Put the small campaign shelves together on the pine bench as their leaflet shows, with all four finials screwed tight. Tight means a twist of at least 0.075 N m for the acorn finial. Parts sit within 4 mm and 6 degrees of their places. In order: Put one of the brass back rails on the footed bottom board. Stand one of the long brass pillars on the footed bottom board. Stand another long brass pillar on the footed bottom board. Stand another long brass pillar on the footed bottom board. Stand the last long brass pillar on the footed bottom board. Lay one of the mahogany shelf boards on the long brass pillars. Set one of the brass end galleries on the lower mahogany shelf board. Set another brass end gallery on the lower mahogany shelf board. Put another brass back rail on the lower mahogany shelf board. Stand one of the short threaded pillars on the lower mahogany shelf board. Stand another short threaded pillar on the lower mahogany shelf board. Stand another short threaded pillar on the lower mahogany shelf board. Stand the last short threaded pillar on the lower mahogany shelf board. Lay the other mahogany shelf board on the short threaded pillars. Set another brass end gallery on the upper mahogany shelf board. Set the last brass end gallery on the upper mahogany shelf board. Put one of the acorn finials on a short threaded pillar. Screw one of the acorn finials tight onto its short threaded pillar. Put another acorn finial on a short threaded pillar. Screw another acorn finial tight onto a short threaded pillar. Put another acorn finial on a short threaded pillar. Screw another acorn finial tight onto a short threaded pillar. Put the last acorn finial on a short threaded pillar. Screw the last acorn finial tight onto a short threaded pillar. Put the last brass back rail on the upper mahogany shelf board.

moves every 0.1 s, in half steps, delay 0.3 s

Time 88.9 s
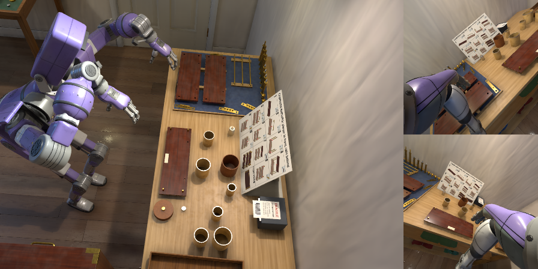C556 R443750441500600500597500474096t515488623i521606624m504606625r487607622e401720376 L473780541500600500403500526096t515512623i521394624m504394625r487393622e402772589

hold
R500494500e508504502 L500494500
R498478502e518506504 L500478500e500482500
R498462500e521498507 L500462500e500468500
R500452500e517486508 L500452500e498454502
R500448500e512478509 L500448500e498446502
R500454500e509476508 L500454500500500500500e498450502
R502466500e507480506 L500466500e496462501
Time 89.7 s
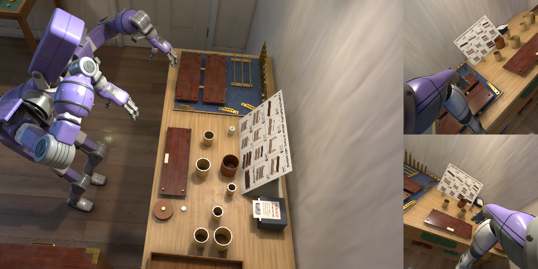C556 R443742441500600501597500474096t515488623i521606624m504606625r487607622e404719377 L473773541500600500403500526096t515512623i521394624m504394625r487393622e403765589

R502484500e507492504 L500484500e496478499
R502498500e506502501 Le496494499
hold
hold
R499500496 L501500504r500501500
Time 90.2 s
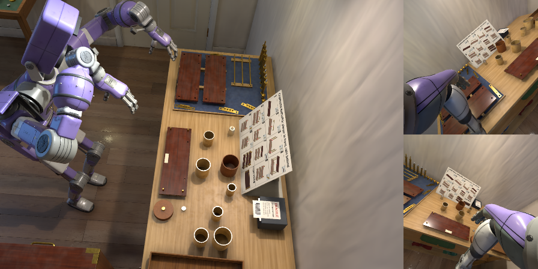C556 R443735441500600500597500474096t515488623i521606624m504606625r487607622e406716379 L473765541500600500403500526096t515512623i521394624m504394625r487393622e402757589

R494504470504498499500e469500465 L511506527498494502500t500494501i500506501m500506500r500506500
R490508441510494500500e437504431 L522518552496488501500t500489501i500511501m500512500r500512500
R487510417512492501500e424526416 L527532567496486501500t500488501i500512501m500512500r500512500
R486514403515490499500 L530546578498484502500t500487500i500512500m500512500r500512500
R486516401516490499500 L532554580498484500500t500488500i500511500m500512500r500512500
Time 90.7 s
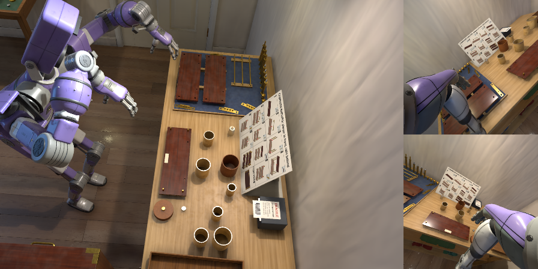C556 R442736436500600502597500475096t515488623i521606624m504606625r487607622e404716375 L475767545499600499403500523096t515509624i521398625m504397625r487397622e402758589

R486514403514492501500 L530554578498486500500t500488500i500511500m500512500r500512500
R486516403514492501500 L525548567498486502500t500487500i500511500m500512500r500512500
R486516403515490499500 L520536549498488500500t500489500i500511500m500512500r500512500
R487516399516490499500 L511522527500492500500t500490500i500512500m500512500r500512500
R486514401516492501500 L503506507t500491500i500512500m500512500r500512500
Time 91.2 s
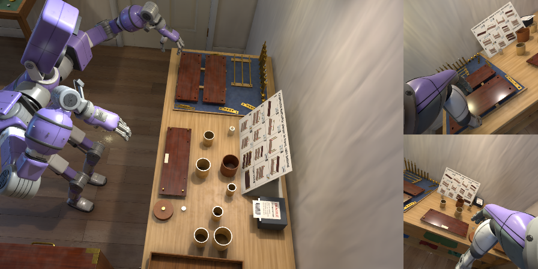C556 R438739411499599516599503484096t515488623i521606624m504606625r487607622e381728354 L483779566499600494400500509058t515489624i521417626m504417625r488417622e399771586

R486516401514492501500 Lt500491500i500506500m500505500r500505500
R486516401515492499500 Lt500497500i500505500m500505500r500504500
R486516403515492499500 Lt500497500m500502500
R486516403514490501500 Lt500498499i500504499
R490514420510492500500 Lt501491498i500506498m500503499
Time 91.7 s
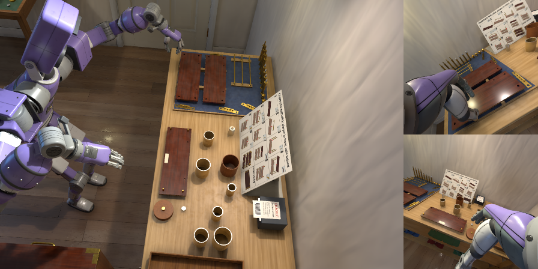C556 R434744382498595532600504494096t515488623i521606624m504606625r487607622e353740346 L485783571499600494400500505026t515474625i521433626m504433625r488432622e398773586

R493510439508494500500 Lt500499500i500499500m500501500
R495506466 Li500498501
Lt499503501m500499500
Li500499500m500499500
hold
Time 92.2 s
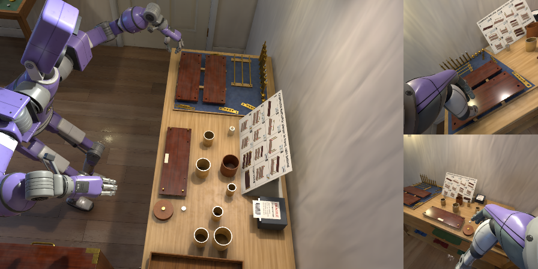C556 R432747363495591541600505501096t515488623i521606624m504606625r487607622e347742346 L485783570499600494400500505020t515471624i521436625m504436625r488434622e398773586

hold
B501503497
B501507492
B502512487
B504517482
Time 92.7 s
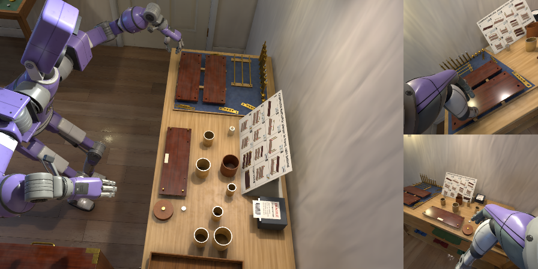C556 R431747363495591541600505501096t515488623i521606624m504606625r487607622e347742346 L485783570499600494400500505022t515472624i521435625m504435625r488434622e399773586

B505522477
B505526473
B506529469
B507532466
B508535464
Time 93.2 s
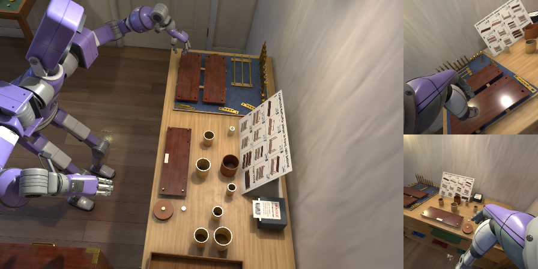C556 R428747365498591541600505494096t515488623i521606624m504606625r487607622e343742352 L495783569499600494401500511022t515472624i521435625m504435625r488434622e408773589

B508536463
B508536462
B508535462
B508534463
B508534464
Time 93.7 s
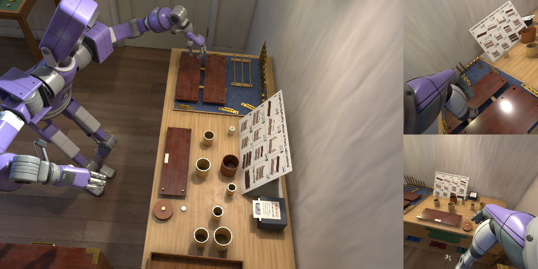C556 R421747372504591541598505480096t515488623i521606624m504606625r487607622e335742373 L518783564498600494403500526022t515472624i521435625m504435625r488434622e436773597

B507532466
B506529469
B506525473
B505521477
R500500498 B504517482
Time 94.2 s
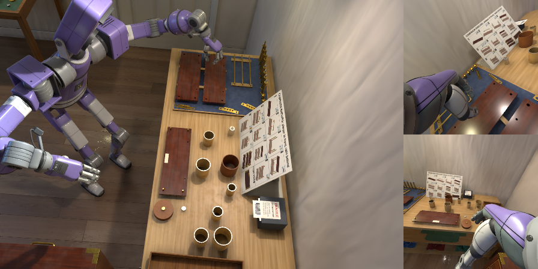C556 R416747379509591540594505467096t515488623i521606624m504606625r487607622e331742391 L537783556497600495408499538022t515472624i521435625m504435625r488434622e461773600

B502513486
B501508492
hold
hold
L513514517500494500500
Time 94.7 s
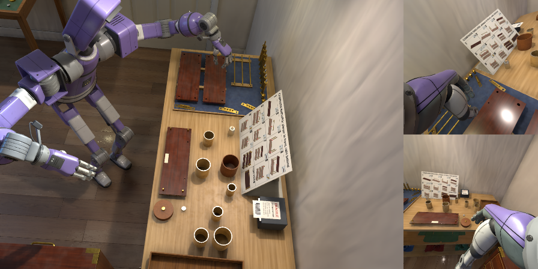C556 R414747382512591539592505461096t515488623i521606624m504606625r487607622e329742400 L546783551497600495410499544022t515472624i521435625m504435625r488434622e472773600

L529530537498490502500
L540544551498486502500
L545550559498484500500
L546554561498480500500
L547554559498476500500
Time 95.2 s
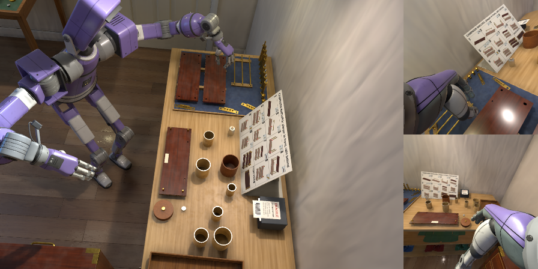C556 R414747382512591539592505461096t515488623i521606624m504606625r487607622e329742400 L550787556496600493408499540022t515472624i521435625m504435625r488434622e472774599

L547556559498472500500
L547556559498470500500
L549554559498472500500
L547554559498478498500
L535548546498484498500
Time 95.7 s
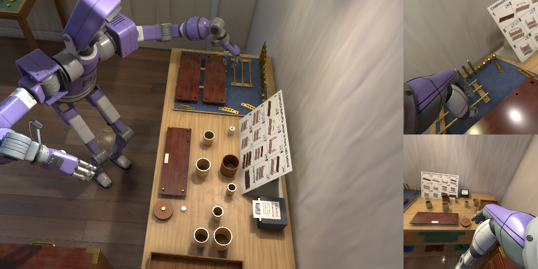C556 R414747382512591539592505461096t515488623i521606624m504606625r487607622e329742400 L562803573497599490402499519022t515472624i521435625m504435625r488434622e471777598

L524542530498488498500
L512522513500492498500
L503508505
hold
hold
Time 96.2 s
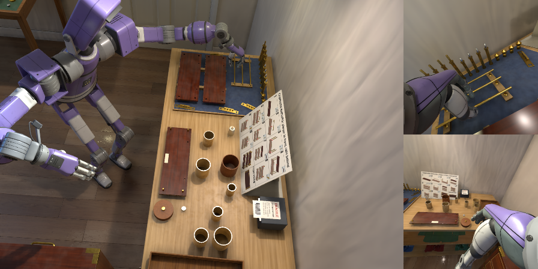C556 R414747382512591539592505461096t515488623i521606624m504606625r487607622e329742400 L572816585499599488400500502022t515472624i521435625m504435625r488434622e474778594

hold
hold
L502500498
hold
L502498500
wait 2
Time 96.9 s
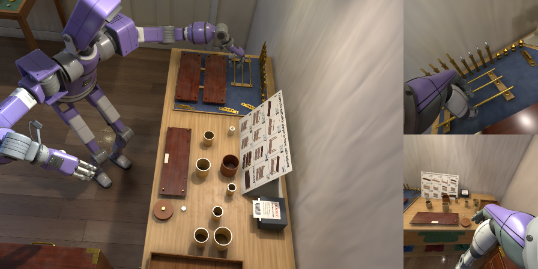C556 R414747382512591539592505461096t515488623i521606624m504606625r487607622e329742400 L572816585500599488400500501022t515472624i521435625m504435625r488434622e474778594

hold
L500520500
L500540500
L500546500
L502540500
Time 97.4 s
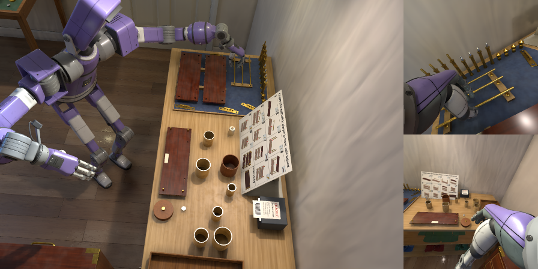C556 R414747382512591539592505461096t515488623i521606624m504606625r487607622e329742400 L572816585500599488400500502022t515472624i521435625m504435625r488434622e475778594

L500526500
hold
hold
Lt500497500i500502500m500503500r500503500
Lt500495500i500505500m500505500r500505500
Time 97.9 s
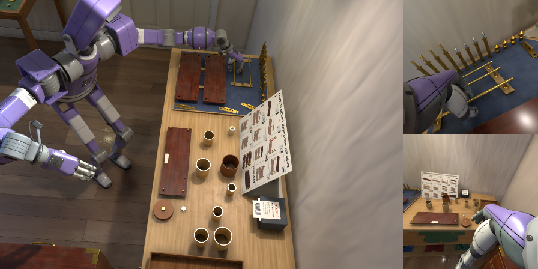C556 R414747382512591539592505461096t515488623i521606624m504606625r487607622e329742400 L572825585500599488400500502022t515472624i521435625m504435625r488434622e474782592

Lt500495500m500505500r500505500
Lt500495500i500505500m500505500r500505500
Lt500496500i500505500m500505500r500505500
Lt500496500i500505500m500505500r500505500
Lt500496500i500505500m500505500r500505500
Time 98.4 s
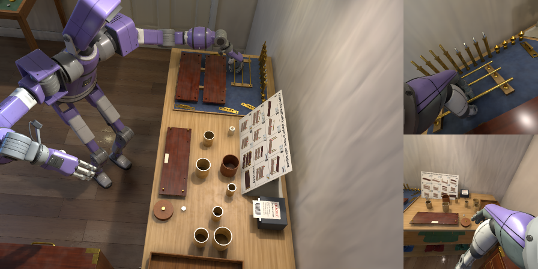C556 R414747382512591539592505461096t515488623i521606624m504606625r487607622e329742400 L572825585500599488400500502012t515467624i521440625m504440625r488439622e474782592

Lt500496500i500505500m500505500r500505500
Lt500495500i500505500m500505500r500505500
Lt500495500i500504500
Lt500497499i500503499
Lt501492497i499506498m500502499r500505500
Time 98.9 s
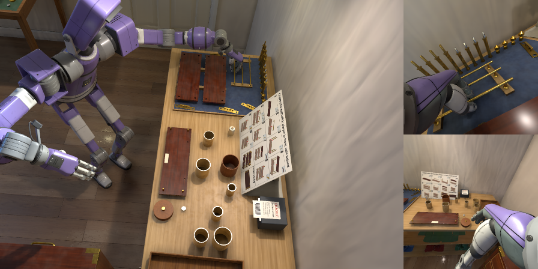C556 R414747382512591539592505461096t515488623i521606624m504606625r487607622e329742400 L572825585500599488400500502000t515461624i521446626m504447625r487447622e474782592

Lt501487495i499509497m500504498
Lt501486495i499509497
hold
Lt502486495i499510496r501503498
L500494500m501503499
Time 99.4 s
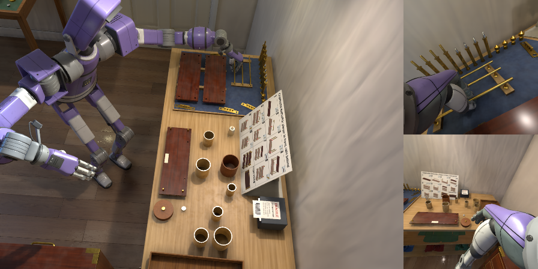C556 R414747382512591539592505461096t515488623i521606624m504606625r487607622e329742400 L572825585500599488400500501000t515458624i521448626m504451625r487452622e474782592

L500488500
L500486502r500501500
L500486502
hold
hold
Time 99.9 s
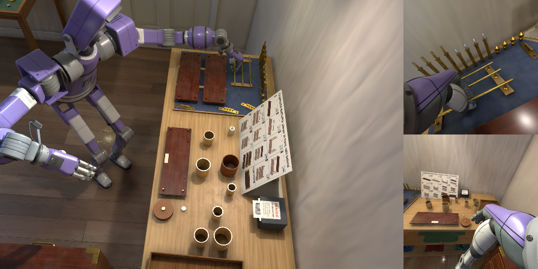C556 R414747382512591539592505461096t515488623i521606624m504606625r487607622e329742400 L572823585500599488400500502000t515458624i521449626m505451625r488454621e474781592

hold
hold
L500474500
L499448496
L487442477498502500500
L473450453
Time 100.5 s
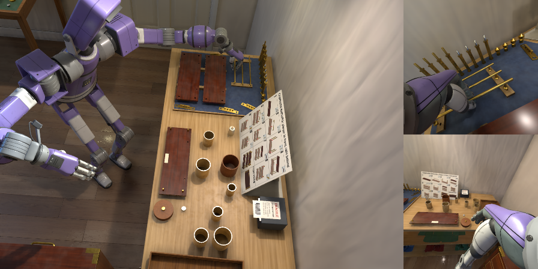C556 R414747382512591539592505461096t515488623i521606624m504606625r487607622e329742400 L572822585500599488400500501000t515458624i521449626m505451625r488454622e474780593

L467458436500500502500
L462464429
L459468426
L455470425
L457474425
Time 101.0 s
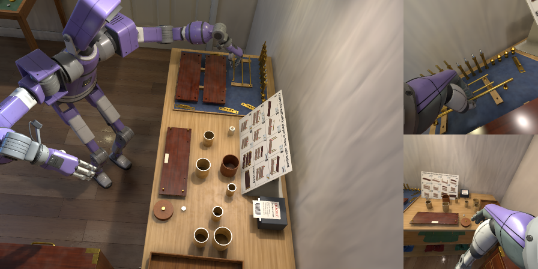C556 R414747382512591539592505461096t515488623i521606624m504606625r487607622e329742400 L566808574500599488400500502000t515458624i521449626m505451625r488454622e471780596

L457476423498500502500
L455478423
L453480423
L453480423
L453482423
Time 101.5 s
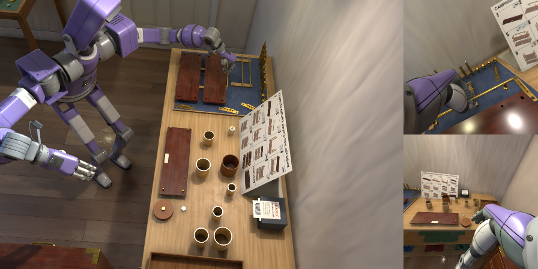C556 R414747382512591539592505461096t515488623i521606624m504606625r487607622e330742400 L556802555500599487400500502000t515458624i521449626m505451625r488454622e470782596

L453484423
L455486423
L455490421
L455492421
L455494421
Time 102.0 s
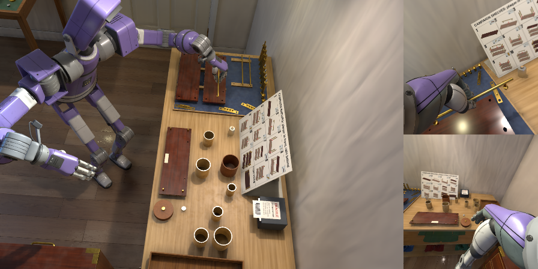C556 R414747382512591539592505461096t515488623i521606624m504606625r487607622e330742400 L542796532500599487400500501000t515457624i521449626m505451625r488454622e475782590

L454494421498500500500
L456498419
L458502419
L460504420
L460506420
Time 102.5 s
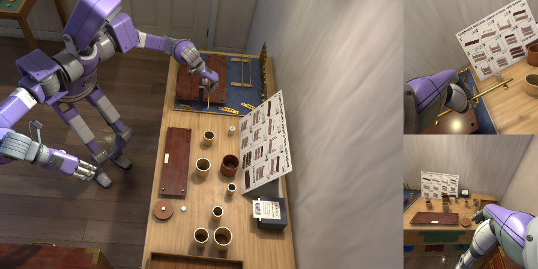C556 R414747382512591539592505461096t515488623i521606624m504606625r487607622e330742400 L529794510500599487400500501000t515457624i521449626m505451625r488454622e482786575

L462510418
L463514416
L467516417
L469518416498500502500
L471520416
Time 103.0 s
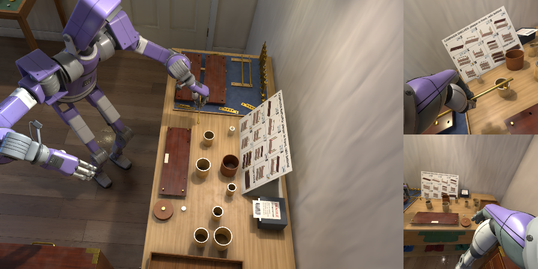C556 R414747382512591539592505461096t515488623i521606624m504606625r487607622e330742400 L519796489500599487400500501000t515457624i521449626m505451625r488454622e485790558

L473524417
L477528415
L481530416e487500438
L485534417e486498440
L489536418e482498441
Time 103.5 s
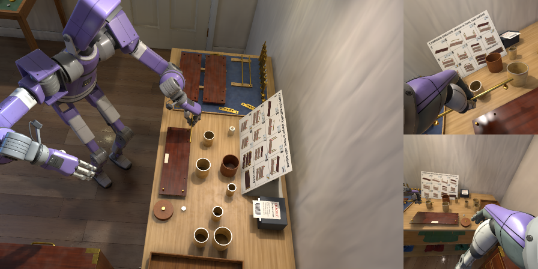C556 R414747382512591539592505461096t515488623i521606624m504606625r487607622e330742400 L511802464499599486400499501000t515457624i521449626m505451625r488454622e482794534

L493538417
L497540420
L500544434
L502540453496500499500r500500499
L503524476
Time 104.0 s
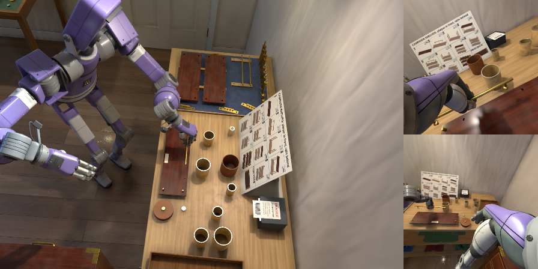C556 R414747382512591539592505461096t515488623i521606624m504606625r487607622e330742400 L508812441499599486400499501000t515457624i521449626m505451625r488454622e477793517

L502508492
Lr500499501
hold
hold
Lr500502499
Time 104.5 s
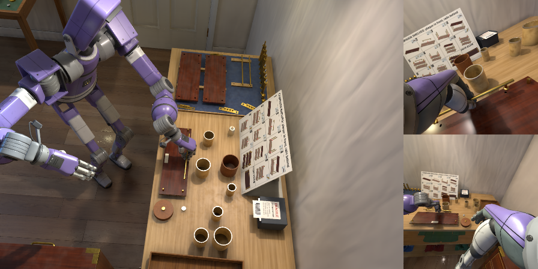C556 R414747382512591539592505461096t515488623i521606624m504606625r487607622e330742400 L508819433499599485400500501000t515457624i521449626m505451625r488454621e474793512

hold
L500500502
hold
hold
hold
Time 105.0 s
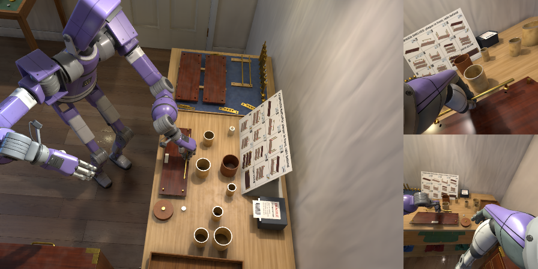C556 R414747382512591539592505461096t515488623i521606624m504606625r487607622e330742400 L508819433499599485400500501000t515457624i521449626m505451625r487453621e474793513

L500508502502498498500r501500500
L500516502502496498500i499510496
L498512502
hold
L500500500r499500500
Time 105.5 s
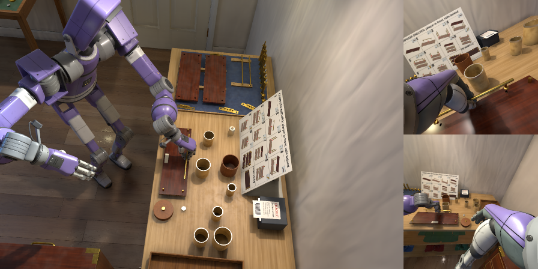C556 R414747382512591539592505461096t515488623i521606624m504606625r487607622e330742400 L508821433500599486400500500000t515457624i521449626m505451625r488453621e474794513

hold
hold
L500504500500498500500
L500508498
L500512498498498502500
L500512500
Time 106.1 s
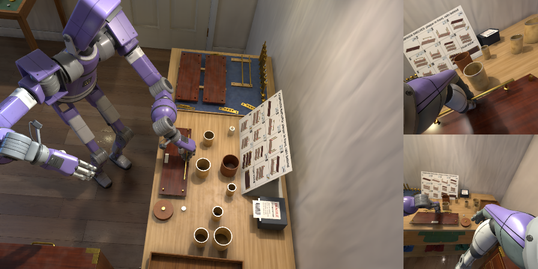C556 R414747382512591539592505461096t515488623i521606624m504606625r487607622e330742400 L508822433500599486400500499000t515457624i520449626m505451625r487453622e473794513

L500508502500500500500r501502499
hold
hold
Lt501493498i500505498m500501499r500501500
Lt500499500i500500501m500500501r499499500
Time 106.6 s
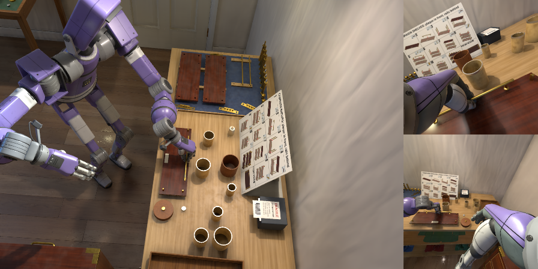C556 R414747382512591539592505461096t515488623i521606624m504606625r487607622e330742400 L508824433500599485400500498000t515457624i520449626m505452625r488454621e473795513

Lt500501500i500499500m500499500r499498500
Lt500501500i500499500m500498501r500497500
Lt500502499i500495500m500497500r500497500
Lt500501499i500495500m500496500r500496500
Lt500508499i500488499m500486501r500489500
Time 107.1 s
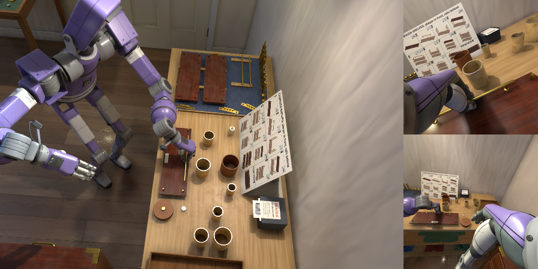C556 R414747382512591539592505461096t515488623i521606624m504606625r487607622e330742400 L508824433500599485400500498000t515460625i520448626m505452625r487453621e473795513

Lt500514500i500482498m500479502r500484501
Lt500511500i500485498m500481501r500487500
Lt500504501i501492499m499485501
Li501501501m499492501r500497500
Lm499503500
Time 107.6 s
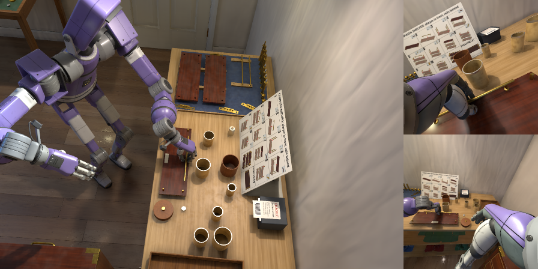C556 R414747382512591539592505461096t515488623i521606624m504606625r487607622e330742400 L508824433500599485400500498023t515472624i520433625m505435624r487437622e473795513

Lt501494499i500499500m500502500
Lt501489497i500502499m500504499
Lt501500499i500501500m500504500
hold
hold
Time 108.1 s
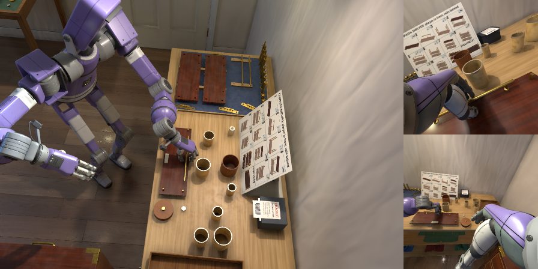C556 R414747382512591539592505461096t515488623i521606624m504606625r487607622e330742400 L508824433500599485400500498024t515470624i521433625m504430625r487434621e473795513

Lt500503501
hold
hold
L500490500
L500474500
L500462498
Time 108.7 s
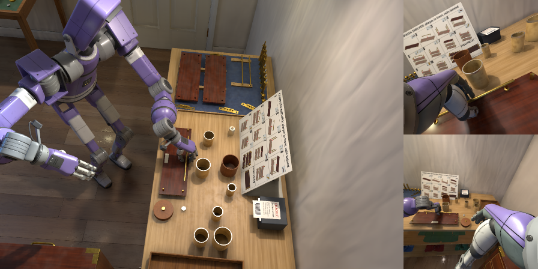C556 R414747382512591539592505461096t515488623i521606624m504606625r487607622e330742400 L508824433500599485400500498022t515471624i521434625m504434625r487434621e473795513

L498462498
L500472500e509486496
L500488500e508490500
hold
hold
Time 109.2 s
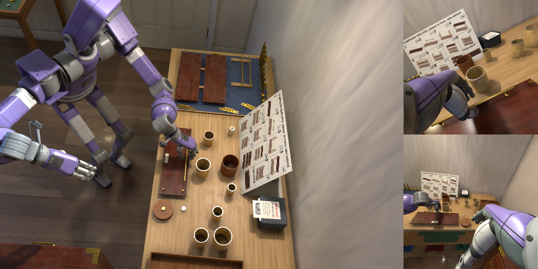C556 R414747382512591539592505461096t515488623i521606624m504606625r487607622e330742400 L507816433500599485400500498023t515472624i521434625m504434625r487434621e474793512

hold
Lt500501500i500498500
Lt499509502i500489503m500494502r501505498
Lt500522502i501478502m501483503r502518485
Lt500534499i502468499m502468501r503527463
Lt501528498i502475498m502472500r502520452
Lt501518497i501485497m502476497
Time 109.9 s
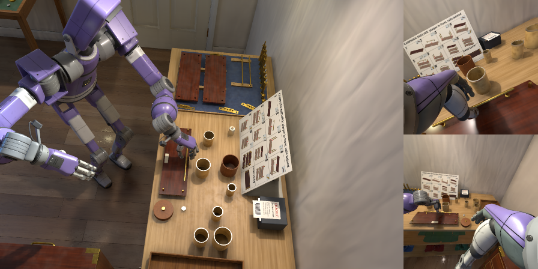C556 R414747382512591539592505461096t515488623i521606624m504606625r487607622e329742400 L508816433500599485400500498040t515481626i521423628m504428627r488441617e475792512

Lt500510498i501493499
Li501495499r500500495
Lr500499496
hold
hold
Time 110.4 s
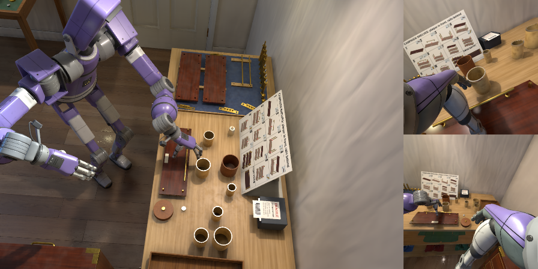C556 R414747382512591539592505461096t515488623i521606624m504606625r487607622e329742400 L508816433500599485400500498096t515511623i524397625m506395625r490461570e475792512

hold
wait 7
L511480523502496500500t500493501i500502500m500503500
L526462549504494501500t500487501i500508500m500509500
L538454570504494501500t500484501i500511500m500513500
L544454581504494499500t500486500m500513500
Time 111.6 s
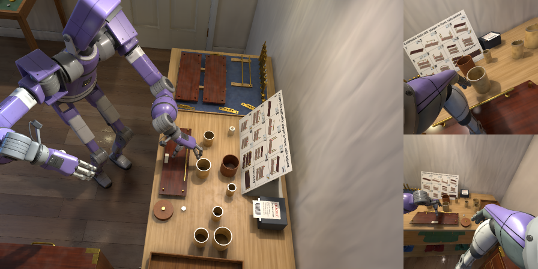C556 R414747382512591539592505461096t515488623i521606624m504606625r487607622e329742400 L508814435500599486400500497096t515511623i524397625m506394625r490460566e476791512

L547456586502494500500t500487500i500509499m500513500
L547458588502494500500t500487500i500512500m500512500e534486560
L547460586504494501500t500486500i500512500m500512500
L550460584t500488500i500513500m500512500
L550462584502496500500t500491500i500512500m500512500
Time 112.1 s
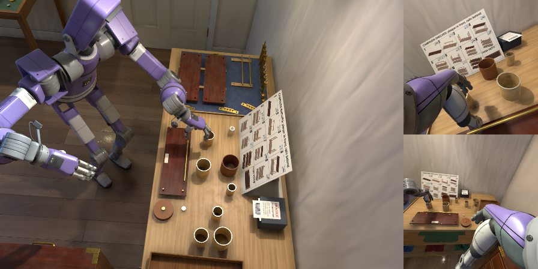C556 R414747382512591539592505461096t515488623i521606624m504606625r487607622e329742400 L519803454501599487400500492064t515491624i524411625m506412625r490460566e482790523

L551464587502494500500t500497500i500508500
L551464587502494500500t500498500i500501500m500501500r500500499
L552466585504496501500t500501500i500502500m500501500r500499500e518474559
L553468585504496501500i500501500e516472561
L555470585502496500500t500496499i500504499m500504499r500500499e512474560
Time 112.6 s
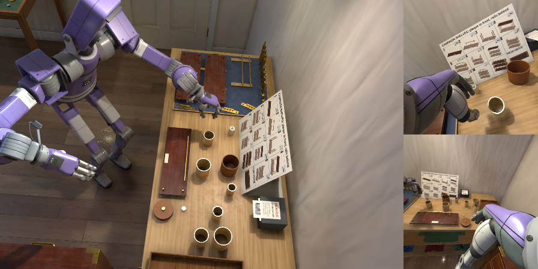C556 R414747382512591539592505461096t515488623i521606624m504606625r487607622e329742400 L532792478501599489401500487033t515477624i524429625m506429625r490460566e489786539

L555474585502496500500t500498500i500502500m500502500r500501500
L556476581502496498500i500501500
L550480572502496498500t500494499i499503500m500502500r500500499
L540488553t499500500i499500500m500500501r500499500
L522494529t500495499i500503499m500503499r500499499
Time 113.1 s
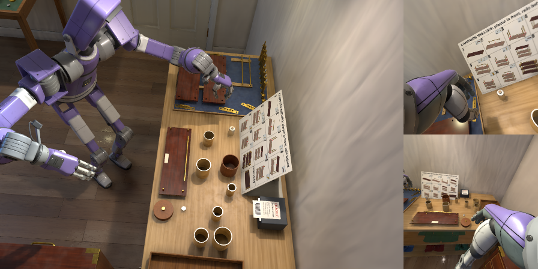C556 R414747382512591539592505461096t515488623i521606624m504606625r487607622e329742400 L549783504501600492401500483029t515475624i524431625m506431625r490460566e493778558

L506498509t500502501i501499500m500501500r500500501
Lt500498500i500501500m500502499
L500500500t500503501i500499501m500499501
hold
B501504501
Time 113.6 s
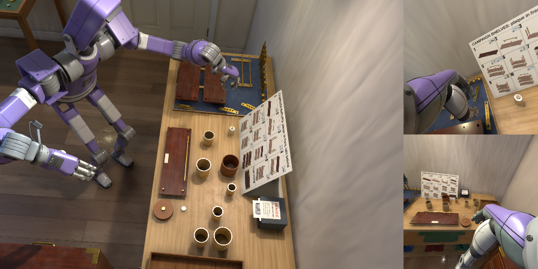C556 R414747382512591539592505461096t515488623i521606624m504606625r487607622e329742400 L554782511502600492402500482025t515472624i523433625m506433625r490460566e493776562

Lt500501500 B502509503
B503514505
B504519507
B504524509
B505528511
B506532512
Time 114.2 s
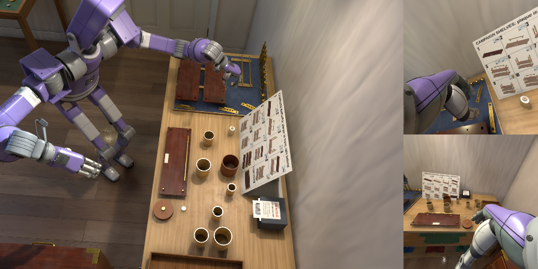C556 R419747385512591539592505462096t515488623i521606624m504606625r487607622e333742402 L558782516502600493402500481028t515474624i524432626m506432626r490460566e495776565

B507534512
B507535513
B507535513
B507534513
B506534513
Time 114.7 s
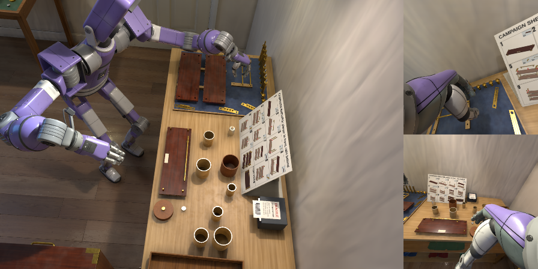C556 R440747400509591540594505467096t515488623i521606624m504606625r487607622e355742413 L572782538502600493403500476028t515474624i524432626m506432626r490460566e508776584

B506531512
B505528510
B505523509
B504519507
B502513505
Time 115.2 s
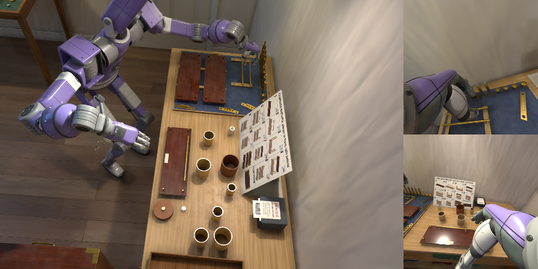C556 R459747415508591540596505471096t515488623i521606624m504606625r487607622e373742424 L585782559502600493404500472028t515474624i524432626m506432626r490460566e518776602

B501508503
hold
hold
L513500523502502500500
L527500555502506500500
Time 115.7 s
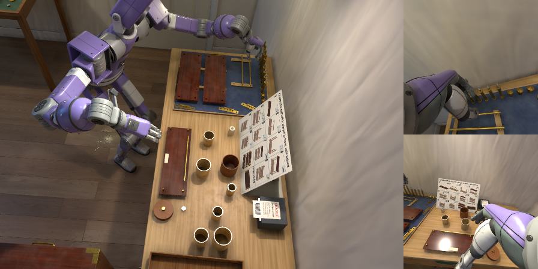C556 R466747421507591540596505473096t515488623i521606624m504606625r487607622e380742428 L589782566502600493405500470028t515474624i524432626m506432626r490460566e522776609

L537502575502508500500
L544500583502508500500
L545498585504512501500
L545498585504516501500
L547500586504518499500
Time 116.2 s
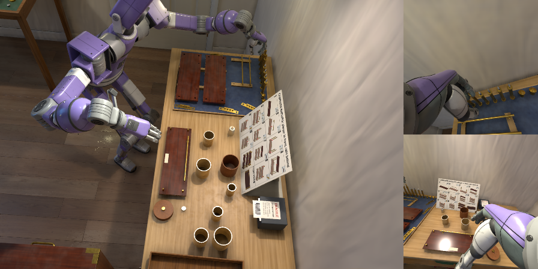C556 R465747420507591540596505473096t515488623i521606624m504606625r487607622e379742428 L595782578501600494403500474028t515474624i524432626m506432626r490460566e521774614

L545508585504518499500
L543516585504514499500
L541522578504510499500
L532528562504508499500
L521528543502506498500
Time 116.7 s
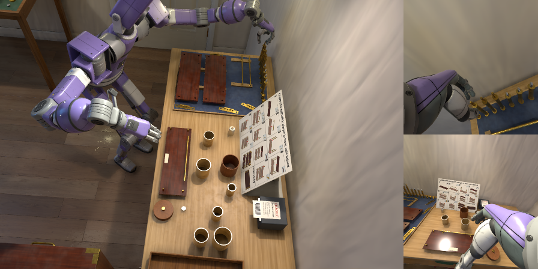C556 R465747420507591540596505472096t515488623i521606624m504606625r487607622e379742428 L608783602500600498401500489028t515474624i524432626m506432626r490460566e519768621

L511520523
L505506507
L500500500502500500500
hold
hold
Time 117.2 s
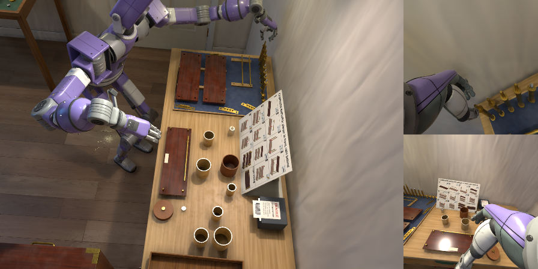C556 R465747420507591540596505472096t515488623i521606624m504606625r487607622e379742428 L614789615500600500400500495028t515474624i524432626m506432626r490460566e520765622

L502522500
L502544502500500498500
L502554502
L502550502
L500552500
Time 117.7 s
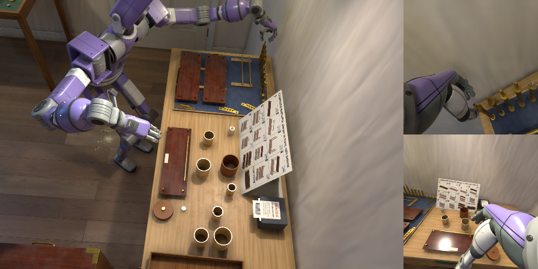C556 R465747420507591540596505472096t515488623i521606624m504606625r487607622e379742428 L614794615500600501400500495028t515474624i524432626m506432626r490460566e519767622

L500548500
L500528500
hold
hold
hold
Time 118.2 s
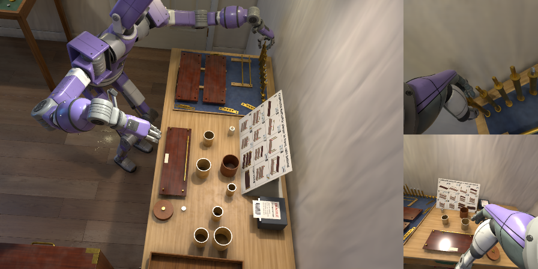C556 R465747420507591540596505473096t515488623i521606624m504606625r487607622e380742428 L614805615500600501400500495028t515474624i524432626m506432626r490460566e517772622

Lt500497500i500503500m500503500
Lt500495500i500506500m500506500
Lt500495500
Lt500495500i500506500m500506500
Lt500496500i500506500m500506500
Lt500496500i500505500m500506500
Lt500496500
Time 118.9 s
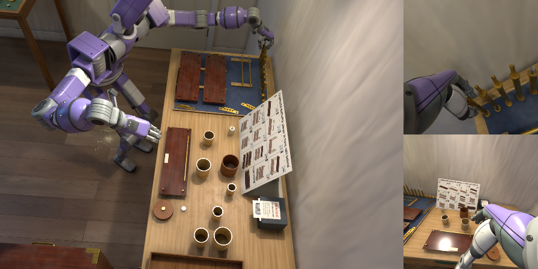C556 R465747420507591540596505472096t515488623i521606624m504606625r487607622e380742428 L614806615501600501400501495019t515470624i524437626m506437626r490460566e517772622

Lt500498499i500502499m500502499
Lt500494498i499503499m500503498r500500499
Lt501491497i499505498m500505497r500500497
Lt501490497
Lr500500497
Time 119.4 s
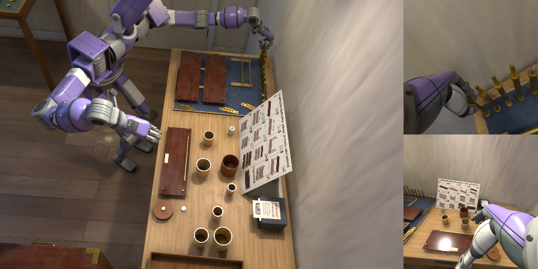C556 R465747420507591540596505472096t515488623i521606624m504606625r487607622e380742428 L614806615501600501400501495009t515466624i524443625m506443626r490460566e517772622

Lr500500497
hold
Lr500500497
L500498500
L500488500r500499497
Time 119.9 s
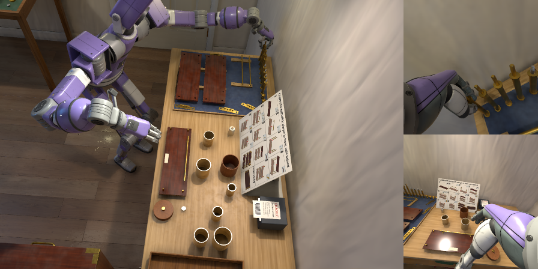C556 R465747420507591540596505472096t515488623i521606624m504606625r487607622e380742428 L614806615501600501400501495007t516465624i524444625m507443625r490460561e517772622

L500476500
L500466500
L500456500t500491497r500499498
L496448501500502500500t500490497i499505499m499505498
L487440503500504500500t500488496i499505498m499506497r500499499
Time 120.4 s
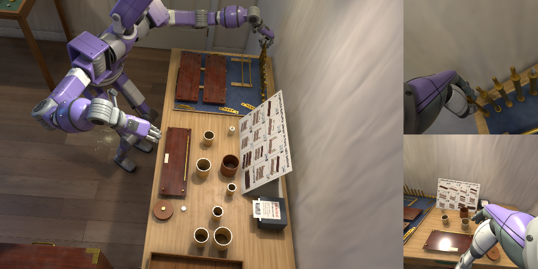C556 R465747420507591540596505472096t515488623i521606624m504606625r487607622e380742428 L614802615501600501400501495007t516465624i524444625m507443625r490459558e518770622

L460442504498510500500t501487496i499506498m499507497r500499499e479482542
L431450496498514500500
L418458474500514502500
L421470450500512502500
L427478431500510502500
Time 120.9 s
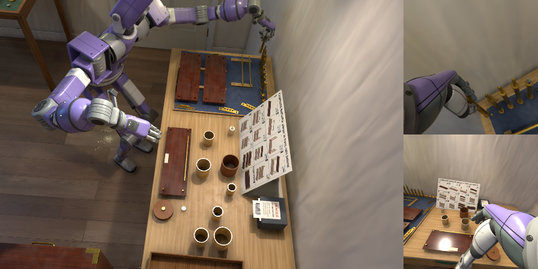C556 R466747420507591540596505473096t515488623i521606624m504606625r487607622e379742428 L610789616501600500400501499006t515464624i524445625m506443625r490458556e516767627

L433482422500508502500
L438486417500508502500
L444488417500506502500
L447490411498506502500
L450490410
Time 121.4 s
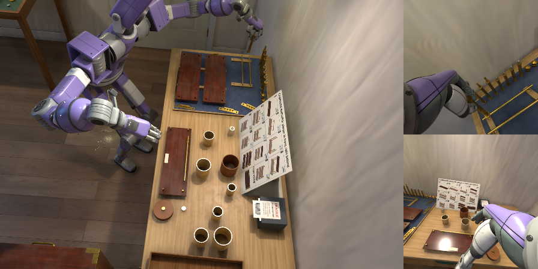C556 R465747420507591540596505472096t515488623i521606624m504606625r487607622e379742428 L588780600502600501401501510005t515464624i524445625m506443625r490457555e507767638

L453490406500504502500
L458492407500504502500
L461492406
L460492408500502502500e535500450
L461494404500504500500e536480455
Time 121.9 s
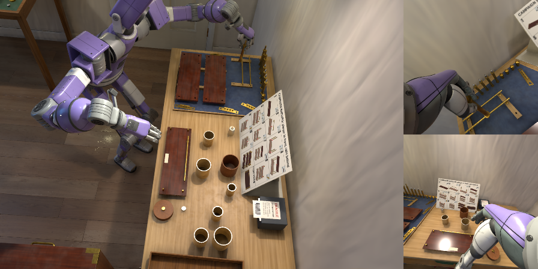C556 R465747420507591540596505473096t515488623i521606624m504606625r487607622e379742428 L576778578501600501401501514005t515464624i524445625m506443625r490457555e511769632

L465494407e536470455
L463494404498502502500e536470446
L465494405498502502500e533470442
L467496403e532466435
L469496407e529464432
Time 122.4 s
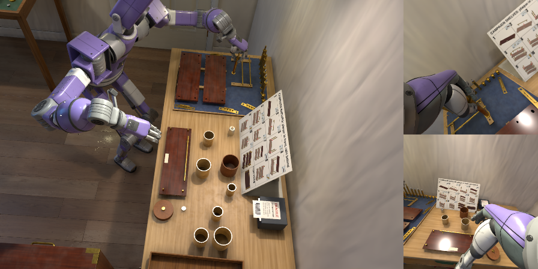C556 R465747420507591540596505472096t515488623i521606624m504606625r487607622e380742428 L565776552501600501401501516005t515464624i524445625m506443625r490457555e522767617

L473496423500502500500e522464445
L480496439e515466456
L489498467e508480481
hold
hold
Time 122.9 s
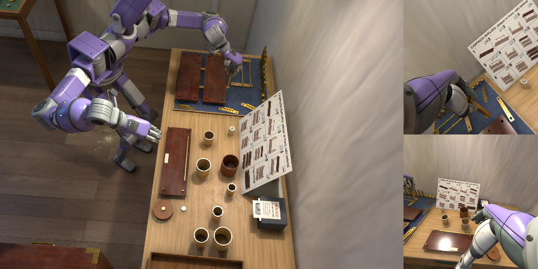C556 R465747420507591540596505473096t515488623i521606624m504606625r487607622e379742428 L557775527501600501402500517005t515464624i524445625m506443625r490457555e530758600

hold
hold
Lt500489496 B502497498
B507490494
B511482489
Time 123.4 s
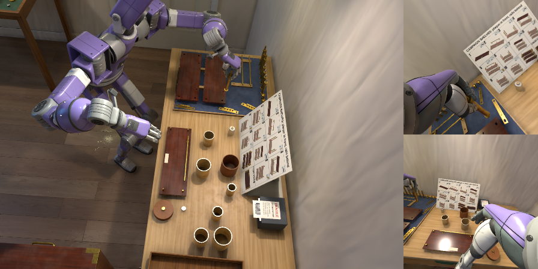C556 R465747420507591540596505472096t515488623i521606624m504606625r487607622e380742428 L555775523501600501402500518005t515464624i524445625m506443625r490457555e531755597

B515475486
B518471483
B520468481
B520467481
B519468481
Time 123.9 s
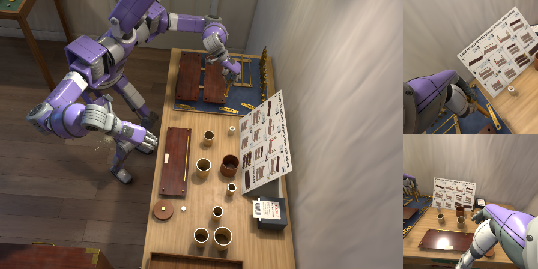C556 R462747411508591540595505470096t515488623i521606624m504606625r487607622e376742421 L554775511500600500402500521005t515464624i524445625m506443625r490457555e532755586

B518470483
B515474485
B511481489
B507488492
B504495496
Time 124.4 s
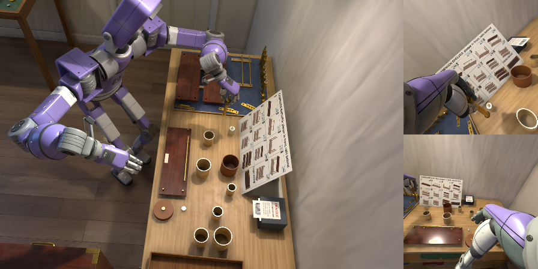C556 R450747385511591539593505463096t515488623i521606624m504606625r487607622e365742400 L550775478501600501404500528005t515464624i524445625m506443625r490457555e534755552

hold
hold
hold
hold
hold
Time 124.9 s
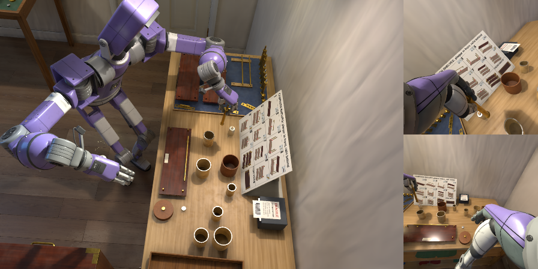C556 R447747379512591539592505461096t515488623i521606624m504606625r487607622e363742397 L549775470501600500405500530005t515464624i524445625m506443625r490457555e534755547

hold
hold
L483500474500506500500e502496482
L465502445500512498500e502484460
L452502426498514498500e500484441
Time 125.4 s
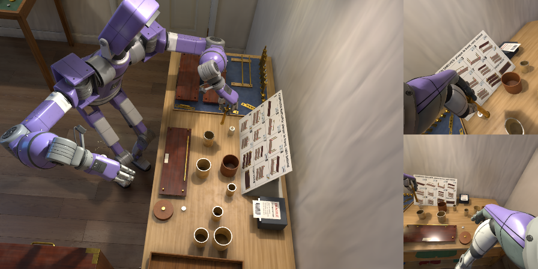C556 R447747379512591539592505461096t515488623i521606624m504606625r487607622e363742397 L549775470501600500405500530005t515464624i524445625m506443625r490457555e534755547

L448502419498512500500e495494427
L445504415500514500500e489500416
L445504415500514500500e485500419
L444502417498514500500e481498424
L441502414498516498500e476496421
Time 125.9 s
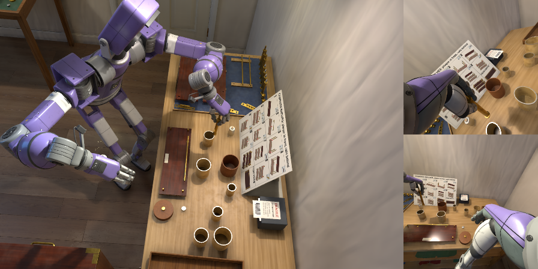C556 R447747379512591539592505461096t515488623i521606624m504606625r487607622e363742397 L538776453501600500408501540005t515464624i524445625m506443625r490457555e534753534

L442506416498518498500e473498427
L443506414498520500500e469498432
L446510417498520500500e467500436
L447516415496522499500e464500437
L452524416496524499500
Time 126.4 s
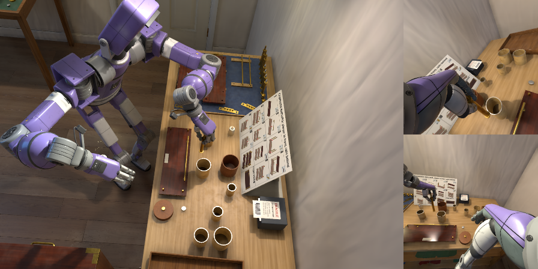C556 R447747379512591539592505461096t515488623i521606624m504606625r487607622e363742397 L522777429502600500416502554005t515464624i524445625m506443625r490457555e528752512

L456534417496526499500
L462548420497526497500
L471558424497526497500
L481558443498522500500
L489550463498516500500
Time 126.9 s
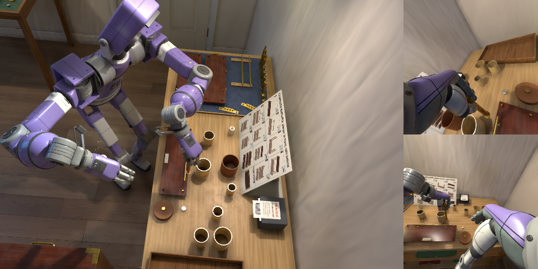C556 R447747379512591539592505461096t515488623i521606624m504606625r487607622e363742397 L508785404503600497431504573005t515464624i524445625m506443625r490457555e515754493

L496530483496510499500i498506498
hold
hold
hold
L502508500498500502500
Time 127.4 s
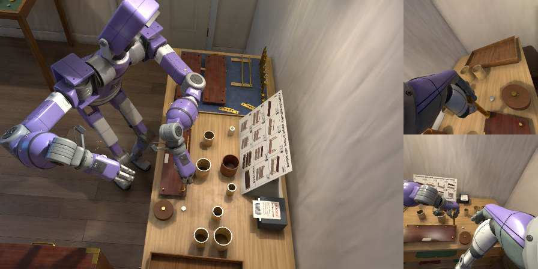C556 R447747379512591539592505461096t515488623i521606624m504606625r487607622e363742397 L505796394503600496441505581005t515464624i523445625m506443625r490457555e510759489

L502516502
L502518502
L500516500e502502502
L500522500
L500524500
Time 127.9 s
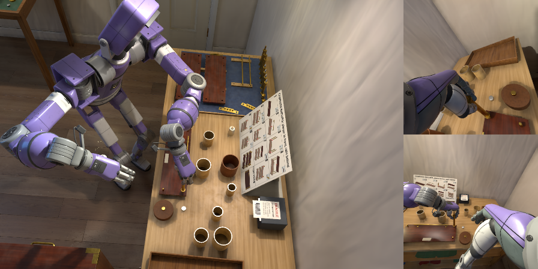C556 R447747379512591539592505461096t515488623i521606624m504606625r487607622e363742397 L505798395503600494442506581005t515464624i523445625m506443625r490457555e511761490

L500518500
hold
hold
Lt500491498i499505498m500505498
Lt500497499i500502499m500502499
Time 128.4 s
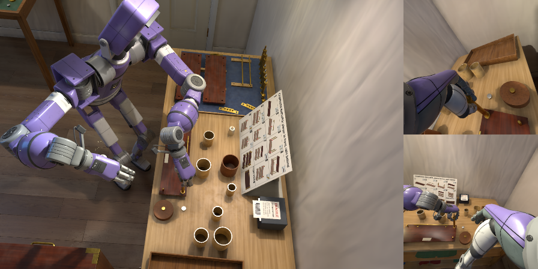C556 R447747379512591539592505461096t515488623i521606624m504606625r487607622e363742397 L505802395503600494442506581006t515465624i523445625m506443625r490457555e511762490

Lt500501500i500499500m500499500
Lt500501500i500498500
Lt500502500i500498500m500498500
Lt500502500i500498500m500497500
Lt500506500i500492500m500493500r500501502
Lt500508500i500490500m500491500r500501505
Lt500505500r500502508
Lr500502506
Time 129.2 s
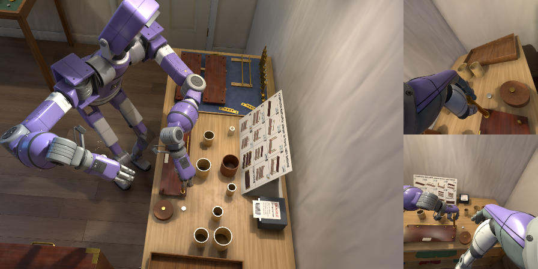C556 R447747379512591539592505461096t515488623i521606624m504606625r487607622e363742397 L505803395503600494441506581011t515467624i523442625m506441625r490457555e511763490

Lt500501500r500501505
Lm501500500r500500503
hold
hold
L500496500r500500501
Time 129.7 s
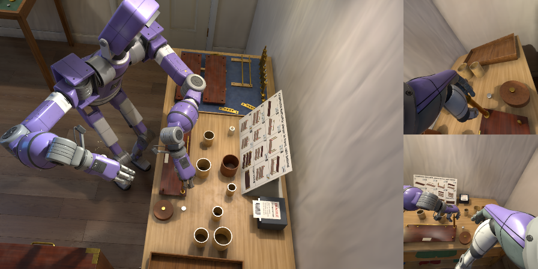C556 R447747379512591539592505461096t515488623i521606624m504606625r487607622e363742397 L505803395503600494441506581027t515474624i523433625m506432625r490460564e511763490

L500474500
L500448500
L500436500
L501434504500498502500
L515448524500492500500e518470512
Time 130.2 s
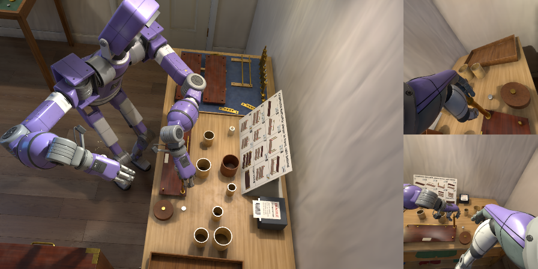C556 R447747379512591539592505461096t515488623i521606624m504606625r487607622e363742397 L505799395503600494441506581027t515474624i523433625m507432625r490460566e511762490

L531464547502486500500e532478531
L545476569502484500500
L553484585502484500500
L558490592502484502500
L558490594502486502500e546502579
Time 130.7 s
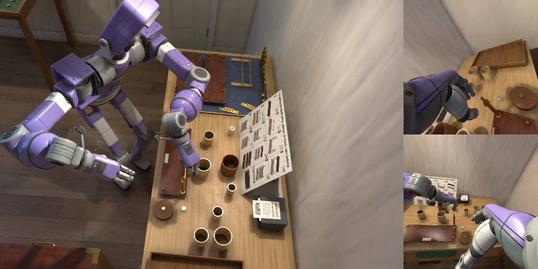C556 R447747379512591539592505461096t515488623i521606624m504606625r487607622e363742397 L509785402503600494436506576027t515474624i523432625m507432625r490460566e515754493

L556490594502486500500e540498580
L554490593502486500500e534498581
L554494593502484500500e530500582
L554494593502484500500e523500583
L555492596502484502500e519498586
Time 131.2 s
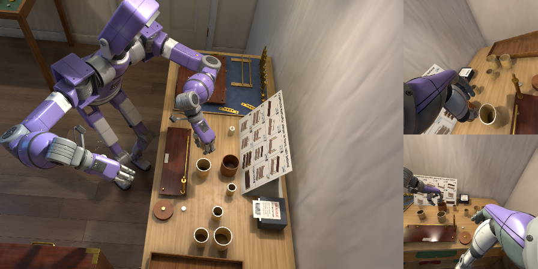C556 R447747379512591539592505461096t515488623i521606624m504606625r487607622e363742397 L525781427503600495426506567027t515474624i523432625m507432625r490460566e528755513

L552492593502486502500e514496589
L550492592502486500500
L551492597502484500500
L551492597502482500500
L549492594502484500500
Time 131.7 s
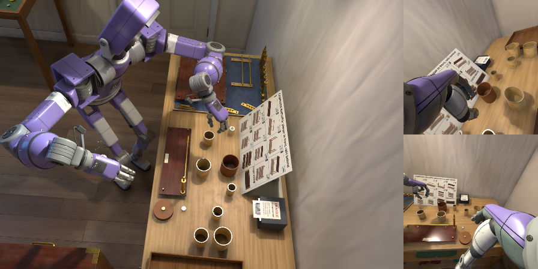C556 R447747379512591539592505461096t515488623i521606624m504606625r487607622e362742397 L539779453503600496417505556027t515474624i523432625m507432625r490460566e534755537

L549494596502484500500e487484589
L547494594502482502500
L547494596502482502500
L545496595502484500500
L547496598502482500500
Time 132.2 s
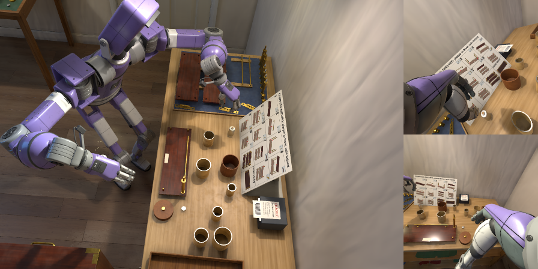C556 R447747379512591539592505461096t515488623i521606624m504606625r487607622e363742397 L552777479503600497409504542027t515474624i523432625m507432625r490460566e532753561

L547496596502482500500
L547496598500482500500
L545498595500482500500
L545500597502482500500
L545500597502482500500
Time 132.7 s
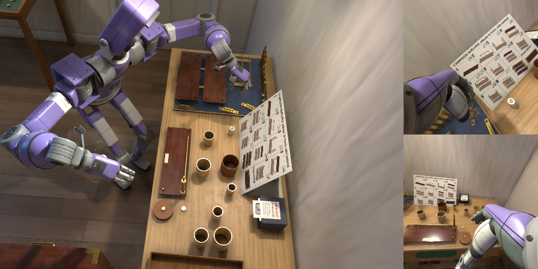C556 R447747379512591539592505461096t515488623i521606624m504606625r487607622e363742397 L566776509503600498403503524027t515474624i523432625m507432625r490460566e522748586

L545500595500484500500
L545502597500484500500
L545504597500482500500
L545506595500482500500
L547508598500484500500
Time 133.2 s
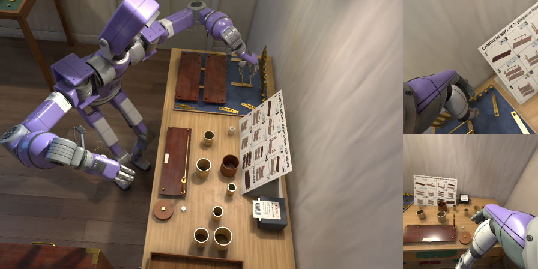C556 R447747379512591539592505461096t515488623i521606624m504606625r487607622e363742397 L579776536502600499400502508027t515474624i523432625m507432625r490460566e511743600

L545508595502484500500
L545510595502484500500
L547512594500486500500
L547512596500484500500
L547514596500484500500
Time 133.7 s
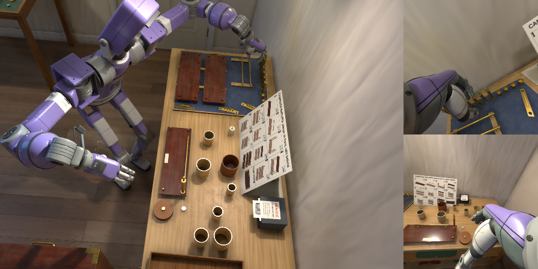C556 R447747379512591539592505461096t515488623i521606624m504606625r487607622e363742397 L591778562501600500400501492027t515474624i523432625m507432625r490460566e505740605

L548516592502486500500
L549518594502484498500
L548522590500484498500
L549524588500484500500
L541528574502484500500
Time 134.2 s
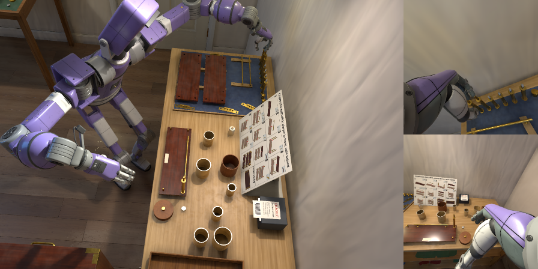C556 R447747379512591539592505461096t515488623i521606624m504606625r487607622e363742397 L604782589500600500402500478027t515474624i523432625m507432625r490460566e507741603

L532528552502484500500e531514468
L517518526
hold
hold
hold
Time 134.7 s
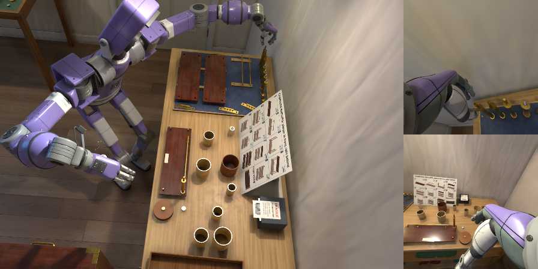C556 R447747379512591539592505461096t515488623i521606624m504606625r487607622e363742397 L613789606499600499406499466027t515474624i523432625m507432625r490460566e516746594

L502522498
L504542499500498498500
L502550498
L500550500
L500550500
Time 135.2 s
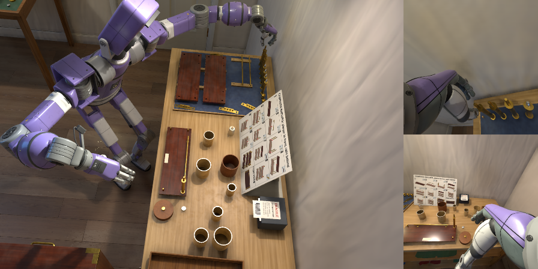C556 R447747379512591539592505461096t515488623i521606624m504606625r487607622e363742397 L613792606500600500406500466027t515474624i523432625m507432625r490460566e516746594

L500544500
L500526500
L500510500
hold
hold
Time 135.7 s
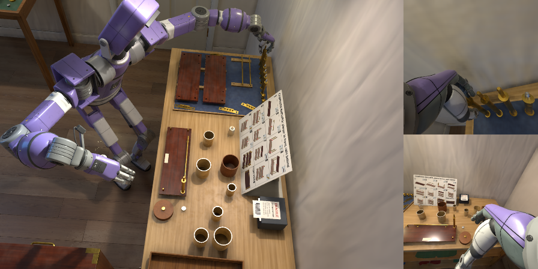C556 R447747379512591539592505461096t515488623i521606624m504606625r487607622e363742397 L614805606500600500406500465027t515474624i523432625m507432625r490460566e516749594

Lt500498500i500502500m500502500
Lt500496500i500504500m500505500
hold
Lt500497500i500504500m500505500
Lt500497500i500504500m500505500
Lt500497500i500504500m500505500
Lt500497500i500504500m500505500
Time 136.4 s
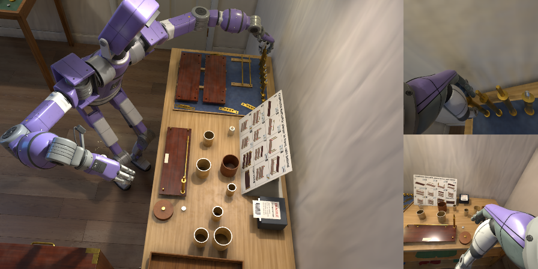C556 R447747379512591539592505461096t515488623i521606624m504606625r487607622e363742397 L614806606501600500406501465020t515471624i523436625m507437625r490460566e516750594

Lt500497500i500504500
Lt500497500
Lt500499500i500500499
Lt500496498i500501499m499503498r500500498
Lt500495498r500500497
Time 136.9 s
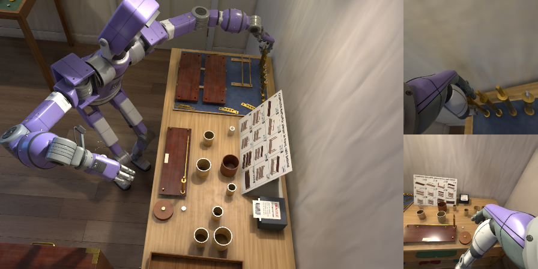C556 R447747379512591539592505461096t515488623i521606624m504606625r487607622e363742397 L614805606501600500406501465010t515467624i523442625m507443625r490460566e516750594

Li500502500m500504499
Lt500495499i499503500r500500497
Lt500494499m500504499r500500497
Lt500492498i499503499m499505498
Lr500500497
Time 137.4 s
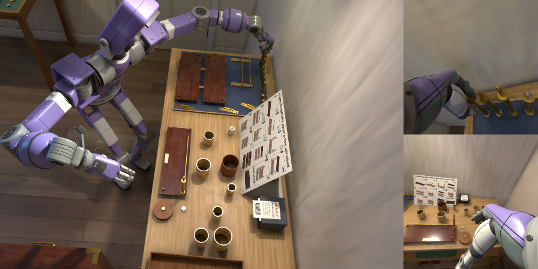C556 R447747379512591539592505461096t515488623i521606624m504606625r487607622e363742397 L614806606501600500406501465008t515466623i524443625m506444625r490460563e516750594

L500498500t500491498i500504499
L500488500r500499497
L500476500
L500462500
L500452502502502500500m500505498r500499498
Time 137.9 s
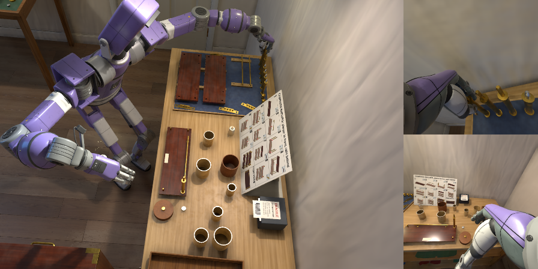C556 R447747379512591539592505461096t515488623i521606624m504606625r487607622e363742397 L614805606500600500406500465006t515465624i524444625m506444625r490459559e516750594

L496444511500506500500
L488440516500510500500t500490497i499505498m500506497
L464448496500516500500t500489496r499499499
L438458466500520500500
L429468438500518500500
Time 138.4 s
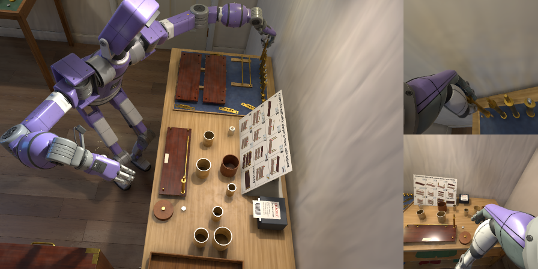C556 R447747379512591539592505461096t515488623i521606624m504606625r487607622e363742397 L612791608501600500405501469006t515465624i524444625m506444625r490458556e514746596

L436476417498512502500m500507497e449476538
L444482408498508502500
L449484405500506502500t500488496i498506498
L451484406500506502500
L451482402
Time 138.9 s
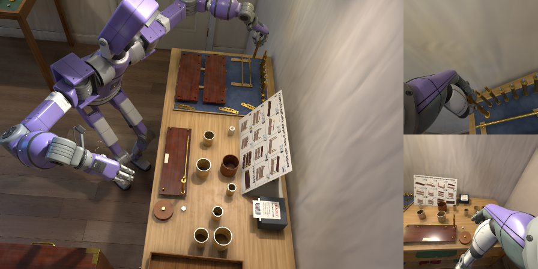C556 R447747379512591539592505461096t515488623i521606624m504606625r487607622e362742397 L598783593501600501402501482006t515465624i524445625m506445625r489457555e501738607

L452484400498504502500
L455486403
L457486403500504502500
L456486399
L456486399500502502500
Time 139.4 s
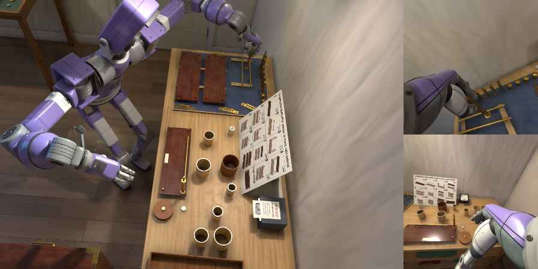C556 R447747379512591539592505461096t515488623i521606624m504606625r487607622e362742397 L583778565501600500401501486006t515465624i523445625m506445625r489457555e499737609

L456486399
L458486401500502502500
L460486401
L460486401500502500500
L460486401500502500500e556524428
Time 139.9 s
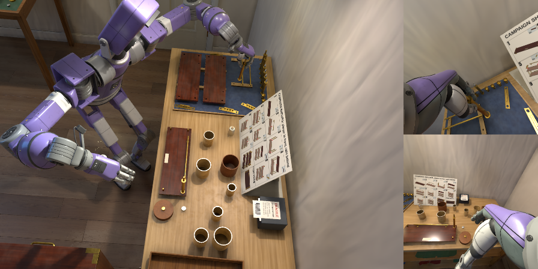C556 R447747379512591539592505461096t515488623i521606624m504606625r487607622e362742397 L573775540501600501401501488006t515465624i523445625m506444625r489457555e508741602

L460486401
L461486404500502502500
L467488415e539500422
L475490435e526484446
L487494466e513486470
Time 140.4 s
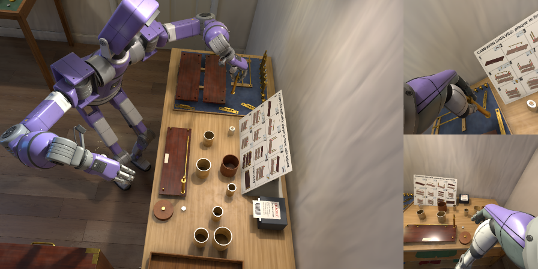C556 R447747379512591539592505461096t515488623i521606624m504606625r487607622e362741398 L560770510501600500401501489006t515465624i523445625m506444625r489457555e526750578

L496498491
hold
hold
B500500499
B498498491
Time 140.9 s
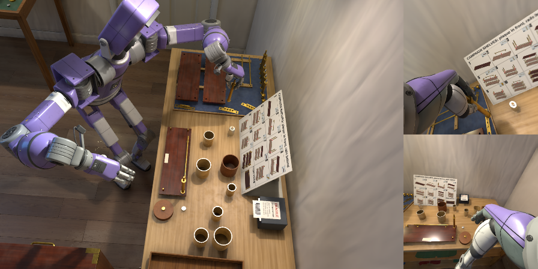C556 R447747379512591539592505461096t515488623i521606624m504606625r487607622e363742397 L557769502500600500401500490006t515465624i523445625m506444625r489457555e530747570

B495496476
B492493459
B489490445
L496498499500500498500 B487488438
B486488433
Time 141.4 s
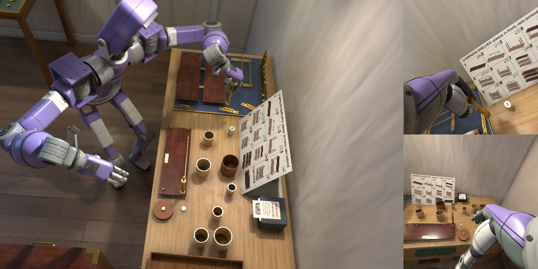C556 R439747378514591538590505456096t515488623i521606624m504606625r487607622e358742399 L555769495500600500400500495006t515465624i523445625m506444625r489457555e530747566

B486488435
B488489443
B490491452
L502500498 B493494466
B497498484
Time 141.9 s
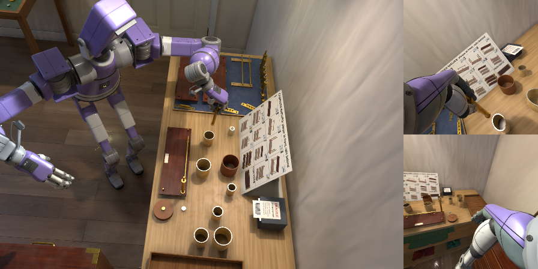C556 R395747375523591534577505436096t515488623i521606624m504606625r487607622e323742415 L535769462501600500402501518006t515465624i523445625m506444625r489457555e529747537

hold
Lt500489497i499507497
hold
hold
hold
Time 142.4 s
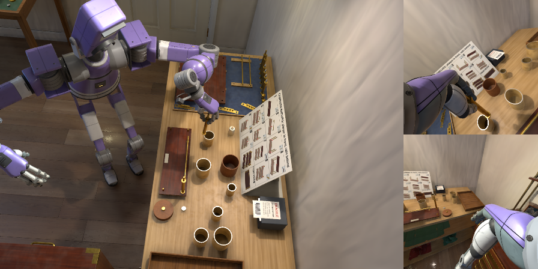C556 R380747377525591532572505430096t515488623i521606624m504606625r487607622e308742425 L527769451501600500403501526006t515465624i523445625m506445625r489457555e526747525

Lt500489496i499505498m500505497
Lt500490497i499504498
Lm500505498
Lt500489497i498505498
Lt500488496m499506497
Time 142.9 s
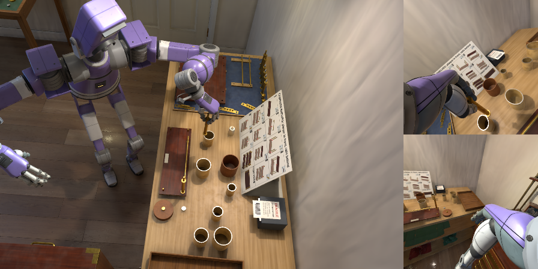C556 R380747377525591532572505430096t515488623i521606624m504606625r487607622e308742425 L527769451501600500404501526006t515465624i524445624m507445625r489457555e526747525

L489506485500504500500i498506498m499507497e500494490
L473512466500510500500e499486475
L458520448500516498500e497484458
L447526433498518498500e494494443
L444528429498518500500e491508437
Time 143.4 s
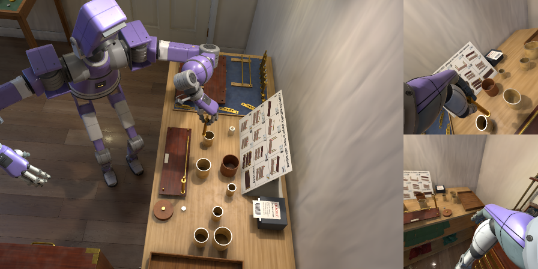C556 R380747377525591532572505430096t515488623i521606624m504606625r487607622e308742424 L525770449501600500404501528006t514465624i523445625m506444625r489457555e526747524

L443528431498520500500e487512436
L443530433498522498500e483514435
L441532430498526498500e482516441
L443530431498530500500e479516444
L445530431498530500500e480514451
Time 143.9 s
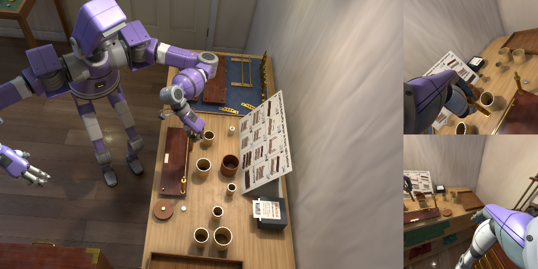C556 R380747377525591532571505430096t515488623i521606624m504606625r487607622e308742424 L509778429503600499412503547006t514465624i523445625m506445626r489457555e523747505

L444532429498532500500e476514448
L444530429498530500500e474514449
L447530431498526500500
L448534430496524499500t501489497
L455536441496520499500
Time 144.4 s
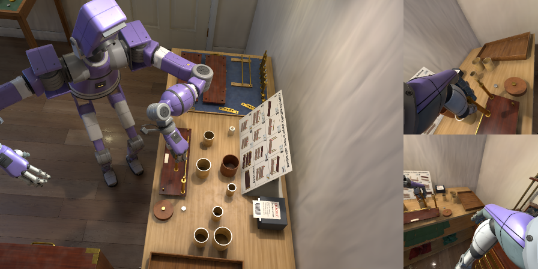C556 R380747377525591532571505430096t515488623i521606624m504606625r487607622e308742424 L496786411503600498427503568006t514465624i523445625m506445626r489457555e519750493

L466534456496516499500
L485522476498510500500
hold
L500500500t500490497i499505498m500505497
Lt500491497
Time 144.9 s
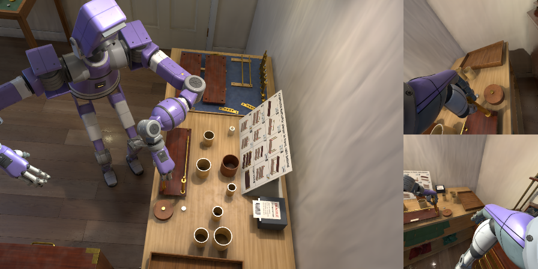C556 R380747377525591532571505430096t515488623i521606624m504606625r487607622e308742424 L484795395503600496441505581006t515466624i523445625m506445625r489457555e510756480

hold
L500502500t500490497
L500506500504500501500t501489497m500506498
L500508498506500501500t501488496i499506497
L500508498504500501500m499506497
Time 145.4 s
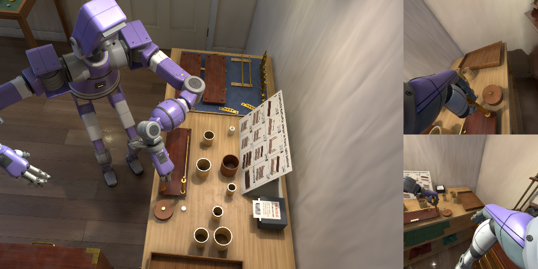C556 R380747377525591532572505430096t515488623i521606624m504606625r487607622e308742425 L484796395503600496441505581006t514466624i523445625m506445625r489457555e510756480

L500512498502500500500i499506498
L500514500
L500520502
L502532502
L502528500
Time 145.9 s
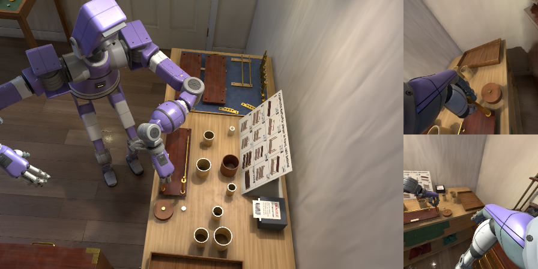C556 R380747377525591532571505430096t515488623i521606624m504606625r487607622e308742425 L484798395502600498441503581005t515465624i523445624m506445625r489457555e509757480

hold
L500510502
hold
Li498507497m500504499
L500504500
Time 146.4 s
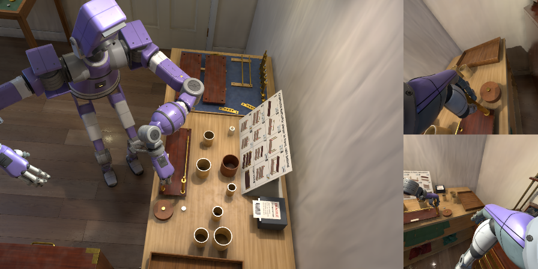C556 R380747377525591532571505430096t515488623i521606624m504606625r487607622e308742425 L484801395502600498441503581005t515465624i524445625m506446624r489457555e509759480

L500498500500500500500
L500494502498500498500
L499494504499500496500
L499496504501500496500
hold
hold
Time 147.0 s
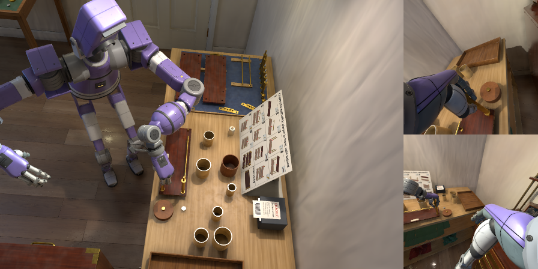C556 R380747377525591532571505430096t515488623i521606624m504606625r487607622e308742425 L484800395503600498441503581005t515465624i523444625m506446625r489457555e509759480

L500502498502500498500
L501504496503500497500
L500508498
L500514500500500498500
L502522500
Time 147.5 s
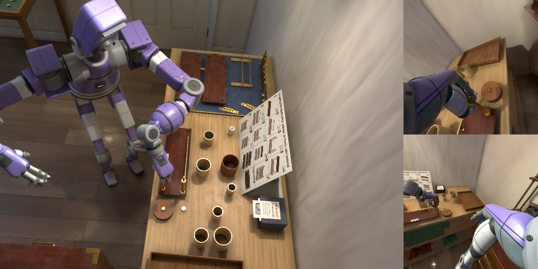C556 R380747377525591532572505430096t515488623i521606624m504606625r487607622e308742425 L484800396505600499442504581005t515465624i523444625m506446625r489457555e509758479

L500526500
L500518500t500489497i498509497
hold
hold
hold
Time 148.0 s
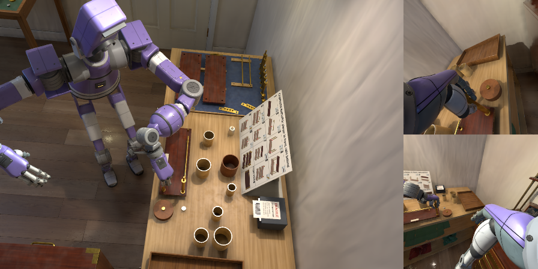C556 R380747377525591532572505430096t515488623i521606624m504606625r487607622e308742425 L484805395507600500442504581005t515465624i523444625m506446625r489457555e508761479

Lt500492497i499506497m500502499
Lt500497499i500502499m500501500
Lt500501500i500499500m500499500
Lt500501500i500498500
Lt500502500i499498500m500498500
Lt500502500i500498500m500497500
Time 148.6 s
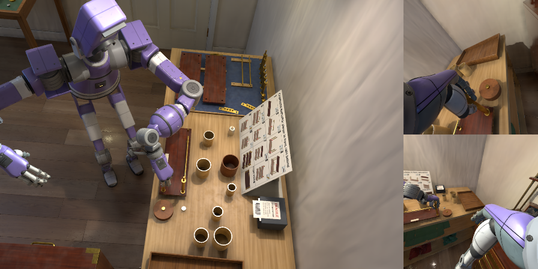C556 R380747377525591532571505430096t515488623i521606624m504606625r487607622e308742425 L484805395507600500442504581006t514466624i524445625m505446625r489457555e508761479

Lt500506500i500494500m500492500r500501502
Lt501508500i500490500m500489500r500501505
Lt501505500
Lm501495500r501501505
Lr501501505
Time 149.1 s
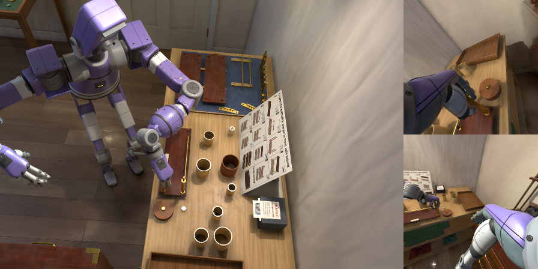C556 R380747377525591532571505430096t515488623i521606624m504606625r487607622e308742425 L484806395507600500442504581016t514471624i524439625m506440625r489457556e508761479

Lr500501505
Lr500501504
hold
L500496500
L500474500
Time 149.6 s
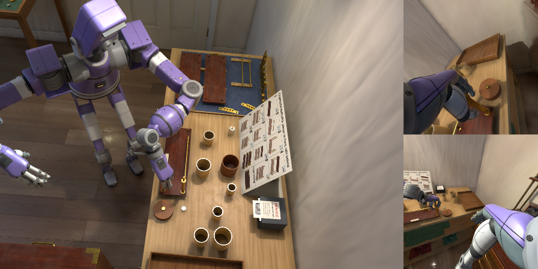C556 R380747377525591532571505430096t515488623i521606624m504606625r487607622e308742425 L484806395507600500442504581027t515474624i523432625m506433625r490459564e508761479

L500448500
L500436500
L503434503500498500500
L521444519500496500500e516468514
L543452538502492502500e529474535
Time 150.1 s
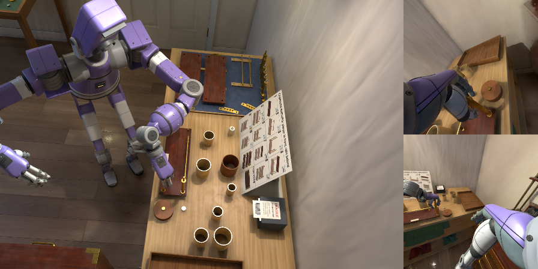C556 R380747377525591532572505430096t515488623i521606624m504606625r487607622e308742425 L484798395507600500442504581027t515474624i523432625m506433625r490460566e509757478

L562466556502492502500e541480556
L574474565500492502500
L579478570500490502500
L579480570502492502500
L579482570502492500500
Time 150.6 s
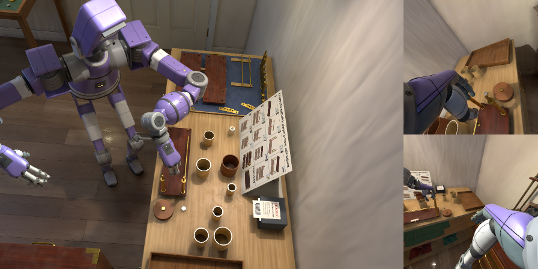C556 R380747377525591532572505430096t515488623i521606624m504606625r487607622e308742424 L495785405506600500437504578027t515474624i523432625m506433625r490460566e517751490

L581482572502490500500e527486585
L579484572500490500500e521484586
L577484570500492502500
L565488559502492502500
L550492543502490502500
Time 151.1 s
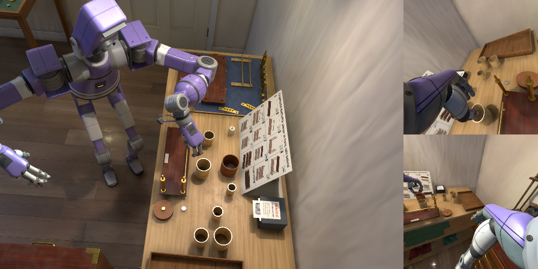C556 R380747377525591532572505430096t515488623i521606624m504606625r487607622e308742425 L516780424505600500431503572027t515474624i523432625m506433625r490460566e525748513

L528496524
L509500508500498500500
hold
hold
hold
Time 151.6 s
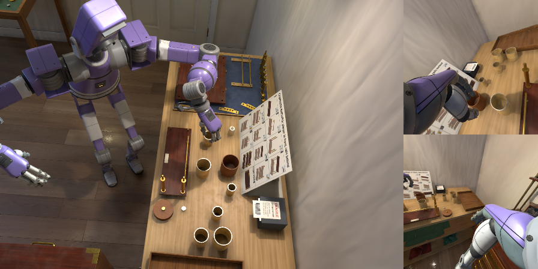C556 R380747377525591532572505430096t515488623i521606624m504606625r487607622e308742425 L529777437503600501426502567027t515474624i523432625m506433625r490460566e526747525

hold
B499502504
B496507516
B492515532
L503500505 B488522547
B484526559
B482529566
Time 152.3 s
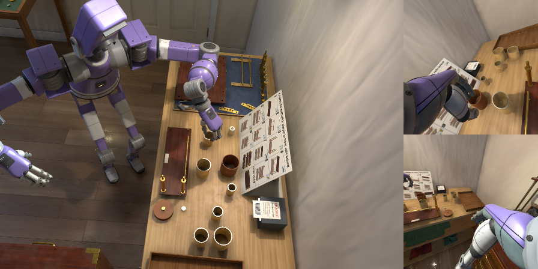C556 R386747378524591533574505433096t515488623i521606624m504606625r487607622e315742423 L533777442503600501424502565027t515474624i523432625m506433625r490460566e528747534

B482529566
B483527561
B485524555
B489519542
B493512527
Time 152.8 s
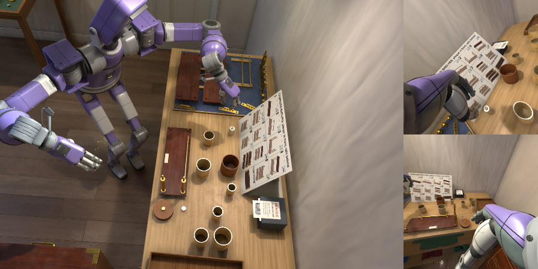C556 R422747394517591537586505449096t515488623i521606624m504606625r487607622e341742422 L553777487503600501412502548027t515474624i523432625m506433625r490460566e529747571

hold
hold
hold
hold
hold
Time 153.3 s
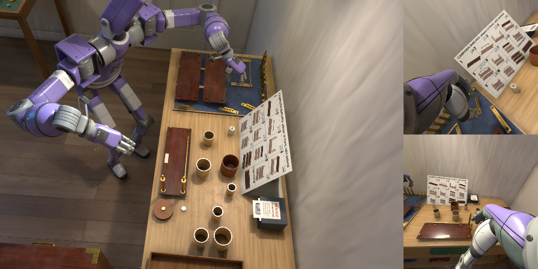C556 R443747407512591539592505461096t515488623i521606624m504606625r487607622e359742424 L560777517503600501406502535027t515474624i523432625m506433625r490460566e525747598

hold
hold
L503500505
L518502528500496500500
L535504555500492500500
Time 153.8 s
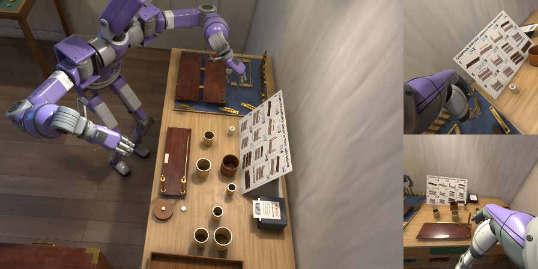C556 R443747407512591539592505461096t515488623i521606624m504606625r487607622e358742424 L560777516503600502407502536027t515474624i523432625m506433625r490460566e525747597

L550506574500492502500
L555506585500492502500
L559506590498490500500
L560504591498490500500
L559502590500488500500
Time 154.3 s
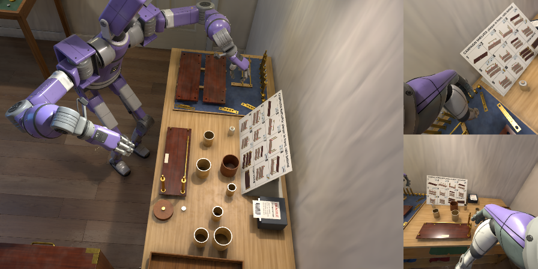C556 R443747407512591539592505461096t515488623i521606624m504606625r487607622e358742424 L568778529502600502405501531027t515474624i523432625m506433625r490460566e521747608

L557500588500486500500
L557500588500484500500
L559500590500482500500
L560502591500480500500
L561508589500482500500
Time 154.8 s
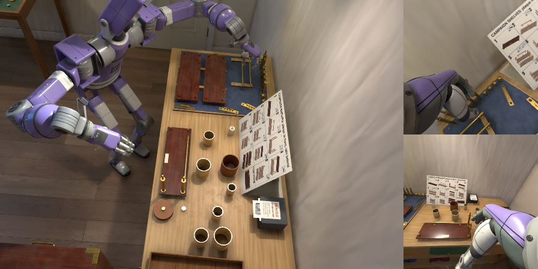C556 R443747407512591539592505461096t515488623i521606624m504606625r487607622e358742424 L583779551501600501402501521027t515474624i523432625m506433625r490460566e515746617

L557514586500484500500
L559520586500486500500e500498500
L560524584500488500500e506498491
L556528581500490498500
L545532567500492498500
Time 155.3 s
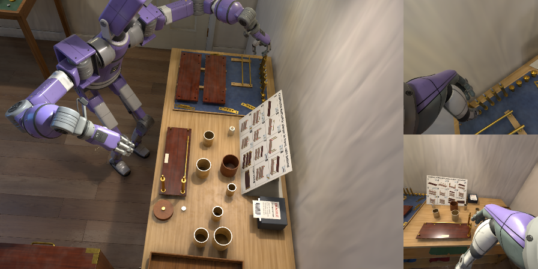C556 R443747407512591539592505461096t515488623i521606624m504606625r487607622e358742424 L599781576500600501400500505027t515474624i523432625m506433625r490460566e513746619

L535530548500492500500
L519520525
L505506505500498498500
hold
L500500500
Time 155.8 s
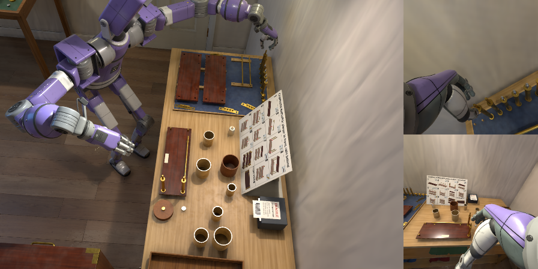C556 R443747407512591539592505461096t515488623i521606624m504606625r487607622e358742424 L613789597499600500400499495027t515474624i523432625m506433625r490460566e517747614

hold
L500504498
L500520498
L500540498
L502552500
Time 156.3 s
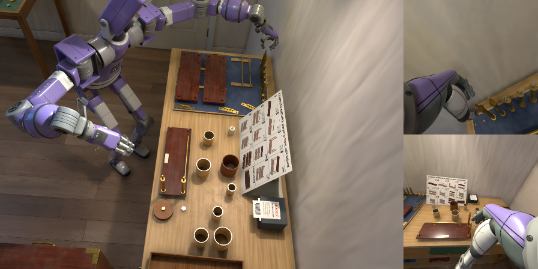C556 R443747407512591539592505461096t515488623i521606624m504606625r487607622e359742424 L613789597500600500400500495027t515474624i523432625m506433625r490460566e516747615

L500552500
L500550500
L500544500500502498500
L500528500
L500510500500500500500
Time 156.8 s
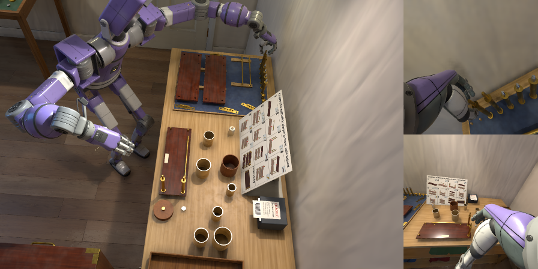C556 R443747407512591539592505461096t515488623i521606624m504606625r487607622e359742424 L613799597500600500400500495027t515474624i523432625m506433625r490460566e516750615

L500500500
hold
hold
hold
hold
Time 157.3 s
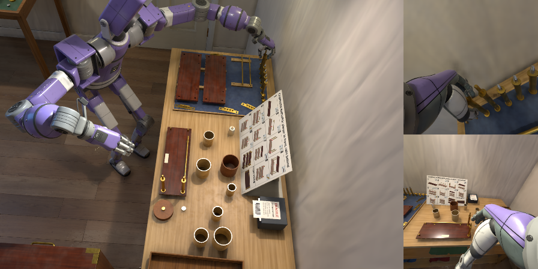C556 R443747407512591539592505461096t515488623i521606624m504606625r487607622e359742424 L613806597500600500400500495027t515474624i523432625m506433625r490460566e516752614

L500498498
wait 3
Lt500496500i500503500m500504500
hold
Lt500496500m500504500
Lt500496500i500503500m500504500
Li500503500m500504500
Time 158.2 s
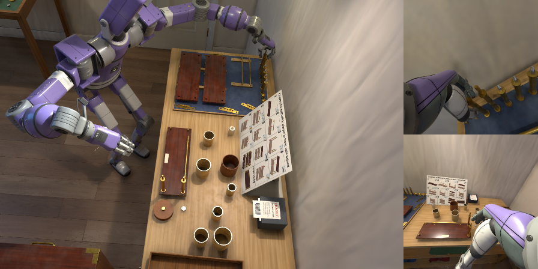C556 R443747407512591539592505461096t515488623i521606624m504606625r487607622e359742424 L613805596500600500400500495024t515473624i523433625m506435625r490460566e516751614

Lt500497500i500503500m500504500
Lt500496500i500503500m500504500
Li500503500m500504500
Lt500496500i500503500
Lt500501500i500503500m500499500
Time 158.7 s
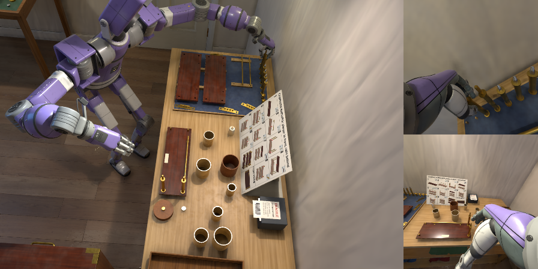C556 R443747407512591539592505461096t515488623i521606624m504606625r487607622e359742424 L613805596500600500400500495013t515467624i523438625m506441625r490460566e516751614

Li500503501m500499500
Lt500496499i500499500m500503499
Lt501489497i500502499m499506498r500500498
Lt501486496i499503498m499507497r500500497
Lm499507497
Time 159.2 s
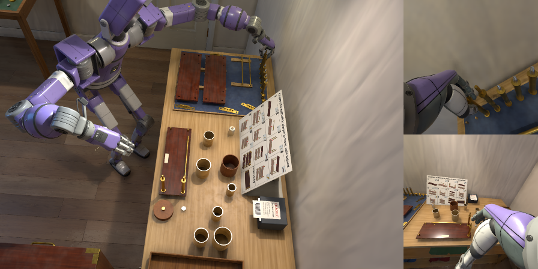C556 R443747407512591539592505461096t515488623i521606624m504606625r487607622e359742424 L613805596500600500400500495010t515467624i523442626m507442625r490460566e516751614

Li499504499r500500497
Lt499493498i500503499m500506498r500500497
hold
Lr500500497
L500494500t499492497i499502499
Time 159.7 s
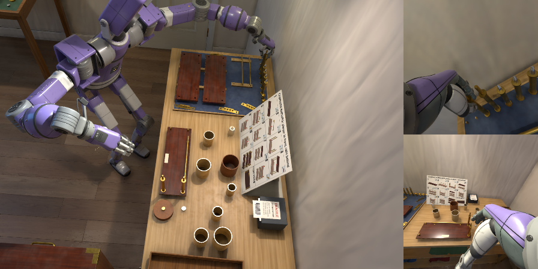C556 R443747407512591539592505461096t515488623i521606624m504606625r487607622e359742424 L613805596500600500400500495006t516463624i523442625m506443625r490460562e516751614

L498484500
L500472500r500499498
L500462500
L498452502
L493442503500502500500t499490497i500503499m500507497r500499498
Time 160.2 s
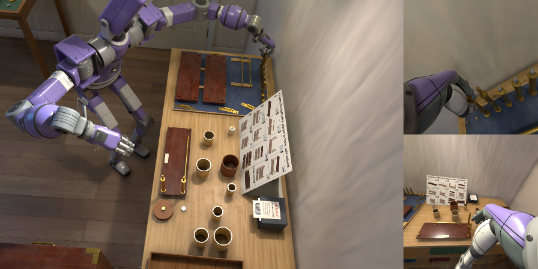C556 R443747407512591539592505461096t515488623i521606624m504606625r487607622e359742424 L613802596500600500400500495006t516464624i523442624m506443626r490459558e516751615

L473440500500506500500t499489496i500504499m500508496
L443446498500510500500t499488496r500499499
L421454485500512502500r500499500
L416462464500512502500
L426472454500512502500
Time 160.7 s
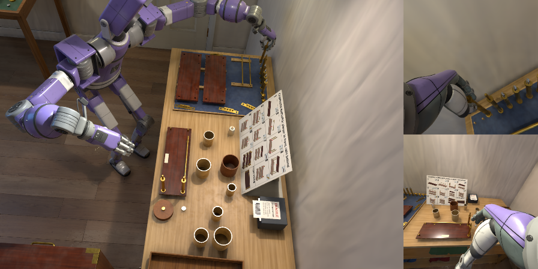C556 R443747407512591539592505461096t515488623i521606624m504606625r487607622e359742424 L609789596501600500400501498006t516463624i524443624m506443625r490458556e514747618

L442480455500508502500
L462488467500504502500
L483496484
hold
hold
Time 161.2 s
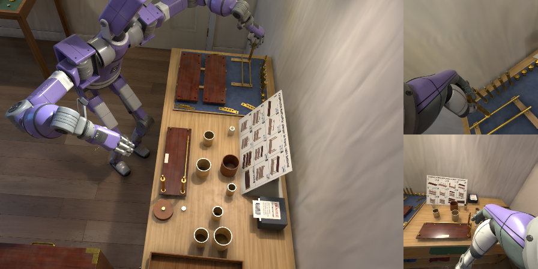C556 R443747407512591539592505461096t515488623i521606624m504606625r487607622e359742424 L589780586501600501400501508006t515463624i524443625m506443625r490457556e503742630

hold
L479500473498504500500
L458502446498506498500
L444502427500508498500
L438502417500508500500
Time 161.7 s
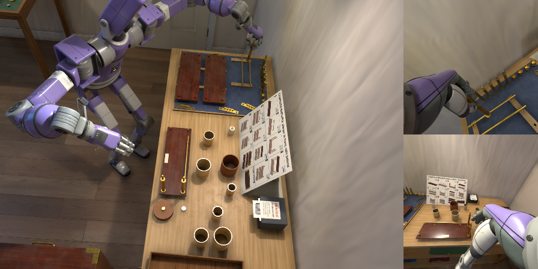C556 R443747407512591539592505461096t515488623i521606624m504606625r487607622e359742424 L589780585500600500400500508006t515463624i524443625m506443625r490457556e503742630

L437500413500506500500
L437498413500506500500
L439494411500506500500
L441494412500506500500
L440492409500506500500e542512458
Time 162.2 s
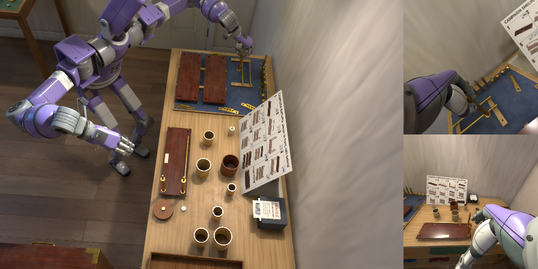C556 R443747407512591539592505461096t515488623i521606624m504606625r487607622e359742424 L573781564502600500401502515006t515463624i524443625m506443625r490457556e503742630

L439490411500506500500e543510450
L441488412500506500500e545508440
L441490410500506500500e548508426
L440490409500508500500
L440490409500508500500
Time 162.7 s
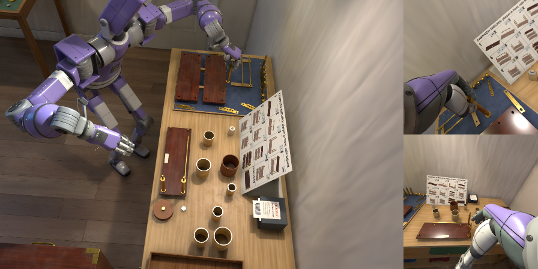C556 R443747407512591539592505461096t515488623i521606624m504606625r487607622e358741425 L556779540503600500402503520006t515463624i524443625m506443625r490457556e513745619

L443490412500506500500
L441492412500506500500
L441496412500508500500e526500399
L439500411500508500500e518476404
L437506413500508500500e511460408
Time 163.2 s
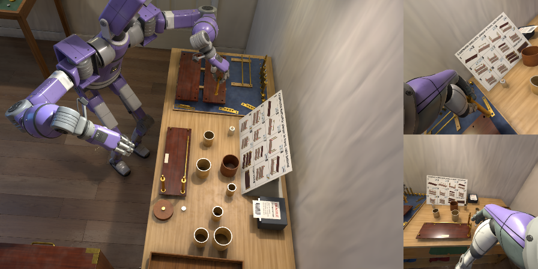C556 R443747407512591539592505461096t515488623i521606624m504606625r487607622e358741425 L539776512504600500404504526006t515463624i524443625m506443625r490457556e527749591

L436510415500510498500e503452409
L435522419500510498500e498470412
L436534425498510500500e491480416
L438552434498510500500m499509496e490500424
L444562447498510498500e486522430
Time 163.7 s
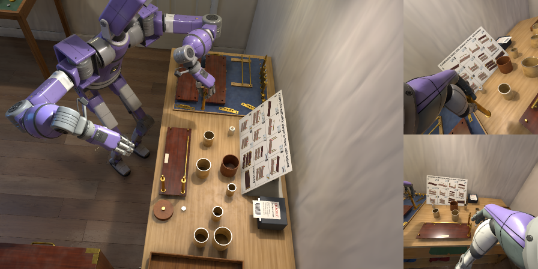C556 R443747407512591539592505461096t515488623i521606624m504606625r487607622e359741424 L522778489505600500406505534006t515463624i524443625m506443625r490457556e530740565

L455566464498508500500e490534453
L470558479498508500500
L487532493
hold
L500500500500500500500
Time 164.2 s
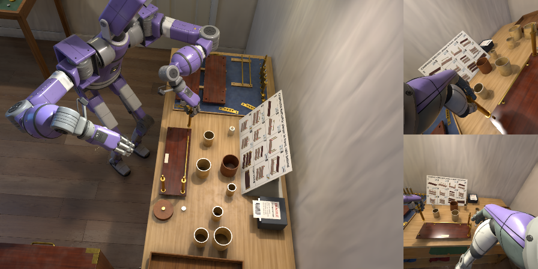C556 R443747406512591539592505461096t515488623i521606624m504606625r487607622e358741425 L508794476506600499409506542005t515463624i524443625m505443625r490457556e527745549

hold
hold
L502506502t498489497m500509495
L502512502498500500500
L502516502
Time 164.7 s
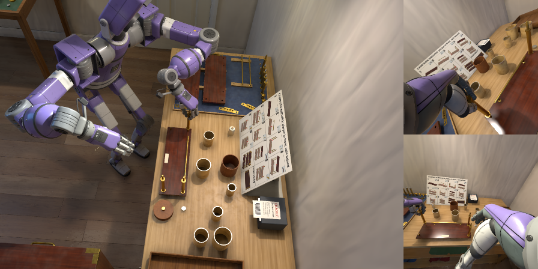C556 R443747407512591539592505461096t515488623i521606624m504606625r487607622e358741425 L508796476506600499410506543005t515463624i524443625m505443625r490457556e527746548

L500516500
L500524500
L500530500
L500522502t502488496i498507497m500505498
L500510502t505491497i498509497m500501501
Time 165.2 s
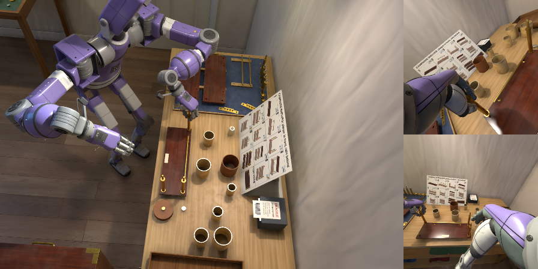C556 R443747407512591539592505461096t515488623i521606624m504606625r487607622e358741425 L508799476507600498410507543004t513463624i524442625m506447623r490457556e527748549

hold
hold
L500494500
L500484500t506492498i498507498m501500500
L500476500t506493498m500499500
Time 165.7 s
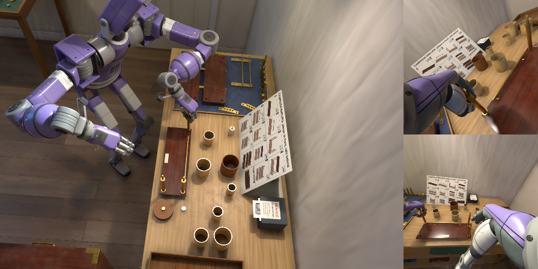C556 R443747407512591539592505461096t515488623i521606624m504606625r487607622e358741425 L508802476507600498410507543001t512461623i524441625m506450623r490457556e527750549

L502474502i498507498
L503484503498500502500t504494499i499507498m500499501
L503494505495500505500e505494515
L503500507494500507500
L501500504494500507500t502495498i498506498m500499500
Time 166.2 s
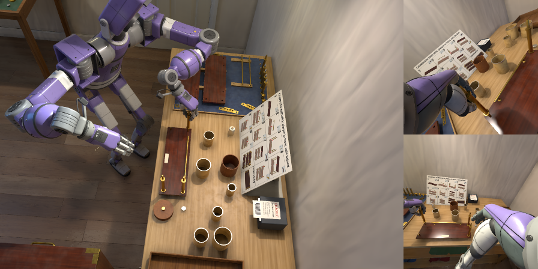C556 R443747407512591539592505461096t515488623i521606624m504606625r487607622e358741425 L508797476506600497410507543003t515462624i524439626m506449623r490457556e527747550

L502498502497500505500t502497499i498505499r500500501
Lt501498499i499504499m500498501r500501502
Lr500501503
Li499505498
L500502500t501496499i499505498m500501500
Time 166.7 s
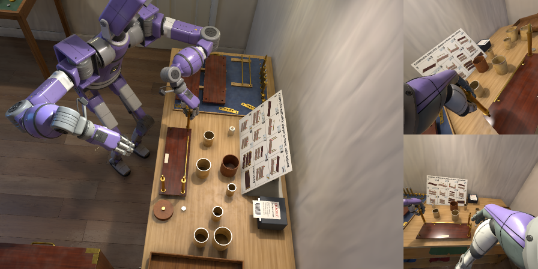C556 R443747407512591539592505461096t515488623i521606624m504606625r487607622e359742424 L509797477501600494410504542005t515463624i523440626m506448624r490457557e528747554

L500510500500500498500t501495499
L500518500501500496500t502493498i499506498
L500520502m500501499r500500499
L500518502500500498500
L502516500t502494499i499505499
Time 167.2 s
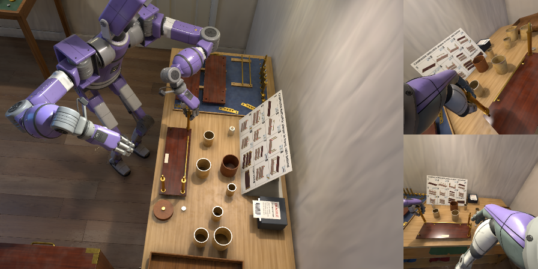C556 R443747407512591539592505461096t515488623i521606624m504606625r487607622e359742424 L509799477502600494410505542005t515464624i523440625m506448624r490458559e528749553

L500516500
L500522500i499506498
L500524500t502495498i499505498
L500516500t502497499m500499501
Li500504499m500498501r500500501
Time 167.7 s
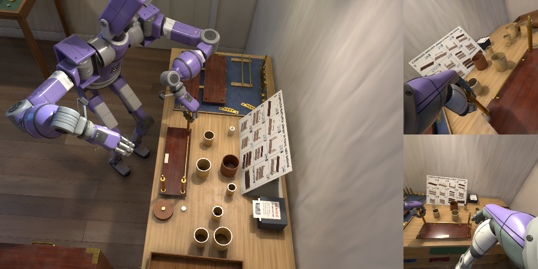C556 R443747407512591539592505461096t515488623i521606624m504606625r487607622e359742424 L509804477503600494410505542004t515463625i523440626m506449623r490458558e528752553

Lt501497499r500501502
Lt501496499i499505499m500499500
Lt501497499i499504499
L500502500t500499500i500501500r500499499
Lt500501500i500499500
Lt500501500i500498500m500499500
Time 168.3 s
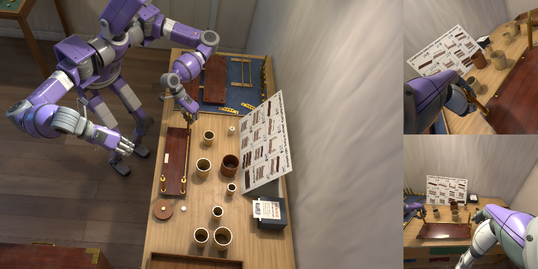C556 R443747407512591539592505461096t515488623i521606624m504606625r487607622e359742424 L509806477503600494410505542005t515464624i524440626m506447624r490459560e527753553

Lt500502500i500498500m500498500
Lt500503500i500497500m500497500
Lt500506500i500495500m500492501r500501501
Lt500509500i500493500m500488501r500501504
Li500496500m500489501r500501505
Li500499499r500501505
hold
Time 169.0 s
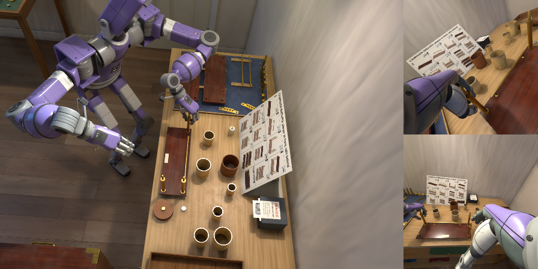C556 R443747407512591539592505461096t515488623i521606624m504606625r487607622e359742424 L509806477503600494410505542016t514469624i524435626m506441625r490458559e527753553

hold
Lr500500501
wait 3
L500496500
L500474500e502476498
L500448500
L500434500
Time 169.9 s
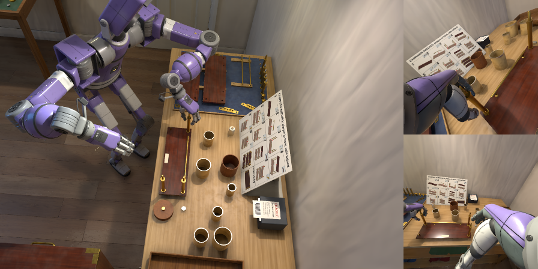C556 R443747407512591539592505461096t515488623i521606624m504606625r487607622e359742424 L509806477503600494410505542027t514475624i524432625m506432625r490460566e527753553

L502436502
L507438506
L515446515500498500500
L538466541502496500500e509478553
L562488566502494500500e510490586
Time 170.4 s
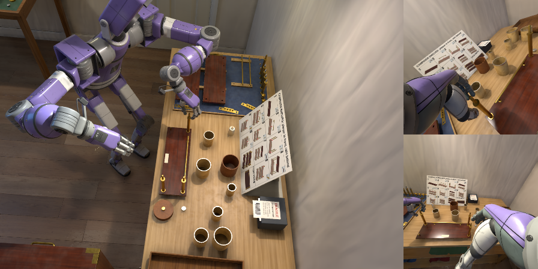C556 R443747407512591539592505461096t515488623i521606624m504606625r487607622e359742424 L509791478503600494410506542027t514475624i524432625m506432625r490460566e528744554

L576496577e507496610
L575500579500496500500
L576500577502496500500
L574502577502494500500
L577500580502494500500
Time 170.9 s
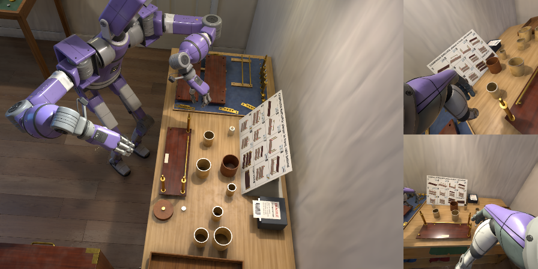C556 R443747407512591539592505461096t515488623i521606624m504606625r487607622e358742424 L521785490503600495408505539027t514475624i524432625m506432625r490460566e530741571

L576500577500496500500
L576500577500494500500e469498587
L574500577502494500500e468496575
L576496577502494500500e466502562
L576496577500494500500e468502556
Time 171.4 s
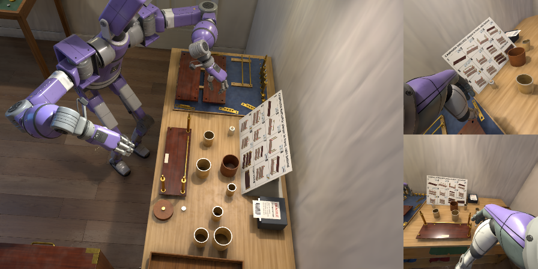C556 R443747407512591539592505461096t515488623i521606624m504606625r487607622e359742424 L544785514503600496406504535027t514475624i524432625m506432625r490460566e523743603

L576498577500492500500e472498545
L576498577502492500500
L576494575502492500500
L576494575500490500500
L576494577500488500500
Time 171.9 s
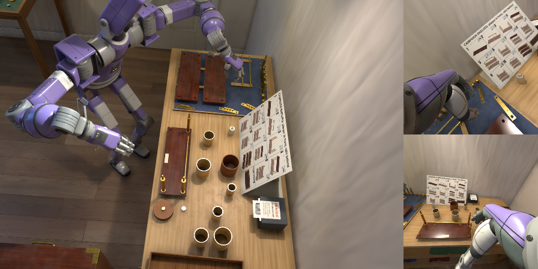C556 R443747407512591539592505461096t515488623i521606624m504606625r487607622e359742424 L564785535502600497404503529027t514475624i524432625m506432625r490460566e515743617

L574494577502488500500
L572494575502488500500
L574498577502488500500
L574502577502488500500
L574508577502488500500
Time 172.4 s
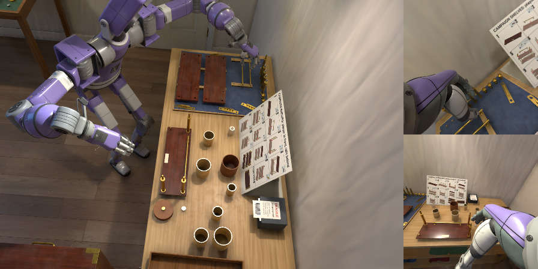C556 R443747407512591539592505461096t515488623i521606624m504606625r487607622e359742424 L585783557501600498402502520027t514475624i524432625m506432625r490460566e512743621

L572512575502490498500
L568518574502490498500e516496481
L558524563502490500500
L545522548502492500500
L524516523
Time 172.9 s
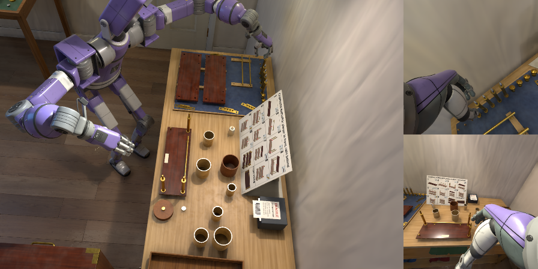C556 R443747407512591539592505461096t515488623i521606624m504606625r487607622e359742424 L603784576500600499401500510028t514475624i524432625m506432625r490460566e514744618

L507506506
hold
hold
L500522500
L500542500498500498500
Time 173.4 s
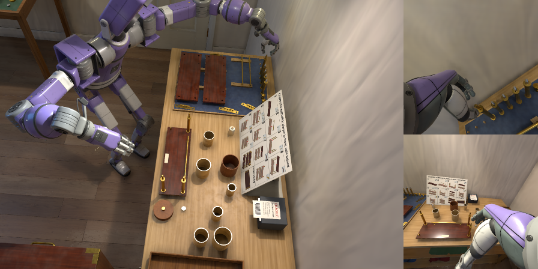C556 R443747407512591539592505461096t515488623i521606624m504606625r487607622e359742424 L612789587499600500400499505028t514475624i524432625m506432625r490460566e518744613

L500552500
L500552500
L500550500
L500544500
L500526500
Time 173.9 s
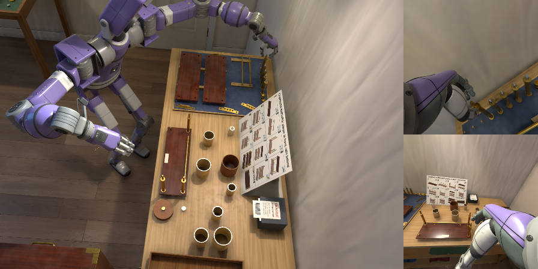C556 R443747407512591539592505461096t515488623i521606624m504606625r487607622e359742424 L612798587501600500400501505028t514475624i524432625m506432625r490460566e517746613

L500508500
hold
L500500500
Lt501497500i500502500m500503500
Lt501494500i500504500m500505500
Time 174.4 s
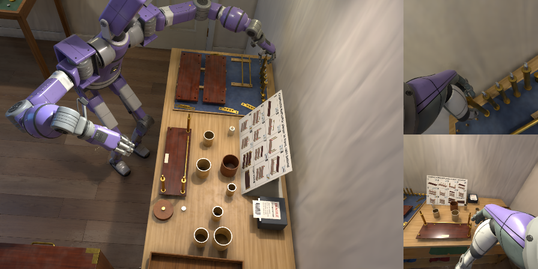C556 R443747407512591539592505461096t515488623i521606624m504606625r487607622e359742424 L612805587501600500400501505028t514475624i524432625m506432625r490460566e518748613

Lm500505500
Lt500495500i500504500m500505500
Lt500496500i500504500m500505500
Lt500496500i500504500m500505500
Lt500496500i500504500m500504500
Lt500496500i500504500
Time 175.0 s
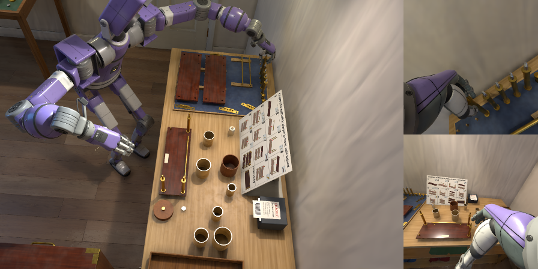C556 R443747407512591539592505461096t515488623i521606624m504606625r487607622e359742424 L612805587501600500400501505014t515468624i524438625m506439625r490460566e518748613

Lt500498499i499500500m500502499
Lt500494498i499501499m500504498r500500498
Lr500500497
Lt500493498i500502499m500504498
Lt500492497i500503499m500505498r500500497
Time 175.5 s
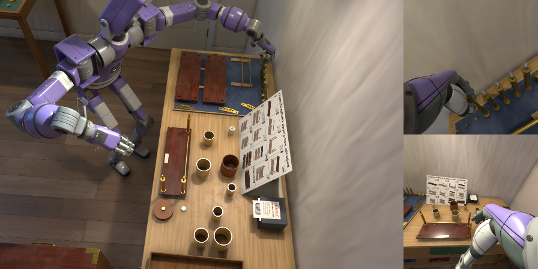C556 R443747407512591539592505461096t515488623i521606624m504606625r487607622e359742424 L612805587501600500400501505008t516465624i523441625m506442626r490460565e518748613

Lr500500497
Lt500491497i499504499
L500498500m499506497r500500497
L500488500
L500476500t500491497r500499497
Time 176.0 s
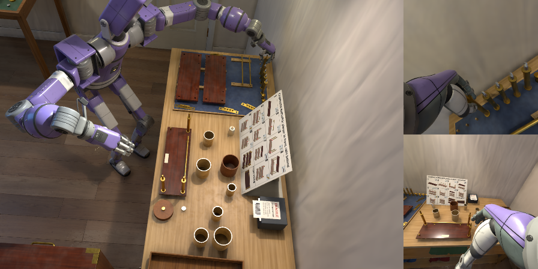C556 R443747407512591539592505461096t515488623i521606624m504606625r487607622e359742424 L612806587501600500400501505007t516464624i524442625m506443625r490460561e518748613

L500464500m500505498
L498454500
L491446502502502500500t499489497i499505499m500506498r500499499
L477444501500506500500t499488496i499505498m500506497
L446452493500512500500r500499499
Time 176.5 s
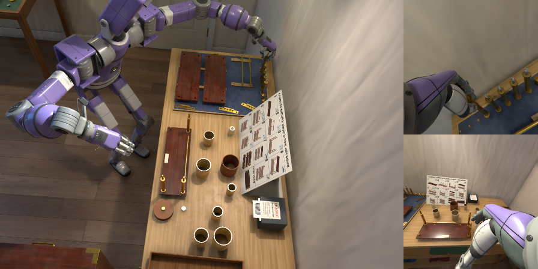C556 R443747407512591539592505461096t515488623i521606624m504606625r487607622e359742424 L612798587501600500400501505006t516463624i523442625m506443625r490459557e517746614

L418468481500516500500r500499499
L410478462500514500500
L414484445500512502500
L423486430500510502500
L426490423500508502500
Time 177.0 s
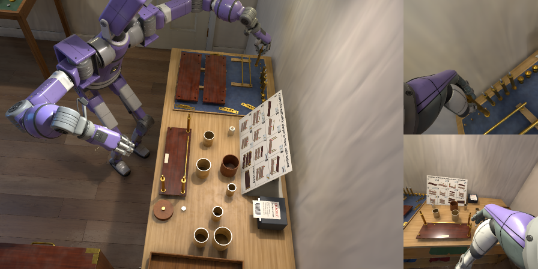C556 R443747407512591539592505461096t515488623i521606624m504606625r487607622e359742424 L597787583502600500401502515006t515463624i523442625m506443625r490457556e508744626

L432492418500506502500
L438492415500506502500
L443492412500506502500
L444492408
Re500500498 L448492409500504502500e535494460
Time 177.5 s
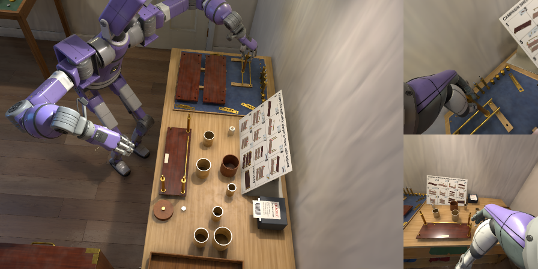C556 R443747407512591539592505461096t515488623i521606624m504606625r487607622e359742424 L579784564502600500402502521006t515463624i523442625m506443625r490457556e505743628

Re500500498 L450492408e539490453
L453492406e543494444
L454496408500502502500e541498441
L462494420e537492442
Re498496502 L470496438500502500500e529492451
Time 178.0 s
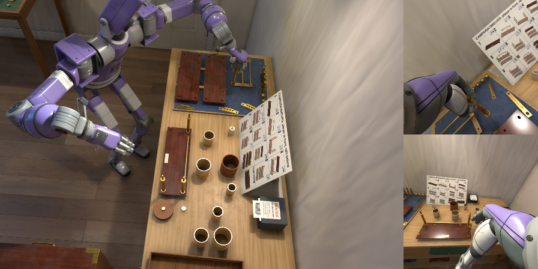C556 R443747407512591539592505461096t515488623i521606624m504606625r487607622e359742424 L563782537501600500403501525006t515463624i523442625m506443625r490457556e516743615

L486496468e514500474
L496498491
hold
hold
hold
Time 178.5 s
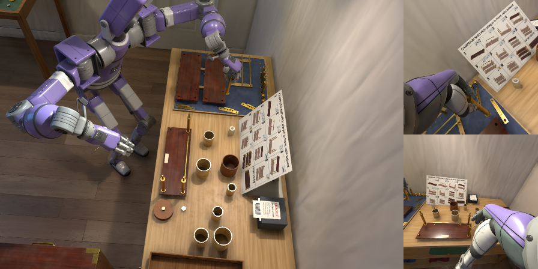C556 R443747406512591539592505461096t515488623i521606624m504606625r487607622e359742424 L557781523501600500403501526006t515463624i523442625m506443625r490457556e522741605

B498496501
B494491504
B489484507
B485478510
B482473512
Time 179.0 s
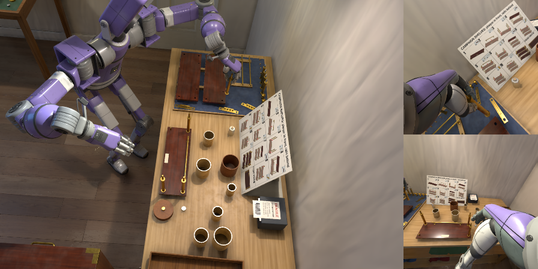C556 R443747406511591539592505461096t515488623i521606624m504606625r487607622e358742424 L556782523500600500403500526006t515463624i523442625m506443625r490457556e521742605

B479469514
B477467515
B476465516
B477466516
B478467516
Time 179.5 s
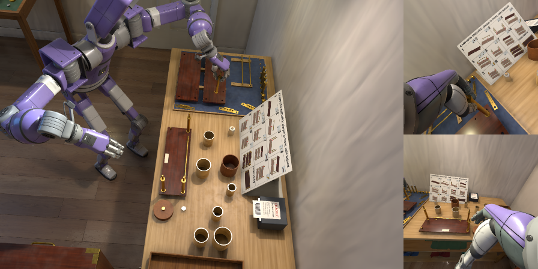C556 R431747402510591540594505466096t515488623i521606624m504606625r487607622e346742416 L539781525500600500402500521006t515463624i523442625m506443625r490457556e500742605

Lt498489496i500505499m500507497 B480469514
B482474512
B485479510
B489484507
B493490504
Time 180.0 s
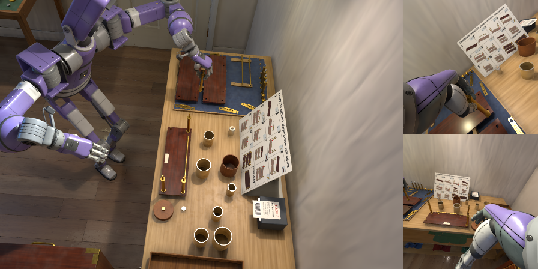C556 R419747397508591540596505471096t515488623i521606624m504606625r487607622e333742406 L519781526501600500401501515006t515463624i524442625m506443625r490457556e476742603

hold
hold
L500502498 B500500500
L484498470500504500500t500489496
L464496439500506498500
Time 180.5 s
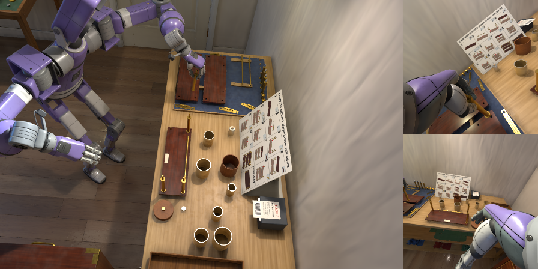C556 R416747396507591540596505473096t515488623i521606624m504606625r487607622e330742403 L514781526501600500401501514006t514463624i524443625m506443625r490457556e470742602

L454496419500508498500
L452498408500510500500e534488425
L453498404498510500500
L453496404498510498500
L454500400498516498500
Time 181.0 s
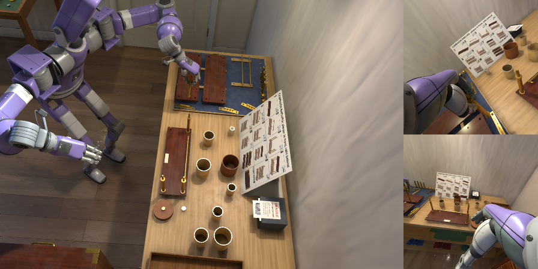C556 R415747396507591540596505473096t515488623i521606624m504606625r487607622e330742403 L507781512501600500402501519006t514463624i524443625m506443625r490457556e474741594

L457510405498520498500t501489496e516496417
L454536419498522500500
L453558435498520498500
L464566460498516498500
L476560479498510500500
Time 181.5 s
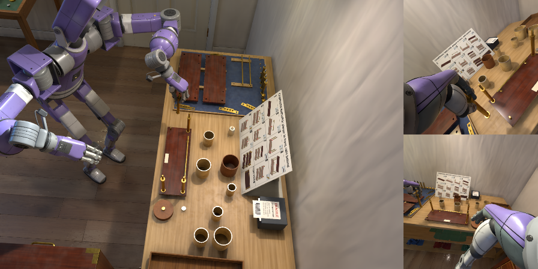C556 R415747396507591540596505473096t515488623i521606624m504606625r487607622e330742403 L493784483503600499406503535006t515463624i524443625m506443625r490457556e482741568

L488536491498506500500
hold
hold
hold
L498502500497500497500
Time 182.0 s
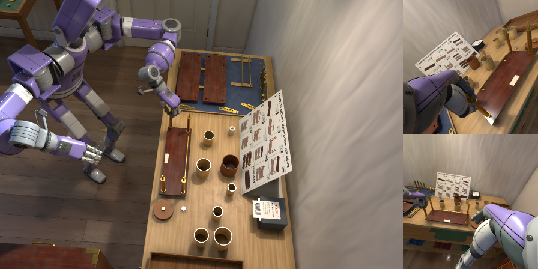C556 R415747396507591540596505473096t515488623i521606624m504606625r487607622e330742403 L487796477504600497410505543006t515463624i524443625m506443625r490457556e482747563

L496506499495500495500
hold
hold
Lt502489497m499508496
hold
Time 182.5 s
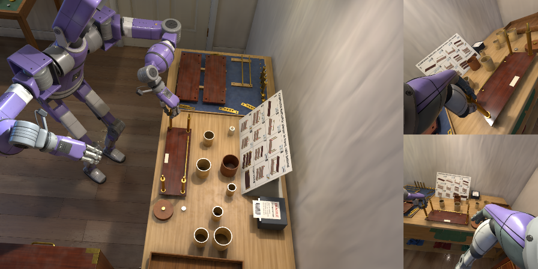C556 R415747396507591540596505473096t515488623i521606624m504606625r487607622e330742403 L487797477506600495410508543006t515463624i524443625m506443625r490457556e482748563

L500500500
L500504500t501488496i498506498
L502510500
L502514500
L500516502
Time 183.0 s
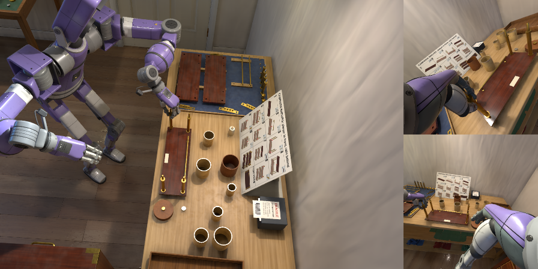C556 R415747396507591540596505473096t515488623i521606624m504606625r487607622e330742403 L487797477506600495410508543005t516463624i524442625m505445624r490457556e482748563

L500520500e500504500
L500522500t499489496m501505498
L500512500
hold
hold
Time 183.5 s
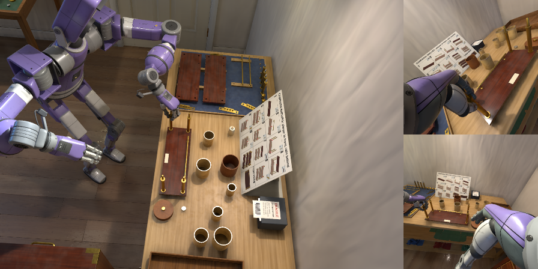C556 R415747396507591540596505473096t515488623i521606624m504606625r487607622e330742403 L487802477506600495410508543005t516463624i524442625m505445624r490457556e482750563

L500504500t499494499i499504499m500503499
Lt500499500i499500500m499500500
Lt500501500i500499500m500499500
Lt501501500i500498500m500498500
Lt501502500i500498500m500497500
Lt500502500i500498500m500496500
Lt500509500i500492500m500490501r500501504
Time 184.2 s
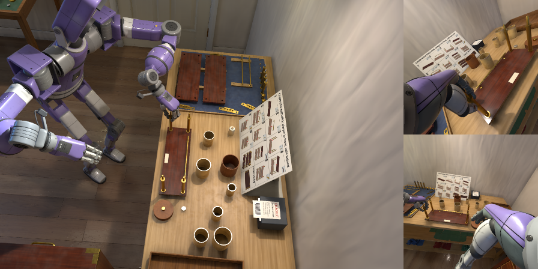C556 R415747396507591540596505473096t515488623i521606624m504606625r487607622e330742403 L487802477506600495410508543008t516465624i524440626m506444624r490457556e482751563

Lt499508500i500494500r500501505
Lr500501505
Lm500497500r500501505
Lr500501505
Lr500501504
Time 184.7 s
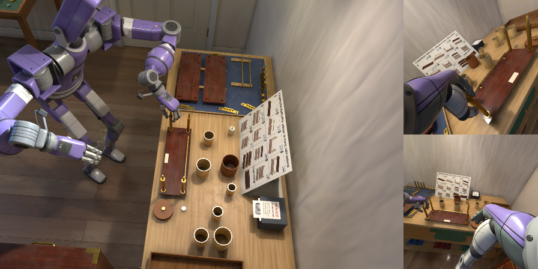C556 R415747396507591540596505473096t515488623i521606624m504606625r487607622e330742403 L487803477506600495410508543025t516473624i524433626m506434625r490458560e482751563

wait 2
Lr500500501
hold
L500486500
L500460500
L500440500
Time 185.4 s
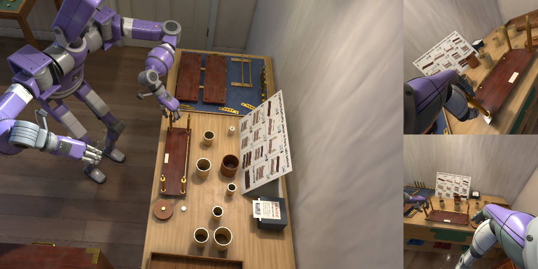C556 R415747396507591540596505473096t515488623i521606624m504606625r487607622e330742403 L487803477506600495410508543027t515474624i524432626m506432625r490459566e482751563

L500432500
L507442514502496500500e500464510
L523458538502490500500
L536482563502486502500
L541506584501484504500
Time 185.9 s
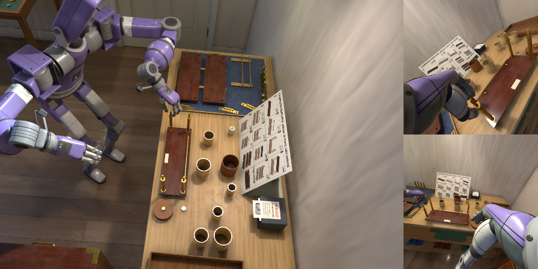C556 R415747396507591540596505473096t515488623i521606624m504606625r487607622e330742403 L487790478506600495410508542027t515474624i524432626m506432625r490459566e482746564

L537524594503484505500e483508588
L530532598502484502500e476510585
L522538597502484502500e471514588
L518542600502486502500e463514588
L516540599502488502500
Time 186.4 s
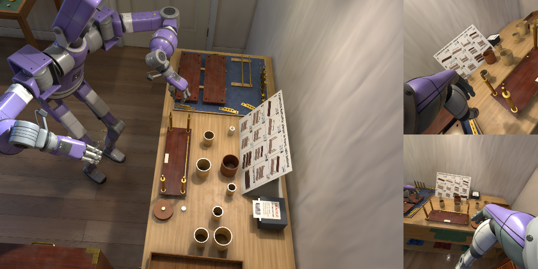C556 R415747396507591540596505473096t515488623i521606624m504606625r487607622e330742403 L497790501504600498404505528027t515474624i524432626m506432625r490459566e478744585

L515540601502488502500
L514540599502488502500
L516536599502490500500
L516534599502492500500
L517536602502492502500
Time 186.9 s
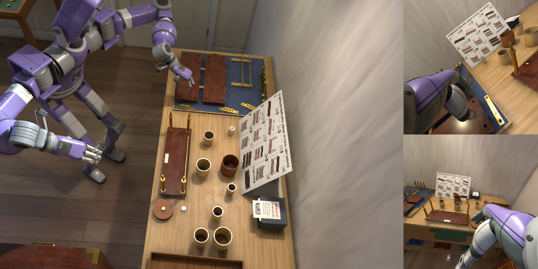C556 R415747396507591540596505473096t515488623i521606624m504606625r487607622e330742403 L500800526502600499402502518027t515474624i524432626m506432625r490459566e469747604

L518534598500492502500
L520534598500492502500
L520534590502492502500
L516536571502492502500
L511526545500494500500
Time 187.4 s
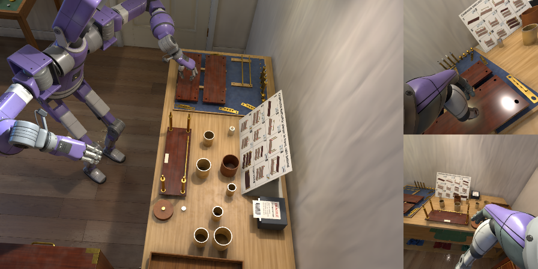C556 R415747396507591540596505473096t515488623i521606624m504606625r487607622e330742403 L505810553501600499400501510027t515474624i524432626m506432625r490459566e451747622

L504512519
L501502504
hold
hold
Lt500502500i500496500
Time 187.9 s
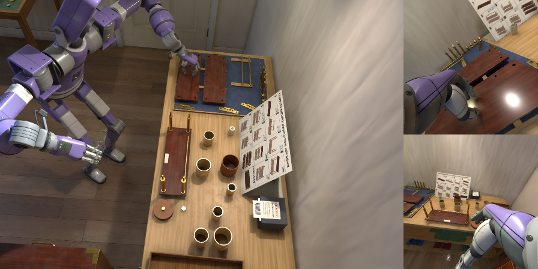C556 R415747396507591540596505473096t515488623i521606624m504606625r487607622e330742403 L508816566500600500400500505027t515474624i524432626m506432625r490459566e443745628

Lt499516502i501480500m500489501r500500505
Lt499538497i500458493m500469498r498491529
Lt500552487i498451486m499453491r496453548
Lt499545482i497459482m498451483r494424537
Lt499528483i497476486r498422509
Lt500511491m499484491r502456493
Lt501504496m500494496r503484493
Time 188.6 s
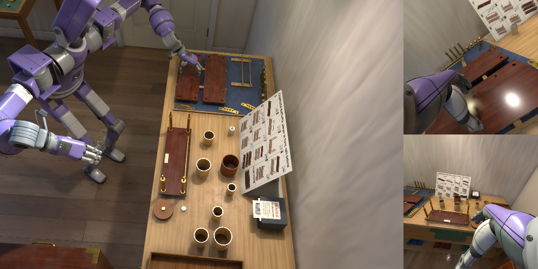C556 R415747396507591540596505473096t515488623i521606624m504606625r487607622e330742403 L508816566500600500400500505096t515518620i523386617m506394621r487437609e443745628

Lr502492495
Lt501495505i500506505m500505504r500501503
Lt500489509i500511510m500510509r500502503
Lt500495505i500501501m500501500
Lt500495503i500503501m500502500r500505504
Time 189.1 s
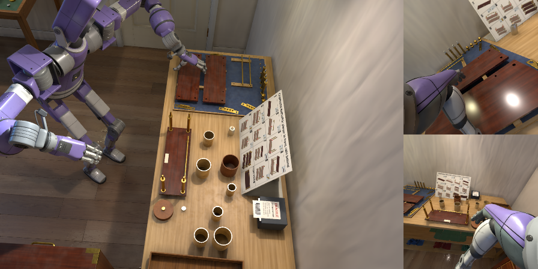C556 R415747396507591540596505473096t515488623i521606624m504606625r487607622e330742403 L508816566500600500400500505096t515536607i521370607m504370608r488374607e443745628

Lt500500499i500504503m500504503
Lt500499500i500505504m500504504r500504503
Lt500499501m500504504
Lt500499501i500502501
Lt500499501m500502501
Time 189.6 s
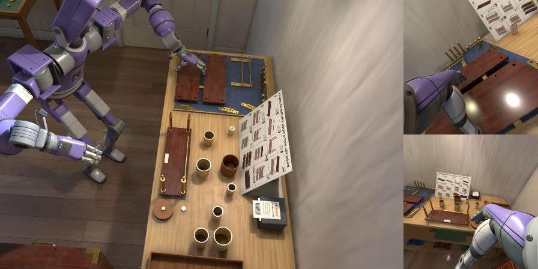C556 R415747396507591540596505473096t515488623i521606624m504606625r487607622e330742403 L508816566500600500400500505096t515528613i521378614m504378615r488379613e443745628

hold
Lt500497502i500503502m500502501
Lt500499501i501500500m499500500
hold
Lm500499500
L500510498i500499500
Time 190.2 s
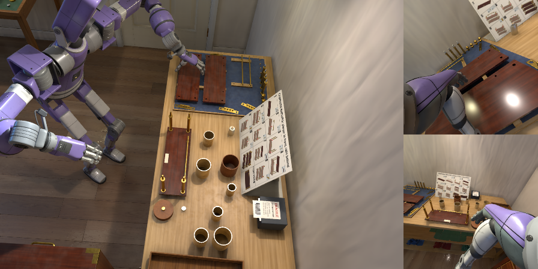C556 R415747396507591540596505473096t515488623i521606624m504606625r487607622e330742403 L508816566500600500400500505096t515525616i521382617m504381617r488380614e443745628

L498528498
L498542498500500502500
L498544500
L498532500
L500514500
L500504500
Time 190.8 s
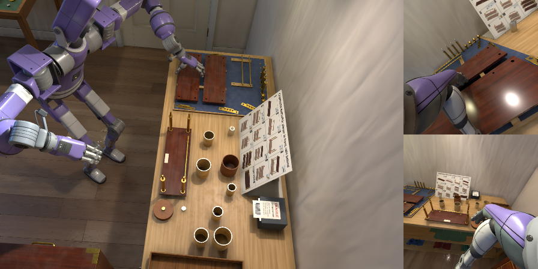C556 R415747396507591540596505473096t515488623i521606624m504606625r487607622e330742403 L508823566499600500400499505096t515525616i521381616m504380618r488380614e445746626

hold
hold
Lt500495502i500507504m500506503r500505503
Lt500495503m500506504
Li500506504r500505503
Lt500500501i499500500m500505503r500504503
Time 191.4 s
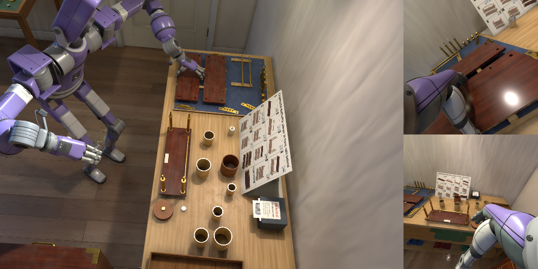C556 R415747396507591540596505473096t515488623i521606624m504606625r487607622e330742403 L507826566499600500400499505096t515525616i521381616m504380618r488380614e446746626

Lt500496501i500505502m500501500r500505504
Lt501483505i499513504m500505500
Lt502469507i500520506m500508501r500506502
Lt502467506i499520505m500510501r500508502
Lt501467506i499522506m500511502r500508502
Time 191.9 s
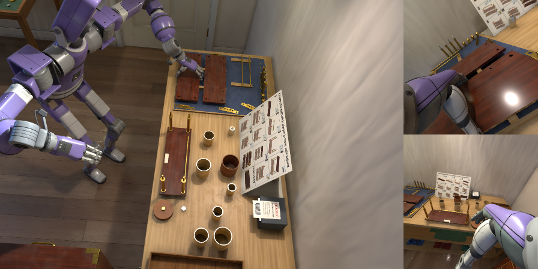C556 R415747396507591540596505473096t515488623i521606624m504606625r487607622e330742403 L508826566499600500400500505096t515521618i521386619m504387622r488387619e446746626

Lt500467506r500507502
hold
Lt499467506
hold
L500496500t499468506i500521506r501506502
L500484500t499469506i500520506
L500470500t498471505m500510502
L500460500t498473505i500519506m500509502r500506502
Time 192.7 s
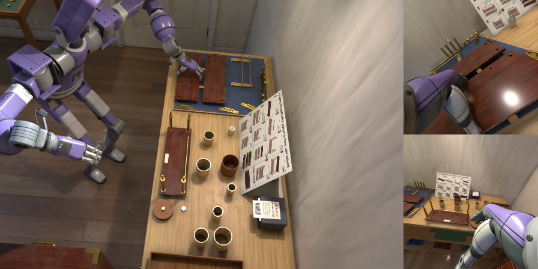C556 R415747396507591540596505473096t515488623i521606624m504606625r487607622e330742403 L507826566499600500400499505096t516519619i521388620m504389622r487388619e446746626

L501448494t498475505i500518506
L500436482t497478505i500517506r500506502e495502503
L497432467t497480504i500516505m501509502
L494432454t497482504i500515505m501508502r501505502
L495438448t497484503i500514504m501507501r501505501
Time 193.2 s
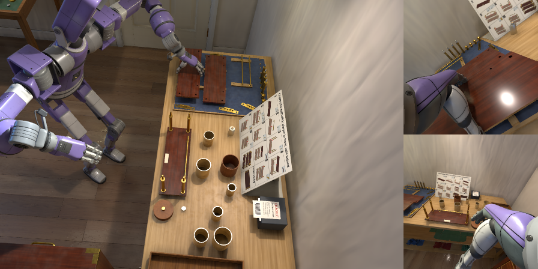C556 R415747396507591540596505473096t515488623i521606624m504606625r487607622e330742403 L507816565499600500400499505096t516518620i521386620m504388622r487388619e444745627

L494446450t497485503
L495464464
L498482481t497483504i500516505m500508501r500504501
Lt497479505i500518506m500510502r500505501
Lt497477505i500519506
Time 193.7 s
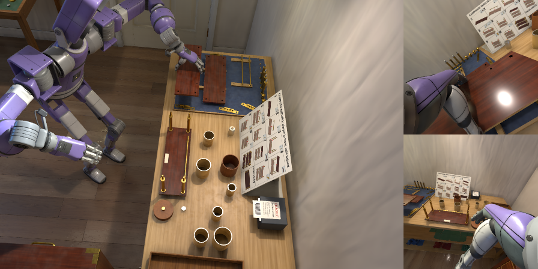C556 R416747396507591540596505473096t515488623i521606624m504606625r487607622e330743403 L506800553500600500400500505096t516518619i521387620m504388622r488388619e449746624

Lt497476505
Lt498477505i499517505r500503501
Lt498478505m500509502
L500500502
Lt499480505i500516505m500508502
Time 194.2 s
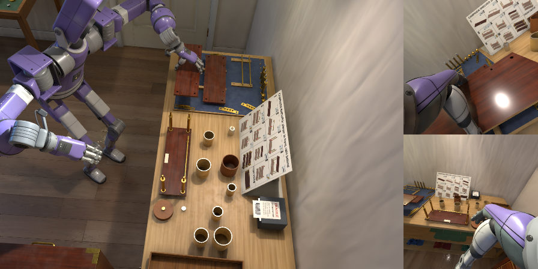C556 R415747396507591540596505473096t515488623i521606624m504606625r487607622e330743403 L506799552499600500400499505096t514519619i522387620m504389622r488388618e451746623

Lt499481505m500508501
Li500515505
Lt499482504
L501496496t499483504i499514504m500507501
L501478476
L500458453
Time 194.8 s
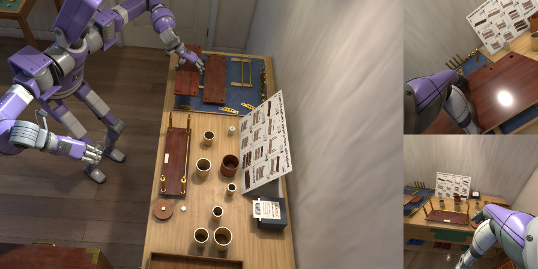C556 R415747396507591540596505473096t515488623i521606624m504606625r487607622e330743403 L506799552499600500400499505096t514519619i522387620m504389622r488388618e450746623

L499448436t499482504i500515505m500508501
L499446428t499480505i500516506m500509502
L498448422r500504501
L497452420
L495458417t499481505i500516505
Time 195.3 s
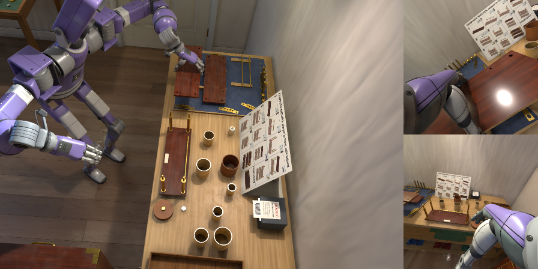C556 R415747396507591540596505473096t515488623i521606624m504606625r487607622e330743403 L506790541499600500400499505096t515518619i521387620m504389622r488388618e458747617

L494462413t499484504i500515504m500507501r500503501e551484415
L494472415500498500500t499486504i500513504r500502501e543482413
L492478412t499487504m500506501e537486412
Re502504498 L491484408t499486504
L489488408r500503501
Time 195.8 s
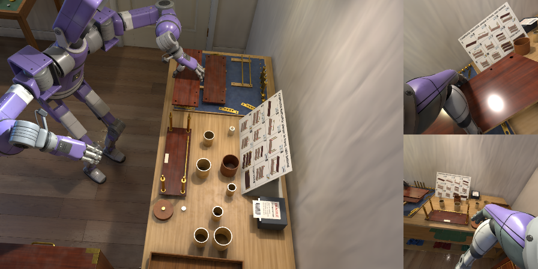C556 R416747396507591540596505473096t515488623i521606624m504606625r487607622e330742403 L505778516499600500400499504096t515519619i522387620m504389623r488388618e476744592

L489494410
L489496410e512490415
L489502410498500500500e506488415
L489504408
L489508408
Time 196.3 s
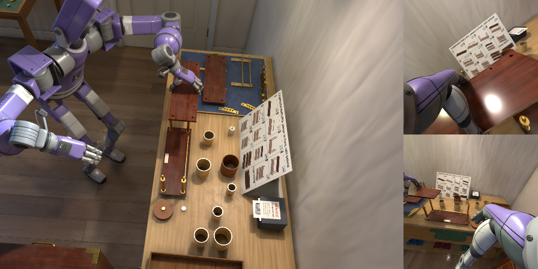C556 R415747396507591540596505473096t515488623i521606624m504606625r487607622e330743403 L502776491499600500400499504096t515520619i522387620m504389623r488388618e482743566

L489512410
L491512410
L491512410
L491514410e473498415
L490516412t500486504i499512504e468498420
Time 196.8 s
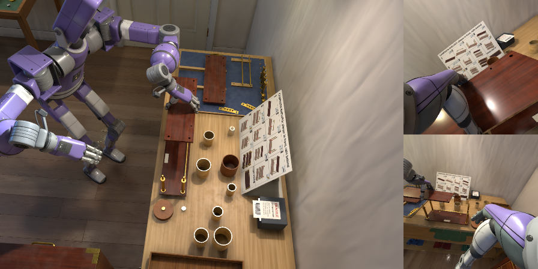C556 R415747396507591540596505473096t515488623i521606624m504606625r487607622e330743403 L500779466499600499400499504096t515520619i521387620m504389623r488388618e480743542

L491518410e461502416
L492520412e454506417
L493524425e456508429
L496524444e462508447
L498514469
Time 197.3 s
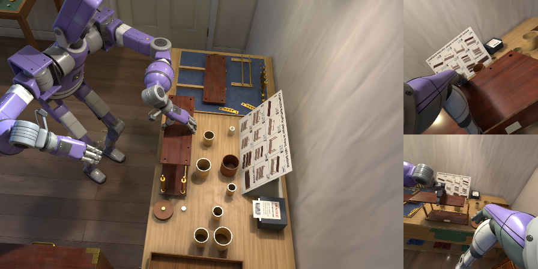C556 R415747396507591540596505473096t515488623i521606624m504606625r487607622e330743403 L497784441498600500400498504096t516520619i521387620m504389623r488388619e470743518

hold
L502500502498500500500
hold
L500500500
L498506498502502498500t498486503i500512504r500503501
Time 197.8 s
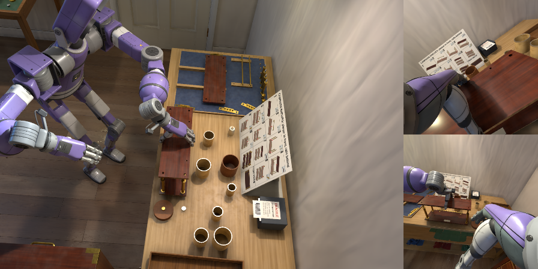C556 R415747396507591540596505473096t515488623i521606624m504606625r487607622e330743403 L497788433499600499400499504096t516520619i521387620m504389623r488388619e465745511

L498512498
L500508498502502500500
L502502500t497486504i500514505m500508501r500504502
Lt497484504i500516505m500509501r500505502
Lt497483504
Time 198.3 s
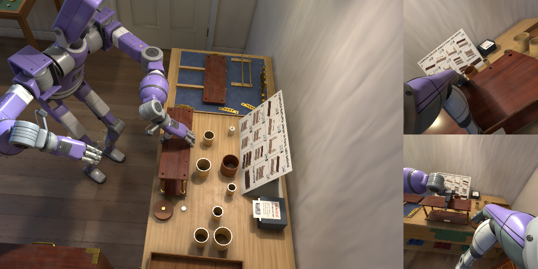C556 R415747396507591540596505473096t515488623i521606624m504606625r487607622e330743403 L496790433499600500400499505096t516519619i521387620m504389623r487388619e465746510

Lt497483504m500508501r501506502
L498502500t497484504i500515505
L498506500500500498500
L500508500
L500508500
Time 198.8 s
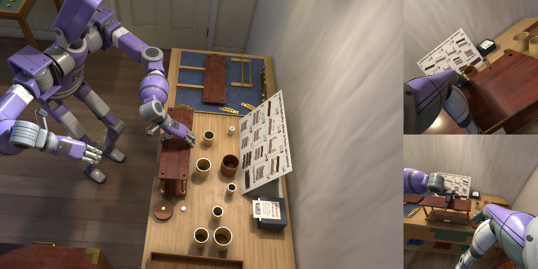C556 R415747396507591540596505473096t515488623i521606624m504606625r487607622e330743403 L497790433499600500400499505096t515519619i521388620m504389623r488389619e465746510

hold
Lt497485504i500514505r500505502
hold
hold
L500506500t497487503i501513504m500507501
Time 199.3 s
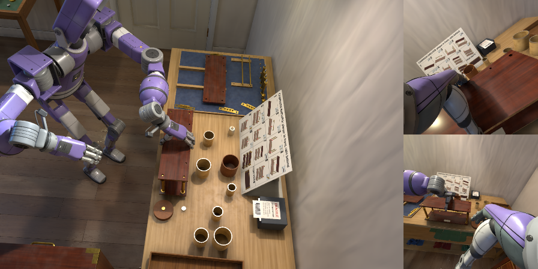C556 R415747396507591540596505473096t515488623i521606624m504606625r487607622e330743403 L496792433500600500400500505096t515520619i521387620m504389623r488389619e465747510

L500514500502500500500
L500520500t497488503i500512504m500506501
L500518500m500507501
L500518500t497487503i500513504r500506502
L500516500
L498510500
Lt497486504i500514505
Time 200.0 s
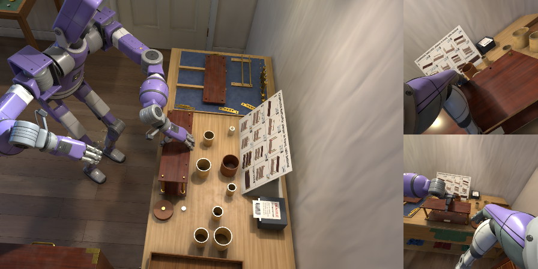C556 R415747396507591540596505473096t515488623i521606624m504606625r487607622e330743403 L496796433500600501400500505096t515519619i521387620m504389623r488389619e464749510

Lt497485504m500508502
L500500500t497484504i500515505
L500502500t498488503i500511504m500506501r500504501
Lt499496501i500504501m500502500r500501500
Lt500501500i500499500m500499500r500499500
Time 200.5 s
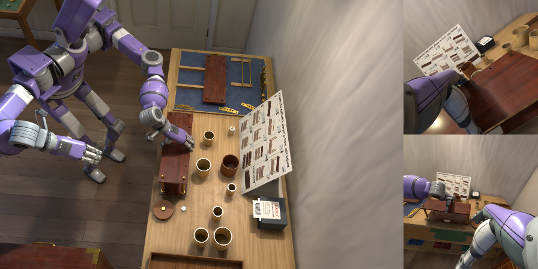C556 R415747396507591540596505473096t515488623i521606624m504606625r487607622e330743403 L496798433500600501400500505096t515519619i521386620m504389623r487388619e464750510

Lt500502499i500499499m500499499r500499499
Lt500502498i500499499m500498498r500498499
Lt501502499i500499499m500498498r500498498
Lt505505497i500496497m500494496r500494496
Lt499504497i500496497r500494496
Lt496502498i500498498m500496497
Lt497500500
hold
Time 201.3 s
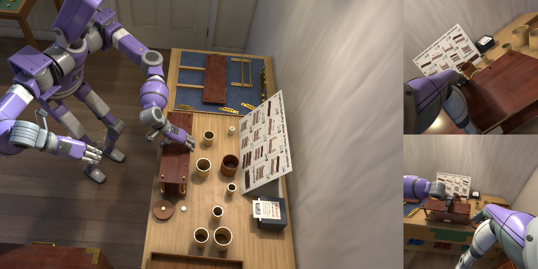C556 R415747396507591540596505473096t515488623i521606624m504606625r487607622e330743403 L496799433500600501400500505096t517524617i521383618m504385620r487385617e464751510

hold
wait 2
L500498500
L500480500
L500460500
L500454500
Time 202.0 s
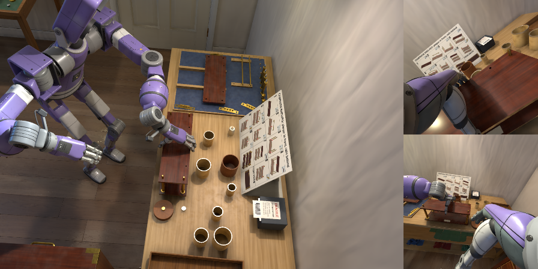C556 R415747396507591540596505473096t515488623i521606624m504606625r487607622e330743403 L496799433500600501400500505096t515526616i521381616m504381617r487380614e464751510

L500458500
L500476500e500480500
hold
hold
hold
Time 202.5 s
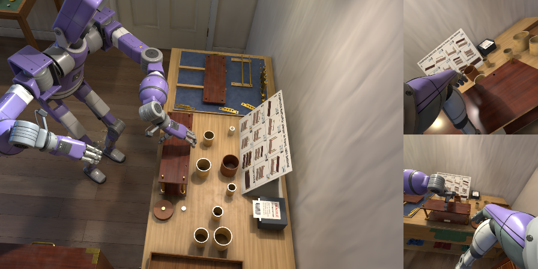C556 R415747396507591540596505473096t515488623i521606624m504606625r487607622e330743403 L496790433500600501400500505096t515526616i521381616m504381617r487380614e464746510

Lt500499500
Lt500498501i500502502m500500501r500502500
Lt500495504i501506505m501504503r500524505
Lt501491506i502513508m502508506r501562493
Lt502489506i502514507m502511507r502573466
Lt500491504i502507504m501509505r502552450
Li501502501r502520460
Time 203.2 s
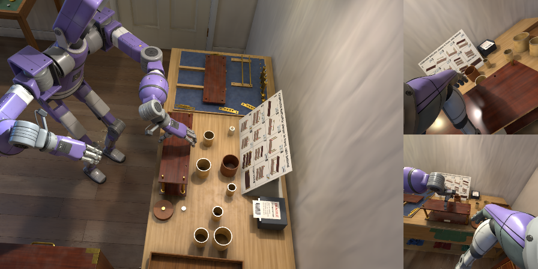C556 R415747396507591540596505473096t515488623i521606624m504606625r487607622e330743403 L496789433500600501400500505096t515523618i522384619m504383619r487394617e464745510

hold
Lr501500494
L500498502500502500500t500497501i500506501m500503500r500500498
L499490516500510500500t500492501i500512501m500509500
L497480534500520500500t500489501i500514501m500512500
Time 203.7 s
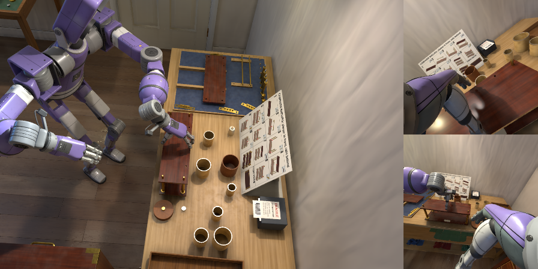C556 R415747396507591540596505473096t515488623i521606624m504606625r487607622e330743403 L496789433500600501400500505096t515513623i524394624m506393625r490460568e464745510

L494472558500530500500t500488501i500512500m500512500
L492468578500534502500t499488500i500512500m500512500
L493468592500536502500t499488500i500511500m500512500
L492472594500536502500t500488500i500512500m500512500e541490615
L492478594500536500500t500488500i500512500m500512500
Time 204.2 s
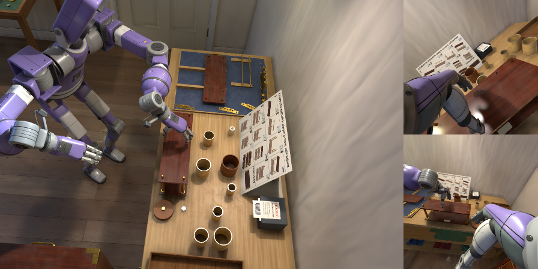C556 R415747396507591540596505473096t515488623i521606624m504606625r487607622e330743403 L495785440500600501402500519079t516501624i524409626m506405625r490460566e472744520

L493484592502536500500t500489500i500512500m500512500
L495490591502536502500t500490500i500513500m500512500
L498494587502536502500t500490500i500506500m500512500
L499502582502536502500t500490500i500506500m500511500
L502508578500536502500t500490500m500505500
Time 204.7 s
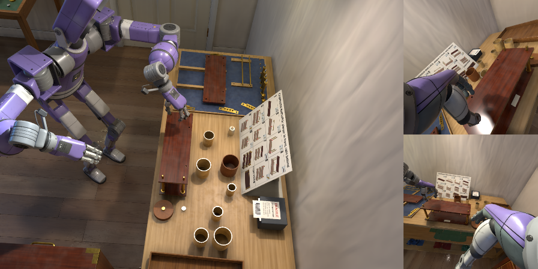C556 R415747396507591540596505473096t515488623i521606624m504606625r487607622e330743403 L493778468501600500416501554039t515482625i524430626m506426625r490460566e482744558

L505512575500536502500t500496500i500503500m500503500e480506596
L505520571502534502500
L506526567500534500500t501495498i499503499m500504499r500500499
L509534563500536500500t500498500i500501500m501501500r501500500
L514540558500536502500r501500500
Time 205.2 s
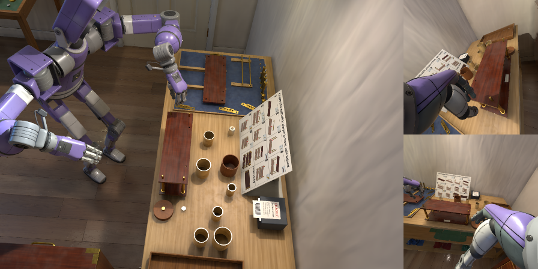C556 R415747396507591540596505473096t515488623i521606624m504606625r487607622e330743403 L493779487500600500436500577018t515470625i524438626m506437625r490460566e480746580

L515548552500536502500i500499500r500500501
L516556548500536500500m500499500
L519560545500534500500r499500500
L522570541502536500500
L523576536502536500500
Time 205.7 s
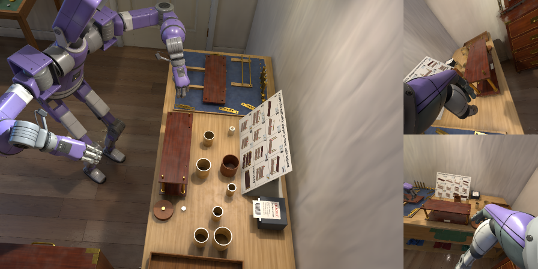C556 R415747396507591540596505473096t515488623i521606624m504606625r487607622e330742403 L496790505500600500468500595015t515468625i524439625m507439625r490460566e470751601

L523584527500536500500
L522586523500536500500
L517574516500530498500
L510554508500522498500e507516485
L505530503500514500500e506506489
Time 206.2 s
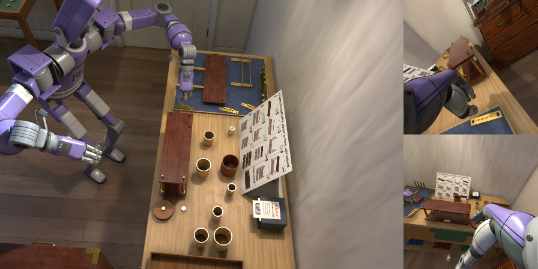C556 R415747396507591540596505473096t515488623i521606624m504606625r487607622e330742403 L501808514499600500497500600015t515468625i523439625m507438625r490460566e469756603

L502506500
L500500500
hold
L500504500
L498520500500498498500
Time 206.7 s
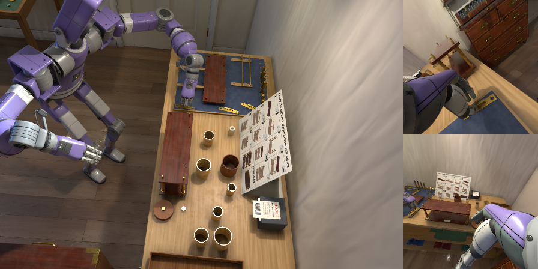C556 R415747396507591540596505473096t515488623i521606624m504606625r487607622e330743403 L504820517499600500515500599015t515468625i523439625m507438625r490460566e470760600

L498534500
L498526500
hold
hold
L500500500
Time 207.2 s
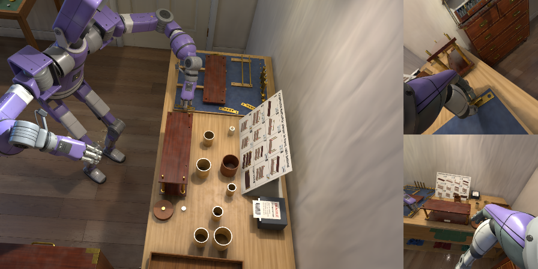C556 R415747396507591540596505473096t515488623i521606624m504606625r487607622e330743403 L503826517500600500515500599015t515468625i523439625m507438625r490460566e470761599

Lt500496500i500502500m500503500
Lt500494500i500504500m500505500
Lt500494500i500504500
Lt500494500i500505500m500505500
Lt500495500i500505500m500505500
Lt500499500i500505500m500501500
Lt500495498i500501499m500502499
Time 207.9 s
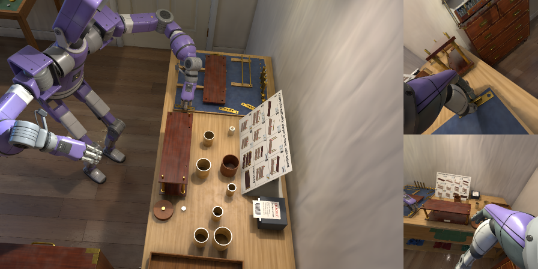C556 R415747396507591540596505473096t515488623i521606624m504606625r487607622e330743403 L503826516500600500515500599007t515463625i523442625m507442625r490460566e470762599

Lt501490496i499502498m499503497r500500498
Lt501487495i499503498m499505497r500500497
Li499505498
Lt501490497r500500497
Lr500500497
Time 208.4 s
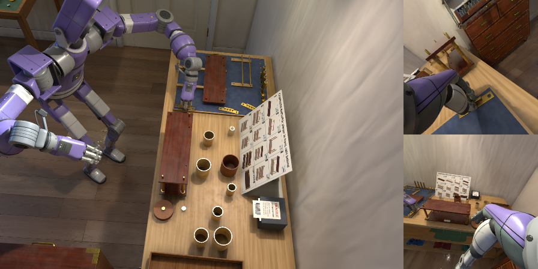C556 R415747396507591540596505473096t515488623i521606624m504606625r487607622e330743403 L503826516500600500515500599003t515461625i524444625m507444625r490460566e470762599

hold
L500498500m500505498r500499497
L500490500
L500478500
L500468500r500499497
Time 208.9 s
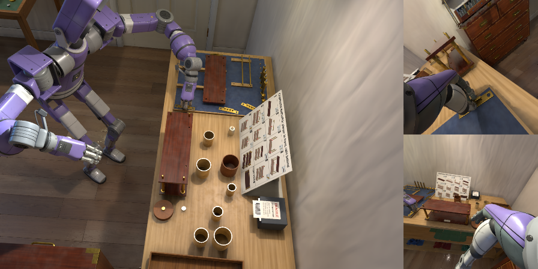C556 R415747396507591540596505473096t515488623i521606624m504606625r487607622e330743403 L503826516500600500515500599002t515461624i524444625m506444625r490460561e470762599

L500460498500498500500
L498448491
L497436483500496500500r500499499
L495426468500492500500
L492420453500492500500e517476477
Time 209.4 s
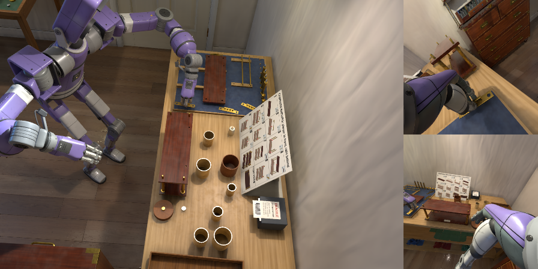C556 R415747396507591540596505473096t515488623i521606624m504606625r487607622e330743403 L503818516500600500514500599002t515460624i524444625m506444625r490458557e470759600

L488420442500492500500e524472464
L488424440500492500500
L487424438500492500500
L487428436500494500500
L486432430500494500500
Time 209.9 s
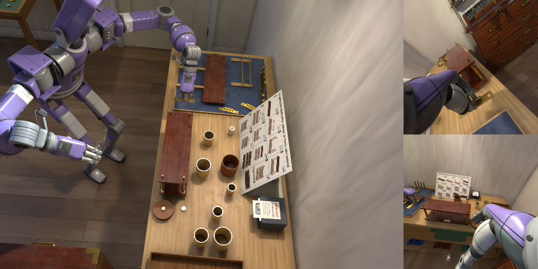C556 R415747396507591540596505473096t515488623i521606624m504606625r487607622e330743403 L502799506501600500508500600002t515460624i524444625m506444625r490457556e473754596

L484438429500494500500
L485454437500494500500
L488468448498496500500
L494486472
L498496491
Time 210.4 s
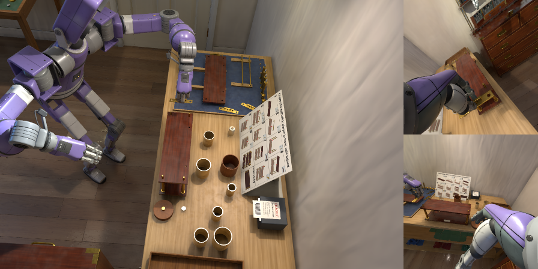C556 R415747396507591540596505473096t515488623i521606624m504606625r487607622e330743403 L497779486500600501501499600002t515460624i524444625m506444625r490457556e480747578

Le500492502
hold
hold
B501500499
B509500495
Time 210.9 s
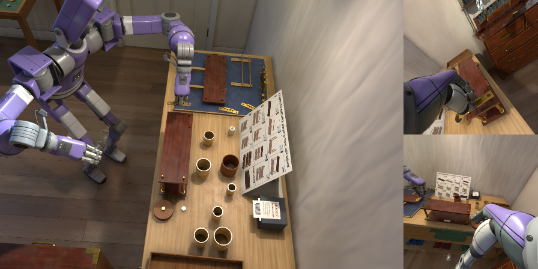C556 R415747396507591540596505473096t515488623i521606624m504606625r487607622e330743403 L496776481500600500499500600002t515460624i524444625m506444625r490457556e481745575

B524500487
B539500478
B549499472
B552499471
L498498500 B548500473
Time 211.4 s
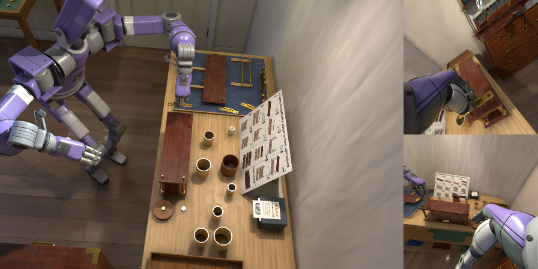C556 R416746392508591540595504470096t515488623i521606624m504606625r487607622e333743399 L500775475501600499502501600002t515460624i524444625m506444625r490457556e491745566

B536500480
B521500488
hold
hold
hold
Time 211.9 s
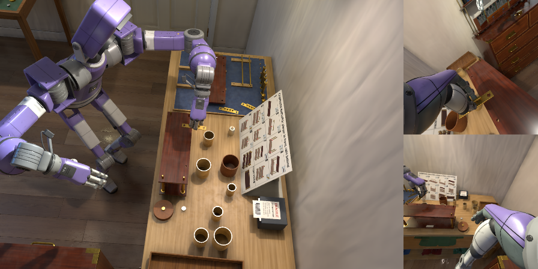C556 R425747373511591539592505462096t515488623i521606624m504606625r487607622e341743391 L515776449500600500511500599002t515460624i524444625m506444625r490457556e510745544

hold
hold
hold
hold
L487500473
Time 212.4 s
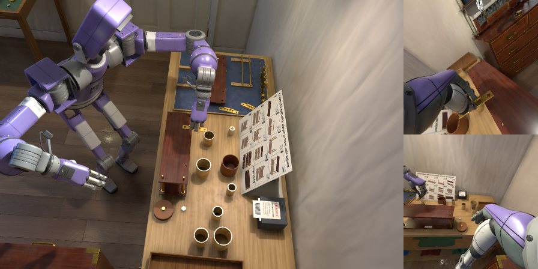C556 R424747373512591539592505461096t515488623i521606624m504606625r487607622e341743390 L515776448500600500512500599002t515460624i524444625m506444625r490457556e511745543

L475504444500498500500
L467508423498494500500
L465510415498492500500
L464512409498494500500e490494420
L466510409498496500500
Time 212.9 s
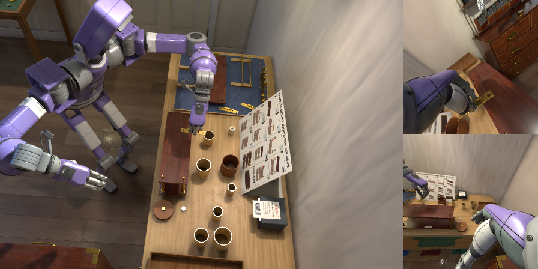C556 R425747373512591539592505461096t515488623i521606624m504606625r487607622e341743390 L512777440500600500511500599002t515460624i524444625m506444625r490457556e512745533

L466508409498496500500
L463508406498496500500
L462510408
L465512413498498500500
L472518429e466498438
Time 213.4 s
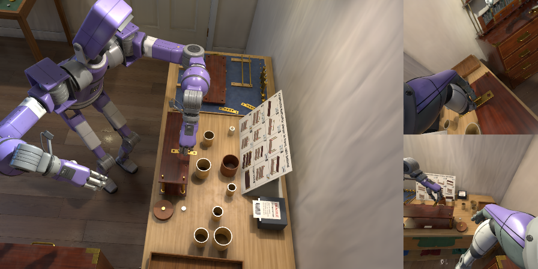C556 R425747373512591539592505461096t515488623i521606624m504606625r487607622e341743390 L503779417500600499506501600002t515460624i524444625m506444625r490457556e509744515

L478520448498498500500
L489510473
L497504493
hold
hold
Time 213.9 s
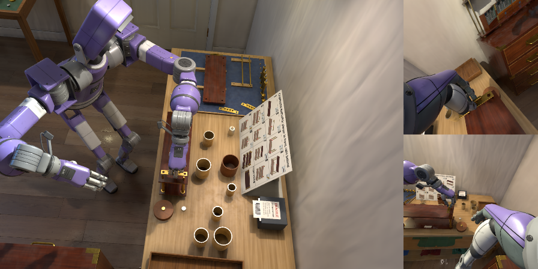C556 R424747373512591539592505461096t515488623i521606624m504606625r487607622e341743390 L495784395500600498504502600002t515460624i524444625m506444625r490457556e499745494

L500506500
L500514500498502500500
L502518500
L502518500
L500524500
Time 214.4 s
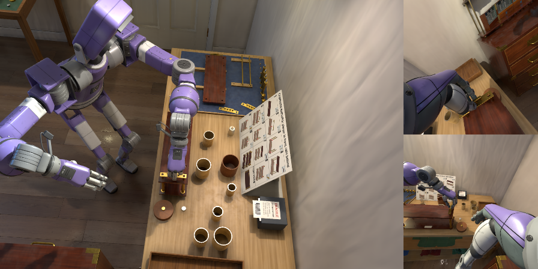C556 R425747373512591539592505461096t515488623i521606624m504606625r487607622e341743390 L495784395500600498504502600002t515460624i524444625m506444625r490457556e499745494

L500526500
L500518500
Li498506498
hold
hold
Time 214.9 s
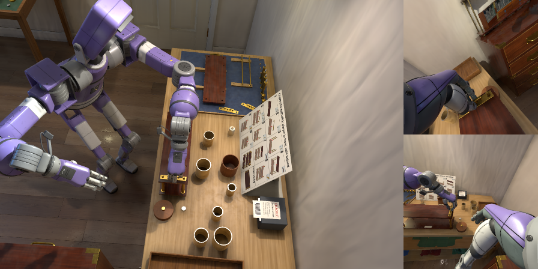C556 R424747373512591539592505461096t515488623i521606624m504606625r487607622e341743390 L495791395500600497505503600002t515460624i524444625m506444625r490457556e499749495

Lt501495498i500503499m500503499
Lt500499500i501500500m500500501
Lt500501500i501499500m500499500
Lt500501500i500498500m500498500
Lt500502500i500498500m500497499
Lt500503500i500497500m500497500
Lt500506500i500496500m500497500r500501504
Li500498500r500502506
Li500499500r500503507
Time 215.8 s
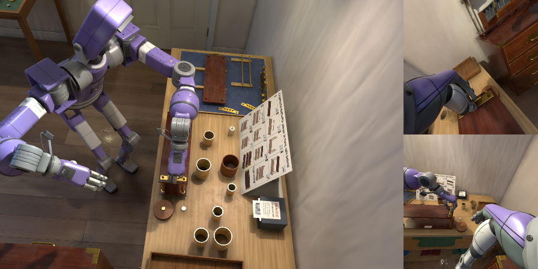C556 R424747373512591539592505461096t515488623i521606624m504606625r487607622e341743390 L495791395500600497505503600006t515463625i524442625m507442625r490457556e499749495

Lr500501505
Lr500500504
hold
L500488500
L500468500500496500500
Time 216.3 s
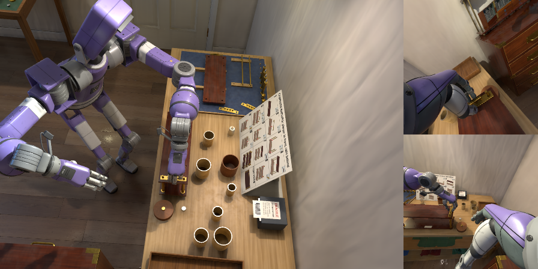C556 R424747373512591539592505461096t515488623i521606624m504606625r487607622e341743390 L495791395500600497505503600015t515468625i524439625m507439625r490460564e499749495

L501460506500488500500
L503470517500476500500
L510484529502466500500r500500501
L514484538500462500500e519476535
L515486544500464500500e519474537
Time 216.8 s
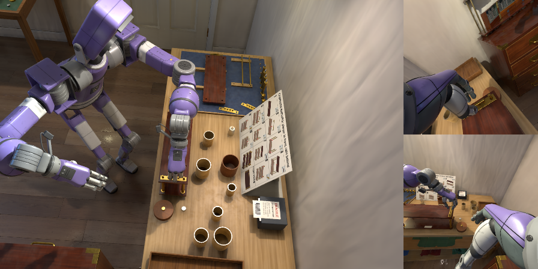C556 R424747373512591539592505461096t515488623i521606624m504606625r487607622e341743390 L495785396500600497498503600015t515468625i524439625m507439625r490459565e501745496

L516486548502464500500
L520486551502462500500
L521490554502462500500
L523490556500462500500
L523490556500464500500
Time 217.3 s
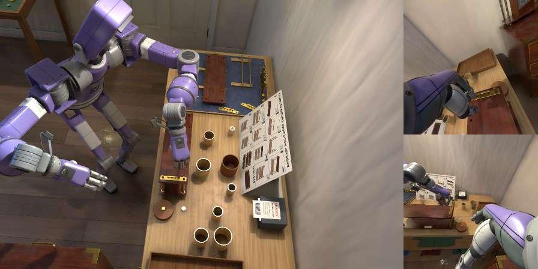C556 R424747373512591539592505461096t515488623i521606624m504606625r487607622e341743390 L498781406501600498467503594015t515468625i524439625m507439625r490459566e505740504

L525492556502462500500
L527494557502462500500e507484532
L529496557502464500500e507486532
L529496557502464500500e507490534
L530500560502462502500
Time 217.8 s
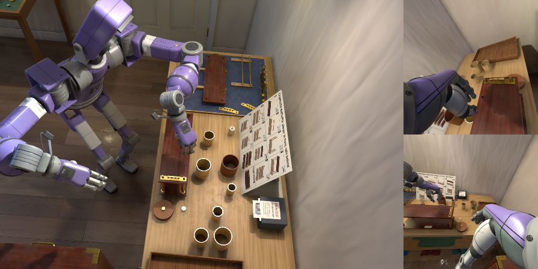C556 R424747373512591539592505461096t515488623i521606624m504606625r487607622e341743390 L505778422502600498436503577015t515468625i524439625m507439625r490459566e508738515

L531496556500462500500
L533502558502462500500
L533502558502464500500
L533504558502464500500
L535506558500462500500e504498528
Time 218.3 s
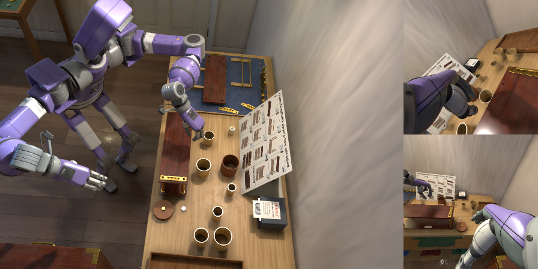C556 R425747373512591539592505461096t515488623i521606624m504606625r487607622e341743390 L514778439502600499411502546015t515468625i524439625m507439625r490459566e510736526

L535510557500464500500e502498529
L537510559502462500500e502502529
L537514559502462500500e502506529
L537516557500464500500
L539518557500464500500
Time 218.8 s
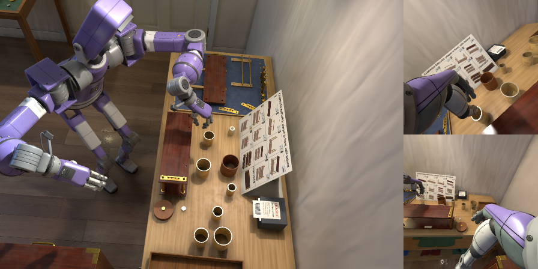C556 R424747373512591539592505461096t515488623i521606624m504606625r487607622e341743390 L523779456502600499401502512015t515468625i524439625m507439625r490459566e511736534

L537518557502462500500
L537522557502462500500
L539526557500462500500
L541528558500462500500e499510524
L538530559500464500500e498510526
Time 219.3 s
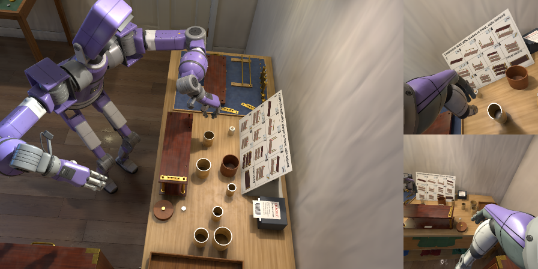C556 R424747373512591539592505461096t515488623i521606624m504606625r487607622e341743390 L533784472501600500403501477015t515468625i524439625m507439625r490459566e511740542

Re500500500 L537530557500464500500e498512520
L539534557500462500500e498514520
L539536555500464500500
L537544557502464500500
L537542555500462500500
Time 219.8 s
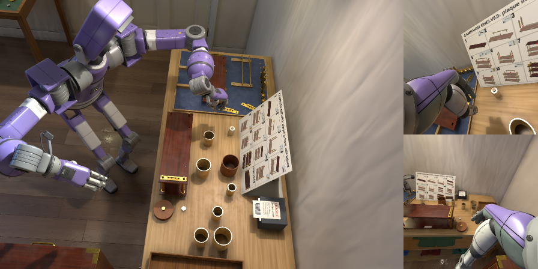C556 R424747373512591539592505461096t515488623i521606624m504606625r487607622e341744390 L543791486501600500415501447015t515468625i524439625m507439625r490459566e511743548

L537546555500462500500
L534548552500464500500
L532550550500464500500
L531552545500464500500e499516496
L528554543500462498500
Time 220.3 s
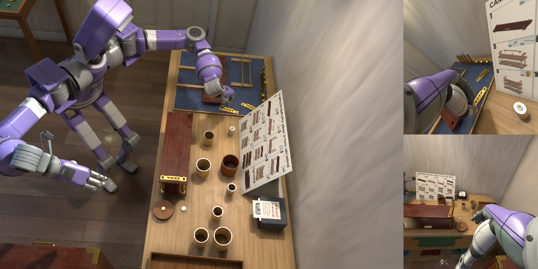C556 R424747373512591539592505461096t515488623i521606624m504606625r487607622e341743390 L553803502500600500439500421015t515468625i524439625m507439625r490459566e510748551

L522548531500466498500
L512540519500472500500
L506526509500482500500
L503510505500492498500
hold
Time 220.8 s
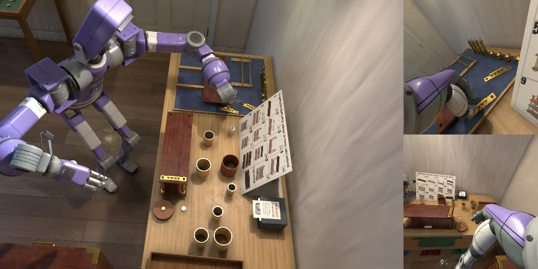C556 R425747373512591539592505461096t515488623i521606624m504606625r487607622e341743390 L561817514500600500470500405015t515468625i524439625m507439625r490459566e510754549

hold
hold
hold
L500512498
L498522498498498502500
L498526498
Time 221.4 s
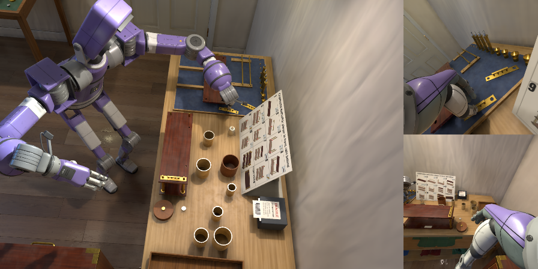C556 R424747373512591539592505461096t515488623i521606624m504606625r487607622e341743390 L562820515500600500478500402015t515468625i524439625m507439625r490459566e510755547

L500524500500500500500
L500514500
hold
hold
hold
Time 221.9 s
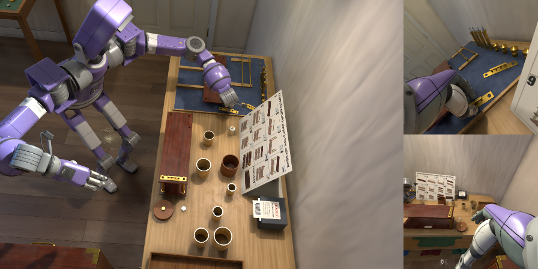C556 R425747373512591539592505461096t515488623i521606624m504606625r487607622e341743390 L562826515500600500479500402015t515468625i524439625m507439625r490459566e510758546

hold
Lt500494500i500505500m500505500
hold
Lt500494500i500505500m500505500
Lt500494500i500505500m500506500
Lt500494500i500505500m500506500
Lt500497499i499501499m500502499
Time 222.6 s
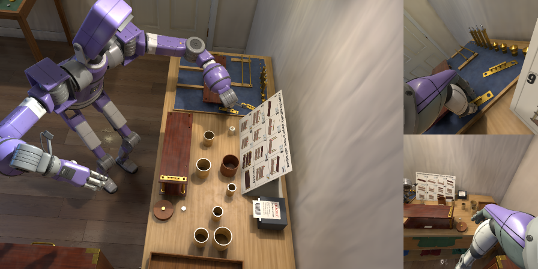C556 R424747373512591539592505461096t515488623i521606624m504606625r487607622e341743390 L562826515500600500479500402006t515464625i524443625m507443626r490459566e510758546

Lt501492496i499503498m499503497r500500498
Lt501488495i498504498m499504497r500500497
hold
Lm500505498r500500497
Li499505498r500500497
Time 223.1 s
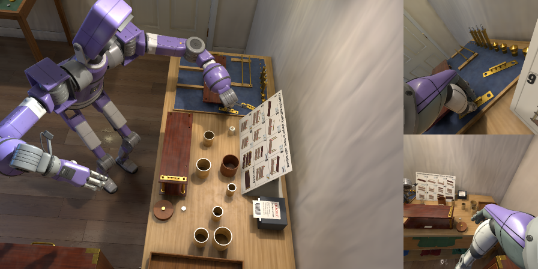C556 R425747373512591539592505461096t515488623i521606624m504606625r487607622e341743390 L562826515500600500479500402003t515462625i524444625m506445625r490459565e510758546

Lt501490497
Lr500500497
L500494500
L500484500r500499497
L500472500
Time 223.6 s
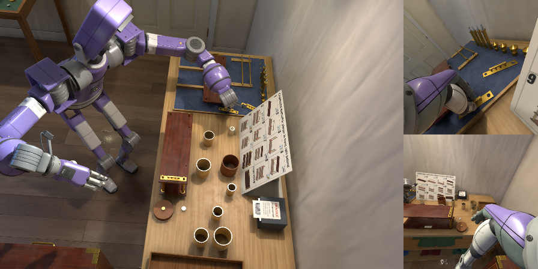C556 R425747373512591539592505461096t515488623i521606624m504606625r487607622e341743390 L562826515500600500479500402002t515461624i523445625m507445626r490459561e510758546

L500464500
L498460500500504500500r500499498
L497460497500512500500e501476515
L487462493500520500500e499476522
L474466486500528500500e499480524
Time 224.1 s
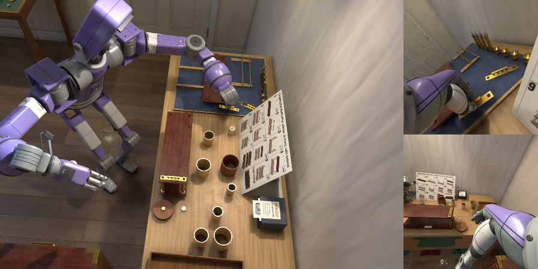C556 R425747373512591539592505461096t515488623i521606624m504606625r487607622e341743390 L562819515500600500478500402002t515461624i523445625m507445626r490458558e510756547

L467466481500532500500
L464462478500534502500
L462460478500536502500
L460460477500534500500
L466466478500530500500
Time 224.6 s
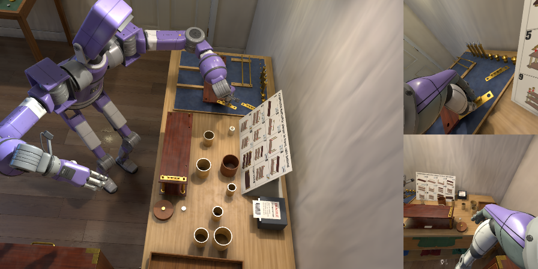C556 R425747373512591539592505461096t515488623i521606624m504606625r487607622e341743390 L555808511500600500453500412002t515461624i523445625m507445626r490458556e510750555

L471474482500526500500
L482484488502518502500
L493492494
hold
hold
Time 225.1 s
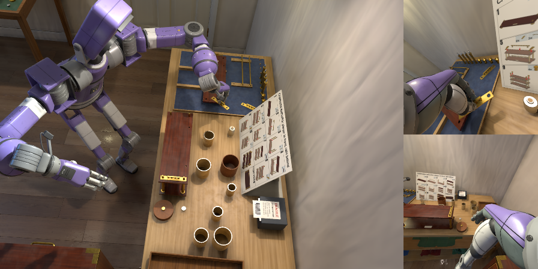C556 R424747373512591539592505461096t515488623i521606624m504606625r487607622e341743390 L547800506500600500432500427002t515461624i523445625m507445626r490458556e509747559

hold
L493494496500510500500m499506497r500499500
L484486488500524498500
L473476482500532498500
L464470476500534500500
L461466471500536500500e496480507
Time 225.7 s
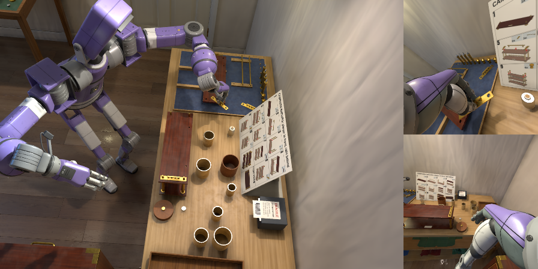C556 R425747373512591539592505461096t515488623i521606624m504606625r487607622e341743390 L545799505499600500427500432002t515461624i523445625m507445625r490457556e508746560

Re500500498 L463466472500536500500
L463468474500538500500
L464468476500538500500e496486507
L468466477500536500500
L470472477500536500500
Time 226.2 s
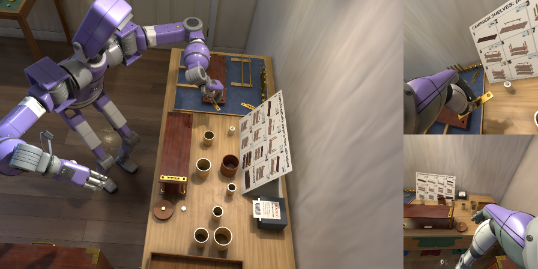C556 R424748373512591539592505461096t515488623i521606624m504606625r487607622e341743390 L536791498501600501409501459002t515462624i523445625m506445625r490457556e507743563

L474476480500536500500
L475476482500538500500
L477478485500536502500
L478480487498536500500
L480482488498536500500
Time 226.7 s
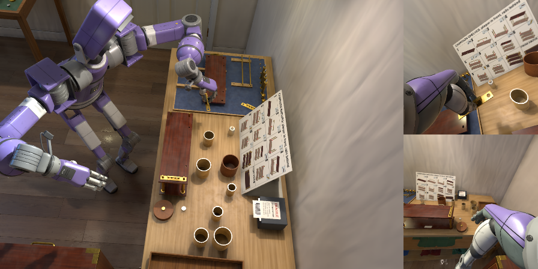C556 R425747373512591539592505461096t515488623i521606624m504606625r487607622e341743390 L528783492502600501401502490002t515462624i523445625m506445625r490457556e506740565

L482484488500536500500
L482486490500536500500
L484490490500536500500
L484492490500536500500e487494522
L485494493498536500500
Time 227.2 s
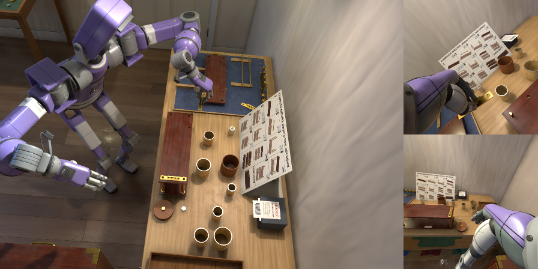C556 R424747373512591539592505461096t515488623i521606624m504606625r487607622e341743390 L522778488502600500404502529002t515462624i523445625m506445625r490457556e504740571

L485494493498536500500
L483496492500538500500
L483498492500536502500
L481500492498536502500
L481502492498536500500
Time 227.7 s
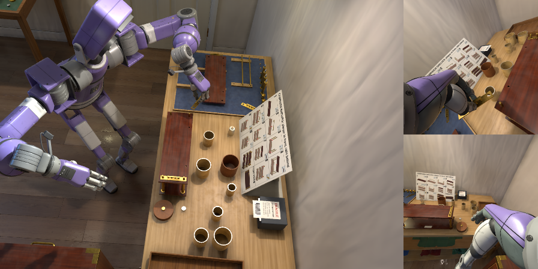C556 R424747373512591539592505461096t515488623i521606624m504606625r487607622e341743390 L517776485502600499420503560002t515462624i523445625m506445625r490457556e501740576

L479504492500536500500
L478504489500538500500
L476506489498538500500
L474510488498536502500
L472510488500536502500t500490497i500504499
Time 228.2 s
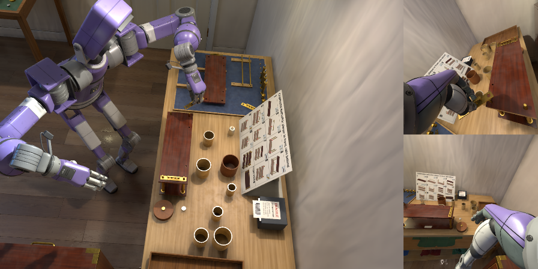C556 R424747373512591539592505461096t515488623i521606624m504606625r487607622e341743390 L512776483502600498445503584002t515462624i523445625m506445625r490457556e499741579

L470512487500536500500
L470514486498536500500
L468516485498536500500
L468518485500536500500
L478516489500530500500e508496490
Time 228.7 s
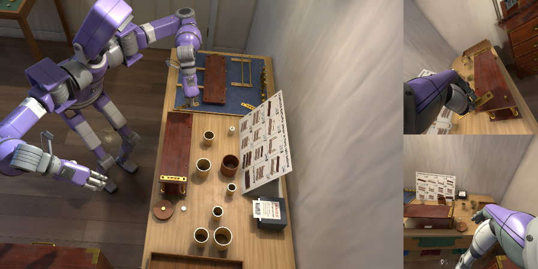C556 R425747373512591539592505461096t515488623i521606624m504606625r487607622e341743390 L505779480501600497474503597002t515461624i524444626m506445625r490457556e499742579

L487514493500522502500
L495508497500514502500
L498504500
hold
L500500500
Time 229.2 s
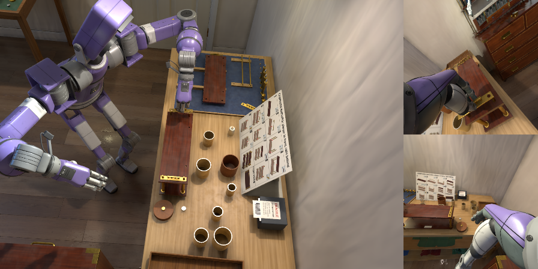C556 R425747373512591539592505461096t515488623i521606624m504606625r487607622e341744390 L498783477500600496504504600002t515462625i524445626m506445625r490457556e501743576

hold
L500506500500500502500
L500510500499500504500
L500512500
L500512500
L500514500
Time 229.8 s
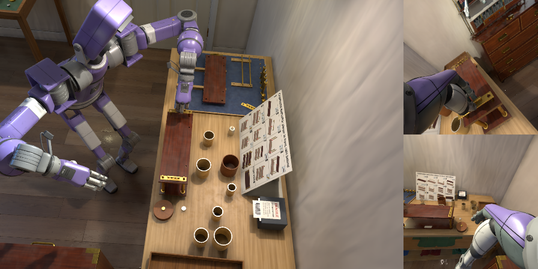C556 R425747373512591539592505461096t515488623i521606624m504606625r487607622e341744390 L498785476498600496506504600002t515462625i524445626m506445625r490457556e501744576

L500516500
L500520500
L500522500
L500514500
hold
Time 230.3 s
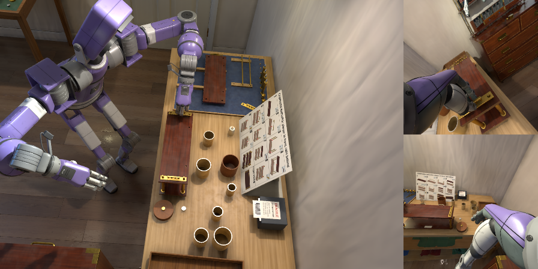C556 R424747373512591539592505461096t515488623i521606624m504606625r487607622e341744390 L498788476497600496506505600002t515462625i524445626m506445625r490457556e501745577

hold
Lt500495498i499502499m500503499
Lt501500500i500501500m500501500
Lt500501500i500499500m500499500
Lt500501500i500498500m500498500
L500502500t500502500i500497500m500497500
Lt500503500i500497500m500497500
Lt500505500i500495500m500495500r500502504
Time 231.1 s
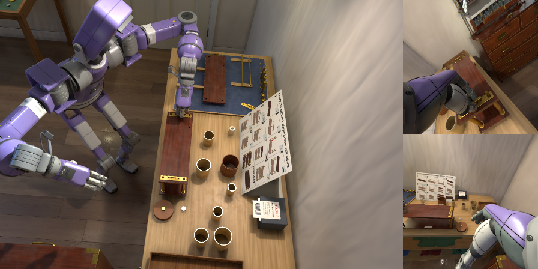C556 R424747373512591539592505461096t515488623i521606624m504606625r487607622e341744390 L498791476497600495506505600005t515463625i524444626m507444626r490457556e501745577

Li500497500r500501505
Lr500501505
Lr500501505
Lr500501504
Lr500501504
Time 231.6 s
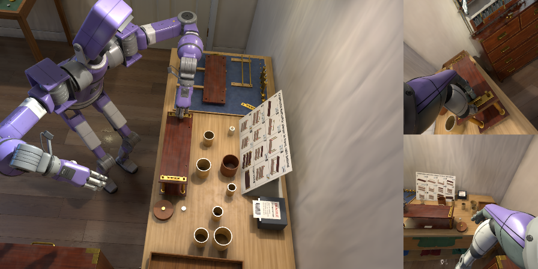C556 R424747373512591539592505461096t515488623i521606624m504606625r487607622e341744390 L498791476497600496506505600015t515468625i524438626m507438626r490458561e501745577

L500488500
L500468500
L500464500
hold
hold
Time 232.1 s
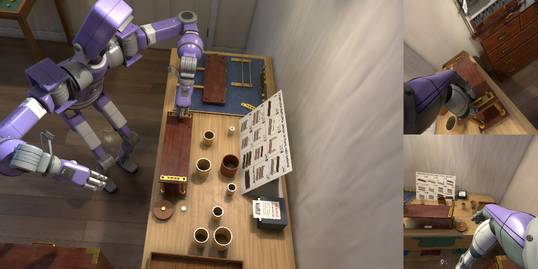C556 R425747373512591539592505461096t515488623i521606624m504606625r487607622e341744390 L498789476497600496506505600016t515469625i524438626m507438626r490459566e501745577

L500500500
hold
Lt500501500i500498500
Lt500510501i500487502m500493501r500501505
Lt500525502i499474503m499481503r500500525
Lt500537499i499464499m498466501r498474550
Lt500534497i497472497m498464499r498446550
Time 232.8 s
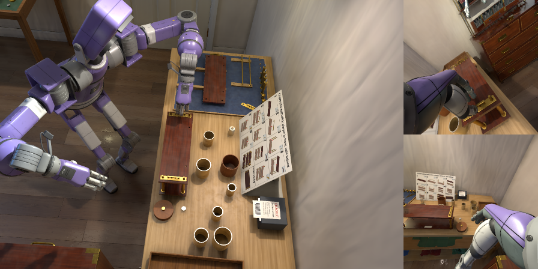C556 R424747373512591539592505461096t515488623i521606624m504606625r487607622e341744390 L498786476497600496506505600020t515471625i524435626m507436626r490460567e501744576

Li498481495r498436529
Li498491498m499488498
Lr500482498
Lr500494498
Lm500499499r500497499
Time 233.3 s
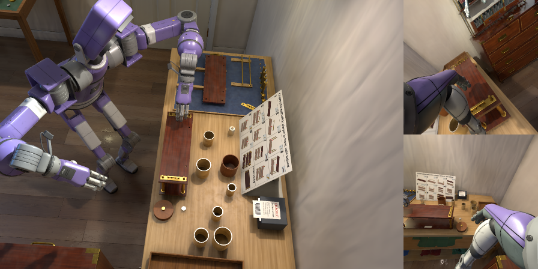C556 R424747373512591539592505461096t515488623i521606624m504606625r487607622e341744390 L498786476497600496506505600096t515511623i521395624m504395626r487399623e501744576

L509490508500494502500t500495501i500510501m500505499r500504500
L523472525502482502500t500490501i500516501m500511499r500511500
L543466546502472502500t500487501i500515501m500512500r500512500
L560474566502468502500t500487500i500512500m500513500r500511500
L570488576502466502500t500488500i500513500m500513500r500512500
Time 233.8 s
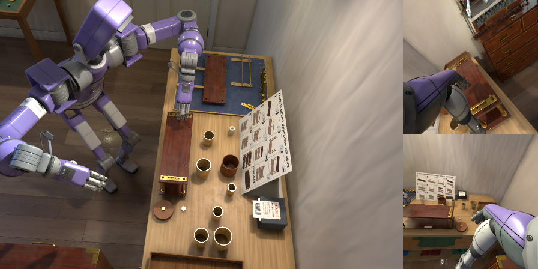C556 R425747373512591539592505461096t515488623i521606624m504606625r487607622e341744390 L500783479497600496500504600091t515507624i521404625m504399625r487399622e500744579

L573500581502466502500t500488500i500512500m500512500r500512500
L571510581500466502500t500487500i500512500m500512500r500512500
L569518580500464500500t500489500i500512500m500512500r500512500
L568526582502462500500t500490500i500511500m500512500r500512500
L566530584502462502500t500491500i500505500m500512500r500512500
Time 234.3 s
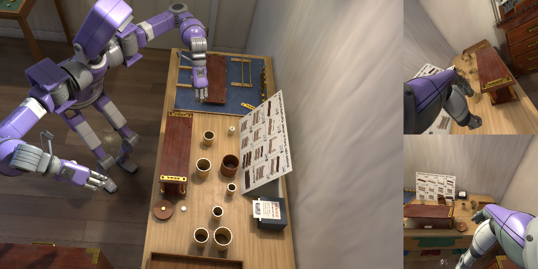C556 R425747373512591539592505461096t515488623i521606624m504606625r487607622e341744390 L517780497496600495471504596056t515490624i521422625m504417625r487416622e490745591

L563534581500462502500t500491500i500504500m500504500r500505500
Re500498500 L563538581500462502500t500497500m500504500r500505500e468508524
L561540580500464500500t500496500m500502500e475510519
L560540582500462500500i500502500m500502500
L561540580500464502500t501493498i500504499m500502499
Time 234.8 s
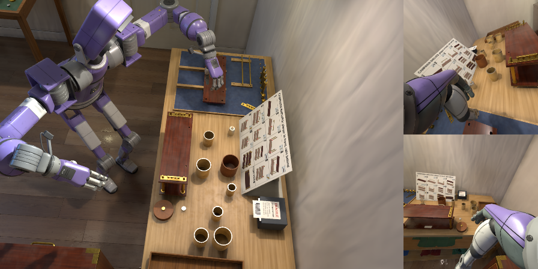C556 R424747373512591539592505461096t515488623i521606624m504606625r487607622e341743390 L536789522496600493437503577026t515474624i521434625m504432625r487432622e477746602

L562540583500464502500t500498500i500501500m500501500
L561536580500468500500t500501500i500499500
L562536585500468500500t500502501
L562534583500468500500i500498500e509506496
L563530581500470500500
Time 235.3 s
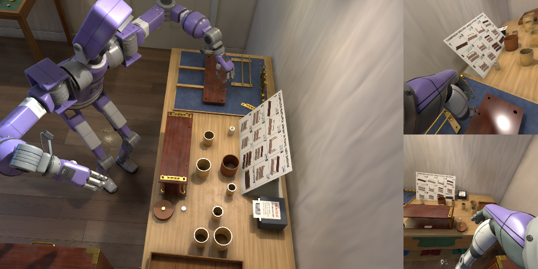C556 R424747373512591539592505461096t515488623i521606624m504606625r487607622e341743390 L553800544496600491415502552020t515471624i521436625m504435625r487434622e473746604

L563528581500470500500
L563528581500472500500
L566528584500472500500
L568526582500472500500
L557528569500472500500
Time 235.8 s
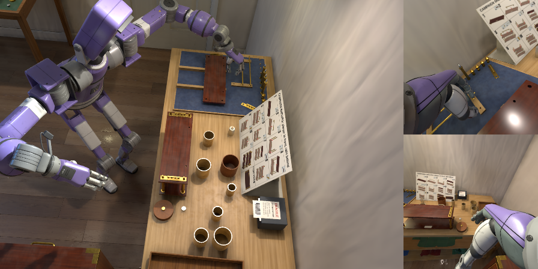C556 R424747373512591539592505461096t515488623i521606624m504606625r487607622e341743390 L568807565498599490404501528022t515471624i521435625m504435625r487434622e476747602

L546530553498474500500
L528524533498482500500
L512510511
hold
hold
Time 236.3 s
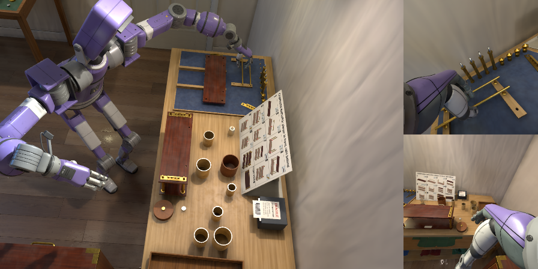C556 R425747373512591539592505461096t515488623i521606624m504606625r487607622e341743390 L583815584500599487400500503022t515471624i521434625m504435625r487434622e487749594

hold
L500520498502500500500
L500538498
L502544498
L500540500
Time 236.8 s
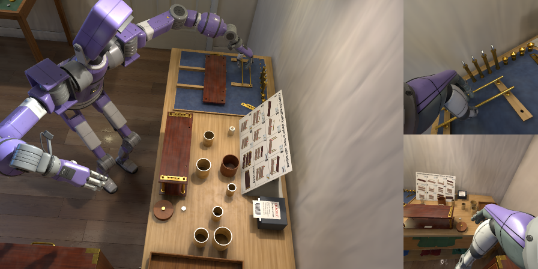C556 R424747373512591539592505461096t515488623i521606624m504606625r487607622e341743390 L584817584500599488400500502022t515471624i521434625m504435625r487434622e488749593

L500524500
hold
L500500500500498500500m500499500
hold
hold
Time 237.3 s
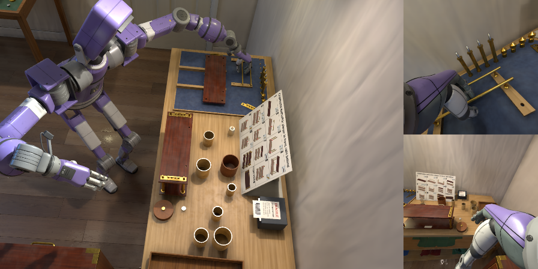C556 R424747373512591539592505461096t515488623i521606624m504606625r487607622e341743390 L584825584500599489400500502022t515471624i521434625m504435625r487434622e490751590

Lt500497500i500502500m500502500r500503500
Lt500495500i500504500m500504500r500505500
Lt500495500i500504500r500505500
Lt500495500i500504500m500504500r500505500
Lt500495500i500504500m500504500r500505500
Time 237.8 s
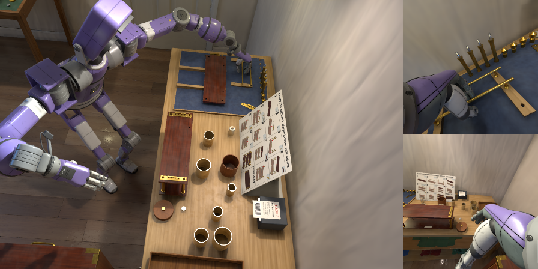C556 R424747373512591539592505461096t515488623i521606624m504606625r487607622e341743390 L584825584500599489400500501018t515469625i521436625m504437625r487437622e490751591

Lt500495500i500504500m500504500r500505500
Lt500495500i500505500m500504500r500505500
Lt500495500i500505500m500504500r500506500
Lt500495500i500505500m500504500
Li500505500m500504500
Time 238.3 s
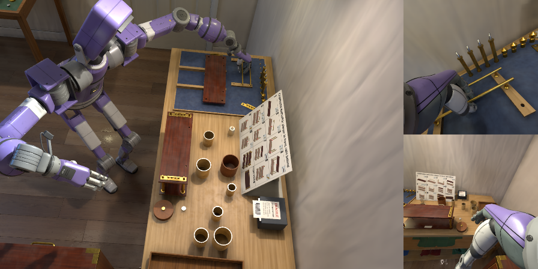C556 R424747373512591539592505461096t515488623i521606624m504606625r487607622e341743390 L584825584500599488400500501006t515463625i521442625m504442625r487444622e490751591

Lt500498499i500502500m500499500
Lt500494498i500503499m500501500
Lt501488496i500506497m500502499r500503500
Lt501484494i499508496m500504498
hold
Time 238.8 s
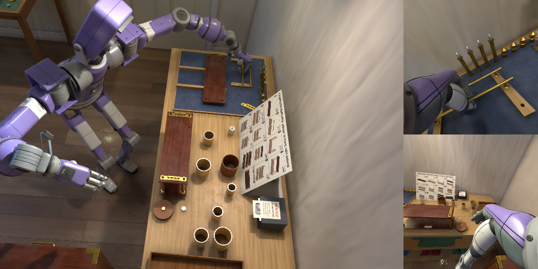C556 R424747373512591539592505461096t515488623i521606624m504606625r487607622e341743390 L584825584500599488400500501000t515459625i521447626m504446625r487449622e490751591

Li499508497r501503499
L500494500
L500488500
L502486500r500502499
L502486500
L500490502
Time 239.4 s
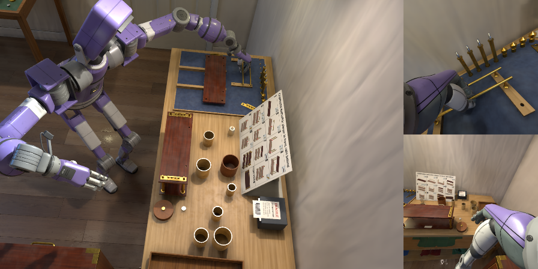C556 R425747373512591539592505461096t515488623i521606624m504606625r487607622e341743390 L584825584500599489400500501000t515455624i521447625m504448624r488452622e490751591

hold
hold
hold
L500500500498500498500
L498500502497500495500
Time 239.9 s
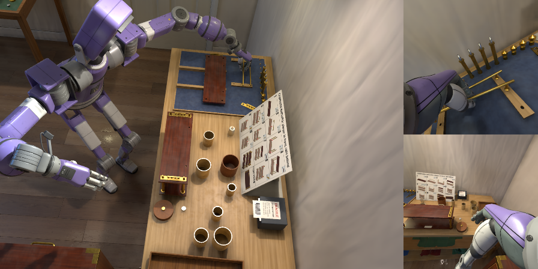C556 R425747373512591539592505461096t515488623i521606624m504606625r487607622e341743390 L584822584500599488400500501000t514455623i521446625m504448624r488453621e489750591

L497500503495498495500
L498500502495498497500
L498500502497498497500
L498498502495498495500
L496498501495500495500
L496500501495500495500
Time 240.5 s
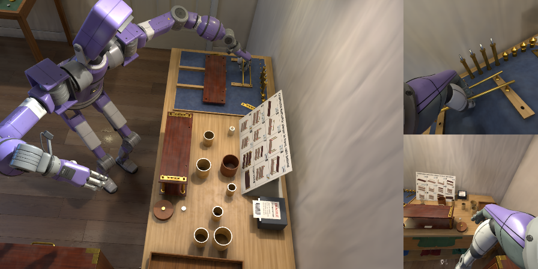C556 R424747373512591539592505461096t515488623i521606624m504606625r487607622e341743390 L583823585503599486400503500000t514455623i521446625m504448624r488453621e488750593

L498500502497498495500
L498500502497498495500
L498500502495498497500
L498500502495498497500
hold
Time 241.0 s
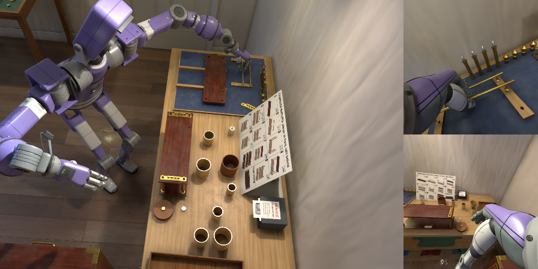C556 R425747373512591539592505461096t515488623i521606624m504606625r487607622e341743390 L583822585508598482400508499000t514455623i521446625m504448624r488453621e486750595

hold
hold
L500474500
L499450496
L485446476
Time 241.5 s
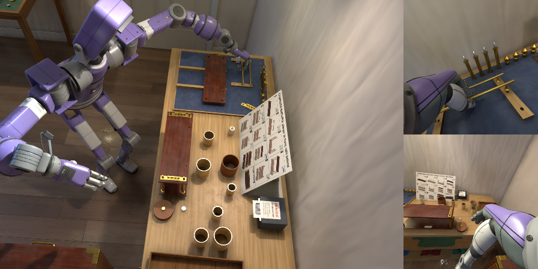C556 R425747373512591539592505461096t515488623i521606624m504606625r487607622e341743390 L582822585510597479401510498000t514455623i521446625m504448624r488453621e485750596

L474452451
L467458436
L464464427
L465468423
L466468419
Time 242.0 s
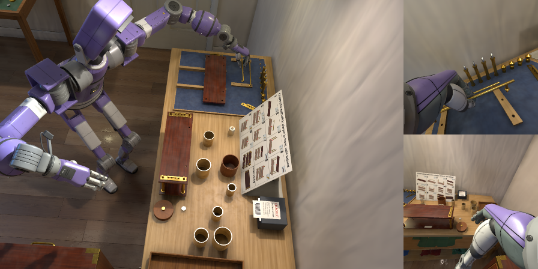C556 R425747373512591539592505461096t515488623i521606624m504606625r487607622e341743390 L580812580510597479401510497000t514455623i521446625m504448624r488453621e480746600

L468472422498500500500e495504505
L468472420
L468472418
L467476417
L468476418
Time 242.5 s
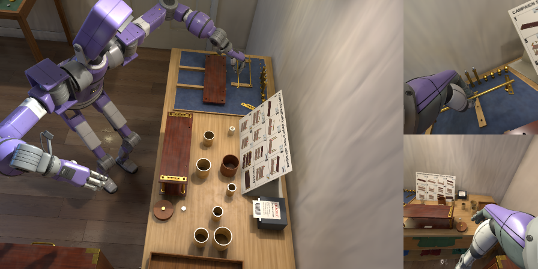C556 R425747373512591539592505461096t515488623i521606624m504606625r487607622e341743390 L570803559511597479401511497000t514455623i521446625m504448624r488453621e476744603

L470476418500500500500
L469478416
L470480418
L468480418
L468480418
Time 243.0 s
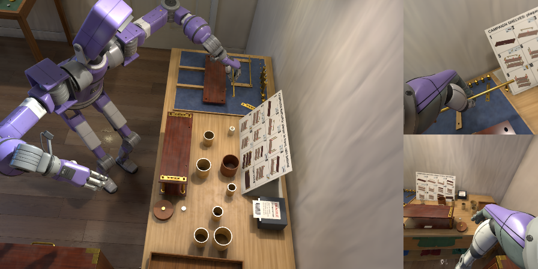C556 R424747373512591539592505461096t515488623i521606624m504606625r487607622e341743390 L562796536511597479401511497000t514455623i521446625m504448624r488453621e480745600

L469480414
L469482416
L468484418
L467486417
L465486415e544504438
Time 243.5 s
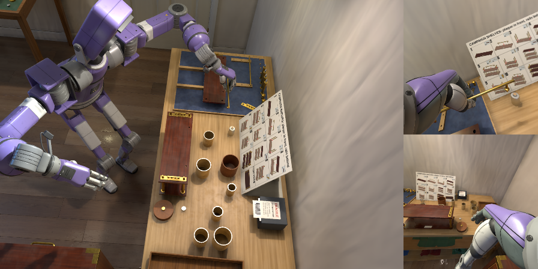C556 R424747373512591539592505461096t515488623i521606624m504606625r487607622e341743390 L553790510511597479401511497000t514455623i521446625m504448624r488453621e493748588

L465488417e541498433
L462488418500500498500e538500426
L460490420e535502422
L460490420e532502419
L458492419e527502420
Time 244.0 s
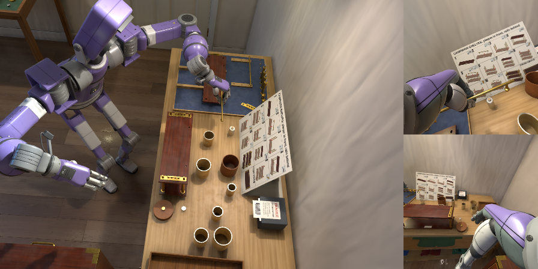C556 R425747373512591539592505461096t515488623i521606624m504606625r487607622e341743390 L544786490511597479401511497000t514455623i521446625m504448624r488453621e502749574

L455494421e522500417
L454494421
L451496422
L448496426
L448500428e500498414
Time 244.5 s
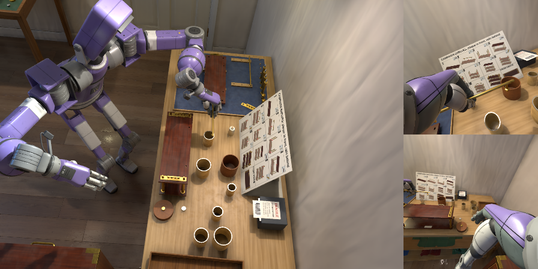C556 R425747373512591539592505461096t515488623i521606624m504606625r487607622e341743390 L532784466512597479401512497000t514455623i521446625m504448624r488453621e511749547

L444502427e496496415
L443504431e489500416
L440506434e483492415
L448514446e485478435
L458516458498500498500e485470448
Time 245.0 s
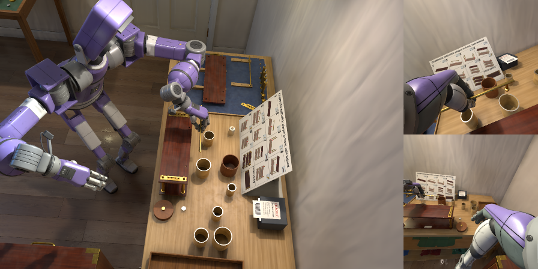C556 R425747373512591539592505461096t515488623i521606624m504606625r487607622e341744390 L519784447512597479401512497000t514455623i521446625m504448624r488453621e511749528

L476512477e491480474
hold
hold
hold
hold
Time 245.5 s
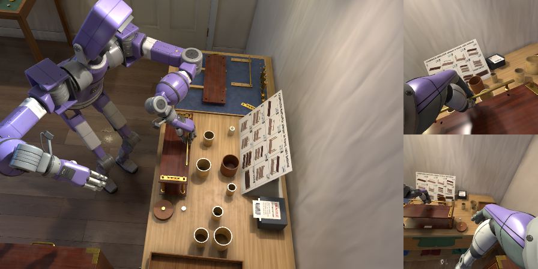C556 R424747373512591539592505461096t515488623i521606624m504606625r487607622e341743390 L507787434513597479401513497000t514455623i521446625m504448624r488453621e508745511

L502504502498504502500
L502510502496506501500
L502512502496504501500
L503512503496504499500
hold
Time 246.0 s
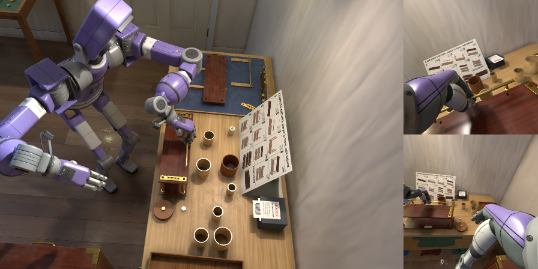C556 R424747373512591539592505461096t515488623i521606624m504606625r487607622e341743390 L507788434512597477401512498000t514455623i521446625m504448624r488453621e508746513

L500502500
hold
hold
L502504500
L502510500
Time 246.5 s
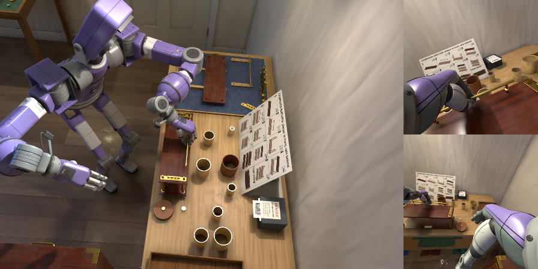C556 R424747373512591539592505461096t515488623i521606624m504606625r487607622e341743390 L507790434512596475401512500000t514455623i521446625m504448624r488453621e509747515

L500514500
L500512500
hold
hold
L498508500
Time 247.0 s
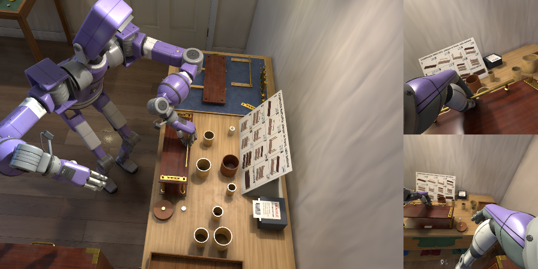C556 R424747373512591539592505461096t515488623i521606624m504606625r487607622e341743390 L508792434512596475401513500000t514455623i521446625m504448624r488454621e509748515

L498510500
L498510500
Lr500499501
hold
L498510500
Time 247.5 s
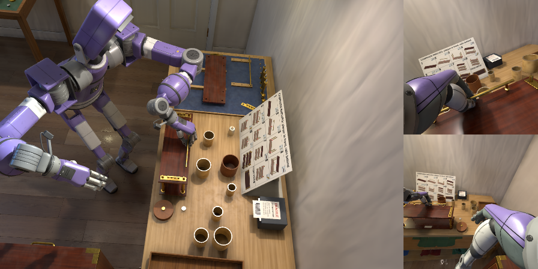C556 R424747373512591539592505461096t515488623i521606624m504606625r487607622e341743390 L508792434512596475401513500000t514455623i521446625m504448624r488454620e509748515

Lt502491497i500507498
Lt501497499i500502499m500501500r500499500
Lt500501500i500499500m500499500
Lt500501500m500498500r500498500
L498510500498500502500t500502500i500498500m500497500r500497501
Lt500502500i500498500m500497501r500497501
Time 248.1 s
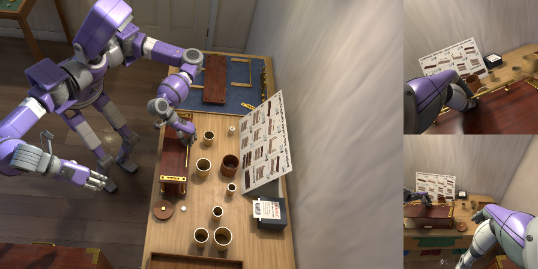C556 R424747373512591539592505461096t515488623i521606624m504606625r487607622e341743390 L508792434512596475401513500000t515455624i521446626m504448624r488454620e509748515

Lt500507500i500494500m500493501r499491502
Lt500515500i500490500m500485501r499484502
Lt500518500i500492500r499483502
Lt500518500m500486501r499479502
Lt500516501m500497501r500484502
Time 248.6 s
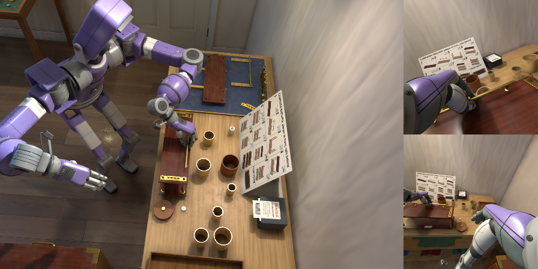C556 R424747373512591539592505461096t515488623i521606624m504606625r487607622e341743390 L507793434512596474401513500005t515460623i521439626m504441624r488448619e509749515

Lt500514502m500503501r500487501
Lr500501501
L498508500t499511503r500507500
hold
hold
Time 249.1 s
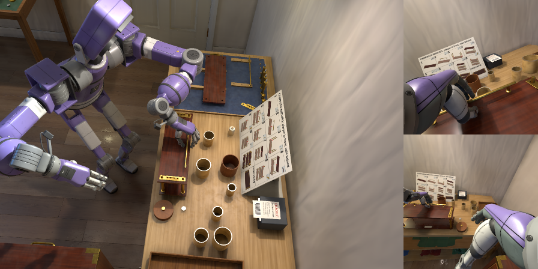C556 R424747373512591539592505461096t515488623i521606624m504606625r487607622e341743390 L508792434512596474401512500024t516472622i521435626m504432626r488426621e509749515

L498510500502500500500t498510503
hold
hold
Lt498509502
hold
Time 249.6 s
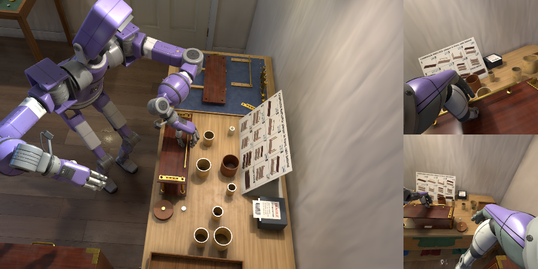C556 R424747373512591539592505461096t515488623i521606624m504606625r487607622e341743390 L508792434512596474401512500023t516473624i521435626m504434626r488434621e509749515

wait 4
Lt497510502
L498510500t497510501
L498496500
L498480500
L498466500t499503500e499476496
L498464500t502494499
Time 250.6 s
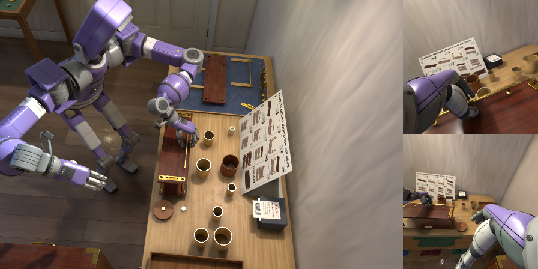C556 R424747373512591539592505461096t515488623i521606624m504606625r487607622e341743390 L508792434512596474401512500024t515473625i521435626m504434626r488434621e509749515

L500478500t502492499
Lt502493499
hold
hold
Lt500499500
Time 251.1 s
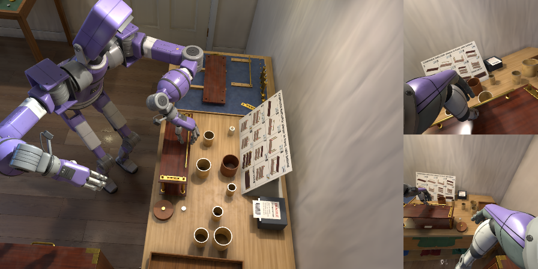C556 R424747373512591539592505461096t515488623i521606624m504606625r487607622e341743390 L508785434512596474401512500025t515474625i521435626m504434626r488434621e509744515

hold
Lt500504501i500494501m500498500r500501500
Lt500516502i501481502m500488502r501512493
Lt500530501i502470501m501473502r502525475
Lt500534498i502470498m502467500r502524458
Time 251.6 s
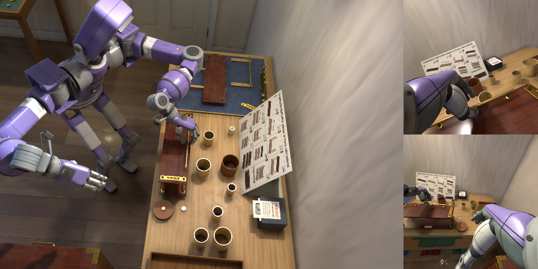C556 R425747373512591539592505461096t515488623i521606624m504606625r487607622e341743390 L508785434512596474401512500024t515473625i521434626m504434626r488434621e509744515

Lt500525496m502472498r501512458
Li501488497r500501473
Lr500500489
Lr501500494
hold
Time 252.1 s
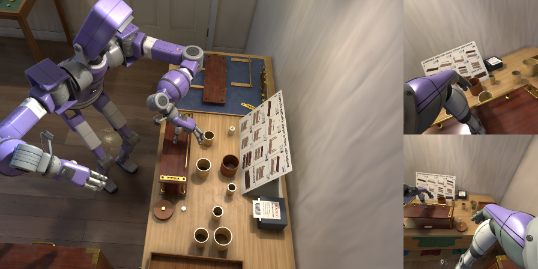C556 R424747373512591539592505461096t515488623i521606624m504606625r487607622e341743390 L508785434512596474401512500096t515509624i523399625m506398626r490460575e509744515

Lr500500497
hold
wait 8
L509488524504496501500t500496501i500504501m500501499
L522478552505492503500t500488501i500510501m500506499
L532476572505490503500t500483501i500515501m500511500
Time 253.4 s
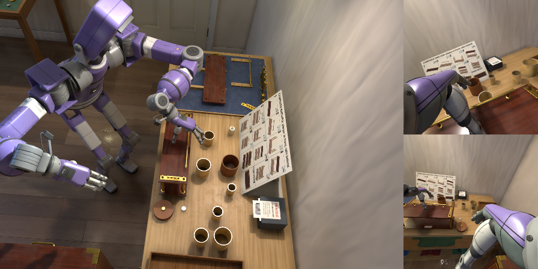C556 R424747373512591539592505461096t515488623i521606624m504606625r487607622e341743390 L508785434512596474401512500096t515512623i524394624m506394626r490460566e509744515

L537480584505490503500t500486500i500513500m500513500e511484572
L537482588505490503500t500487500i500512500m500513500e509486582
L537484588505490503500t500486500i500512500m500512500e506492587
L538486590505490503500t500486500i500512500m500512500e500496586
L540486590505490503500t500488500i500512500m500512500e494496585
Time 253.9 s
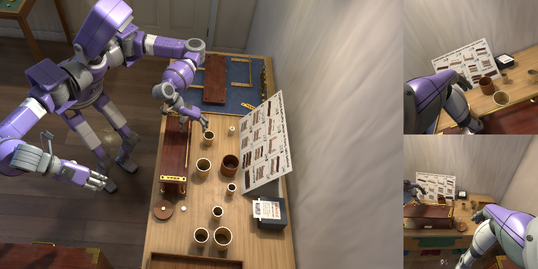C556 R425747373512591539592505461096t515488623i521606624m504606625r487607622e341743390 L515780451511597479401510493071t515495624i524410625m506407625r490460566e512741532

L540488590505490503500t500491500i500512500m500512500e490496588
L537490586505490503500t500494500i500505500m500512500
L530494570507490504500t500499500i500505500m500505500
L523498554507492504500t500498500m500505500
L513500527m500501500
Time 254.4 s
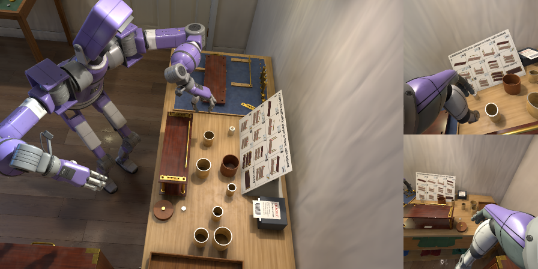C556 R425747373512591539592505461096t515488623i521606624m504606625r487607622e341744390 L525776476510598484402507484035t515477624i524429626m506426625r490460566e509741555

L504500509502498500500t501493499i499504499m500503499r500500498
Lt501500500i500501500m500501500r500499500
Lt500496499i500502499m500503499r500500499
Lt500502501i500498501m500500501r500500501
B500504497
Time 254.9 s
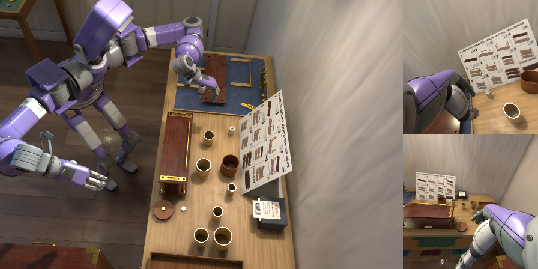C556 R424747373512591539592505461096t515488623i521606624m504606625r487607622e341744390 L529776486508599489402506480025t515472624i523434625m506432625r490460565e508741561

B501512491
Lt500501500 B502520484
B503525480
B504529477
B504531476
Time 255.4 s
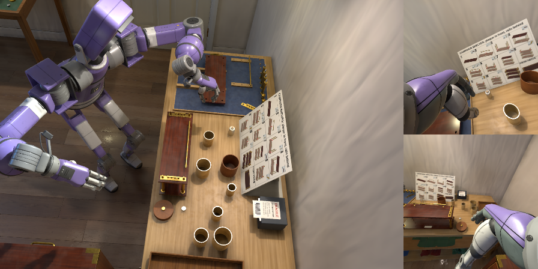C556 R424747374512591539592505460096t515488623i521606624m504606625r487607622e341744392 L530776485509599489402506481027t515474625i523432626m506432626r490460566e510741561

B504530477
B503525480
B502519485
B501511490
hold
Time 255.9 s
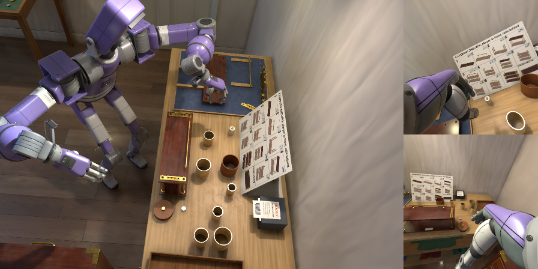C556 R424747382516591538588505452096t515488623i521606624m504606625r487607622e343744407 L539776485507599488401506489027t515474624i523432626m506432626r490460566e525741561

hold
hold
hold
hold
L521504527502500500500
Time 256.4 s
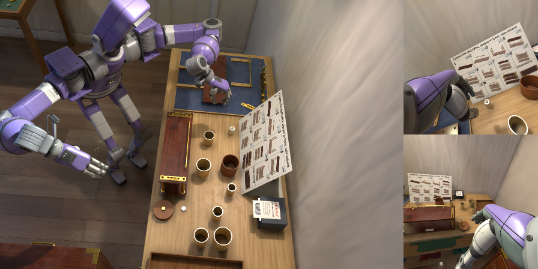C556 R423747385517591537586505450096t515488623i521606624m504606625r487607622e343744413 L542776484507599488400506493027t515474624i523432626m506432626r490460566e530741560

L540508553504502501500
L554512573502502502500
L561516580502502502500
L564516585
L564514585502502500500
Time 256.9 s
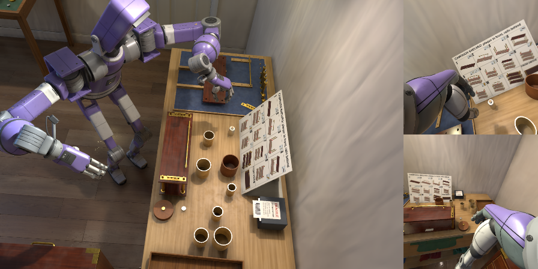C556 R424747385517591537586505450096t515488623i521606624m504606625r487607622e343744413 L547777491506599489400506494027t515474624i523432626m506432626r490460566e528743572

L564514585504504501500
L564514585
L562514583502502500500
L562512583502502500500
L564512585504504501500
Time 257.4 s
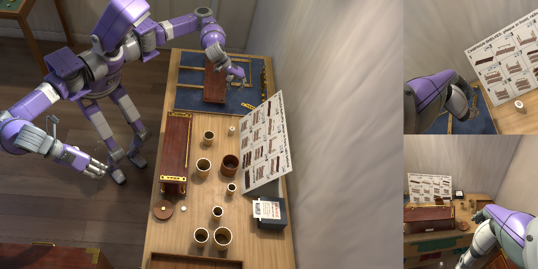C556 R424747385517591537586505450096t515488623i521606624m504606625r487607622e343744413 L565781515504600492400504496027t515474624i523432626m506432626r490460566e517746592

L563512581504504501500
L564514583504504501500
L563514581e486506516
L562516583502502500500e494506509
L562518583504504501500e497502503
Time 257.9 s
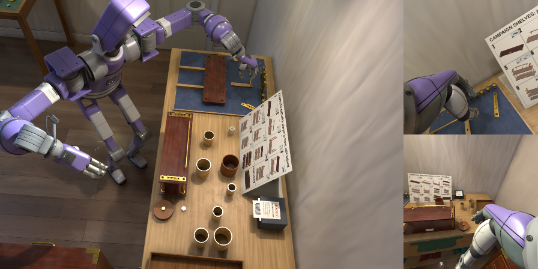C556 R424747385517591537586505450096t515488623i521606624m504606625r487607622e343744413 L580784536503600494400503499027t515474624i523432626m506432626r490460566e511746600

L564520583504504501500e502500498
L564524583504502501500
L563528579504502501500
L559530576
L550532562504502499500
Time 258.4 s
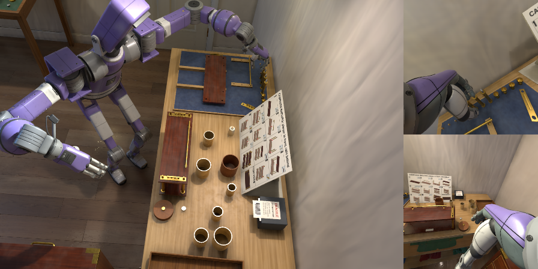C556 R424747385517591537586505450096t515488623i521606624m504606625r487607622e343744413 L597789559501600497400501503027t515474624i523432626m506432626r490460566e509746602

L536530544504502499500
L520520523
hold
hold
hold
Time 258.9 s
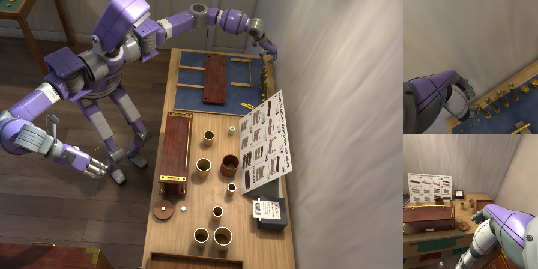C556 R424747385517591537586505450096t515488623i521606624m504606625r487607622e343744413 L612798578500600500400500505027t515474624i523432626m506432626r490460566e515748595

hold
hold
L498518500
L497538497
L498546498
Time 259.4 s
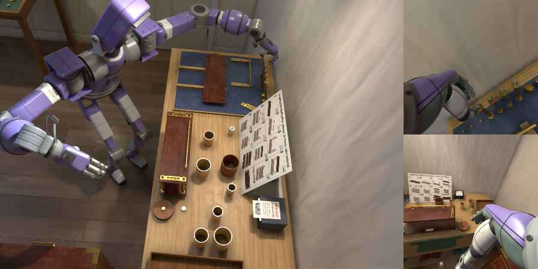C556 R424747385517591537586505450096t515488623i521606624m504606625r487607622e343744413 L612798578500600500400500505027t515474624i523432626m506432626r490460566e515748595

L500546500
L500544500
L498538500
L498524500
hold
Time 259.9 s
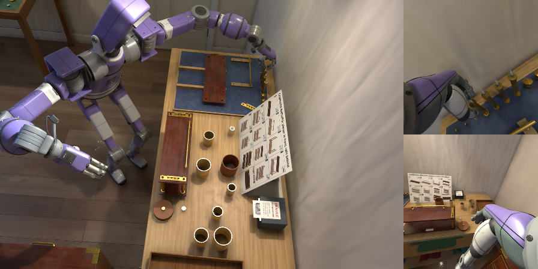C556 R424747385517591537586505450096t515488623i521606624m504606625r487607622e343744413 L612808578500600500400500505027t515474624i523432626m506432626r490460566e515749594

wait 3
Lt500497500i500505500m500503500
Lt500495500i500507500m500506500
Lt500495500i500507499
Lt500495500i500507499m500506499
Lt500496500i500506500m500506500
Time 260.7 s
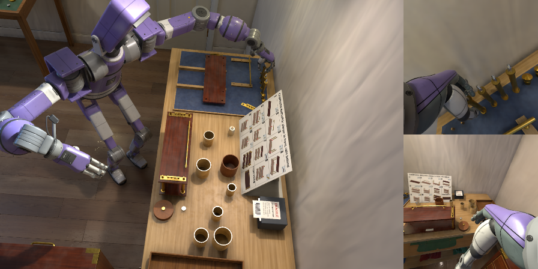C556 R424747385517591537586505450096t515488623i521606624m504606625r487607622e343744413 L612812578500600500400500505024t515473624i523434626m506434626r490460566e516750594

Lt500496500m500505500
Lt500496500i500502500
Lt500498499i500502499m500501499
Lt500493498i499505498m500503498r500500499
Lt501488496i499507497m500506497r500500497
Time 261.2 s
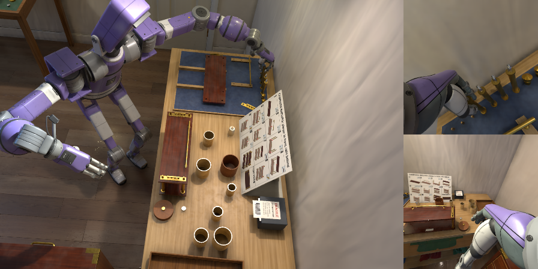C556 R424747385517591537586505450096t515488623i521606624m504606625r487607622e343744413 L612812578500600500400500505009t515467625i523443626m506442626r490460566e516750594

Lt501487495
Lt501487496i499507498m500507498r500500497
Lm499506497r500500497
Lm499507497
Lr500500497
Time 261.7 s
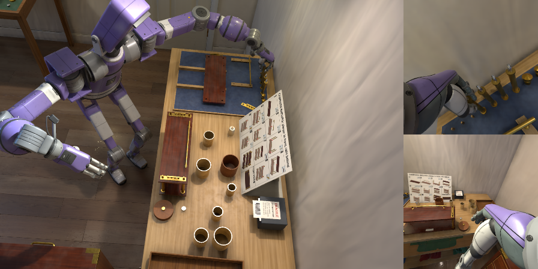C556 R424747385517591537586505450096t515488623i521606624m504606625r487607622e343744413 L612812578500600500400500505006t515464624i524445625m506443625r490460563e516750594

L500498500
L500488500t501489497i498505498m500505498r500499497
L500478500t501490497
L500466500i499505498r500499498
L500456500t501491497i499505498r500499498
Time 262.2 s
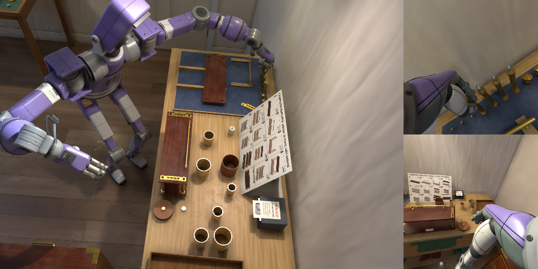C556 R424747385517591537586505450096t515488623i521606624m504606625r487607622e343744413 L612812578500600500400500505005t515464624i524446625m506444625r490460559e516750594

L493448503500504500500t501492497i499504498m500504498r500499499
L481446502500508500500r500499499
L455452492500516500500
L426458480500522500500t502489496i499506498m500506497r500499500
L420468461500522502500t502488496
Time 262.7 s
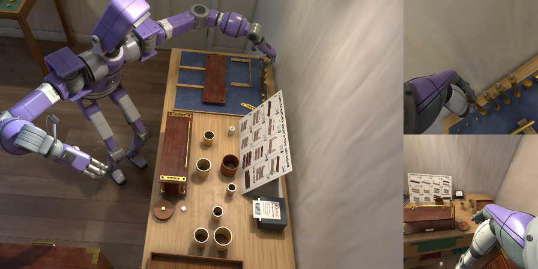C556 R424747385517591537586505450096t515488623i521606624m504606625r487607622e343744413 L611801578500600500400500507006t515465624i524445625m506443625r490458556e513747597

L427474439500520502500
L444482435500516502500t501488496i498507498e478500518
L463488445500512502500e492504507
L480496469
hold
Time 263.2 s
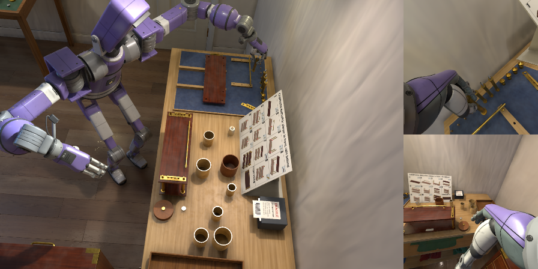C556 R424747385517591537586505450096t515488623i521606624m504606625r487607622e343744413 L594792570501600500403501523005t516464624i524445625m506443625r490457556e503744607

hold
hold
L486494470498506500500
L468490440498510500500
L457490421500510498500
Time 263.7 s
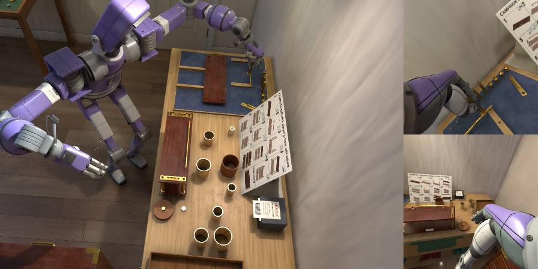C556 R424747385517591537586505450096t515488623i521606624m504606625r487607622e343744413 L589790562500600500404500528005t516464624i524445625m506443625r490457556e502745608

L454488410500508500500
L453488406500508500500
L453486404498510500500
L453484406498510500500
L454484406500508500500
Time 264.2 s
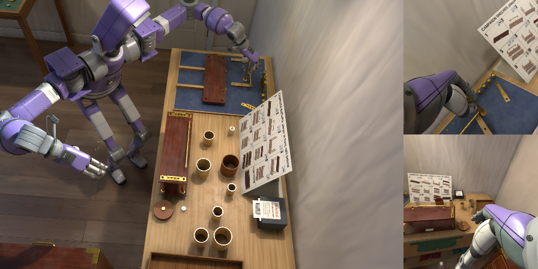C556 R424747385517591537586505450096t515488623i521606624m504606625r487607622e343744413 L579788544501600500406501535005t516464624i524445625m506443625r490457556e504744606

L456484407500508500500
L457484403498508500500
L457482403498508500500
L455482403500510500500
L457480403500510500500e546502430
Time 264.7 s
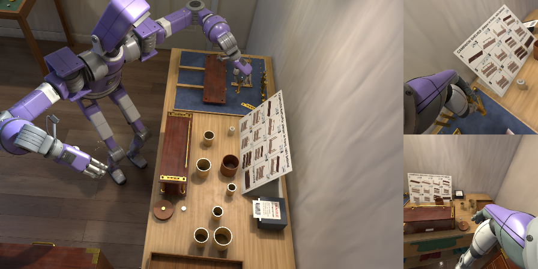C556 R424747385517591537586505450096t515488623i521606624m504606625r487607622e343744413 L567784518502600499410502543005t516464624i524445625m506443625r490457556e514746596

L459482403500510500500e543494425
L461480404498510500500e537494422
L461480406498510500500
L459480403498510500500
L459480403500510500500
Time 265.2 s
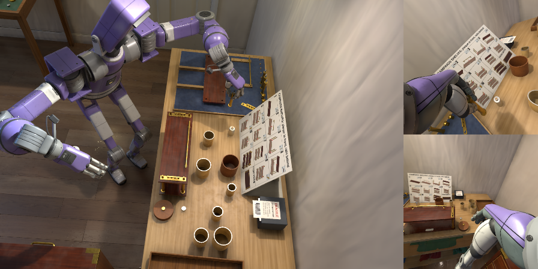C556 R424747385517591537586505450096t515488623i521606624m504606625r487607622e343744413 L557779494502600499413502550005t516464624i524445625m506443625r490457556e524746580

L457480403500510500500
L457480403498510498500
L459480403498510498500
L457482405498510500500e497486407
L456484407498510500500e491484410
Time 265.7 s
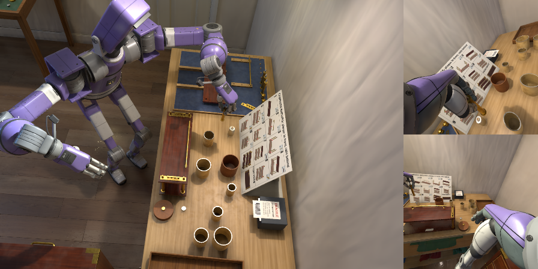C556 R424747385517591537586505450096t515488623i521606624m504606625r487607622e344744412 L545773465502600498419503558005t516464624i524445625m506443625r490457556e532745551

L454484406498512500500e485486409
L453486406498512500500e479486414
L454488408498510498500
L450490408498512498500
L447494411498512500500
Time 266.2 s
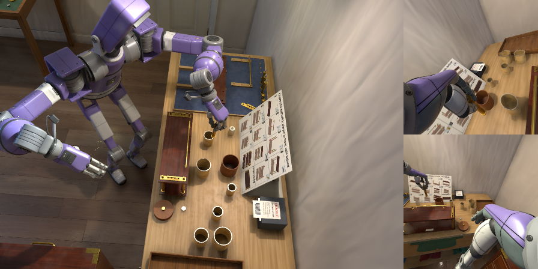C556 R424747385517591537586505450096t515488623i521606624m504606625r487607622e343744413 L533769438502600497425503566005t516464624i524445625m506443625r490457556e529741525

L443494410496512499500
L441498410498512500500t500489497i498507497e453488424
L441504414498510498500
L441506420497512497500
L451512434496512499500
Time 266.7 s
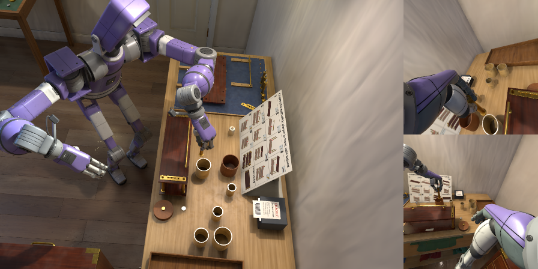C556 R424747385517591537586505450096t515488623i521606624m504606625r487607622e343744413 L518767413502600496433504574005t516464624i524445625m506443625r490457556e518738502

L463520453496510499500
L478516477498506500500
Lt501490497i499506498m500505498
L502500500i499505498
hold
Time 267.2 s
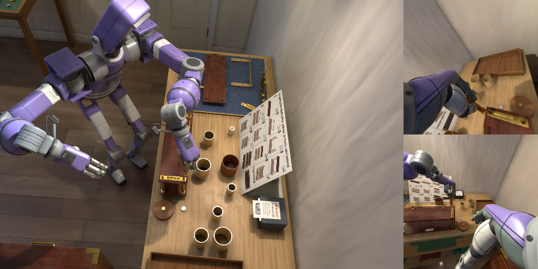C556 R424747385517591537586505450096t515488623i521606624m504606625r487607622e344744412 L505770395502600494441506580005t515464624i523446625m506443625r490457556e507740489

Lt501491497
L500502498502500500500
L500506498506500501500
L498504498
hold
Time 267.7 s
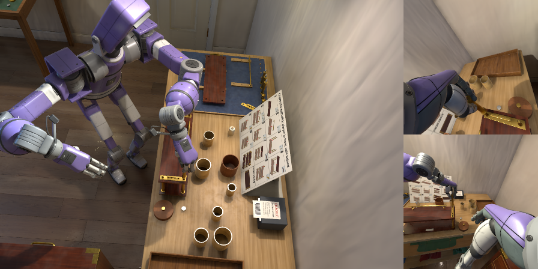C556 R424747385517591537586505450096t515488623i521606624m504606625r487607622e344744412 L505771395502600494441506581005t515465624i523446625m506443625r490457556e507740489

Lt501489497i499506498
Li499507498m500506498
hold
L500504500502500498500m500506497
L500508502503500497500t501491497i498505498m500505498
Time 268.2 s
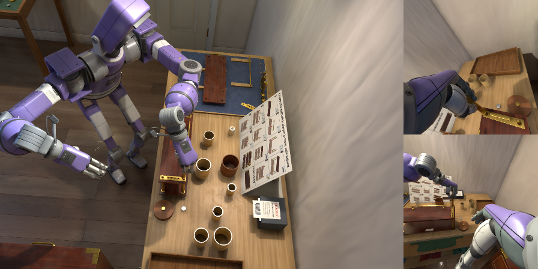C556 R424747385517591537586505450096t515488623i521606624m504606625r487607622e344744412 L505771394502600497441504581005t515464624i524446625m506443625r490457556e506740488

L500512500t501493498i498504498m500504498
L500516500t501495499i499503499m500503499
L500520500i499503499r500501501
L500524500i499503499r500501502
L500516500t501495499i499502499
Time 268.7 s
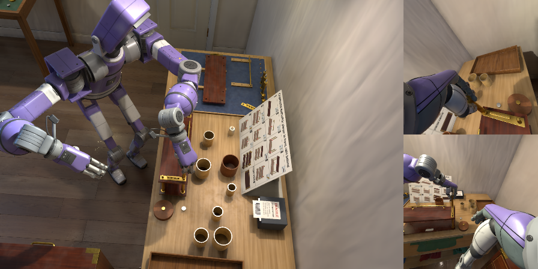C556 R424747385517591537586505450096t515488623i521606624m504606625r487607622e344744412 L505773395503600498441504581005t515465624i524446625m506443625r490457556e506740488

Lt501496499m501502499r500501502
Lt501497499i500501499r500501502
Lr500501502
Lt500498499m500501499
L500502500t500499500i500501500m499500500r500500499
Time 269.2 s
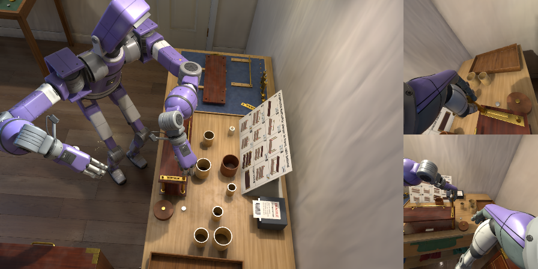C556 R424747385517591537586505450096t515488623i521606624m504606625r487607622e344744412 L505777394504600498441504581007t515465625i524445625m506443626r490458559e506743488

Lt499500500i499500500m500499500
Lt500501500i499499500m500499500
Lt500502500i500498500m500498500
Lt500502500i500497500m500497500
Lt500505500i500493500m500494500r500500501
Lt500507500i500490500m500491500r500501504
Lm500493500r500501505
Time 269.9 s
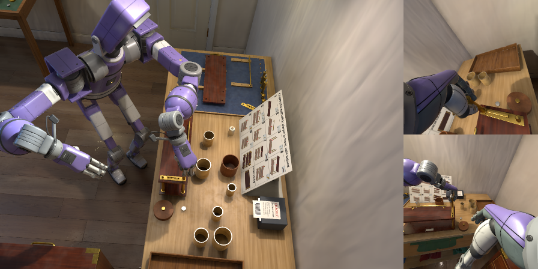C556 R424747385517591537586505450096t515488623i521606624m504606625r487607622e344744412 L505777394503600498441504581011t515468625i523443625m506441625r490459559e506743488

Lt500503500r500501505
Li500498500r500500504
hold
hold
hold
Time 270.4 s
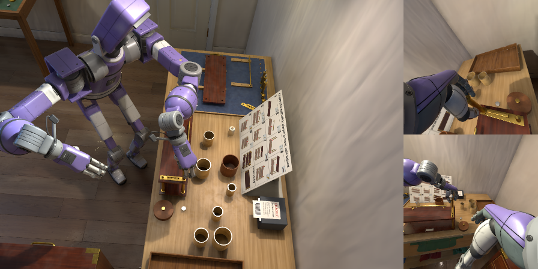C556 R424747385517591537586505450096t515488623i521606624m504606625r487607622e344744412 L505777394503600498441504581027t515474625i524433625m506432625r490460563e506743488

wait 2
L500496500
L500474500e498478502
L500448500
L500434500
L505438507500498500500
L528456533500492500500
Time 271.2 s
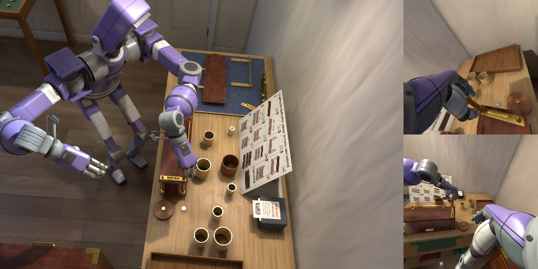C556 R424747385517591537586505450096t515488623i521606624m504606625r487607622e344744412 L505775394503600498441504581028t515475625i524432625m506432625r490460566e506741488

L553478560502484502500
L565492577502482502500e557496561
L568500584502484500500e560502572
L565504587500486500500e558506576
L563508589502486502500
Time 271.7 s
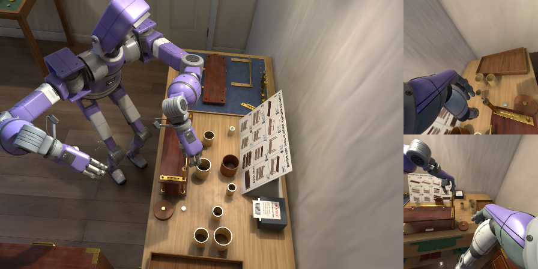C556 R424747385517591537586505450096t515488623i521606624m504606625r487607622e343744413 L512762403503600498435503576028t515475625i524432625m506432625r490460566e513734496

L560508593502486502500
L557510590502486500500
L557512590502486500500
L556514592502486500500e528512588
L555514596502486502500e522510587
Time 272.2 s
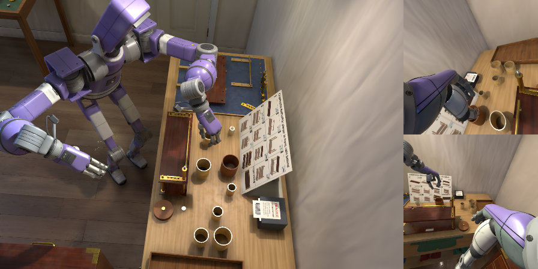C556 R424747385517591537586505450096t515488623i521606624m504606625r487607622e343744413 L528763425503600498426503567028t515475625i524432625m506432625r490460566e524737514

L553516595502486502500e516508587
L551516595502486500500
L550516592500486500500
L551518595500486500500
L551518595502488502500
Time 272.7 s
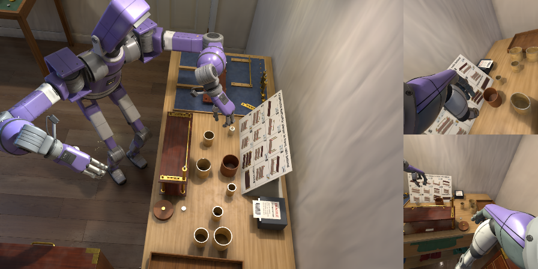C556 R424747385517591537586505450096t515488623i521606624m504606625r487607622e343744413 L543767451502600499418502557028t515475625i524432625m506432625r490460566e531740538

L548518592502488502500
L548520592502488500500
L549520594500488500500e479502581
L549522594500488500500
L550520592500488500500
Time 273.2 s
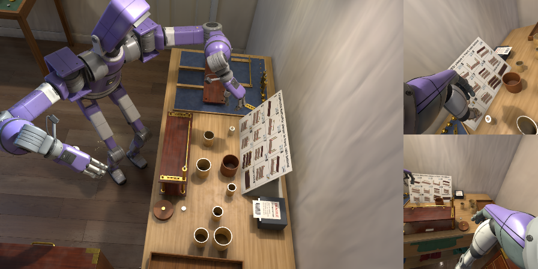C556 R424747385517591537586505450096t515488623i521606624m504606625r487607622e343744413 L558772480502600500411502545028t515475625i524432625m506432625r490460566e529745566

L552522593502488500500
L553522595502488500500
L551522595500488500500
L550522590500488500500
L554524591500488500500
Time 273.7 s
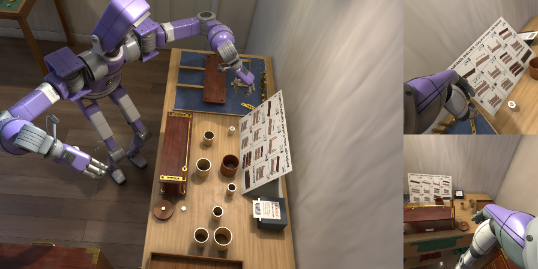C556 R424747385517591537586505450096t515488623i521606624m504606625r487607622e343744413 L572778505501600500406501535028t515475625i524432625m506432625r490460566e522746585

L555524587500488500500
L556526592500488500500
L555524589500490500500
L557524590500490500500
L557526586500488500500
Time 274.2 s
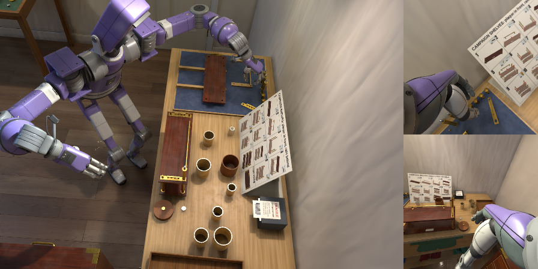C556 R424747385517591537586505450096t515488623i521606624m504606625r487607622e343744413 L586784531501600500403501524028t515475625i524432625m506432625r490460566e514746596

L559528586500488500500
L560530584500488500500
L559530580500488498500
L549530566500488498500
L537528549500488500500
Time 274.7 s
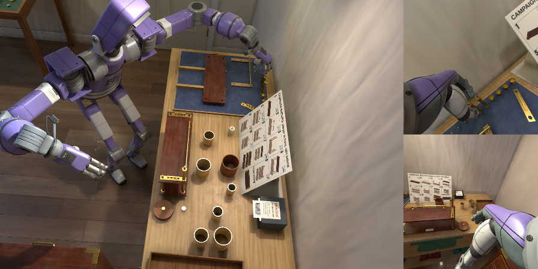C556 R424747385517591537586505450096t515488623i521606624m504606625r487607622e343744413 L600791553500600500401500515028t515475625i524432625m506432625r490460566e513746597

L521520525
hold
L500500500
hold
L500502500
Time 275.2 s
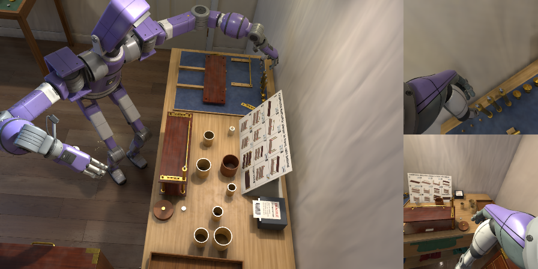C556 R424747385517591537586505450096t515488623i521606624m504606625r487607622e343744413 L612798569499600499400499505028t515475625i524432625m506432625r490460566e516748593

L500518498
L498536498502498498500
L498544498
L500544500
L500542500
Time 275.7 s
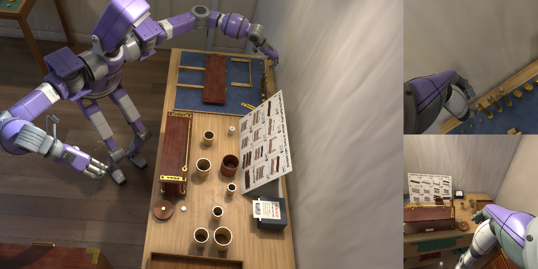C556 R424747385517591537586505450096t515488623i521606624m504606625r487607622e343744413 L612801568500600500400500505028t515475625i524432625m506432625r490460566e516748593

L500538500
L500524500
hold
hold
hold
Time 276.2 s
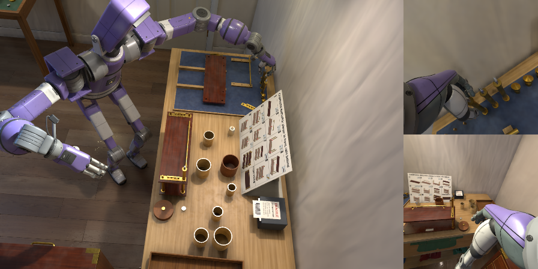C556 R424747385517591537586505450096t515488623i521606624m504606625r487607622e343744413 L612812568500600501400500504028t515475625i524432625m506432625r490460566e517750592

hold
Lt500496500i500503500m500503500
Lt500494500i500505500m500505500
Lt500494500m500505500
Lt500495500i500505500m500506500
Lt500495500i500505500m500505500
Lt500495500i500505500m500506500
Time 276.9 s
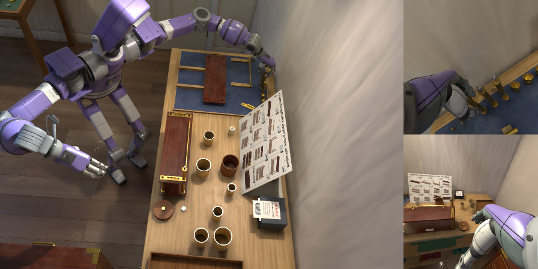C556 R424747385517591537586505450096t515488623i521606624m504606625r487607622e343744413 L612812568500600501400500504020t515470625i524436625m506435626r490460566e517750592

Lt500499500i500501500m500501500
Lt500494498i500503499m500503499r500500499
Lt501489496i499505498m500505497r500500497
Lt501485495i499507498m500507497
Lt501488496r500500497
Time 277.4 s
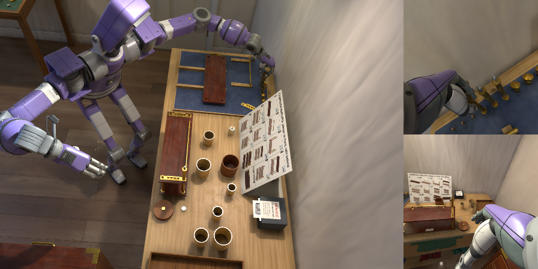C556 R424747385517591537586505450096t515488623i521606624m504606625r487607622e343744413 L612812568500600501400500504009t515466625i524441626m506442626r490460566e517750592

Lt501488496i499507498r500500497
hold
Lm499506497r500500497
Lr500499497
hold
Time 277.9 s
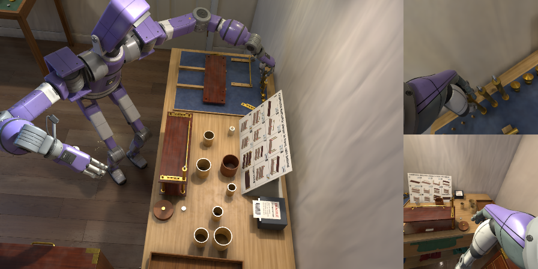C556 R424747385517591537586505450096t515488623i521606624m504606625r487607622e343744413 L612812568500600501400500504006t516463624i524442625m507443625r490460562e517750592

hold
Lr500499498
L500498500
hold
hold
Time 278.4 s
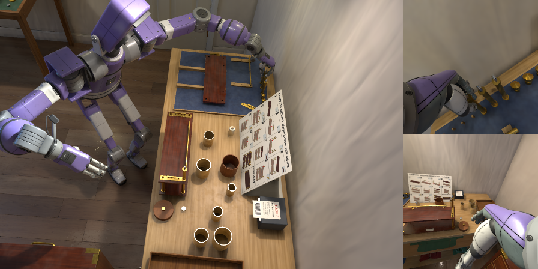C556 R424747385517591537586505450096t515488623i521606624m504606625r487607622e343744413 L612812568500600501400500504005t516463624i524442625m506443625r490459558e517750592

hold
L500488500
L500476500
L500464500
L498456500
L491448502500504500500
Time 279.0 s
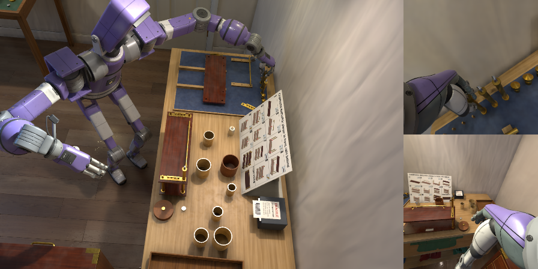C556 R424747385517591537586505450096t515488623i521606624m504606625r487607622e343744413 L612811568500600501400500504005t516463624i524442625m506443624r490458556e517750592

L481444502500510500500
L450450494500518500500i498507497m500505498r500499499
L422458483500522502500
L411464467500520502500
L416466452498518502500e457484538
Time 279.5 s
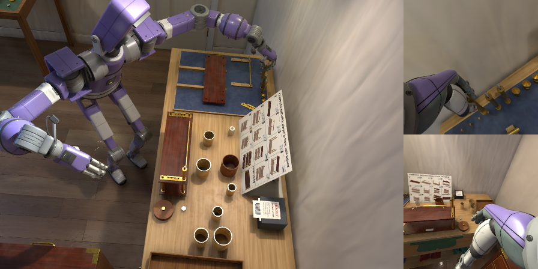C556 R424747385517591537586505450096t515488623i521606624m504606625r487607622e343744413 L610799568501600501400501508005t516463624i524442625m506443624r490458556e515747596

L433474449500516502500e473492523
L450480457500512502500e485500513
L473490474e492502507
L491498492e498498502
hold
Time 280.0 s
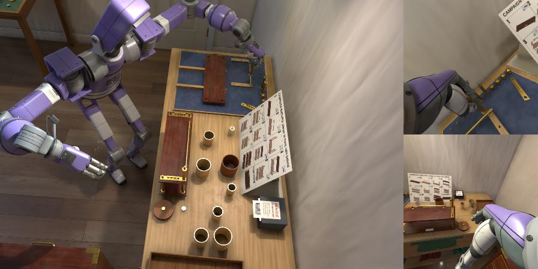C556 R424747385517591537586505450096t515488623i521606624m504606625r487607622e343743413 L588789558501600501404501527005t516463624i524442625m506443625r490457555e502742608

hold
L481494473500506500500
L463488445500512500500
L451484424500512500500
L445482415498510500500
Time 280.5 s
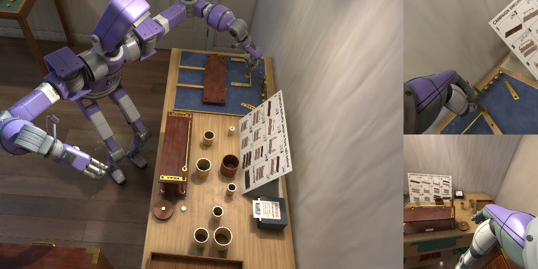C556 R424747385517591537586505450096t515488623i521606624m504606625r487607622e343743413 L585788555500600500404500528005t516463624i524442625m506443625r490457555e502741608

L441480410498510500500
L443478412500512500500
L443478412500512500500
L443478412500510500500
L443476410500510500500
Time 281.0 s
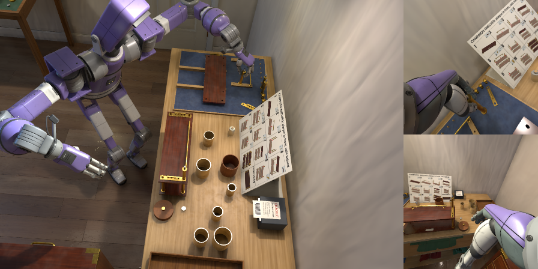C556 R424747385517591537586505450096t515488623i521606624m504606625r487607622e343743413 L571783533501600500408501538005t516463624i524442625m506443625r490457555e506742604

L445476413500512500500
L443476412498512500500
L443476412498512500500
L445476413500512500500e547508424
L443476410500512500500
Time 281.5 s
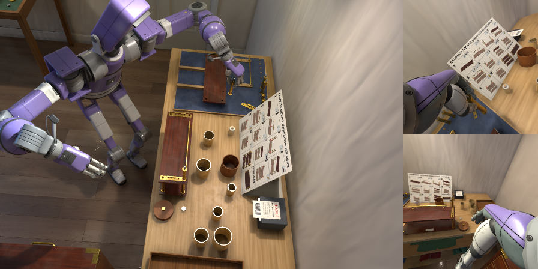C556 R424747385517591537586505450096t515488623i521606624m504606625r487607622e343743413 L555777509502600500412502548005t516463624i524442625m506443625r490457555e518746591

L445476411500512500500
L443476410500512500500
L445476413500512500500
L443480410498514500500e517488399
L445482411498514500500
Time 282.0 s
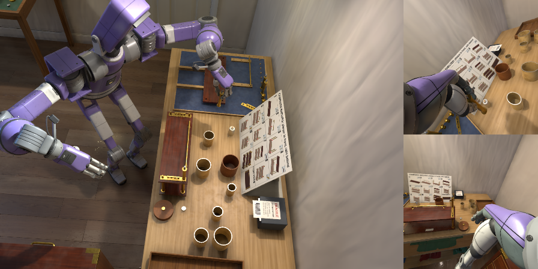C556 R424747385517591537586505450096t515488623i521606624m504606625r487607622e343744413 L540770484502600499418502557005t516463624i524442625m506443625r490457555e529748567

L443482412498512500500
L443486412500512500500
L443488410500514500500
L443490412498512500500t500488496i498508497m500504498
L443492412498512500500e476484409
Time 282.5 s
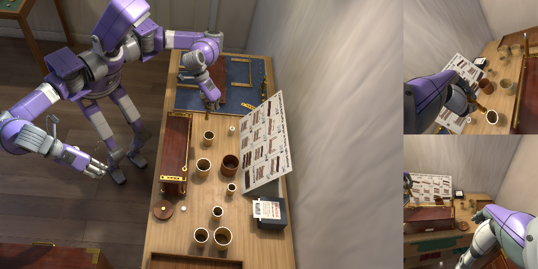C556 R424747385517591537586505450096t515488623i521606624m504606625r487607622e343744413 L526765462503600498425503566005t516463624i524442625m506443625r490457555e532746545

L442496408498512500500e472486412
L442498408498512500500e465490413
L441502410498512498500e463492423
L441504412498512500500
L441508412498512500500
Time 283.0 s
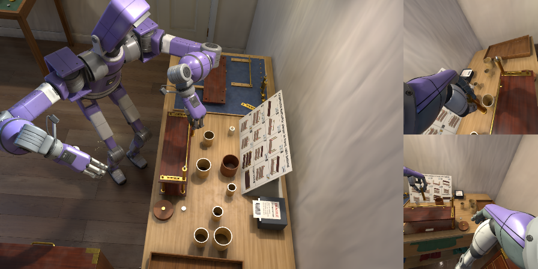C556 R424747385517591537586505450096t515488623i521606624m504606625r487607622e343744413 L510763437502600498433503574005t515463624i523442625m506443625r490457555e527743519

L441512410498512500500
L443518412496512499500
L444522417496512499500e445502441
L454526429496512499500e451502451
L466524448498510500500
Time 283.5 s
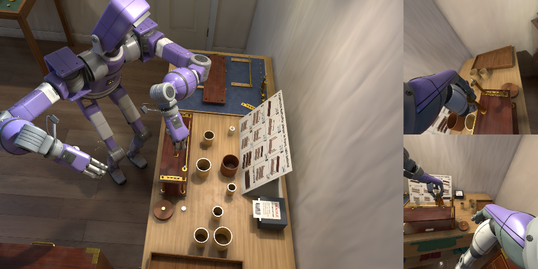C556 R424747385517591537586505450096t515488623i521606624m504606625r487607622e343744413 L493765410503600498443503582005t515463624i523442625m506443625r490457555e511741493

L482516472498506500500
hold
hold
hold
hold
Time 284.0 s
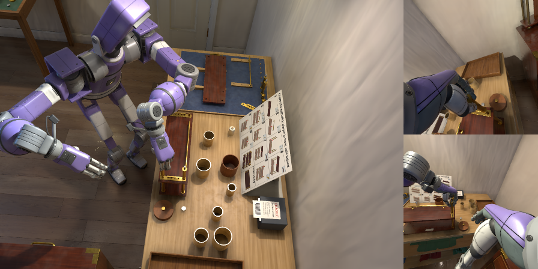C556 R424747385517591537586505450096t515488623i521606624m504606625r487607622e344744412 L483770396503600496449505586005t515463624i523442625m506443625r490457555e502742485

hold
L500508498
L502514498
L500516498
L500516500
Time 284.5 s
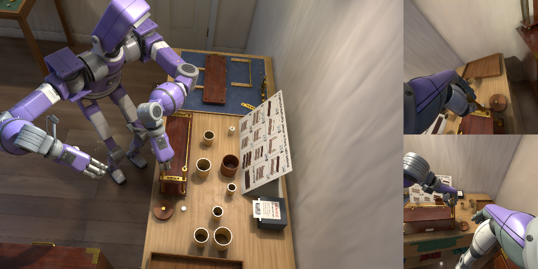C556 R424747385517591537586505450096t515488623i521606624m504606625r487607622e344744412 L484770396503600496449505586005t515463624i523442625m506443625r490457555e503742485

L500522500
L500526500
L500516500
L500506500
hold
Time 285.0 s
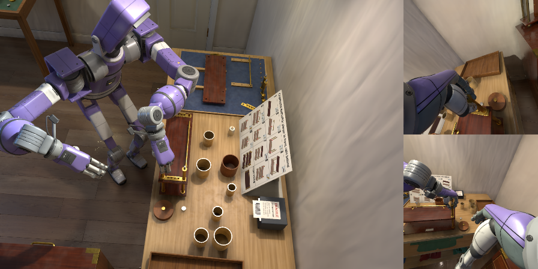C556 R424747385517591537586505450096t515488623i521606624m504606625r487607622e344744412 L484777396503600496449505586005t515463624i523442625m506443625r490457555e503746485

hold
Lt500494498i499504498m500502499
Lt501500500i500500501m500501500
Lt500501500i500499500m500499500
Lt500502500i500498500m500498500
Lt500502500i500498499m500497500
Lt500502500i500497500m500497500
Lt500508500i500492500m500492500r500502504
Li500494500r500501505
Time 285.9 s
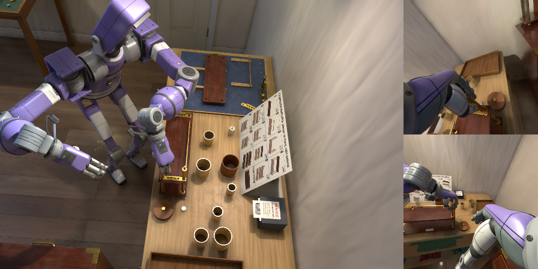C556 R424747385517591537586505450096t515488623i521606624m504606625r487607622e344744412 L484777396503600496449505586010t515465624i524440625m506442625r490457555e503747485

Li500496500m500494500r500501506
Lt500503500r500501506
Lr500501505
Lr500501504
hold
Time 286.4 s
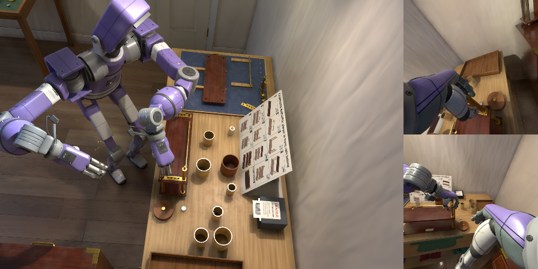C556 R424747385517591537586505450096t515488623i521606624m504606625r487607622e344744412 L484777396503600496449505586025t515473624i524433625m506433625r490458561e503747485

hold
L500486500
L500462500
L500442500
L500436500
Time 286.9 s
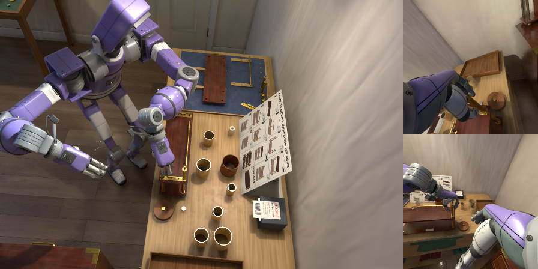C556 R424747385517591537586505450096t515488623i521606624m504606625r487607622e344744412 L484776396503600496449505586027t515474624i524433625m506432625r490460566e503746485

L513448515502496498500e503464507
L539464539502488500500e529476529
L561482558500484500500e551494548
L571492568500486500500
L572498573502486500500
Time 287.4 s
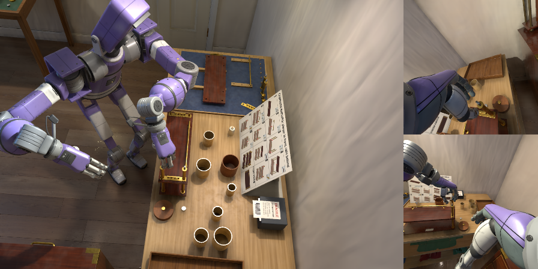C556 R423747385517591537586505450096t515488623i521606624m504606625r487607622e343744413 L486763398504600497447505585027t515474624i524433625m506432625r490460566e502739485

L572498577502486502500
L572504577502486502500
L570506576502486500500e545508569
L569508578502486500500e541506574
L567510578502486500500e537508577
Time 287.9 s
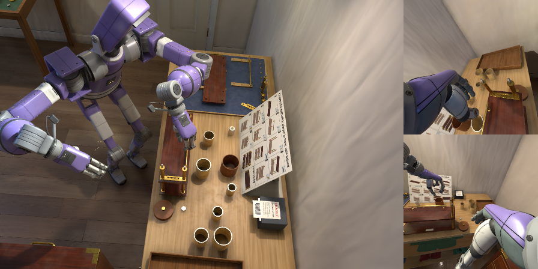C556 R424747385517591537586505450096t515488623i521606624m504606625r487607622e343744413 L507761420503600497435504576027t515474624i524433625m506432625r490460566e520741505

L567510580502486500500
L567514580502486500500
L566516582502486502500
L563516579502486502500
L561516578502486500500
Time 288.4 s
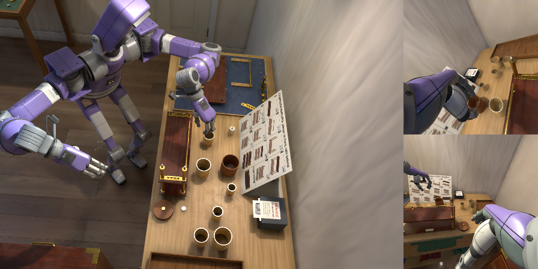C556 R424747385517591537586505450096t515488623i521606624m504606625r487607622e343744413 L524764440503600498426504568027t515474624i524433625m506432625r490460566e528743522

L563518581502486500500e507506583
L560520582502486500500
L560522584500484500500
L559522580500486500500
L560522582502486500500
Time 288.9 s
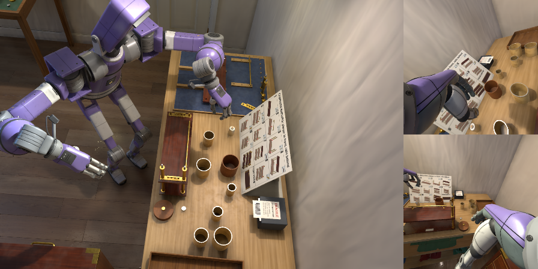C556 R424747385517591537586505450096t515488623i521606624m504606625r487607622e343744413 L543769464503600499417503556027t515474624i524433625m506432625r490460566e532748549

L560520582502486500500
L558522582500486500500
L558524584500486502500e476494573
L560524584500486502500
L558522582500486500500
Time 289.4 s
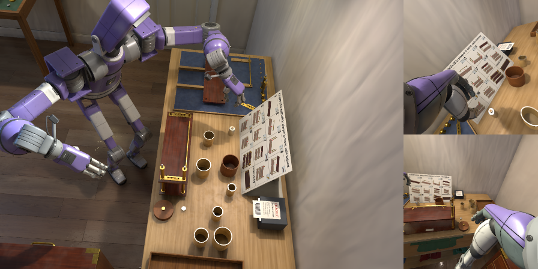C556 R424747385517591537586505450096t515488623i521606624m504606625r487607622e343744413 L557774485502600499411502546027t515474624i524433625m506432625r490460566e529750567

L558522582500486500500
L558522582500486500500
L560524584502486500500
L558522582502488500500
L562522585500488500500
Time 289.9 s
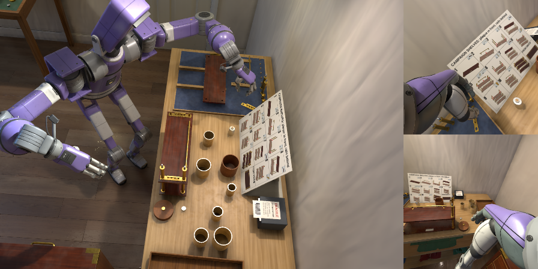C556 R424747385517591537586505450096t515488623i521606624m504606625r487607622e343744413 L573781508501600499406501533027t515474624i524433625m506432625r490460566e522749584

L562524583500488500500
L560522582500488500500
L561522580500488498500
L561524580500488498500
L563524581500486500500
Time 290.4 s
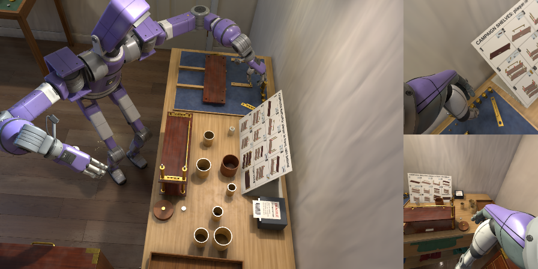C556 R424747385517591537586505450096t515488623i521606624m504606625r487607622e343744413 L591788533500600500402500521027t515474624i524433625m506432625r490460566e516747594

L561526578500486500500
L555528567500488500500
L544530552500488500500
L528522533500490500500
L512510513
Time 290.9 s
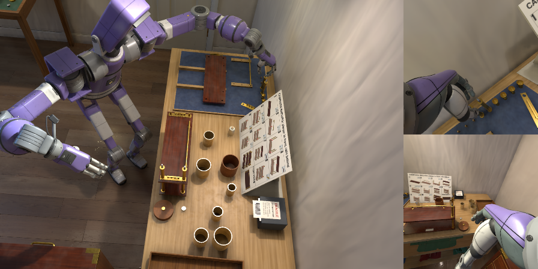C556 R424747385517591537586505450096t515488623i521606624m504606625r487607622e343744413 L606794553500600500401500510027t515474624i524433625m506432625r490460566e516748593

L502502502
hold
L500500500
L500510500502500498500
L500528500
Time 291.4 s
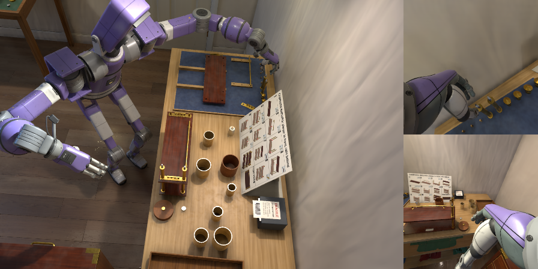C556 R424747385517591537586505450096t515488623i521606624m504606625r487607622e343744413 L611798559500600499400500505027t515474624i524433625m506432625r490460566e518750591

L500542500
L500546498
L500544498
L500544500
L500532500
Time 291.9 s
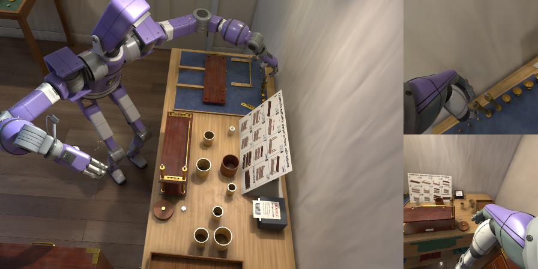C556 R424747385517591537586505450096t515488623i521606624m504606625r487607622e343744413 L611806559500600501400500505027t515474624i524433625m506432625r490460566e518751590

hold
L500502500
hold
hold
Lt500496500i500504500m500504500
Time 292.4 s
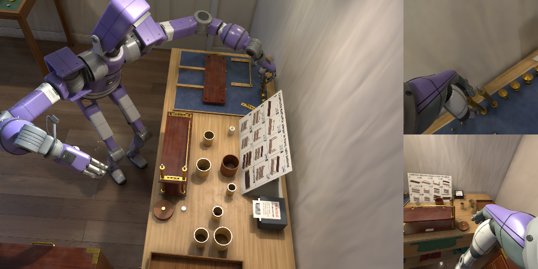C556 R424747385517591537586505450096t515488623i521606624m504606625r487607622e343744413 L611812559500600500400500505027t515474624i524433625m506432625r490460566e519753590

hold
Lt500496500
Lt500496500i500504500m500504500
Li500504500
Lt500497500i500504500m500504500
Lt500496500i500504500m500504500
Lt500496500i500504500
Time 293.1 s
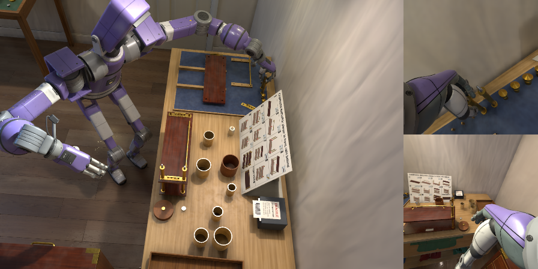C556 R424747385517591537586505450096t515488623i521606624m504606625r487607622e343744413 L611812559500600501400500505016t515469624i524438625m506438625r490460566e519753590

Lt500496500m500503500
Lt500497499i500501500m500501500
Lt501491497i499503499m500503499r500500497
Lt501487495i499505497m500505497
Lr500500497
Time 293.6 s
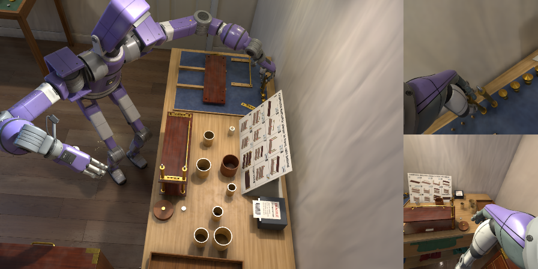C556 R424747385517591537586505450096t515488623i521606624m504606625r487607622e343744413 L611812559500600500400500505008t515466625i524443625m506442625r490460566e519753590

Lt501488496i499507497m500507497r500500497
hold
Li498507498r500500497
Lr500499497
L500494500
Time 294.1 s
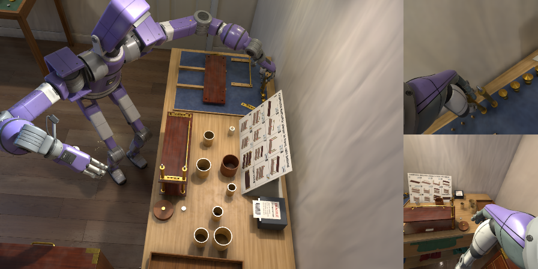C556 R424747385517591537586505450096t515488623i521606624m504606625r487607622e343744413 L611812559500600501400500505006t516463623i524443624m507442625r490460562e519753590

L500484500r500499497
L500470500
L500460500
L496452501r500499499
L489446502
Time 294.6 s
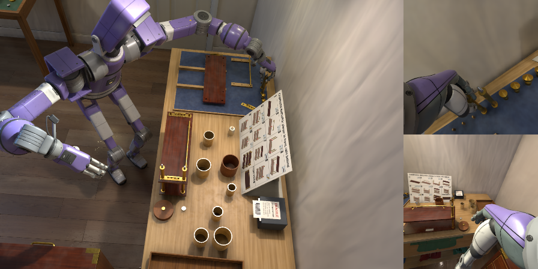C556 R424747385517591537586505450096t515488623i521606624m504606625r487607622e343744413 L611811559500600501400500505006t516463624i524443625m507443625r490459558e519752590

L467444499500498500500
L436452493
L418458481500496500500
L413464465
L423472459500498502500
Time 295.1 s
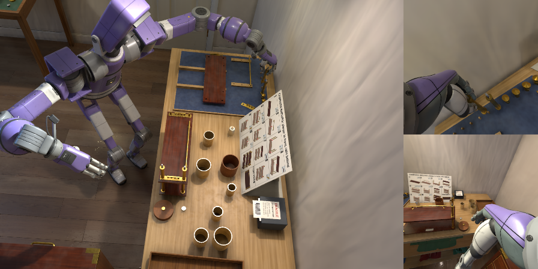C556 R424747385517591537586505450096t515488623i521606624m504606625r487607622e343744413 L606797559501600501400501504006t516463624i524443625m507443625r490457556e514746597

L439480460
L461486471500498502500
L483494486
hold
hold
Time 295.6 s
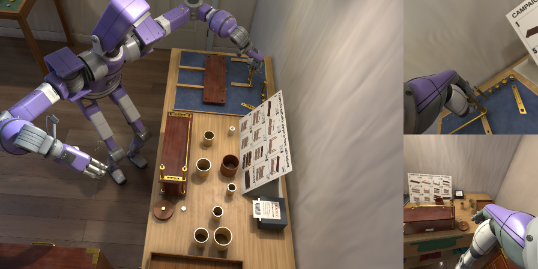C556 R424747385517591537586505450096t515488623i521606624m504606625r487607622e343744413 L587789550501600501400501502006t516463624i524443625m507443625r490457556e507741603

hold
L476494479
L452486455
L436480437500498498500
L429480430
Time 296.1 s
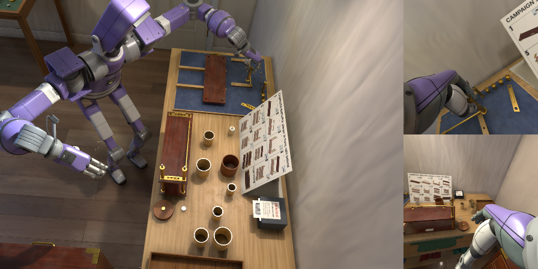C556 R424747385517591537586505450096t515488623i521606624m504606625r487607622e343744413 L585788549501600501400501501006t516463624i524443625m507443625r490457556e507741603

L428480425
L428478423502498500500
L429478421
L429478421500498500500
L431476422500498498500e550528427
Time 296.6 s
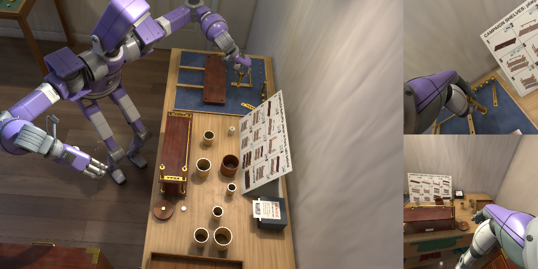C556 R424747385517591537586505450096t515488623i521606624m504606625r487607622e343744413 L569783532502600501400502500006t516463624i524443625m507443625r490457556e510742600

L434478427500496500500e548522416
L440480436e541520421
L446486446502500500500e531498429
L451486453e522464443
L447484450500498500500e520440445
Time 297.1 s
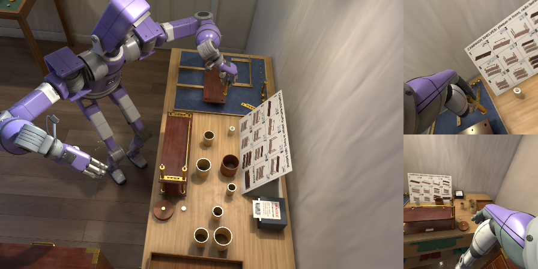C556 R424747385517591537586505450096t515488623i521606624m504606625r487607622e343744413 L548777510503600501400503497006t516463624i524443625m507443625r490457556e525751579

Re500504500 L438484446e516426436
L430484442e508422424
L425484439500498500500e504424415
Re498496502 L420484436i499506498m499507496r500499500e495426401
L418484433e484428394
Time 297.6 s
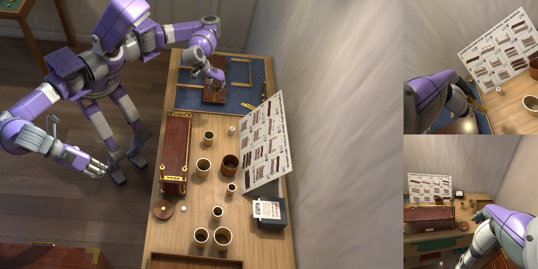C556 R424747385517591537586505450096t515488623i521606624m504606625r487607622e344744413 L533772495504600502400504496006t516463624i524443625m507443625r490457556e530736562

L425492441500500500500e473430404
L440502455e469440426
L461506471500498500500e475458452
L483504486e487480477
L497500497
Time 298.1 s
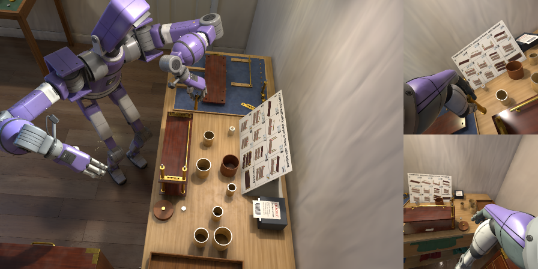C556 R424747385517591537586505450096t515488623i521606624m504606625r487607622e343744413 L513770480505600502400505495006t516463624i524443625m506443624r490457556e527720540

hold
hold
L500504500498502502500
L500506500496502501500
L500504500
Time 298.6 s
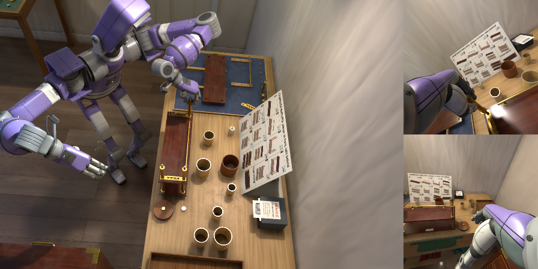C556 R424747385517591537586505450096t515488623i521606624m504606625r487607622e343744413 L508771476505600502400505494006t516463624i524443625m506443624r490457556e523714534

hold
hold
L500506500
L500512502
L500514502
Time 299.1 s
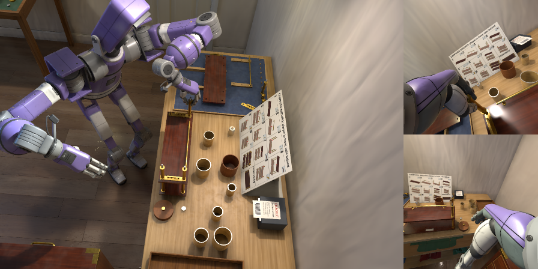C556 R424747385517591537586505450096t515488623i521606624m504606625r487607622e343744413 L508771476504600500400504495006t516463624i524443625m506443624r490457556e524715534

L500514500
L500518500
L498522500
L498516500
hold
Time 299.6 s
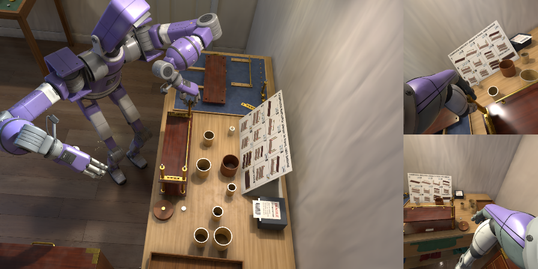C556 R424747385517591537586505450096t515488623i521606624m504606625r487607622e343744413 L508775476504600500400504494006t516463624i524443625m506443624r490457556e525717534

L500502500
hold
Lt500491498i499505499m500505499
Lt500497499i500502499m500502499
Lt500501500i500499500m500499500
Lt500501500
Lt500502500i500498500m500498500
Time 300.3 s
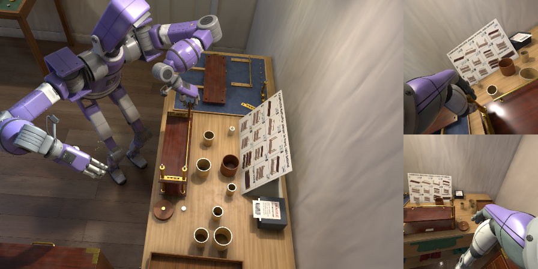C556 R424747385517591537586505450096t515488623i521606624m504606625r487607622e343744413 L508777476505600500400505495006t515464624i524443625m506443625r490457556e525718533

Lt500502500i500497500m500497500
Lt500506500i500493500m500494500r500501501
Lt500507500i500492500m500492500r500502505
Lt500506500m500494501r500501505
Lt500504500r500501505
Lr500501505
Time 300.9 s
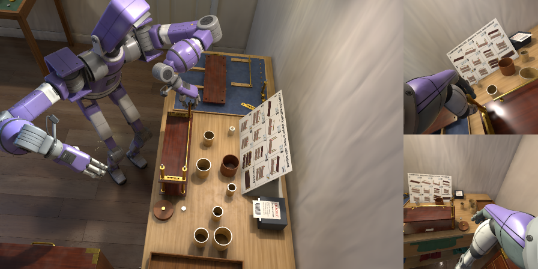C556 R424747385517591537586505450096t515488623i521606624m504606625r487607622e343744413 L508777476504600500400504495014t515467624i524439625m506439624r490457556e525718533

Lm500499500
Lr500501503
hold
L500496500
L500474500r500500501
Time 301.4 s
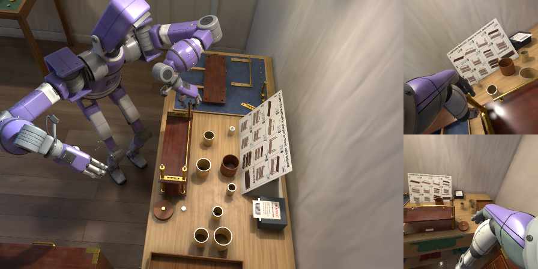C556 R424747385517591537586505450096t515488623i521606624m504606625r487607622e343744413 L508777476504600500400504495027t515474624i524433625m506432625r490459565e525718533

L500450500
L500436500
L505438505e490470520
L527452526e499484551
L551468548500502502500e511510582
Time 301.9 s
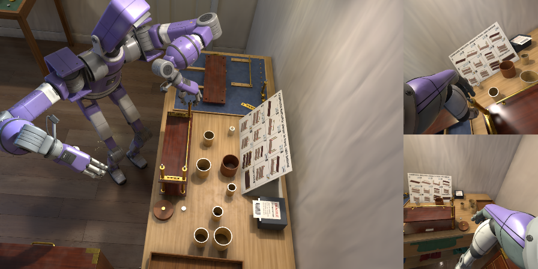C556 R424747385517591537586505450096t515488623i521606624m504606625r487607622e343744413 L508768476504600500400504495027t515474624i524433625m506432625r490460566e524714535

L571492562500504502500e515532601
L580508566500504502500
L583522563500504502500
L580530558500504500500
L580534558
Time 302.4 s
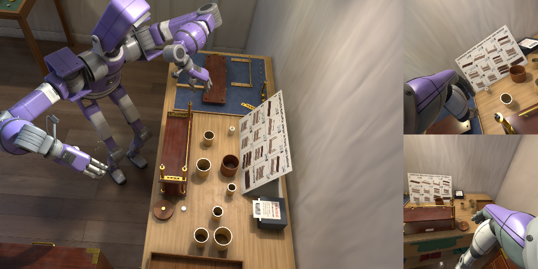C556 R424747385517591537586505450096t515488623i521606624m504606625r487607622e343744413 L520761487503600500400503496027t515474624i524433625m506432625r490460566e525715551

L582534556500502500500
L582536554
L582536554500502500500
L584536555
L582536554500502498500
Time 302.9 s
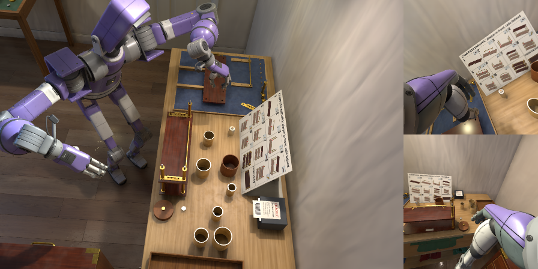C556 R424747385517591537586505450096t515488623i521606624m504606625r487607622e343744413 L545771504501600500400501500027t515474624i524433625m506432625r490460566e523734579

L582534554
L582534554500502500500
L585534553
L583532552
L582530554498502500500
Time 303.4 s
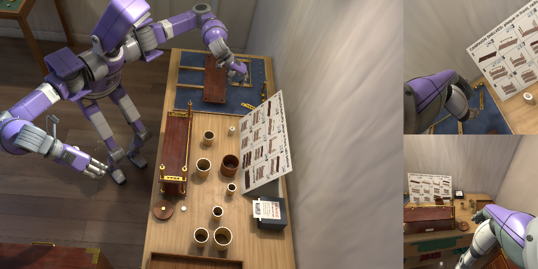C556 R424747385517591537586505450096t515488623i521606624m504606625r487607622e343744413 L565780518501600500400501501027t515474624i524433625m506432625r490460566e519742590

L584530555
L584528555
L584528555500502498500
L583528552
L581530550498502500500
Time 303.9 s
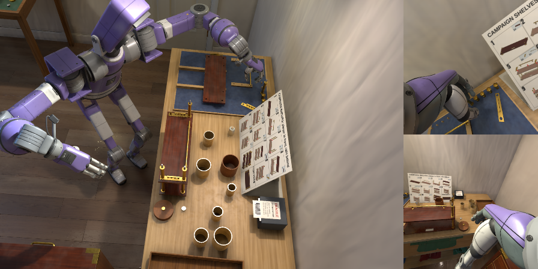C556 R424747385517591537586505450096t515488623i521606624m504606625r487607622e343744413 L590789536500600500400500503027t515474624i524433625m506432625r490460566e516746594

L569530543e520492474
L551526531e517492477
L530514514e512496484
Le506500493
L501498496
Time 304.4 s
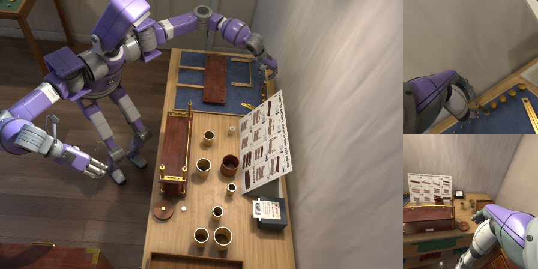C556 R424747385517591537586505450096t515488623i521606624m504606625r487607622e343743413 L610797549500600500400500505027t515474624i524433625m506432625r490460566e520745588

L498500498500500500500
hold
L500504498
L500518498
L500536498502500500500
L500546498
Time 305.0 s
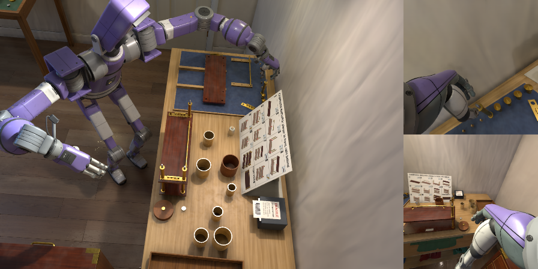C556 R424747385517591537586505450096t515488623i521606624m504606625r487607622e343743413 L611798550500600500400500505027t515474624i524433625m506432625r490460566e520745587

L500546498
L498542500
L498538500
L500524500
hold
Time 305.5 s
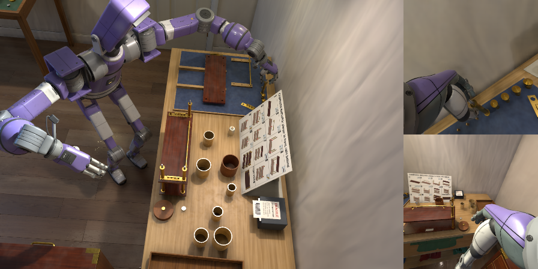C556 R424747385517591537586505450096t515488623i521606624m504606625r487607622e343743413 L611808549499600501400499505027t515474624i524433625m506432625r490460566e521747586

L500500500
hold
Lt500498500i499502500m500502500
Lt500496500i499504500m500504500
Lm500504500
Lt500497500i500504500m500504500
Lt500497500i500504500m500504500
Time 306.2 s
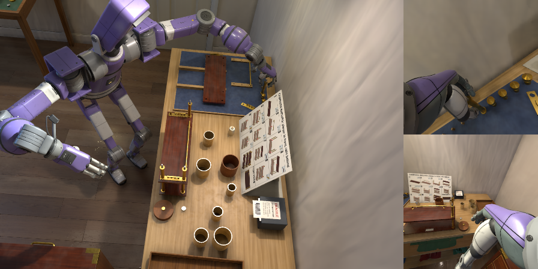C556 R424747385517591537586505450096t515488623i521606624m504606625r487607622e343743413 L611812549500600501400500505026t515474624i524433625m506432625r490460566e522747585

Lt500497500m500504500
Lt500497500i500504500m500505500
Lt500497500i500504500m500505500
Lt500497500i500504500
Lt499496500
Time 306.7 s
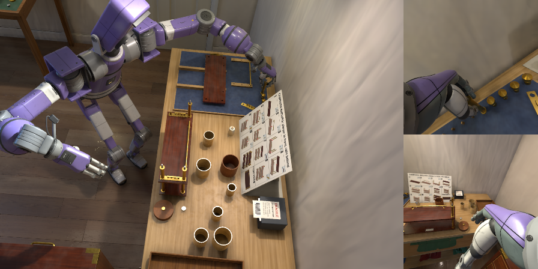C556 R424747385517591537586505450096t515488623i521606624m504606625r487607622e343743413 L611812549500600501400500505015t515468624i523439625m506439625r490460566e522747585

Lt500497499i500500499m500501499
Lt500492497i499502499m500504498r500500497
Lt501488496i499505498m500506497
Lt501488496r500500497
Li499506498m499507497r500500497
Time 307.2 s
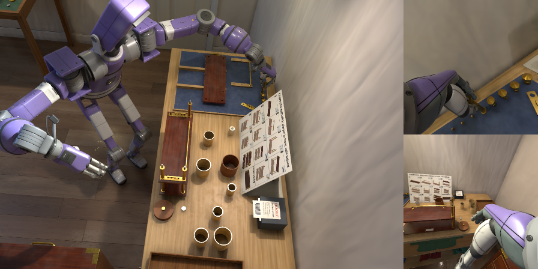C556 R424747385517591537586505450096t515488623i521606624m504606625r487607622e343743413 L611812549500600501400500505008t515466624i524443625m506442625r490460566e522747585

Lr500500497
Lm499507497r500500497
Lr500500497
hold
L500498500r500499497
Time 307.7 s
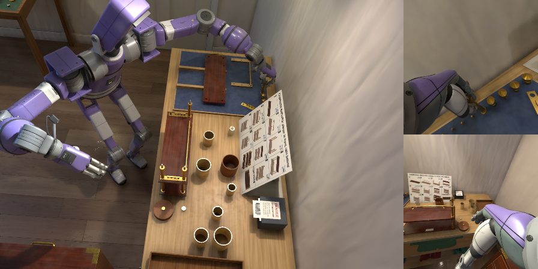C556 R424747385517591537586505450096t515488623i521606624m504606625r487607622e343743413 L611812549500600501400500505006t516464624i523443625m506444625r490460561e522747585

L500488500
L500476500
L500464500r500499499
L498454500500502500500
L490446492
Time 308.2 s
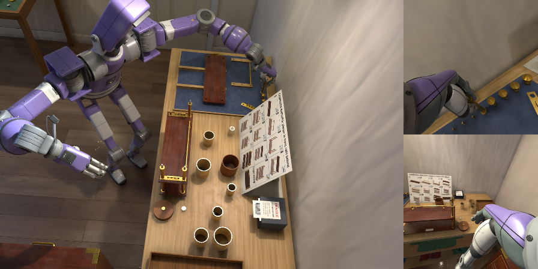C556 R424747385517591537586505450096t515488623i521606624m504606625r487607622e343743413 L611810549500600501400500505006t516464624i523443625m506444625r490459557e521747586

L477446481500504500500
L453452459500506500500
L432462443500506500500
L422468434500506500500
L418472432500506502500
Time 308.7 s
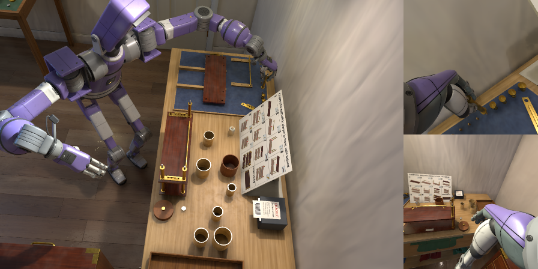C556 R424747385517591537586505450096t515488623i521606624m504606625r487607622e343743413 L607798546500600501400500507006t516464624i523443625m506444625r490458556e520745588

L420474434500506502500
L422474434500506502500
L420474432500506502500
L419474430500508502500
L420474432500506502500
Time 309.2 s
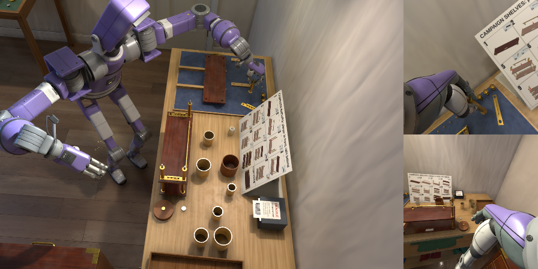C556 R424747385517591537586505450096t515488623i521606624m504606625r487607622e343743413 L584788526501600500401501513006t516464624i523443625m506444625r490458556e517745593

L420474432502506502500
L419474430502506502500
L424474433500506502500
L436476444500506502500
L448480454500506502500
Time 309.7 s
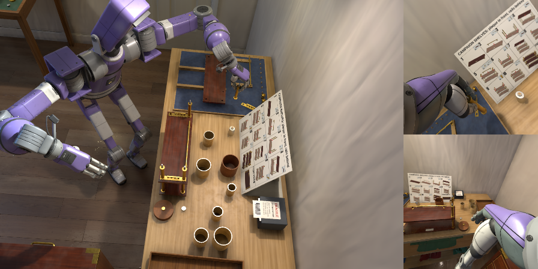C556 R424747385517591537586505450096t515488623i521606624m504606625r487607622e343743413 L561781507500600501402500519006t516464624i523443625m506444625r490458556e521743586

L470488475
L491496492
Lt499489496r500499499
hold
B499499501
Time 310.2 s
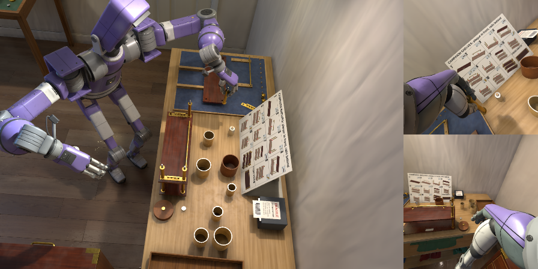C556 R424747385517591537586505450096t515488623i521606624m504606625r487607622e343743413 L550777498500600501403500522006t516464624i523443625m506444625r490458556e525741578

B494495508
B484487521
B472479535
B464472546
B461469550
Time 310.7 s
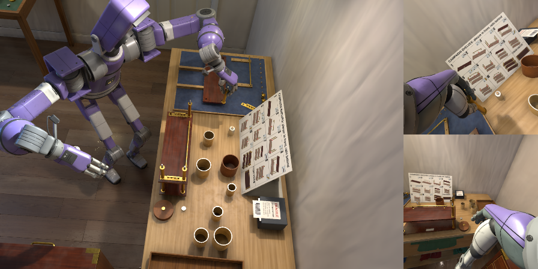C556 R425747385516591538587505451096t515488623i521606624m504606625r487607622e343743412 L550777500499600501402499521006t515464623i523444625m506444625r490457555e523741579

B461470549
B465473545
B473479535
B483487522
hold
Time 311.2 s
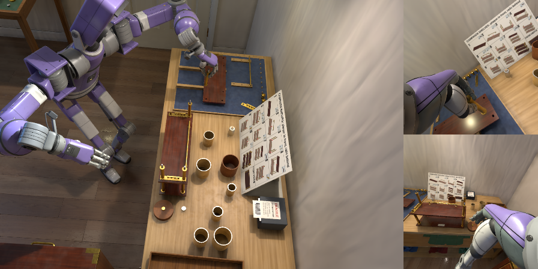C556 R423747394509591540595505469096t515488623i521606624m504606625r487607622e339743405 L524777531500600500400500502006t515464623i523444625m506444625r490457555e482741604

hold
hold
hold
hold
hold
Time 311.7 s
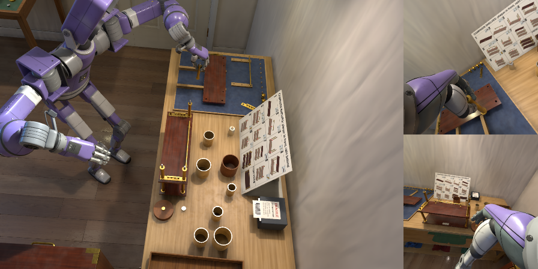C556 R423747396507591540596505472096t515488623i521606624m504606625r487607622e338743403 L519777536499600500400499498006t515464623i523444625m506444625r490457555e474741608

hold
L487496475500506500500
L470490449500512498500
L458486430500516498500
L454484421500518500500
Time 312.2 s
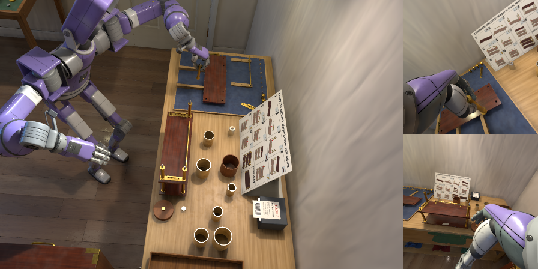C556 R423747396507591540596505472096t515488623i521606624m504606625r487607622e338743403 L517777534499600500400499500006t515464623i523444625m506444625r490457555e475740607

L450484416498524500500e530482447
L448486417498530498500e524478444
L448486415498528498500e525480442
L453486414500524500500e525480430
L455486413500520500500
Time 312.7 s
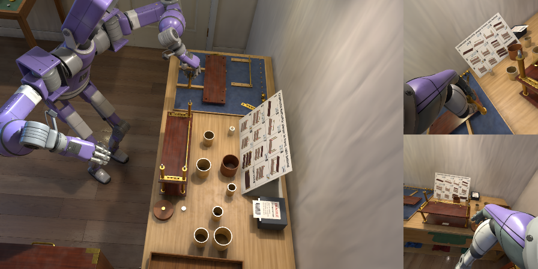C556 R423747396507591540596505472096t515488623i521606624m504606625r487607622e338743403 L505773513501600500402501520006t515464623i523444625m506444625r490457555e482736593

L457488413498516500500
L457492413498512500500
L459494414498510500500e510486414
L466502429498510500500e503488429
L475508446498510498500
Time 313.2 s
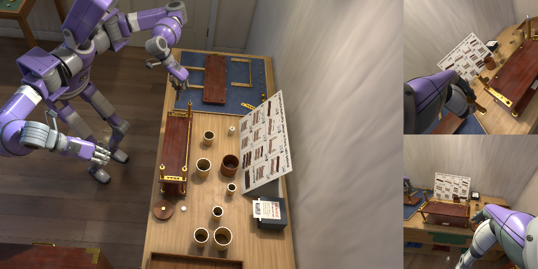C556 R423747396507591540596505472096t515488623i521606624m504606625r487607622e338743403 L492770489502600500407502537006t515464623i523444625m506444625r490457555e489732571

L487508473
Lt501489497
hold
hold
hold
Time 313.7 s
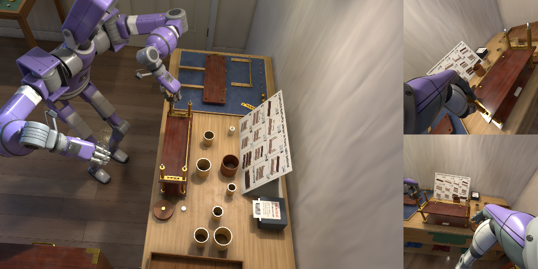C556 R423747395507591540596505472096t515488623i521606624m504606625r487607622e338743403 L487771477503600499410503543006t515464623i523444625m506444625r490457555e489730559

hold
hold
L502500500
hold
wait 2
L498502500502500502500
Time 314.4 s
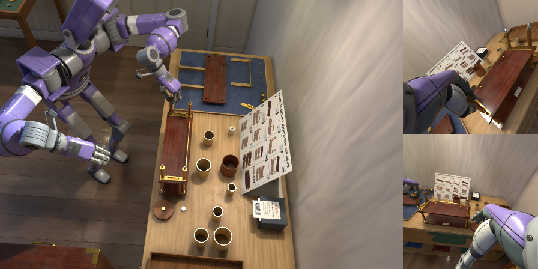C556 R423747396507591540596505472096t515488623i521606624m504606625r487607622e338743403 L487771477503600499410503543006t515464624i523444625m506444625r490457555e489731559

L498504500
hold
hold
L498500500
hold
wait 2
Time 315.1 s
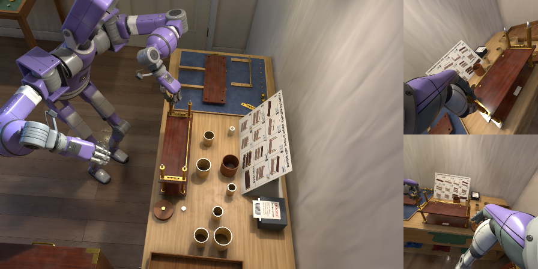C556 R423747396507591540596505472096t515488623i521606624m504606625r487607622e338743403 L487771477502600499410502543006t515464624i523444625m506444625r490457555e489731559

L500504500
L500510498
L500514498
L500516500
L500520500
L500520500
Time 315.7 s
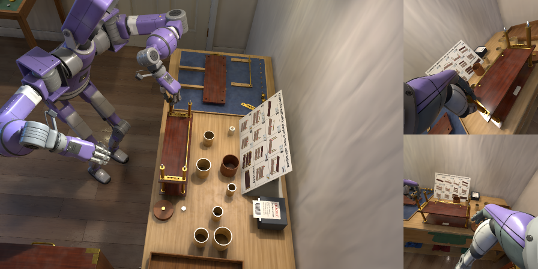C556 R423747396507591540596505472096t515488623i521606624m504606625r487607622e338743403 L487773477502600499410502543006t515464624i523444625m506444625r490457555e489732559

L500514500
hold
hold
Lt500494498i500503499m500503498
Lt500501500i500501500m500501500
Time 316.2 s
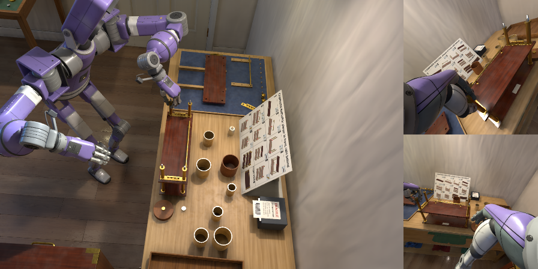C556 R423747396507591540596505472096t515488623i521606624m504606625r487607622e338743403 L487777477502600499410502543006t515464624i523444625m506444625r490457555e490734559

Li500499500m500499500
Lt500501500i500498500m500498500
Lt500502500i500497500m500497500
Lt500503500i500497500m500497500
Lt500508500i500492500m500491500r500502504
Lr500503506
Li500494500r500502508
Lm501498500
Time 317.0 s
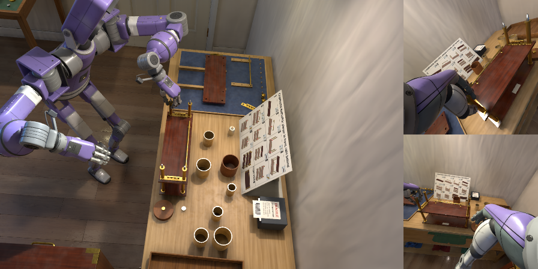C556 R423747396507591540596505472096t515488623i521606624m504606625r487607622e338743403 L487777477502600499410502543013t515468624i524440625m506440625r490457555e490734559

Lr500500504
Lr500500503
Li500499501
hold
L500486500
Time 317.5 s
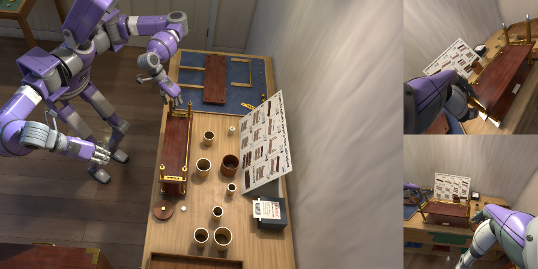C556 R423747396507591540596505472096t515488623i521606624m504606625r487607622e338743403 L487777477502600499410502543027t515474624i524433625m506433625r490460564e490734559

L500462500
L500442500e494470499
L500436500e492462500
L511448517500496500500
L531474545500490502500
L547500569500488502500
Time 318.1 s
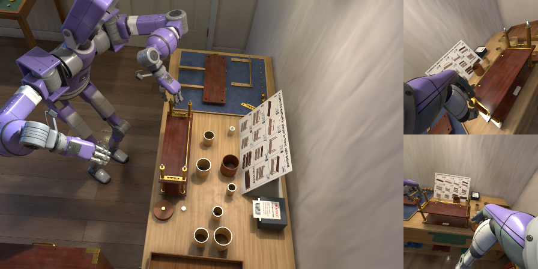C556 R423747396507591540596505472096t515488623i521606624m504606625r487607622e338743403 L487768477502600499410502543027t515474624i524432626m507433625r490460566e489728559

L553522579500488500500
L551536578502486500500e493526582
L551544578502486500500e487526579
L548548574500488500500e484532576
L548554574500490500500e480536575
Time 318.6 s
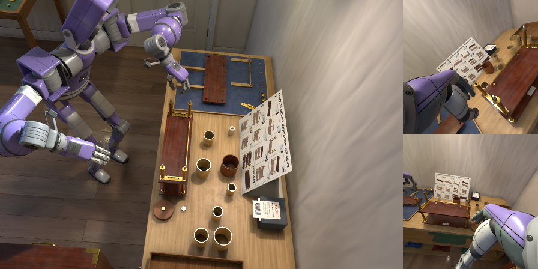C556 R423747396507591540596505472096t515488623i521606624m504606625r487607622e338743403 L497766492501600499406502534027t515474624i524432626m507433625r490460566e487732577

L548556574502490500500e477534569
L546554571500490500500e472528564
L546556571500490500500e469526561
L548556574500490500500
L549554576500492500500
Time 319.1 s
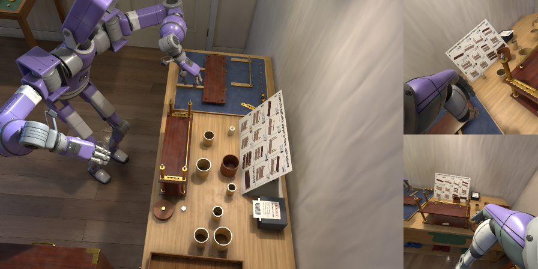C556 R423747396507591540596505472096t515488623i521606624m504606625r487607622e338743403 L509779511501600500403501525027t515474624i524432626m507433625r490460566e483739593

L549554576500492500500
L549552576500492500500
L550548574500492500500
L550548574500492500500
L551548578500494500500
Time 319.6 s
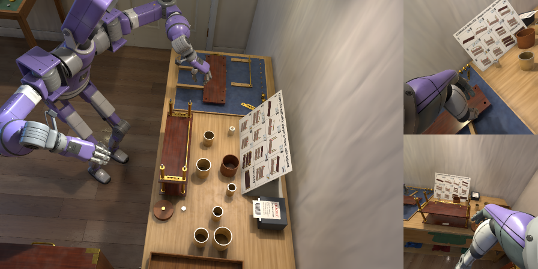C556 R423747396507591540596505472096t515488623i521606624m504606625r487607622e338743403 L522794531500600500401500516027t515474624i524432626m507433625r490460566e474746608

L551546576500494498500
L551548578500492498500
L545544569500492500500
L537540555500494500500
L524530534500496500500
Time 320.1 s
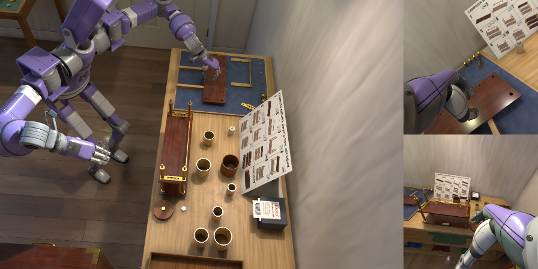C556 R423747396507591540596505472096t515488623i521606624m504606625r487607622e338743403 L537809554500600500400500509027t515474624i524432626m507433625r490460566e466749616

L508512512
hold
L500498500
hold
L500500500t500502501i500497500m500499501
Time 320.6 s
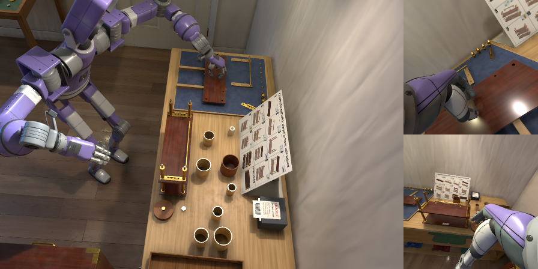C556 R423747396507591540596505472096t515488623i521606624m504606625r487607622e338743403 L544816565499600500400499505027t515474624i524432626m507433625r490460566e466750616

Lt500516502i501481499m500489501r500500506
Lt500538498i500458493m499470499r498491529
Lt500552487i498451486m498454491r497453548
Lt500545482i497459483m498452484r496419534
Lt498526484i497476486r498422509
Lt500510491i499489493m499485492r502458493
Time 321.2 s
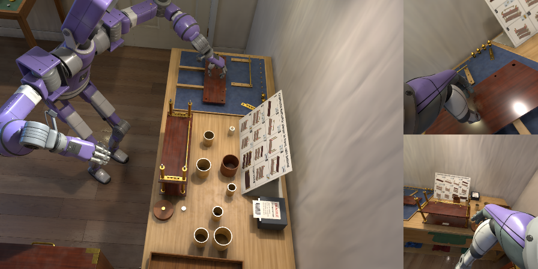C556 R423747396507591540596505472096t515488623i521606624m504606625r487607622e338743403 L544816565500600500400500505077t515499625i524403623m506413626r490457585e466749616

Lt501504496m499493496r502484493
Lt501502498m500496497r501492496
Lt500494505i500506505m500505504r500501503
Lt500489508i500511509m500505504r500504504
Lt500490508i500506505m500505504
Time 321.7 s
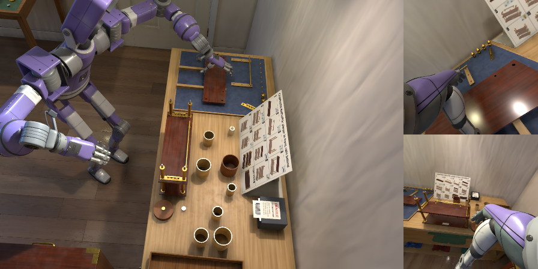C556 R423747396507591540596505472096t515488623i521606624m504606625r487607622e338743403 L544816565500600500400500505096t515536607i521370607m504371610r488374607e466749616

Lt500498502i500506504m500505504r500506504
Li500503502
Lt500502499m500504503
Lt500499501
Lt500498502m500501501
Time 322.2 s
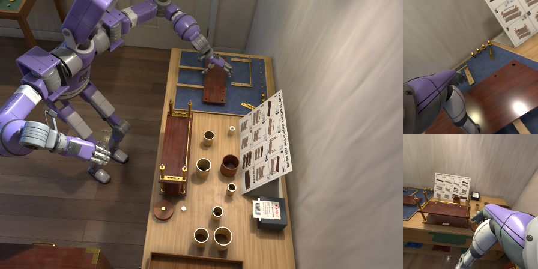C556 R423747396507591540596505472096t515488623i521606624m504606625r487607622e338743403 L544816565500600500400500505096t515526615i521378614m504377614r488377611e466749616

Lt500499500i500502501m500501501
Lt500495502i500504502m500503501
Lt500499500i500499500m499500500
Li500498499m500499499
L500510500i500498499m500498500
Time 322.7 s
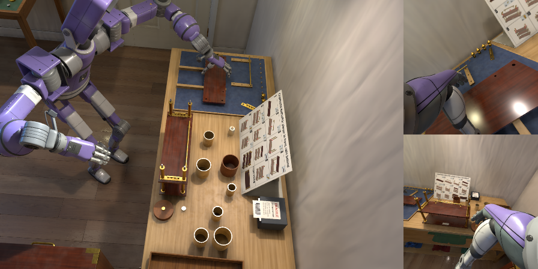C556 R423747396507591540596505472096t515488623i521606624m504606625r487607622e338743403 L544816565500600500400500505096t515526615i521382616m504381617r488380613e466749616

L500530500
L500544500500498498500
L500546500
L500534500500500500500
hold
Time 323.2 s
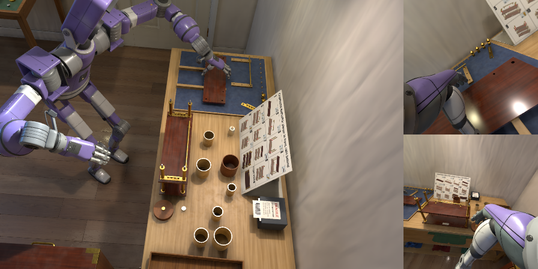C556 R423747396507591540596505472096t515488623i521606624m504606625r487607622e338743403 L544822565500600500400500505096t515525615i521381616m504380618r488380613e467751616

L500502500
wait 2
Lt500497503i500505504m500506504r500504503
Lt500496503
Lt500496503i500506504m500506504r500504503
Lt500498501i500504501m500501500r500506504
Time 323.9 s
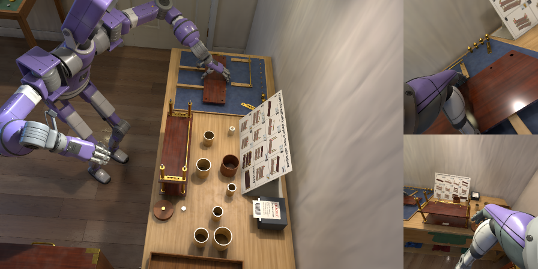C556 R423747396507591540596505472096t515488623i521606624m504606625r487607622e338743403 L544826564500600500400500505096t515525615i521381616m504380618r488380613e468752615

Lt501489503i500510503m500504500r500507504
Lt501475506i500517505m500507500
Lt502466507i499521506m500510502r500506502
Lr500507502
Lt501467506i499522506m500510502
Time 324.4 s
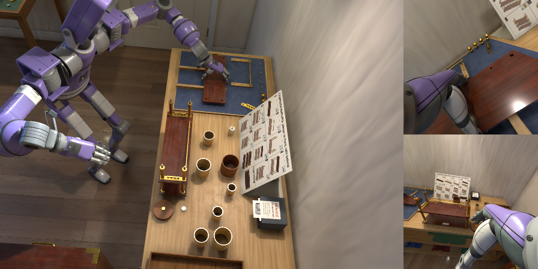C556 R423747396507591540596505472096t515488623i521606624m504606625r487607622e338743403 L544826565500600500400500505096t515520618i521388620m504388621r488388619e468752615

hold
Lt500468506
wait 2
L500490500
L500478500t499470506i500521506
L500462500t497471505
L501452496t497473505i500520506m501509502r501506502
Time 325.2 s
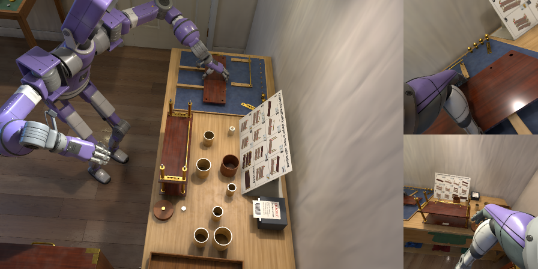C556 R423747396507591540596505472096t515488623i521606624m504606625r487607622e338743403 L544826565500600500400500505096t517518619i521387620m504389622r487388619e467752615

L499440484t496475505
L497436467t496477505i500519506m501509502r501506502
L495432448t496479505i500518506m500508502
L494436440t496481504i500517505
L496442442t497482504i499516505m500507501r500506502
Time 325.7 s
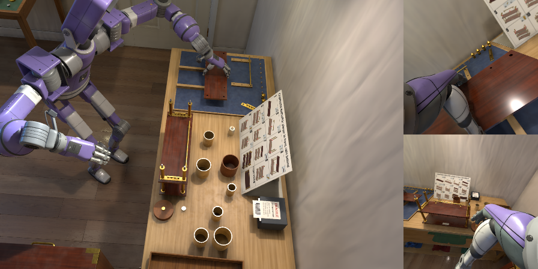C556 R423747396507591540596505472096t515488623i521606624m504606625r487607622e338743403 L544814562500600500400500504096t516518620i521387620m504388622r488388619e466750616

L496452452t498483504i499514505m500506501r500505502
L497474475
hold
Lr500506502
hold
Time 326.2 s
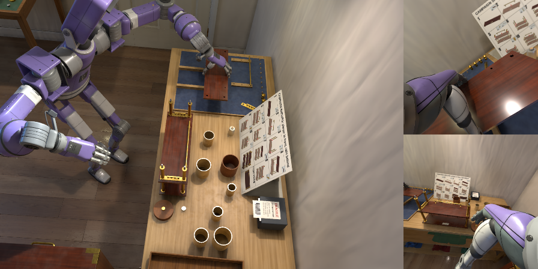C556 R423747395507591540596505472096t515488623i521606624m504606625r487607622e338743403 L542799548500600500400500504096t515519619i521387620m504389622r488388619e472748610

L499496496t498485504
L497482475
L496464450
L497452436e532488458
L497446430e532478454
L495444429t498486504i500513504m501505501r501506502e531480451
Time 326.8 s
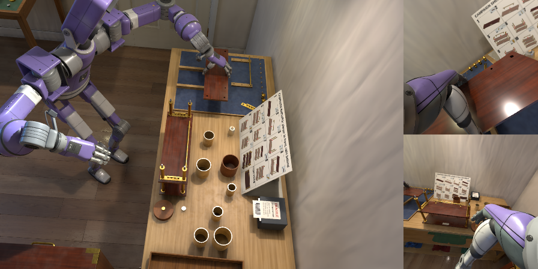C556 R423747396507591540596505472096t515488623i521606624m504606625r487607622e338743403 L542798546500600500400500505096t514519619i521387620m504389622r487388619e473748609

L494444431
L494442431
L492440431t498485504i499513504
L490442432498500500500t499484504m500506501
L488442432t499483504i499514504
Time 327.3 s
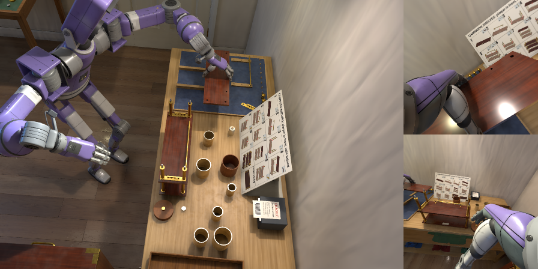C556 R423747396507591540596505472096t515488623i521606624m504606625r487607622e338743403 L541784527500600500400500504096t514520619i521387620m504389622r488388619e482744596

L486442432r500506502
L482444431t498482504i499515505m500507501e512468435
L476448429t498481505i500516505m500508501r500507502e507462438
L472452429t498479505i500517505
L468456428
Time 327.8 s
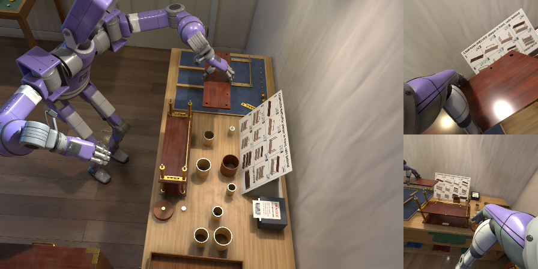C556 R423747396507591540596505472096t515488623i521606624m504606625r487607622e338743403 L539768509500600499400500504096t515519619i521387620m504389622r488388619e488738579

L464462427t498479505
L459472426
L455482425
L453488424498500500500
L453492424e487484434
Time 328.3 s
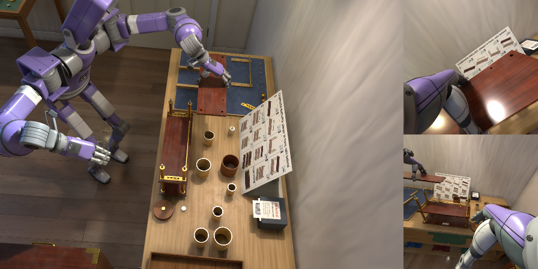C556 R423747396507591540596505472096t515488623i521606624m504606625r487607622e338743403 L531756489500600499400500504096t515519619i521388620m504389622r488389620e489730561

L453498424t498480505i499516505r501506502e484484433
L452502426e482492433
L452508428e480500432
L450512426e476502431
L452514426t497481505i500515505e471498435
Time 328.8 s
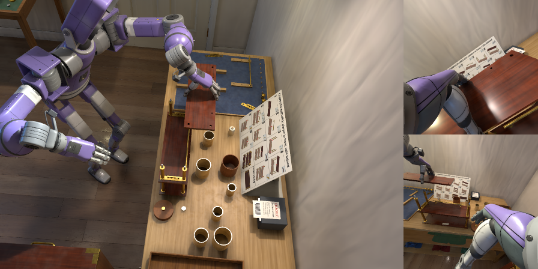C556 R423747396507591540596505472096t515488623i521606624m504606625r487607622e338743403 L517754466500600498400500504096t515520619i521388620m504389622r488389620e485726539

L452518426
L454520427
L456524429498500500500t498482504m500507501
L462526441
L472526457t498484504i499514504m500506501e473506462
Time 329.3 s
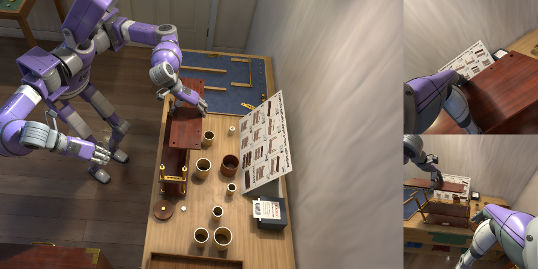C556 R423747396507591540596505472096t515488623i521606624m504606625r487607622e338743403 L505757447500600498400500504096t515520619i521388620m504389622r488389620e479726523

L485518474e482494480
Le493492492
Lt498482505i500515505m501507502
hold
hold
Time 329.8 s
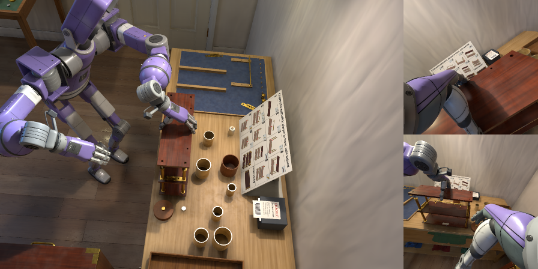C556 R423747395507591540596505472096t515488623i521606624m504606625r487607622e338743403 L496764433500600498400500504096t515519619i521388620m504389622r488388620e471728510

L500504502502500500500
L498512502504500501500t498483504i499514504r500506502
L498514500504500501500t498485504i499513504m500506501
L500512500t498486504i499512504
L500510500502500498500
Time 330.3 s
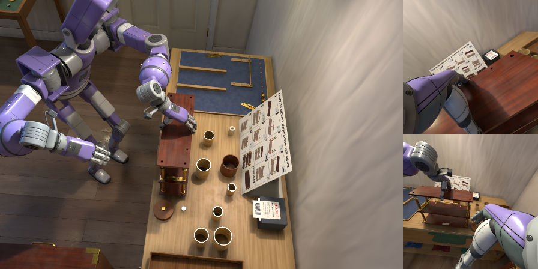C556 R423747395507591540596505472096t515488623i521606624m504606625r487607622e338743403 L497765433500600498400500504096t515520619i521388620m505389623r488389620e471728511

L500508500
L498504500
hold
Lt498487503m500505501
hold
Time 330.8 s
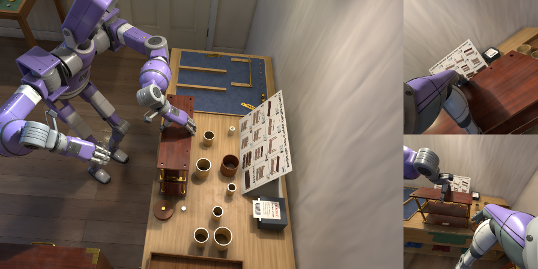C556 R423747395507591540596505472096t515488623i521606624m504606625r487607622e338743403 L496768433500600501400500504096t515520619i521388620m504389623r488389620e471730510

L500500502
L500506502m500506501
L500514500498500502500t498487504i500514505m500507501
L500518500t498486504
L500516500
L500508500t498486504i500513504m500506501
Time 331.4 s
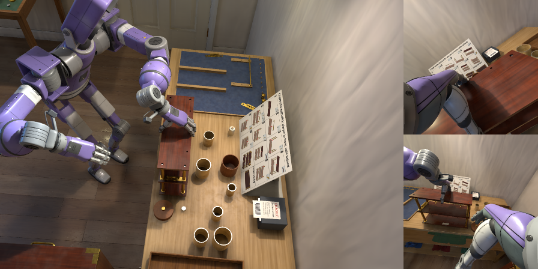C556 R423747395507591540596505472096t515488623i521606624m504606625r487607622e338743403 L496769434500600501400500504096t515519619i521387620m504389623r488388620e471731510

Lt498487503
Lt498488503i500512504m500505501
hold
L500502500t498490503i500509503m500504501r500505501
Lt499497501i500503501m500502500r500502501
Lt500501500i500500499m500500499r500499500
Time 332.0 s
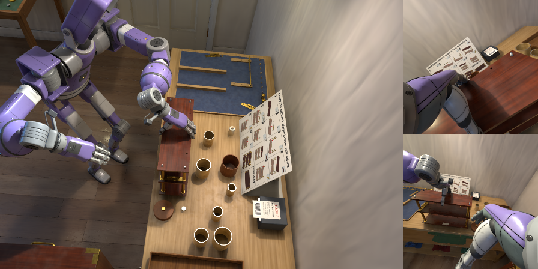C556 R423747396507591540596505472096t515488623i521606624m504606625r487607622e338743403 L496773433500600499400500504096t515520619i521387620m504389622r488388619e472733510

Lt500501499i500499499m500499499r500499499
Lt500502499i500499499m500498499r500499499
Lt499502499i500498499m500498499r500498498
Lt500505497i500495497m500494496r500494496
Lt502505496r500493495
Lt498502497i500498498
Lt499499500m500498499r500498498
hold
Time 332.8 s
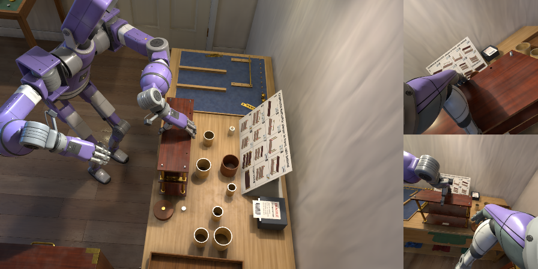C556 R423747396507591540596505472096t515488623i521606624m504606625r487607622e338743403 L496773433500600500400500504096t515525616i521382617m504384619r487383616e472733510

hold
Lt501500500
hold
L500496500
L500480500
L500462500
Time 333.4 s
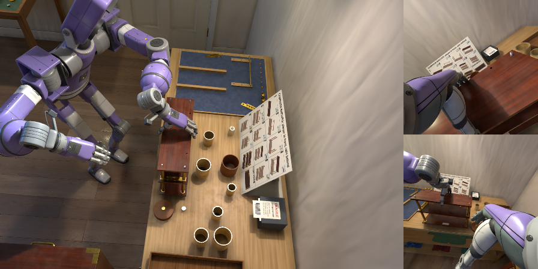C556 R423747396507591540596505472096t515488623i521606624m504606625r487607622e338743403 L496773433500600500400500504096t515525615i521382616m504381617r487380613e472733510

L500454500
L500458500e488466498
L500476500
L500492500
hold
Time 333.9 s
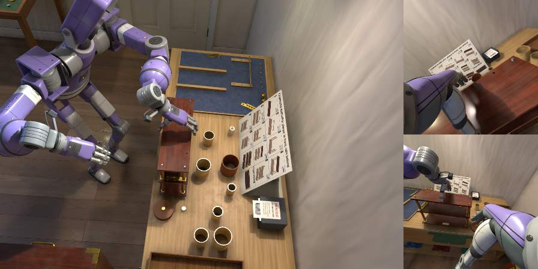C556 R423747396507591540596505472096t515488623i521606624m504606625r487607622e338743403 L496765434499600500400499504096t515525615i521382616m504381617r487380613e470727510

L500500500
hold
Lt500499501i500501502m500501500r500502501
Lt501495504i501505505m501504503r500524505
Lt502491506i502508507m502508506r501562493
Lt502489506i502510506m502511507r502573466
Lt500491504i501509504m502509505r502552450
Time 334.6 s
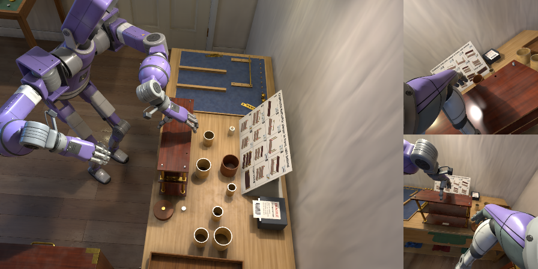C556 R423747396507591540596505472096t515488623i521606624m504606625r487607622e338743403 L496763433500600499400500504096t515525615i521381616m504381617r487380613e470726510

Lt498495502r502520461
hold
Lr500500494
Lr500500498
hold
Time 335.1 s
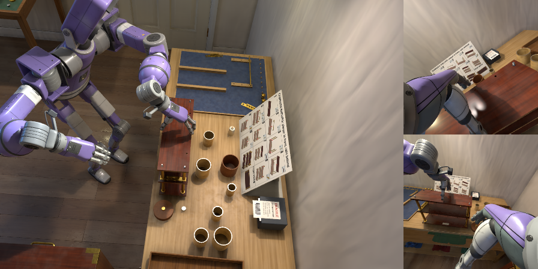C556 R423747396507591540596505472096t515488623i521606624m504606625r487607622e338743403 L496763434500600500400500504096t516513623i523394624m507393625r490460569e470726510

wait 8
L506490522500490500500t500492501i500507501m500503500
L513480546500480500500t500487501i500513501m500509500
L520478570500474500500t500484501i500515501m500512500
L524482587500474500500t500486500i501513500m500512500e534470562
L528488592502476500500t500487500i501513500m500512500e528454571
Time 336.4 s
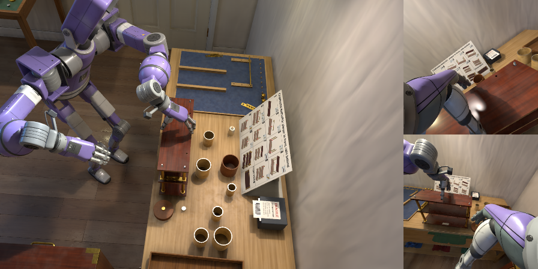C556 R423747395507591540596505472096t515488623i521606624m504606625r487607622e338743403 L497762437500600499400500499096t515508624i523398625m507395625r490460566e472725513

L527490596502476500500t500487500i500512500m500512500e523454576
L527494596502478500500t500487500i500513500m500512500e520462578
L527498594502480502500t500489500i500512500m500512500e514464577
L527500596502478502500t500491500i500512500m500512500e514476577
L527504596502480500500t500492500i500512500m500512500e517494575
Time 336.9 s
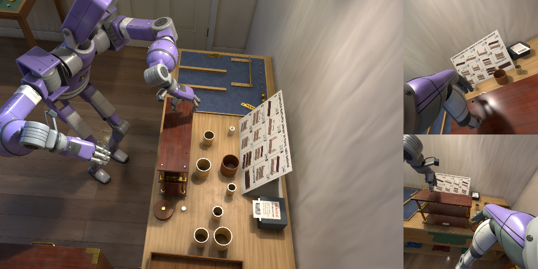C556 R423747396507591540596505472096t515488623i521606624m504606625r487607622e338743403 L503758458501600499402500478058t515489624i524418625m507413625r490460566e478718528

L527508594500480500500t500491500i500505500m500512500e517504575
L526510591500480500500t500492500i500505500m500510500e515508575
L526514591502482500500t500494499i499505499m500504499r500500499e511510572
L525522593502482500500t500501500i500502500m500502500e507512573
L526528591502484500500t500498500i500501500m500502500
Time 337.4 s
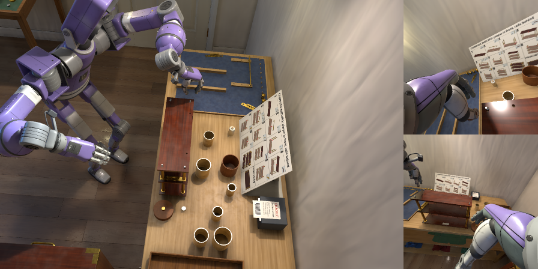C556 R423747395507591540596505472096t515488623i521606624m504606625r487607622e338743403 L510759484500600499409500459025t515474624i524436625m507431625r490460566e483713550

L523530585502486502500t501487496i499506498m499508498r500500498
L518532567500488502500t500499500i500499500m500501500r500500501
L514530550500492500500t500496499i500502499m500502499r500500501
L507518526t499506502i501496501m500497501
L502506509502498500500
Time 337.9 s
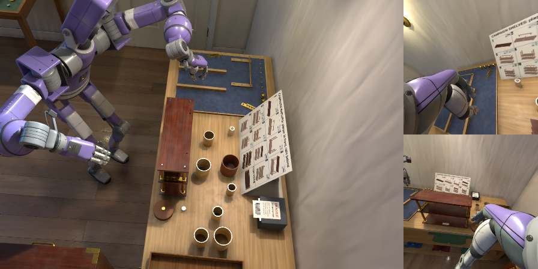C556 R423747396507591540596505472096t515488623i521606624m504606625r487607622e338743403 L517765509500600500416500446012t515466624i523440625m506439625r490460565e485718570

hold
hold
hold
hold
B500501500
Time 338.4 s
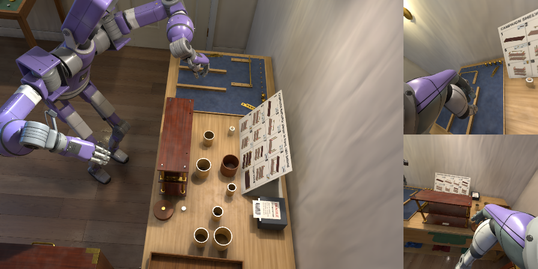C556 R423747395507591540596505472096t515488623i521606624m504606625r487607622e338743403 L519769516500600500418500442014t515467624i524439625m506439625r490460566e485721576

hold
hold
hold
hold
L507512526500492500500
L515524556500482500500
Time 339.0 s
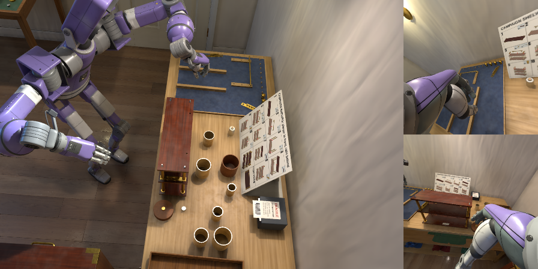C556 R423747396507591540596505472096t515488623i521606624m504606625r487607622e338743403 L519769516500600500418500442014t515468624i524438625m506438625r490460566e485721576

L519534576500478500500
L521538586500478500500
L523542593500478500500e485528560
L523546593500476500500e481526559
L524544591500474500500e480526555
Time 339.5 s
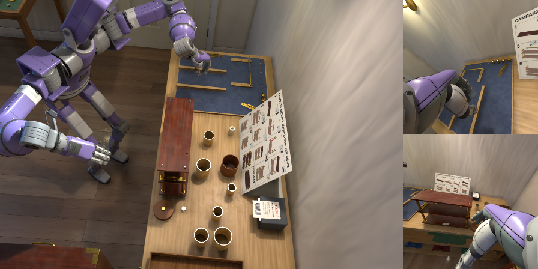C556 R423747396507591540596505472096t515488623i521606624m504606625r487607622e338743403 L522774529500600500426500432014t515468624i524438625m506438625r490460566e484726586

L524544591500472500500
L523546593502470500500
L522546590502468498500
L522546589500466498500
L522546589500464500500
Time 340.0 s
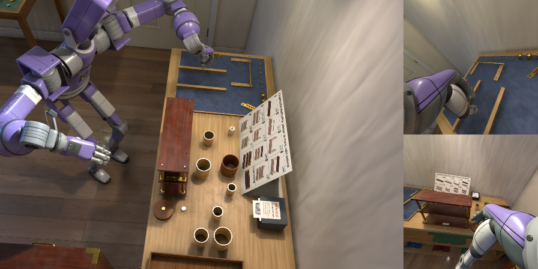C556 R423747396507591540596505472096t515488623i521606624m504606625r487607622e338743403 L528787554499600499445499416014t515468624i524438625m506438625r490460566e478734600

L524544589500466500500e486512519
L524542589500468498500
L522542590500470498500
L521544592502472500500
L523544593502474500500
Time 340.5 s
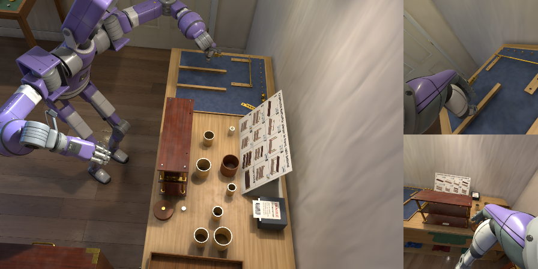C556 R423747396507591540596505472096t515488623i521606624m504606625r487607622e338743403 L534798577499600500472499404014t515468624i524438625m506438625r490460566e475739606

L524542591500476498500
L523544593500478498500
L523544585500480498500
L518542567500480498500e517508479
L514534548502484498500
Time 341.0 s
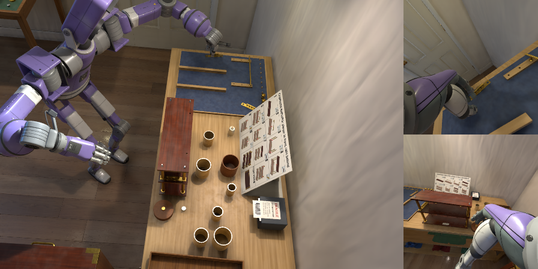C556 R423747396507591540596505472096t515488623i521606624m504606625r487607622e338743403 L540810602500600500498500400014t515468624i524438625m506438625r490460566e474744609

L509518524
L503508507500498500500
hold
hold
L500510498
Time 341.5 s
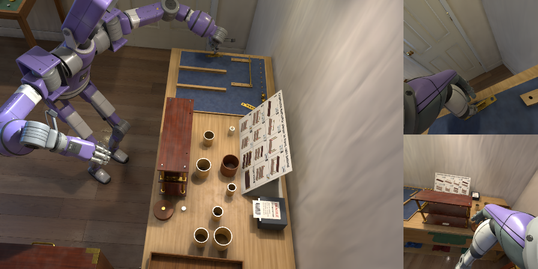C556 R423747396507591540596505472096t515488623i521606624m504606625r487607622e338743403 L544820619500600500514500401014t515468624i524438625m506438625r490460566e477747604

L498522500
L500526500
L500522498
L500512498
L500504500500498500500
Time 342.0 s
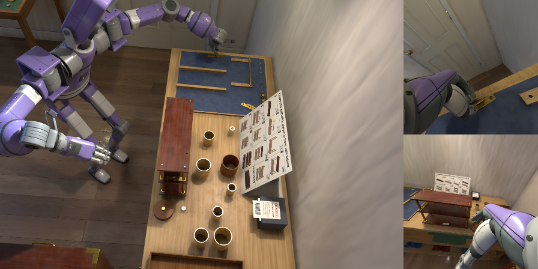C556 R423747396507591540596505472096t515488623i521606624m504606625r487607622e338743403 L544823619500600500514500401014t515468624i524438625m506438625r490460566e478748603

hold
hold
Lt500498500i500501500m500502500
Lt500495500i500504500m500504500
hold
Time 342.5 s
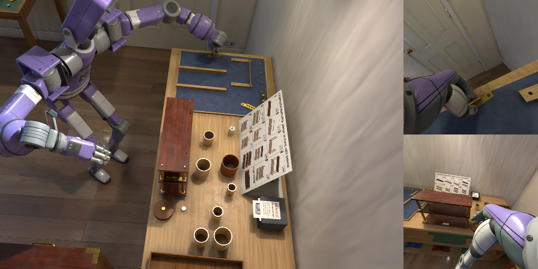C556 R423747396507591540596505472096t515488623i521606624m504606625r487607622e338743403 L544826618500600500515500401014t515468624i524438625m506438625r490460566e478749602

Lt500496500i500504500m500504500
Lt500496500i500504500m500504500
Li500504500m500504500
Lt500501500i500504500m500499500
Lt501497499i499501500m500501499
Lt501492497i499502499m500503498r500500498
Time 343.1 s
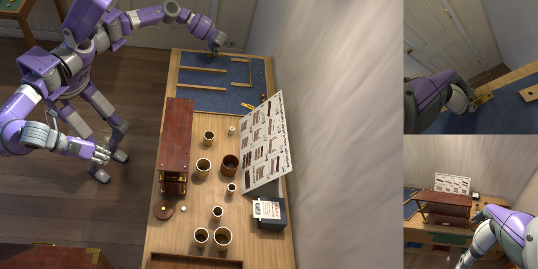C556 R423747396507591540596505472096t515488623i521606624m504606625r487607622e338743403 L544826618500600500515500401004t515462624i524443625m506444625r490460566e478749602

Lt501488496i499503498m500505498r500500497
hold
Lt501491497i499504498r500500497
Lr500500497
hold
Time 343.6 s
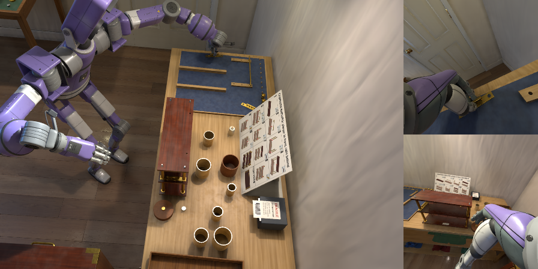C556 R423747396507591540596505472096t515488623i521606624m504606625r487607622e338743403 L544826618500600500515500401003t515461624i524444625m506444625r490460564e478749602

Lr500500497
L500498500
L500488500i499504499r500499497
L500476500
L500464502
L498456500500502500500r500499498
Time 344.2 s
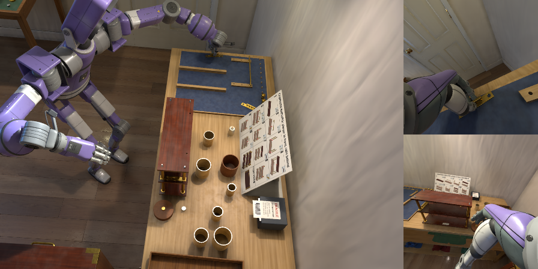C556 R423747396507591540596505472096t515488623i521606624m504606625r487607622e338743403 L544825618500600500514500401002t515461624i524444625m506444625r490460559e478749603

L498456489500512500500
L494460478500522500500
L490460459500530500500
L486458440500534500500
L483456427500536500500
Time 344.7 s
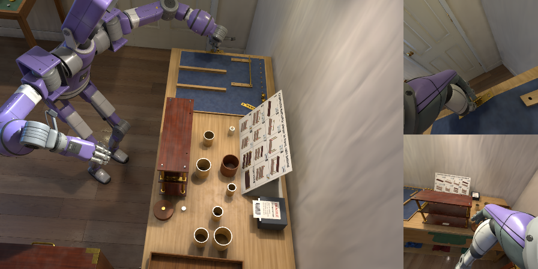C556 R423747396507591540596505472096t515488623i521606624m504606625r487607622e338743403 L544816618500600500511500401002t515461624i524444625m506444625r490458556e475746606

L480454420500538500500
L479454418500536502500
L478452411500536502500
Re500502500 L480452412500536500500e503482497
L478450410500538500500
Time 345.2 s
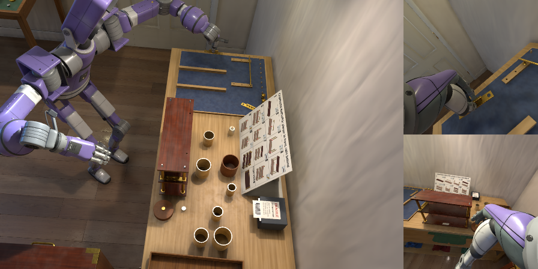C556 R423747396507591540596505472096t515488623i521606624m504606625r487607622e338743403 L539803599501600500475501403002t515461624i524444625m506444625r490458556e469743614

L478452410500536502500
L479450406500538502500
L479450408500538502500
L478452410498538502500e516474475
L478452410498538502500e516466471
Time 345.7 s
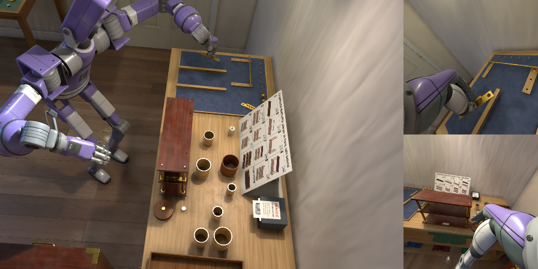C556 R423747396507591540596505472096t515488623i521606624m504606625r487607622e338743403 L533789574501600501443501418002t515461624i524444625m506444625r490458556e471739611

L478450411500536500500
L479454414500536500500t500492498m499505498r500499500
L481458416500536502500
L482458421500538502500
L483462427498538500500e508470471
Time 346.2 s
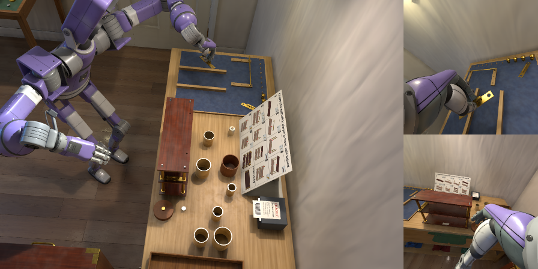C556 R423747396507591540596505472096t515488623i521606624m504606625r487607622e338743403 L528777551501600501420501440002t515461624i524444625m506444625r490458556e475732604

L485466435498538500500e505474477
L489472447500534500500
L493482466500530500500
L497492485500524500500
L501498496498514502500
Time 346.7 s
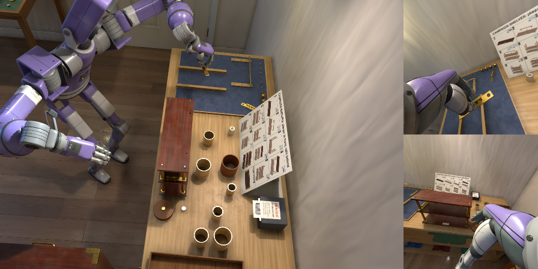C556 R423747396507591540596505472096t515488623i521606624m504606625r487607622e338743403 L523766530500600500404501472002t515461624i523444625m506445625r490457556e479725596

hold
L500500500
hold
hold
hold
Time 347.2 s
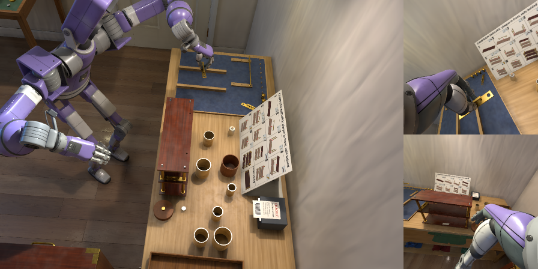C556 R423747396507591540596505472096t515488623i521606624m504606625r487607622e338743403 L523764525500600500400500490002t515461624i523444625m506445625r490457556e479725596

B503502495
B512508482
B524516464
B535521449
B540524442
B539524443
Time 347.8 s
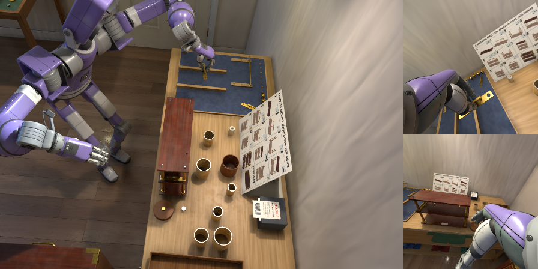C556 R421747394509591540595504469096t515488623i521606624m504606625r487607622e338743404 L525763520500600500400500493002t515461624i523444625m506445625r490457556e482725594

B531519453
L496496501 B521513467
B509506486
hold
Lt499492497
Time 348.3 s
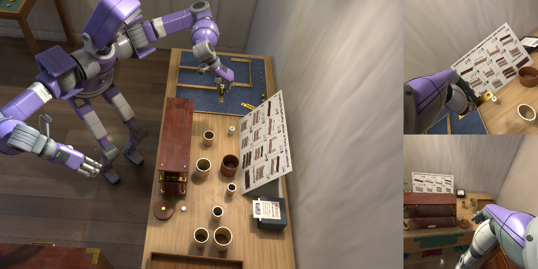C556 R418747385516591537587505450096t515488623i521606624m504606625r487607622e336743412 L545764487499600500401499514002t515461624i523444625m506445625r490457556e519725566

hold
hold
hold
hold
hold
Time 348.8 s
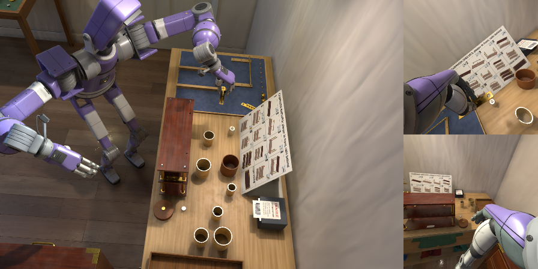C556 R417747385517591537586505450096t515488623i521606624m504606625r487607622e336743413 L545764487500600500401500514002t514461624i523444625m506444625r490457556e519725566

L490494481500512500500
L478490459500524500500
L465484435500532498500
L454480417500536498500
L451480412500538500500e500474443
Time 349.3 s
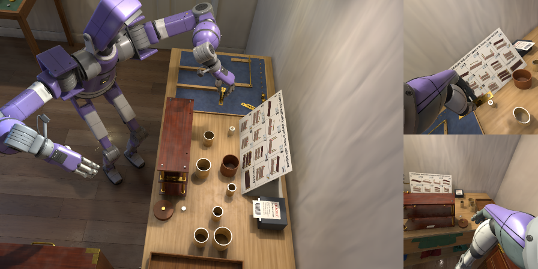C556 R417747385517591537586505450096t515488623i521606624m504606625r487607622e336743413 L543763484500600500402500520002t514461624i523444625m506444625r490457556e519725565

L451480412498538500500e496474440
L453482414498538500500e496482442
L454486417498540500500e496490442
L457486421498538500500e495492446
L457488423498538500500e493494445
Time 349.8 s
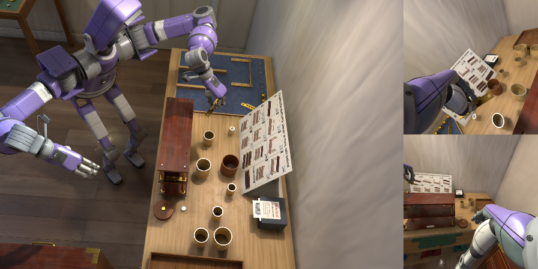C556 R417747385516591537586505450096t515488623i521606624m504606625r487607622e336743413 L531758461501600500415501552002t514461624i523444625m506444625r490457556e520719551

L457490423498538500500e493498447
L458492428498538500500e491500447
L457494425498538500500
L457498423498538500500
L455500421498538500500
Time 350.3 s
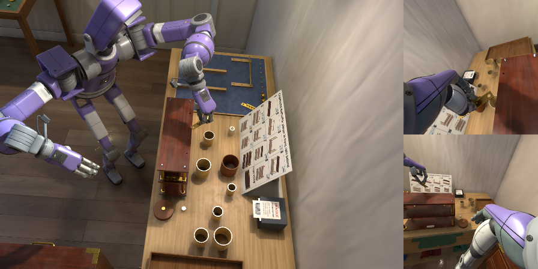C556 R417747385517591537586505450096t515488623i521606624m504606625r487607622e336744413 L518755438501600499442501581002t514461624i523444625m506444625r490457556e518717532

L456502419498538500500
L451504414498538500500e471512424
L449508412498538500500e464516419
L450512410498538500500e457522415
L453518414498536500500e452526420
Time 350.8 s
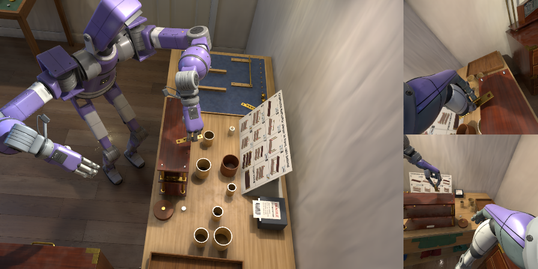C556 R417747385517591537586505450096t515488623i521606624m504606625r487607622e336744413 L507755418501600498471502596002t514461624i523444625m506444625r490457556e514720517

L461522432496532499500
L477522456496524499500
L490512479498514500500
hold
hold
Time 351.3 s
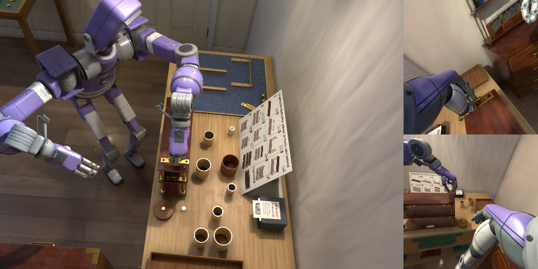C556 R417747385517591537586505450096t515488623i521606624m504606625r487607622e336743413 L495760396500600497505503600002t514461624i523444625m506444625r490457556e501727494

Lt501492498
L502502500
L502506500500496500500
L500508502500494500500
L500510502500494500500
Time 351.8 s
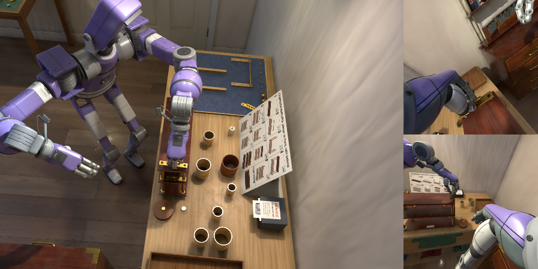C556 R417747385517591537586505450096t515488623i521606624m504606625r487607622e336743413 L495760395500600496508504600002t514461624i523444625m506444625r490457556e501727493

L500512500
L500518500
L500520500
L500512500
hold
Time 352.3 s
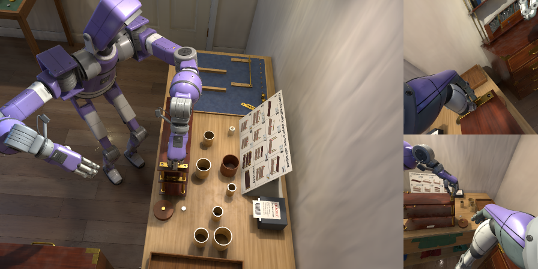C556 R417747385517591537586505450096t515488623i521606624m504606625r487607622e336743413 L495763395500600496504504600002t514461624i523444625m506444625r490457556e502728494

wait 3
L500502500
hold
hold
Lt500494498i500503499m500504498
Lt500498499i500501499m500501499
Lt500501500i500499500m500499500
Lt500501500i500498500m500499500
Lt500502500i500498500m500498500
Lt500503500i500497500m500497500
Lt500505500i500496500m500495500r500501502
Lt501504500m500497500r500501505
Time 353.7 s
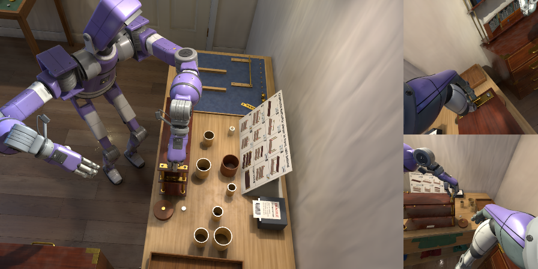C556 R417747385517591537586505450096t515488623i521606624m504606625r487607622e336743413 L495765395500600497504503600005t514463624i524443625m506443625r490457556e502730494

Lr500503506
Lm501499500r500502506
Lr500501505
Lr500500504
L500496500
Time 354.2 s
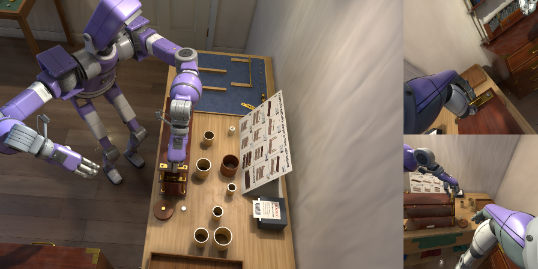C556 R417747385517591537586505450096t515488623i521606624m504606625r487607622e336743413 L495766395500600496504504600014t515468624i524439625m506439625r490459561e502730494

L500478502500498500500
L503460505500494500500
L514464519500482502500
L529478539501470504500e524470540
L543488556501464504500
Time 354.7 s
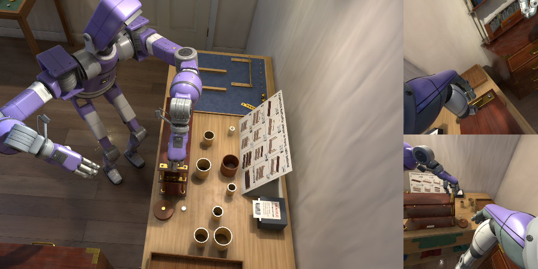C556 R417747385517591537586505450096t515488623i521606624m504606625r487607622e336743413 L495761396500600496502504600015t515468624i524439625m507438625r490460566e502727494

L552492570499462504500
L555498579499462504500
L553502579501464504500e535486575
L551504578501464504500e529486574
L552510583502462502500e527492575
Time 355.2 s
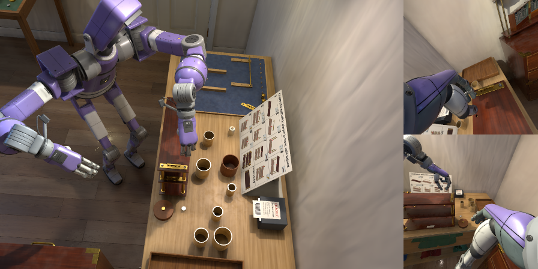C556 R417747385517591537586505450096t515488623i521606624m504606625r487607622e336743413 L506758412498600495469504595015t515468624i524439625m507438625r490460566e512722511

L552514583500462502500e523498572
L550518582499462504500e520502570
L545520579499464504500e515504563
L545524579500464502500
L543526577500462502500
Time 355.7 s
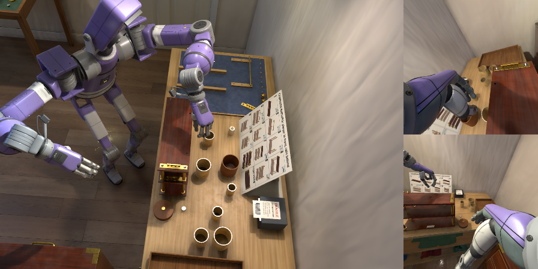C556 R417747385517591537586505450096t515488623i521606624m504606625r487607622e336743413 L520761434497600493438503578015t515468624i524439625m507438625r490460566e519720531

L543528575500462502500
L542530572500464502500
L542534572500464502500e503514552
L540536572500462502500e501512545
L538536570500462502500e501518543
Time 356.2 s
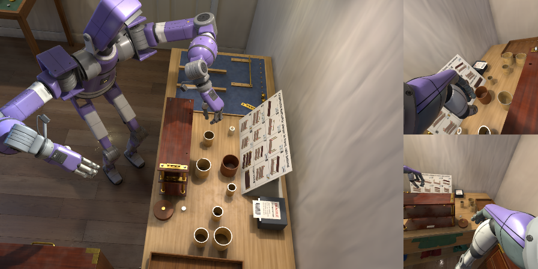C556 R417747385517591537586505450096t515488623i521606624m504606625r487607622e336743413 L532768455498600491414503552015t515468624i524439625m507438625r490460566e522724548

L541538568500462502500e500520539
L541542566500462502500
L542542564498464500500
L542542564498464500500
L542544562498462500500
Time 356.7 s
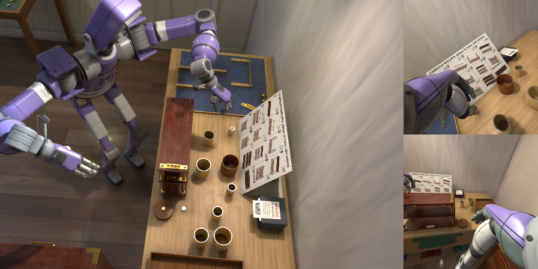C556 R417747385517591537586505450096t515488623i521606624m504606625r487607622e336743413 L542777472499599489402502521015t515468624i524439625m507438625r490460566e522728558

L544546561498462500500
L545546559498464502500e496512520
L547548559498462502500e497510516
L548544555498462500500e499520514
L550546556498462498500e500522508
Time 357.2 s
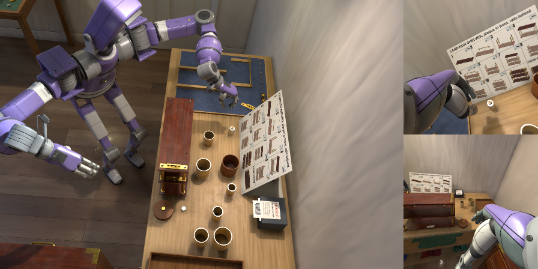C556 R417747385517591537586505450096t515488623i521606624m504606625r487607622e336744413 L554789490503599487401501486015t515468624i524439625m507438625r490460566e521735567

L554546554498462498500e501518504
L555546550498464500500e503514497
L555546549498464500500e504510491
L557544547497462497500
L560544545497462497500
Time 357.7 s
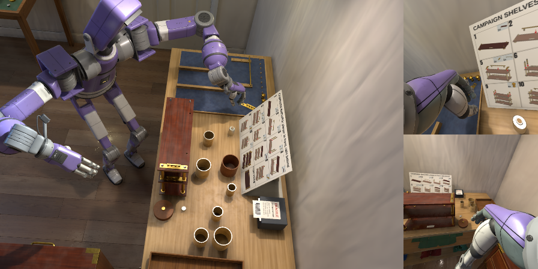C556 R417747385517591537586505450096t515488623i521606624m504606625r487607622e336743413 L568802505508599486412501452015t515468624i524439625m507438625r490460566e521740571

L558544543498464498500
L556540536499464496500
L553536532497464495500
L540530523497468495500
L522522511498476498500
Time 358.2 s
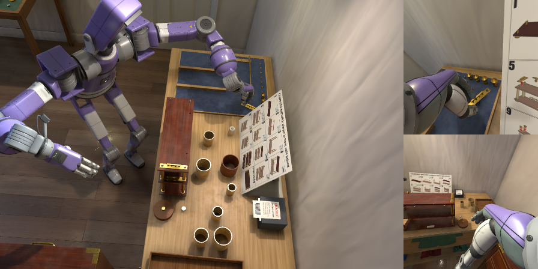C556 R417747385517591537586505450096t515488623i521606624m504606625r487607622e336744413 L584814518514598488434500425015t515468624i524439625m507438625r490460566e522744566

L509512504498486498500
hold
hold
hold
hold
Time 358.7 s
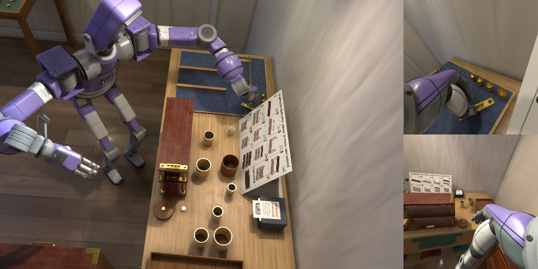C556 R417747385517591537586505450096t515488623i521606624m504606625r487607622e336744413 L592820522519598490453500412015t515468624i524439625m507438625r490460566e524748558

L500510500
L500522500
L500526500
L500524500e503504486
L500512498
hold
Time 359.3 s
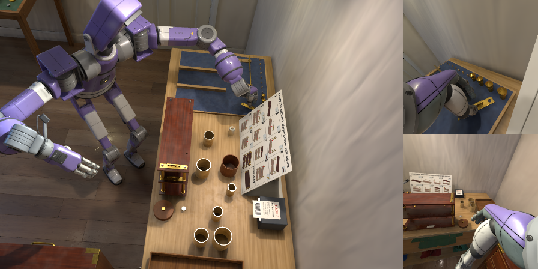C556 R417747385517591537586505450096t515488623i521606624m504606625r487607622e336744413 L592823522519598489453500412015t515468624i524439625m507438625r490460566e524749558

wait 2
L500500500
Lt500497500i500502500m500502500
Lt500495500i500504500m500505500
hold
Lt500495500i500504500m500505500
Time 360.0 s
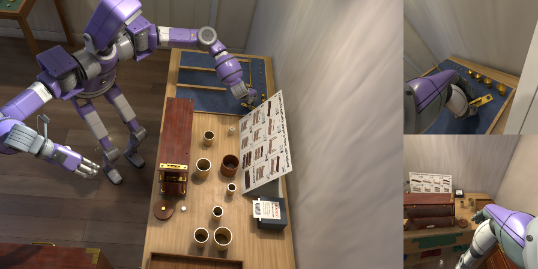C556 R417747385517591537586505450096t515488623i521606624m504606625r487607622e336743413 L592826522519598489453500412014t515467624i524439625m507438625r490460566e524750556

Lt500496500i500504500m500505500
Lt500496500i500504500m500505500
Lt500498500i499500500m500501500
Lt501493497i499501499m499502498r500500499
Lt501489496i499503498m499504497r500500497
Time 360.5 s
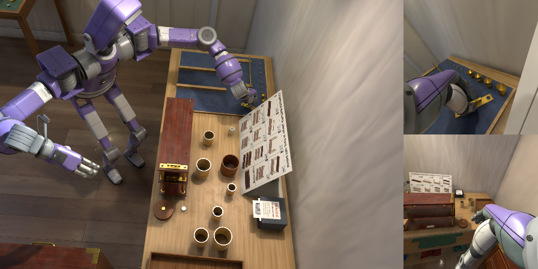C556 R417747385517591537586505450096t515488623i521606624m504606625r487607622e336743413 L592826522519598490453500412004t515462625i524444625m507444626r490460566e524750556

Li499504498
Li499505499m500505498r500500497
Li499505499r500500497
hold
Lr500500497
hold
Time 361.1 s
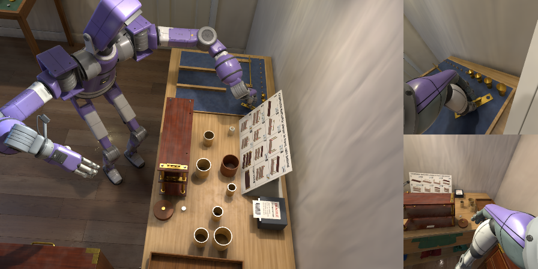C556 R417747385517591537586505450096t515488623i521606624m504606625r487607622e336743413 L592826522519598490453500412002t515461624i523444625m506444625r490460562e524750556

L500498500r500499497
L500490500
L500480500
L500470500r500499498
L500464500
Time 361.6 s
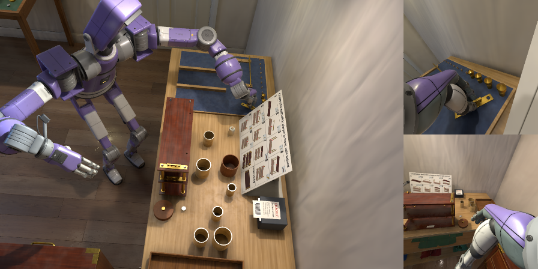C556 R417747385517591537586505450096t515488623i521606624m504606625r487607622e336743413 L592825522519598490453500412002t515461624i523444625m507444625r490459558e524750556

L498460502502506500500
L493462503502512500500
L485466501500522500500
L477472503500530500500
L471474504500532502500
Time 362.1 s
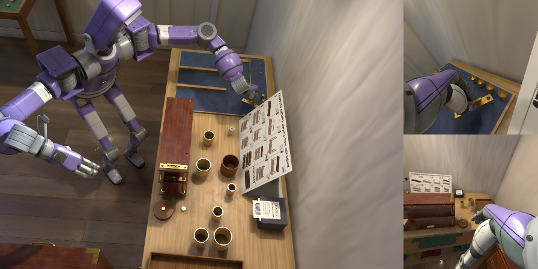C556 R417747385517591537586505450096t515488623i521606624m504606625r487607622e336743413 L591815522519598489449501414002t515461624i523444625m507444625r490458556e523746561

L469472504500532502500
L467472503500534500500
L467470503500534500500
L464468505500534500500
L466468505500532500500
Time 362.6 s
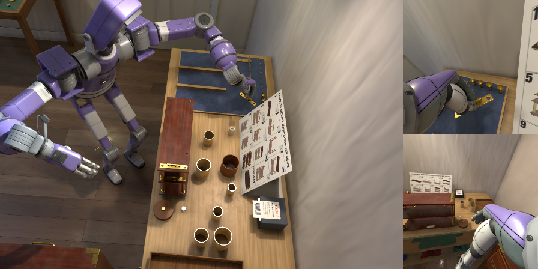C556 R417747385517591537586505450096t515488623i521606624m504606625r487607622e336743413 L584808522515598485428500431002t515461624i523444625m507444625r490458556e520744573

L473472502498526502500
L481478502500520502500
L490488500500512500500
L496496499
hold
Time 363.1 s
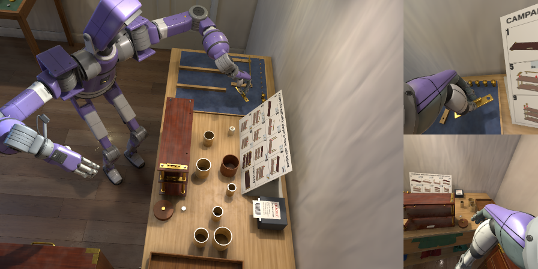C556 R417747385517591537586505450096t515488623i521606624m504606625r487607622e336743413 L575800523510598481411500454002t515461624i523444625m507444625r490458556e513744587

hold
L487490493500512500500t500491497r500499500
L469478483500524500500
L449466473500530500500
L434456463500536500500
L428448462498538500500
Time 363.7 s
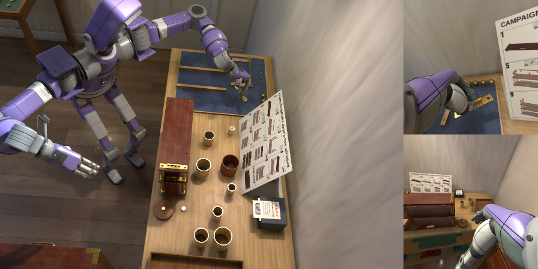C556 R417747385517591537586505450096t515488623i521606624m504606625r487607622e336743413 L573798522509598480408501461002t515461624i523444625m507444625r490458556e512745590

L430448465498538500500
L433450467500538500500
L437450470500538500500
L442452473500538500500
L444454476500538502500
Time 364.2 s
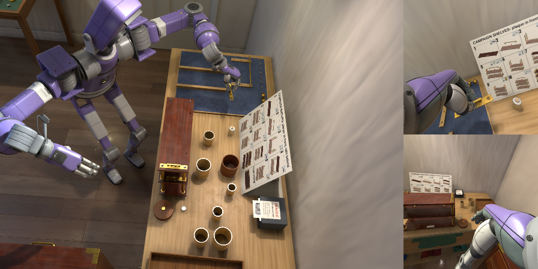C556 R417747385517591537586505450096t515488623i521606624m504606625r487607622e336743413 L556787513503597478400501493002t515461624i523444625m507444625r490457556e508745595

L451458481498536502500
L455460482498538500500
L457462483500538500500
L459464481500538502500
L463468482500538502500
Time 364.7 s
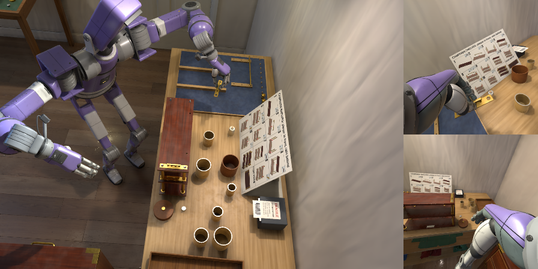C556 R417747385517591537586505450096t515488623i521606624m504606625r487607622e336743413 L539773506495597477405502531002t515461624i523444625m507444625r490457556e506745598

L466472485498538500500
L467472483498538500500
L465476480500538502500
L464478478500538502500
L464482476498538500500
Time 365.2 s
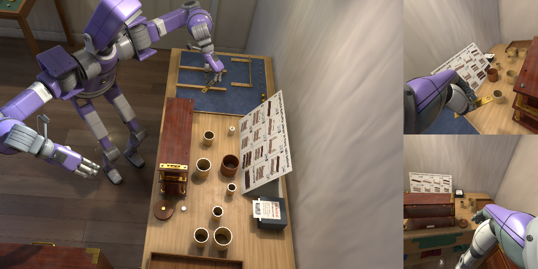C556 R417747385517591537586505450096t515488623i521606624m504606625r487607622e336743413 L528764501488597480422503563002t515461624i523444625m507444625r490457556e506743597

L463484474498538500500
L462486469500536502500
L460490467500536502500
L457494462500538500500
L454496457498538500500
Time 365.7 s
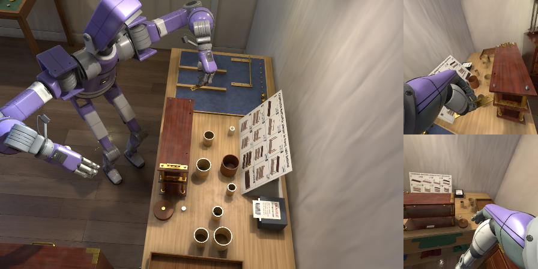C556 R417747385517591537586505450096t515488623i521606624m504606625r487607622e336743413 L519759495482597485447503585002t515461624i523444625m507444625r490457556e509741593

L452500455498536502500e519476459
L449504450500538502500
L451508451498538502500
L465514464498530502500
L478514477500522502500
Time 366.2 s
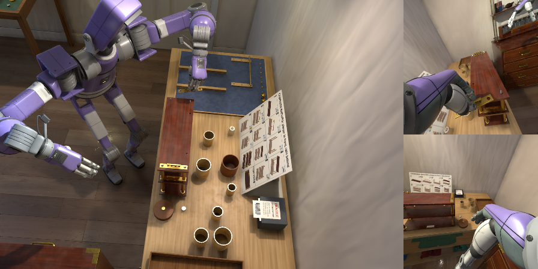C556 R417747385517591537586505450096t515488623i521606624m504606625r487607622e336743413 L507758485477597492479503598002t515461624i523444625m507444625r490457556e515736584

L490508490500514500500
L497504497
L498500500498500500500
hold
hold
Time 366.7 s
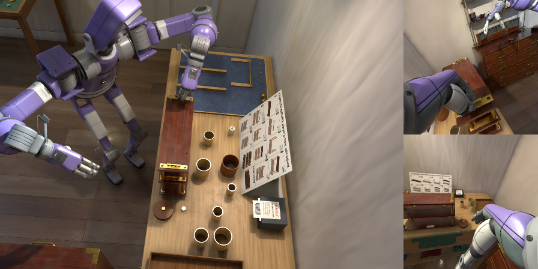C556 R417747385517591537586505450096t515488623i521606624m504606625r487607622e336743413 L498760476475597498505504600002t515461624i523444625m507444625r490457556e519734573

L502504500500496500500
L500508500498494500500
L500510502
L500512502
L500516500500500498500
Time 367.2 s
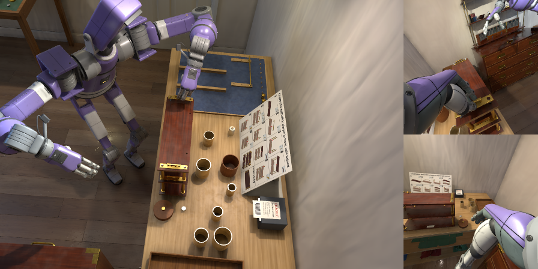C556 R417747385517591537586505450096t515488623i521606624m504606625r487607622e336743413 L498761476475597497504505600002t515461624i523444625m507444625r490457556e519734574

L500520500t500492497i500504498m499506497
hold
L500504500
hold
hold
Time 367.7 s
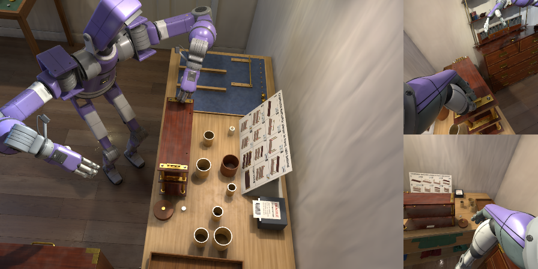C556 R417747385517591537586505450096t515488623i521606624m504606625r487607622e336743413 L498765477476597496502505600002t515461624i523444625m507444625r490457556e519736575

Lt500493498i499502499m500504498
Lt500498500i500501500m500501500
Lt500501500i500499500m500499500
Lt500501500i500499500m500499500
Lt500502500i500498500m500498500
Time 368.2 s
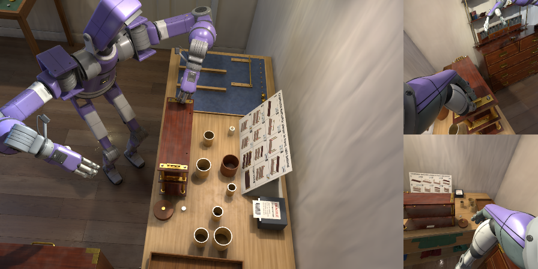C556 R417747385517591537586505450096t515488623i521606624m504606625r487607622e336743413 L498765476476597496502505600002t514462624i524444625m506445625r490457556e519736575

Lt500502500i500497500m500498500
Lt500506500i500494500m500494500r500501502
Lt500511500i500489500m500489500r500501505
Lt501511500m500489500r500503506
Lm500493500r500502506
Lr500501505
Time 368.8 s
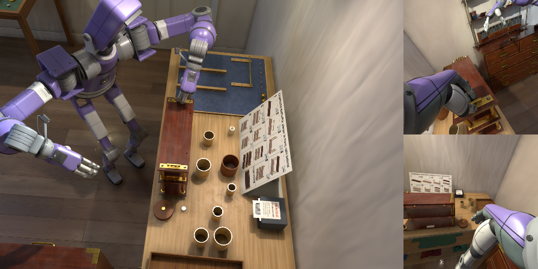C556 R417747385517591537586505450096t515488623i521606624m504606625r487607622e336743413 L498765476476597496502505600013t514467624i524439625m506439625r490458557e519736575

Lt500501500i500499500r500500504
hold
hold
L500496500
L502476500500498500500
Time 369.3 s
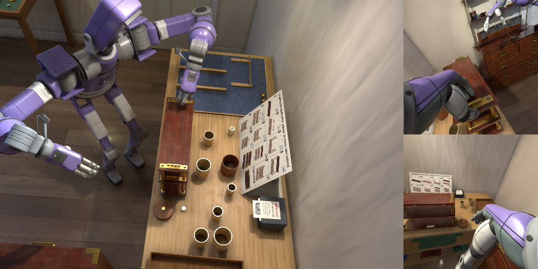C556 R417747385517591537586505450096t515488623i521606624m504606625r487607622e336743413 L498765477476597496502505600031t515476624i524431625m506430625r490460566e519736575

L507458506500494498500
L534458522501484496500
L563468540501472494500
L581484552501468494500
L587498553503468495500
L587508553503468495500
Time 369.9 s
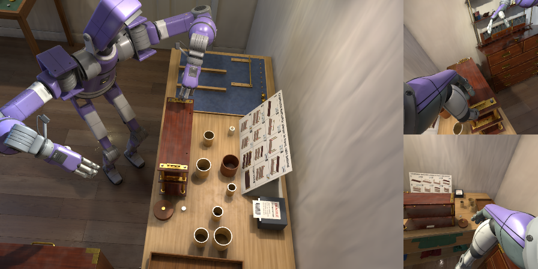C556 R417747385517591537586505450096t515488623i521606624m504606625r487607622e336743413 L501758478478597494496505600031t515476624i524430625m506430625r490460566e518734577

L587516553503468497500
L589528554503464497500
L584536548503464495500
L582546548505464495500
L580552546505464495500
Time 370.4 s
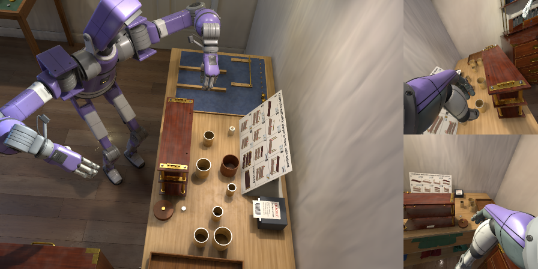C556 R417747385517591537586505450096t515488623i521606624m504606625r487607622e336743413 L525758493485598490466504594031t515476624i524430625m506430625r490460566e512739589

L577556543503464495500
L573560540503464497500
L575564541505464497500
L575564541505464497500
L574562538505466497500
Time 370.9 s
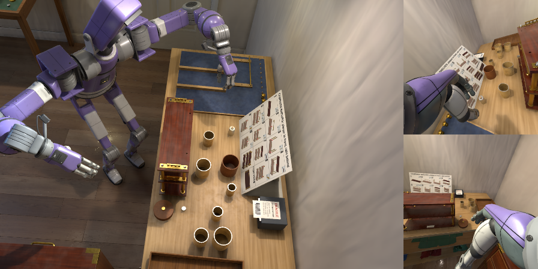C556 R417747385517591537586505450096t515488623i521606624m504606625r487607622e336743413 L549772507492599490434503575031t515476624i524430625m506430625r490460566e506744597

L576562539505468497500
L578560539505470497500
L580556539503470497500
L581554540503472497500
L581552542504472499500e522500472
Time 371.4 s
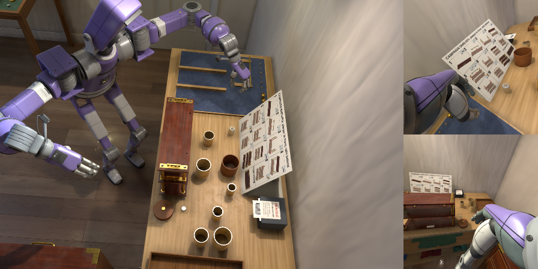C556 R417747385517591537586505450096t515488623i521606624m504606625r487607622e336743413 L568788518496600492415501553031t515476624i524430625m506430625r490460566e507745596

L581550540504474499500
L583546540505474497500
L585548543505474497500
L580546539504476499500e533500440
L565546530506478499500e530502437
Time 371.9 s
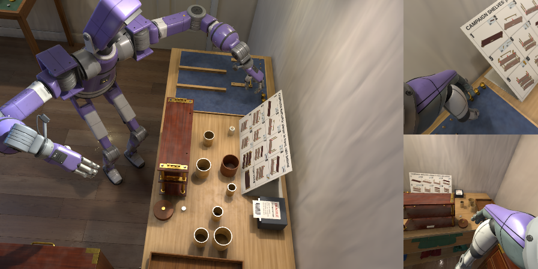C556 R417747385517591537586505450096t515488623i521606624m504606625r487607622e336743413 L593804531499600495403500526031t515476624i524430625m506430625r490460566e514747587

L547536520505480497500e521508449
L523526509504488499500
hold
hold
hold
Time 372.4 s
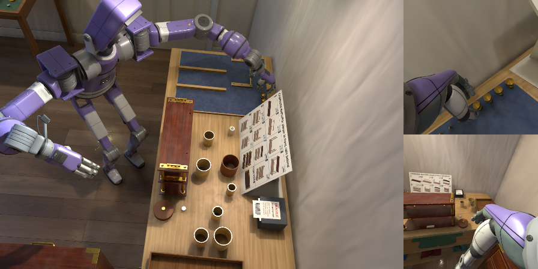C556 R417747385517591537586505450096t515488623i521606624m504606625r487607622e336743413 L610816540500600500400500506031t515476624i524430625m506430625r490460566e520748573

hold
L502514498498500500500
L502528498
L500532498
L500530500
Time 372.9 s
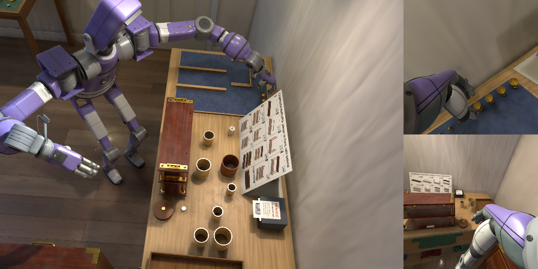C556 R417747385517591537586505450096t515488623i521606624m504606625r487607622e336743413 L610816540500600500400500505031t515476624i524430625m506430625r490460566e520748573

L500518500
hold
hold
hold
Lt500494500i500504500m500505500
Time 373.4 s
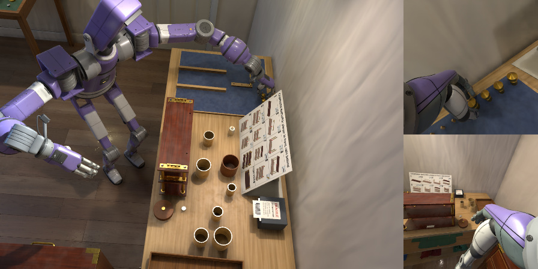C556 R417747385517591537586505450096t515488623i521606624m504606625r487607622e336743413 L610823540500600500400500505031t515476624i524430625m506430625r490460566e521751571

hold
Li500504500m500505500
Lt500496500i500504500m500504500
Li500504500m500503500
Lt500496499i499501500m500502499
Lt501492497i499502499m500503498r500500498
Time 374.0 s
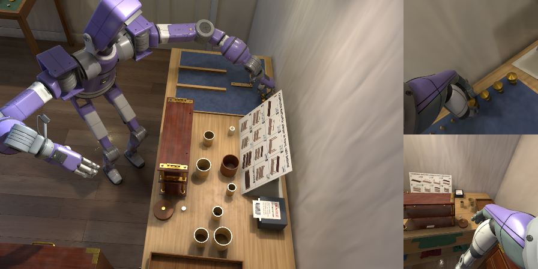C556 R417747385517591537586505450096t515488623i521606624m504606625r487607622e336743413 L610823540500600499400500505021t515471625i524435625m506435625r490460566e521751571

Lt501488496i499503499m500505498r500500497
Lm500506498
Li499504499r500500497
Lt500489497i499506498m499508497r500500497
hold
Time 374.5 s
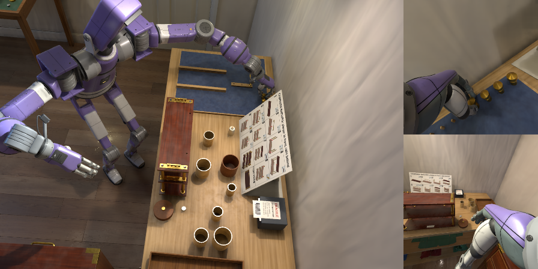C556 R417747385517591537586505450096t515488623i521606624m504606625r487607622e336743413 L610823540500600499400500505016t516467624i523437625m506437625r490460563e521751571

Lr500499497
L500494500t500491497i500504499m500506498
L500484500t500493498i500502499m500505498r500499497
L500472500
L500462502500498500500r500499498
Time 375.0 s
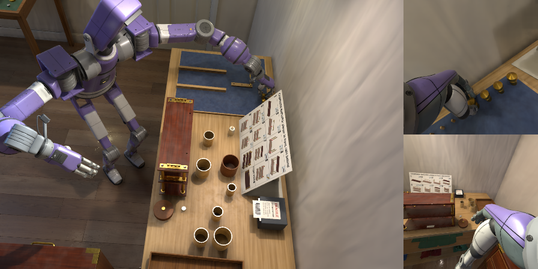C556 R417747385517591537586505450096t515488623i521606624m504606625r487607622e336743413 L610823540500600499400500505015t516467624i523438624m506438625r490459559e521751571

L496454499500496500500t500492498i500503500
L488448491500494500500t500490498m500506498r500499499
L470446475500488500500t500489497i499505499r500499499
L447450460500484500500t500488496m500507497
L433452449500482500500t499489497m500508497e491480523
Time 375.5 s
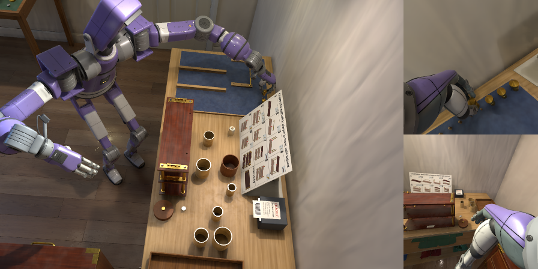C556 R417747385517591537586505450096t515488623i521606624m504606625r487607622e336743413 L609812539500600499400500502015t516468624i524438625m506437625r490458556e519747575

L428456444500482502500t499491497m500507497e495480513
L426458443500482502500e499484504
L426460443502484502500t500491498i500503500m500506498
L427460441502486502500
L427462439500486502500i500503499
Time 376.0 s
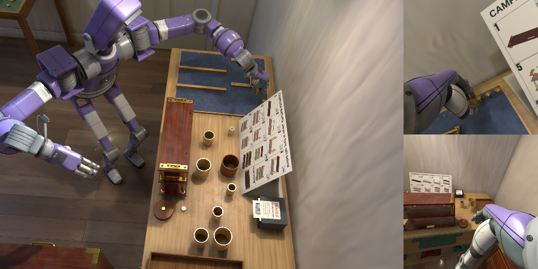C556 R417747385516591537586505450096t515488623i521606624m504606625r487607622e336743413 L594800527501600499401501488015t515467624i523438625m506437625r490457556e517743580

L429462440500486502500t500493498m500505498
L427460439502486502500t500495498i499501499m500504498e513476460
L427460438502486502500t500497499i499500500m500504499r500501502e514474454
L429460438500486502500m500503499r500501503e513472448
L429462438500486502500t500493498i500502499m500505498
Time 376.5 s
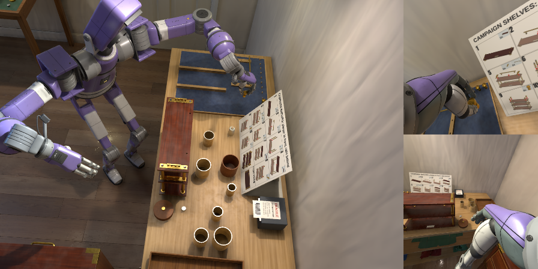C556 R417747385517591537586505450096t515488623i521606624m504606625r487607622e336743413 L572788510501600499404501473015t515468624i524438625m506437625r490457556e519739574

L430462436502488502500t500492498i500503499r500500501
L430460434502488502500r500499499
L433458432502488502500t501491498m500506498r500499498e502458423
L443464439502488502500e495448429
L454468447500492500500e490452441
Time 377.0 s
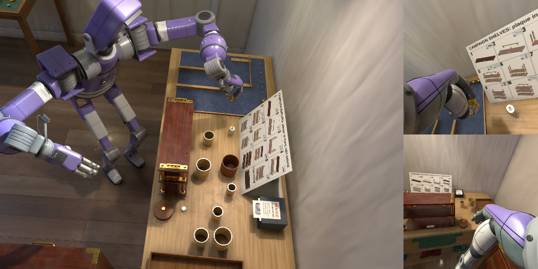C556 R417747385517591537586505450096t515488623i521606624m504606625r487607622e336743413 L555778494501600499408500462016t515468624i524438625m506438625r490458558e522733562

L471478465500494500500r500500499e490466459
L489490485t500493498m500505498e494482480
L498498498
Lt499494499i499502500m500504499r500500501
L500500500
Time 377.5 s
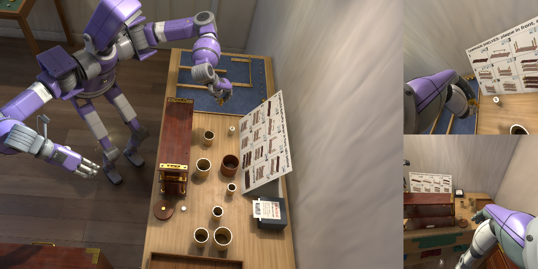C556 R417747385517591537586505450096t515488623i521606624m504606625r487607622e336743413 L543770481501600500411501454015t515468624i524438625m506438625r490457556e521722545

Lt500495499i500501500r500501502 B502498500
Lt500496499 B508493500
Lt500497499i500500499m500503499r500501502 B516487500
Lt500498499r500501503 B524480500
Li500499500m500502499r500501503 B532474499
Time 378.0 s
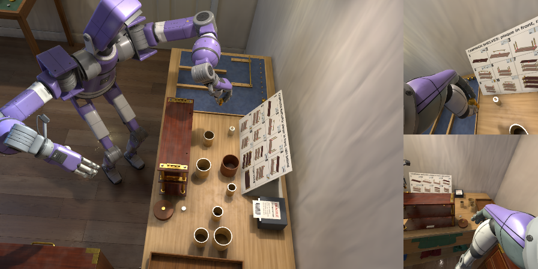C556 R417747384517591537586505450096t515488623i521606624m504606625r487607622e336743411 L543770480500600499411500454016t515468625i524438625m506437626r490458558e521722543

Lr500501503 B537470499
Lt501493498i500502500m500504498r500500501 B539468499
Lt501491498i499503500m500505498r500499498 B541467499
Lm500506498 B540468499
Li499503499r500499497 B537470500
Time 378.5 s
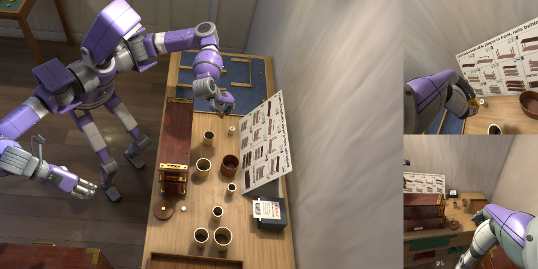C556 R418747364517591537586505450096t515488623i521606624m504606625r487607622e338743394 L545770460500600500411500454017t515469624i524437625m506437626r490459561e522722526

Lt500493498i500503499m500505498r500499497 B533473500
Lt500495498i500502499m500504498 B527478500
Lt500496499i500501500r500501500 B520483499
Lm500503499r500501502 B511491499
Lt500493498m500504498
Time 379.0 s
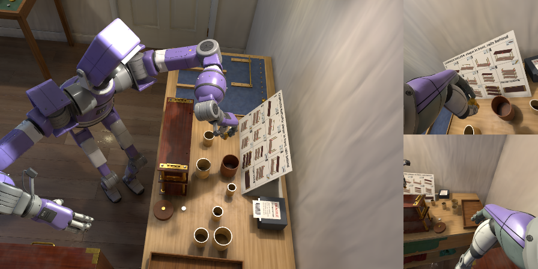C556 R421747336517591537586505450096t515488623i521606624m504606625r487607622e340743364 L547770431500600500411500454016t515468624i523438625m507438626r490457557e525722496

Lt500492498i500502499r500499500
Lt500493498
hold
Lt500492498m499506498
Lt500490498i499503500r500500499
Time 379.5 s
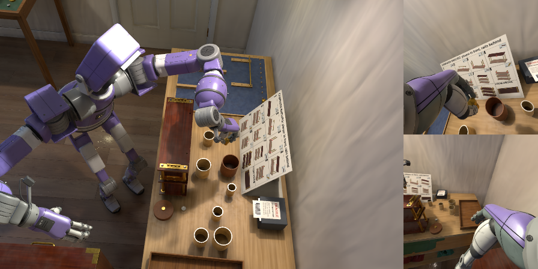C556 R421747333517591537586505449096t515488623i521606624m504606625r487607622e340743361 L548770429500600500411500455016t515468624i524438625m507437625r490457558e525722492

Li499503499r500500498
hold
Lt500493498m500505498
Lt500495499i500501500m500504499
L491496494t500496499r500500502
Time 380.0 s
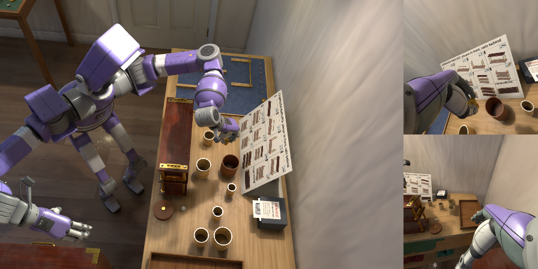C556 R421747333517591537586505449096t515488623i521606624m504606625r487607622e340743361 L548770428500600500411500455015t515468625i523438625m506438625r490457556e525722492

L472488478500496500500t500497499m500503499r500501503
L451480461500492500500t500497499i500501500r500501503e484468450
L435474449502488500500t500498499r500501503e471448435
L428470444502486498500i500499500m500502499r500501503e463446425
L427468441500484498500i500500499r500501503e457452421
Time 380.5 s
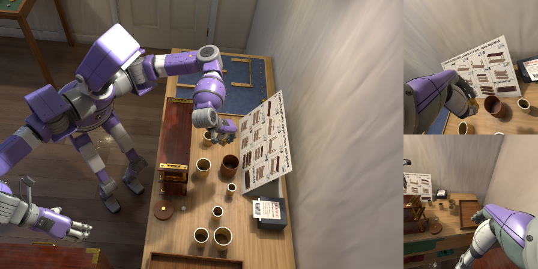C556 R421747333517591537586505449096t515488623i521606624m504606625r487607622e340743361 L542768423500600500412500452017t515469625i524438625m506437626r490458559e524718486

L429470442500484500500t500495499i500501500m500503499e450454426
L427472441502488500500t500492498i500503499m500505498r500500499e450466426
L427474441500492500500t501488497i499504499m500506497r500499497e449474432
L427480441500494500500t501490498e440472434
L432486447500496500500m500506498r500499497e443480439
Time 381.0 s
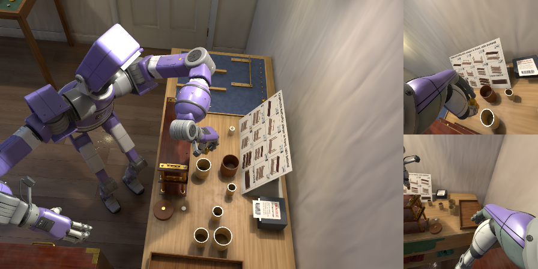C556 R421747333517591537586505449096t515488623i521606624m504606625r487607622e340743361 L524761409501600501419502441017t515469624i524437625m506437626r490459562e515707469

L444498457500496500500t500492498r500499497
L462506469t500493498i500502500m500504499
L483504486t500495498i500501500
Lt499496499m500503499r500500501
Lt499497499r500501502
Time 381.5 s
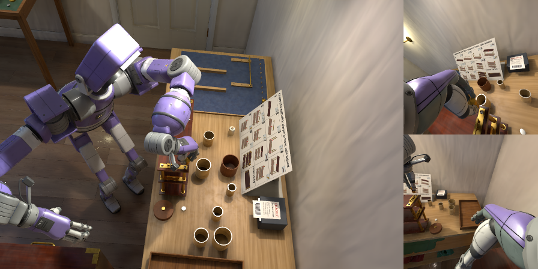C556 R421747332517591537586505449096t515488623i521606624m504606625r487607622e340743361 L506758394502600501422502437016t515468625i523438625m506438625r490458557e500703450

Li500501500r500501503
Lt500496499r500501503
hold
L500502500498500498500
L500502500495500495500t500497499m500502499r500500501
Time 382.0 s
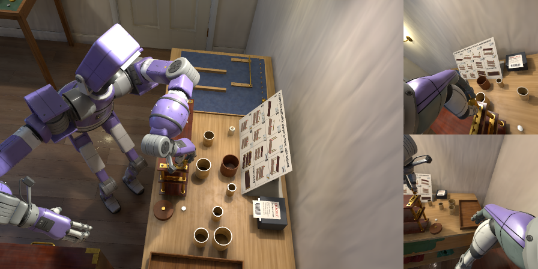C556 R421747333517591537586505449096t515488623i521606624m504606625r487607622e340743361 L505758394502600501422502437017t515469625i524438625m506438626r490459560e499703450

L500502500493498494500i500500499r500500501
L500504502495498495500r500500502
L500504500497500495500t500495499m500503499
Lt501492498i499503500m500505498r500500499
Lt501487496i499505499m500507497r500500497
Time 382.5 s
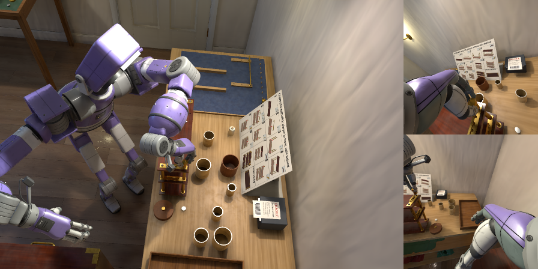C556 R421747333517591537586505449096t515488623i521606624m504606625r487607622e340743361 L505758394506600497423503436017t515469624i524438625m506437625r490459562e500702451

hold
Lt501489498r500499497
L500502502t501491498i500504499m499506498r500499497
L499508504i500503499
L500512502498500498500t500493498i500502500m500505499r500499498
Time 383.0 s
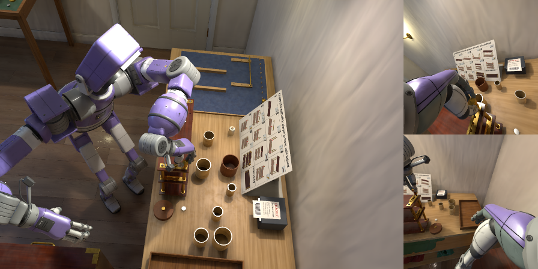C556 R421747333517591537586505449096t515488623i521606624m504606625r487607622e340743361 L505759394507600497423503437015t515468624i523438625m507438625r490459559e500702451

L500512500t500495499i499501500m500504499
L500508500500500500500t500496499m500503499r500500501
Lt500497499i500501500r500501503
Lt500497499i500500499m500502499r500501504
Lt500498499r500501504
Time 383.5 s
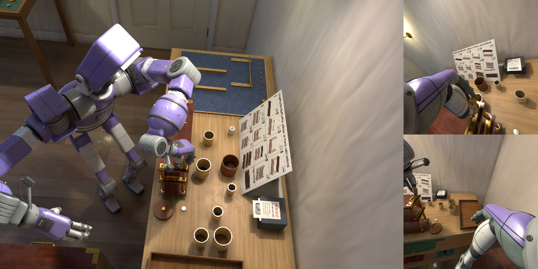C556 R421747333517591537586505449096t515488623i521606624m504606625r487607622e340743361 L505761394508600496423504437016t515469625i523438625m506438626r490457556e500703451

Lr500501503
L502502500502512500500t500494499i500501500m500503499
L502502502502530498500t500490498i500503500m500505499r500500499
L502502502502558498500t500486496i499505499m500506497r500500497e517486536
L502502500507582497500t500488497m500506498
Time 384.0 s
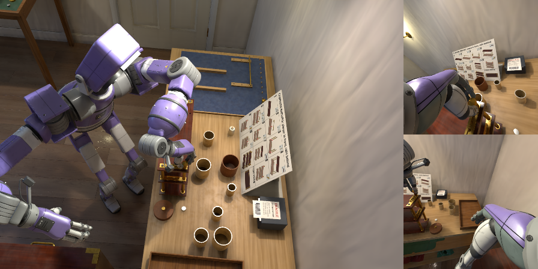C556 R421747332517591537586505449096t515488623i521606624m504606625r487607622e340743361 L505761394507600497421504439017t516469624i524438624m506438625r490459562e501703451

L500502500507596495500t499491497i499504499m500505498r500499497
L500502500507600497500t499493498i500503499e556520571
L500502500507602497500m500504498r500499498e570550574
L502502500507598497500t499494498e569568572
L502502500507600495500i499502500
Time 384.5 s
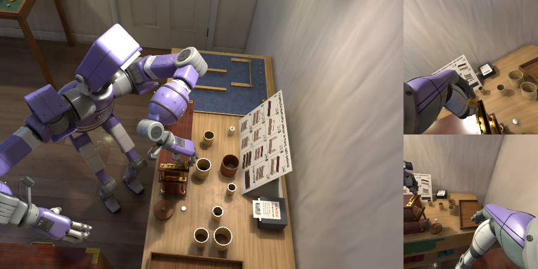C556 R420747333517591537586505449096t515488623i521606624m504606625r487607622e340744361 L505761394507600496400508502015t516468624i523438625m507438625r490458558e506701462

L502502500507598495500t499492498
L502502500507600497500t499490498i499503499m499505498
L502502500507598497500i499504499m499506498
L504500501507600497500r500499499
L502500498506596499500t499493498i500503499m500505498
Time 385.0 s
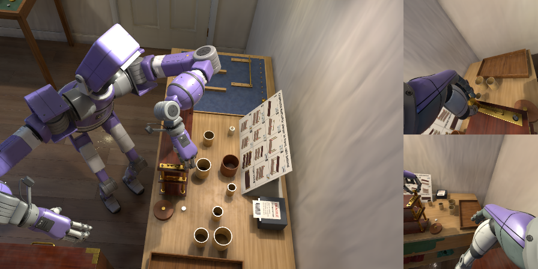C556 R421747333517591537586505449096t515488623i521606624m504606625r487607622e340743361 L505761395508600497443507582016t516468624i523438625m507438625r490458557e522715482

L502502498506596499500t499495498m500504498e510534500
L502502498507598497500t498496499i500502500m501503499r500501501
L502500498507600497500r500501502
L502500498509600498500t499493498i499502499m500503499r500501503
L500502498509600498500t499495499e488514420
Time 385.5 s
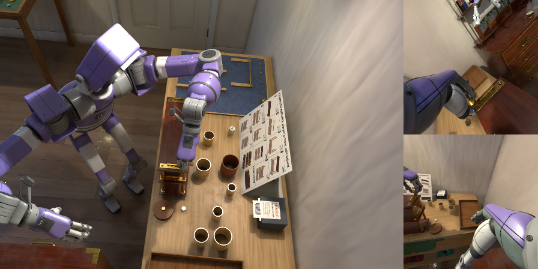C556 R421747333517591537586505449096t515488623i521606624m504606625r487607622e340743361 L505761395508600497540500592016t516469624i524438625m506438625r490457556e527728488

L498502500509600498500t499496499i500501499m500502499
L498500500506572499500i500502500r500500501
L500500500504530501500t500494498m500503499
Li499503499
L500500500r500500499
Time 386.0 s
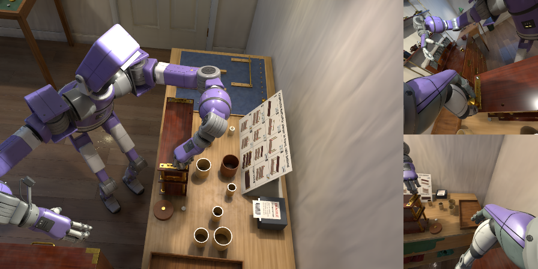C556 R421747332517591537586505449096t515488623i521606624m504606625r487607622e340744361 L505761394507600496595495529016t515469625i524437625m506438625r490458559e524732470

Lt500495499m500502499
Lt500498500i500501500m500501500r500500499
Lt500500501i500500501m500499500r500500501
Lt500501500i500499500
L500500500t500501499i500498500m500498500
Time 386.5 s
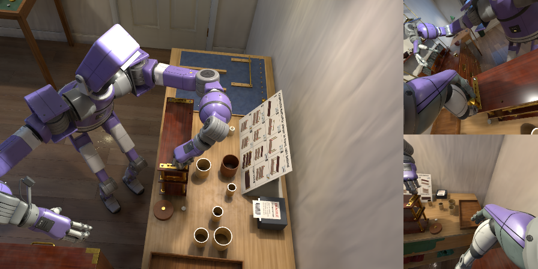C556 R421747333517591537586505449096t515488623i521606624m504606625r487607622e340744361 L505761394507600496596494527017t515469625i524437625m506438625r490458559e524732469

Lt500502499i500497500m500497500
Lt500504500i500496500m500495500
Lt500504500
Li500498500r500501503
Lr500501504
Li500499500r500501505
hold
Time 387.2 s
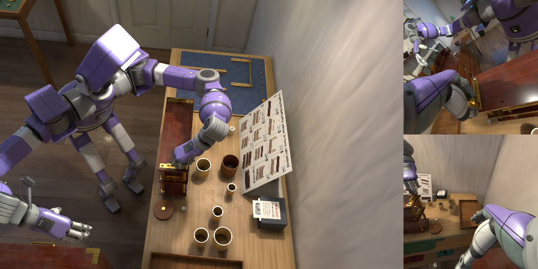C556 R421747333517591537586505449096t515488623i521606624m504606625r487607622e340744361 L505761394507600496596494527026t515474624i524433625m506433625r490458560e524732469

Lr500501502
L500500500498468500500
L500500500494424501500r500500501e519492574
L502500502491402502500
L500498502491394504500e510480586
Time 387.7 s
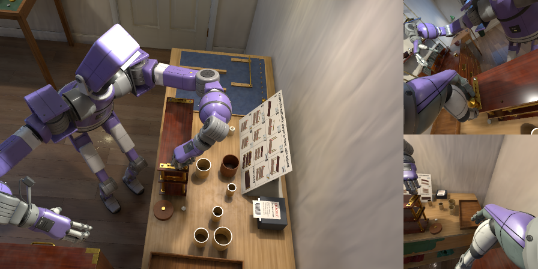C556 R421747332517591537586505449096t515488623i521606624m504606625r487607622e340744361 L505761394507600497595494530028t515474624i524432625m506432625r490460565e525732471

L498500500491396506500
L498500500491400506500
L498498500491404504500e490458527
L500500502491402504500
L498500500491402504500
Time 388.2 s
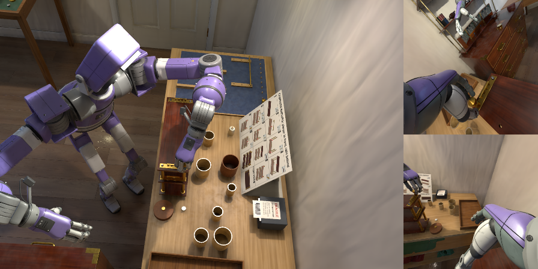C556 R421747333517591537586505449096t515488623i521606624m504606625r487607622e340744361 L506761395508600497541499591028t515475624i524432625m506432625r490460566e527728488

L498500498493400505500e479454455
L500498498493394503500
L500498500493392503500
L500500500493392503500e458460411
L500500500493392503500
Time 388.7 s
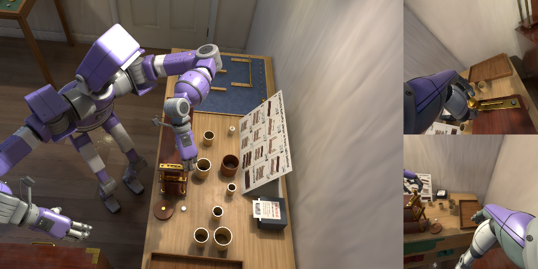C556 R421747333517591537586505449096t515488623i521606624m504606625r487607622e340743361 L505761395506600496453506588028t515475624i524432625m506432625r490460566e523717487

L500500500493390503500
L498502500495392503500e450488416
L498502500495394503500e440476428
L498500500493392503500e436472437
L498498502493394505500e449490444
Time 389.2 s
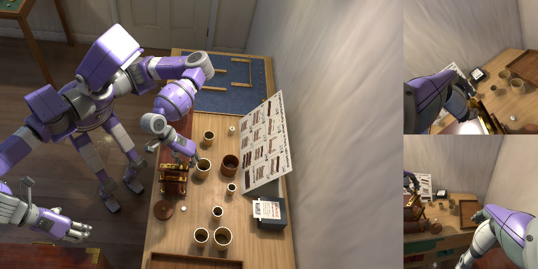C556 R421747333517591537586505449096t515488623i521606624m504606625r487607622e340743361 L506761394507600495400507505028t515475624i524432625m506432625r490460566e513709464

L500498500493394505500e457500450
L500502500495410503500e465504462
L498500500498452502500
L500500500
hold
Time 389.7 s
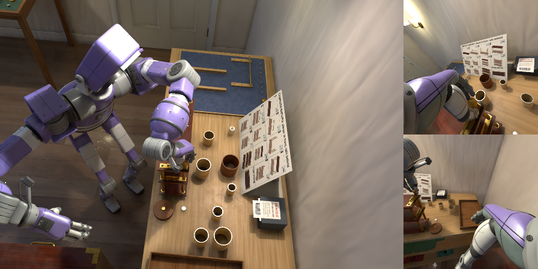C556 R421747333517591537586505449096t515488623i521606624m504606625r487607622e340743361 L506761395507600496443501418028t515475624i524432625m506432625r490460566e499705448

L500500500
Lt500496500i500504500m500504500
hold
Lt500496500i500504500m500504500
Lt500501500i500499500m501500500
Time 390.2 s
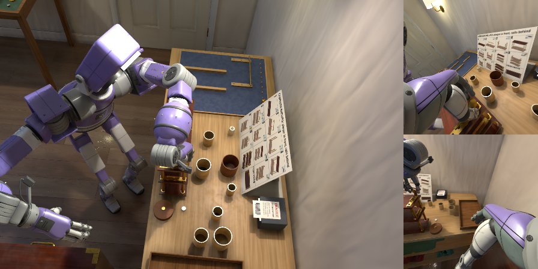C556 R421747332517591537586505449096t515488623i521606624m504606625r487607622e340744361 L505761394507600497462500408027t515474624i524432625m506433625r490460566e497705445

Lt500496499i500501499m500502499r500500499
Lt501491498i500504499m500504499r500500497
Lt501487497i499506499m499506498
Lr500500497
Li499505499m500505498r500500497
Lt500494498i500503499m500504499
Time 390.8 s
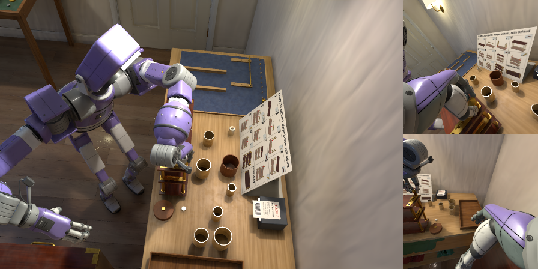C556 R421747332517591537586505449096t515488623i521606624m504606625r487607622e340744361 L505761394507600496462500408017t515469624i524437624m506437625r490459564e497705445

Lr500500497
Lr500499497
L500500500500506500500m500503499
L500502500500520498500r500499497
L500502500502542498500
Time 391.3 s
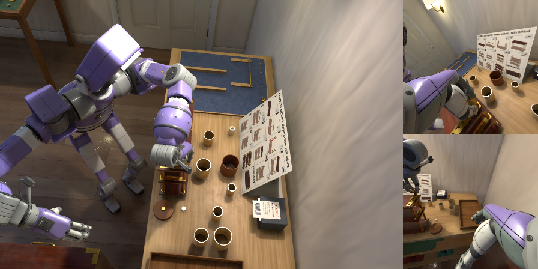C556 R421747333517591537586505449096t515488623i521606624m504606625r487607622e340744361 L505761394507600497462500408016t515469624i524438625m506438625r490459560e497705445

L500502500507576497500e511476533
L502502500507600495500t500492498r500499499
L502502502507608495500t500491498i499504500m500504499e528474561
L500502502509606498500t500490497i499504499m500505498
L500502500509608498500e560518572
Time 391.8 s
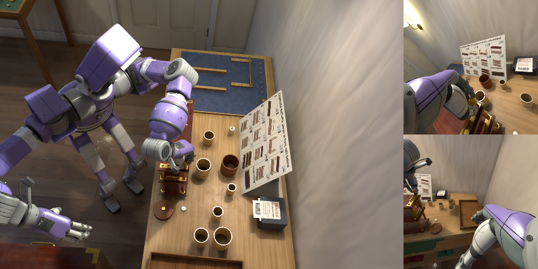C556 R421747332517591537586505449096t515488623i521606624m504606625r487607622e340743361 L505761394508600496426503433015t515468624i524438624m506438625r490458556e498703449

L500502500507606497500i499505498e578550574
L502502500507606495500e579566580
L504502501507608495500
L502502500509608498500
L502502500509606498500e536546579
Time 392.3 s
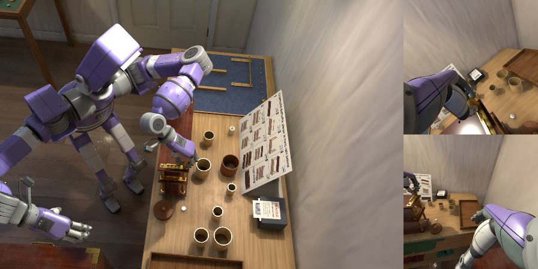C556 R421747333517591537586505449096t515488623i521606624m504606625r487607622e340743361 L505761394507600496408508539015t515468623i523438625m506438625r490457556e515707472

L502502500507602497500
L502502498507600497500
L504502499506598499500
L504502499506598499500
L504500499507598497500
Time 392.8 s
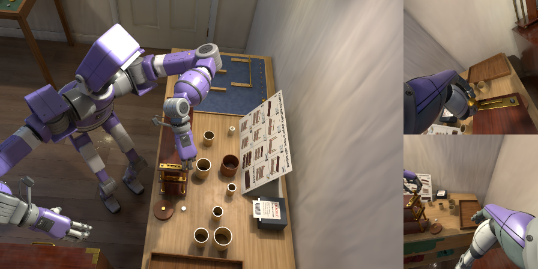C556 R421747333517591537586505449096t515488623i521606624m504606625r487607622e340744361 L505761395508600497473505596015t515468623i523438625m506438625r490457556e524718488

L502502498509600498500
L500502498511604498500
L500502498511606498500
L498500498506576499500
L498500500503532503500t498491498
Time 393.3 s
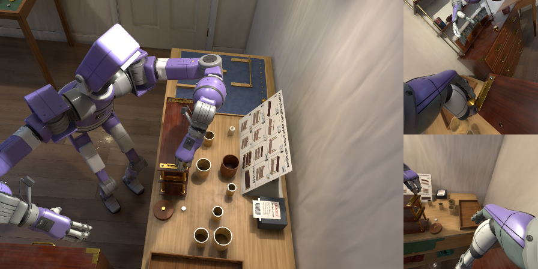C556 R421747333517591537586505449096t515488623i521606624m504606625r487607622e340744361 L506761395509600496562498578015t516468623i523438625m506438625r490457556e527729486

Li500504499
L500500500502500500500t498494499i500502500m500503499
Lt499494499
Lt500497500i500501500m500501500
Lt500500499i500500499m500500499
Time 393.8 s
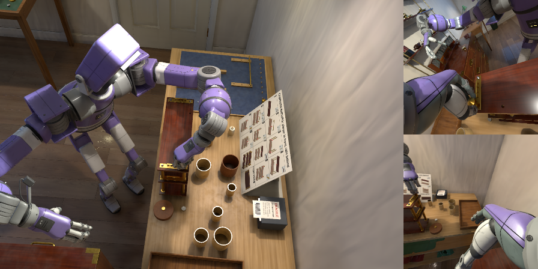C556 R421747333517591537586505449096t515488623i521606624m504606625r487607622e340744361 L505761395507600496590495543015t515468624i524438625m506438625r490457556e526733474

Lt500501500i500499500m500499500
L500500500t500501500i499498500m500498500
Lt500502500i499497500m500497500
Lt500503500i500497500m500497500
hold
Lm500498500r500501503
Lt500502500i500498500m500498500r500502506
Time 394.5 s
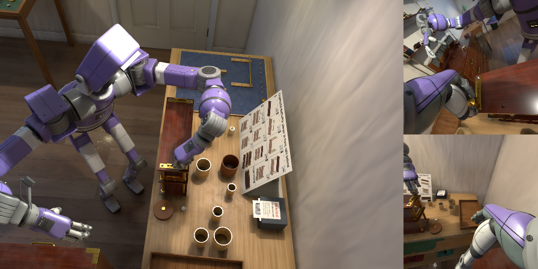C556 R421747333517591537586505449096t515488623i521606624m504606625r487607622e340744361 L505761394507600496590495544020t515471624i523436625m506436625r490457556e525733473

Lr500503507
Li500498501m500499501r500501506
Lr500500504
L500500500498470500500
L502500500496428501500e511486562
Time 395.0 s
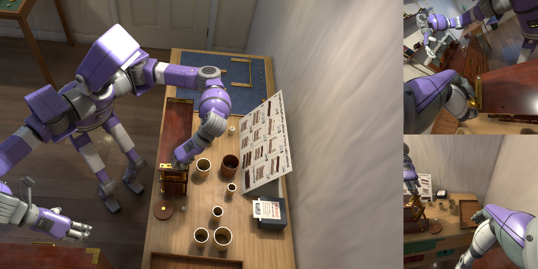C556 R421747333517591537586505449096t515488623i521606624m504606625r487607622e340744361 L505761394507600496590495544026t514474624i524433625m506433625r490460561e525733473

L502500502493404505500r500500501
L500500502491398504500
L498500500491402504500
L498498500491404504500e492462529
L498500500491400504500
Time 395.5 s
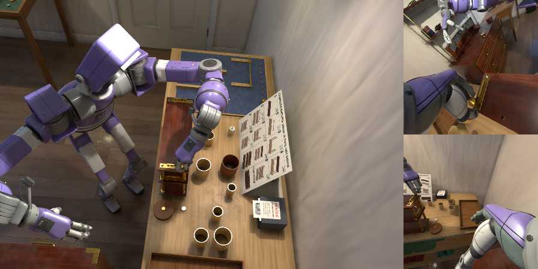C556 R421747333517591537586505449096t515488623i521606624m504606625r487607622e340743361 L506761395508600497561497579028t514474624i524432626m506432626r490460565e527730484

L498500500491398504500
L498500500491398502500e482456461
L500498498493400503500
L500498498493396503500e469454426
L500500500493398503500
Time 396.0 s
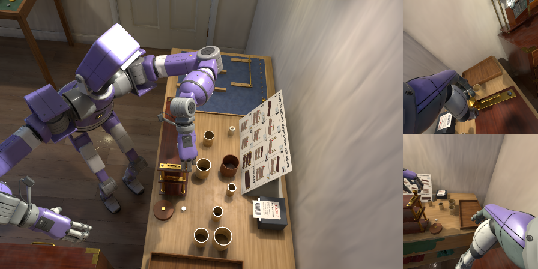C556 R421747333517591537586505449096t515488623i521606624m504606625r487607622e340743361 L505762395507600497464506593028t514474624i524432626m506432626r490460566e524719487

L500500500493396503500
L500500500493398503500e455478415
L498502500495400503500e447474421
L498500500495398503500e442472426
L498500500495398503500e440474434
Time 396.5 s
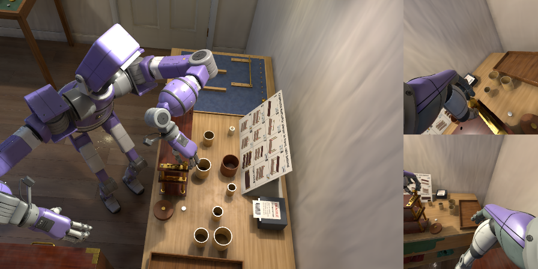C556 R421747333517591537586505449096t515488623i521606624m504606625r487607622e340744361 L506761394507600495403507523028t514474624i524432626m506432626r490460566e515710466

L500500502493396503500e447486442
L500500500493398505500e456496450
L500500500493400505500e460500457
L498498500495424503500e470500469
L500498500498468500500
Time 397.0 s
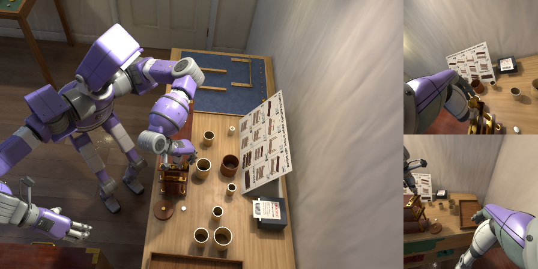C556 R421747332517591537586505449096t515488623i521606624m504606625r487607622e340743361 L506762395507600496426503433028t514474624i524432626m506432626r490460566e501705449

hold
L500502500
hold
hold
Lt501497500i500504500m500504500
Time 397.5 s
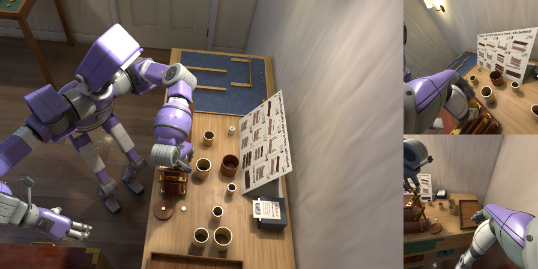C556 R421747333517591537586505449096t515488623i521606624m504606625r487607622e340743361 L506761395508600496462499407028t514474624i524432626m506432626r490460566e497705445

Lt501495500i500506500m500506500
hold
Lt500498500i500502499m500501499
Lt500496499i500503499m500502499r500500499
Lt501492498i499504499m500504498r500500497
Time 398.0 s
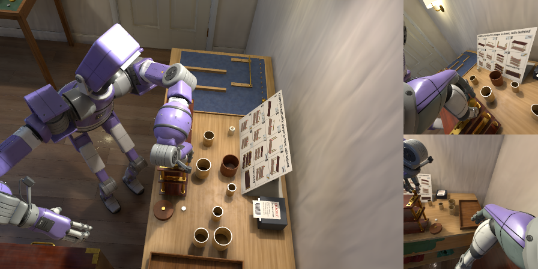C556 R421747333517591537586505449096t515488623i521606624m504606625r487607622e340743361 L505761394508600496462499408019t515471624i524437626m506437626r490460566e497705445

hold
Lt501492498i499504499m500504499r500500497
Li500504499m500504499r500500497
Lt500491498
L500500500500504500500i500504499m500504499r500500497
L500500500502518500500i499504499r500499497
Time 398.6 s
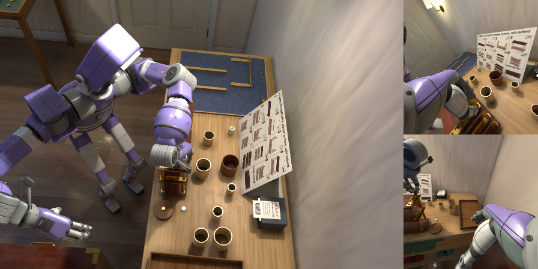C556 R421747333517591537586505449096t515488623i521606624m504606625r487607622e340743361 L505761394508600496462499408016t515469624i523439625m506438625r490460562e497705445

L500502500504536499500
L502502500505568497500t500493498r500499498
L502502500507596497500t500494499i500503499m500503499r500499498e519472547
L500502502507606497500
L500502502509608496500t500495499r500499500
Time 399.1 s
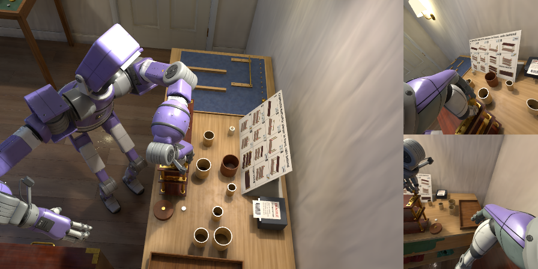C556 R421747332517591537586505449096t515488623i521606624m504606625r487607622e340743361 L506761394508600496436502423015t515469624i523439625m506439625r490458558e498703448

L500502500509606496500i499502500m500502499r500500501e551506570
L500502500507608497500t500496499r500500502e572540577
L500502500507606497500t499497499m500501499r500501502e581566579
L502502500507608495500t499498499i500502499r500501503
L502502500507606495500t499499499i500501499r500501503
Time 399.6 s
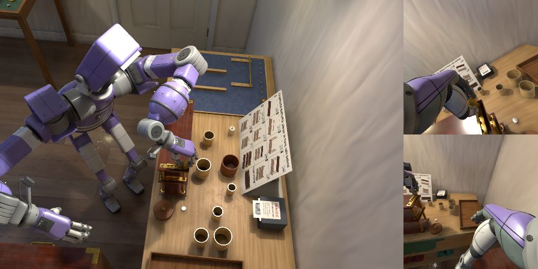C556 R421747333517591537586505449096t515488623i521606624m504606625r487607622e340743361 L505762394507600497400507505016t516469624i524439625m506439625r490458557e506700462

L502500500509608498500m500501500
L502500500509606498500t500494498i499503499m500503499e530546572
L502500500506598499500t500489498i499505499m500505499r500500499
L502500500506596499500t500487497i499507498m500506498r500500497
L502500498506594499500t500488497
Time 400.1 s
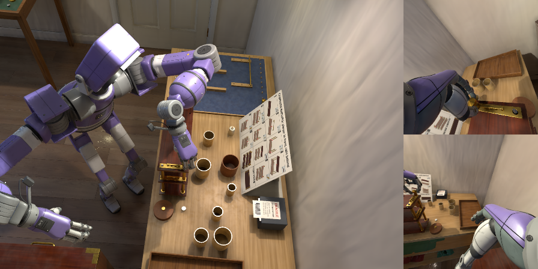C556 R421747333517591537586505449096t515488623i521606624m504606625r487607622e340744361 L505762395508600497462506592017t516470624i524438625m506439625r490459561e524717488

L502500498506596499500t500490497m500505498r500499497e513550478
L502500498509602498500t499492498i499505499m500504499r500499498
L502500500509604498500t499494499i499503499m500503499
L500500500509608498500t499495499m500502499
L500500500506584499500t499496499i500502499m500501499r500500501
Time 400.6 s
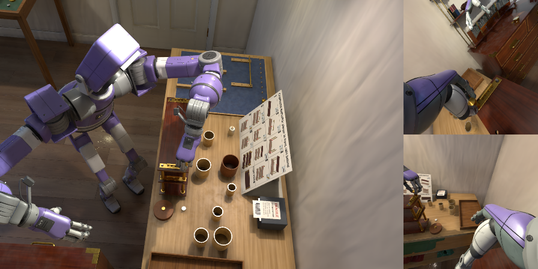C556 R421747333517591537586505449096t515488623i521606624m504606625r487607622e340743361 L506762395508600496551499586015t516469624i524439625m506439625r490458557e527729487

L498502500504540501500t499497499r500500502
L500500500t499498499i500501500r500501503
L500500500m500501500r500501503
Lt499495499i499502500
Lt500497500i500501500r500499500
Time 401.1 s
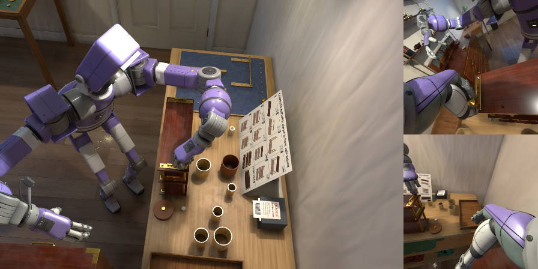C556 R421747333517591537586505449096t515488623i521606624m504606625r487607622e340743361 L505762395507600496590496543017t515470625i524439625m506439625r490458559e526733474

Lt501500500i500500499m500500499r500499498
Lt500501500i500499500m500499500
Lt500502500i500498500m500498500r500500499
Lt500503500i500497500m500497500
Lt500503500i500497500m500497500
Lt500503500i500496500m500496500r500501502
Lm500496500r500501504
Li500498500r500501505
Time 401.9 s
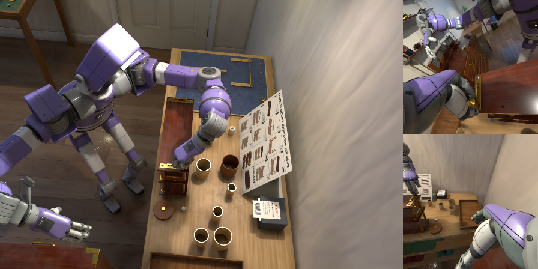C556 R421747333517591537586505449096t515488623i521606624m504606625r487607622e340743361 L505762394507600496590496543021t515472625i524437625m506437625r490458559e526733473

Li500499500r500501505
Li500499500
hold
L500500500498476500500r500500501e505490526
L500500500496436501500
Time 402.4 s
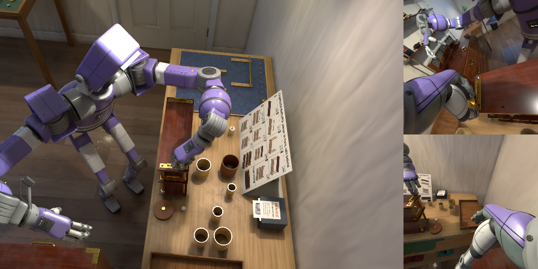C556 R421747333517591537586505449096t515488623i521606624m504606625r487607622e340743361 L505762394507600496590496543028t515475625i524432625m506432625r490460565e526733473

L500498502493408503500
L500500502491398504500e505476573
L500498500491400504500
L498498500491402504500
L498498500491402504500
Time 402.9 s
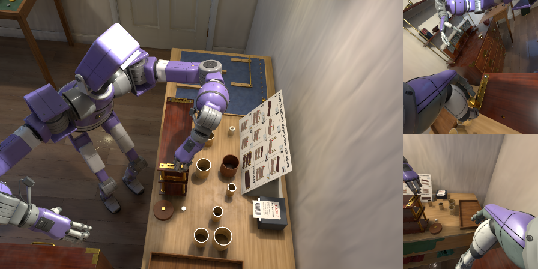C556 R421747333517591537586505449096t515488623i521606624m504606625r487607622e340743361 L506762395508600497565497576029t515475625i524432625m506432625r490460566e527731483

L498500500491400504500e486458489
L498500500491396504500
L500498498491398504500
L500498498493398503500e470454428
L500500500493396503500
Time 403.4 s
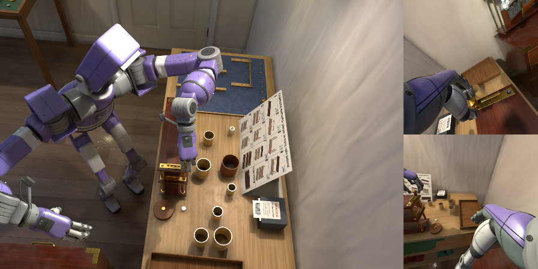C556 R421747333517591537586505449096t515488623i521606624m504606625r487607622e340744361 L505762395507600497477505597029t515475625i524432625m506432625r490460566e525721490

L500500500493396503500e458466411
L500500500495398503500
L498500500495396503500e450478416
L498502500495398503500e442474424
L498500500495398503500e438470436
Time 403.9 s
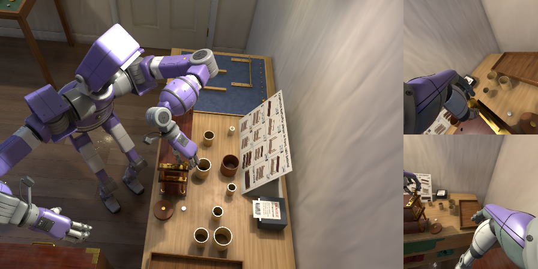C556 R421747333517591537586505449096t515488623i521606624m504606625r487607622e340743361 L506762395507600495407508536029t515475625i524432625m506432625r490460566e517711471

L498498500493396503500e447486440
L500498500493396503500e452494447
L500502500493398505500e459500454
L500500500493420503500e470500469
L500498500498458502500
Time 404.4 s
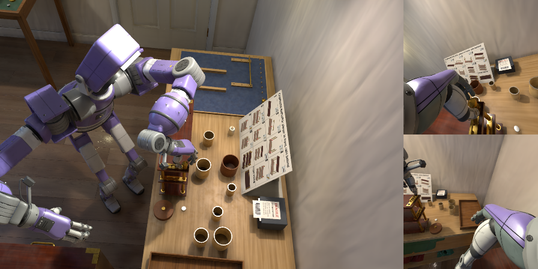C556 R420747333517591537586505449096t515488623i521606624m504606625r487607622e340743361 L505761395507600496424503435029t515475625i524432625m506432625r490460566e501705449

hold
hold
hold
Lt500494500i500505500m500504500
hold
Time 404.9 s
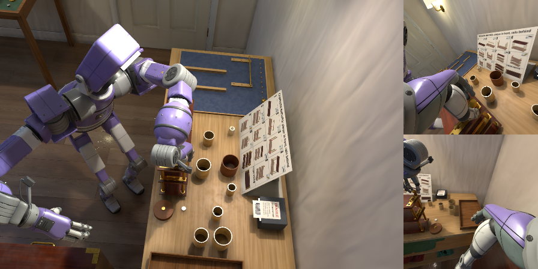C556 R421747333517591537586505449096t515488623i521606624m504606625r487607622e340744361 L506761395507600496462500408029t515475625i524432625m506432625r490460566e497706445

L498500502t500494500i500505500m500504500
Lt500499499i500501500m501500500
L500500500t500495498i499501499m500501499r500500499
Lt500491497i499503499m500503499r500500497
Lt501488496i499505498m499505498
Lt501489497r500500497
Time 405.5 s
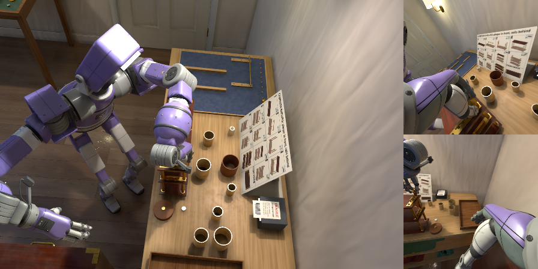C556 R421747332517591537586505449096t515488623i521606624m504606625r487607622e340744361 L505761395507600496462499408019t515470624i524437625m507435625r490460566e497706445

Li499505499r500500497
hold
Lr500500497
Li500506498r500499497
L500500500500506500500m500504499
L500502500500522498500r500499497
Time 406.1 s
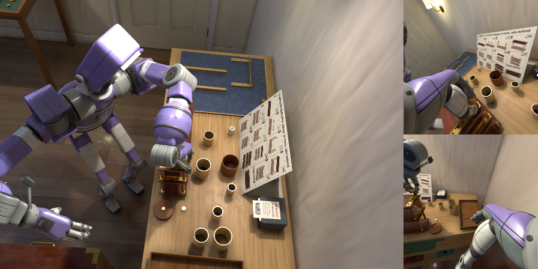C556 R421747332517591537586505449096t515488623i521606624m504606625r487607622e340744361 L505762395507600496462500408015t515467623i523437625m506437624r490460561e497706445

L500502500502548498500
L500502502507578497500e511476533
L502502502509600496500r500499499
L502502500507606495500e528476561
L500502500507608497500
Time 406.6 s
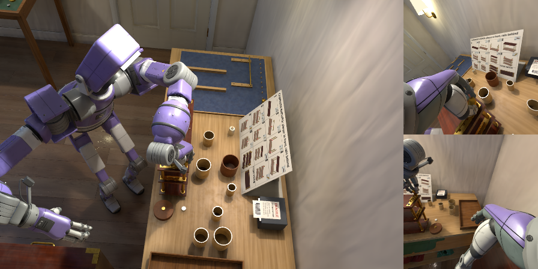C556 R421747332517591537586505449096t515488623i521606624m504606625r487607622e340743361 L505762394507600496439501421015t516467623i524438625m506438624r490458557e498702449

L500502502509608496500e558512574
L500502500509610496500e580552576
L502502500507608497500e583574581
L504502501507608497500
L502502500507608495500
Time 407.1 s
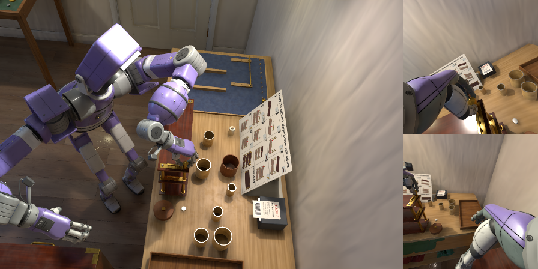C556 R420747333517591537586505449096t515488623i521606624m504606625r487607622e340743361 L505762395508600497400508501015t516467623i524438625m506437624r490457556e507701464

L502502500507606495500e534546579
L502502500509604498500
L502502498508600500500
L504502499506594499500e514538521
L504502499507596497500
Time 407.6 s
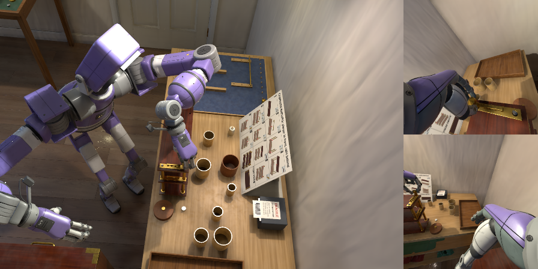C556 R421747333517591537586505449096t515488623i521606624m504606625r487607622e340743361 L505762395508600497459506591015t516467623i524438625m506437625r490457556e524718489

L502502498507598497500e512552472
L500502498508604500500
L502502498510604500500
L500502498509604498500
L498500500506572499500e488508440
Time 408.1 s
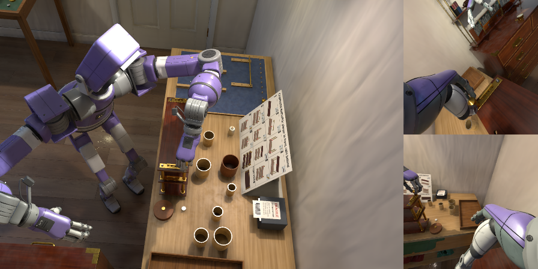C556 R421747333517591537586505449096t515488623i521606624m504606625r487607622e340744361 L505762395509600496548499588015t516467623i524438625m506438624r490457556e527730486

L498500500504530501500t499490498r500499500
hold
hold
Lt500491497i499504499
Lt500496499i499502500m500501500
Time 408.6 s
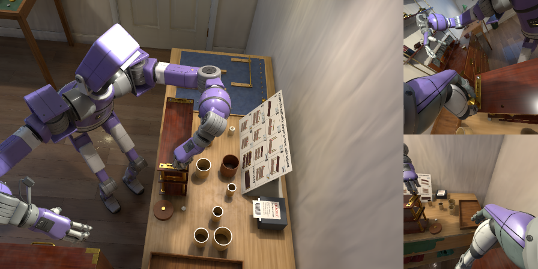C556 R421747332517591537586505449096t515488623i521606624m504606625r487607622e340743361 L505762395507600496590495543015t516468624i524438625m506438624r490457556e526733474

Lt500501500i500499500m500499500
Lt500501500i500499500
Lt500502500i500498500m500498500
Lt500502500i500497500m500498500
Lt500503500i500497500m500496500
Li500499500m500498500
Lt500503500i500499500r500501502
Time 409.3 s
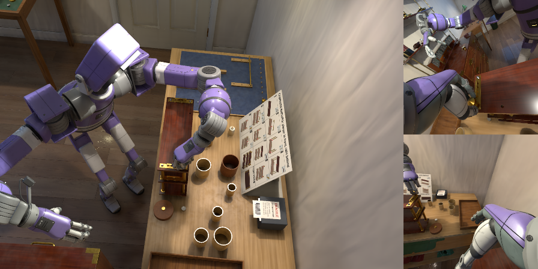C556 R421747333517591537586505449096t515488623i521606624m504606625r487607622e340743361 L505762395507600496590495544020t515470624i524436625m506435625r490457556e526733474

Li500499500m500499500r500501505
Lt500502500i500498501r500501505
Lm501499501r500501505
L500500500500498500500r500501505
L500500500498466502500r500502504
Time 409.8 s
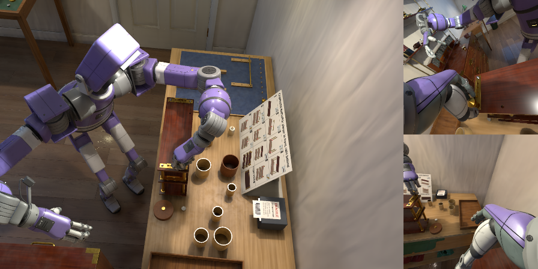C556 R421747333517591537586505449096t515488623i521606624m504606625r487607622e340743361 L505762395507600496590495544026t515474624i524434625m506433625r490458559e526733474

L500500500495424503500r500501503e511488562
L502500502493404503500i500499500
L500498502491400504500
L498498500491400504500e497468551
L498500500491402504500
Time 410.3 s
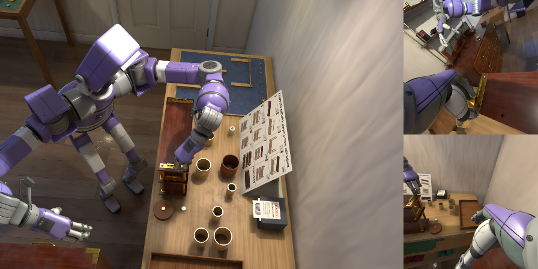C556 R421747333517591537586505449096t515488623i521606624m504606625r487607622e340744361 L506762395508600497560497580027t515474624i524432626m507432625r490460566e527730484

L500500500491402504500
L500500500491400504500e484456480
L498498498491398502500
L498498498493398503500
L500500500493398505500e469458424
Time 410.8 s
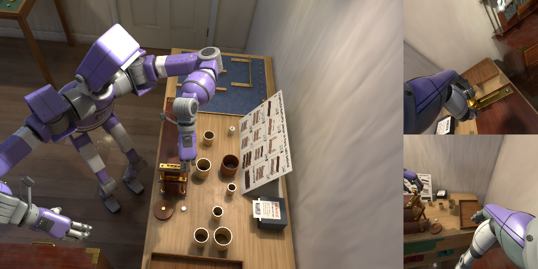C556 R421747333517591537586505449096t515488623i521606624m504606625r487607622e340744361 L505762395507600497480505598028t515474624i524431626m507432625r490460566e526724491

L502500500493398503500
L500500500493398503500e458472411
L498502500495396503500
L498500500495398503500e448476419
L500502500495396503500e437464429
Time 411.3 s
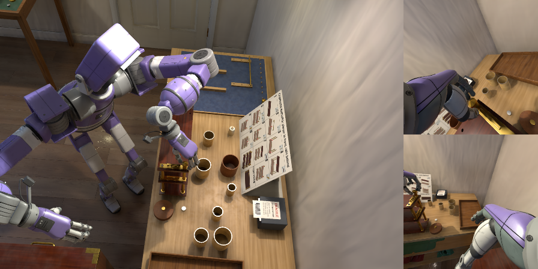C556 R421747333517591537586505449096t515488623i521606624m504606625r487607622e340743361 L505762395507600495405508530028t515474624i524431626m507432625r490460566e517711470

L500500502495398503500e440472438
L498498500493400505500e452492445
L500498500493398505500e457498450
L500500500493400503500e462500459
L500500500496428501500
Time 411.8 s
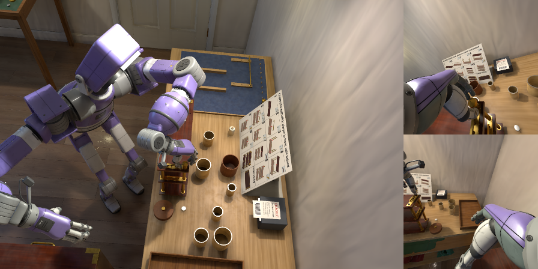C556 R421747333517591537586505449096t515488623i521606624m504606625r487607622e340744361 L505762395507600496416504447028t515474624i524431626m507432625r490460566e505706454

L500500500498470502500e488500487
hold
hold
Lt500499500i500503500m500502500
Lt500495500i500507500m500506500
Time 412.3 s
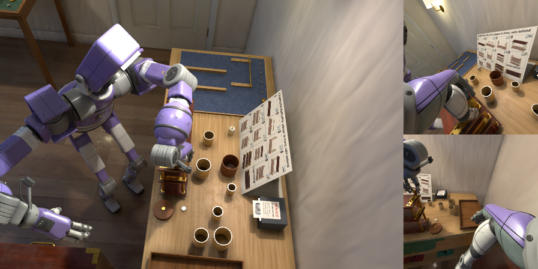C556 R421747332517591537586505449096t515488623i521606624m504606625r487607622e340743361 L505762395507600496462499408028t515474624i524431626m507432625r490460566e497706445

L500500500500500500500
Lt500495500
Lt500497499i499503499m500502499
Lt501493498i499504498m499503498r500500498
Lt501490497i499505498m499504498r500500497
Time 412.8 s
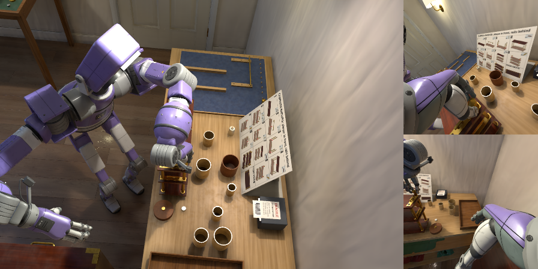C556 R421747333517591537586505449096t515488623i521606624m504606625r487607622e340743361 L505762395507600496462499408019t515471625i524438626m507437626r490460566e497705445

hold
Lt501489497i499505499m500504499r500500497
L500500500502510498500r500500497
L500500500502526498500t501489497i499506498m500505498
L500502500504556499500r500500497
L500502502507588497500t500490497
L500500502507606495500m500504499r500499497e523472554
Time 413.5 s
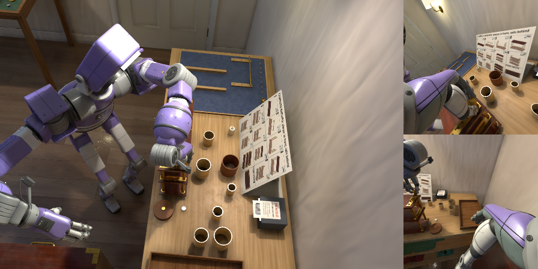C556 R421747332517591537586505449096t515488623i521606624m504606625r487607622e340743361 L505762395507600497459500409015t515469624i523439625m506439625r490459561e497705445

L500500500507610495500
L500500500507606495500
L500502500509608498500t499490497m500505498r500499499e561520576
L500502500509610498500e581560579
L502500500507608497500e577570582
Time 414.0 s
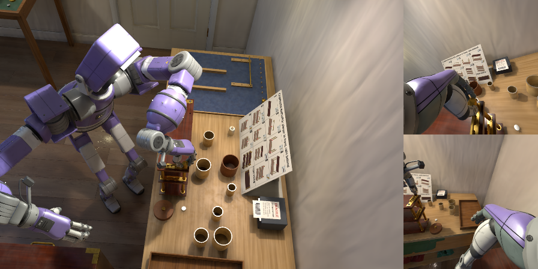C556 R420747333517591537586505449096t515488623i521606624m504606625r487607622e340743361 L505762395508600496403506476015t516468624i524439625m506439625r490459557e505700461

L504500501507608495500
L502500502507610495500
L500500502507604497500e533546577
L502502500507602497500
L502502498506598499500
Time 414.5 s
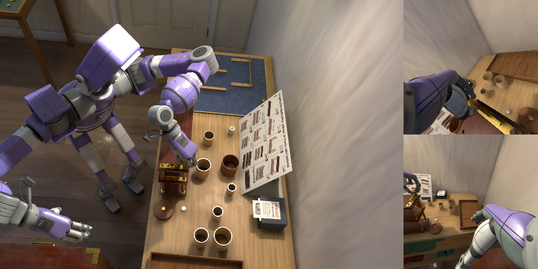C556 R421747333517591537586505449096t515488623i521606624m504606625r487607622e340743361 L505762395508600497430508571015t515468624i524439625m506439625r490458556e522714483

L502500498506596499500
L502500498507594497500
L502500498509598498500e510550463
L502500498509604498500
L502500500509608498500t499491498r500499499e495524429
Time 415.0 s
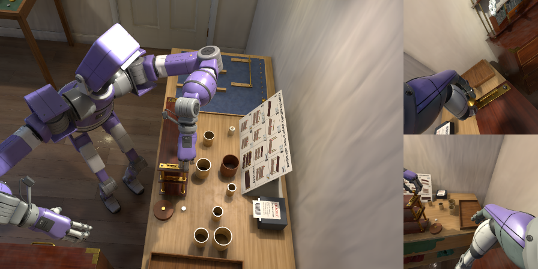C556 R421747333517591537586505449096t515488623i521606624m504606625r487607622e340743361 L505762395508600496517502599015t515468624i524439625m506439625r490458556e527726490

L500500500509600498500i499505499
L498500500506560499500
Lm500504498
L500500500502502500500t500492498i500504499m500503499
Lt499494498i500503499m500502499
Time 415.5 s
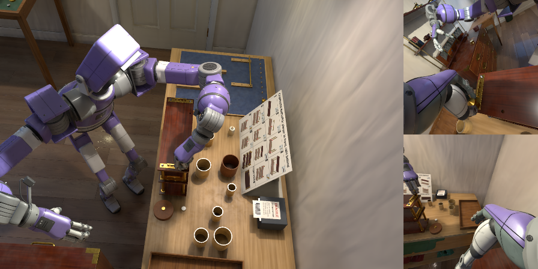C556 R421747332517591537586505449096t515488623i521606624m504606625r487607622e340744360 L505762395508600496589495546015t515469624i524440625m506439625r490457556e526733474

Lt499495498i500502499r500501501
Lt500497499m500501499
Lt500499500i500501500m500501500r500500501
Lt500500501i500499500m500499500r500499499
Lt500501500i500498500m500499500
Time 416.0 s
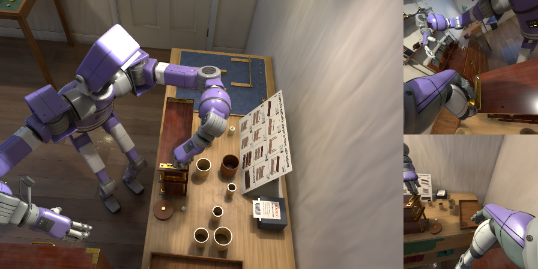C556 R421747333517591537586505449096t515488623i521606624m504606625r487607622e340744360 L505762395507600496590495543016t514469624i524440625m506439625r490457556e526733474

Lt500501500i500498500m500498500
Lt500502499i500497500m500497500
Lt500504500i500495500m500495500r500501502
Lr500501505
Lt501502500i499496500m500497500r500501505
Lr500501505
Lr500501505
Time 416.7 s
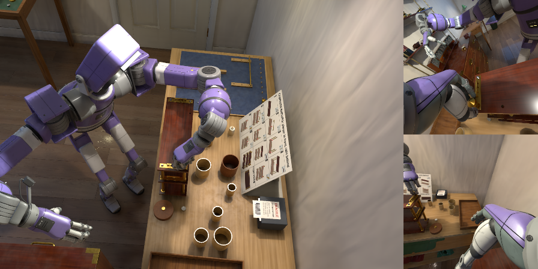C556 R421747333517591537586505449096t515488623i521606624m504606625r487607622e340744360 L505762395507600496590495543025t514473624i524434625m506434625r490457556e525733474

Lr500501505
L500500500500490500500r500501504
L500500500496452501500
L502500502493416503500e512484570
L502498502491402504500
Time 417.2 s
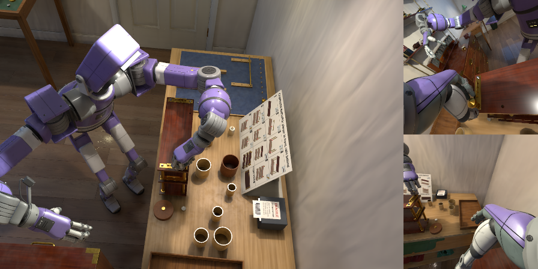C556 R421747332517591537586505449096t515488623i521606624m504606625r487607622e340744361 L505762395507600497589495544028t515474624i523432625m506432625r490459565e525733474

L500498502491398504500
L498500500491400504500
L498500500491402504500
L498498500491400504500e488456499
L498498500491398504500
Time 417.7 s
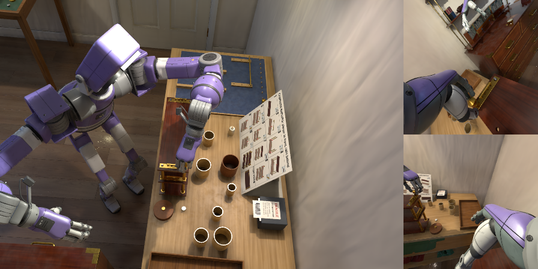C556 R421747333517591537586505449096t515488623i521606624m504606625r487607622e340744361 L506762395508600497522501598028t515474624i523432625m506432625r490459566e527727490

L498500498491400504500
L500500498493396505500e473456433
L500498498493396503500
L500500500493396503500e460464412
L500500500493398503500
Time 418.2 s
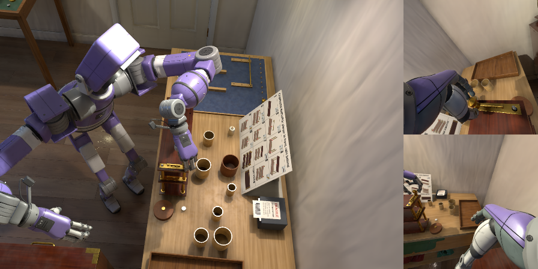C556 R421747333517591537586505449096t515488623i521606624m504606625r487607622e340743361 L505762395506600496433507574028t515474624i523432625m506432625r490459566e522716482

L500500500495398503500e455482415
L498502500495396503500e443472420
L498500500495398503500e435462433
L498498500495398503500e443478439
L500498502493396505500e452492445
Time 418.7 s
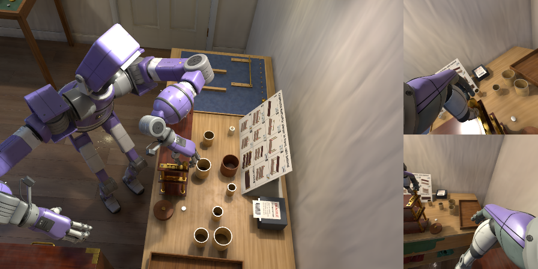C556 R421747333517591537586505449096t515488623i521606624m504606625r487607622e340743361 L506762395507600495400507496028t515474624i523432625m506432625r490459566e514710464

L500502500493398505500e459500452
L500500500493406503500e464502460
L498498500496442501500
L500498500498480500500
hold
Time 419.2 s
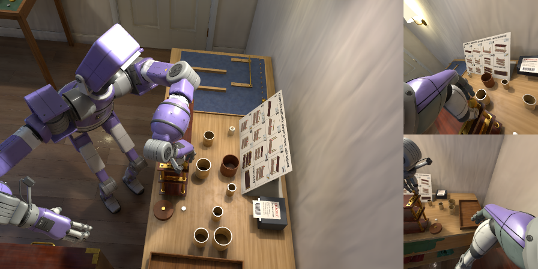C556 R421747332517591537586505449096t515488623i521606624m504606625r487607622e340743361 L505762395507600496453500412028t515474624i523432625m506432625r490459566e498705446

hold
Lt500498500i500501500m500502500
L500502500t500496500i500503500m500505500
hold
Lt500497500i500504500m500505500
Lt500499500i500503500
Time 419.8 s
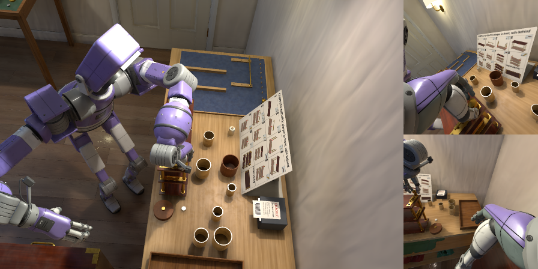C556 R421747333517591537586505449096t515488623i521606624m504606625r487607622e340744361 L505762395508600496462499408028t515474624i523432625m506432625r490459566e497706445

Lt500502500i500504500
Lt500497499i500499500
Lt501490498i500502499m500504498r500500498
Lt501484496i499505498m500507497r500500497
Lt500492498i500503499m500504498
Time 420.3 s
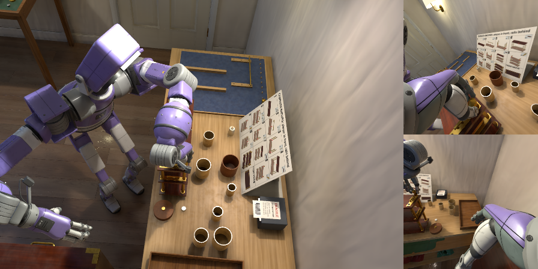C556 R421747333517591537586505449096t515488623i521606624m504606625r487607622e340744361 L505762395508600496461499408019t515472624i523437625m506438625r490459566e498706445

Lt500492498m500505498r500500497
Lt500491498i500503500m500506498r500500497
L500500500500502500500i499503499
L500502500502514500500t501489497i499504499r500500497
L502502500504534499500t501488497i499505499m499507498
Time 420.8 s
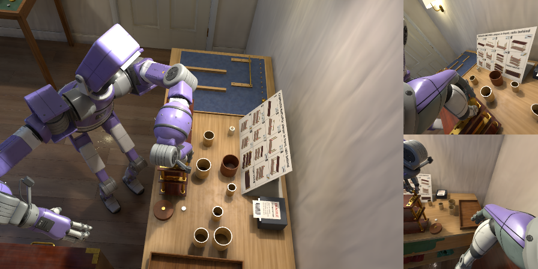C556 R421747333517591537586505449096t515488623i521606624m504606625r487607622e340744361 L505762395508600496461499408016t515469624i524438625m506439625r490459562e498706445

L502502500504566499500e506476528
L500502500507594497500t500486496i499506499m500507497r500499497
L500502502507608495500i499506498m500508497
L500502500507608495500t499488496m500507497e533480566
L502504500509606496500t498489496i500505498m500506497r500499499e547500569
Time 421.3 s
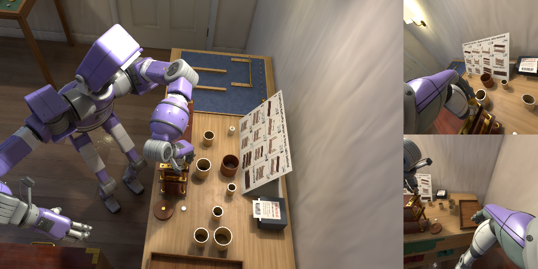C556 R421747332517591537586505449096t515488623i521606624m504606625r487607622e340744361 L505762395507600496423503436015t517468624i523438625m506440625r490459558e499702451

L500502500509608496500t498490497e570536574
L500502500509610498500r499499499e585570580
L502502500507606497500t499487496i499506498m500508496
L504502501507606495500t499486495i499507498
L502502500507608495500t499485495
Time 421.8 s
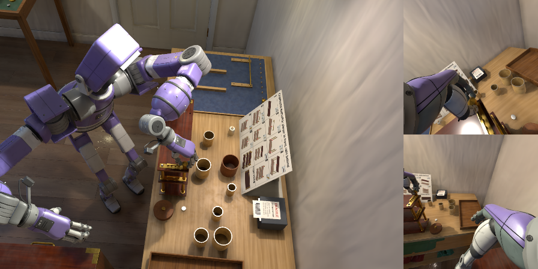C556 R421747333517591537586505449096t515488623i521606624m504606625r487607622e340744361 L505762395507600497406508534015t516468624i524438625m506439625r490457556e515707471

L502502500507604497500m499509496e530546572
L502500500506600499500
L502500500506598499500t500486496
L502500498507596497500
L502500498507596497500e512550480
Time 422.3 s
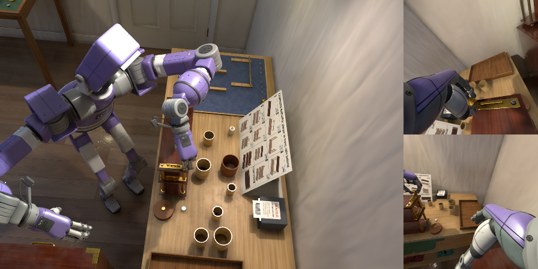C556 R421747333517591537586505449096t515488623i521606624m504606625r487607622e340743361 L505762395508600497477505597014t516467623i524438625m506439625r489457555e525720490

L502500498509600498500
L502500498509604498500t499487496i498506498m500508496
L500500498509608498500t499488497m500508497
L498500500507588497500i499505498m500507497
L498500500504548499500t498488497i499505499
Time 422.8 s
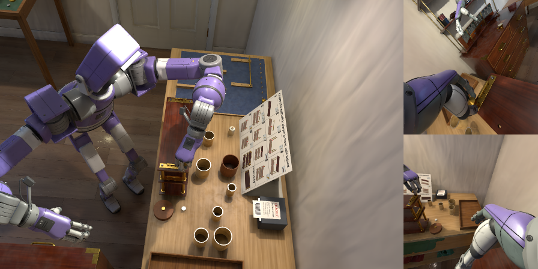C556 R421747333517591537586505449096t515488623i521606624m504606625r487607622e340744361 L506762395508600496557498582014t516468624i524438625m505440625r489457555e527730487

Lt498489496i499504499m501505498e496496489
Lt498492498i499503500m501504499
Lt497493498i500502500m501503499
Lt497494498
Lt499496499i500501499m500502499
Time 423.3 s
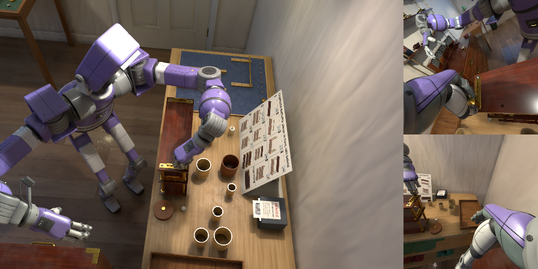C556 R421747333517591537586505449096t515488623i521606624m504606625r487607622e340743361 L505762395507600496590495543015t516468624i523438625m506440625r489457555e526733474

Lt500499500i499500500m500501500
L500498500t501500500i499499500m500499500
Lt501501500i500498500m500498500
L500500500498482500500t500502500i500498500m500498500
L502500502496446501500t500502500i500497500m500497500
L502500502493418503500t500504500i500496500m500494500r500501503e511486566
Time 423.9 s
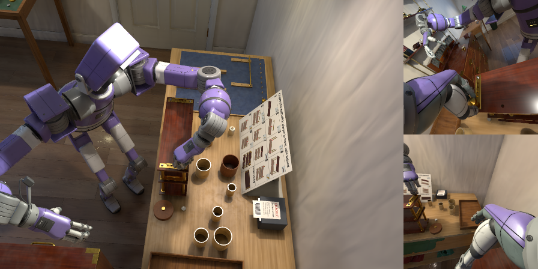C556 R421747332517591537586505449096t515488623i521606624m504606625r487607622e340743361 L505762395507600496590495543018t516470625i523436625m506438626r489457555e526733474

L500498502493408505500r501502506
L498498500493410505500t499502500r501502508
L498498500491408504500e495464542
L500500500491424504500r500500504
L500498500495462503500r500500503
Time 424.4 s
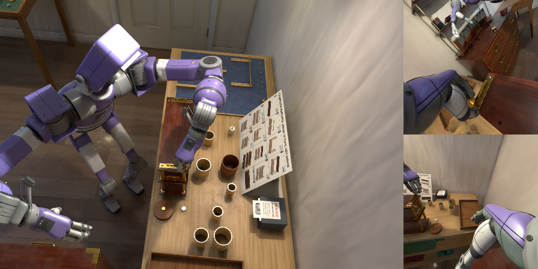C556 R421747333517591537586505449096t515488623i521606624m504606625r487607622e340744360 L506762395508600497541499591028t516474625i523432625m506432626r490459561e527729488

hold
L500500498500498500500
L500500500
hold
Lt500494500i500504501m500506500
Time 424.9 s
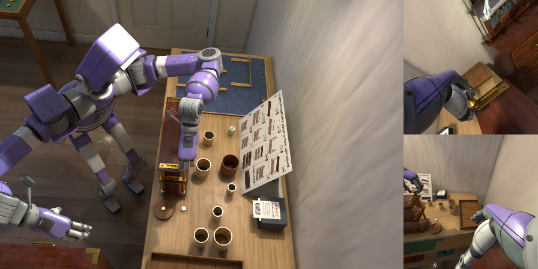C556 R421747332517591537586505449096t515488623i521606624m504606625r487607622e340743361 L505762395507600496508503600028t515475625i523432625m506431626r490460566e526725491

hold
L498500500t500494500i500505500m500506500
Lt500497499m500502499
Lt501493497i500504498m500503498r500500499
Lt500498500i500502500m500501500r500501500
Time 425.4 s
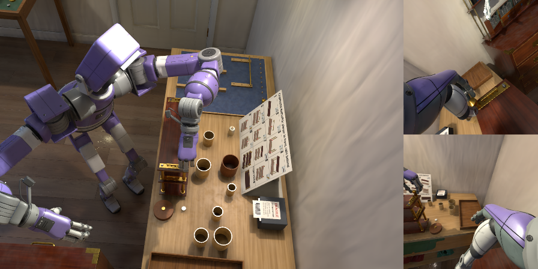C556 R421747333517591537586505449096t515488623i521606624m504606625r487607622e340743361 L505762395507600496507503600019t515470625i523436626m506437626r490460566e526725491

Lt500496500i500502500m500502500
Lt501491498i499504499m500504499r500500499
L500502500500508500500t502484495i499507498m500507497r500500497
L500502500502522498500t501489497i499505499m500505498
L500502500504540499500t501492498i500503499m500503499r500500497
L500502498505562497500t500494498r500500497
L500502498507576497500t499496499i500503499m500502499
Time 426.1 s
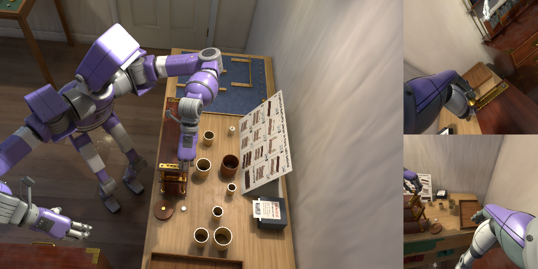C556 R421747333517591537586505449096t515488623i521606624m504606625r487607622e340743361 L505762395507600496510503599015t515468624i523438625m506439625r490460565e527725491

L500502500507578497500t498496499m500501500r500499498e499518457
L500502500505582497500
L500502500505580497500t498494498m500502499r500499499
L500502500505564497500r500499499e489504447
L500500500503532497500t498495499
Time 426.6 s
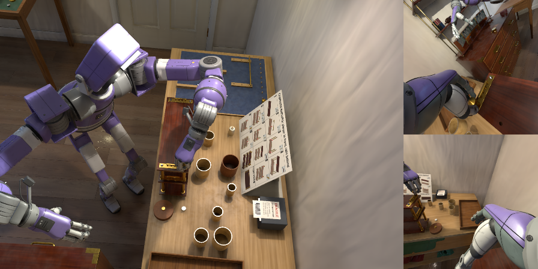C556 R421747332517591537586505449096t515488623i521606624m504606625r487607622e340744361 L505762395507600496568498573016t516469625i524438625m506438625r490459560e527732481

L500500500t498493498m500503499
Lt498491498i499503499r500499499
L500500500500500500500r500499498
Lt498492498
Lt499496499i500502500m500502500
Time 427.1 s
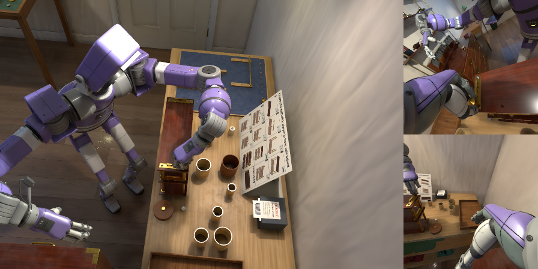C556 R421747333517591537586505449096t515488623i521606624m504606625r487607622e340744361 L505762395507600496590495543016t516469624i524438625m506438625r490458559e525732474

Lt500500499i500501500m500501500r500501501
L500498500t500501500i500499500m500499500
Lt500501500i500498500m500498500
L500500500500482500500t500502500i500497500m500497500
L500500500498446502500t500503500i500497500m500497500
L500500500493418503500t500504500i500496500m500496500r500500503e511486566
L502500502491408504500i500496500r500501505
L500498502491410504500r500501505
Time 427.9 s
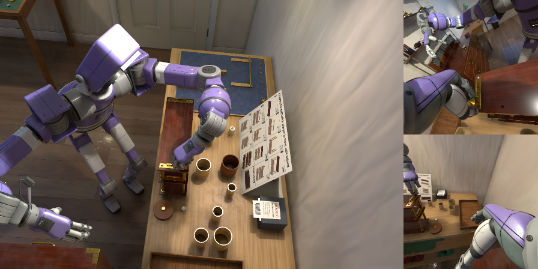C556 R421747332517591537586505449096t515488623i521606624m504606625r487607622e340744361 L505762395508600497588495548020t516471625i524436626m506436626r490458558e526732475

L498498500493408505500t499501500i500499500m500499500r500501504e495466542
L498498500493426503500r500501503
L500498500496462501500
L500500500498490502500r500500501
hold
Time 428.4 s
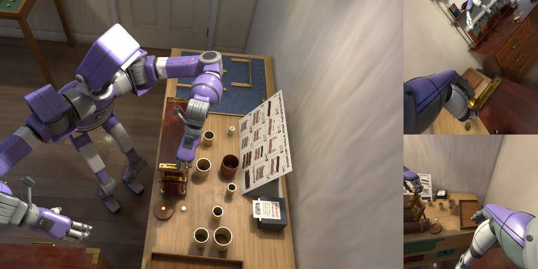C556 R421747333517591537586505449096t515488623i521606624m504606625r487607622e340743361 L505762395507600497524501597028t516474625i524431625m506432626r490459564e527726490

hold
L500500498t500494500i500505500m500506500
hold
Li500506500m500506500
Lt500498499i500501499m500501499
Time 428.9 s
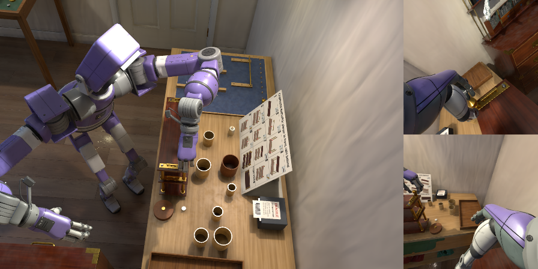C556 R421747333517591537586505449096t515488623i521606624m504606625r487607622e340743361 L505762395507600496508504600026t515474625i524432626m506433626r490460566e526724491

Lt501493498i499502499m500502498r500500499
L500502500502502500500t501489497i499503499m500504498r500500497
L500502498502516498500t501492498i499503500m500503499
L500502498502532498500t501491498i500504499m500503499r500500497
L500502500504554499500t500490497m500504499r500500497
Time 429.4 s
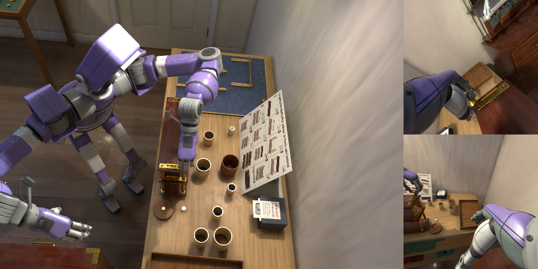C556 R421747333517591537586505449096t515488623i521606624m504606625r487607622e340743361 L505762395507600496508503600017t515469624i523437625m506438625r490460565e526724491

L500502500507570497500t499488496i499505498m500504498e503522474
L500502498505578497500t498487496i499506498m500505498r500500497
L500502498505578497500t498487496i499507498r500499497
L500502500507580497500e492510441
L498502500507574497500t496487496r500499498
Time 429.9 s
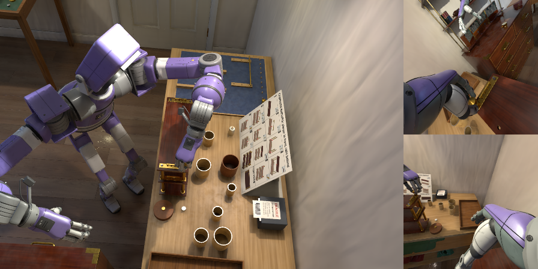C556 R421747333517591537586505449096t515488623i521606624m504606625r487607622e340744361 L505762394507600496557499582014t518468624i523437625m506440624r490460560e527730485

L498502500505548497500
Lm500503499r500499498
hold
L502502502500500500500
hold
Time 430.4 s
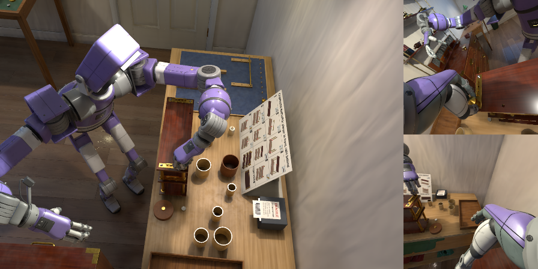C556 R421747332517591537586505449096t515488623i521606624m504606625r487607622e340744361 L505762394507600496590495543014t516467624i524437625m506441624r490458557e525732474

Lt498488496m500501500r499499500
Lt498491497i499506498r500499500
Lt499497499i500502499
Lt500501500i500499500m500499500r501501500
Lt500501500i500499500r500501500
L500500500t500502500i500498500m500498500
Lt500502500i500497500m500497500
Lt500505500i500494500m500493500r500501502
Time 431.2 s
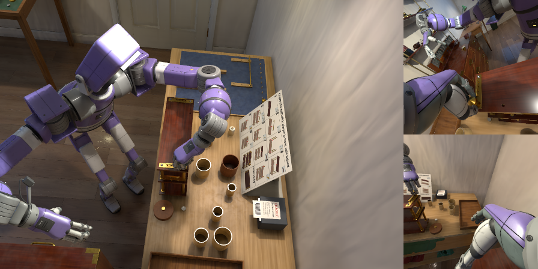C556 R421747332517591537586505449096t515488623i521606624m504606625r487607622e340744361 L505762394507600496590495543016t516469624i524436625m506440624r490457556e525732474

Lt500505500i500494500m500492500r500501505
L500500500i500494501m500494501r500502506
Li500495501r500501506
Lr500501505
Lr500500504
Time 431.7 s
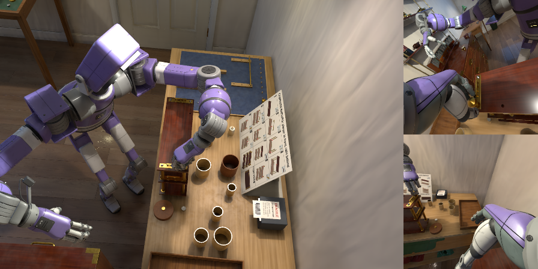C556 R421747333517591537586505449096t515488623i521606624m504606625r487607622e340744361 L505762394507600496590495543029t515474624i524430625m506432624r490459559e525732474

L500498500t500501500
L500476500
L500452500500498500500i499500500
L504452509500486500500i500503500
L511470523500472500500i500504500
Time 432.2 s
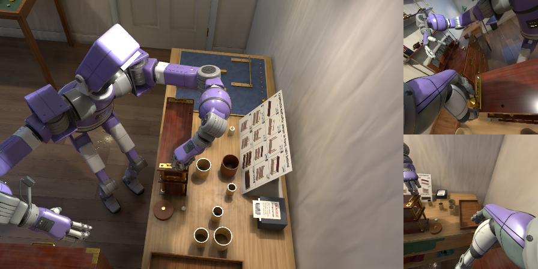C556 R421747333517591537586505449096t515488623i521606624m504606625r487607622e340744361 L505760394507600496590495543033t515476624i524426626m506430625r490460566e525731473

L524476540500466500500e509484561
L532478554502464502500e509486573
L536478563500462502500
L540478570500462502500
L545478577502464502500
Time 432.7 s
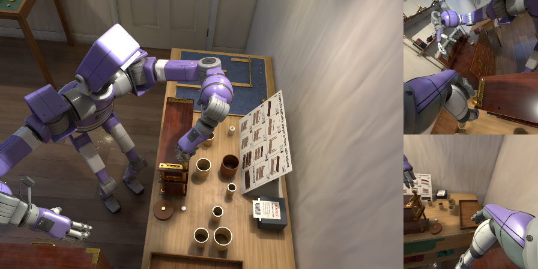C556 R421747333517591537586505449096t515488623i521606624m504606625r487607622e340743361 L510751403507600499577495564031t515476624i524430626m506430625r490460566e526726485

L548480582502464500500
L550482584500462500500e490504588
L551482587500462502500e486508585
L551486587500464502500e483516578
L553490589502464500500e480518574
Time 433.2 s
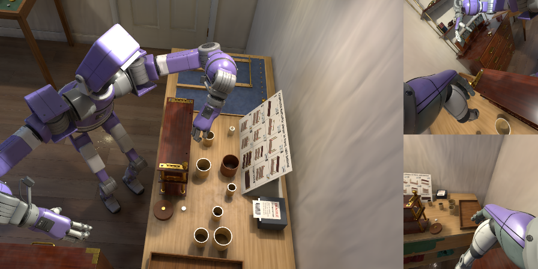C556 R421747332517591537586505449096t515488623i521606624m504606625r487607622e340744361 L522745424506600501549496587031t515476624i524430626m506430625r490460566e526728509

L555492589502462500500e478516567
L555494589500462500500
L555498587500464500500
L557498588500462500500
L555502585502464500500
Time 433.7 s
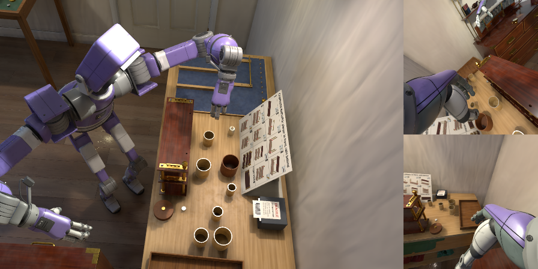C556 R421747333517591537586505449096t515488623i521606624m504606625r487607622e340743361 L537742449505600502516497599031t515476624i524430626m506430625r490460566e520733529

L557506588502462500500
L557510586500462500500
L557514586500462500500
L558516582500464500500
L557520580500464500500
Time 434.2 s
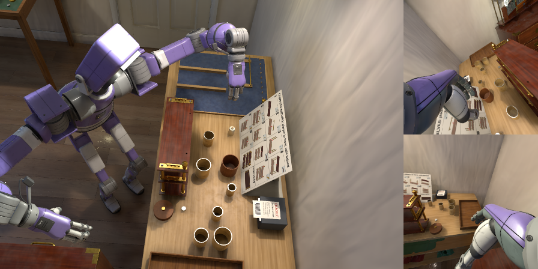C556 R421747332517591537586505449096t515488623i521606624m504606625r487607622e340743361 L552743473503600503480498598031t515476624i524430626m506430625r490460566e513740541

L555524577500462500500
L556528575500462500500
L556534573500462500500
L557538569500462500500
L558542565500462498500
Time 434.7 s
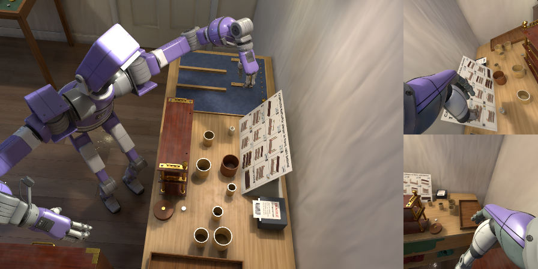C556 R421747333517591537586505449096t515488623i521606624m504606625r487607622e340743361 L567749495501600503447498585031t515476624i524430626m506430625r490460566e508744548

L555546561500464498500
L553550558500462498500
L552554554500462498500e494510507
Re502504498 L551560550500462500500e497512503
L550564545500464500500
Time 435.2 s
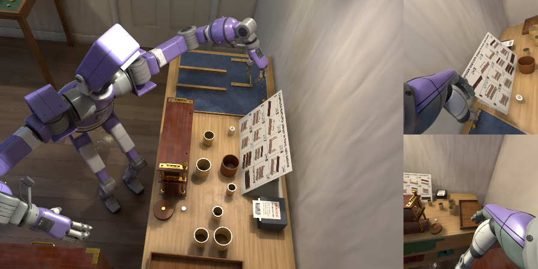C556 R421747333517591537586505449096t515488623i521606624m504606625r487607622e340743361 L582761513499600503420498561031t515476624i524430626m506430625r490460566e504746552

L551570539500464498500
L548576535498462498500
L547582530498462498500
L544584524500462498500
L541588517500462498500
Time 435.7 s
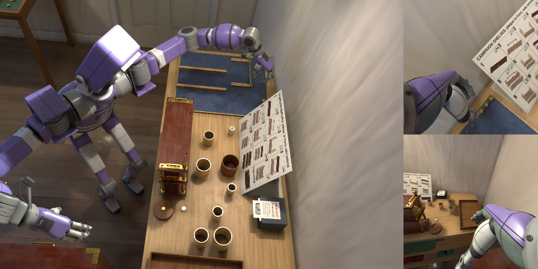C556 R421747333517591537586505449096t515488623i521606624m504606625r487607622e341744360 L595778524498600502405498532031t515476624i524430626m506430625r490460566e504748552

L539592510498462498500
L534594505498462498500
L526590502498464498500
L519574498498470498500e525502469
L511556496500476498500e520502474
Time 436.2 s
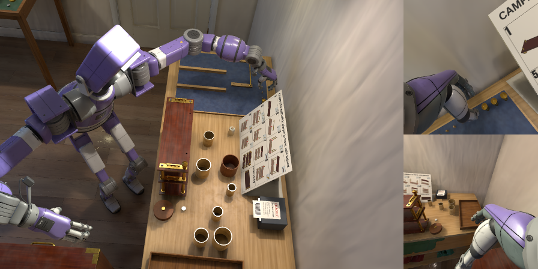C556 R421747333517591537586505449096t515488623i521606624m504606625r487607622e341744360 L607804531498600501400499493031t515476624i524430626m506430625r490460566e510748545

L505530495500486498500e511500486
L501510496
hold
hold
L500514498
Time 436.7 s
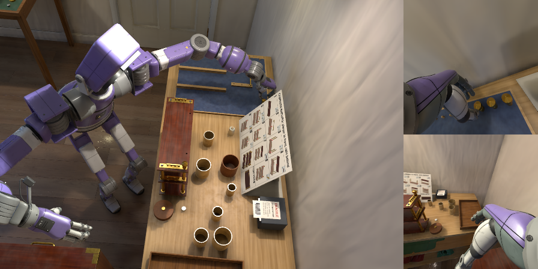C556 R421747332517591537586505449096t515488623i521606624m504606625r487607622e340743361 L609816531500600500403500475031t515476624i524430626m506430625r490460566e515749540

L500528498
L502532498
L502530500
L500518500
hold
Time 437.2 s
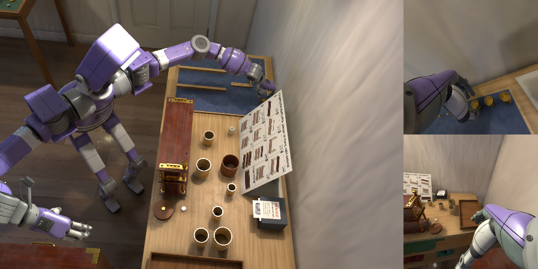C556 R421747333517591537586505449096t515488623i521606624m504606625r487607622e340743361 L609820530500600500403500475031t515476624i524430626m506430625r490460566e515749539

hold
Lt500499501i500504500m500502501
Lt500497501i500506500m500504501
Lt500496500i500506500m500505500
Lt500494500i500505500m500506500
Lt500498499i500501499m500502499
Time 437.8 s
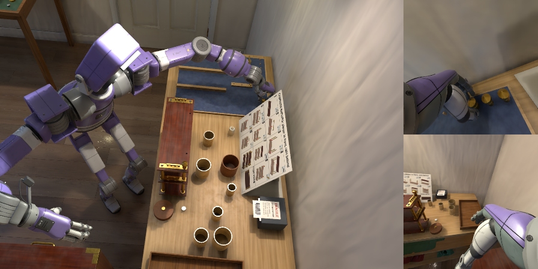C556 R421747333517591537586505449096t515488623i521606624m504606625r487607622e340743361 L610823530500600500403500475029t515476624i524432626m506431626r490460566e516750537

Lt500494499i500503499m500503499r500500499
Lt501489497i499506498m500505498r500500497
Lt501485496i499508498m500507497
Lt501489497i499506498m500505498r500500497
Lr500500497
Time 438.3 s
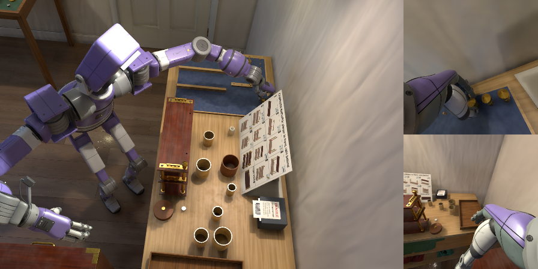C556 R421747333517591537586505449096t515488623i521606624m504606625r487607622e340743361 L610823530500600500403500475019t515471624i524438625m506437625r490460566e516750537

Li499506498
Lt501489497r500500497
Lr500499497
hold
Lt501488496i499507498m500505498r500499498
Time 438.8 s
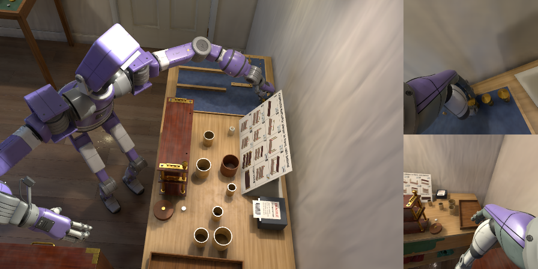C556 R421747333517591537586505449096t515488623i521606624m504606625r487607622e340743361 L610823530500600500403500475015t515469624i524439625m506438624r490460561e516750537

Lr500499498e496508501
hold
hold
Lr500499499e498504502
Le496506501
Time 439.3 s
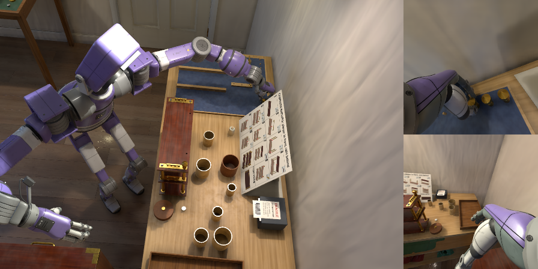C556 R421747333517591537586505449096t515488623i521606624m504606625r487607622e340743361 L610823530500600500403500475015t515468624i524439625m506438624r490458557e516751537

Le496508501
Le496510501
hold
Le498512502
hold
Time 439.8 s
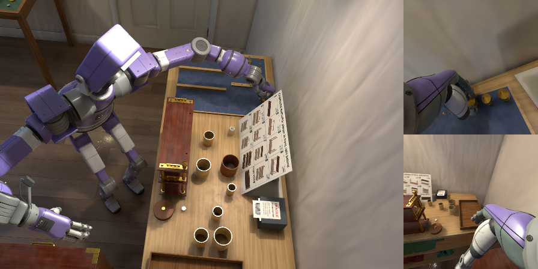C556 R421747333517591537586505449096t515488623i521606624m504606625r487607622e340743361 L610823530500600500403500475015t515468624i524439625m506438624r490457556e515752538

Le498512502
hold
Le498512502
L500494500
L500486500
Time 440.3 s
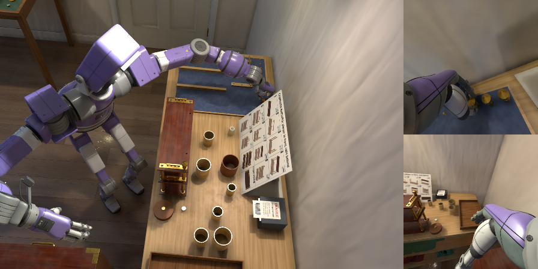C556 R421747333517591537586505449096t515488623i521606624m504606625r487607622e340743361 L609823530500600500403500475015t515468624i524439625m506439624r490457556e515755539

L500470500
L500460500t502488497
L496448499
L487436493500496500500
L472426488500492500500
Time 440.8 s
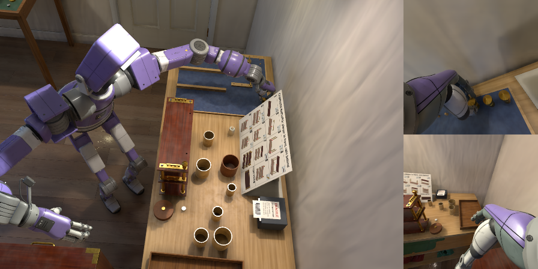C556 R421747333517591537586505449096t515488623i521606624m504606625r487607622e340743361 L610820530500600500403500475015t515468624i524439625m506438624r490457556e514755540

L452424475500490500500
L436428466500488502500t502489497m500504499e466406525
L429432458500488502500t502490497i499506498e465414519
L426434452500490502500
L427438448500492502500t501491498
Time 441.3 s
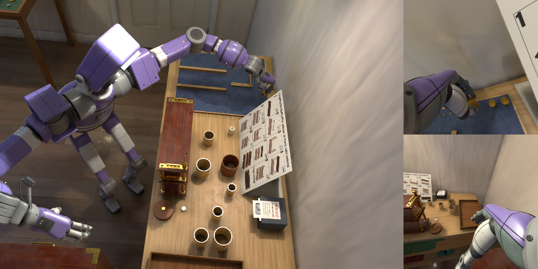C556 R421747333517591537586505449096t515488623i521606624m504606625r487607622e340743361 L604802527501600500405501470015t515468624i524439625m506439624r490457556e510741546

L430442446500492502500i498505499
L431442440498492502500t501492498m500503499
L432448436498492502500i499505499
L431450432500492502500t501493498i499504499m500502499
L435452431500494502500t501495499
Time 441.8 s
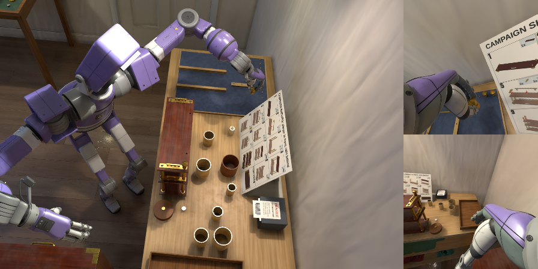C556 R421747333517591537586505449096t515488623i521606624m504606625r487607622e340743361 L582783513501600501408501461015t516469624i524439625m506439625r490457556e500720549

L438454425500494502500t501496499m500501499r500500501
L439458422500494502500i500504499r500501502
L439462420499494504500i500503499m500501500e527480461
L442462418499494504500t500495499i500504499r500501502e519452449
L444464417500496502500m500502500r500500501e511436437
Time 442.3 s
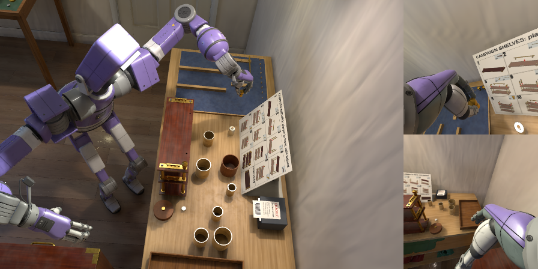C556 R421747333517591537586505449096t515488623i521606624m504606625r487607622e340743361 L564770493501600500411501454016t516469624i523439625m506438625r490457556e502718546

L445466413498496502500
L446470409498496502500i499503499
L448472407t501496499i499502499m500501499
L451474404498498502500t501497499r500500501
L456478409498496502500r500501502
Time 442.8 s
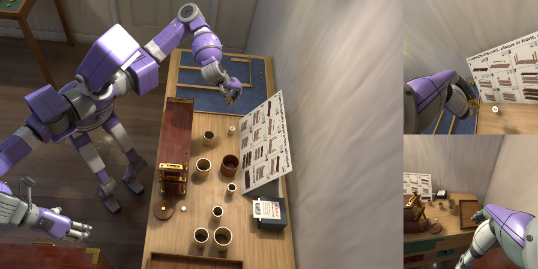C556 R421747333517591537586505449096t515488623i521606624m504606625r487607622e340743361 L549760471500600501413501450016t515470624i524439625m506438625r490458558e505701528

L465484425t501496499e507482430
L475488446t501492498i499504499m500502499e512498453
L489494473t501489497i499506498m500504499r500499498
hold
Lr500499497
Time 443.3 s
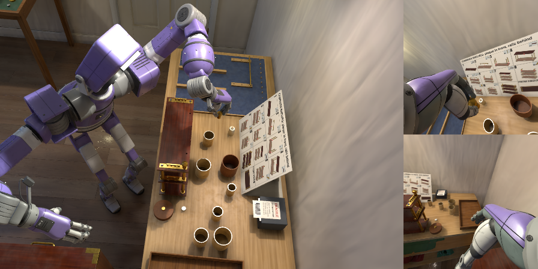C556 R420747332517591537586505449096t515488623i521606624m504606625r487607622e340743361 L538755449501600501414501448017t516470624i524439625m506438625r490459560e505691509

hold
Lt501491498r500499498
Lt501492498
B494500491
Li500505499m499503499 B484500475
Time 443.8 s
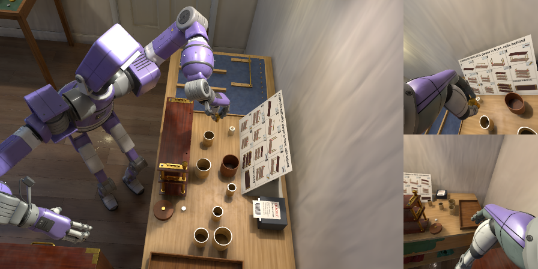C556 R421747333517591537586505449096t515488623i521606624m504606625r487607622e340743361 L537754446500600500414500448015t516469624i524439625m507438625r490458557e505691506

Lt500493498i500504499 B475501462
Lm500502499 B473501459
Lt500494498 B479501468
Lt501495499r500501501
Li499503499
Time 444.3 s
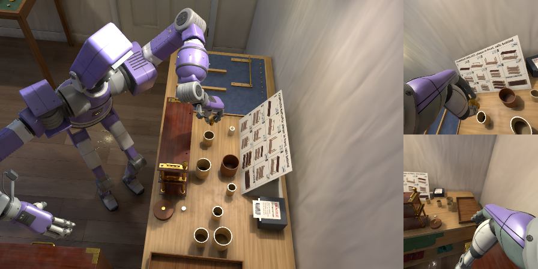C556 R400747338521591535581505441096t515488623i521606624m504606625r487607622e323743374 L527754440500600500410500457015t515469624i524439625m506438625r490457556e502691503

Lt501493498i499504499
Lt501492498
Lm500503499r500499500
hold
hold
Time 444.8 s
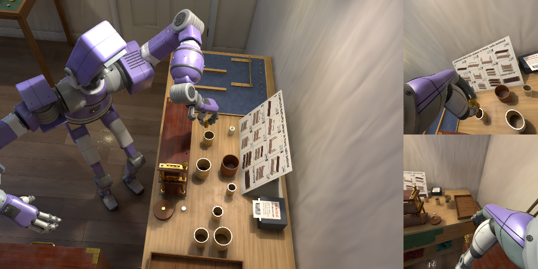C556 R397747340521591535579505439096t515488623i521606624m504606625r487607622e320743378 L525754438500600500409500459016t516469624i524439625m506438625r490458557e501691502

hold
hold
L501500506500502500500
L510504531500510500500t501494499
L522510560500520500500
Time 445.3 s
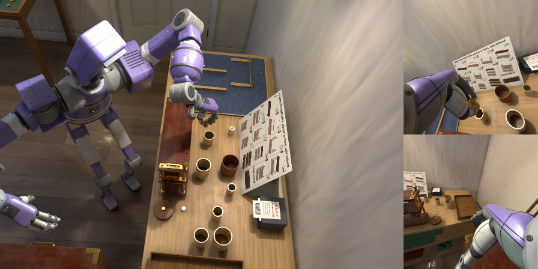C556 R396747340521591535579505439096t515488623i521606624m504606625r487607622e320743378 L525754438500600500409500459016t516469624i524439625m506438625r490457557e501691502

L529514584500526500500
L531516595500530500500m500502500r500501501
L528514588500530500500t500495499i499503499
L525512575500526498500t500496499m500501500r500501502
L520512561502520498500t500498499i500502499r500501503e522640560
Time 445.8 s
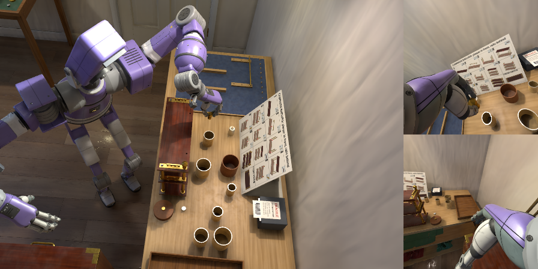C556 R396747340521591535579505439096t515488623i521606624m504606625r487607622e320743378 L530756453500600500403500474016t516469624i524439625m506438625r490457557e504699519

L514508540502514500500r500501503e524624523
L508506522502508500500i500501500r500501503e519588498
L503502513504506499500t501495499i499502500e511550494
L503498507505506497500t501492498i499504499m499503498r499500500e496500509
L505500513502506498500r500499498e473460531
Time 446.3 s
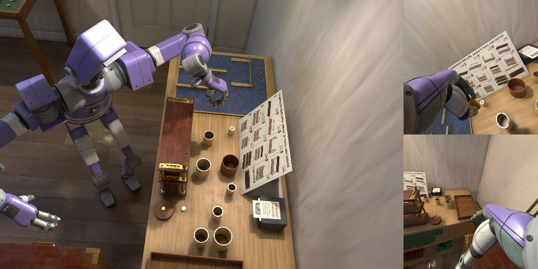C556 R396747340521591535579505439096t515488623i521606624m504606625r487607622e320743378 L535759470500600499400500495017t515470624i524439625m507438626r490459561e511738539

L507504526500502502500r500500497e462460545
L507506526498502502500m500503499r500499497e465476538
L506504520500504500500t501491498i499504499
L506504518500504500500i499505499r500499498
L504502517500506500500r500499498
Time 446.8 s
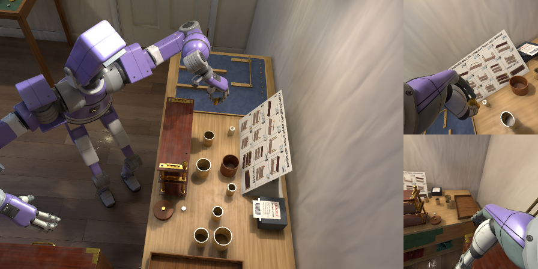C556 R396747340521591535579505439096t515488623i521606624m504606625r487607622e320743378 L537760474500600500400500500015t515469624i524439625m506439625r490459559e505733546

L504502517500506500500t501493499
L510504529500510500500t501495499i499504499m500503499
L520510559500520500500t501496499i499503499m500502499r500500501
L518508561500524500500t500497499i499502499m500501500r500501502
L492498507498516500500t500497499i500502499r500501503
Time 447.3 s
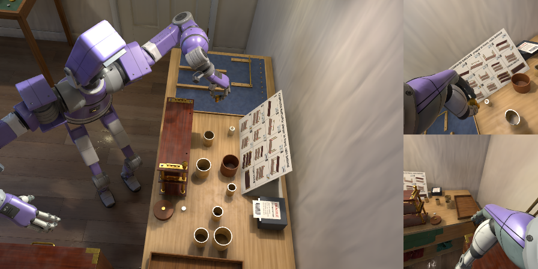C556 R396747340521591535579505439096t515488623i521606624m504606625r487607622e320743378 L539761480500600500400500506016t516469625i524439626m506439625r490457556e496728554

L471490445t500498499r500501504
L461486412502498500500m500501500r500501504e591532438
L464486419502494500500t501496499e602552424
L478490450500494500500t501493499i499503499m500502499r500500501e572548440
L489496477t501491498i499504499m500503498r500500498e541536462
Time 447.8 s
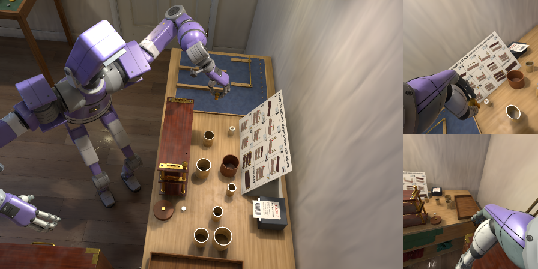C556 R396747340521591535579505439096t515488623i521606624m504606625r487607622e320743378 L537761479500600500402500518017t515470624i524439625m506438625r490458560e490726558

L493498486500498500500t501492498
L495496487t500494499r500499497
L495498485t500495499i499504499m500502499
L493498486500498500500
Re500500498 L493498486500498502500t500496499i500502499m500501500e522528466
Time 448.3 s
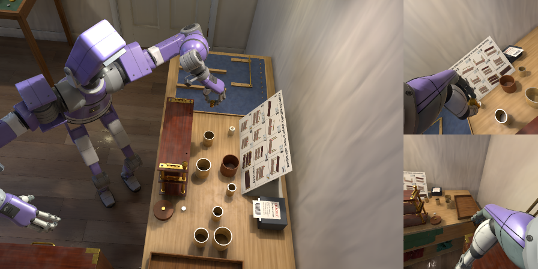C556 R396747340521591535579505439096t515488623i521606624m504606625r487607622e320743378 L532759468500600500401500514015t516469624i524439625m506438625r490459560e510739541

L493498484r500501501
L493498484500498500500t501497499r500501502
L493498484
L493496486r500500502
L493496486t500494499i499503499m500502499e507488487
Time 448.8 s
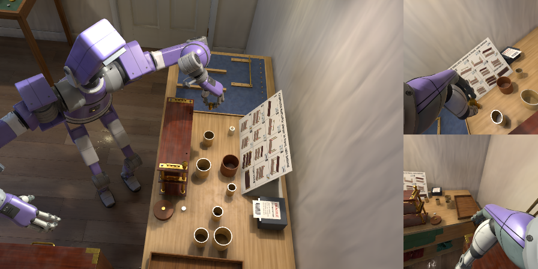C556 R396747340521591535579505439096t515488623i521606624m504606625r487607622e320743378 L530758464499600500401500513016t515470624i524439625m506438625r490458559e515745534

L490496478500498500500t500492498i499504499m500503499r500500499
L482492459500496500500r500499498e512464462
Re500498500 L475488444500494500500t501493498r500499497e510436453
L467484432500492500500t501494499e512426435
L463480416500492498500t501495499e512426413
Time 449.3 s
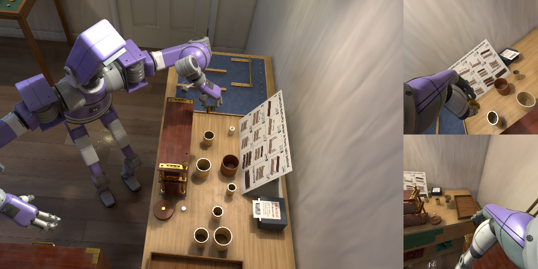C556 R396747340521591535579505439096t515488623i521606624m504606625r487607622e320743378 L528757459500600500401500511016t515469624i524439625m506438625r490459561e517742530

L456482407500492500500e508432397
L454484406500490500500t501496499i499503499m500502499r500501501e498436395
L450486408500486500500t500497499i499502499e485434388
L447490413498480500500i499502500m500501500r500501502e474440390
L441492414498476500500r500500502e463442388
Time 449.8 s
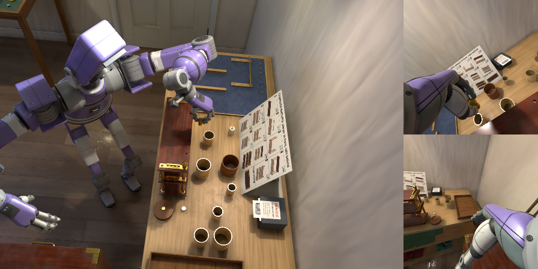C556 R396747340521591535579505439096t515488623i521606624m504606625r487607622e320743378 L518753438500600500400500504016t515469624i524440625m506438625r490458558e520724510

L435496419500472498500t501494498i500503499m500502499e450444389
L430500424500466498500t501495499e437448391
L433502431500464498500i500503499e431458400
L431502432500464500500t500494499i499504499r500500499e425466402
L432504434500466500500t500491498m500503499r500500498e421476410
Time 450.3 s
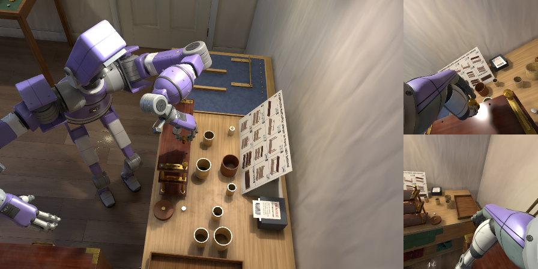C556 R396747340521591535579505439096t515488623i521606624m504606625r487607622e320743378 L502751414501600501402501481016t515470624i524439625m506438625r490459561e512707479

L441512442500470500500t500492498r500499497e426488423
L461530461500480500500t501494498
L482536480500490500500t501495499i499503499m500502499
L495522495t501496499
Lt500495499r500501501
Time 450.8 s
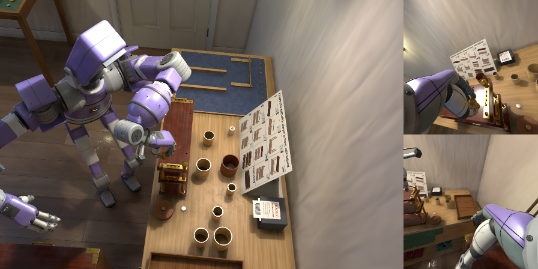C556 R396747340521591535579505439096t515488623i521606624m504606625r487607622e320743378 L484755396501600502413502450015t515469624i524439625m506438625r490458558e490700451

hold
Li500503499
L500502500
L502508498498500500500
L502514498t501494499
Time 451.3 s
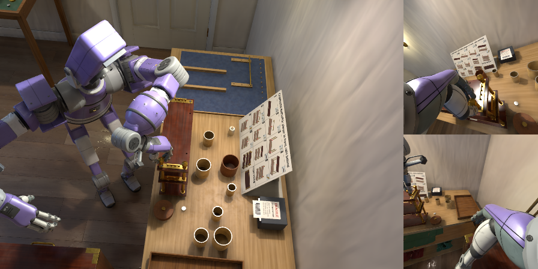C556 R396747340521591535579505439096t515488623i521606624m504606625r487607622e320743378 L483758395501600502414502449016t515470624i523440625m506438625r490458559e490702449

L500516498498500500500
L500512500
Lt501495499
L500502500t500496499m500502500r500500501
Lt500497499i499502500m500501500
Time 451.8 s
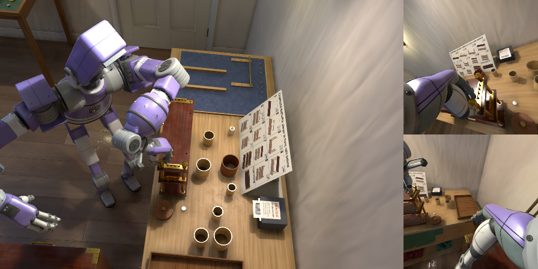C556 R396747340521591535579505439096t515488623i521606624m504606625r487607622e320743378 L484761395501600501414502449016t515469624i524439625m506438625r490458559e491703449

Lr500500502
L500502500500506500500t500498500
L502504502500520500500i500502499r500501502
L502504502502542500500
L500502502502570500500r500500502e528490541
L500500502502592502500t500498499i500501500
L500500502502600502500e551500566
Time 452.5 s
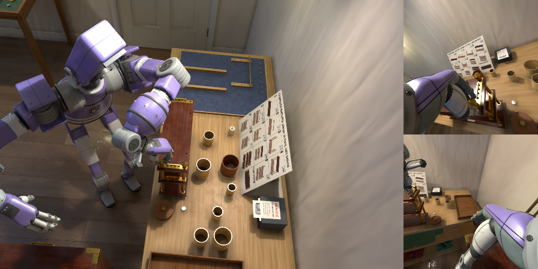C556 R396747340521591535579505439096t515488623i521606624m504606625r487607622e320743378 L484761395502600501409502459017t515471625i524439625m506438625r490459561e493703451

L500500500500598502500m501500500r500501501e561520568
L500500500500600502500t499497499e574556565
L500500500502600502500t499495499i499503499m500501500e574572565
L502500500502600502500i499504499r500500499
L502500500500600502500t500494499m500503499r500499498
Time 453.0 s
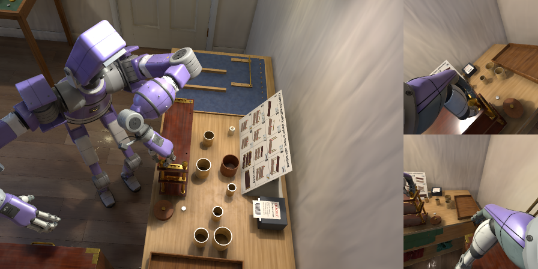C556 R396747340521591535579505439096t515488623i521606624m504606625r487607622e320743378 L484761395501600501410501543017t516470624i524438626m506438625r490459563e508707468

L502500502500602502500t500495499m500502499e536550563
L502500502502600502500t500496499i500503499r500499498
L502500500502598502500t499497499
L500500498502598502500t499498499i500502499m500501499
L500500498502598502500m500501500r500501501
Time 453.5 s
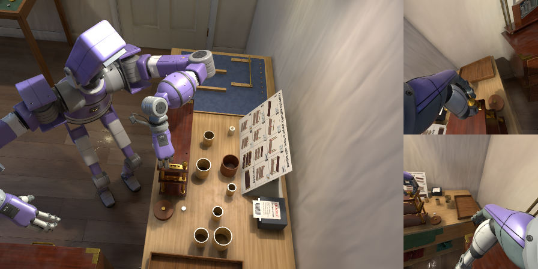C556 R396747340521591535579505439096t515488623i521606624m504606625r487607622e320743378 L484761396502600501473499596016t516469624i524439626m506438625r490459562e518720482

L500500498502602502500t499496499e500530463
L500500498503602503500t500493498i499504499m500502499
L500500498503602503500t500491498i499505499m500504499r500499498
L500500500503600503500
L498500500502586502500r500499497e473506427
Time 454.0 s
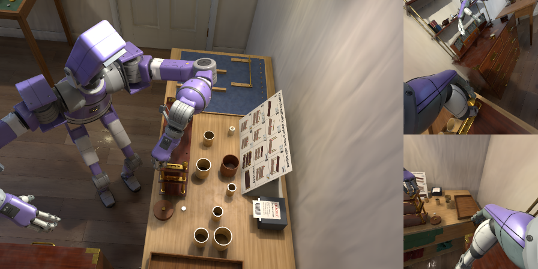C556 R396747340521591535579505439096t515488623i521606624m504606625r487607622e320743378 L484761396503600501569498572017t516470624i524439625m506438625r490459562e520732477

L498500500502548500500t500494499r500499497
L500500500502514500500t499495499i499504499m500502499
L500500502t499496499i499503499r500500499
Lt499497499m500501499r500501502
Lt500498500i500501500r500500501
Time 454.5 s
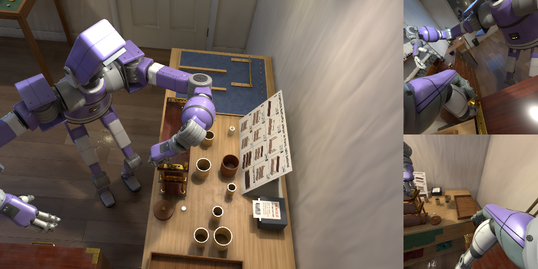C556 R396747340521591535579505439096t515488623i521606624m504606625r487607622e319743378 L484761395501600500599499513016t516469624i524439626m506439626r490458558e516734464

Lt500499500m500501500
Lt501500500i500499500m500499500r500499499
Lt500501500i500498500m500498500
Lt500502500i500497500m500498500
Lt500503500i500497500m500497500
Lt500505500i500494500m500495500r500501502
Lt500503500r500501504
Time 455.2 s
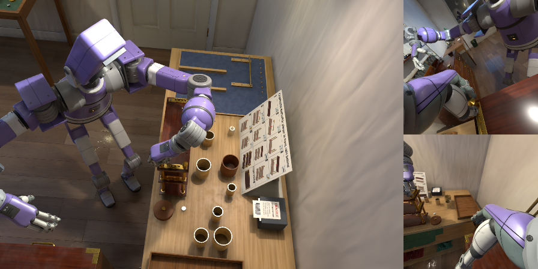C556 R396747340521591535579505439096t515488623i521606624m504606625r487607622e319743378 L484761396501600501599499513020t515471625i524437626m506436625r490457558e516734463

Li500497500r500501505
Lr500501505
Lr500501504
hold
L500500500500484498500
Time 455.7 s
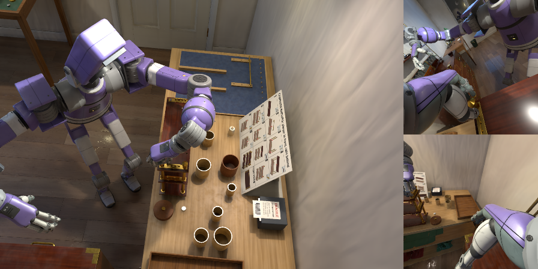C556 R396747340521591535579505439096t515488623i521606624m504606625r487607622e319743378 L484761396501600501599499513029t515475625i524431626m506432625r490459562e516734463

L500500500500442498500r500500501
L502498500498406498500e528488580
L502498502496394499500
L500498502496392499500e514470577
L498498500498396500500
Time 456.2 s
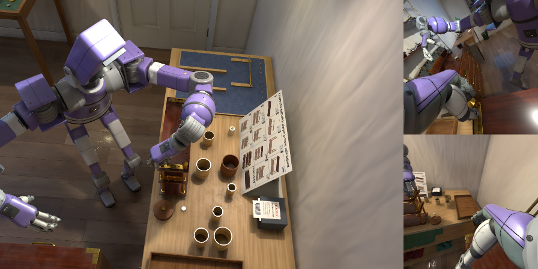C556 R396747340521591535579505439096t515488623i521606624m504606625r487607622e320743378 L484762395502600502587497549029t515475625i524431626m506431625r490460566e519733472

L500498500498396502500
L500500500496398499500e490454516
L500500500496396499500
L498498500496396499500
L500498498498394498500e465446445
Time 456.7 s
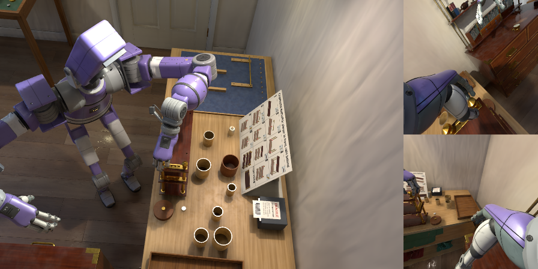C556 R396747340521591535579505439096t515488623i521606624m504606625r487607622e320743378 L484761396501600502516498599029t515475625i524431626m506431625r490460566e521726484

L500500498498394498500
L500500498498394498500e447452421
L500498500500394498500
L500498500500392498500e440472418
L498502500500394498500
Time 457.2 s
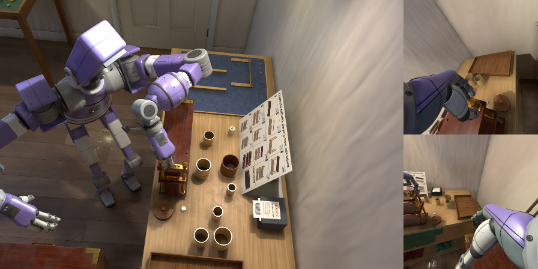C556 R396747340521591535579505439096t515488623i521606624m504606625r487607622e320743377 L484761395501600500420500560029t515475625i524431626m506431625r490460566e510710470

L498502500500392498500e435480431
L500502502500392498500e435482439
L500498502500394498500e444494447
L498500500500394498500e446494458
L498500500500404498500e448490464
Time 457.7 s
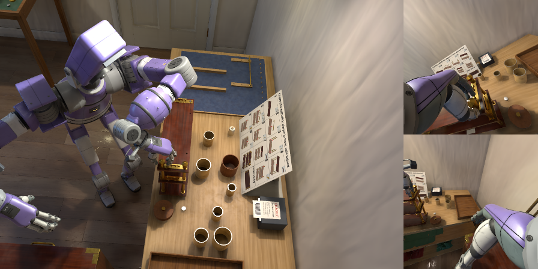C556 R396747340521591535579505439096t515488623i521606624m504606625r487607622e320743378 L484761395501600500407501463029t515475625i524431626m506431625r490460566e494704451

L500498500500444500500
L500498500
L500500500500498500500
L500500500
hold
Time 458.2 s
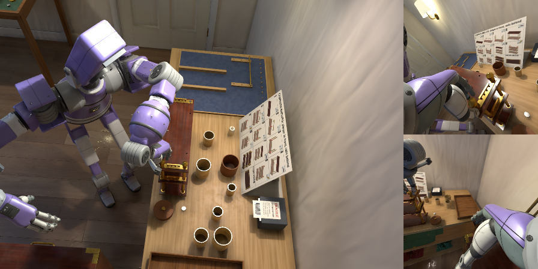C556 R396747340521591535579505439096t515488623i521606624m504606625r487607622e320743378 L484761395501600501449502414029t515475625i524431626m506431625r490460566e485703444

Lt500495500i500505500m500504500
Lt500494500i500507500m500505500
Lt500494500m500505500
L500498500t500496499i500503499m500502499
Lt500493498i499503499m500502499r500500498
Lt500497499i500500499m500502500r501500500
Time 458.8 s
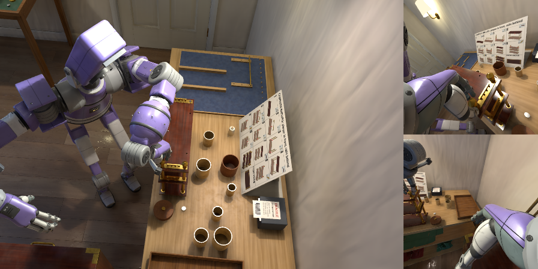C556 R396747340521591535579505439096t515488623i521606624m504606625r487607622e320743378 L484761396501600501449502414022t515472625i524435626m506434626r490460566e485703444

Li500501499m500500501
Lt500494498i499504499m500502499r500500499
L500500500500504500500t501489497i499506499m500504498r500500497
L500502500500518500500t501487497i499507499m500505498
L500502500500538500500t501488497r500500497e501484515
L500502500500568502500r500500497
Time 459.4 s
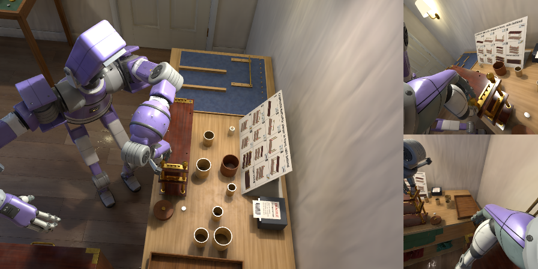C556 R396747340521591535579505439096t515488623i521606624m504606625r487607622e320743378 L484761395501600501449502414017t515469624i524438625m506438625r490459565e485703444

L502502502502596502500t501491497i499505498m500503498
L502502502502606500500t500494498i499504499m500502499r500500497e535478555
L500502500502610500500t500496499i499503499m500501500
L500502500502610502500t500495499r500499498e568514566
L500502500502610502500t500493498i499504498m500502499e588550566
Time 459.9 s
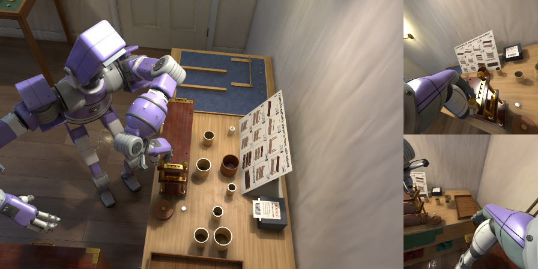C556 R396747340521591535579505439096t515488623i521606624m504606625r487607622e320743378 L484761395501600501414502449015t516468624i524439626m506438625r490459561e488700450

L500502500502608502500i499504499e592572567
L502500500502608502500r499499499
L502500500502610502500t500491498i499505499m500503499
L502502500502608502500t500490497i499506498m500504499r500499498
L502502500502606502500e540554564
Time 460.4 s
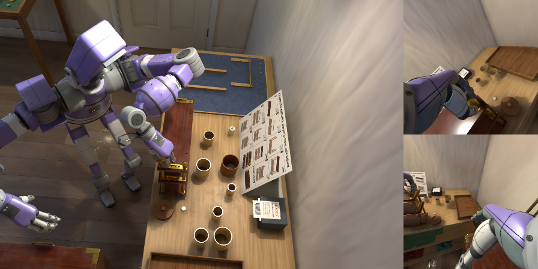C556 R396747340521591535579505439096t515488623i521606624m504606625r487607622e320743378 L484761395502600502412501548016t516469624i524439625m506438624r490459558e507706467

L502500500501604504500t500491498m500503499
L502500500501602504500t499492498i499505499
L500500498501600504500
L500500498503604503500t499493498i500504499m500502499e509556469
L502502498503606503500t499494499
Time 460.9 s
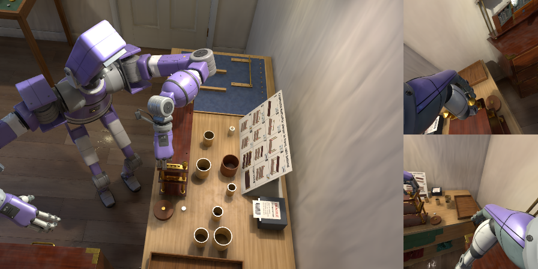C556 R396747340521591535579505439096t515488623i521606624m504606625r487607622e320743378 L484761396502600502495498600015t516468624i524439625m507438625r490457556e519721484

L500502498503608505500t499496499i500503499m500501499r500500501
L500500500503608503500r500500502e479522418
L498500500502574502500t499496499i499502499m500501500r500501503
L498500500502528502500
Lt500496499i499503499r500501502
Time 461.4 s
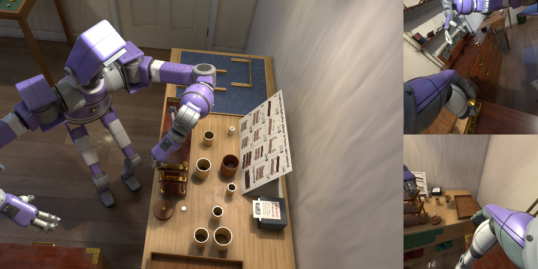C556 R396747340521591535579505439096t515488623i521606624m504606625r487607622e320743378 L484761396502600501586498551016t515469624i524439626m507438624r490457556e519735470

Lt500495499
Lt500497499i500503499
Lt500499500i500501500m500501500
Lt500501500i500499500m500499500r500500499
Lt500501500i500498500
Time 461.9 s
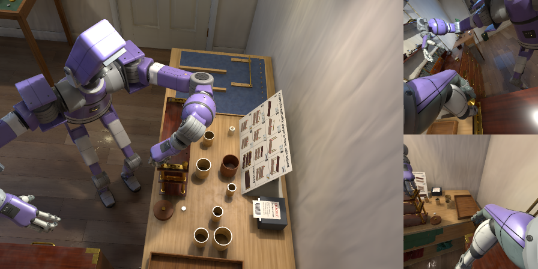C556 R396747340521591535579505439096t515488623i521606624m504606625r487607622e320743378 L484761396501600501595499530016t515469624i524438625m507438625r490459560e518736467

Lt500502500i500498500m500498500
Lt500502500i500497500m500497500
Lt500504500i500496500m500495500
Li500496500m500497500r500501503
Lm500498500r500501505
Lr500501506
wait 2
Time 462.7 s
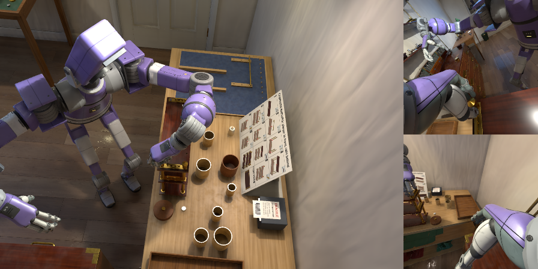C556 R396747340521591535579505439096t515488623i521606624m504606625r487607622e320743378 L484761396501600501595498531027t515474625i524433625m507432625r490459560e518735467

L500500500500498500500r500500501
L500500500500466498500e509490533
L500500500498424498500r500500501
L502498502498404500500
L502498502496398499500e512472568
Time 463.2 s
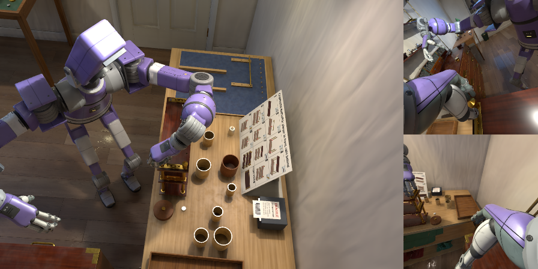C556 R396747340521591535579505439096t515488623i521606624m504606625r487607622e320743378 L484761396501600501595498531028t515475625i524432625m507432625r490460565e518735467

L500500500496398499500
L498500500496396499500
L498498500498398500500
L500498500498400500500e481450484
L500500498498398500500
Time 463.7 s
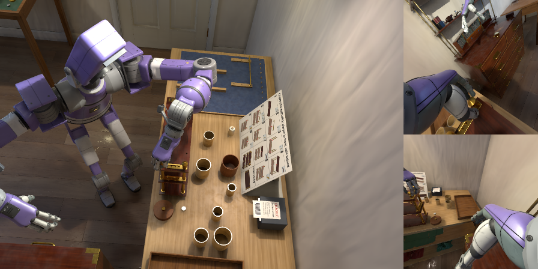C556 R396747340521591535579505439096t515488623i521606624m504606625r487607622e320743378 L484761396502600502540498592028t515475625i524432625m507432625r490460566e521729483

L498500498498398498500
L498500500498398498500e457448432
L500500500498396498500
L500498500498396498500
L500500500500398498500e443476420
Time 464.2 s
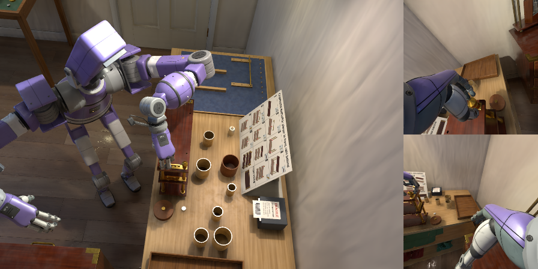C556 R396747340521591535579505439096t515488623i521606624m504606625r487607622e320743377 L484761395501600501440499580028t515475625i524432625m507432625r490460566e513714473

L500500500500396498500e433466429
L498500500502396498500e429464438
L498500500500398498500e432472445
L500500500500398498500
L500500500500396498500e450498457
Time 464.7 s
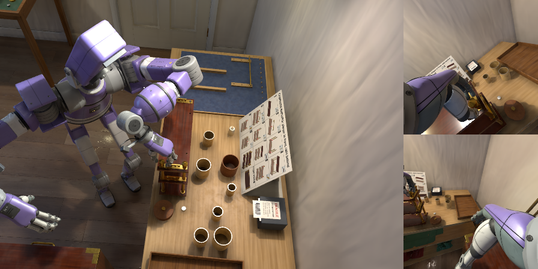C556 R396747340521591535579505439096t515488623i521606624m504606625r487607622e320743378 L484761395501600500400501494028t515475625i524432625m507432625r490460566e498705454

L500502500500402498500e448490466
L498498500498436498500
L500498500498474500500
hold
hold
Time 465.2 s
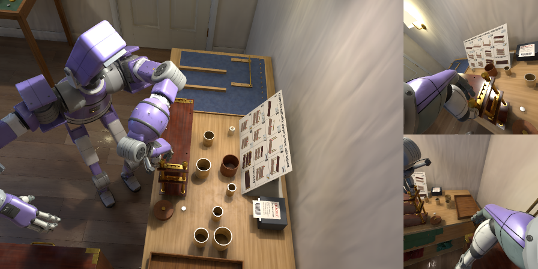C556 R396747340521591535579505439096t515488623i521606624m504606625r487607622e320743378 L484761395501600502440502420028t515475625i524432625m507432625r490460566e486703445

Lt500497500i500502500m500501500
L498500500t500494500i500505500m500504500
hold
L500498500t500496500i500504500m500505500
Lt500498499i499501500m499500500
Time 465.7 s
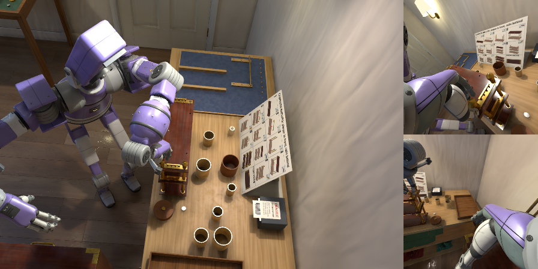C556 R396747340521591535579505439096t515488623i521606624m504606625r487607622e320743378 L484761395501600501449501414027t515474625i524432625m507432625r490460566e485704444

Lt501493498i499502499m500501499r500500498
Lt501489496i499504498m500502498r500500497
Lt501489496m500503498
Lt501490497i499505499m500503499r500500497
Lt501490497m500504499r500500497
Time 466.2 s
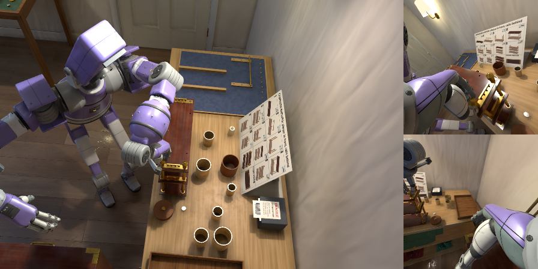C556 R396747340521591535579505439096t515488623i521606624m504606625r487607622e320743378 L484761395501600501449501414017t515468624i523437625m506437624r490460564e485703444

Li499506498
L500500502500512500500r500500497e497490505
L500502502500530500500
L500502500502560500500i500505499r500499497
L500502500502590500500
L502500500502604502500e532476554
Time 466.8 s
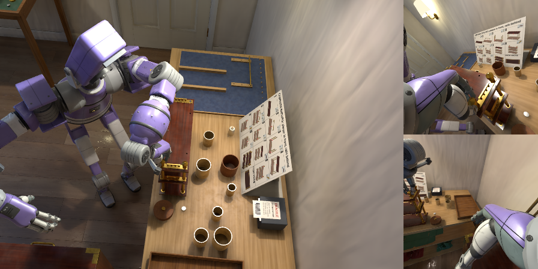C556 R396747340521591535579505439096t515488623i521606624m504606625r487607622e320743378 L484761395501600501446502416015t515468623i523438625m506438624r490460560e485703444

L502500500502610502500r500499498
L500502502502612500500e562506564
L498502500502610502500e584538565
L500502500502610502500r500499499e595568565
L502500500502608502500
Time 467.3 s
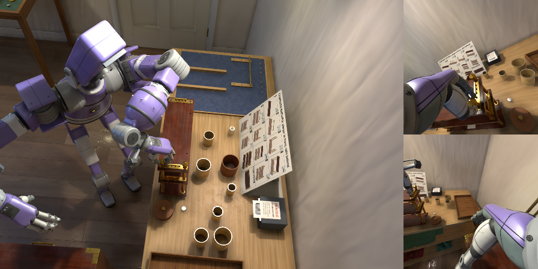C556 R396747340521591535579505439096t515488623i521606624m504606625r487607622e320743378 L484761395502600501400502492015t516468623i524438625m506438624r490458557e495699459

L502500500502608502500
L500502500502610502500
L502502500502606502500
L502500500502604502500
L502500500501604504500e522546533
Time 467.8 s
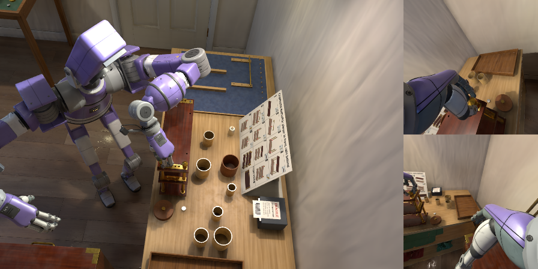C556 R396747340521591535579505439096t515488623i521606624m504606625r487607622e320743378 L484761396502600502443500582015t516468623i524438625m506438624r490457555e515715478

L500500498503598505500e515548505
L500500498503602503500
L500502498503606503500
L500500498502608502500
L500500500502608502500
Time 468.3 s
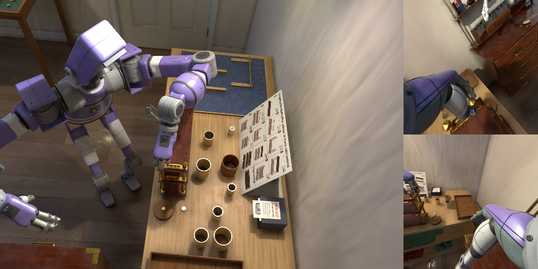C556 R396747340521591535579505439096t515488623i521606624m504606625r487607622e320743378 L484761396502600502536498593015t516468623i524438625m506438624r490457555e521729483

L498500500502586502500
L498500500502542502500t499490497i499506498
hold
Lt499492498i499505498m500502499
L498500500502500498500t499494499i499504499m500502500
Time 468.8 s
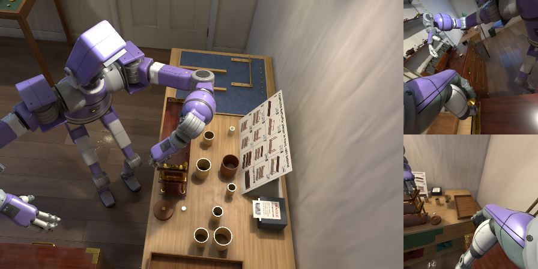C556 R396747340521591535579505439096t515488623i521606624m504606625r487607622e320743378 L484761395501600500594499535015t516468623i524438625m506438624r490457555e518735469

hold
Li499503499
L500500500t500496499i500502499m500501499
Lt500500499i500500499m500500499
Lt500501500i500499500m500499500
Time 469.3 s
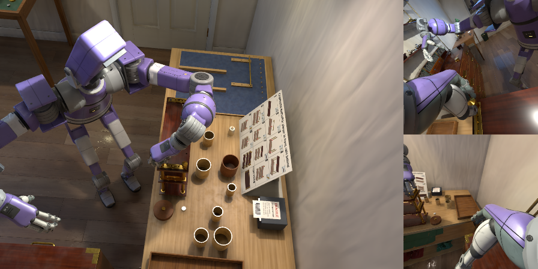C556 R396747340521591535579505439096t515488623i521606624m504606625r487607622e320743378 L484761396501600501595499530016t515469624i524438625m506438624r490457555e518735467

Lt500501500i500498500m500498500
Lt500502500i500497500m500497500
Lt500502500i500497500m500497500
Lt500502500
Lt500502500i500498500r500501503
Lt500502500i500498501m500499501r500501505
Lm500498501r500501506
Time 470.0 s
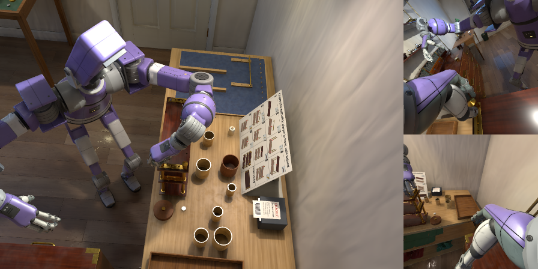C556 R396747340521591535579505439096t515488623i521606624m504606625r487607622e320743378 L484761396501600501595498530023t515472624i524435625m506434624r490457555e518735467

L500500500500476500500r500501506
L500500500498436498500t500501500i500499500r500501505e517490553
L502498502498410498500r500501504
L502498502498398500500e514470570
L500500500496396499500
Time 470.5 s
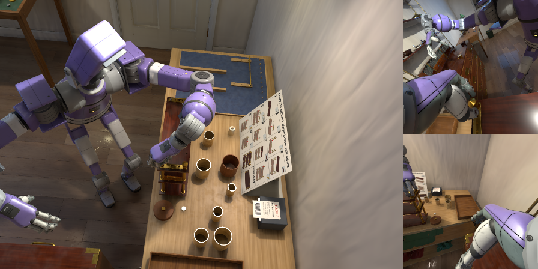C556 R396747340521591535579505439096t515488623i521606624m504606625r487607622e320744378 L484761395502600502586497550027t515474624i524432626m506432625r490459563e519734472

L498500500496398499500r500500501
L498500500498398500500
L500498500498400500500e484452490
L500500500496400499500
L500500500498398498500
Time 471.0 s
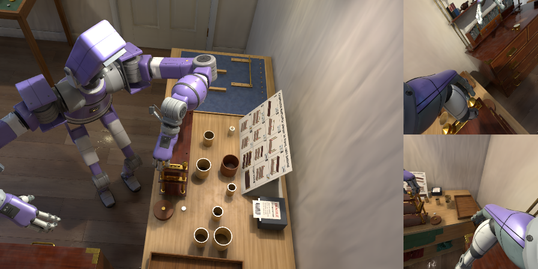C556 R396747340521591535579505439096t515488623i521606624m504606625r487607622e320743378 L484761396502600502507498600028t514474624i524432625m506432625r490460566e520725484

L498498498498394498500e459446432
L498498498498396498500
L500500500498398498500
L500502500500398498500e445472423
L500500500500400498500e437468429
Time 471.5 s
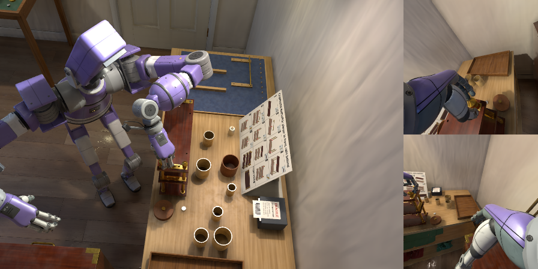C556 R396747340521591535579505439096t515488623i521606624m504606625r487607622e320743378 L484761395501600501422500563028t514474624i524432625m506432625r490460566e511712470

L500500502500398498500e434468437
L498500502500396498500e430466444
L498500500500398498500
L500498498500400498500e450498455
L502502500500398500500e449494462
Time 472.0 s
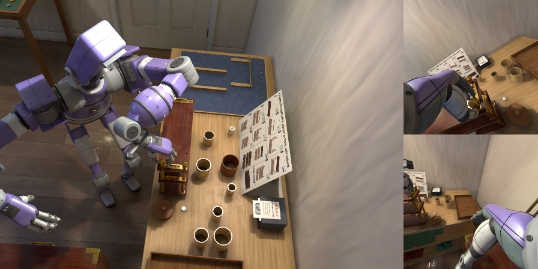C556 R396747340521591535579505439096t515488623i521606624m504606625r487607622e320743378 L484761396501600501404501471028t514474624i524432625m506432625r490460566e495704452

L500498500498420498500e458490475
L498498500498462498500
hold
hold
hold
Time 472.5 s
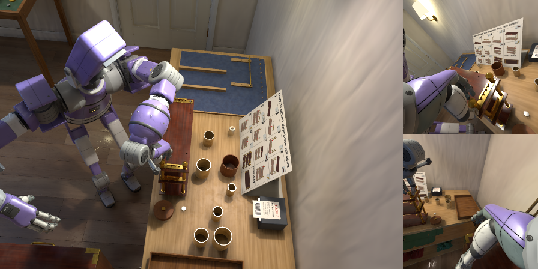C556 R396747340521591535579505439096t515488623i521606624m504606625r487607622e320743378 L484761395502600501449502414028t514474624i524432625m506432625r490460566e485703444

Lt501496500i500505500m500505500
L500502500
Li500505500m500505500
Lt500497500i500503500
Lt500499500i499501500
Lt500495499i499502499m500502499r500500498
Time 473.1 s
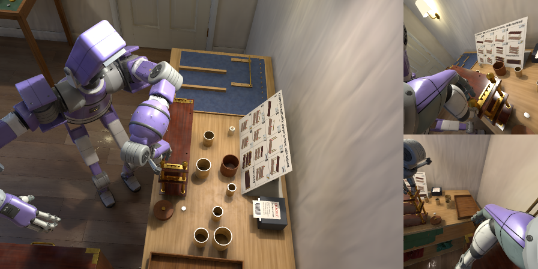C556 R396747340521591535579505439096t515488623i521606624m504606625r487607622e320743378 L484761396502600501449502414020t515471624i524436625m506436625r490460566e485703444

Lt501490497i499504498m500504498r500500497
Lt501489497i499505498m500504498
Lt501489497i499506499m500505498r500500497
Lr500500497
hold
Lt501489497r500500497
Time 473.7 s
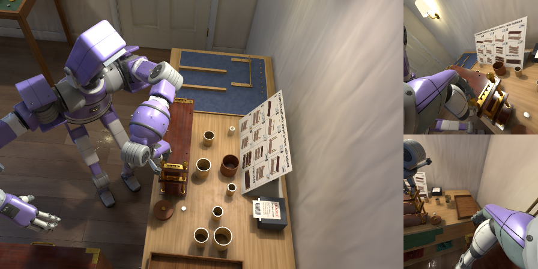C556 R396747340521591535579505439096t515488623i521606624m504606625r487607622e320743378 L484761395502600501449502414016t515469624i523439625m506438624r490460563e485703444

L500500500500508502500
L500502500500522502500r500499497
L500502500500550500500
L500502500502582500500e513476534
L500502500502602500500r500499498
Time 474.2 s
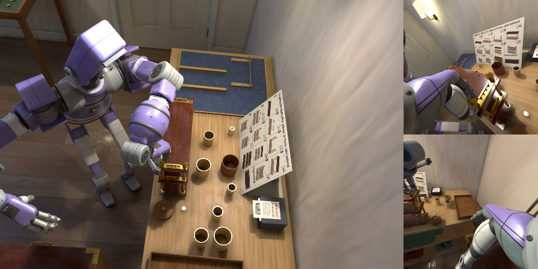C556 R396747340521591535579505439096t515488623i521606624m504606625r487607622e320743378 L484761395501600501445501416015t515469624i523439625m507439624r490459559e485703444

L500502502502608500500
L502502502502608502500
L500502500503608503500e576528565
L500502500502608502500e586554565
L502502500502606502500e587570570
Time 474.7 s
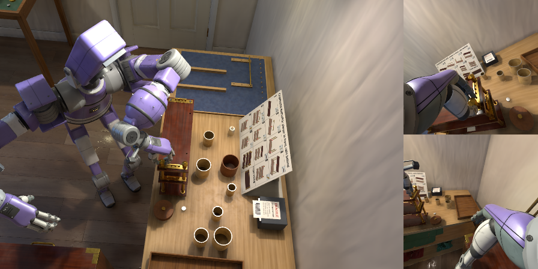C556 R396747340521591535579505439096t515488623i521606624m504606625r487607622e320743378 L484762396502600501401502486015t516469624i523439625m507439624r490458556e491698454

L502502500502606502500
L500502500502606502500
L500502500502608502500
L502502500502604502500e533550556
L502502500502602502500
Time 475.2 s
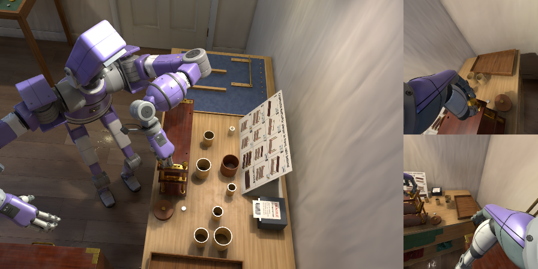C556 R396747340521591535579505439096t515488623i521606624m504606625r487607622e320743378 L484762395502600501446500584015t516469624i523439625m507439624r490458556e515714477

L502500500501602504500
L502500500503600505500e514560484
L502502498503604503500
L500502498502610502500t499490497m499504499r499499500
L500500500502610500500
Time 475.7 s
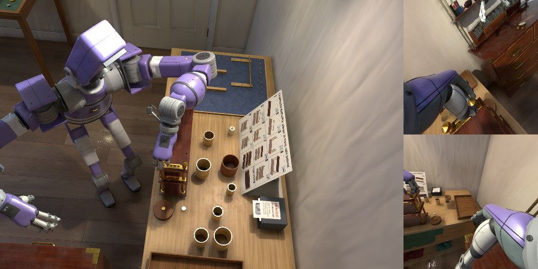C556 R396747340521591535579505439096t515488623i521606624m504606625r487607622e320743378 L484762396502600501530499595015t516469624i523439625m507439624r490458556e520725485

L500500500502598500500e479516426
L500500500502554500500
L500500500
Lt500491498i500505498
hold
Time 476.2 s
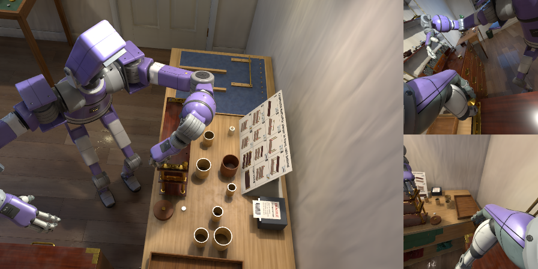C556 R396747340521591535579505439096t515488623i521606624m504606625r487607622e320743378 L484762395501600501595499533015t515469624i523439625m506439625r489457556e519735469

Lt500494499i500503499m500502500
L500500500500500500500t500498499i499500500m500501500
Lt500501500i499499501m500499500
L500500500i499498500m500498499
Lt500502500i500498500m500498500
Lt500502500i500497500m500497500
Lt500503500i500497500m500497500
Li500496500m500496500r500502504
Lr500501505
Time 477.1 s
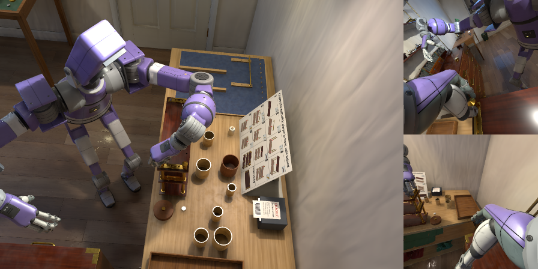C556 R396747340521591535579505439096t515488623i521606624m504606625r487607622e320743378 L484762396501600501595498530020t515471624i523437625m506437625r489457556e518735467

Lr501501505
Lt500501500i501499500m501499500r501501505
Lr500501505
L500500500500486500500r500501504
L500500500500448500500
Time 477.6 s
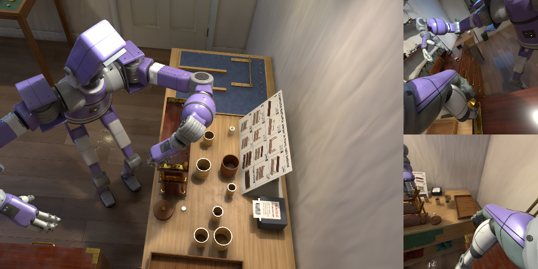C556 R396747340521591535579505439096t515488623i521606624m504606625r487607622e320743378 L484762396501600501595498530027t515474624i523432625m506433625r490458561e518735467

L500500500498414498500e520482570
L502500502498400498500
L500498502498396500500
L498498500496398499500e501464543
L500500500496400499500
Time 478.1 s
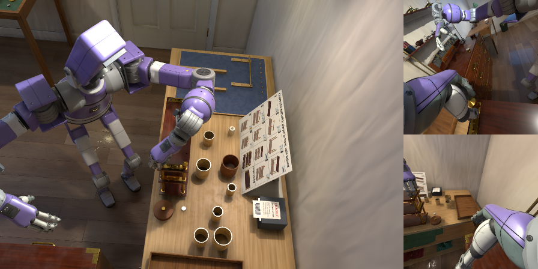C556 R396747340521591535579505439096t515488623i521606624m504606625r487607622e320743378 L484762395502600502579497561028t515474624i524432625m507432625r490460566e520734475

L500500500496400499500e486452499
L498498500498398500500
L498498500498398500500
L500500498498396498500e462448437
L500500498498396498500
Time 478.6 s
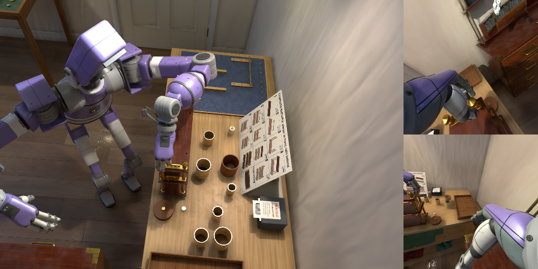C556 R396747340521591535579505439096t515488623i521606624m504606625r487607622e320743378 L484762396502600502494499600028t515474624i524432625m507432625r490460566e520723484

L500500500498396498500
L500500500500398498500e445470421
L500500500500398498500e441472424
L498500502500398498500e435468433
L498502502500398498500e429464442
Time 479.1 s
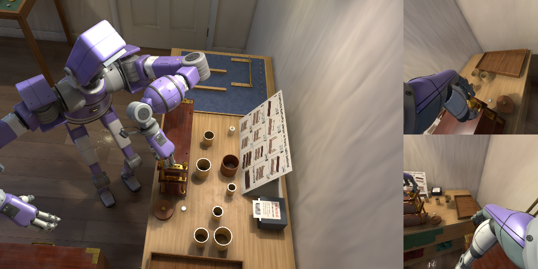C556 R396747340521591535579505439096t515488623i521606624m504606625r487607622e320743378 L484762396501600500410501543028t515474624i524432625m507432625r490460566e507710463

L498500500500396498500e434478447
L500498500500396498500e441488453
L500500500500400500500e451496459
L500498500498410500500e460496469
L500500500498450498500
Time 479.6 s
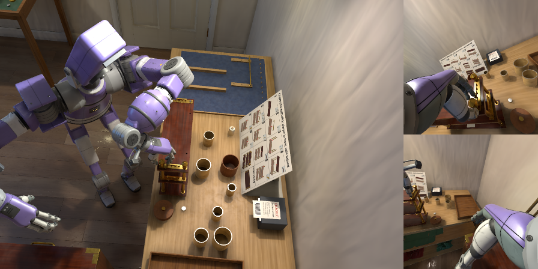C556 R396747340521591535579505439096t515488623i521606624m504606625r487607622e320743378 L484762396502600501409502458028t515474624i524432625m507432625r490460566e493704450

hold
hold
hold
Lt500497500i500504500m500503500
Lt500496500i500505500m500504500
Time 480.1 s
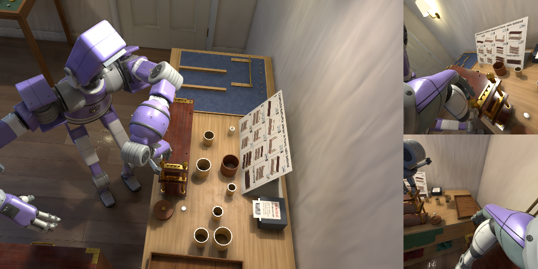C556 R396747340521591535579505439096t515488623i521606624m504606625r487607622e320743378 L484761396502600501449502414028t515474624i524432625m507432625r490460566e485703444

Lt500496500i500506500
Lt500496500m500504500
Lt501498500m499500500
Lt501494498i499502499m500502499r500500498
L500500500t501491497i499504498m500503498r500500497
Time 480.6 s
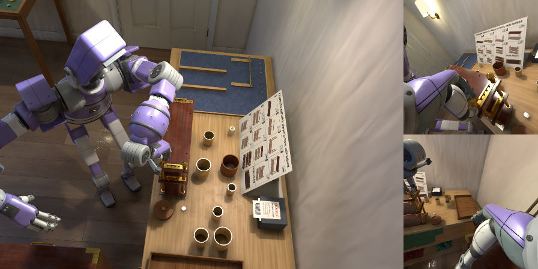C556 R396747340521591535579505439096t515488623i521606624m504606625r487607622e320743378 L484761396502600501449502414018t515471624i524438626m507437625r490460566e485703444

Lt501493498i499503499m500502499
Lt501493499i499504499m500503500r500500497
Lr500500497
hold
Lt501492498i500505499m500503499r500500497
L500500500500504502500
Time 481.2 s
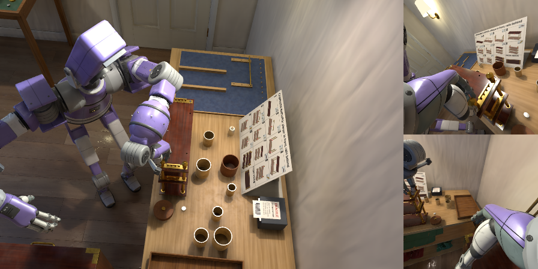C556 R396747340521591535579505439096t515488623i521606624m504606625r487607622e320743378 L484762395502600501449502414016t515469624i523438625m506438624r490460562e485703444

L500502500502518502500t500493498r500499497
L500502500502540500500t500494498i499504499
L500502500500572500500r500499499
L502502502500598500500t500493498r500499500e527474547
L502502502502606500500t500491498r500499499
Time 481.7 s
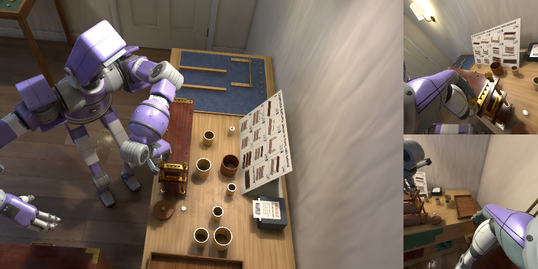C556 R396747340521591535579505439096t515488623i521606624m504606625r487607622e320743378 L484762395501600501436502423016t515469624i524439625m507438625r490459557e486702445

L500502500502608502500t500488497i499506498m499504498e544486563
L500502500502610502500r500499499e564510567
L500502502502608502500t500490497e584546565
L500502500502610502500i499505499m500504499e594574567
L502502500502608502500
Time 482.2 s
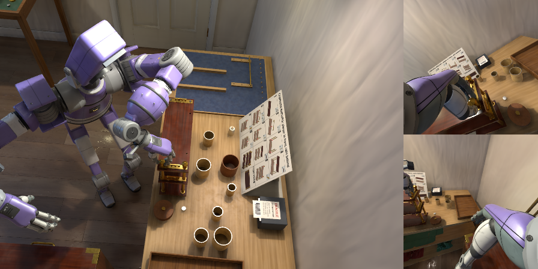C556 R396747340521591535579505439096t515488623i521606624m504606625r487607622e320743378 L484762395501600501401501510015t515469624i524439625m506439624r490457556e497699460

L502502500502610502500
L502502500502606502500t500491498
L502502500502604502500t500492498m500503499
L502502500502602502500t500493498i499504498
L502502500502600502500t500494498m500502499e518546520
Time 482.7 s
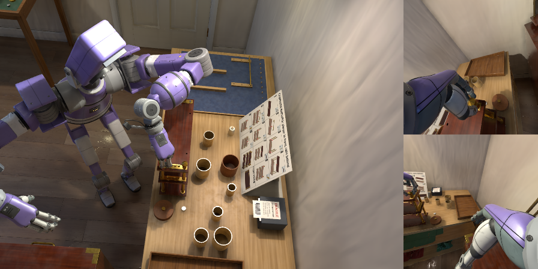C556 R396747340521591535579505439096t515488623i521606624m504606625r487607622e320743378 L483762396502600502459499591015t515468624i524439626m506438625r490457556e516716480

L502502500501600504500t500495499i500503499r500500501
L502502498503600505500t500493498i500504499e508554471
L502502498503606503500t501489497i499506498m500504498
L500502498503608503500i499506498
L500500500502606502500t500490497r500500499
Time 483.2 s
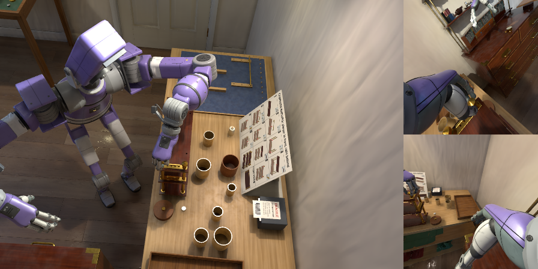C556 R396747340521591535579505439096t515488623i521606624m504606625r487607622e320743378 L484762396502600501543498590016t515469624i524439625m506438624r490457556e521727485

L500500500502568502500t500489497m500504499
L498500500502526500500
Lt500491498i499505499
Lt500493498i499504499m500503499
Lt500494498i499503499m500502499
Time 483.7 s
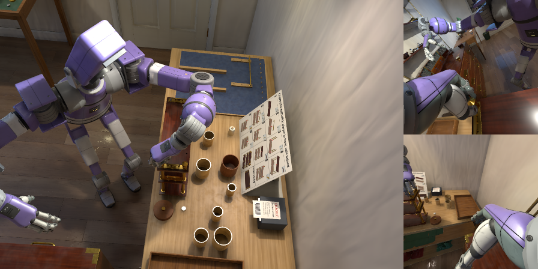C556 R396747340521591535579505439096t515488623i521606624m504606625r487607622e320743378 L484762396501600501595499530015t515469624i524439625m506439624r490457556e518736468

Lt500498500i500501500m500501500
Lt500500499i500499500m500499500
Lt500501500i500499500
Lt500501500i500498500m500498500
Lt500502500i500497500m500497500
Lt500503500i500496500m500496500
hold
Li500497500r500502504
Li500498500m500498501r500503506
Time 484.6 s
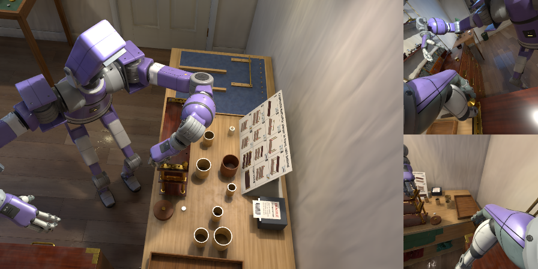C556 R396747340521591535579505439096t515488623i521606624m504606625r487607622e320743378 L484762396501600501595498530021t515472624i524436625m506436624r490457556e518736467

Lr500502508
Lt501501500i500499500
L500500500500496500500r500500504
L502500500500462500500e509488533
L502500500498422498500
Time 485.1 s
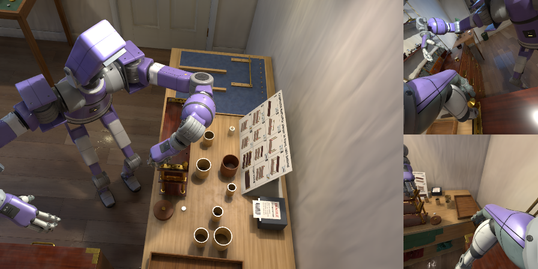C556 R396747340521591535579505439096t515488623i521606624m504606625r487607622e320743378 L484762396501600501595498530027t514474624i524432625m506432625r490460562e518736467

L502498502498400498500
L500498502498396500500
L498500500496396501500e502464547
L498500500496400499500
L500498500496398499500
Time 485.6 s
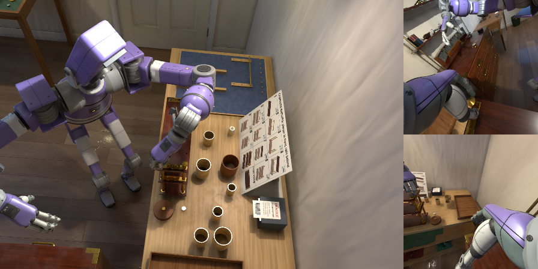C556 R396747340521591535579505439096t515488623i521606624m504606625r487607622e320743378 L484762396502600502570497571028t515475624i524432625m506432625r490460566e521733478

L500498500496396499500
L498500500498396500500e474448460
L498500498498398498500
L500498498498398498500
L500498500498396498500e449456422
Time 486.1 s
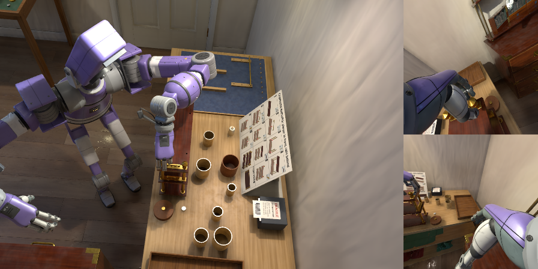C556 R396747340521591535579505439096t515488623i521606624m504606625r487607622e320743378 L484762396501600501471499596028t515475624i524432625m506432625r490460566e518719480

L500500500500400498500
L500500500500398498500e443474422
L500502500500396498500e435468431
L498502500500398498500e429462440
L498498500500398498500e434472447
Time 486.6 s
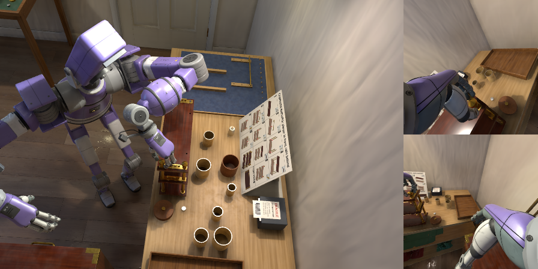C556 R396747340521591535579505439096t515488623i521606624m504606625r487607622e320743378 L484762396501600500408501540028t515475624i524432625m506432625r490460566e508711464

L500498502500398498500e443486453
L500500500500398500500e450496457
L500500500498404500500e457498464
L500500500498436498500
hold
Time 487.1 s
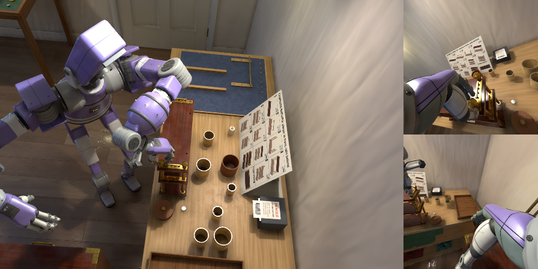C556 R396747340521591535579505439096t515488623i521606624m504606625r487607622e320743378 L484762396501600501421502439028t515475624i524432625m506432625r490460566e489704446

L500500500
hold
Lt500499500i500502500m501502500
Lt500496500i500505500m501505500
hold
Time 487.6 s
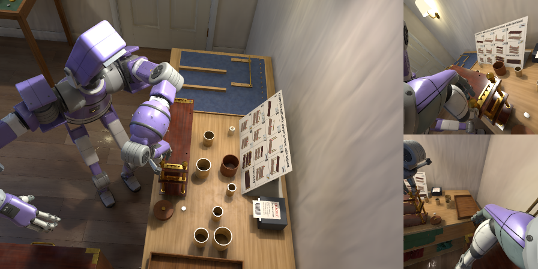C556 R396747340521591535579505439096t515488623i521606624m504606625r487607622e320743378 L484762396502600501449502414028t515475624i524432625m506432625r490460566e485704444

Lt500496500i500505500m500505500
Lt500497500
Lt500499500i500501500m500501500
Lt500495499i499502499m500503499
Lt501489497i499505498m499506497r500500497
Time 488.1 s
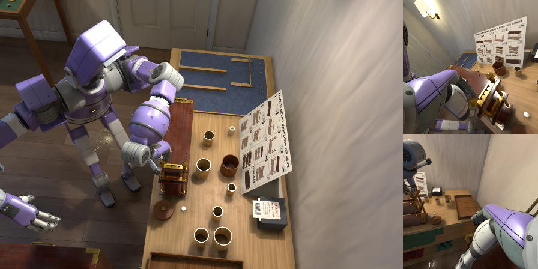C556 R396747340521591535579505439096t515488623i521606624m504606625r487607622e320743378 L484762395502600501449502414018t515470624i524438625m507438626r490460566e485704444

Lt501484495i499507497m499508496
Lr500500497
Lt501485495i499508498m500507497r500500497
hold
Lr500500497
L500500500502514500500r500499497
L500502500502532500500e499486512
L500502502500562502500
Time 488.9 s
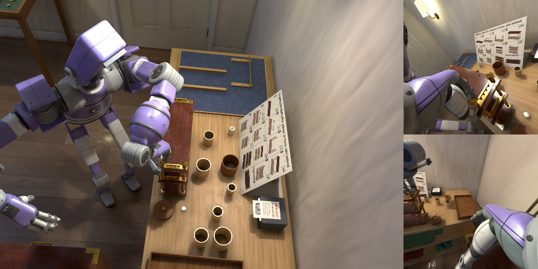C556 R396747340521591535579505439096t515488623i521606624m504606625r487607622e320743378 L484762395502600501449502414014t516469624i524440625m506439625r490460561e485704444

L500502502502592502500t501487496i498507498m500507498r500499498
L500502500502606500500e534478552
L502502500502606500500
L500502500502606502500i499506498m500506498r500499499
L500502500502610502500t500488497m500505498e582536568
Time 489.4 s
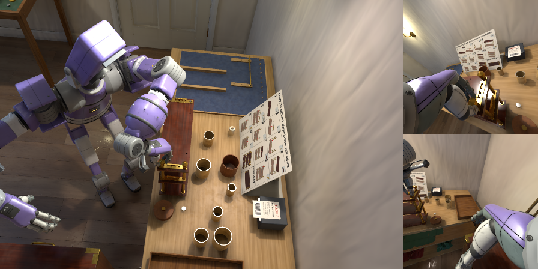C556 R396747340521591535579505439096t515488623i521606624m504606625r487607622e320743378 L484762395502600501411502455014t516469624i524440625m506440625r490458557e490699452

L500502502502610502500t499489497e594570567
L500502500502608502500i499505498e587576572
L500502500502610502500t499490497m499504498
L500502502502610502500
L502502502502606502500
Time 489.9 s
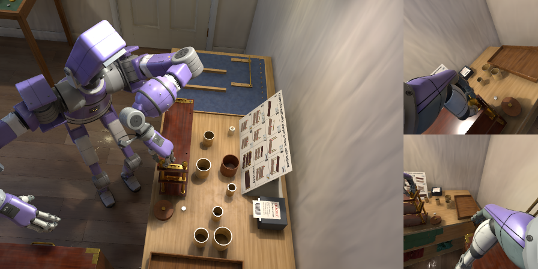C556 R396747340521591535579505439096t515488623i521606624m504606625r487607622e320743378 L484762396502600501410501544015t516469624i524439625m507440625r490457556e505705466

L502502500503604503500t500488497i499506499m500506498e529550547
L502502500503602503500t500487496i499507498
L500502498501600504500
L502502498503602505500e511558478
L502502500503606503500t500489497i499506498
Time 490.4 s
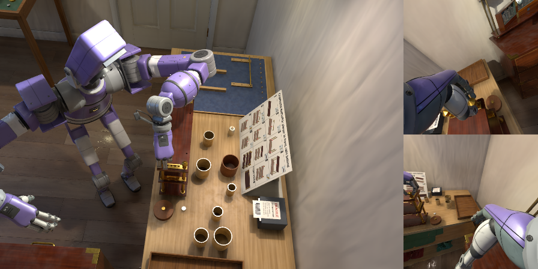C556 R396747340521591535579505439096t515488623i521606624m504606625r487607622e320743378 L484762396503600502501498600015t515468624i523439625m506439625r490457556e520724485

L500502500503610503500t500490497i499505498m500505498
L500502498503610503500t499491497
L500502500502580502500i499505499e481510435
L498500500500536500500m500504499
Lt500488497i499506499m500505499
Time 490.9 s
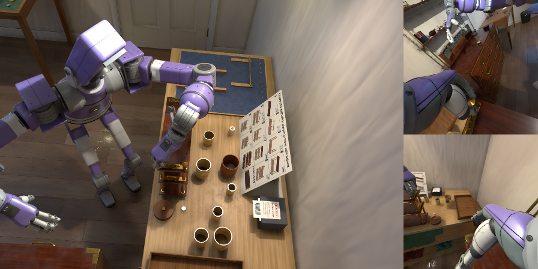C556 R396747340521591535579505439096t515488623i521606624m504606625r487607622e320743378 L484762396502600501584498554015t515469624i524439625m506439625r490457556e519736471

Li499506498m500505498
Lt500489497i499505498
Lt500495498i500502499m500502499
Lt500500499i500499500m500499500
L500498500t500501500m500499500
Lt500501500i500498500m500498500
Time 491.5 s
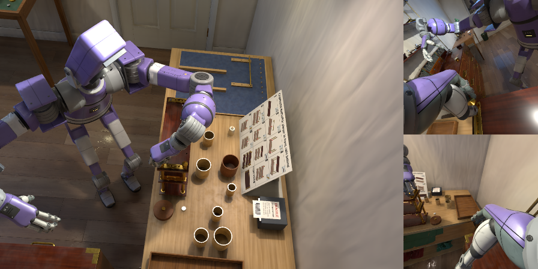C556 R396747340521591535579505439096t515488623i521606624m504606625r487607622e320743378 L484762396502600501595498530015t515470624i524439625m506439625r490457556e518735468

L500500500500476500500t500502500i500498500m500498500
L500500500500438500500t500503500i500496500m500496500
L502500502498414500500t500504500i500496500m500496500e518480567
L502498502498408500500t500503500i500496500m500495500r500501502
L500498500498408500500t500501500i500497500r500501505
L498500500498408500500r500501505
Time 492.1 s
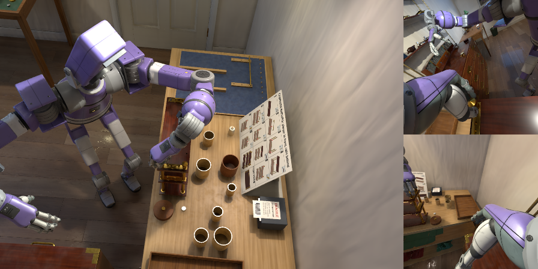C556 R396747340521591535579505439096t515488623i521606624m504606625r487607622e320743378 L484762395502600502582498557023t515473624i524435625m506435625r490457556e520733476

L498500500496432499500r500501505
L500498500498470502500r500501505
L502500500500492502500r500501505
hold
Lt500501500
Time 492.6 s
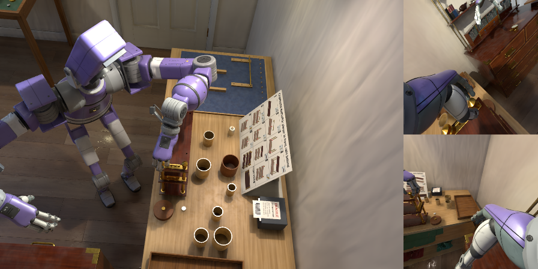C556 R396747340521591535579505439096t515488623i521606624m504606625r487607622e320743378 L484762396502600501522499597028t515475624i524432625m506431625r490459562e521728484

Lt500497500i500504500m501505500
L498500498
Li500505500m500505500
Lt500497501i500504500m500504500
hold
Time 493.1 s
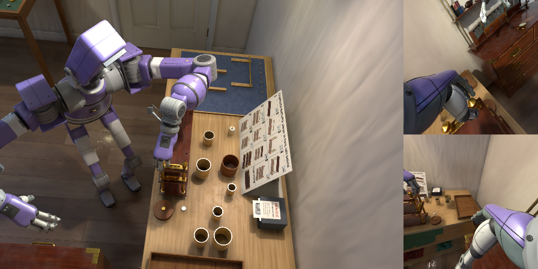C556 R396747340521591535579505439096t515488623i521606624m504606625r487607622e320743378 L484762396501600501521499598027t515475624i524432625m506432625r490459566e521728485

Lt500496500
L500502500500510500500i500501500m500502499e498494500
L500504500500526500500t501492497i499504499m500504498r500500497e500504498
L500502500500546500500t500493498i499503499
L500502500502564500500t500492498i499505499m500505499r500500497
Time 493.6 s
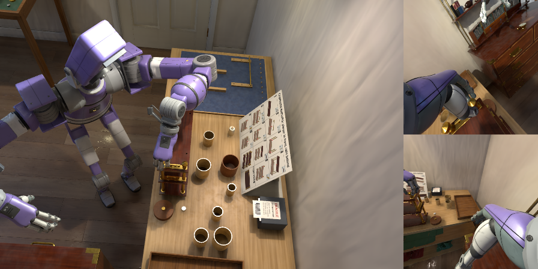C556 R396747340521591535579505439096t515488623i521606624m504606625r487607622e320743378 L484762395501600501521499598018t515471625i524438625m507438625r490459566e521728484

L500502498502576500500t499491498m499506499r500500497
L500502498502580500500t500488497i499507498m499507498
L500502500502582500500t499487496r500500497e487514446
L500502500502580500500t498488497i499506498m500505498r500500497
L500502500502558500500t497491498i500504499m500503499
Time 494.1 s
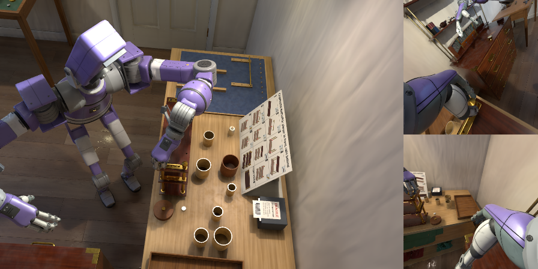C556 R396747340521591535579505439096t515488623i521606624m504606625r487607622e320743378 L484762395502600501569498572015t517470624i523439625m506440625r490459562e521734477

L500502500500526500500t496492498r500499497
Lt496493498i500503499m501502499
Lt495495498i499502499m501501499r500499499
Lt496497499m501501500r500499501
L500500498t498498500i500501500m500501500r500500501
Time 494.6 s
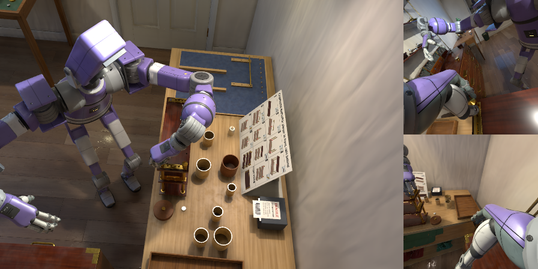C556 R396747340521591535579505439096t515488623i521606624m504606625r487607622e320743378 L484762395501600501595499531015t518469624i524440625m506441625r490459558e518735468

Lt502499500i501500500m499501500r500501500
L500498500t503500500i500499500m499500500r500501499
Lt502501500i500498500m499499500
L500500500500476500500t501502500i500498500m500498500
L502500500500438500500t500503500i500497500m500496500
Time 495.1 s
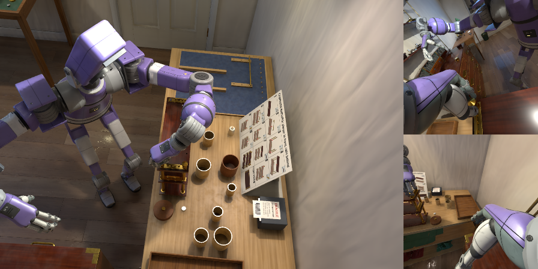C556 R396747340521591535579505439096t515488623i521606624m504606625r487607622e320743378 L484762395501600501595498530017t516471625i524439625m506439625r490459558e518735467

L502500502498416500500t499504500i500494500m500493500r500500504e518482567
L500498502498410500500t499502500m501495500r500501506
L498498500498408500500t499501500m501497500r500500507
L500498498498408500500t499500500r500500505e499460541
L500498500496430499500m500499500r500500503
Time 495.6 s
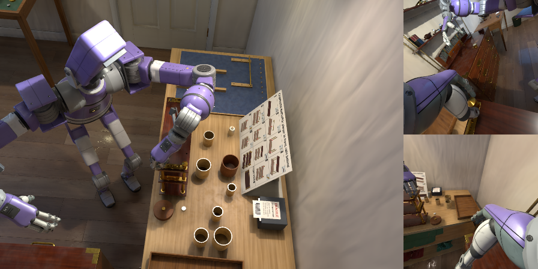C556 R396747340521591535579505439096t515488623i521606624m504606625r487607622e320743378 L484762395502600502571498571026t517475625i524434625m505434625r490459559e520733476

L500498500498468500500
L500500500r500500501
hold
Lt499498500i500501500m500501500
Lt499494500i500505500m500506500
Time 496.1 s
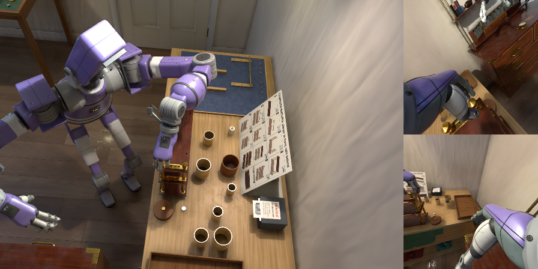C556 R396747340521591535579505439096t515488623i521606624m504606625r487607622e320743378 L484762395502600501521498598029t516475625i524431625m506432626r490460565e521726485

Lt500494500
Lt500494500i500505500m500506500
Lt500497499i499501500m500501499
Lt501491497i499503499m500502498r500500498
Lt501489497i499504499m500503498r500500497
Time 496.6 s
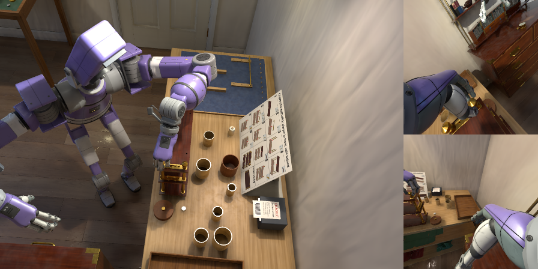C556 R396747340521591535579505439096t515488623i521606624m504606625r487607622e320743378 L484762395502600501521498598019t515471625i524436625m506437626r490459566e521726485

Lt501488496i499504498m500504498
Lt501486495i499506498m500506498r500500497
Lt501485495r500500497
Lt501484495i499507498m499507498
L498500500500510500500r500500497
L498502500500524500500
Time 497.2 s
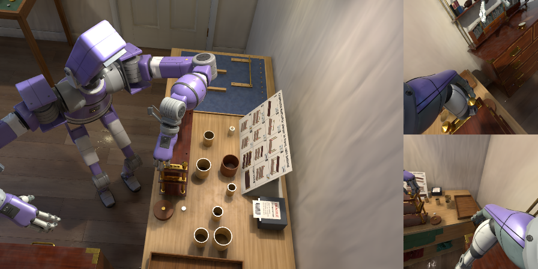C556 R396747340521591535579505439096t515488623i521606624m504606625r487607622e320743378 L484762395502600501521498598015t515468624i523438625m506438624r490459561e521726485

L500502498500544500500r500499497
L500502498502564500500
L500502498502578502500
L500502498502582502500t497485495m501504498r500499499
L500502500502582500500e487516444
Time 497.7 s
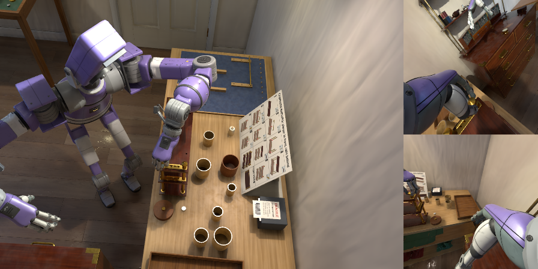C556 R396747340521591535579505439096t515488623i521606624m504606625r487607622e320743378 L484762395502600501544498590014t517468624i523438625m505440624r490459558e521728484

L498502500502580500500t494487496r500499499
L498502500502562500500
L498502500502528500500
Lt495487496m500501500
hold
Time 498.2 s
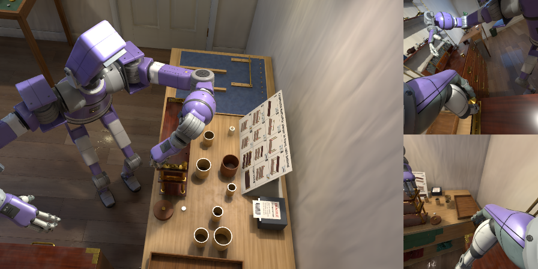C556 R396747340521591535579505439096t515488623i521606624m504606625r487607622e320744378 L484762395501600501594499533014t518467624i523436625m506441624r490457556e518735468

Lt499489497
Lt499490497i500508498
Lt500495499i500504499
Lt501500500i499500500m500499500
Lt500501500i499499500
Lt500501500i500498500m500498500
Lt500502500i500498500m500497500
Lt500503500i500496500m500496500
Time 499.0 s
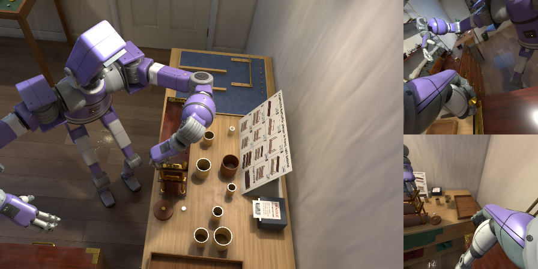C556 R396747340521591535579505439096t515488623i521606624m504606625r487607622e320744378 L484762395501600501595499530016t514469624i523435625m506440624r490457556e518735467

Lt501507500i500495500m500491501r500501504
Lt502507500i500497500r500502506
Lt501505500r500503507
Lt501501500r500501505
Lr500500504
hold
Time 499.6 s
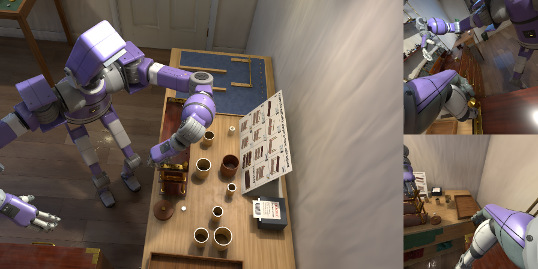C556 R396747340521591535579505439096t515488623i521606624m504606625r487607622e320744378 L484762395501600501595498530029t514475624i523430625m506432625r490458559e518735467

L500482500
L500458500
L505450505500490500500e498472510
L516460514500478500500e506472530
L530470523500468500500
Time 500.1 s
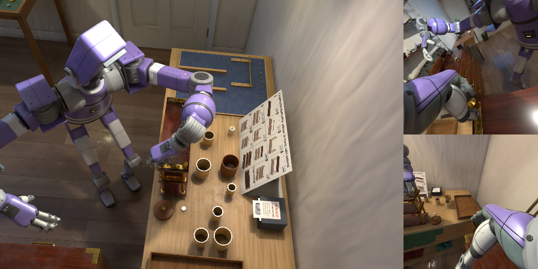C556 R396747340521591535579505439096t515488623i521606624m504606625r487607622e320744377 L484759395501600501595498530031t515476624i523430625m506430625r490459566e517733467

L538480531500464500500
L545486536500464500500
L551492539500464500500
L552496542500462500500
L554496542500462500500
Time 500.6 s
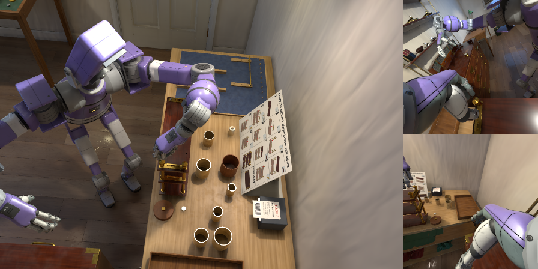C556 R396747340521591535579505439096t515488623i521606624m504606625r487607622e320743378 L489751400501600502586498550031t515476624i523430625m506430625r490459566e519729476

L556498543500464500500e506504569
L558500545500464500500e502500566
L556502545500464500500
L556502545500462500500
L556502543500462500500
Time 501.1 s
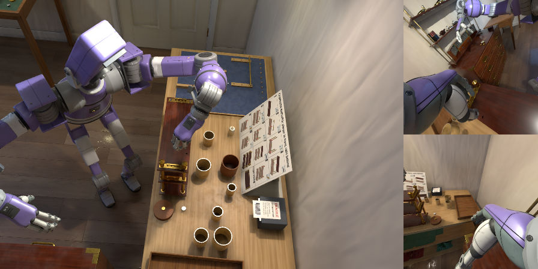C556 R396747340521591535579505439096t515488623i521606624m504606625r487607622e320743378 L506749413500600501561499579031t515476624i523430625m506430625r490459566e523730498

L556504543500462500500
L552506542500464500500
L551506539500464500500
L547506537500464498500
L542506533500462498500
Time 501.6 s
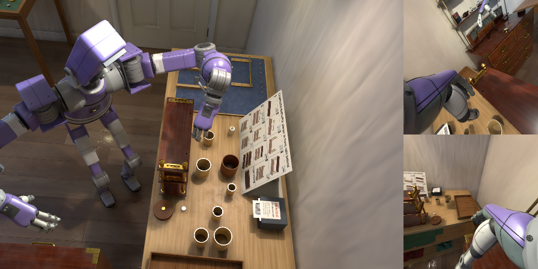C556 R396747340521591535579505439096t515488623i521606624m504606625r487607622e320743378 L521750425499600501529499596031t515476624i523430625m506430625r490459566e521734513

L531504525500466500500
L521504515500472500500
L511504506500482500500
L502502502
hold
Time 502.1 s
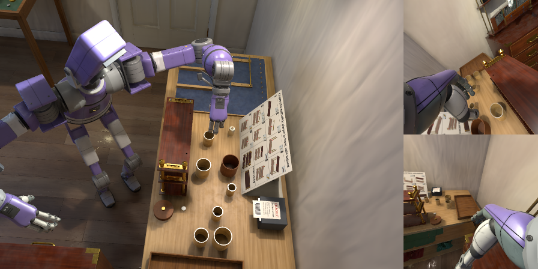C556 R396747340521591535579505439096t515488623i521606624m504606625r487607622e320743378 L532752433499600501496499600031t515476624i523430625m506430625r490459566e519737522

hold
hold
B499502501
B496506502
B491511504
B487516506
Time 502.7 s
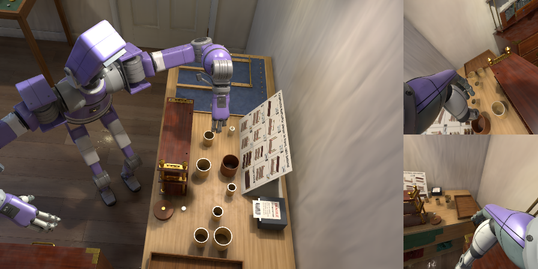C556 R396747340521591535579505439096t515488623i521606624m504606625r487607622e320743378 L533752434499600501490499600031t515476624i523430625m506430625r490459566e519737523

B483521507
B479526509
B477529510
B475532511
B473534512
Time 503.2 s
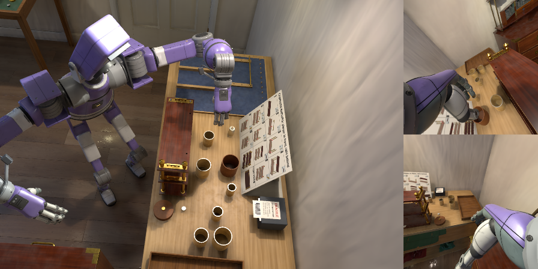C556 R402747350520591536581505441096t515488623i521606624m504606625r487607622e325743388 L536752447499600501488499599031t515476624i523430625m506430625r490459566e521737538

B472535513
B471536513
B472535512
L500500498 B473533512
B476530511
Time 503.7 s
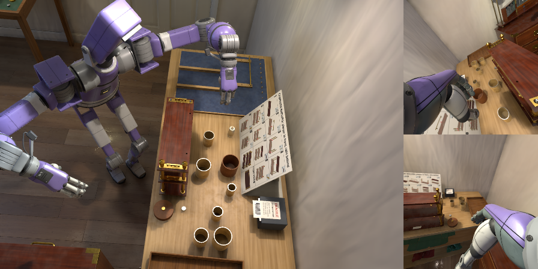C556 R412747371519591536583505444096t515488623i521606624m504606625r487607622e334743404 L542752473499600501484499599031t515476624i523430625m506430625r490459566e524737560

B478528510
B481524508
B484520507
B489514506
B493509504
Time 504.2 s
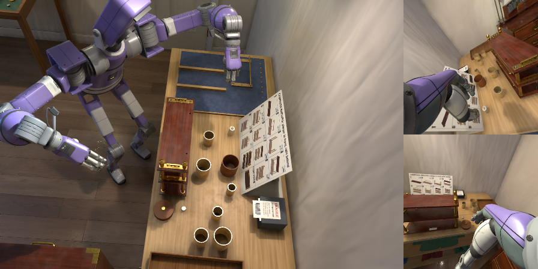C556 R423747396517591537585505448096t515488623i521606624m504606625r487607622e344743426 L549752504499600501480499598031t515476624i523430625m506430625r490459566e526737592

hold
hold
hold
hold
hold
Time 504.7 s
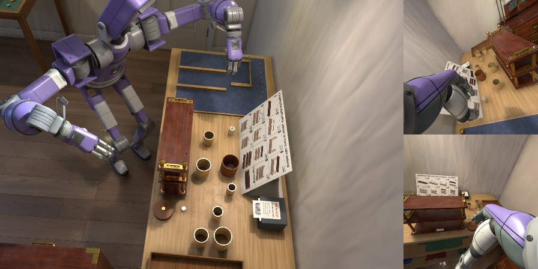C556 R426747403517591537586505450096t515488623i521606624m504606625r487607622e346743431 L550752513499600501478499598031t515476624i523430625m506430625r490459566e526737599

L513514505500488500500
L529530508500476500500
L548548514500470500500
L561562519500466500500
L567568520500464500500
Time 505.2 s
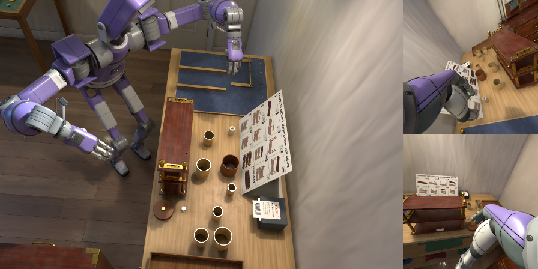C556 R426747403517591537586505450096t515488623i521606624m504606625r487607622e346743430 L552754513499600501472499596031t515476624i523430625m506430625r490459566e525738600

L565566520498464498500
L564564518498462498500
L562562515500462498500
L561562513500462500500
L557558510500464500500
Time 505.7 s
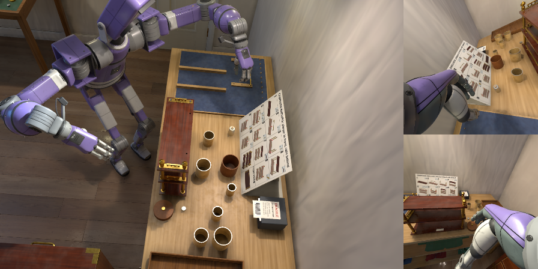C556 R426747403517591537586505450096t515488623i521606624m504606625r487607622e346743431 L569771518499600500443499582031t515476624i523430625m506430625r490459566e524742603

L557556510500464498500
L558556506500464498500
L556558504500462498500e514504472
L557558502500464498500e516504464
L560560498500464498500e517510457
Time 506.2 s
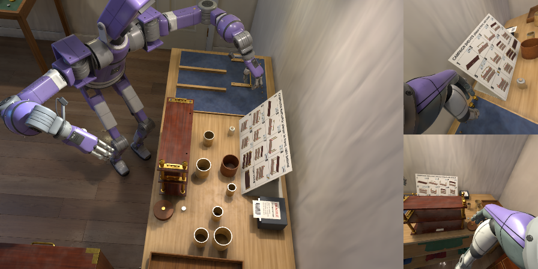C556 R426747403517591537586505450096t515488623i521606624m504606625r487607622e346743431 L585787522499600500418499558031t515476624i523430625m506430625r490459566e527745599

L560566496500462498500e519514447
L560568494500462498500
L557568494500464498500
L544562495500468498500
L528546496500476498500
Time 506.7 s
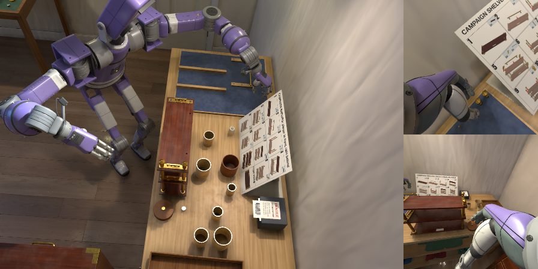C556 R426747403517591537586505450096t515488623i521606624m504606625r487607622e346743431 L601804522499600500403499526031t515476624i523430625m506430625r490459566e532748586

L513526497
L502508498498496498500
hold
hold
hold
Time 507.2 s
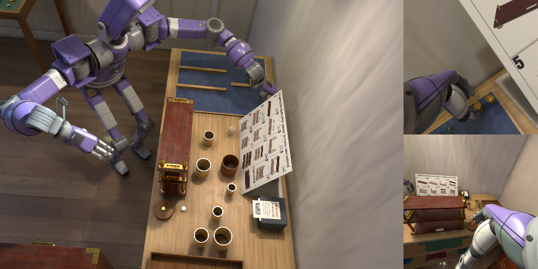C556 R426747403517591537586505450096t515488623i521606624m504606625r487607622e346743431 L609816521499600500400499505031t515476624i523430625m506430625r490459566e533752576

hold
L500500498
L502498498
hold
hold
hold
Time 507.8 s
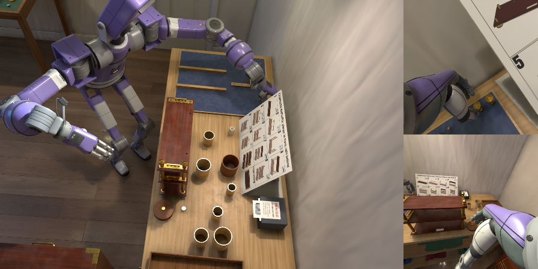C556 R426747403517591537586505450096t515488623i521606624m504606625r487607622e346743431 L609816521500600500400500505031t515476624i523430625m506430625r490459566e533752576

L498514500502500500500
L498528500
L498534500
L500530500
L500518500
hold
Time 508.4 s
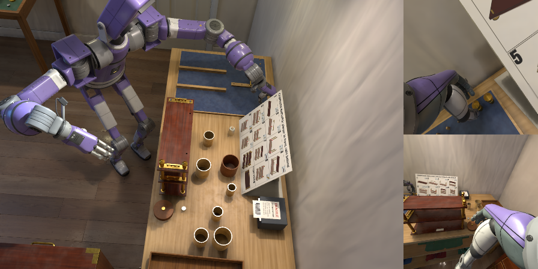C556 R426747403517591537586505450096t515488623i521606624m504606625r487607622e346743431 L609819521500600500400500505031t515476624i523430625m506430625r490459566e533753575

hold
hold
Lt500495500i500504500m501504500
hold
Li500505500m500504500
Lt500496500i500505500m500504500
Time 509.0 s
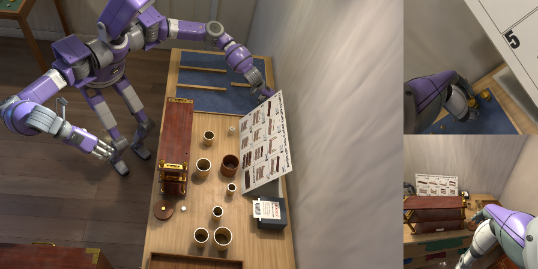C556 R426747403517591537586505450096t515488623i521606624m504606625r487607622e346743431 L609823521500600500400500505030t515475624i523431625m506431625r490459566e533755574

Lt500501500i501500500m500499500
Lt500496499i500501500m500502500
Lt500490498i500504499m500504499r500500497
Lt501485496i499507498m499507498
Lr500500497
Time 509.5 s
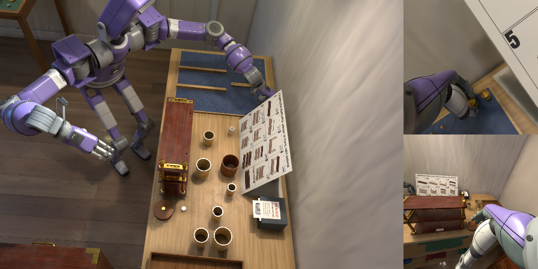C556 R426747403517591537586505450096t515488623i521606624m504606625r487607622e346743431 L609823521500600500400500505021t515471624i524435625m506435625r490459566e533755574

Li499507498m500507497r500500497
Lm500507498
Lr500500497
Lr500499497
hold
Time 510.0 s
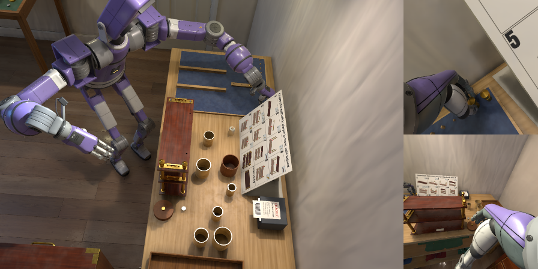C556 R426747403517591537586505450096t515488623i521606624m504606625r487607622e346743431 L609823521500600500400500505015t515467624i524437625m506437625r490459561e533755574

hold
L500490500t501489497i499505499m500505498r500499498
L500478500t501490497
L500468500
L498462500t501491497r500499499
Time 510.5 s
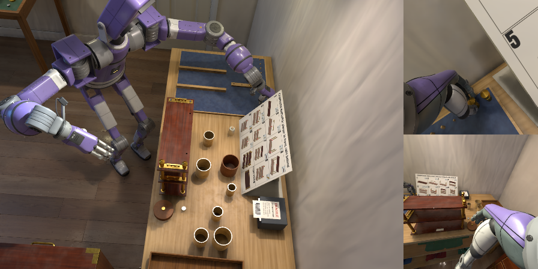C556 R426747403517591537586505450096t515488623i521606624m504606625r487607622e346743431 L609822521500600500400500505015t515467624i524438625m506437625r490458558e533755575

L494454499500496500500i499504498m500504498e500476510
L482450498500494500500t501492498i499504499e501474513
L456450495500490502500e497476526
L430452491500486502500t501489497i499505499m500505498
L417454488500484500500i499506498
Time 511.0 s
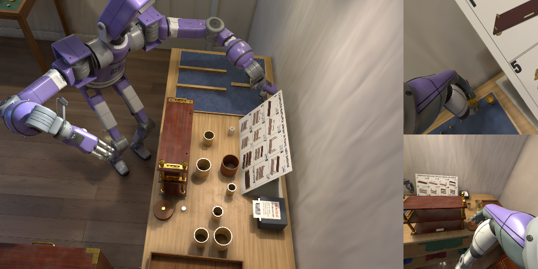C556 R426747403517591537586505450096t515488623i521606624m504606625r487607622e346743431 L607811521500600500400500502015t515467624i523437625m506437625r490457556e533750578

L419456485500484500500m500506498
L434462484502488502500
L450472487502490502500
L473484492t500490497i500505499m500505498
L490494498
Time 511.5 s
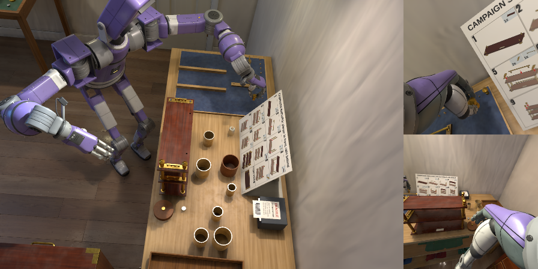C556 R426747403517591537586505450096t515488623i521606624m504606625r487607622e346743431 L588799517500600500401500489015t515467624i523438625m506437625r490457556e532746584

L498500500
Lt501491498
Li499504499
Lt501492498m499504499
L487492493500496500500t501493498i499503499
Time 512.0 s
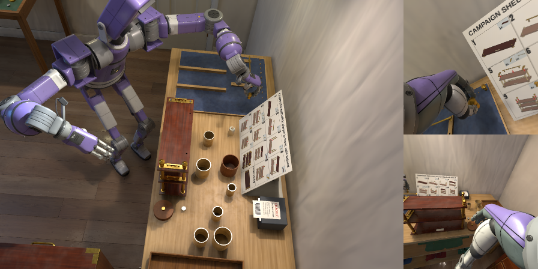C556 R426747403517591537586505450096t515488623i521606624m504606625r487607622e346743431 L584797516500600500401500487015t515467624i524438625m507437625r490457556e532745584

L463478480500492500500t500494498m500503499r500500501
L440466467500490500500t500495499i500502499r500501501e505484477
L425458459500488500500t500496499m500502499r500501502e507478469
L419452456500486500500t500494498m500503499
L417452456502486500500
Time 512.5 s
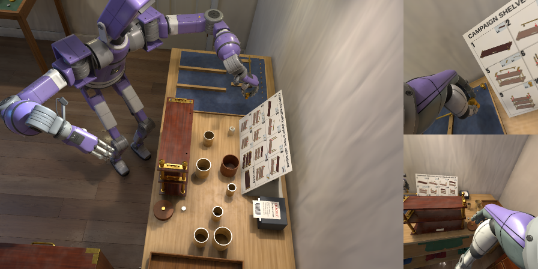C556 R426747403517591537586505450096t515488623i521606624m504606625r487607622e346743431 L577793512500600500402500482016t515468624i524438625m506437625r490457556e533744581

L418448454500486500500t501492498i499503499m500504499e506472442
L419450456500484500500t501491498i499504499m500505498r500500499e499456438
L417446456500482500500t501489497i499505499m500506498e493436435
L419446456502480502500r500499499e484424429
L420444454502480502500t501491497r500499499e475416427
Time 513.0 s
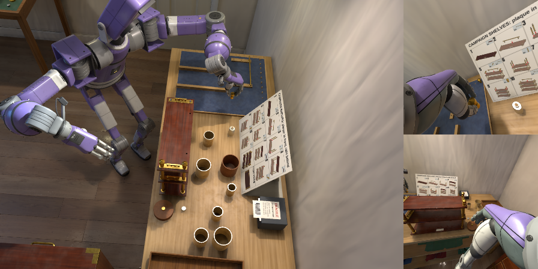C556 R426747403517591537586505450096t515488623i521606624m504606625r487607622e346744430 L557781501501600499405500470016t515468624i524437625m506437625r490458558e534739571

L422446455502478500500t501492498i499504499m499505498e464414427
L417446456500476500500t501493498m499504498e454414427
L415450455500478500500t501494498i499503499e443416431
L415458455500480500500m500503499r500501501e437424431
L413462455500480500500e439444432
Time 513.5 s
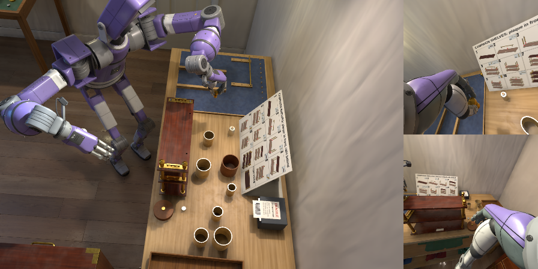C556 R426747403517591537586505450096t515488623i521606624m504606625r487607622e346743431 L532765488501600500413501450015t515468624i524438625m506437625r490457556e526714548

L419474458500482500500t500491498i500504499m500504499e444462437
L435492468502486500500t501489497i499505499m500505498e449472450
L458500479500490502500r500499499e464482466
L482500490
L498500500500500500500t500491497
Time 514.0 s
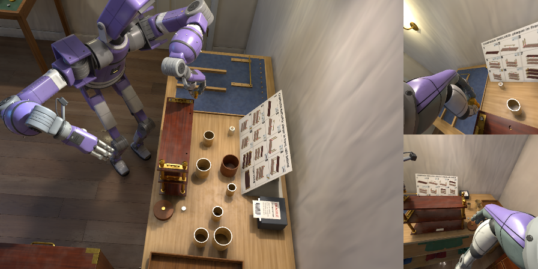C556 R426747402517591537586505450096t515488623i521606624m504606625r487607622e346743431 L511757477502600501423502436015t515468624i524438625m506437625r490458557e510700531

Lt500492498i500504498m500504498
Lt500493499i500504499
L500502498i500503499m500503499
L498508498502500498500t501492498m500504499
L498512498504500499500t501493498m500503499
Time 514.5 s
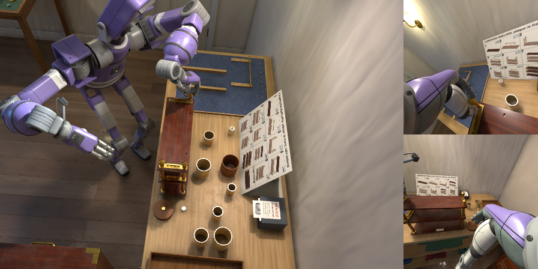C556 R426747403517591537586505450096t515488623i521606624m504606625r487607622e346743431 L508757476501600500425501434015t515468624i524438625m506437625r490457556e508699529

L500510498502500498500t500495498i499502499m500503499r500501501
L500510500t500496499m500502499r500501502
L500512502t500497499i500501500r500501503
L500510500t500494499i500502500m500503499r500501503
Lt501492498i500503500m500504499r500500501
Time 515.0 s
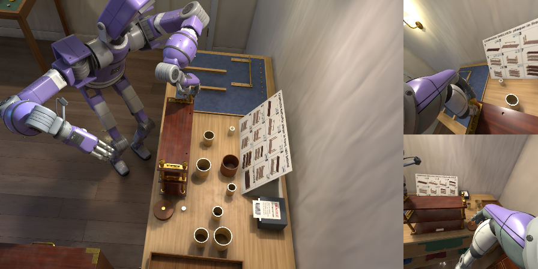C556 R426747403517591537586505450096t515488623i521606624m504606625r487607622e346743431 L508760475503600502425503434016t515468624i523437625m506437625r490458557e508700528

Li499504499r500500499
Lt500493498i499503499
Lt500495499m500503499
L500502502502508500500t500497499i500501499m500502499r500500501
L501504504502524500500
L503504503502548502500r500501502
L502502502502576502500t500493498i499503499m500502499
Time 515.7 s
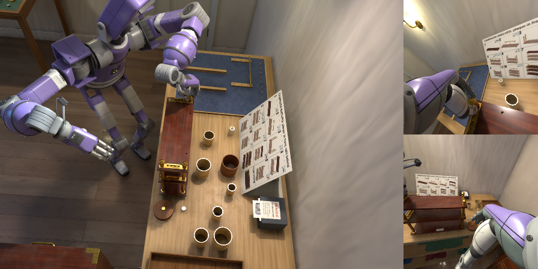C556 R426747403517591537586505450096t515488623i521606624m504606625r487607622e346743431 L508761475503600502425503434016t515468624i523438625m506437625r490458558e508700527

L502500502502594502500t500488497i499505499m500504499r500500499e531496564
L500500502502600502500t500487496i499506499m500505499r500499498
L500502500502598502500t500487496r500499497e556540575
L500502500503598503500t500488496m500505498e566568575
L500500500503600505500t500490497i499505498m500504498r500499498e561580576
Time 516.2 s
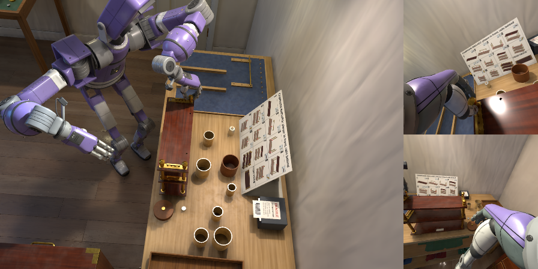C556 R426747403517591537586505450096t515488623i521606624m504606625r487607622e346743431 L509761476503600503401503483016t516468624i523437625m506438625r490459560e514700537

L502500500501598504500t500492498i499504499m500503499
L502500500501600504500t499493498
L500502500503600503500m500502499
L502502500503598503500t499493498
L502500500503598505500t499494498i500503499r500500501
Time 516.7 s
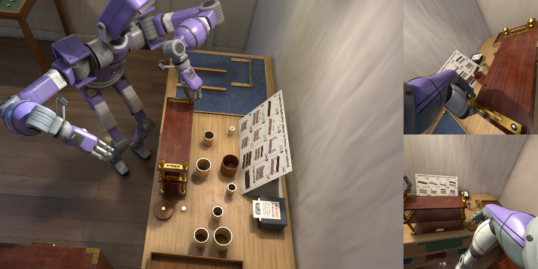C556 R426747403517591537586505450096t515488623i521606624m504606625r487607622e346743431 L508761476503600503436500577015t516468624i523437625m506438625r490457556e530718562

L502500500503600507500
L500500498503598505500t499493498m500502500r500501501
L500502498501600504500t500492498i499504499e506526462
L500502498501600504500t500490497i499505499m500504499
L500500500503600503500r500499499
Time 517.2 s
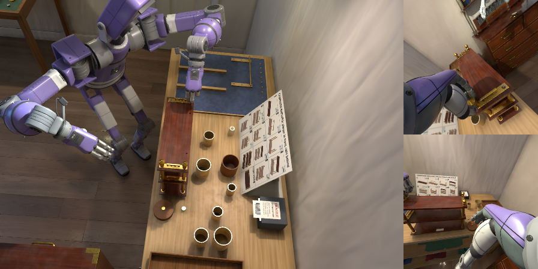C556 R426747403517591537586505450096t515488623i521606624m504606625r487607622e346743431 L509761476503600503524496597016t515468624i524437625m506438625r490457557e533730567

L500500500503600503500t500491498e493512419
L498500500502580502500t500492498i499504499m500503499
L498500500502540500500t500493498
Lt500494498i499503499m500502499
Lr500501501
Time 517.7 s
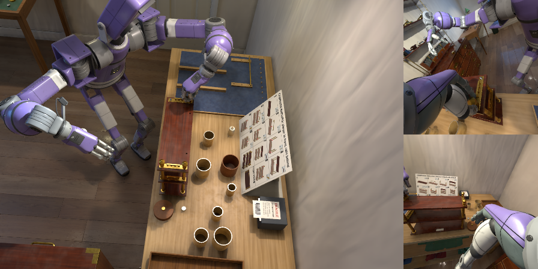C556 R426747403517591537586505450096t515488623i521606624m504606625r487607622e346743431 L509761476502600502592498539015t515468624i524438626m506438625r490457556e532735549

Lt500495499m500501500r500501502
Lt500494498i500503499m500502499
Lt500497500i500501500m500501500r500500501
Lt500499500i500500501m500500499r500499499
Lt500501500i500499500m500499500
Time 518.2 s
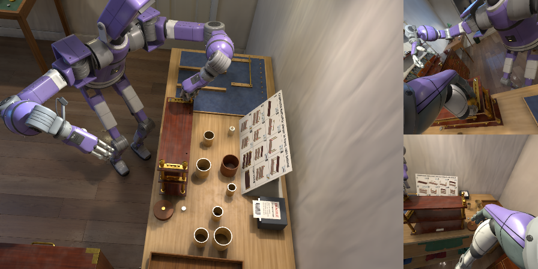C556 R426747403517591537586505450096t515488623i521606624m504606625r487607622e346743431 L508761476502600503595497530016t515468624i523437625m506438625r490458558e532734548

Lt500502500i500498500m500498500
Li500497499m500498500r500500499
Lt500503500i500497500m500497500
Lt500503500i500497500m500497500
hold
Lt500502500i500498500m500498500r500502504
Lr500501505
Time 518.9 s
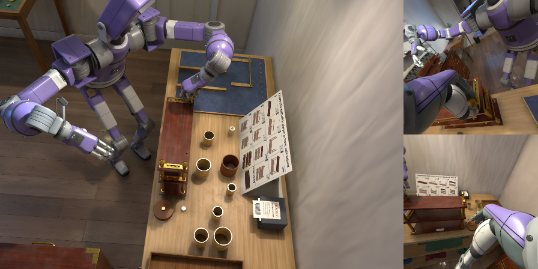C556 R426747403517591537586505450096t515488623i521606624m504606625r487607622e346743431 L508761476502600503595497530023t515472624i524434626m506434625r490457556e532734548

Lr500501505
Lr500501505
L502500500498476498500t500501500r500501505
L502500500498432498500e509492563
L500500502498402498500
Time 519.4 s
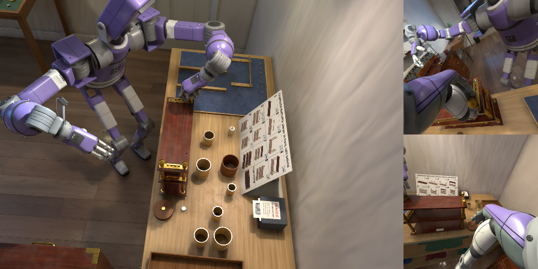C556 R426747403517591537586505450096t515488623i521606624m504606625r487607622e346743431 L508761476502600503595497530028t515474624i524431626m506432625r490458561e532734548

L500498502497394497500
L498500500494394499500e496472569
L498500498494396499500
L498498500497400497500
L498498500497400497500
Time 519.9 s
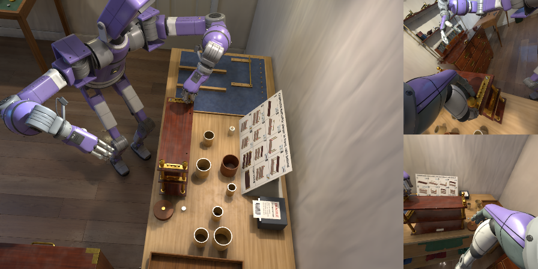C556 R426747403517591537586505450096t515488623i521606624m504606625r487607622e346743431 L509762476503600504550495587028t515475624i524431626m506432625r490459566e533730566

L498500500497398497500
L500500500497396497500e481446453
L500500498497392497500
L500498498497392495500
L500500498499392496500e463452404
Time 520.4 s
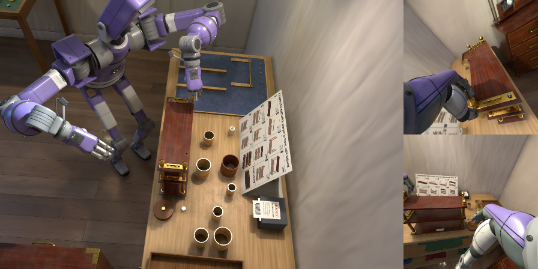C556 R426747403517591537586505450096t515488623i521606624m504606625r487607622e346743430 L509762476502600503458498591028t515475624i524431626m506432625r490459566e530719564

L500500500499390496500
L500500500499392496500e456472409
L498502500501392496500e446466417
L498500502500394498500e437454431
L498498502499392496500e435458439
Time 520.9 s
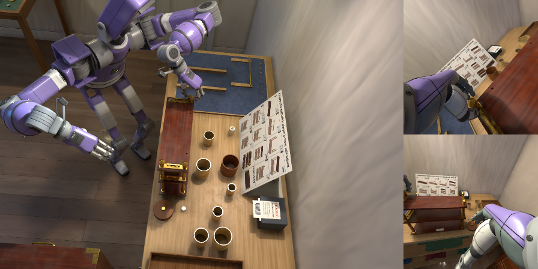C556 R426747403517591537586505450096t515488623i521606624m504606625r487607622e346743431 L509761476502600501401502511028t515475624i524431626m506432625r490459566e521708540

L500498500499392496500e448478446
L500500498498394498500
L500500498498412498500e480508467
L502500500498454498500
hold
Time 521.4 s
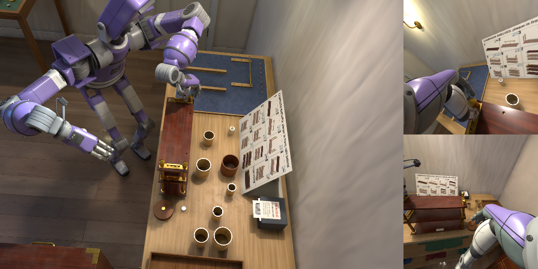C556 R426747403517591537586505450096t515488623i521606624m504606625r487607622e346743431 L509761476503600502439503421028t515475624i524431626m506432625r490459566e507702524

L500500502500500500500
hold
Lt500495500i500505500m500504501
L498500500i500506500
Lt500495500i500506500m500505500
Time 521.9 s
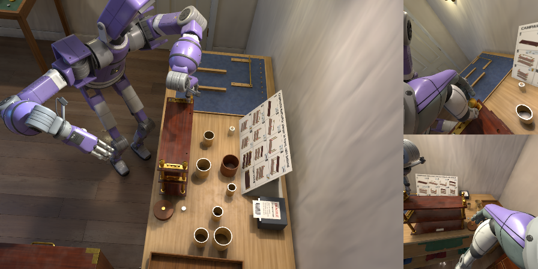C556 R426747403517591537586505450096t515488623i521606624m504606625r487607622e346743431 L509761476503600502466503406028t515475624i524431626m506432625r490459566e506702522

Lt500498499i500501499m500501499
Lt501494498i500502499m500502498r500500499
Lt501490497i499503498m500503498r500500497
L500500500500506500500t501489497i499504499m500504499
L500500500500520500500t501489497i499505499m500504499r500500497
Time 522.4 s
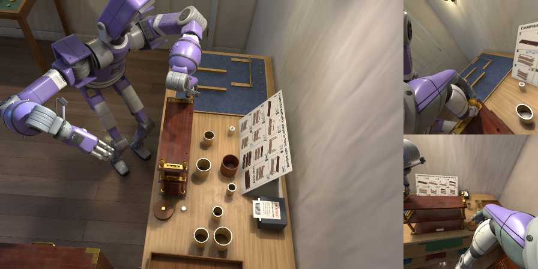C556 R426747403517591537586505450096t515488623i521606624m504606625r487607622e346743431 L508761476503600502465503406019t515470624i524437625m506437625r490459566e506702522

L500500502502542502500r500500497
L500500502502576502500i499506499e508484528
L502500500502598502500r500500497
L500500502503608503500t500489497m500504499e524484558
L500502502503608503500r500499497
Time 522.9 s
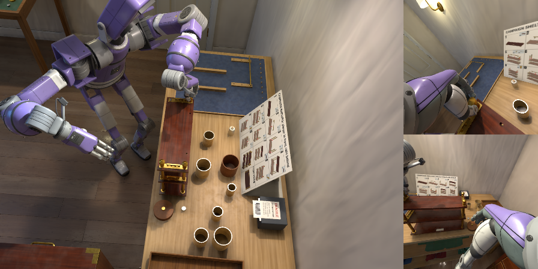C556 R426747402517591537586505450096t515488623i521606624m504606625r487607622e346743431 L508761476502600503444503417015t516468624i523438625m506438624r490459561e506701524

L500502500503610503500
L500502500503610505500e567546580
L500502500503608505500r500499498e579580580
L502500500501608504500e568584584
L502500502501606504500
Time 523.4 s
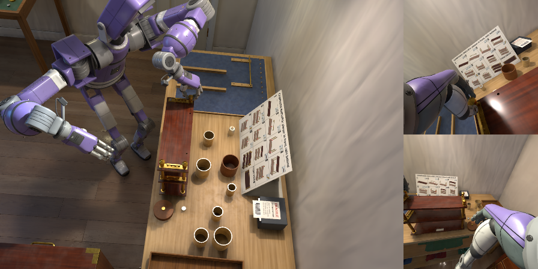C556 R426747403517591537586505450096t515488623i521606624m504606625r487607622e346743431 L508761476503600503400503506015t516468624i523438625m506438625r490458558e514699540

L500502502503606505500
L500502500503608505500e523554572
L502502500503608505500t499490497
L502500500503608505500
L502500500503606505500
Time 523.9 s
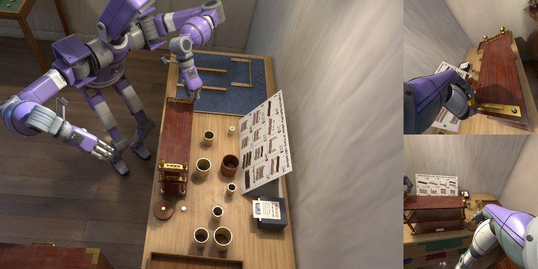C556 R426747403517591537586505450096t515488623i521606624m504606625r487607622e346743431 L508762476503600503462498593015t516468624i523438625m506438624r490457556e530720565

L502502498503604507500
L500502498503610505500e506528450
L500500500503608505500
L498500500503596505500
L498500498502556502500
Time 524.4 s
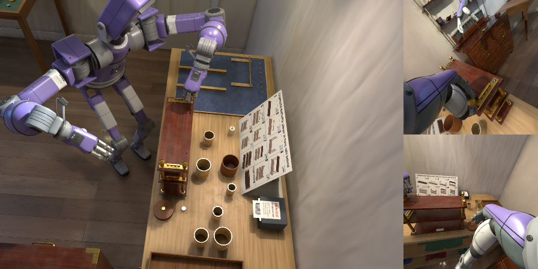C556 R426747403517591537586505450096t515488623i521606624m504606625r487607622e346743431 L509761476503600502559496581015t515468624i523438625m506438624r490457556e533731563

Lt500491497i500505498
L500500502t500494499i500504499m500503499
Li500503499m500502499
hold
Lt500495498i500502499
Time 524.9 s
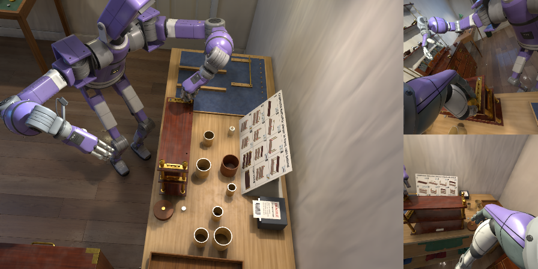C556 R426747403517591537586505450096t515488623i521606624m504606625r487607622e346743430 L508761476502600502588497547015t515468624i524438625m506438624r490457556e533734553

Lt500499500i500501500m500501500
Lt500501500i500499500m500499500
Lt500502500i500498500
Lt500502500i500498500m500498500
Lt500502500i500497500m500497500
Lt500503500i500497500m500496500
Lm500497500
Li500497500r500501504
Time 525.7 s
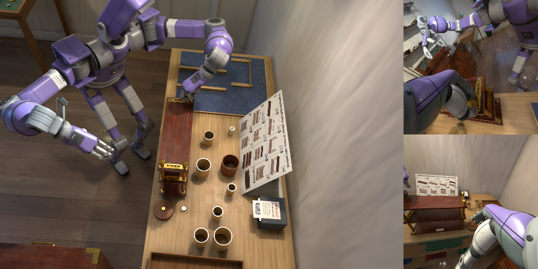C556 R426747403517591537586505450096t515488623i521606624m504606625r487607622e346743431 L508761476502600502588497547021t514471624i524436625m506436625r490457556e533734553

Lt501501500r500501505
Lm500499500r500501505
Lm500499501r500501506
L500500500500488500500t500501500r500501505e500490510
L500500500498448498500r500501504
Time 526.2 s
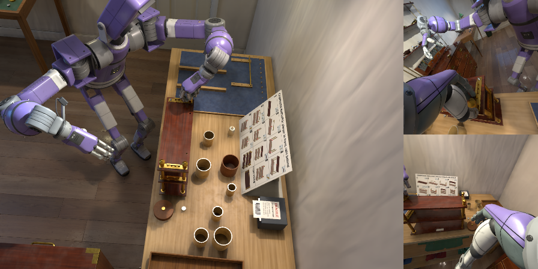C556 R426747403517591537586505450096t515488623i521606624m504606625r487607622e346743431 L508761476502600502588497547027t515474624i524432625m507433625r490458560e533734553

L500500500498412498500
L500498502497400497500
L500498500497398497500e492466556
L500500500496398499500
L498500500497400497500
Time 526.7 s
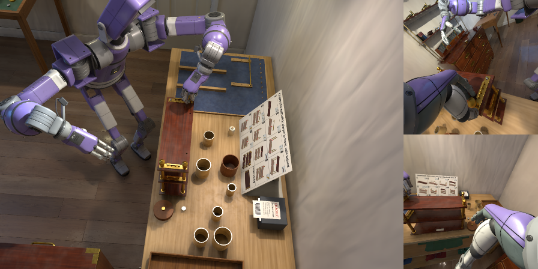C556 R426747403517591537586505450096t515488623i521606624m504606625r487607622e346744430 L509761476503600503551496586028t515475624i524432625m507432626r490460566e533730564

L498500500497398497500
L498498500497398497500
L500498498497396497500
L500500498497398495500
L500500498497396495500
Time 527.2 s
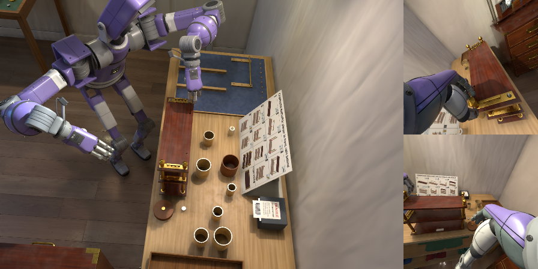C556 R426747403517591537586505450096t515488623i521606624m504606625r487607622e346744430 L508761476502600503458498591028t515475624i524432625m507432626r490460566e530720565

L498500500499398496500
L498500500501396496500e458460409
L500500500499398496500
L500500500499398496500e448466426
L498502500500398498500e440460434
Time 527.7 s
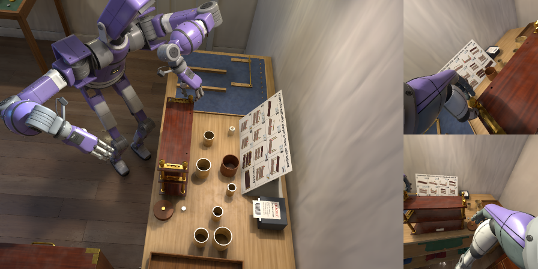C556 R426747403517591537586505450096t515488623i521606624m504606625r487607622e346744430 L508762476502600502404501526028t515475624i524432625m507432626r490460566e525711548

L498498500498398498500e440462444
L500500500498400498500
L500500500498400498500e470502457
L500500500498410498500e473498466
L500498500498452498500
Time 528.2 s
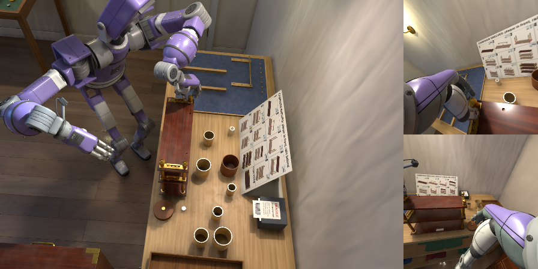C556 R426747403517591537586505450096t515488623i521606624m504606625r487607622e346743431 L508761476502600502430503429028t515475624i524432625m507432626r490460566e509702527

L500500500500486500500
hold
L500500500500500500500
hold
hold
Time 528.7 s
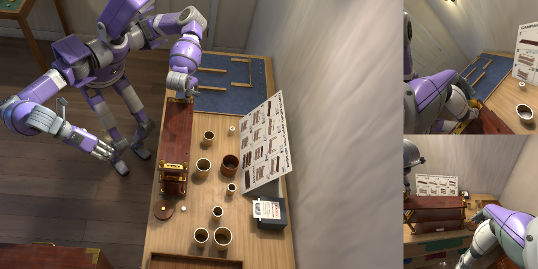C556 R426747403517591537586505450096t515488623i521606624m504606625r487607622e346743431 L508761476502600503466503406028t515475624i524432625m507432626r490460566e506702522

Lt500497500i499504500m500504500
Lt500496500i499505500m500506500
Lt500496500i500505500
Lt500496500i500504500
Lt500499500i500501500m500501499
Lt501495498i499501499m500503498r500500499
Lt501490497i499503499m500505498r500500497
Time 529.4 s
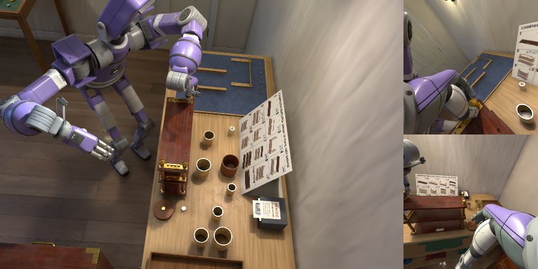C556 R426747403517591537586505450096t515488623i521606624m504606625r487607622e346743431 L508761476502600503466503406020t515472624i523436625m507437626r490460566e506702522

Lt501489497i499504499
Li500505499m499505499r500500497
Lt501489497r500500497
L502500500500506500500i500505498
L502502500500518500500t501488497m500505498r500500497
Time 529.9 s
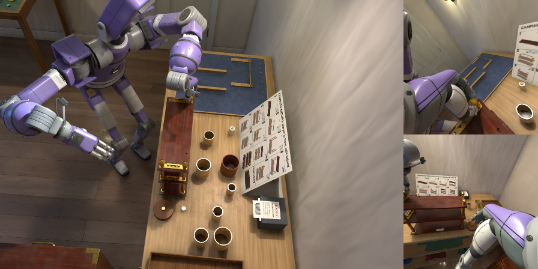C556 R426747403517591537586505450096t515488623i521606624m504606625r487607622e346743431 L508761476502600503465503406016t515469624i523438625m506440624r490460563e506702522

L500502500500540500500r500499497
L500502500502572502500e506484528
L502502500503598503500
L500502500503608503500t500489497i499506499r500499498
L500502500503606503500e533492566
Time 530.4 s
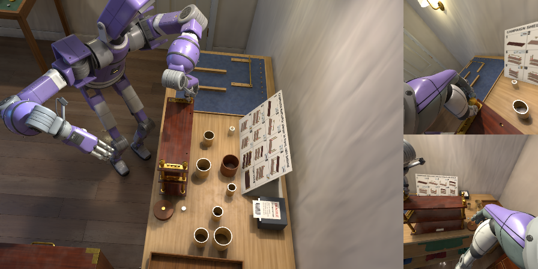C556 R426747403517591537586505450096t515488623i521606624m504606625r487607622e346743431 L509761476503600502445503417015t516469624i524438625m506440624r490459559e506701524

L500502500503608503500
L498502500503610505500t500490497r499499499e565542579
L498502500501610504500e579578580
L502502500501608504500t500491498i499505499m500504499e570584584
L502502502503608503500
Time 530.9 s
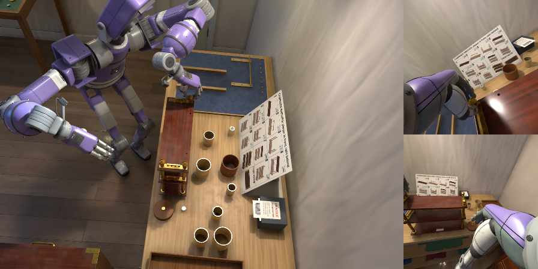C556 R426747403517591537586505450096t515488623i521606624m504606625r487607622e346743431 L508761476502600503401502514015t516469624i524439625m506440625r490458556e518702544

L502502502503606503500t499492498i499504499
L502502502503608505500t499493499i499503499m500503499
L502502500503608505500t499495499m500502499e517548557
L502502500503606505500t499496499i500502499r500500501
L500502500503606505500t499498499i500501499m500501499r501501502
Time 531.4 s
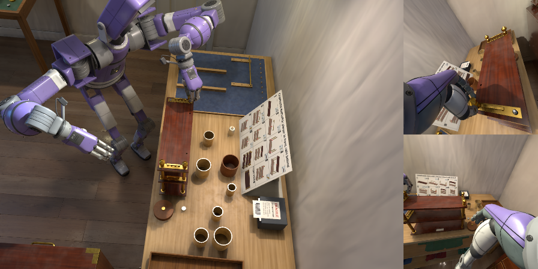C556 R426747403517591537586505450096t515488623i521606624m504606625r487607622e346743431 L508761476503600503461499592015t515469624i524438625m506440625r489457556e530721565

L502502500503606505500t499499499r501501504
L502502498505606505500m500501500
L500502498505610505500t499494498i499505499m500503499e502522431
L498502500503600505500t500490497i499507498m500504498r500500499
L498500500502560502500t501489497i499507498m500505498r500499498
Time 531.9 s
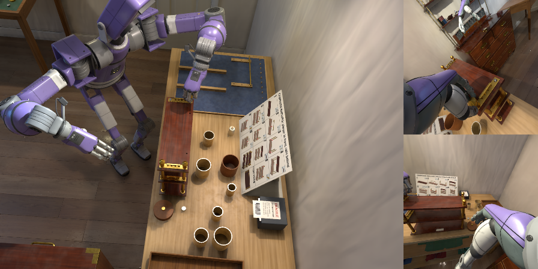C556 R426747403517591537586505450096t515488623i521606624m504606625r487607622e346743431 L509761476504600503557496582017t515470624i524437625m506440624r490458559e533731563

L500500500500520500500r500499497
hold
hold
Lt501493498i499505499m500503499
Lt500498500i500501500m500501500
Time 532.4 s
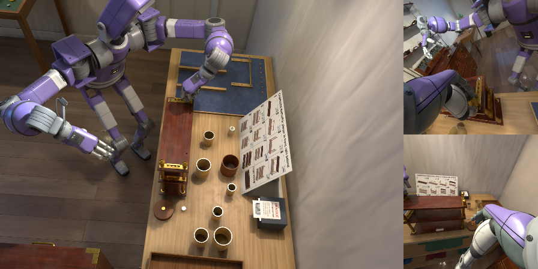C556 R426747403517591537586505450096t515488623i521606624m504606625r487607622e346743431 L508762476502600502588497547014t514469624i524438625m506441624r490457557e533733553

Lt500501500i500499500m500499500r500500501
L500500502t500501500i500499500m500499500
Lt500502500i500498500m500498500
Lt500502500i500497500m500497500
Lt500503500i500497500m500496500
Lt500501500
Lt501501500m500496500r500501502
Lt501501500i500499500m500497500r500502505
Lt501502500i500499500m500497500r500501505
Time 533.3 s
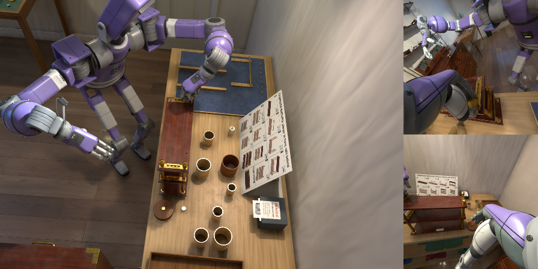C556 R426747403517591537586505450096t515488623i521606624m504606625r487607622e346743431 L508761476503600502588497547023t514472624i524434625m506436625r490457558e533733553

Li500499500r500501505
L500500500500490500500r500501504
L500500500500452498500m500499501
L500500500498416498500e502480568
L500498502497400497500
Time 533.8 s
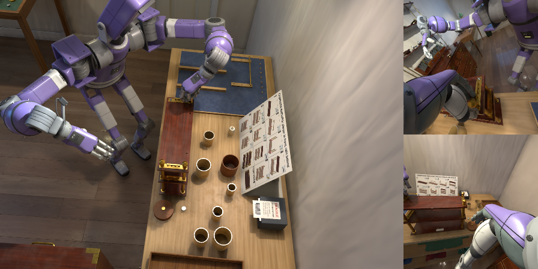C556 R426747403517591537586505450096t515488623i521606624m504606625r487607622e346743431 L508762476503600502588497547027t515474624i524433625m506432625r490459563e533733553

L500498502497398497500t500500501
L500498500496400499500
L498500498495398497500e488458518
L498500500495398497500
L498498500497396497500
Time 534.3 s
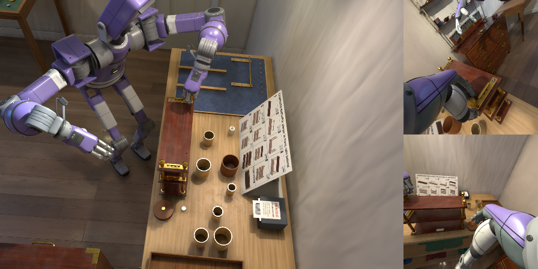C556 R426747403517591537586505450096t515488623i521606624m504606625r487607622e346743431 L509762476503600504526495596028t515475624i524432625m506431626r490460566e532727568

L500498498497398497500
L500500498497398497500e483466425
L500500500498396498500
L498500500498398498500e464460409
L498500500499398496500e456456411
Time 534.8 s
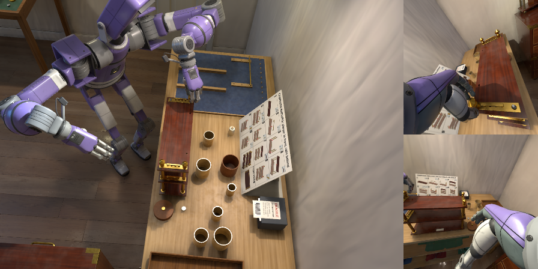C556 R426747403517591537586505450096t515488623i521606624m504606625r487607622e346743431 L509761476502600502444499583028t515474625i524432625m506431626r490460566e529717563

L500500500501396496500
L500500500500396498500e447464421
L498502500500398498500e441458432
L498498502501398496500e439462440
L500500500498400498500
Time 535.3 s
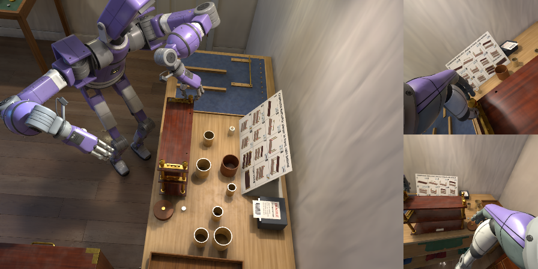C556 R426747403517591537586505450096t515488623i521606624m504606625r487607622e346743430 L509762476502600502400502490028t515474625i524432625m506431626r490460566e518706536

L500500500497400497500e470502457
L500500500498408498500e471498465
L500498500500446498500
L500498500500484500500
hold
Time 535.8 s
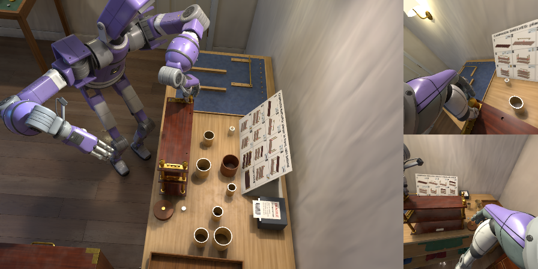C556 R426747403517591537586505450096t515488623i521606624m504606625r487607622e346743431 L509762476502600502452503413028t515474625i524432625m506431626r490460566e506702523

hold
Lt500495500i500503500m500504500
Lt500494500i500505500m500506500
hold
Lt500497499i499501500m500502499
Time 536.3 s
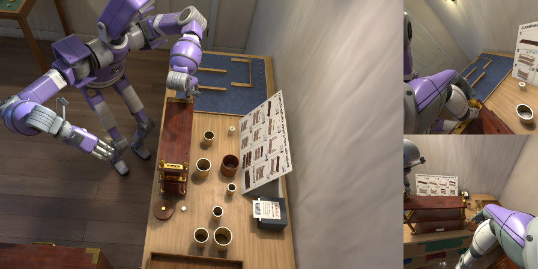C556 R426747403517591537586505450096t515488623i521606624m504606625r487607622e346743431 L509761476502600502466503406028t515474625i524432625m506431626r490460566e506702522

Lt501493497i499502499m500502498r500500499
Lt500498500i500502500m500501500r500500501
Lt500496499m500502500r499500500
Lt500491498i500503499m500504499r500499498
L500500500500504500500t501486496i499505498m500506498r500500497
L500502500500518500500t501489497i499504499m500504499r500500497
L500502502502538500500r500500497
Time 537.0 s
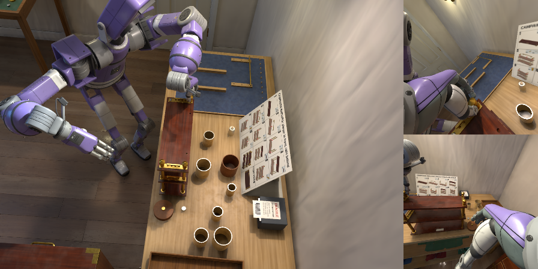C556 R426747403517591537586505450096t515488623i521606624m504606625r487607622e346743431 L509761476502600502465503406017t515469625i524438625m506438625r490460566e506702522

L500502502502568500500r500500497
L502502500502594502500t500491498r500500497e514482542
L500502500503606505500t500493498i500503499m500503499r500499497
L500502502503612503500t500494498i500502499
L500502500502610502500t499495499m500502499
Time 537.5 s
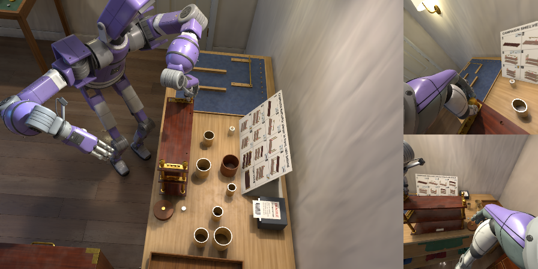C556 R426747402517591537586505450096t515488623i521606624m504606625r487607622e346743431 L509761476503600503439504421015t516468624i524438625m506438625r490459561e507700525

L500502500503608503500t499495499r500499500e561536576
L500502500503608503500t500493499e573568579
L502502500501610504500t500492498m500503499r500499499e571584587
L502502500503608505500
L502502500503608503500t500494498
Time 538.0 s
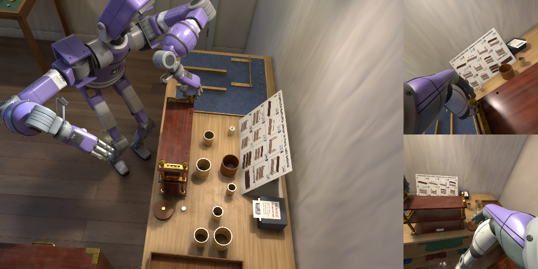C556 R426747403517591537586505450096t515488623i521606624m504606625r487607622e346743430 L508761476503600503401502511016t516469624i524438625m506438625r490458558e517702543

L500502500503608505500e525554577
L502502500503610505500t499495499m500502499r500501501
L502502500501604504500t499494499m500503499
L502502500503604505500t499492498i499503500
L500502500505604505500r500499499e509532477
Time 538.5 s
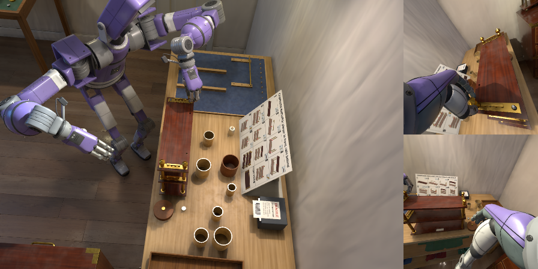C556 R426747403517591537586505450096t515488623i521606624m504606625r487607622e346744431 L508762476503600503460498591016t516468624i524438625m506438625r490457557e530720565

L500502498503606507500t499494498
L500502498503606505500t499496499i500502499m500502499r500499500
L500502500503604503500t499497499i500501499r500501502e498516422
L498502500503568503500r500501503
L498500500502526502500r500501503
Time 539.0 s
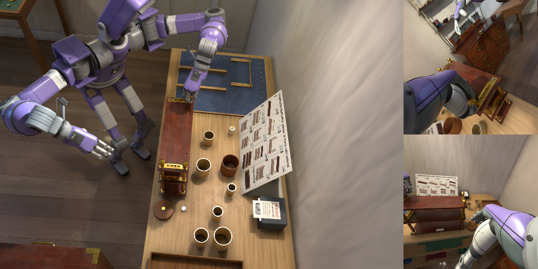C556 R426747403517591537586505450096t515488623i521606624m504606625r487607622e346744430 L509762476503600502562496578016t515468624i524438626m506438625r490457557e533732560

Lt500493498i499503500r500500501
Lt500490497i499504499m500504499r500500499
Lr500499497
Lt500492498i500503499m500503499r500500498
Lt500497500i500501500m500501500r500500501
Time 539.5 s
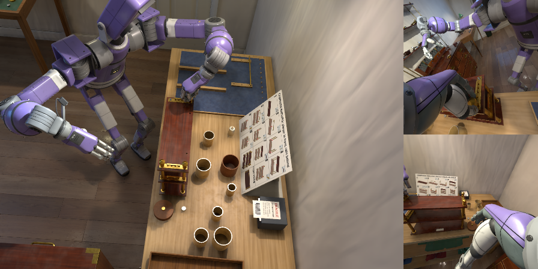C556 R426747403517591537586505450096t515488623i521606624m504606625r487607622e346743431 L509762476502600502589497546016t515468624i524438625m506438625r490458560e533733553

Lt500501500i500499500m500499500
Lt500501500i500498500m500498500
L500500500t500502500i500498500m500498500
Lt500502500i500497500m500497500
Lt500504500i500496500m500496500
Lm500498500
Lm500498500r500501503
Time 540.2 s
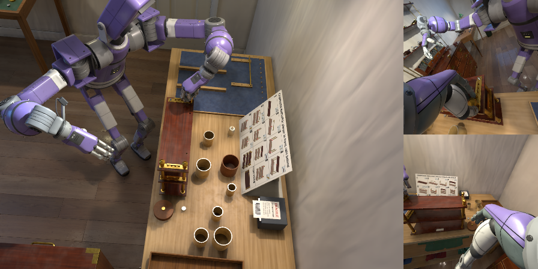C556 R426747403517591537586505450096t515488623i521606624m504606625r487607622e346743431 L509762476502600502588497547021t515471625i524435625m506436625r490458560e533733553

Lr500501504
Lt500501500r500501504
Lr500501503
L500500500500494500500
L500500500500460498500
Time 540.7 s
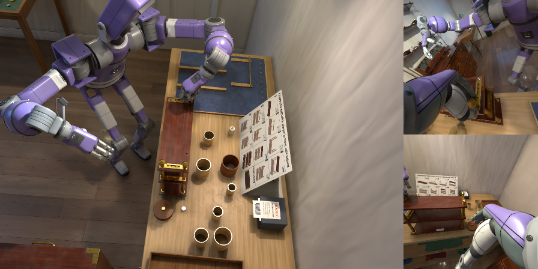C556 R426747403517591537586505450096t515488623i521606624m504606625r487607622e346743431 L508762476502600502588497547027t515474625i524432625m506432625r490459564e533733553

L502500500498422498500r500500501e503484564
L500498502497402497500
L500498502497398497500
L498500500496398499500
L498500498496398499500e489462522
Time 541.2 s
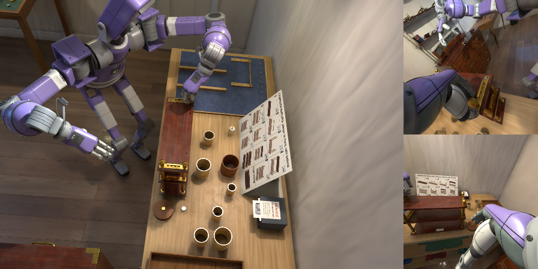C556 R426747403517591537586505450096t515488623i521606624m504606625r487607622e346743431 L509762476503600503564496577028t515475625i524432625m506432625r490460566e533731560

L498500500497398497500
L498498500497398497500
L500498500497400497500e482450451
L500500498497398495500e482458429
L500500498499398496500
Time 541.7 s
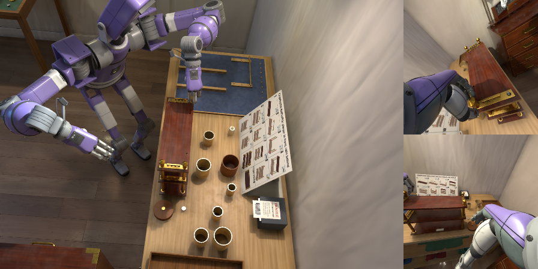C556 R426747403517591537586505450096t515488623i521606624m504606625r487607622e346744430 L508762476502600503463498593028t515475625i524432625m506432625r490460566e530720566

L500500498498396498500
L500500500498398498500e460462412
L498500502499396496500
L498500502501398496500e451468422
L498502500500398498500e443460433
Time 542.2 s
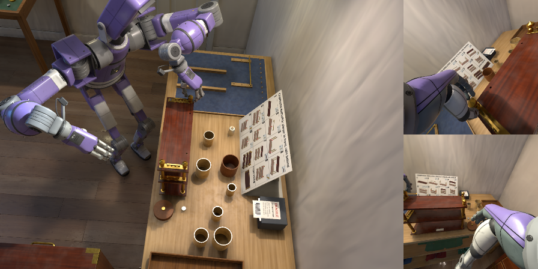C556 R426747403517591537586505450096t515488623i521606624m504606625r487607622e346743430 L509762476502600502403501522028t515475625i524432625m506432625r490460566e523710545

L500500500500398498500e439460440
L500498500498400498500e452480447
L500498500498400498500e467500452
L500500500498404498500e473502462
L500500500498436498500
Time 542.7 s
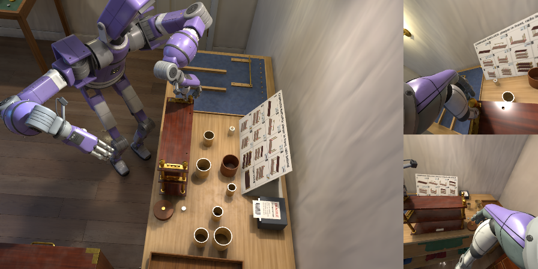C556 R426747403517591537586505450096t515488623i521606624m504606625r487607622e346743430 L509761476502600502427503432028t515475625i524432625m506432625r490460566e509702527

hold
hold
hold
hold
L500502500500500500500t500494500i500505500m500504500
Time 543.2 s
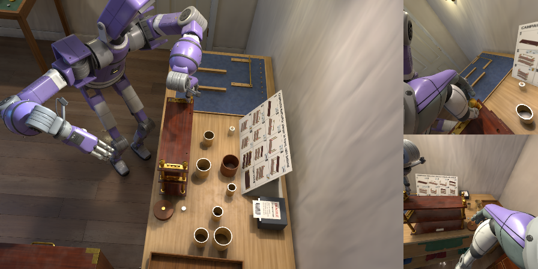C556 R426747403517591537586505450096t515488623i521606624m504606625r487607622e346743431 L509761476503600502465503406028t515475625i524432625m506432625r490460566e506702522

hold
L498502500i500505500m500504500
Lt500498499i499500500m500499500
L500500500t500494498i499501499m500501499r500500499
Lt501490497i499503499m500503499r500500497
Lt501488496i500504498m500504498
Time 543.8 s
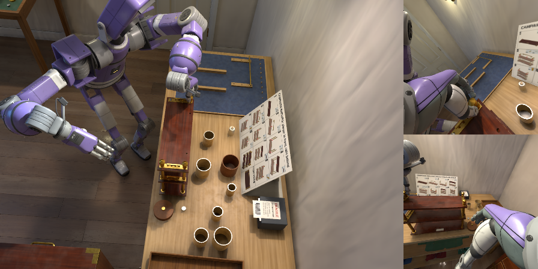C556 R426747403517591537586505450096t515488623i521606624m504606625r487607622e346743431 L508762476503600502465503406020t515470625i523437625m506435625r490460566e506702522

Lt501488497i500505499m500504499r500500497
Lr500500497
hold
L500500500500508500500i499505499r500500497
L500502500500522500500r500499497e497492505
L500502502502546500500
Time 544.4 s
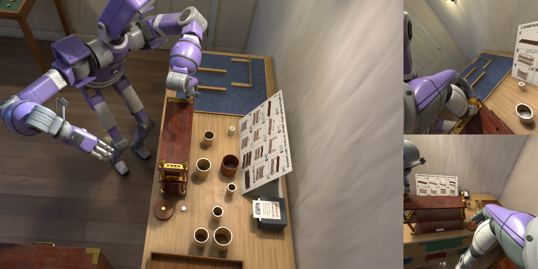C556 R426747403517591537586505450096t515488623i521606624m504606625r487607622e346743431 L508762476502600502465503406015t515468624i524437625m506438624r490460561e506702522

L502502502502578502500i499506498r500499497
L502502500503600503500e519482547
L500502500503606503500
L500502502503608503500r500499499
L500502500501608504500
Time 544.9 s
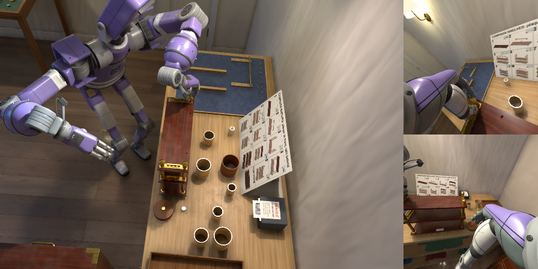C556 R426747402517591537586505450096t515488623i521606624m504606625r487607622e346743431 L509762476502600502427503432015t516467624i524437625m506438624r490459557e507700526

L500502500501610504500e566546582
L500502500503608503500e577580580
L502502500503606503500
L502502500503606505500
L500502500503608505500
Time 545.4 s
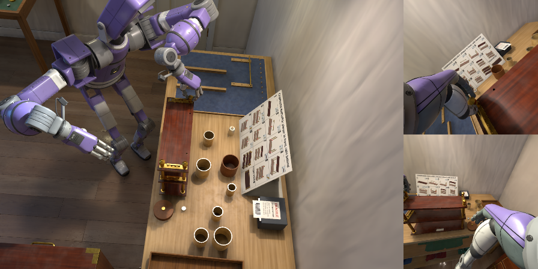C556 R426747403517591537586505450096t515488623i521606624m504606625r487607622e346743431 L508762476503600503408501538015t516467624i524438625m506438624r490458556e523707549

L502502500501608504500
L502502500501608504500
L502502500503606505500e511542523
L502502500503606505500
L500500498503602505500
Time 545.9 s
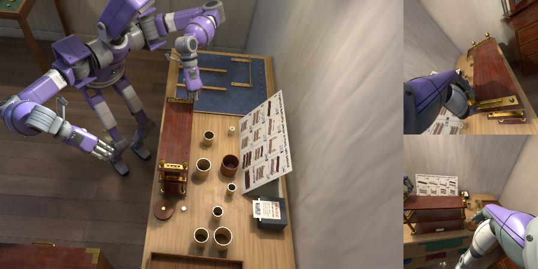C556 R426747403517591537586505450096t515488623i521606624m504606625r487607622e346744430 L508762476503600503474498597015t516467624i524438625m506438624r490458556e530721566

L500502498503604505500
L500502498503606505500e502520433
L500500500503596503500
L498500500502556502500
L498500500502520500500
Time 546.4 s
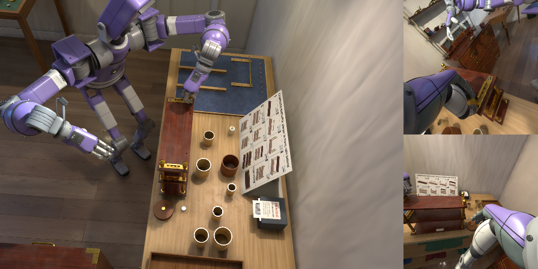C556 R426747403517591537586505450096t515488623i521606624m504606625r487607622e346744430 L509762476503600502566497575015t516467624i524438625m506438624r490458556e533731563

hold
hold
Lt500493498i499504499m500502499
Lt500498500i500501500m500501500
Lt500501500i500499500m500499500
Lt500501500i500498500m500498500
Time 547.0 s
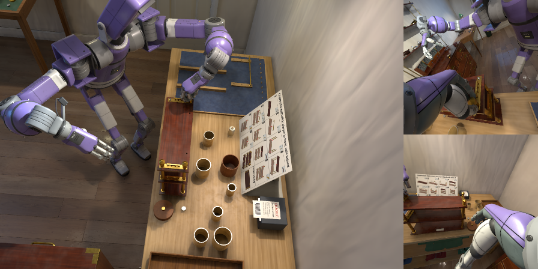C556 R426747403517591537586505450096t515488623i521606624m504606625r487607622e346743431 L508762476502600502588497547016t516468624i523437625m506438624r490458556e533733553

Lt500502500i500498500m500497500
Lt500502500i500497500m500497500
Lt500503500m500497500
Lm500499500
Lt500502500r500500501
Lt500502500i500499500m500499501r500501505
Lr500503506
Lr500502507
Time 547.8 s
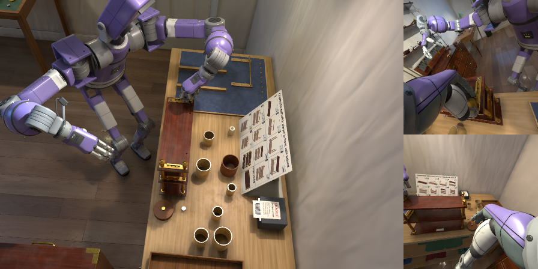C556 R426747403517591537586505450096t515488623i521606624m504606625r487607622e346743431 L508762476502600503588497547024t515473624i524433625m506434624r490458556e533733553

L500500500500486500500t500501500i500499500m500499500r500501505
L502500500498448498500r500500504
L502500500498414498500e502482568
L500498502497400497500
L498498502497396497500
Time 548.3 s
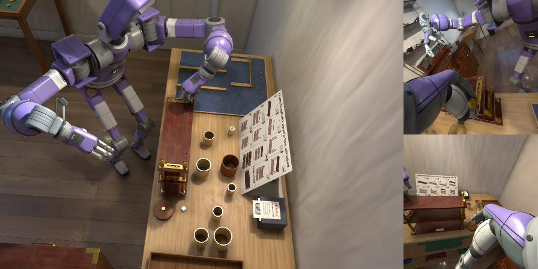C556 R426747402517591537586505450096t515488623i521606624m504606625r487607622e346743431 L508762476503600503584496555027t515474624i524432625m506432625r490460564e533733554

L498498500497398497500
L500500500497398497500e488458516
L498500500497400497500
L498498500495398497500
L500500498497398497500
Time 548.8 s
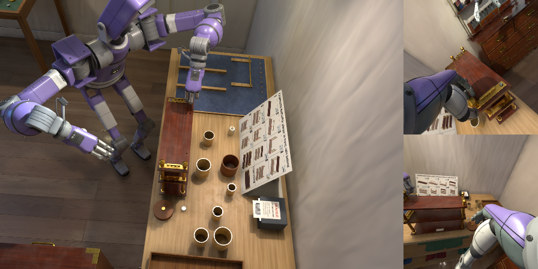C556 R426747403517591537586505450096t515488623i521606624m504606625r487607622e346743430 L509762476503600504495496600028t515474624i524432625m506432625r490460566e531724569

L500500498497396497500e482466421
L500500498499398496500
L498500500498396498500e463458406
L498500500498396498500e454454410
L500500500499396496500
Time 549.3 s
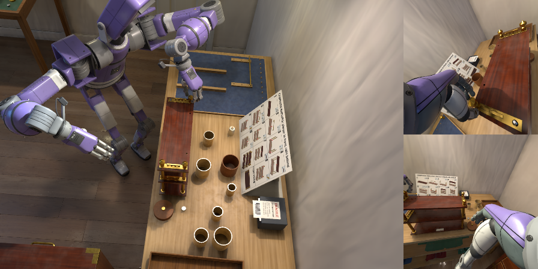C556 R426747403517591537586505450096t515488623i521606624m504606625r487607622e346743430 L509762476502600502416500554028t515474624i524432625m506432625r490460566e527714553

L500500500501398496500e451472422
L498502500500398498500e442462435
L498500502498396498500e438460444
L498498500498396498500
L500498500498398498500e471504455
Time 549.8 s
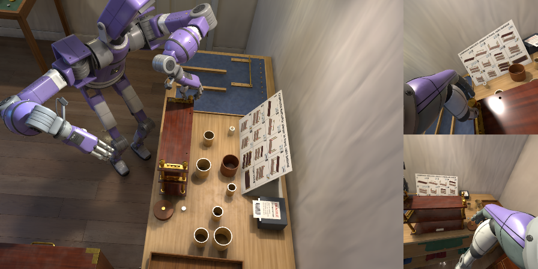C556 R426747403517591537586505450096t515488623i521606624m504606625r487607622e346743430 L509762476502600502408503461028t515474624i524432625m506432625r490460566e514704532

L502502500498412498500e473498466
L500500500500452498500
L500498500500486500500
hold
hold
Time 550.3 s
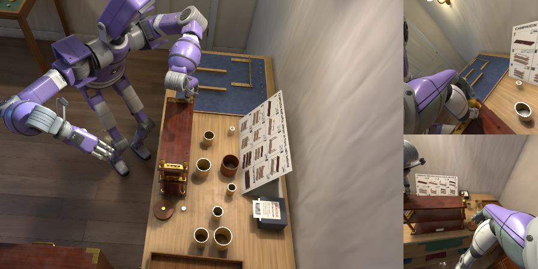C556 R426747402517591537586505450096t515488623i521606624m504606625r487607622e346743430 L509762476503600502464503407028t515474624i524432625m506432625r490460566e506702523

Lt500496500i500503500m500503500
Lt500495500i500504500m500504500
Lt500495500m500504500
Lt500496500i500504500m500504500
Lt500498499i500499500m500499500
Lt500494498i500501499m500501499r500499499
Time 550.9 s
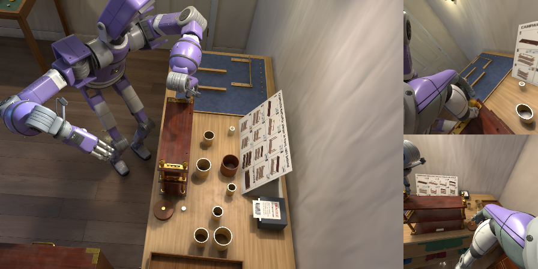C556 R426747403517591537586505450096t515488623i521606624m504606625r487607622e346743431 L509762476502600503466503406023t515472624i524434625m506434625r490460566e506702522

Lt501488496i499503499m500503498r500500497
Lt501484495i499506498m500507497r500500497
Lr500500497
Li499506498r500500497
Lr500500497
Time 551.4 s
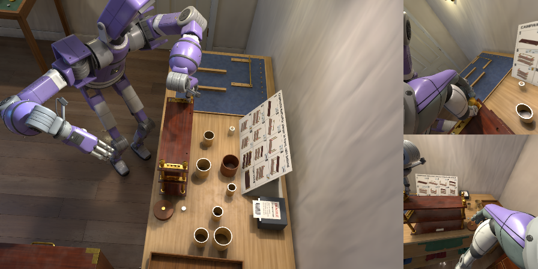C556 R426747403517591537586505450096t515488623i521606624m504606625r487607622e346743431 L509762476502600503465503406016t515468623i523437625m506437624r490460564e506702522

Lt501486496r500500497
Lr500499497
hold
L500500502500504500500
L500502502500518500500r500499498
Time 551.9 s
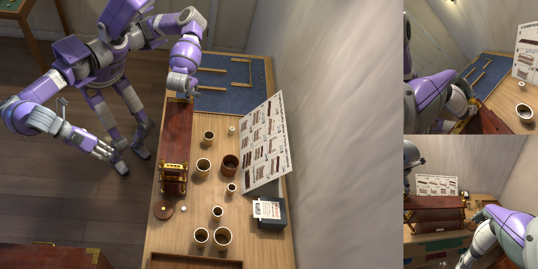C556 R426747403517591537586505450096t515488623i521606624m504606625r487607622e346743431 L509762476502600503465503406015t515467623i523437624m506438624r490460560e506702522

L500502500502540500500
L500502500502572502500
L500502502502600502500i499506499r500499499e515480546
L500502502503606503500
L500502500503608503500
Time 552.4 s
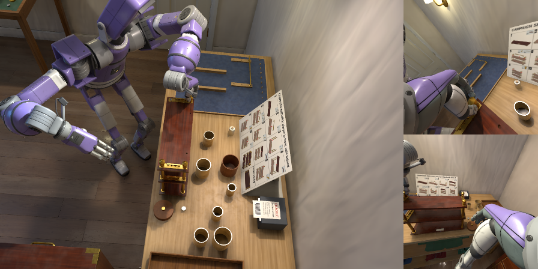C556 R426747402517591537586505450096t515488623i521606624m504606625r487607622e346743431 L508762476503600503445504417015t515467624i523437624m506438624r490458556e507700525

L500502500503608503500
L500502500503610505500e565540579
L500502500503610505500e577572582
L502502500501606504500e568578586
L502502500501608504500
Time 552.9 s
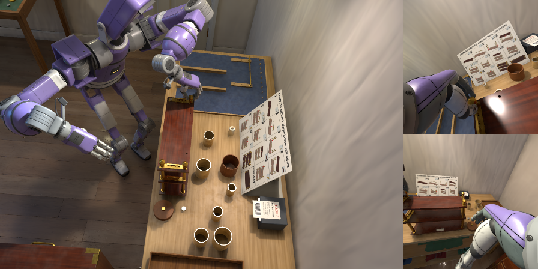C556 R426747403517591537586505450096t515488623i521606624m504606625r487607622e346743430 L508762476503600503400503504015t516467624i523437625m506438624r490457556e518702544

L502502500502610502500
L502502500503608503500
L500502500503608505500
L502502500503608507500e512544531
L502502500503604505500
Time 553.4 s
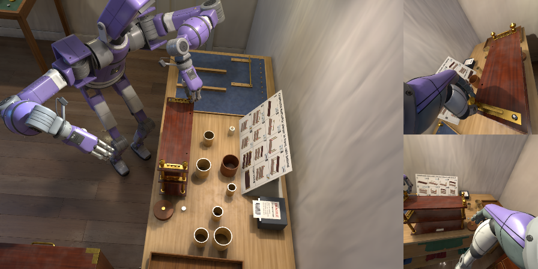C556 R426747403517591537586505450096t515488623i521606624m504606625r487607622e346743431 L508762476504600503451499587015t516467624i523437625m506438624r490457556e530720565

L500502498503602505500
L500502498505602505500
L500502498503606505500e504524435
L498500500503604505500
L498500500502566502500
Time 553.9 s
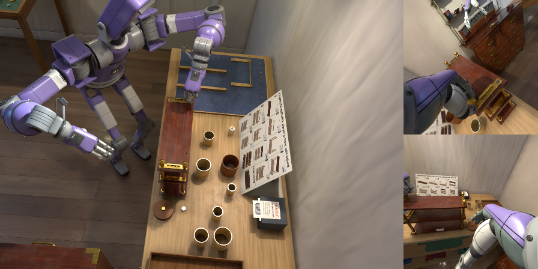C556 R426747403517591537586505450096t515488623i521606624m504606625r487607622e346744430 L509762476503600503547496588015t516467624i523437625m506438624r490457556e533731564

L498502500502522500500
Lt498487496i500507498m500504500
L500500500
hold
hold
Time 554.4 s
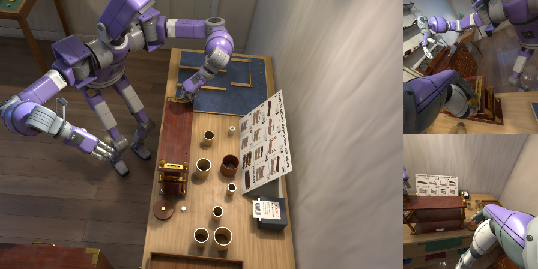C556 R426747402517591537586505450096t515488623i521606624m504606625r487607622e346744430 L509762476502600502588497547015t516467624i523437625m506438623r490457556e533733553

Lt499490497i499504499m500503499
L500498500t500496499i500501500m500501500
Lt500501500i500499500m500499500
L500500500500494500500t500501500i500499500m500499500
L500500500498462498500t500502500i500498500m500498500e503492535
L500500502498426498500t500502500i500497500m500497500
L498498502497410497500t500503500i500496500m500496500
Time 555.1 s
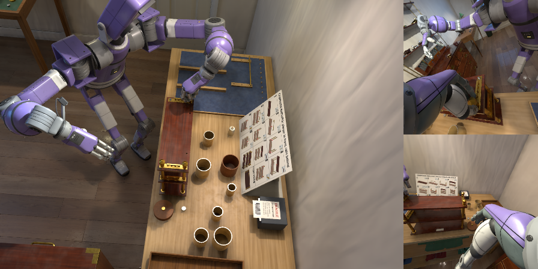C556 R426747403517591537586505450096t515488623i521606624m504606625r487607622e346744430 L509762476502600503588497548017t516469624i524437625m506437625r490457556e533733553

L500500500497408497500t500503500i500498500r500501502e494470556
L500500500497408497500t500503500i500499500r500502504
L498498500496416499500i500499500r500502506
L498498500496446499500m500499500r500502506
Lt500501500r500501506
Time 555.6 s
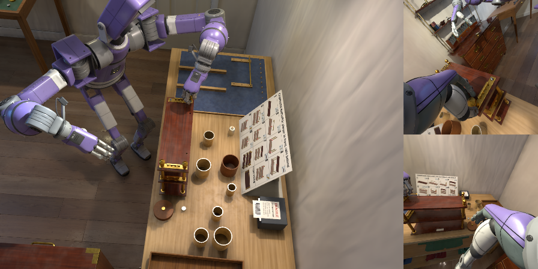C556 R426747403517591537586505450096t515488623i521606624m504606625r487607622e346743431 L509762476503600503535496594025t515473624i524433625m506433625r490458557e532727568

Lr500500504
Li499500500
Lt500498500i499502500m500502500r500500501
Lt500496500i500504500m500504500
L502500498
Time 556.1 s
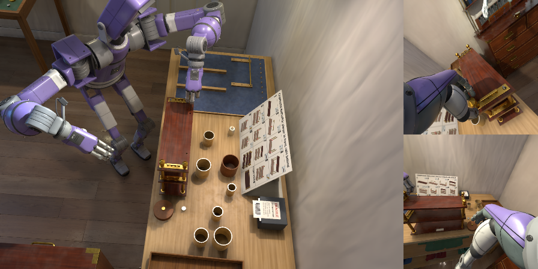C556 R426747403517591537586505450096t515488623i521606624m504606625r487607622e346743431 L508762476503600502503498600027t515474624i524432625m506432625r490460565e532725569

Lt500496500i500504500m500504500
Lt500501500i500499500m500499500
Lt500496499i499501500m500501500
L498500500500502500500t501490497i499504499m500503499r500500497
L498502500502514502500t501483495i499508498m500508498
L500502498502532502500r500500497
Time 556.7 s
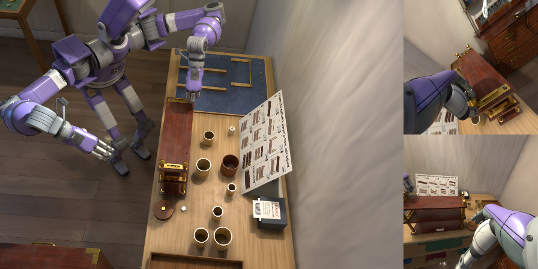C556 R426747403517591537586505450096t515488623i521606624m504606625r487607622e346743431 L509762476503600502503498600019t515470624i524436625m506436625r490460566e532725569

L500502498502554500500i499508498r500500497
L500502500502570500500m500505498e505518477
L500502500502580502500r500500497
L500502498503582503500r500499497
L500502498503580503500
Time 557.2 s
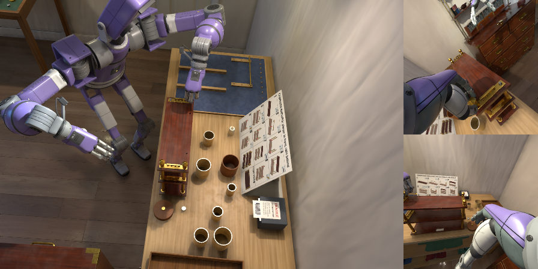C556 R426747403517591537586505450096t515488623i521606624m504606625r487607622e346743431 L509762476503600503533497594014t516468624i524438625m506439624r490460562e533728567

L498502500502576502500e496508440
L498502500502546500500t498486495r500499498
hold
hold
L500502502500500500500t496486496m500503499r500499499
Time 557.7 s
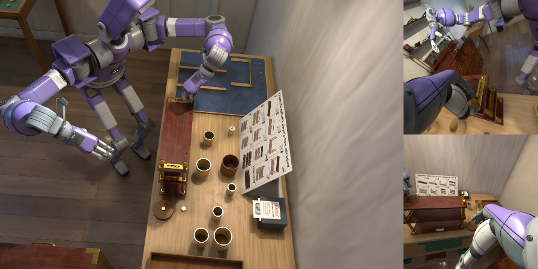C556 R426747403517591537586505450096t515488623i521606624m504606625r487607622e346743430 L509762476502600502587497550014t518468624i523438625m506440624r490459558e533732554

hold
Lt497489497i499506498m500502499
Lt499496499i500502500m500501500
Lt500501500i500499500m500499500r500501501
Lt500501500i500499500
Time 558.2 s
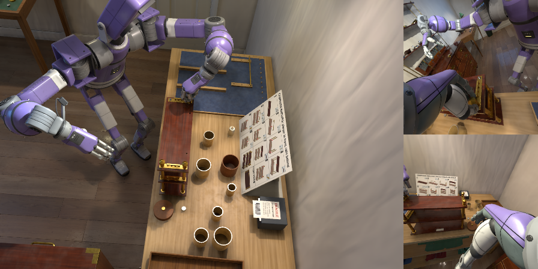C556 R426747403517591537586505450096t515488623i521606624m504606625r487607622e346743431 L509762476502600502588497547014t518467624i523437625m506440624r490457556e533732553

Lt500502500i500498500m500498500
L500500500t500502500i500497500m500498500
Lt500505500i500495500m500494500r500500501
Lt498505500m501494501r500501505
Li500497500m501495501r500501505
Lt498502500r500501506
Lm500498500r500500505
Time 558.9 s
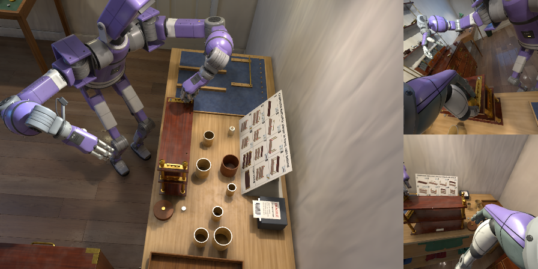C556 R426747403517591537586505450096t515488623i521606624m504606625r487607622e346743431 L509762476502600502588497547024t518473624i524433625m506434624r490458557e533732553

Lt499501500
L500496500r500500502
L500474500
L502452500500498500500
L506456501500488500500
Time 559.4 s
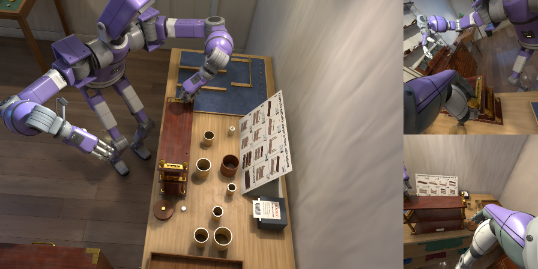C556 R426747403517591537586505450096t515488623i521606624m504606625r487607622e346743431 L509762476502600502588497547031t516476624i524431625m506430625r490459566e533732553

L513470505500474500500
L524478511500466500500
L533482517500464500500e501488543
L538486522500464500500
L542490525500464500500
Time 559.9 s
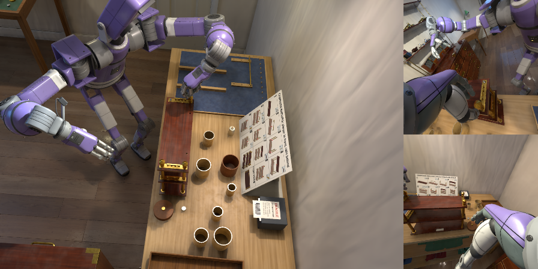C556 R426747403517591537586505450096t515488623i521606624m504606625r487607622e346743431 L511753477502600503581497558031t516476624i524431625m506430625r490460566e532728556

L547498530498462502500
L548502535498464500500
L551506539500464500500
L550512541500464500500e494504558
L552516542500464500500e492506558
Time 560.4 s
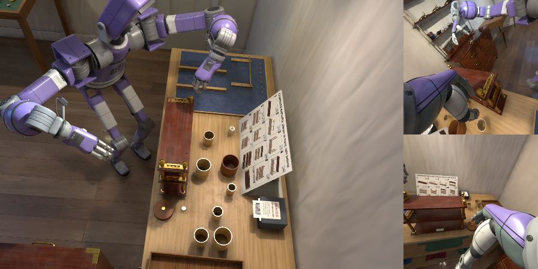C556 R426747403517591537586505450096t515488623i521606624m504606625r487607622e346743431 L522750484500600502556498583031t516476624i524431625m506430625r490460566e532728570

L554520544500462500500
L554526544500462500500
L554528544500464500500
L554530544500466500500
L556534545500464500500
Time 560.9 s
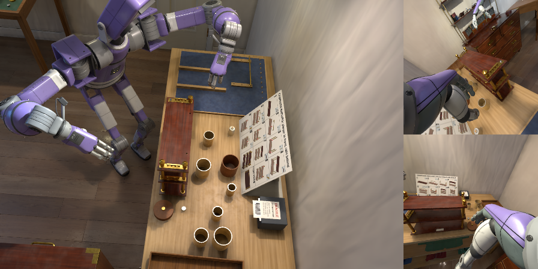C556 R426747403517591537586505450096t515488623i521606624m504606625r487607622e346744431 L535754494500600502527498596031t516476624i524431625m506430625r490460566e531731583

L556538543500462498500
L557540541500464498500
L555542538500464500500
L558544537500462500500
L556544534498464498500
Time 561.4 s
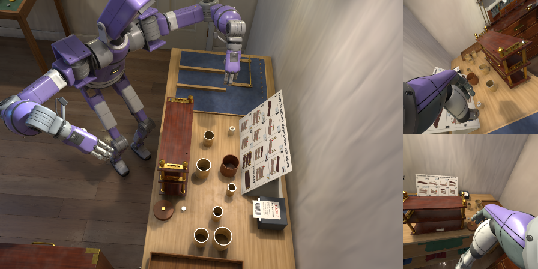C556 R426747403517591537586505450096t515488623i521606624m504606625r487607622e346744431 L552764507499600502489498599031t516476624i524431625m506430625r490460566e527738597

L558548533500464498500
L557548529500464500500
L558552525500464500500
L557552520500464498500
L558552516500464498500e505502495
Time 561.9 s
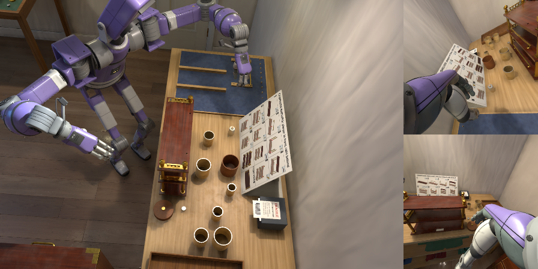C556 R426747403517591537586505450096t515488623i521606624m504606625r487607622e346743431 L567776517498600501456498590031t516476624i524431625m506430625r490460566e524742603

L557552512498462498500e509502488
L556552506498462498500e512502482
L557554500500462498500
L557550494500464498500
L555552489500464498500
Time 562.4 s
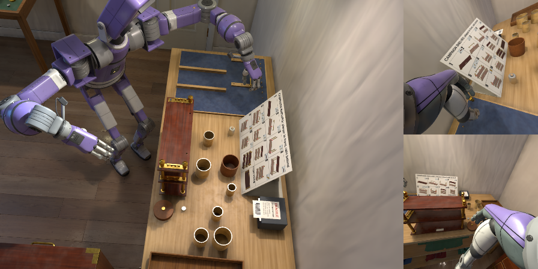C556 R426747403517591537586505450096t515488623i521606624m504606625r487607622e346743431 L583791522498600500427499568031t516476624i524431625m506430625r490460566e526743600

L553550483500464498500
L550546476500464498500
L549546470500462498500
L544544466500462498500
L538540465500464498500
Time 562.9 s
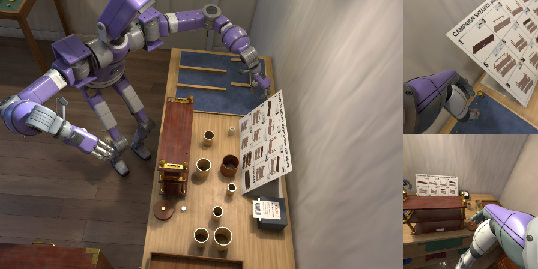C556 R426747403517591537586505450096t515488623i521606624m504606625r487607622e346743431 L597803520499600500410499543031t516476624i524431625m506430625r490460566e530745590

L526530473500470498500e508508432
L514522481500476498500
L506510489500486498500
L501504496
hold
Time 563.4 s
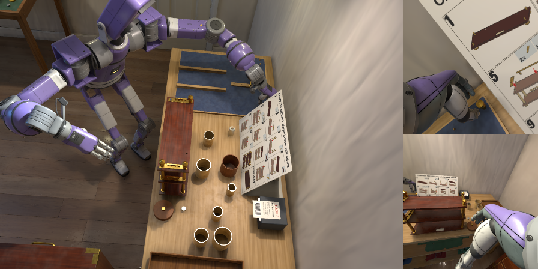C556 R426747403517591537586505450096t515488623i521606624m504606625r487607622e346743431 L608815513499600500401499511031t516476624i524431625m506430625r490460566e534749570

hold
L498514500
L498528500498500500500
L498534498
L500530498
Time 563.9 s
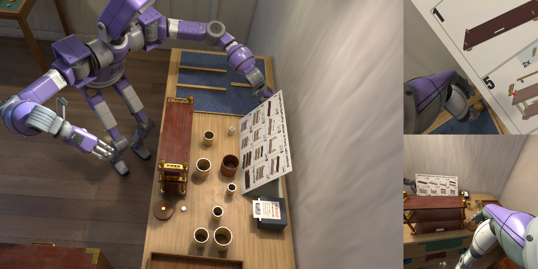C556 R426747403517591537586505450096t515488623i521606624m504606625r487607622e346743431 L609816511500600500400500505031t516476624i524431625m506430625r490460566e535750567

L500518500
hold
L500500500
hold
Lt499498500i500503500m500502500
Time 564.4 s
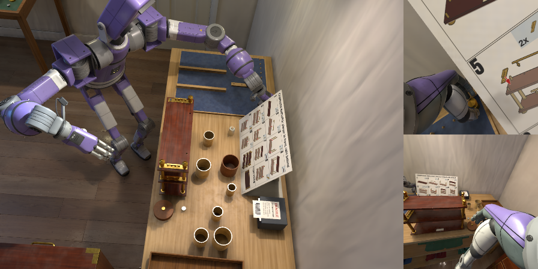C556 R426747403517591537586505450096t515488623i521606624m504606625r487607622e346743431 L609823511500600499400500505031t516476624i524431625m506430625r490460566e534753566

Lt499496500i500505500m500505500
Li500505500
Lt500496500i500505500m500505500
Lt500497500m500504500
Lt500497500
Lt501500500i500501500m500501500
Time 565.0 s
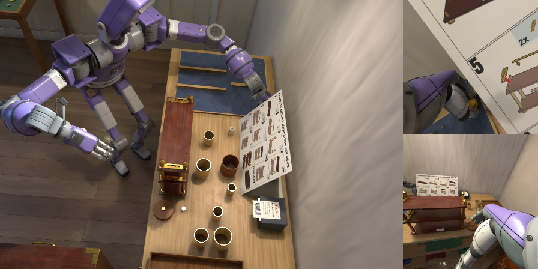C556 R426747403517591537586505450096t515488623i521606624m504606625r487607622e346743431 L609823511500600499400500505022t515472624i524436625m506435625r490460566e534753566

Lt501495499i500504499m500502499r500500499
Lt501490497i499506498m500505498r500500497
Lt501487497i499507498m500506498
Lr500500497
Lt501488497i499507498m499506498r500500497
hold
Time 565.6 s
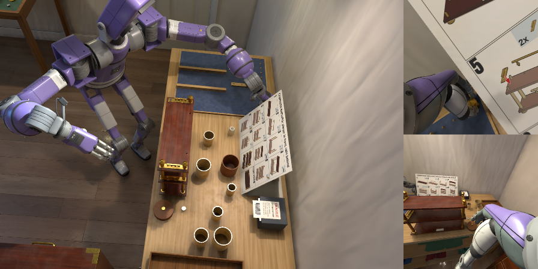C556 R426747403517591537586505450096t515488623i521606624m504606625r487607622e346743431 L609823511500600499400500505016t515469624i524439625m506438625r490460565e534753566

Lt501490497r500500497
Lt501491497i499506498m500504498r500499497
L500498500t501493498i499505499m500503499
L500490500r500499497
L500478500r500499498
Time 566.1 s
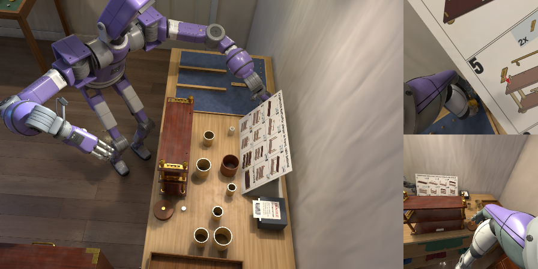C556 R426747403517591537586505450096t515488623i521606624m504606625r487607622e346743431 L609823511500600499400500505015t515469624i524439625m506439625r490460560e534753566

L500464500t500492498
L500456502t500493499r500499499
L494450507500494500500t500494499i499504499
L485446513500486500500m500503499
L462442525500480500500t501495498i500503499m500502499r500500501e498464540
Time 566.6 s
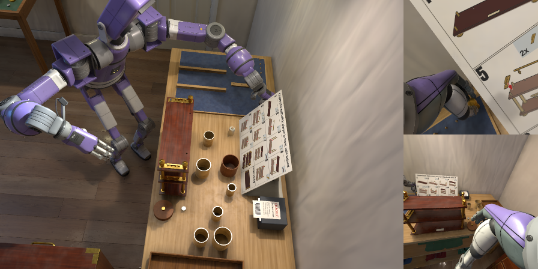C556 R426747403517591537586505450096t515488623i521606624m504606625r487607622e346743431 L609819511500600499400500505015t515469624i524439626m506438625r490458556e534751567

L439442538500474500500t501497499i500502499m500501500r500501502
L425442537502472500500t501498499r500501503
L421440526502474502500t501496499r500501503
L417440513502478502500t501493499i499503499m500503499
L416442502502482502500t501491498i499504499r500499499
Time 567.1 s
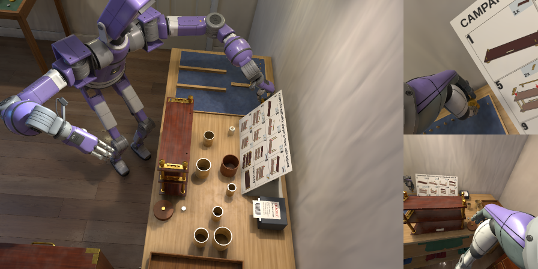C556 R426747402517591537586505450096t515488623i521606624m504606625r487607622e346743430 L601804516501600499400501490016t515470624i524439626m506438625r490458557e534744577

L418442493502484502500m500504498r500499498
L417442484500486502500i499505499
L415444476500488502500t500494499r500500499e502474482
L419444468502490502500i500504499m500503499e503464468
L420442463502492502500t500495499m500502500
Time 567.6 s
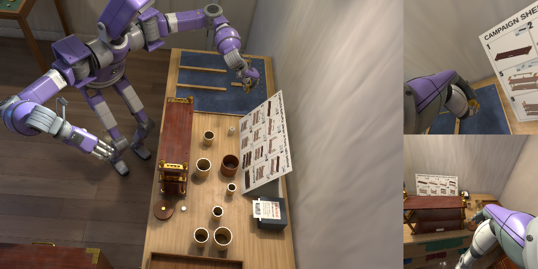C556 R426747403517591537586505450096t515488623i521606624m504606625r487607622e346743430 L576786519501600499405501470016t515469624i524439626m506439625r490458558e531738585

L425448459502492502500t501496499i500502499m500501500r500500501e502464451
L435454462502494502500t501497499r500501502e498456451
L451466469t501498499r500501503e496460462
L473482482i499502500r500501503e496476479
Lr500501503e498490491
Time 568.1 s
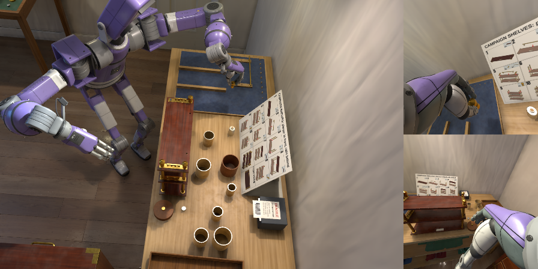C556 R426747403517591537586505450096t515488623i521606624m504606625r487607622e346744430 L555771510501600499408501462016t515470624i524440625m506438626r490458558e532728575

L500500500t500494499i499503499m500502499
Lt500493499r500500499
Lt500494499 B499499499
B492495494
Lt501496499 B480488486
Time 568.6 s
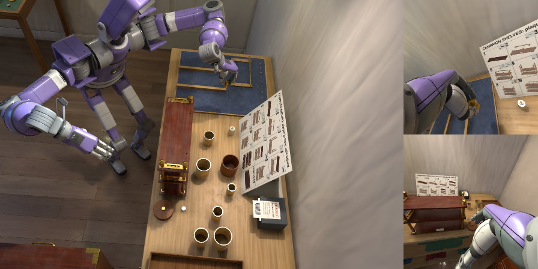C556 R426747403517591537586505450096t515488623i521606624m504606625r487607622e346744430 L550768507500600500408500461016t515470624i523440626m506439625r490459562e531725572

Li500502499 B467480477
Lt501497499r500500501 B458475471
Li500502500m500501500 B457475470
Lt500495499 B462478474
Lt500493498i499504499m500503499 B473484481
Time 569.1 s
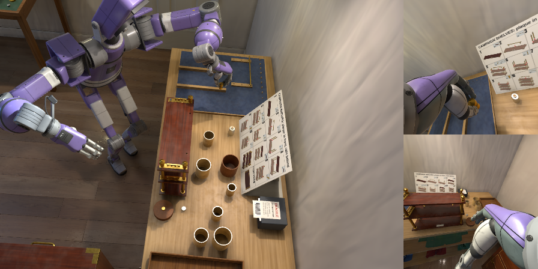C556 R413747404518591537584505446096t515488623i521606624m504606625r487607622e333744435 L541768503500600500406500465016t515470624i524439625m506438625r490459560e523725570

Lt500494499r500499499 B488493491
Lt501496499i499503499m500503499
Lm500502499r500500499
Lt501496499
Lt500497499i500502499r500501501
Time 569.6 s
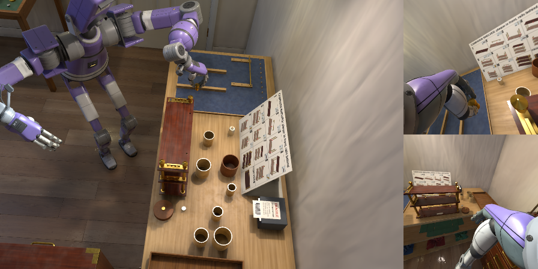C556 R380747411522591535579504439096t515488623i521606624m504606625r487607622e304744448 L516767499501600500404501473016t515470624i524440625m506438625r490459561e506725566

hold
Lt500495499
Lt501493498i499503499m500502499
Lt501490498i499504499m500504499r500499498
hold
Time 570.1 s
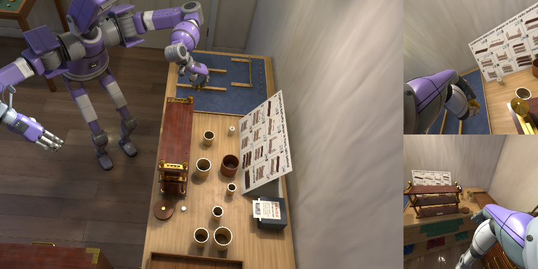C556 R382747410521591535579505439096t515488623i521606624m504606625r487607622e305744447 L517768499500600500404500473017t515471624i524440625m506439625r490459561e506725566

L498498500i499505499m500504498r500499497
L485490493500494500500t501493498m500504498r500499497e495484487
L466478485500486500500t500495499i500504499m500503499e488466469
L446468474500478500500t500496499i500503499m500502499r499500500e480454449
L433464467500474500500t500497499i500502499r500501502e469440436
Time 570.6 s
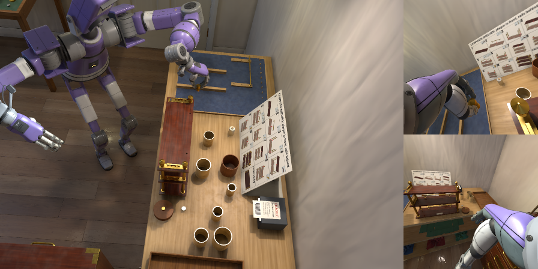C556 R382747410521591535579505439096t515488623i521606624m504606625r487607622e305744447 L517768499500600500404500472015t515469624i523439626m506439625r490458558e506724565

L429466458502472500500m500501499r500501503e456432427
L432470453500470500500t501497500i500501500m500501500r500501504e449438424
L434474447500470500500t501495499i499502500m500502500e446450419
L438480444500474500500t501492498i499503499m500503499r500500501e443462420
L449496450500478500500t501495499r500500499e453478433
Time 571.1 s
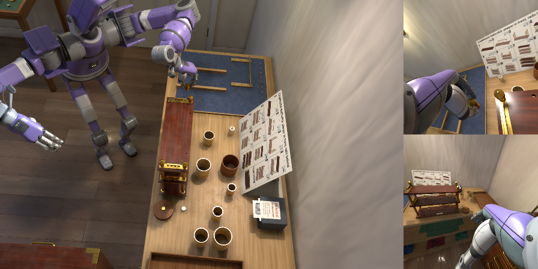C556 R382747410521591535579505440096t515488623i521606624m504606625r487607622e305744447 L503760491500600500411500454016t515470624i524440625m506438625r490458559e499711551

L465510464500482500500t500496499i500503499m500502499e470496451
L481510482500490502500t500497499
L495504495i500502500r500500501
L500500500t500498500m500501500
Lr500500502
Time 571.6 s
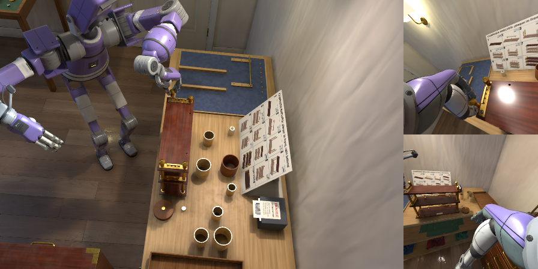C556 R382747410521591535579505440096t515488623i521606624m504606625r487607622e305743448 L488757478501600500425501434016t515470624i524439625m506438625r490459560e486703532

hold
L500504498i499501499
L500512498r500500501
L500516498t500498499
L500516500i500501500r500501502
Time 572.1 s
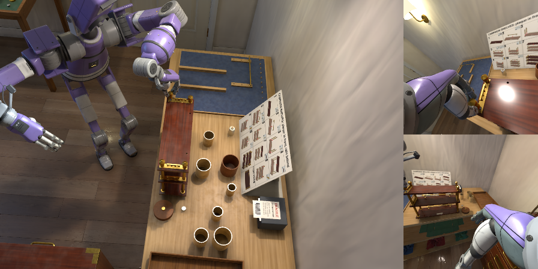C556 R382747410521591535579505440096t515488623i521606624m504606625r487607622e305743448 L487758477500600500426500433017t515471625i524440626m506438626r490459562e486703531

L500510500
Lt500497499
L500502500t501496499i500502499m500502499
Lt501495499r500499499
Lt501494499i499503499r500499498
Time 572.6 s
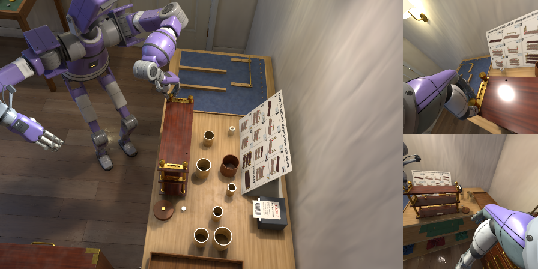C556 R382747410521591535579505439096t515488623i521606624m504606625r487607622e305743448 L487761477500600500426500433017t515471624i524439626m506438626r490460564e487705531

L500502502500512500500t501493498m500503498r500500497
L500502502500528500500t501492498i499504499m500504498r500500497
L502502502500556500500t500492498r500500497
L502502502500584500500t499491498i499505499r500499497e525494554
L502502502500596500500t499490498r500499497
L500502500502598500500
L500502500502598500500t499492498r500499498e547540576
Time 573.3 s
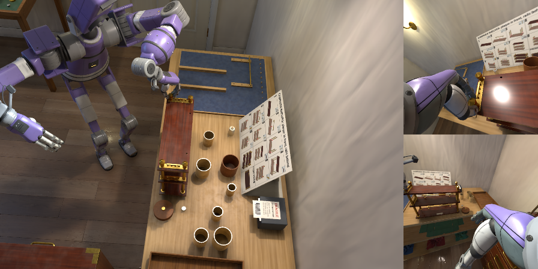C556 R382747410521591535579505439096t515488623i521606624m504606625r487607622e305743448 L487761477500600500412500452015t516469624i524439625m506439625r490459560e489704535

L500502500500600500500t499494498i500504499m500503499e557570578
L502502502500600502500t499496499i500503499m500502500e553584577
L502502502500598502500t499497499i500502499r500500502
L502502502500598500500r500501503
L502502500500602500500m500501500r500501504
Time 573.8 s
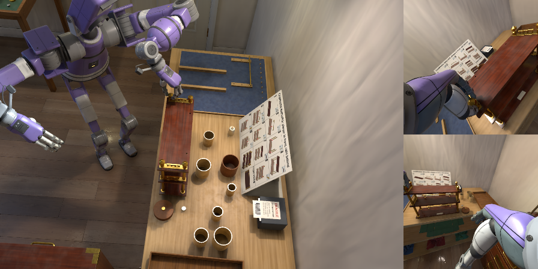C556 R382747410521591535579505439096t515488623i521606624m504606625r487607622e305744447 L487761477500600501409500542015t515469624i523440626m506439625r490458557e501712554

L502502500500602502500m500502499
L502502500500602502500t499495499
L502502500500598502500t500494499i499503500m500503499e505524503
L502502500500598502500t500493499r500500499
L502502498500600502500i499504499r500500498
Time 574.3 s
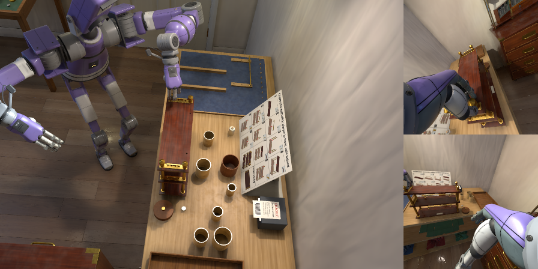C556 R382747410521591535579505439096t515488623i521606624m504606625r487607622e305744447 L487761477501600501482499598016t515470624i524439625m507438625r490459560e507728570

L502502498502602502500t499496499
L500502498502598500500t499497499i500503499m500502499e496508423
L500502500502596500500t499498499i500502499r500500501
L500502500502568502500r500500502
L500500498502526502500t500498500i500501500m500501500r500501503
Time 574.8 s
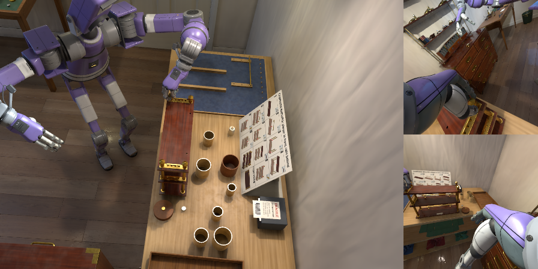C556 R382747410521591535579505439096t515488623i521606624m504606625r487607622e305744447 L487761477501600500569499572016t515469625i524439626m507438625r490458559e508734562

L500500500500506500500t500496499i500502500
Lt500494498i499503499m500502499r500500501
Lt500496499i499503499r500500499
L500502500t500497499i499502499m500502499
Lt500499500i500501500m500501500r500501500
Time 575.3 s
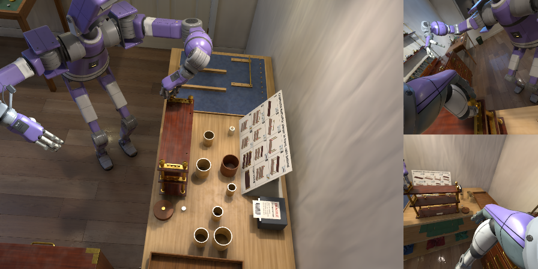C556 R382747410521591535579505439096t515488623i521606624m504606625r487607622e305744447 L487761477500600499595500532017t515470624i524439626m507438626r490459562e507735551

L500500500t500500501i500499500m500499500r500500501
Lt500501500m500498500
Lt500502500i500498500m500498500
Lt500503499i500497500m500497500
Lt500505500i500495500m500495500
Lt500503500i500494500r500500502
Li500496500r500500503
hold
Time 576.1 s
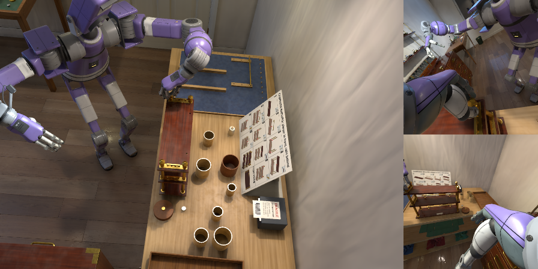C556 R382747410521591535579505439096t515488623i521606624m504606625r487607622e305744447 L487761477500600500595500532024t515473624i524435626m507434625r490459562e507735551

Lr500500502
hold
L500500500500498500500
L500500500500464500500e505490534
L502500500500422500500
L502498502500400500500
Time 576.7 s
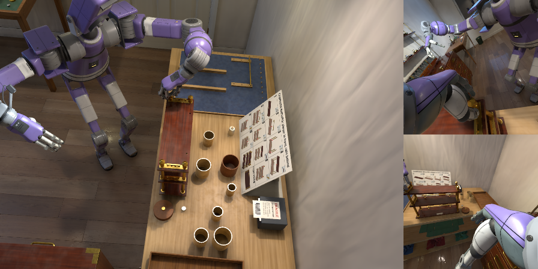C556 R382747410521591535579505439096t515488623i521606624m504606625r487607622e305744447 L487761477500600500595500532029t515475624i524431626m507431625r490459566e507735551

L500498502500398500500
L498500500498396500500e497480563
L498500500498396500500
L498498500498396500500
L500498500498396500500
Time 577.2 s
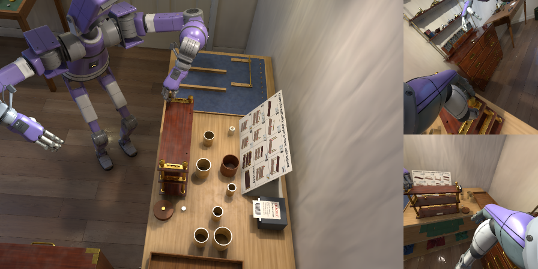C556 R382747410521591535579505440096t515488623i521606624m504606625r487607622e305744447 L488761477501600501545498589029t515475624i524431626m507431625r490459566e508732566

L500500500498394500500e489458473
L500500500498394500500
L498498498498396498500
L500500498500394498500e475452415
L500500498500394498500
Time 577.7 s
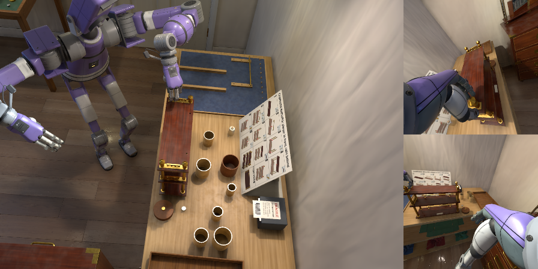C556 R382747410521591535579505440096t515488623i521606624m504606625r487607622e305744447 L487761477500600501451499587029t515475624i524431626m507431625r490459566e506724568

L500500500500396500500
L498500500502394500500e457468413
L498502502502394500500e447458421
L498500502502394498500e441454430
L500500500502394498500e442460438
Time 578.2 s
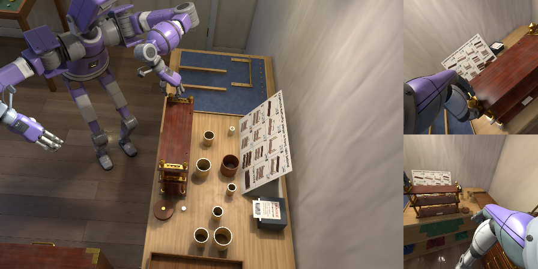C556 R382747410521591535579505440096t515488623i521606624m504606625r487607622e305743448 L487761477499600499400500507029t515475624i524431626m507431625r490459566e500714548

L500500500502398500500e446470446
L500498500500400500500e457486454
L500498498500432500500
L500500500500474500500
hold
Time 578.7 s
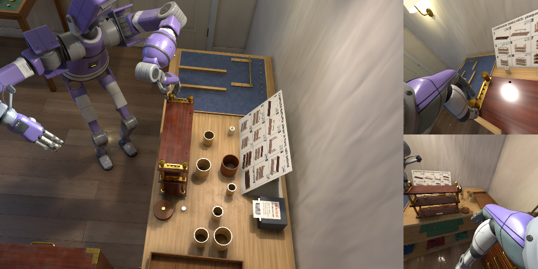C556 R382747410521591535579505440096t515488623i521606624m504606625r487607622e305744447 L487761477500600500448500415029t515475624i524431626m507431625r490459566e483703527

hold
hold
hold
L500498498t500495500i500506500m500505500
L498498498
Lt500495500i500506500m500505500
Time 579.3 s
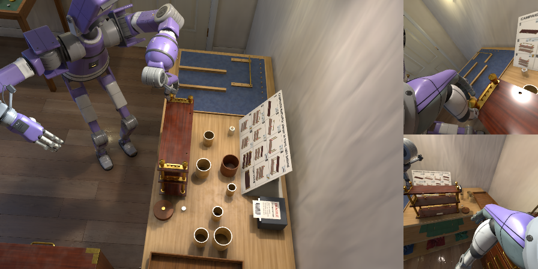C556 R382747410521591535579505439096t515488623i521606624m504606625r487607622e305744447 L487761477500600500458500409029t515475624i524431626m507431625r490459566e483704526

Lt500499500i500502500m500501500
Lt500494499i499504499m499503499r500500499
L500500500500502500500t501490497i499506498m499505498r500500497
L500500500500516500500t501490497
L500502500500536500500r500500497
L500502502500566500500t500490498i499506499m500504499r500500497e508482530
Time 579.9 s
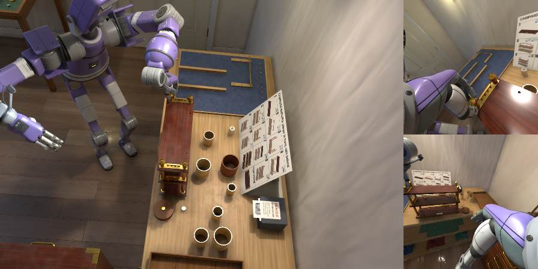C556 R382747410521591535579505439096t515488623i521606624m504606625r487607622e305744447 L487761477500600500458500409017t515470624i524438626m506437625r490459565e482704526

L502500502500594500500
L500500500500608500500t500490497i499506498r500499497
L500502500500608500500t500490497i499505498r500499497
L500502500500610500500t500493498i499504499m500502499e553524577
L500502500502610500500t500495499i499503499m500501499r500499498e567556580
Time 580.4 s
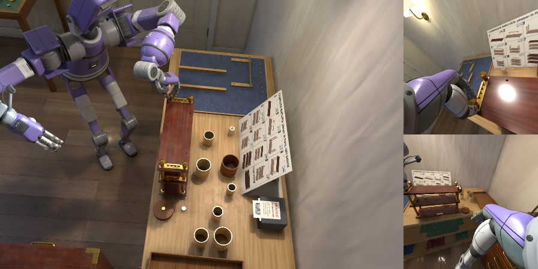C556 R381747410521591535579505440096t515488623i521606624m504606625r487607622e305744447 L487761477500600500421500439015t516469624i524439626m506439625r490459561e485701532

L500502500500608500500t500496499e571582581
L502502500500606502500i500503499r500499500e560586582
L502500500500608502500r500500501
L502500500500610500500t500494498
L500502502500608500500t500493498i499504499m501502500
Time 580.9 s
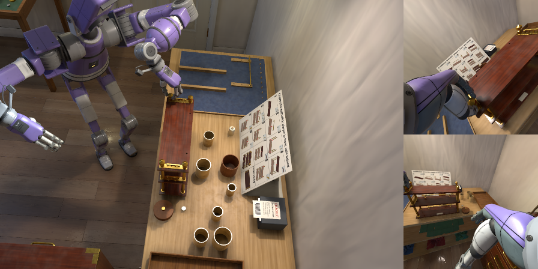C556 R382747410521591535579505440096t515488623i521606624m504606625r487607622e305744447 L487761477501600500407500538016t515469624i523439625m506438625r490458557e500711553

L500502500502602502500t500492498m500503500r500500499
L502500498502602502500t500491498i499505498m500504499e506528520
L502500498502604502500t500492498r500499498
L502502500502606502500t499493498i499504499m500503499
L500502498501608504500t499494498
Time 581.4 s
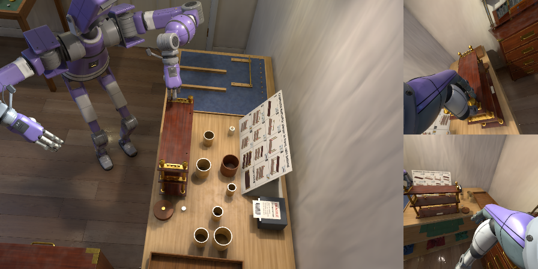C556 R382747410521591535579505439096t515488623i521606624m504606625r487607622e305744448 L487761477502600501493499600015t515469624i524439625m506438625r490458558e507728571

L500500498501608504500m500502499e500514424
L498500498502608502500t499494499r500501501
L498500500502576502500
L498500500
L498500500502506500500t499495498i500503499r500500501
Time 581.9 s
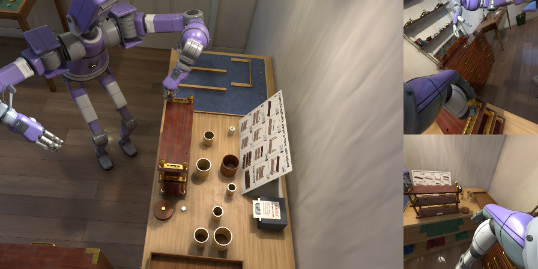C556 R382747410521591535579505439096t515488623i521606624m504606625r487607622e305744447 L488761477501600500581499559016t515469624i524439625m506438625r490457556e508733556

Lt499497499i500502499m500501500
Lr500501502
hold
Lt500499500i500501500m500501500r500500501
Lt500500499i500500501m500500499r500499499
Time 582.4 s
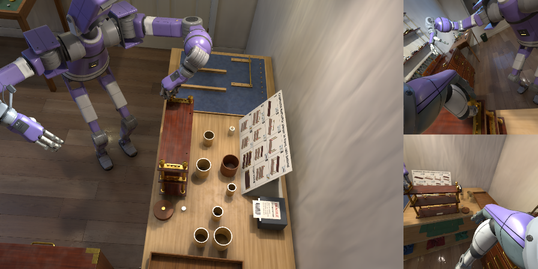C556 R382747410521591535579505440096t515488623i521606624m504606625r487607622e305744447 L487761477500600500592500539016t515469624i524439625m506438625r490458557e507734553

Lt500501500i500499500m500499500
Lt500502500i500498500m500498500
Lt500502500i500497499m500497500
Lt500504500i500495500m500495500
Lt500503500i500495500r500501502
Lr500501505
Lr500502506
Lr500501505
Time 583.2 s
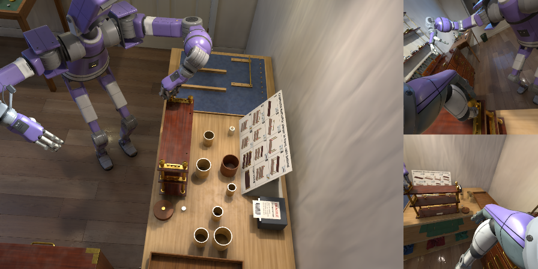C556 R382747410521591535579505439096t515488623i521606624m504606625r487607622e305744447 L487761477500600500592500539025t515474624i524434625m506434625r490457558e507734552

Lr500501503
L500500500500496500500r500500502
L500500500500464500500e505494536
L502500500500424500500
L502498502500404500500
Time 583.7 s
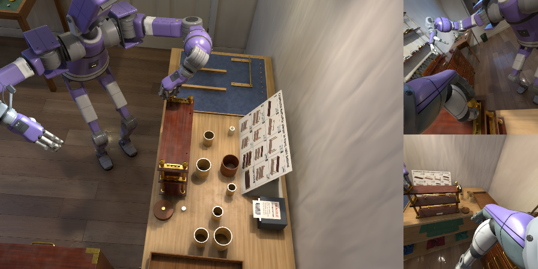C556 R382747410521591535579505439096t515488623i521606624m504606625r487607622e305744447 L487761477500600500592500540028t515475624i524432625m506432625r490460565e507734553

L500500502498400500500e499482571
L498498500498398500500
L498498500498396500500
L500498500498400500500
L500500500498396500500
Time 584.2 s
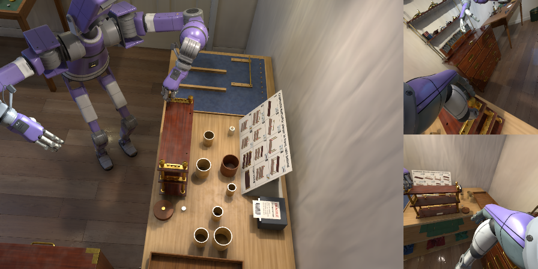C556 R382747410521591535579505440096t515488623i521606624m504606625r487607622e305744447 L487762477501600501539499592028t515475624i524432625m506432625r490459566e508730570

L498500500498398500500e489458467
L498500500498398500500
L500498498500398500500e485466425
L500500498500398498500
L500502500500398498500e468460411
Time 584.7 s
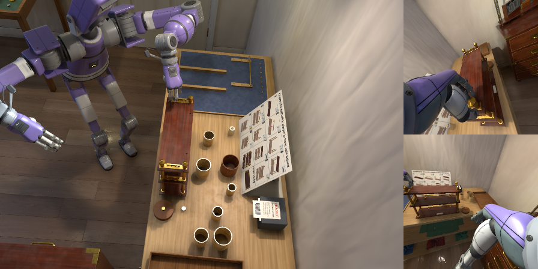C556 R382747410521591535579505440096t515488623i521606624m504606625r487607622e305744447 L487761477500600500446500584028t515475624i524432625m506432625r490459566e505720565

L500500500502398500500
L500498500502398500500e456466417
L498502500502398498500e446456425
L498500500502398498500e442454435
L498500502502398500500e441458442
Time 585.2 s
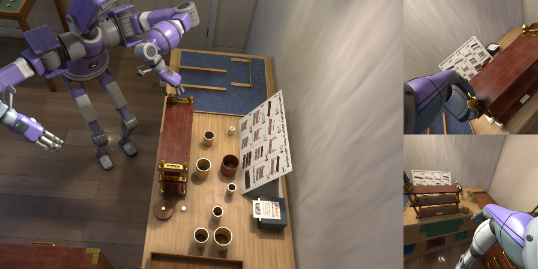C556 R382747410521591535579505440096t515488623i521606624m504606625r487607622e305744447 L487761477500600499401500514028t515475624i524432625m506432625r490459566e499714547

L500500500500396500500e450476446
L502498500500402498500e463492455
L500498500500432500500
L500500500500474500500
hold
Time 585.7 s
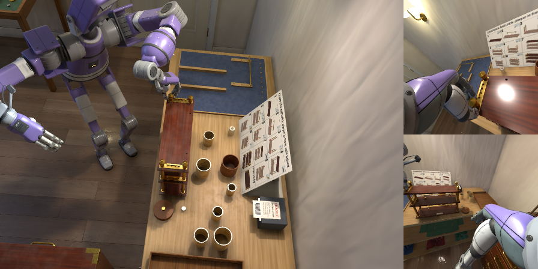C556 R382747410521591535579505439096t515488623i521606624m504606625r487607622e305744447 L487761477500600500440500420028t515475624i524432625m506432625r490459566e483703527

L500500500
Lt500499500i500502500m500501500
Lt500495500i500505500m500504500
hold
Lt500496500i500504500m500504500
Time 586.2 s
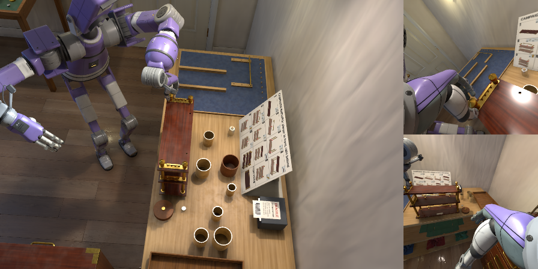C556 R382747410521591535579505440096t515488623i521606624m504606625r487607622e305744447 L487761477500600500458500409028t515475624i524432625m506432625r490459566e483704526

Lt500499500i499501500m501500500
Lt501495498i499502499m500502499r500500499
Lt501490497i499504498m500503498r500500497
Lt501489497i499505498m500505498
Li499506499r500500497
Lr500500497
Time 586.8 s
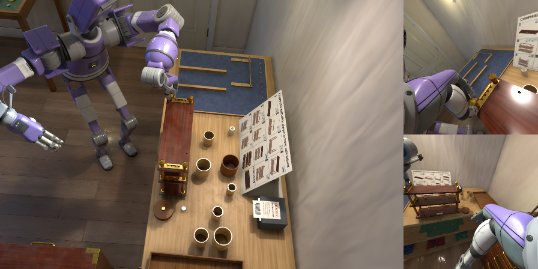C556 R382747410521591535579505439096t515488623i521606624m504606625r487607622e305744447 L487761477500600500458500409018t515470624i523437625m506437625r490459565e483704526

Lt501492498m500502500
Lt501494499i500504499m500501500r500499497
L500500500500502500500r500499497
L500502500500514500500
L500502500500530500500t501492498i499505499m500503499r500499497e499490512
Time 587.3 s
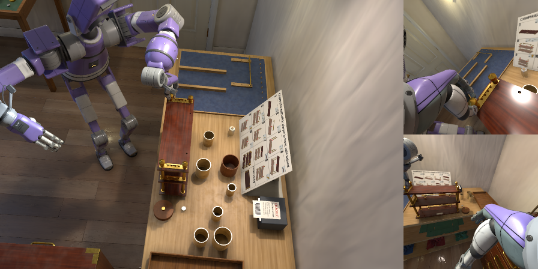C556 R382747410521591535579505439096t515488623i521606624m504606625r487607622e305744447 L487761477500600500458500409016t515469624i523438625m506438624r490459560e483704526

L500502500500558500500
L502502500500590500500
L502502500500606500500t500491498i499506498r500499499e526484561
L500502500500610500500m500503499
L498502500502610500500t500490497e554522575
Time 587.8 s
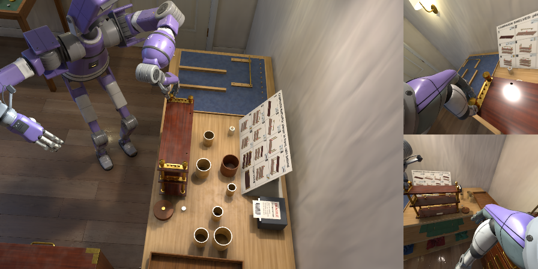C556 R381747410521591535579505439096t515488623i521606624m504606625r487607622e305744447 L487761477500600500423500436015t515469624i524438626m506439624r490458556e485701531

L500502500502610500500t501491497e569556578
L502504500500606502500e570576582
L500502500500606502500t501492498e563588581
L500502500500606500500t501490497m500504499
L502502500500608500500t501489497i499506498
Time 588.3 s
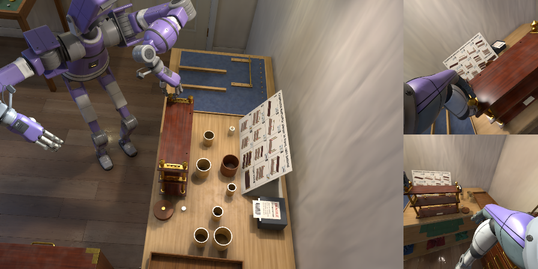C556 R382747410521591535579505440096t515488623i521606624m504606625r487607622e305744447 L487761477501600500403500525015t515468624i524439625m506439624r490457555e495706547

L502502500502608502500
L502502500502606502500e512542550
L500502500500604502500
L500502500500604502500
L502502500502604502500
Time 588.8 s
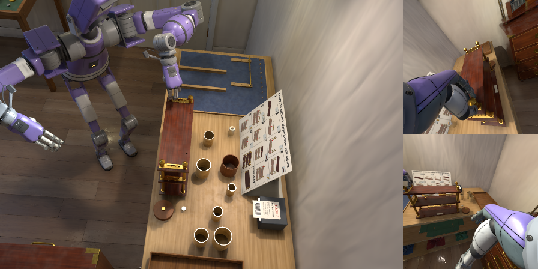C556 R382747410521591535579505439096t515488623i521606624m504606625r487607622e305744447 L487761477501600501479499598015t515468624i524438625m506439624r490457555e507726570

L500502498502608502500e504518452
L500502498502610502500
L500502500500610500500
L498502500500582500500
L498500500502538500500t500490497e493496464
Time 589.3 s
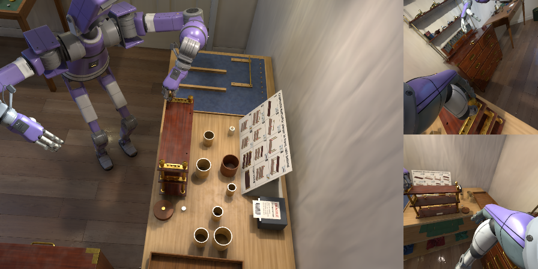C556 R382747410521591535579505439096t515488623i521606624m504606625r487607622e305743448 L487761477500600500571500570015t515468624i524438625m506439625r490457555e508733562

hold
hold
Lt500493499i499505499m500503499
Lt500496499i500502499m500501499
L500500500t500499500i500499500m500499500
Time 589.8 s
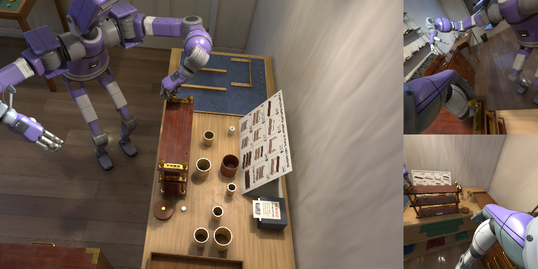C556 R382747410521591535579505439096t515488623i521606624m504606625r487607622e305744447 L487761477500600500592500539015t515468624i524439625m506439625r490457555e507733553

Lt500501500
Lt500501500i500498500m500498500
Lt500502500i500498500m500498500
Lt500503500i500497500m500496500
Lt500503499i500497500
Lt500502500i500497500m500497500r500501502
Lr500502506
Lt500501500r500502507
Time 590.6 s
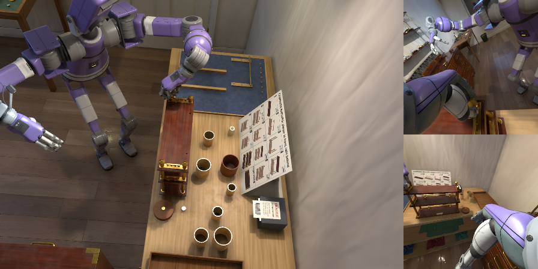C556 R382747410521591535579505439096t515488623i521606624m504606625r487607622e305744447 L487761477500600500592500540024t515473624i524434625m506434625r490457555e507733553

Lt500501500i500499500m500499500r500502507
Lm500499501r500501505
L500500500500474500500
L500500500500432500500
L502500502498406500500e506488579
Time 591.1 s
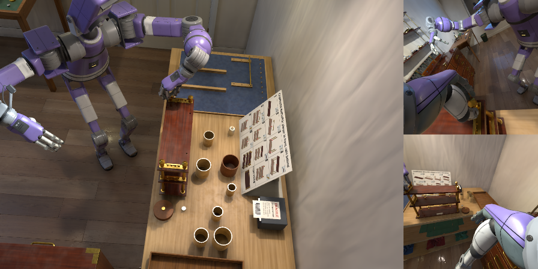C556 R382747410521591535579505439096t515488623i521606624m504606625r487607622e305744447 L487761477500600500592500540027t515474624i524432625m507432625r490460563e507733553

L500498502498400500500
L498498500498398500500
L498500500498396500500
L500500500498398500500r500500501
L500500500498396502500e489460494
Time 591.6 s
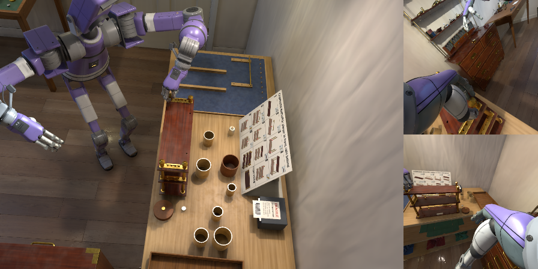C556 R382747410521591535579505440096t515488623i521606624m504606625r487607622e305744447 L487761477501600501543499590028t515474624i524432625m507432626r490460565e508731566

L498500500498398502500
L500498500500398500500
L500500498500396498500e486466423
L500500498500398498500
L498500500500398500500
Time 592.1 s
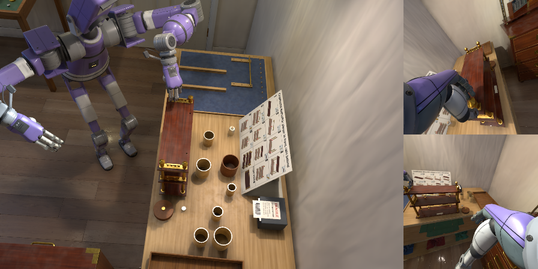C556 R382747410521591535579505439096t515488623i521606624m504606625r487607622e305744447 L487761477499600500442500581028t515474624i524432625m507432626r490460566e505721566

L500500500502398500500e464464411
L500500500502398498500e457462415
L498500500502396498500e447454423
L498502500502396500500e443454433
L500500500502398500500e441458440
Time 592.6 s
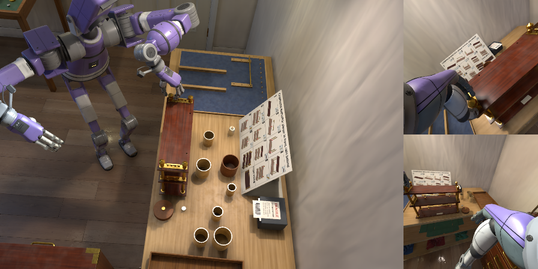C556 R382747410521591535579505439096t515488623i521606624m504606625r487607622e305744447 L487761477500600499400500499028t515474624i524432625m507432626r490460566e498712543

L500498500502396500500e447472444
L500498500500398500500e459490452
L500500500500428498500
L500498500500468498500e488498487
hold
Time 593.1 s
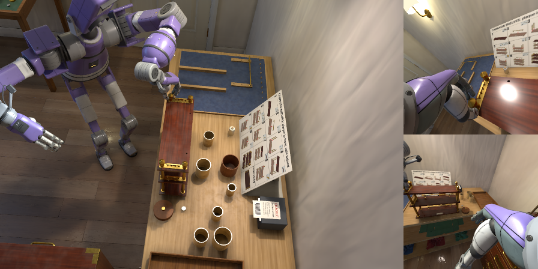C556 R382747410521591535579505439096t515488623i521606624m504606625r487607622e305744447 L487761477500600500438500422028t515474624i524432625m507432626r490460566e486704530

hold
L500502500
hold
hold
L500502502
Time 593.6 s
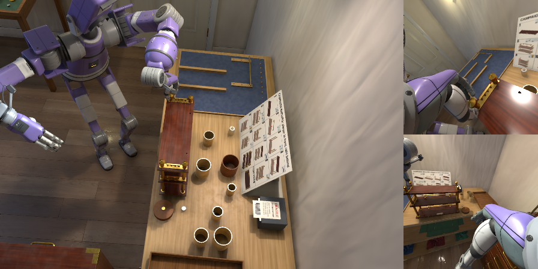C556 R382747410521591535579505440096t515488623i521606624m504606625r487607622e305744447 L487761477501600500458500409028t515474624i524432625m507432626r490460566e482703526

hold
L502500500
hold
hold
Lt500498500i500503500m500504500
Lt500496500i500505500m500506500
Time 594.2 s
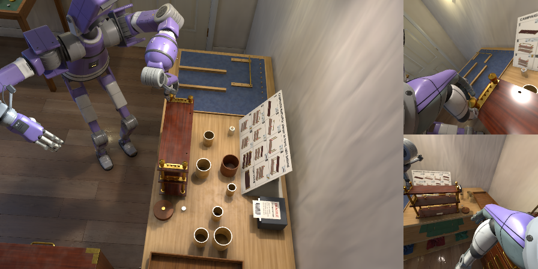C556 R382747410521591535579505439096t515488623i521606624m504606625r487607622e305744447 L487761477501600500458500409028t515474624i524432625m507432626r490460566e483703526

L498500500
Lt500497501i500504500
Lt500497500
Lm500502499r500500499
Lt501493498i499503499m500504498r500500497
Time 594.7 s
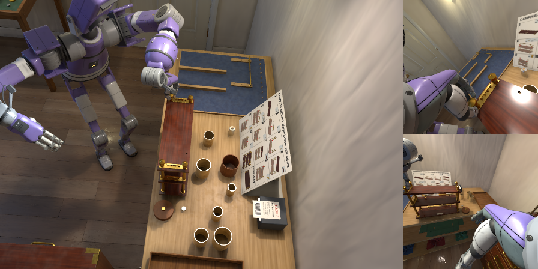C556 R382747410521591535579505439096t515488623i521606624m504606625r487607622e305744447 L487761477501600500458500409019t515471624i524437625m506437626r490460566e482703526

Lt501490497i499504499m499506498
Lt501491497m499505498r500500497
Lt501490497i499506498m500506498r500500497
hold
L500498500t501489497r500500497
L500498500500502500500r500499497
L500500500500516500500
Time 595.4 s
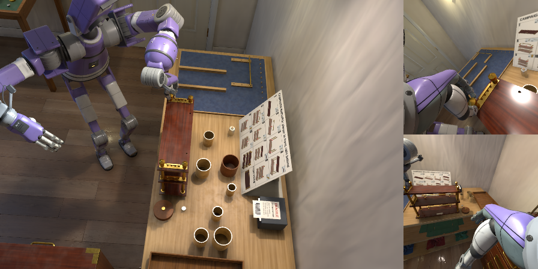C556 R382747410521591535579505439096t515488623i521606624m504606625r487607622e305744447 L487762477501600500458500409015t515469624i523439625m506440625r490460562e482703526

L500500500500538500500i500505499r500499497
L500500500500570502500t500490498m499505499
L500500500500596502500e518482549
L502500500500608500500t500491498i499504499r500499499
L500502500500610500500t500493498i499503499m500503499
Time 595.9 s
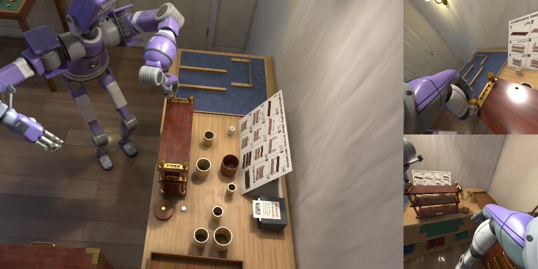C556 R382747410521591535579505440096t515488623i521606624m504606625r487607622e305744447 L487762477501600500445501416015t515469624i524439625m507440625r490459558e483703527

L500502500500610500500t499495498i499502499m500502499e558532576
L500502500500608500500t499497499i499501499m501501499r500500501e569564578
L500502500500606500500t499498500r500501503e567580580
L500500502500610500500t499496499e558586584
L500500502502608500500t500492498i500504499m500504499
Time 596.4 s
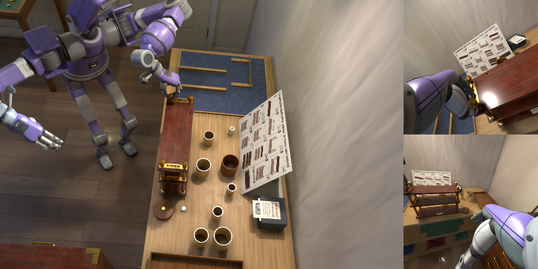C556 R381747410521591535579505439096t515488623i521606624m504606625r487607622e305744447 L487762477500600500400500500015t515469624i524439625m506440625r490458556e493703545

L502502500502608500500r500499499
L500500500500606502500r500499498
L500500502500606502500t499493498e509538545
L500500500502604502500t499494498r500499498
L500500500502602502500t499495499r500500499
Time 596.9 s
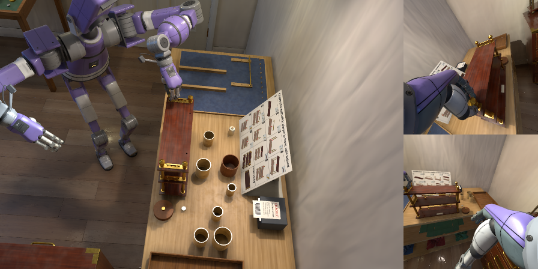C556 R382747410521591535579505439096t515488623i521606624m504606625r487607622e305744447 L487762477501600501456500590015t515469624i524438625m507439625r490458558e507725569

L500500500502606502500i499503500m500503499
L500500500502610502500r500501501e503516446
L500502500502610502500t500496499
L500502500500604500500t500497499i500502499r500500502
L500500500500570500500t500498499i500501499m500502499r500500502
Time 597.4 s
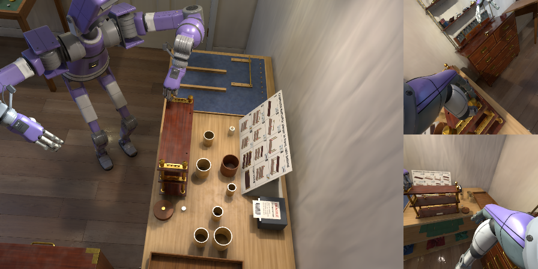C556 R382747410521591535579505439096t515488623i521606624m504606625r487607622e305744447 L487762477501600501543499590016t515470624i524439625m506439625r490457556e508732568

L500500500500528500500t500499499r500501503
Lt500498500r500501503
Lt500494499i499502500m500502499
Lt500490498i499504499m500504498r500500499
Lt500492498
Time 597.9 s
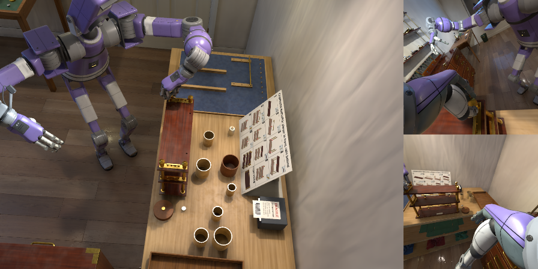C556 R382747410521591535579505439096t515488623i521606624m504606625r487607622e305744447 L487762477500600500592500539017t515471624i524438625m506440625r490458560e507734553

Lt500498499i500501499m500502499r500500499
Lt500502500i500499500m500499500r500500501
Lt500502500i500498500
Lt500503500i500498500m500498500
Lt500503500i500497500m500497500
Lt500504500i500496500m500496500
Lt500502500
Lm500496500r500501502
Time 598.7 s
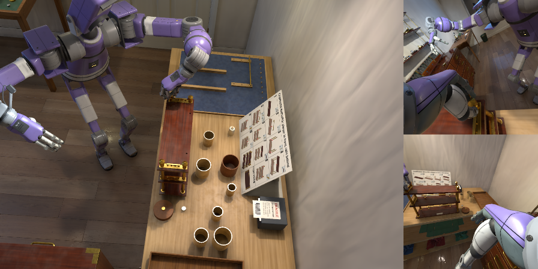C556 R382747410521591535579505440096t515488623i521606624m504606625r487607622e305744447 L487762477500600500592500539021t514472624i524437625m507437625r490459561e507734553

Li500499500r500501504
Lt501500500i500499500r500501504
Lr500500503
L500500500500494500500
L500500500500460500500e504490538
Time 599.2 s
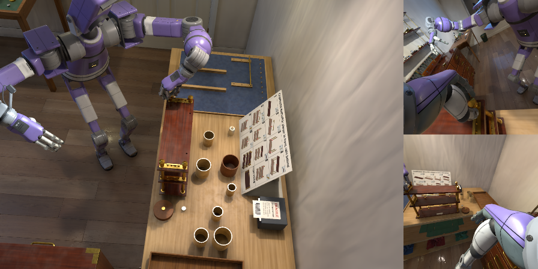C556 R382747410521591535579505439096t515488623i521606624m504606625r487607622e305744447 L487762477500600500592500539027t514475624i524433625m507432625r490460563e507734553

L500500500500422500500
L500498502500402500500r500500501
L500498502498398500500
L500500500498398500500e495478552
L498500500498398500500
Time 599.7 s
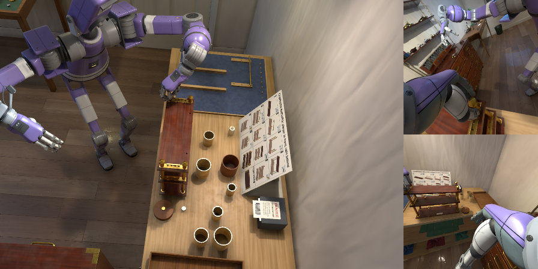C556 R382747410521591535579505440096t515488623i521606624m504606625r487607622e305744447 L487762477501600501569499572028t515475624i524432625m507432625r490460565e508732564

L498498500498398500500
L500498500498398500500e491464486
L500500498498398500500
L500500498498398500500
L500500498500396498500e479450426
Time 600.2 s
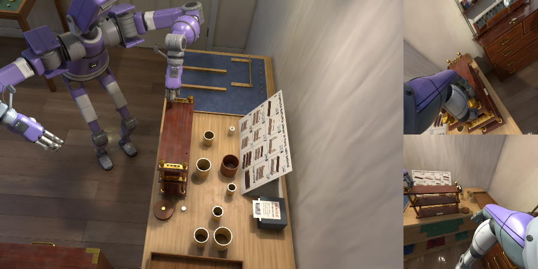C556 R382747410521591535579505439096t515488623i521606624m504606625r487607622e305744447 L487762477500600501481499598028t515475624i524432625m507432625r490460566e506725570

L500498500500398498500
L498498500500396498500e466456411
L500500500502398500500
L500500500502396500500e459474414
L498502500502398498500e453468424
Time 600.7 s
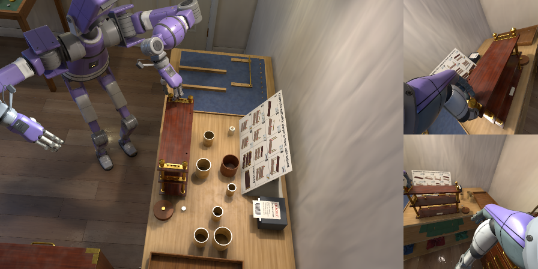C556 R382747410521591535579505439096t515488623i521606624m504606625r487607622e305744447 L487761477500600499409500540028t515475624i524432625m507432625r490460566e501714551

L498500500502398498500e445460433
L498500500502396500500e441460442
L500500500500398500500e454480449
L500498500500404498500e464494456
L500500500500440500500
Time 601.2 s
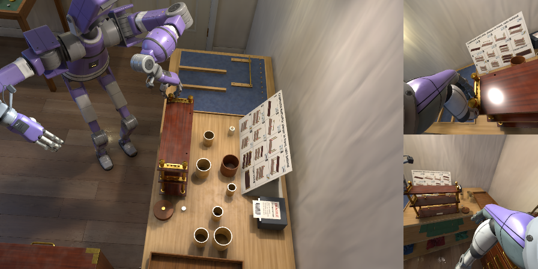C556 R382747410521591535579505439096t515488623i521606624m504606625r487607622e305744447 L487762477500600500411500455028t515475624i524432625m507432625r490460566e491707535

L500500500500478500500
Le494494499
hold
hold
L500500500500500500500t500498500i500501500m500502500
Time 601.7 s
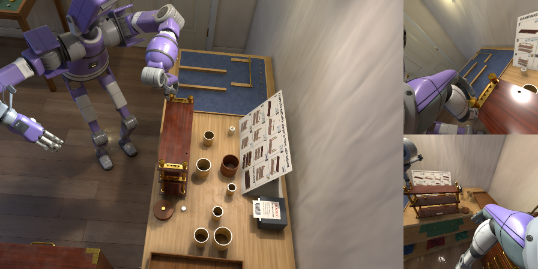C556 R382747410521591535579505440096t515488623i521606624m504606625r487607622e305744447 L487761477500600500458500409028t515475624i524432625m507432625r490460566e483704526

Lt500496500i500504500m500505500
Lt500496500
Lt500496500i500504500m500505500
Lt500499500i500501500m500501500
Lt500497499i500501500m500502499r500500499
Lt500492498i499503499m500503498r500500497
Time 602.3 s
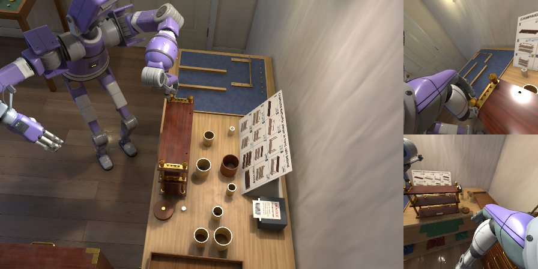C556 R382747410521591535579505439096t515488623i521606624m504606625r487607622e305744447 L487761477500600500458500409021t515471624i524436625m507436625r490460566e482703526

Lt501488497i499505499m499505498
Lr500500497
Lt501489497i500505499m499506498r500500497
Lt500491498i500504499m500505499
Lt500493498i500503499m500503499r500500497
L500500500500502500500r500499497
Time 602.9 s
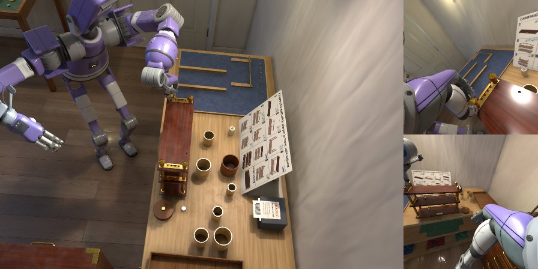C556 R382747410521591535579505439096t515488623i521606624m504606625r487607622e305744447 L487761477500600500458500409016t515469624i523438625m506439624r490460563e482703526

L500502500500514500500
L500502500500532500500r500499497
L500502500500562500500
L502502500500592500500
L502502502500606500500t500491498i499504499m500504499r500499499e526486561
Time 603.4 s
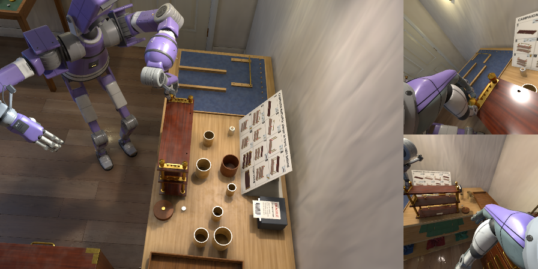C556 R382747410521591535579505440096t515488623i521606624m504606625r487607622e305744447 L487762477500600500451500413015t516469624i524438625m506439625r490459558e483703527

L500502500500606500500t500490497
L498502500502608500500t500489497i499505499m500505499r500499499e554526573
L500502500502608500500e570560576
L502502500500610502500i499506498e572582583
L500502500500608502500e560586584
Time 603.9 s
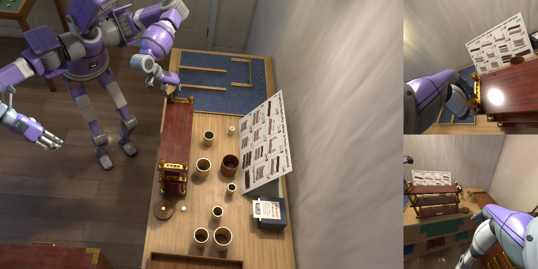C556 R381747410521591535579505440096t515488623i521606624m504606625r487607622e305744447 L487762477501600500401501484015t516468624i524438625m506439625r490457556e492703543

L502502500500608502500t499491497i499505498
L502502500500608500500
L500502500500608502500t499491498i499504499m501504499
L500502500502604502500t499490497i499505499m501504498
L502502500502604502500t499489497m500505498e507530524
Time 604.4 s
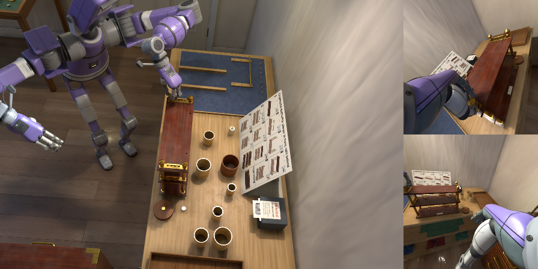C556 R382747410521591535579505439096t515488623i521606624m504606625r487607622e305744447 L487762477501600501436500577015t516468624i524439625m506440625r490457556e506722565

L502502500502604502500t499491498m500504498
L500502500500604502500t499492498i499504499
L500502500500608502500
L500502500502610502500t499493498i499503499m500503499
L500502498502606500500t499494498e493504417
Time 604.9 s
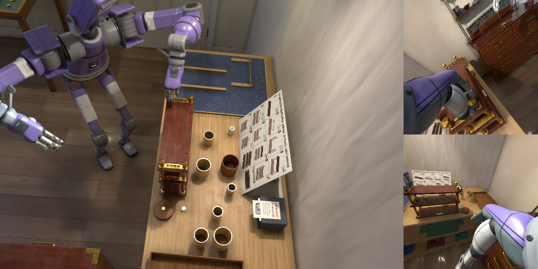C556 R382747410521591535579505439096t515488623i521606624m504606625r487607622e305744447 L487762477501600501530499596015t515468624i524438625m506439625r490457556e508731569

L500502498500580500500
L500500500500532500500r500500501
Lt499492498m500504499
Lt500490497i500504498
Lt500491498i500504499
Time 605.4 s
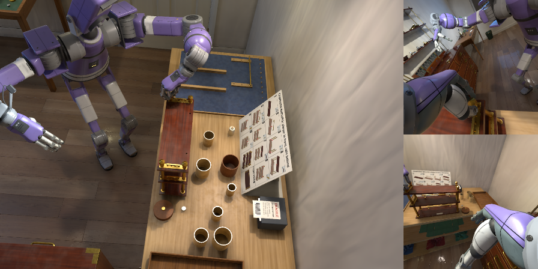C556 R382747410521591535579505439096t515488623i521606624m504606625r487607622e305744447 L487762477500600500591500542016t515469624i523438625m506439625r490457556e507733554

Lt500496499i500502499m500502499
Lt500501500i499500500m500499500
Lt500501500i499499500
Lt500502500i499498500m500498500
Lt500502500i500497500m500498500
Lt500504500i500496500m500496500
Lt500503500
Li500497500m500496500r500502504
Lr500501505
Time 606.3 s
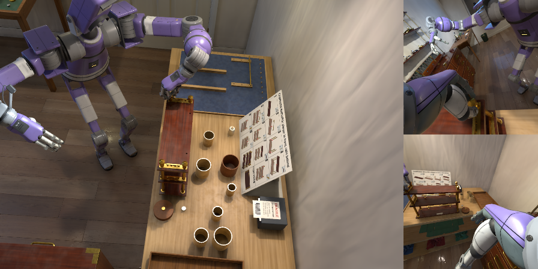C556 R382747410521591535579505439096t515488623i521606624m504606625r487607622e305744447 L487762477500600500592500540020t515471624i523436625m506437625r490457557e507733553

Li501499500r500501505
Lr500501505
Lr500501504
L500500500500470500500r500501503
L500500500500428500500
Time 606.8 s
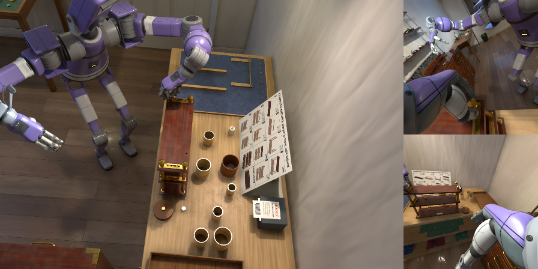C556 R382747410521591535579505439096t515488623i521606624m504606625r487607622e305744447 L487762477500600500592500540027t515474624i523432625m506432625r490459562e507733553

L500500502500404500500r500500501e505486575
L500498502500398500500
L500498500498396500500
L498500500498396500500
L498500500498400500500
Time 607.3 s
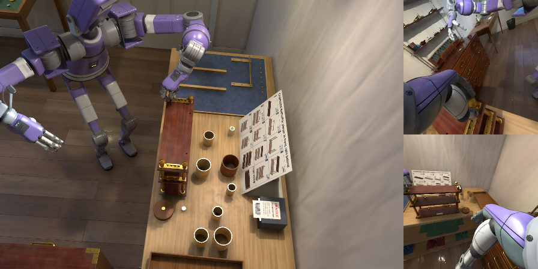C556 R382747410521591535580505440096t515488623i521606624m504606625r487607622e305743448 L487762477501600501558499581028t515474624i524432625m506432625r490460566e508731567

L500500500498398500500e491466492
L500500498498396500500
L500498498498396500500e483452443
L500498500500398500500
L500500500500398498500e473452417
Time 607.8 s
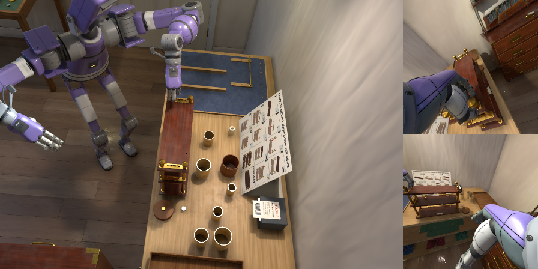C556 R382747410521591535579505440096t515488623i521606624m504606625r487607622e305744447 L487762477500600501476499597028t515474624i524432625m506432625r490460566e507726570

L500502500502398498500
L500500500502398498500e464466411
L498500500502398500500
L498500500502398498500e453466423
L500502500502398498500e443456433
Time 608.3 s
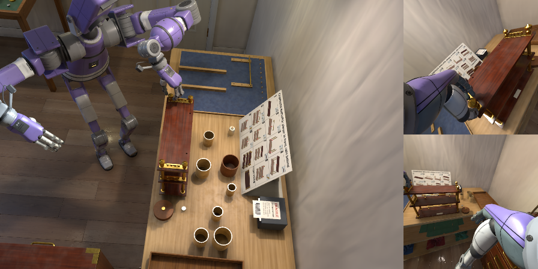C556 R382747410521591535579505439096t515488623i521606624m504606625r487607622e305744447 L487762477500600499406500534028t515474624i524432625m506432625r490460566e501714552

L500500500500396498500e441458440
L498500500500398500500e452478447
L500498500500402500500e463492455
L500500500500430500500
L500498500500470500500
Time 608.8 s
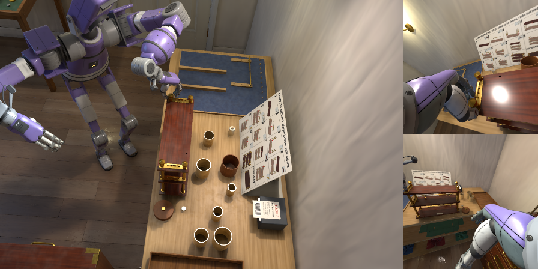C556 R382747410521591535579505439096t515488623i521606624m504606625r487607622e305744447 L487762477500600500419500441028t515474624i524432625m506432625r490460566e488705532

hold
hold
Lm500501500
Lt500496500i500504500m500505500
L500502500
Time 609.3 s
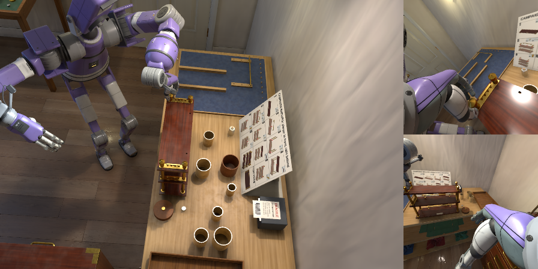C556 R382747410521591535579505439096t515488623i521606624m504606625r487607622e305744447 L487761477500600500458500409028t515474624i524432625m506432625r490460566e483704526

Lm500505500
Lt500497500i500504500m500503500
Lt501499500i499500500m500501500
Lt501493498i499502499m500502498r500500499
Lt501487496i499504498m500505497r500500497
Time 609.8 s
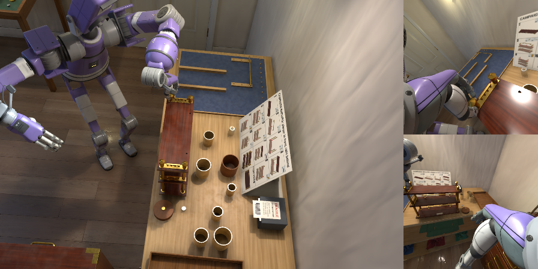C556 R382747410521591535579505439096t515488623i521606624m504606625r487607622e305744447 L487762477500600500458500409019t515471624i524437625m506438625r490460566e483704526

Lt501485495i499506498m500506497
Lr500500497
Li499506499m500506498r500500497
hold
Lt501487496i499507498r500499497
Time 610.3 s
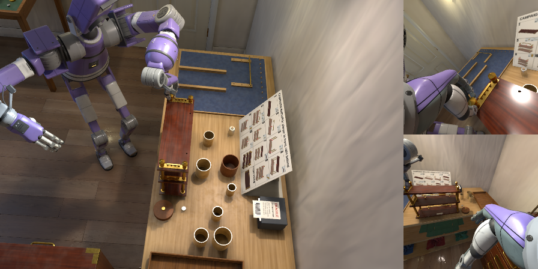C556 R382747410521591535579505439096t515488623i521606624m504606625r487607622e305744447 L487762477500600500458500409015t515468623i523438624m506439624r490460563e483704526

L500500502500510500500i499506498r500499497e497492503
L500502502500526500500t501491498i500504499m500503499e498488510
L500502500500558500500r500499497
L502502500500588500500
L502502500500604500500t500489497i499505499m499504499r500499498e526486559
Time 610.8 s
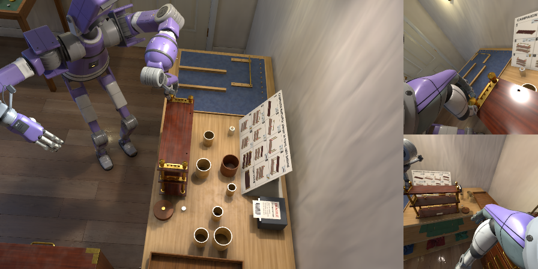C556 R382747410521591535579505440096t515488623i521606624m504606625r487607622e305744447 L487762477500600500453500412015t515468623i523438625m506439624r490459559e483704526

L502502500500608500500t500487496i499506498m499505498r500499499
L500502500502608500500t501486496i499507498m500506498e550520574
L498502500502608500500e563548577
L500502500500608502500t501485496i499508498m500507498e569574580
L502502500500606502500e565590581
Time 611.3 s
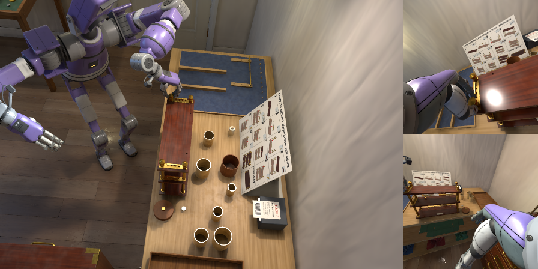C556 R381747410521591535579505440096t515488623i521606624m504606625r487607622e305744447 L487762477501600501400501491015t515468624i524438625m506439624r490457556e491702543

L502502500500610502500
L502502500500608502500t501487496i498507498m500505498
L500502500500608502500t500489496i499505498m500504498
L500502500500606502500t500491497
L500502500500604502500t500492498m500503499e507532532
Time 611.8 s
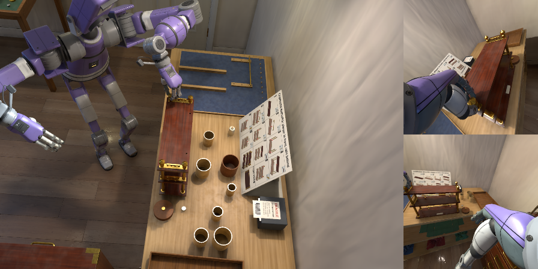C556 R382747410521591535579505439096t515488623i521606624m504606625r487607622e305744447 L487762477501600501441500581014t515468624i524438625m506440625r490457556e505722565

L500502500500604502500t500491497m500504498
L500502500502606502500t500486496i499508498m500506498
L500502500502606500500
L500502500500608500500
L500502500500610500500e495508417
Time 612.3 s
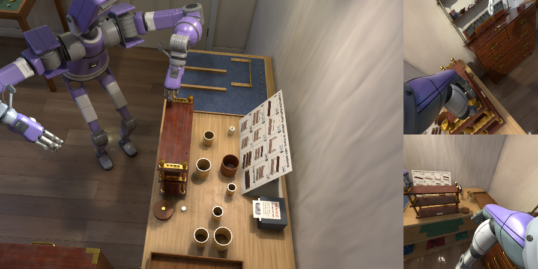C556 R382747410521591535579505439096t515488623i521606624m504606625r487607622e305744447 L487762477501600500526499597015t515468624i524438625m506439625r490457556e507730571

L500502500502588502500t500488496i498507498
L498502500502542500500t500489497m500505499
Lt498490497i498506498m500503499
Lt497491497i499506498
L500502502500500500500i499505498
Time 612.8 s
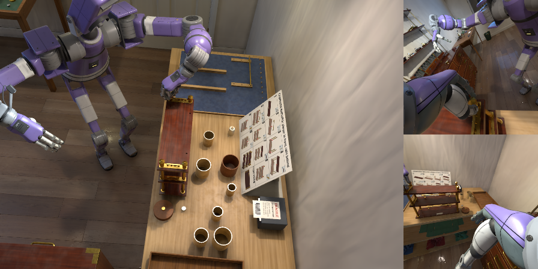C556 R382747410521591535579505439096t515488623i521606624m504606625r487607622e305744447 L487762477500600500591501541014t517468624i524438625m506440625r490457556e507734554

Lt497492497m500502499
Lt498490497m500503499
L500500500t499495499i500503500m500502500
L500498500t501500500i500500501m500501500
Lt500501500i500499500m500499500
Lt500501500i500498500m500498500
L500500502500480498500t500502500i500498500m500498500
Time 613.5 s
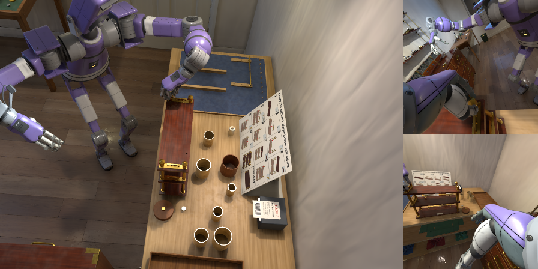C556 R382747410521591535579505439096t515488623i521606624m504606625r487607622e305744447 L487762477500600500592500540015t516469624i523438625m506439625r490457556e507734553

L500500500500442498500t500503500i500497500m500497500
L502500500500416500500t500504500m500497500e505488571
L502498502498408502500t500502500i500498500m500496500r500501502
L500498502498406500500t499501500i500498500m500496500r500501505
L498500500498406500500r500501505
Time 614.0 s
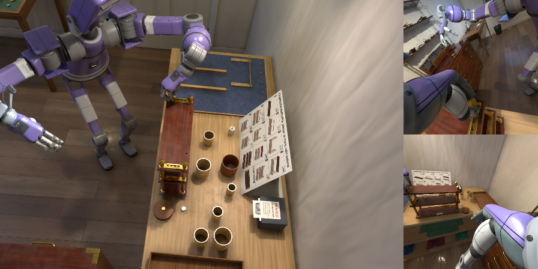C556 R382747410521591535579505440096t515488623i521606624m504606625r487607622e305744447 L487762477501600501572499570023t517473624i523434625m506436625r490457556e508733562

L498498498498430502500t499501500r500501505
L500498498498468502500m501499500r500501505
Lr500501504e497490503
L500500500500498500500t499500500i500499500r500501503
hold
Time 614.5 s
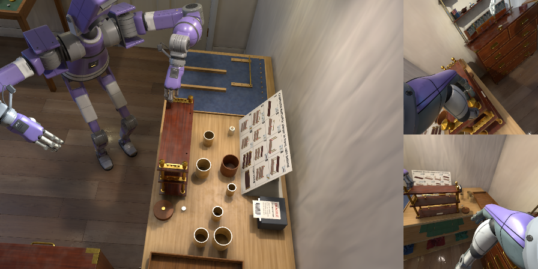C556 R382747410521591535579505439096t515488623i521606624m504606625r487607622e305743448 L487762477500600500512500599028t516474624i523432625m506432625r490459563e507730571

hold
L500502500t500496500i500505500m500505500r500500501
L498502500i500505500
Lt500496500i500505500m500505500
Lt500496500i500504500m500504500
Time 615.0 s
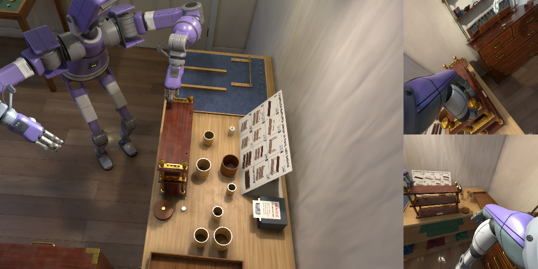C556 R382747410521591535579505439096t515488623i521606624m504606625r487607622e305744447 L487762477500600500511500599027t515474624i523432625m507432625r490460566e507729572

Lt500501500i500501500m500501500
L500502498500504500500t500494498i500503499m500503498r500500499
L500502498500516500500t501488496i499505498m499506497r500500497
L500502500500532500500t501484495i499507498m499507497
L500502500500554500500r500500497
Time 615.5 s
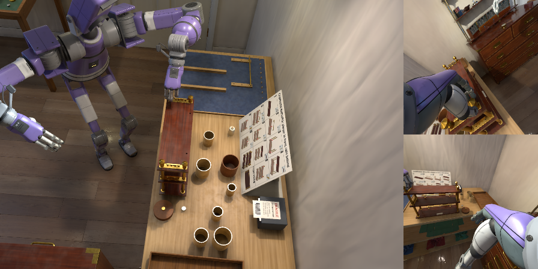C556 R382747410521591535579505439096t515488623i521606624m504606625r487607622e305744447 L487762477500600500512500599018t515471624i523438625m507437625r490460566e507729572

L500502500502570500500r500500497
L500500498502580500500t499486496i499507498
L500500498500582500500t497487496r500500497e499506447
L500500498500580500500t495487496r500499497
L498500500500574500500
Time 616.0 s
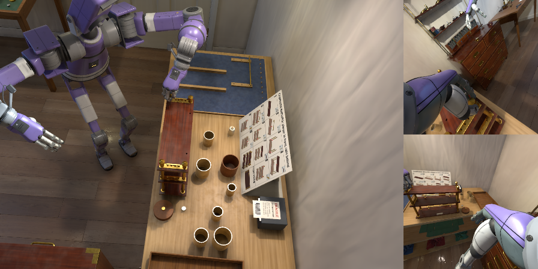C556 R382747410521591535579505439096t515488623i521606624m504606625r487607622e305744447 L487762477500600500554499584014t519468623i523439625m505439624r490460562e508732568

L498500500500548500500t493487496r500499497
L500502498502516500500
hold
Lt491488496r500499499
Lt494491497i500504499m501504499
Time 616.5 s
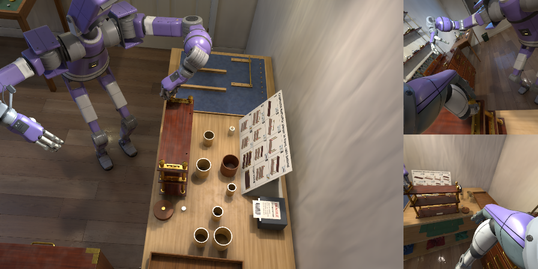C556 R382747410521591535579505439096t515488623i521606624m504606625r487607622e305744447 L487762477500600499592500540013t520467623i523440625m505439624r490458557e507734554

Lt498497499i500501499m500502499
Lt501500500i500499500m500500499r500501501
Lt501501500i500498500m499499499
Lt500502500i500497500m500498500
Lt499502500i500497500m500498500
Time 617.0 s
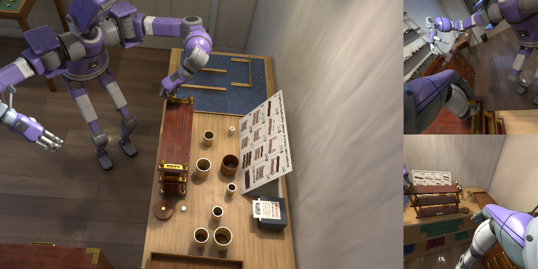C556 R382747410521591535579505439096t515488623i521606624m504606625r487607622e305744447 L487762477500600500592500539014t520468624i523440624m505438624r490458556e507734553

Lt498505500i500493501m500495501r500500501
Lt496507500i500493501m500495501r500501505
Lt496505501m501495501r500501506
Lr500501506
Lt498500500r500500504
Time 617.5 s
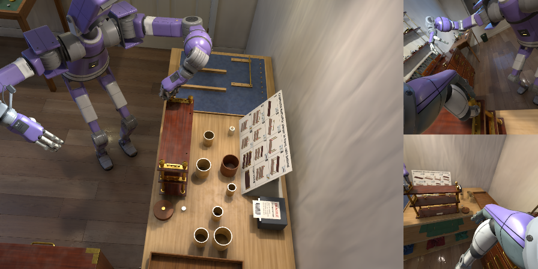C556 R382747410521591535579505439096t515488623i521606624m504606625r487607622e305744447 L487762477500600500592500540023t519473624i524434625m505434624r490459558e507734553

hold
L500496500r500500502
L500484500
L500472500
L500468500
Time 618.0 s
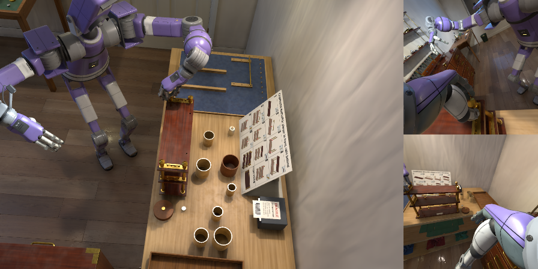C556 R382747410521591535579505439096t515488623i521606624m504606625r487607622e305744447 L487762477500600500592500540030t515476624i523431626m506431625r490460565e507733553

L500472500
L500484500
hold
hold
Li500499500
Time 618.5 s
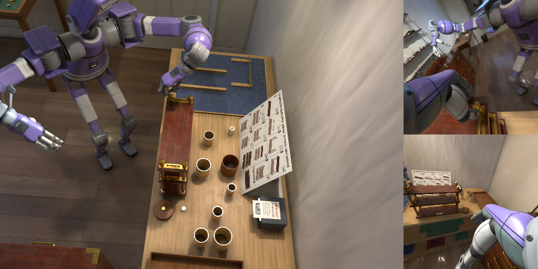C556 R382747410521591535579505439096t515488623i521606624m504606625r487607622e305744447 L487755477500600500592500540030t515476624i523431626m506431625r490460566e506731551

Lt499504501i500494501m500497500r500500501
Lt499515502i500483502m500488502r500502513
Lt500527501i498472500m499478502r499488541
Lt501528499i498472498m498472501r498456553
Lt501523497i498483498m498477499r498439541
Lt500512497i499491498m499484498r499450516
Lr500474501
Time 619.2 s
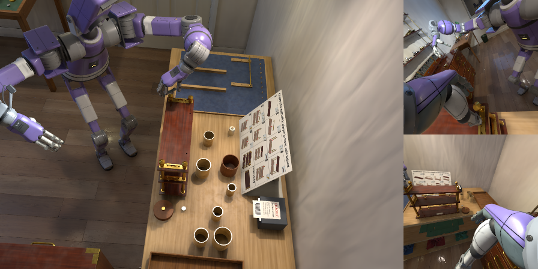C556 R382747410521591535579505439096t515488623i521606624m504606625r487607622e305744447 L487755477500600500592500540069t515495626i523408627m506414627r489458595e506731551

Lr500487498
L502498502500498500500t500494501i500503501m500502499r500498498
L507492506500488500500t500488502i500508501m500508500r500507499
L514484511500478500500t500484501i500511500m500512500r500510499e502486527
L524478523502470500500t500487500m500512500r500511500
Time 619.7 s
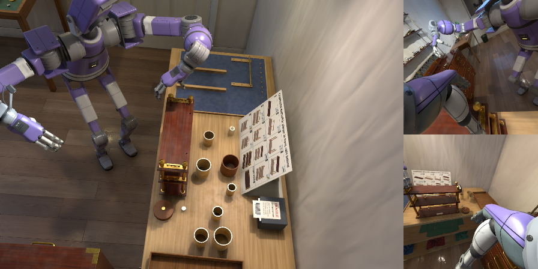C556 R382747410521591535579505439096t515488623i521606624m504606625r487607622e305744447 L487755477500600500592500540096t515511623i521396625m504394625r488396622e506731552

L532474533502466500500t500490500i500505498m500512500r500512500
L539476537502464502500t500489500i500506499m500512500r500512500
L543480540502464502500t500486500i500512500m500512500r500512500
L544486544502464500500t500487500i500513500m500512500r500512500
L546492544502464500500t500490500i500512500m500512500r500512500
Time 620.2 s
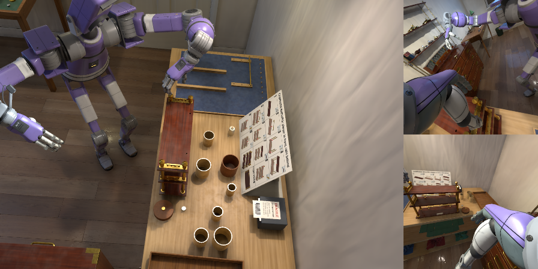C556 R382747410521591535579505440096t515488623i521606624m504606625r487607622e305744447 L494749484499600501577500564065t515491625i521410625m504413625r488414622e507729563

L547498547502462502500t500491500i500512500m500512500r500512500
L547502547500464502500t500493500i500512500m500511500r500505500e493504562
L548506545500464500500t500497500i500505500m500505500r500505500e491506560
L547510547502464500500t500498500i500505500m500503500
L549518547502464500500t500496499i500502500
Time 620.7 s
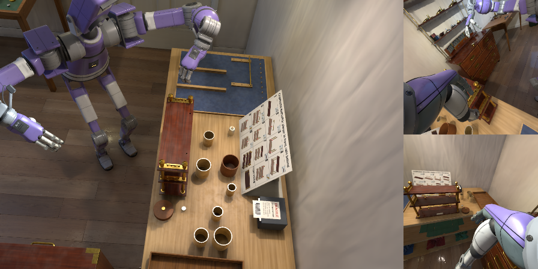C556 R382747410521591535579505439096t515488623i521606624m504606625r487607622e305744447 L507748496497600502550500587029t515474625i521430625m504431625r488431622e507730579

L549522547500464502500t500499500
L549524549500464502500t500496499i500502499m500502499
L551528550500464500500t500501500i500501500m499501500
L551532550500464500500
L551536550502464502500
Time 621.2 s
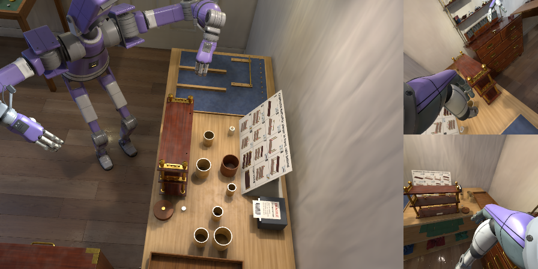C556 R382747410521591535579505440096t515488623i521606624m504606625r487607622e305744447 L520752509495600501517500599022t515471624i521434625m505434625r488434622e504736593

L552540552502462502500
L550540552500464500500
L552542552500464500500
L552546552500464500500
L554548552500464500500
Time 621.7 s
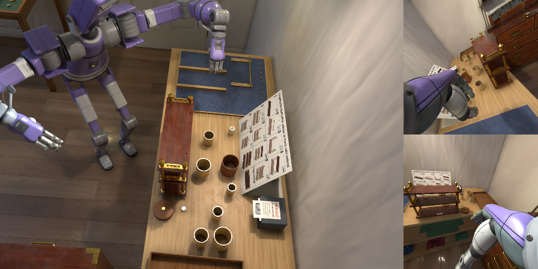C556 R382747410521591535579505439096t515488623i521606624m504606625r487607622e305744447 L534763523494600499482500598022t515472624i521435625m504435625r488434622e499742606

L554548554500464500500
L556550555500464500500
L557554557500464500500
Re500498500 L557554557500464500500e486516517
L559554560498464500500
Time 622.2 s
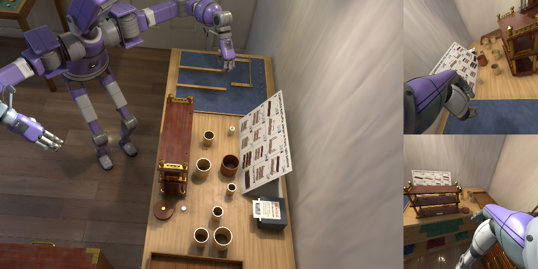C556 R382747410521591535579505439096t515488623i521606624m504606625r487607622e305744447 L549776538493600496449500586022t515472624i521435625m504435625r488434622e493746614

L561554560498464500500
L562556562500464500500
L562556562500462500500
L564556563500462500500
L564554563498464500500
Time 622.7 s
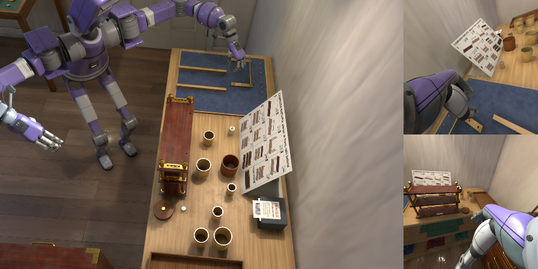C556 R382747410521591535579505439096t515488623i521606624m504606625r487607622e305743448 L566791555494600493423500564022t515472624i521435625m504435625r488434622e491749617

L562552562498464500500
L564550563498462500500
L561548558498464500500
L558548555500464500500
L551542548500464500500
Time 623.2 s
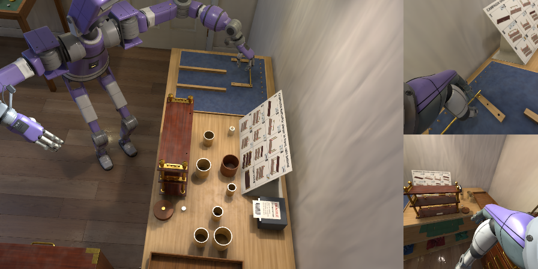C556 R382747410521591535579505439096t515488623i521606624m504606625r487607622e305743448 L581804571496599490407499537022t515472624i521435625m504435625r488434622e493748615

L538532535498468498500e522500466
Re500502500 L523524519498476498500e513498478
L510512508500486498500e506500489
L504504501e503502497
L500500498500500500500e500500500
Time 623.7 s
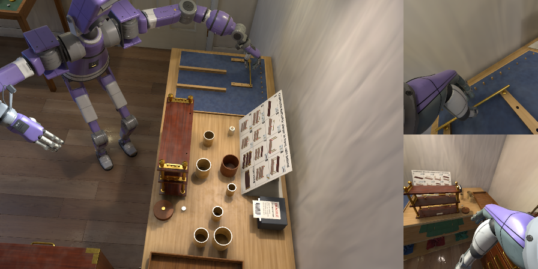C556 R382747410521591535579504439096t515488623i521606624m504606625r487607622e305743448 L594815584499599488400500504022t515472624i521435625m504435625r488434622e500749604

Le500500500
hold
hold
L500520500
L500538500
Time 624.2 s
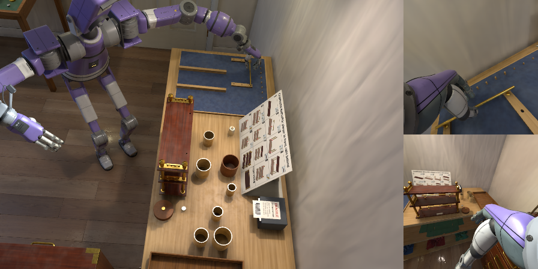C556 R382747410521591535579505439096t515488623i521606624m504606625r487607622e305744447 L595816584500599488400500502022t515472624i521435625m504435625r488434622e500749604

L500544498
L500538500
L500524500
hold
hold
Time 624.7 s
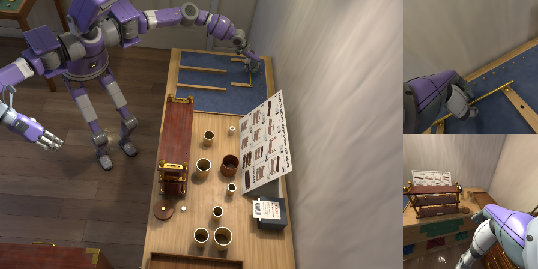C556 R382747410521591535579505439096t515488623i521606624m504606625r487607622e305744447 L595824584500599488400500502022t515472624i521435625m504435625r488434622e501751601

hold
hold
hold
L500498500
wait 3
Lt500496500i500505500m500505500r500505500
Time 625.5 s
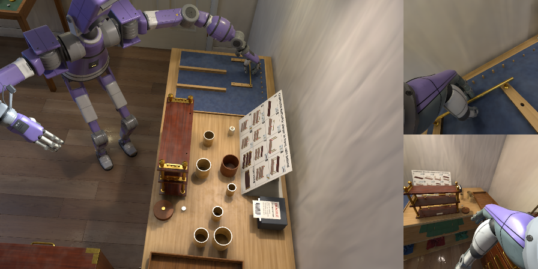C556 R382747410521591535579505439096t515488623i521606624m504606625r487607622e305744447 L595825584500599488400500502022t515472624i521435625m504435625r488434622e502752600

hold
Lt500496500i500505500m500506500r500505500
Lt500496500i500505500m500506500r500505500
Li500505500m500506500r500505500
Lt500496500i500505500m500506500r500505500
Lt500496500i500506500m501506500r500505500
Lt500496500i500506500r500505500
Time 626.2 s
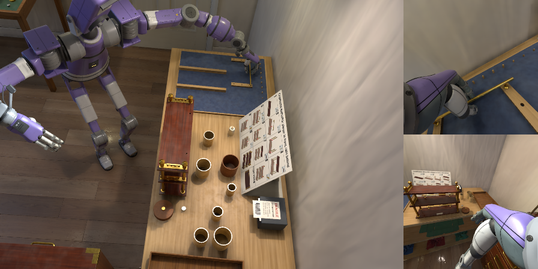C556 R382747410521591535579505439096t515488623i521606624m504606625r487607622e305744447 L595825584500599488400500502009t515466624i521442626m503443626r488441622e502752600

Lt500496500r500504500
Lt500496500
Lt500496500
Lt500498499i500505498m500501499r500504500
Lt500493497i499508497m500503498r500505500
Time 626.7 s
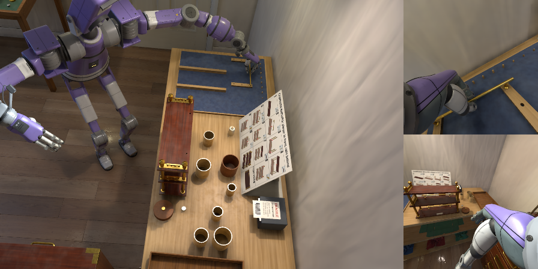C556 R382747410521591535579505439096t515488623i521606624m504606625r487607622e305744447 L595825584500599488400500502000t515462624i521448626m504450626r488448622e502752600

Lt501488495i499511496m500504498
Lt501486495
L500496500
L500492500m500503499
L500486500
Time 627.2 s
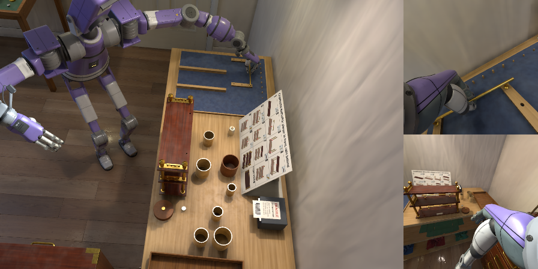C556 R382747410521591535579505439096t515488623i521606624m504606625r487607622e305744447 L595825584500599488400500502000t515460624i521450626m504452624r488453622e502752600

L498486500t502486495
L500488500r500502499
Li498509496
hold
L500500500
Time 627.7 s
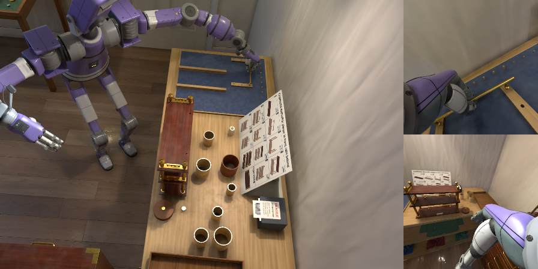C556 R382747410521591535579505440096t515488623i521606624m504606625r487607622e305744447 L595823584500599488400500502000t515460624i522451625m504453624r488453622e501751601

Lt502487495
L500486500i500510496
L500460500
L490448488
L475450464500498502500
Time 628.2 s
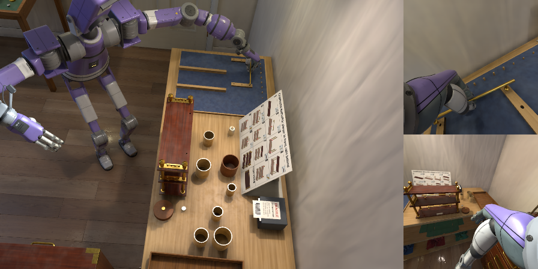C556 R382747410521591535579505439096t515488623i521606624m504606625r487607622e305744447 L595822584500599488400500502000t515459624i520450625m504453624r488455621e501750602

L463458443
L457462432
L458468430
L457468425
L457468423
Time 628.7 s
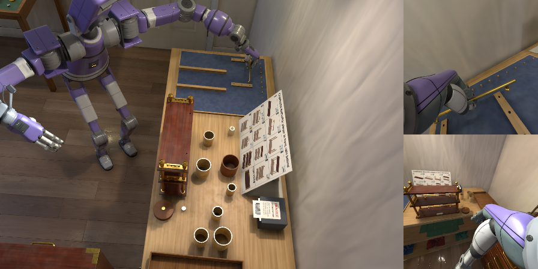C556 R382747410521591535579505440096t515488623i521606624m504606625r487607622e305744447 L589810575499599488400500501000t515459624i522451625m504453624r488455621e496748610

L459470426
L461470426
L461470422
L459470422500498502500
L461468422
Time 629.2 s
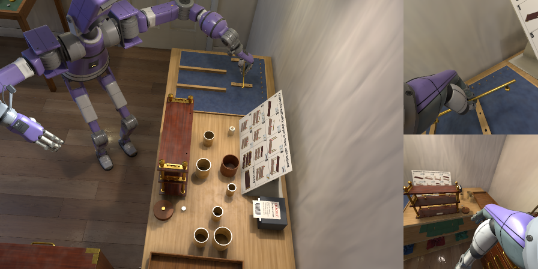C556 R382747410521591535579505440096t515488623i521606624m504606625r487607622e305744447 L578801555500599488400500501000t515459624i522451625m504453624r488455621e496747610

L463468423
L464468421
L464468421
L465470425
L465470423
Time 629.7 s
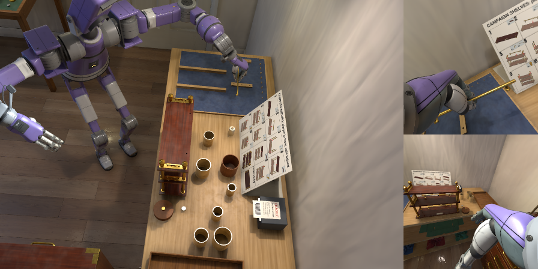C556 R382747410521591535579505440096t515488623i521606624m504606625r487607622e305744447 L568794536499599488400499500000t515459624i522451625m504453624r488455621e500746604

L465470423498500502500
L464468419
L465470423
L466468421
Re500500498 L466468421e504436433
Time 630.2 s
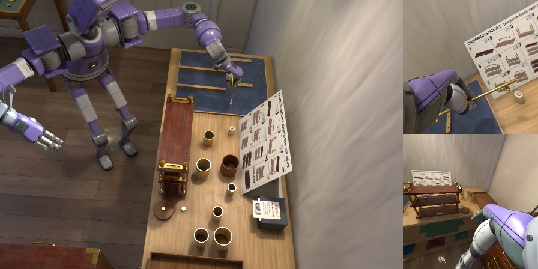C556 R382747410521591535579505439096t515488623i521606624m504606625r487607622e305744447 L558784512499599487400499500000t515459624i522451625m504453624r488455621e507743587

L466468421500498500500
L467464423
L462472420
L463472425
L463472425e489478426
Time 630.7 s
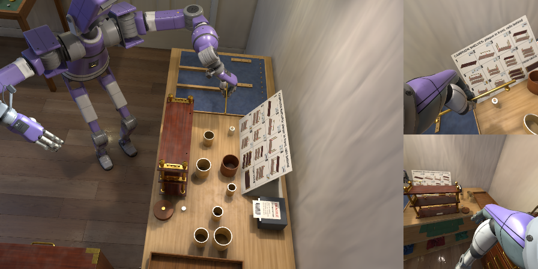C556 R382747410521591535579505440096t515488623i521606624m504606625r487607622e305744447 L548776490499599486400499499000t515459624i522451625m504453624r488455621e508733569

L461472422e483474427
L459472424
L459472426500498500500
L455472423
L451476424498498500500
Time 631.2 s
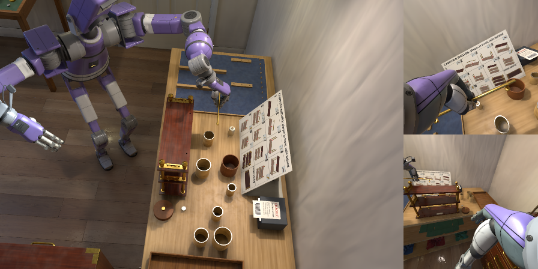C556 R382747410521591535579505440096t515488623i521606624m504606625r487607622e306744447 L539769471498599486400498499000t515459624i522451625m504453624r488455621e506728552

L448480430e463484433
L445482433e459484434
L442484435e456490436
L438492438498500502500e456494437
L438500446
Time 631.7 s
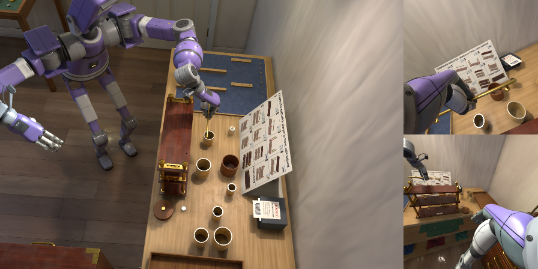C556 R382747410521591535579505439096t515488623i521606624m504606625r487607622e306744447 L526762450498599486400498497000t515459624i522451625m504453624r488455621e497724532

L445510460
L460512475498498500500
L482508490
hold
hold
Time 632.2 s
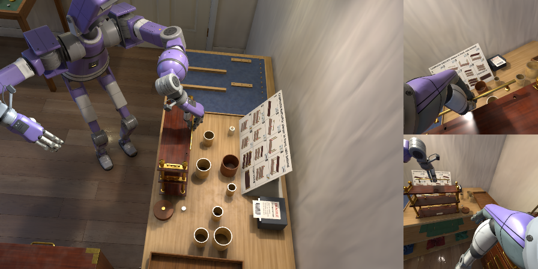C556 R382747410521591535579505439096t515488623i521606624m504606625r487607622e306744447 L510761435498599485400497497000t515459624i522451625m504453624r488455621e487723517

L500508500502500500500
L500516500
L500518500502502500500
L502512500
L502512500
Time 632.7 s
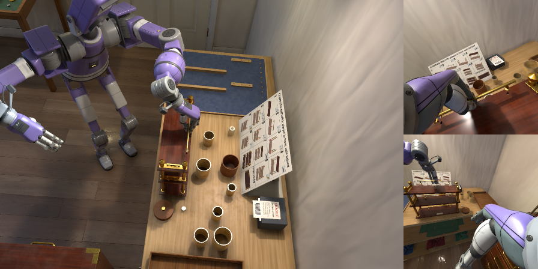C556 R382747410521591535579505440096t515488623i521606624m504606625r487607622e306744447 L508763433498599485400497496000t515459624i522451625m504453624r488455621e486724515

L500512500
hold
hold
L500502502t501490497i499507497
Lt500497499i499502499m500501500
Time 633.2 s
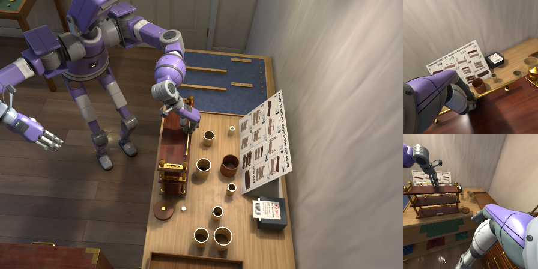C556 R382747410521591535579505439096t515488623i521606624m504606625r487607622e306744447 L508767433498599486400497497000t515459624i522451625m504453624r488455621e486726515

Lt500501500i500499500m500499500r500499500
Lt500501500i500499500m500498500r500498500
Lt500501500i500498500m500497500r500497500
Lt500502500i500498500m500496501r500497500
Lt500506500i500493500m500491501r500495500
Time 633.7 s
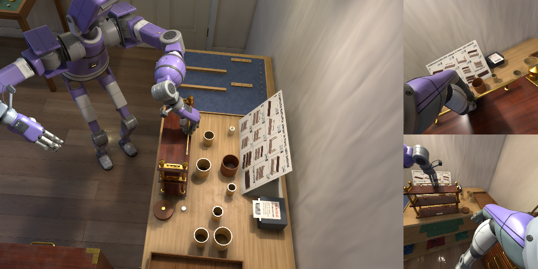C556 R382747410521591535579505439096t515488623i521606624m504606625r487607622e306744447 L508767433498599486400497497000t515460624i522449625m504453624r488454621e487726515

Lt500512500i500487500m500487501r498482500
Lt500516500i499485500m500479501r500477501
Lt500519500i499481500m500475500r500478500
Lt500519500i499481500m501471499r501476499
Lt500519500i500481500m500474499r501480499
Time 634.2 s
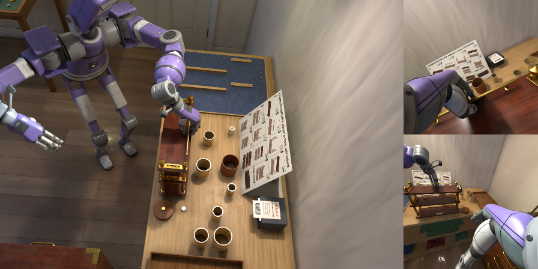C556 R382747410521591535579505439096t515488623i521606624m504606625r487607622e306744447 L508767434498599486400497497018t515471624i522437625m504440624r487438621e487726515

Lt500514500i500486500m500486501r500485500
Lt500507500m499497502r500493501
Lr500498501
hold
hold
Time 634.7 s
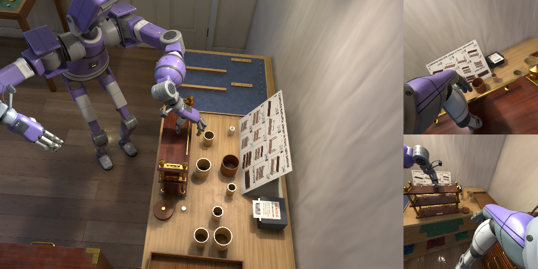C556 R382747410521591535579505439096t515488623i521606624m504606625r487607622e306744447 L508767434498599486400497497071t515496624i521412626m504408625r488410621e487726515

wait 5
L500496500
L500474500
L500448500
L502434509e489464504
L508434522
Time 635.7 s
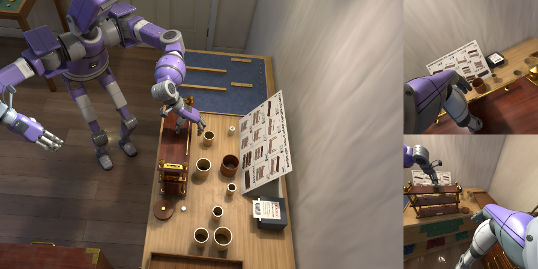C556 R382747410521591535579505439096t515488623i521606624m504606625r487607622e306744447 L508765434497599486400497497070t515496624i521411626m504410625r488410622e486725515

L521450554
L532466582
L537476596
L538478598e548488592
L531484584
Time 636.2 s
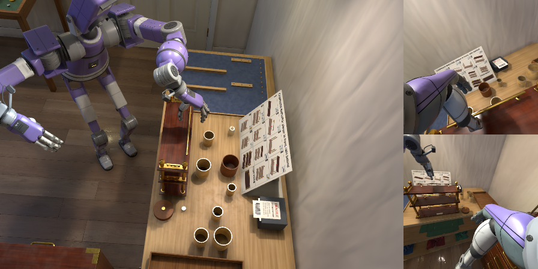C556 R381747410521591535579505440096t515488623i521606624m504606625r487607622e306744447 L511751442498599486400497497070t515496624i521411626m504410625r488410622e488718520

L523488564
L515494536
L506498511
hold
hold
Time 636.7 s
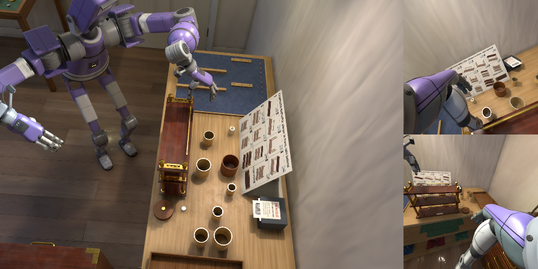C556 R382747410521591535579505439096t515488623i521606624m504606625r487607622e306744447 L519746464498599485400497497070t515496624i521411626m504410625r488410622e500716544

hold
hold
hold
hold
hold
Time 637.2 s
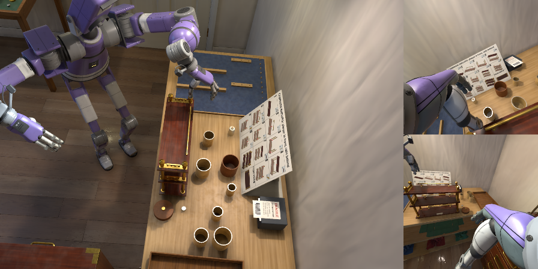C556 R382747410521591535579505439096t515488623i521606624m504606625r487607622e306744447 L519746464498599486400497497070t515496624i521411626m504410625r488410622e500716544

hold
hold
hold
hold
hold
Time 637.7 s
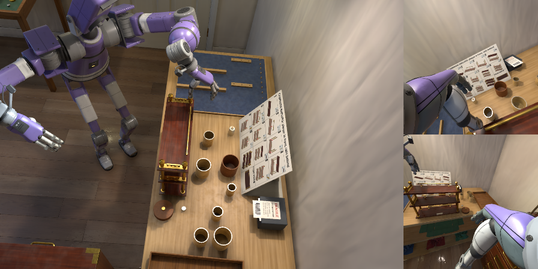C556 R382747410521591535579505439096t515488623i521606624m504606625r487607622e306744447 L519746464498599486400497497070t515496624i521411626m504410625r488410622e500716544

done
